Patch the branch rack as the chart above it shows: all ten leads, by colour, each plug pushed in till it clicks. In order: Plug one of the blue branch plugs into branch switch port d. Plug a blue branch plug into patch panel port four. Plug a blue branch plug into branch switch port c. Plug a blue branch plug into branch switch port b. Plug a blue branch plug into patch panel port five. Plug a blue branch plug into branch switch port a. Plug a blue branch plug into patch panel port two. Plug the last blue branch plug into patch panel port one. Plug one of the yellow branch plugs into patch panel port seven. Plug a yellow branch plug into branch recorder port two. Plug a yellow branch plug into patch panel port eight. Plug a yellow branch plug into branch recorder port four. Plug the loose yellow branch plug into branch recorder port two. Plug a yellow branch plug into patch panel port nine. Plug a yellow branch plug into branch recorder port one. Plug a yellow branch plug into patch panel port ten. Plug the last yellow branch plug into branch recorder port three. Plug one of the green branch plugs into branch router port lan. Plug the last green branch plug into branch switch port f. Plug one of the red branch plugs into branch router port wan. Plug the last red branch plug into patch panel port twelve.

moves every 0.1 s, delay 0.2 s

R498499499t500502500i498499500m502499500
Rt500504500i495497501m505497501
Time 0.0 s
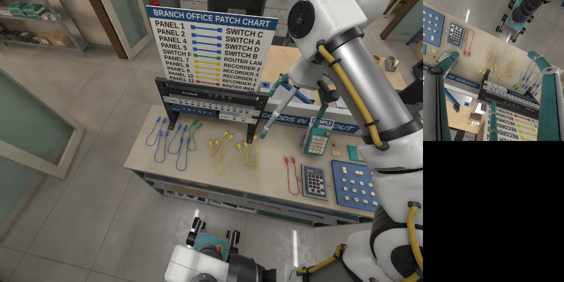C561 R552603330500600500405500530175t500404700i583548700m417548700e569567248 E518561

Rt500521506i481489506m519489506
Rt500521505i481489505m519489505
Rt500522504i481489504m519489504
Rt500522503i481489503m519489503
Rt500522502i481489502m519489502
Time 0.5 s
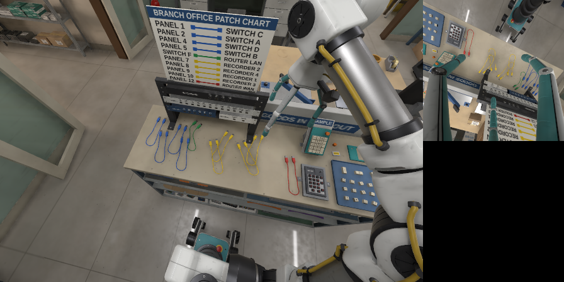C561 R552603330500600500405500530142t500423704i567539704m433539704e569567248 E518561

Rt500522501i481489501m519489501
Rt500517500i481489500m519489500
Rt500514499i481489499m519489499
Rt500510498i484491498m516491498
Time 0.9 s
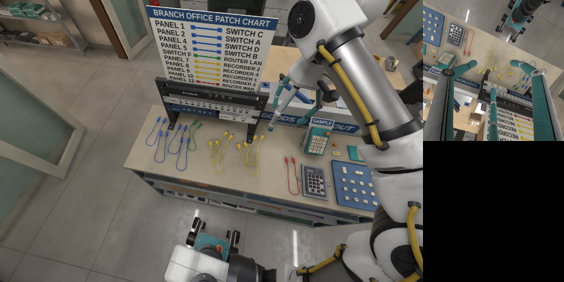C561 R552603330500600500405500530087t500450707i543525707m457525707e569567248 E518561

Rt500507497i489494497m511494497
Rt500506497i493496497m507496497
Rt500507497i494497497m506497497
Rt500508497i494497497m506497497
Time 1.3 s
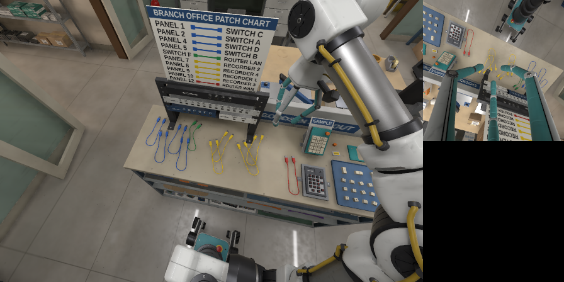C561 R552603330500600500405500530044t500466705i523513705m477513705e569567248 E518561

Rt500507497i494497497m506497497
hold
hold
R497498498
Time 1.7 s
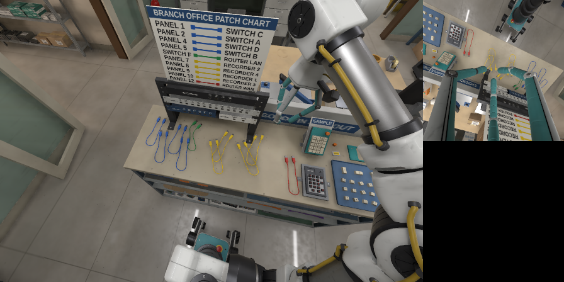C561 R552603330500600500405500530026t500476701i515509701m485509701e569567248 E518561

hold
hold
hold
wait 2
B498504501
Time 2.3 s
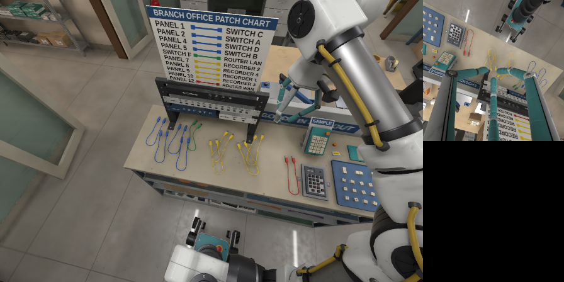C561 R551603330500600500405500530023t500478700i513508700m487508700e569566248 E518561

B495512502
B491522504
B487531506
B484539507
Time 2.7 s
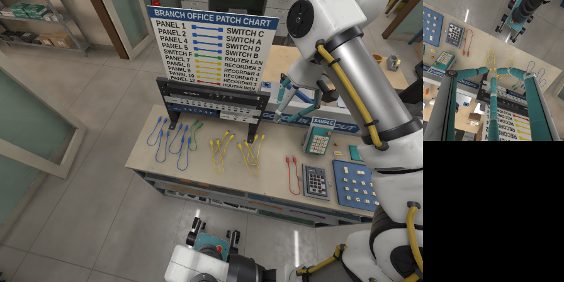C561 R550603330499600500405499530022t500478700i513508700m487508700e567566248 E518561

B481545508
B478551510
B476555511
B474559512
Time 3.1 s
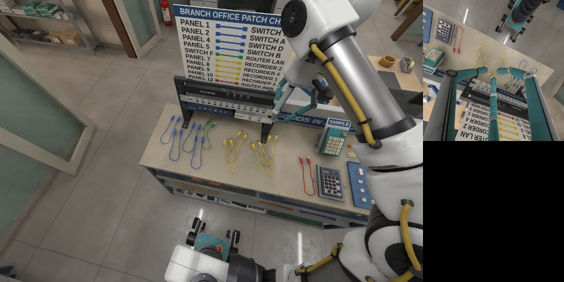C561 R549603331500600500405500530022t500478700i513508700m487508700e568566249 E518561

B473562512
B472564512
B472565513
B472564513
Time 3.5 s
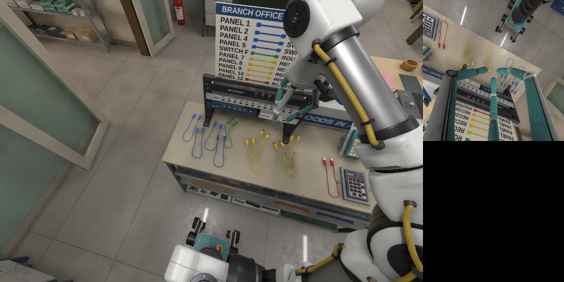C561 R550603330500600500405500530022t500478700i513508700m487508700e570566249 E518561

B474561512
B476557511
B477552510
B479547509
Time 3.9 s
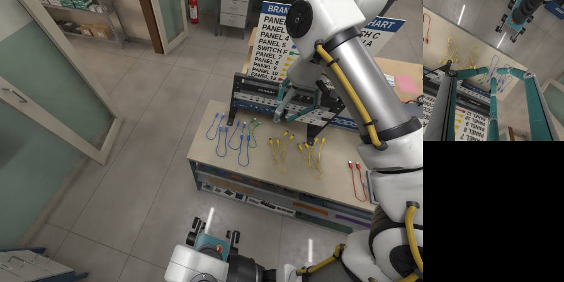C561 R551603330500600500405500530022t500478700i513508700m487508700e573566248 E518561

B483540508
B487533506
B490524505
B493516503
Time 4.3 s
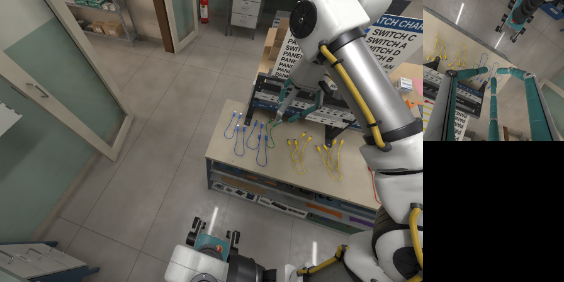C561 R552603330500600500405500530022t500478700i513508700m487508700e573567247 E518561

hold
hold
hold
hold
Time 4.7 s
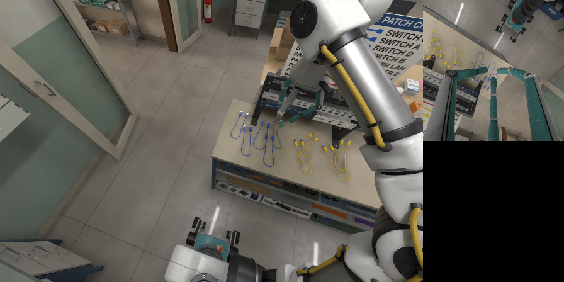C561 R553603330500600500405500530022t500478700i513508700m487508700e572567247 E518561

hold
hold
hold
hold
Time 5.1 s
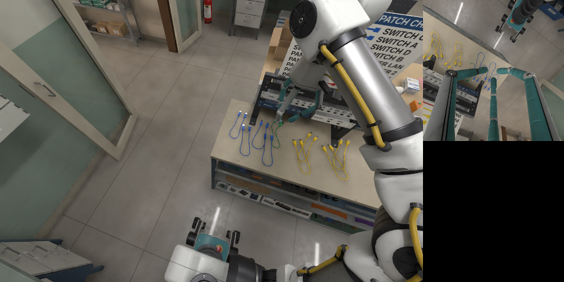C561 R552603330500600500405500530022t500478700i513508700m487508700e569567248 E518561

hold
hold
hold
R498497499e508503504
R497492498e522508511
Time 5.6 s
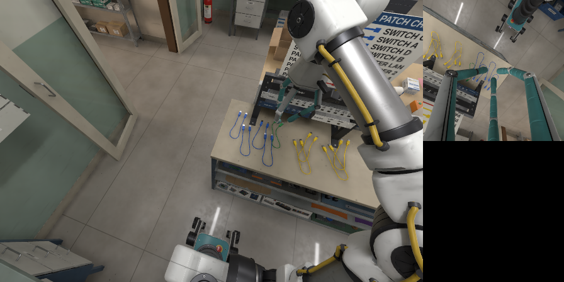C561 R551603330500600500405500530022t500478700i513508700m487508700e569566248 E518561

R498484497e532509518
R499475496501500500500e527501517
R499467497e512490511
R498464497e499480506
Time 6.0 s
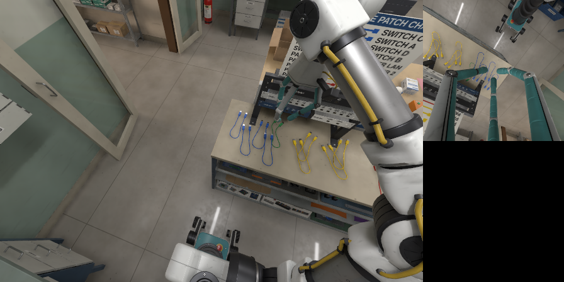C561 R552603332500600500405500530022t500478700i513508700m487508700e574570252 E518561

R497466498e494476503
R497470500e493475501
R498472500e493474500
R498474500e495475500
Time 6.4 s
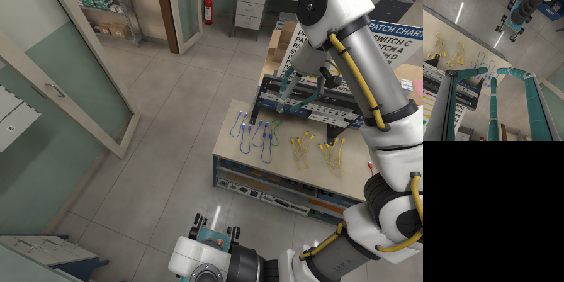C561 R554600339500600501405499530022t500478700i513508700m487508700e578574262 E518561

R498474500e496475500
R499474500e496475501
R499475501e497475501
R499473501e496474501
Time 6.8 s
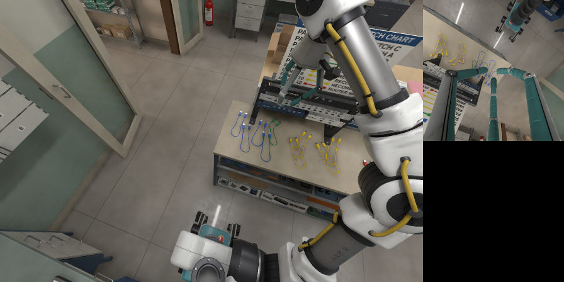C561 R556601345500600501405500530022t500478700i513508700m487508700e578574267 E518561

R499473500e497474501
R499476500500500500500e499475501
R498483500e503478500
hold
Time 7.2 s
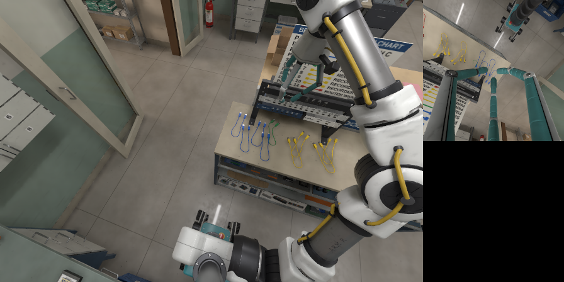C561 R557601349500600501405500530022t500478700i513508700m487508700e577574271 E518561

R499496500
hold
hold
R498498499
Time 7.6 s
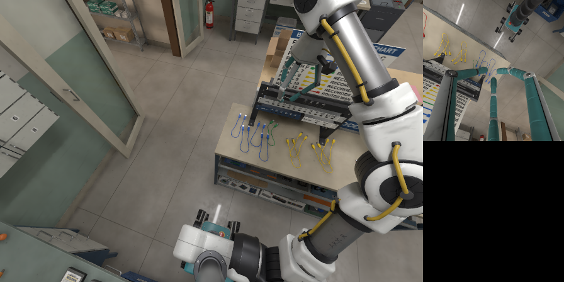C561 R558603352500600500405500530022t500478700i513508700m487508700e579574273 E518561

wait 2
R498499499
R500502500499500499500
R504507501499501497500
R509514504498501493500e507507507
R516522507498502490500e511510509
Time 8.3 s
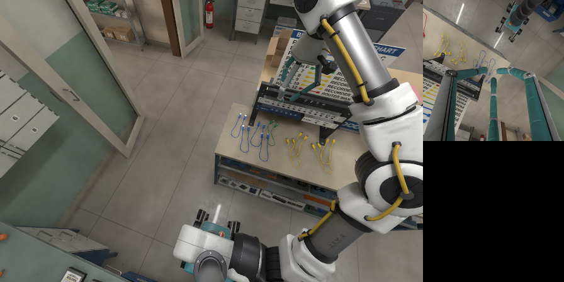C561 R558603352500600500405500530022t500478700i513508700m487508700e579574273 E518561

R521530509498502487500e514514513
R527537512498502483500e518518514
R530542513498501480500e521522516
R533546515499499477500e524526517
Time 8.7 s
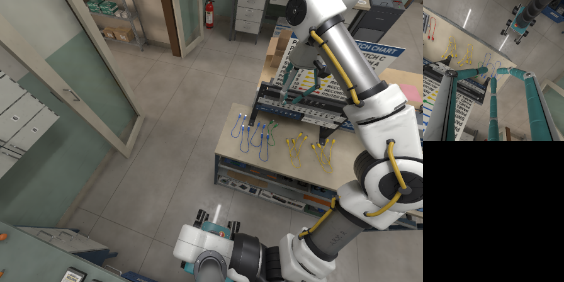C561 R564610354509600498406509532022t500478700i513508700m487508700e581576275 E518561

R533549516501498475500e526530519
R533550517503496474500e529534519
R530550518506494473500e530538519
R526550519508490473500e533542517
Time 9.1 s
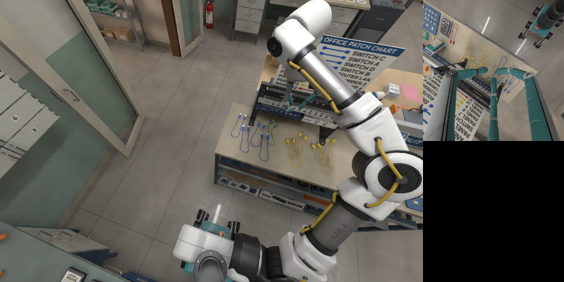C561 R576624358532595496410531532022t500478700i513508700m487508700e588583281 E518561

R522550520510486475500e536546514
R519551519511481478500e542552509
R519554515511475482500e550558500
R522558509508470486500e558564488
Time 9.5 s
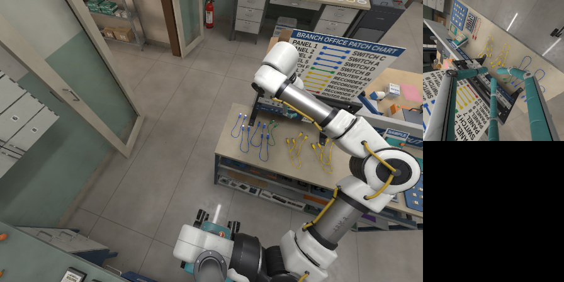C561 R587639365557582507420554527022t500478700i513508700m487508700e598596286 E518561

R524560502504466489500e562566475
R526560496500464491500e560565464
R525559492498464491500e556563455
R523558490498464490500e550561448
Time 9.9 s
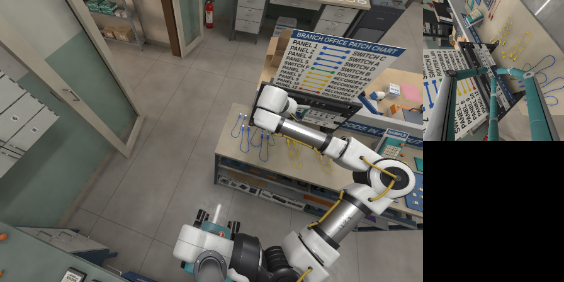C561 R595657371564569533425566509022t500478700i513508700m487508700e615615284 E518561

R519557489499465488500e544559444
R514555488500467487500e537556443
R508552488500469486500e530549446
R503548487501472486500
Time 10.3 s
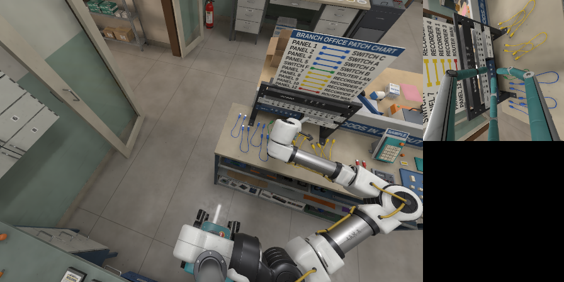C561 R602676371554564555435573480022t500478700i513508700m487508700e631634270 E518561

R499544486501474487500
R495539485501477487500
R492534484500479488500
R490530484500482490500
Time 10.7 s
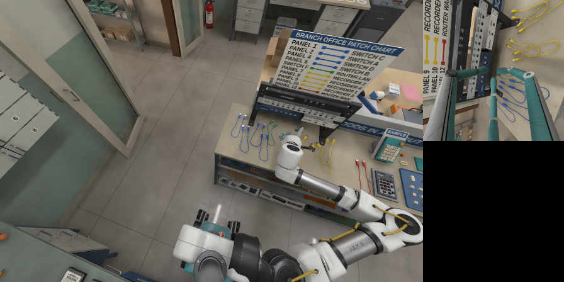C561 R604692369542556571456581462022t500478700i513508700m487508700e638648255 E518561

R489526484500484492500
R490520486500487493500
R491515488500490495500
R493509492500493496500
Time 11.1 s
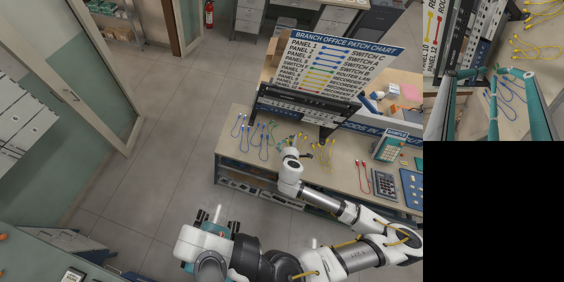C561 R601702364533552579475585455022t500478700i513508700m487508700e641654244 E518561

hold
hold
R499500499
hold
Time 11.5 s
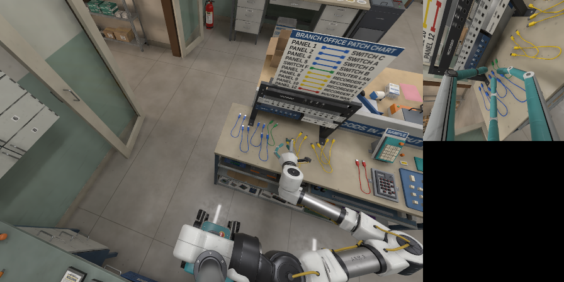C561 R598706362528550582484587453022t500478700i513508700m487508700e641656240 E518561

R499499499
hold
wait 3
R498498500
hold
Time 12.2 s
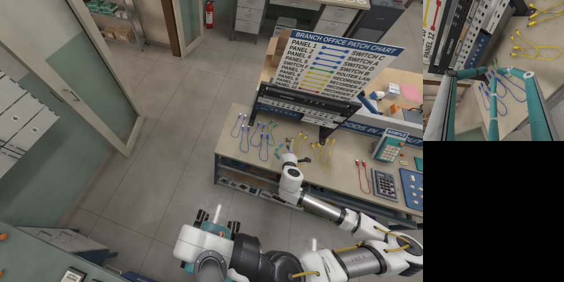C561 R598706362528550582484587453022t500478700i513508700m487508700e641657240 E518561

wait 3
E486495
E459484
E425471
E397460
E382455
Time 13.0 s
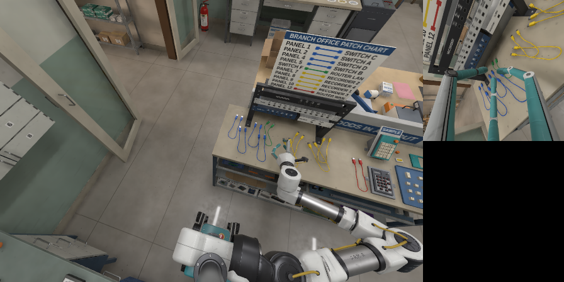C559 R591707367523550583487587452022t500478700i513508700m487508700e641657247 E514560

E386456
E407465
E442478
hold
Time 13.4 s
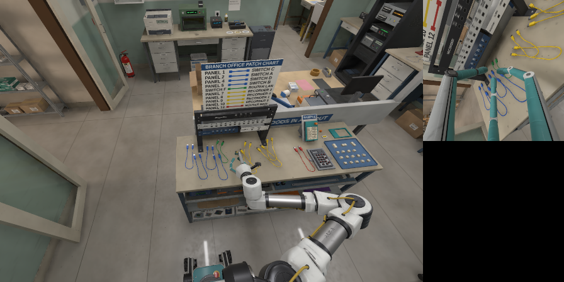C549 R523710391484550585509587451022t500478700i513508700m487508700e620660306 E488549

hold
hold
hold
hold
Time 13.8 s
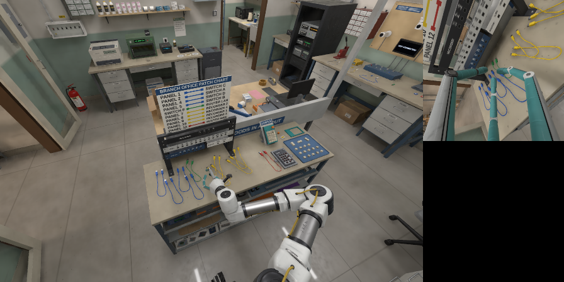C545 R491711392468550580519587454022t500478700i513508700m487508700e603661328 E477545

hold
R496502502500501500500
R492507505499502500500
R485515512498503499500
R478522518497504499500
R470531526496506499500
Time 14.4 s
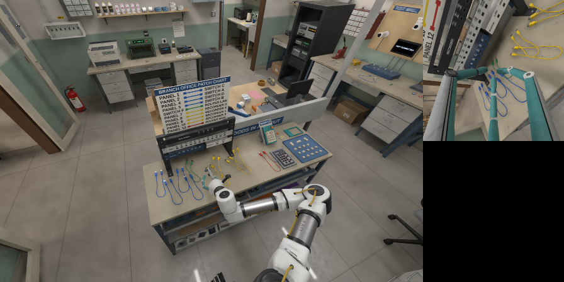C545 R489712393468550580518586453022t500478700i513508700m487508700e601662329 E477545

R463538531495508499500
R458544535495509498500
R456546537495510498500
R456547537495510498500
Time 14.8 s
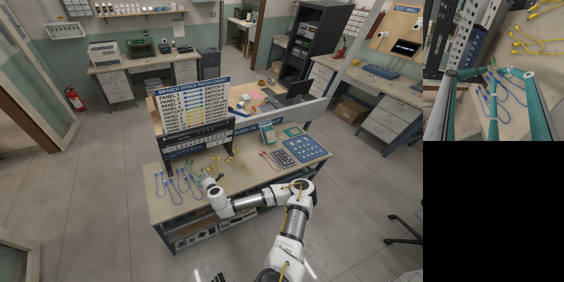C545 R481722400473554580516584449022t500478700i513508700m487508700e589664338 E477545

R456545538495510499500
R454544537495509499500e432519517
R452542536496508499500e432519512
R452536532497506499500e435518508
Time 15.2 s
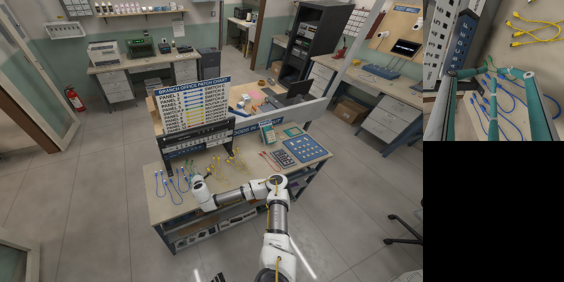C545 R469737413483559579512581442022t500478700i513508700m487508700e568671347 E477545

R456529527498504500500e442517504
R464521520
R474513514
R484507508500500500500
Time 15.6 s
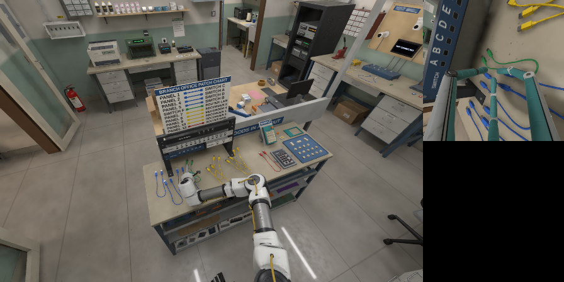C545 R455750424490563577509578438022t500478700i513508700m487508700e547676350 E477545

hold
hold
hold
hold
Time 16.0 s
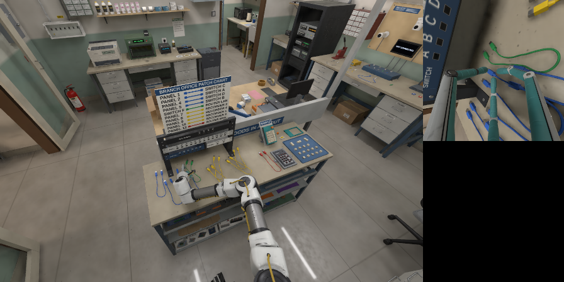C545 R449754428490563577508578437022t500478700i513508700m487508700e539679350 E477545

R496501502
R492504506
R489508509
R489510510
R492513508
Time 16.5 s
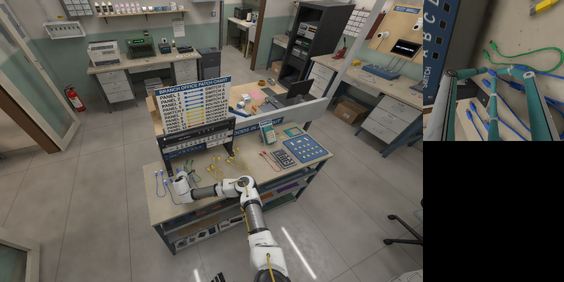C545 R447755429490563577508578437022t500478700i513508700m487508700e538679350 E477545

R495513505500499500500
R498510502
hold
R500501499
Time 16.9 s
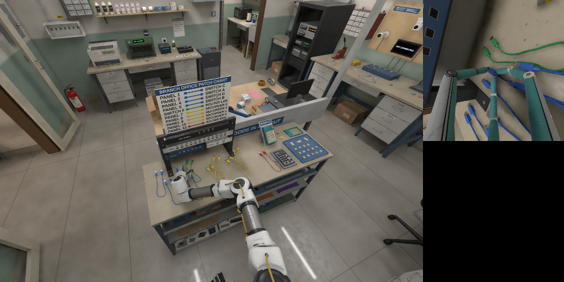C545 R445759432490563577508578437022t500478700i513508700m487508700e533682349 E477545

Ri501501499m499501499
hold
Ri501503499m498503499
Ri491497498m509497498
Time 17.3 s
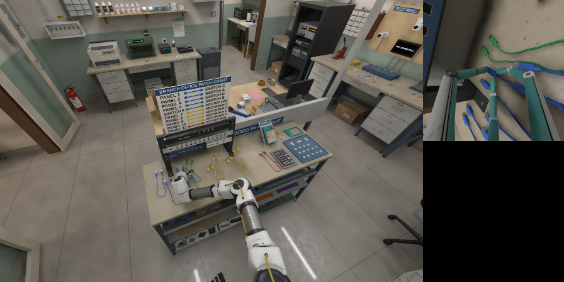C545 R445760432490563577508578437021t500478700i513507699m487507699e533683349 E477545

hold
hold
Ri496499499m504499499
Rm504500499
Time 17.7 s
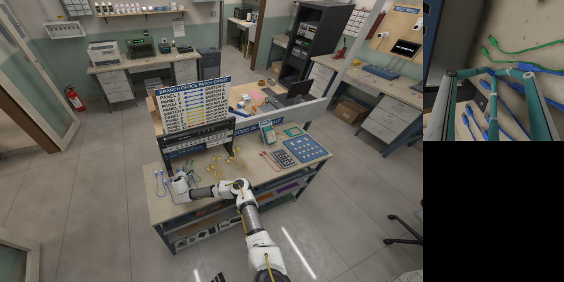C545 R445761432490563577509577437015t500478700i508505698m491505698e533683349 E477545

hold
hold
hold
hold
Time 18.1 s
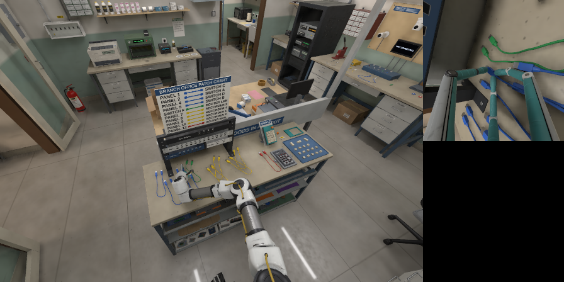C545 R445761432490563577509578437015t500478700i508505698m492505698e533683349 E477545

hold
Ri493496498m507496498
Rm508496498
Ri492496498
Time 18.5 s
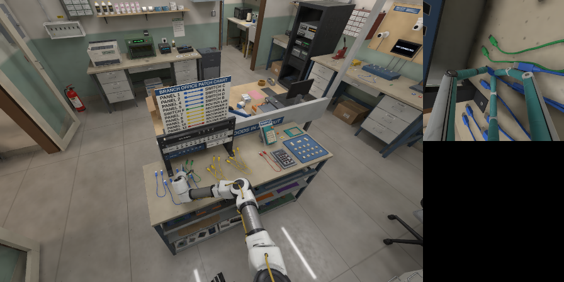C545 R445761432490563577509578437015t500478700i508505698m492505698e533683349 E477545

Ri491497498m510498497
Ri489499497m512499496
Ri487500496m513501496
hold
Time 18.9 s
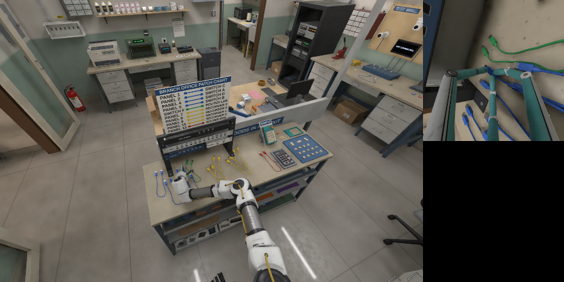C545 R445761432490563577509578437012t500478700i508502698m492502698e533683349 E477545

hold
hold
R500493498
R500485497
R504473496
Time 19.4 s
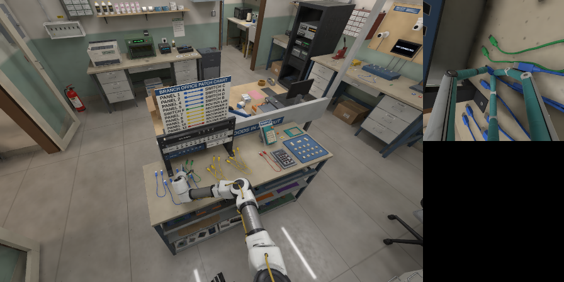C545 R445761432490563577509578437013t500478700i507503698m492503698e533683349 E477545

R511464495500499500500
R527458494500496499500
R542455494499493499500
R554455494499492498500e569466499
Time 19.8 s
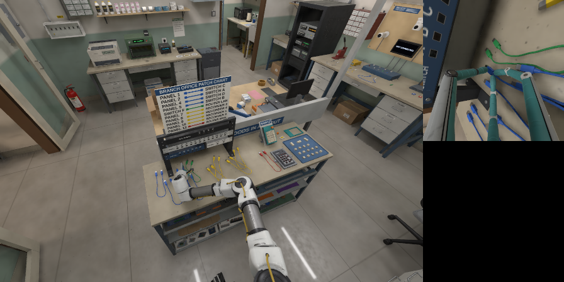C545 R446754431489563577509578438013t500478700i507503698m492503698e536679350 E477545

R558454495498491498500
R551454501498491498500
R539455509498492498500
R520463519499494499500
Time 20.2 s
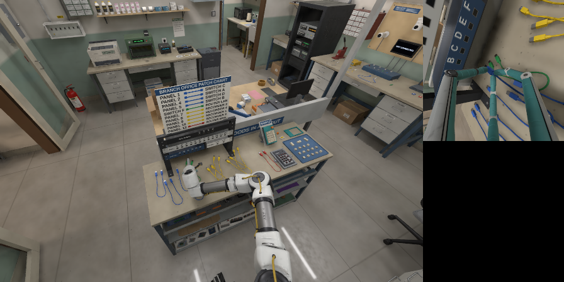C545 R460740430484564575515577438013t500478700i507503698m492503698e556669350 E477545

R503473524
R494484524
R491491519
R494495512
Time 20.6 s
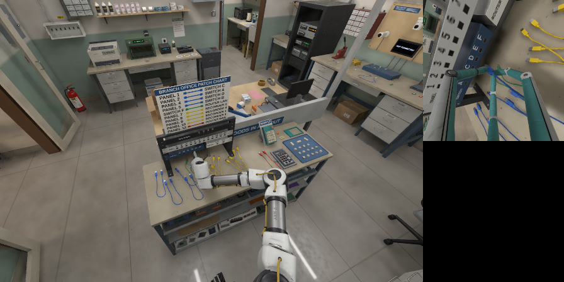C545 R469729435480565573520576438013t500478700i507503698m492503698e566661348 E477545

R497497505
hold
hold
hold
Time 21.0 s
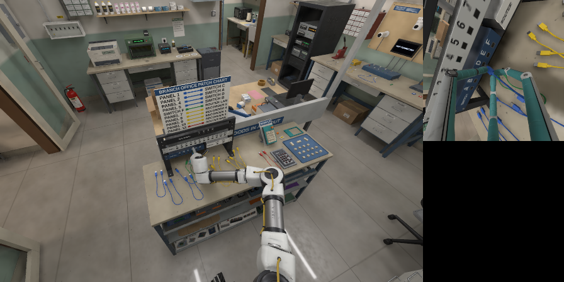C545 R467727440479565573521576438013t500478700i507503698m492503698e563660349 E477545

hold
hold
hold
hold
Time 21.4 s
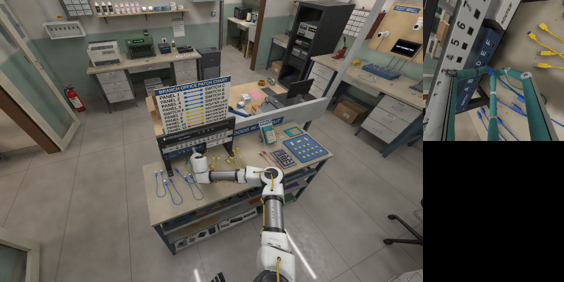C545 R467727440479565573521576438013t500478700i507503698m492503698e563661349 E477545

R499497501
R499497503
R498497504
R498498503
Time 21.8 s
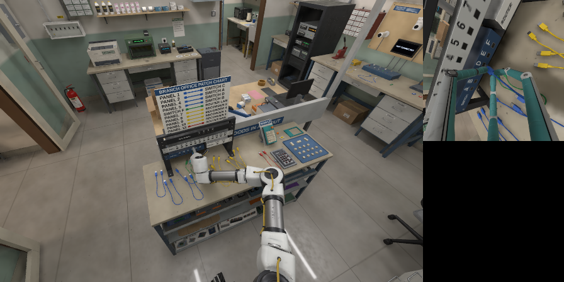C545 R467727440479565573521576438013t500478700i507503698m492503698e563661349 E477545

R498499502
R498499502
R498498502
R498497502
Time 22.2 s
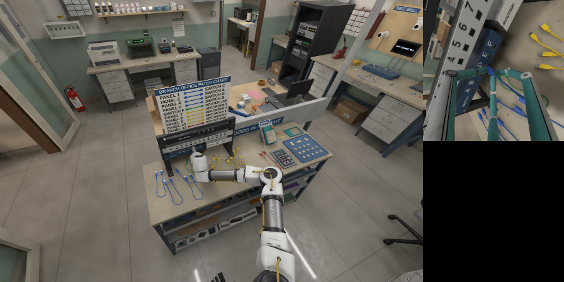C545 R467726442479565573521576438013t500478700i507503698m492503698e562660349 E477545

R497497503
R497497504
R497497505
R497497505i487496496m513497496
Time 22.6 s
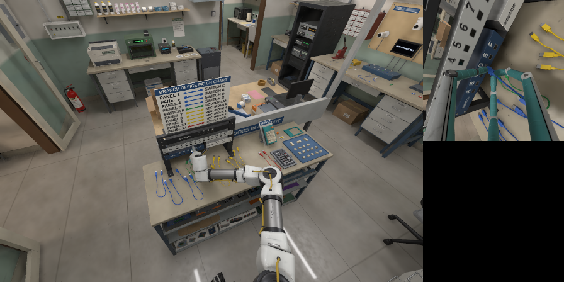C545 R466726443479565573521576438014t500478700i507505699m493505698e561660350 E477545

R497497505i489495496m513496495
hold
hold
R499498501
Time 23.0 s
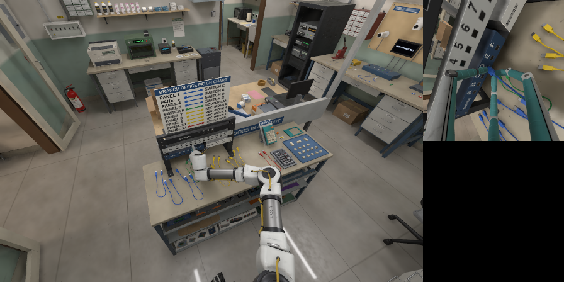C545 R465726444480566573521575438015t500478700i507506699m493506699e560660350 E477545

hold
hold
R500499501505497502500
R501500500509495503500
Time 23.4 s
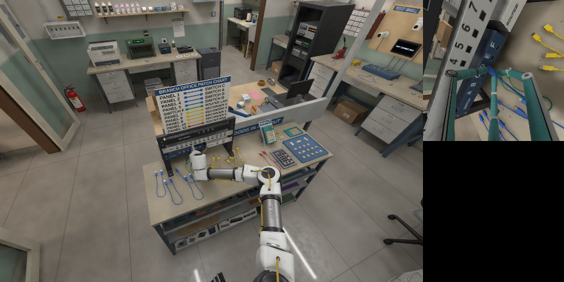C545 R465726444480566573521575438015t500478700i508506699m493506698e560660350 E477545

R502502499513493505500
R502502498514493505500
R501501499511494504500
R499500499
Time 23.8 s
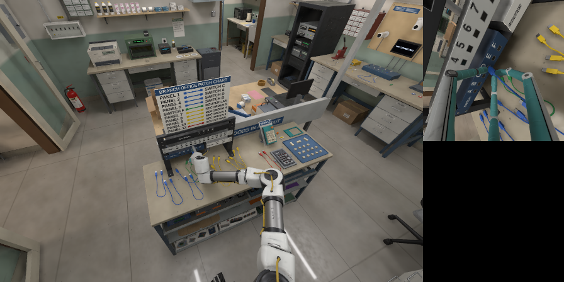C545 R466726444474558577521581446015t500478700i508506699m493506698e563663349 E477545

hold
hold
hold
hold
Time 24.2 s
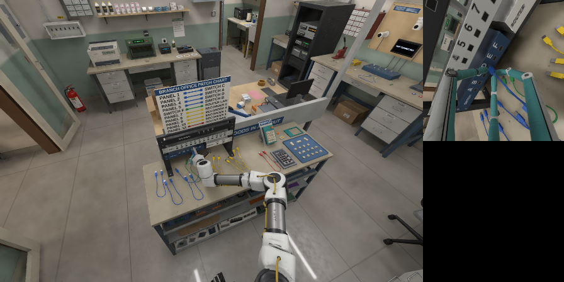C545 R466726444469552580521585452014t500478700i508506699m493506698e567667348 E477545

R498497503
R498496505
R497495507
R496495508
Re495497502
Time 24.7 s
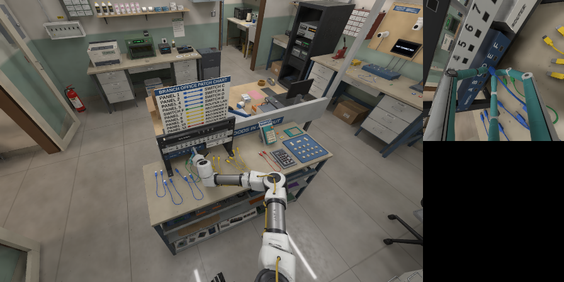C545 R465726445469552580521585453015t500478700i508507699m493506698e567668348 E477545

hold
hold
R497497505501500501500
hold
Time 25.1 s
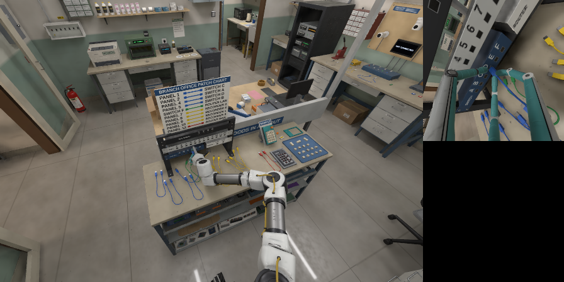C545 R465725446469552580521585452017t500478700i508508699m493508698e566666349 E477545

Rm509496497
Ri490495497
hold
hold
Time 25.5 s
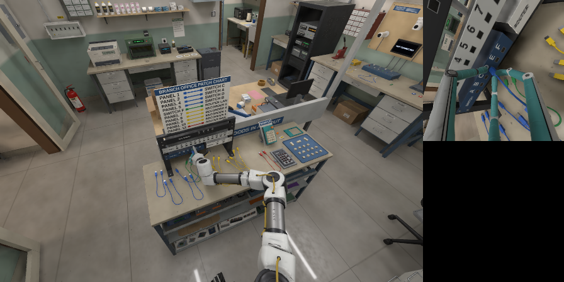C545 R465725446469552580521585452016t500478700i508508699m493508698e566666348 E477545

R497498504
R496497506
R495496508
R495496510
R495496510
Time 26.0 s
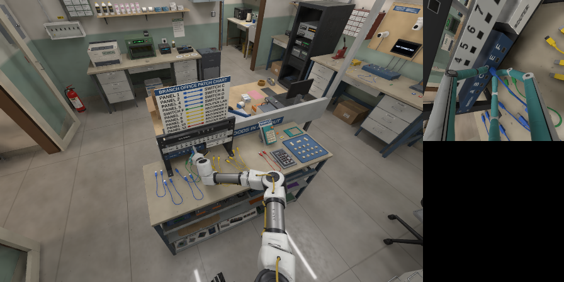C545 R464725446469552580521585452018t500478700i509509699m493509698e566666349 E477545

hold
hold
Ri493494498
hold
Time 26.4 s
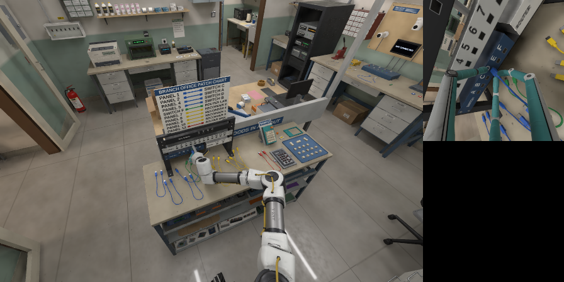C545 R464725448469553579521585452022t500478700i509512699m493512698e564666350 E477545

Rm505495498
R497499506
R499501501
R501503496
R501504495
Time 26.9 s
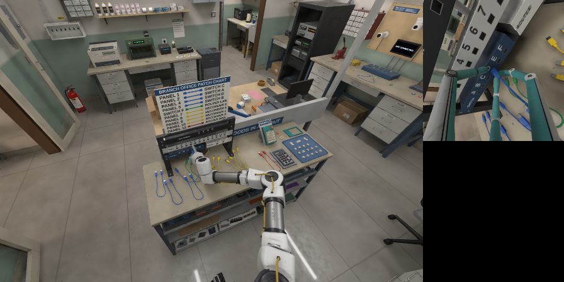C545 R464724448469553579521585452023t500478700i510514699m493513698e564666350 E477545

Ri493496498m506497498
Ri493499499
R499499498m505500499
Ri494500499
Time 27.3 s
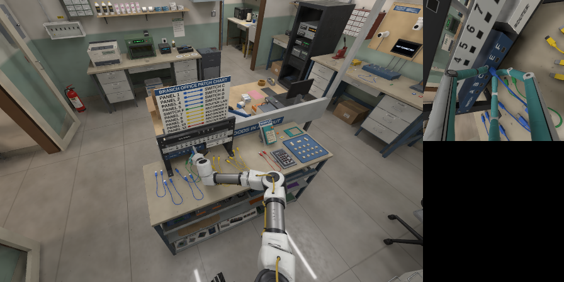C545 R465726446469552580521586453018t500478700i509509699m493508697e566667348 E477545

Rm505499499
Ri503502500m495503500
Ri504503500m496503499
Ri506504500
Ri503501500m497501500
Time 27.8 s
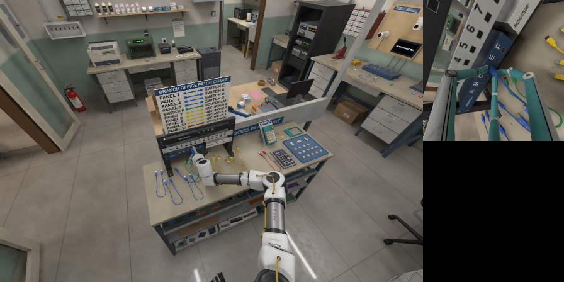C545 R465726446469551580521586453020t500478700i511509699m491509698e566667348 E477545

Ri500498500m498499501
Ri498496500m499497502
hold
Rm500498501
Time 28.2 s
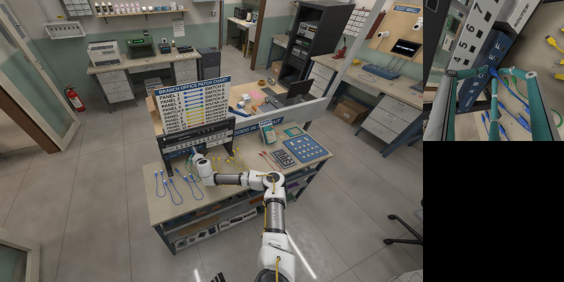C545 R465726445469551580521586453025t500478700i514510699m487510698e566667348 E477545

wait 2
R501496494
R504493487
R508491476
R513490465
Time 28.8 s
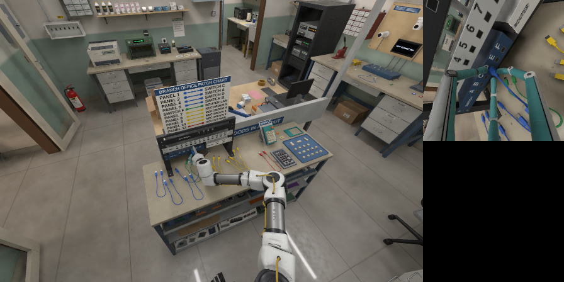C545 R465726445469551580521586453022t500478700i513508699m487508699e567667347 E477545

R518492452
R523493441
R526495433e541498481
R526496429e540498480
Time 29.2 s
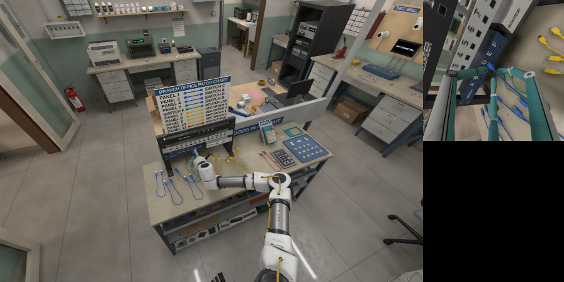C545 R469723436469551580521586453022t500478700i513508699m487508699e574666345 E477545

R522499428499499499500
R515504429497497499500
R500512437493494498500
R486519447491491497500
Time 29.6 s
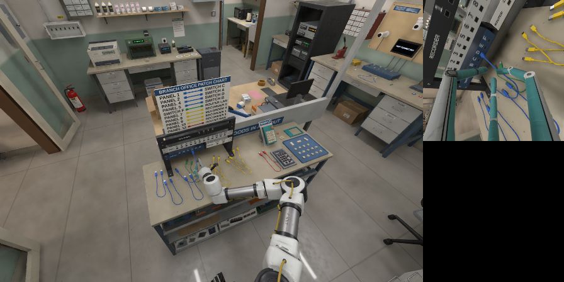C545 R476722415469551580521586453022t500478700i513508699m487508699e586666340 E477545

R480520460491490497500
R481517472493492497500
R488510482495495498500
hold
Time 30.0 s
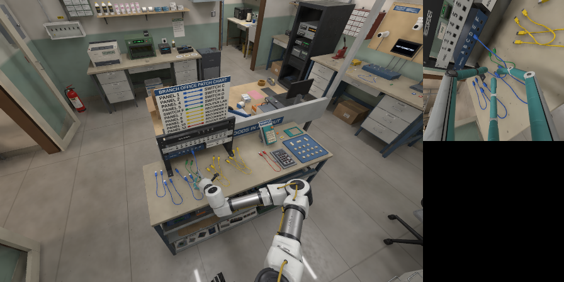C545 R474728397464558573527581449022t500478700i513508699m487508699e589667338 E477545

hold
hold
hold
R496501503501499501500
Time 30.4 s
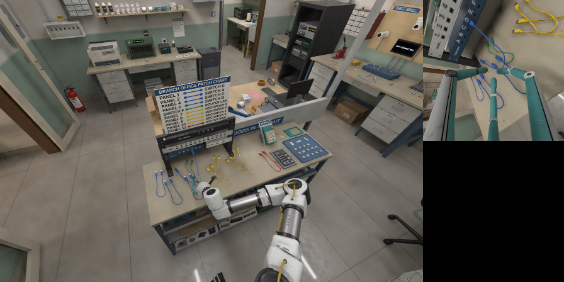C545 R472731393462562569530579446022t500478700i513508699m487508699e587667338 E477545

R491504509501498501500
R483510519502497501500
R475515528503495502500
R467522539504493503500e475512511
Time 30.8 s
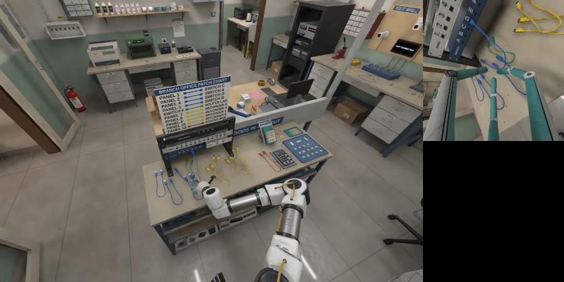C545 R470732394461561569530579447022t500478700i513508699m487508699e587667339 E477545

R461528546505492503500
R457531552505492503500
R455533553505492503500
R458533550504494503500
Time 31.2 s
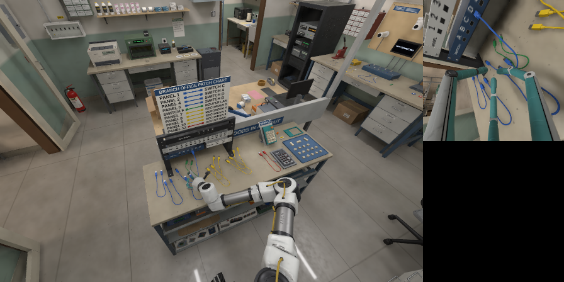C545 R459739407454557568532582453022t500478700i513508699m487508699e579671342 E477545

R463532544
R471526534
R480519524501499501500
R488510513
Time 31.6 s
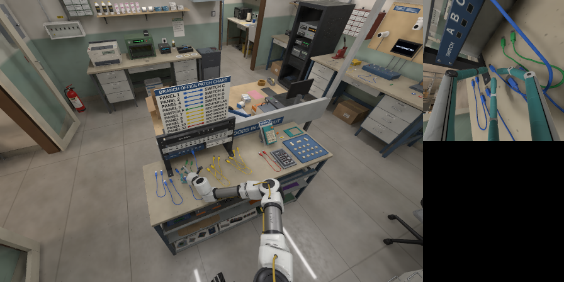C545 R446750423449554567532584457022t500478700i513508699m487508699e566679346 E477545

hold
hold
hold
R500499499
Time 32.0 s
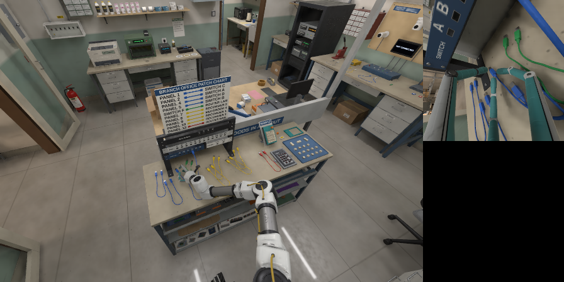C545 R442754428448553567532585458022t500478700i513508699m487508699e559683346 E477545

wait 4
R500499499
hold
hold
R495501501
R489503502
R484507504
R482509504500499499500
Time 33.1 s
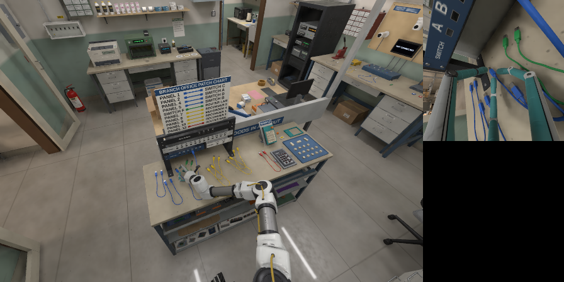C545 R442754428448553567532585458022t500478700i513508699m487508699e558684347 E477545

R486512504
R491514502
R496511501
hold
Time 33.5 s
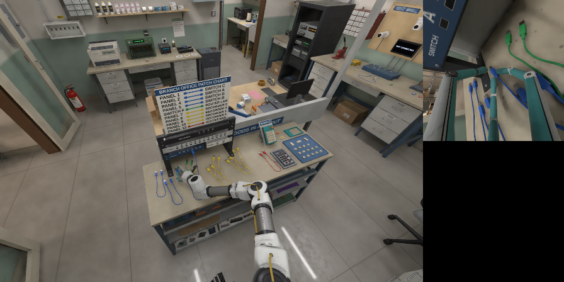C545 R437757430448553567533585458022t500478700i513508699m487508699e553686347 E477545

hold
hold
hold
Ri492495498m508495498
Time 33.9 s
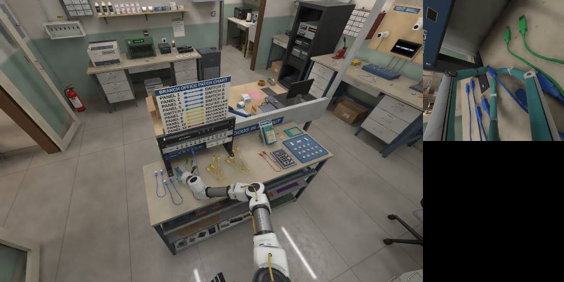C545 R437760430448553567533585458022t500478700i513508699m487508699e551688346 E477545

hold
Ri492495498m507495498
Ri492496498m508496498
Ri490497497m509497498
Ri489497496m511498497
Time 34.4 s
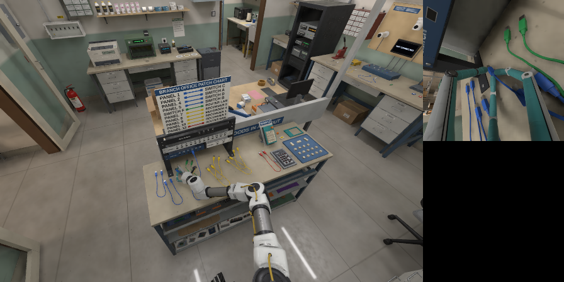C545 R437760430448553567533585458014t500478700i508504698m491504698e551688346 E477545

Ri488499496m513500496
Ri487501496m513501496
Rm514501496
hold
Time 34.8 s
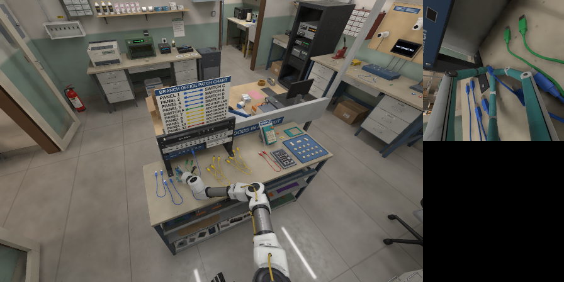C545 R437760430448553567533585458013t500478700i508502698m492503698e551688346 E477545

hold
hold
hold
R500492498
R501484497500501501500
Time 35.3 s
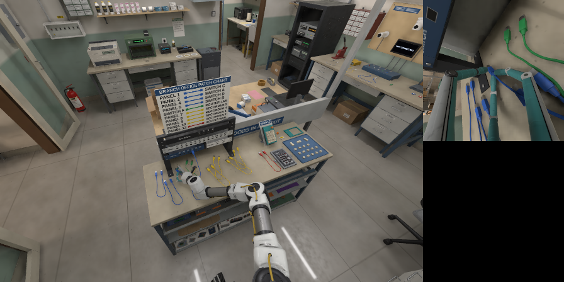C545 R437760430448553567533585458013t500478700i508504699m493504699e551688346 E477545

R506471495499502504500
R513462491497505508500
R527455488493510515500
R539451485490514523500
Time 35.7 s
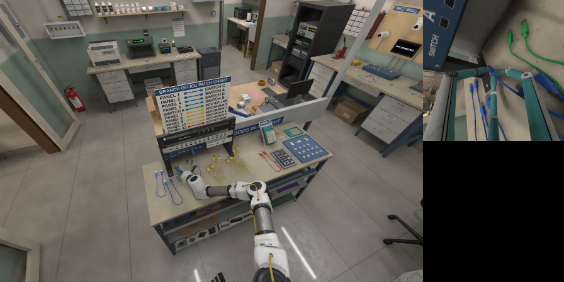C545 R438755429447553567531585457013t500478700i508504699m493505699e553686347 E477545

R548450483487517529500
R551449483487518531500
R549446491488517529500
R544444501490515524500
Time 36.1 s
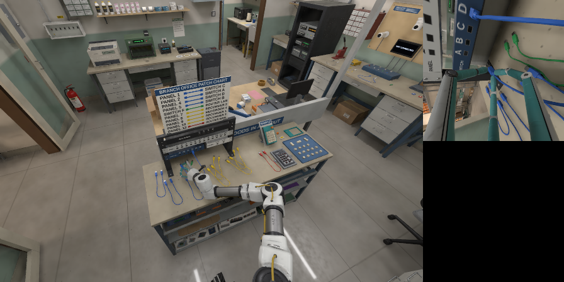C545 R450740425446547569502583445013t500478700i508504699m493505699e568684344 E477545

R537442517493511517500e533478489
R529442529496506511500
R520450534498503506500
R512461533
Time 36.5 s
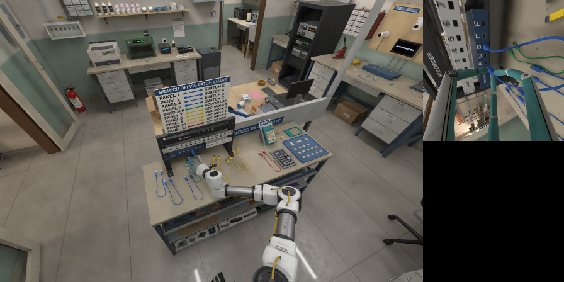C545 R463722427446541573473574438013t500478700i508504699m493505699e583682338 E477545

R505474527
R500484521500501501500
R498492513
hold
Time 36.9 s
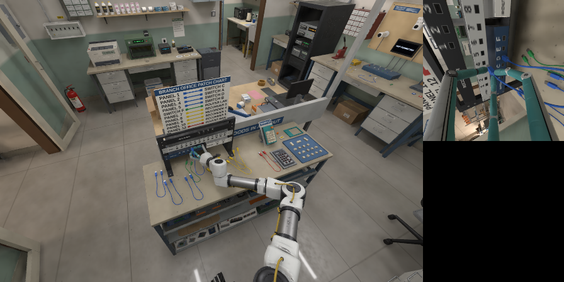C545 R467711438445540573469572438013t500478700i508504699m493505699e585674338 E477545

hold
hold
hold
hold
hold
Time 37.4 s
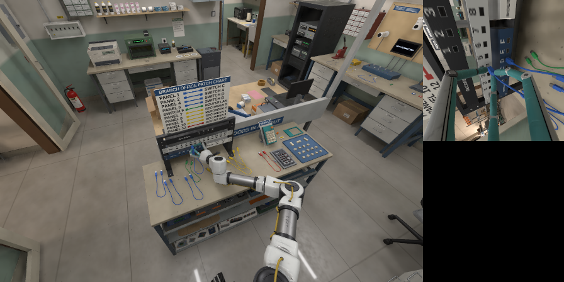C545 R467710440445540574468572438013t500478700i508504699m493505699e584673339 E477545

hold
R499499498
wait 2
R498499501499499500500
R497500503497498501500
hold
R498499502
R499498500
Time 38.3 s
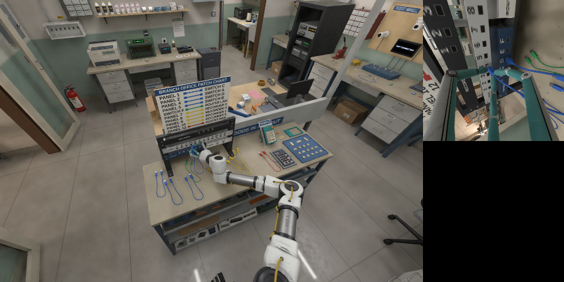C545 R466710441444541572469570436013t500478700i508504699m493505699e583673340 E477545

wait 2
R500498499
R499497500
R499497501
R498498501
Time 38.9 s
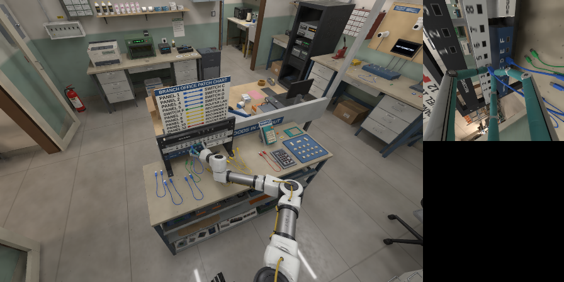C545 R466710441444541572469570435013t500478700i508504699m493505699e583672340 E477545

R498498502
R498498502
R498497503
R498498504
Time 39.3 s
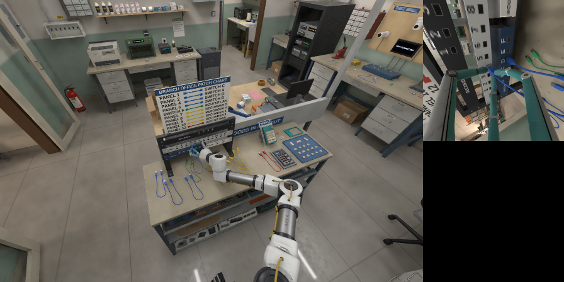C545 R466710442444541572469570435014t500478700i508505699m493505699e582672340 E477545

R498498505
R498498505
R498498505
R498498503
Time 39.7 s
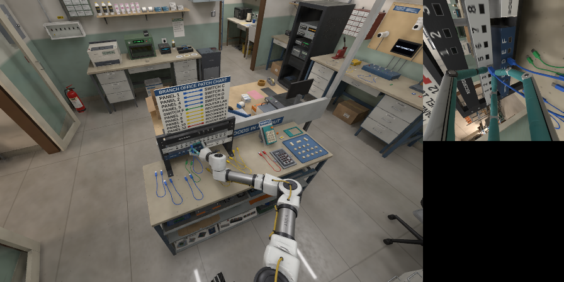C545 R465710443444541572469569435015t500478700i508506699m493506699e581672341 E477545

R498498502
hold
hold
hold
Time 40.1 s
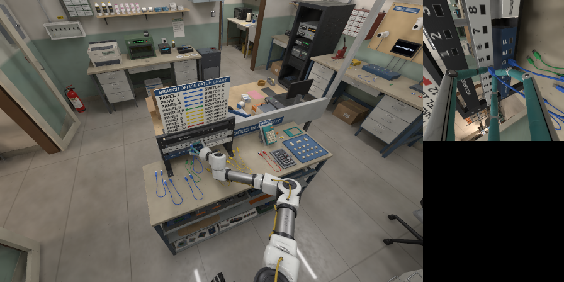C545 R465710444444541572469569435015t500478700i508507699m493507699e581672342 E477545

R498497502
R497496504
R497496506
R497496507
hold
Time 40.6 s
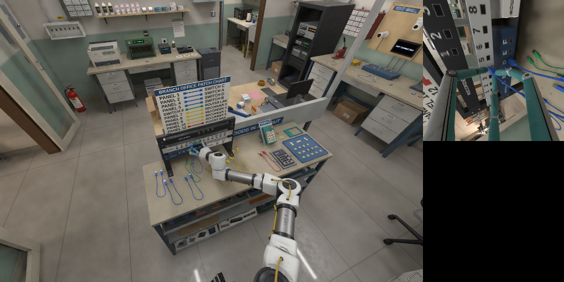C545 R465709445444541572469569435016t500478700i508507699m493507699e581672342 E477545

hold
Ri486493495m513494495
Ri492495498
Rm508496498
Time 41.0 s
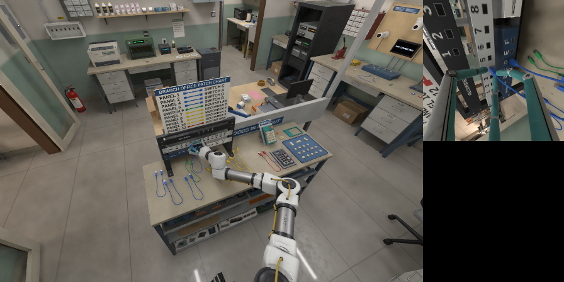C545 R465709446444542571469569435018t500478700i508509699m493509699e580671343 E477545

hold
hold
hold
hold
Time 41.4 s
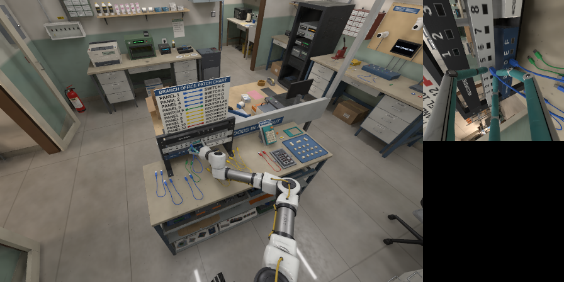C545 R465709446444542571469569435019t500478700i509510699m494510699e580671343 E477545

R497498506
R497497508
R496496510
R497497510
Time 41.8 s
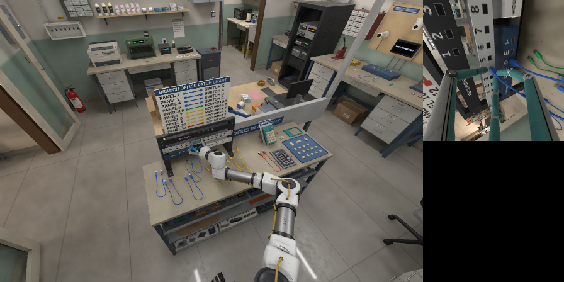C545 R465709446444542571469569435019t500478700i509510699m493510699e580671343 E477545

R497496508
hold
hold
R498499502
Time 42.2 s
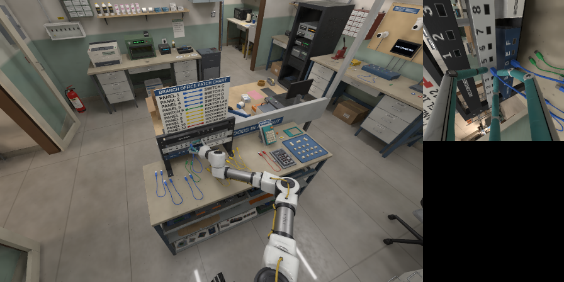C545 R464708447444542571469569435020t500478700i510511699m494512699e579670344 E477545

R498501497501501501500
R498501497
hold
hold
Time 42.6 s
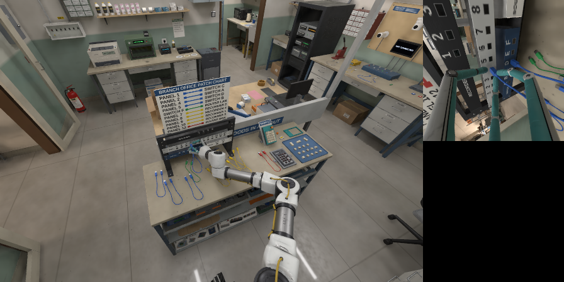C545 R464709446444542571469569435018t500478700i510509699m494510699e579671343 E477545

hold
R499498500i503502500m495503500
Ri505503500
Ri505503500m496503499
Ri504502500m498502500
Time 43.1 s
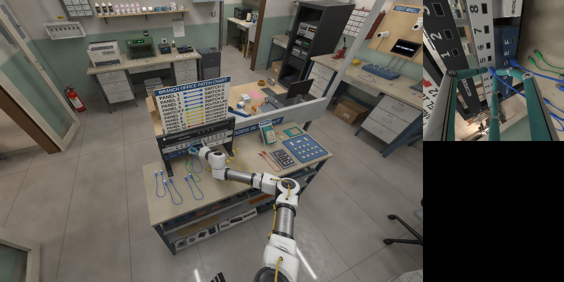C545 R464709446444541572468569435018t500478700i510508699m493508699e580672342 E477545

Ri500499500m499499500
Ri498498500m498498501
Ri498497500m498497501
hold
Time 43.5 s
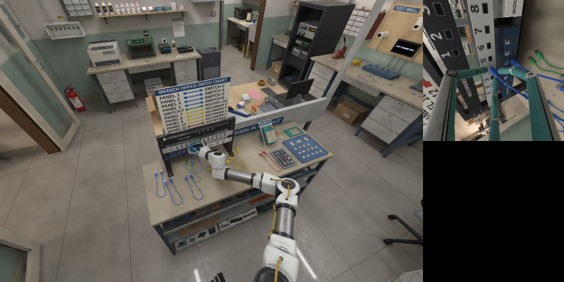C545 R465709446444541572468569435024t500478700i515510699m489511699e580672342 E477545

hold
R503496494i499498500
R507494488i499497500
R512492476i499498500
R516492464i500501500
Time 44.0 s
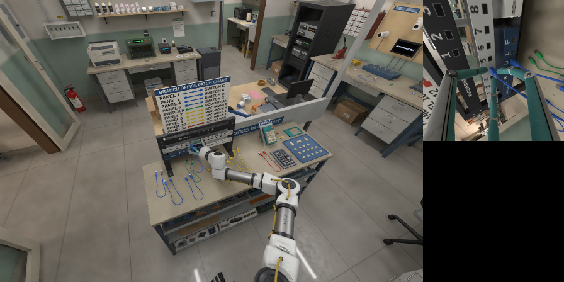C545 R465709445444541572468569435022t500478700i513507699m487508699e580672341 E477545

R522493450
R526494439m500499500
R528496431
R528498429500500499500
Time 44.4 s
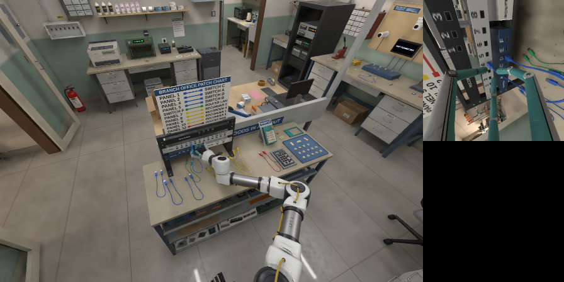C545 R471707434444541572468569436022t500478700i513508699m487508699e588671337 E477545

R522507432500499495500
R514518441501498490500
R499537457502497481500e500501500
R486553473503497474500e476507519
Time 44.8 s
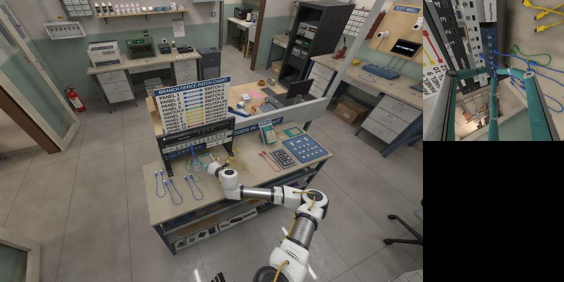C545 R479708413445542572470570436022t500478700i513508699m487508699e601670327 E477545

R476564485504497469500
R473569491504497467500
R473569497503497468500
R473566505503497471500
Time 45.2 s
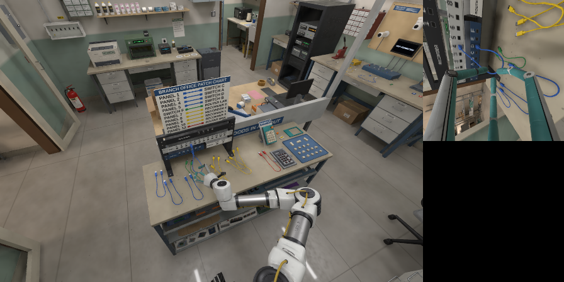C545 R476725404455553572492578438022t500478700i513508699m487508699e597672331 E477545

R476557518502498478500
R480547528502498486500
R486533528501499492500
R490521523
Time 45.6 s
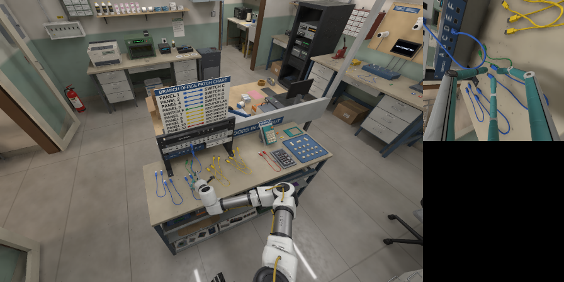C545 R469746407471562573517578440022t500478700i513508699m487508699e579679341 E477545

R494511514
hold
hold
hold
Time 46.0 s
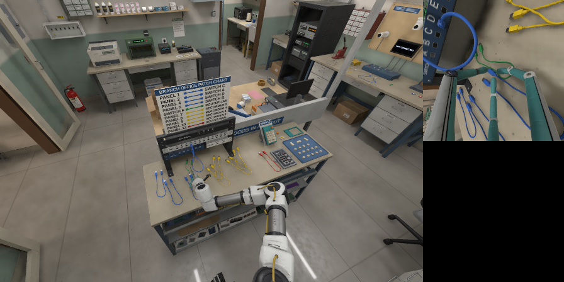C545 R467754414473563573522578441022t500478700i513508699m487508699e571682343 E477545

hold
R495501501e496498502
R491503503
R488506506
R487508507
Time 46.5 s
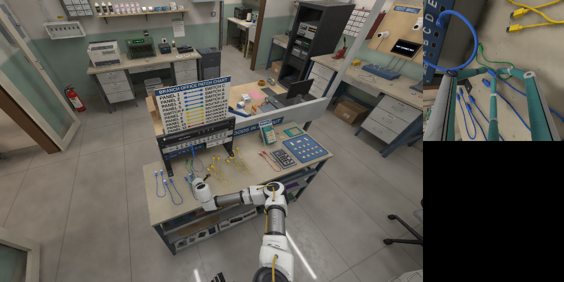C545 R466755415473563573521578441022t500478700i513508699m487508699e571682344 E477545

R490510505
R493511504
R494509503
R494505502
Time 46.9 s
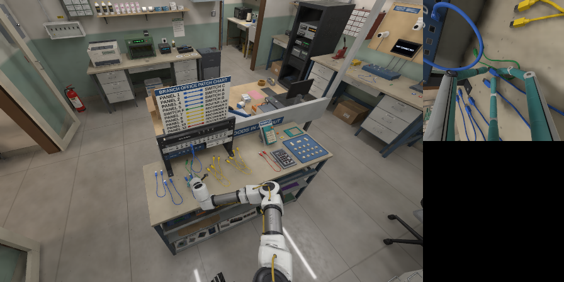C545 R463758417473563573522578441022t500478700i513508699m487508699e566683345 E477545

R493502500
R493499497
R492499495
R492499494
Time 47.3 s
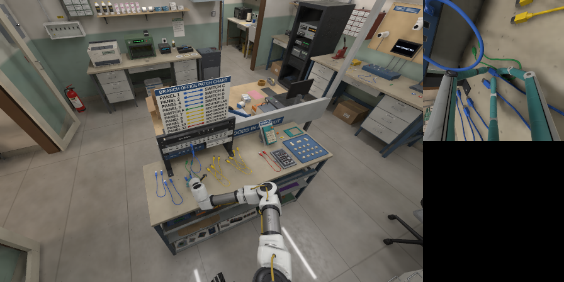C545 R461760418473563573522578441022t500478700i513508699m487508699e564685345 E477545

R495499494
R498500494
R500501495
R501502497
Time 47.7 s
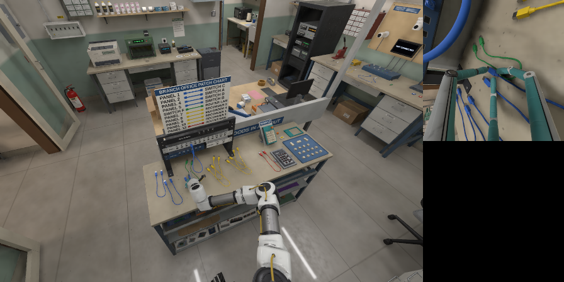C545 R459760417473563573522578441022t500478700i513507699m487507699e562685345 E477545

hold
hold
hold
Rm500502501
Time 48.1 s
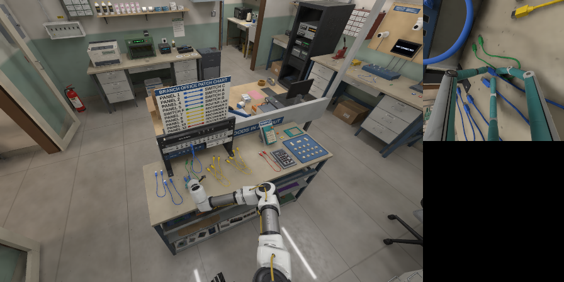C545 R459760416473563573521578441021t500478700i513505699m487507699e563686345 E477545

Rm500503501
Rm500504501
Rm500505501
R500500499m499506500
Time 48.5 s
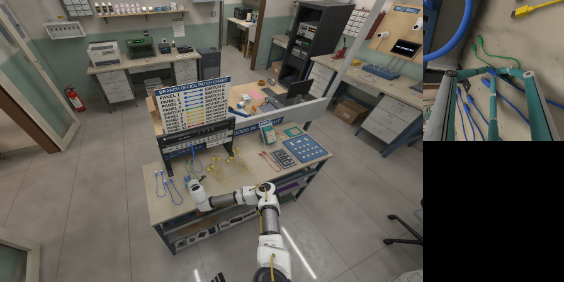C545 R459760416473563573521578441021t500478700i513505699m487507700e563686345 E477545

Rm499507500
R500500499500500499500m499507500
R501501499
R502502499
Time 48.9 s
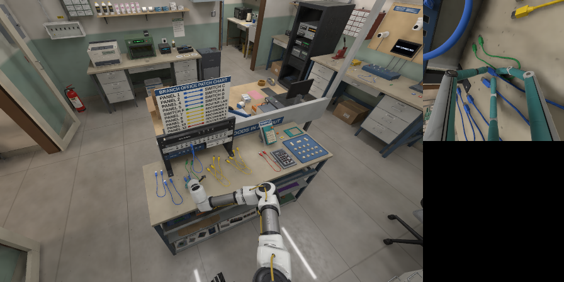C545 R459760416473563573521578441021t500478700i512506699m487508699e563686345 E477545

Rm499506502
Rm501505502
Rm503505502
hold
Rm503506501
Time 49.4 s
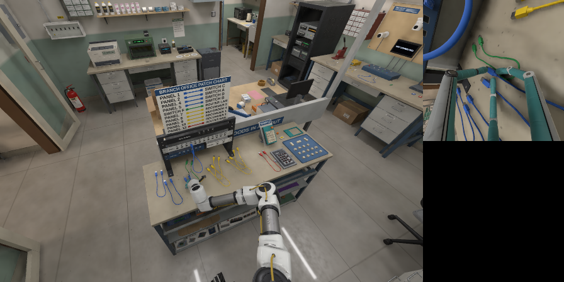C545 R459760417473563573522578441021t500478700i512506699m486507700e563686345 E477545

Rm502507501
Ri492496498m500505500
Rm511497496
Ri492496498
Ri492497498m510498497
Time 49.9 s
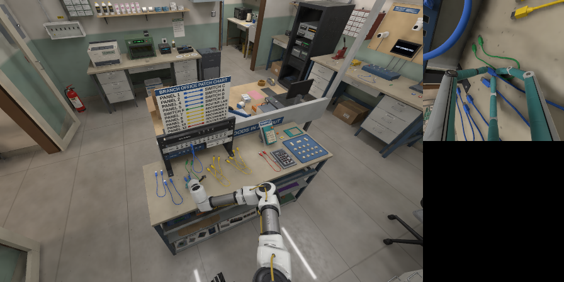C545 R459760417473563573522578441019t500478700i511505699m488506700e563686345 E477545

Ri490499498m509499498
Ri488500497m509499497
Ri487501496m510498497
Ri487501496
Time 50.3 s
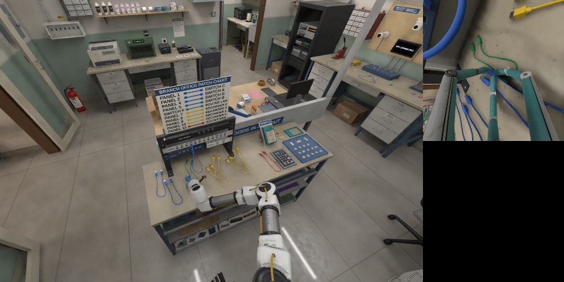C545 R460761417473563573522578441013t500478700i507501698m492504698e563686345 E477545

Ri487501496
hold
hold
R499492498
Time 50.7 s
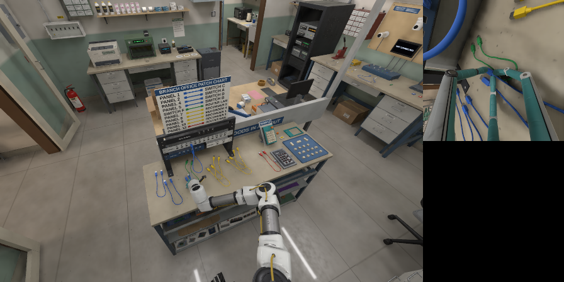C545 R460761417473563573522578441012t500478700i506502698m491504698e563686345 E477545

R500484498
R502471500500501500500
R504459503499503499500
R506447512498507498500
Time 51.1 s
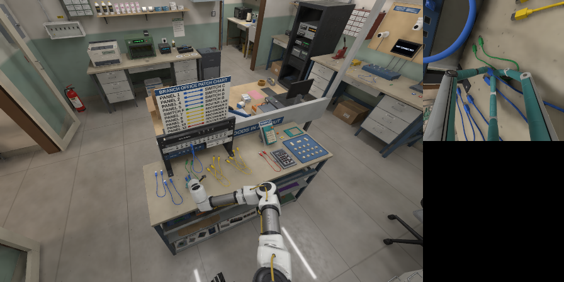C545 R460759416473563573522578441013t500478700i505502698m491504699e563685345 E477545

R508438523497510497500
R507436532497511497500e488462511
R503439537497511497500
R497451538497508498500
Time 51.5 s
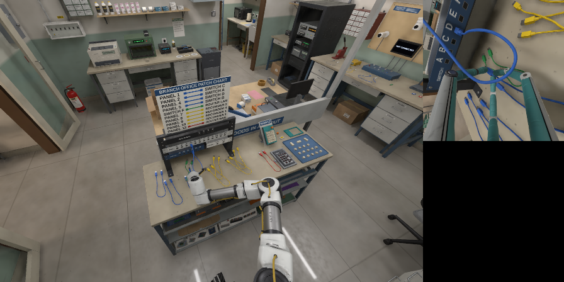C545 R462743421480565573519576438013t500478700i505503698m491504699e564678347 E477545

R491466535498505499500
R490480529
R491489521
R494494513
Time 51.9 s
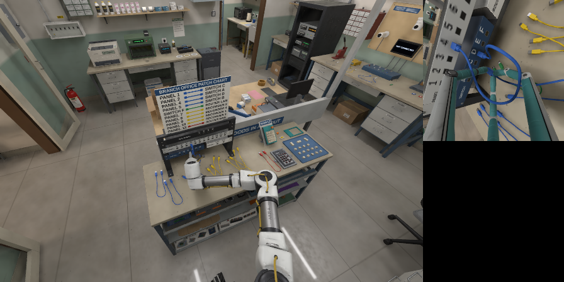C545 R462728433487568573515574434013t500478700i505503698m491504699e558667350 E477545

hold
hold
hold
hold
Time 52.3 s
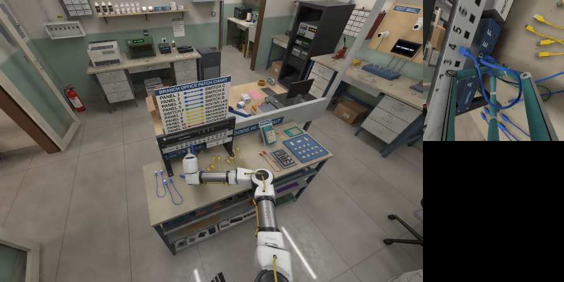C545 R461727437488568573515574434013t500478700i505503698m491504699e554666351 E477545

hold
hold
hold
hold
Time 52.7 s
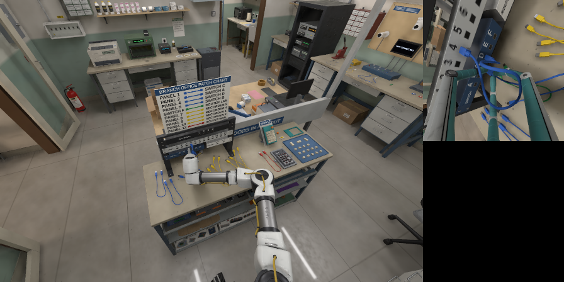C545 R460727438488568573515574434013t500478700i505503698m491504699e554666351 E477545

hold
hold
hold
hold
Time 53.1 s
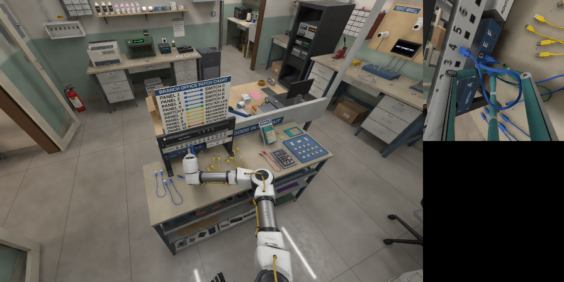C545 R461727438488568573515574434013t500478700i505503698m491504699e554666351 E477545

hold
hold
hold
R499498501501497500500
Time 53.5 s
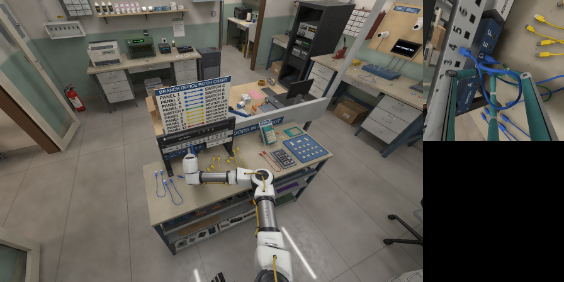C545 R461727438488568573515574434013t500478700i505503698m491504699e554666351 E477545

R499498503502494499500
R500498503
hold
hold
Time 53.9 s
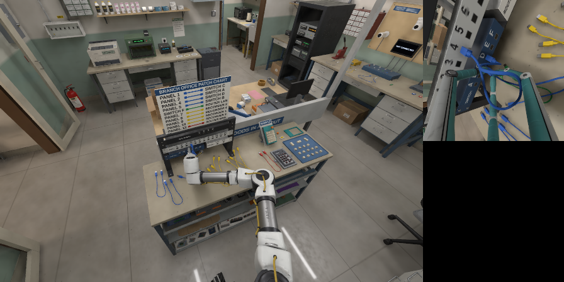C545 R460727438485567573517574435013t500478700i505503698m491504699e554666351 E477545

hold
hold
hold
hold
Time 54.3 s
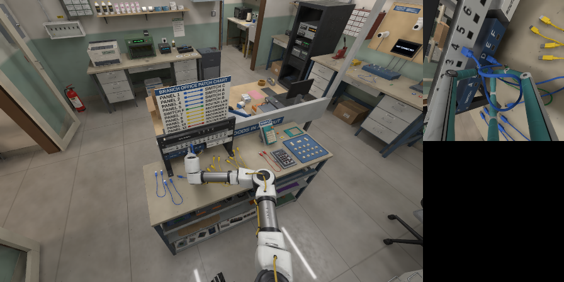C545 R460727439484566573519575436013t500478700i505503698m491504699e555666350 E477545

hold
R499498499496498497500
R499497499492497495500
R499495501490496493500
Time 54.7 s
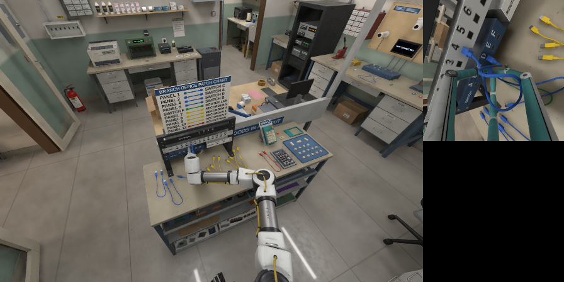C545 R460727439484567573519575436013t500478700i505503698m491504699e555666350 E477545

R498496501490496494500
R499496501493498496500
hold
R499498499498500499500
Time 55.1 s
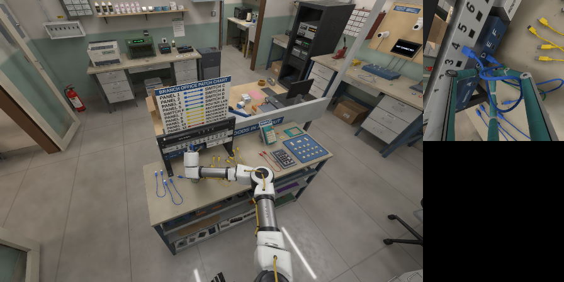C545 R460726439486574565526567430013t500478700i505503698m491504699e553663351 E477545

R499498499499500499500
hold
hold
hold
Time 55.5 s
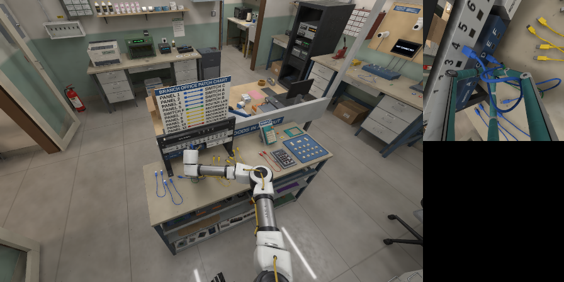C545 R460726439487576563527564428013t500478700i505503698m491504699e551661351 E477545

R500498498
hold
R500499498501500500500
R501500497504501503500
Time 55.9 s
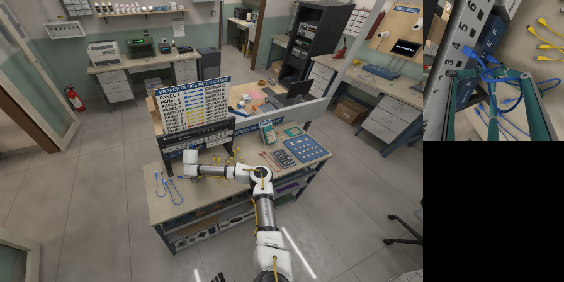C545 R460726439487576563527564428013t500478700i505503698m491504699e551661351 E477545

R501501495508502505500
R501501496509502506500
R500500497509502506500
hold
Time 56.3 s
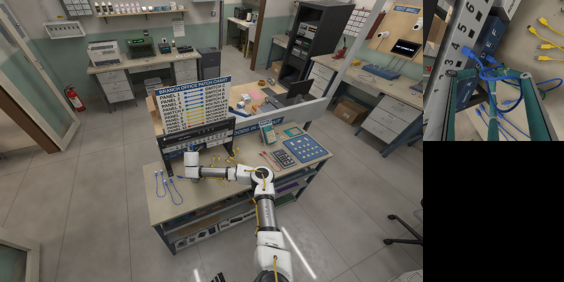C545 R461726439486573567524568431013t500478700i505503698m491504699e553663351 E477545

R499499498504501503500
hold
hold
hold
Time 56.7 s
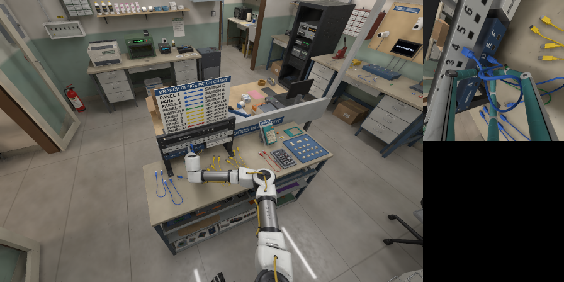C545 R460726439483568572520574435013t500478700i505503698m491504699e555666350 E477545

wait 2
R499498499
R499498500
R498498501
R498498502
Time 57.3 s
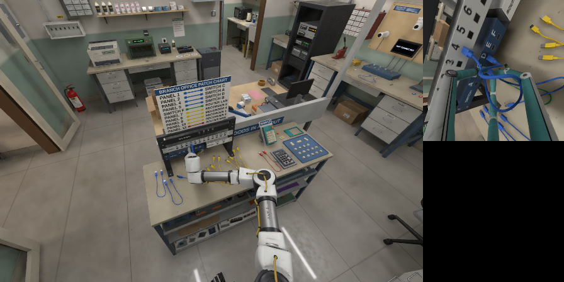C545 R460726439483567572519574436013t500478700i505503698m491504699e556666350 E477545

R498497502
R498497502
R498496503
R497496504
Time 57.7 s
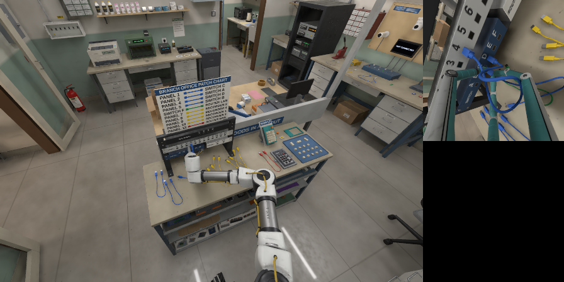C545 R460726440483567572519574436012t500478700i504504698m492505699e555666350 E477545

R497496505
R497497505
R498497505
hold
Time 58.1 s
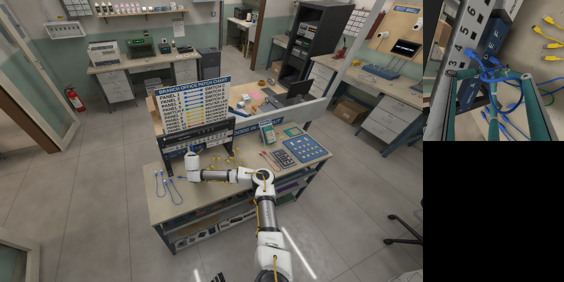C545 R459726441483567572520574435014t500478700i504506698m491507699e554666351 E477545

hold
hold
R500499501
hold
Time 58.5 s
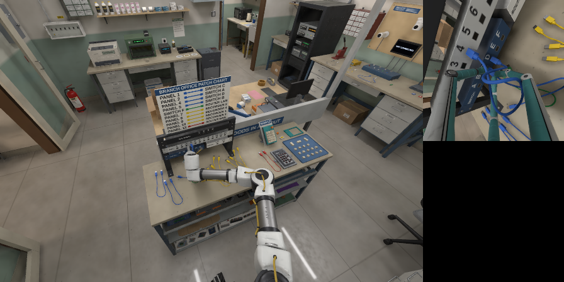C545 R459725442483567572520574435015t500478700i504507698m491507699e553666351 E477545

hold
R500500501504498501500
R501500501507495502500
R502501500510493504500
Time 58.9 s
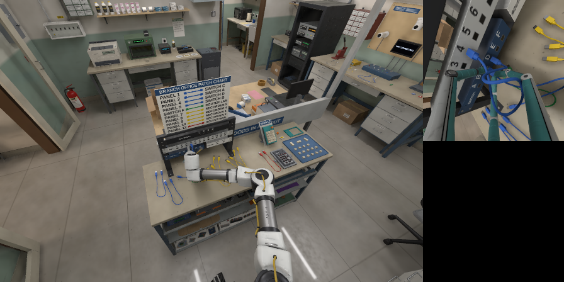C545 R459725442483567572520574435015t500478700i504507698m491507699e553666351 E477545

R503501500511493505500
R502501499512493505500
R502501499511493504500i491496497
R501501500509494503500e514510495
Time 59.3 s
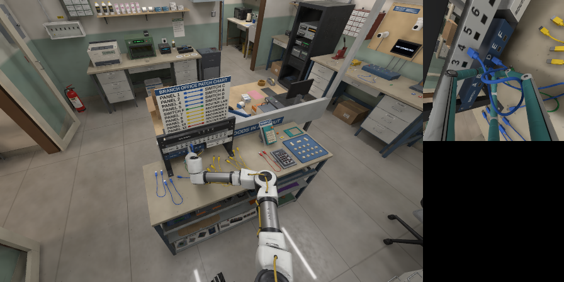C545 R459725442477561576521579443015t500478700i504507698m491507699e558669350 E477545

R500500500
hold
hold
hold
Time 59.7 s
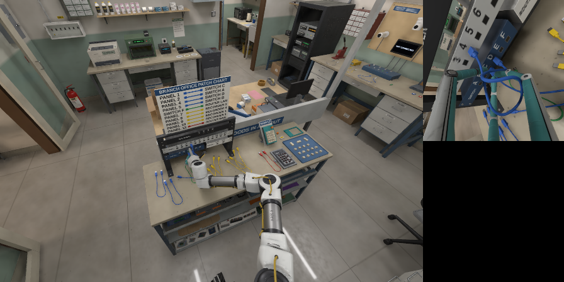C545 R459725442470552580521585452015t500478700i504507698m491507699e563672348 E477545

hold
R500498500
R501497501
R500496503
R499495505
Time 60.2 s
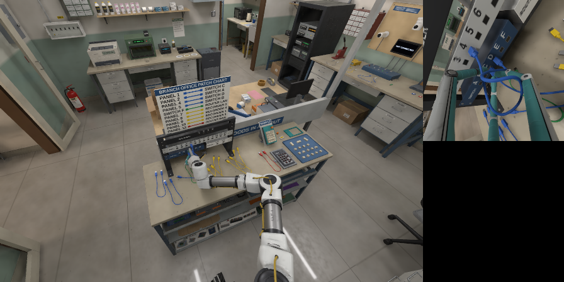C545 R459725441469552580521586453015t500478700i504507698m491506699e564672348 E477545

R498495507
R497496508
hold
hold
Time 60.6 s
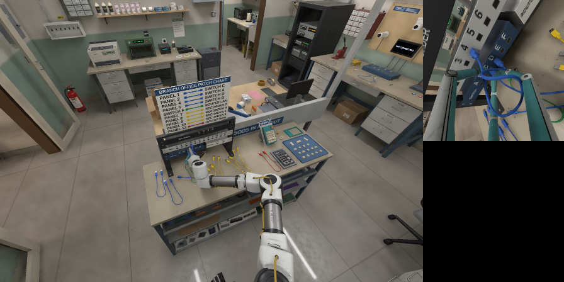C545 R459725442469552580521586453016t500478700i504508698m490507699e563672348 E477545

hold
hold
R498498507i492495497
R498498507m508496497
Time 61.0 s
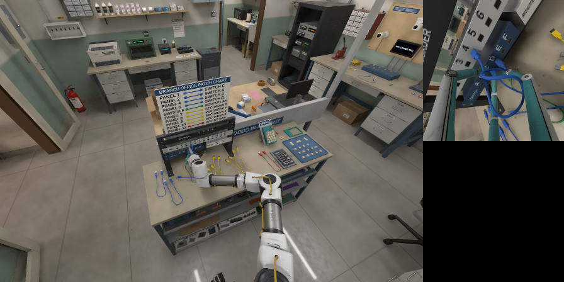C545 R459724443469552580521585453017t500478700i504509699m490508699e563671349 E477545

R498497508
R498497509
R497497509
hold
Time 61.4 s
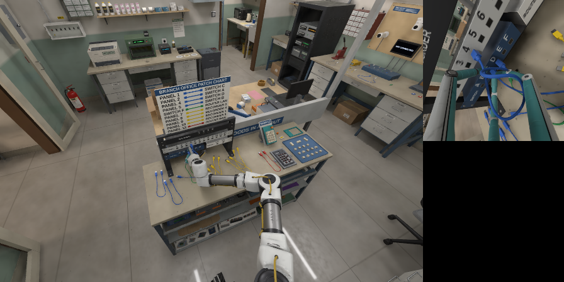C545 R458724444469552580521585453018t500478700i504510699m490509699e562671349 E477545

hold
hold
R500501502
R502503497
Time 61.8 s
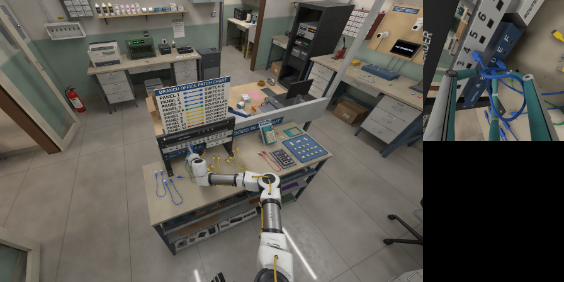C545 R458724445469552579522585452020t500478700i504512698m490511698e562671350 E477545

R502504496
R502502497
hold
Ri492498498m508498498
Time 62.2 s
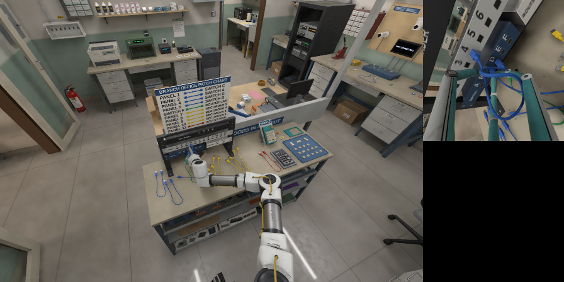C545 R459725443469552580521586453015t500478700i504507698m490506698e563672348 E477545

hold
Ri493498498
Ri504502499m497501500
Rm496503500
Ri504502499m495503500
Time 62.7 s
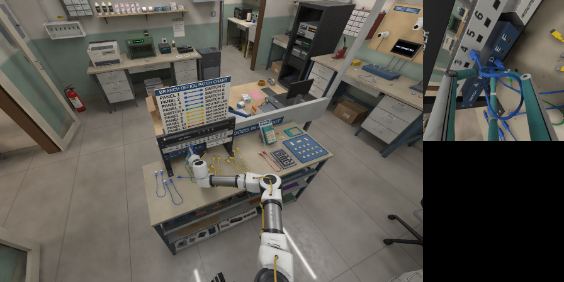C545 R459725443469551580521586453015t500478700i503506699m489506699e564672348 E477545

Ri506503501
Ri506502502m501500500
Ri506500502
hold
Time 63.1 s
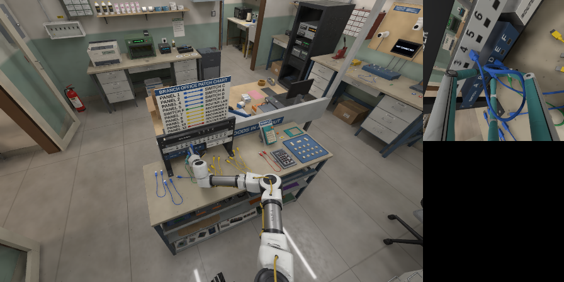C545 R460725443469551580521586453022t500478700i508509697m485509699e564672348 E477545

Rm501499501
Ri503499501
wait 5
R500498499
hold
hold
R502495494m500500499
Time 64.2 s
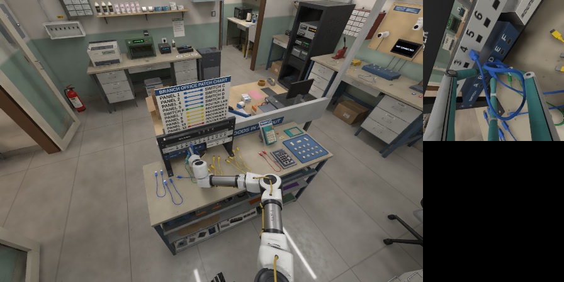C545 R460725443469551580521586453021t500478700i511508699m487507700e564672348 E477545

R505492487
R508491473
R510493460499501500500
R512496447m500500501
R512500438499501500500
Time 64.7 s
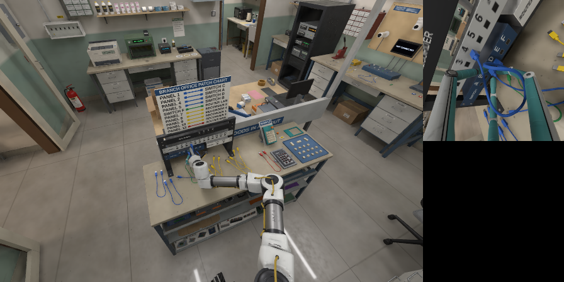C545 R461724440469551580521586453022t500478700i512508699m487507699e566671347 E477545

R512502432499502500500e525503490
R510504430498503500500e519503492
R508504430498503500500
R506505434498503500500
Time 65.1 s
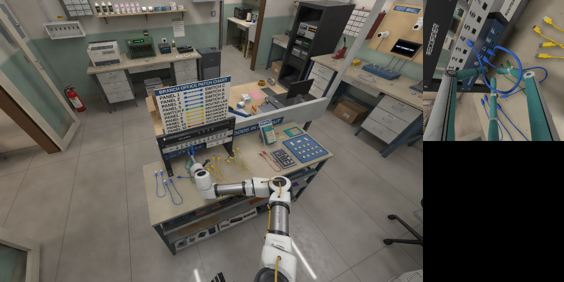C545 R465724422470552580520585452022t500478700i513508700m487507700e574672344 E477545

R505504444498503500500
R503502458
R502501474
hold
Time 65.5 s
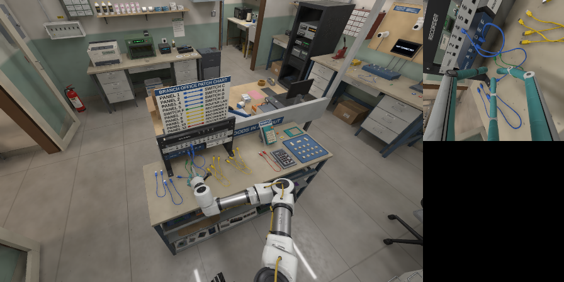C545 R467725402472554580518584450022t500478700i513508700m487507700e577674343 E477545

hold
hold
hold
hold
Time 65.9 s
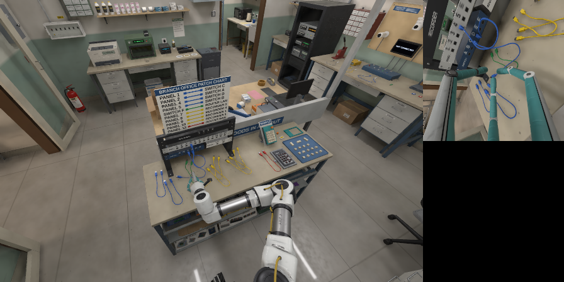C545 R468726395473554580518584449022t500478700i513508700m487507700e577675343 E477545

hold
R496503501500499500500
R491508503500497500500
R484517506500495500500
R478525510500492501500
R470536514501489501500
R463544518501486501500e484516502
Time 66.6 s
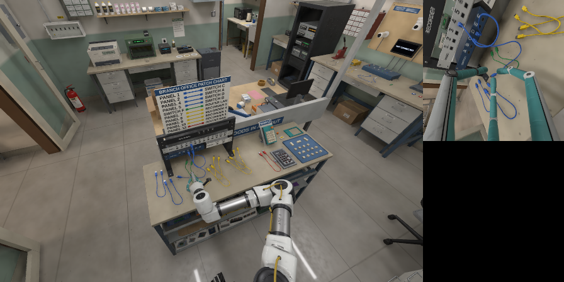C545 R466728397471554579519584449022t500478700i513508700m487507700e576676343 E477545

R455548519501486500500
R450545517501487500500
R447538513501490500500
R449528509
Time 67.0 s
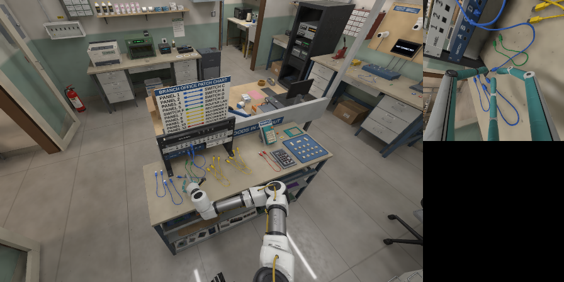C545 R455741402461554575525584452022t500478700i513508700m487507700e570681344 E477545

R458519505500496501500
R468512503
R482506501
R491503499
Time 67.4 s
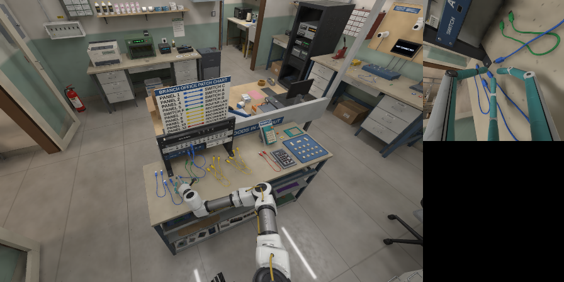C545 R438752405455553572529585455022t500478700i513508700m487507700e557688346 E477545

hold
R499499499
hold
hold
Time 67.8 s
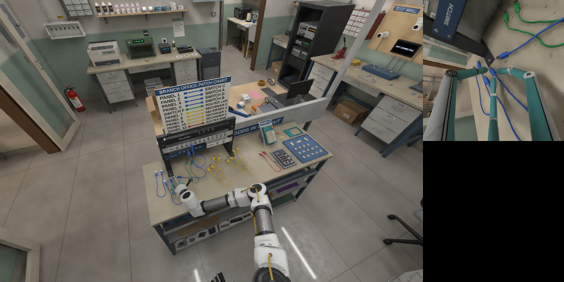C545 R434754406454553571529585455022t500478700i513508700m487507700e554689346 E477545

R494501502
R488503504500501500500
R483507507
R481509507
R486513506500501500500
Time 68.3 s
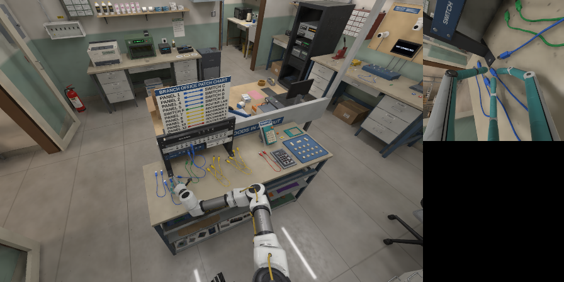C545 R432755407454553571528585455022t500478700i513508700m487507700e552690346 E477545

R491515504
R496512502
hold
hold
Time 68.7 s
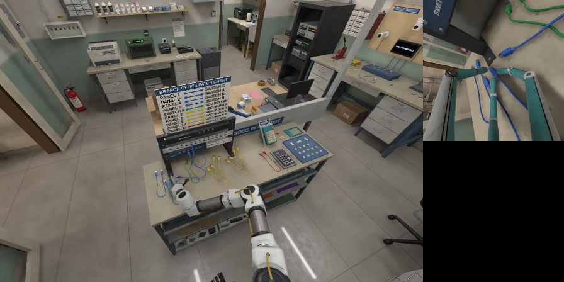C545 R428759409455553571528585455022t500478700i513508700m487507700e546692346 E477545

R499500499m500501499
Ri501502500m499502499
Ri501504501m499503500
Ri501505501m498504501
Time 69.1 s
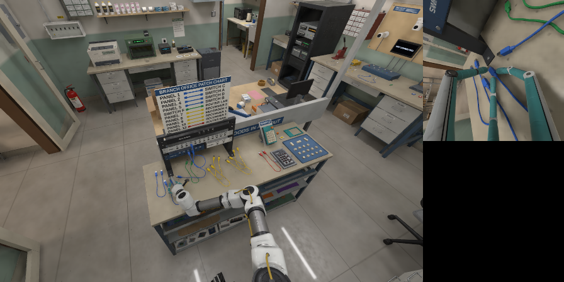C545 R428760410455553572528585455021t500478700i513506699m487507699e546693345 E477545

Ri491498499m508498499
Ri490498498
Ri492498498
Ri495501499m504500499
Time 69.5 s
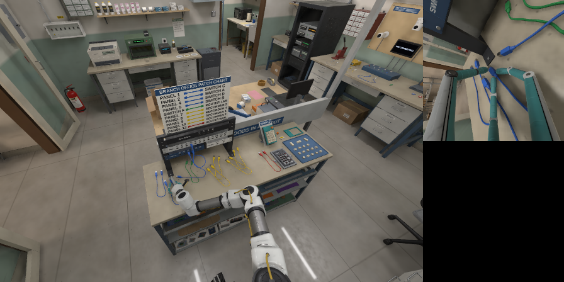C545 R428761410455553572528585455017t500478700i509506699m490506698e545693345 E477545

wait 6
Ri491493496m508494497
Rm509493496
Ri492492496m509493496
Ri490496496m511497496
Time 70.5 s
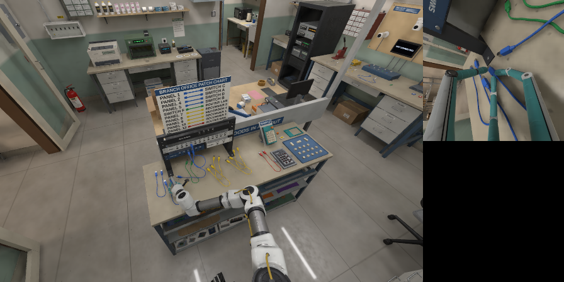C545 R428761410455553572528585455015t500478700i508505699m491505698e545694345 E477545

Ri488499496m512500496
Ri487501496m513502496
hold
hold
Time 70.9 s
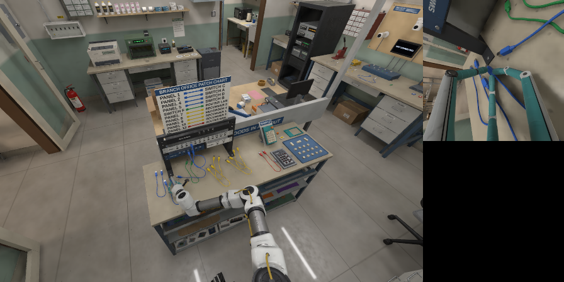C545 R428761410455553572528585455012t500478700i508500698m492501697e545694345 E477545

hold
R500492498
R501484498
R507471500500501500500
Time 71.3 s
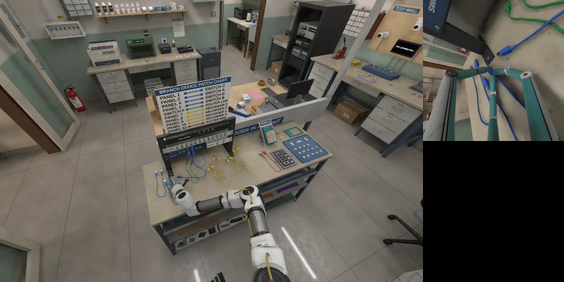C545 R428761410455553572528585455012t500478700i507501698m492503698e546694345 E477545

R515463503499503500500e516476507
R530458511498506500500
R544457519497509500500
R553457524497511500500
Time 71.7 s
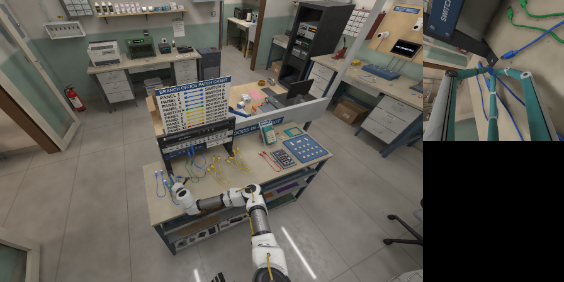C545 R430754410455553572527585454012t500478700i507501698m492503698e548690346 E477545

R556457528497512500500
R551457531496512500500
R542458535496511500500
R523463537
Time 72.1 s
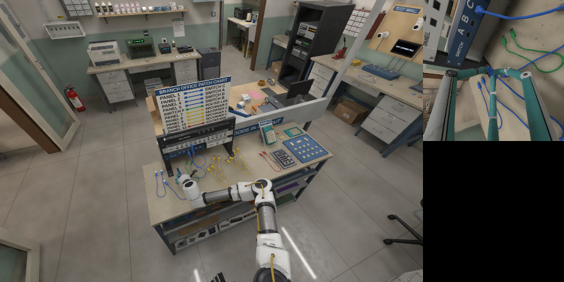C545 R445741417463555575522583449012t500478700i507501698m492503698e559680347 E477545

R506472535499505500500
R495482530
R491489523
hold
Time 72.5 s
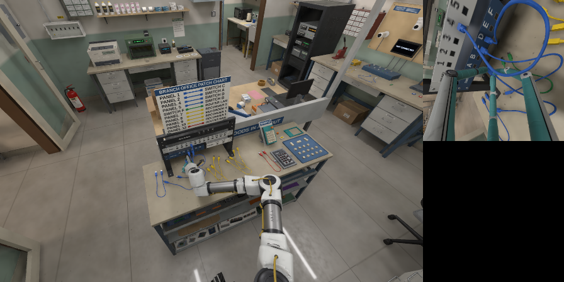C545 R455730429470558576517581444012t500478700i507501698m492503698e563673348 E477545

hold
R499498501
hold
hold
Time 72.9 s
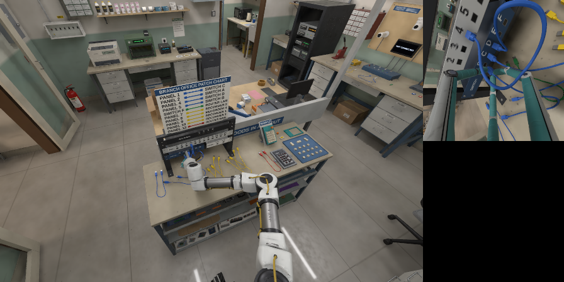C545 R453727435471558576516581444012t500478700i507501698m492503698e560672349 E477545

hold
hold
hold
R499498501
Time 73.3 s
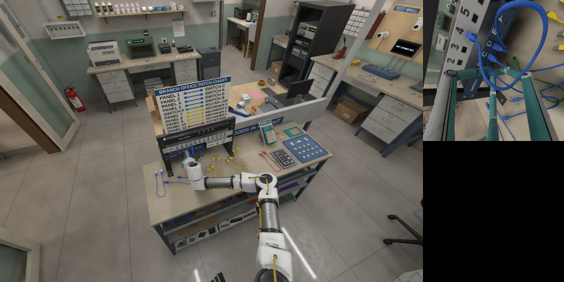C545 R453727435471558576516582445012t500478700i507501698m492503698e559672349 E477545

R499498503
R498498503
R498499502e498497501
R497499502
hold
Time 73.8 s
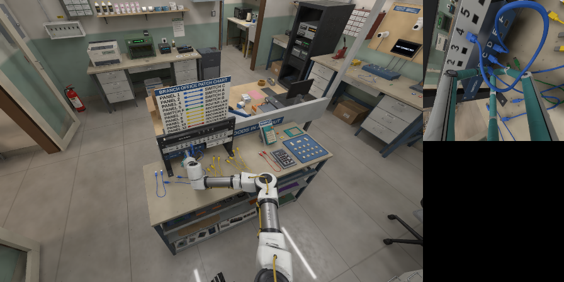C545 R453727436471558576516582444012t500478700i507501698m492503698e559672349 E477545

R498497502
R498497502
R498497503
R497498504
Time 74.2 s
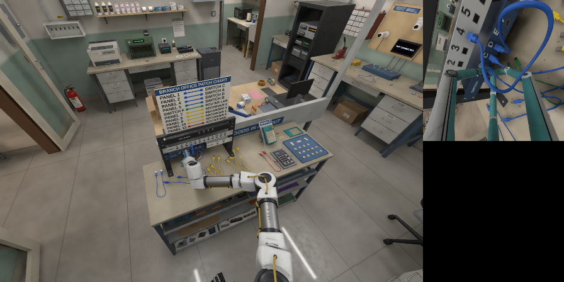C545 R453727437471558576516582444013t500478700i507502698m492504698e558671349 E477545

R497498505i489497497
R497498505i489497496m511497496
R498498505i489495496
hold
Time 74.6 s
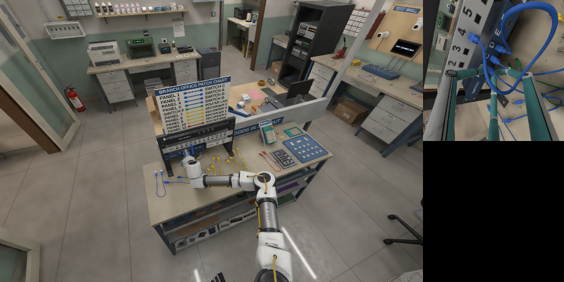C545 R452727438471558576516582444014t500478700i508504698m493505698e557670350 E477545

R499498502500500500500i488495496m510496497
hold
hold
hold
R497497503
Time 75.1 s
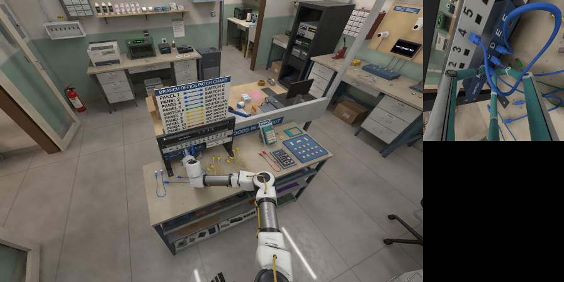C545 R452727439471558576516581444014t500478700i508504698m493505698e556670350 E477545

R496496505
R495495507
R495495508
hold
hold
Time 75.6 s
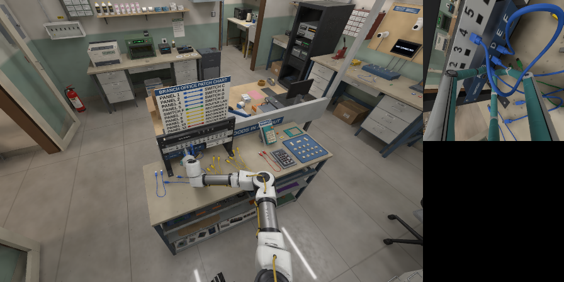C545 R451726440471558576516581444015t500478700i508506698m493507698e556670351 E477545

Ri488491496
Ri492494497m510492496
Rm507494498
hold
Ri491493497m506494498
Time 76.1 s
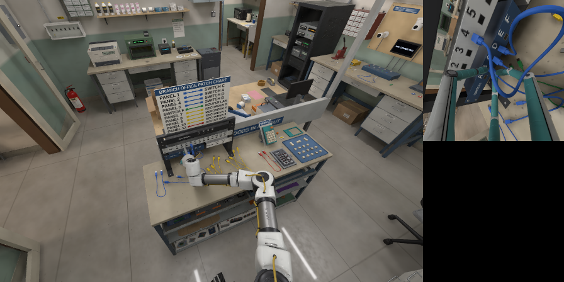C545 R451726441471559576516581444018t500478700i509508699m493509698e555670351 E477545

R497496507
R496495508
R495494510
R495494511
hold
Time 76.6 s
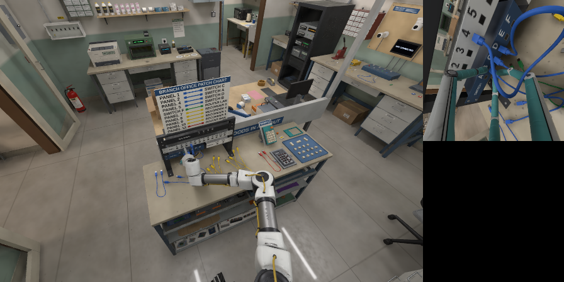C545 R451726441471559576517581443019t500478700i510510699m493510698e554669351 E477545

hold
hold
R499500500
R501502495
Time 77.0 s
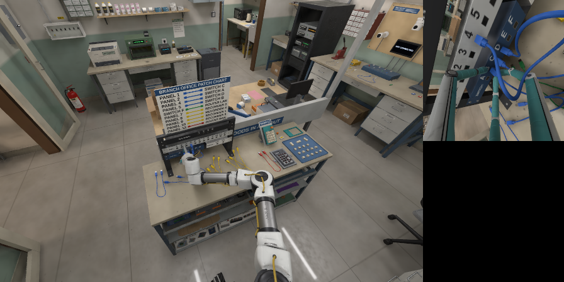C545 R450725442471559575517581443021t500478700i510511699m493512698e553669352 E477545

R501503494
hold
R500499497i491496497m506497498
Ri493497498
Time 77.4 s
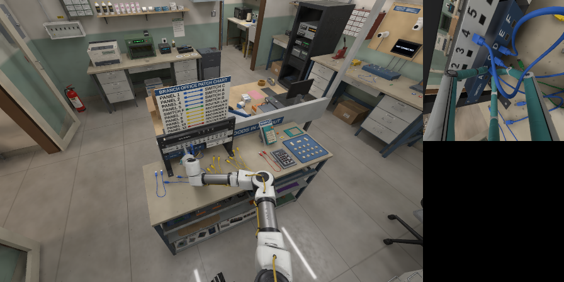C545 R451726440471558576516581444015t500478700i510506699m493506698e555670350 E477545

hold
Ri494497498m505497498
Ri505503500m495503500
Ri504503499m496503499
hold
Ri502502500m496502500
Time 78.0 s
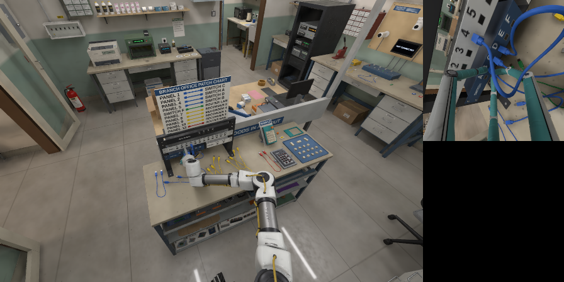C545 R451726440471558576516581444016t500478700i510505699m492505698e556670350 E477545

Ri501500502m497501502
Rm498500502
Ri500500501
hold
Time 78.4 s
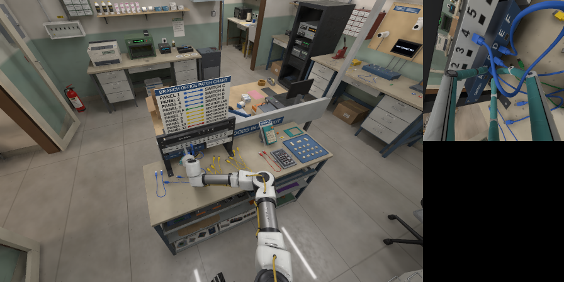C545 R451726440471558576516581444023t500478700i514508698m487509698e556670350 E477545

hold
Rm500499500
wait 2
R501495494
R503492489
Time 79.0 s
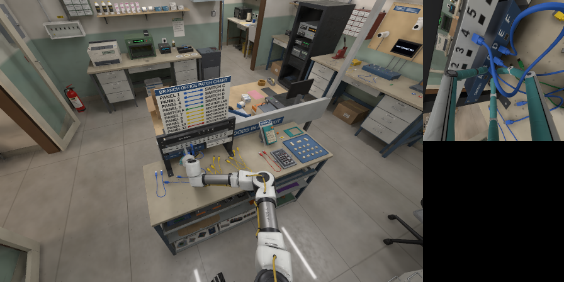C545 R451726440471558576516581444023t500478700i513508699m486508699e556670350 E477545

R505486479
R506480471
R506473458
R507468447
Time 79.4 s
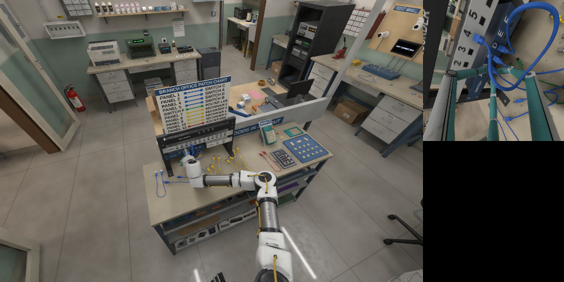C545 R452724436471558576516581444023t500478700i514508699m486508699e558669349 E477545

R508465439
R508467436500499499500e522484495
R507478436500494499500
R506495438499488498500
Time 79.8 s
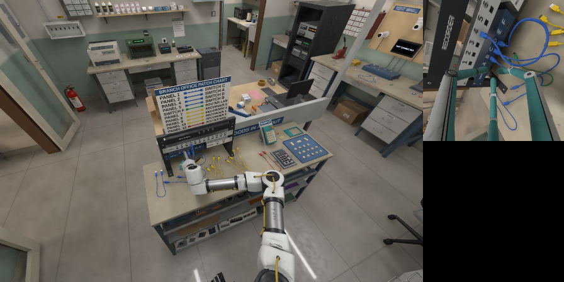C545 R455714420470558576516582445023t500478700i514508699m486508699e564666348 E477545

R504519443499480497500
R502536449499474496500
R500546455499471496500
R499547460498471497500
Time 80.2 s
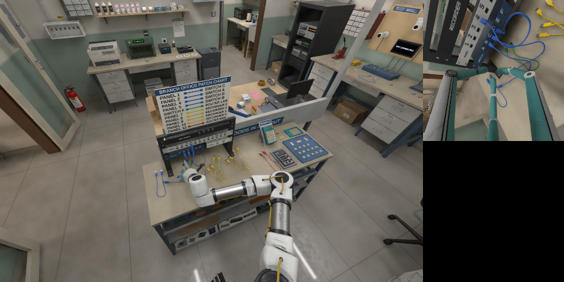C545 R456714401461559571525581447023t500478700i514508699m486508699e573664346 E477545

R499538468499476498500
R499527476499482498500
R499515485
R499507492
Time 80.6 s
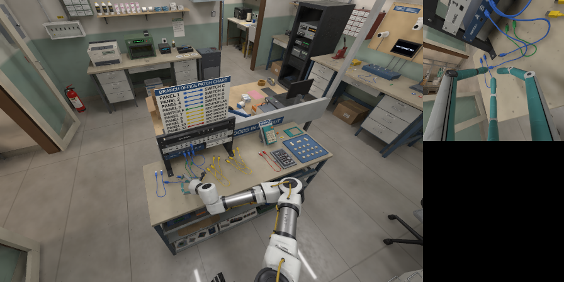C545 R454728388445561557543579456023t500478700i514508699m486508699e583669341 E477545

hold
R500500498500499500500
hold
hold
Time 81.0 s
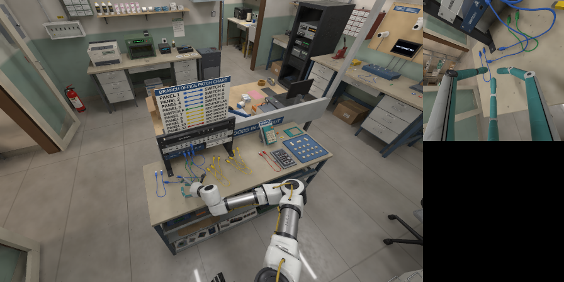C545 R454731386442562553546579459023t500478700i514508699m486508699e585670340 E477545

R496503502500497501500
R491507505500494501500
R485515509501488502500
R478522514502483503500
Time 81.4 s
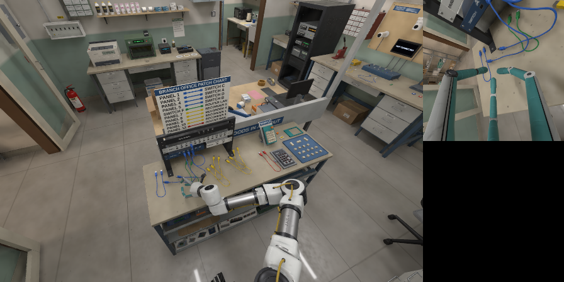C545 R454732386440561552546579460023t500478700i514508699m486508699e585670339 E477545

R469532520502476505500
R462538526503471506500
R459541535503470506500
R460537542503473505500
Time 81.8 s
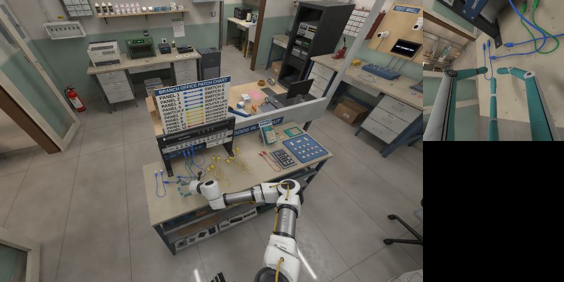C545 R445739390429559540551581470023t500478700i514508699m486507699e582672341 E477545

R467527546502481504500
R474517546502488503500
R482509538
R487505528501497501500
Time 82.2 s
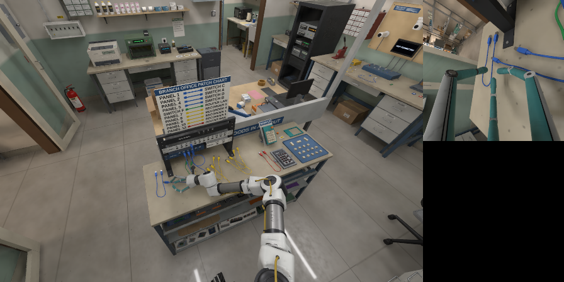C545 R433751402418554520552584487023t500478700i514508699m486507699e567673347 E477545

R492502516
hold
R499499502
hold
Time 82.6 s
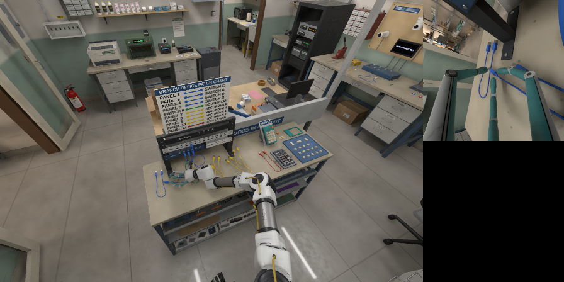C545 R429753411417553517552585489023t500478700i514508699m486507699e555672350 E477545

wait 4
R499500498
hold
hold
hold
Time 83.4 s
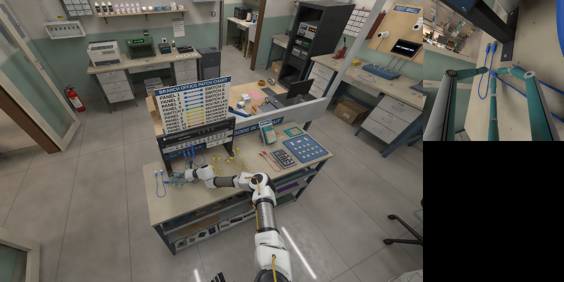C545 R429753411417553517552585489023t500478700i514508699m486507699e554673350 E477545

R495501496
R489503494
R484507492
R483509491
R486512494
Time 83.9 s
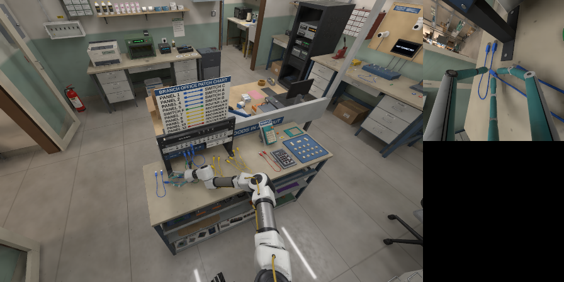C545 R428754411417553517552585489023t500478700i514508699m486507699e553673350 E477545

R491514496
R495512498
hold
hold
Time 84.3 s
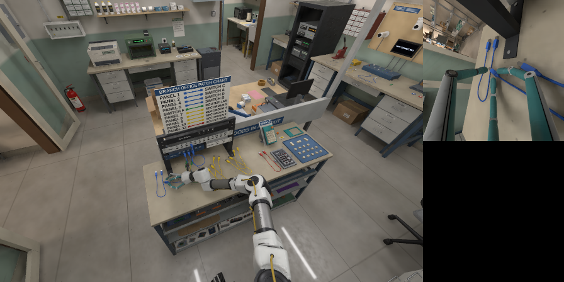C545 R423758409417553517552585489023t500478700i514508699m486507699e550677349 E477545

hold
hold
Ri492495498m508496498
hold
Ri492495498m508496498
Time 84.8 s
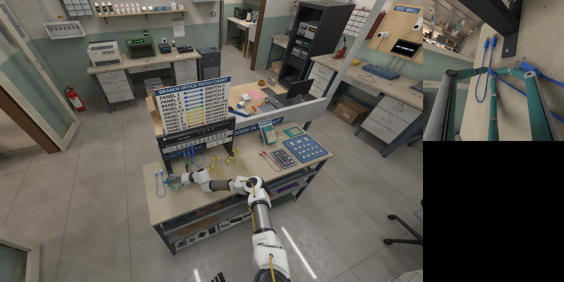C545 R423760409417553517552585489023t500478700i514508699m486507699e549679349 E477545

Ri492496498m508496498
Ri490497497m509496497
Ri488498496m511497496
Ri487500496m512499496
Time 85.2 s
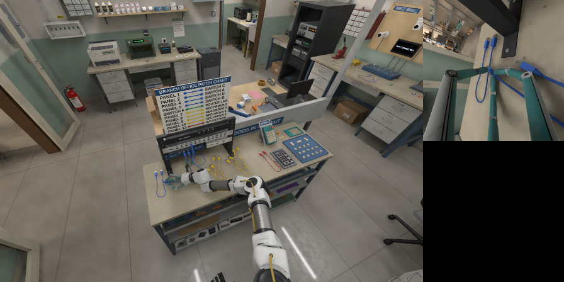C545 R423760409417553517552585489014t500478700i508503698m492503698e549679349 E477545

Ri487501496m513500496
Rm513501496
hold
hold
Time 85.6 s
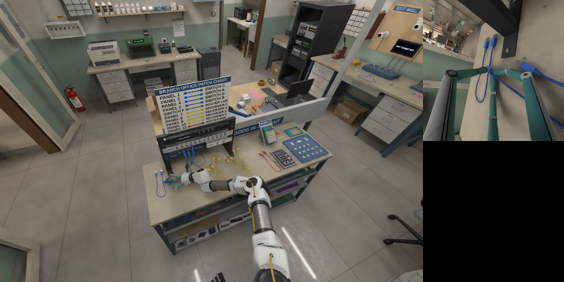C545 R423760409417553517552585489013t500478700i507503698m492503698e549679349 E477545

hold
R503494495
R508489491
R515479484
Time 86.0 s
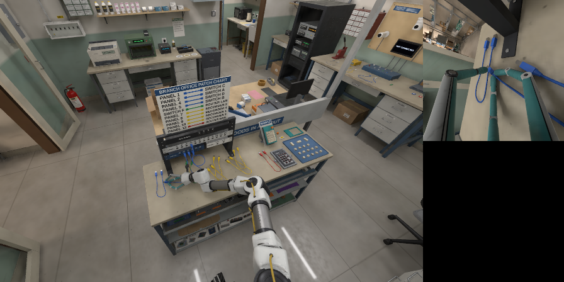C545 R423760409417553517552585489013t500478700i507504698m492504698e549679349 E477545

R521471477498501501500
R525459471493505505500
R525448466488510510500
R524441463483515514500
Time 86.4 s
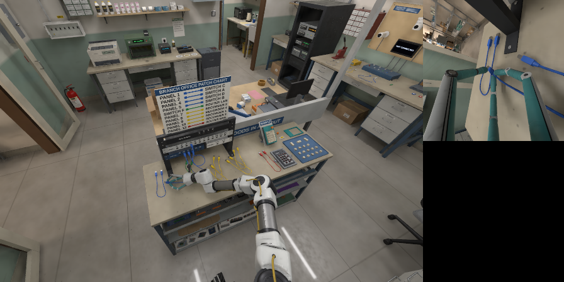C545 R428754404417553517551585488013t500478700i507504698m492504698e556676349 E477545

R523438464480517517500
R527438474478519518500
R532443487478519519500
R540452508478519519500
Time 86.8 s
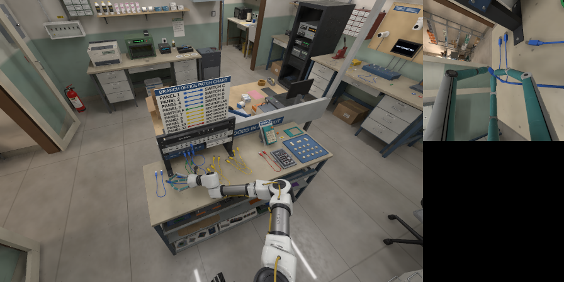C545 R435735394413544522535587465013t500478700i507504698m492504698e575676343 E477545

R546462526479519518500
R550469539480518518500
R551472545480518517500
R551473546480518517500
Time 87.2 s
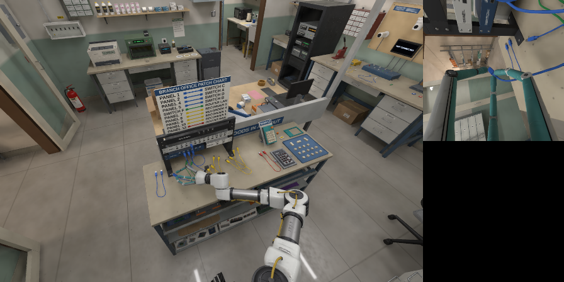C545 R447720398411533532507580440013t500478700i507504698m492504698e590682334 E477545

R551472546480518517500
R551472545480518517500
R551472546481518517500
R551472546481519517500
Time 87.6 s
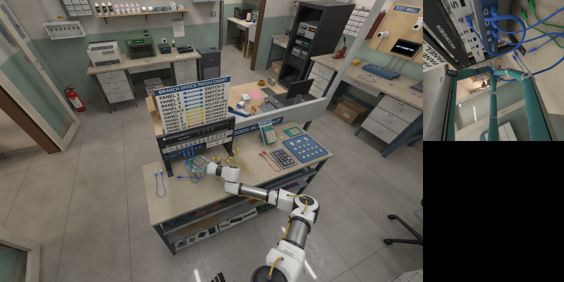C545 R464711413413524543481563425013t500478700i507504698m492504698e598683327 E477545

R547475545481518516500
R527490542482517515500
R504508537483515514500e477540503
R486522530487512511500e467550506
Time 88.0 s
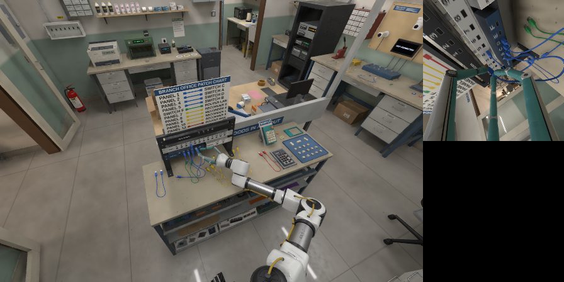C545 R480703429419520555456540420013t500478700i507504698m492504698e602682324 E477545

R479524525491509507500e465545507
R482517519
R486509515498503502500
R492503510
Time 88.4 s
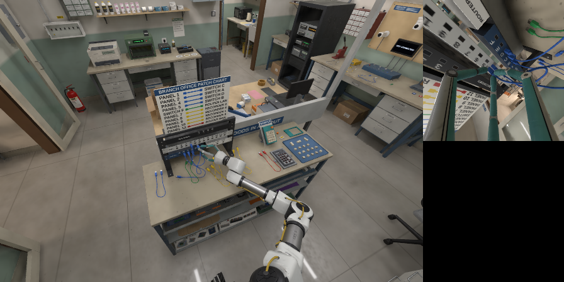C545 R477708440424519562442523422013t500478700i507504698m492504698e594694325 E477545

hold
hold
hold
hold
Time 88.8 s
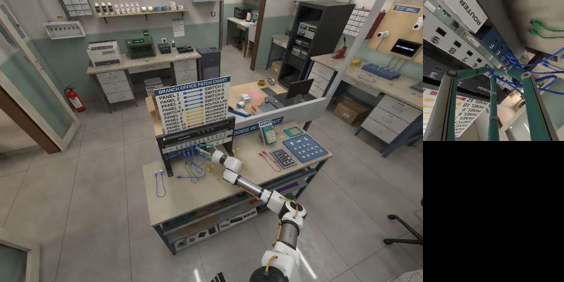C545 R475710444424519563441521422013t500478700i507504698m492504698e589697327 E477545

hold
R498499500
R497499501
R496499502
R496499502
R496498501
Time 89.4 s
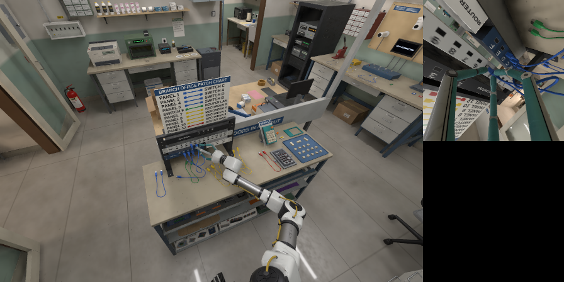C545 R475710444425519563441521422013t500478700i507504698m492504698e588697328 E477545

R497498501
R498498501
R499498502
R499498503
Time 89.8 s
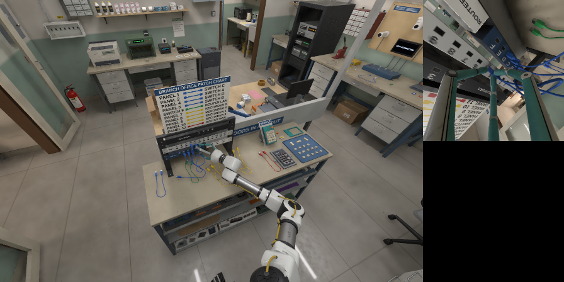C545 R474710445425519563441521422013t500478700i507504698m492505698e587697329 E477545

R499498504
R499498504
R499498505
R499498505
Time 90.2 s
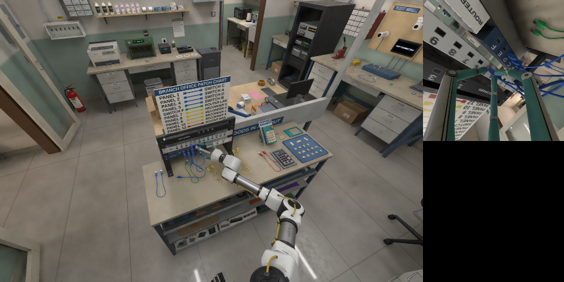C545 R474710447424519563441521422015t500478700i508506699m492507698e587696330 E477545

hold
hold
R498499501m508497498
hold
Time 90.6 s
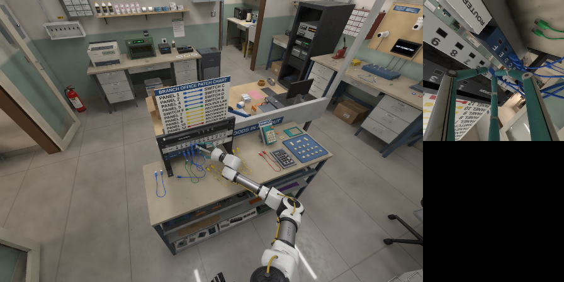C545 R474710448424519563441521422016t500478700i508506699m492508698e586695331 E477545

Ri490497497m509497497
R498499500
hold
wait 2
R499499502
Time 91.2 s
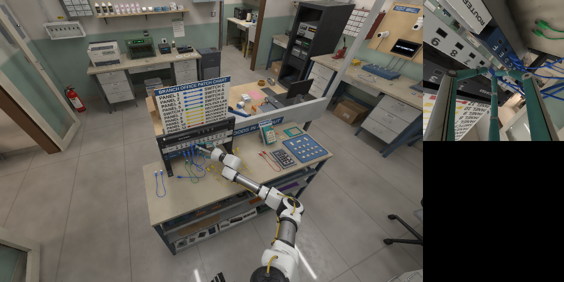C545 R474710448424519563441521422016t500478700i507507699m491508699e586694331 E477545

R500499504
R500499506
R499499507
R499499507
hold
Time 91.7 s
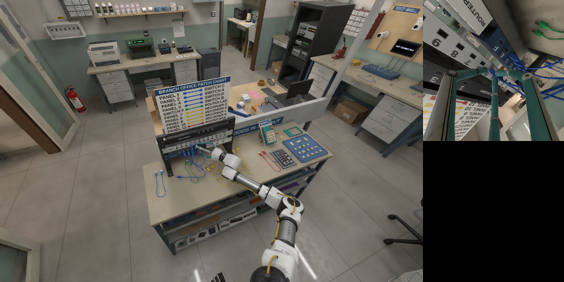C545 R474710449424519562441521422018t500478700i507508699m491510699e586694332 E477545

Ri492495497m509493497
hold
R498499504m505495498
hold
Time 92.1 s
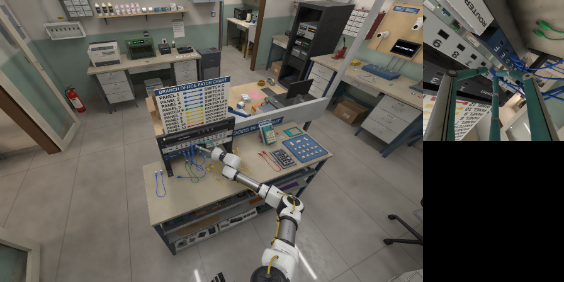C545 R474710450424519562441521422019t500478700i508509699m492512698e586692333 E477545

R498499504
R498498506
R499498507
R499498509
R499498510
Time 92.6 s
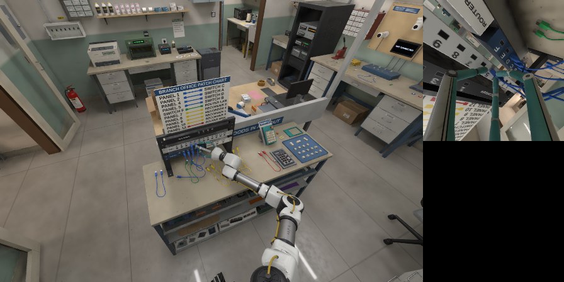C545 R474710450424519562441521422020t500478700i507510698m491513698e586692333 E477545

hold
hold
hold
hold
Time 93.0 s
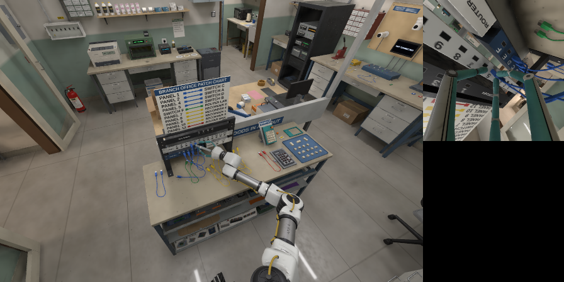C545 R474710452424519562441521422022t500478700i507511698m490514698e585690334 E477545

hold
R497500500
R497502496
hold
R498501497
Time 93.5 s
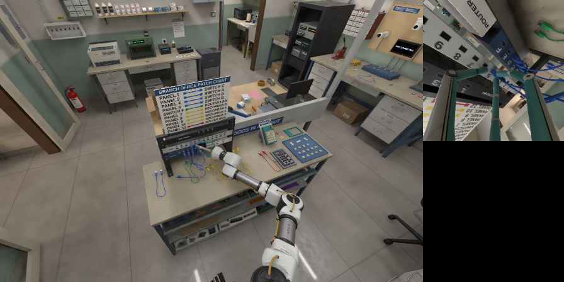C545 R474710451424519562441521422021t500478700i507510698m490513698e585690334 E477545

R498500498
hold
Rm507497498
Ri494497498
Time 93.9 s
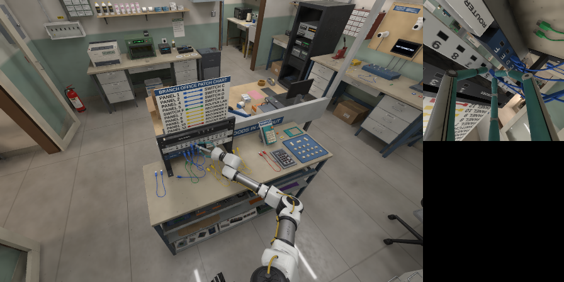C545 R474710450424519563441521422018t500478700i506507698m489510698e585693332 E477545

Ri505503500m496497502
Ri504502499m495495502
Ri504502499m494494502
Ri504503500m498497501
Ri503500502m501502500
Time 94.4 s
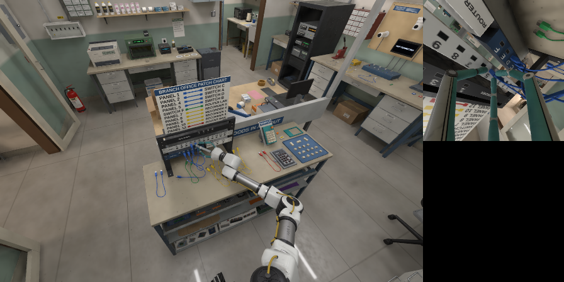C545 R474710450424519563441521422021t500478700i509509698m486507700e585693332 E477545

Rm503503499
Ri501498502m503503499
hold
Ri500499500m502502499
Rm503502499
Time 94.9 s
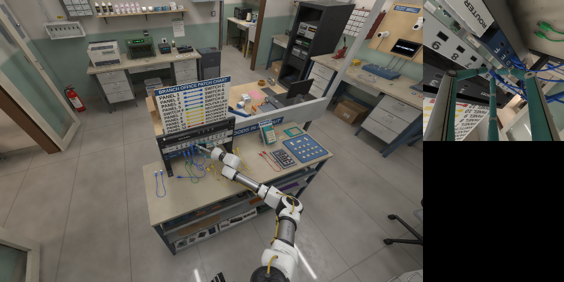C545 R474711450425519563441521422023t500478700i513509700m486507700e585694332 E477545

Rm503502499
Rm504502499
Rm503501499
Rm503500499
Rm502499500
R500499498m501498500
R503498494m500497501
R508496490
R516495481m500497500
R524493473m500500499
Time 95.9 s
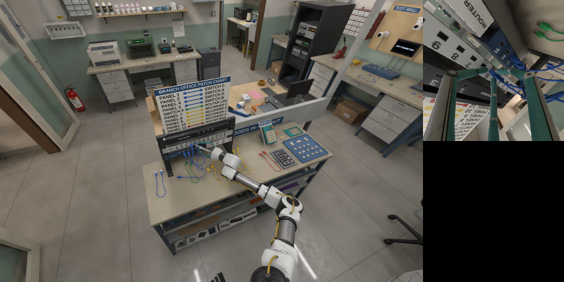C545 R474711450425519563441521422022t500478700i513508699m487508700e586694332 E477545

R532494461m500502500
R538493451
R543493444
R540493441501500499500
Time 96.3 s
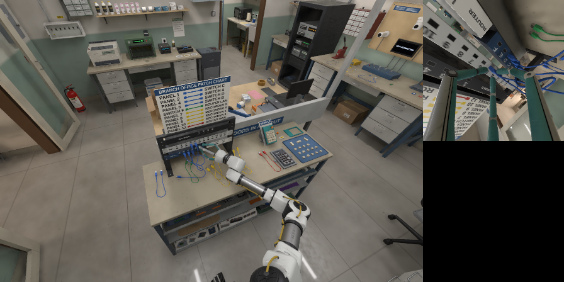C545 R481709443425519563440521423022t500478700i513508699m487506699e594694325 E477545

R519499443504499492500
R492507447507499483500
R466515454509499475500e494516496
R450521460511500470500e477523511
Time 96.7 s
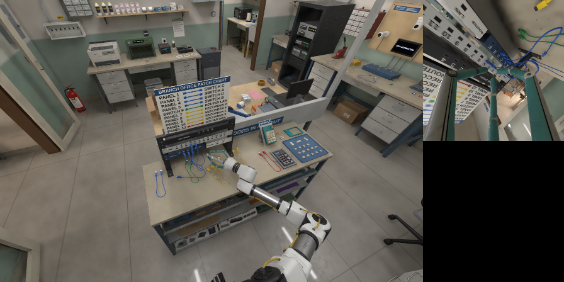C545 R493708426425520564440523423022t500478700i513508699m487508700e608694311 E477545

R441523463512500467500e464528522
R438524466512500466500e453530528
R436526473511500468500
R435528483510500470500
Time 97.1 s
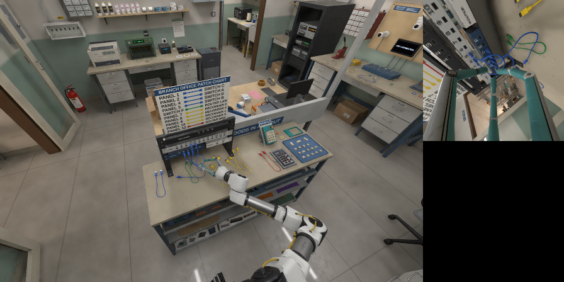C545 R481716413433534566451547427022t500478700i513508699m487508700e603701312 E477545

R434531494510500473500
R433532503509499475500
R433534508508499477500
R434534510508500477500
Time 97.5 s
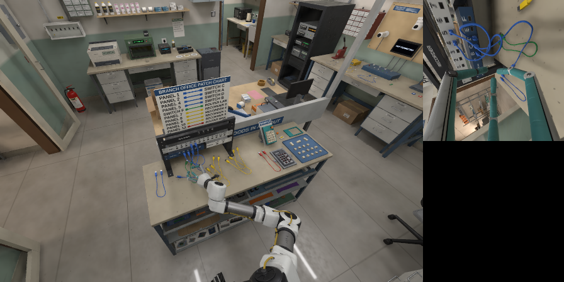C545 R462726407447546571471569434022t500478700i513508699m487508700e582711323 E477545

R434535511508500478500
R434535511508500478500
R434534513508500479500
R435532515507500481500
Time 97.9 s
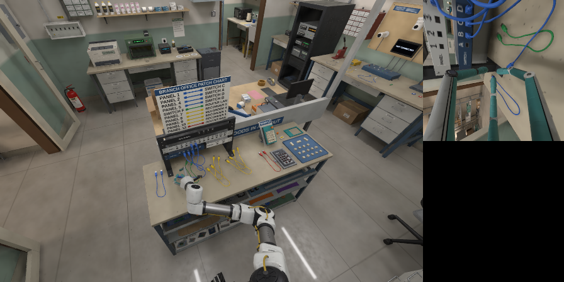C545 R442738410459552575491580440022t500478700i513508699m487508700e557716330 E477545

R440527516506500484500
R447522516505500488500
R459516514503500492500
R471511510502499495500
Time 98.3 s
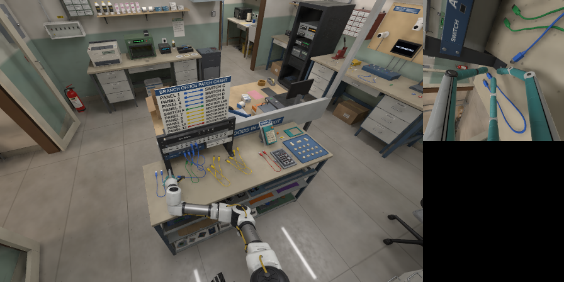C545 R423749416471553579509584447022t500478700i513508699m487508700e531716332 E477545

R484506506
hold
hold
hold
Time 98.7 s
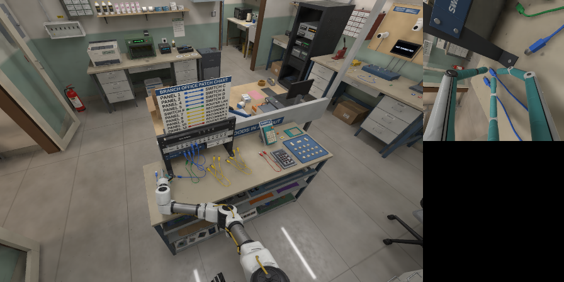C545 R413754420475553581515585449022t500478700i513508699m487508700e517714331 E477545

hold
R495501502
R490504506500501500500
R486507509
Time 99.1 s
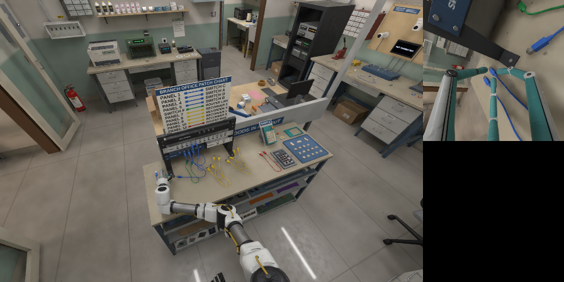C545 R412754421475553581516585449022t500478700i513508699m487508700e516713331 E477545

R485509510
R489512508
R493514506
R497511503
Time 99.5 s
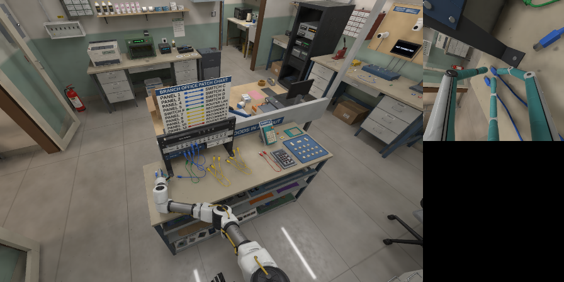C545 R408757424475553581515585449022t500478700i513508699m487508700e510712330 E477545

hold
hold
Ri501500501
Ri502501501m499502499
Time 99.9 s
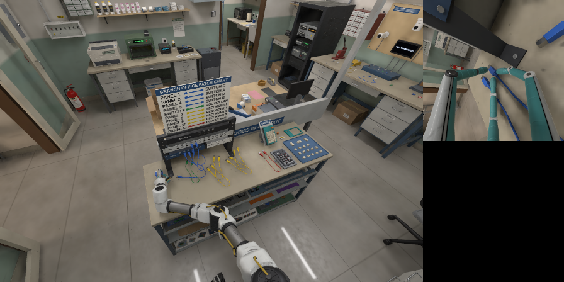C545 R407760425475553581515585449022t500478700i513507699m487507700e507712329 E477545

hold
Ri492496498m511496496
Ri491497498m511496497
hold
Ri494499498
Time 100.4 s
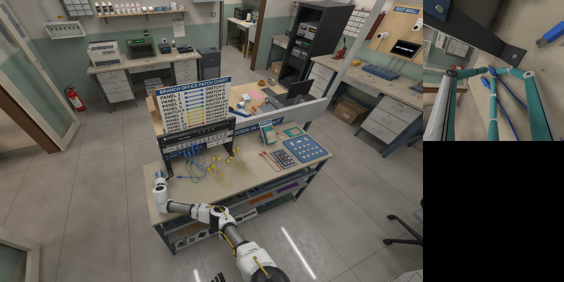C545 R407760425475553581515585449020t500478700i512506699m489507698e507712329 E477545

Rm504500499
hold
hold
hold
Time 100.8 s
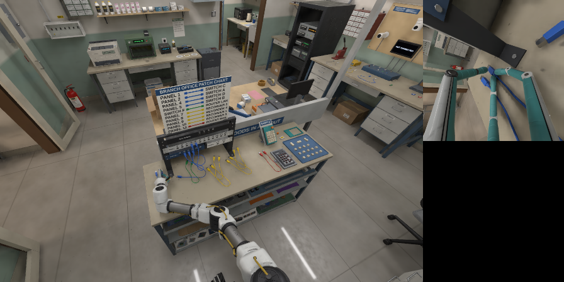C545 R407761425475553581515585449014t500478700i509504699m493504697e507712328 E477545

hold
hold
hold
hold
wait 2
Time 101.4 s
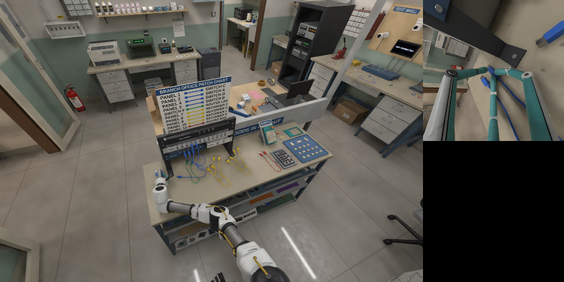C545 R407761425475553581515585449014t500478700i509504699m493504697e507712328 E477545

Ri490496497m506496499
Ri489497496m506497499
Ri489497496
Ri488499496m510498498
Ri487500496m512499497
Ri487501496m513500496
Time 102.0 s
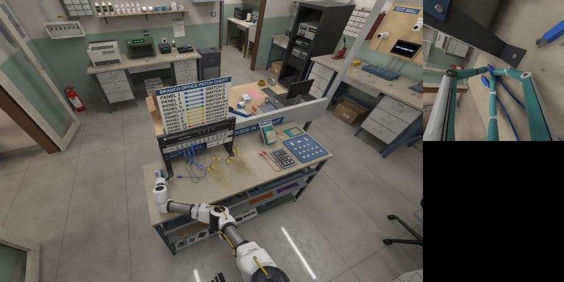C545 R407761425475553581515585449013t500478700i507502698m491503698e507712328 E477545

hold
hold
hold
R500492498
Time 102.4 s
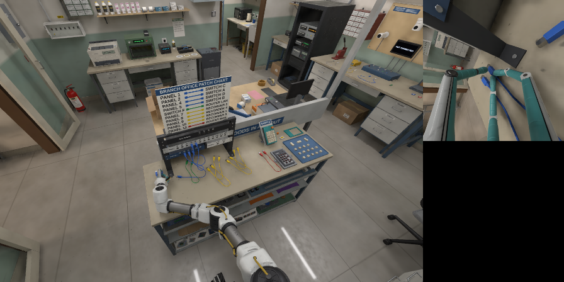C545 R407761425475553581515585449012t500478700i505503698m492504699e507712329 E477545

R501484497
R506473495
R514465492499499500500
R531461487498497501500
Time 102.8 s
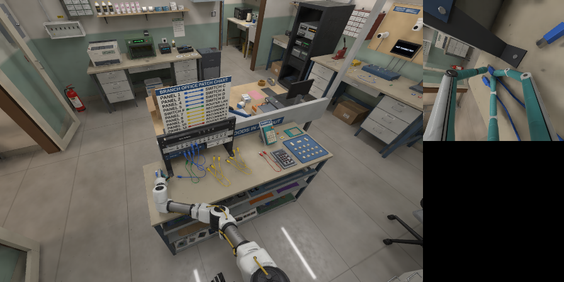C545 R407759425475553581515585449012t500478700i505504698m492504699e508712329 E477545

R546460483496495501500
R559461480495493502500
R563460479494493502500
R564461483494493502500
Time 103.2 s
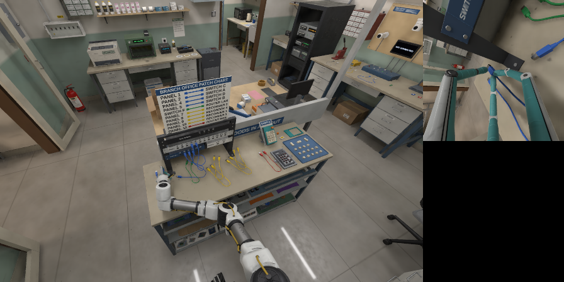C545 R415748422473555579516584448012t500478700i505504698m492504699e521712333 E477545

R562461490495493501500
R555464509496495501500
R546467529
R533474539
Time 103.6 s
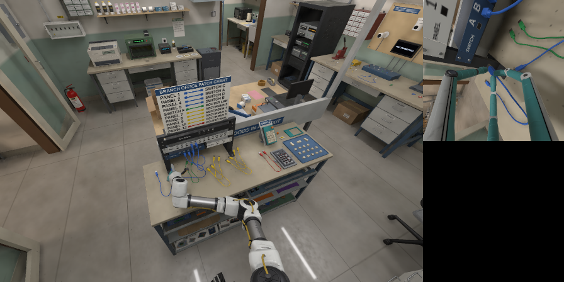C545 R434736416465558573518581444012t500478700i505504698m492504699e545709337 E477545

R521480539499499500500
R510487531
R502492522
R499495513
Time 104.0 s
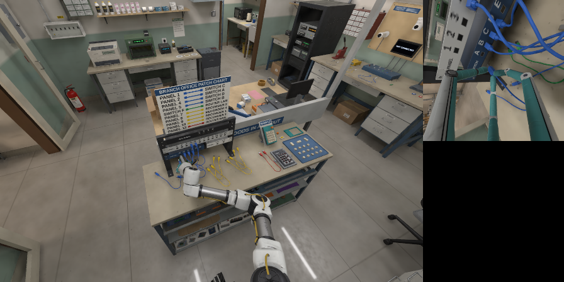C545 R446728426463560571519580443012t500478700i505504698m492504699e555702340 E477545

hold
hold
hold
hold
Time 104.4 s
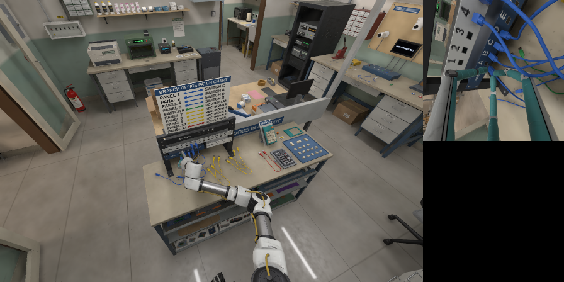C545 R447726432463560571519579442012t500478700i505504698m492504699e554700341 E477545

hold
hold
hold
hold
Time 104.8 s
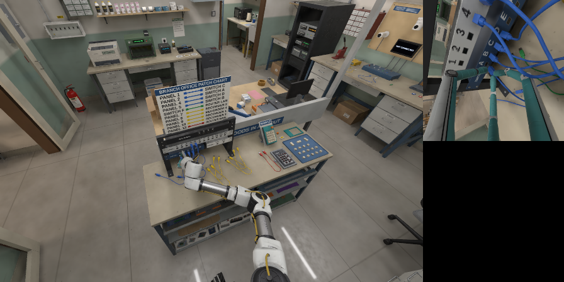C545 R447726432463560571519580443012t500478700i505504698m492504699e554700341 E477545

hold
hold
R499498501
R498497502
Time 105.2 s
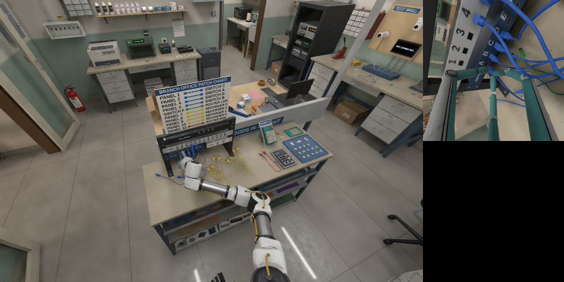C545 R447726432463560571519580443012t500478700i505504698m492504699e554700341 E477545

R498497503
R497498502
R498499502
R498499502
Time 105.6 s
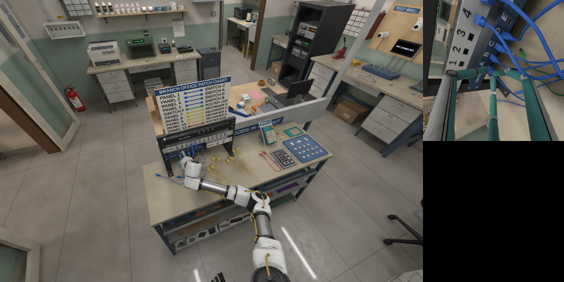C545 R447726433463560571519580443012t500478700i505504698m492504699e553700341 E477545

R498498502
R498497502
R498496503m510494496
R498497504
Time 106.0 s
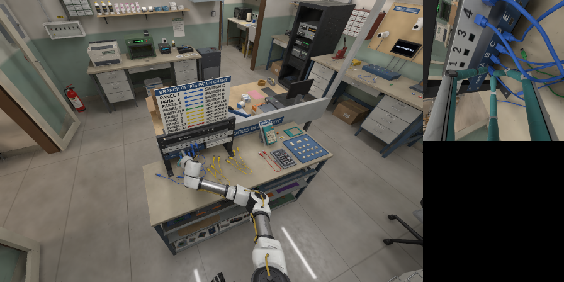C545 R446726434463560571519580443013t500478700i505504698m492505699e552699342 E477545

R498497505i490498497m510494496
R498497505
R498497505m511496496
Ri492497497
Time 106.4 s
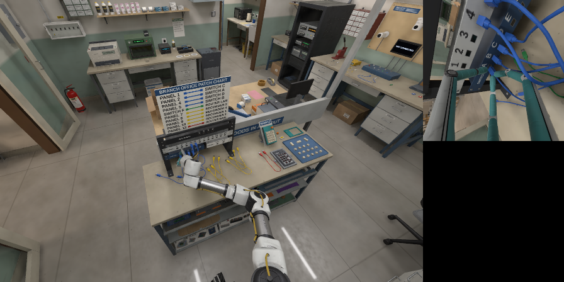C545 R446725436463560571519579442013t500478700i504506698m491503699e551699342 E477545

hold
R499499502
hold
hold
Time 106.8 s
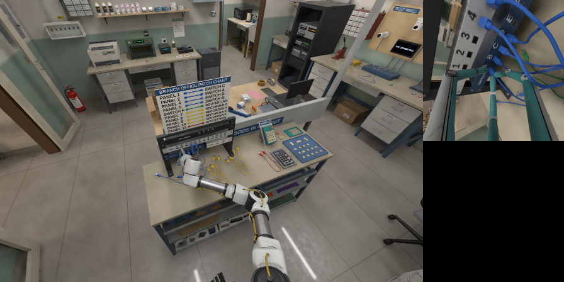C545 R445725436463560571519579442014t500478700i504507698m491504699e551698343 E477545

R500501501
R501503500
R501503502
R500502504
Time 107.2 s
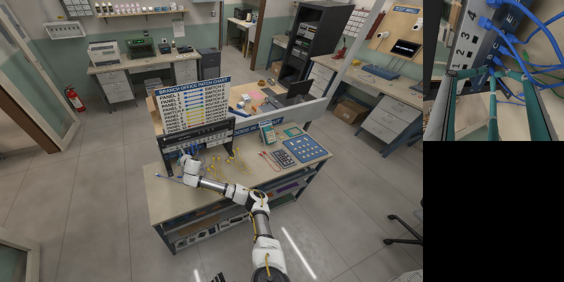C545 R445725436463560571519579442014t500478700i504507698m491504699e551698343 E477545

hold
hold
hold
R500498505
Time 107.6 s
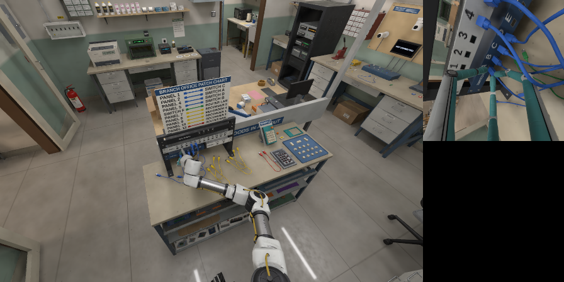C545 R446726437463560570519579442014t500478700i504506698m491504699e551699343 E477545

R500498507
R499497509
R499497509m507496498
Ri493494497m507494498
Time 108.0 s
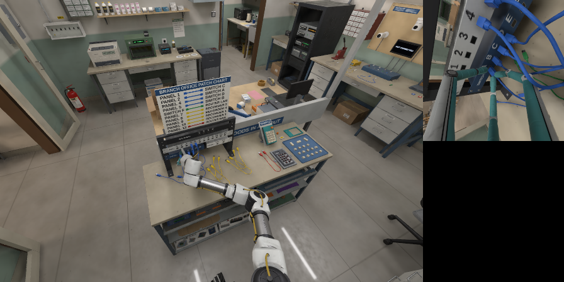C545 R446726437463560570520579442015t500478700i503508698m490506699e551698343 E477545

Ri495494498m508493497
Ri496494498m510492497
R499499506m510491497
hold
hold
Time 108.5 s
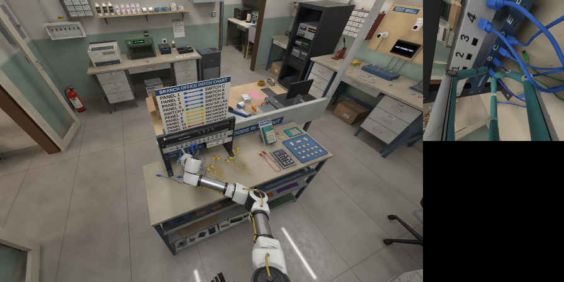C545 R445725438463561570520579442018t500478700i503509698m488508699e551698344 E477545

R499498506
R499497507i494497498
R499497509i494496498
R498497511m505495499
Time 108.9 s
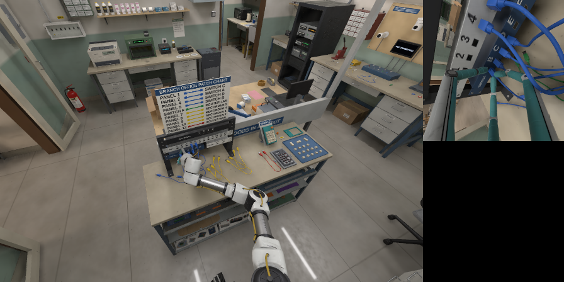C545 R445725439463561570520579442015t500478700i504507697m489506699e550698344 E477545

hold
Ri496494498m506493498
hold
hold
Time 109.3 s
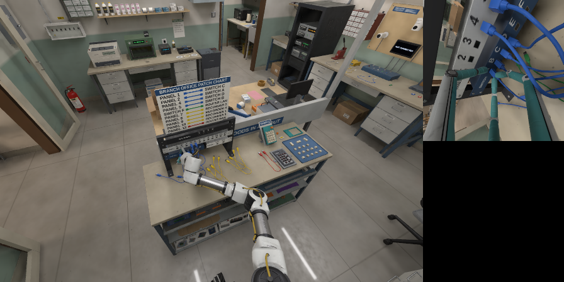C545 R445724440463561570520579442020t500478700i503510698m488511700e549697345 E477545

hold
R500504500
R502507494
R502507493
hold
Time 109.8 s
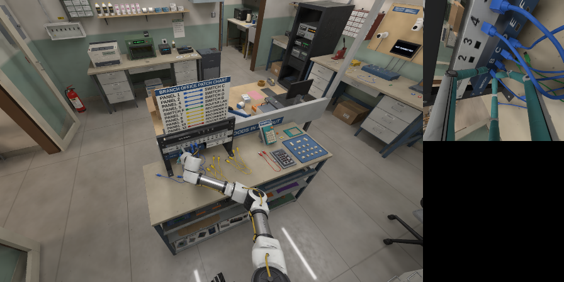C545 R445724440463561570520579442020t500478700i504510697m488511699e549697345 E477545

Ri496500499m506500499
Ri496502499
Ri497501499
Ri497499499m505500499
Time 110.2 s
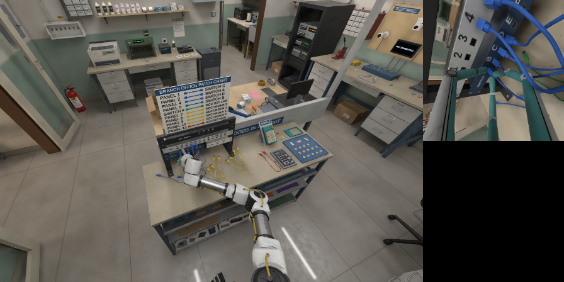C545 R446726438463560571519580443013t500478700i503504697m489504699e551698343 E477545

Ri504503499m497502500
Rm495503500
Ri504503499m495504500
Ri507504501m496504501
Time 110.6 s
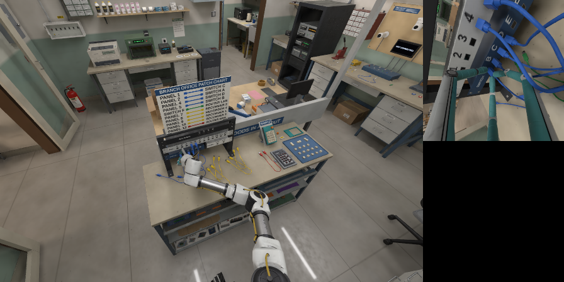C545 R446726438463560571519580443013t500478700i503504696m488503699e552699342 E477545

Ri506503502m501501500
Ri505502503m503500501
Ri503500502
Ri503501502m502500500
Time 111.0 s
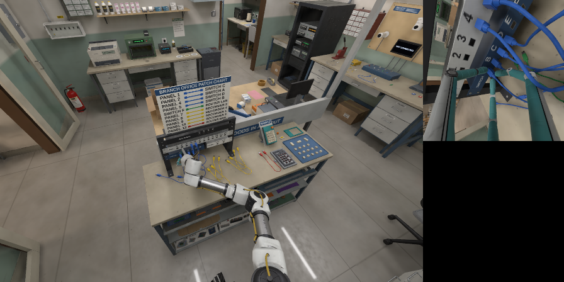C545 R446726438463560571519580443021t500478700i508507696m483508699e552699342 E477545

R500499499i504501502
hold
Rm502500500
Rm503500499
hold
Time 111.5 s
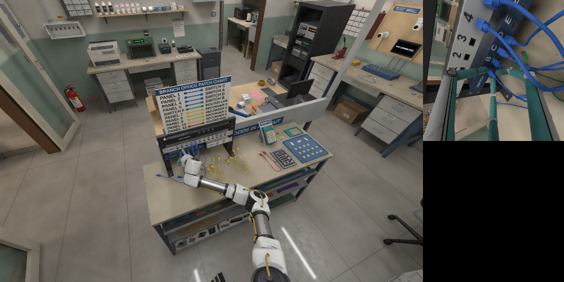C545 R446726438463560571519580443021t500478700i511507698m486507700e552699342 E477545

Rm504500499
hold
hold
R502496495
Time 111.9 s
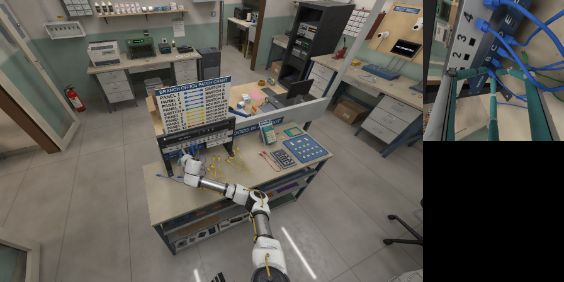C545 R446726438463560571519580443021t500478700i511507698m487507699e552699342 E477545

R505493490m502500500
R509490481
R513489471m501500500
R517491458m499500500
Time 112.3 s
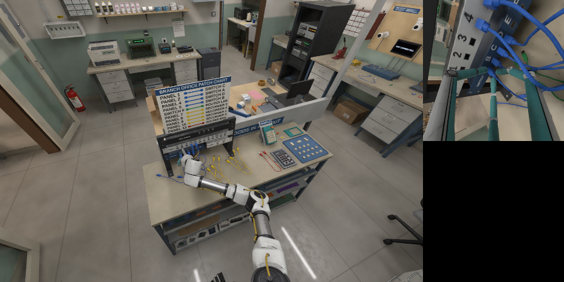C545 R447726437463560571519580442020t500478700i511507698m488508699e553699342 E477545

R520493447
R523494439
R525495434m499500500
R524496432
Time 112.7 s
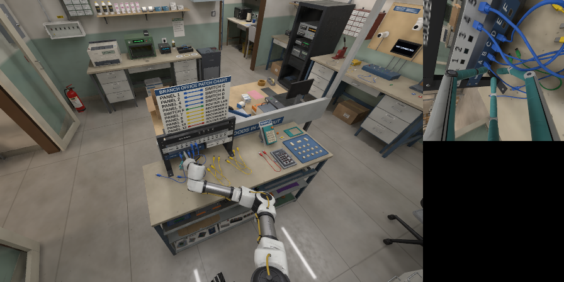C545 R452723426463560571519580443022t500478700i513508699m488507699e561699340 E477545

R520498433500498499500
R504506437500491498500e524508485
R486514443501484496500
R471519451502480495500
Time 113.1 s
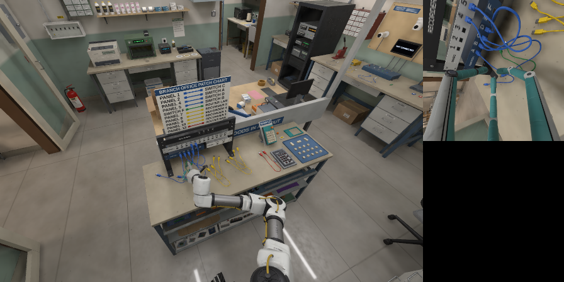C545 R459722405463560571519580443022t500478700i513508699m487507700e572701335 E477545

R466520459502479495500
R469517468501482495500
R477512477501487497500
R486507486500492498500
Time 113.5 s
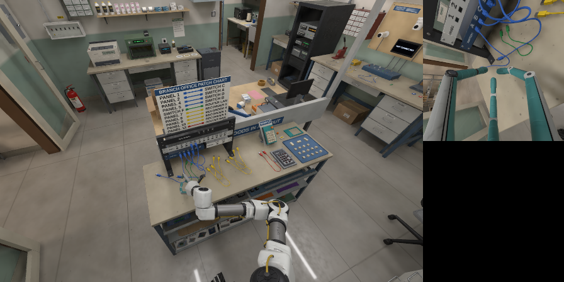C545 R453727389453560564533580449022t500478700i513508699m487507700e574704332 E477545

hold
hold
hold
hold
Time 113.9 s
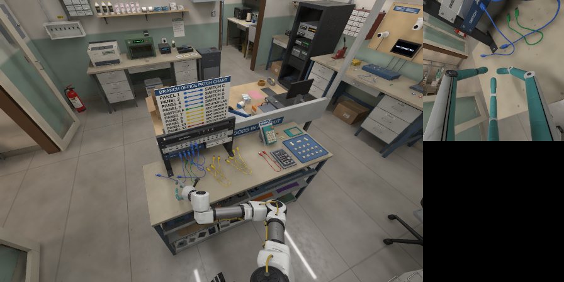C545 R447731383448562559541579454022t500478700i513508699m487507700e573705333 E477545

R496501503501499500500
R492504507501498501500
R485510514501497501500
R478515522502496502500
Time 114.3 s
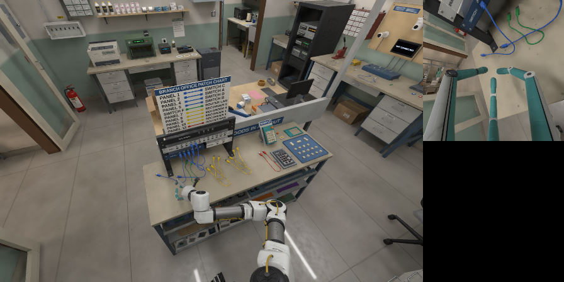C545 R446731383447562558541579454022t500478700i513508699m487507700e573705333 E477545

R470521531502494502500
R462526538503492503500
R458530544503491503500
R456532546503491503500
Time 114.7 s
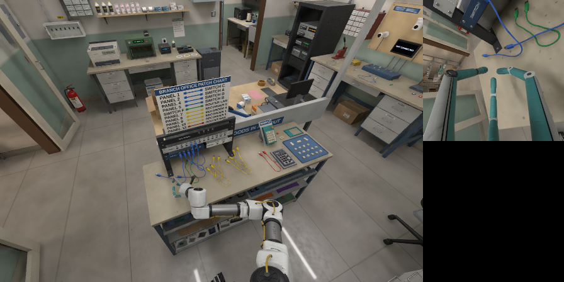C545 R439737391443560557542580458022t500478700i513508699m487507700e569706334 E477545

R456531549503492503500
R457528550503493503500
R460523548
R466519543502497502500
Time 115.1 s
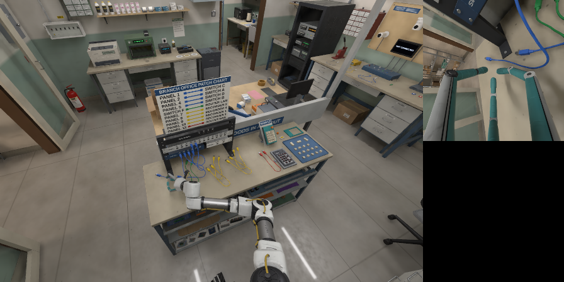C545 R424747406436557553544582464022t500478700i513508699m487507700e558708336 E477545

R474513534
R482508525
R489504514
R494501506500500500500
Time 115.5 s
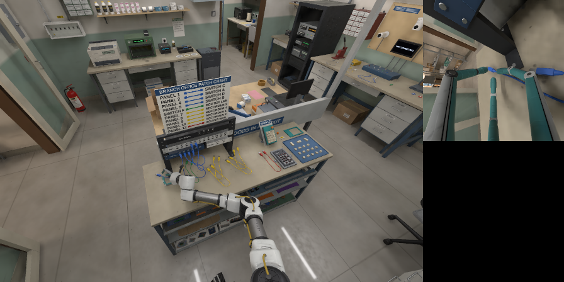C545 R414753419433554551543584467022t500478700i513508699m487507700e544707338 E477545

hold
R499498499
hold
hold
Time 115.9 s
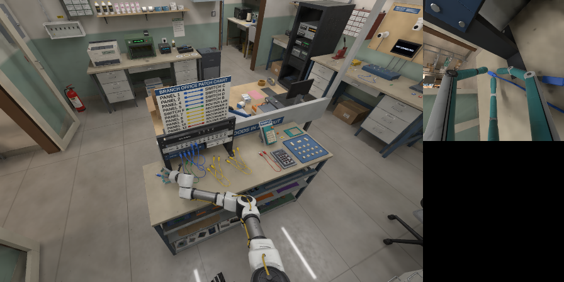C545 R412754422433554551543584467022t500478700i513508699m487507700e540706339 E477545

hold
R494501499
R488503499
R483506499
R482509500e478506495
R485512500
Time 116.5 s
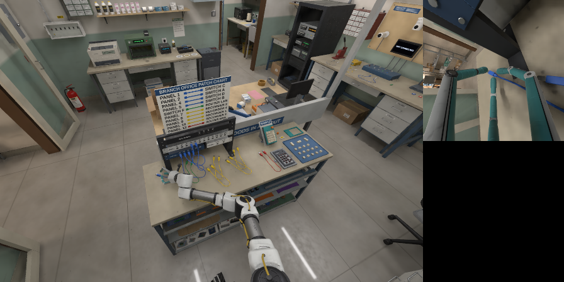C545 R410755422433554551543584467022t500478700i513508699m487507700e538706339 E477545

R491514501
R495511500
hold
hold
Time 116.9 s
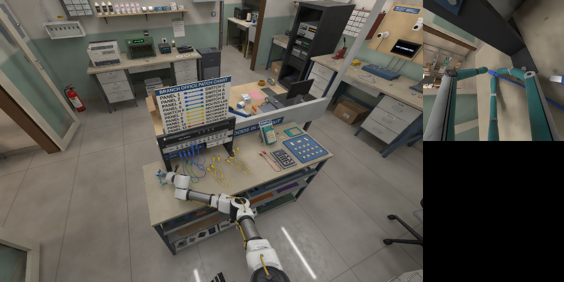C545 R406759422433555551543584467022t500478700i513508699m487507700e532708338 E477545

hold
hold
hold
Ri492496498m509495497
hold
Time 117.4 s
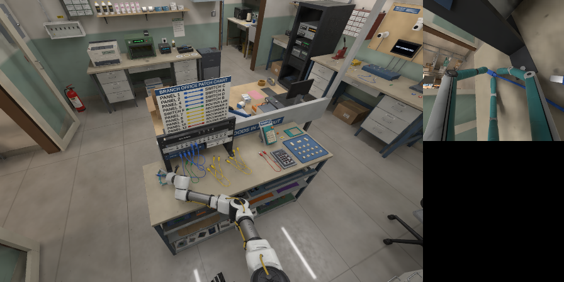C545 R406760423433554551543584467022t500478700i513508699m487507700e531709337 E477545

Ri493496498m508496498
Ri493496498m508497498
Ri492496498m509498498
Ri491497498m510498497
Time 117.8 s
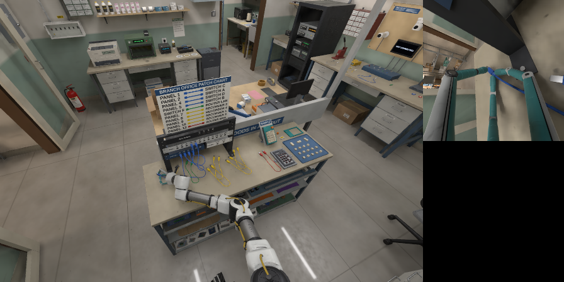C545 R406760423433554551543584467014t500478700i509504698m492503698e531709337 E477545

Ri489499497m512499496
Ri487500496m513500496
Ri487501496m513501496
hold
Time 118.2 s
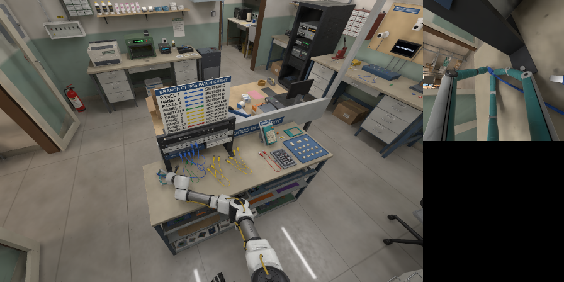C545 R406760423433554551543584467013t500478700i509503699m493503698e531709337 E477545

hold
hold
R500492498
R501485497
R504473496503501497500
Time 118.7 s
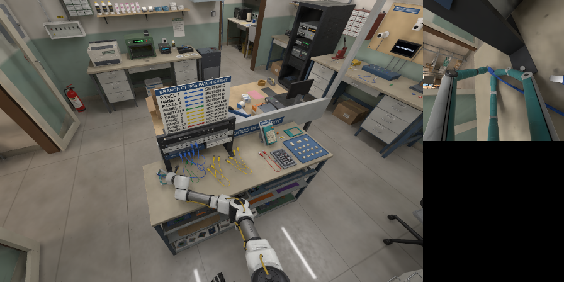C545 R406760423433554551543584467014t500478700i508505699m493504698e531709337 E477545

R508465495506502494500
R516462495512504487500
R524463495517506480500
R530465495522507475500
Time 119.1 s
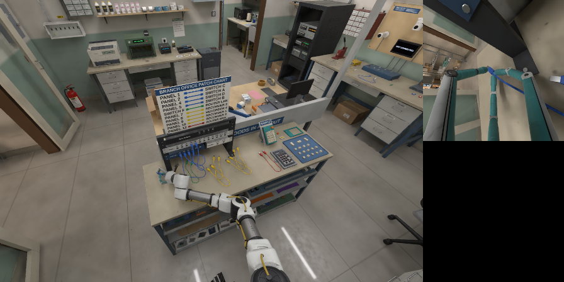C545 R407754422435555553545584469014t500478700i508505699m493504698e534707338 E477545

R533465496524508472500
R533467495525509471500
R533467495525509471500
R533468495526509471500
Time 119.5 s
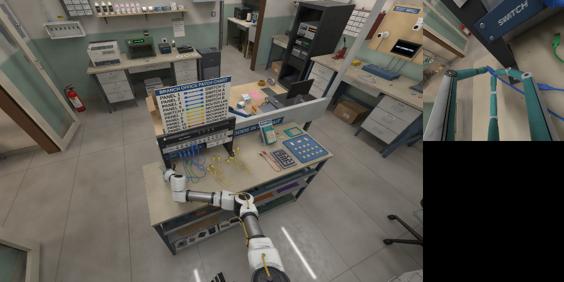C545 R417743422452556568563576482014t500478700i508505699m493504698e537702341 E477545

R534468496526509471500
R534469496526509471500
R534469496525509472500
R534471496525509472500
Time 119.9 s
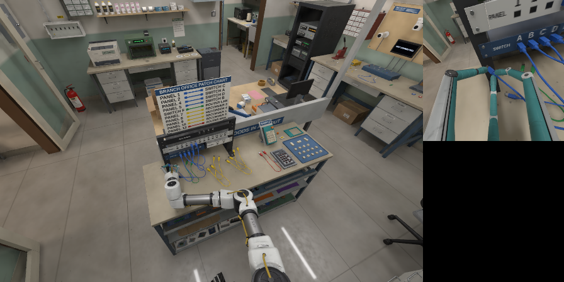C545 R429733422476545586583556494014t500478700i508505699m493504698e536698343 E477545

R534471497525509472500
R534472498525510471500
R533472499526510471500
R528476505525509472500
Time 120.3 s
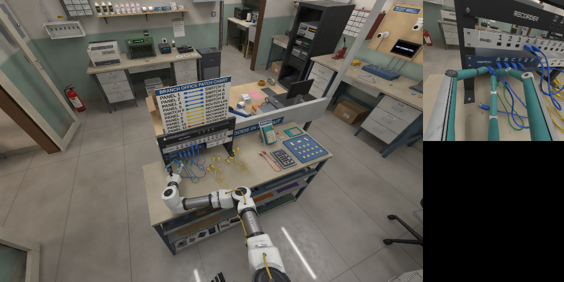C545 R442722422495524597596529497014t500478700i508505699m493504698e535695345 E477545

R521482512524508473500
R509490522519507478500
R498496527514505484500
R492499525508503491500
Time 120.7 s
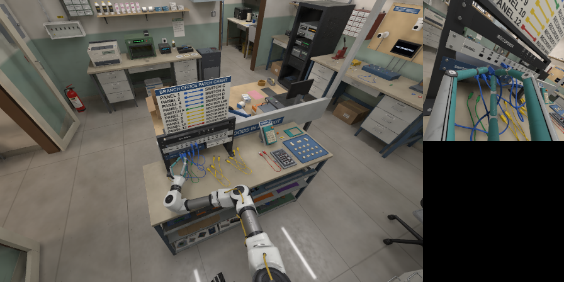C545 R452713424508496600600500492014t500478700i508505699m493504698e533692346 E477545

R492500520
R495499512
hold
hold
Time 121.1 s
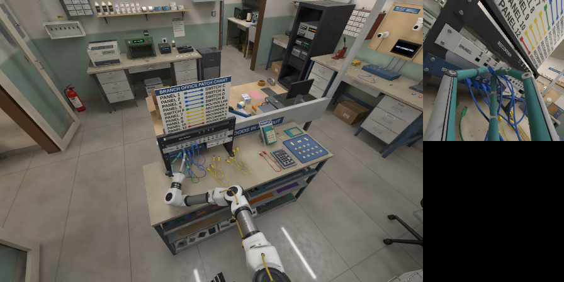C545 R452711432511482598598487486014t500478700i508506699m493504698e526693345 E477545

hold
hold
R499499499499499496500
R500498500497498493500
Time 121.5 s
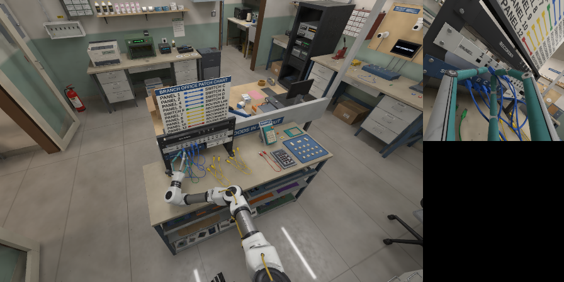C545 R451711434511482598598487486014t500478700i508506699m493504698e525692345 E477545

R499498501497497491500
R499497502497497492500
hold
hold
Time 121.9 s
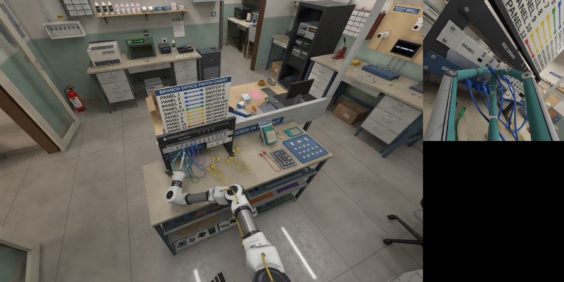C545 R451711434508484598597480488014t500478700i508506699m493504698e527691345 E477545

hold
hold
R500499500
R499499501
R499499501
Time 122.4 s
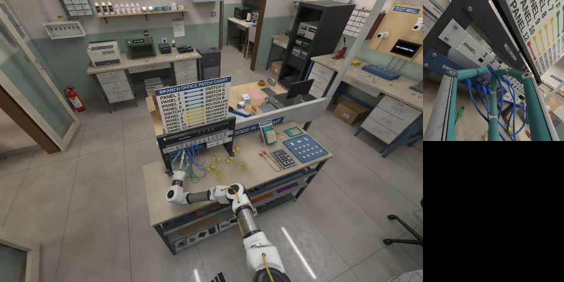C545 R451711435506485599597477490014t500478700i508506699m493504698e528690346 E477545

R499499501
R498499501
R497498502
R496498503
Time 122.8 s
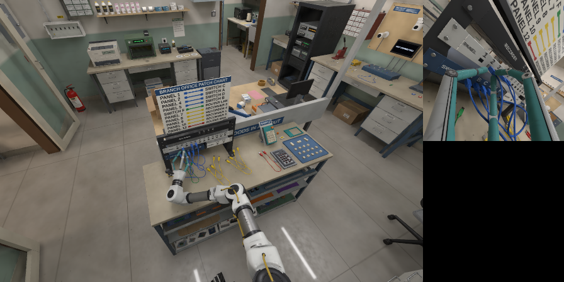C545 R450711436507485599597477490014t500478700i508506699m493504698e528690346 E477545

R496498504
R497499505
R497499505
R498499505
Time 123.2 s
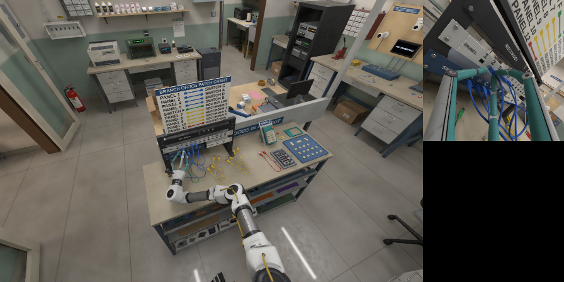C545 R450711437507485599597477490015t500478700i508507699m493505698e527690346 E477545

Ri489497497
hold
Ri489496496m508497497
R499498502i489495496
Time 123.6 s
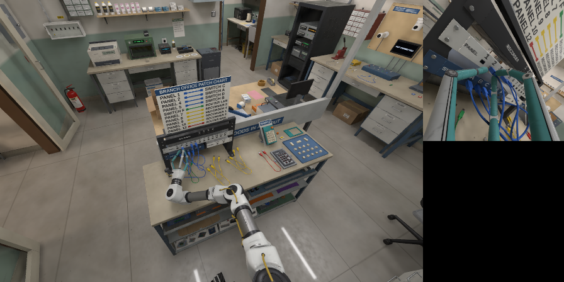C545 R449711438507485599597477490016t500478700i508508699m493506698e526690346 E477545

hold
hold
R498498503
R497497504
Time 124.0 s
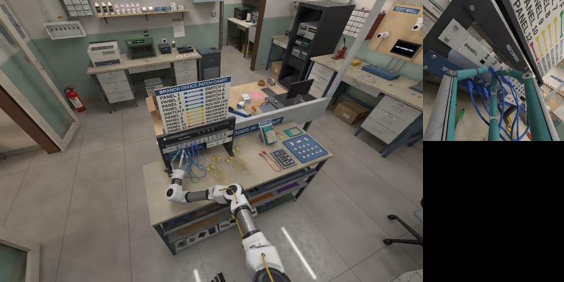C545 R449712438507485599597477490016t500478700i507508698m492506698e526690346 E477545

R496497505
R495498506
hold
hold
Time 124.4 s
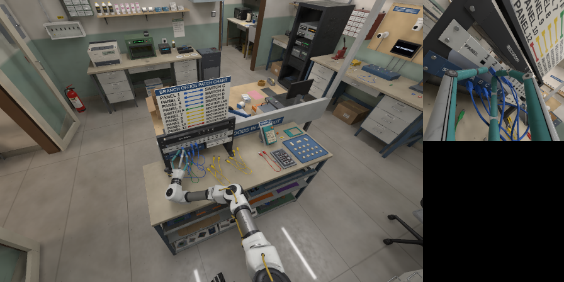C545 R448711438507485599597477490017t500478700i507509698m491507698e525690346 E477545

R497498505
hold
hold
R496497505
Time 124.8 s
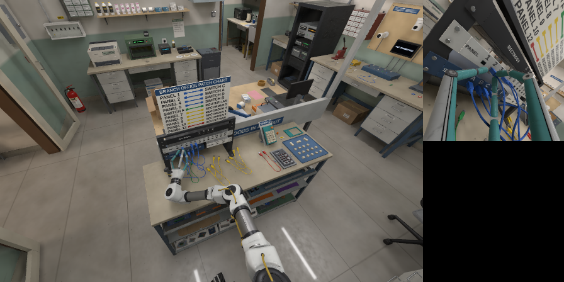C545 R448711439507485599597477489018t500478700i507510698m491509698e524690346 E477545

R495497506
R494497508m506496499
R495498507i490495497m506498499
Rm506496499
R497498506i491495497m507494498
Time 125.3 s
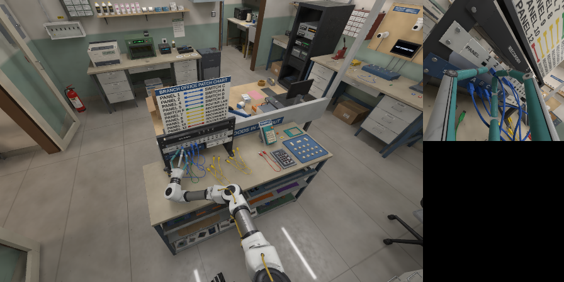C545 R447711439507485599597477489018t500478700i507509698m491509698e523690346 E477545

hold
hold
R501497502
R504496500
hold
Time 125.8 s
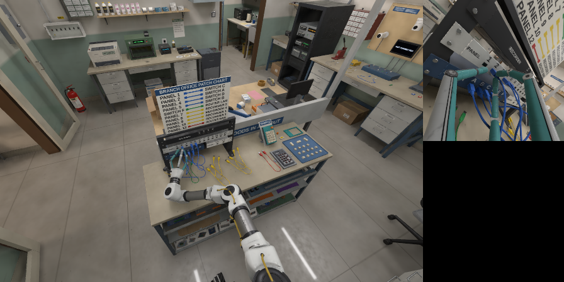C545 R447711440507485599597477489020t500478700i507510699m491511698e522690346 E477545

R503497500
Rm507497498
Rm506499499
hold
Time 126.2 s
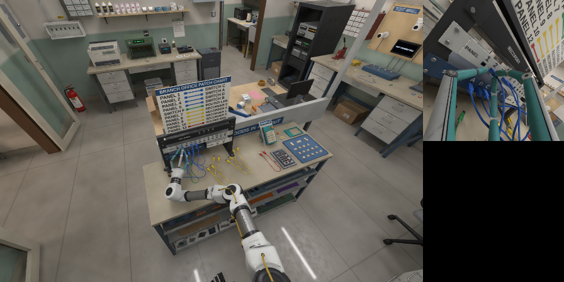C545 R448711439507485599597477490016t500478700i506507698m490508698e525690346 E477545

Ri492497498
Ri505503500m497502500
Ri504502499m496503500
Ri504503499m495503500
Ri505503500m497501500
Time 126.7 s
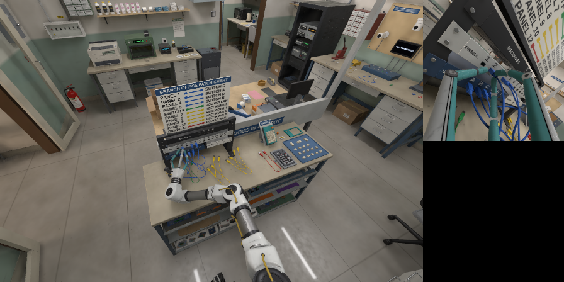C545 R448711439507485599597477490018t500478700i508507698m489508698e525690346 E477545

Ri503501502m500499501
Ri502499502m501498501
hold
hold
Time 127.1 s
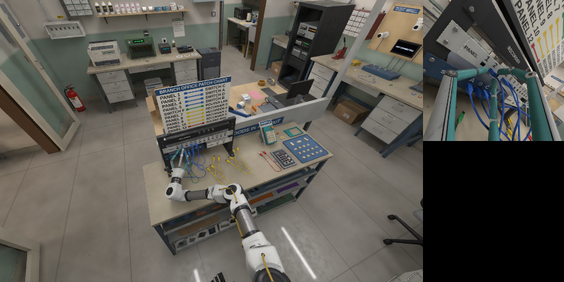C545 R448711439506485599597477490025t500478700i513510699m485510699e526690346 E477545

Ri500499500m501499500
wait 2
R496499493
R493499487499500500500
R487500477498500502500
R484501467496500506500
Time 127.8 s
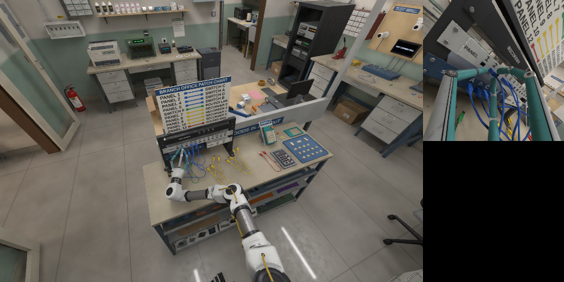C545 R448711438506485599597477490023t500478700i514508699m487508699e525690346 E477545

R481501454492499512500
R479501444489499518500
R479501438486499523500
R482503438484499526500
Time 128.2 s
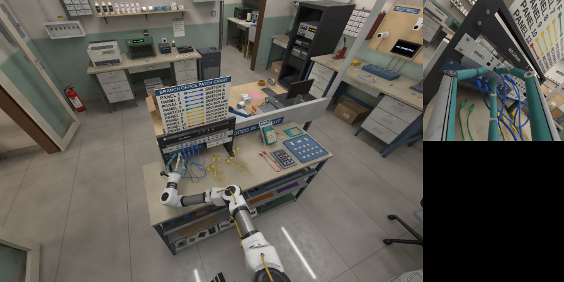C545 R443712428506491599598484492022t500478700i514508699m487508699e524691345 E477545

R491506448482499530500
R500508460480499532500
R508510470479498534500
R511512474478498534500
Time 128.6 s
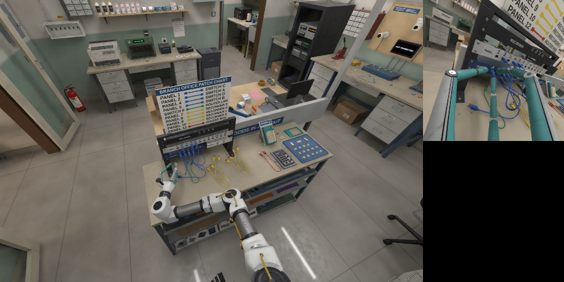C545 R438715410504511599599512494022t500478700i514508699m487508699e524696343 E477545

R513513475478498535500
R513513476478498535500
R514513477478498535500
R516515477478498535500
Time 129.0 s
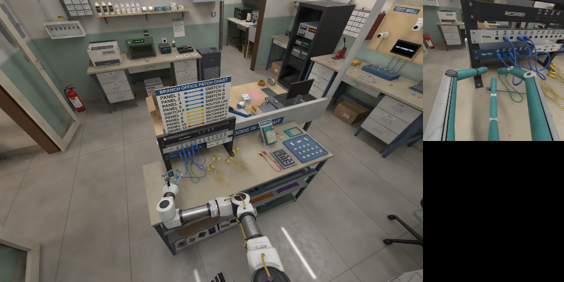C545 R441721401493535593588546489022t500478700i514508699m487508699e534703341 E477545

R521519477478498535500
R527524478478498534500
R530526479479498534500
R531526480480498532500
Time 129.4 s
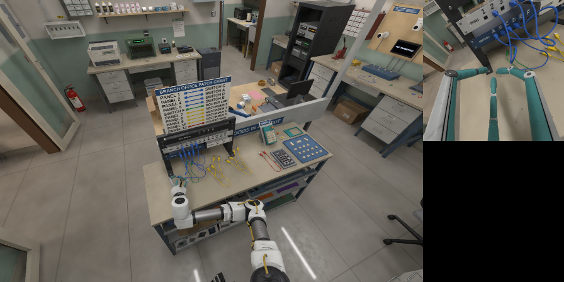C545 R445728394474551582565572476022t500478700i513508699m487508699e550710336 E477545

R526521483484498527500
R519516486488498520500
R510509491492499512500
hold
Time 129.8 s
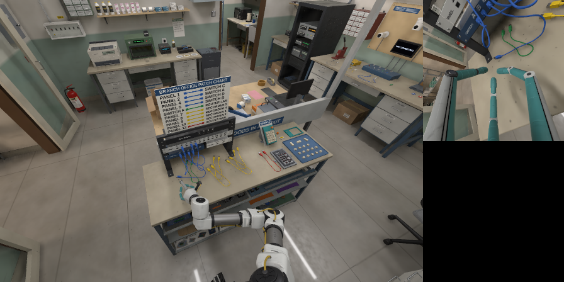C545 R453737387454555570539583461022t500478700i513508699m487508699e571714327 E477545

R501501497
hold
hold
hold
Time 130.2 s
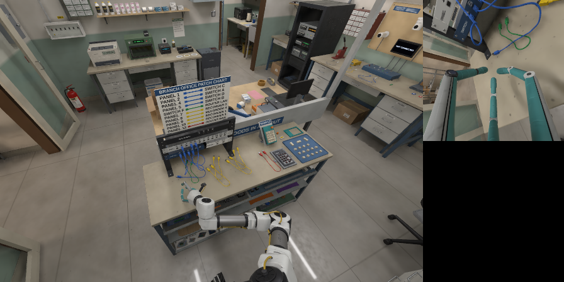C545 R454739386450555567533584456022t500478700i513508699m487508699e578714323 E477545

R499503504501498500500
R498509511500495500500
R498520522500490500500
R497528532500485500500
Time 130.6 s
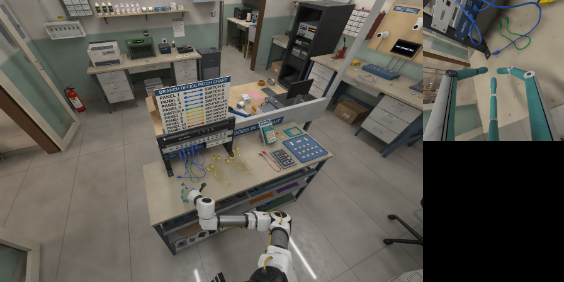C545 R454739386449555567533584457022t500478700i513508699m487508699e578714323 E477545

R497535540500481499500
R497537545499480499500
R495531551499482500500
R492521554500485500500
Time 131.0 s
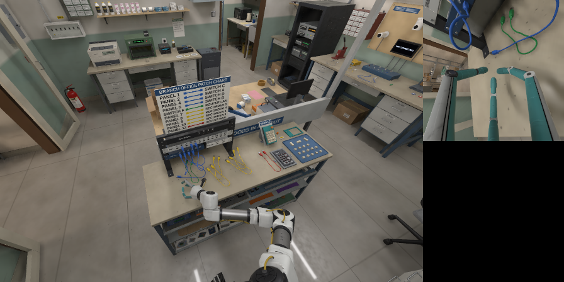C545 R452749396440555557541583462022t500478700i513508699m487508699e581711324 E477545

R489511552500489501500
R489504546500492500500
R491501535500495500500
R494499525
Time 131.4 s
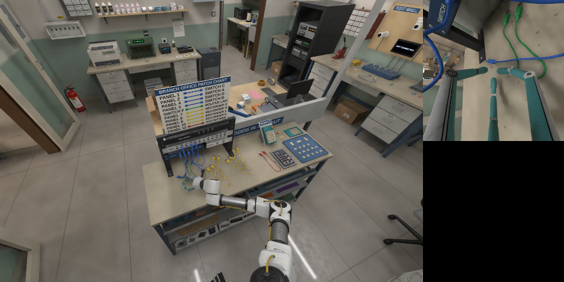C545 R449756412431556546546583469022t500478700i513508699m487508699e578703331 E477545

R496499514500498500500
hold
hold
hold
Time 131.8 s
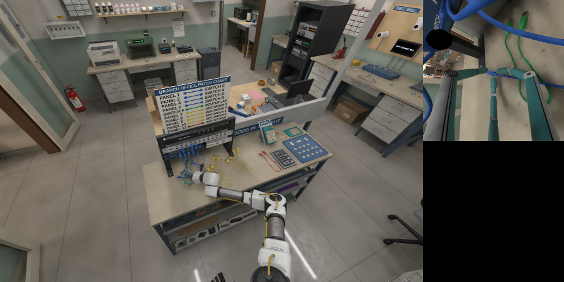C545 R447757420429556544547583471022t500478700i513508699m487508699e572697337 E477545

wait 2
R493500498500497499500
R488502499500494500500
R488506500501494500500e487483513
R491511500e489490509
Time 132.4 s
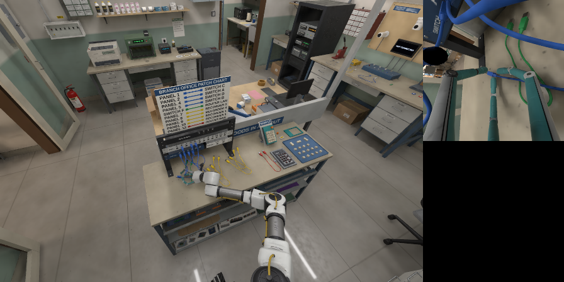C545 R446757420429556543548583471022t500478700i513508699m487508699e571696338 E477545

R496510500e492495505
R498506499500499500500e496499502
hold
hold
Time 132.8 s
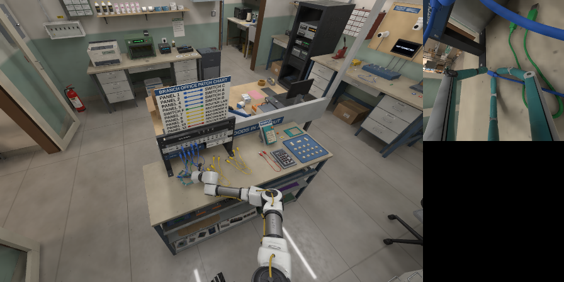C545 R443760420427555539549583474022t500478700i513508699m487508699e568693340 E477545

Rm499501501
Ri499502501m499502502
Ri499503501m498503502
Ri499504501m498504502
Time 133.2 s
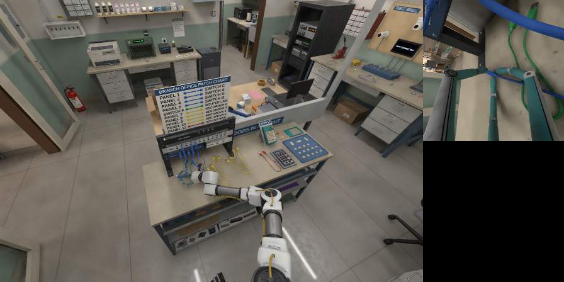C545 R443760420426555539549583474022t500478700i514507699m487507699e568693341 E477545

Ri499505500m498505500
hold
Ri490494497m510494497
Rm510494497
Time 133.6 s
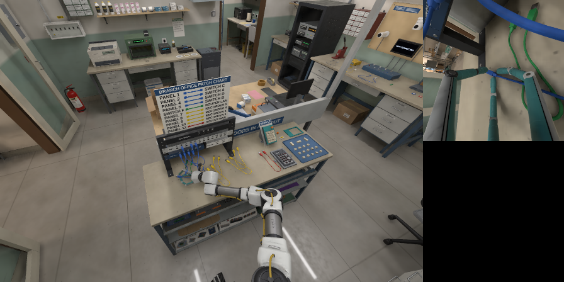C545 R443760420426555539549583474022t500478700i513508700m487508700e568693341 E477545

Ri494494498m508495498
Ri495499498m505499498
hold
Ri494501498
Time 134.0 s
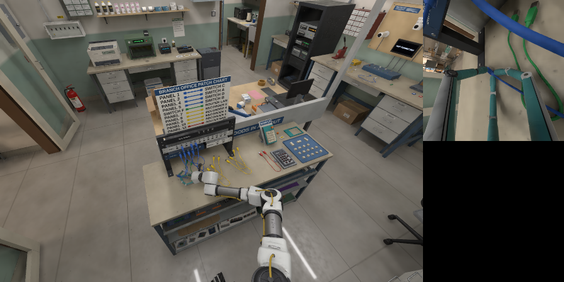C545 R443761420427556539549583474014t500478700i508503698m491503699e568693341 E477545

hold
hold
hold
hold
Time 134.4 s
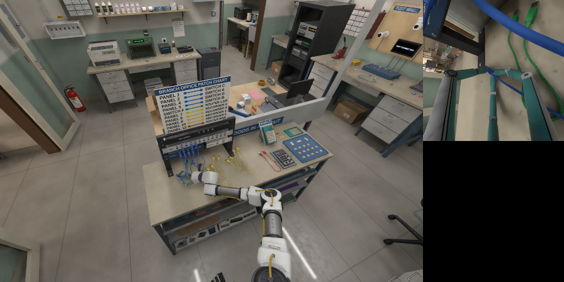C545 R443760420427556539549583474014t500478700i507504698m491504698e568693341 E477545

hold
hold
Ri492495498m510497497
Ri491495497m511498496
Ri490495496m512499496
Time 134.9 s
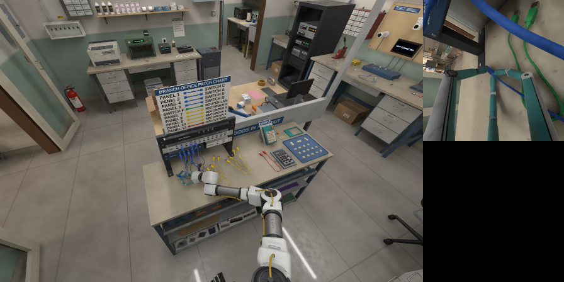C545 R443760420426556539549583474014t500478700i507504698m491504698e568693341 E477545

Ri489497496m513500496
Ri488499496m513501496
Ri487500496
hold
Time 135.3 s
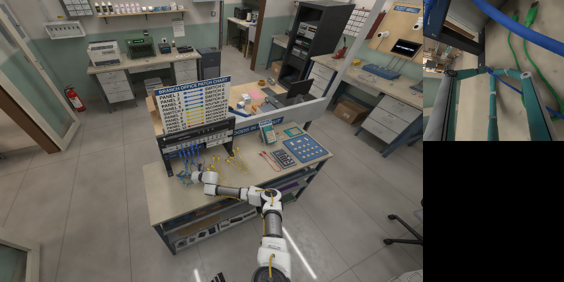C545 R443760420427556539549583474012t500478700i507502698m492502698e568693341 E477545

hold
hold
R501495494503499498500
R504491489506498496500
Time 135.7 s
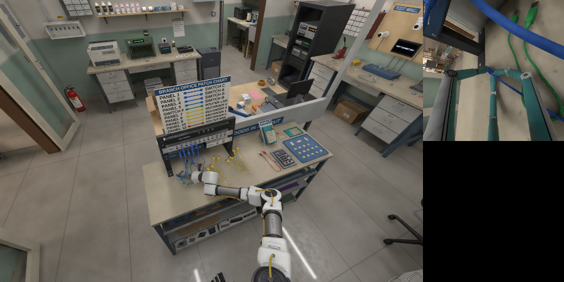C545 R443760420427556539549583474013t500478700i507503698m492504698e568693341 E477545

R507485479512498492500
R508480470517499488500
R504482454521504482500
R500483443524510478500
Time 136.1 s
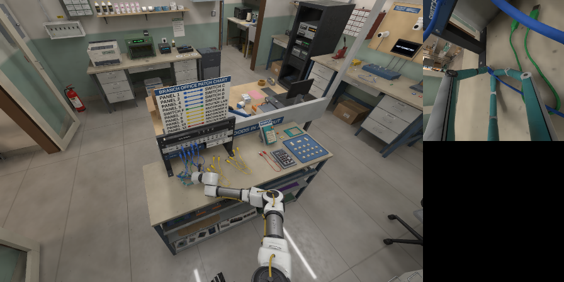C545 R444759418428556541553582479013t500478700i507503698m492504698e571694339 E477545

R495482440526515476500
R492477448528517476500
R488468469529516475500
R485460489529514474500
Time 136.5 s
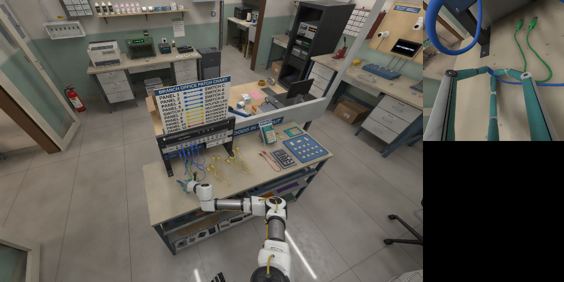C545 R446755403445559559570572494013t500478700i507503698m492504698e572702334 E477545

R482454505529512473500e434502513
R481453511529512473500e433497513
R481453513529511472500
R481453514530511473500
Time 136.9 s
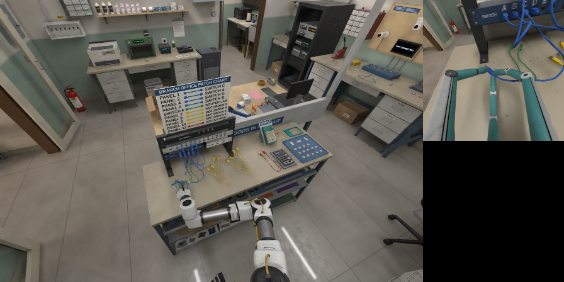C545 R444743399471548583586551501013t500478700i507503698m492504698e555707337 E477545

R482454516530511472500
R483454516529511473500
R484455518529511473500
R487458521528511474500
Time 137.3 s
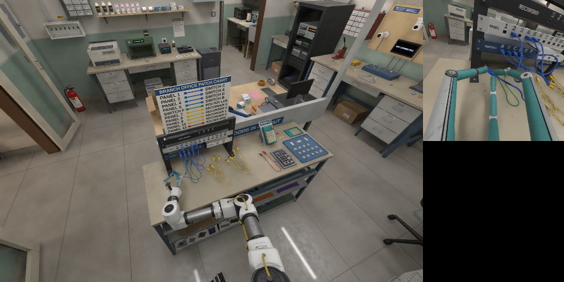C545 R440727405492524597598522502013t500478700i507503698m492504698e535704340 E477545

R502470533525509477500
R517483545520507481500
R524494549514505487500
R521500545509503491500
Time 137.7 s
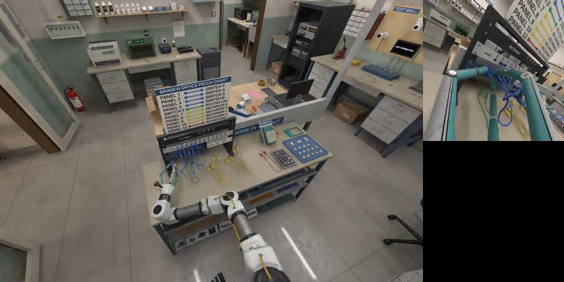C545 R438713412507494600600494493013t500478700i507503698m492504698e521698341 E477545

R511500535
R503500525
R499499514
hold
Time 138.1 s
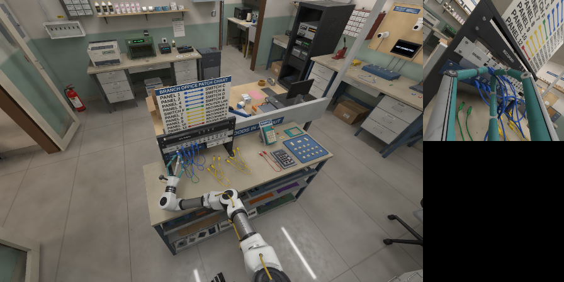C545 R444711427510480597598483486013t500478700i507503698m492504698e521696342 E477545

hold
hold
hold
R499499500
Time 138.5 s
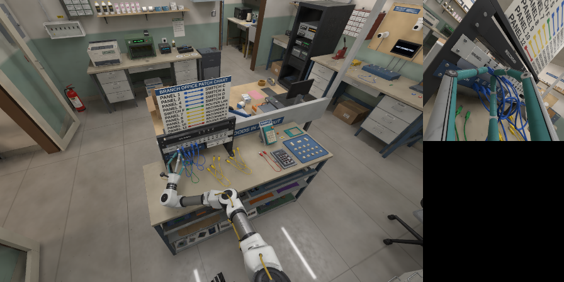C545 R444711431510479597598483486013t500478700i507504698m492504698e520696342 E477545

R498499502
R497499503
R498498503
R498498502
R499498502
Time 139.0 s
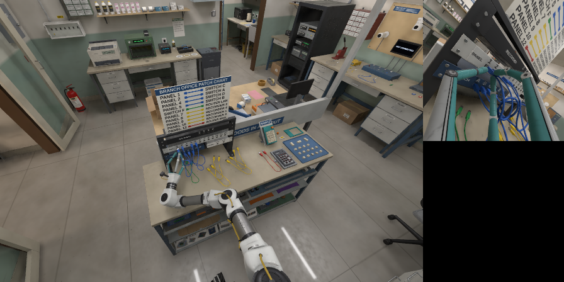C545 R444711432510479597598483486013t500478700i507504698m492504698e520696342 E477545

R498499502
R497499502
R497499503
R497499504
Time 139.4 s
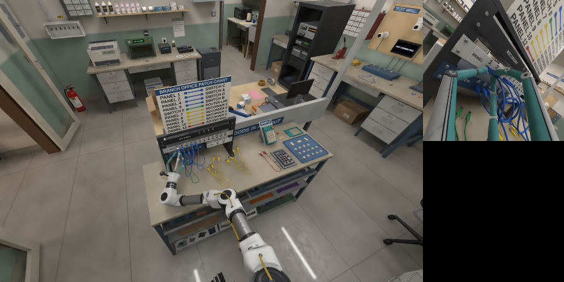C545 R444711433510479597598483486013t500478700i507504698m492504698e519696342 E477545

R497499505
R497499505i489497497
R497499505
Ri489497496
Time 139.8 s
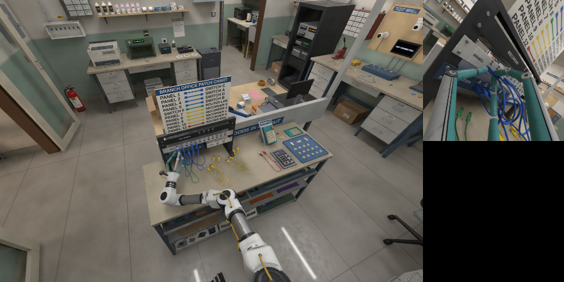C545 R443711434510479597598483486014t500478700i507505698m492505698e518696342 E477545

Ri488496496
Rm511496496
R499498501i489495496m507497497
hold
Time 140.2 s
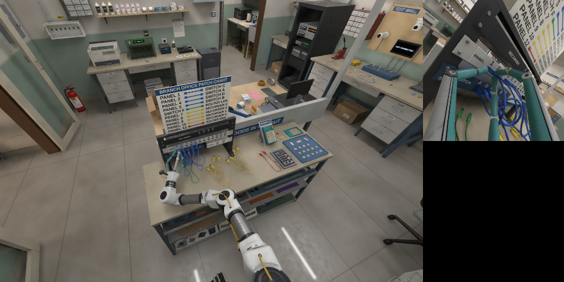C545 R442711435510479597597483486015t500478700i508507699m493507698e517696342 E477545

hold
hold
R497499502
R495499504
R494499505
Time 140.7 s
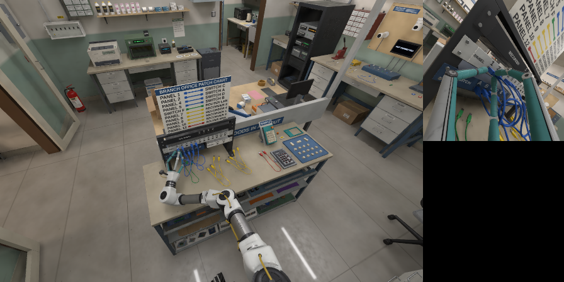C545 R442711435510479597597483486015t500478700i507506698m492506698e517696342 E477545

R494499507
hold
hold
R497498505
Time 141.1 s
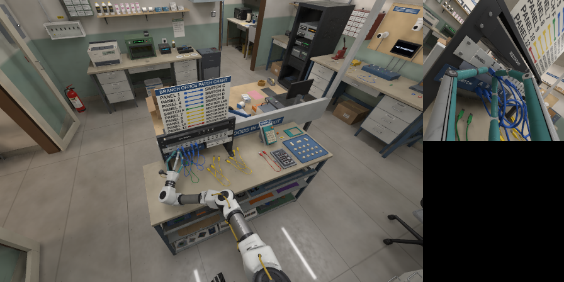C545 R441711436510479597597483486017t500478700i507508698m491509698e515696342 E477545

hold
hold
R495497505
R494497506
R493497507
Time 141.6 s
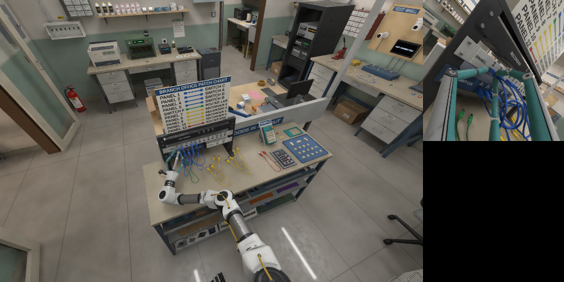C545 R441711436511479597597483486019t500478700i508509699m492511698e514696342 E477545

R493498508i491494497
Ri491495497m505495499
Rm505493499
hold
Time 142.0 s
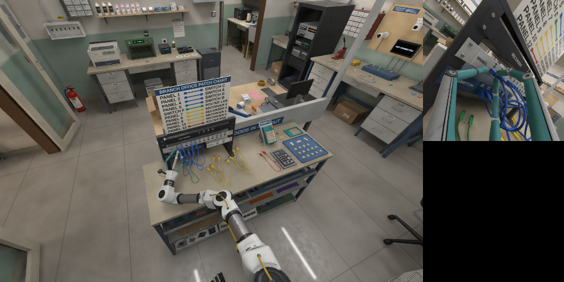C545 R440711437511479597597483485020t500478700i508509699m492513697e513696341 E477545

hold
hold
R502498501i495496499m504495499
R505497499
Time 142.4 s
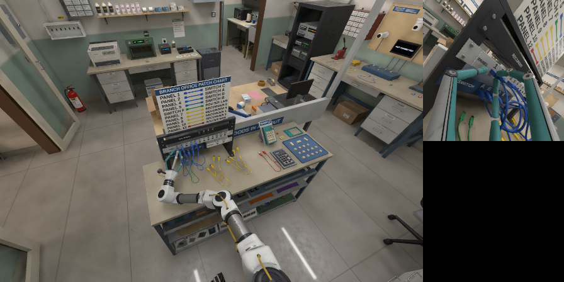C545 R439711437511479597597483485021t500478700i507510699m490513698e512696341 E477545

R506496499
R504497499m505497499
Rm505499499
hold
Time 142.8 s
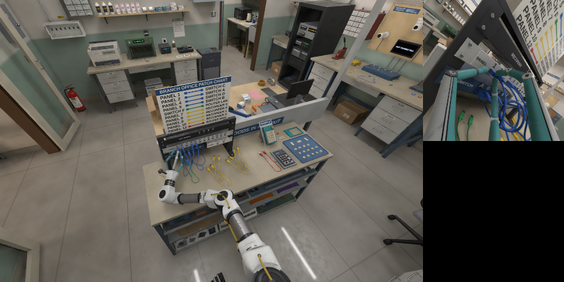C545 R441711436510480597598483486018t500478700i507507699m490510698e515696341 E477545

hold
Ri505503500m496502500
Ri504503499m495503500
Rm494503500
Ri502501500m498501500
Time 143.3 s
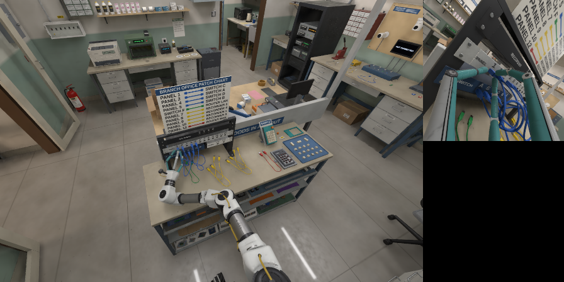C545 R441711436510479597598483487020t500478700i509508699m489510698e516696341 E477545

Ri502499501m501498501
Rm502496501
hold
Ri500499501
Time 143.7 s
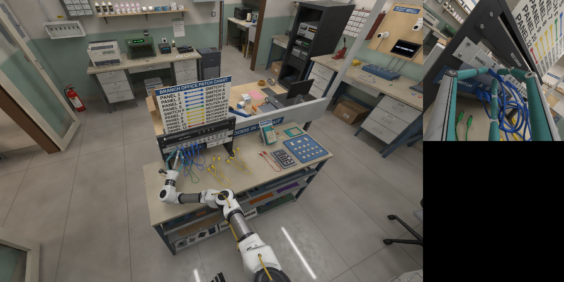C545 R441710436510479597598483486025t500478700i513509699m486511699e516696341 E477545

Rm501498500
Rm501497500
Rm502496500
Rm503497500
hold
Rm503500499
R499498497m503502498
R496498494m502504499
R493499488m501504499
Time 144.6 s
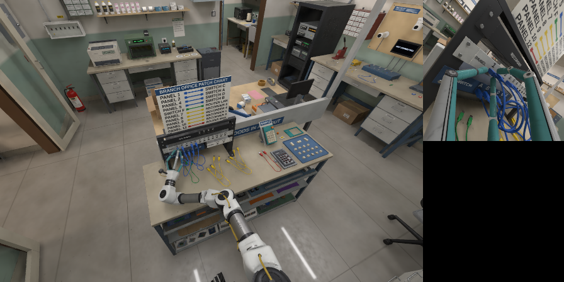C545 R441711436510479597598483486022t500478700i513508700m487507700e516696341 E477545

R489500479499500503500m500503500
R486501469497500507500m498500500
R484501456494500514500m498498501
R484501445490500521500m499497501e495509494
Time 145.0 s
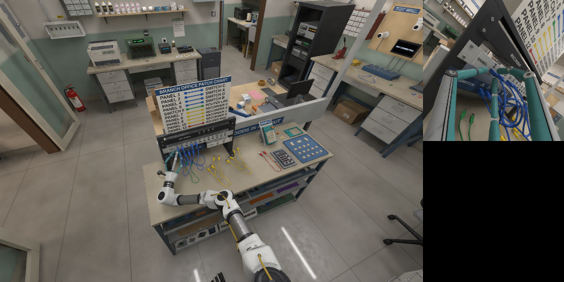C545 R439711432510480597598484487023t500478700i513508700m488511699e515696341 E477545

R484500437488500527500
R486501436486500530500
R495502443485500532500
R506503453484500534500
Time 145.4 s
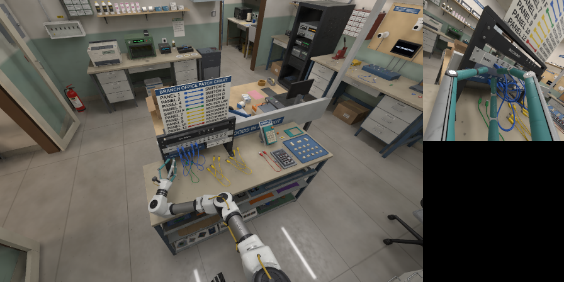C545 R434713416512493599599505488023t500478700i513508700m487508700e514699339 E477545

R517504462483500535500
R523506467483500536500
R525506470483500536500
R526506471483501536500
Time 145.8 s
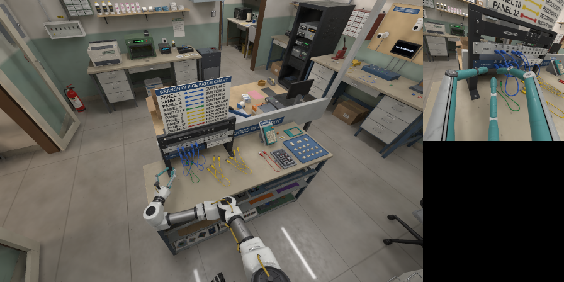C545 R436716401510517598591539485022t500478700i513508700m487508700e518705337 E477545

R528506473483501536500
R532508475483500536500
R542511479483500535500
R551513484484500535500
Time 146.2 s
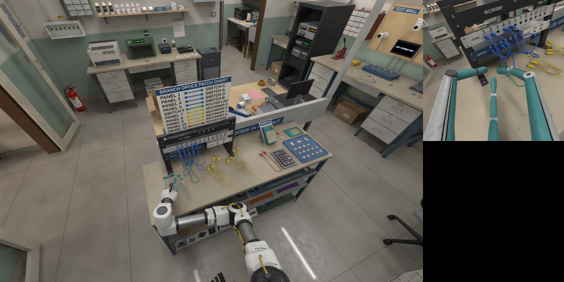C545 R444720392499537593569567474022t500478700i513508700m487508700e530714334 E477545

R556513488484500535500
R556513490485500533500
R547510491487500527500
R534507492491500520500
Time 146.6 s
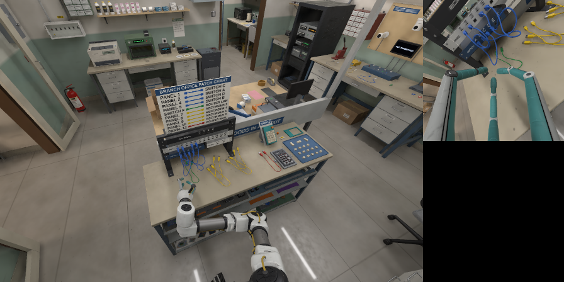C545 R458725387481550584539583460022t500478700i513508700m487508700e552722327 E477545

R519503495495500512500
R508501497
R502499498499500502500
hold
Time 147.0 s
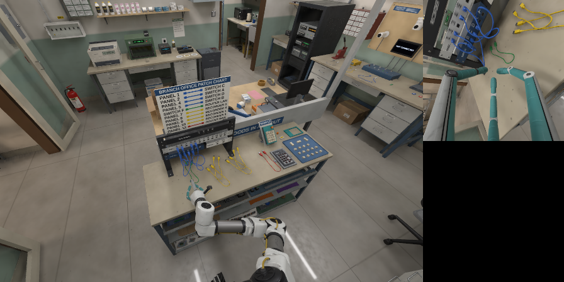C545 R468728385469553579521585451022t500478700i513508700m487508700e572722319 E477545

hold
hold
hold
B502493500
B505480499
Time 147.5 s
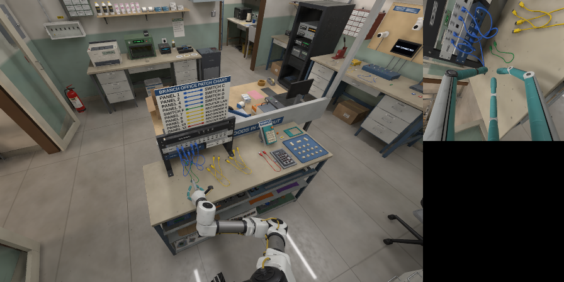C545 R468728385469553579520585451022t500478700i513508700m487508700e574722318 E477545

B508465498
B511453497
B513445496
B514442496
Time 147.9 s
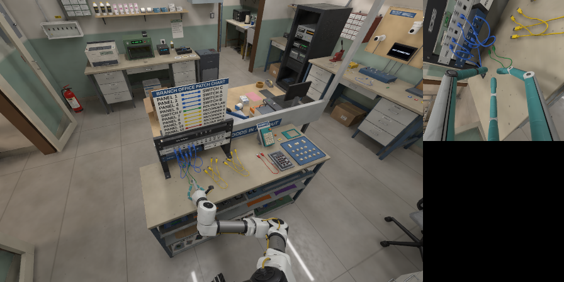C545 R471728386469553579521585451022t500478700i513508700m487508700e578722319 E477545

B514442496
B514447496
B512455497
B509465497
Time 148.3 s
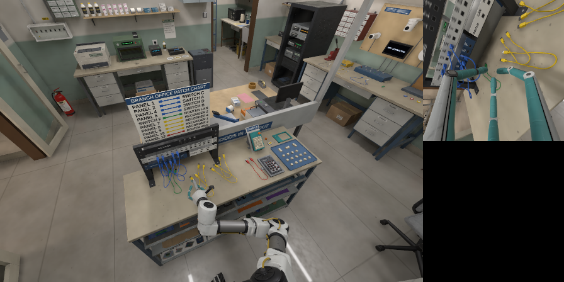C545 R469728385469553579520585451022t500478700i513508700m487508700e573722316 E477545

B505478498
B502491499
hold
hold
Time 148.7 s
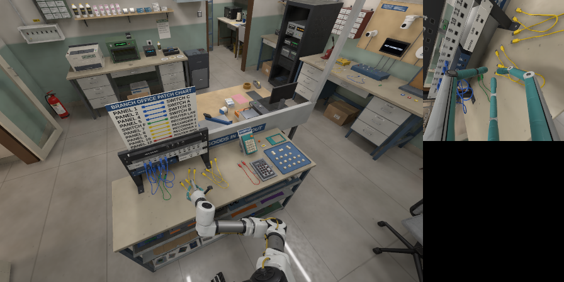C545 R465728383468553578520585451022t500478700i513508700m487508700e569722316 E477545

R499499499
hold
hold
hold
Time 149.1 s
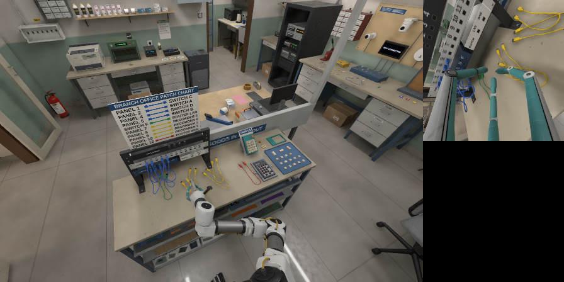C545 R467728384469553579520585451022t500478700i513508700m487508700e573723319 E477545

hold
hold
hold
R497502503500502500500
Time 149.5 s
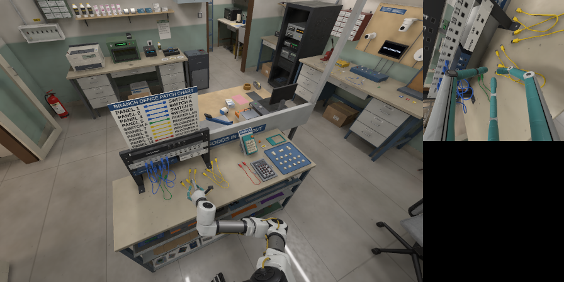C545 R468728385469553579520585451022t500478700i513508700m487508700e574722318 E477545

R494506509500505500500
R490513518500510500500
R485519527500514500500
R480527538500519500500
R475533547501523500500
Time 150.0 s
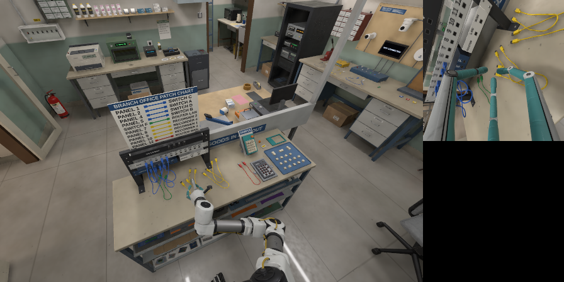C545 R467730388472553580518585450022t500478700i513508700m487508700e570724319 E477545

R476537554501524500500
R479538556501521500500
R487535554501515500500
R494532549500509500500
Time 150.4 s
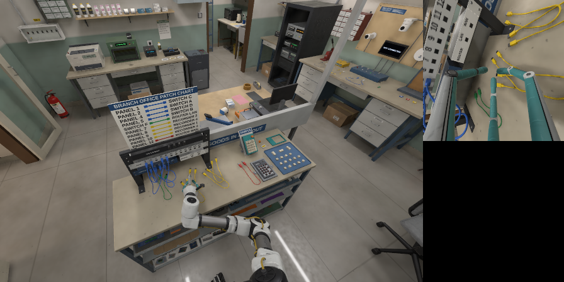C545 R462740402491553584506585447022t500478700i513508700m487508700e552728321 E477545

R499525539500505500500
R501517529
R501510516
hold
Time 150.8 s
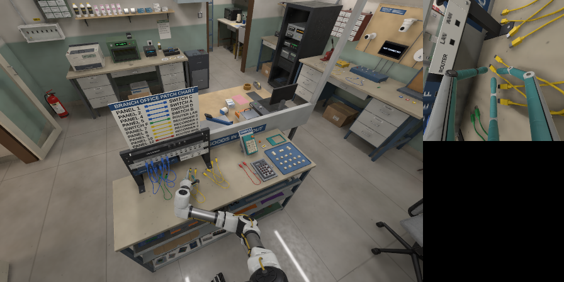C545 R460751418503553585499585447022t500478700i513508700m487508700e540727323 E477545

hold
hold
hold
hold
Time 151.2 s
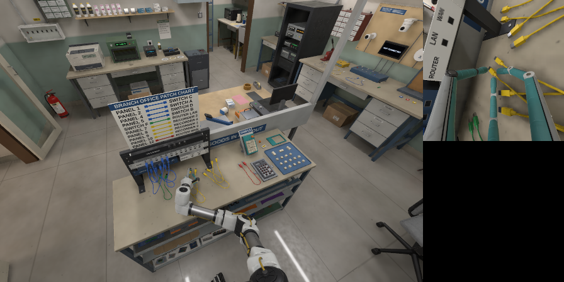C545 R460754423503553585498585447022t500478700i513508700m487508700e539726324 E477545

R500498499
hold
R501498499
hold
R500499499
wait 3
R496501504
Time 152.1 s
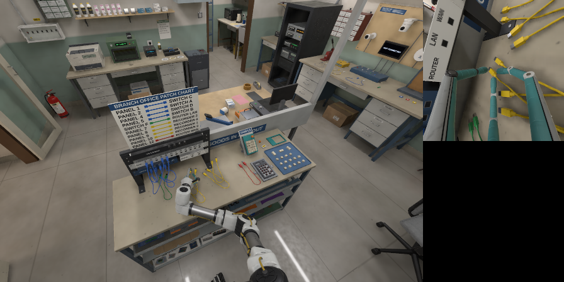C545 R460754423503553585498585447022t500478700i513508700m487508700e539726324 E477545

R493503509
R491506514
R490509515
R492513512
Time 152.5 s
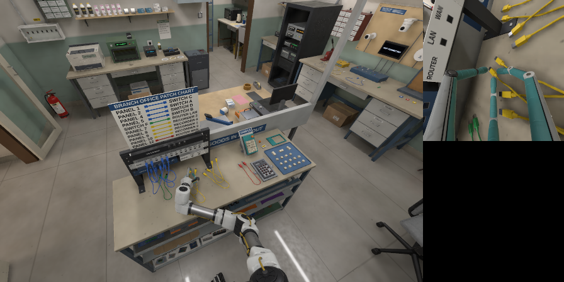C545 R459755425504553585498585447022t500478700i513508700m487508700e538726324 E477545

R496515508
R498511503
hold
hold
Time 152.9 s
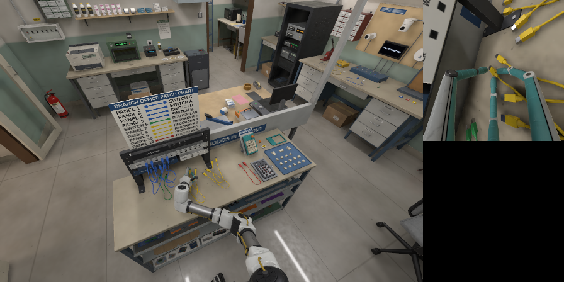C545 R457759429504553585498585447022t500478700i513508700m487508700e534725325 E477545

hold
hold
Ri490495497m510495497
hold
hold
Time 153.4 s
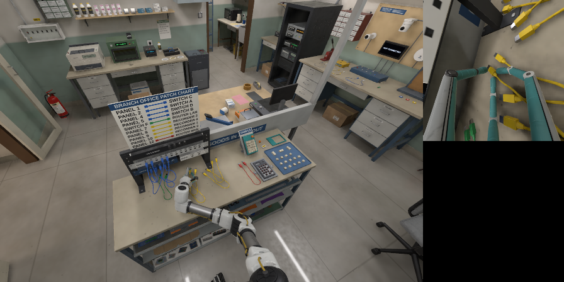C545 R457760429503553585498585447021t500478700i513507700m487507700e534725324 E477545

Ri494499498m505499498
Ri495500498m505500498
hold
hold
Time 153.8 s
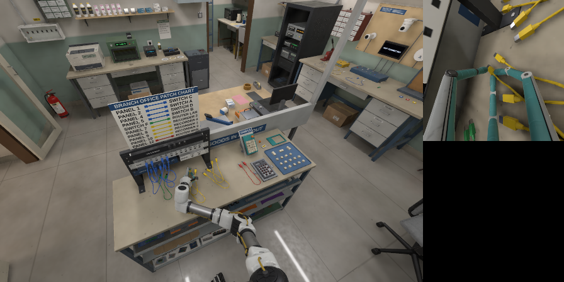C545 R457761429503553585498585447013t500478700i508503698m492503698e534725324 E477545

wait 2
Ri490497497m510497497
Ri489498496m511497496
Ri488498496m511498496
Ri488500496m512499496
Ri487501496m513500496
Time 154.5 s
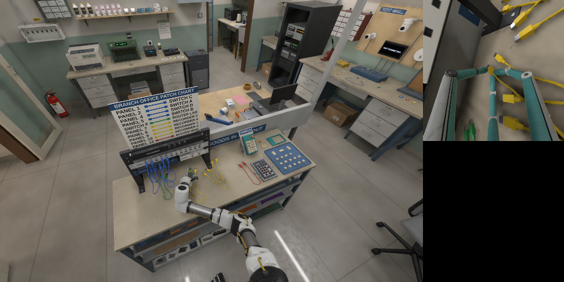C545 R457760429503553585498585447013t500478700i508503698m493503698e534725324 E477545

Rm513501496
hold
hold
hold
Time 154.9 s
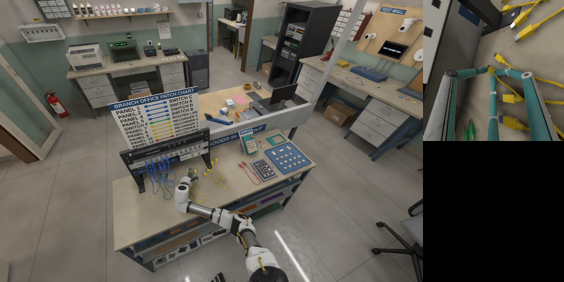C545 R457760429503553585498585447013t500478700i507504698m493504698e534725324 E477545

R500493498
R500485497500499500500
R501473494500498500500
R503462489500495500500
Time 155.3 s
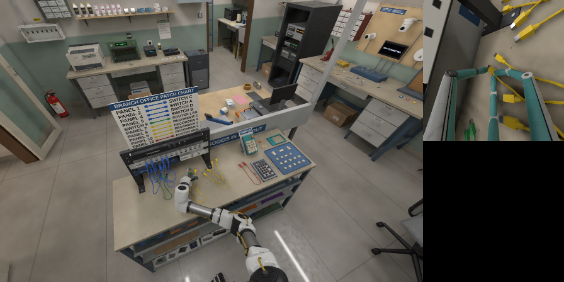C545 R457760429503553585498585447013t500478700i507505698m493505698e534725324 E477545

R507452479499488499500
R512445469498481499500
R515441461498476498500
R514439460498474498500
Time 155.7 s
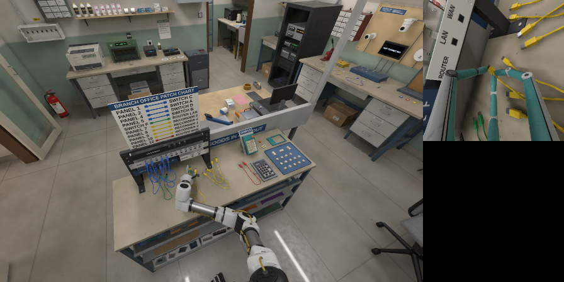C545 R458748425497554584502584446013t500478700i507505698m493505698e540724326 E477545

R503438468498477498500
R488438479499482499500
R473439493499488499500
R464444503499493499500
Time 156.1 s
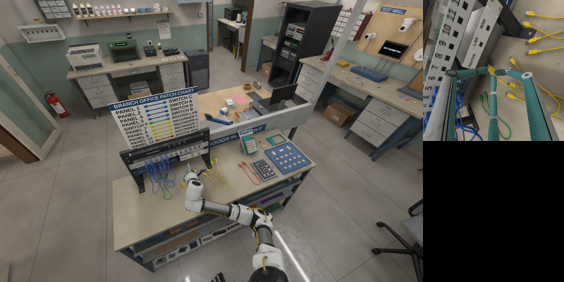C545 R460730414476556580518583447013t500478700i507505698m493505698e557719328 E477545

R464454510499496499500
R469465513
R478478514500499500500
R485487513
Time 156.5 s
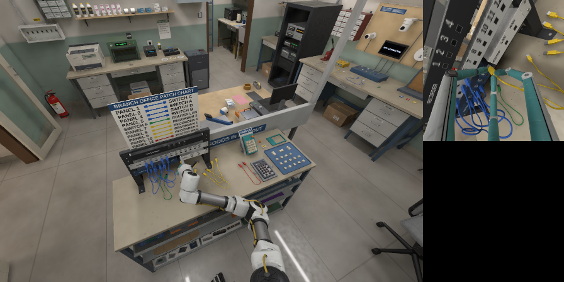C545 R449713415470557577523582448013t500478700i507505698m493505698e551711335 E477545

R491493509
hold
hold
hold
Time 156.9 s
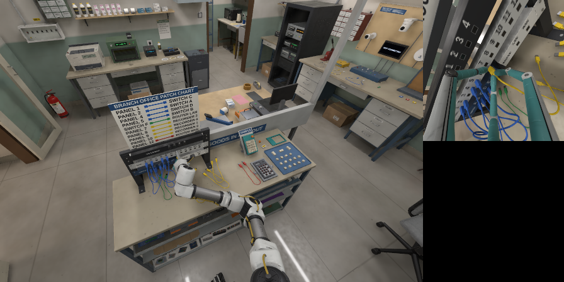C545 R445709419470557577523582448013t500478700i507505698m493505698e545707339 E477545

hold
hold
hold
R499499500503499496500
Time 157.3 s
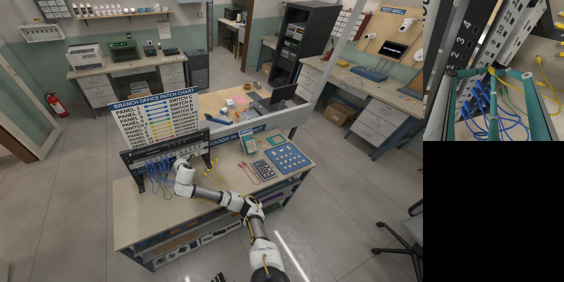C545 R445709419470557577523582448013t500478700i507505698m493505698e545707339 E477545

R497499501506499492500
R497498502506499492500
hold
hold
R500498499500500499500
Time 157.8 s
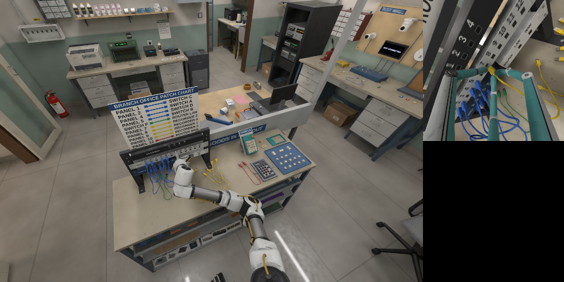C545 R444709420472555579528583452013t500478700i507505698m493505698e544706339 E477545

hold
R499499498
hold
hold
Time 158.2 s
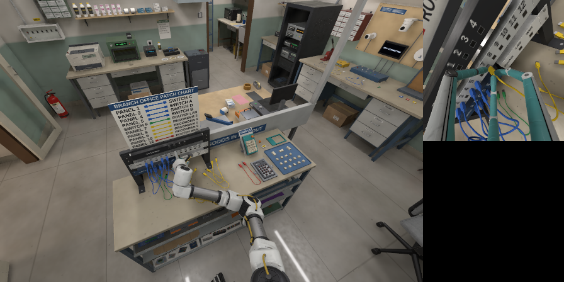C545 R444709420473555579530583453013t500478700i507505698m493505698e543705340 E477545

R498499499
R497499500
R497499501e498503499
R498498501
R498498502
R498497503
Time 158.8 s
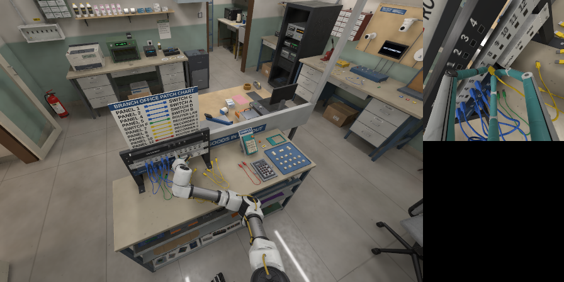C545 R444709420473555579530583453014t500478700i507505698m493505698e543705340 E477545

R497497504
R497498504
R497498504
R497498504
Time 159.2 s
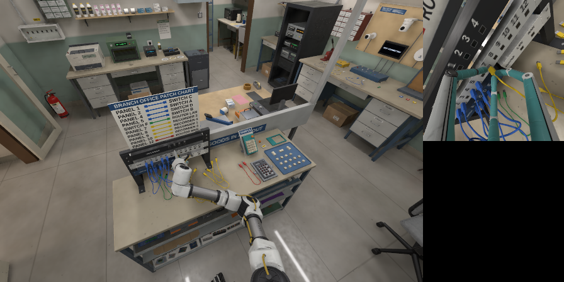C545 R443708421473555579530583453015t500478700i507507698m493506698e542705340 E477545

R498498503
hold
R499499501
hold
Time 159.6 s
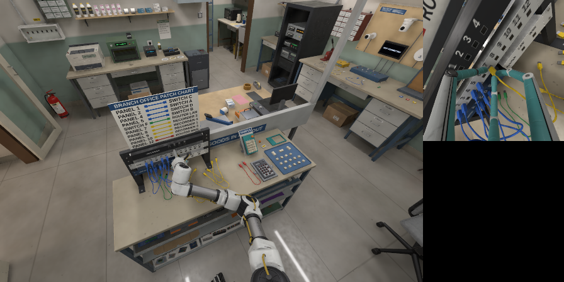C545 R443708422473555579530583453016t500478700i507508698m493507698e541705340 E477545

hold
hold
hold
R501498501
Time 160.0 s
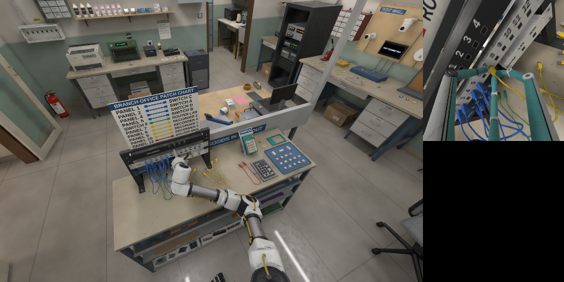C545 R443708423473555579530583453016t500478700i507508698m493507698e541705340 E477545

hold
R501497503
R499496505
R497496507
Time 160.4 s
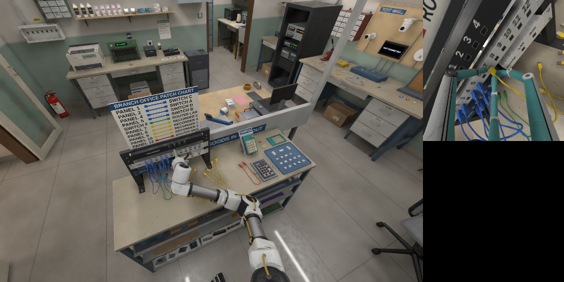C545 R443708423473555579530583453016t500478700i507508698m493507698e541705340 E477545

R496496508
Rm513494496
Ri490494497m513492495
Ri490493496
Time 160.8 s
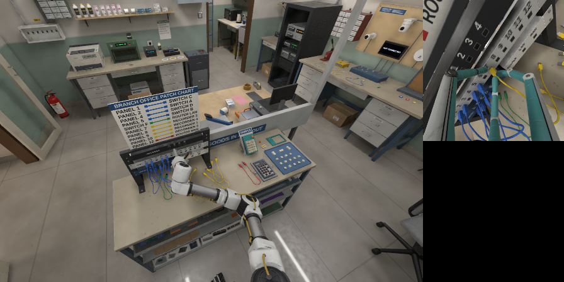C545 R443707424473555579530583453018t500478700i507510698m493510698e541704341 E477545

Rm508494497
hold
hold
hold
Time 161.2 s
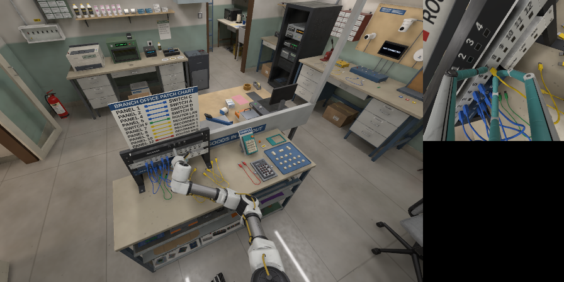C545 R442707424473555579531582452019t500478700i508511698m493510698e540704342 E477545

hold
hold
R498498504
R497498505
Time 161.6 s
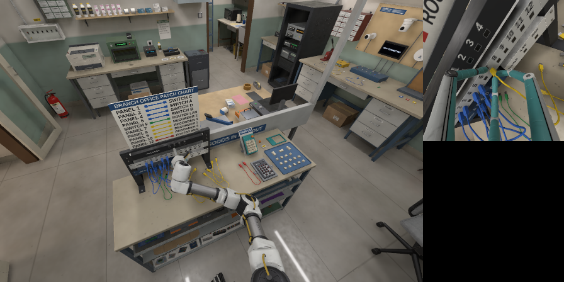C545 R442707425473555579530583452018t500478700i507510698m492510698e540704341 E477545

R497497507
R496497508m509493497
Ri492493497m506494498
hold
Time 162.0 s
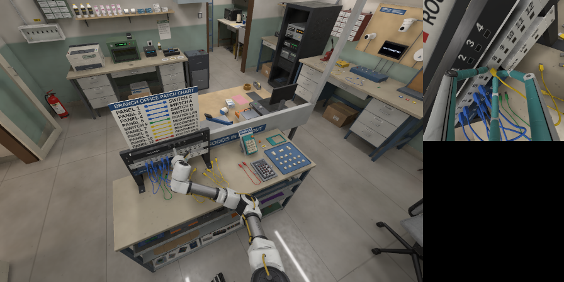C545 R442707425473555579531582452020t500478700i507511698m492511698e540703342 E477545

hold
hold
R500501501
R502503497
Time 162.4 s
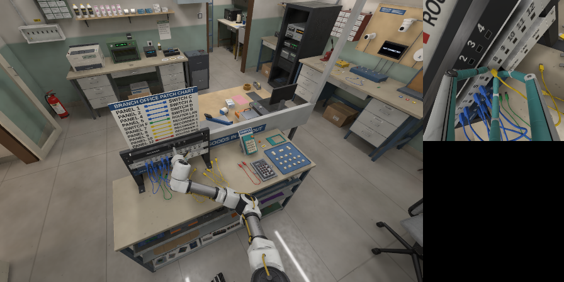C545 R442706426473556579531582452022t500478700i507513698m491513698e539703342 E477545

R502503497
hold
R500500498i493496498m507497498
R500499499m507498498
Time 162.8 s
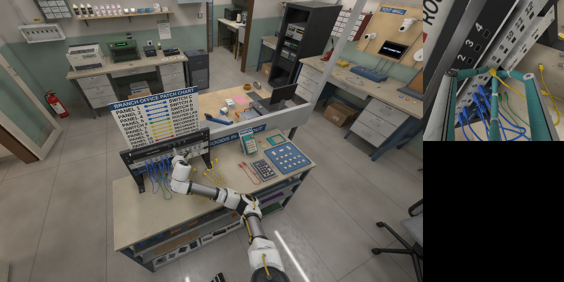C545 R443707425473555579530582452018t500478700i507509698m491509698e540704341 E477545

Ri494497498
Rm505498499
Ri505503500m497502500
Rm496503500
Ri505503500m495503500
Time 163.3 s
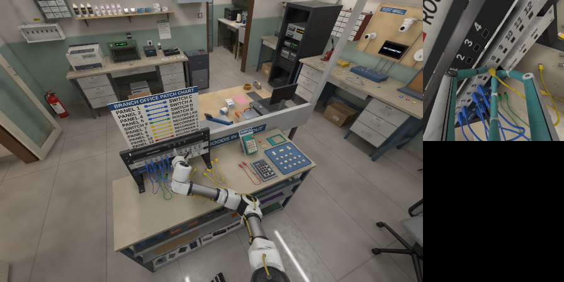C545 R443707424473555579530583453017t500478700i506508698m491508698e541704341 E477545

Rm497502500
Ri501499501m500499501
Ri501498501m501497501
Ri501497501
Ri501498501
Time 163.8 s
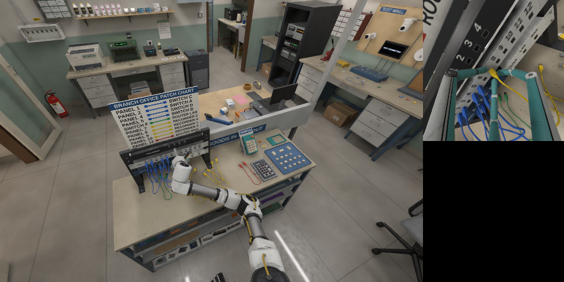C545 R443707424473555579530583453024t500478700i512511698m486511698e541704340 E477545

hold
hold
R501496493
R504493487
R508490476
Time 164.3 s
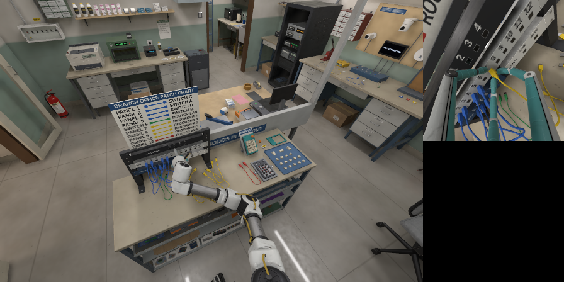C545 R443707424473555579530583453023t500478700i513508700m487508699e541704340 E477545

R513490466
R518491452
R523494440e524514489
R527495433e525516487
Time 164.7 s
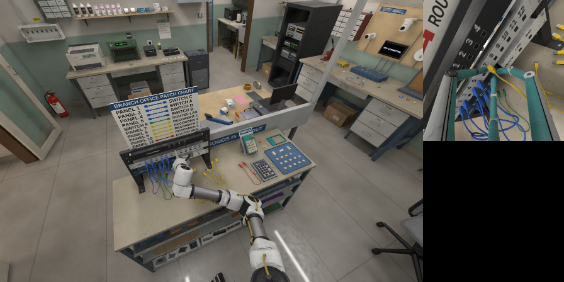C545 R446705417473555579530583453023t500478700i513508700m487508699e544705340 E477545

R529497430e524517485
R530503433499502500500e523518484
R531513439498504501500e522520481
R532531454496508502500e524524477
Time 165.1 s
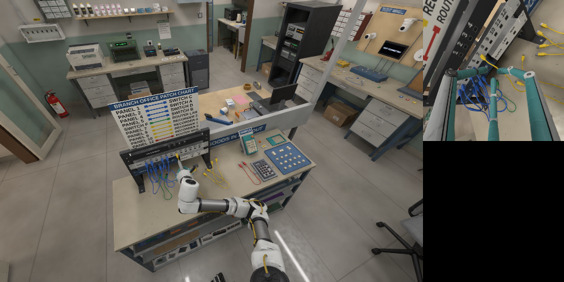C545 R454704397473554579530583453023t500478700i513508700m487508699e551709337 E477545

R532547470494511504500e526527473
R530557483493513505500e526527470
R527557489493513505500
R522547492494511504500
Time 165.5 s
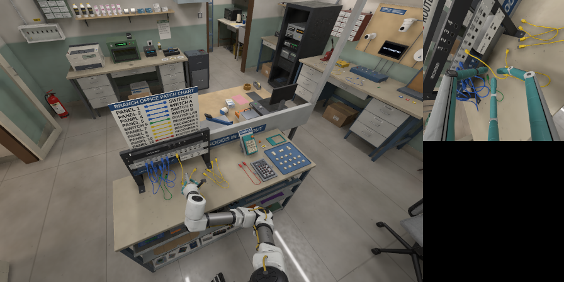C545 R465714383477557579523582448023t500478700i513508700m487508699e558717330 E477545

R515534493496508503500
R509519496
R504509497499503500500
hold
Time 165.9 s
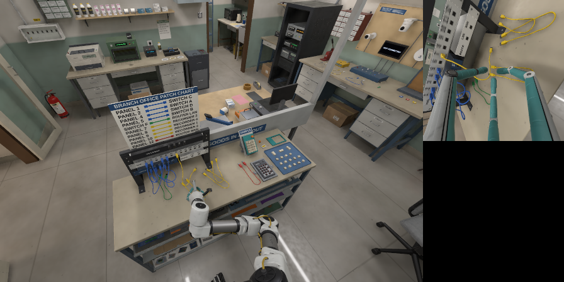C545 R472729381483561578513579441023t500478700i513508700m487508699e565723322 E477545

hold
R499499499500500500500
hold
hold
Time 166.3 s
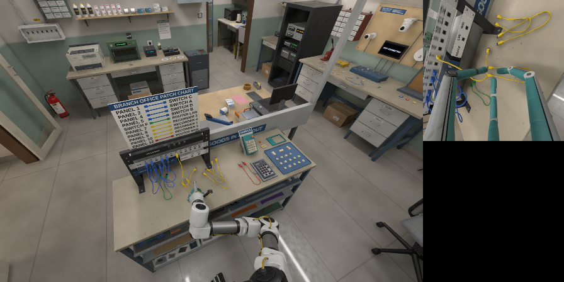C545 R473731381485561577512579440023t500478700i513508700m487508699e565724321 E477545

R499503503501500500500
R497507508502501500500
R496515516504501501500
R493521524506502501500
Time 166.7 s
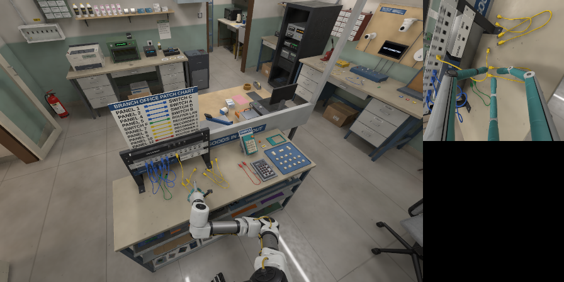C545 R473731381485561578512579440023t500478700i513508700m487508699e565724321 E477545

R491531535508502501500
R489537544510503502500
R488541552510503502500
R489541555509502502500
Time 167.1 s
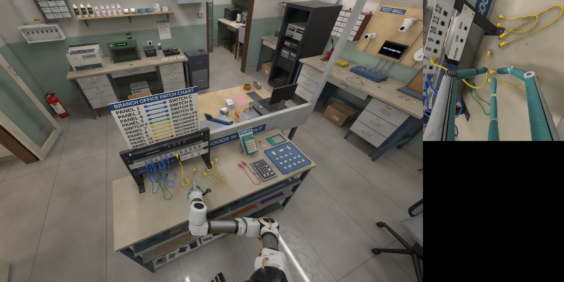C545 R470739390486556582510583445023t500478700i513508700m487508699e566725320 E477545

R490536553507501501500
R492530548
R494522538
R496515528
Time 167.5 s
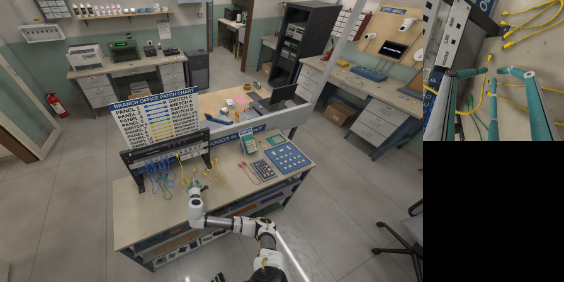C545 R467751408488548587507588452023t500478700i513508700m487508699e562726319 E477545

R497508516
hold
hold
hold
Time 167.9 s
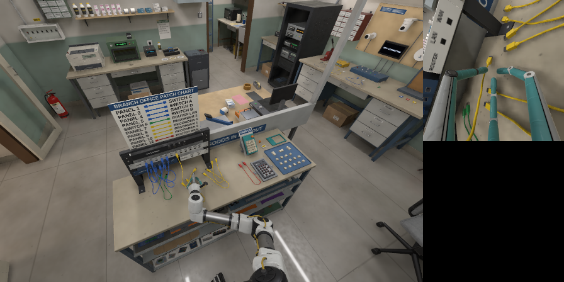C545 R466756417487547587507588453023t500478700i513508700m487508699e559726321 E477545

hold
Rt500507500i504502500
hold
hold
hold
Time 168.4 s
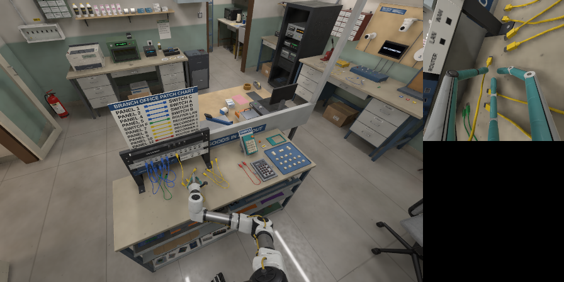C545 R466757417487547587507588453021t500482700i515509700m487508699e559726321 E477545

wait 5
R499498504
R498498509
R497498514
R496499517
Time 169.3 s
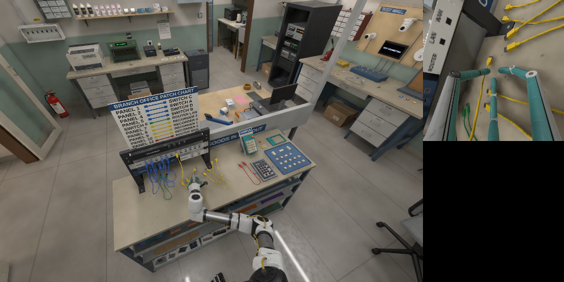C545 R466757418487547587507588453021t500485700i517510700m487508699e559726321 E477545

R497500519
R496500519
R497500518
R497501515
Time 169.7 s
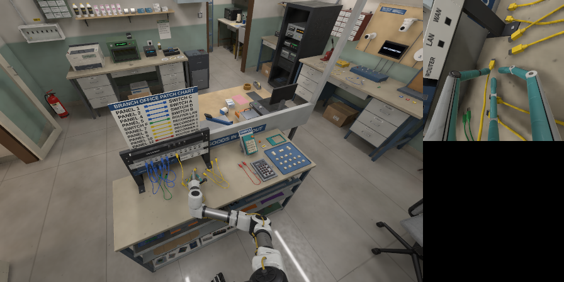C545 R465757424487547587507588453021t500485700i517510700m487508699e557725323 E477545

R498500510
hold
hold
hold
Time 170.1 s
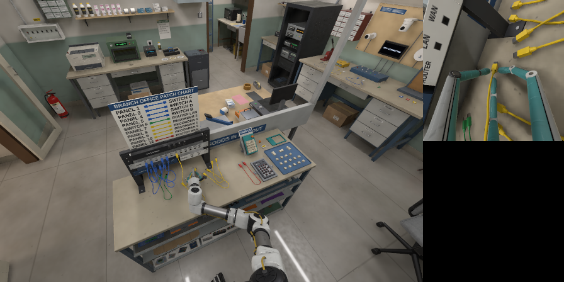C545 R464757428487547587507588453021t500485700i517510700m487508699e554724324 E477545

hold
Rt500509500i489493499m510494499
hold
Ri489493499m508495499
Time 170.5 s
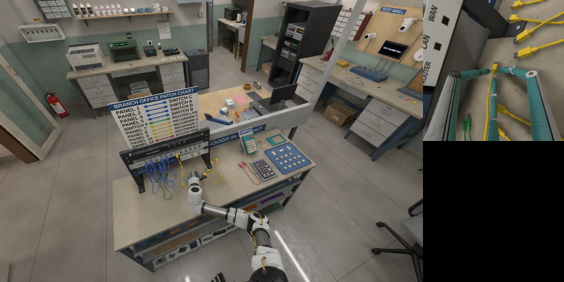C545 R464757429487547587507588453020t500485700i517510700m487508699e554723325 E477545

Rt500504499i492496498m505496498
Rt500506498i489494497m507494497
Rt500508497i486493495m510492496
Rt500510496i485492494m512490495
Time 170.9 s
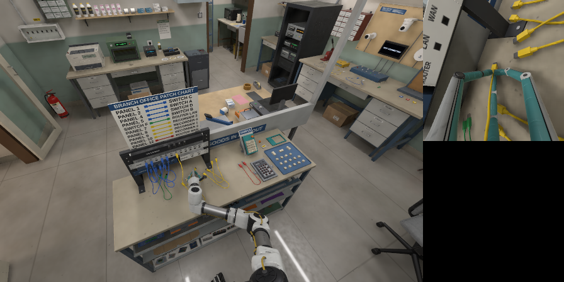C545 R464757429487547587507588453003t500491700i507504699m494504699e554723325 E477545

Rt500512495i483492492m514490493
Rt500515494m516490492
hold
hold
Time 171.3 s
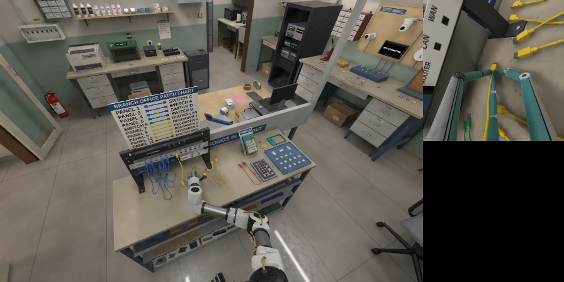C545 R464757429487547587507588453001t500491700i505503699m494503699e554723325 E477545

R500492498
R500483497501500500500
R501469494502498498500
R501457490504494495500
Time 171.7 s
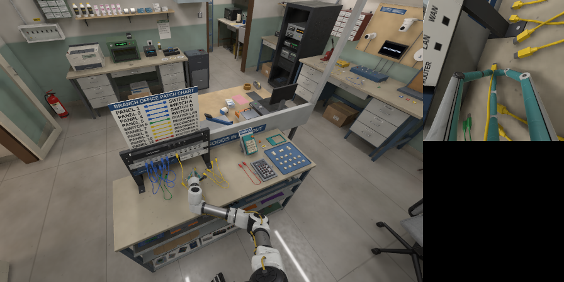C545 R464757429487547587507588453001t500492700i505503699m495503699e554723325 E477545

R503446484509487489500
R503438478514479483500
R505434474517474479500
R505432473518472478500
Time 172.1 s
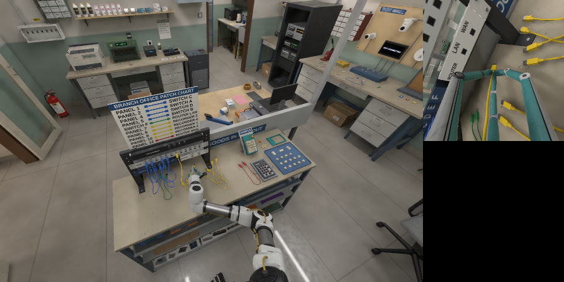C545 R465743426483543589517590460001t500492700i505504699m495503699e559720327 E477545

R505431472519472477500
R504431473519471477500
R502430474519471477500
R496432477517472478500
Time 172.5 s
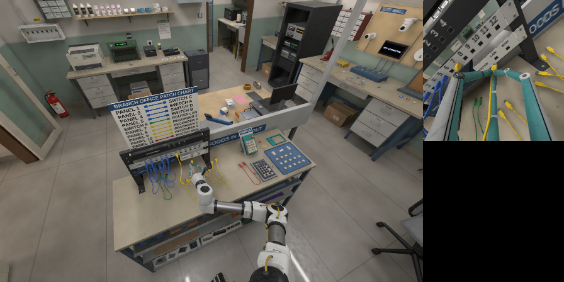C545 R465721418465532588547587487001t500492700i505504699m495503699e575709329 E477545

R478441486514478483500
R459454498510484488500
R450468508506491493500
R453477514503494496500
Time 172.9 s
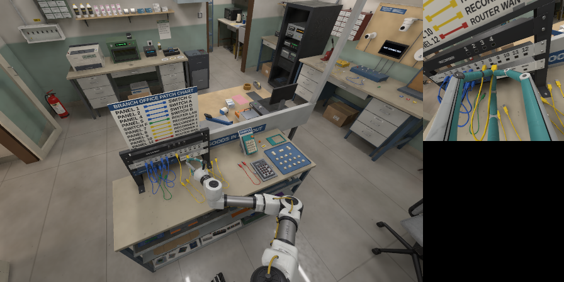C545 R461700412448526581565574518001t500492700i505504699m495503699e586693332 E477545

R466485514502497498500
R479491513
R489495509
hold
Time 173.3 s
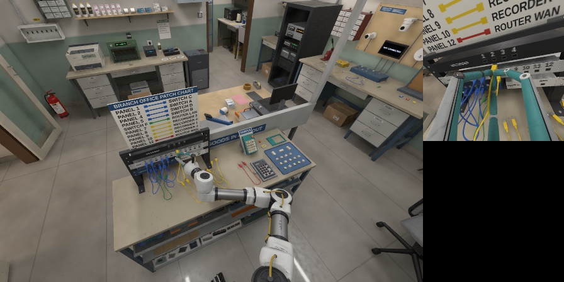C545 R447694415444525579567570525001t500492700i505504699m495503699e576690339 E477545

hold
hold
hold
R498499501504500498500
R497500503507501497500
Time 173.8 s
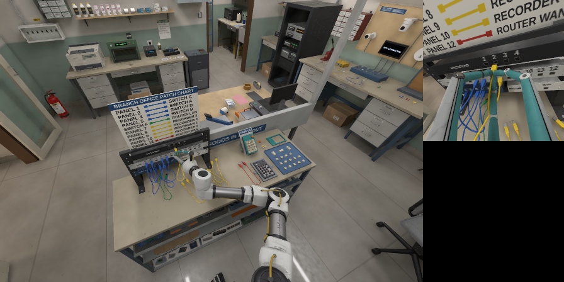C545 R446693417444525579567570526001t500492700i505504699m495503699e573690340 E477545

hold
R498499501504500498500
hold
hold
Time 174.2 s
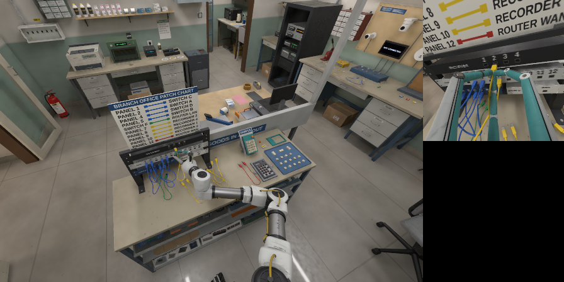C545 R445693419445523580569567529001t500492700i505504699m495503699e572691340 E477545

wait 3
R499499499
R499499500
R498499501
R498499502
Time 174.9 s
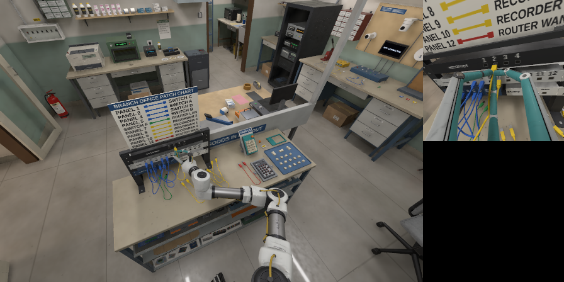C545 R445693419444522580569566530001t500492700i505504699m495503699e572691340 E477545

R498498503
R498498504t500504500i496496498m504497499
R497498505t500505499i494494496m506496497
R497498506t500507499i492492495m508494496
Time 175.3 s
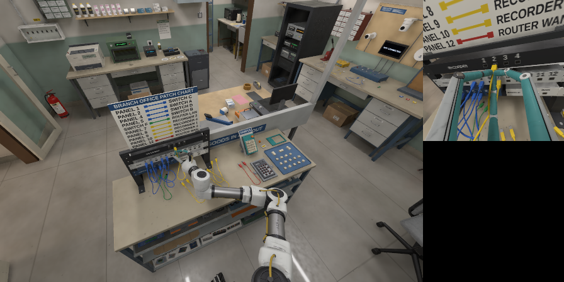C545 R445693420444522580569566530001t500492700i505504699m495503699e571691341 E477545

R497499506t500510497i490491494m512493494
R497499505t500513496i488490494m514492494
Rt500515495i486489494m515492494
hold
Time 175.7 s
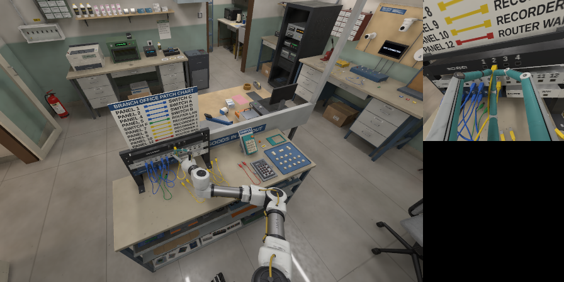C545 R444693421444522580569566530001t500491701i505503698m494503698e571690341 E477545

R498500503
Rt500503498i497498499m504498499
Rt500506497i496497499m507497499
Rt500508497i494496499m509496498
Rt500512496i492495498m513494496
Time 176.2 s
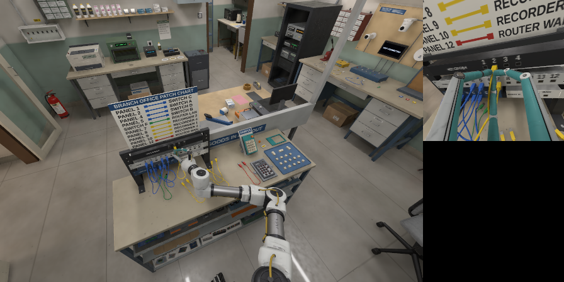C545 R444693422444522580569566530002t500490700i505503698m494503699e570690342 E477545

Rt500514496i490493497m515492494
Rt500515496i488492496m516491493
hold
R498500505
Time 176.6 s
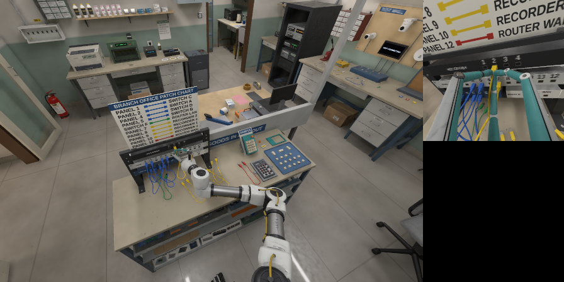C545 R444693422444522580569566530001t500492700i505504699m494504699e570690342 E477545

R498500507
hold
hold
hold
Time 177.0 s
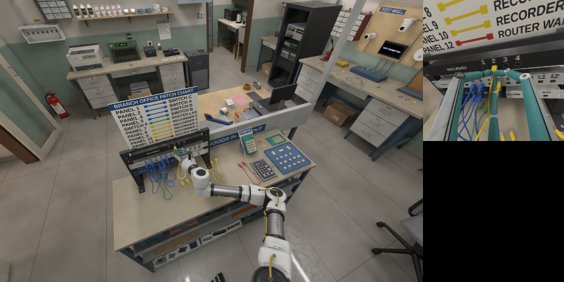C545 R444692422444522580569566530001t500493700i505504699m495505699e570690342 E477545

R496501507
R495501508
R495500509
R496499508t500501499i497496498m503495498
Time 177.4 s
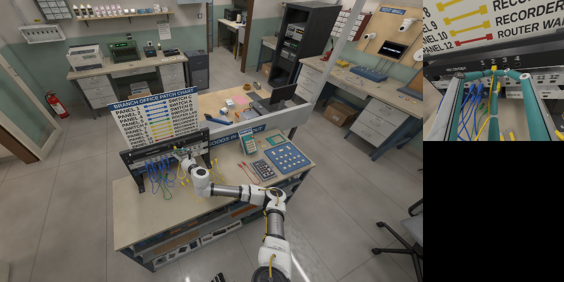C545 R443693423444522580569566530001t500493700i505505699m495505699e570690342 E477545

Rt500502499i496493497m506492496
R496500508t500504498i495491496m509490494
Rt500507497i496490496m513488493
Rt500511497i496489498m515488493
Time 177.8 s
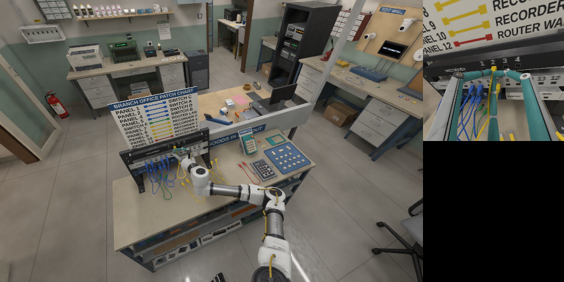C545 R443693424444522580569566530002t500490700i503503697m492504699e569690342 E477545

Rt500515496i496488499m515490493
hold
hold
R497502502t500507499i500499501m508498499
R497503499t500510498m512496498
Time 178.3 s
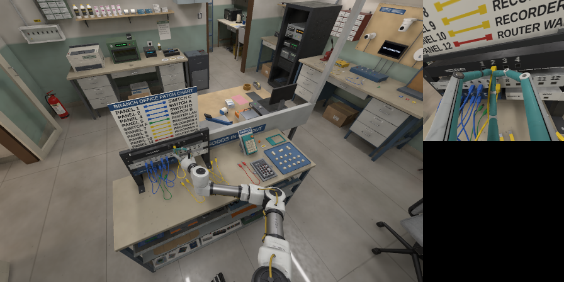C545 R443693424444522580569566530002t500490700i503502697m493503698e568690343 E477545

R497504499t500514496i499498501m513496497
Rt500515495i499496501m515494495
Rt500517493i497493500m517490492
Rt500517493i495491499m516488492
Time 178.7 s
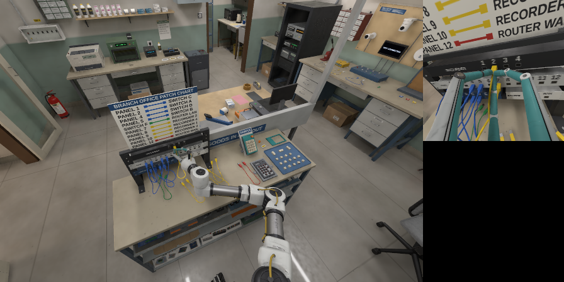C545 R443693423444521580569566530002t500491701i504504698m494506700e569690342 E477545

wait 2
Rt500493498i508505499m491506500
Rt500494498i507504499m492505499
R498501501t500494497i507505498m493505498
Rt500489500i511508501m496503500
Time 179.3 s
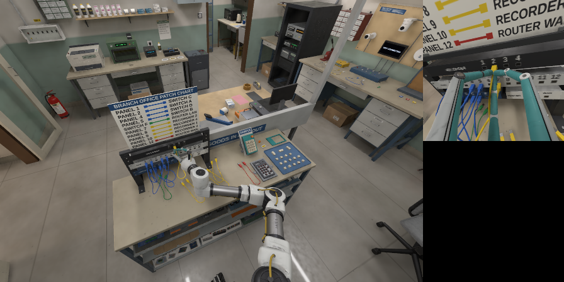C545 R443693423444521580569566530002t500491700i505504698m494505699e569691342 E477545

Rt500489501i515511504m500500501
Rt500493503i510506505m501499502
Rt500499502i500499503m501497501
Ri494494500
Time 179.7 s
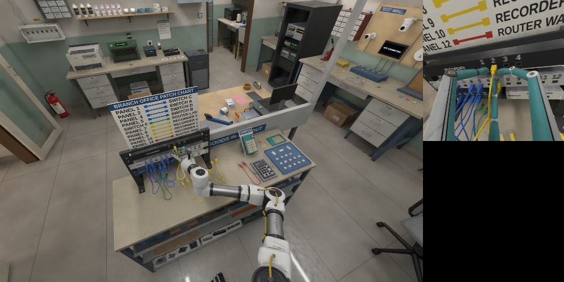C545 R443694423444522580569566530027t500478698i517512698m487511699e569691341 E477545

Ri494495499m499498500
Ri496497499
hold
Ri499499500
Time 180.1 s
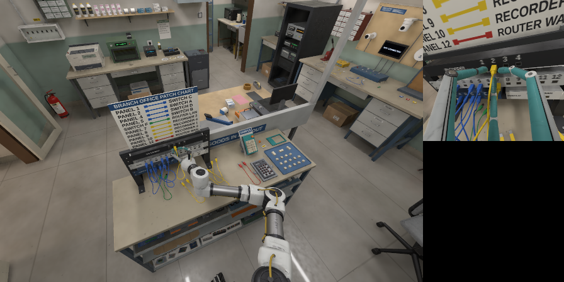C545 R443694423444522580569566530024t500477700i515509700m487508700e570691341 E477545

hold
Rt500501499
R500498498
R503497493
R507496487
R514496476
R522496465
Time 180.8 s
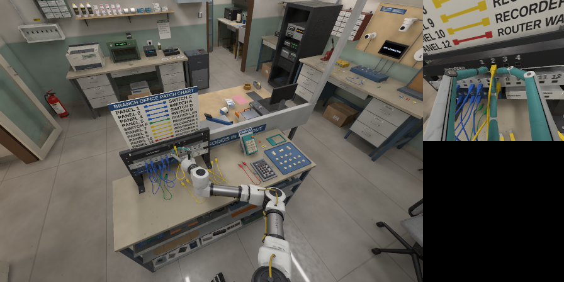C545 R444694423444522580569566530022t500478699i514508700m487507700e570691341 E477545

R531497453
R538498443
R542499436
R542502436499501501500
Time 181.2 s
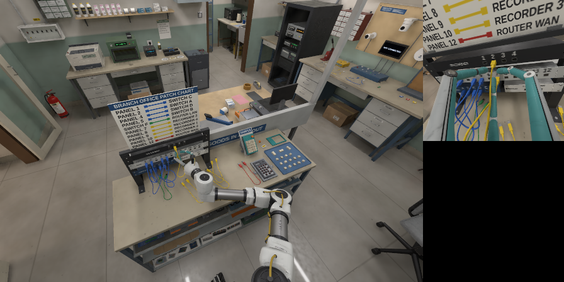C545 R450693414444522580569566530022t500478699i514508700m487507700e578690338 E477545

R532519450491503505500
R519540469482505510500
R506559488474506514500
R498569500469507516500
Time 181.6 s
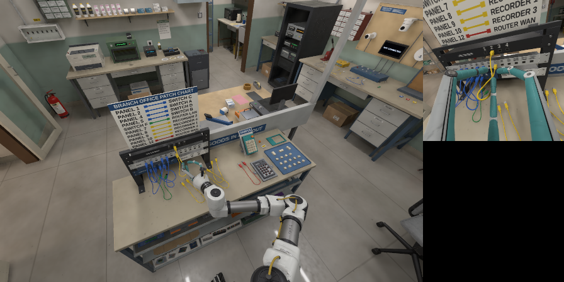C545 R463694395445523580568568528022t500478699i514508700m487507700e591689330 E477545

R495573506467508518500
R494574508466508518500
R493575510468507517500
R490574512472507515500
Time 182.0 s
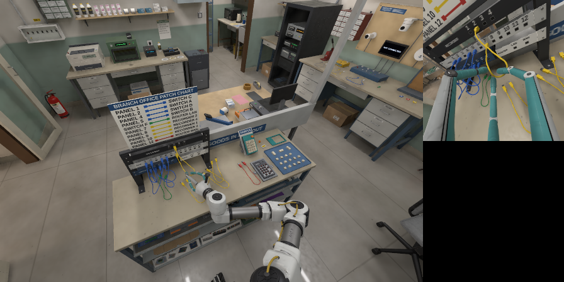C545 R464716393445538575557582500022t500478699i514508700m487507700e592695327 E477545

R488571515478505511500
R486565515485504507500
R489555513490503504500i503517504
R493544509493502502500i506519506
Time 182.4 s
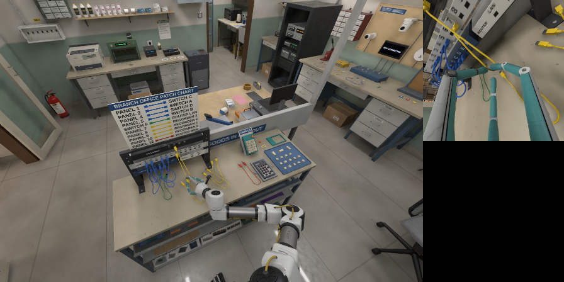C545 R460738397442549565540587471026t500478699i514484695m487507700e589702325 E477545

R497532503i508519507
Ri509520508
Ri510520508
R504516496i510520509
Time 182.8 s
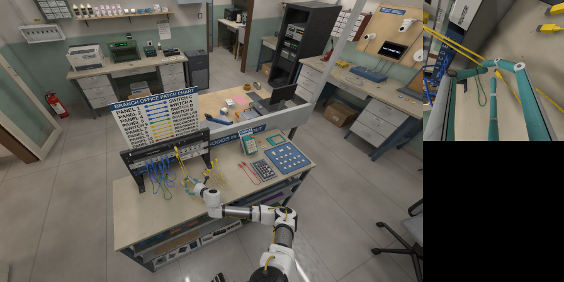C545 R456749403441551563536586465035t500478699i514468689m487507700e584707326 E477545

hold
hold
Ri507519507
Ri504517506
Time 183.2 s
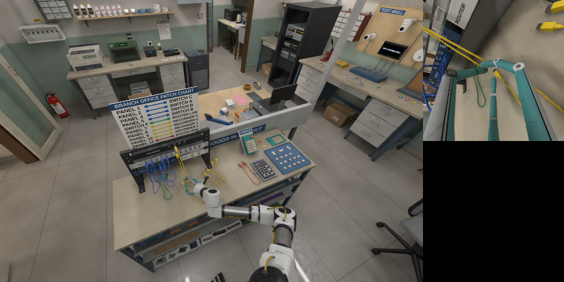C545 R456752403442552562537585463034t500478699i517471691m487507700e583708326 E477545

Ri501516505
Ri495513502
Ri494513501
Ri493512501
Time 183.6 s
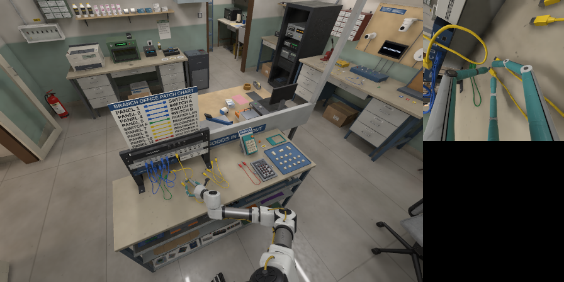C545 R457754401442553562536585462029t500478699i523489698m487507700e583709325 E477545

Ri495509500
Ri497505500
hold
hold
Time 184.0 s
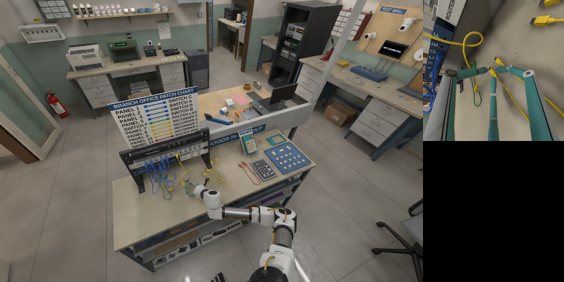C545 R457754401442553562536585462022t500478699i514506700m487507700e583709324 E477545

hold
hold
hold
hold
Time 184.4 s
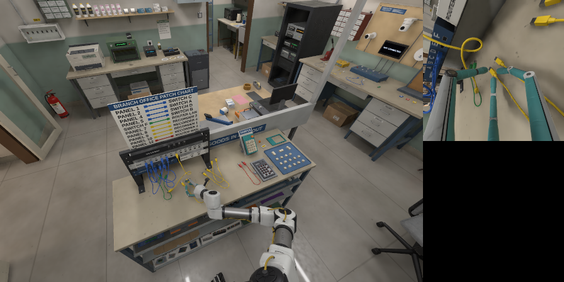C545 R457754401442553562536585462022t500478699i513507700m487507700e583709324 E477545

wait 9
R496503499e497505498
R493507499499501500500e494508498
R490511499e490511498
R489514500
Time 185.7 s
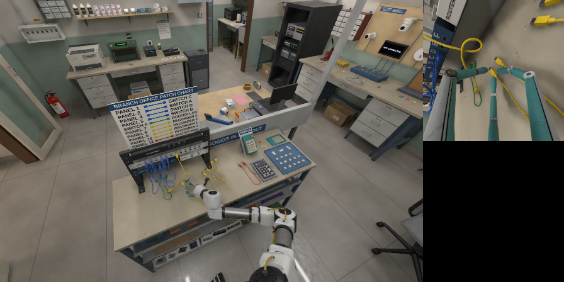C545 R456754401442553562536585462022t500478699i513507700m487507700e583709324 E477545

R489515500499501501500
R490516501
R492516500
R495515501500500500500
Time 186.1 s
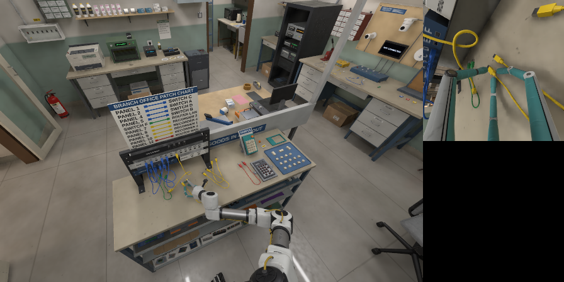C545 R454759401442554562536584460022t500478699i513507700m487507700e579712324 E477545

R497513499i500504501m499503500
R498511500i501510502m498509501
R498510500i503511503m495512503
Ri505512503m494513503
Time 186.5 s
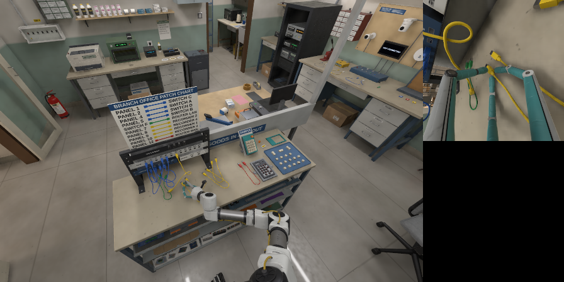C545 R451762403442553562535585460018t500478699i513501698m488502698e577715324 E477545

Ri506513503
hold
hold
R498507501
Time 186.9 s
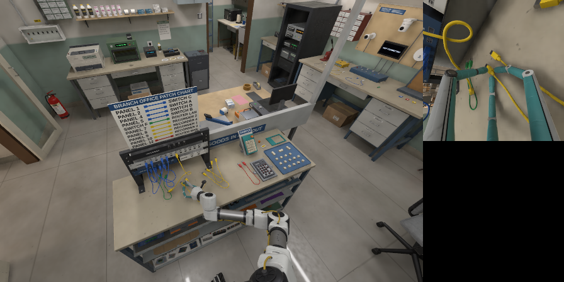C545 R451762403442553562535585461018t500478699i514501698m489502697e576715325 E477545

R496504502
R495504503
R494506503
hold
hold
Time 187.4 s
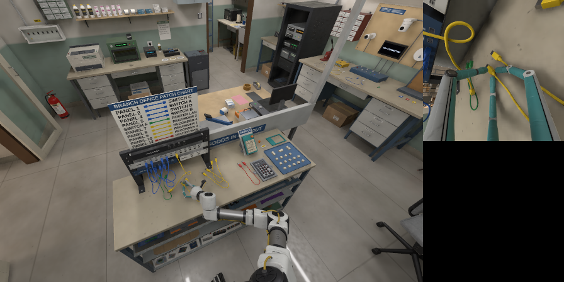C545 R450761403442553562535585460020t500478699i515504699m489505698e575715325 E477545

hold
hold
hold
hold
R498505499
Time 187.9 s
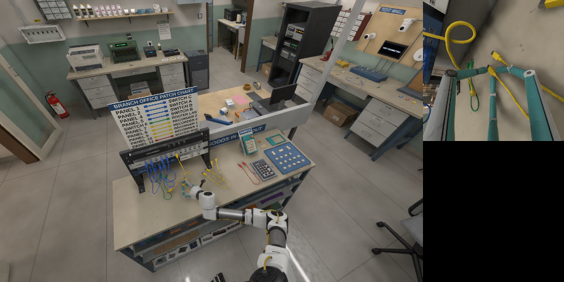C545 R450761404442553562535585460021t500478699i516504699m488505698e575715326 E477545

R498503499
hold
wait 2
Rm498501502
hold
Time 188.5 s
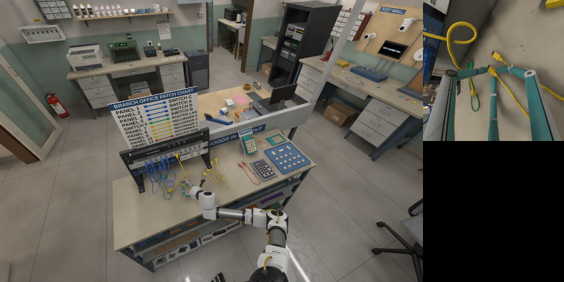C545 R450760404442553562535585460022t500478699i516506699m488507698e575714325 E477545

hold
Rm498503502
R499503499m497505502
R499502499m497507502
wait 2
R500503498
hold
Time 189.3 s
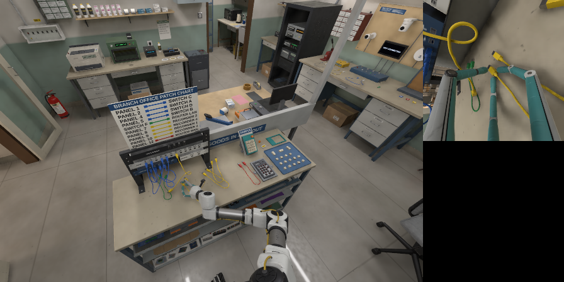C545 R450760403442553562535585460023t500478699i517507700m488507700e575714325 E477545

R500503498
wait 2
Ri490497497m510494496
hold
Ri490498498m508495497
Ri494500499m504498499
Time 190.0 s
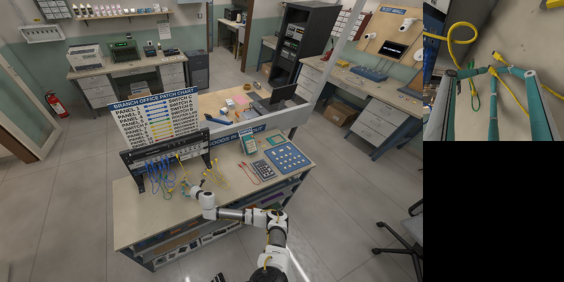C545 R450761403442553562535585460017t500478699i513505698m492505698e575714325 E477545

Ri493501498m505498498
Ri493500498m507498497
Ri492500498m507497497
R499499499i492500498m507498498
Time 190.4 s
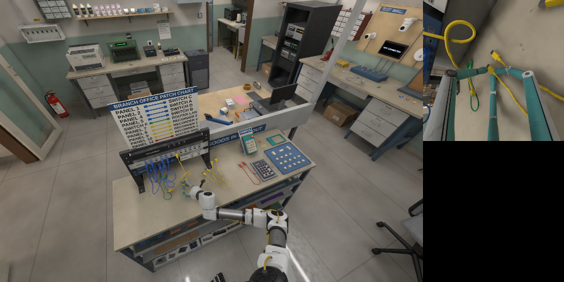C545 R450761403442554562535584460013t500478699i510503698m494502697e575714325 E477545

Ri491499498m506499498
hold
hold
hold
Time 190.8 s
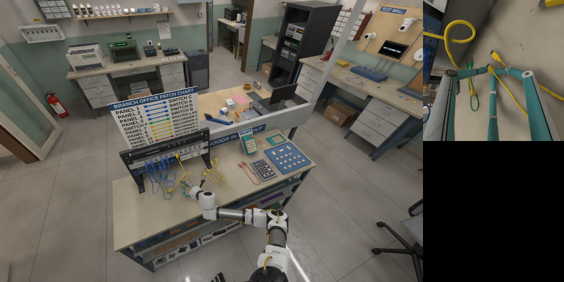C545 R450761403442554562535584460013t500478699i510502698m494501697e576714325 E477545

R500492498
R501484497
R504470492500502499500
R509459486500504498500
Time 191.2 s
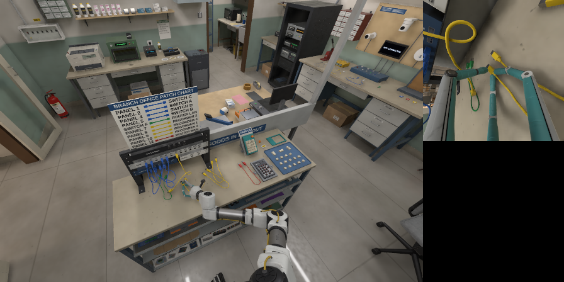C545 R450760402442554561535584460013t500478699i509502698m494501697e576714325 E477545

R516450475500508497500
R524445465500512495500
R529443457500515494500
R531442454500517493500
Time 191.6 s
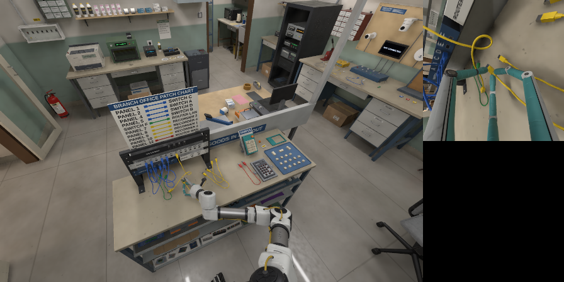C545 R454748398446555564535584458013t500478699i509502698m494501697e579710326 E477545

R532442454500518493500
R529443460500518493500e485497511
R515452487500514495500e476496515
R497462520500510496500
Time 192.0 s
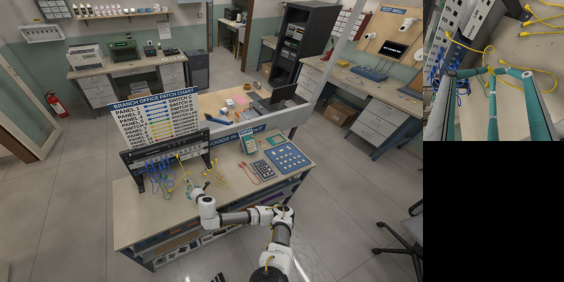C545 R465730385462558572532581452013t500478699i509503698m494501697e580706328 E477545

R482473549500507497500
R473479563
R470482568500503499500
R470484567
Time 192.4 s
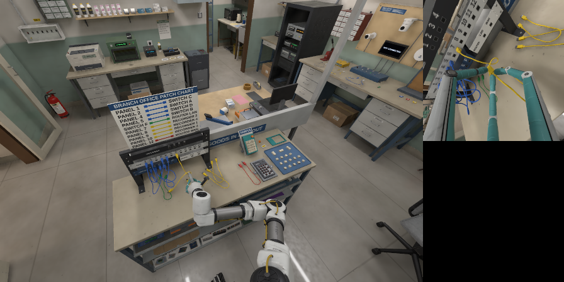C545 R465719391473559576530580448012t500478699i509503698m494501697e572704334 E477545

R473487560
R477490550
R483493536
R488495525
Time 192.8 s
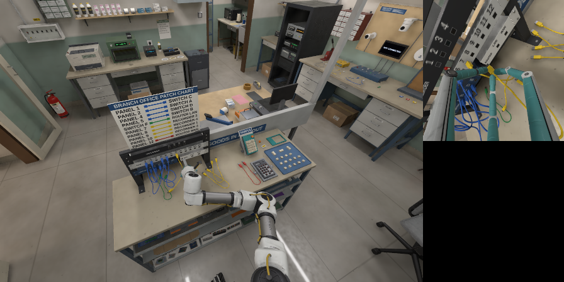C545 R456714412475560576530580447012t500478699i509503698m494501697e560700340 E477545

R493497514
hold
hold
R499498499
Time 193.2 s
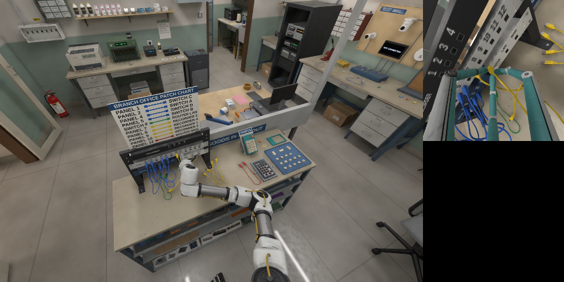C545 R453713421475560576530580447012t500478699i509503698m494501697e555697342 E477545

hold
hold
hold
hold
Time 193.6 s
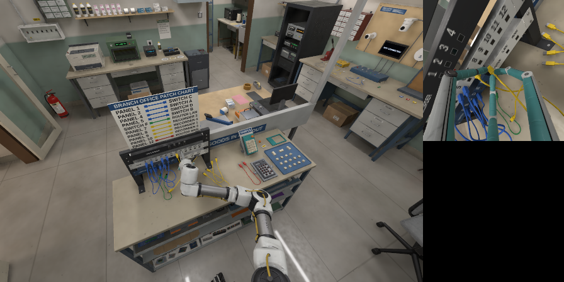C545 R453713421475559576530580448012t500478699i509503698m494501697e554697342 E477545

hold
R498496499502500497500
R497493500503499495500
R495490500505498493500
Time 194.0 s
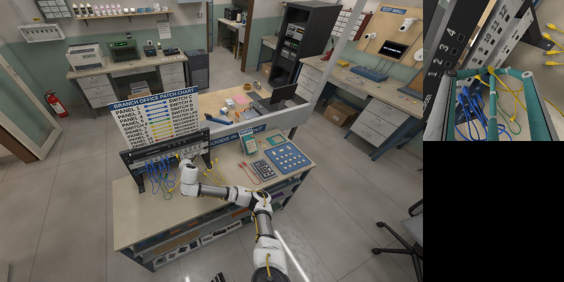C545 R453713421475559577530580448012t500478699i509503698m494501697e554697342 E477545

R495489501506498492500
R496490501505498493500
R496492503504499494500
R497494502
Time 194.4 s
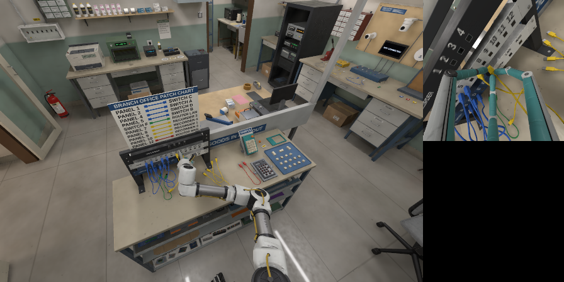C545 R452711422478557579536580452012t500478699i509503698m494501697e552696343 E477545

R498497501
hold
hold
hold
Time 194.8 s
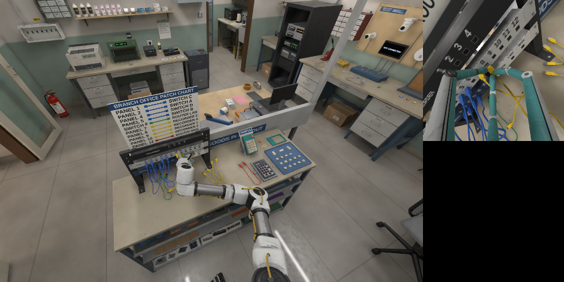C545 R451709423480556580540580455012t500478699i509503698m494501697e551694344 E477545

hold
R499498499
R498498499
R498499500
R497499501
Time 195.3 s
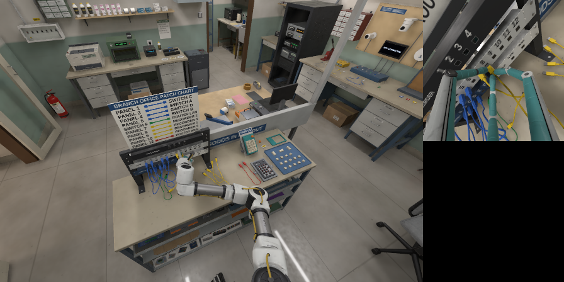C545 R451709423480556580540580455012t500478699i509503698m494501697e551694344 E477545

R498498501
R498497502
R498497503
R497497504
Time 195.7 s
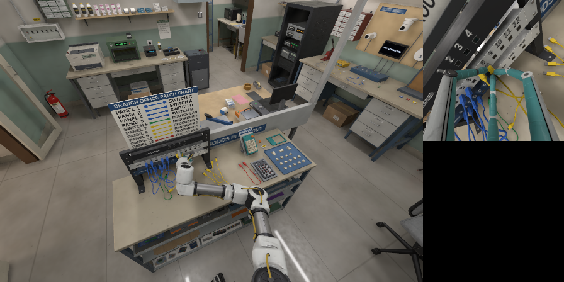C545 R451709423480556580540580455012t500478699i508503698m494502697e550694344 E477545

R496497504
R496497504
R497497504
R497498504
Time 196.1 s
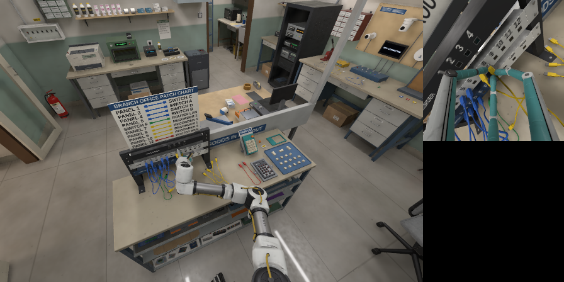C545 R450709425480556580540580454013t500478699i508505698m494504697e549693345 E477545

hold
R499499502
Ri493495497
Ri494495498
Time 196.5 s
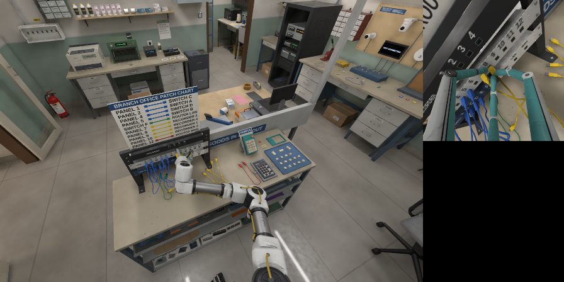C545 R449708426480556580540580455014t500478699i508506698m494504697e548693346 E477545

hold
hold
R499499503
R499498505
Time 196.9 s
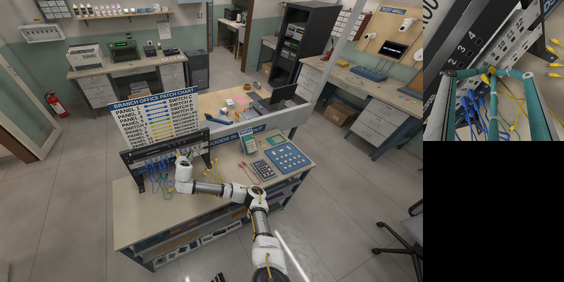C545 R449708426480556580540580455014t500478699i508506698m494504697e548693345 E477545

R498498507
R497497508
hold
hold
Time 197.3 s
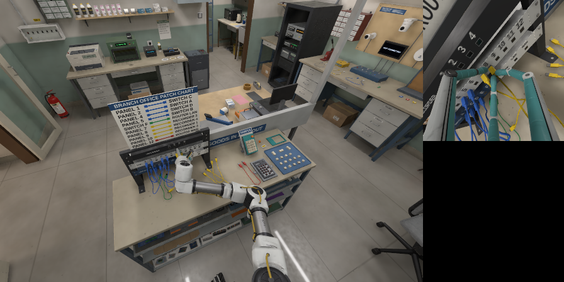C545 R449708426480556580540580455014t500478699i508507698m494505697e548693346 E477545

hold
hold
hold
Ri494495498
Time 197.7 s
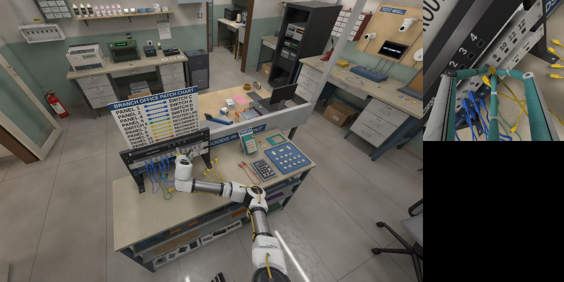C545 R449708427480556580540579454014t500478699i509507698m494505697e547692346 E477545

hold
R499500502
R500502500
R501504497
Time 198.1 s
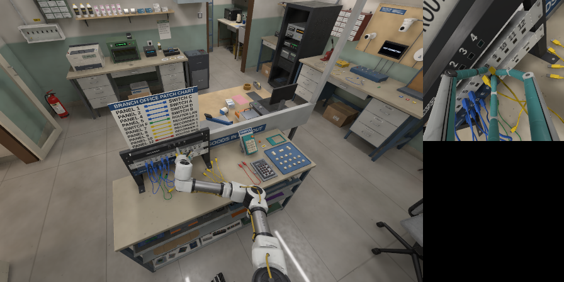C545 R449708427480556580540579454015t500478699i509507698m494505697e547692346 E477545

R501504497
hold
Ri493499498
hold
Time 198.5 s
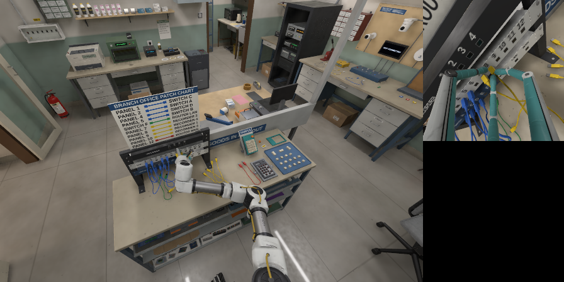C545 R449708427480556580540580455012t500478699i509504698m494502697e548693345 E477545

Ri494500498m505499498
Ri494499498
Ri505503500m496503499
hold
Rm496503499
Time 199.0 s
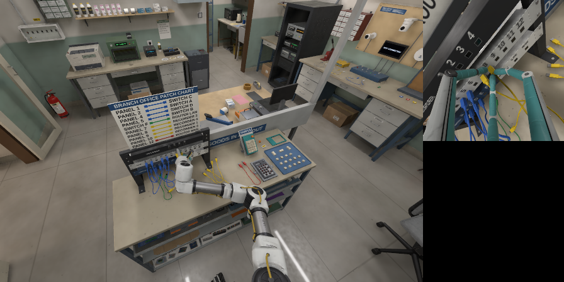C545 R450709426480556580540580455012t500478699i509503698m494501697e549693345 E477545

Ri503502500m493504501
Ri500501501m495504503
Ri499501501m498503502
Rm500502502
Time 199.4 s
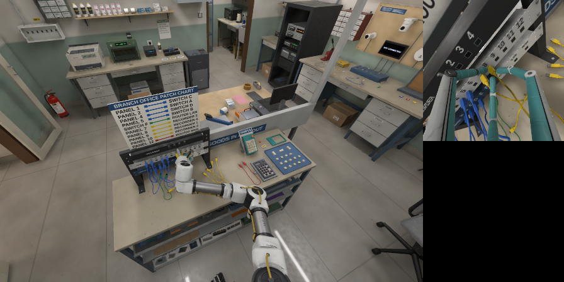C545 R450709426480556580540580455020t500478699i515506698m489504696e549693345 E477545

Ri499501501m499502502
hold
hold
Rm499502501
hold
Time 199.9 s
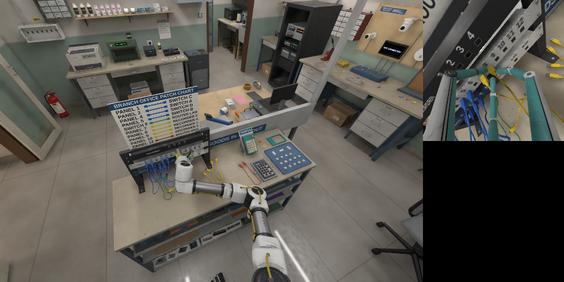C545 R450709426480556580540580455021t500478699i513508700m488506698e549693345 E477545

hold
R501496494
R502492488
R503486478
R503481468
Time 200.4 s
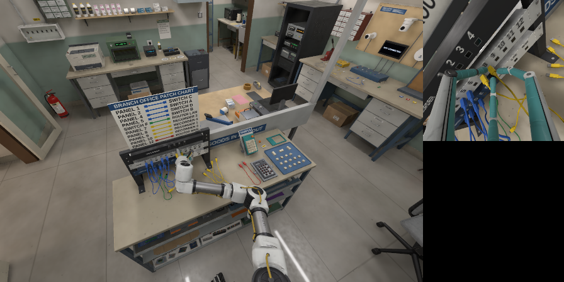C545 R450709426480556580540580455021t500478699i513508700m488506699e549693345 E477545

R502475456
R501471445
R501467437
R502469434500499500500
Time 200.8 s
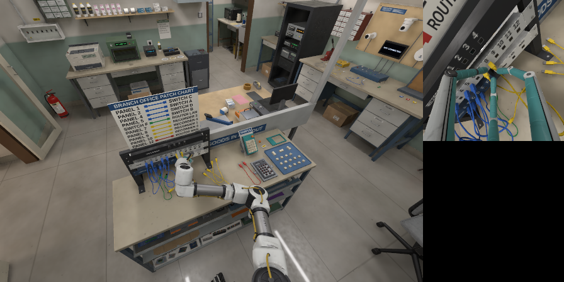C545 R451704417479556580540580455022t500478699i513508700m487507699e550693345 E477545

R504481436498496501500e503505497
R507499441496491502500
R511525452494486504500
R513545463493481505500
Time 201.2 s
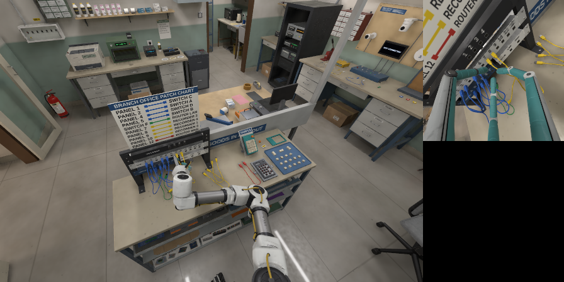C545 R451695398478556580540580456022t500478699i513508700m487507699e550692345 E477545

R515559470492477506500
R515563473491476507500
R514562474491476507500
R512557476492478507500
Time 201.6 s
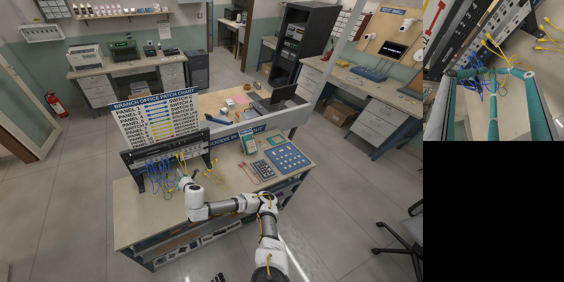C545 R454707385461559571544579458022t500478699i513508700m487508699e565699339 E477545

R510546481494482505500
R507533486495487504500
R503519491497492502500
hold
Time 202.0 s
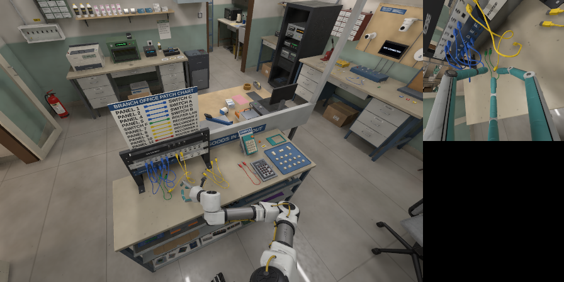C545 R456726376442561554548579462022t500478699i513508700m487508699e586701328 E477545

hold
hold
hold
hold
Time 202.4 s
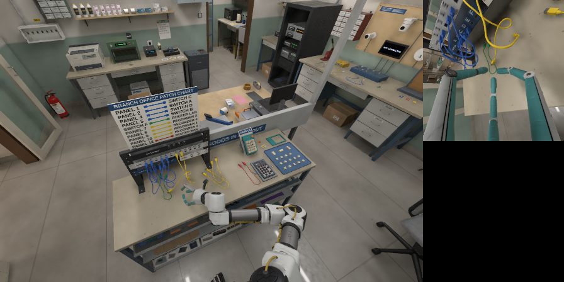C545 R457731374437562548550579463022t500478699i513508700m487508699e590700325 E477545

R504502500500500501500
R509507501
R517514502501501501500
R525521505501502501500
R533528511501502502500
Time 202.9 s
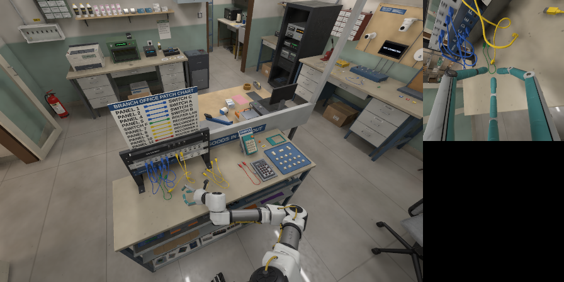C545 R458732374437561547549579463022t500478699i513508700m487508699e592700324 E477545

R539532519502503502500
R538527535502503502500
R531519549502502502500
R515513558501502502500e498498504
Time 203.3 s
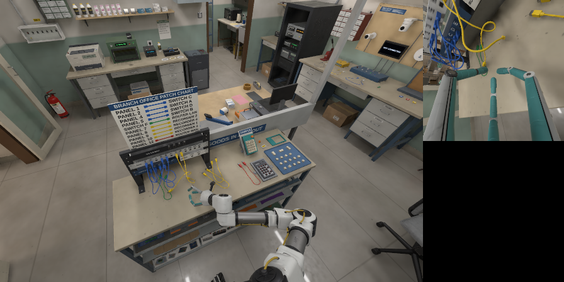C545 R467740378437560550547580463022t500478699i513508700m487508699e600698318 E477545

R500511560501502502500
R484511552
R474510542
R472508529501501500500
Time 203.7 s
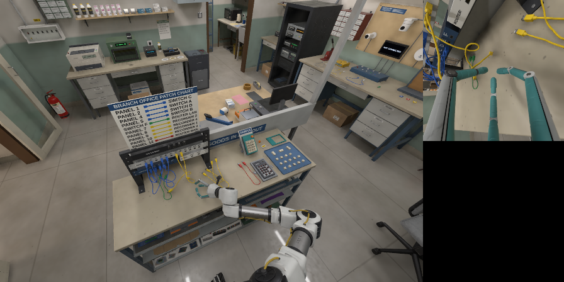C545 R474746395437558552544582463022t500478699i513508700m487508699e601697318 E477545

R477506519
R486503510
hold
hold
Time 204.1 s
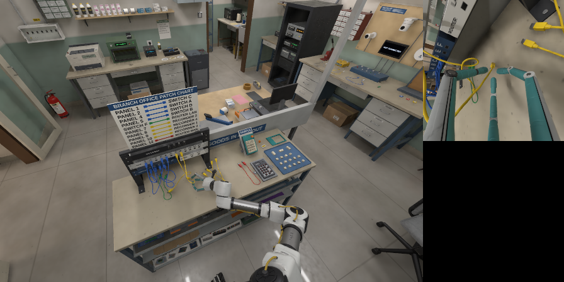C545 R467749406437557553544582463022t500478699i513508700m487508699e591701323 E477545

R499499499
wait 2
Rt500505501
hold
Rt500505500
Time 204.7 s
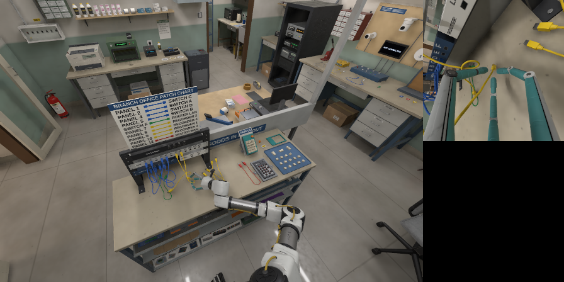C545 R465750408437557553543582463022t500478699i513508700m487508699e589702324 E477545

hold
hold
Rt500501500
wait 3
R496501502
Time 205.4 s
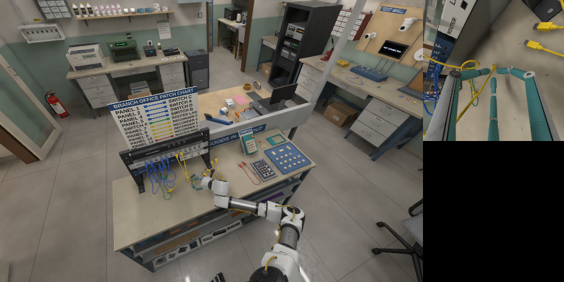C545 R465750408437557553543582463017t500485700i513508700m487508699e589702324 E477545

R492505504
R488508507
R487510509
R487510509
R489509508
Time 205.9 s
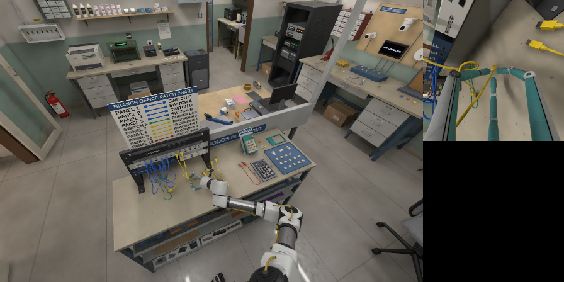C545 R463752410437557553543582463017t500485700i513508700m487508699e587704325 E477545

R492506505
R495502502
hold
hold
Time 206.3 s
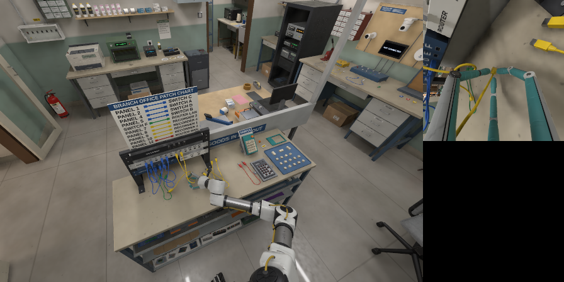C545 R460755412437557553543582463017t500485700i513508700m487508699e583706326 E477545

hold
Rt500509500i490494498m510494498
hold
hold
Rt500504500i494496499m506497499
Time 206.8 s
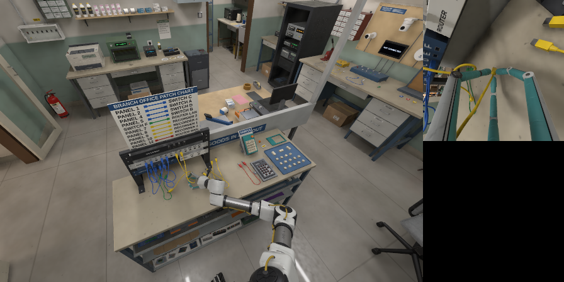C545 R459755412437557553543582463006t500490700i508505699m492505699e582706327 E477545

Rt500506498i491494497m509495498
Rt500508498i487492496m512493497
Rt500510496i485491494m514492495
Rt500512495i484491492m516491493
Rt500515494i484491493m516492493
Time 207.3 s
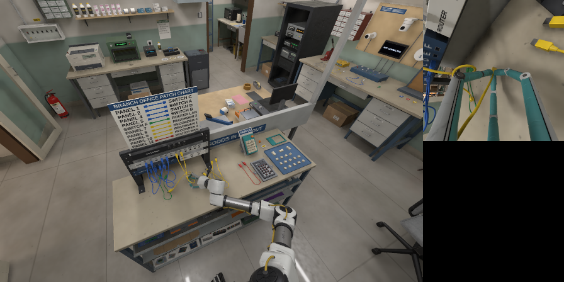C545 R459755412437557553543582463002t500491701i506503700m494503700e582706327 E477545

hold
hold
R504495497
R510491495
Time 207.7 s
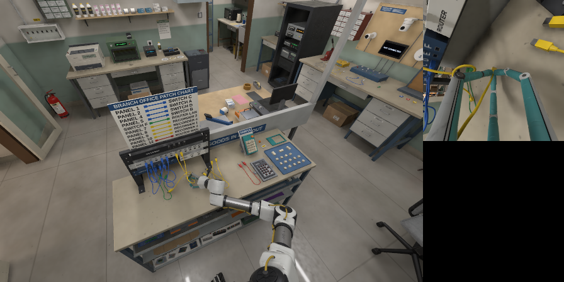C545 R459755412437557553543582463001t500492700i506503700m495503700e582706327 E477545

R520483492502500499500
R528476490504500498500
R532467491512499493500
R532461494521498487500
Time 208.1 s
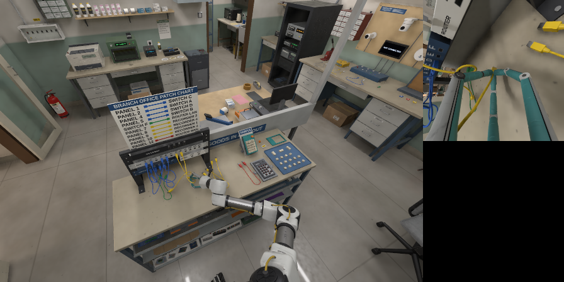C545 R463752411438557554544582464001t500492700i506503700m495503700e585704326 E477545

R530457496528498483500
R528455498532497481500
R523454499533497481500e517495488
R517453500534498480500e511498491
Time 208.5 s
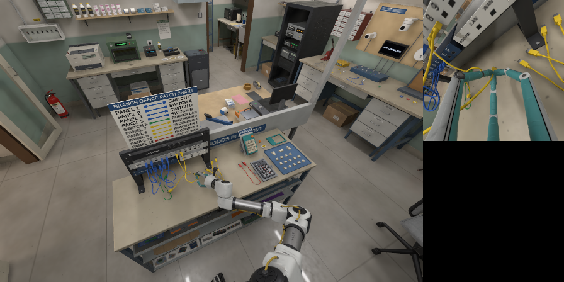C545 R474740410444552565555581483001t500492700i506503700m495503700e594699323 E477545

R507452501534498480500
R499450502534498480500
R493450502534498481500
R491450503534497481500
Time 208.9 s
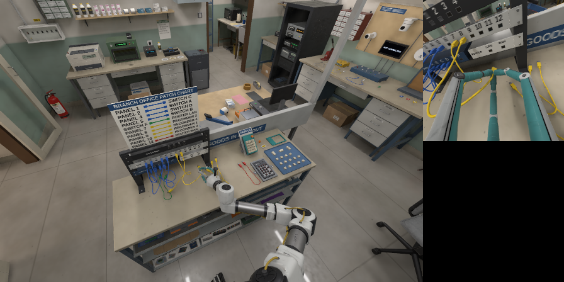C545 R480724412452536580572568513001t500492700i506503700m495503700e598698320 E477545

R489450504534497481500
R485451505532498481500
R471456508527498484500
R458463512520499489500e465504524
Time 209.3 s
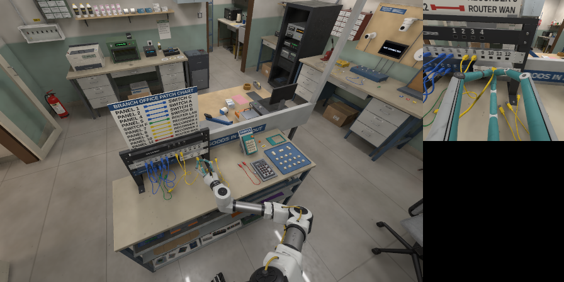C545 R477707414455515588584542536001t500492700i506503700m495503700e595698322 E477545

R455472516513499493500e462499527
R460480518508499496500e466496524
R472487516e476493518
R482493514502500499500e485493512
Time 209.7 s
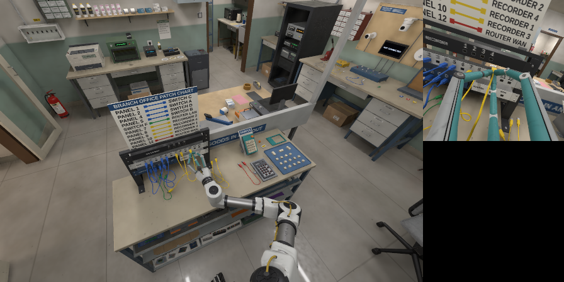C545 R466696419455502589587522544001t500492700i506503700m495503700e586699329 E477545

R491496509501500499500
hold
hold
hold
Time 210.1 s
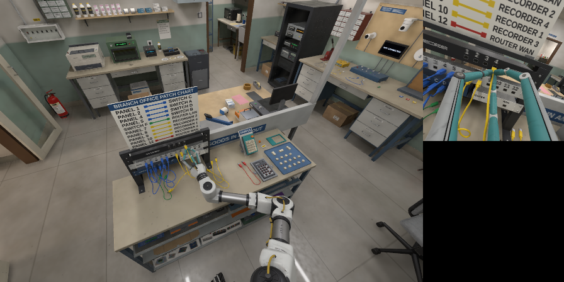C545 R460694423455500589587520544001t500492700i506503700m495503700e579697334 E477545

hold
R498498501500501500500
R497498503501502501500
R496498503
R497499501501502500500
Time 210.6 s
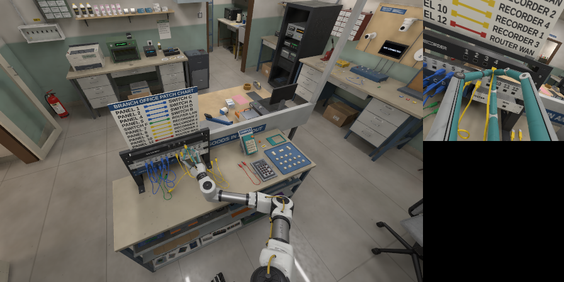C545 R460693424455500589588519544001t500492700i506503700m495503700e579697334 E477545

hold
hold
hold
hold
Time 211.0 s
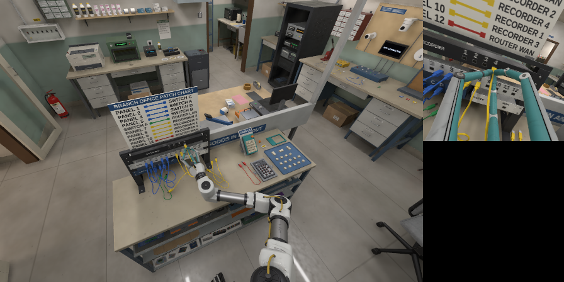C545 R459693425457499590588519543001t500492700i506503700m495503700e577698335 E477545

R500499500
R499499501
hold
R498498502
R498498502
R498498503
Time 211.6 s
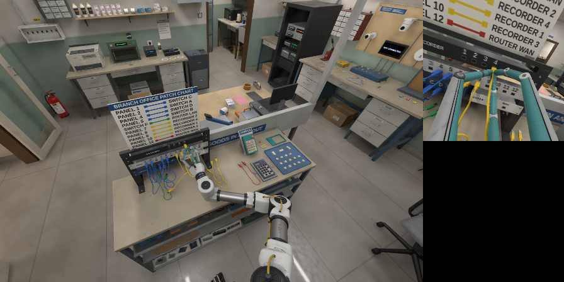C545 R459694425457499590588519542001t500492700i506503700m495503700e576698335 E477545

R497499504
R497499505
R497499505
R497499506
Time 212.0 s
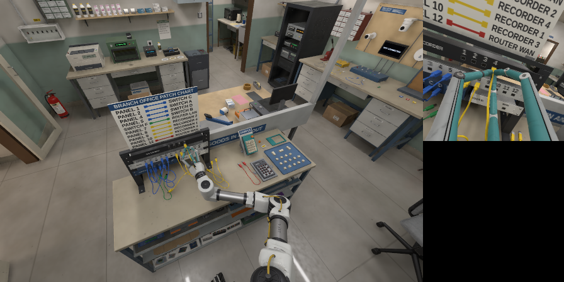C545 R459693426457499590588519543001t500492700i506503700m495503700e576698335 E477545

R497499505
R497499505
R497499504
R498499503
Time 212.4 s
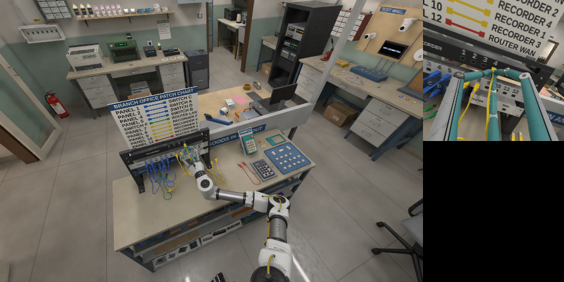C545 R458693428457499590588519543001t500492700i506503700m495503699e575698336 E477545

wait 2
R498499504
R497498505
hold
Rt500502500i496498498m503498498
Rt500504499i493496495m505497496
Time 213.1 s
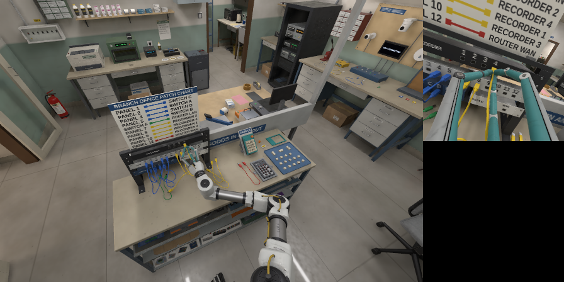C545 R458693428457499590588519543001t500492700i506503700m495503699e574698336 E477545

Rt500506498i491496495m507496495
R498499504t500508497i488494494m510494495
Rt500510497i485492495m513493496
Rt500512497i486493496m512493497
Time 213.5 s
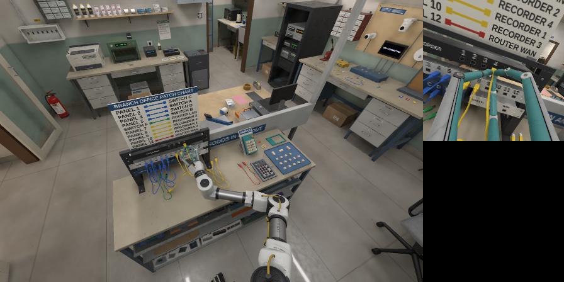C545 R458693429457499590588519543002t500491700i506504698m494503697e574698336 E477545

R498500505
R497500507
R497500509
R496500511
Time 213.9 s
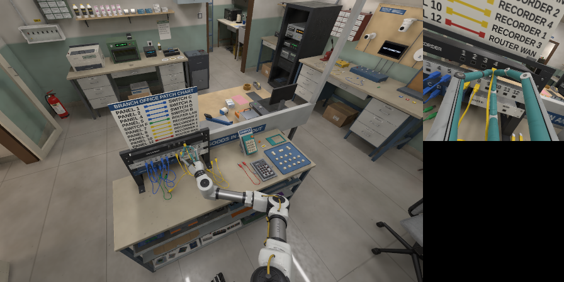C545 R458693429457499590588519543001t500492700i506504699m494503698e574698337 E477545

hold
hold
hold
R498499504
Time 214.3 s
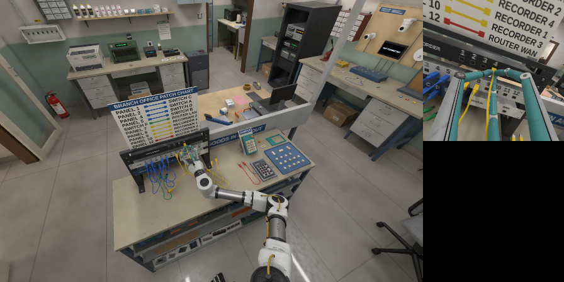C545 R457693430457499590588519543001t500492700i506504699m494504699e573698337 E477545

R499499502
R499499501
hold
hold
hold
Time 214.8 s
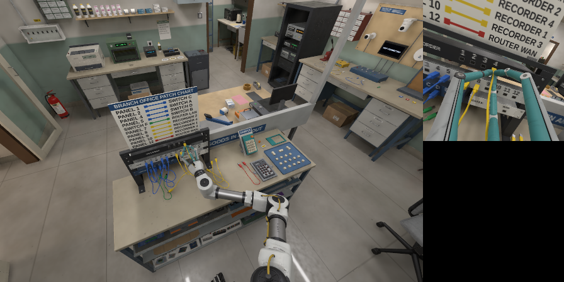C545 R458693429457499590588519543001t500492700i506504699m494504699e574698337 E477545

Rt500491499i507504500m493504500
R498499502t500494497i509505499m491505499
Rt500494498i508505499m492505499
Rt500490500i506503501m494503501
Ri501500501m499500501
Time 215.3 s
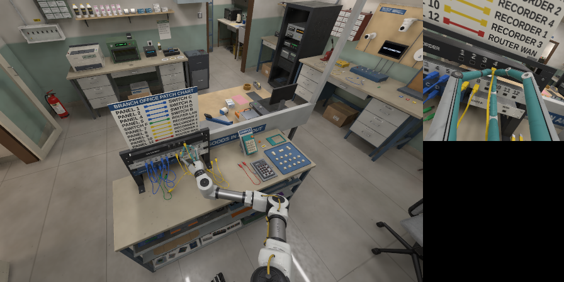C545 R458694430457499590588519543012t500487699i510506698m490506698e574698336 E477545

Rt500494501i499499501m501499501
Rm502499501
hold
hold
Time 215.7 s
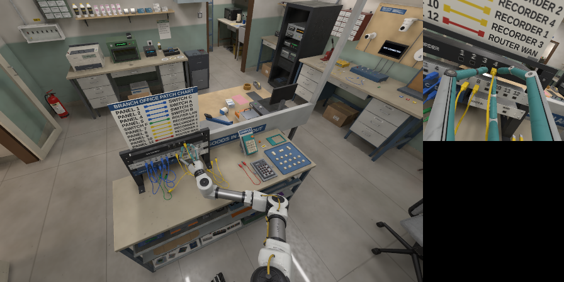C545 R458693429457499590588519543024t500477699i514508699m486508699e574698336 E477545

hold
R502498494
R505497488
R510497479
R514496470499500500500
R519495459498499500500
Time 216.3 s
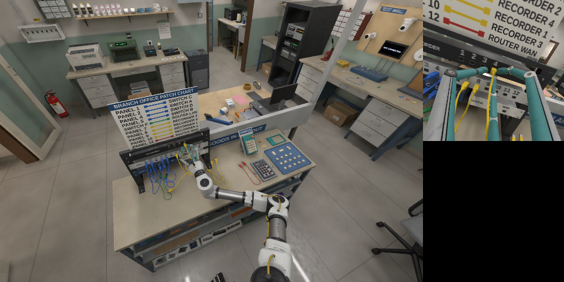C545 R458693428457499590588519543023t500477699i513508699m487508700e575698336 E477545

R524493450497499500500
R527493444496498500500
R529493441496498499500
R529493440496498499500
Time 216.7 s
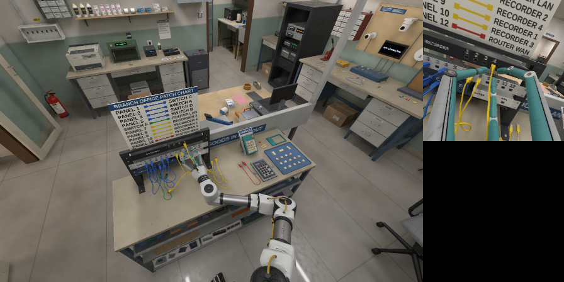C545 R464692417456501590588520543023t500477699i513508699m487508700e583697332 E477545

R529493440496498499500
R527497441495498499500
R523504442493497498500
R514519449489495498500
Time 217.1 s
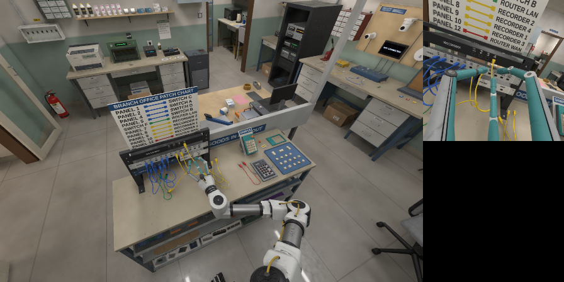C545 R473691399454505589587521544023t500477699i513508699m487508700e595692326 E477545

R504533456485493497500
R496544463482491497500
R492549467480491496500
R489551470480491496500
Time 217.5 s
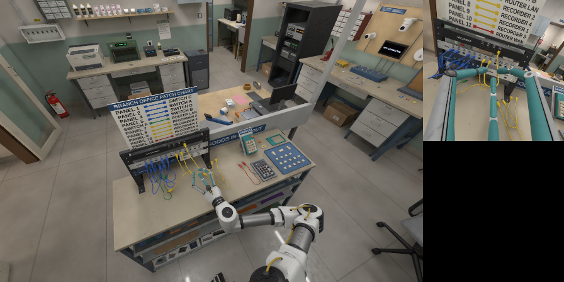C545 R478696382450515585586524546023t500477699i513508699m487508700e603689320 E477545

R486553474481491496500
R480555481482491496500
R476555487483492497500
R473554492484493497500e486504513
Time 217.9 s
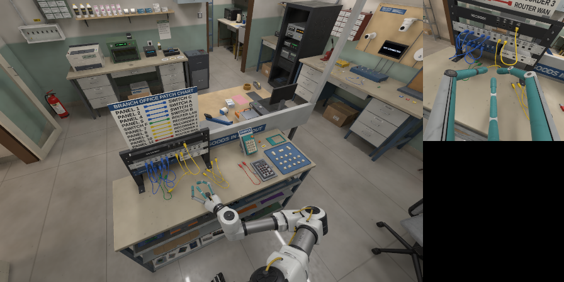C545 R475714372443535575582531548023t500477699i513508699m487508700e605689318 E477545

R473550494486493497500e484499517
R478540496489494498500e486493517
R484530497491496498500
R491518497
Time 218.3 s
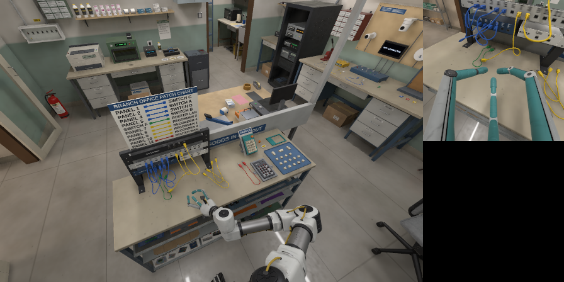C545 R467732368439549562579537549023t500477699i513508699m487508700e601692321 E477545

hold
hold
hold
hold
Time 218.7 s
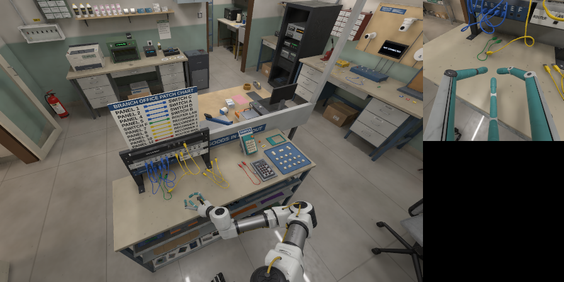C545 R463741367438554556578540548023t500477699i513508699m487508700e597691325 E477545

R494501504500495499500e501490504
R487504510501490498500e497483510
R476509520501482497500e490474519
R468513527501476496500e481466527
R462515533501472495500e470457535
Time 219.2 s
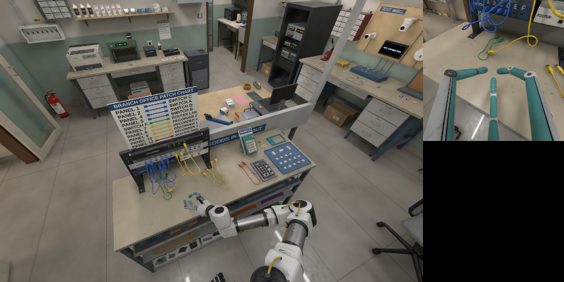C545 R461741368436555554576539552023t500477699i513508699m487508700e597689326 E477545

R460514536502471495500e459450540
R463513540502471495500e450448540
R467512543502473495500
R474509542501476496500
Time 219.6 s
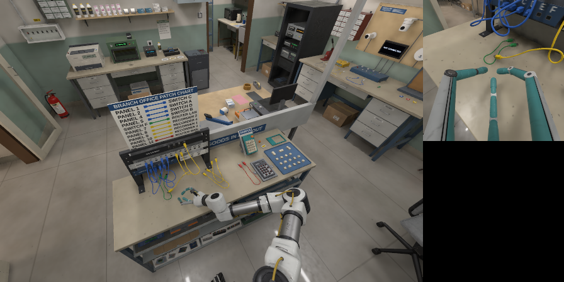C545 R449747376426557535561535571023t500477699i513508699m487508700e588678336 E477545

R479506538501480496500
R485503529501485497500e463488514
R489501521501490498500
R494501511501494498500
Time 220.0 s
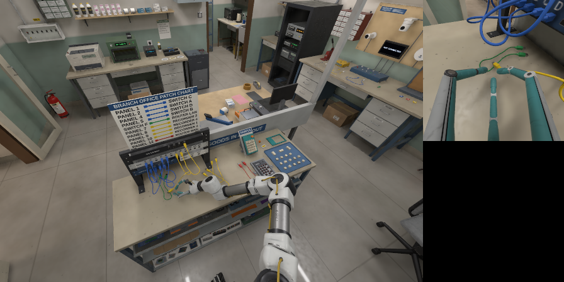C545 R440751388421560515540531586023t500477699i513508699m487508700e571665346 E477545

R497501504500497499500
hold
hold
hold
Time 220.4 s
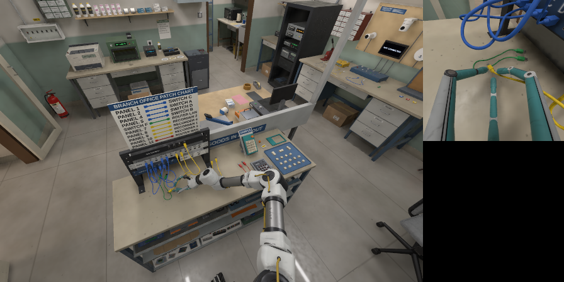C545 R437752393422561509533530590023t500477699i513508699m487508700e564664348 E477545

hold
R496503500
R492507500500499500500
R489509500
R487509500e490516501
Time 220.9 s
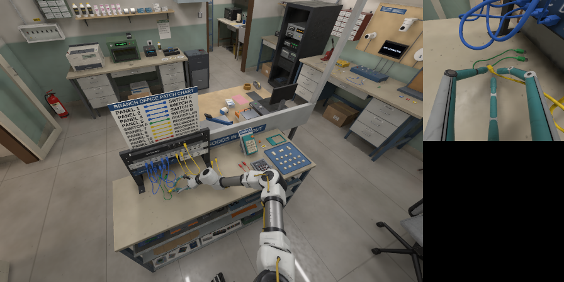C545 R437753393422562508533530590023t500477699i513508699m487508700e564664349 E477545

R490506500
hold
R498500499
R499499498
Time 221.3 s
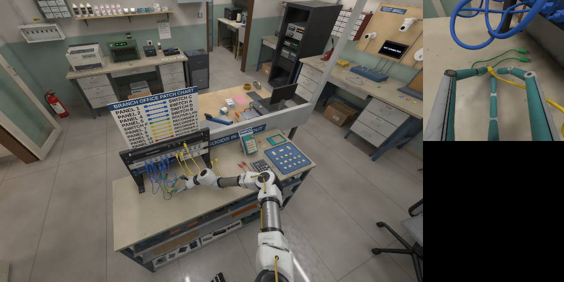C545 R434756394422562507532530590023t500477699i513508699m487508700e561668349 E477545

hold
hold
Rt500510501i490494499m511494498
Rt500508502
Rt500509501
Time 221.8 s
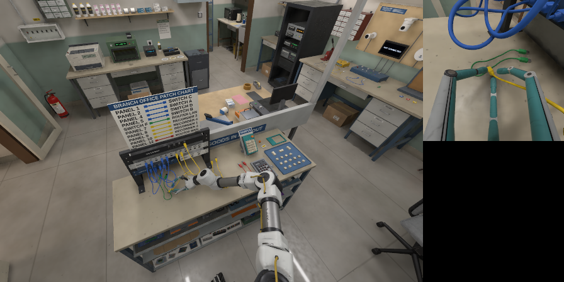C545 R433756394421561507532530590022t500478699i513508699m487508700e560668349 E477545

Rt500512499i494497499m506497499
Rt500514497i491496497m509496497
Rt500515497i487495496m511495496
Rt500516495i484492494m514493494
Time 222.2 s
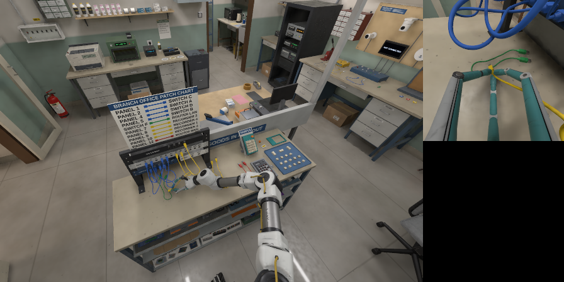C545 R433756394421561507532530590004t500490701i507504699m494504699e560668349 E477545

Rt500516493i483491492m516490492
Rt500513494i484489492
hold
hold
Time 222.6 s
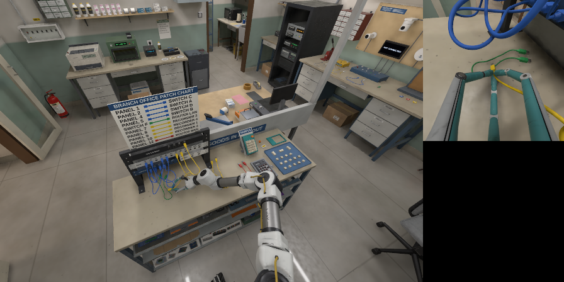C545 R433756394421561507532530590001t500494700i506505700m494505699e560668349 E477545

hold
R505496496499501501500
R512493492498502502500e519505494
R524488485496503504500e535508489
R534483480493505506500e549512482
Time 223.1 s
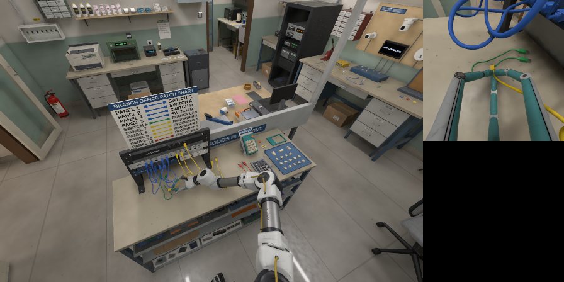C545 R434756393421561507532530590001t500493700i506504699m494504699e561668349 E477545

R538476478488509511500e561521473
R538470479482513516500e563530466
R533466484477516520500e559536462
R528465488475518523500e552541459
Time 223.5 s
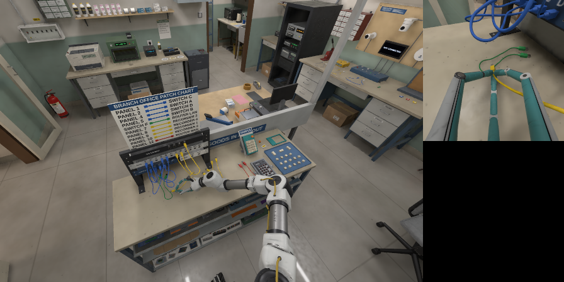C545 R442751389418557508535538586001t500493700i506504699m494504699e574671344 E477545

R524465490474519524500e545542458
R522465491473519524500
R519463492473519525500
R516461494473520525500
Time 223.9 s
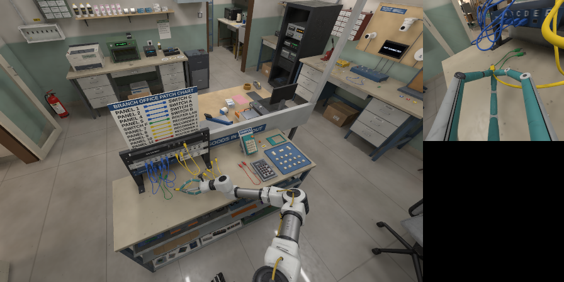C545 R451740384409540511537567565001t500493700i506504699m495504699e591682333 E477545

R508457499473520525500
R501451504473520524500
R495446509473520524500
R493444511473521524500
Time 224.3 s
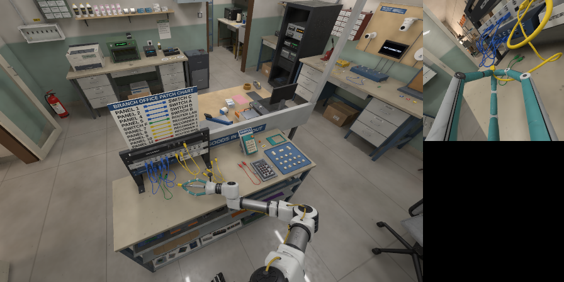C545 R455726383405520522527590534001t500493700i506504699m495504699e600695320 E477545

R493443511473521525500
R493443512473521525500
R491446519473521525500
R489451527473521524500
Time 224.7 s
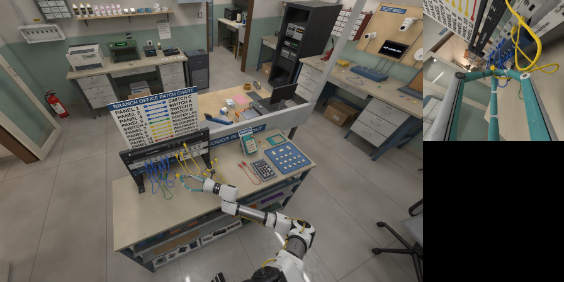C545 R453708387408504539505600501001t500493700i506504699m495505699e596712310 E477545

R485456536473521524500
R483461540473521524500
R483474540473521524500
R484490537474520524500
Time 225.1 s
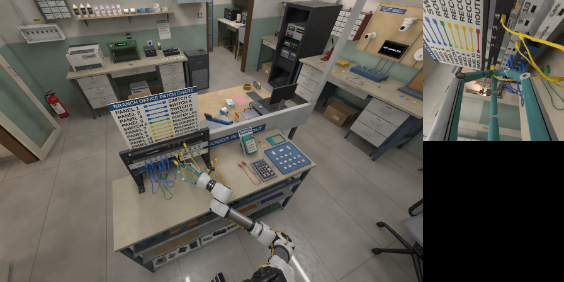C545 R451692397419496559476593473001t500493700i506504699m495505699e575733304 E477545

R486506531477517520500
R488517525482514516500
R491517519488510511500
R492514515493506506500
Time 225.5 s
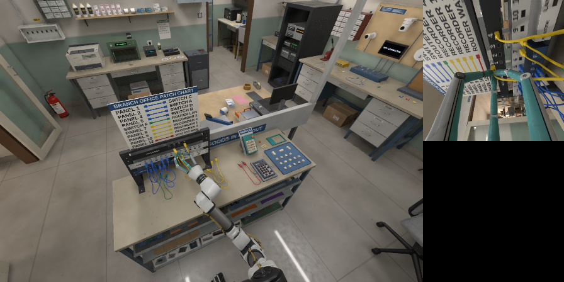C545 R448687411434497575447573457001t500493700i506504699m495505699e542743300 E477545

R495507509497503503500
hold
hold
hold
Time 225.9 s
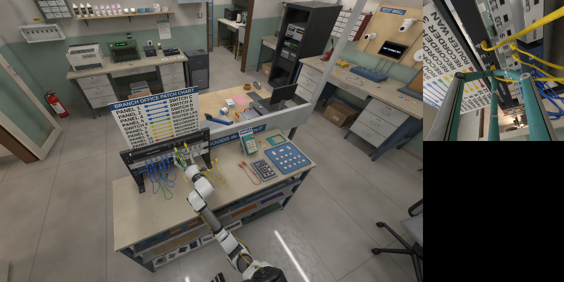C545 R446693417441499581437562454001t500493700i506505699m495505699e530745296 E477545

R499498499
hold
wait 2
R498499501502502501500
R497500503504503502500
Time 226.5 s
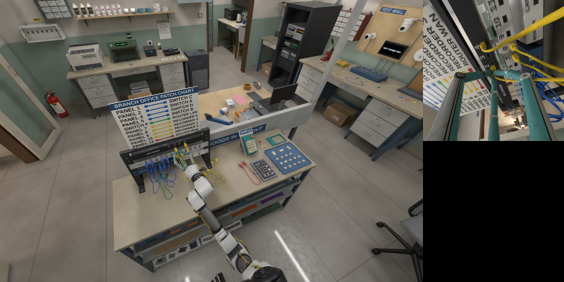C545 R446693418441499581436562454001t500493700i506505699m495505699e529745296 E477545

R497500502504503502500
R498500501e491501493
Re495500496
hold
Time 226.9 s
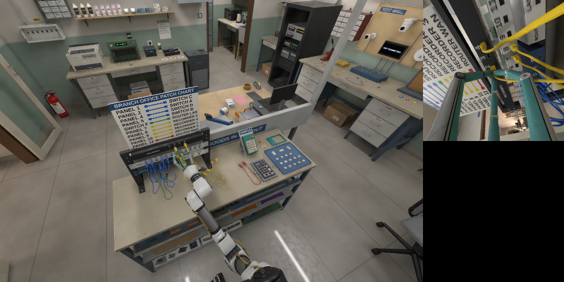C545 R446693419443496582434562457001t500493700i506505699m495505699e526745294 E477545

hold
hold
hold
R499499499
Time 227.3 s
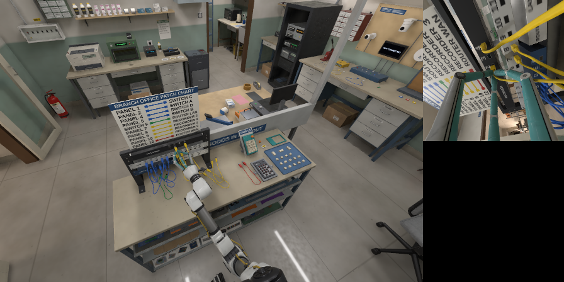C545 R446693419444495583434562458001t500493700i506505699m496505699e525745293 E477545

R498499500
R498499501
R498498502
R498499503
R498499504
R497499505
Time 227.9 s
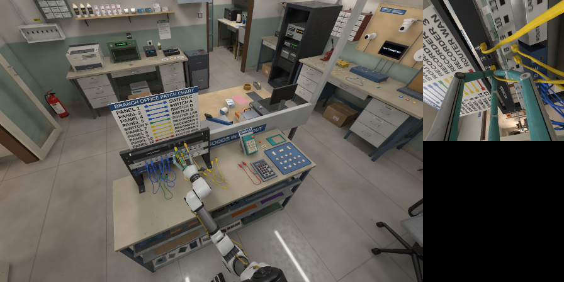C545 R445693420444495583434562458001t500493700i506505699m496505699e524745294 E477545

R497499506t500500499i496496498m502495499
R496499506i493493496m503493498
R497499505t500501499i490491494m505490496
Rt500506499i488491494m508490496
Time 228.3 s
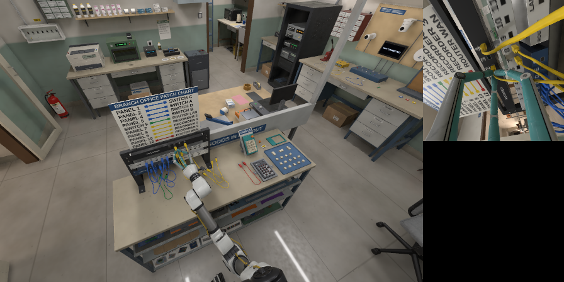C545 R445693421444495583434562458001t500493700i506504699m495505699e524745295 E477545

Rt500510499i486491494m511490495
R498500502t500512498i486493495m514491495
hold
R497500502
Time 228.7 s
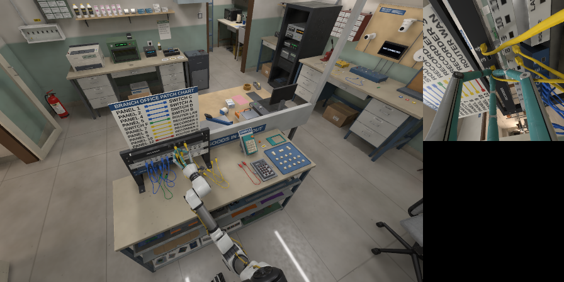C545 R445693422444495583434562459002t500490701i505501698m494501698e524744296 E477545

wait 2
R496501501
R495501500
R495502502
R494501505
hold
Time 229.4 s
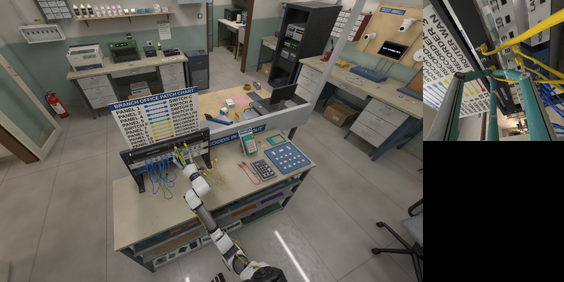C545 R444693422444495583434562459001t500490701i505502698m494502699e523745295 E477545

R495501505t500506497i496499499m505500498
Rt500509495i495499499m508499497
Rt500510495i493498498m511498496
Rt500511495i490494497m513494495
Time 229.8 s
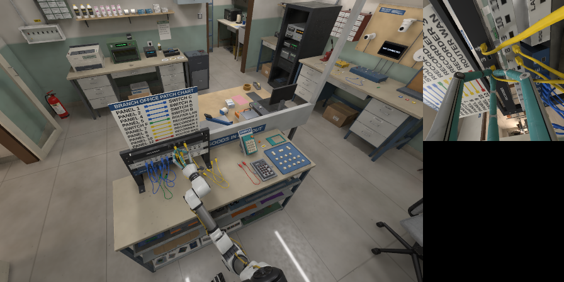C545 R444693423444495583433562459001t500491701i505503698m494503699e522744296 E477545

Rt500511497i488490496m515490494
Rt500511498i489488496m514488494
hold
R498498503
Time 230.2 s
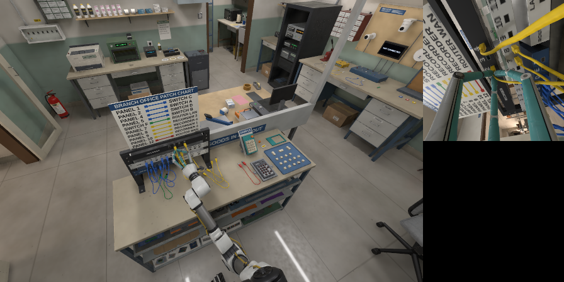C545 R444693423444495583434562459002t500493699i505505699m495505699e523744296 E477545

R499496503t500501500i495494497m505494497
R498496506i493491495m507490496
R497497508t500502500i491489494m509488495
R496498509t500505499i488489493m512487494
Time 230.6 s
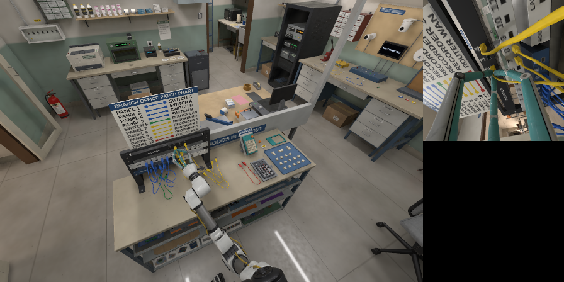C545 R444693423444495583434562458002t500492700i506504699m494504699e523744296 E477545

R496499510t500508499i487489494m513487494
Rt500510498m514487493
hold
hold
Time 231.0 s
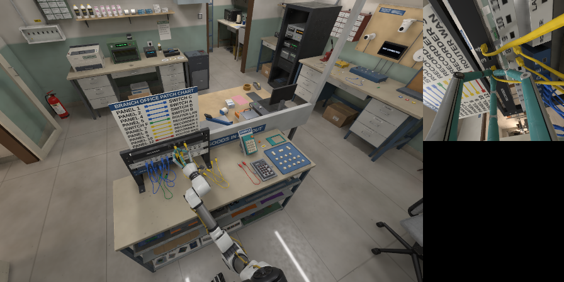C545 R444693424444495583434562459001t500492700i506503698m494503699e523744298 E477545

R495500507
R494501506
R493501508e495497505
R492501512e494496507
Re495495509
R492501512
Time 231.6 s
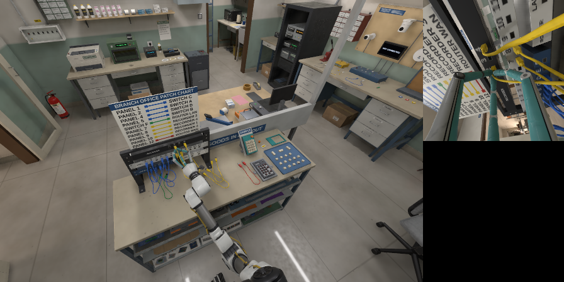C545 R444693424444495583433562459001t500492700i506503698m494503699e523744298 E477545

R492501512t500503499i495497499m506497498
Rt500504499i493496499m508495497
R492501512t500505499i490494499m511493496
Rt500505500i491492499m513490495
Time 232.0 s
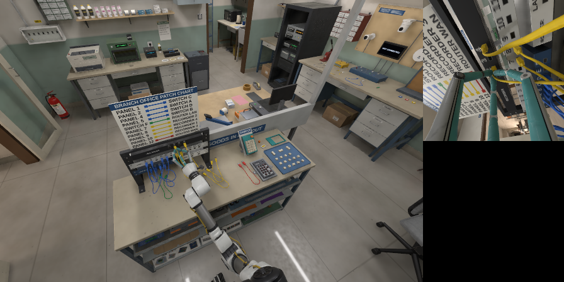C545 R443693425444495583433562459001t500492700i506504698m494504699e521744298 E477545

Rt500506500i492490498m513488494
Ri491488497m513487493
R494501510
R494501506
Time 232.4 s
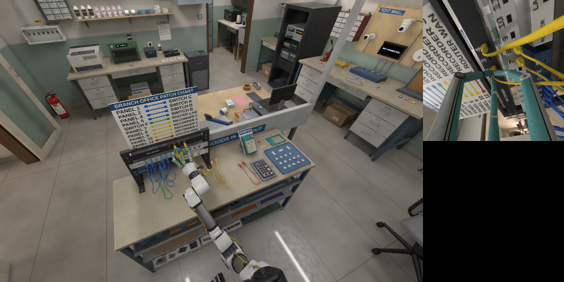C545 R443693425444495583434562459002t500493700i505505699m494505699e521744299 E477545

R495501502
R495501501
Rt500502499i496497498m505497499
Rt500504497i494496496m509496497
Rt500507496m512495496
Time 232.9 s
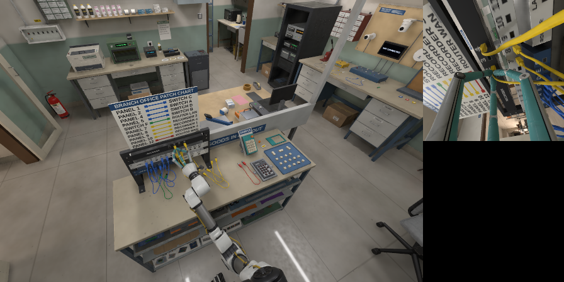C545 R443693424444495583434562459002t500491701i506503700m493503699e522744297 E477545

Rt500509496i492495495m515492494
Rt500511497i489493494m517490492
Rt500494499i500499497m504498496
Rt500494498i505502498m497501498
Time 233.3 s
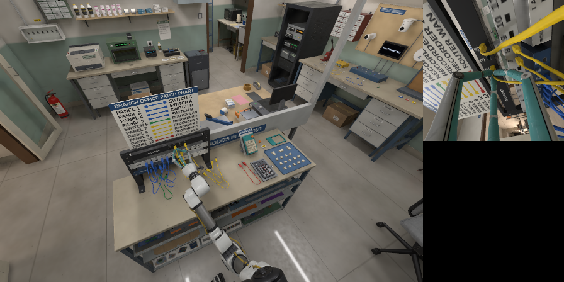C545 R443693423444495583434562459002t500492699i506504698m494504699e522744296 E477545

Rt500494497i508504498m493504498
Rt500490500i512507502m490506501
Rt500484503i505504503m492505502
Rt500490504i499500503m498501503
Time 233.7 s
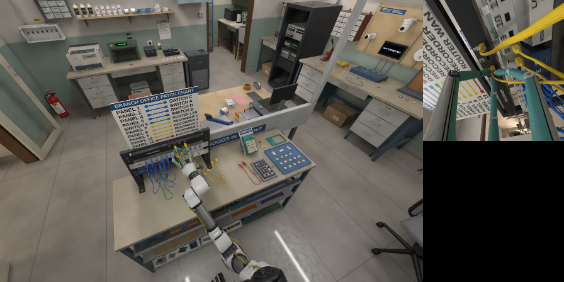C545 R443693423444495583434562458010t500487696i510505695m492505697e522744296 E477545

Rt500499502
Rt500504501m502498501
Rt500504500
Ri500500501
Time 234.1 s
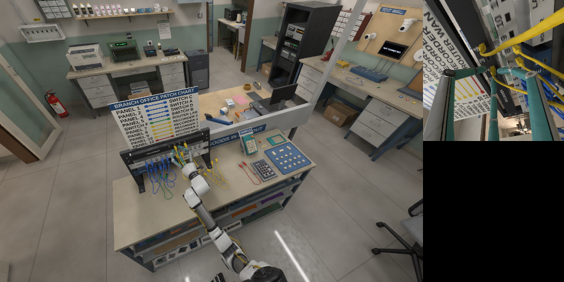C545 R443693423444495583434562458026t500474700i514508699m486509700e523744296 E477545

hold
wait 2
R502498494
R506497489
R512494481500499498500
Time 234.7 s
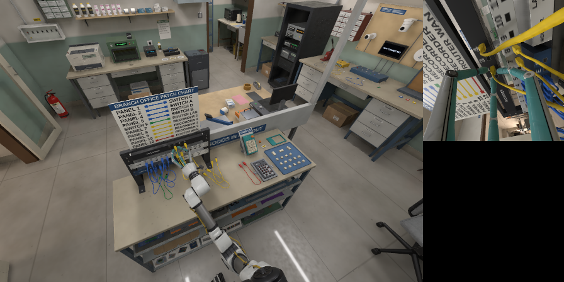C545 R443693423444495583434562458022t500478700i513508700m487508700e523744296 E477545

R517490475499498496500e526505498
R526484466498495491500e545501507
R533478457496493487500
R540476450496491483500
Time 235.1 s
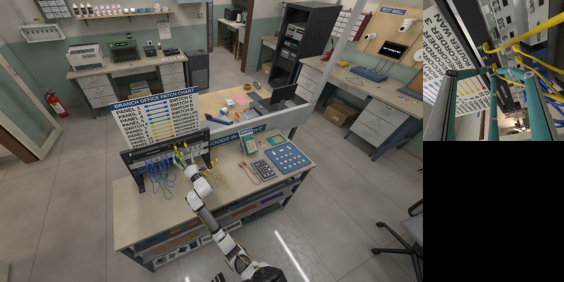C545 R447692418443497582436564457022t500478700i513508700m487508700e527745295 E477545

R543479446495490481500e580481527
R545483444495490480500e580476525
R546487444494490479500e579470522
R550495451494489477500e583462520
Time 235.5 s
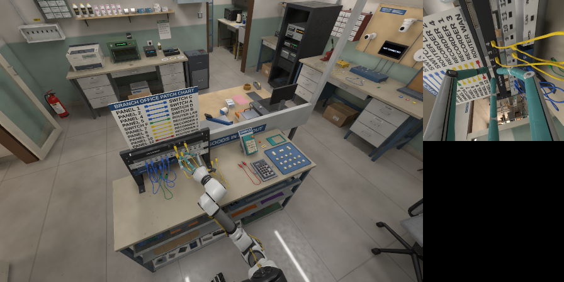C545 R460686403437511577451571449022t500478700i513508700m487508700e547743300 E477545

R553505462493487475500e587454516
R555518479492486473500e588447511
R556528493492485471500e583442506
R555534501492485470500e574440503
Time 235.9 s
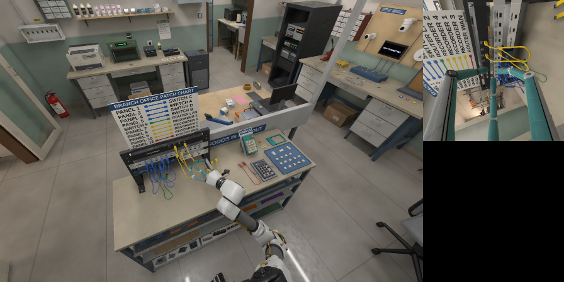C545 R475687388433532567476577440022t500478700i513508700m487508700e572733306 E477545

R556537505491485470500e563441501
R555537507491485471500e551444502
R553540509491486471500e540450502
R545545513492487474500e526462504
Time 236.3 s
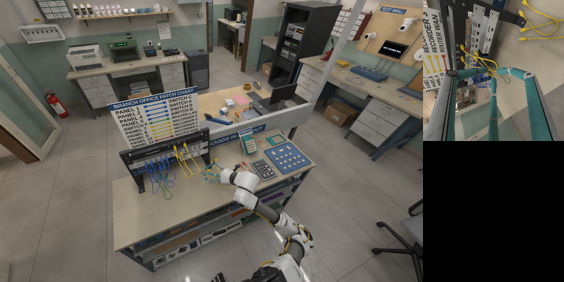C545 R493700388438558553511573433022t500478700i513508700m487508700e595715308 E477545

R536551517493489477500e513475506
R527557521494490480500e503488507
R521561524495491482500e494498509
R518563525496492483500e488504511
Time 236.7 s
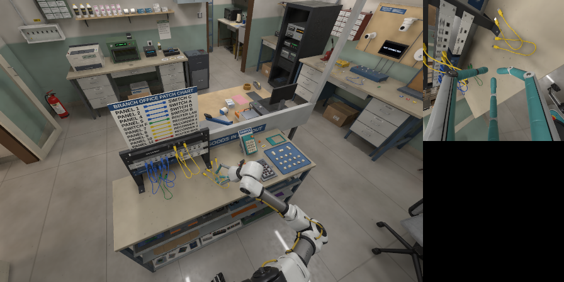C545 R508716392451578539540560431022t500478700i513508700m487508700e605702309 E477545

R516563526496493484500e484509512
R515560525497493485500e482510512
R513555523497494486500
R511544517498495488500
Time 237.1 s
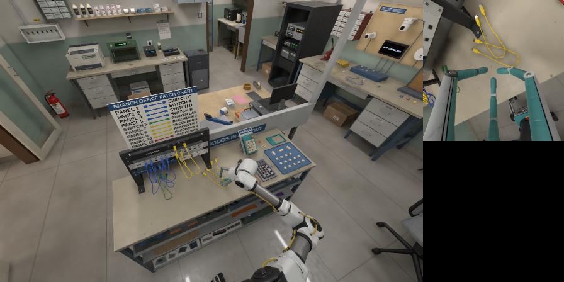C545 R515737399463588531556548432022t500478700i513508700m487508700e602702313 E477545

R507532512498496491500
R504517507
hold
hold
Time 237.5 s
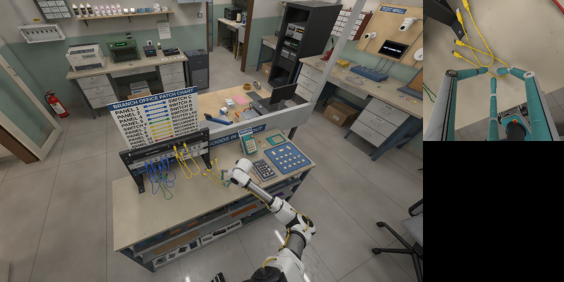C545 R519752405472592526565538435022t500478700i513508700m487508700e596705316 E477545

hold
hold
R500504498501502500500
R500509498501505500500
R499514498501506500500
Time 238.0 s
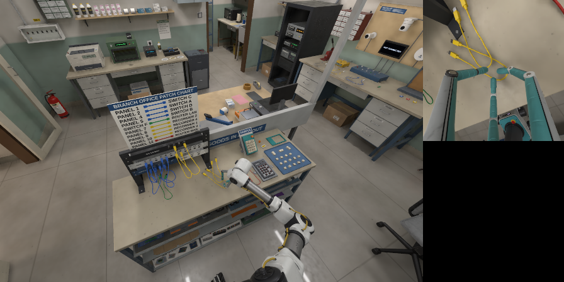C545 R519753405473593526566537435022t500478700i513508700m487508700e595705317 E477545

R499514498500507500500
R499514499500506500500
R500511498500506500500
R505507495
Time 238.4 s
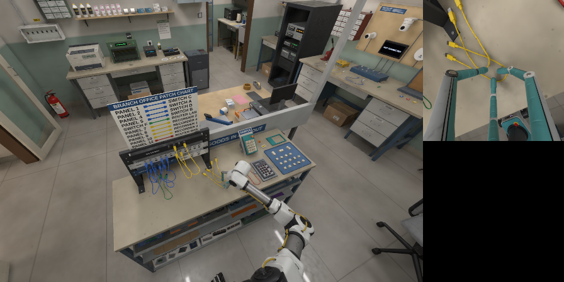C545 R520757405475593528562538431022t500478700i513508700m487508700e595707315 E477545

R510503490
R516500485
R520499481e522492483
R522499480
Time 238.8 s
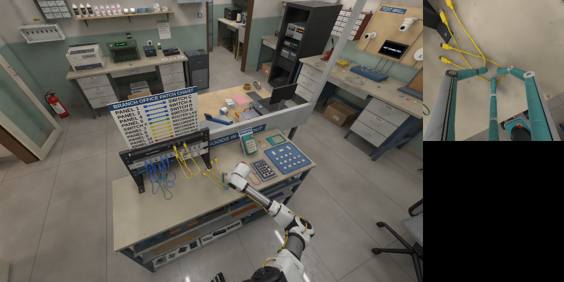C545 R521760404476593529559538428022t500478700i513507700m487507700e596708314 E477545

R523499479
R523499479m500501500
R523499480
R521499481i501502500m500502500
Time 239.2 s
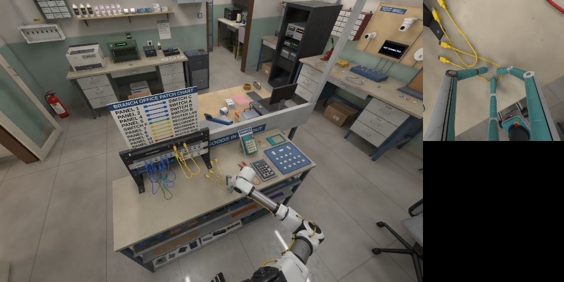C545 R528760399476593529559538428021t500478700i513507700m487507700e604705308 E477545

R518499484i500501500
R512499488
hold
Rm499502500
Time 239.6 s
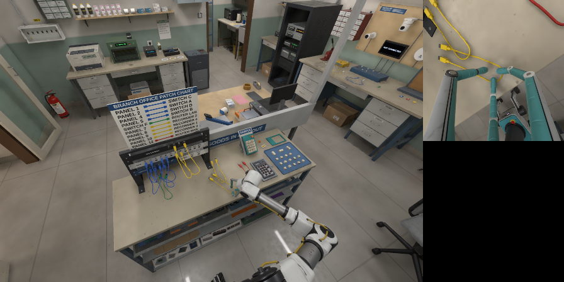C545 R535760393476593529559538428022t500478700i513507699m487507699e612699302 E477545

hold
Rm498502501
Rm498501501
hold
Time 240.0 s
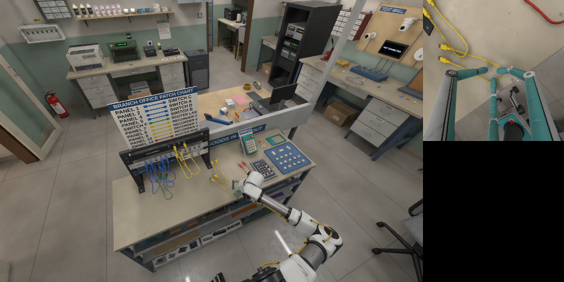C545 R536760392476593529559538428022t500478700i513507699m487508699e613697301 E477545

R499498499
R498493501m499500502
R495486504501500501500
R488477511504499504500m500499501
R480471517508497507500m501499499e496505502
R472473525514496512500e494513498
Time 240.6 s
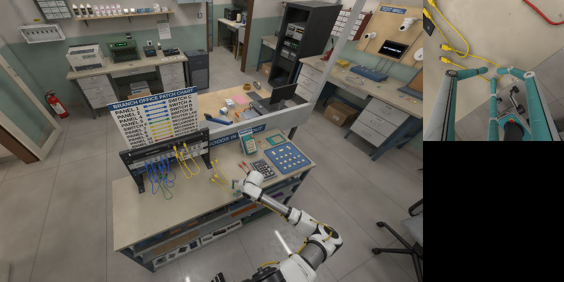C545 R536759392476593529559538428023t500478700i513508700m485508701e613697302 E477545

R466479532518494516500m501500499e495513496
R464492538519494517500e497507499
R465503540519494517500e496502505
R469511538516496514500e495499509
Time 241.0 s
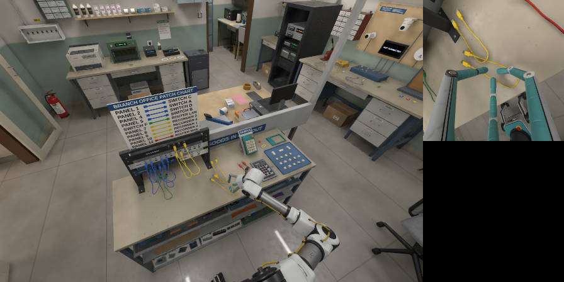C545 R528751400465585538556552436022t500478700i513508700m486507700e611699302 E477545

R475515533513496512500e494499510
R481512525510497509500e493500509
R487510518508498506500e494501507
R492505510
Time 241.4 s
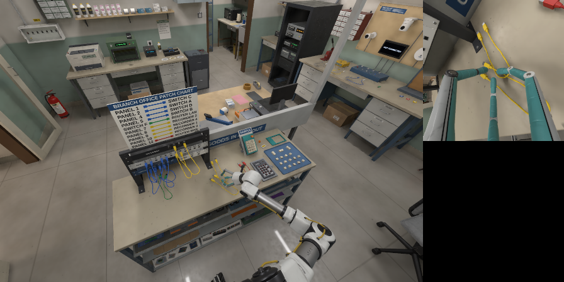C545 R516752413450571550550571450022t500478700i513508700m487508700e609700305 E477545

hold
R498499501501500501500
hold
R499499498
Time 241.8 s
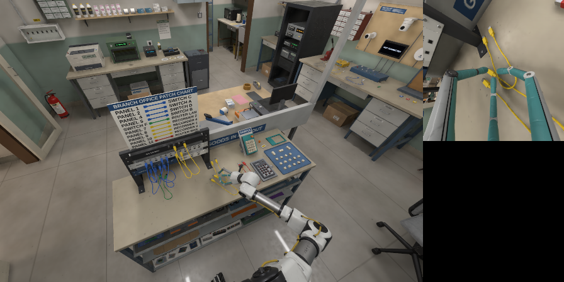C545 R513755419445565553547576455022t500478700i513508700m487508700e608701307 E477545

R499499498
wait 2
R495500499
R491503499e496501505
R487506499e494503506
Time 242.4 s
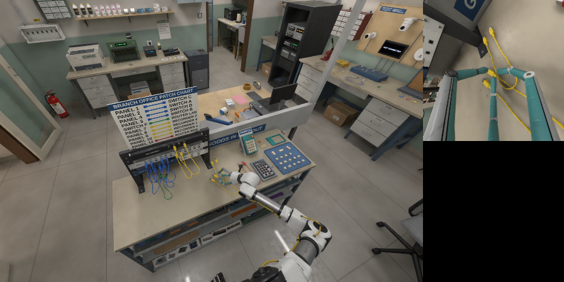C545 R513755419445564553546577455022t500478700i513508700m487508700e608701307 E477545

R487509499e494503506
R489511500e494503505
R493512500e496501504
R496508500e498499503
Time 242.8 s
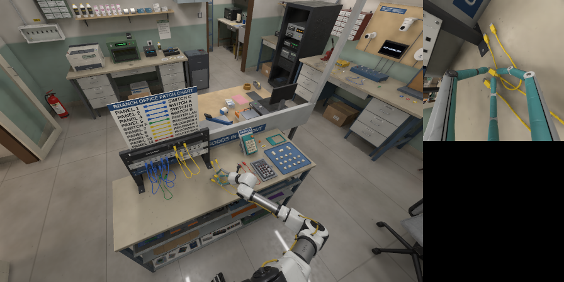C545 R509757419445564553546577455022t500478700i513508700m487508700e606702308 E477545

R498504499
hold
hold
hold
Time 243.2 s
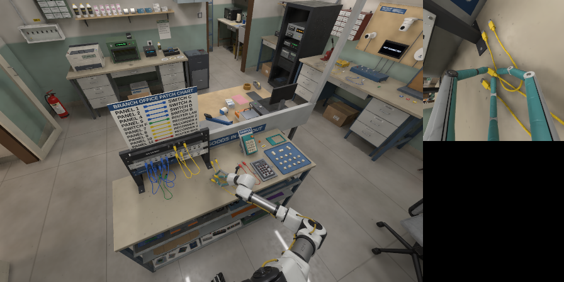C545 R508760419445564553546577455022t500478700i513508700m487508700e605702309 E477545

Ri492495498m509495497
Ri490494497m510495497
Ri491494497m510495497
Ri491495497m509495497
Ri490497496m510496496
Ri488498496m511497496
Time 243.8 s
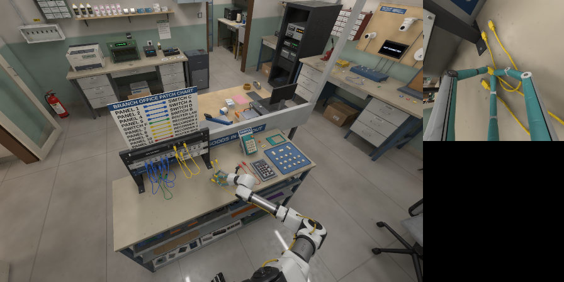C545 R508760419445564553546577455011t500478700i507502698m493503698e605702309 E477545

Ri487501496m512499496
Rm513500496
Rm513501496
hold
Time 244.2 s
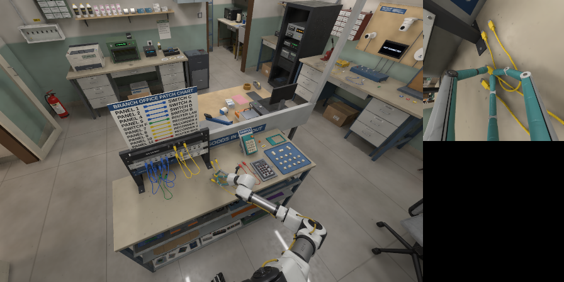C545 R508760419445564553546577455010t500478700i507501698m494502698e605702309 E477545

hold
R500493499500501500500
R501489499500504500500e503494501
R503488501500512500500e501501498
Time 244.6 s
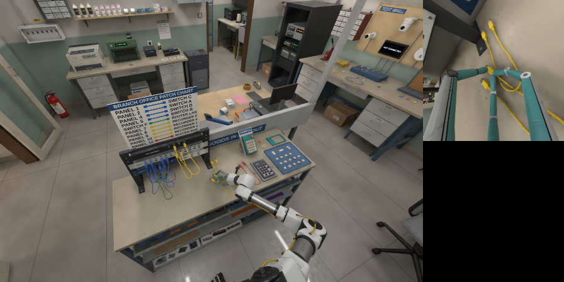C545 R508760419445564553546577455011t500478700i507502698m494503698e605702309 E477545

R504492502500519500500
R505496503500525500500
R507497505501529500500
R508497506501530500500
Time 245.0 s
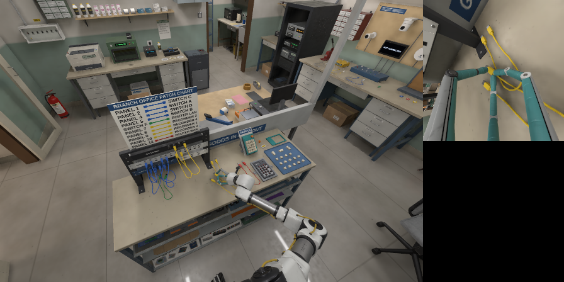C545 R509758420450565558542576451011t500478700i507503698m494503698e605703309 E477545

R508498506501529500500
R506504504501523500500
R503509502501515500500e478525494
R501508500
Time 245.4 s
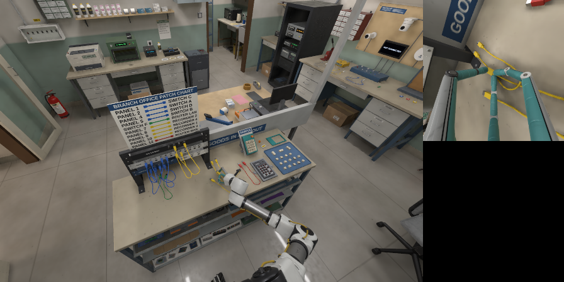C545 R513757423470565570525576440011t500478700i507502698m494505698e597715306 E477545

R500505499
R500501499
R500500499500501499500
hold
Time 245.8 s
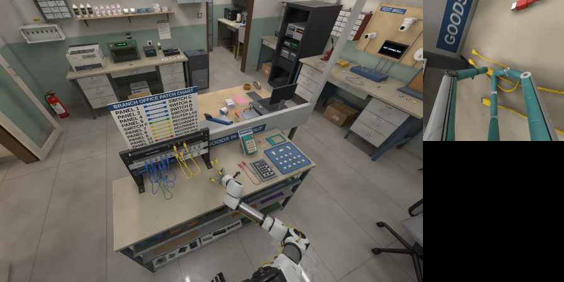C545 R515760424480564574517577438011t500478700i507502698m495505698e592721305 E477545

hold
hold
hold
hold
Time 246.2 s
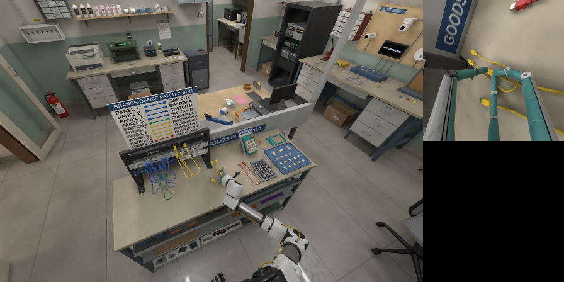C545 R515760424481564574517577438011t500478700i507502698m495504698e591721305 E477545

hold
hold
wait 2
Ri504502499m496503499
Rm496502499
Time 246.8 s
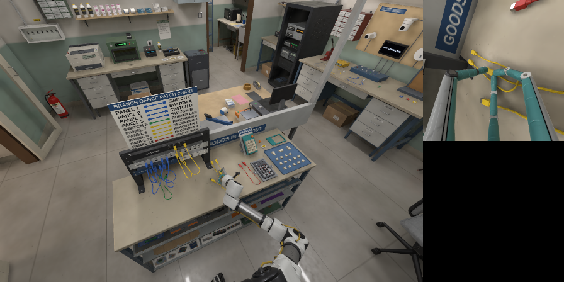C545 R515760424481564574517577438011t500478700i506503698m495504698e591721305 E477545

Rm496502499
Ri506503500m494503500
Ri505503502m495502502
Ri503503502
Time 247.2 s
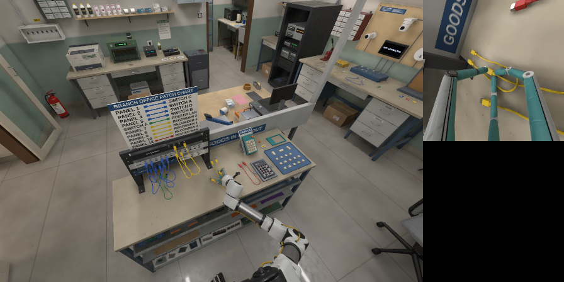C545 R515760424481564574517577438016t500478700i510504697m491506697e591721305 E477545

Rm499500502
hold
hold
R499493501500499500500
R498486504500498500500
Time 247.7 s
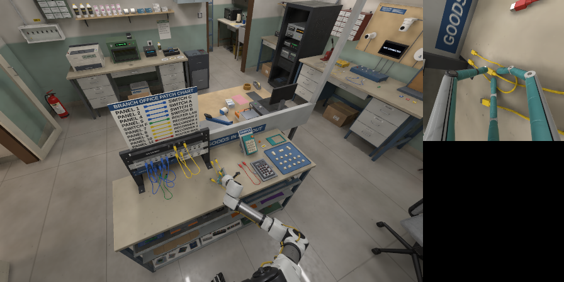C545 R515760424481564574517577438022t500478700i514508699m487508699e591721305 E477545

R493480514499497500500
R487479524498495500500
R480484536497494499500
R476491543497493499500e469492535
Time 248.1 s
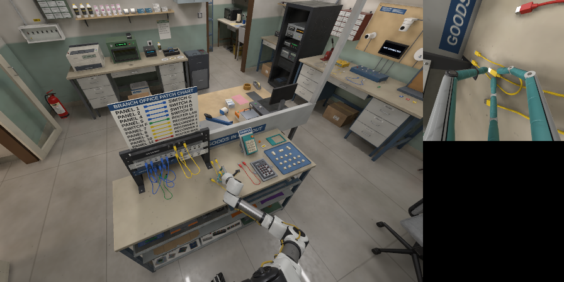C545 R514757427479565573518576438022t500478700i514508699m487508699e591720307 E477545

R476496542498494499500
R480499537498495500500i499500501
R484499528499496500500
R488499520499497500500
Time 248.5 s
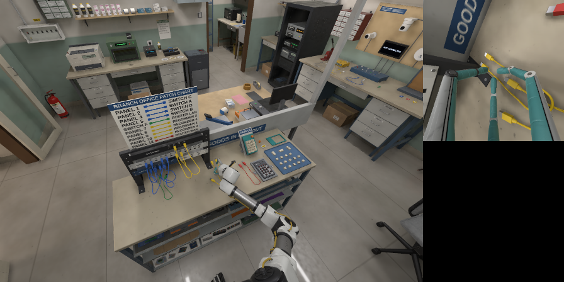C545 R507755439475567570523574437022t500478700i514508699m487508699e583717317 E477545

R493498512
hold
hold
R499498499
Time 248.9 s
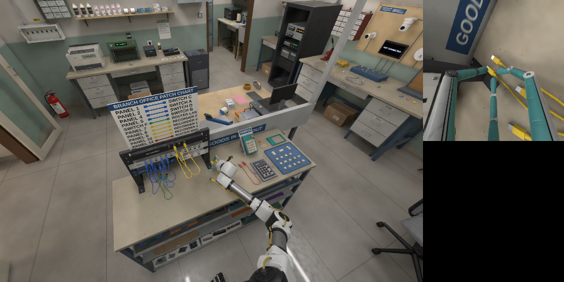C545 R503755446473568568525573437022t500478700i513508700m487508699e577715323 E477545

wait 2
R494502501
R489505503
R487510505
R490512505
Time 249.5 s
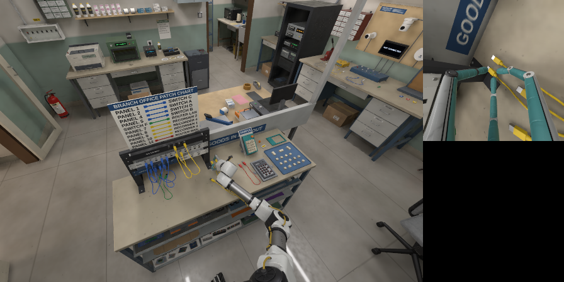C545 R503755447473568568525573437022t500478700i513508700m487508699e576715323 E477545

R494510505
R499506504
R502502503
R503500502
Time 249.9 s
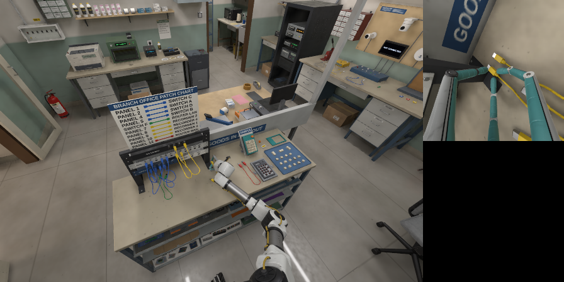C545 R500759448473568568525573437022t500478700i513508700m487508699e572716324 E477545

R505499502m499501501
R505499501
R505499499m499502502
R503500497
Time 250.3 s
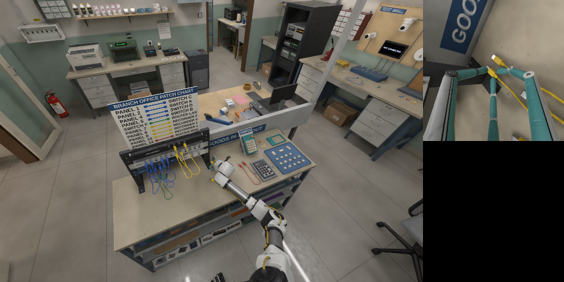C545 R500760450473568568525573437022t500478700i513508700m487507699e572716325 E477545

R501501497m500503501
R500502497m501503500
Rm500502499
R499501498m499502499
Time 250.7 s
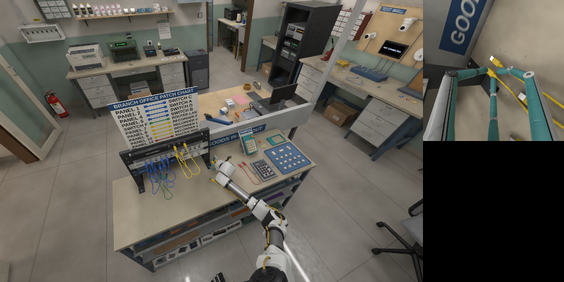C545 R502760450473568568525573437022t500478700i513508700m487508701e573716324 E477545

Rm497503499
Ri500501499m496503499
Ri500502499m495503501
Ri501503499m495502502
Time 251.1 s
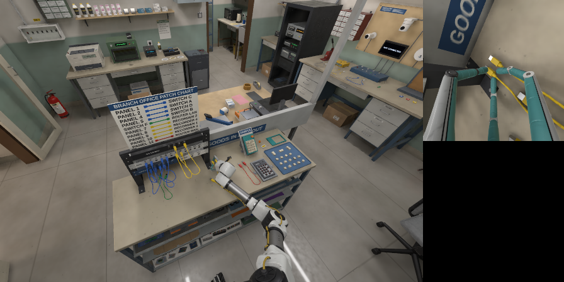C545 R502760450473568568525573437021t500478700i513507700m488508699e573716324 E477545

Ri501504500m497500502
Ri502504502m499499502
Rm500498502
Ri500502502
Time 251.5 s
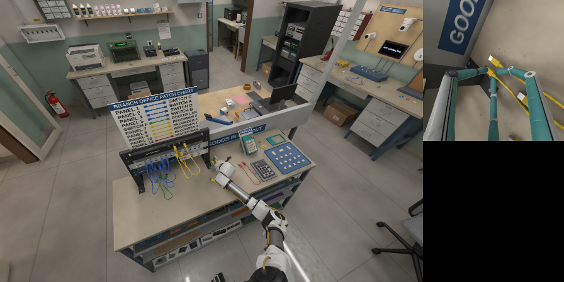C545 R502760450473568568525573437022t500478700i513508698m487508698e572716324 E477545

R498498499m499500502
R497497499i499502502m499501500
R496498500m499503499
R496500500m497504499
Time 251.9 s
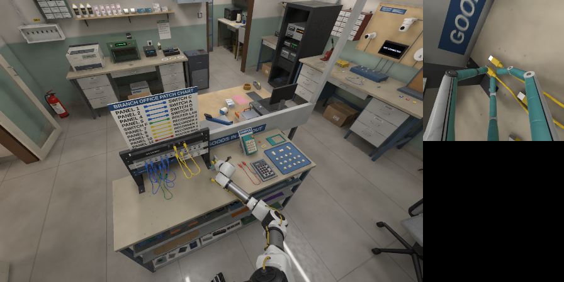C545 R502760450473568568525573437021t500478700i513507699m487506700e572716325 E477545

Ri500502499m497504499
R498501499i502503499m495504500
Ri503504499m493504502
Ri503503499
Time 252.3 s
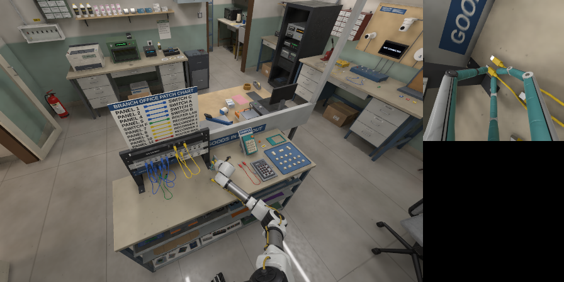C545 R501760450473568568525573437020t500478700i512507700m489507698e572716325 E477545

Rm493502503
Ri502502501m494501503
Ri501500502m494500503
Ri496497501m504496500
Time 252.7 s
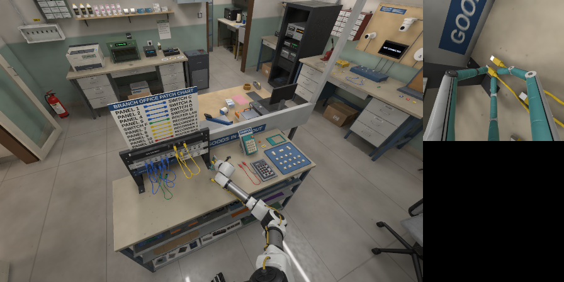C545 R501760450473568568525573437022t500478700i514509698m489507698e572716325 E477545

Ri494497500m505495500
Ri493497499
hold
Ri496499499m503499499
Ri496498499m504498499
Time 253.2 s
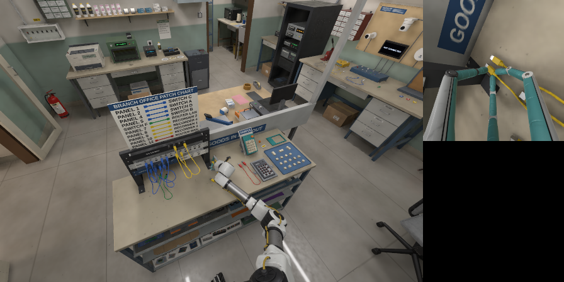C545 R501761450473568568525573437014t500478700i510505699m492502699e572716325 E477545

hold
Ri496498499m504498499
hold
Rm504499500
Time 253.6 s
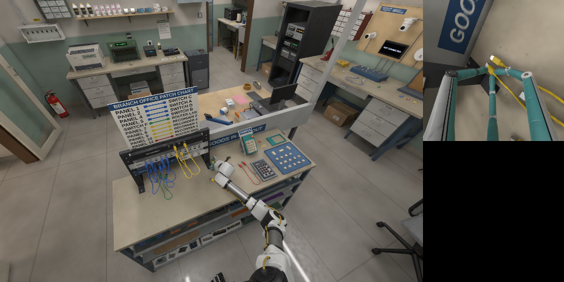C545 R501761450473568568525573437013t500478700i509504699m492501699e572716324 E477545

hold
hold
hold
hold
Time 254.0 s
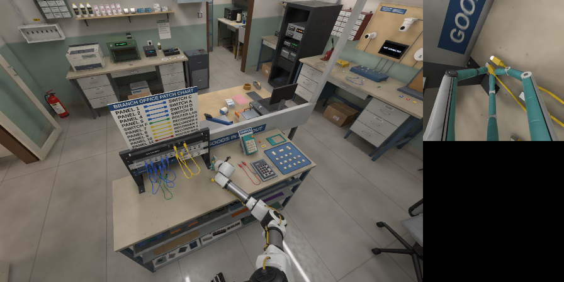C545 R501761450473568568525573437013t500478700i509503699m492500700e572716324 E477545

Ri489497496m508503497
Ri488498496m509504497
Ri487499496m510503497
Ri487500496m513502496
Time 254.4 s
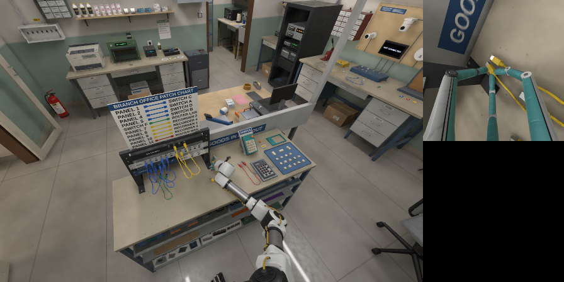C545 R501761450473568568525573437012t500478700i509503699m493500700e572716324 E477545

Rm514501496
hold
hold
hold
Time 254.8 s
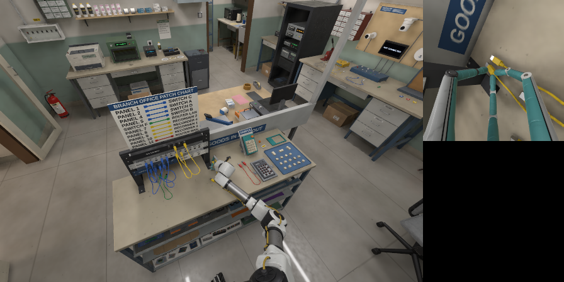C545 R501761450473568568525573437012t500478700i507505699m493503700e572716325 E477545

hold
R501493495
R502486491
R503473483501499500500
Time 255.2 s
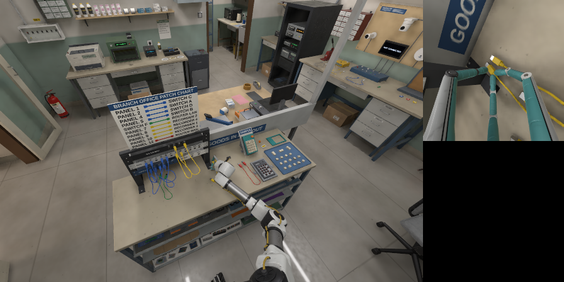C545 R501761450473568568525573437012t500478700i507505699m493503700e572716325 E477545

R503461476501498500500e523493493
R499449467502496501500
R494441462503495502500
R484437460504494502500
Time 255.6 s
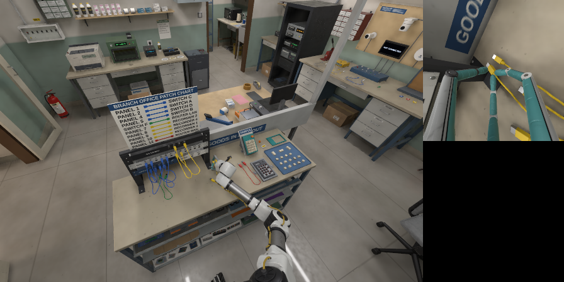C545 R502754446472568568526574437013t500478700i507505699m493503700e576715323 E477545

R475436462504493502500
R467436466504493502500e503490506
R462437469504494502500
R457440471504494502500
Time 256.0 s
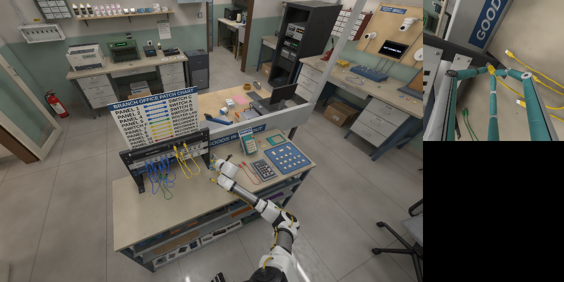C545 R497735434467564569528577442013t500478700i507505699m493503700e584711322 E477545

R452444473504494502500
R442461478
R434478484502497501500e452507520
R436491493501498501500e449509517
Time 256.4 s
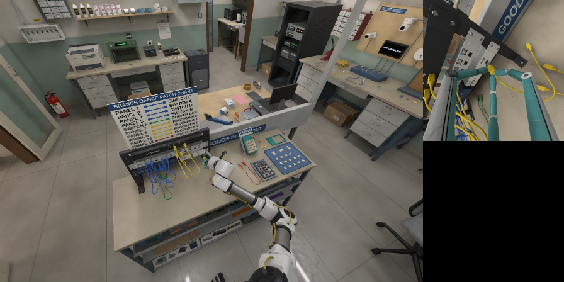C545 R484716425461560570529580447013t500478700i507506699m493503700e580709326 E477545

R445497500
R462498506
R476499509
R488499508
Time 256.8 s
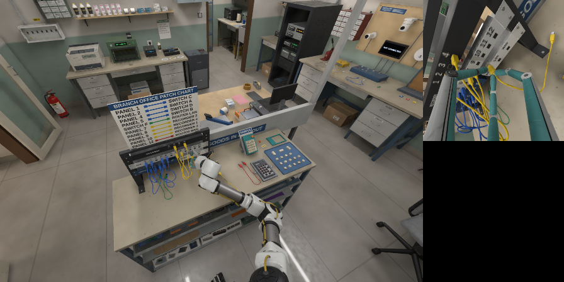C545 R465711422458559569530581449013t500478700i507506699m493503700e565710332 E477545

hold
hold
hold
hold
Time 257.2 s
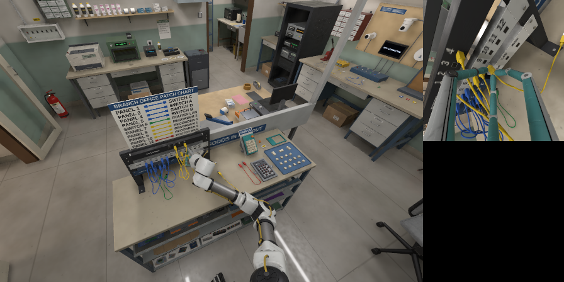C545 R460711425458559569530581449012t500478700i507506699m493503700e560710334 E477545

hold
R498499501503500501500
R498499502506501502500
R498499502
hold
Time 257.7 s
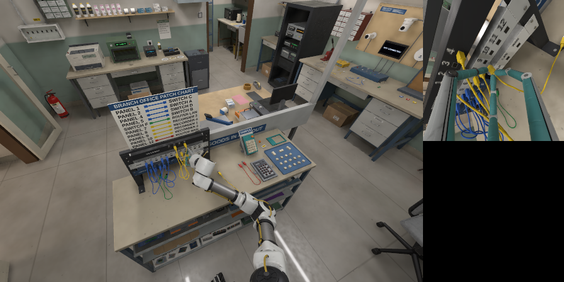C545 R459711425458558570530581450012t500479700i507506699m493503700e560710334 E477545

R498498500502500501500
hold
R499499499
hold
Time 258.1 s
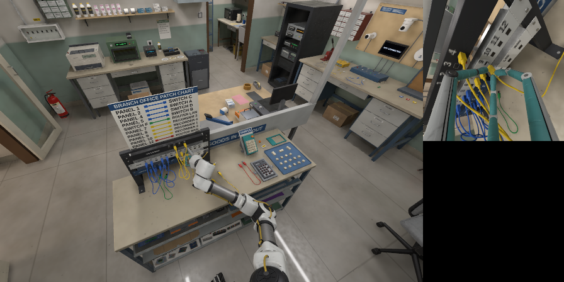C545 R459711426457554573528584454012t500479700i507506699m493503700e560712333 E477545

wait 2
R499499499
R499499500
R498499501
R498498501
R498496501
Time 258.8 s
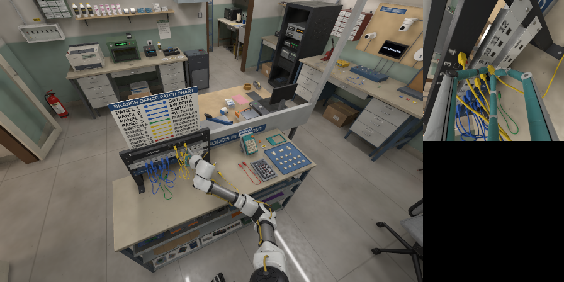C545 R459711427457553573528585454012t500479700i507506699m493503700e560712332 E477545

R499494501
R499492501
R498491502
R498491503
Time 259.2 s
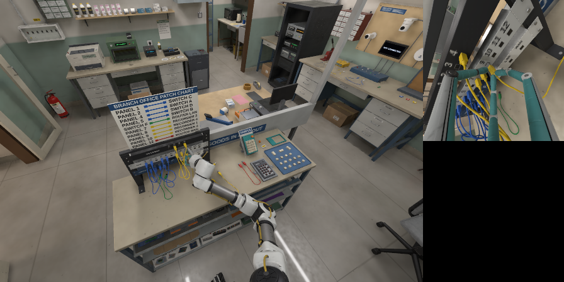C545 R458710427457553573528585454013t500479700i507507699m493504700e560712333 E477545

R497493504
R497495504
R497497504
R497497504
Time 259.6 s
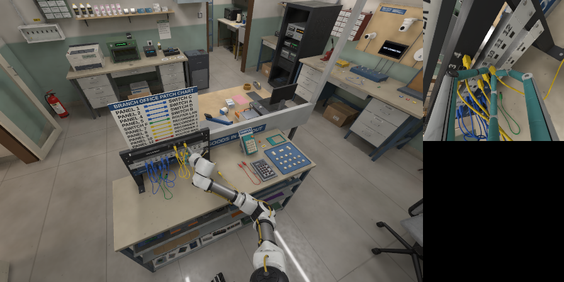C545 R458708428457554573528584454013t500480699i507508699m493505700e559711334 E477545

hold
R498498502
hold
R498499501
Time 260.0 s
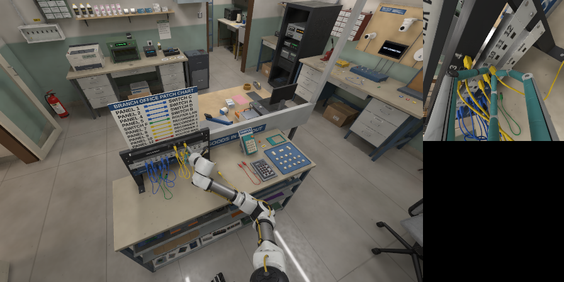C545 R458708429457553573528585454014t500480699i507509699m493506700e558710335 E477545

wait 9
R498498502
R498497503
R497496505
R496495507
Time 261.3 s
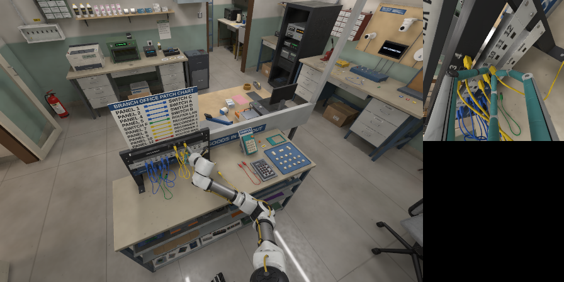C545 R458708429457553573528585454014t500480699i507509699m493506700e558710335 E477545

R496495508
hold
Ri488492495
Rm514495495
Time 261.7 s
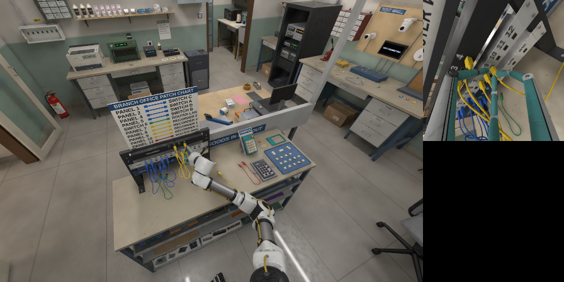C545 R457707430457554573528584454015t500481699i507510699m493507700e558710336 E477545

R497498506i488492495m508497497
hold
Ri492495497
hold
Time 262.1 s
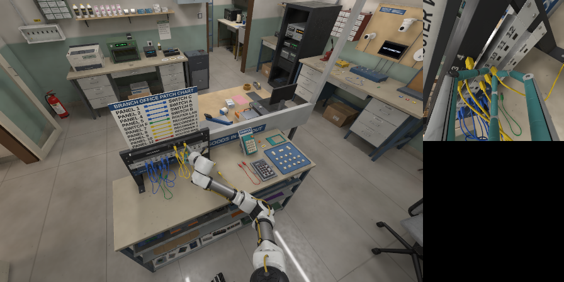C545 R457707430457554573528584454015t500482699i507511699m492508700e557710336 E477545

hold
hold
hold
R497498506
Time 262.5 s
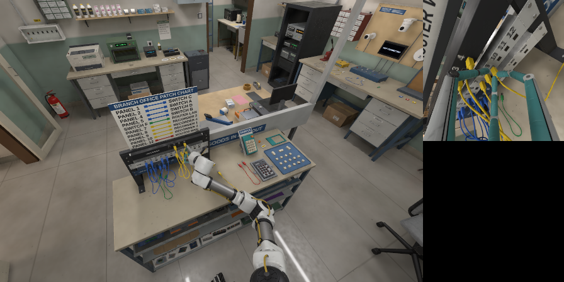C545 R457707430457553573528585455016t500482699i507512699m491508700e557710336 E477545

R496498508
R496497510
R496497511t500491501
R496497511t500489502
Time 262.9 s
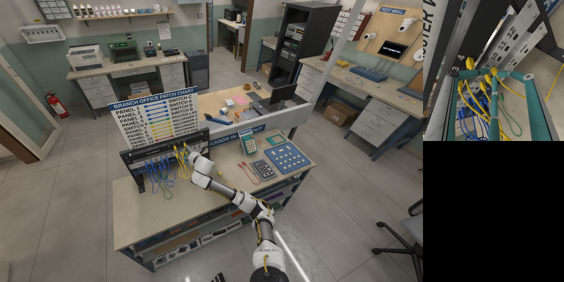C545 R457707431457553573528585455016t500483699i507512699m491509700e557710336 E477545

Ri494495498
hold
hold
Rm507496498
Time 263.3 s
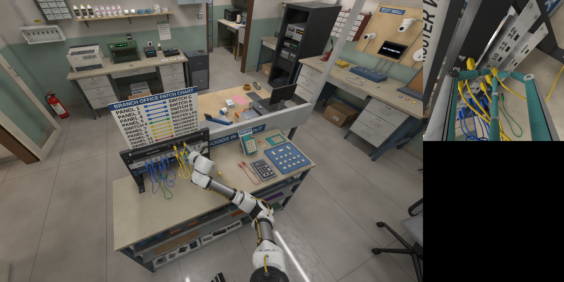C545 R456706432457553573528585455016t500485698i506513699m491510700e556709337 E477545

hold
hold
R496500511
R497500512
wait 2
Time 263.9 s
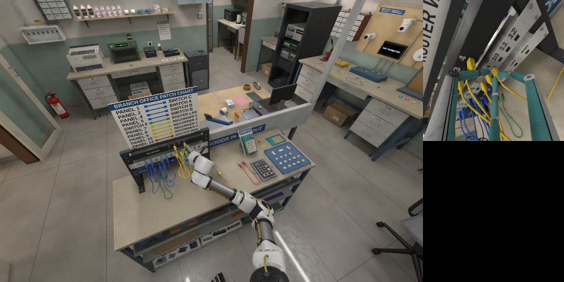C545 R456706432456552573528585456017t500485698i506514699m490511700e556710337 E477545

R497500513
R497500514
hold
hold
hold
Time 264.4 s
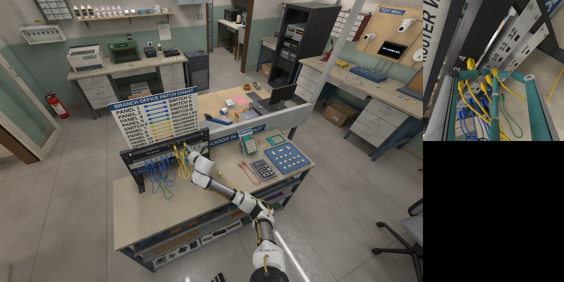C545 R456706432456552573528586456018t500485698i506515698m490511700e557710337 E477545

R501504503e499501499
R504507495
R505507493497501499500
Rt500496501i494497498m507498498
Rt500501500i495501499m505502499
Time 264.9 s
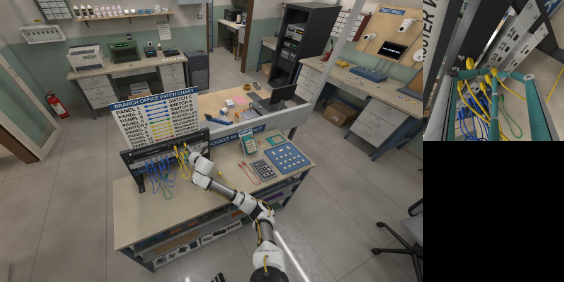C545 R457707431456552574527586456018t500480699i506512698m491509700e558711335 E477545

R501500497i496501499m504503499
Rt500501500
Ri497500499m504502499
hold
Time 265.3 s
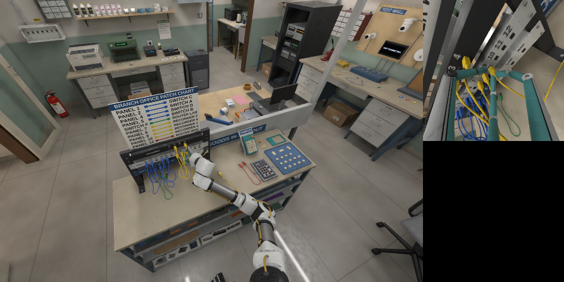C545 R459709429457553573528585455016t500477700i505508698m490505700e559711334 E477545

R500498498
R500497499
R499496501
R498496503
R497496504
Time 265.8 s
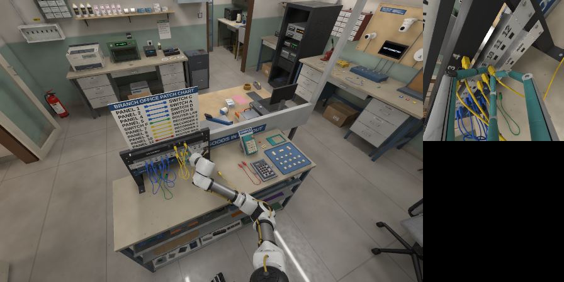C545 R459709429457554573528584454016t500477700i505508698m490505700e559711334 E477545

R497496505
R497496507
R496496508
hold
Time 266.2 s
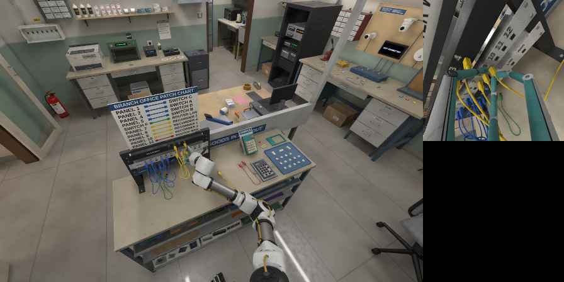C545 R458708430457554572528584454017t500479699i505510698m490507700e558710335 E477545

Rt500495501i497497499m505498499
Rt500491502i496496499m505496499
Rt500489502
Rt500488503m505497499
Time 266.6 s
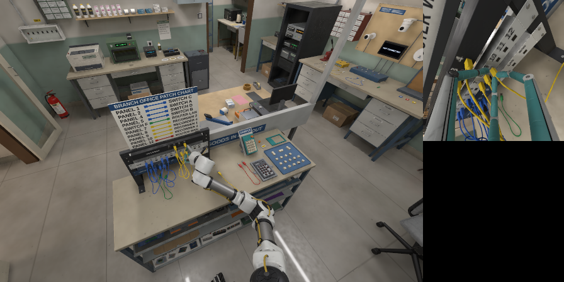C545 R458707431457554573528584454017t500482699i505511698m489510700e557710336 E477545

Rt500488502
R497497506
R496496508
R495495510
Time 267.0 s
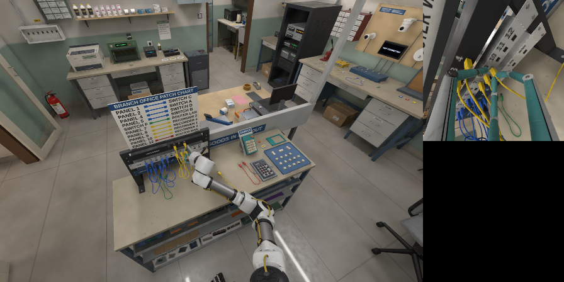C545 R458708431457553573528585455018t500479700i505511698m489509700e557710336 E477545

R494495511
R494495512t500499500m504498499
hold
R493496510t500497501
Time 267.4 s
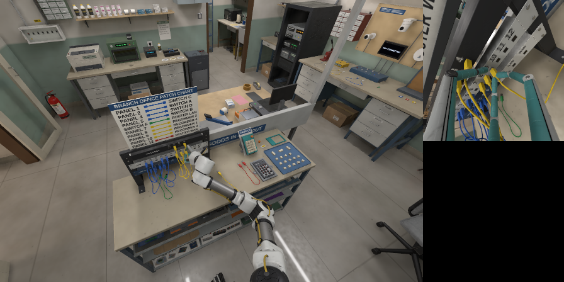C545 R457707432457553573527585454021t500479699i504512698m488511701e557710336 E477545

Rt500495502i498495499m507493499
Rt500491502i498494499
Rt500488502m504496499
hold
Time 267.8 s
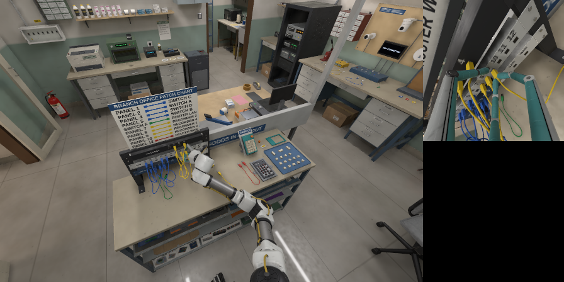C545 R457707433457554572528584454023t500482699i504515698m486515701e555709337 E477545

hold
R494497510
R493496512
hold
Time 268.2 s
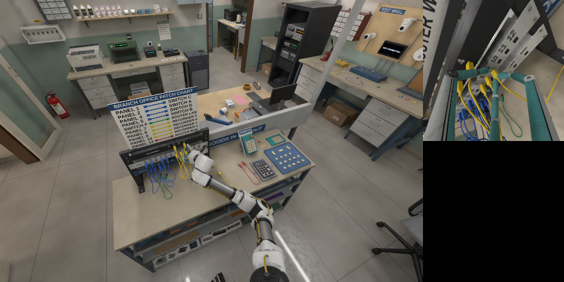C545 R457707433457554572528584454023t500481699i504515698m486514700e555709337 E477545

Rt500495502
Rt500492502
Rt500489502
Rt500488503
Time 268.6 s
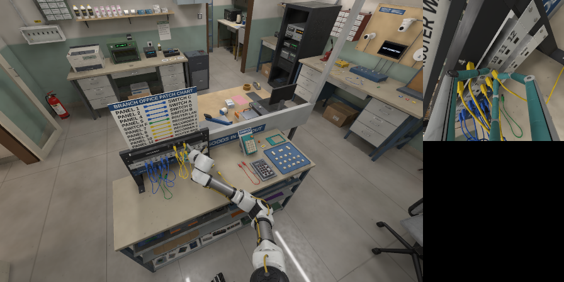C545 R456706433457554572527584454024t500483698i504516698m485516700e555709338 E477545

Rt500488503
Ri498497499m503496500
R495500507
R496501504
R497503501
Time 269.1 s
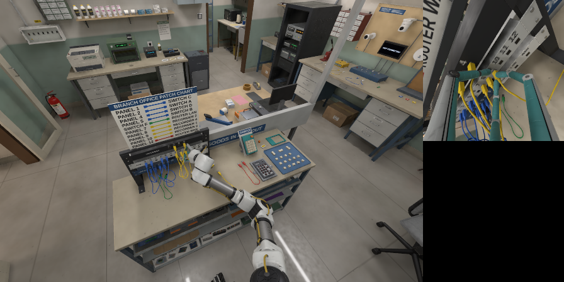C545 R456706434456553573527585454018t500487697i504509698m485518700e555709338 E477545

R498504498
R498504496t500488503
R498503496t500488502m502499500
Rt500489502i500501500m502502500
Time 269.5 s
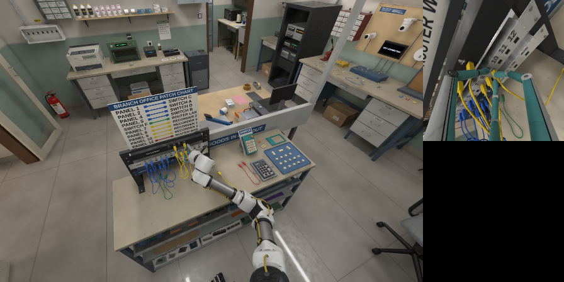C545 R457707432456553573527585454017t500482698i502505696m485515700e556709336 E477545

Rt500490502i500501500
Rt500493502i500501500m501502500
R499498499500500500500t500495502i500500501m501500500
R499498499t500498502i500500501
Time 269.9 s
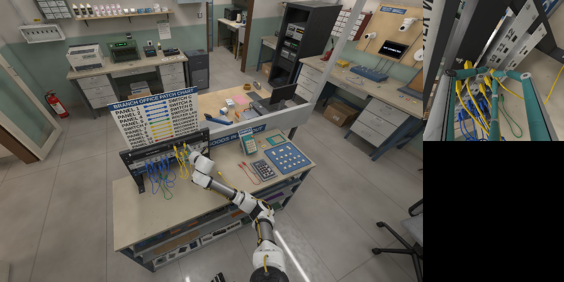C545 R457707431457553573527585454018t500476699i503502696m485514700e557710335 E477545

hold
Rt500503499
Rt500503498i500499500m502499500
Ri507504502m502494499
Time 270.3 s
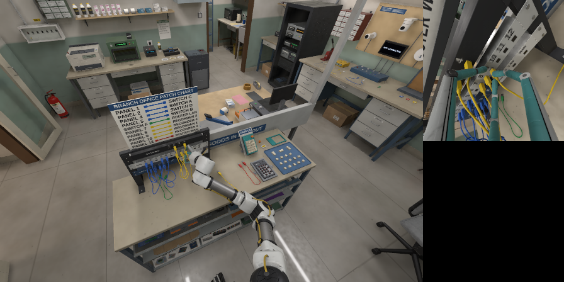C545 R458707431456553573526585454018t500476701i502501696m485513701e558710335 E477545

Rt500502498i506504501m504489498
Rt500501499i506505501m506488497
Rt500499500i505506501m506488497
Rt500497502i505506501m506492497
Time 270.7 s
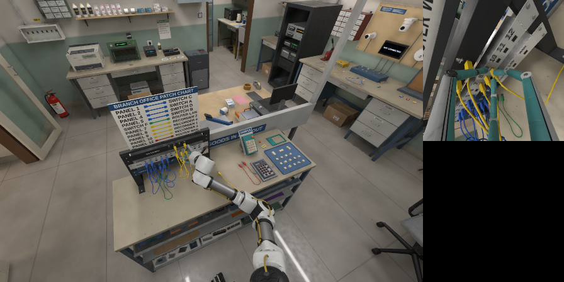C545 R458707431457553573527585454017t500480698i507503697m485508700e558710335 E477545

Ri506506501m507496497
Rt500498502i503501501m503507500
Rt500498502i500498500m497508502
Rt500498501m493511503
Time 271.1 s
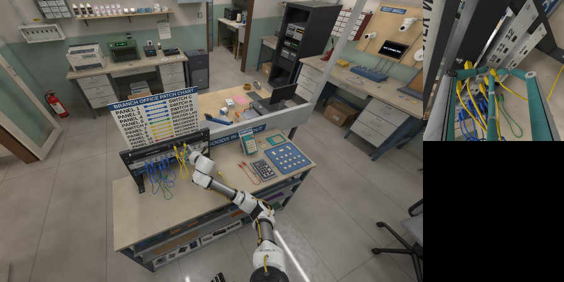C545 R458707431457553573527585454019t500478700i514510698m492500697e558710335 E477545

Rt500498500m494512503
Rt500499498m494513503
Rt500498498m494513503
hold
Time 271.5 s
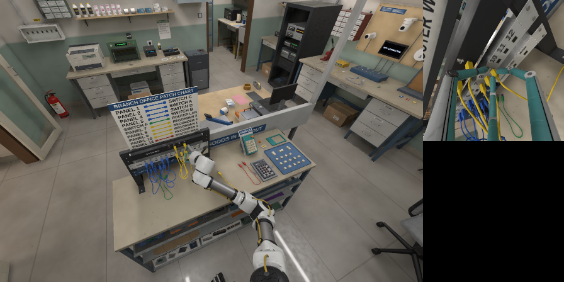C545 R458707431457553573526585454019t500478700i513508698m490504698e558710335 E477545

Rt500497500
Rt500496501m494512503
Rt500497502
Rt500499502
Rt500501502
R499502496499501501500
R501502493499502504500t500500501m494511503
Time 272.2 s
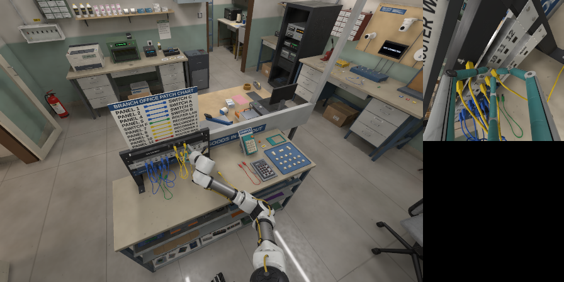C545 R458706431456553573526585454020t500478700i513507698m489506698e558710335 E477545

R502503490498504508500t500499500
R502504490497505511500t500499499
R501502493497506514500i500500501m500496500
R500504495497507515500m503492499
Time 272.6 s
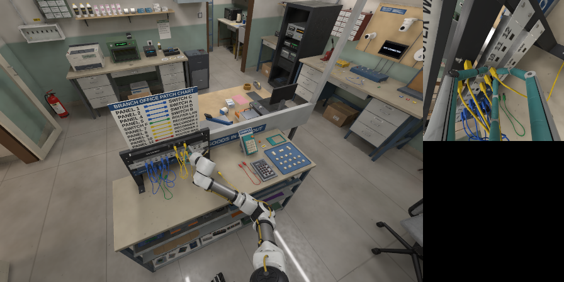C545 R459708429456552573521585452027t500478701i513507698m484516701e559711333 E477545

R499505497497507516500
R499505498498507515500m502496499
R499503499498506512500
hold
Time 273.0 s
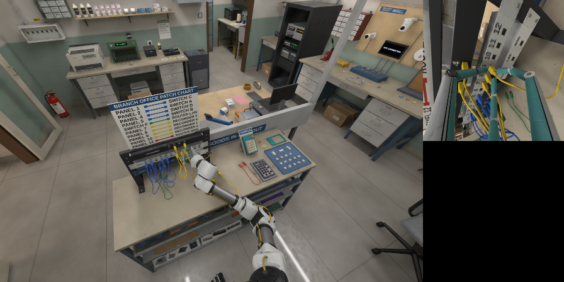C545 R459709428453547575503586448023t500478700i513508699m486509700e559717329 E477545

R499500499
hold
hold
hold
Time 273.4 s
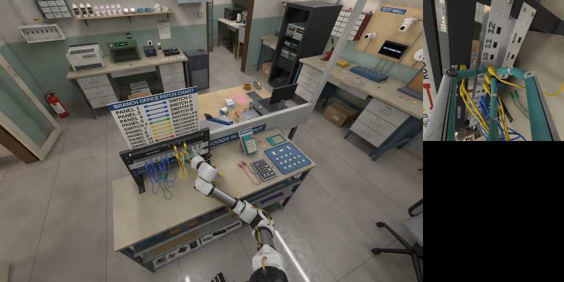C545 R459709428452544576494585447023t500478700i513508699m486508700e558721326 E477545

hold
hold
R498499498
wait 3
R499498500
R499498501
hold
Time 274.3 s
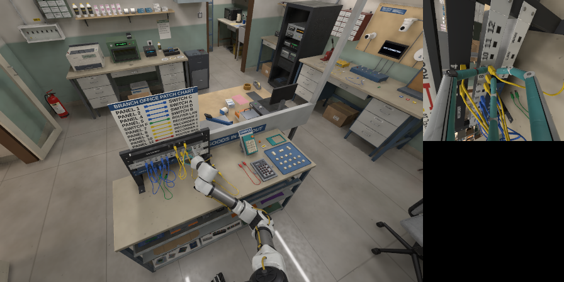C545 R458710428452544576494585447023t500478700i513508699m486508700e558721326 E477545

R500498500
hold
hold
hold
hold
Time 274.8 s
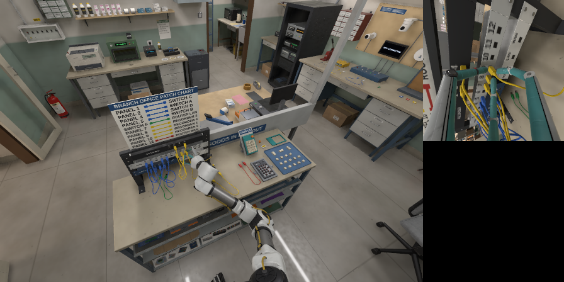C545 R458709429452544576493585447023t500478700i513508699m486508700e558720327 E477545

hold
Ri492495498m507496499
Rm509495497
Ri492496498m509495497
Ri492496498m509495497
Ri491496497m510495496
Ri489497496m510495496
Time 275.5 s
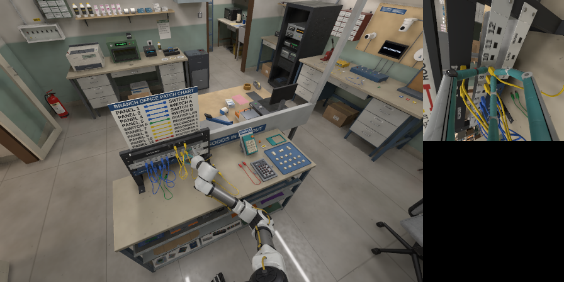C545 R458709429452544576494585447015t500478700i508504698m491505698e558720326 E477545

Ri488498496m511496496
Ri487500496m511497496
Ri487501496m512498496
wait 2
R498498501
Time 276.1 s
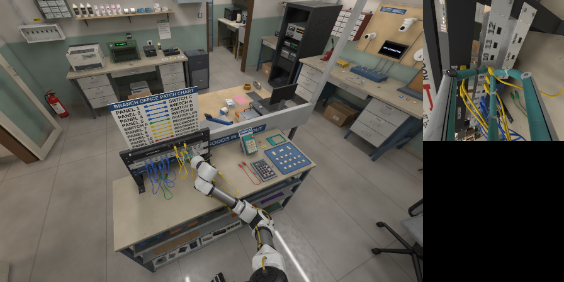C545 R458709429452544576493585447013t500478700i507503698m492504698e558720327 E477545

R497497503
R496496505
R496496507i491499497
Ri491497497
Rm512494496
Ri489495497m511494496
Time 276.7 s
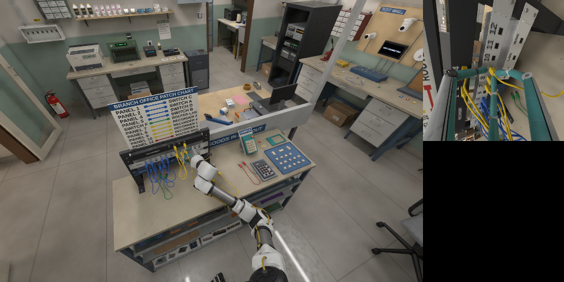C545 R458709430452544576494585447015t500478700i508506698m492506698e557720328 E477545

hold
Ri493496498
hold
hold
R498500500
R499502498e500505496
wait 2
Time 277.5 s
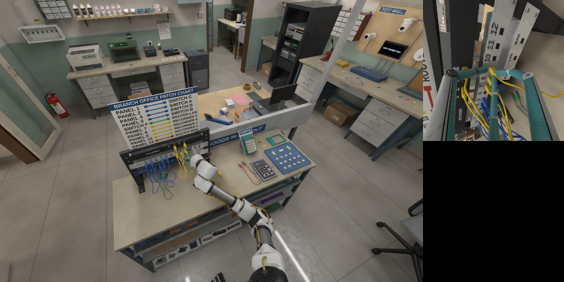C545 R457709431452544576494584447015t500478700i509507698m493506698e556719328 E477545

hold
Ri492499498m510497497
hold
hold
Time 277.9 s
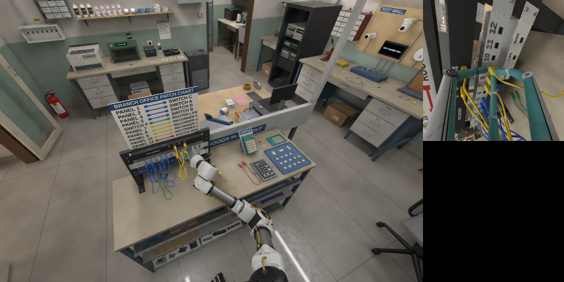C545 R458709430452544576493585447014t500478700i509504698m493504698e556720327 E477545

Ri505503500m496502499
Ri504502499
Ri504502499m496502499
Ri503501500m495503500
Ri501501501m496502501
Ri500501502m498501502
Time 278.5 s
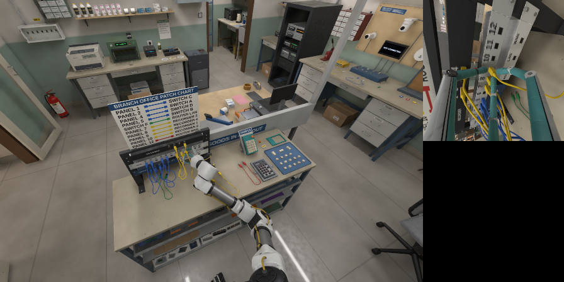C545 R458709430452544576493585447020t500478700i513507697m489506697e556720327 E477545

hold
hold
hold
hold
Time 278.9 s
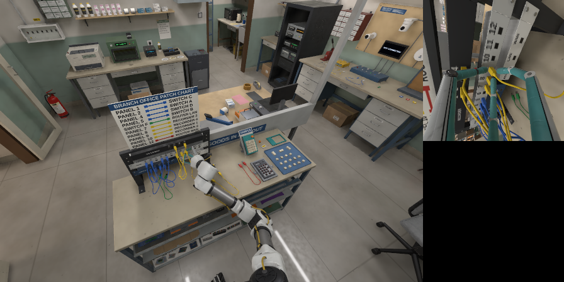C545 R458709430452544576493585447023t500478700i514508699m486508699e556720327 E477545

R503496495
R508493490
R517489485
R526486480501501500500
R538484476500502499500
R548485472500503497500e543495487
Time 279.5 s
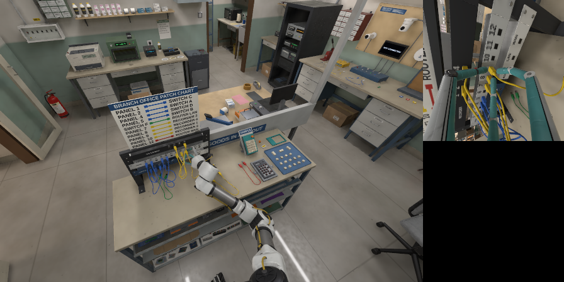C545 R460708428452544576493585447023t500478700i514508699m487508699e559720326 E477545

R555485471500504495500e548492485
R558490470499504494500e550491481
R556502469499505493500
R552516469499506491500
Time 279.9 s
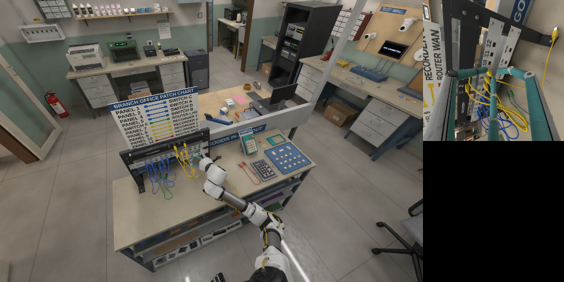C545 R474704420455544578494585448023t500478700i514508699m487508699e571719322 E477545

R548528469499507490500
R546534470499508489500
R542539474499508488500e532501469
R537544479499508488500e524504471
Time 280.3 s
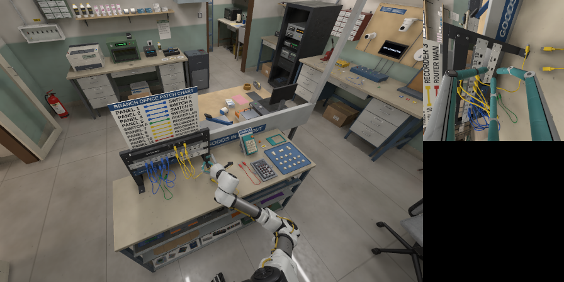C545 R492708412464549580498585447023t500478700i514508699m487508699e586718315 E477545

R527551490499508488500e511510477
R517554499499508489500e500513484
R509547505499507491500e493514490
R504536505499505493500
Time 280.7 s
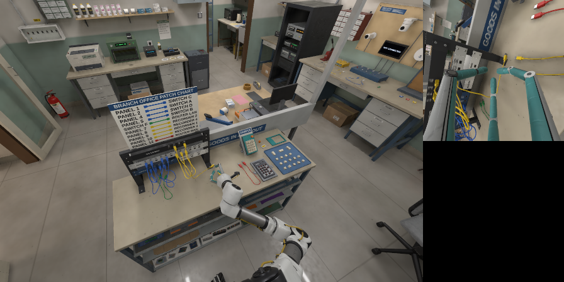C545 R505722405478553582504584446023t500478700i514508699m487508699e594719306 E477545

R502521503
hold
hold
R499500499
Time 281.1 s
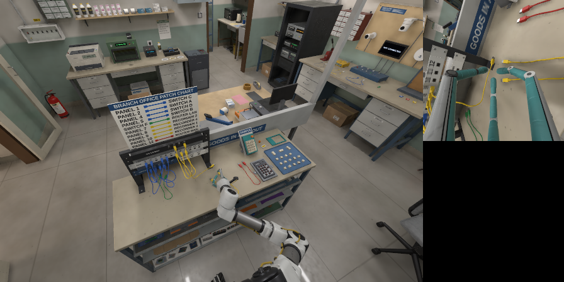C545 R508735407487556582508583445023t500478700i514508699m487508699e591723303 E477545

hold
hold
R498501502500503500500
R496504505499507500500
R493508510498512500500
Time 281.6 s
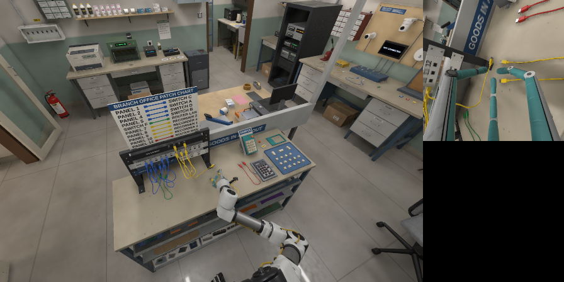C545 R509736407488556582508583445023t500478700i514508699m487508699e591723303 E477545

R490512516498517500500
R486518523497524500500
R481522530496529500500
R476524538496529500500
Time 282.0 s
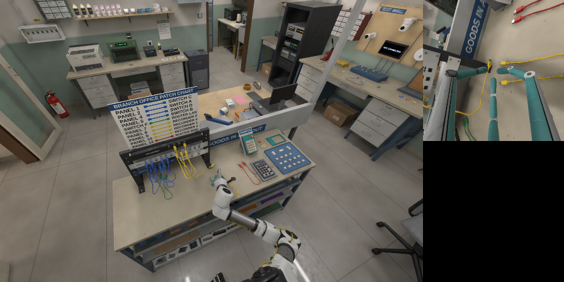C545 R508739410496557582502582443023t500478700i514508699m487508699e583727306 E477545

R473523544496526500500
R475519546498519500500
R478514544499512500500
R483510536
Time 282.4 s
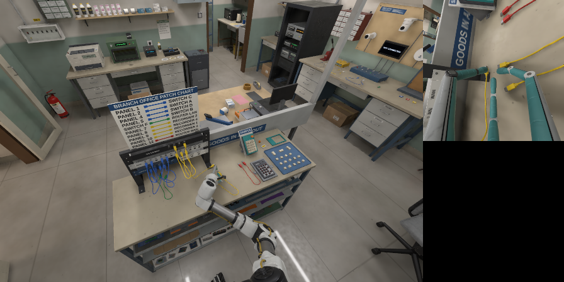C545 R503747421521561577484579441023t500478700i514508699m487508699e557732315 E477545

R488506526
R493502515
R496500506500500501500
hold
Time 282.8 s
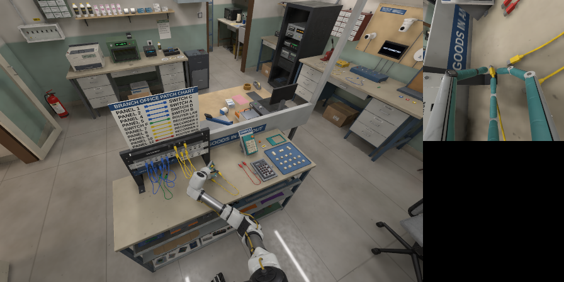C545 R499752434529562573478579442023t500478700i514508699m487508699e543728322 E477545

hold
hold
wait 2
R500498499
hold
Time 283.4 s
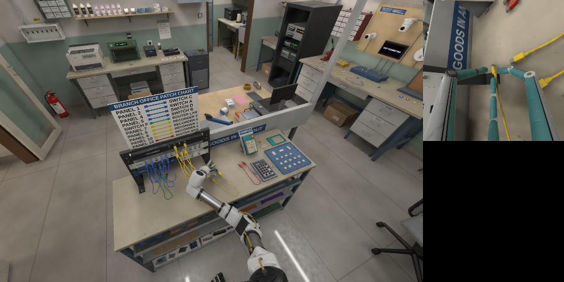C545 R497752436528562573477578442023t500478700i514508699m487508699e542727323 E477545

hold
R499501504
R498504509
R496507513
R495509513
R497512510
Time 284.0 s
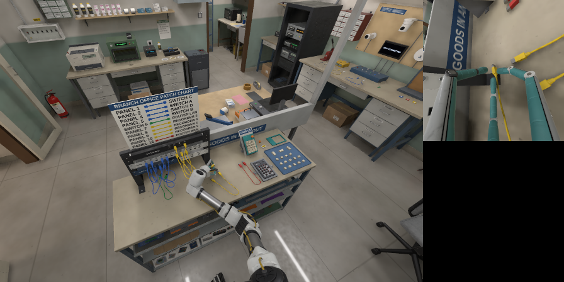C545 R497753438529562573477578442023t500478700i514508699m487508699e541727323 E477545

R498514506
hold
R500505500
R500501499
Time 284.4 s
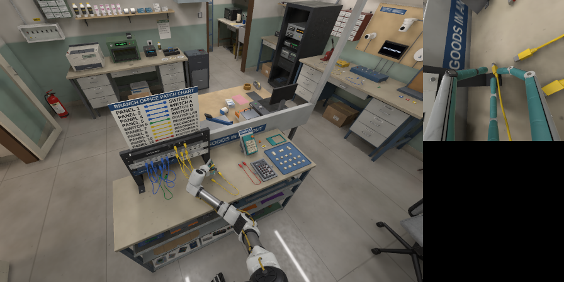C545 R496757441529562573477578442023t500478700i514508699m487508699e539726324 E477545

hold
hold
Ri492496498m508496498
hold
Ri492496498m508496498
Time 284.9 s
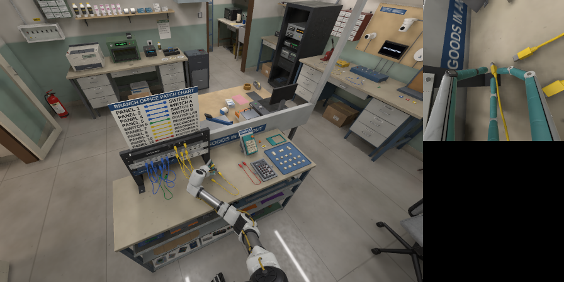C545 R496758441528562573477578442022t500478700i513508699m487508699e539726324 E477545

Ri493496498m507496498
Ri492497498m508496498
Ri491498497m509497497
Ri489499497m511498497
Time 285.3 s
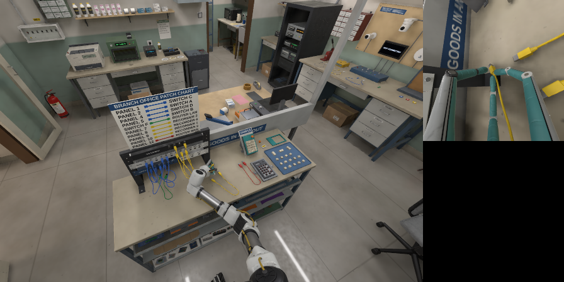C545 R497758441528562573477578442013t500478700i508503698m492503698e539726324 E477545

Ri487500496m512499496
Ri487501496m513501496
hold
hold
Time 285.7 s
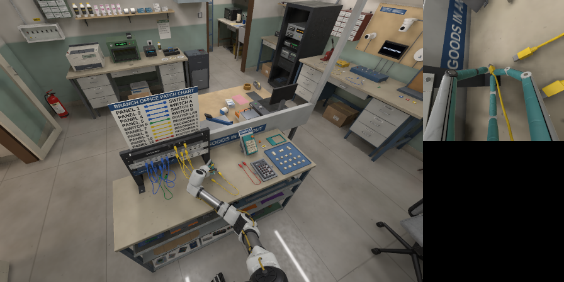C545 R497758441528562573477578442013t500478700i508503698m493503698e539726324 E477545

hold
Re502497503
R499498499e511489511
Re518480518
Re523474522
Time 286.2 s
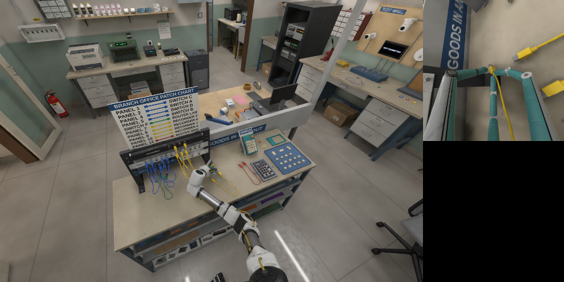C545 R497758441528562573477578442013t500478700i508504698m493504698e539726324 E477545

Re523470524
Re522468524
Re519466523
Re517465522
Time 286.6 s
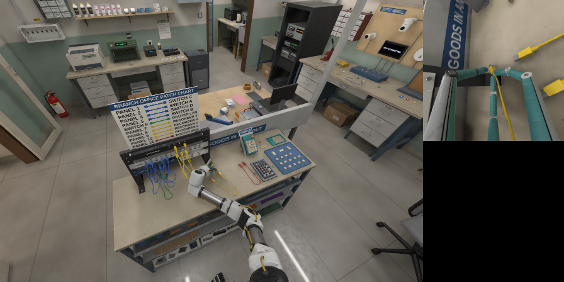C545 R496758441529562573477579443013t500478700i508504698m493504698e545719330 E477545

Re514464521
Re511463521
Re509463520
Re506462519
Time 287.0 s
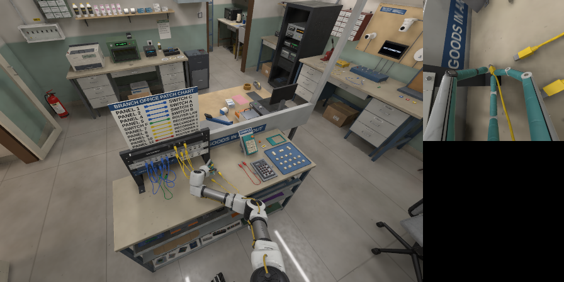C545 R496758441529561574477579443013t500478700i508504698m493504698e551708337 E477545

R500499498e504462517
R501498498e501462516
R502494495500499499500e503470512
R503488491500498497500
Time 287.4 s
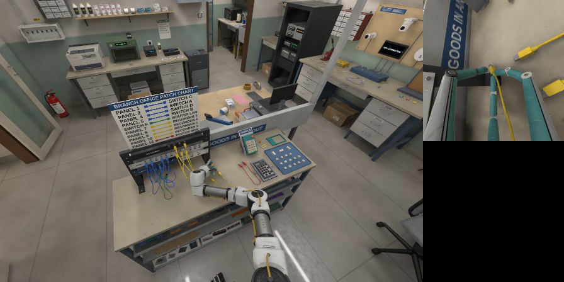C545 R496758441529561574477579443013t500478700i508504698m493504698e553696343 E477545

R504477482500496493500
R504465475500494489500
R503451468501490481500
R503441464502487475500e515472505
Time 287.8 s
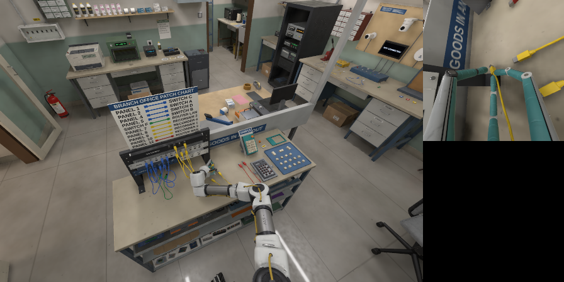C545 R497755439529560574481580443013t500478700i508504698m493504698e555688346 E477545

R501434462503484470500e514463506
R501432461504483468500e511461506
R494433460504482466500
R485436460504482466500
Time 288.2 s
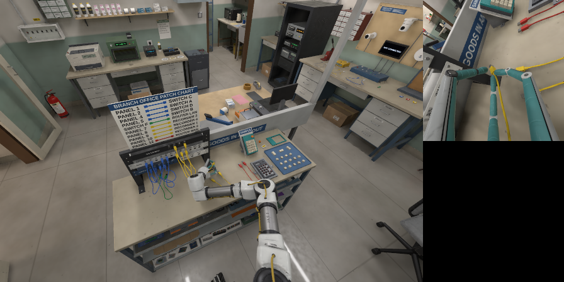C545 R498738429532552579507582443013t500478700i508504698m493504698e560680347 E477545

R472441460503482466500
R462445461503482466500
R456448461503482466500
R453450461504482466500
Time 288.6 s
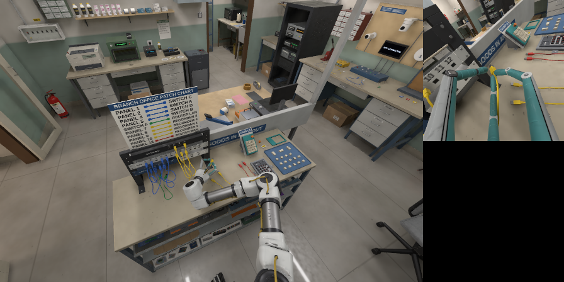C545 R494717418530537588547574453013t500478700i507504698m493504698e560669349 E477545

R452450461504482466500e461459506
R452450461504482467500e458443503
R452450462504482467500e458436498
R452453466504482467500
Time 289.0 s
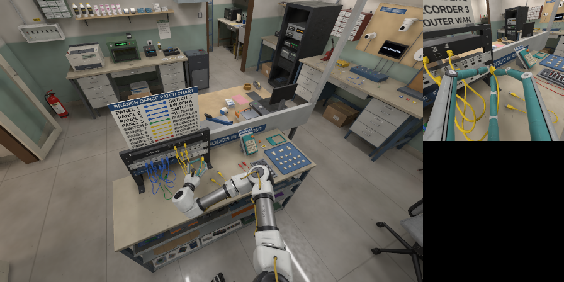C545 R480700406523523595580552468013t500478700i507504698m493504698e549659352 E477545

R448472485503485471500
R444494508502487476500e462484495
R441512528501490481500e462502497
R442521537501491484500
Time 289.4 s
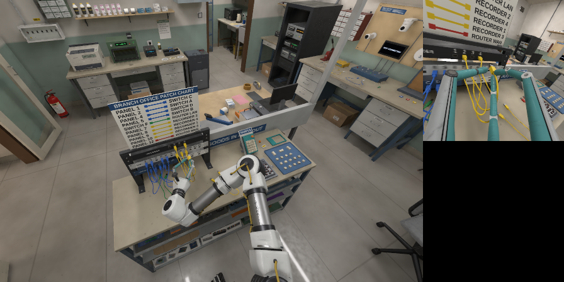C545 R464685396510513599597520488013t500478700i507504698m493504698e535640351 E477545

R449520536501493488500
R459517532501494491500
R471510526
R481505521
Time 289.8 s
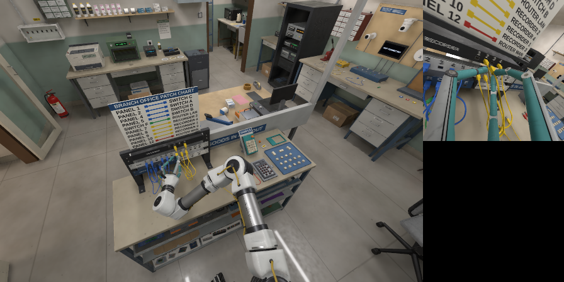C545 R445690406503510599600501497013t500478700i507504698m493504698e523642350 E477545

R489502513
hold
hold
R499499499500499500500
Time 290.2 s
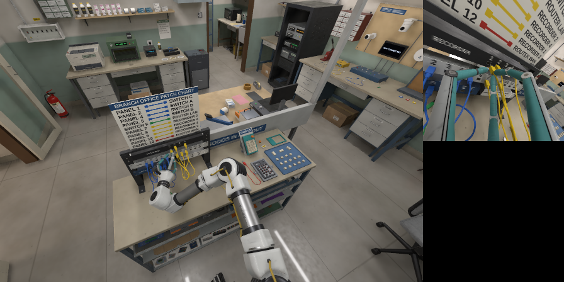C545 R438693414501509600600497500013t500478700i507504698m493504698e517644349 E477545

hold
hold
R498497501
R497497503
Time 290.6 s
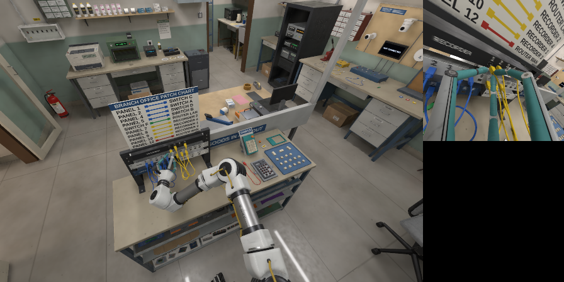C545 R437693415500510600600497501013t500478700i507504698m493504698e517644349 E477545

R497497504
R498498503
R499499502
R499499501
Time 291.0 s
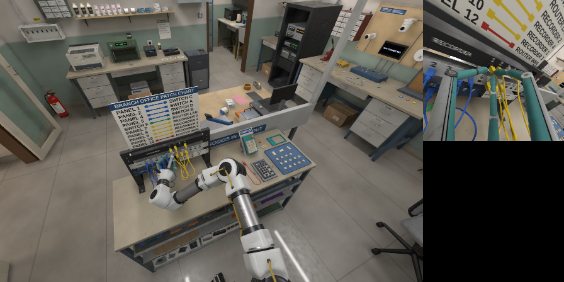C545 R436693416500510600600497501013t500478700i507504698m493504698e517644349 E477545

R498499501
R497499502
R496498503
R496498504
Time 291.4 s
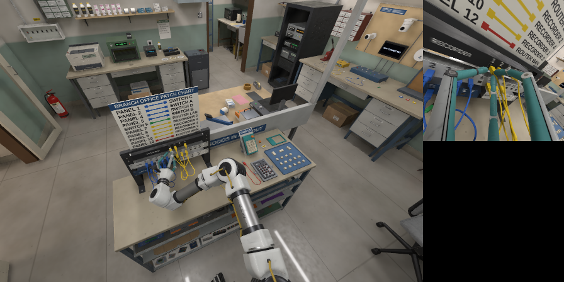C545 R436693417500510600600497501013t500478700i507504698m493505698e517644349 E477545

R496498504
R496499504
R496499504i489498497
hold
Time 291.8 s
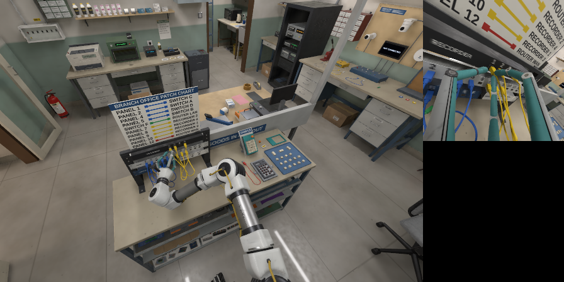C545 R435693418500510600600497501014t500478700i507505698m492506698e516644349 E477545

hold
Ri489497496
R499499502m510497497
Ri492498498
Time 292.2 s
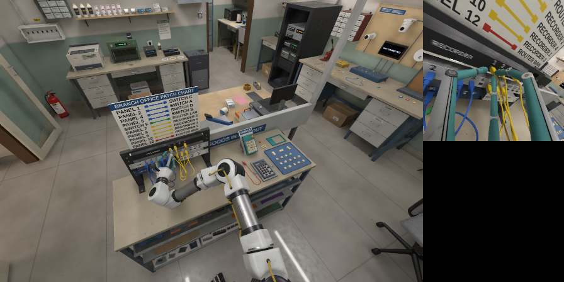C545 R435693419500510600600497501015t500478700i507506698m492507698e516644349 E477545

hold
hold
R497499503
R495498503
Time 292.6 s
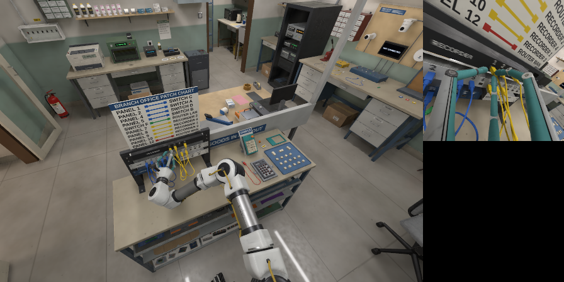C545 R435693419500510600600497501015t500478700i508506699m492507698e516644349 E477545

R494498504
R494499505
hold
hold
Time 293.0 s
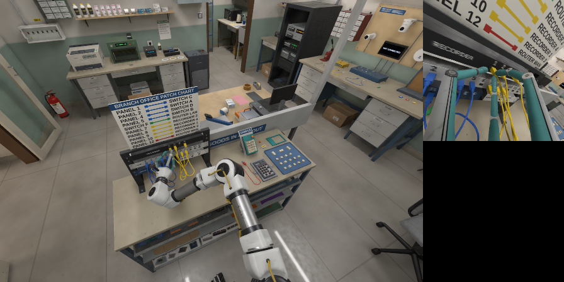C545 R434692419500510600600497500017t500478700i508508699m492508699e515644350 E477545

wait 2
R498500506
R497500508
R496500509
R495500509m509496497
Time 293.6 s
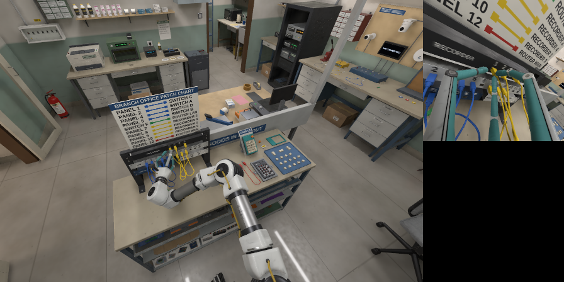C545 R433693420500509600600497500017t500478700i507509698m492508699e514645350 E477545

hold
R497499505i495496499
Ri496496499
Ri496495499m510495497
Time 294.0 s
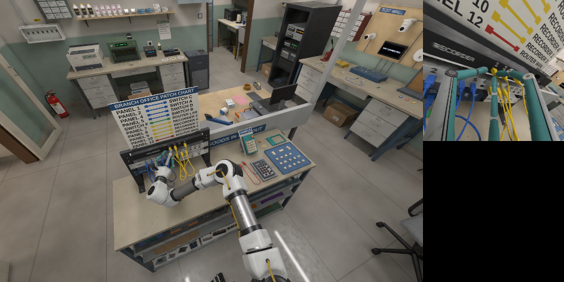C545 R432693421500509600600497500018t500478700i507510698m491508699e513645350 E477545

Rm507496498
hold
hold
R500499503
R502498500
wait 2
Ri495497499m507498498
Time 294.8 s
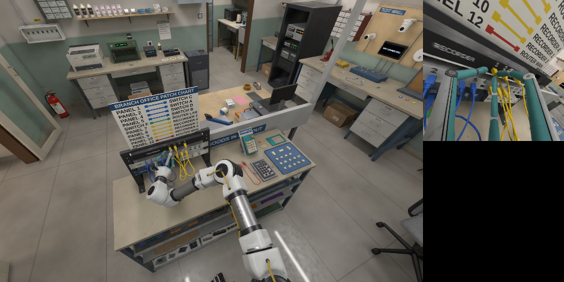C545 R433693421500510600600497500019t500478700i507510698m491508699e514645349 E477545

Ri496498499m506499498
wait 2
Ri505503500m495503500
Ri504502499m495503499
Ri504502499
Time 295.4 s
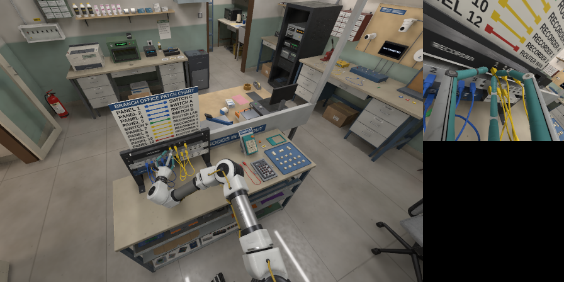C545 R433693420500510600600497501017t500478700i507509699m491507699e515644349 E477545

Ri503501500m497501500
Ri502499501m500499501
Ri501497502
Rm501498501
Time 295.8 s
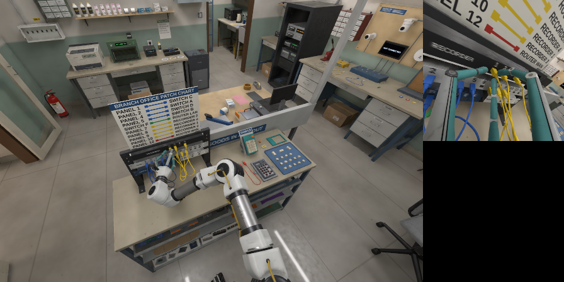C545 R433693420500510600600497501024t500478700i512511698m486510698e515644348 E477545

hold
Ri500499500
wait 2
R499499493
R498498487500500501500
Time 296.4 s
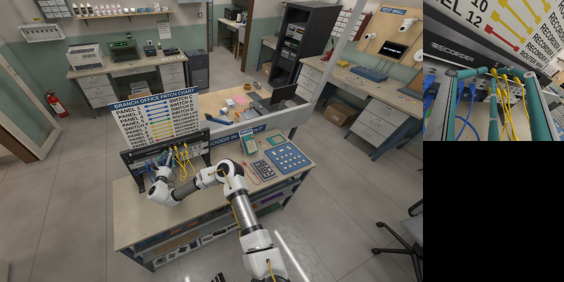C545 R433693420500510600600497501022t500478700i513508700m486508699e515644348 E477545

R498497477498500503500
R500496468496500507500
R506492456492500515500
R513490446488500523500
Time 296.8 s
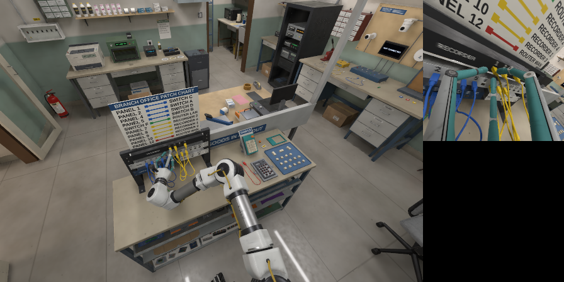C545 R433692416499511599600498501022t500478700i513508700m486508699e515644348 E477545

R523489442484500529500
R532492442483500532500
R544497447482500533500
R553503451482501532500e574517504
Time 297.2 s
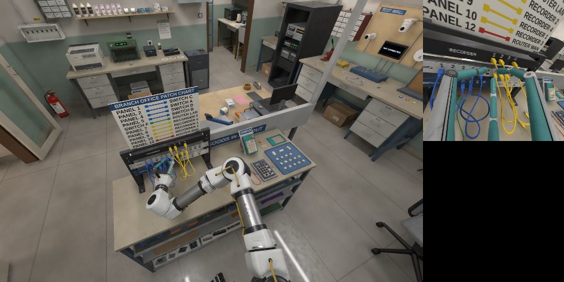C545 R438691400494523597597523500022t500478700i513508700m486508699e523644350 E477545

R559507454482501532500e583520499
R559508458484501530500
R545507468488500523500
R528505481492500515500
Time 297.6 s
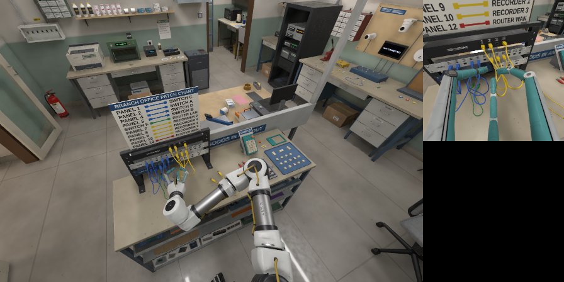C545 R453694384483538591583555492022t500478700i513508700m486508699e545649352 E477545

R514503490496500508500
R507503495497501504500
R506503495498501503500
R507502496498500503500
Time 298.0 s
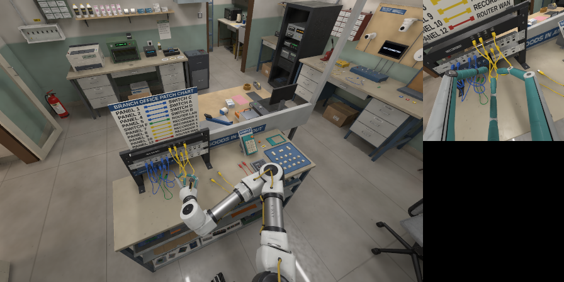C545 R461696378476543587572568487022t500478700i513508700m486508699e561654350 E477545

R508502497498500503500
R508502497498500503500
R505502495498499504500e517519494
R504503495498499504500e518534493
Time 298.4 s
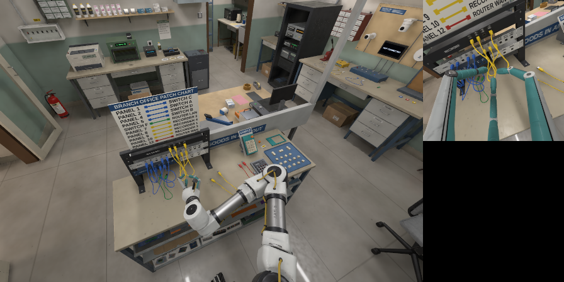C545 R464697377474544586570570485022t500478700i513508700m486508699e565656349 E477545

R505503495498499504500e519546491
R508502498499500503500e519549489
R502500494499499503500e512562487
R496499491500497504500e504579481
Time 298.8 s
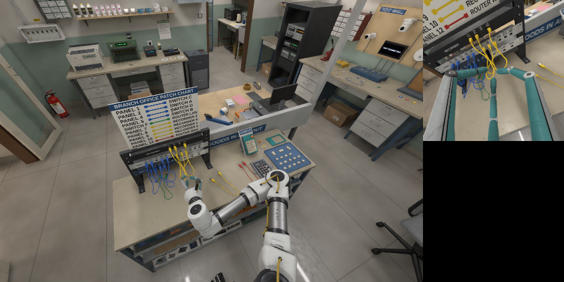C545 R466698376472545584567572484022t500478700i513508700m486508699e569663348 E477545

R498500492499498504500e499593473
R511503499499501504500e501599461
R524510506498504505500e509594450
R531516510497504506500e516588439
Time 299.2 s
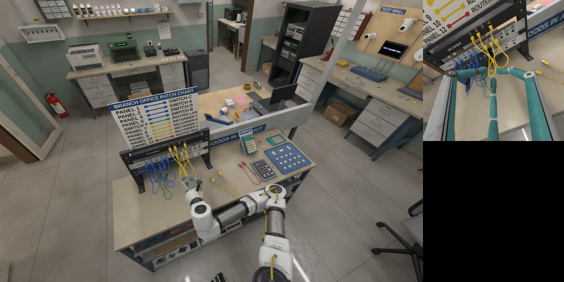C545 R465698374468546583565575484022t500478700i513508700m486508699e570686343 E477545

R532521511496503508500e517581430
R532523511496501509500e516574424
R536529513495501511500e523563418
R544535516494501513500e541541419
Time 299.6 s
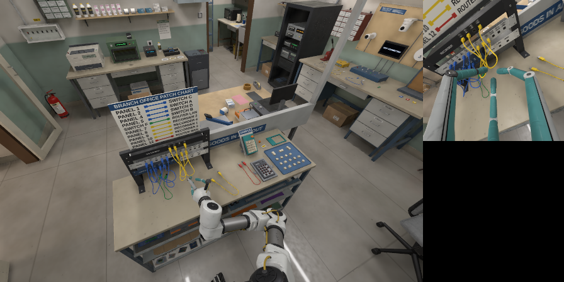C545 R474703377466548581559578478022t500478700i513508700m486508699e573714326 E477545

R550540518493502515500e559517422
R554543520492501517500e568497427
R554543519492501517500e568484434
R551541518492501517500e566470445
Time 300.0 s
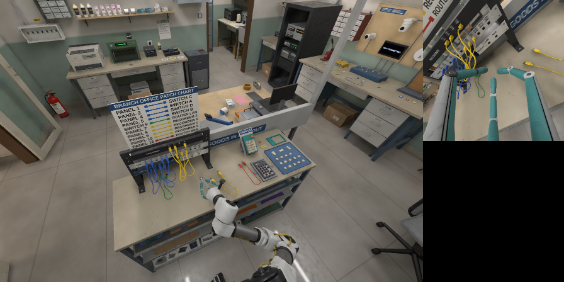C545 R487715382460549577547584472022t500478700i513508700m486508699e583730302 E477545

R543534515493501515500e553470458
R532525511495500511500e537476470
R520516507497500507500e520486481
hold
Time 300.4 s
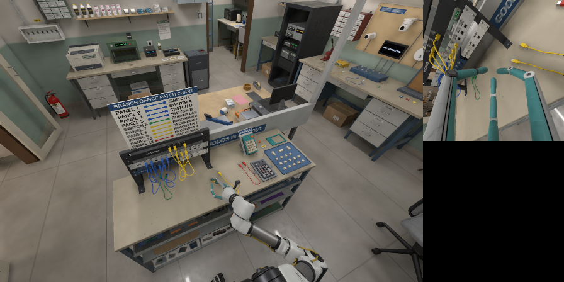C545 R501728388451548573531588464022t500478700i513508700m486508699e603723284 E477545

hold
hold
hold
hold
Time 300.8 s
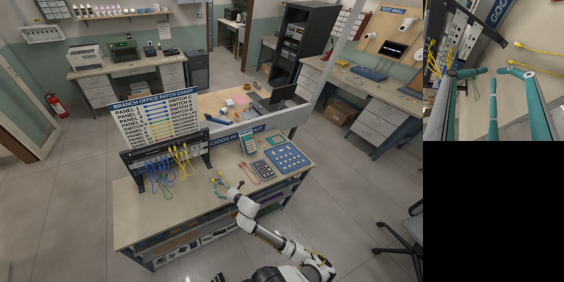C545 R505731390449547572527588462022t500478700i513508700m486508699e607720279 E477545

hold
hold
R498499499
hold
hold
R499499499
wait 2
R501505500499497500500
R504511503499494499500
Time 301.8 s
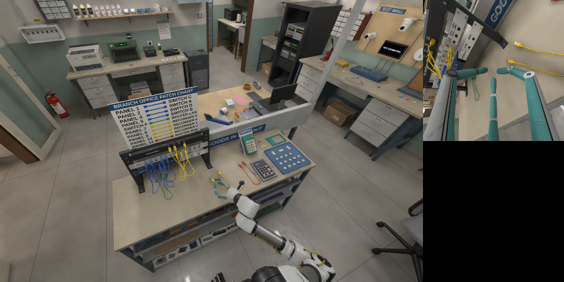C545 R505731390449547572527588462022t500478700i513508700m486508699e607720279 E477545

R509521507498488498500
R512530511497484498500e537438521
R513535518497482498500e535425535
R512537524497482498500e525421547
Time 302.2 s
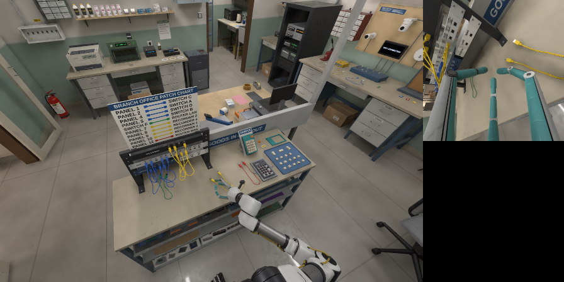C545 R506736391444549567531587463022t500478700i513508700m486508699e611716281 E477545

R511534531498485498500e511431552
R510529539498490498500e498454548
R507522542499494498500
R503515537
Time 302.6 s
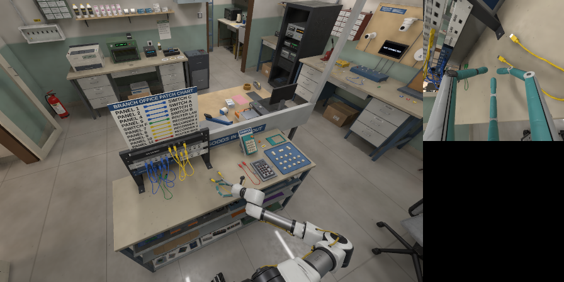C545 R508748398434552554540586467022t500478700i513508700m486508699e619694293 E477545

R500509527e489490525
R499505514e493492516
Re497493509
hold
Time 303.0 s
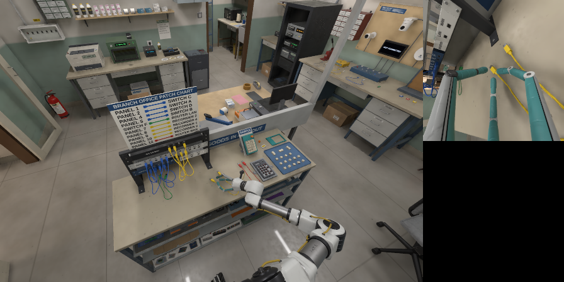C545 R509754409432553551542585468022t500478700i513508700m486508699e615689304 E477545

hold
R499498498
hold
R497499498
R492502498
R486504499e493507506
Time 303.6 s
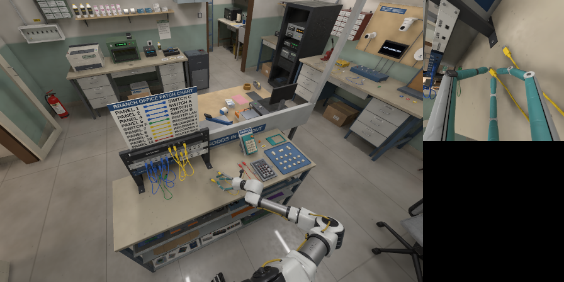C545 R509754410433553551542585468022t500478700i513508700m486508699e615687306 E477545

R482507499e491509508
R481510500e490509509
R485514500e491508508
R491514500
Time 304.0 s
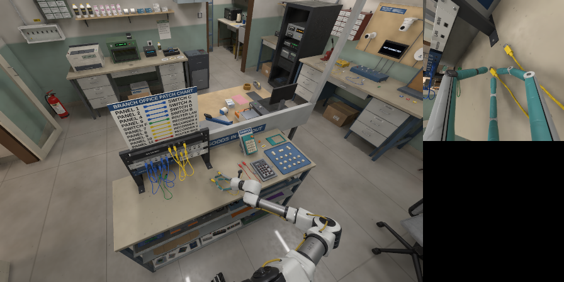C545 R506756410433553551542585468022t500478700i513508700m486508699e613690307 E477545

R495510499
hold
hold
hold
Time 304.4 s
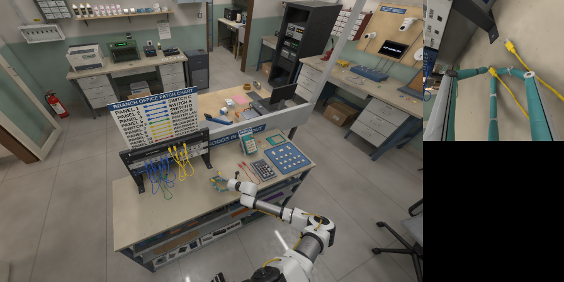C545 R503760411433553551542585468022t500478700i513508700m486508699e610693309 E477545

Ri501501501m500501501
Ri497499501m504499501
Ri491496497m508497498
Rm507498498
Rm505498499
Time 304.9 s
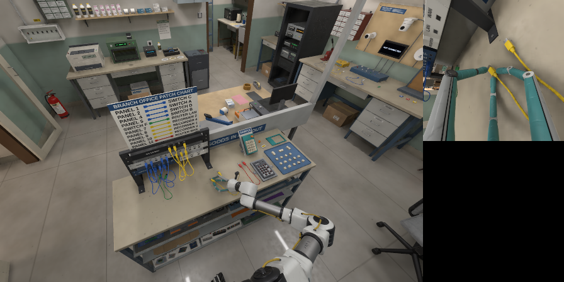C545 R502760411433553551542585468020t500478700i512506700m488506700e610693309 E477545

Ri496500499
Rm505499499
hold
hold
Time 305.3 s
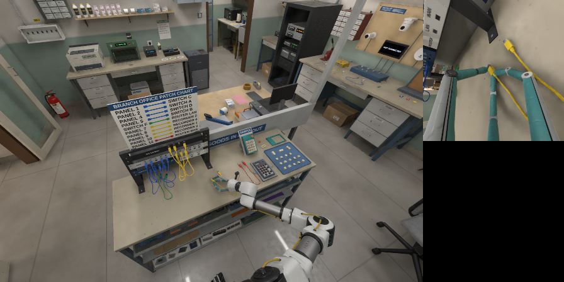C545 R502761411433553551542585468015t500478700i508504698m491505699e610693309 E477545

hold
hold
Ri491496497m510495496
Ri490496497m510496496
Ri489497496m511496496
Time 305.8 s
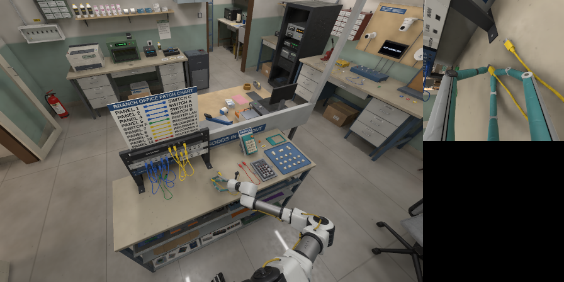C545 R502761411433553551542585468015t500478700i508504698m491505699e610693309 E477545

Ri488499496m512498496
Ri487501496m513500496
Rm513501496
hold
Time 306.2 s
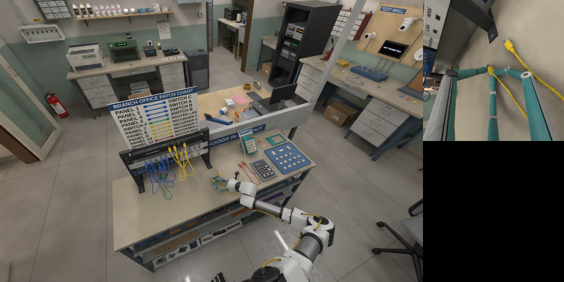C545 R502761411433553551542585468013t500478700i507502698m492503699e610693309 E477545

hold
hold
R499493497
R500486497
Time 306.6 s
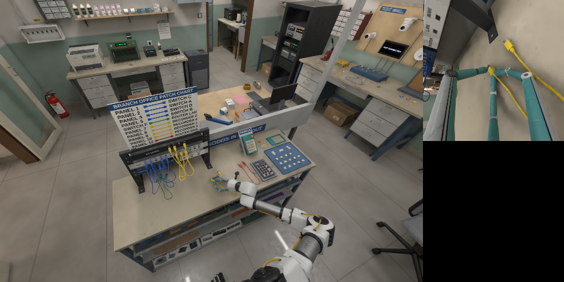C545 R502761411433553551542585468013t500478700i507504698m492505699e610693309 E477545

R499474497500501500500e507481502
R496463498499503500500
R487452501498508501500
R478443505498513501500
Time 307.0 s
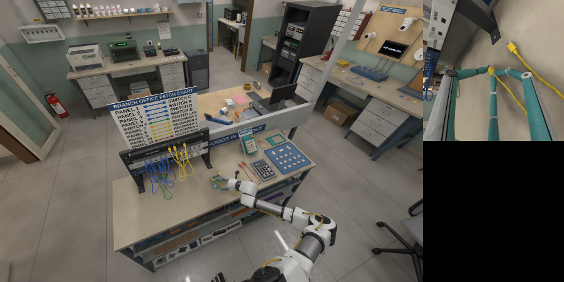C545 R503756411433553552542585468013t500478700i507504698m492505699e611691309 E477545

R471437508497518502500
R468434510497521502500
R467434511497522503500
R466434512497522502500e458526529
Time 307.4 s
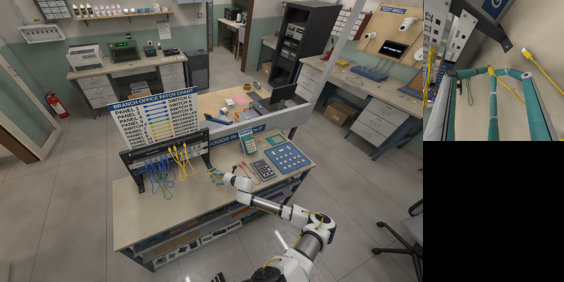C545 R496739413440554559536584460013t500478700i507504698m492505699e610690311 E477545

R464435512497522502500
R460440512497520502500
R453454514498516501500
R447470516499512501500
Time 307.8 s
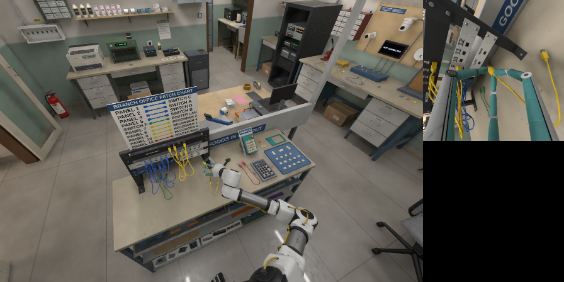C545 R486719418454555570523583449013t500478700i507504698m492505699e598698320 E477545

R450485516
R459492517500504500500
R472495515
R483497513
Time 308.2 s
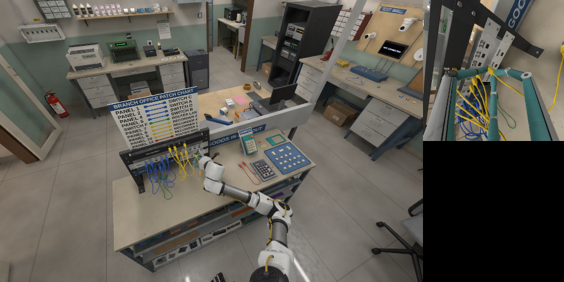C545 R472710424462556574515582445013t500478700i507504698m492505699e577703332 E477545

R491498509
hold
hold
R499499499
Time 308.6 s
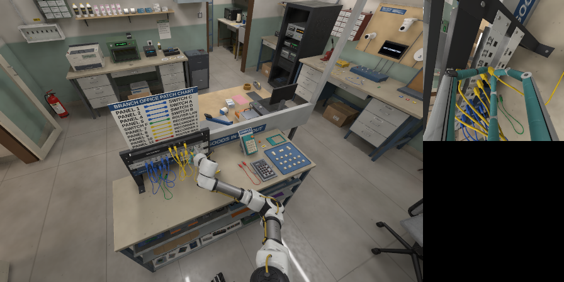C545 R467709428463556574515582445013t500478700i507504698m492505699e568703335 E477545

hold
hold
R498498501498501502500
R498497503495502505500
R498496504
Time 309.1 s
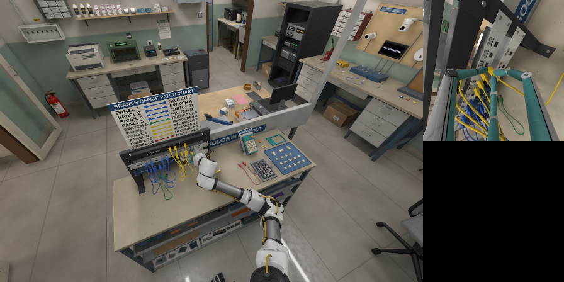C545 R467709429463556574515582445013t500478700i507504698m492505699e568703336 E477545

R499497502
hold
hold
hold
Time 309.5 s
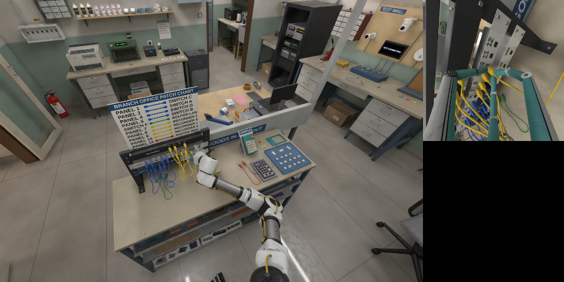C545 R466709430462557572510580442013t500478700i507504698m492505699e567703336 E477545

hold
R499499499
R499499500
R499499501
R498499501
R498498501
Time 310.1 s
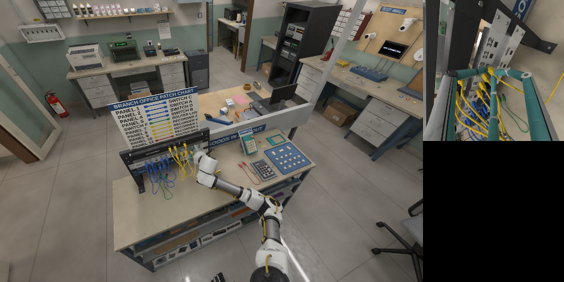C545 R466709430462557572510580441013t500478700i507504698m492505699e567703336 E477545

R498497502
R498497503
R497497504
R497497504
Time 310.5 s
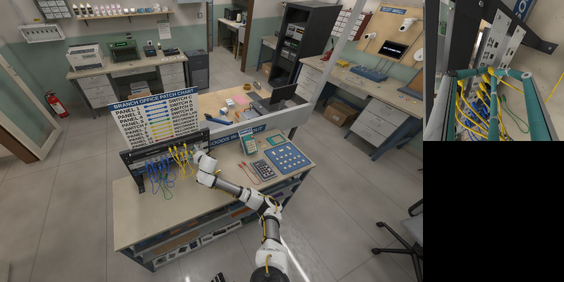C545 R466709431462557572510580441014t500478700i507505698m492506699e566703337 E477545

R497497504
R497497504
R497498503
Ri491497497
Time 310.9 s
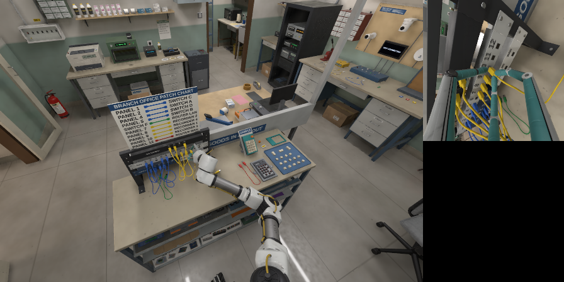C545 R465708432462558572510580441015t500478700i507506698m492507699e565702337 E477545

R498500501
Rm509496497
hold
hold
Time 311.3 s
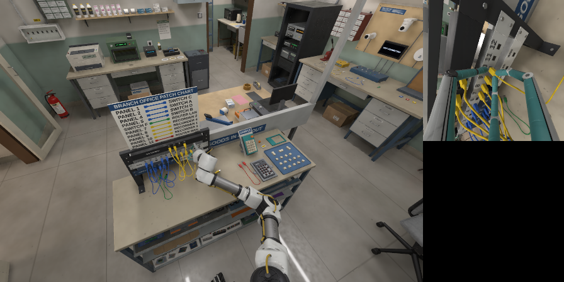C545 R465708433462558572510580441017t500478700i509507699m493509699e564702338 E477545

hold
hold
R496498502
R495497504
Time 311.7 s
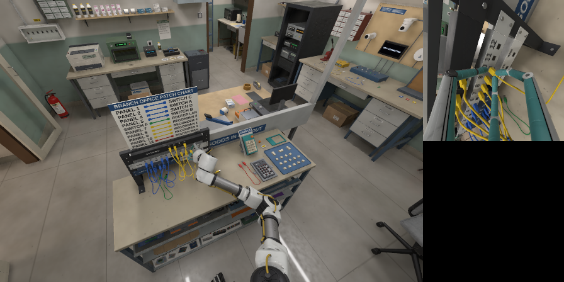C545 R465708433462558572510580441017t500478700i508507698m493508699e565702338 E477545

R494497506
R494497508
hold
hold
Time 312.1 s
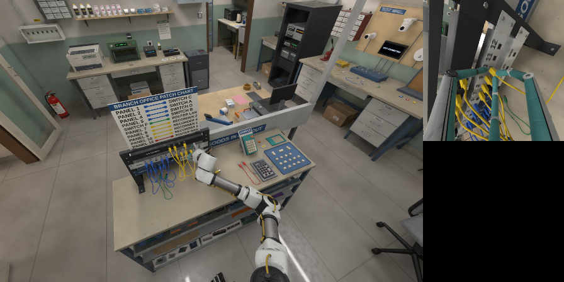C545 R464708434462558572510580441019t500478700i509509699m493510699e564702338 E477545

Ri490492497m509492497
hold
Ri494494498m505494498
hold
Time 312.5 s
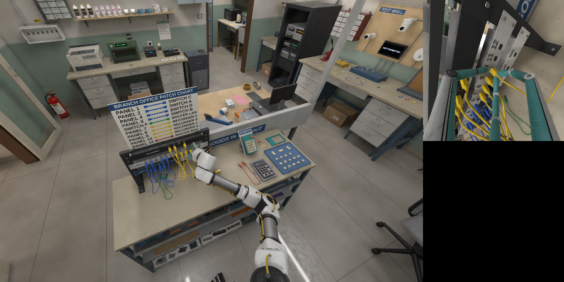C545 R464708435462558572511580441021t500478700i509512699m493512699e562701339 E477545

R496499506
R496498506
R496497508
R495497509
R495497510
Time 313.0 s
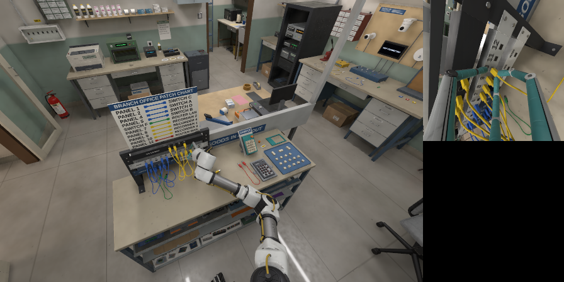C545 R464708435462558572511580441023t500478700i510513698m493514699e562701340 E477545

hold
hold
hold
R498501500i496495499m503495499
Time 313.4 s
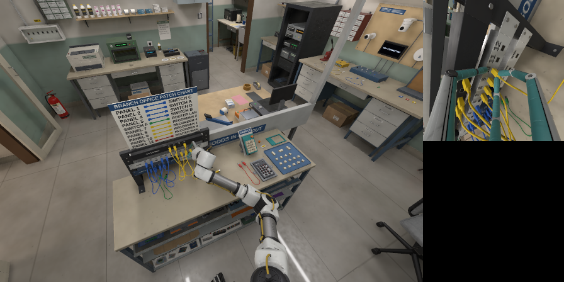C545 R463707436462558572511580441024t500478700i511514699m493514699e561701340 E477545

R500502495
R500503494
hold
hold
Ri496499499
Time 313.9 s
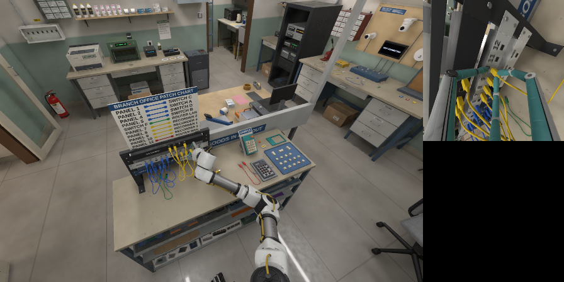C545 R464708435462558572510580441021t500478700i511511699m494512698e563701339 E477545

Ri496498499m503498499
hold
Ri496498499m503498499
Rm503498499
Ri505499502m495503500
Ri507498502m496503499
Ri509498502
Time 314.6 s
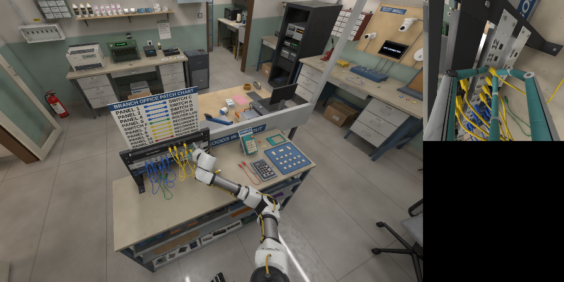C545 R464708434462557572510580441018t500478700i511508699m493509698e564702338 E477545

Ri503499501m498501500
Ri498501500m498498502
Ri495501499m498497502
Ri496501499
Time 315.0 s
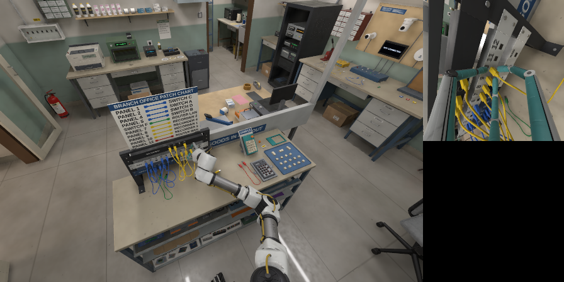C545 R464708434462557572510580441026t500478700i519506701m489512697e564702338 E477545

Rm499498500
hold
hold
R503495495
R506492491
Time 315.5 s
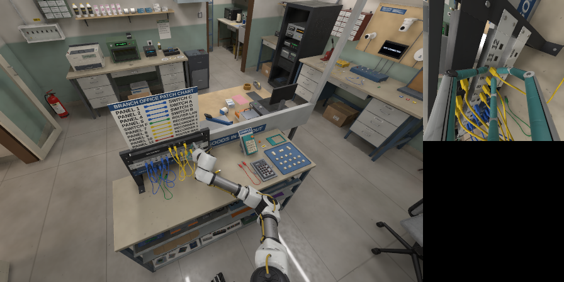C545 R464708434462557572510580442023t500478700i514508700m487508699e564702338 E477545

R513488485500501500500e513501496
R520487480500503501500
R532486475499506502500
R545486471499510504500
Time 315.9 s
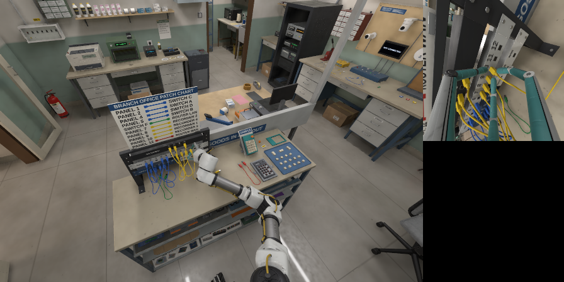C545 R467706431462557573510581442023t500478700i514508700m487508699e566701337 E477545

R553488468498514505500
R557493467498517506500
R553505470497523508500
R548519473497529510500
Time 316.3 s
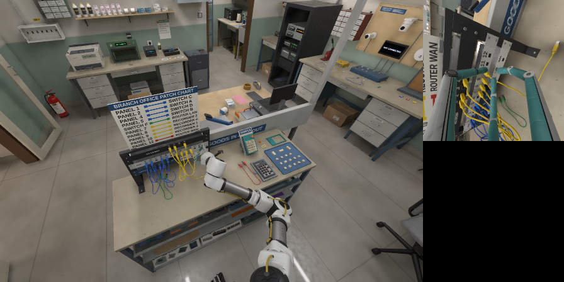C545 R481702423468557576499580440023t500478700i514508700m487508699e576702333 E477545

R543530477496534511500e504528478
R541535479496536512500e496532479
R540537480496537513500
R537538482496537513500
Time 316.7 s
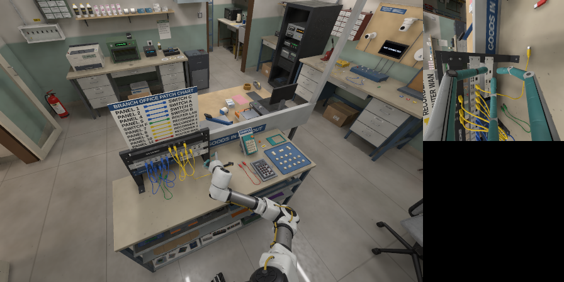C545 R498708415485557581472576441023t500478700i514508700m487508699e583706326 E477545

R525540488496537513500
R510542495496537512500
R494545503496537512500
R484546508496537512500
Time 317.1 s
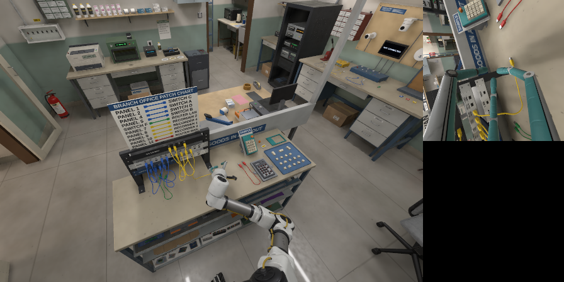C545 R510721411509560579440567455023t500478700i514508700m487508699e579716321 E477545

R479549512496536512500
R478549515497533511500
R482547517498525508500
R487541518498516506500
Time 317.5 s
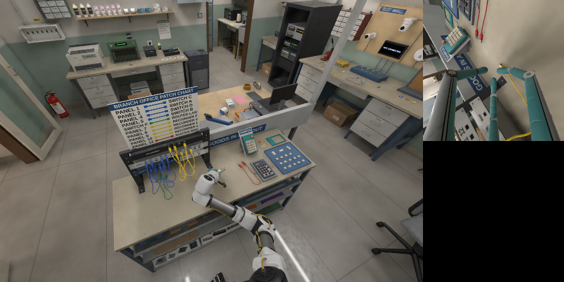C545 R508736413530567568419555481023t500478700i514508700m487508699e559725321 E477545

R493531516499509503500
R496523512
R498513507500502501500
hold
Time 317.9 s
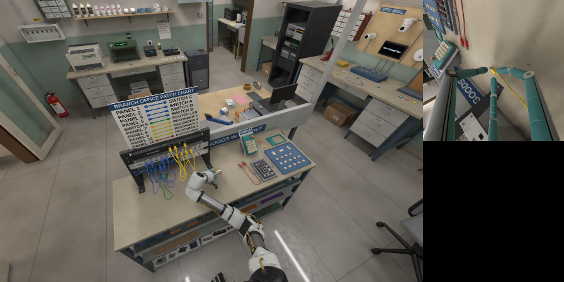C545 R505750418538570560414550496023t500478700i514508700m487508699e546728322 E477545

hold
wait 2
R500500503
R501502508
R501504514500499501500
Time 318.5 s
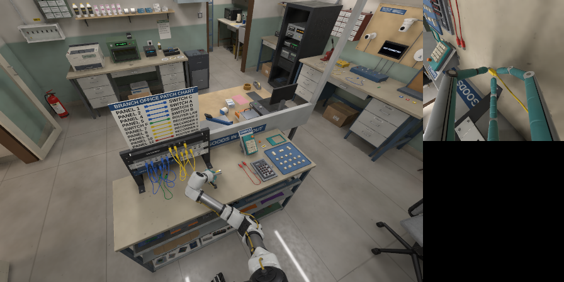C545 R505752420538571559413549497023t500478700i514508700m487508699e544728322 E477545

R502506517
R501507517
R501509516500500501500
R498510513
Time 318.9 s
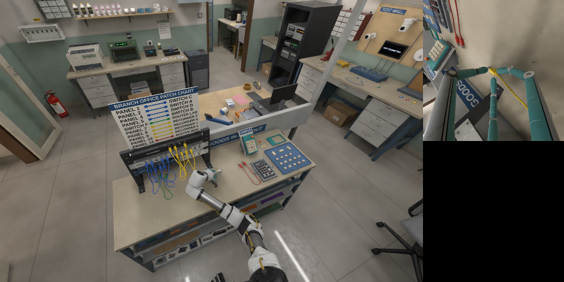C545 R505754423538571559413549497023t500478700i514508700m487508699e544727323 E477545

R497511509
R497508505
hold
hold
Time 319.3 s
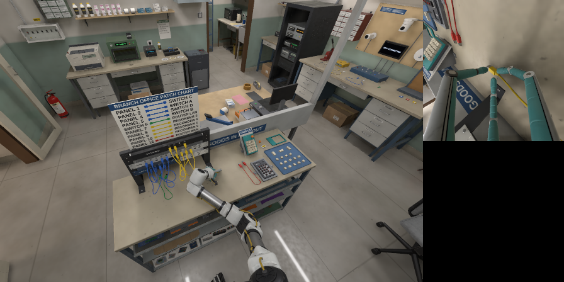C545 R505758428537572559412548497023t500478700i514508700m487508699e542726324 E477545

Ri499500499
Ri499501499
hold
hold
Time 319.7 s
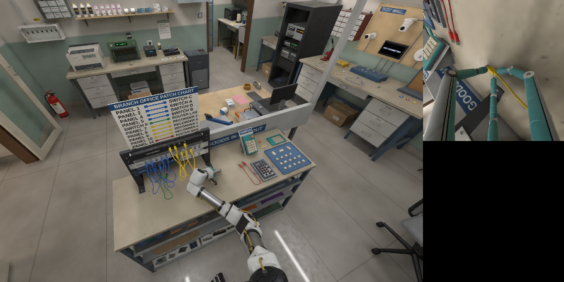C545 R505759429537572559412548497022t500478700i513507700m487508699e542726324 E477545

Ri493495498m506496500
Rm508495498
Ri493495499m508495498
Ri493496499m510495497
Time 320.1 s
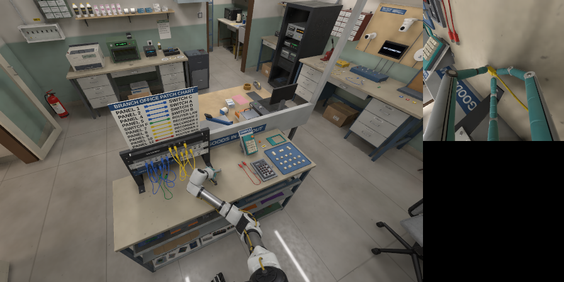C545 R505759429537572559412548496020t500478700i511507699m488507699e542726324 E477545

Ri492497498m510496496
Ri489498496m511497496
Ri487500496m512499496
Ri486501496m513500496
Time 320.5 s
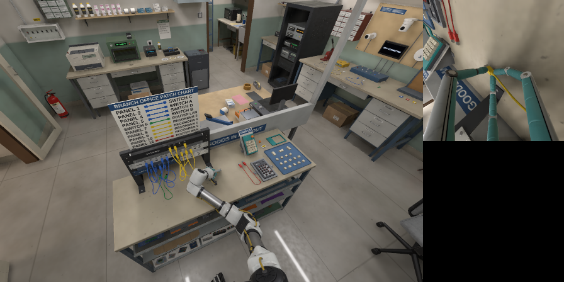C545 R505759429537572559412548496013t500478700i508502698m492502698e542726324 E477545

Rm514501496
hold
hold
hold
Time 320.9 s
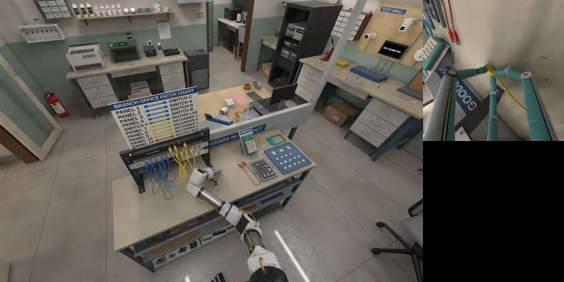C545 R505759429537572559412548496013t500478700i507503698m493504699e542726324 E477545

R500492497500499499500
R500484495500497497500
R500471491499494493500
R499461488498490487500
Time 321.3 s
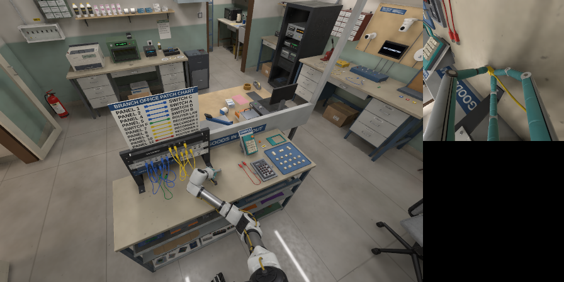C545 R505758429537571560413549496013t500478700i507504699m493504699e542726324 E477545

R498451484497485480500
R497445482496481474500
R496441480496478470500
R496439479495476469500
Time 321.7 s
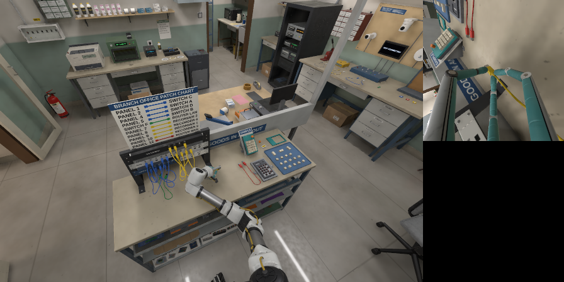C545 R505746426540567563422561485013t500478700i507504699m493504699e544723326 E477545

R495439479495476468500
R493440479495476468500
R483441480495476468500e499484512
R474442480495476468500e479501502
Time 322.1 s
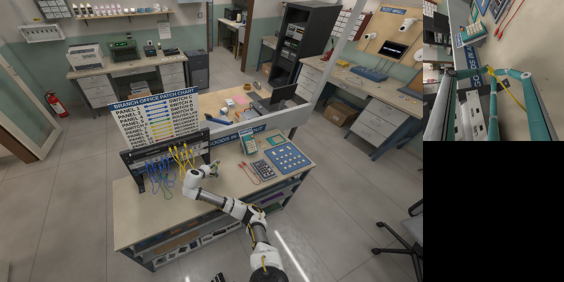C545 R504726420543556571453581464013t500478700i507504699m493504699e549717331 E477545

R465443480495475468500e464512494
R462444479496476467500e459513493
R462443479496476467500e462507496
R462443480496476467500e467499500
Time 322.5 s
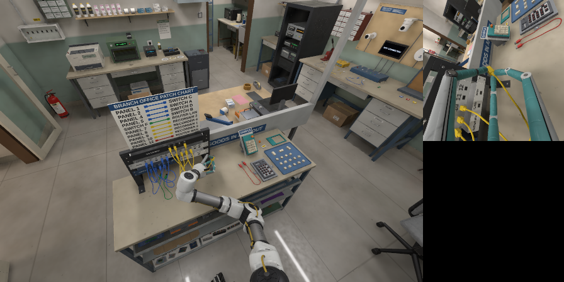C545 R495707415540546580495588452013t500478700i507504699m493504699e545714333 E477545

R460445481496475468500e471491505
R457451484496475468500e476485508
R447468491496476468500e478482510
R438486500496476469500e479481510
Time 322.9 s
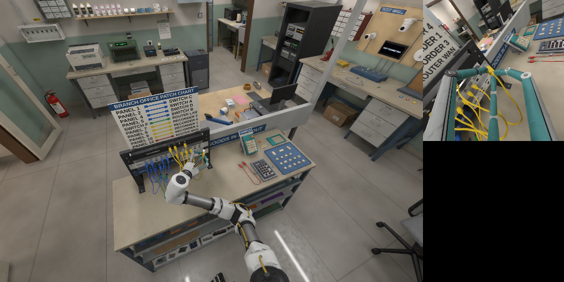C545 R483689409532537587538580453013t500478700i507504699m493504699e533715333 E477545

R436505511496478472500
R441516520497481476500
R456522525498486483500
R470523527499491489500
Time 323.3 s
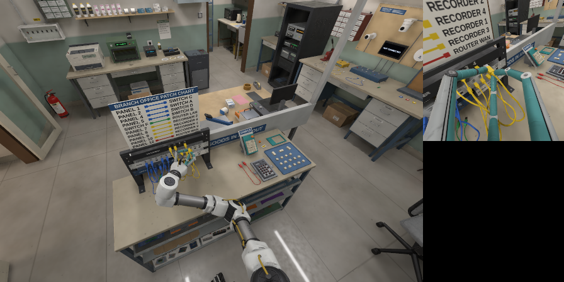C545 R463685411520532592572559464013t500478700i507504699m493504699e525709336 E477545

R481518524
R488512519499497498500
R493506512
hold
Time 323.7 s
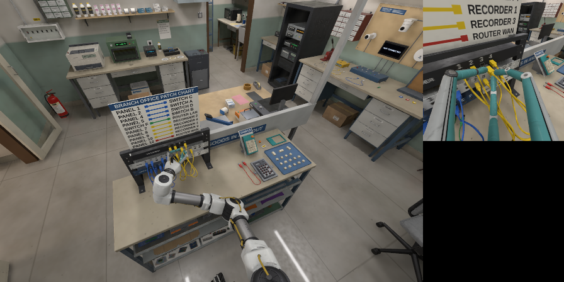C545 R453692419516531594582548470013t500478700i507504699m493504699e523707337 E477545

hold
hold
hold
R498497501499502499500
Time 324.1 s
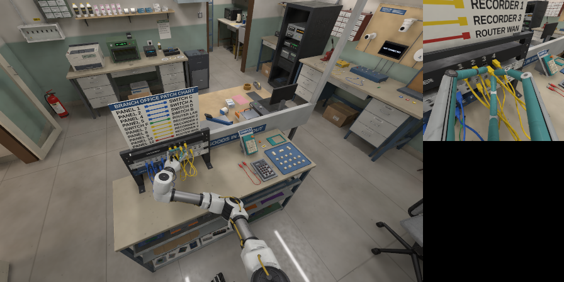C545 R452693422515532594583548471013t500478700i507504699m493504699e522706338 E477545

R497496503498504498500
R496496503
hold
hold
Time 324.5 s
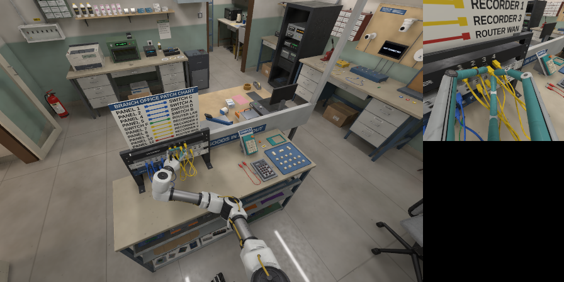C545 R452693422517533593582547468013t500478700i507504699m493504699e521705338 E477545

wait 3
R499499499
R499499500
R498499501
R498499501
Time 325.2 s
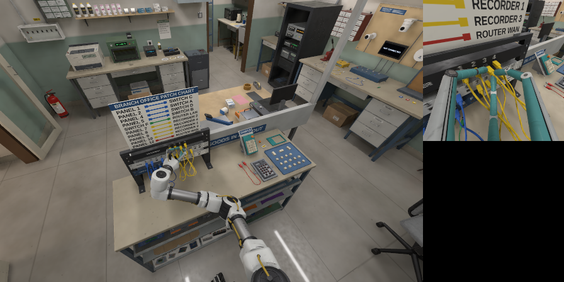C545 R452693423518533592582546467013t500478700i507504699m493504699e519704338 E477545

R497498502
R497498502
R497498503
R497498504
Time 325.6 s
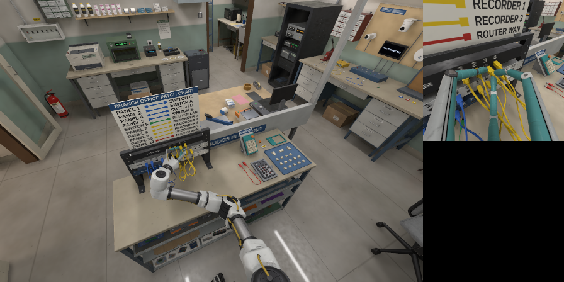C545 R451693424518533592582546467013t500478700i507504699m493505699e519704338 E477545

R497498504
R497498504500500500500
R497499504
hold
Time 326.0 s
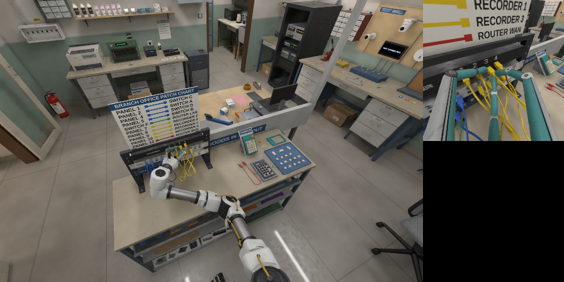C545 R450692425519533592582546467015t500478700i507506699m493507699e518703339 E477545

R499498501
hold
hold
R498498503
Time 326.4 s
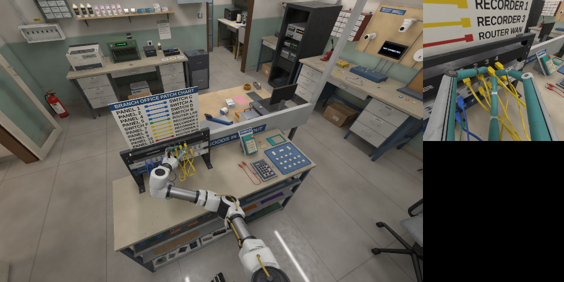C545 R450693426519534592582546467015t500478700i507506699m493507699e517703339 E477545

R496497505
R494497506
R493497507
hold
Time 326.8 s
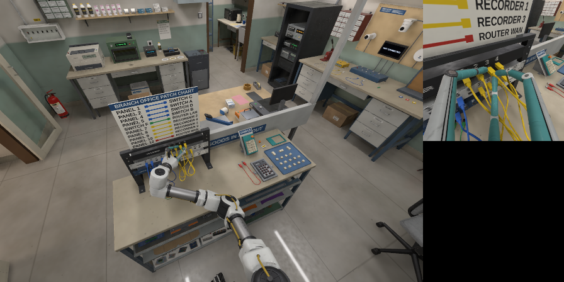C545 R450692426519534592582546466016t500478700i507508699m493509699e517703339 E477545

R496499506
Ri486492495m513491495
Ri492494497
hold
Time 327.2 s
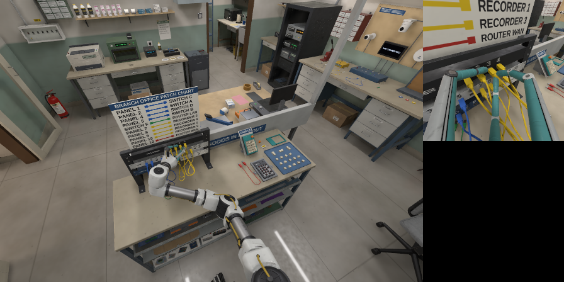C545 R449692427519534592582546466019t500478700i508510699m493512699e515702340 E477545

Ri491494497m509493497
Rm507493498
R495499505
R493500506
R492500508
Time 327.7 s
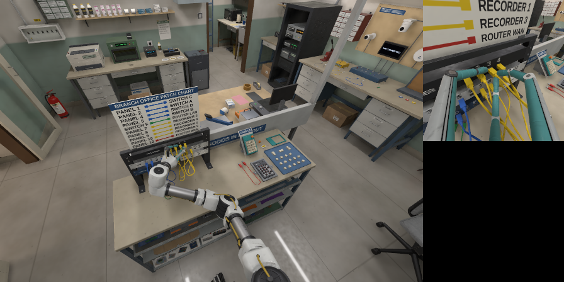C545 R448692428519534592582546466020t500478700i509511699m494512699e515702340 E477545

R492499508
R493498507
hold
hold
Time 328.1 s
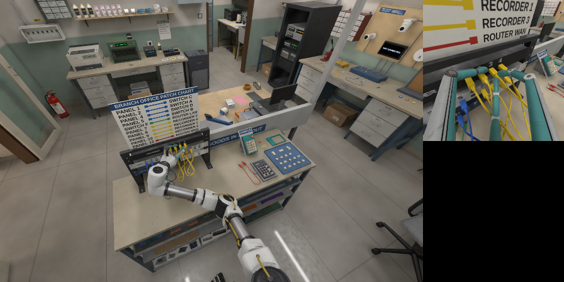C545 R447692429519534592582546466022t500478700i509513699m493513700e513701340 E477545

hold
R501500500t500498500
R505501495t500497500
R505501494m506492498
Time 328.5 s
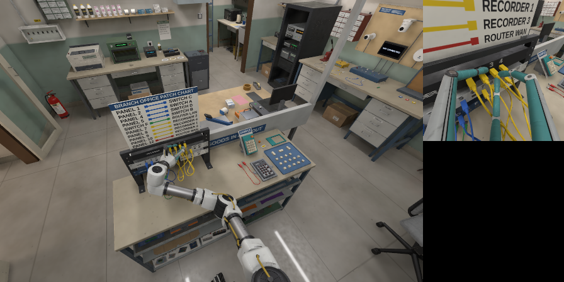C545 R447692429520534592582546466024t500479699i509515699m493515700e512700340 E477545

R503500495t500501500i492495498m506495498
Ri492500498m507499498
hold
hold
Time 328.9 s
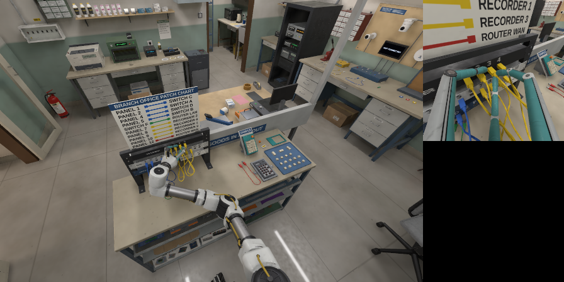C545 R449692427519534592582546467018t500477699i509509699m493510700e515702339 E477545

hold
Ri504502500m496502500
Ri505503500m495503500
R500499498i505503500m495503500
Ri502500500m497500500
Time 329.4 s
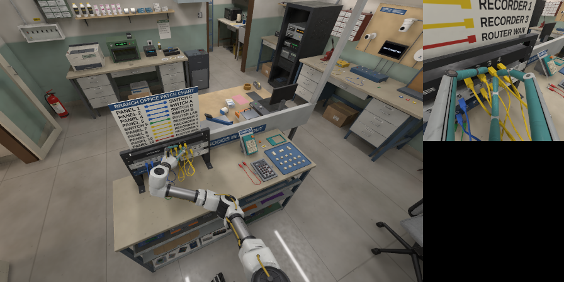C545 R449692427518534592582546467021t500478699i510511699m492511700e516702338 E477545

Ri500497500m498497500
Ri499496500m498496500
Rm499497500
Ri500498500m499498500
hold
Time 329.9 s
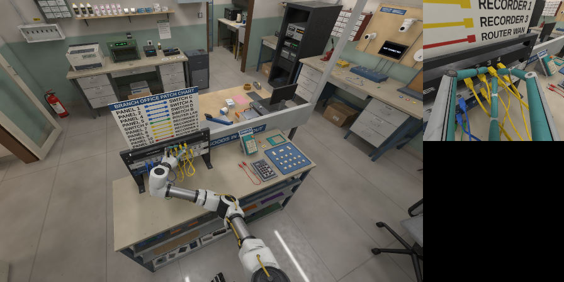C545 R449693427518534592582546467023t500478699i513510699m488510700e516702338 E477545

hold
Re503494504
R499498498e510481512
Re516467520
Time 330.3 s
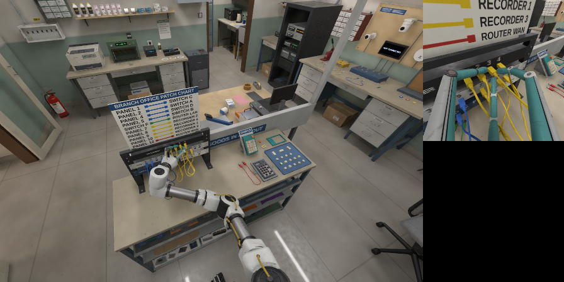C545 R449693427518534592582546467023t500478699i514508699m487509700e516702338 E477545

Re519457523
Rm500499500e518452523
Re516450520
Re514447518
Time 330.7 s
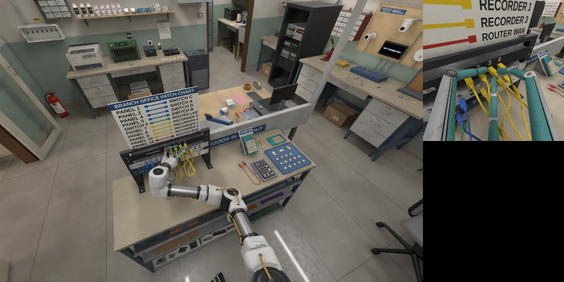C545 R449692426518533593582546467023t500478699i514508699m487508700e520694343 E477545

Re511445515
Re508444512
Re504442509
Re500442506
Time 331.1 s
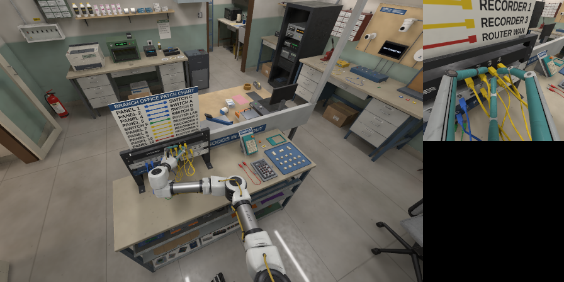C545 R448692426518533593582546467022t500478699i514508699m487508700e525678349 E477545

Re499440502
R500499499e493440499
hold
hold
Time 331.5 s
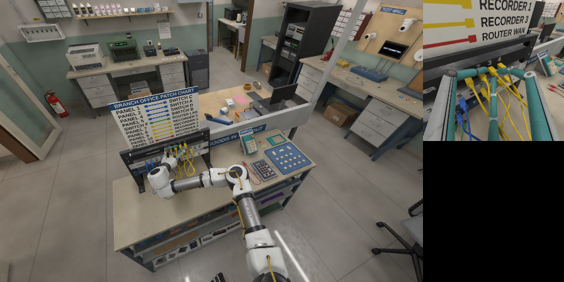C545 R449692426518533593582546467022t500478699i514508699m487508700e525659351 E477545

R500497494
R498494488499500501500
R496490478498500502500
R494486468497500504500e489438487
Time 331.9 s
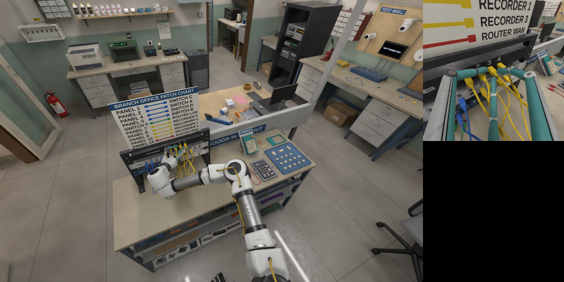C545 R449692426518533592582546467022t500478699i514508699m487508700e524649351 E477545

R491481455494500508500e491424483
R492476443491500512500
R496481432488499515500
R499490429486499517500
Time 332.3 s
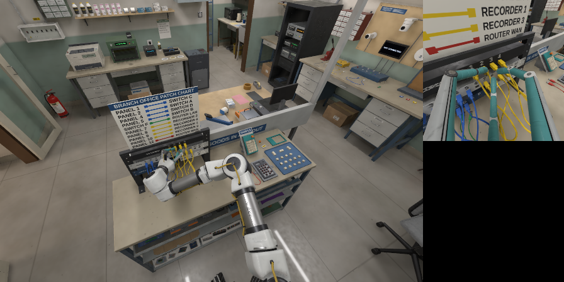C545 R446688415515537591580550466022t500478699i514508699m487508700e522636348 E477545

R506502429485498518500
R510512429485498519500
R514520430485498519500
R515526433486499518500
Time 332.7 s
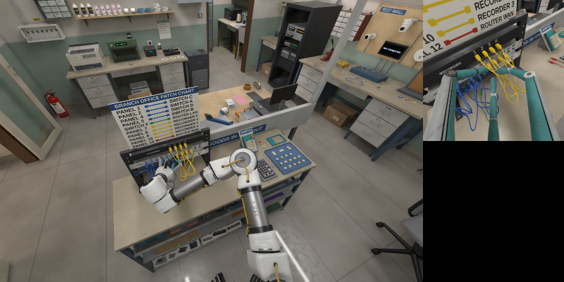C545 R446687394505552585570558460022t500478699i514508699m487507700e528627347 E477545

R510538445486499518500
R503550458487499517500e523534509
R496562473487499516500e519544509
R491569484488498514500
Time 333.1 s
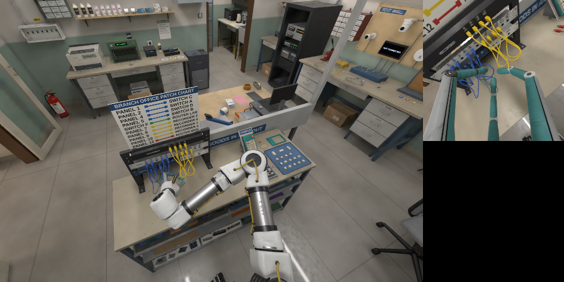C545 R449697373491564576559565452022t500478699i514508699m487507700e538632350 E477545

R489572491489498514500e517561506
R488572494490498514500
R487573501491499513500
R485572507492499511500
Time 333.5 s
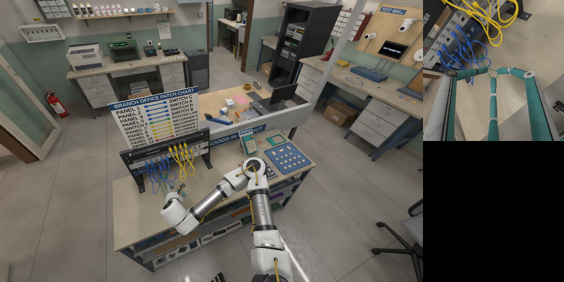C545 R445720368479571567549567444022t500478699i514508699m487507700e542647352 E477545

R483567514493498509500
R483561518495498508500
R486548516496499506500
R489535512497499505500
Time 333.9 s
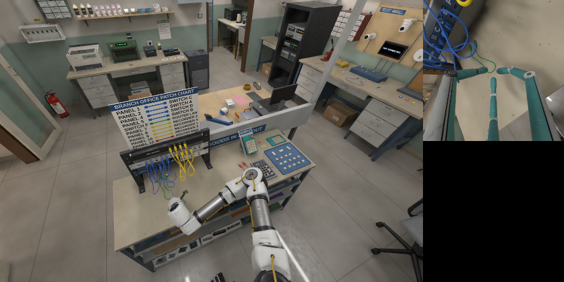C545 R439744370470574560541567438022t500478699i514508699m487507700e545666352 E477545

R493519506
R496509502
hold
hold
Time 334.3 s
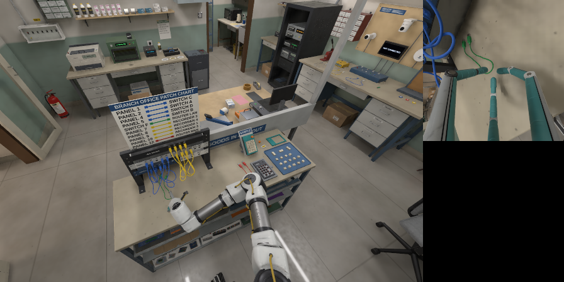C545 R436755374466575557538567436022t500478699i514508699m487507700e545674351 E477545

hold
R496499504500500499500
R491500509499500499500
R485501515498500498500
R481502519497500498500
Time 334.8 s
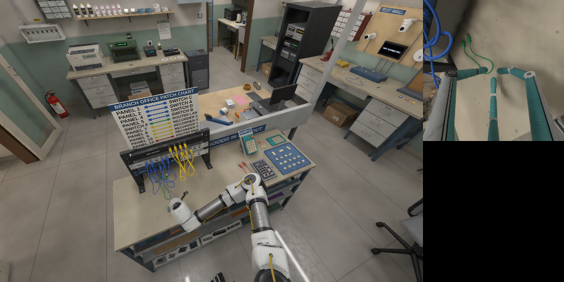C545 R435755374465575557538567436022t500478699i514508699m487507700e545675351 E477545

R478502522497500498500
R478502523497500498500
R482505518
R487508513498500499500
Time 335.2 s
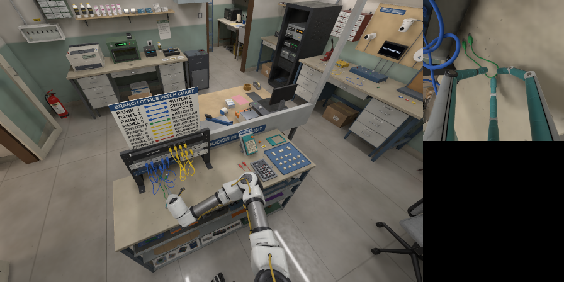C545 R431757380467577555540564434022t500478699i514508699m487507700e540674351 E477545

R493510507
R497510504
R505507498500497500500
R514504493500495500500
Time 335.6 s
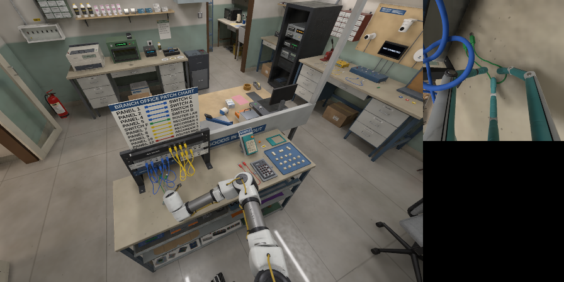C545 R426759385468579553541562433022t500478699i514508699m487507700e536674351 E477545

R524501488500492500500e531494502
R531499485500489500500e541492501
R536499485500488500500
R539499486500487500500
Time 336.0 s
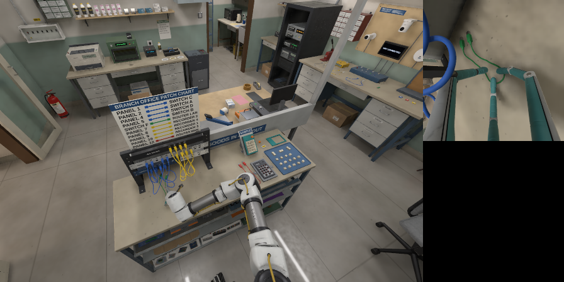C545 R429761384466579551544562434021t500478699i513507699m487507700e540674351 E477545

R540499489500487500500
R540499492500487500500
R540499494500487500500
R541499495500487500500
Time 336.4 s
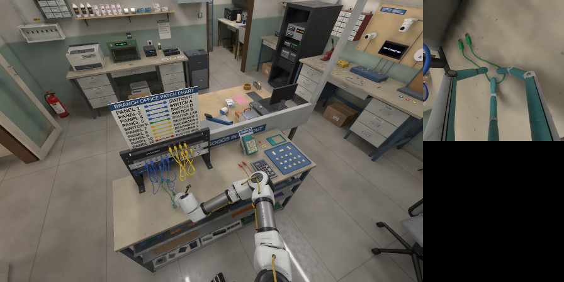C545 R441760380459579546552562441021t500478699i513507699m487507700e555671350 E477545

R541499495500486500500
R541499495500486500500
R541499495500487500500
R540499495499487500500
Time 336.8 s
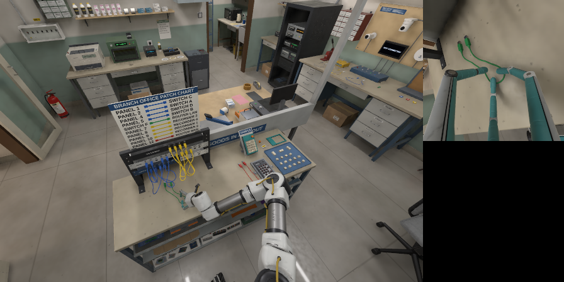C545 R453760378453579540560562449021t500478699i513507699m487507700e571668346 E477545

R536499496499489500500e541494479
R530499496500490500500
R519499497
hold
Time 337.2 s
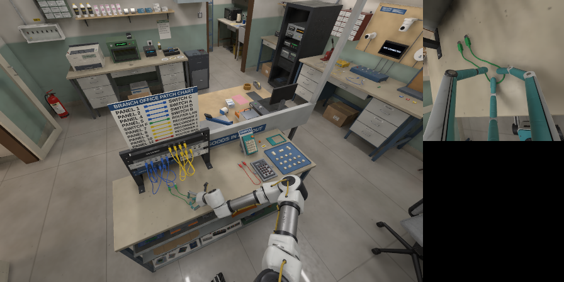C545 R465760376448579533567562458022t500478699i513507699m487507700e585664341 E477545

hold
hold
hold
R498492500500501500500
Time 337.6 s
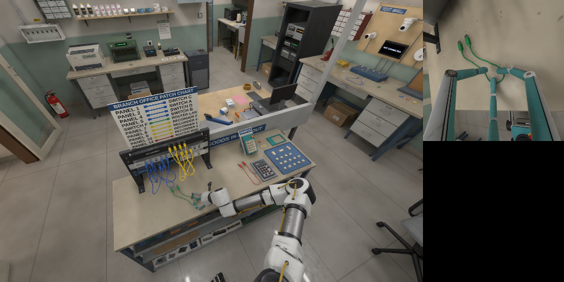C545 R470760375446579530569562462021t500478699i513507699m487507700e590664337 E477545

R494486502501503501500
R485481506502511503500
R476482511504519505500
R467489515506527507500
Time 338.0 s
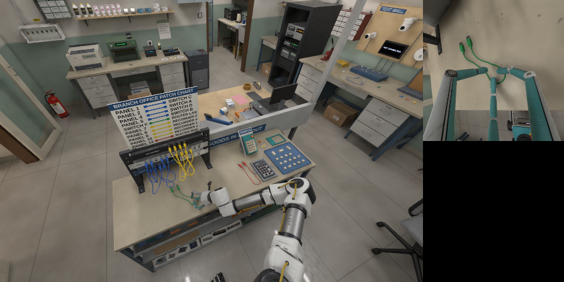C545 R469758376446578531568562461022t500478699i513507699m487507700e589664337 E477545

R462496519508532509500
R459501520509535511500
R459503520510536511500
R462503517509534510500
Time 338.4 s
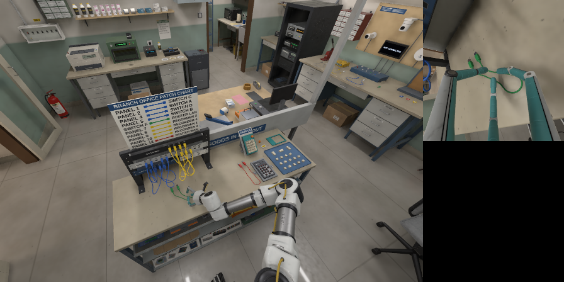C545 R459755383452572550550569448022t500478699i513508699m487507700e581671341 E477545

R466502515508530509500
R474502511507523507500
R481501508505516505500
R489500504503510503500
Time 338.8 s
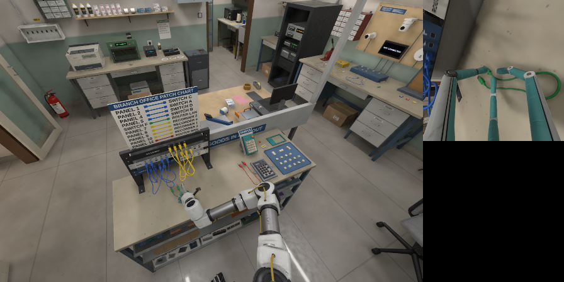C545 R449755390467563571522578441022t500478699i513508699m487507700e562685345 E477545

hold
hold
hold
hold
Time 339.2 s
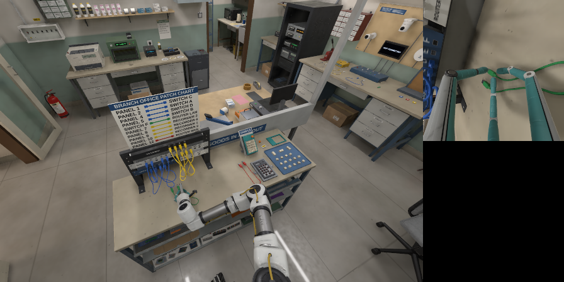C545 R446756392473559576513580442022t500478699i513508699m487507700e553690346 E477545

R495500501
R492501504
R489504506
R489507506
R491510504
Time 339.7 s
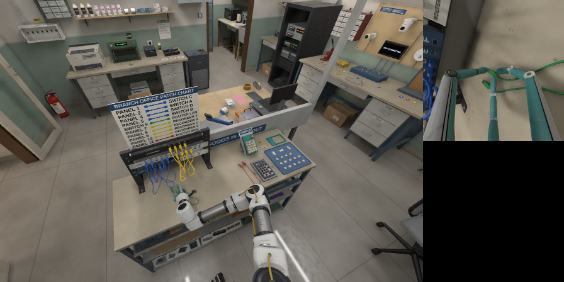C545 R445756393474559576513580442022t500478699i513508699m487507700e552691346 E477545

R495512503
R497509501
hold
hold
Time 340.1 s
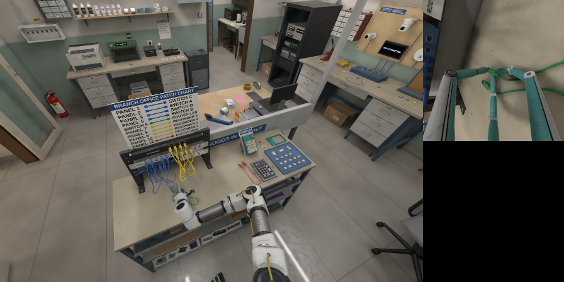C545 R442760395474559576513580442022t500478699i513508699m487507700e549692345 E477545

Ri500502501
Ri500504501
Ri500505502
Ri500504501m509495497
Ri490498497
Rm508495498
Rm507496498
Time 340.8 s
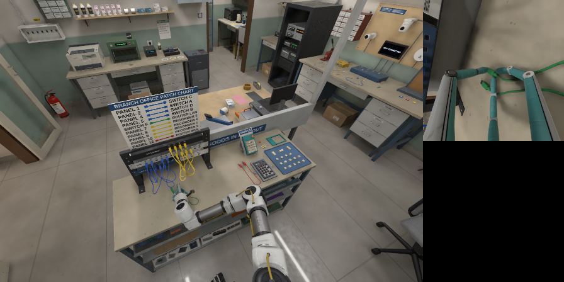C545 R442760395474559576513580442020t500478699i513506700m489506699e548693346 E477545

Ri493499498m508498498
Ri493499498m510499497
Ri492498498m511500497
Rm513501496
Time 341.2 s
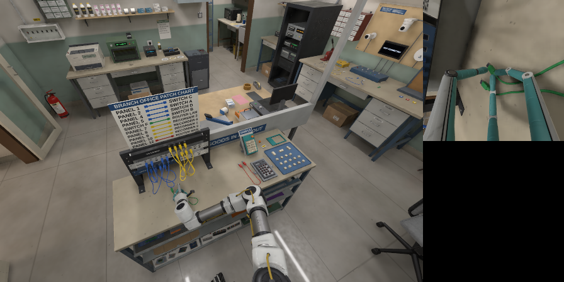C545 R442761395474559576513580442012t500478699i508505698m494501698e548693345 E477545

hold
Rm513501495
hold
hold
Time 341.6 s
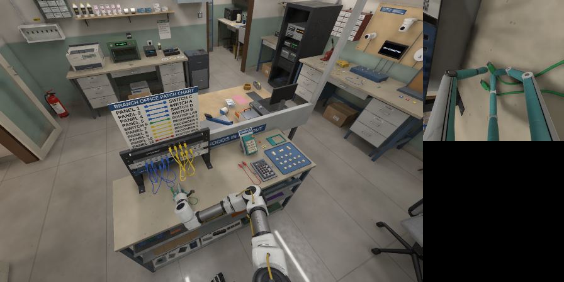C545 R442761395474559576513580442012t500478699i509505699m496502698e548693345 E477545

hold
hold
R500499499
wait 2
R502493499
R505487500e508490503
R514481504501499500500
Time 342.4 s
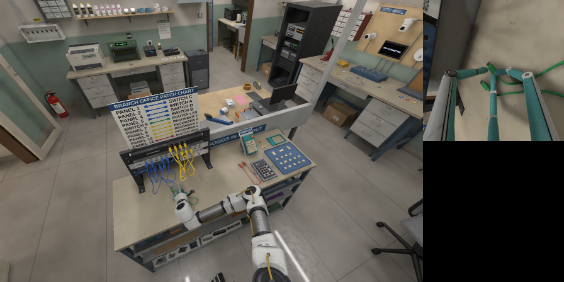C545 R442761395474559576513580442012t500478699i509505699m496502697e548693345 E477545

R524479508501497500500
R539482517502495500500
R551486524502493500500
R560489528502491500500
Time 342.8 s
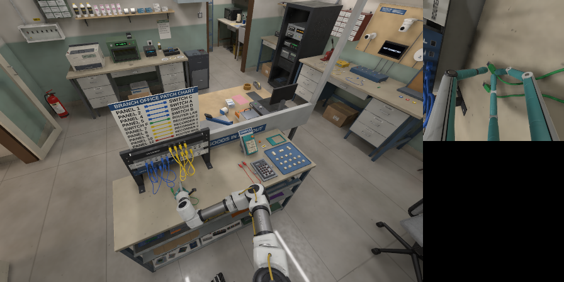C545 R446756397473559576513581442012t500478699i509505699m496502697e553689346 E477545

R564489530502490500500
R564488531503490500500e568475478
R560484532503490500500
R542471532503491500500
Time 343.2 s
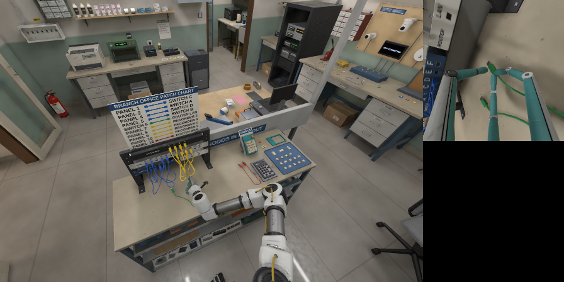C545 R463752405466557575518582445012t500478699i509505699m496503697e573683342 E477545

R520455532502491500500
R497447530502492500500
R482446528502494500500
R476457525501496500500
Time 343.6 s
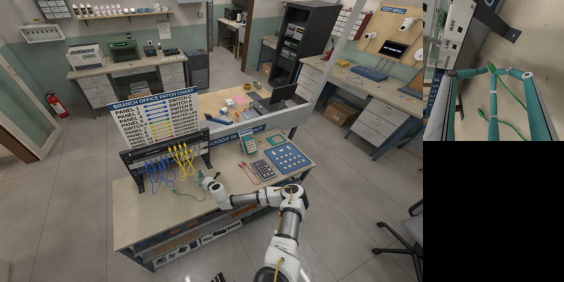C545 R477745415459555573523583450012t500478699i509505699m497503697e588675337 E477545

R476468522
R481481519
R487489515
R493495510501500500500
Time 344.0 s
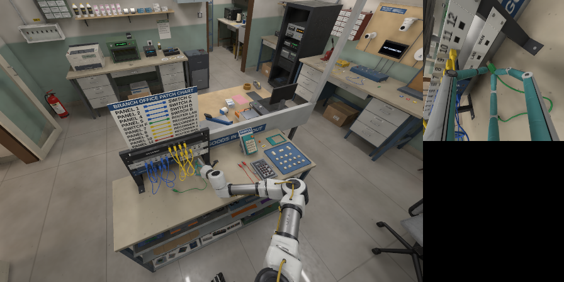C545 R471730424455554571526584452012t500478699i509505699m497503697e585667340 E477545

hold
hold
R499498499
hold
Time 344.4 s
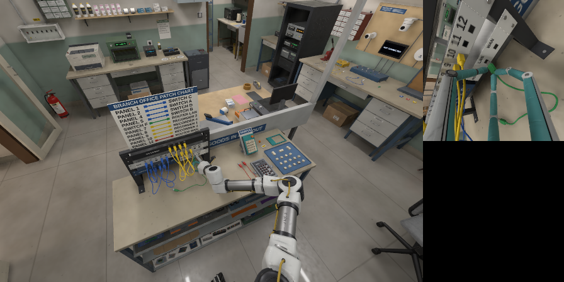C545 R468728428454554571526584453012t500478699i509505699m497503697e582666341 E477545

hold
hold
hold
R499499498
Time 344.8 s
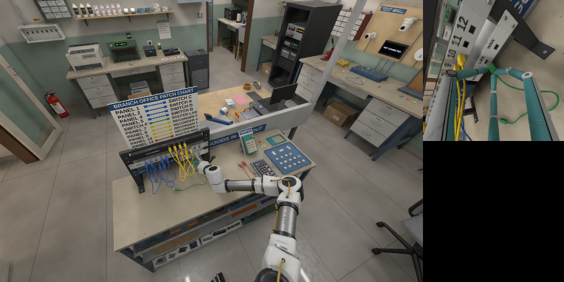C545 R468728429454554571526584453012t500478699i509505699m497503697e582667342 E477545

hold
hold
R499498498
hold
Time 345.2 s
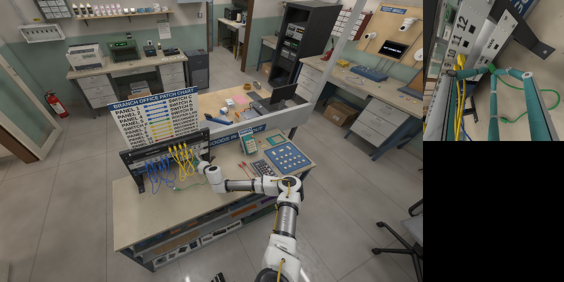C545 R468728428454554571526584453012t500478699i509505699m497503697e582667342 E477545

hold
hold
hold
hold
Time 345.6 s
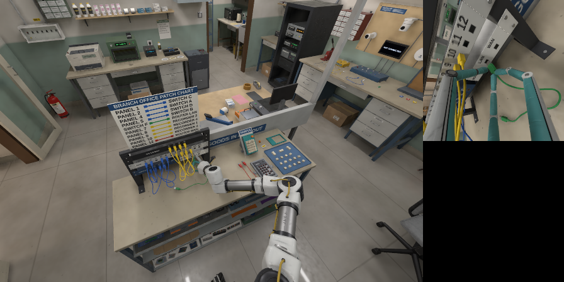C545 R468728428454554571526584453012t500478699i509505699m497503697e582667342 E477545

R500498502497497502500
R500497505495494504500
R501497505495494504500
R501497502497496503500
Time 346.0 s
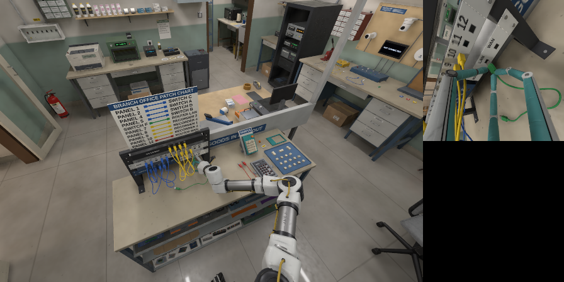C545 R468728428454554570526584453012t500478699i509505699m497503697e582666342 E477545

hold
hold
hold
hold
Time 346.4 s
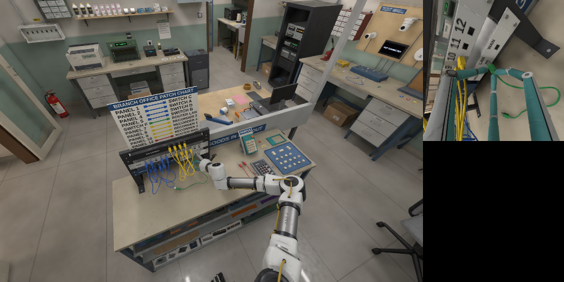C545 R468727430448555566526583450012t500478699i509505699m497503697e583665341 E477545

hold
hold
R498498499
R498499500
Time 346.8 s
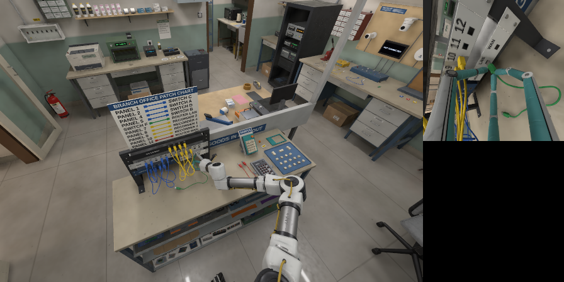C545 R468727430448555565525583450012t500478699i509505699m497503697e583665341 E477545

R497499500
R498499501
R498498501
R499497501
R499495501
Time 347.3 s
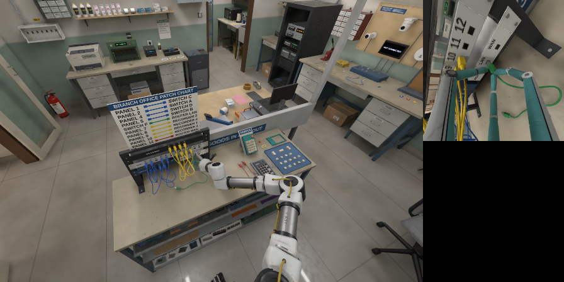C545 R467728430448555565525583450012t500478699i509505699m497503697e583665341 E477545

R499493502
R498492503
R497493504
R497494505
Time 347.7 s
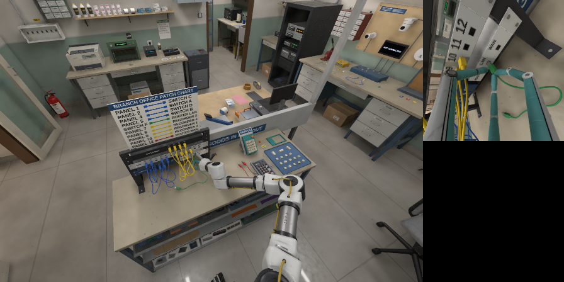C545 R467727430448555565525583450013t500478699i510507699m497504697e582665341 E477545

R497495506
hold
R497497505m511497496
hold
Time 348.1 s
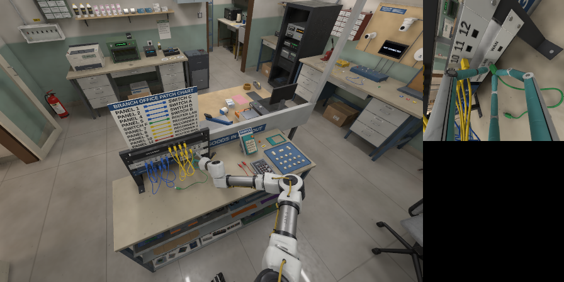C545 R466726432448555565526583450015t500478699i509509699m496506698e582664342 E477545

R498498502
hold
Ri493495498
hold
hold
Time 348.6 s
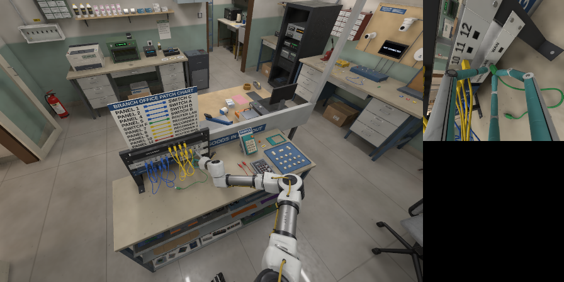C545 R466726432448555565526583450015t500478699i509509699m496506698e581663342 E477545

R498499500501505504500
R498500499502509508500
R498500498502513512500
R499500498502514513500
R499499499502510510500
R499498500502506506500
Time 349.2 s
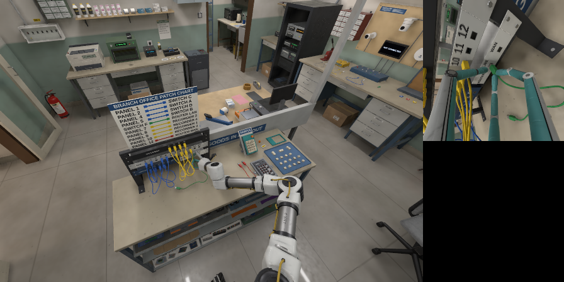C545 R466726432450552569517584449015t500478699i510508699m496506698e581668342 E477545

hold
hold
hold
hold
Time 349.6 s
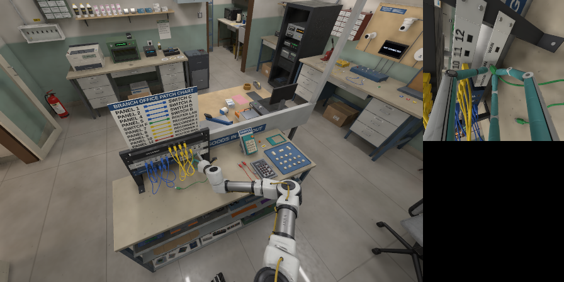C545 R466726432452547574505586449015t500478699i510507699m497506698e582673341 E477545

R499497500
R499496500
R498495502
R497495505
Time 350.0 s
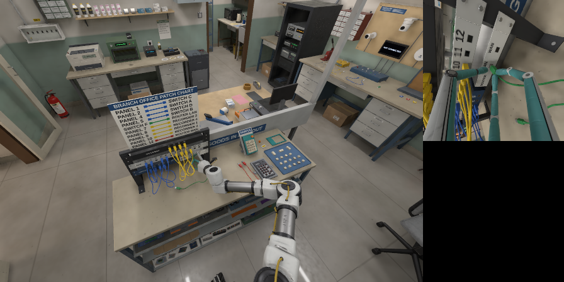C545 R466726432452547574505586449015t500478699i510507699m497506698e582674341 E477545

R496495507
R496496508
hold
R496497504
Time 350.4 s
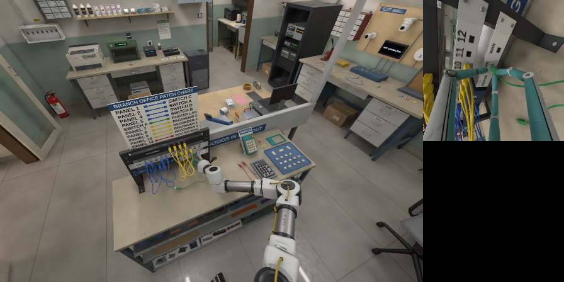C545 R466725433452547574505586449015t500478699i511508699m497506698e581673341 E477545

hold
R495497502
hold
hold
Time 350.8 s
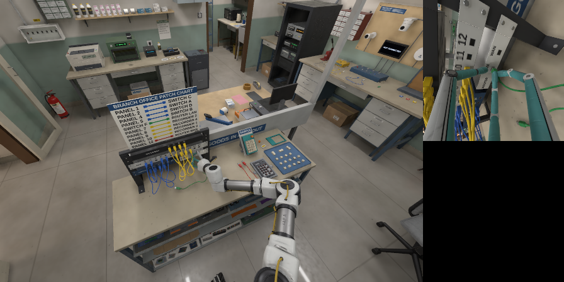C545 R466724434452547575505586449014t500478699i508510699m506500694e580673341 E477545

R499498498500500500500
hold
Ri494496498
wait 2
Ri502501500m492501504
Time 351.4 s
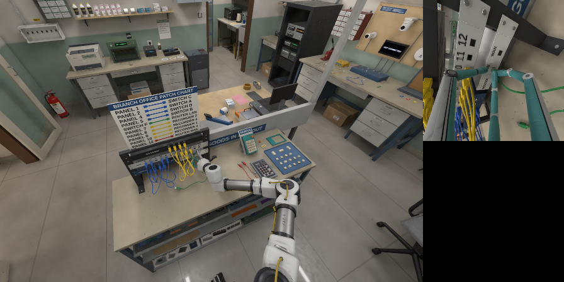C545 R466724434452547575505586449014t500478699i508509699m506500693e580673341 E477545

Ri504502500m489503504
Ri505503500m489503504
Ri504503500m492504502
Ri500501500m492504502
Ri499498500m492504502
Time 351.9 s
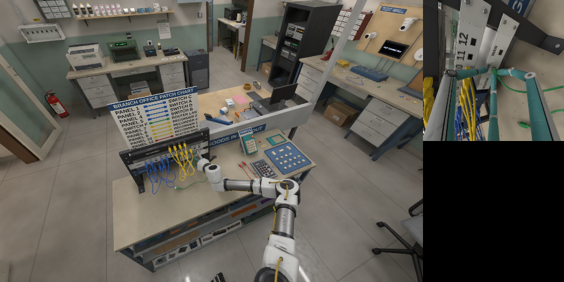C545 R466724434452547574505586449017t500478699i512512699m496502698e580673341 E477545

Ri499497500m492505502
Ri499497500m493506502
Rm497503500
Ri500499500m501500499
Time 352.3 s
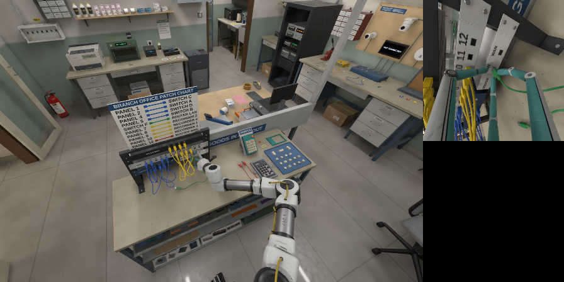C545 R466724434452547575505586449023t500478699i512510699m486507700e580673341 E477545

Rm503498499
Ri501499500
hold
hold
hold
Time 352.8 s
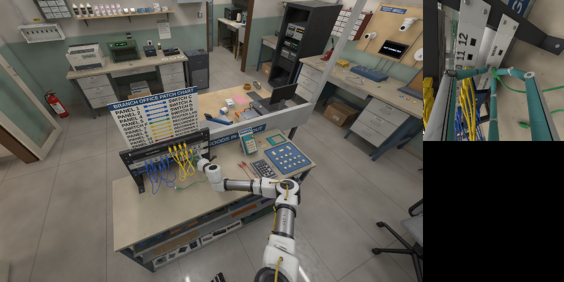C545 R466724434452547575505586449023t500478699i512509699m486508699e581673341 E477545

R499501496500501500500
R499503494500503500500m502499500
R498505491500504500500
R498505491500504499500m503499500
R499503493m502500500
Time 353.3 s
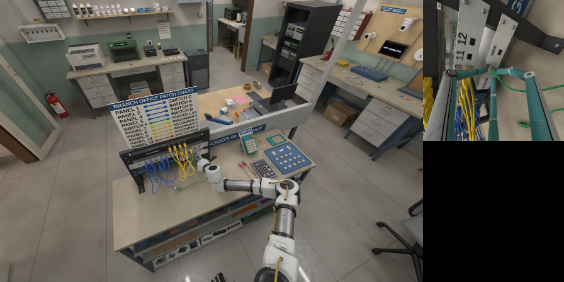C545 R466725434453547575504586449022t500478699i513508699m486507699e580673341 E477545

R499501495m499501500
R500500497500501500500
hold
hold
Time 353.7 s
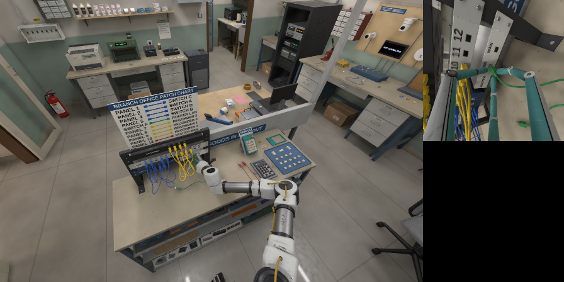C545 R466726432456547576503586449021t500478699i513508699m489507699e580674341 E477545

hold
Ri501500500
hold
R499498499i492495498m508495498
Ri492495498
Ri492495498m508495498
Ri492496498m509495497
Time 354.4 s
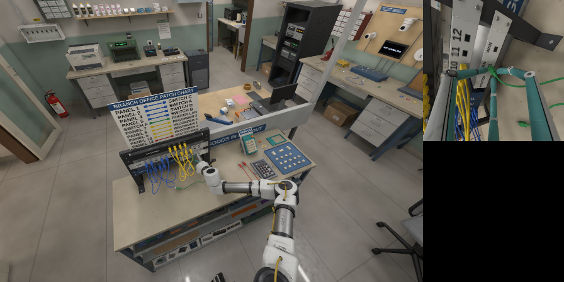C545 R466727432456547577502586449020t500478699i512507699m489507699e580675341 E477545

Ri491496497m510495496
Ri490496496m510496496
Ri489497496m511497496
Rm512498496
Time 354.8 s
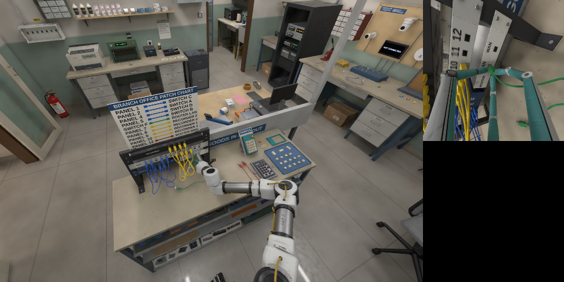C545 R466727432456547577502586449014t500478699i509504698m492503698e580675341 E477545

Ri489498496m512499496
hold
hold
hold
R500498499
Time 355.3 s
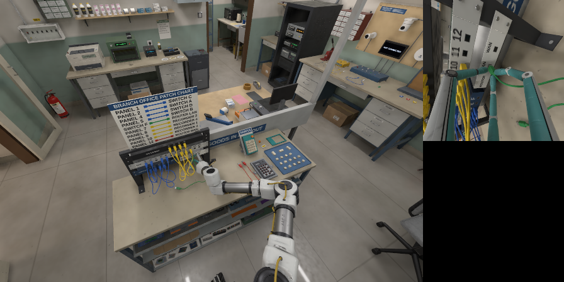C545 R466727432456547577502586449013t500478699i509504698m493503698e579675341 E477545

R501498500
R501498502
R500497504
R498496506
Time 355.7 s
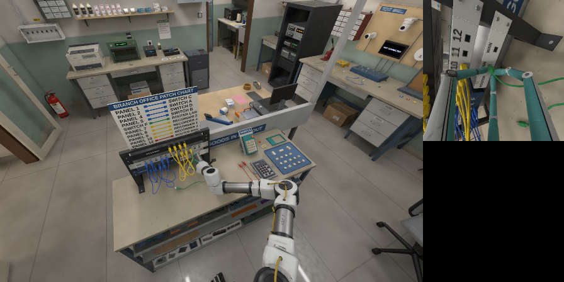C545 R466727432456547577502586449013t500478699i509504698m493504698e580675341 E477545

R497496508
hold
Ri489494496
Ri489493496m509495497
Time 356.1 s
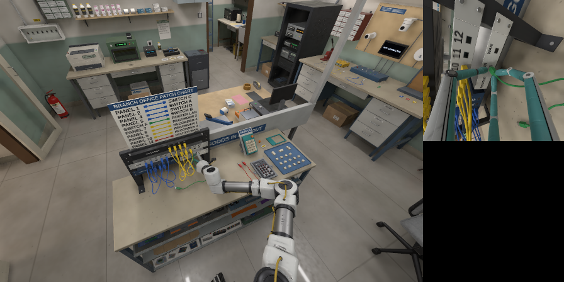C545 R466726433456547576503586448016t500478699i509508698m493506698e579674342 E477545

hold
Ri493495498
hold
R497498505
R497498507
R497497508
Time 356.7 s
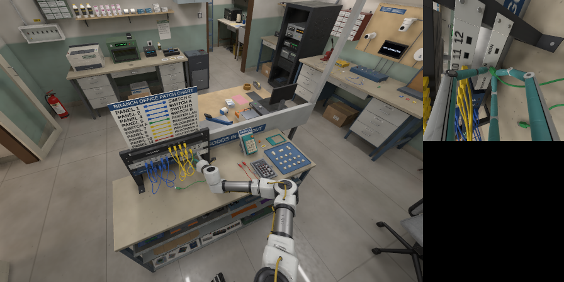C545 R466726434456548576503585448016t500478699i510508698m493507698e579674342 E477545

R497496510
R497496511
R496497510
Rm505496498
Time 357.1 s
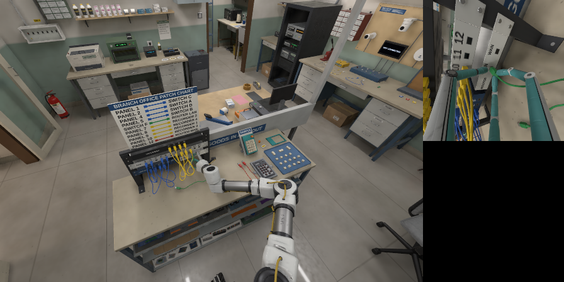C545 R466726435456548576503585448017t500478699i510508698m494507698e578674343 E477545

R497497507
Ri495496499m506495498
hold
Ri496495499
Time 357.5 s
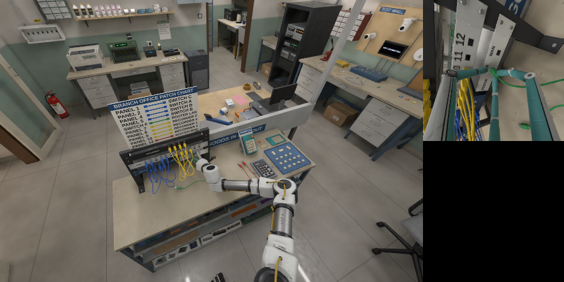C545 R465725436456548576503585448019t500478699i509511698m492510698e578673343 E477545

R497499505
R499500501
R500501497
R500501497
Rm506496498
Ri495498499m505498499
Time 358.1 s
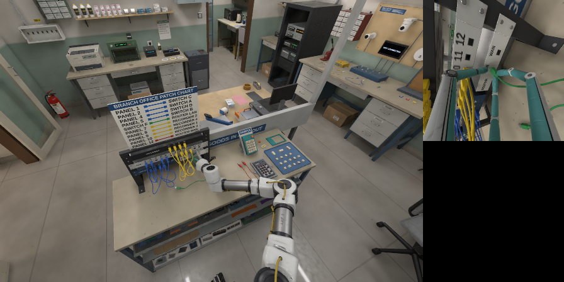C545 R466725435456548576503585448019t500478699i510510698m493509698e578674343 E477545

Ri495499499
Rm505498499
Rm505497499
Ri503502500m495503500
Ri505503500m496503499
Ri506503500
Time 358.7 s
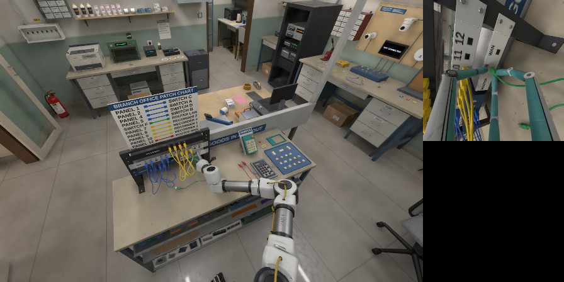C545 R466726434456547577502586449017t500478699i510509698m493508698e579674342 E477545

Ri502500500m497501500
Ri499498501m498499501
Ri498497501m498498502
hold
hold
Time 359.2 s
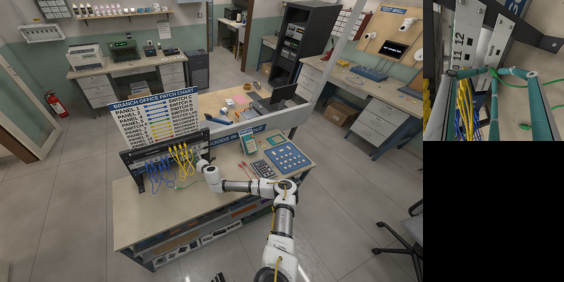C545 R466726434456547577502586449024t500478699i514510699m487510698e579674342 E477545

Ri500499500m500499500
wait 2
R502497494
R506494489
R513492480500499499500
R520491472501498499500
R528493461501496498500
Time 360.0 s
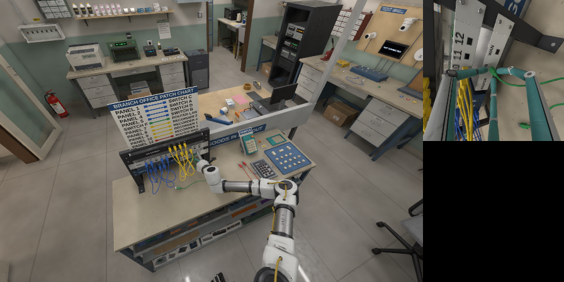C545 R467726433456547577502586449023t500478699i514508699m487508699e580674341 E477545

R534497452502494497500
R532503445503492497500
R525510440503491496500
R515517438503490496500
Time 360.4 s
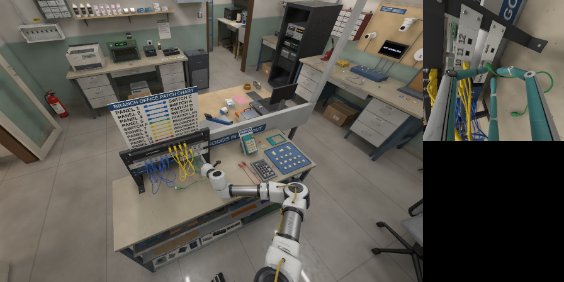C545 R475724423454547576506586450023t500478699i514508699m487508699e591672336 E477545

R507523438503490496500e524504478
R500527438504489496500
R493529441504489495500
R477528449504488495500
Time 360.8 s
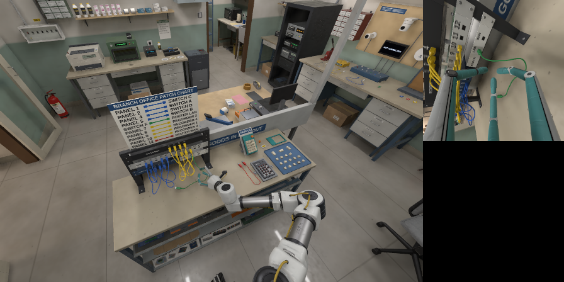C545 R480728404449547572514587454023t500478699i514508699m487508699e601673327 E477545

R462527459504488495500
R451525468504488495500
R448523474503489495500
R456518480503491496500
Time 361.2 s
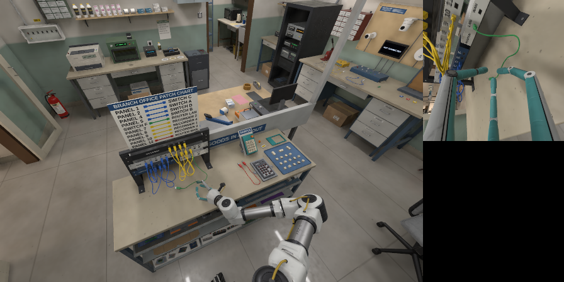C545 R475738387443546568524588460023t500478699i514508699m487508699e601678326 E477545

R466513484502493497500e476510514
R480508490
R489503494
hold
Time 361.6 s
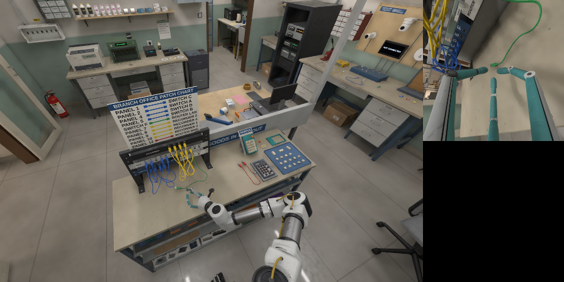C545 R460745380438547563532588466023t500478699i514508699m487508699e591684332 E477545

hold
hold
hold
R500500504500495500500
R500502511500490499500
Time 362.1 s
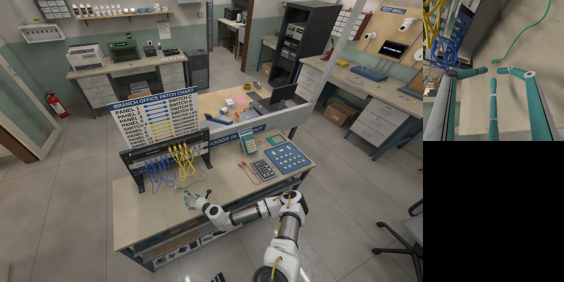C545 R458746378437547562534588467023t500478699i514508699m487508699e589684334 E477545

R501505523499480498500
R502507532498472496500
R501510540498465495500
R497511544498462495500
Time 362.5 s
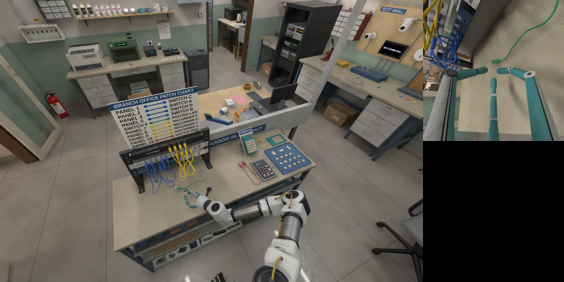C545 R457747381432548556537588470023t500478699i514508699m487508699e591682333 E477545

R489511544498463495500
R482510541497467496500
R480507531498474497500
R483505522498481498500
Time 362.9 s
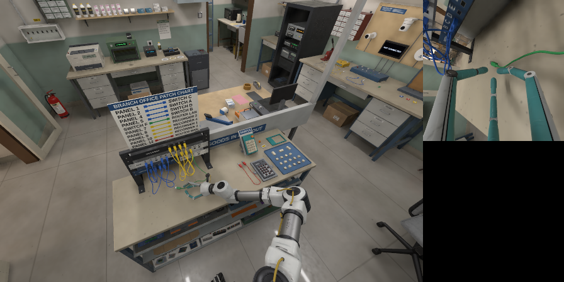C545 R455751393419553526551585486023t500478699i514508699m487508699e588678336 E477545

R489502512
R494500505500495499500
hold
hold
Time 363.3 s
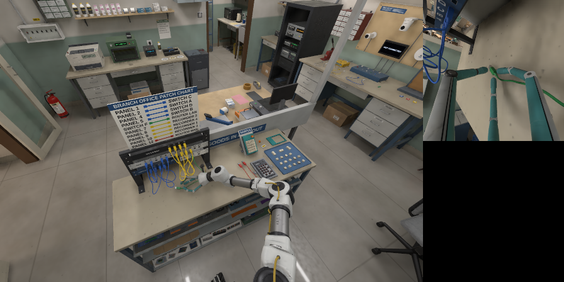C545 R450754400417555504555583497023t500478699i514508699m487508699e574679342 E477545

hold
R496500496
R491503493
R488506490
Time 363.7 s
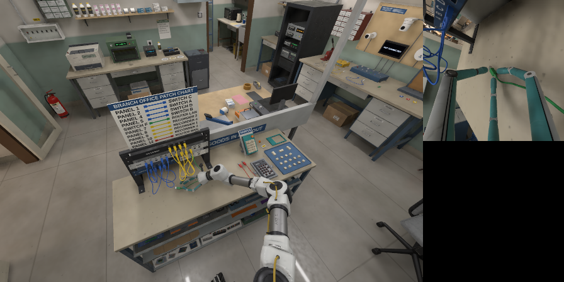C545 R449754400417556503556583498023t500478699i514508699m487508699e573679343 E477545

R487509490
R489512493
R492514495
hold
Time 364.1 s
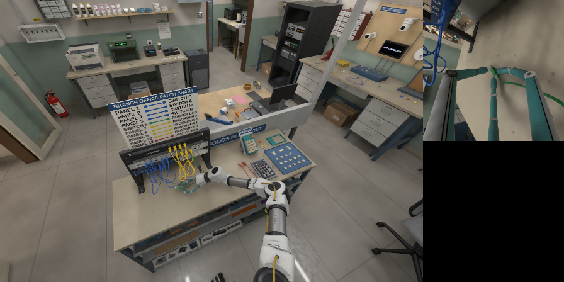C545 R446757398417556504556583498023t500478699i514508699m487508699e572680343 E477545

R498505498
hold
hold
Ri499500501
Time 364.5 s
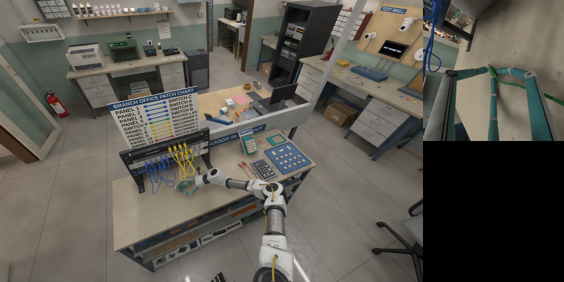C545 R445760398417556503556583498022t500478699i514508699m487508699e570683343 E477545

Rm499501501
Ri494498500m508496498
Ri490496497
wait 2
Ri495500499m505500499
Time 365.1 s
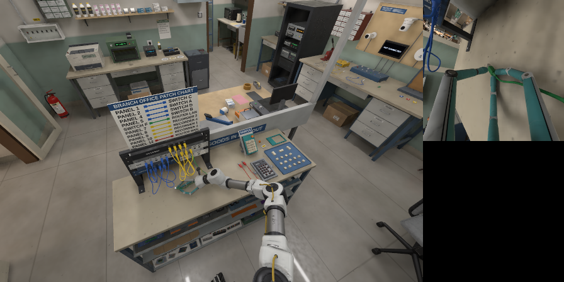C545 R445760397417556503556583498015t500478699i509505699m491504698e570683343 E477545

Ri496500499
Rm505499499
hold
hold
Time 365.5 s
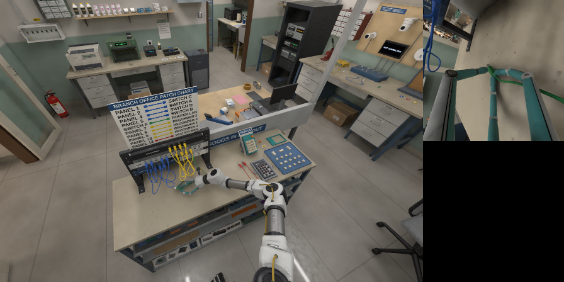C545 R445760397417556504556583498015t500478699i509505699m492505698e570683343 E477545

hold
hold
Ri490495496m510496496
hold
Rm511496496
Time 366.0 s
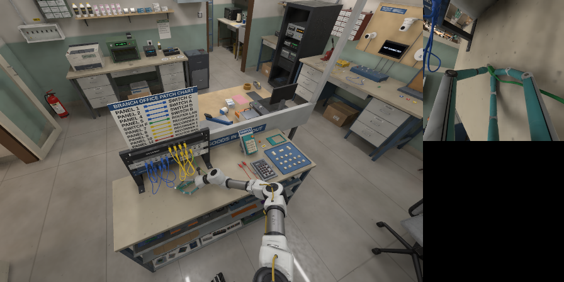C545 R445760397417556504556583498015t500478699i509505699m492504699e570683343 E477545

Ri488499496m512498496
Ri487501496m513500496
Rm513501496
hold
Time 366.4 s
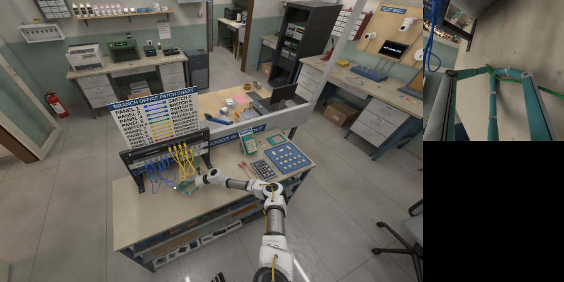C545 R445760397417556504556583498013t500478699i509502698m493502698e570683343 E477545

hold
hold
R500493499
R500487499500501500500
R500480501498506502500
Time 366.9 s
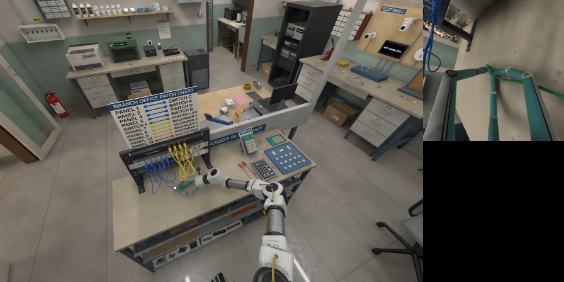C545 R445760397417556504556583498013t500478699i509504699m493504698e570683343 E477545

R501478502497512504500
R501479504495520507500
R502482505493527510500
R502485506492532511500
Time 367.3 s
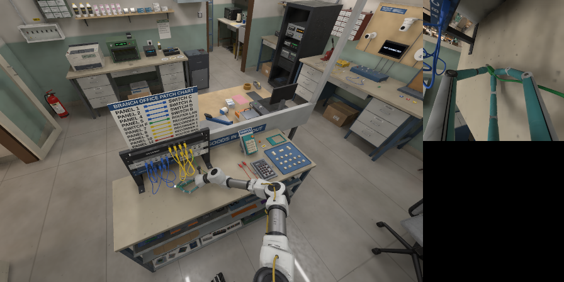C545 R445756398416554507554584494013t500478699i509504699m493504698e572681343 E477545

R503486507492534512500
R502485508492534512500
R502484508492535512500
R498480509491535512500e498538483
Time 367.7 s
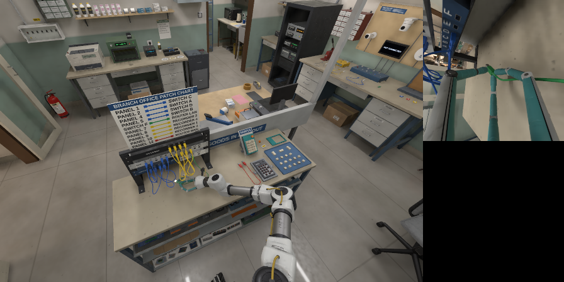C545 R445750402417547529539588472013t500478699i509504699m493504698e579686338 E477545

R492475510491535513500e487535490
R485467511492534512500e475528498
R479461512493533511500
R477461511494526509500
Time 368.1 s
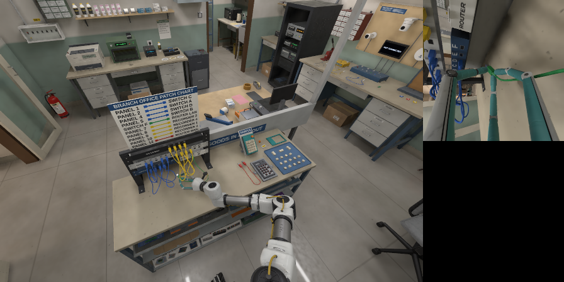C545 R445744407427541555513587453013t500478699i509504699m493504698e580697333 E477545

R478466510496518506500
R482475510498510503500
R487483510
R492491508500503500500
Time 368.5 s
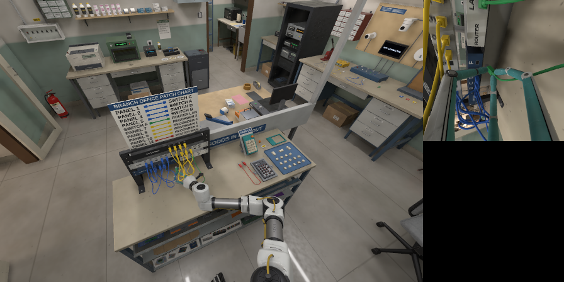C545 R440733413442538572488583446013t500478699i509504699m493504698e569702336 E477545

hold
hold
hold
hold
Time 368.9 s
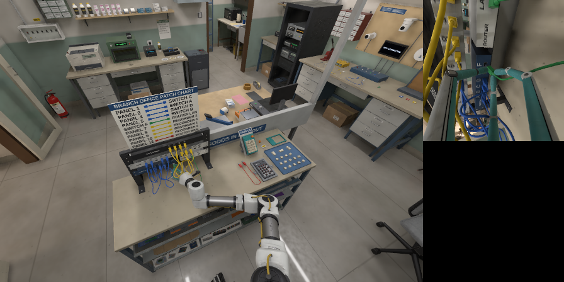C545 R438729416445538574485583446013t500478699i509504699m493504698e565701338 E477545

hold
R499499500
R498499502
R497499503
R497499503
R497499502
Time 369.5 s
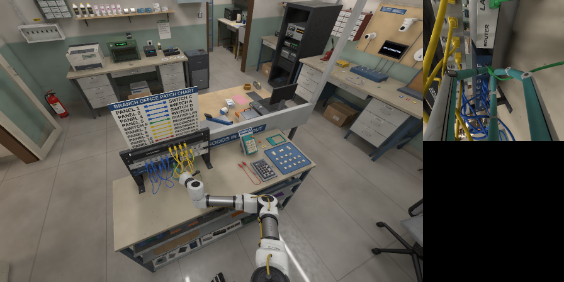C545 R437729416445538575484583447013t500478699i509504699m494504698e564702338 E477545

R497499502
R498498502
R498497502
R499495502
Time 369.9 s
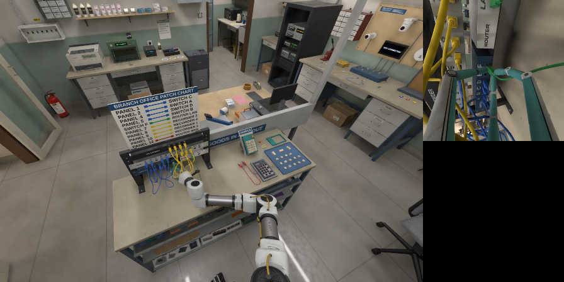C545 R437729417445538575484583447013t500478699i509504699m494504698e563702338 E477545

R499493502
R498492503
R498492504
R497493505
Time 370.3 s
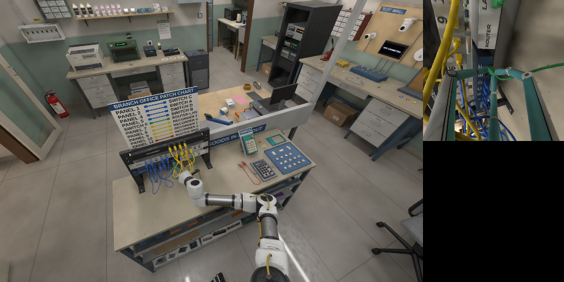C545 R436728418445538575484583446014t500478699i509505699m494505698e563701339 E477545

R497495505
R497496505
R497497505i491497497
hold
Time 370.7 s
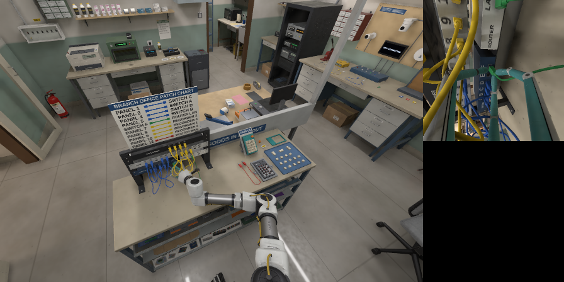C545 R436727419445538575484583446015t500478699i510507699m494506698e562700339 E477545

hold
R499498502i490496497m510496496
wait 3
R499496501
R499495501
R498494503
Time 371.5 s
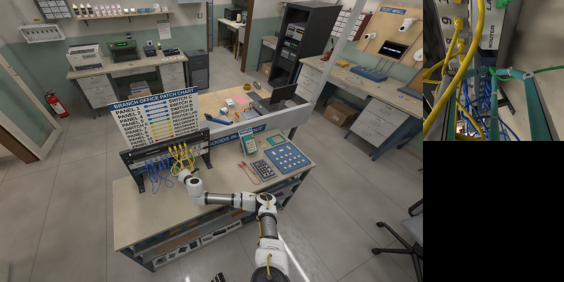C545 R436727419445538575484583446015t500478699i511508699m495506697e562700340 E477545

R497495506
R497495507
R496496508
hold
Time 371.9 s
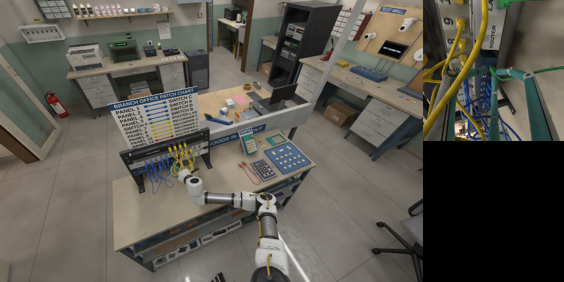C545 R436726420445538575484583446015t500479699i511508699m495506697e562700340 E477545

hold
Ri494496498
R497497506
hold
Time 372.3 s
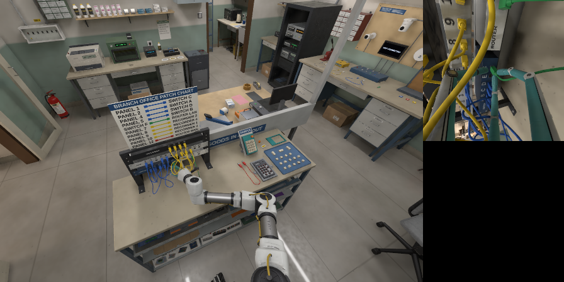C545 R435726421445538575485583446017t500479699i511510699m496507697e561699341 E477545

Ri492496499m507495497
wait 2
R497497507
R496496508
R496496510
R495496511
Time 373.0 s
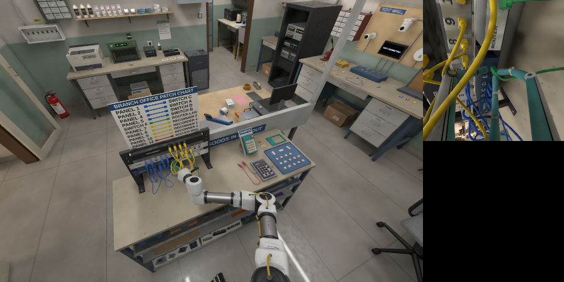C545 R435726421445538575485583446018t500479699i512511699m496508697e561699341 E477545

hold
hold
hold
hold
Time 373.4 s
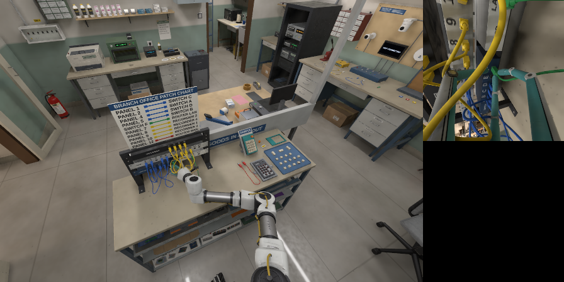C545 R435725422445538575485583446018t500479699i512512699m496508697e560699341 E477545

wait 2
R499499503
R500500500
R500500499
hold
Rm508497497
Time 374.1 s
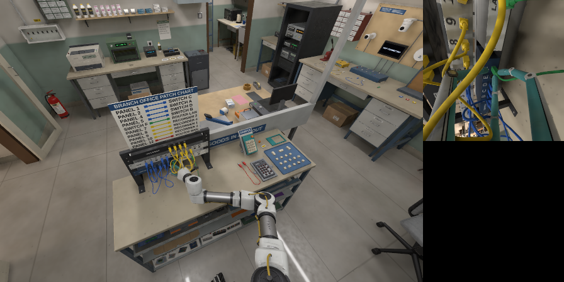C545 R435726421446538575484583447017t500479699i512511699m496507697e560699341 E477545

Ri493497499m509498497
hold
Ri493497498
Ri502498499m496502499
Ri502498500
hold
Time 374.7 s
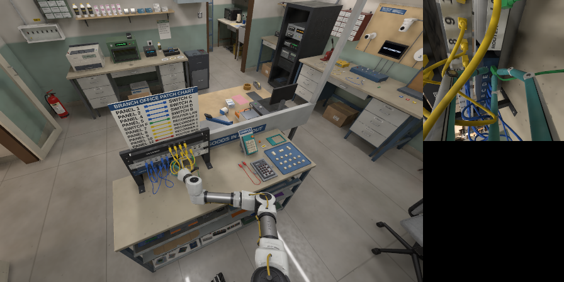C545 R435726421445538575484583447016t500479699i512510700m496505697e561700340 E477545

Ri501498500m494503500
Rm495503501
Rm497502501
Ri501498500
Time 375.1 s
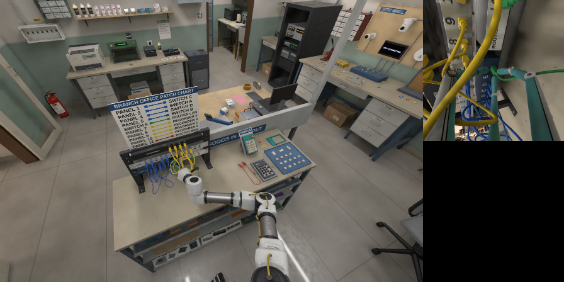C545 R435726421445538575484583447020t500479699i513510700m492508696e561699340 E477545

hold
R499499500499499500500
Ri501498500
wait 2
R502499496
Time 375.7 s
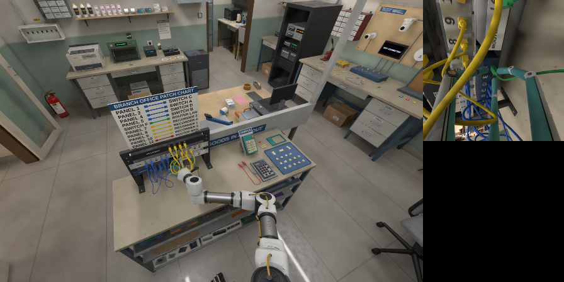C545 R435726421445538574484583446022t500479699i515508699m488510697e561699340 E477545

R506500491i501498500
R510504484
R514508476m499499501
R517515470m499498502
R520520465m499498502
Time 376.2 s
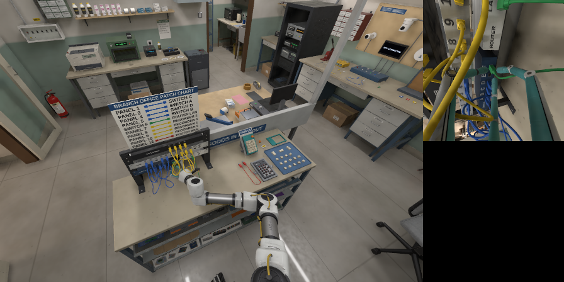C545 R437727418445538574484583446023t500478699i516506699m488510697e564700339 E477545

R522520460500500499500
R524515457501500498500
R525510456502499496500
R527506455502499495500
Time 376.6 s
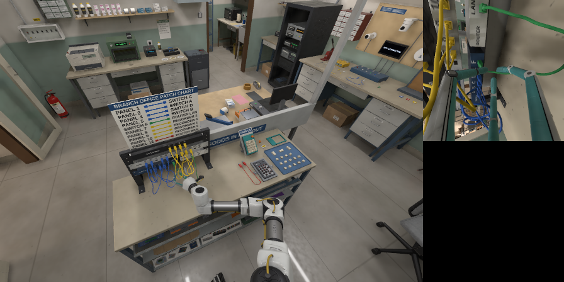C545 R444733407445539574485583446023t500478699i516506699m487508699e571703335 E477545

R527504455503498495500
R528503455503498495500e531494486
R531502457504498493500
R534502457504498491500
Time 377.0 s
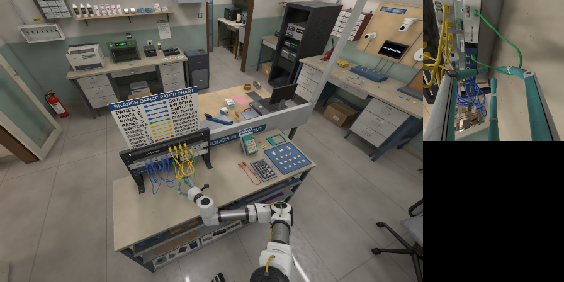C545 R452735393446539574490585448022t500478699i515503699m487508699e580704330 E477545

R537500456504498489500
R534498462505498489500
R527499470504498491500
R521499476503498493500
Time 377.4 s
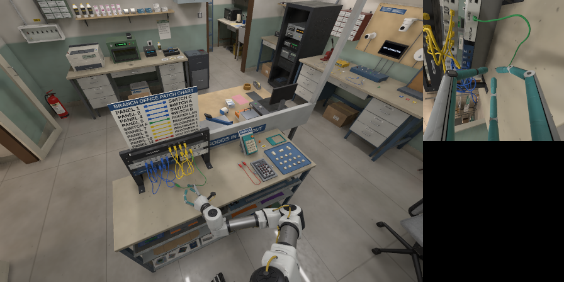C545 R463736381448541575499588452023t500478699i516506699m487508699e589701326 E477545

R512498485502499496500
R506499492
hold
R500499498
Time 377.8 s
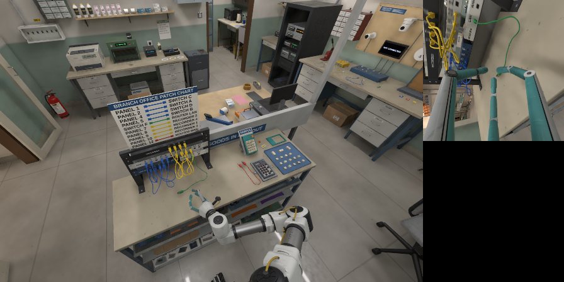C545 R470736374449542575507589455023t500478699i516506699m487508699e595698323 E477545

hold
hold
hold
hold
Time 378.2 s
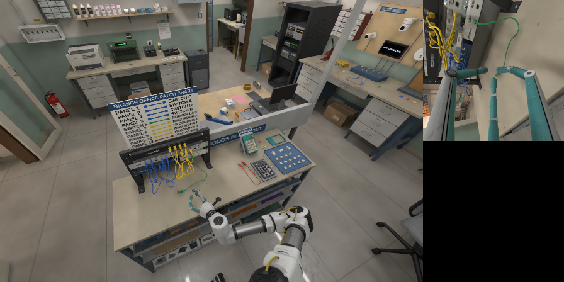C545 R470736373450542575507589455023t500478699i516506699m487508699e596698322 E477545

hold
hold
hold
hold
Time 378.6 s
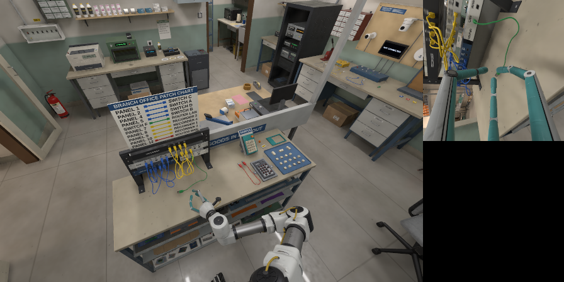C545 R470736373450542575507589455023t500478699i516506699m487508699e596698322 E477545

hold
hold
hold
hold
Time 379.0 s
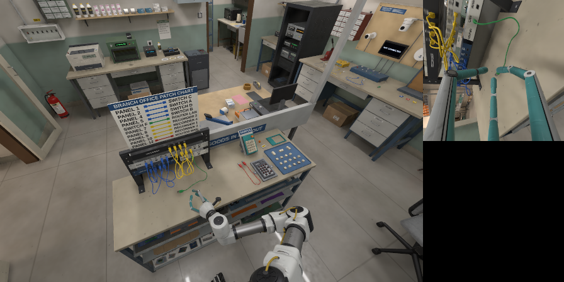C545 R470736373450542575507589455023t500478699i516506699m487508699e596698322 E477545

hold
hold
hold
hold
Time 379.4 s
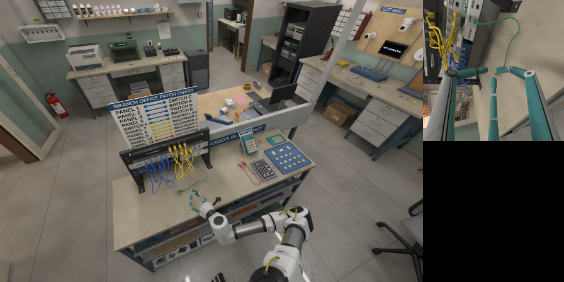C545 R470736373450542575507589455023t500478699i516506699m487508699e596698322 E477545

hold
R499501502501495499500
R498504506501490498500
R496509515502480496500
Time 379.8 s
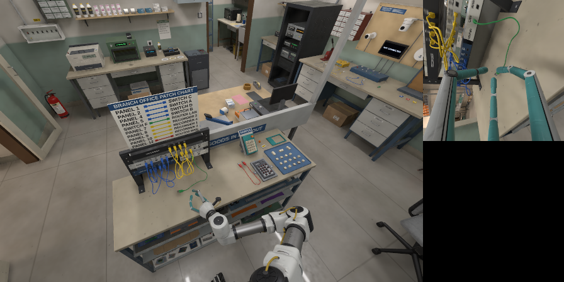C545 R470736373449542575507589455023t500478699i516506699m487508699e596698322 E477545

R495513522503472495500
R494516527503465494500
R494518529503462494500
R493518531503460494500
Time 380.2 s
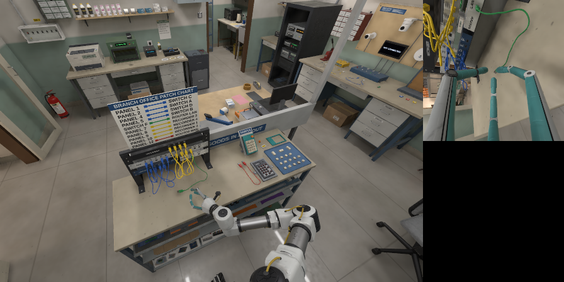C545 R468739378436543564520589460023t500478699i516506699m487508699e600693321 E477545

R491517533503459494500
R486516536503459494500
R481515538503460494500
R479515537503463494500
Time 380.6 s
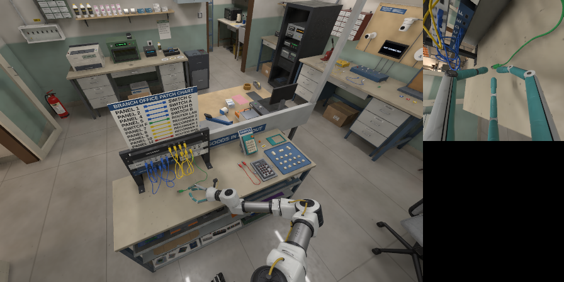C545 R463746386418547534541588476023t500478699i516506699m487508699e601684324 E477545

R479513533503467494500
R483509525502474495500
R487505518502481496500
R492502509
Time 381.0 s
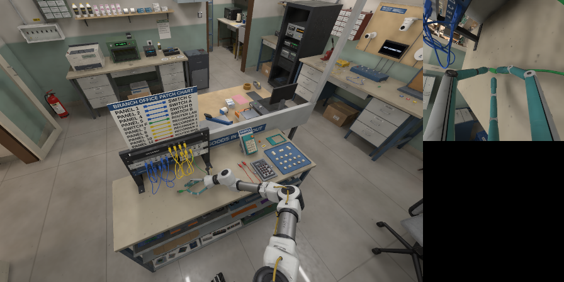C545 R457752395414551501551586498023t500478699i516506699m487508699e584680337 E477545

R496500503501495499500
hold
hold
R499499499
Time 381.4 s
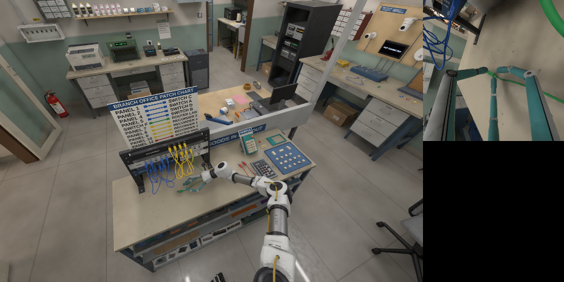C545 R455754398416553491553585506023t500478699i516506699m487508699e573680343 E477545

hold
R499499498
R496501495
R492504490
R487507487
R486510486
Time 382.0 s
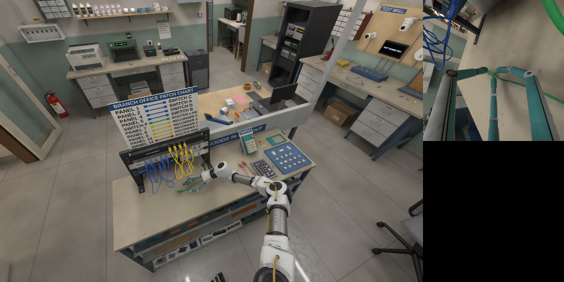C545 R454754398416553491553585506023t500478699i516506699m487508699e573680343 E477545

R488513489
R491514493
R495511496
hold
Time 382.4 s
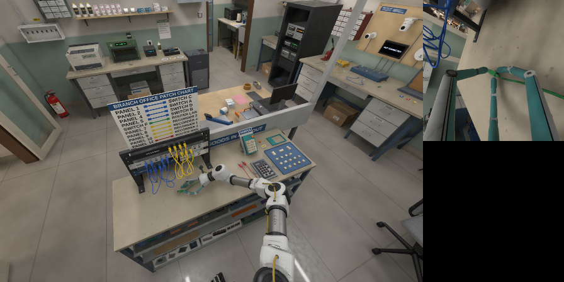C545 R451757394416553491553585506023t500478699i516506699m487508699e572682343 E477545

hold
Rm499501501
Rm498501501
Rm497502502
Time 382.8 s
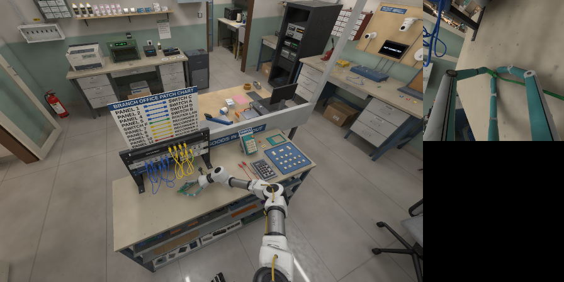C545 R449760393416553491553585506022t500478699i516506699m487507699e570684343 E477545

Rm497503502
Rm497505502
hold
Rm498506500
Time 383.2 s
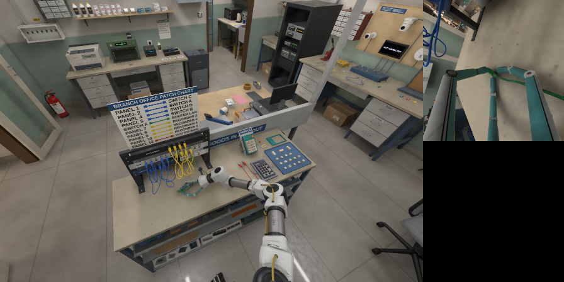C545 R449760393416553491553585506023t500478699i516506699m486507700e570684343 E477545

Rm498507499
hold
Rm499507500
R500500499m499507501
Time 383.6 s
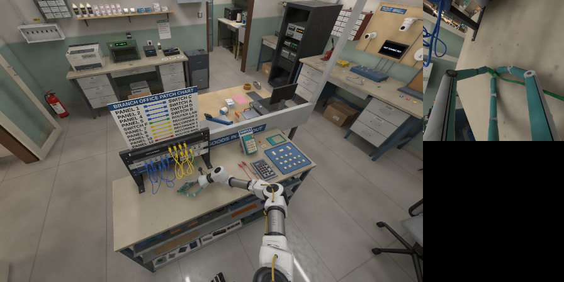C545 R449760393416553491553585506023t500478699i516506699m486508699e570684343 E477545

Rm501505502
Rm503504502
Rm504502501
Rm504502501
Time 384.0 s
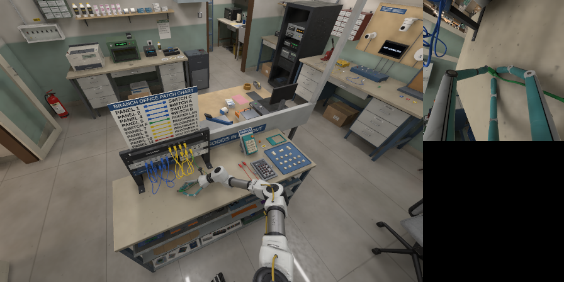C545 R449760393416553491552585506023t500478699i516506699m486508699e570684343 E477545

Rm502503501
Rm499504501
Rm496505501
Rm494505500
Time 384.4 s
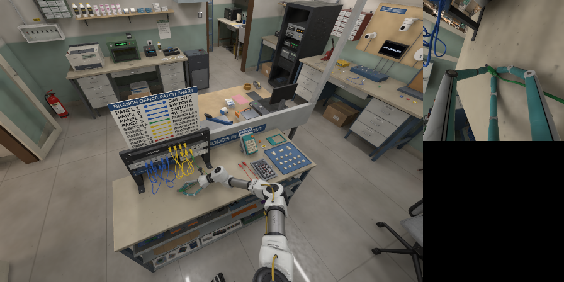C545 R449760393416553491553585505021t500478699i516506699m490507700e570684343 E477545

Rm495505500
Ri498502500m494505500
Ri491498498m508496498
Ri491497498m508496499
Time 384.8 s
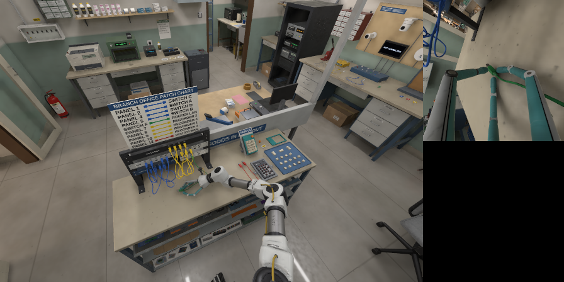C545 R449760394416553491553585506022t500478699i516506699m487507699e570684343 E477545

Ri491496498
Ri492496498m504499499
Ri491497497m505499498
Ri489497496m506498498
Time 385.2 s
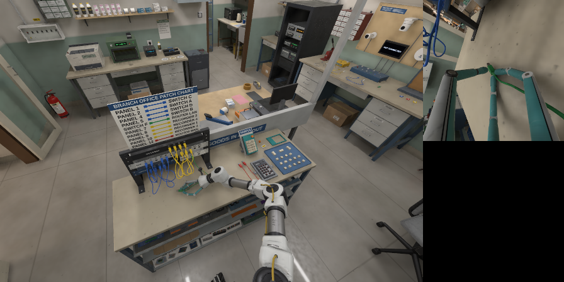C545 R449760393416553491553585506014t500478699i509504698m492504698e570684343 E477545

Ri488498496
Ri488499496
Ri487500495
hold
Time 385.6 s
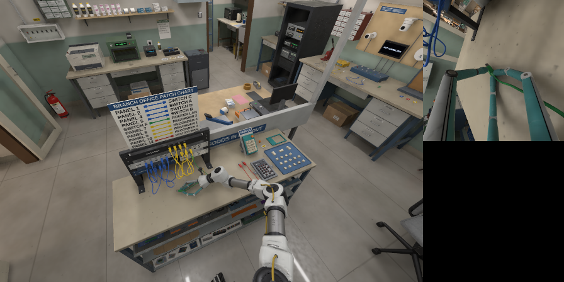C545 R449760393416553491553585506013t500478699i506502698m491503698e570684343 E477545

hold
hold
hold
R499492499
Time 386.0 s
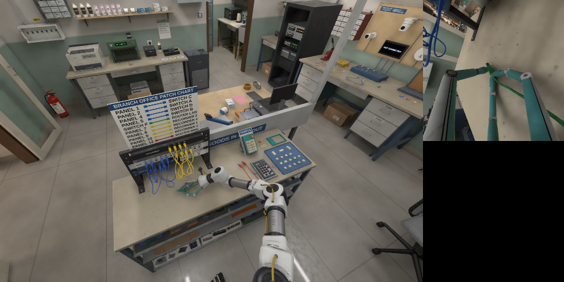C545 R449760393416553491553585506013t500478699i504503697m489503699e570684343 E477545

R499486499499501500500
R500480501497505503500
R500479503493511506500
R500481506489519510500
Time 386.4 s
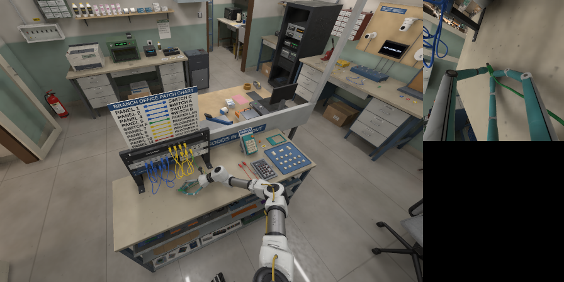C545 R449758393416553491553585505013t500478699i504503697m489503699e571683343 E477545

R499484509485524513500
R498486510483528514500
R498487511482530515500
R497487510482531516500
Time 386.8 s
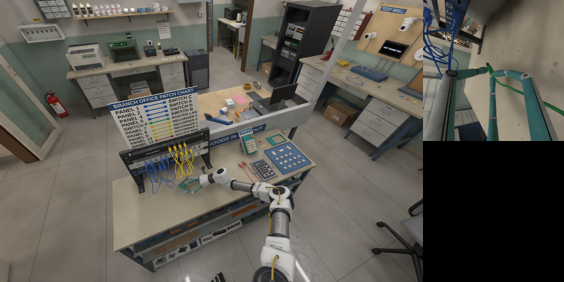C545 R449752397410543503542589485013t500478699i504503697m489503699e576685340 E477545

R497486511482531516500
R495483512482531516500
R491478513482531515500
R485471516482530515500
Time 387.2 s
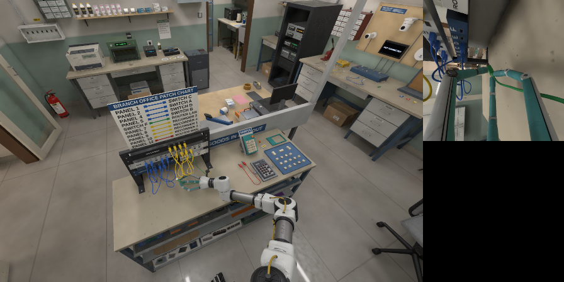C545 R447747402408530526517588456013t500478699i504503697m489503699e583696332 E477545

R481464518483529515500
R480462519486524512500
R482465517490518509500
R486473515495511505500
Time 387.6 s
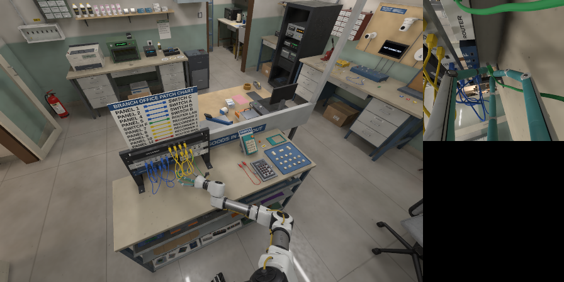C545 R443737409416523548487578439013t500478699i504503697m489503699e579714323 E477545

R489483513498506503500
R493490509
hold
R498497500500501500500
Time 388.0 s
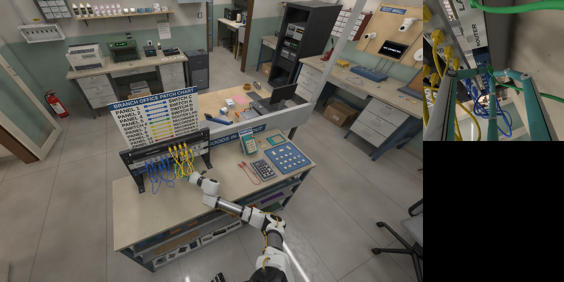C545 R439730415421522557474573436013t500478699i504503697m489503699e571720322 E477545

hold
hold
hold
R498498501
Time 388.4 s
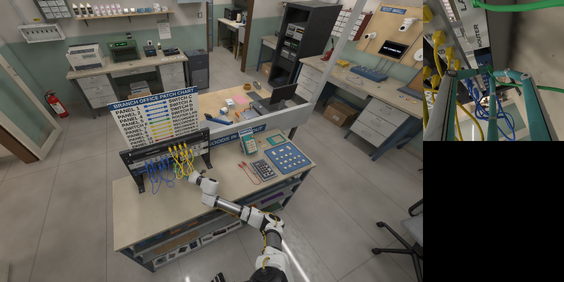C545 R439729416421522558473572436013t500478699i504503697m489503699e570720322 E477545

R497498503
R497499504
R497499503
R497499502
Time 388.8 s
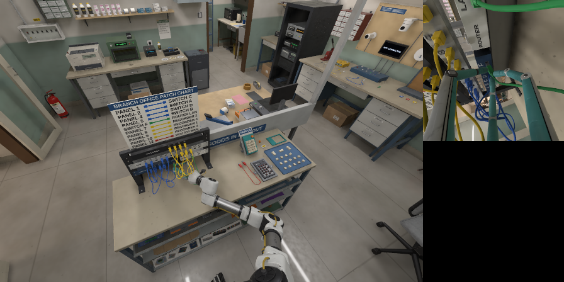C545 R438729417421522558473572436013t500478699i504503697m489503699e569720322 E477545

R497499501
R497498501
R498498501
R499496501
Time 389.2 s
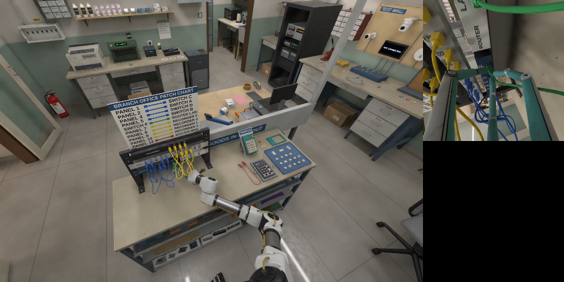C545 R438729418421522558473572436013t500478699i504503697m489503699e568720323 E477545

R499496502
R499495503
R498495504
R498496505
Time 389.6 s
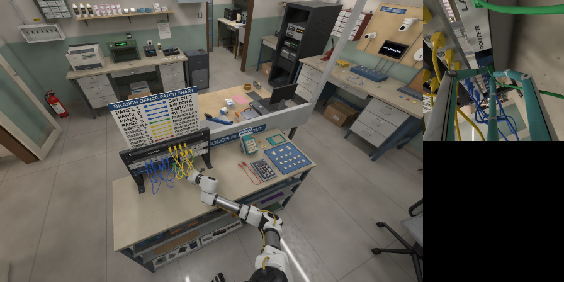C545 R437729418421522558473572436014t500478699i503504697m488504699e568719324 E477545

R498497505
R498498505
R498498504
hold
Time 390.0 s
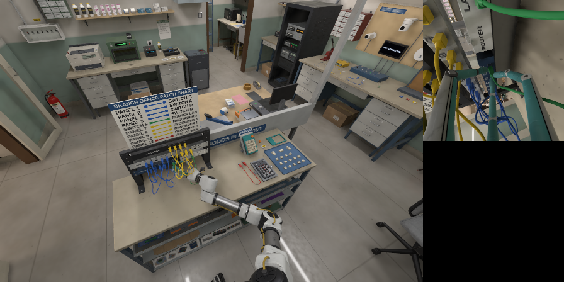C545 R437728420421522558474572436015t500478699i502506696m487505699e568719325 E477545

R499498501
hold
hold
hold
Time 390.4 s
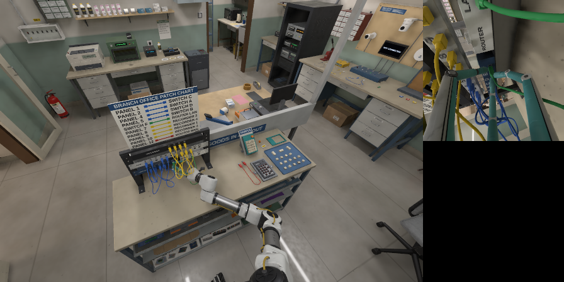C545 R437728420421522558474572436015t500478699i502506696m487505699e567718325 E477545

R498498500497504499500
R498497500494507498500e492503500
R497496499492510496500
R497496499491511496500
R497496500491511496500
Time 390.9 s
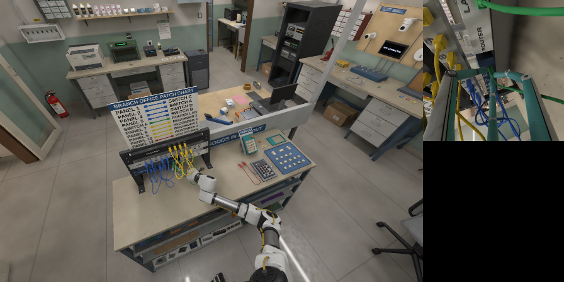C545 R437728420424525560472570435015t500478699i502506696m487505699e567719325 E477545

R497496500491511496500
hold
R498498501496505498500
R499499501
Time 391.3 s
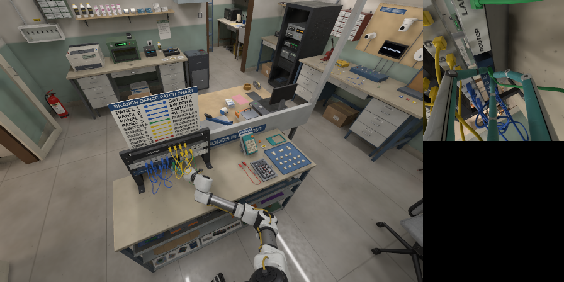C545 R437728420432534565467565431015t500478699i502506696m487505699e563719326 E477545

R499499501499502499500
hold
hold
hold
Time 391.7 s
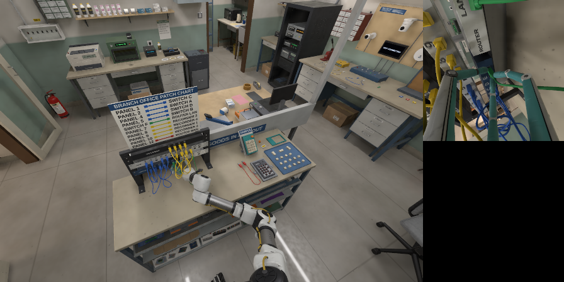C545 R437728420434536566466564431015t500478699i502506696m487505699e561719327 E477545

R500500501
R500501501
R500500503
R499499506
R498498508
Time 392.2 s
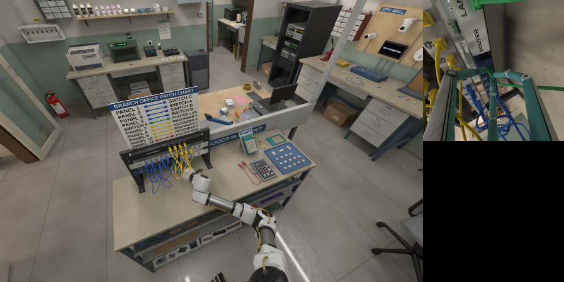C545 R437728420434537566466564431015t500478699i502505696m487505699e561719327 E477545

R498498509
Rm507496498
Ri492495497
Ri494495498
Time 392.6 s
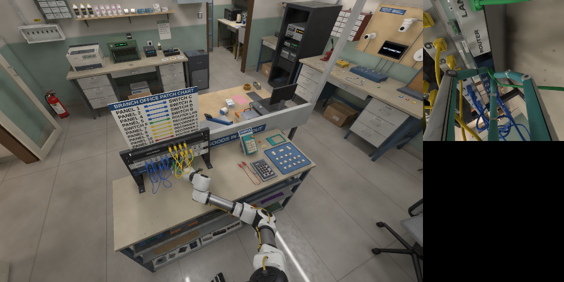C545 R437728421434537566466564431017t500478699i502507696m487508699e561719328 E477545

Ri495494498m508494498
Ri496494498
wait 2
R501499504
R502500504
R502499507
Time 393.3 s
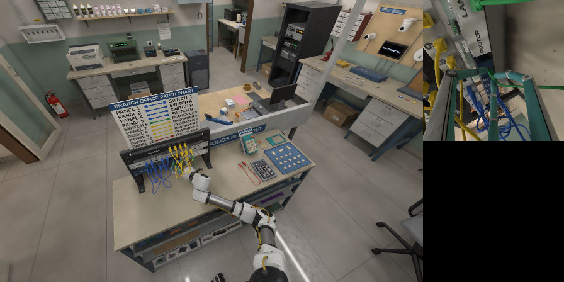C545 R437728422434537566466564431018t500478699i501508696m486509699e561719328 E477545

R500499510
R499498512m505496499
R498497512
R498498510
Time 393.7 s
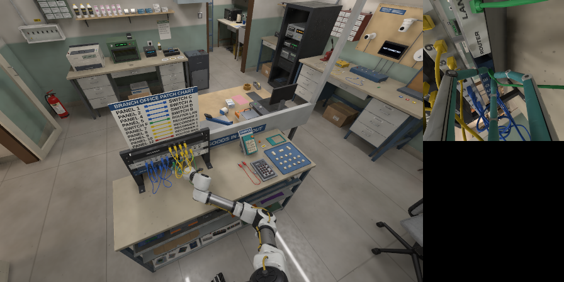C545 R437728422434537566466564431018t500478699i502507696m486509699e561718328 E477545

Ri497496499m505493499
Ri498495499
Ri497495499m503496499
hold
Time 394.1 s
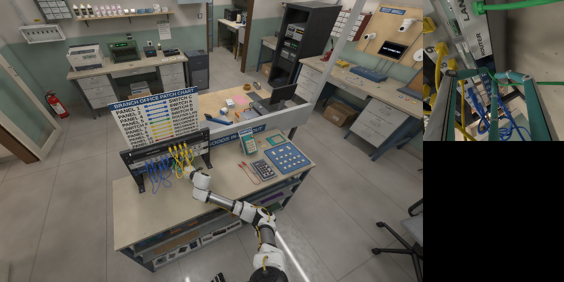C545 R437728424434537566466564431020t500478699i502509696m486511699e560718329 E477545

hold
R498500501
R499501496
R499501496
R499500497
Ri497499499m505499499
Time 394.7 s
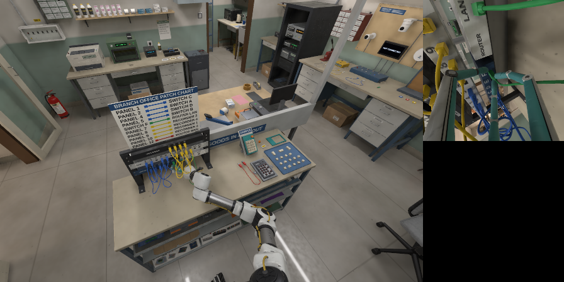C545 R437728423434537566466564431020t500478699i501508695m484511699e561718329 E477545

hold
Ri497499499
hold
Ri506504501m503498501
Rm504497501
Ri506503500m503497501
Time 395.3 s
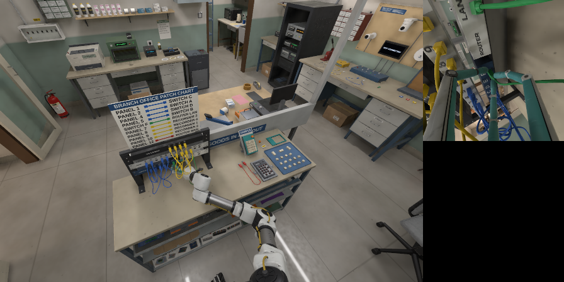C545 R437728422435537566466564431018t500478699i501506696m485509699e561719327 E477545

Ri507504501m504495500
Rm505495499
Ri503502501m506494498
Rm506493497
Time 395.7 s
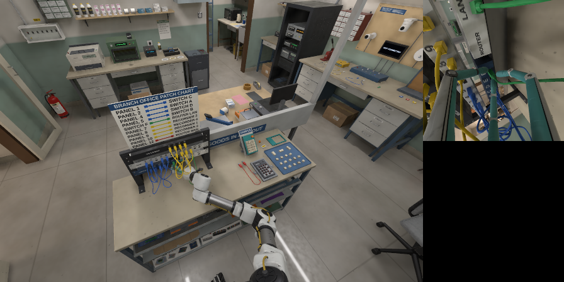C545 R437728422434537566466564431022t500478699i509511696m485509701e561719328 E477545

Rm505494497
hold
hold
R502498495m504496498
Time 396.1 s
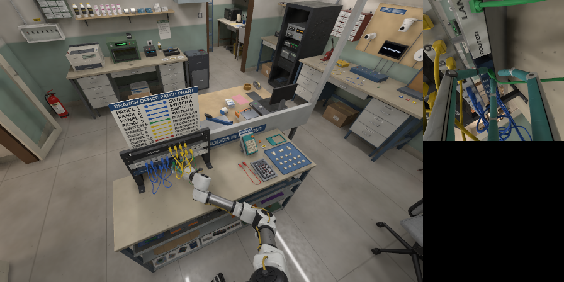C545 R437728422434537566466564431023t500478699i512513697m486507699e561719328 E477545

R504496490
R509494483m505497498
R514493478m505500499
R519496474m503503500
R522499473i501498501m499503501
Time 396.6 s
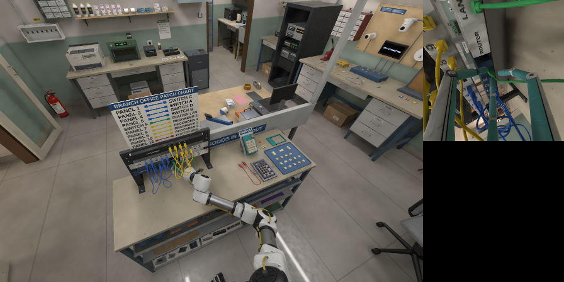C545 R439727420435537566466564431022t500478699i512513697m488505698e563719326 E477545

R523502473i501497501m496502501e528506482
R523504474i501496501m496501501e527506481
R522506477i500497501e525504482
R516505482
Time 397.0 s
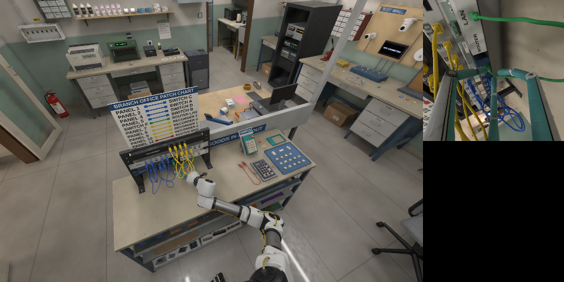C545 R445727412435537566466564431021t500478699i513511698m489507699e571720322 E477545

R510503489
hold
hold
hold
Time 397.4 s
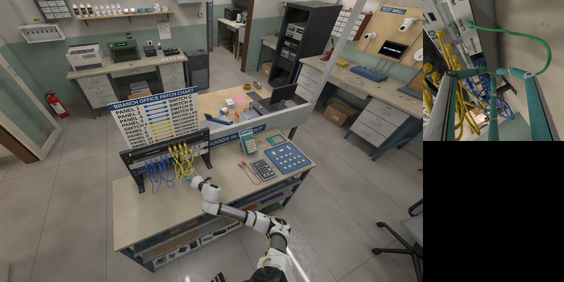C545 R451729406435537566466564431022t500478699i513508699m487508699e577721318 E477545

hold
Ri501500500
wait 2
R500498496
R500498495
hold
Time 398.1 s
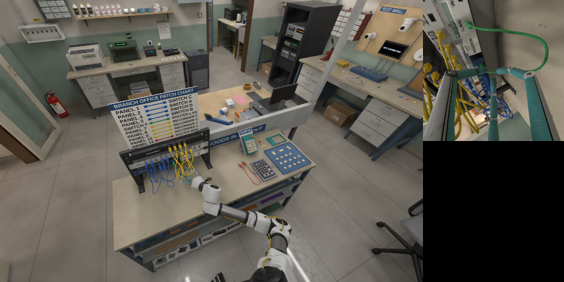C545 R451729406435537566466564431022t500478699i514508699m487508699e577721317 E477545

hold
R500499498
R500499498
hold
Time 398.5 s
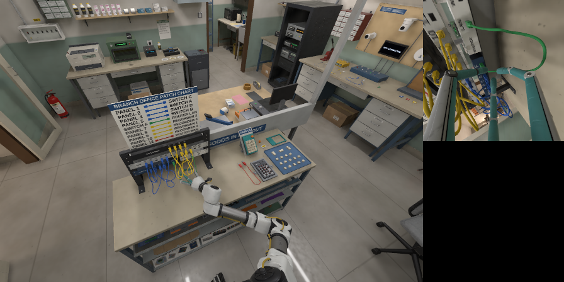C545 R451729405435537566466564431022t500478699i514508699m487508699e578721317 E477545

hold
hold
hold
hold
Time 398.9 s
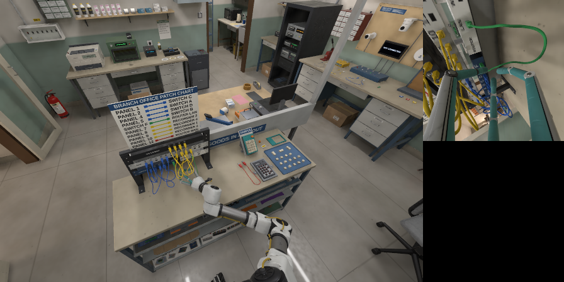C545 R451729405435537566466564431022t500478699i514508699m487508699e578721317 E477545

hold
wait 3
R505499494
R512500488501500499500
R525502478
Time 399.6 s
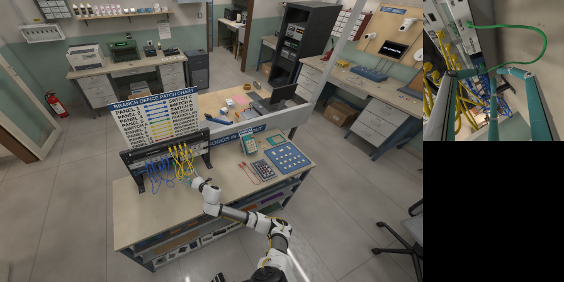C545 R451729405435537566466564431022t500478699i514508699m487508699e578721317 E477545

R536503471502500497500
R546504468502499496500
R553504471503498493500
R558504481504497490500
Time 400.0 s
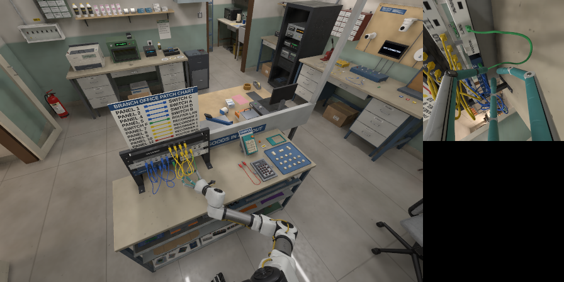C545 R458730400435537567466565432022t500478699i514508699m487508699e585720313 E477545

R561502491506497487500
R563502498506497486500
R564501501507497485500
R564502505506496485500
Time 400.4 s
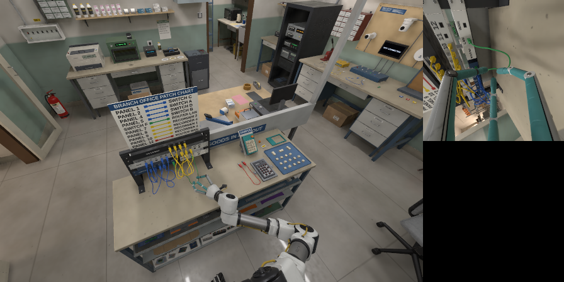C545 R476732393438540567474570434022t500478699i514508699m487508699e603709306 E477545

R562503509506496485500
R559506518506497486500
R556508526506497487500
R554509532505497488500
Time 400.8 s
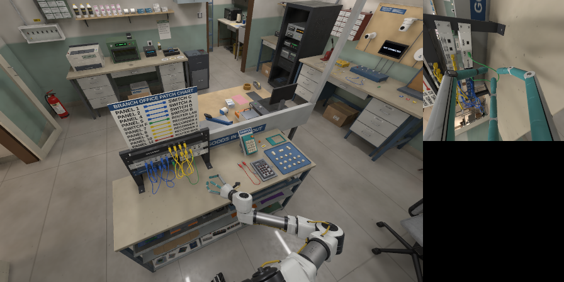C545 R497734395442545568489578438022t500478699i514508699m487508699e617689302 E477545

R553510535505497488500
R553510536505498488500
R553510536505498488500
R553510536505498489500
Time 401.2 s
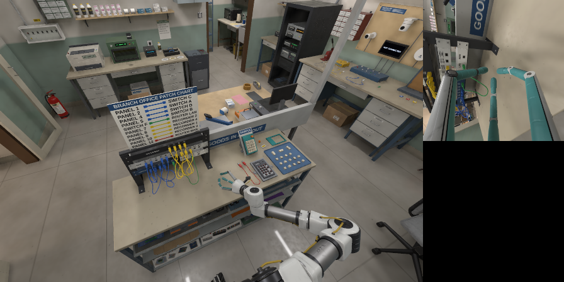C545 R515737404446549569502582443022t500478699i514508699m487508699e621675301 E477545

R553510536504498489500
R553511535504498489500
R552511536505498489500
R550515537504498490500
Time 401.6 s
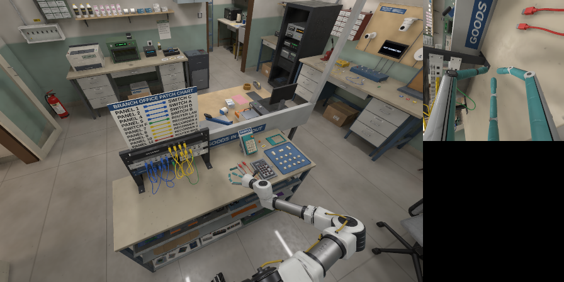C545 R532741416451552570514584447022t500478699i514508699m487508699e622671301 E477545

R546520537504499492500
R539522535503499494500
R533522530
R524517524501500497500
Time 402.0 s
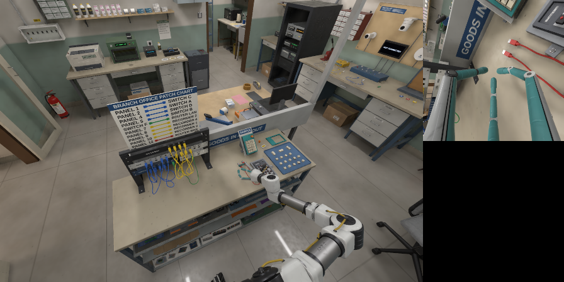C545 R549746428455554571524584452022t500478699i514508699m487508699e621672303 E477545

R517512517
R509506509
R504502504501500499500
R501499500
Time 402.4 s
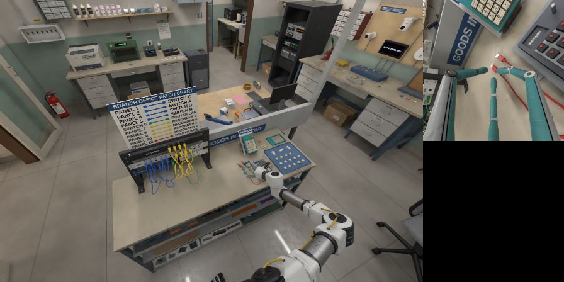C545 R558753437456554572527584453022t500478699i514508699m487508699e618677306 E477545

hold
hold
hold
R495501501500499500500
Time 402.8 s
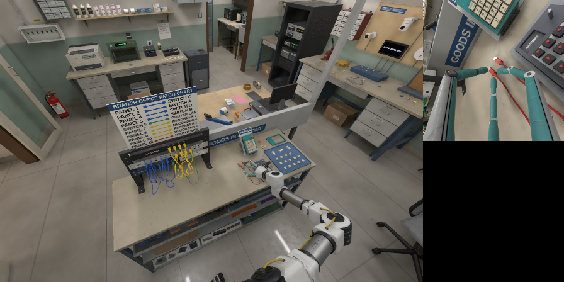C545 R559754438456554572528584454022t500478699i514508699m487508699e617678306 E477545

R490504504500498500500
R485507507500497500500
R483509509500497500500e487509515
R486512507e487512514
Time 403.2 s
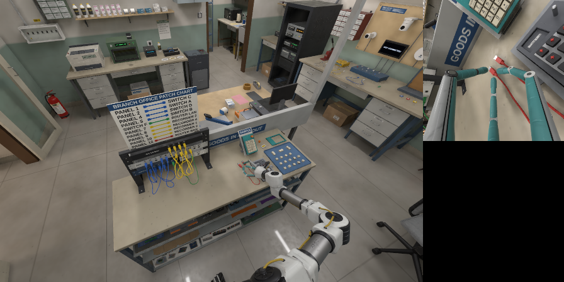C545 R557755439456554571529584454022t500478699i514508699m487508699e616678307 E477545

R491514504
R496511501
hold
hold
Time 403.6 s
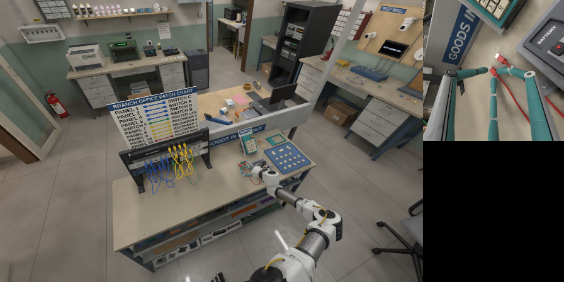C545 R553759441454554570530584455022t500478699i514508699m487508699e613681311 E477545

Ri500501501
Ri499502501m500502501
Ri499503502
Ri499504502m500503502
Ri491498498m508498498
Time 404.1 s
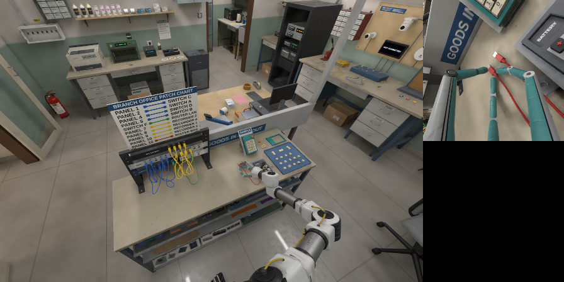C545 R553760442454554570530584455021t500478699i513507699m487507699e612683311 E477545

Ri489497496m510497497
Ri492497497m507498498
Ri497501499m503501500
Rm503502500
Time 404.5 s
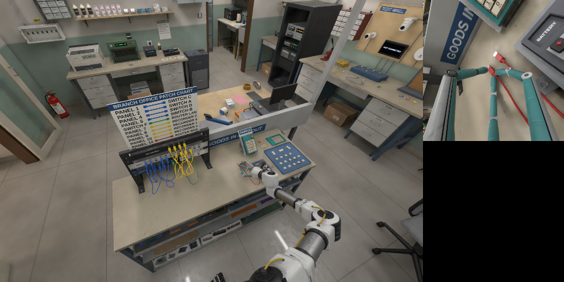C545 R553761442454554570530584455015t500478699i508505699m491505699e612683311 E477545

Ri496502499
Ri495500499
hold
hold
hold
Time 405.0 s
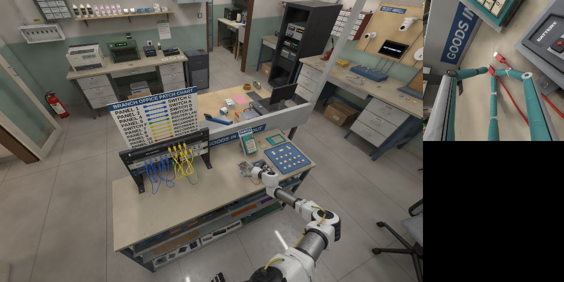C545 R553761442454554570530584455015t500478699i508506699m491506699e612683311 E477545

Ri491493496m509494496
Ri492492496
Ri492491496
Ri490495496
Ri488499496
Ri487501496
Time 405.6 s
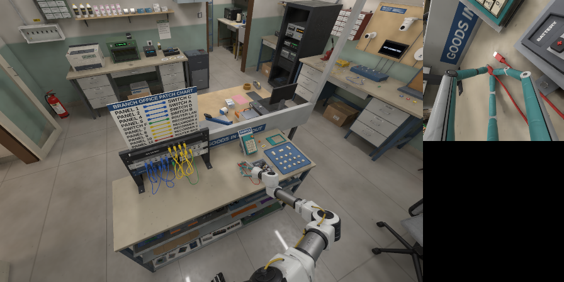C545 R553761441454554570530584455012t500478699i508500698m492501698e612683311 E477545

R500498499
hold
hold
hold
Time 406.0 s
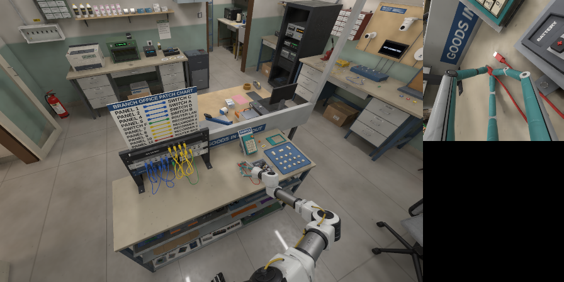C545 R553761442454554570530584455012t500478699i506500698m491502698e612683311 E477545

R499492498
R499485497
R495474495
R487467492499501501500
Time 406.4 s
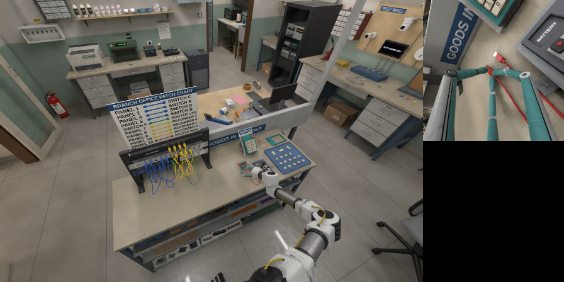C545 R553760441454554570530584455012t500478699i506500698m491502698e612683311 E477545

R468467487499503502500
R451471484498505503500
R438476481498506505500
R432476480498506505500
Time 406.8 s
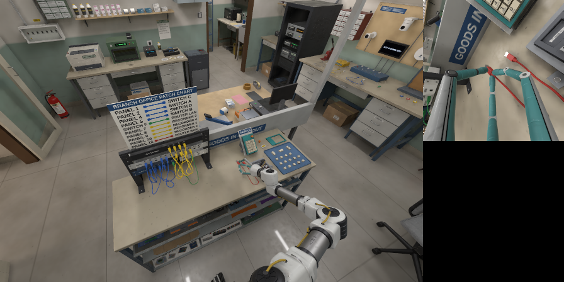C545 R548751439455554571528584453012t500478699i506500698m491502698e614676311 E477545

R430478479498507505500
R430477479498507505500
R430478479498507505500
R430478480498507505500
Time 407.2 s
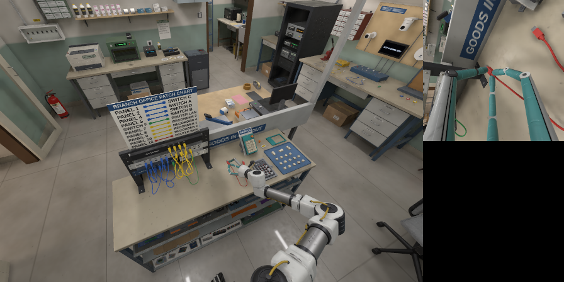C545 R527744434457553573520584450012t500478699i506500698m491502698e613673314 E477545

R430477482498506504500
R430475486498506504500
R431474494
R434474502499503502500
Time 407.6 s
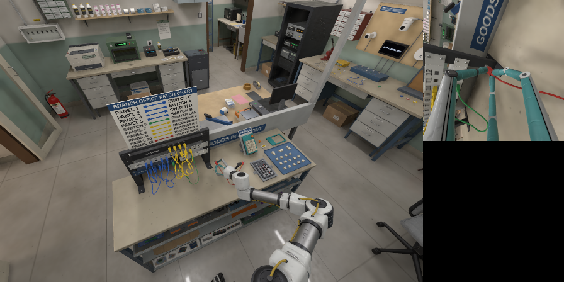C545 R505737428460553575511584447012t500478699i506500698m491502698e607676321 E477545

R445478509
R457482513
R471488514500501500500
R481493513
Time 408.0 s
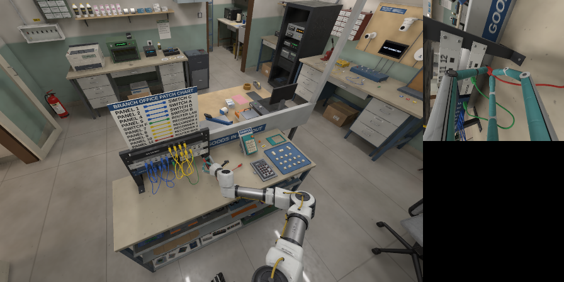C545 R486730429461553575508583445012t500478699i506500698m491502698e595680331 E477545

R490495509
hold
hold
hold
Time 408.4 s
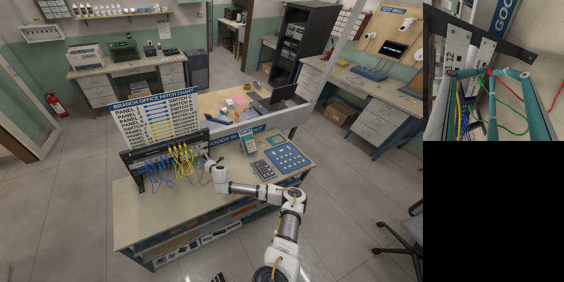C545 R480728433461553575507583445012t500478699i506500698m491502698e588681335 E477545

hold
hold
hold
hold
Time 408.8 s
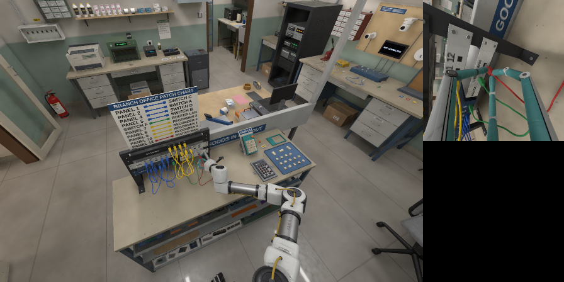C545 R480728434461553575507583445012t500478699i506500698m491502698e587681336 E477545

R499499501499500500500
R498499503498500501500
hold
R498498502
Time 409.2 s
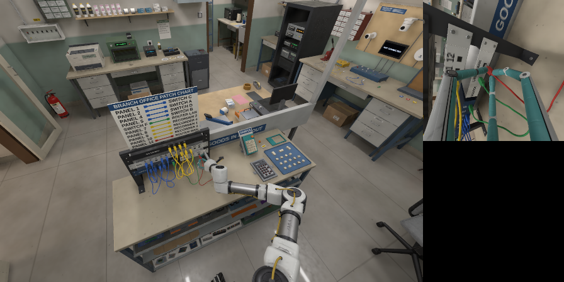C545 R480728434461553575507583445012t500478699i506500698m491502698e587681336 E477545

R499498500499499500500
hold
hold
R499499498500500500500
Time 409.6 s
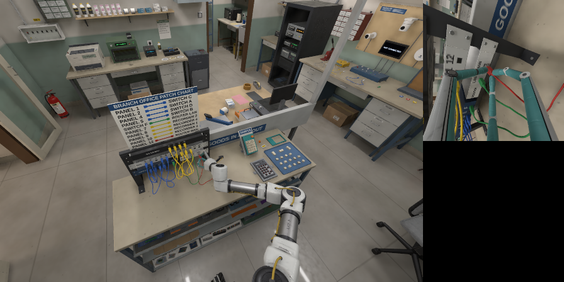C545 R479728435460554574507582443012t500478699i506500698m491502698e587680336 E477545

hold
R499499499
R499499500
R499499501
R498498501
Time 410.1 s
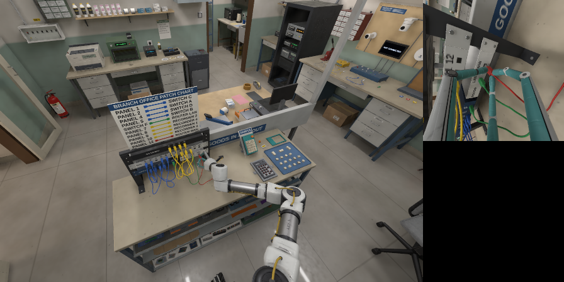C545 R479728435460554574507582443012t500478699i506500698m491502698e587680336 E477545

R498498501
R498497501
R499496501
R499495502
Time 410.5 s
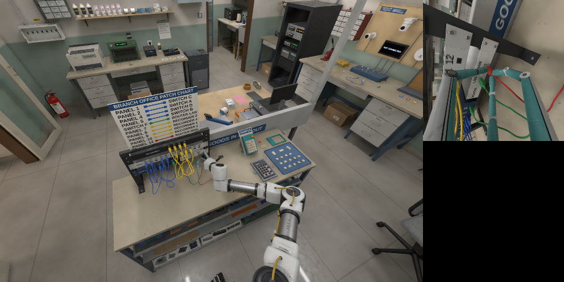C545 R479728435460554574507582443012t500478699i505501698m490502698e586680336 E477545

R499495502
R498495503
R497495504
R497496505
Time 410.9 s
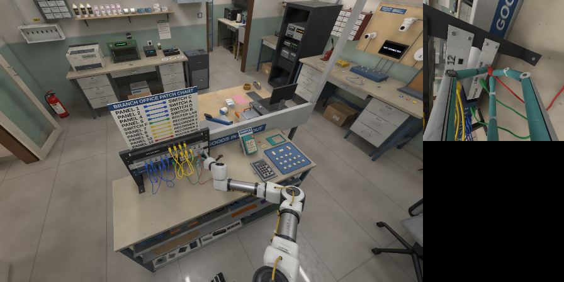C545 R479727436460555574507582443012t500478699i505501698m490503698e586680337 E477545

R497497505
hold
R498497502i492497497
hold
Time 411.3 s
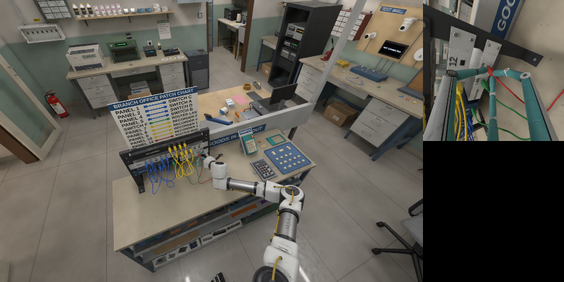C545 R478727437460555574507582443012t500478699i505503697m490503698e585679338 E477545

R498498501i491497497
hold
hold
hold
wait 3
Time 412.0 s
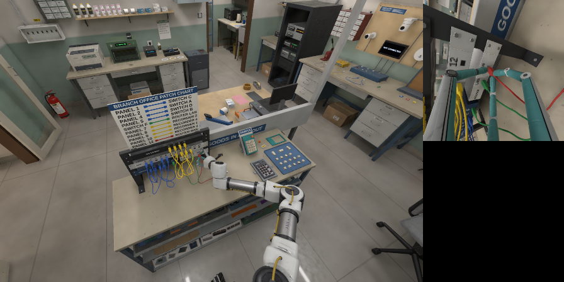C545 R478727438460555574507582443013t500478699i505503698m490504698e585679338 E477545

hold
R498497503
R497497505
R497496506
R496496507
R496496507
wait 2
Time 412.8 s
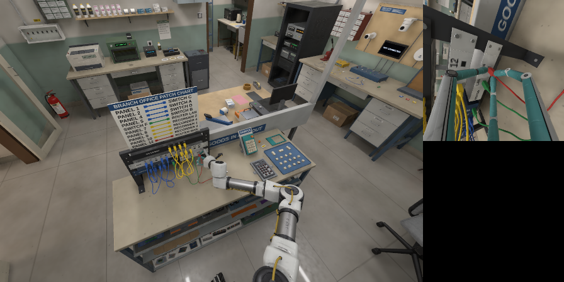C545 R478726439460555574507582443014t500478699i506505698m490505698e584679338 E477545

hold
hold
Ri493497498
hold
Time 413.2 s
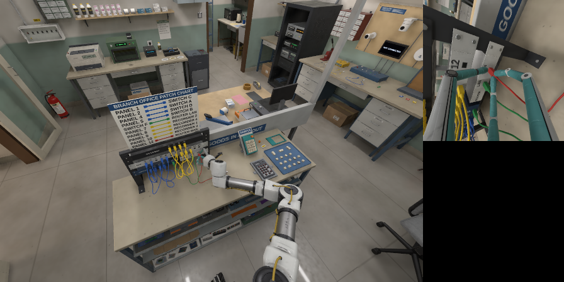C545 R478726439460555574507582443014t500478699i506505698m490506698e584679339 E477545

R498498501i493496498
R499499499
R499500497
hold
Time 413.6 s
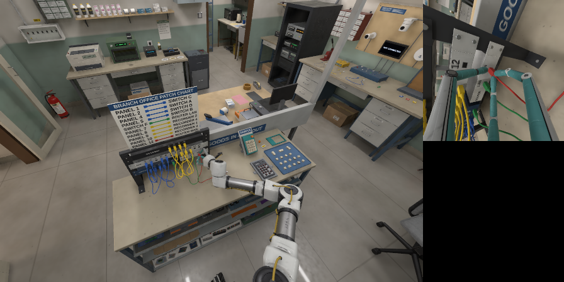C545 R478726440460555574507582443014t500478699i506505698m491506698e583679339 E477545

hold
hold
Ri505503500m495503500
Ri504502499
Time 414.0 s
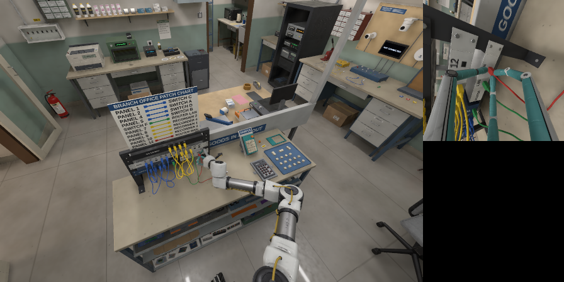C545 R478726439460555574507582443013t500478699i507503698m491503698e584679338 E477545

Ri504503499m496503499
R499499498i505503500m497502500
Ri503502501m499501501
Ri502501502m500501502
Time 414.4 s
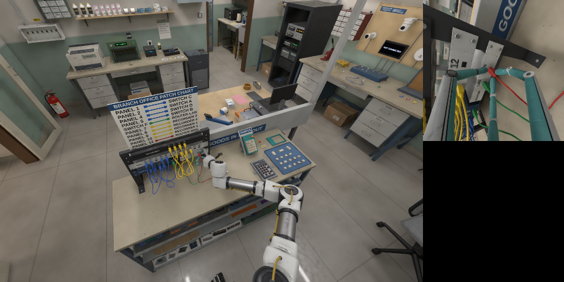C545 R478726439460554574507582443020t500478699i511506697m487506698e584679338 E477545

hold
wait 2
R503494493
R509489486
R521483477500502500500
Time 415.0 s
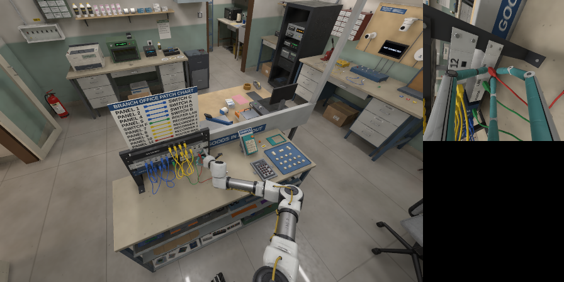C545 R478726438460554574507582443022t500478699i514507699m486508700e584679338 E477545

R533483471500506499500
R543495472500515497500
R548511475499524496500
R550523479499531495500
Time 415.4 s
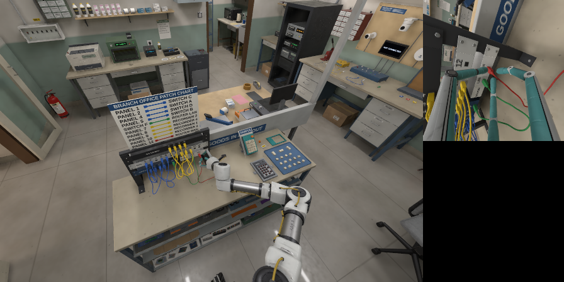C545 R485722432463555575505582443022t500478699i514507699m486508700e590677335 E477545

R551529482500534494500
R549532483500536494500
R544535485500537493500
R529542488499539493500
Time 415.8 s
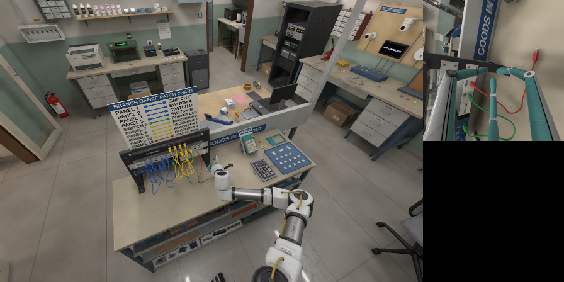C545 R503730426491557582491582443022t500478699i514507699m486508700e593680332 E477545

R512547492499540492500
R499548494499539493500
R493544494500535493500
R493534494500528495500
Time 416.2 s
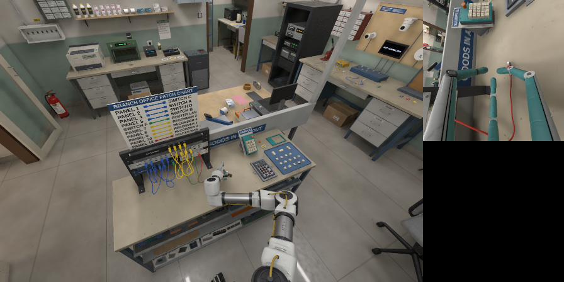C545 R515743423529557577474582449022t500478699i514507699m486508700e582689336 E477545

R495524495500520496500e454517506
R497513496
R499506498
hold
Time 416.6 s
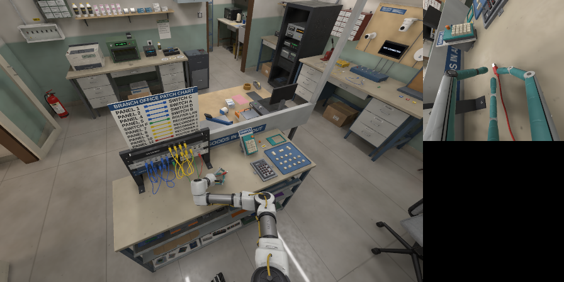C545 R516754421553555565465584458022t500478699i514507699m486508700e561699340 E477545

R500499499500501500500
hold
hold
R500500503
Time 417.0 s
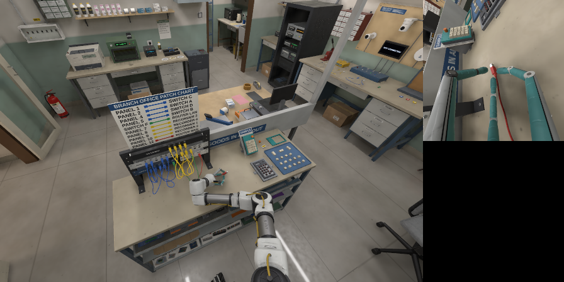C545 R516755421555555563464584459022t500478699i514507699m486508700e558700340 E477545

R500502508
R501505512
R501508513
R501510510500500500500
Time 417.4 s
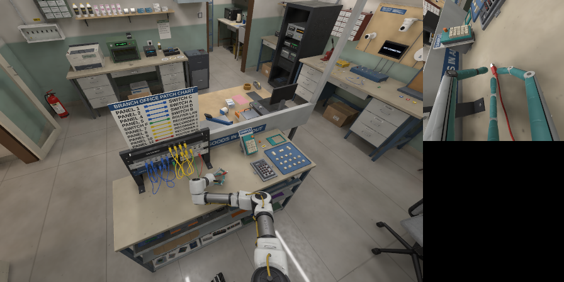C545 R516756423556555563464584459022t500478699i514507699m486508700e558700341 E477545

R501511506
R501509502
hold
hold
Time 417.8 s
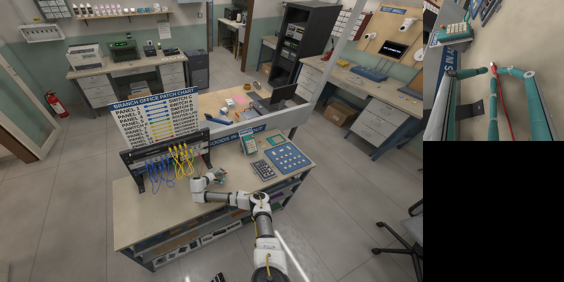C545 R516759426556555562464584459022t500478699i514507699m486508700e556700341 E477545

hold
Ri499502500m501502500
Ri499503501m501503500
Ri491497498m510497497
hold
Rm508497498
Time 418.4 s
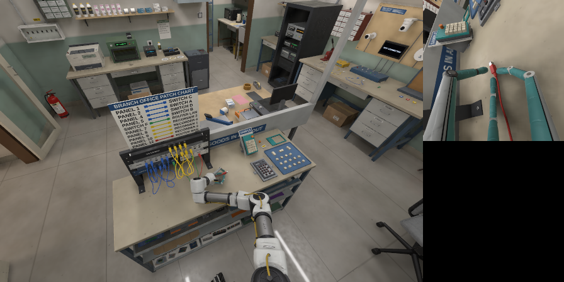C545 R516760426556555563464584459022t500478699i513507699m487507699e556701340 E477545

R499498499i495499499m505500499
Ri495500499
hold
hold
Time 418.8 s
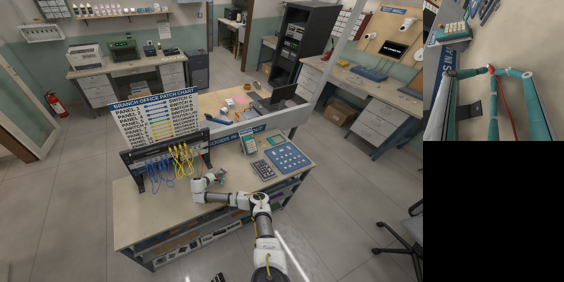C545 R517761426556555563464584459014t500478699i509505699m492505698e556701340 E477545

hold
hold
hold
Ri491495496m507494497
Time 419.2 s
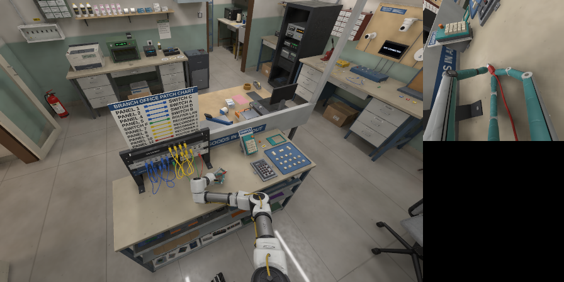C545 R516761426556555563464584459015t500478699i509505699m492506698e555701340 E477545

Ri490494496m507493497
Rm508493497
Ri489498496m510496496
Ri487501496m512499496
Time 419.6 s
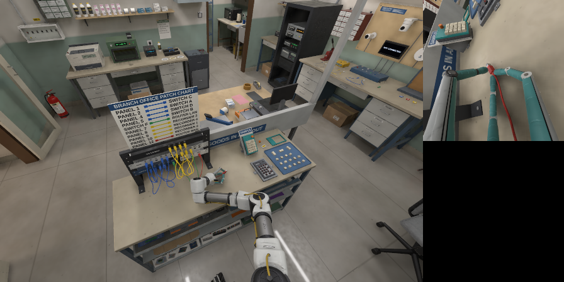C545 R516761426556555563464584459013t500478699i508502698m492502698e555701340 E477545

Rm513501496
hold
hold
hold
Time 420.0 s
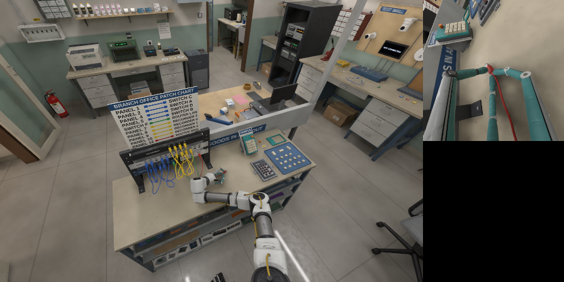C545 R516761426556555563464584459012t500478699i507501698m492502698e555701340 E477545

R500492498500500501500
R501485496501499503500
R502475493502496508500
R503468491503493514500
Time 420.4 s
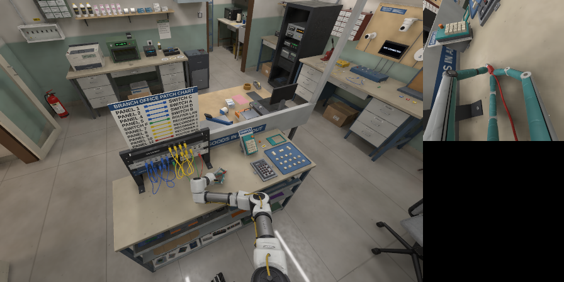C545 R516760426555555563463584459012t500478699i507502698m493502698e556701340 E477545

R503465489505489522500
R502465488506486529500
R501466487507484533500
R501466487507483534500
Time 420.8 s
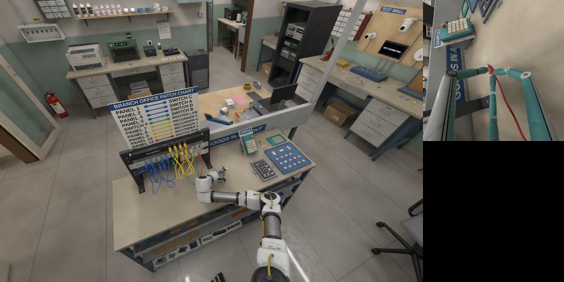C545 R516751424540561569453578459012t500478699i507502698m492502698e567697339 E477545

R499466488508483534500
R496467489508482535500
R490467493508482535500
R484467497507482535500
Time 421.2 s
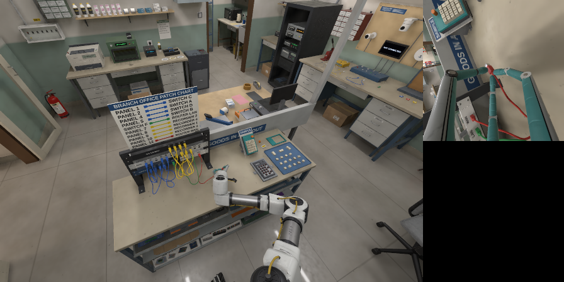C545 R514741422504563578435561454012t500478699i507502698m492502698e591691330 E477545

R478467501507482535500
R475468504507482536500
R474469505508481536500
R473470504508481535500e507525479
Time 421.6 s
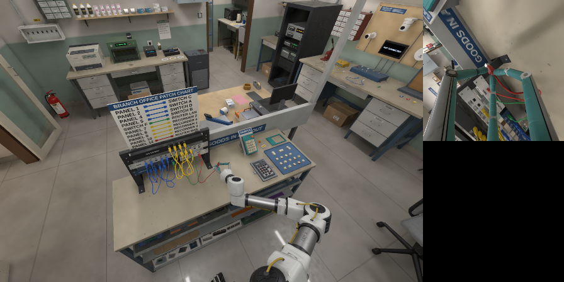C545 R506730422467550580425538445012t500478699i507502698m493502698e606684319 E477545

R474475503507482532500
R477481502505483528500
R480484506505485527500
R480484513506486529500
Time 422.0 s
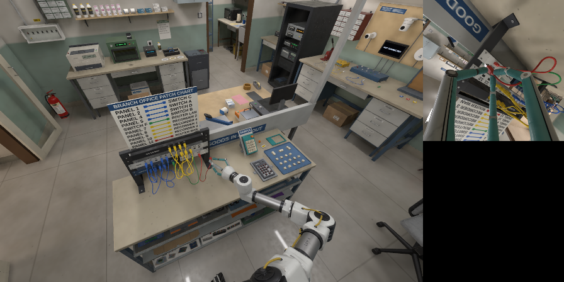C545 R495718423437525573428514433012t500478699i507502698m493503698e609688313 E477545

R479487519506487529500
R478491525505489525500
R480494527504492518500
R483495523503495511500
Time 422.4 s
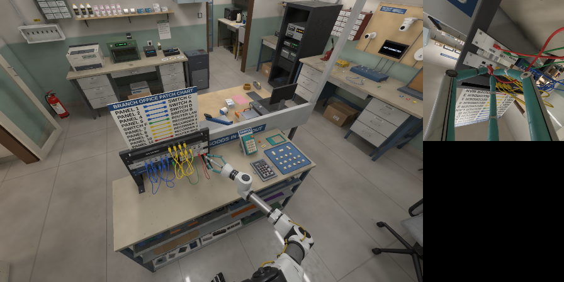C545 R487713427422500562438498422012t500478699i507502698m493503698e595717306 E477545

R488496517
R493497509
hold
hold
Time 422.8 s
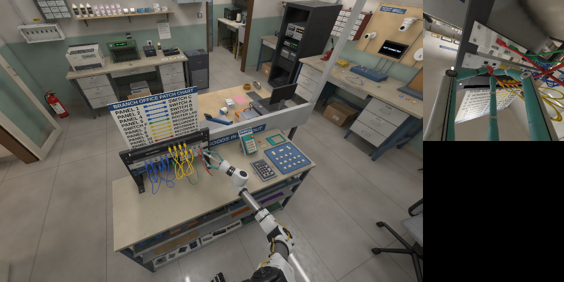C545 R482711434419488557443492418012t500478699i507502698m493503698e578727309 E477545

hold
hold
R500499500497499502500
R500499501495497504500
R500499502494496504500
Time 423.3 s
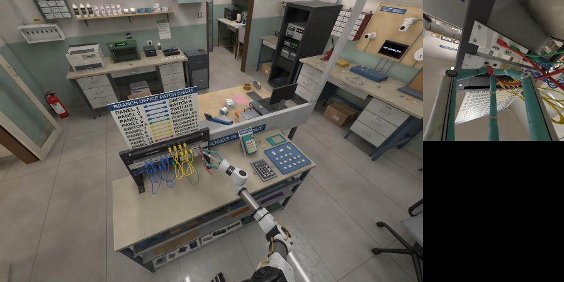C545 R482711434419488558443492418012t500478699i507502698m493503698e577727310 E477545

R499499503495496504500
hold
hold
hold
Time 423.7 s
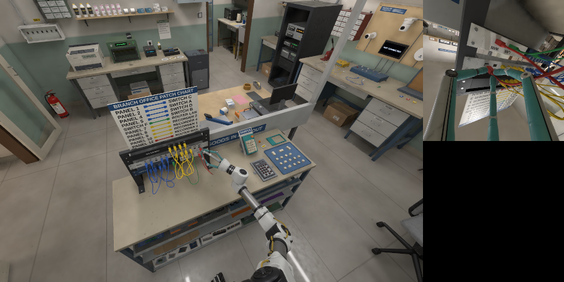C545 R482711435418487555447485417012t500478699i507502698m493503698e577726312 E477545

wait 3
R499499499
R499498500
R498498501
R498498502
R498499503
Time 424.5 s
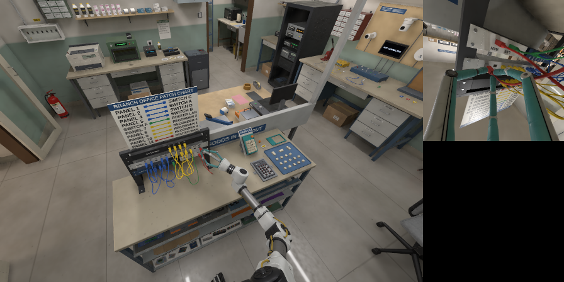C545 R481711436417487555447484417012t500478699i507502698m493503698e576725313 E477545

R499499504
R499499504
R498499505
R497498505i489498496
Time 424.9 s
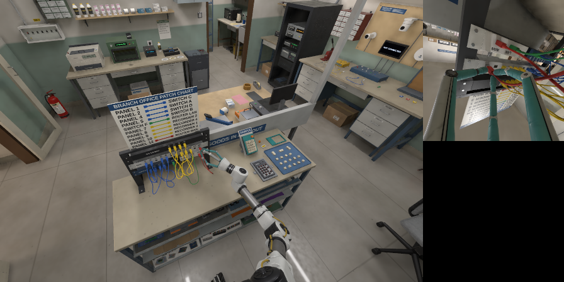C545 R481711437417487555447484417012t500478699i508503698m493504698e575725314 E477545

R497498505m510496496
hold
Ri488497496
hold
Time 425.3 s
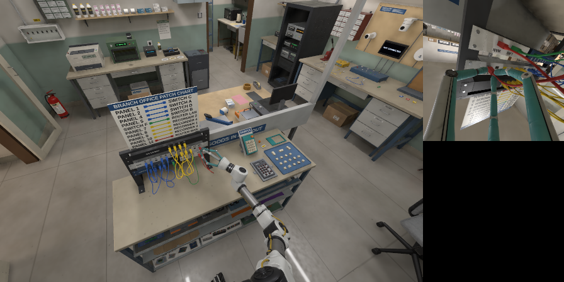C545 R481711439417487555447484416013t500478699i508504698m493505698e574725315 E477545

R498498500
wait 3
R497498502
R496497504
R496497507
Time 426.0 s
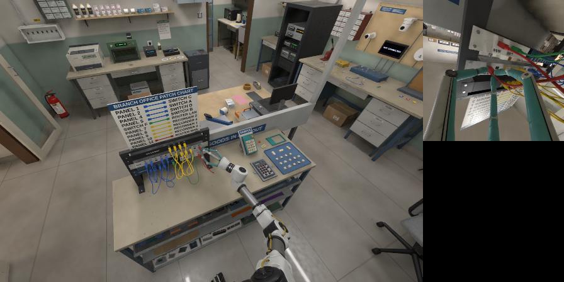C545 R481711439417487555447484416013t500478699i508504698m493505697e574725315 E477545

R497498508
hold
R498499506
hold
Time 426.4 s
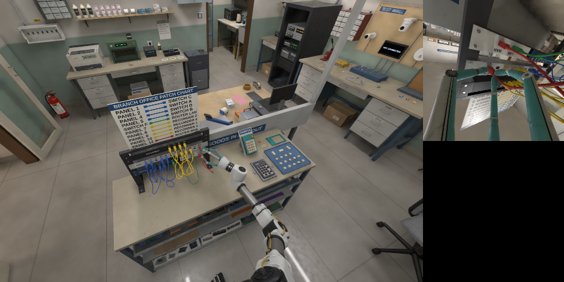C545 R480711440417487554448484416015t500478699i508506698m492507698e573724317 E477545

Ri489493496
hold
R497498504i493495498m509494497
hold
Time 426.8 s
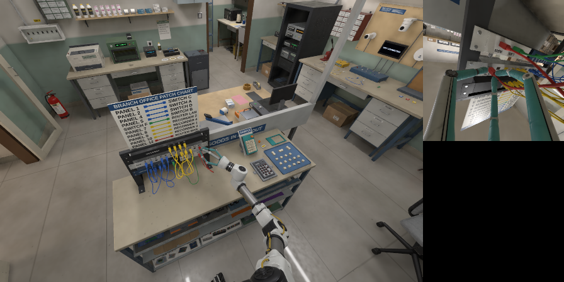C545 R480711441417487554448484416016t500478699i508507698m492508698e573724317 E477545

hold
hold
hold
hold
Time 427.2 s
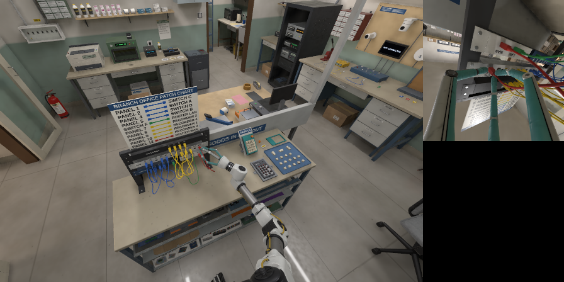C545 R480711441417487554448484416015t500478699i508506698m492507698e573724317 E477545

R498499504
R498499506
R498499508
R498499509
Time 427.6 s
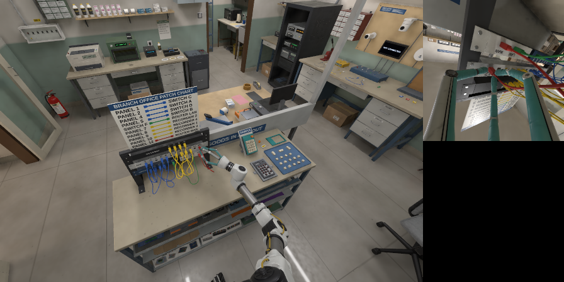C545 R480711441417487554448484416015t500478699i508506698m492507698e573724317 E477545

hold
Ri492492497
Ri492491497m506495498
Ri492490497
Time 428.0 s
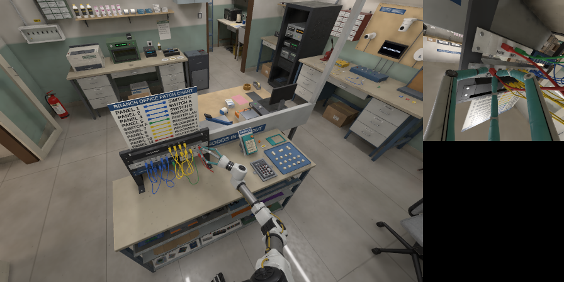C545 R480711442417487554448484416018t500478699i509510698m492508698e571723319 E477545

Ri495493499
Rm507495498
R497498504
R497498499
R496497493
R497497493
Ri494497498m506498498
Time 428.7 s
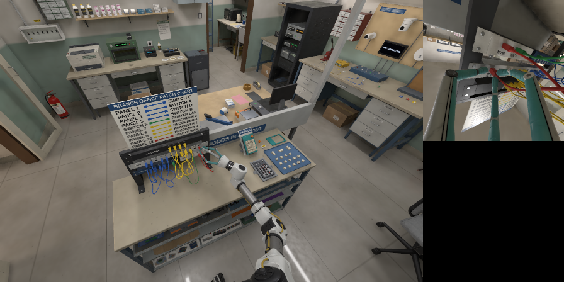C545 R480711442417487554448484416018t500478699i510509699m492509697e571723319 E477545

Ri494500499m506500499
R498498497i494500499
Ri494499499
hold
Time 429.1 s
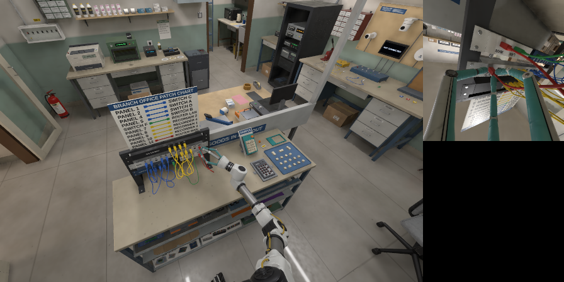C545 R480711440417487555447484417015t500478699i510506699m493505697e573724316 E477545

Ri503502500m495503499
Ri504503500m496502499
Ri505504500m496503499
Ri502502500m496503501
Ri499500500m497501502
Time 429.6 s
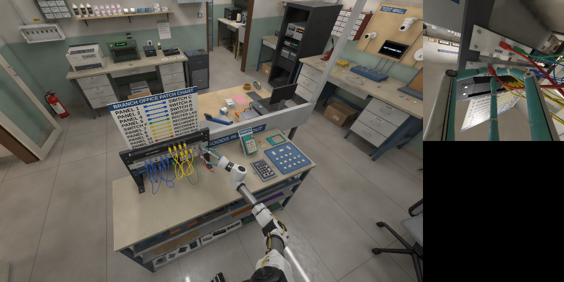C545 R480711440417487555447484417020t500478699i513508699m489507697e573724316 E477545

Ri499499500m499500502
hold
Rm501499501
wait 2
R504499496
R510499494
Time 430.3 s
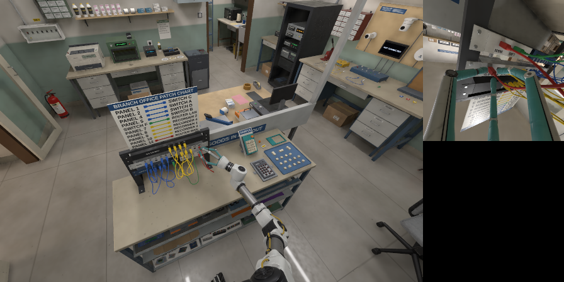C545 R480711440417487555447484417022t500478699i514508699m487508699e573724316 E477545

R519499492
R527499490
R537498489
R546499487
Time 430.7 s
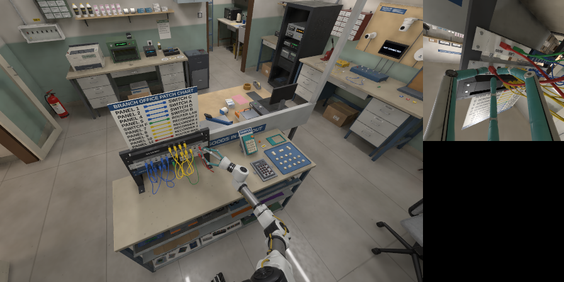C545 R484711439417487555447484417022t500478699i514508699m487508699e575724315 E477545

R551496483
R551494479
R550492475
R549490472
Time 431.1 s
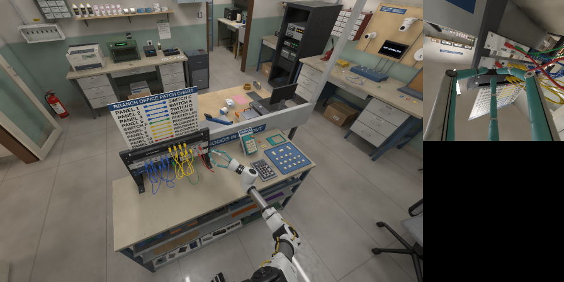C545 R498711435417488555447484417022t500478699i514508699m487508699e584723309 E477545

R549490470
R548489470
R547490470
R545490472
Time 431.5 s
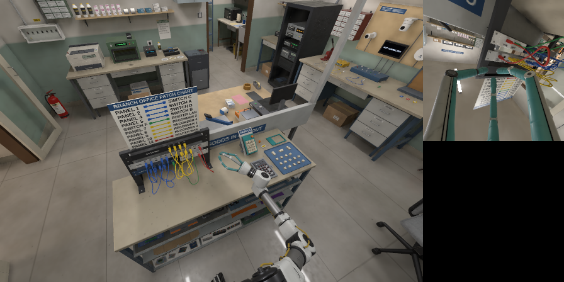C545 R514709427417488555447484417022t500478699i514508699m487508699e596720300 E477545

R537492476
R528493482
R515495489
R507497494
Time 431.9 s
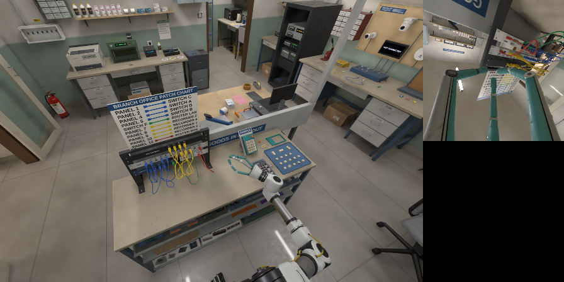C545 R528706419417488555447484417022t500478699i514508699m487508699e605717291 E477545

hold
hold
hold
hold
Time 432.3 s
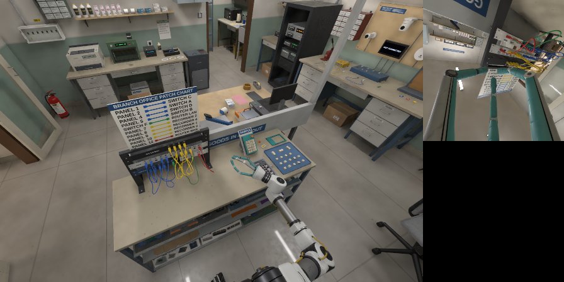C545 R530706417417487555447484417022t500478699i514508699m487508699e608715288 E477545

hold
hold
hold
hold
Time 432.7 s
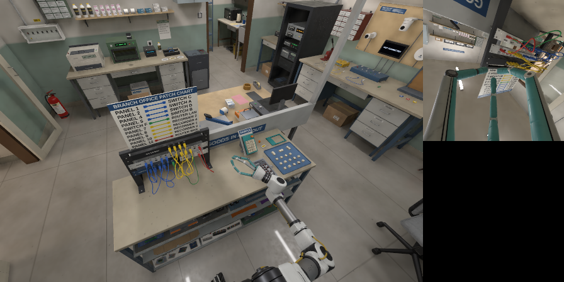C545 R531706417417487555447484417022t500478699i514508699m487508699e608716288 E477545

hold
hold
hold
hold
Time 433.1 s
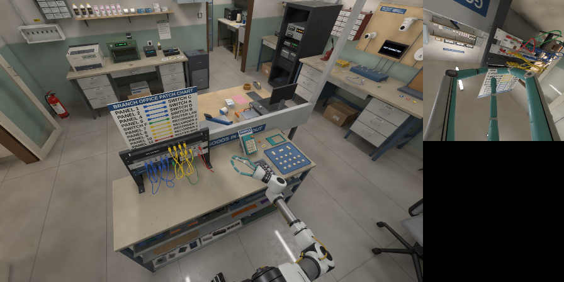C545 R531706417417487555447484417022t500478699i514508699m487508699e608716288 E477545

done
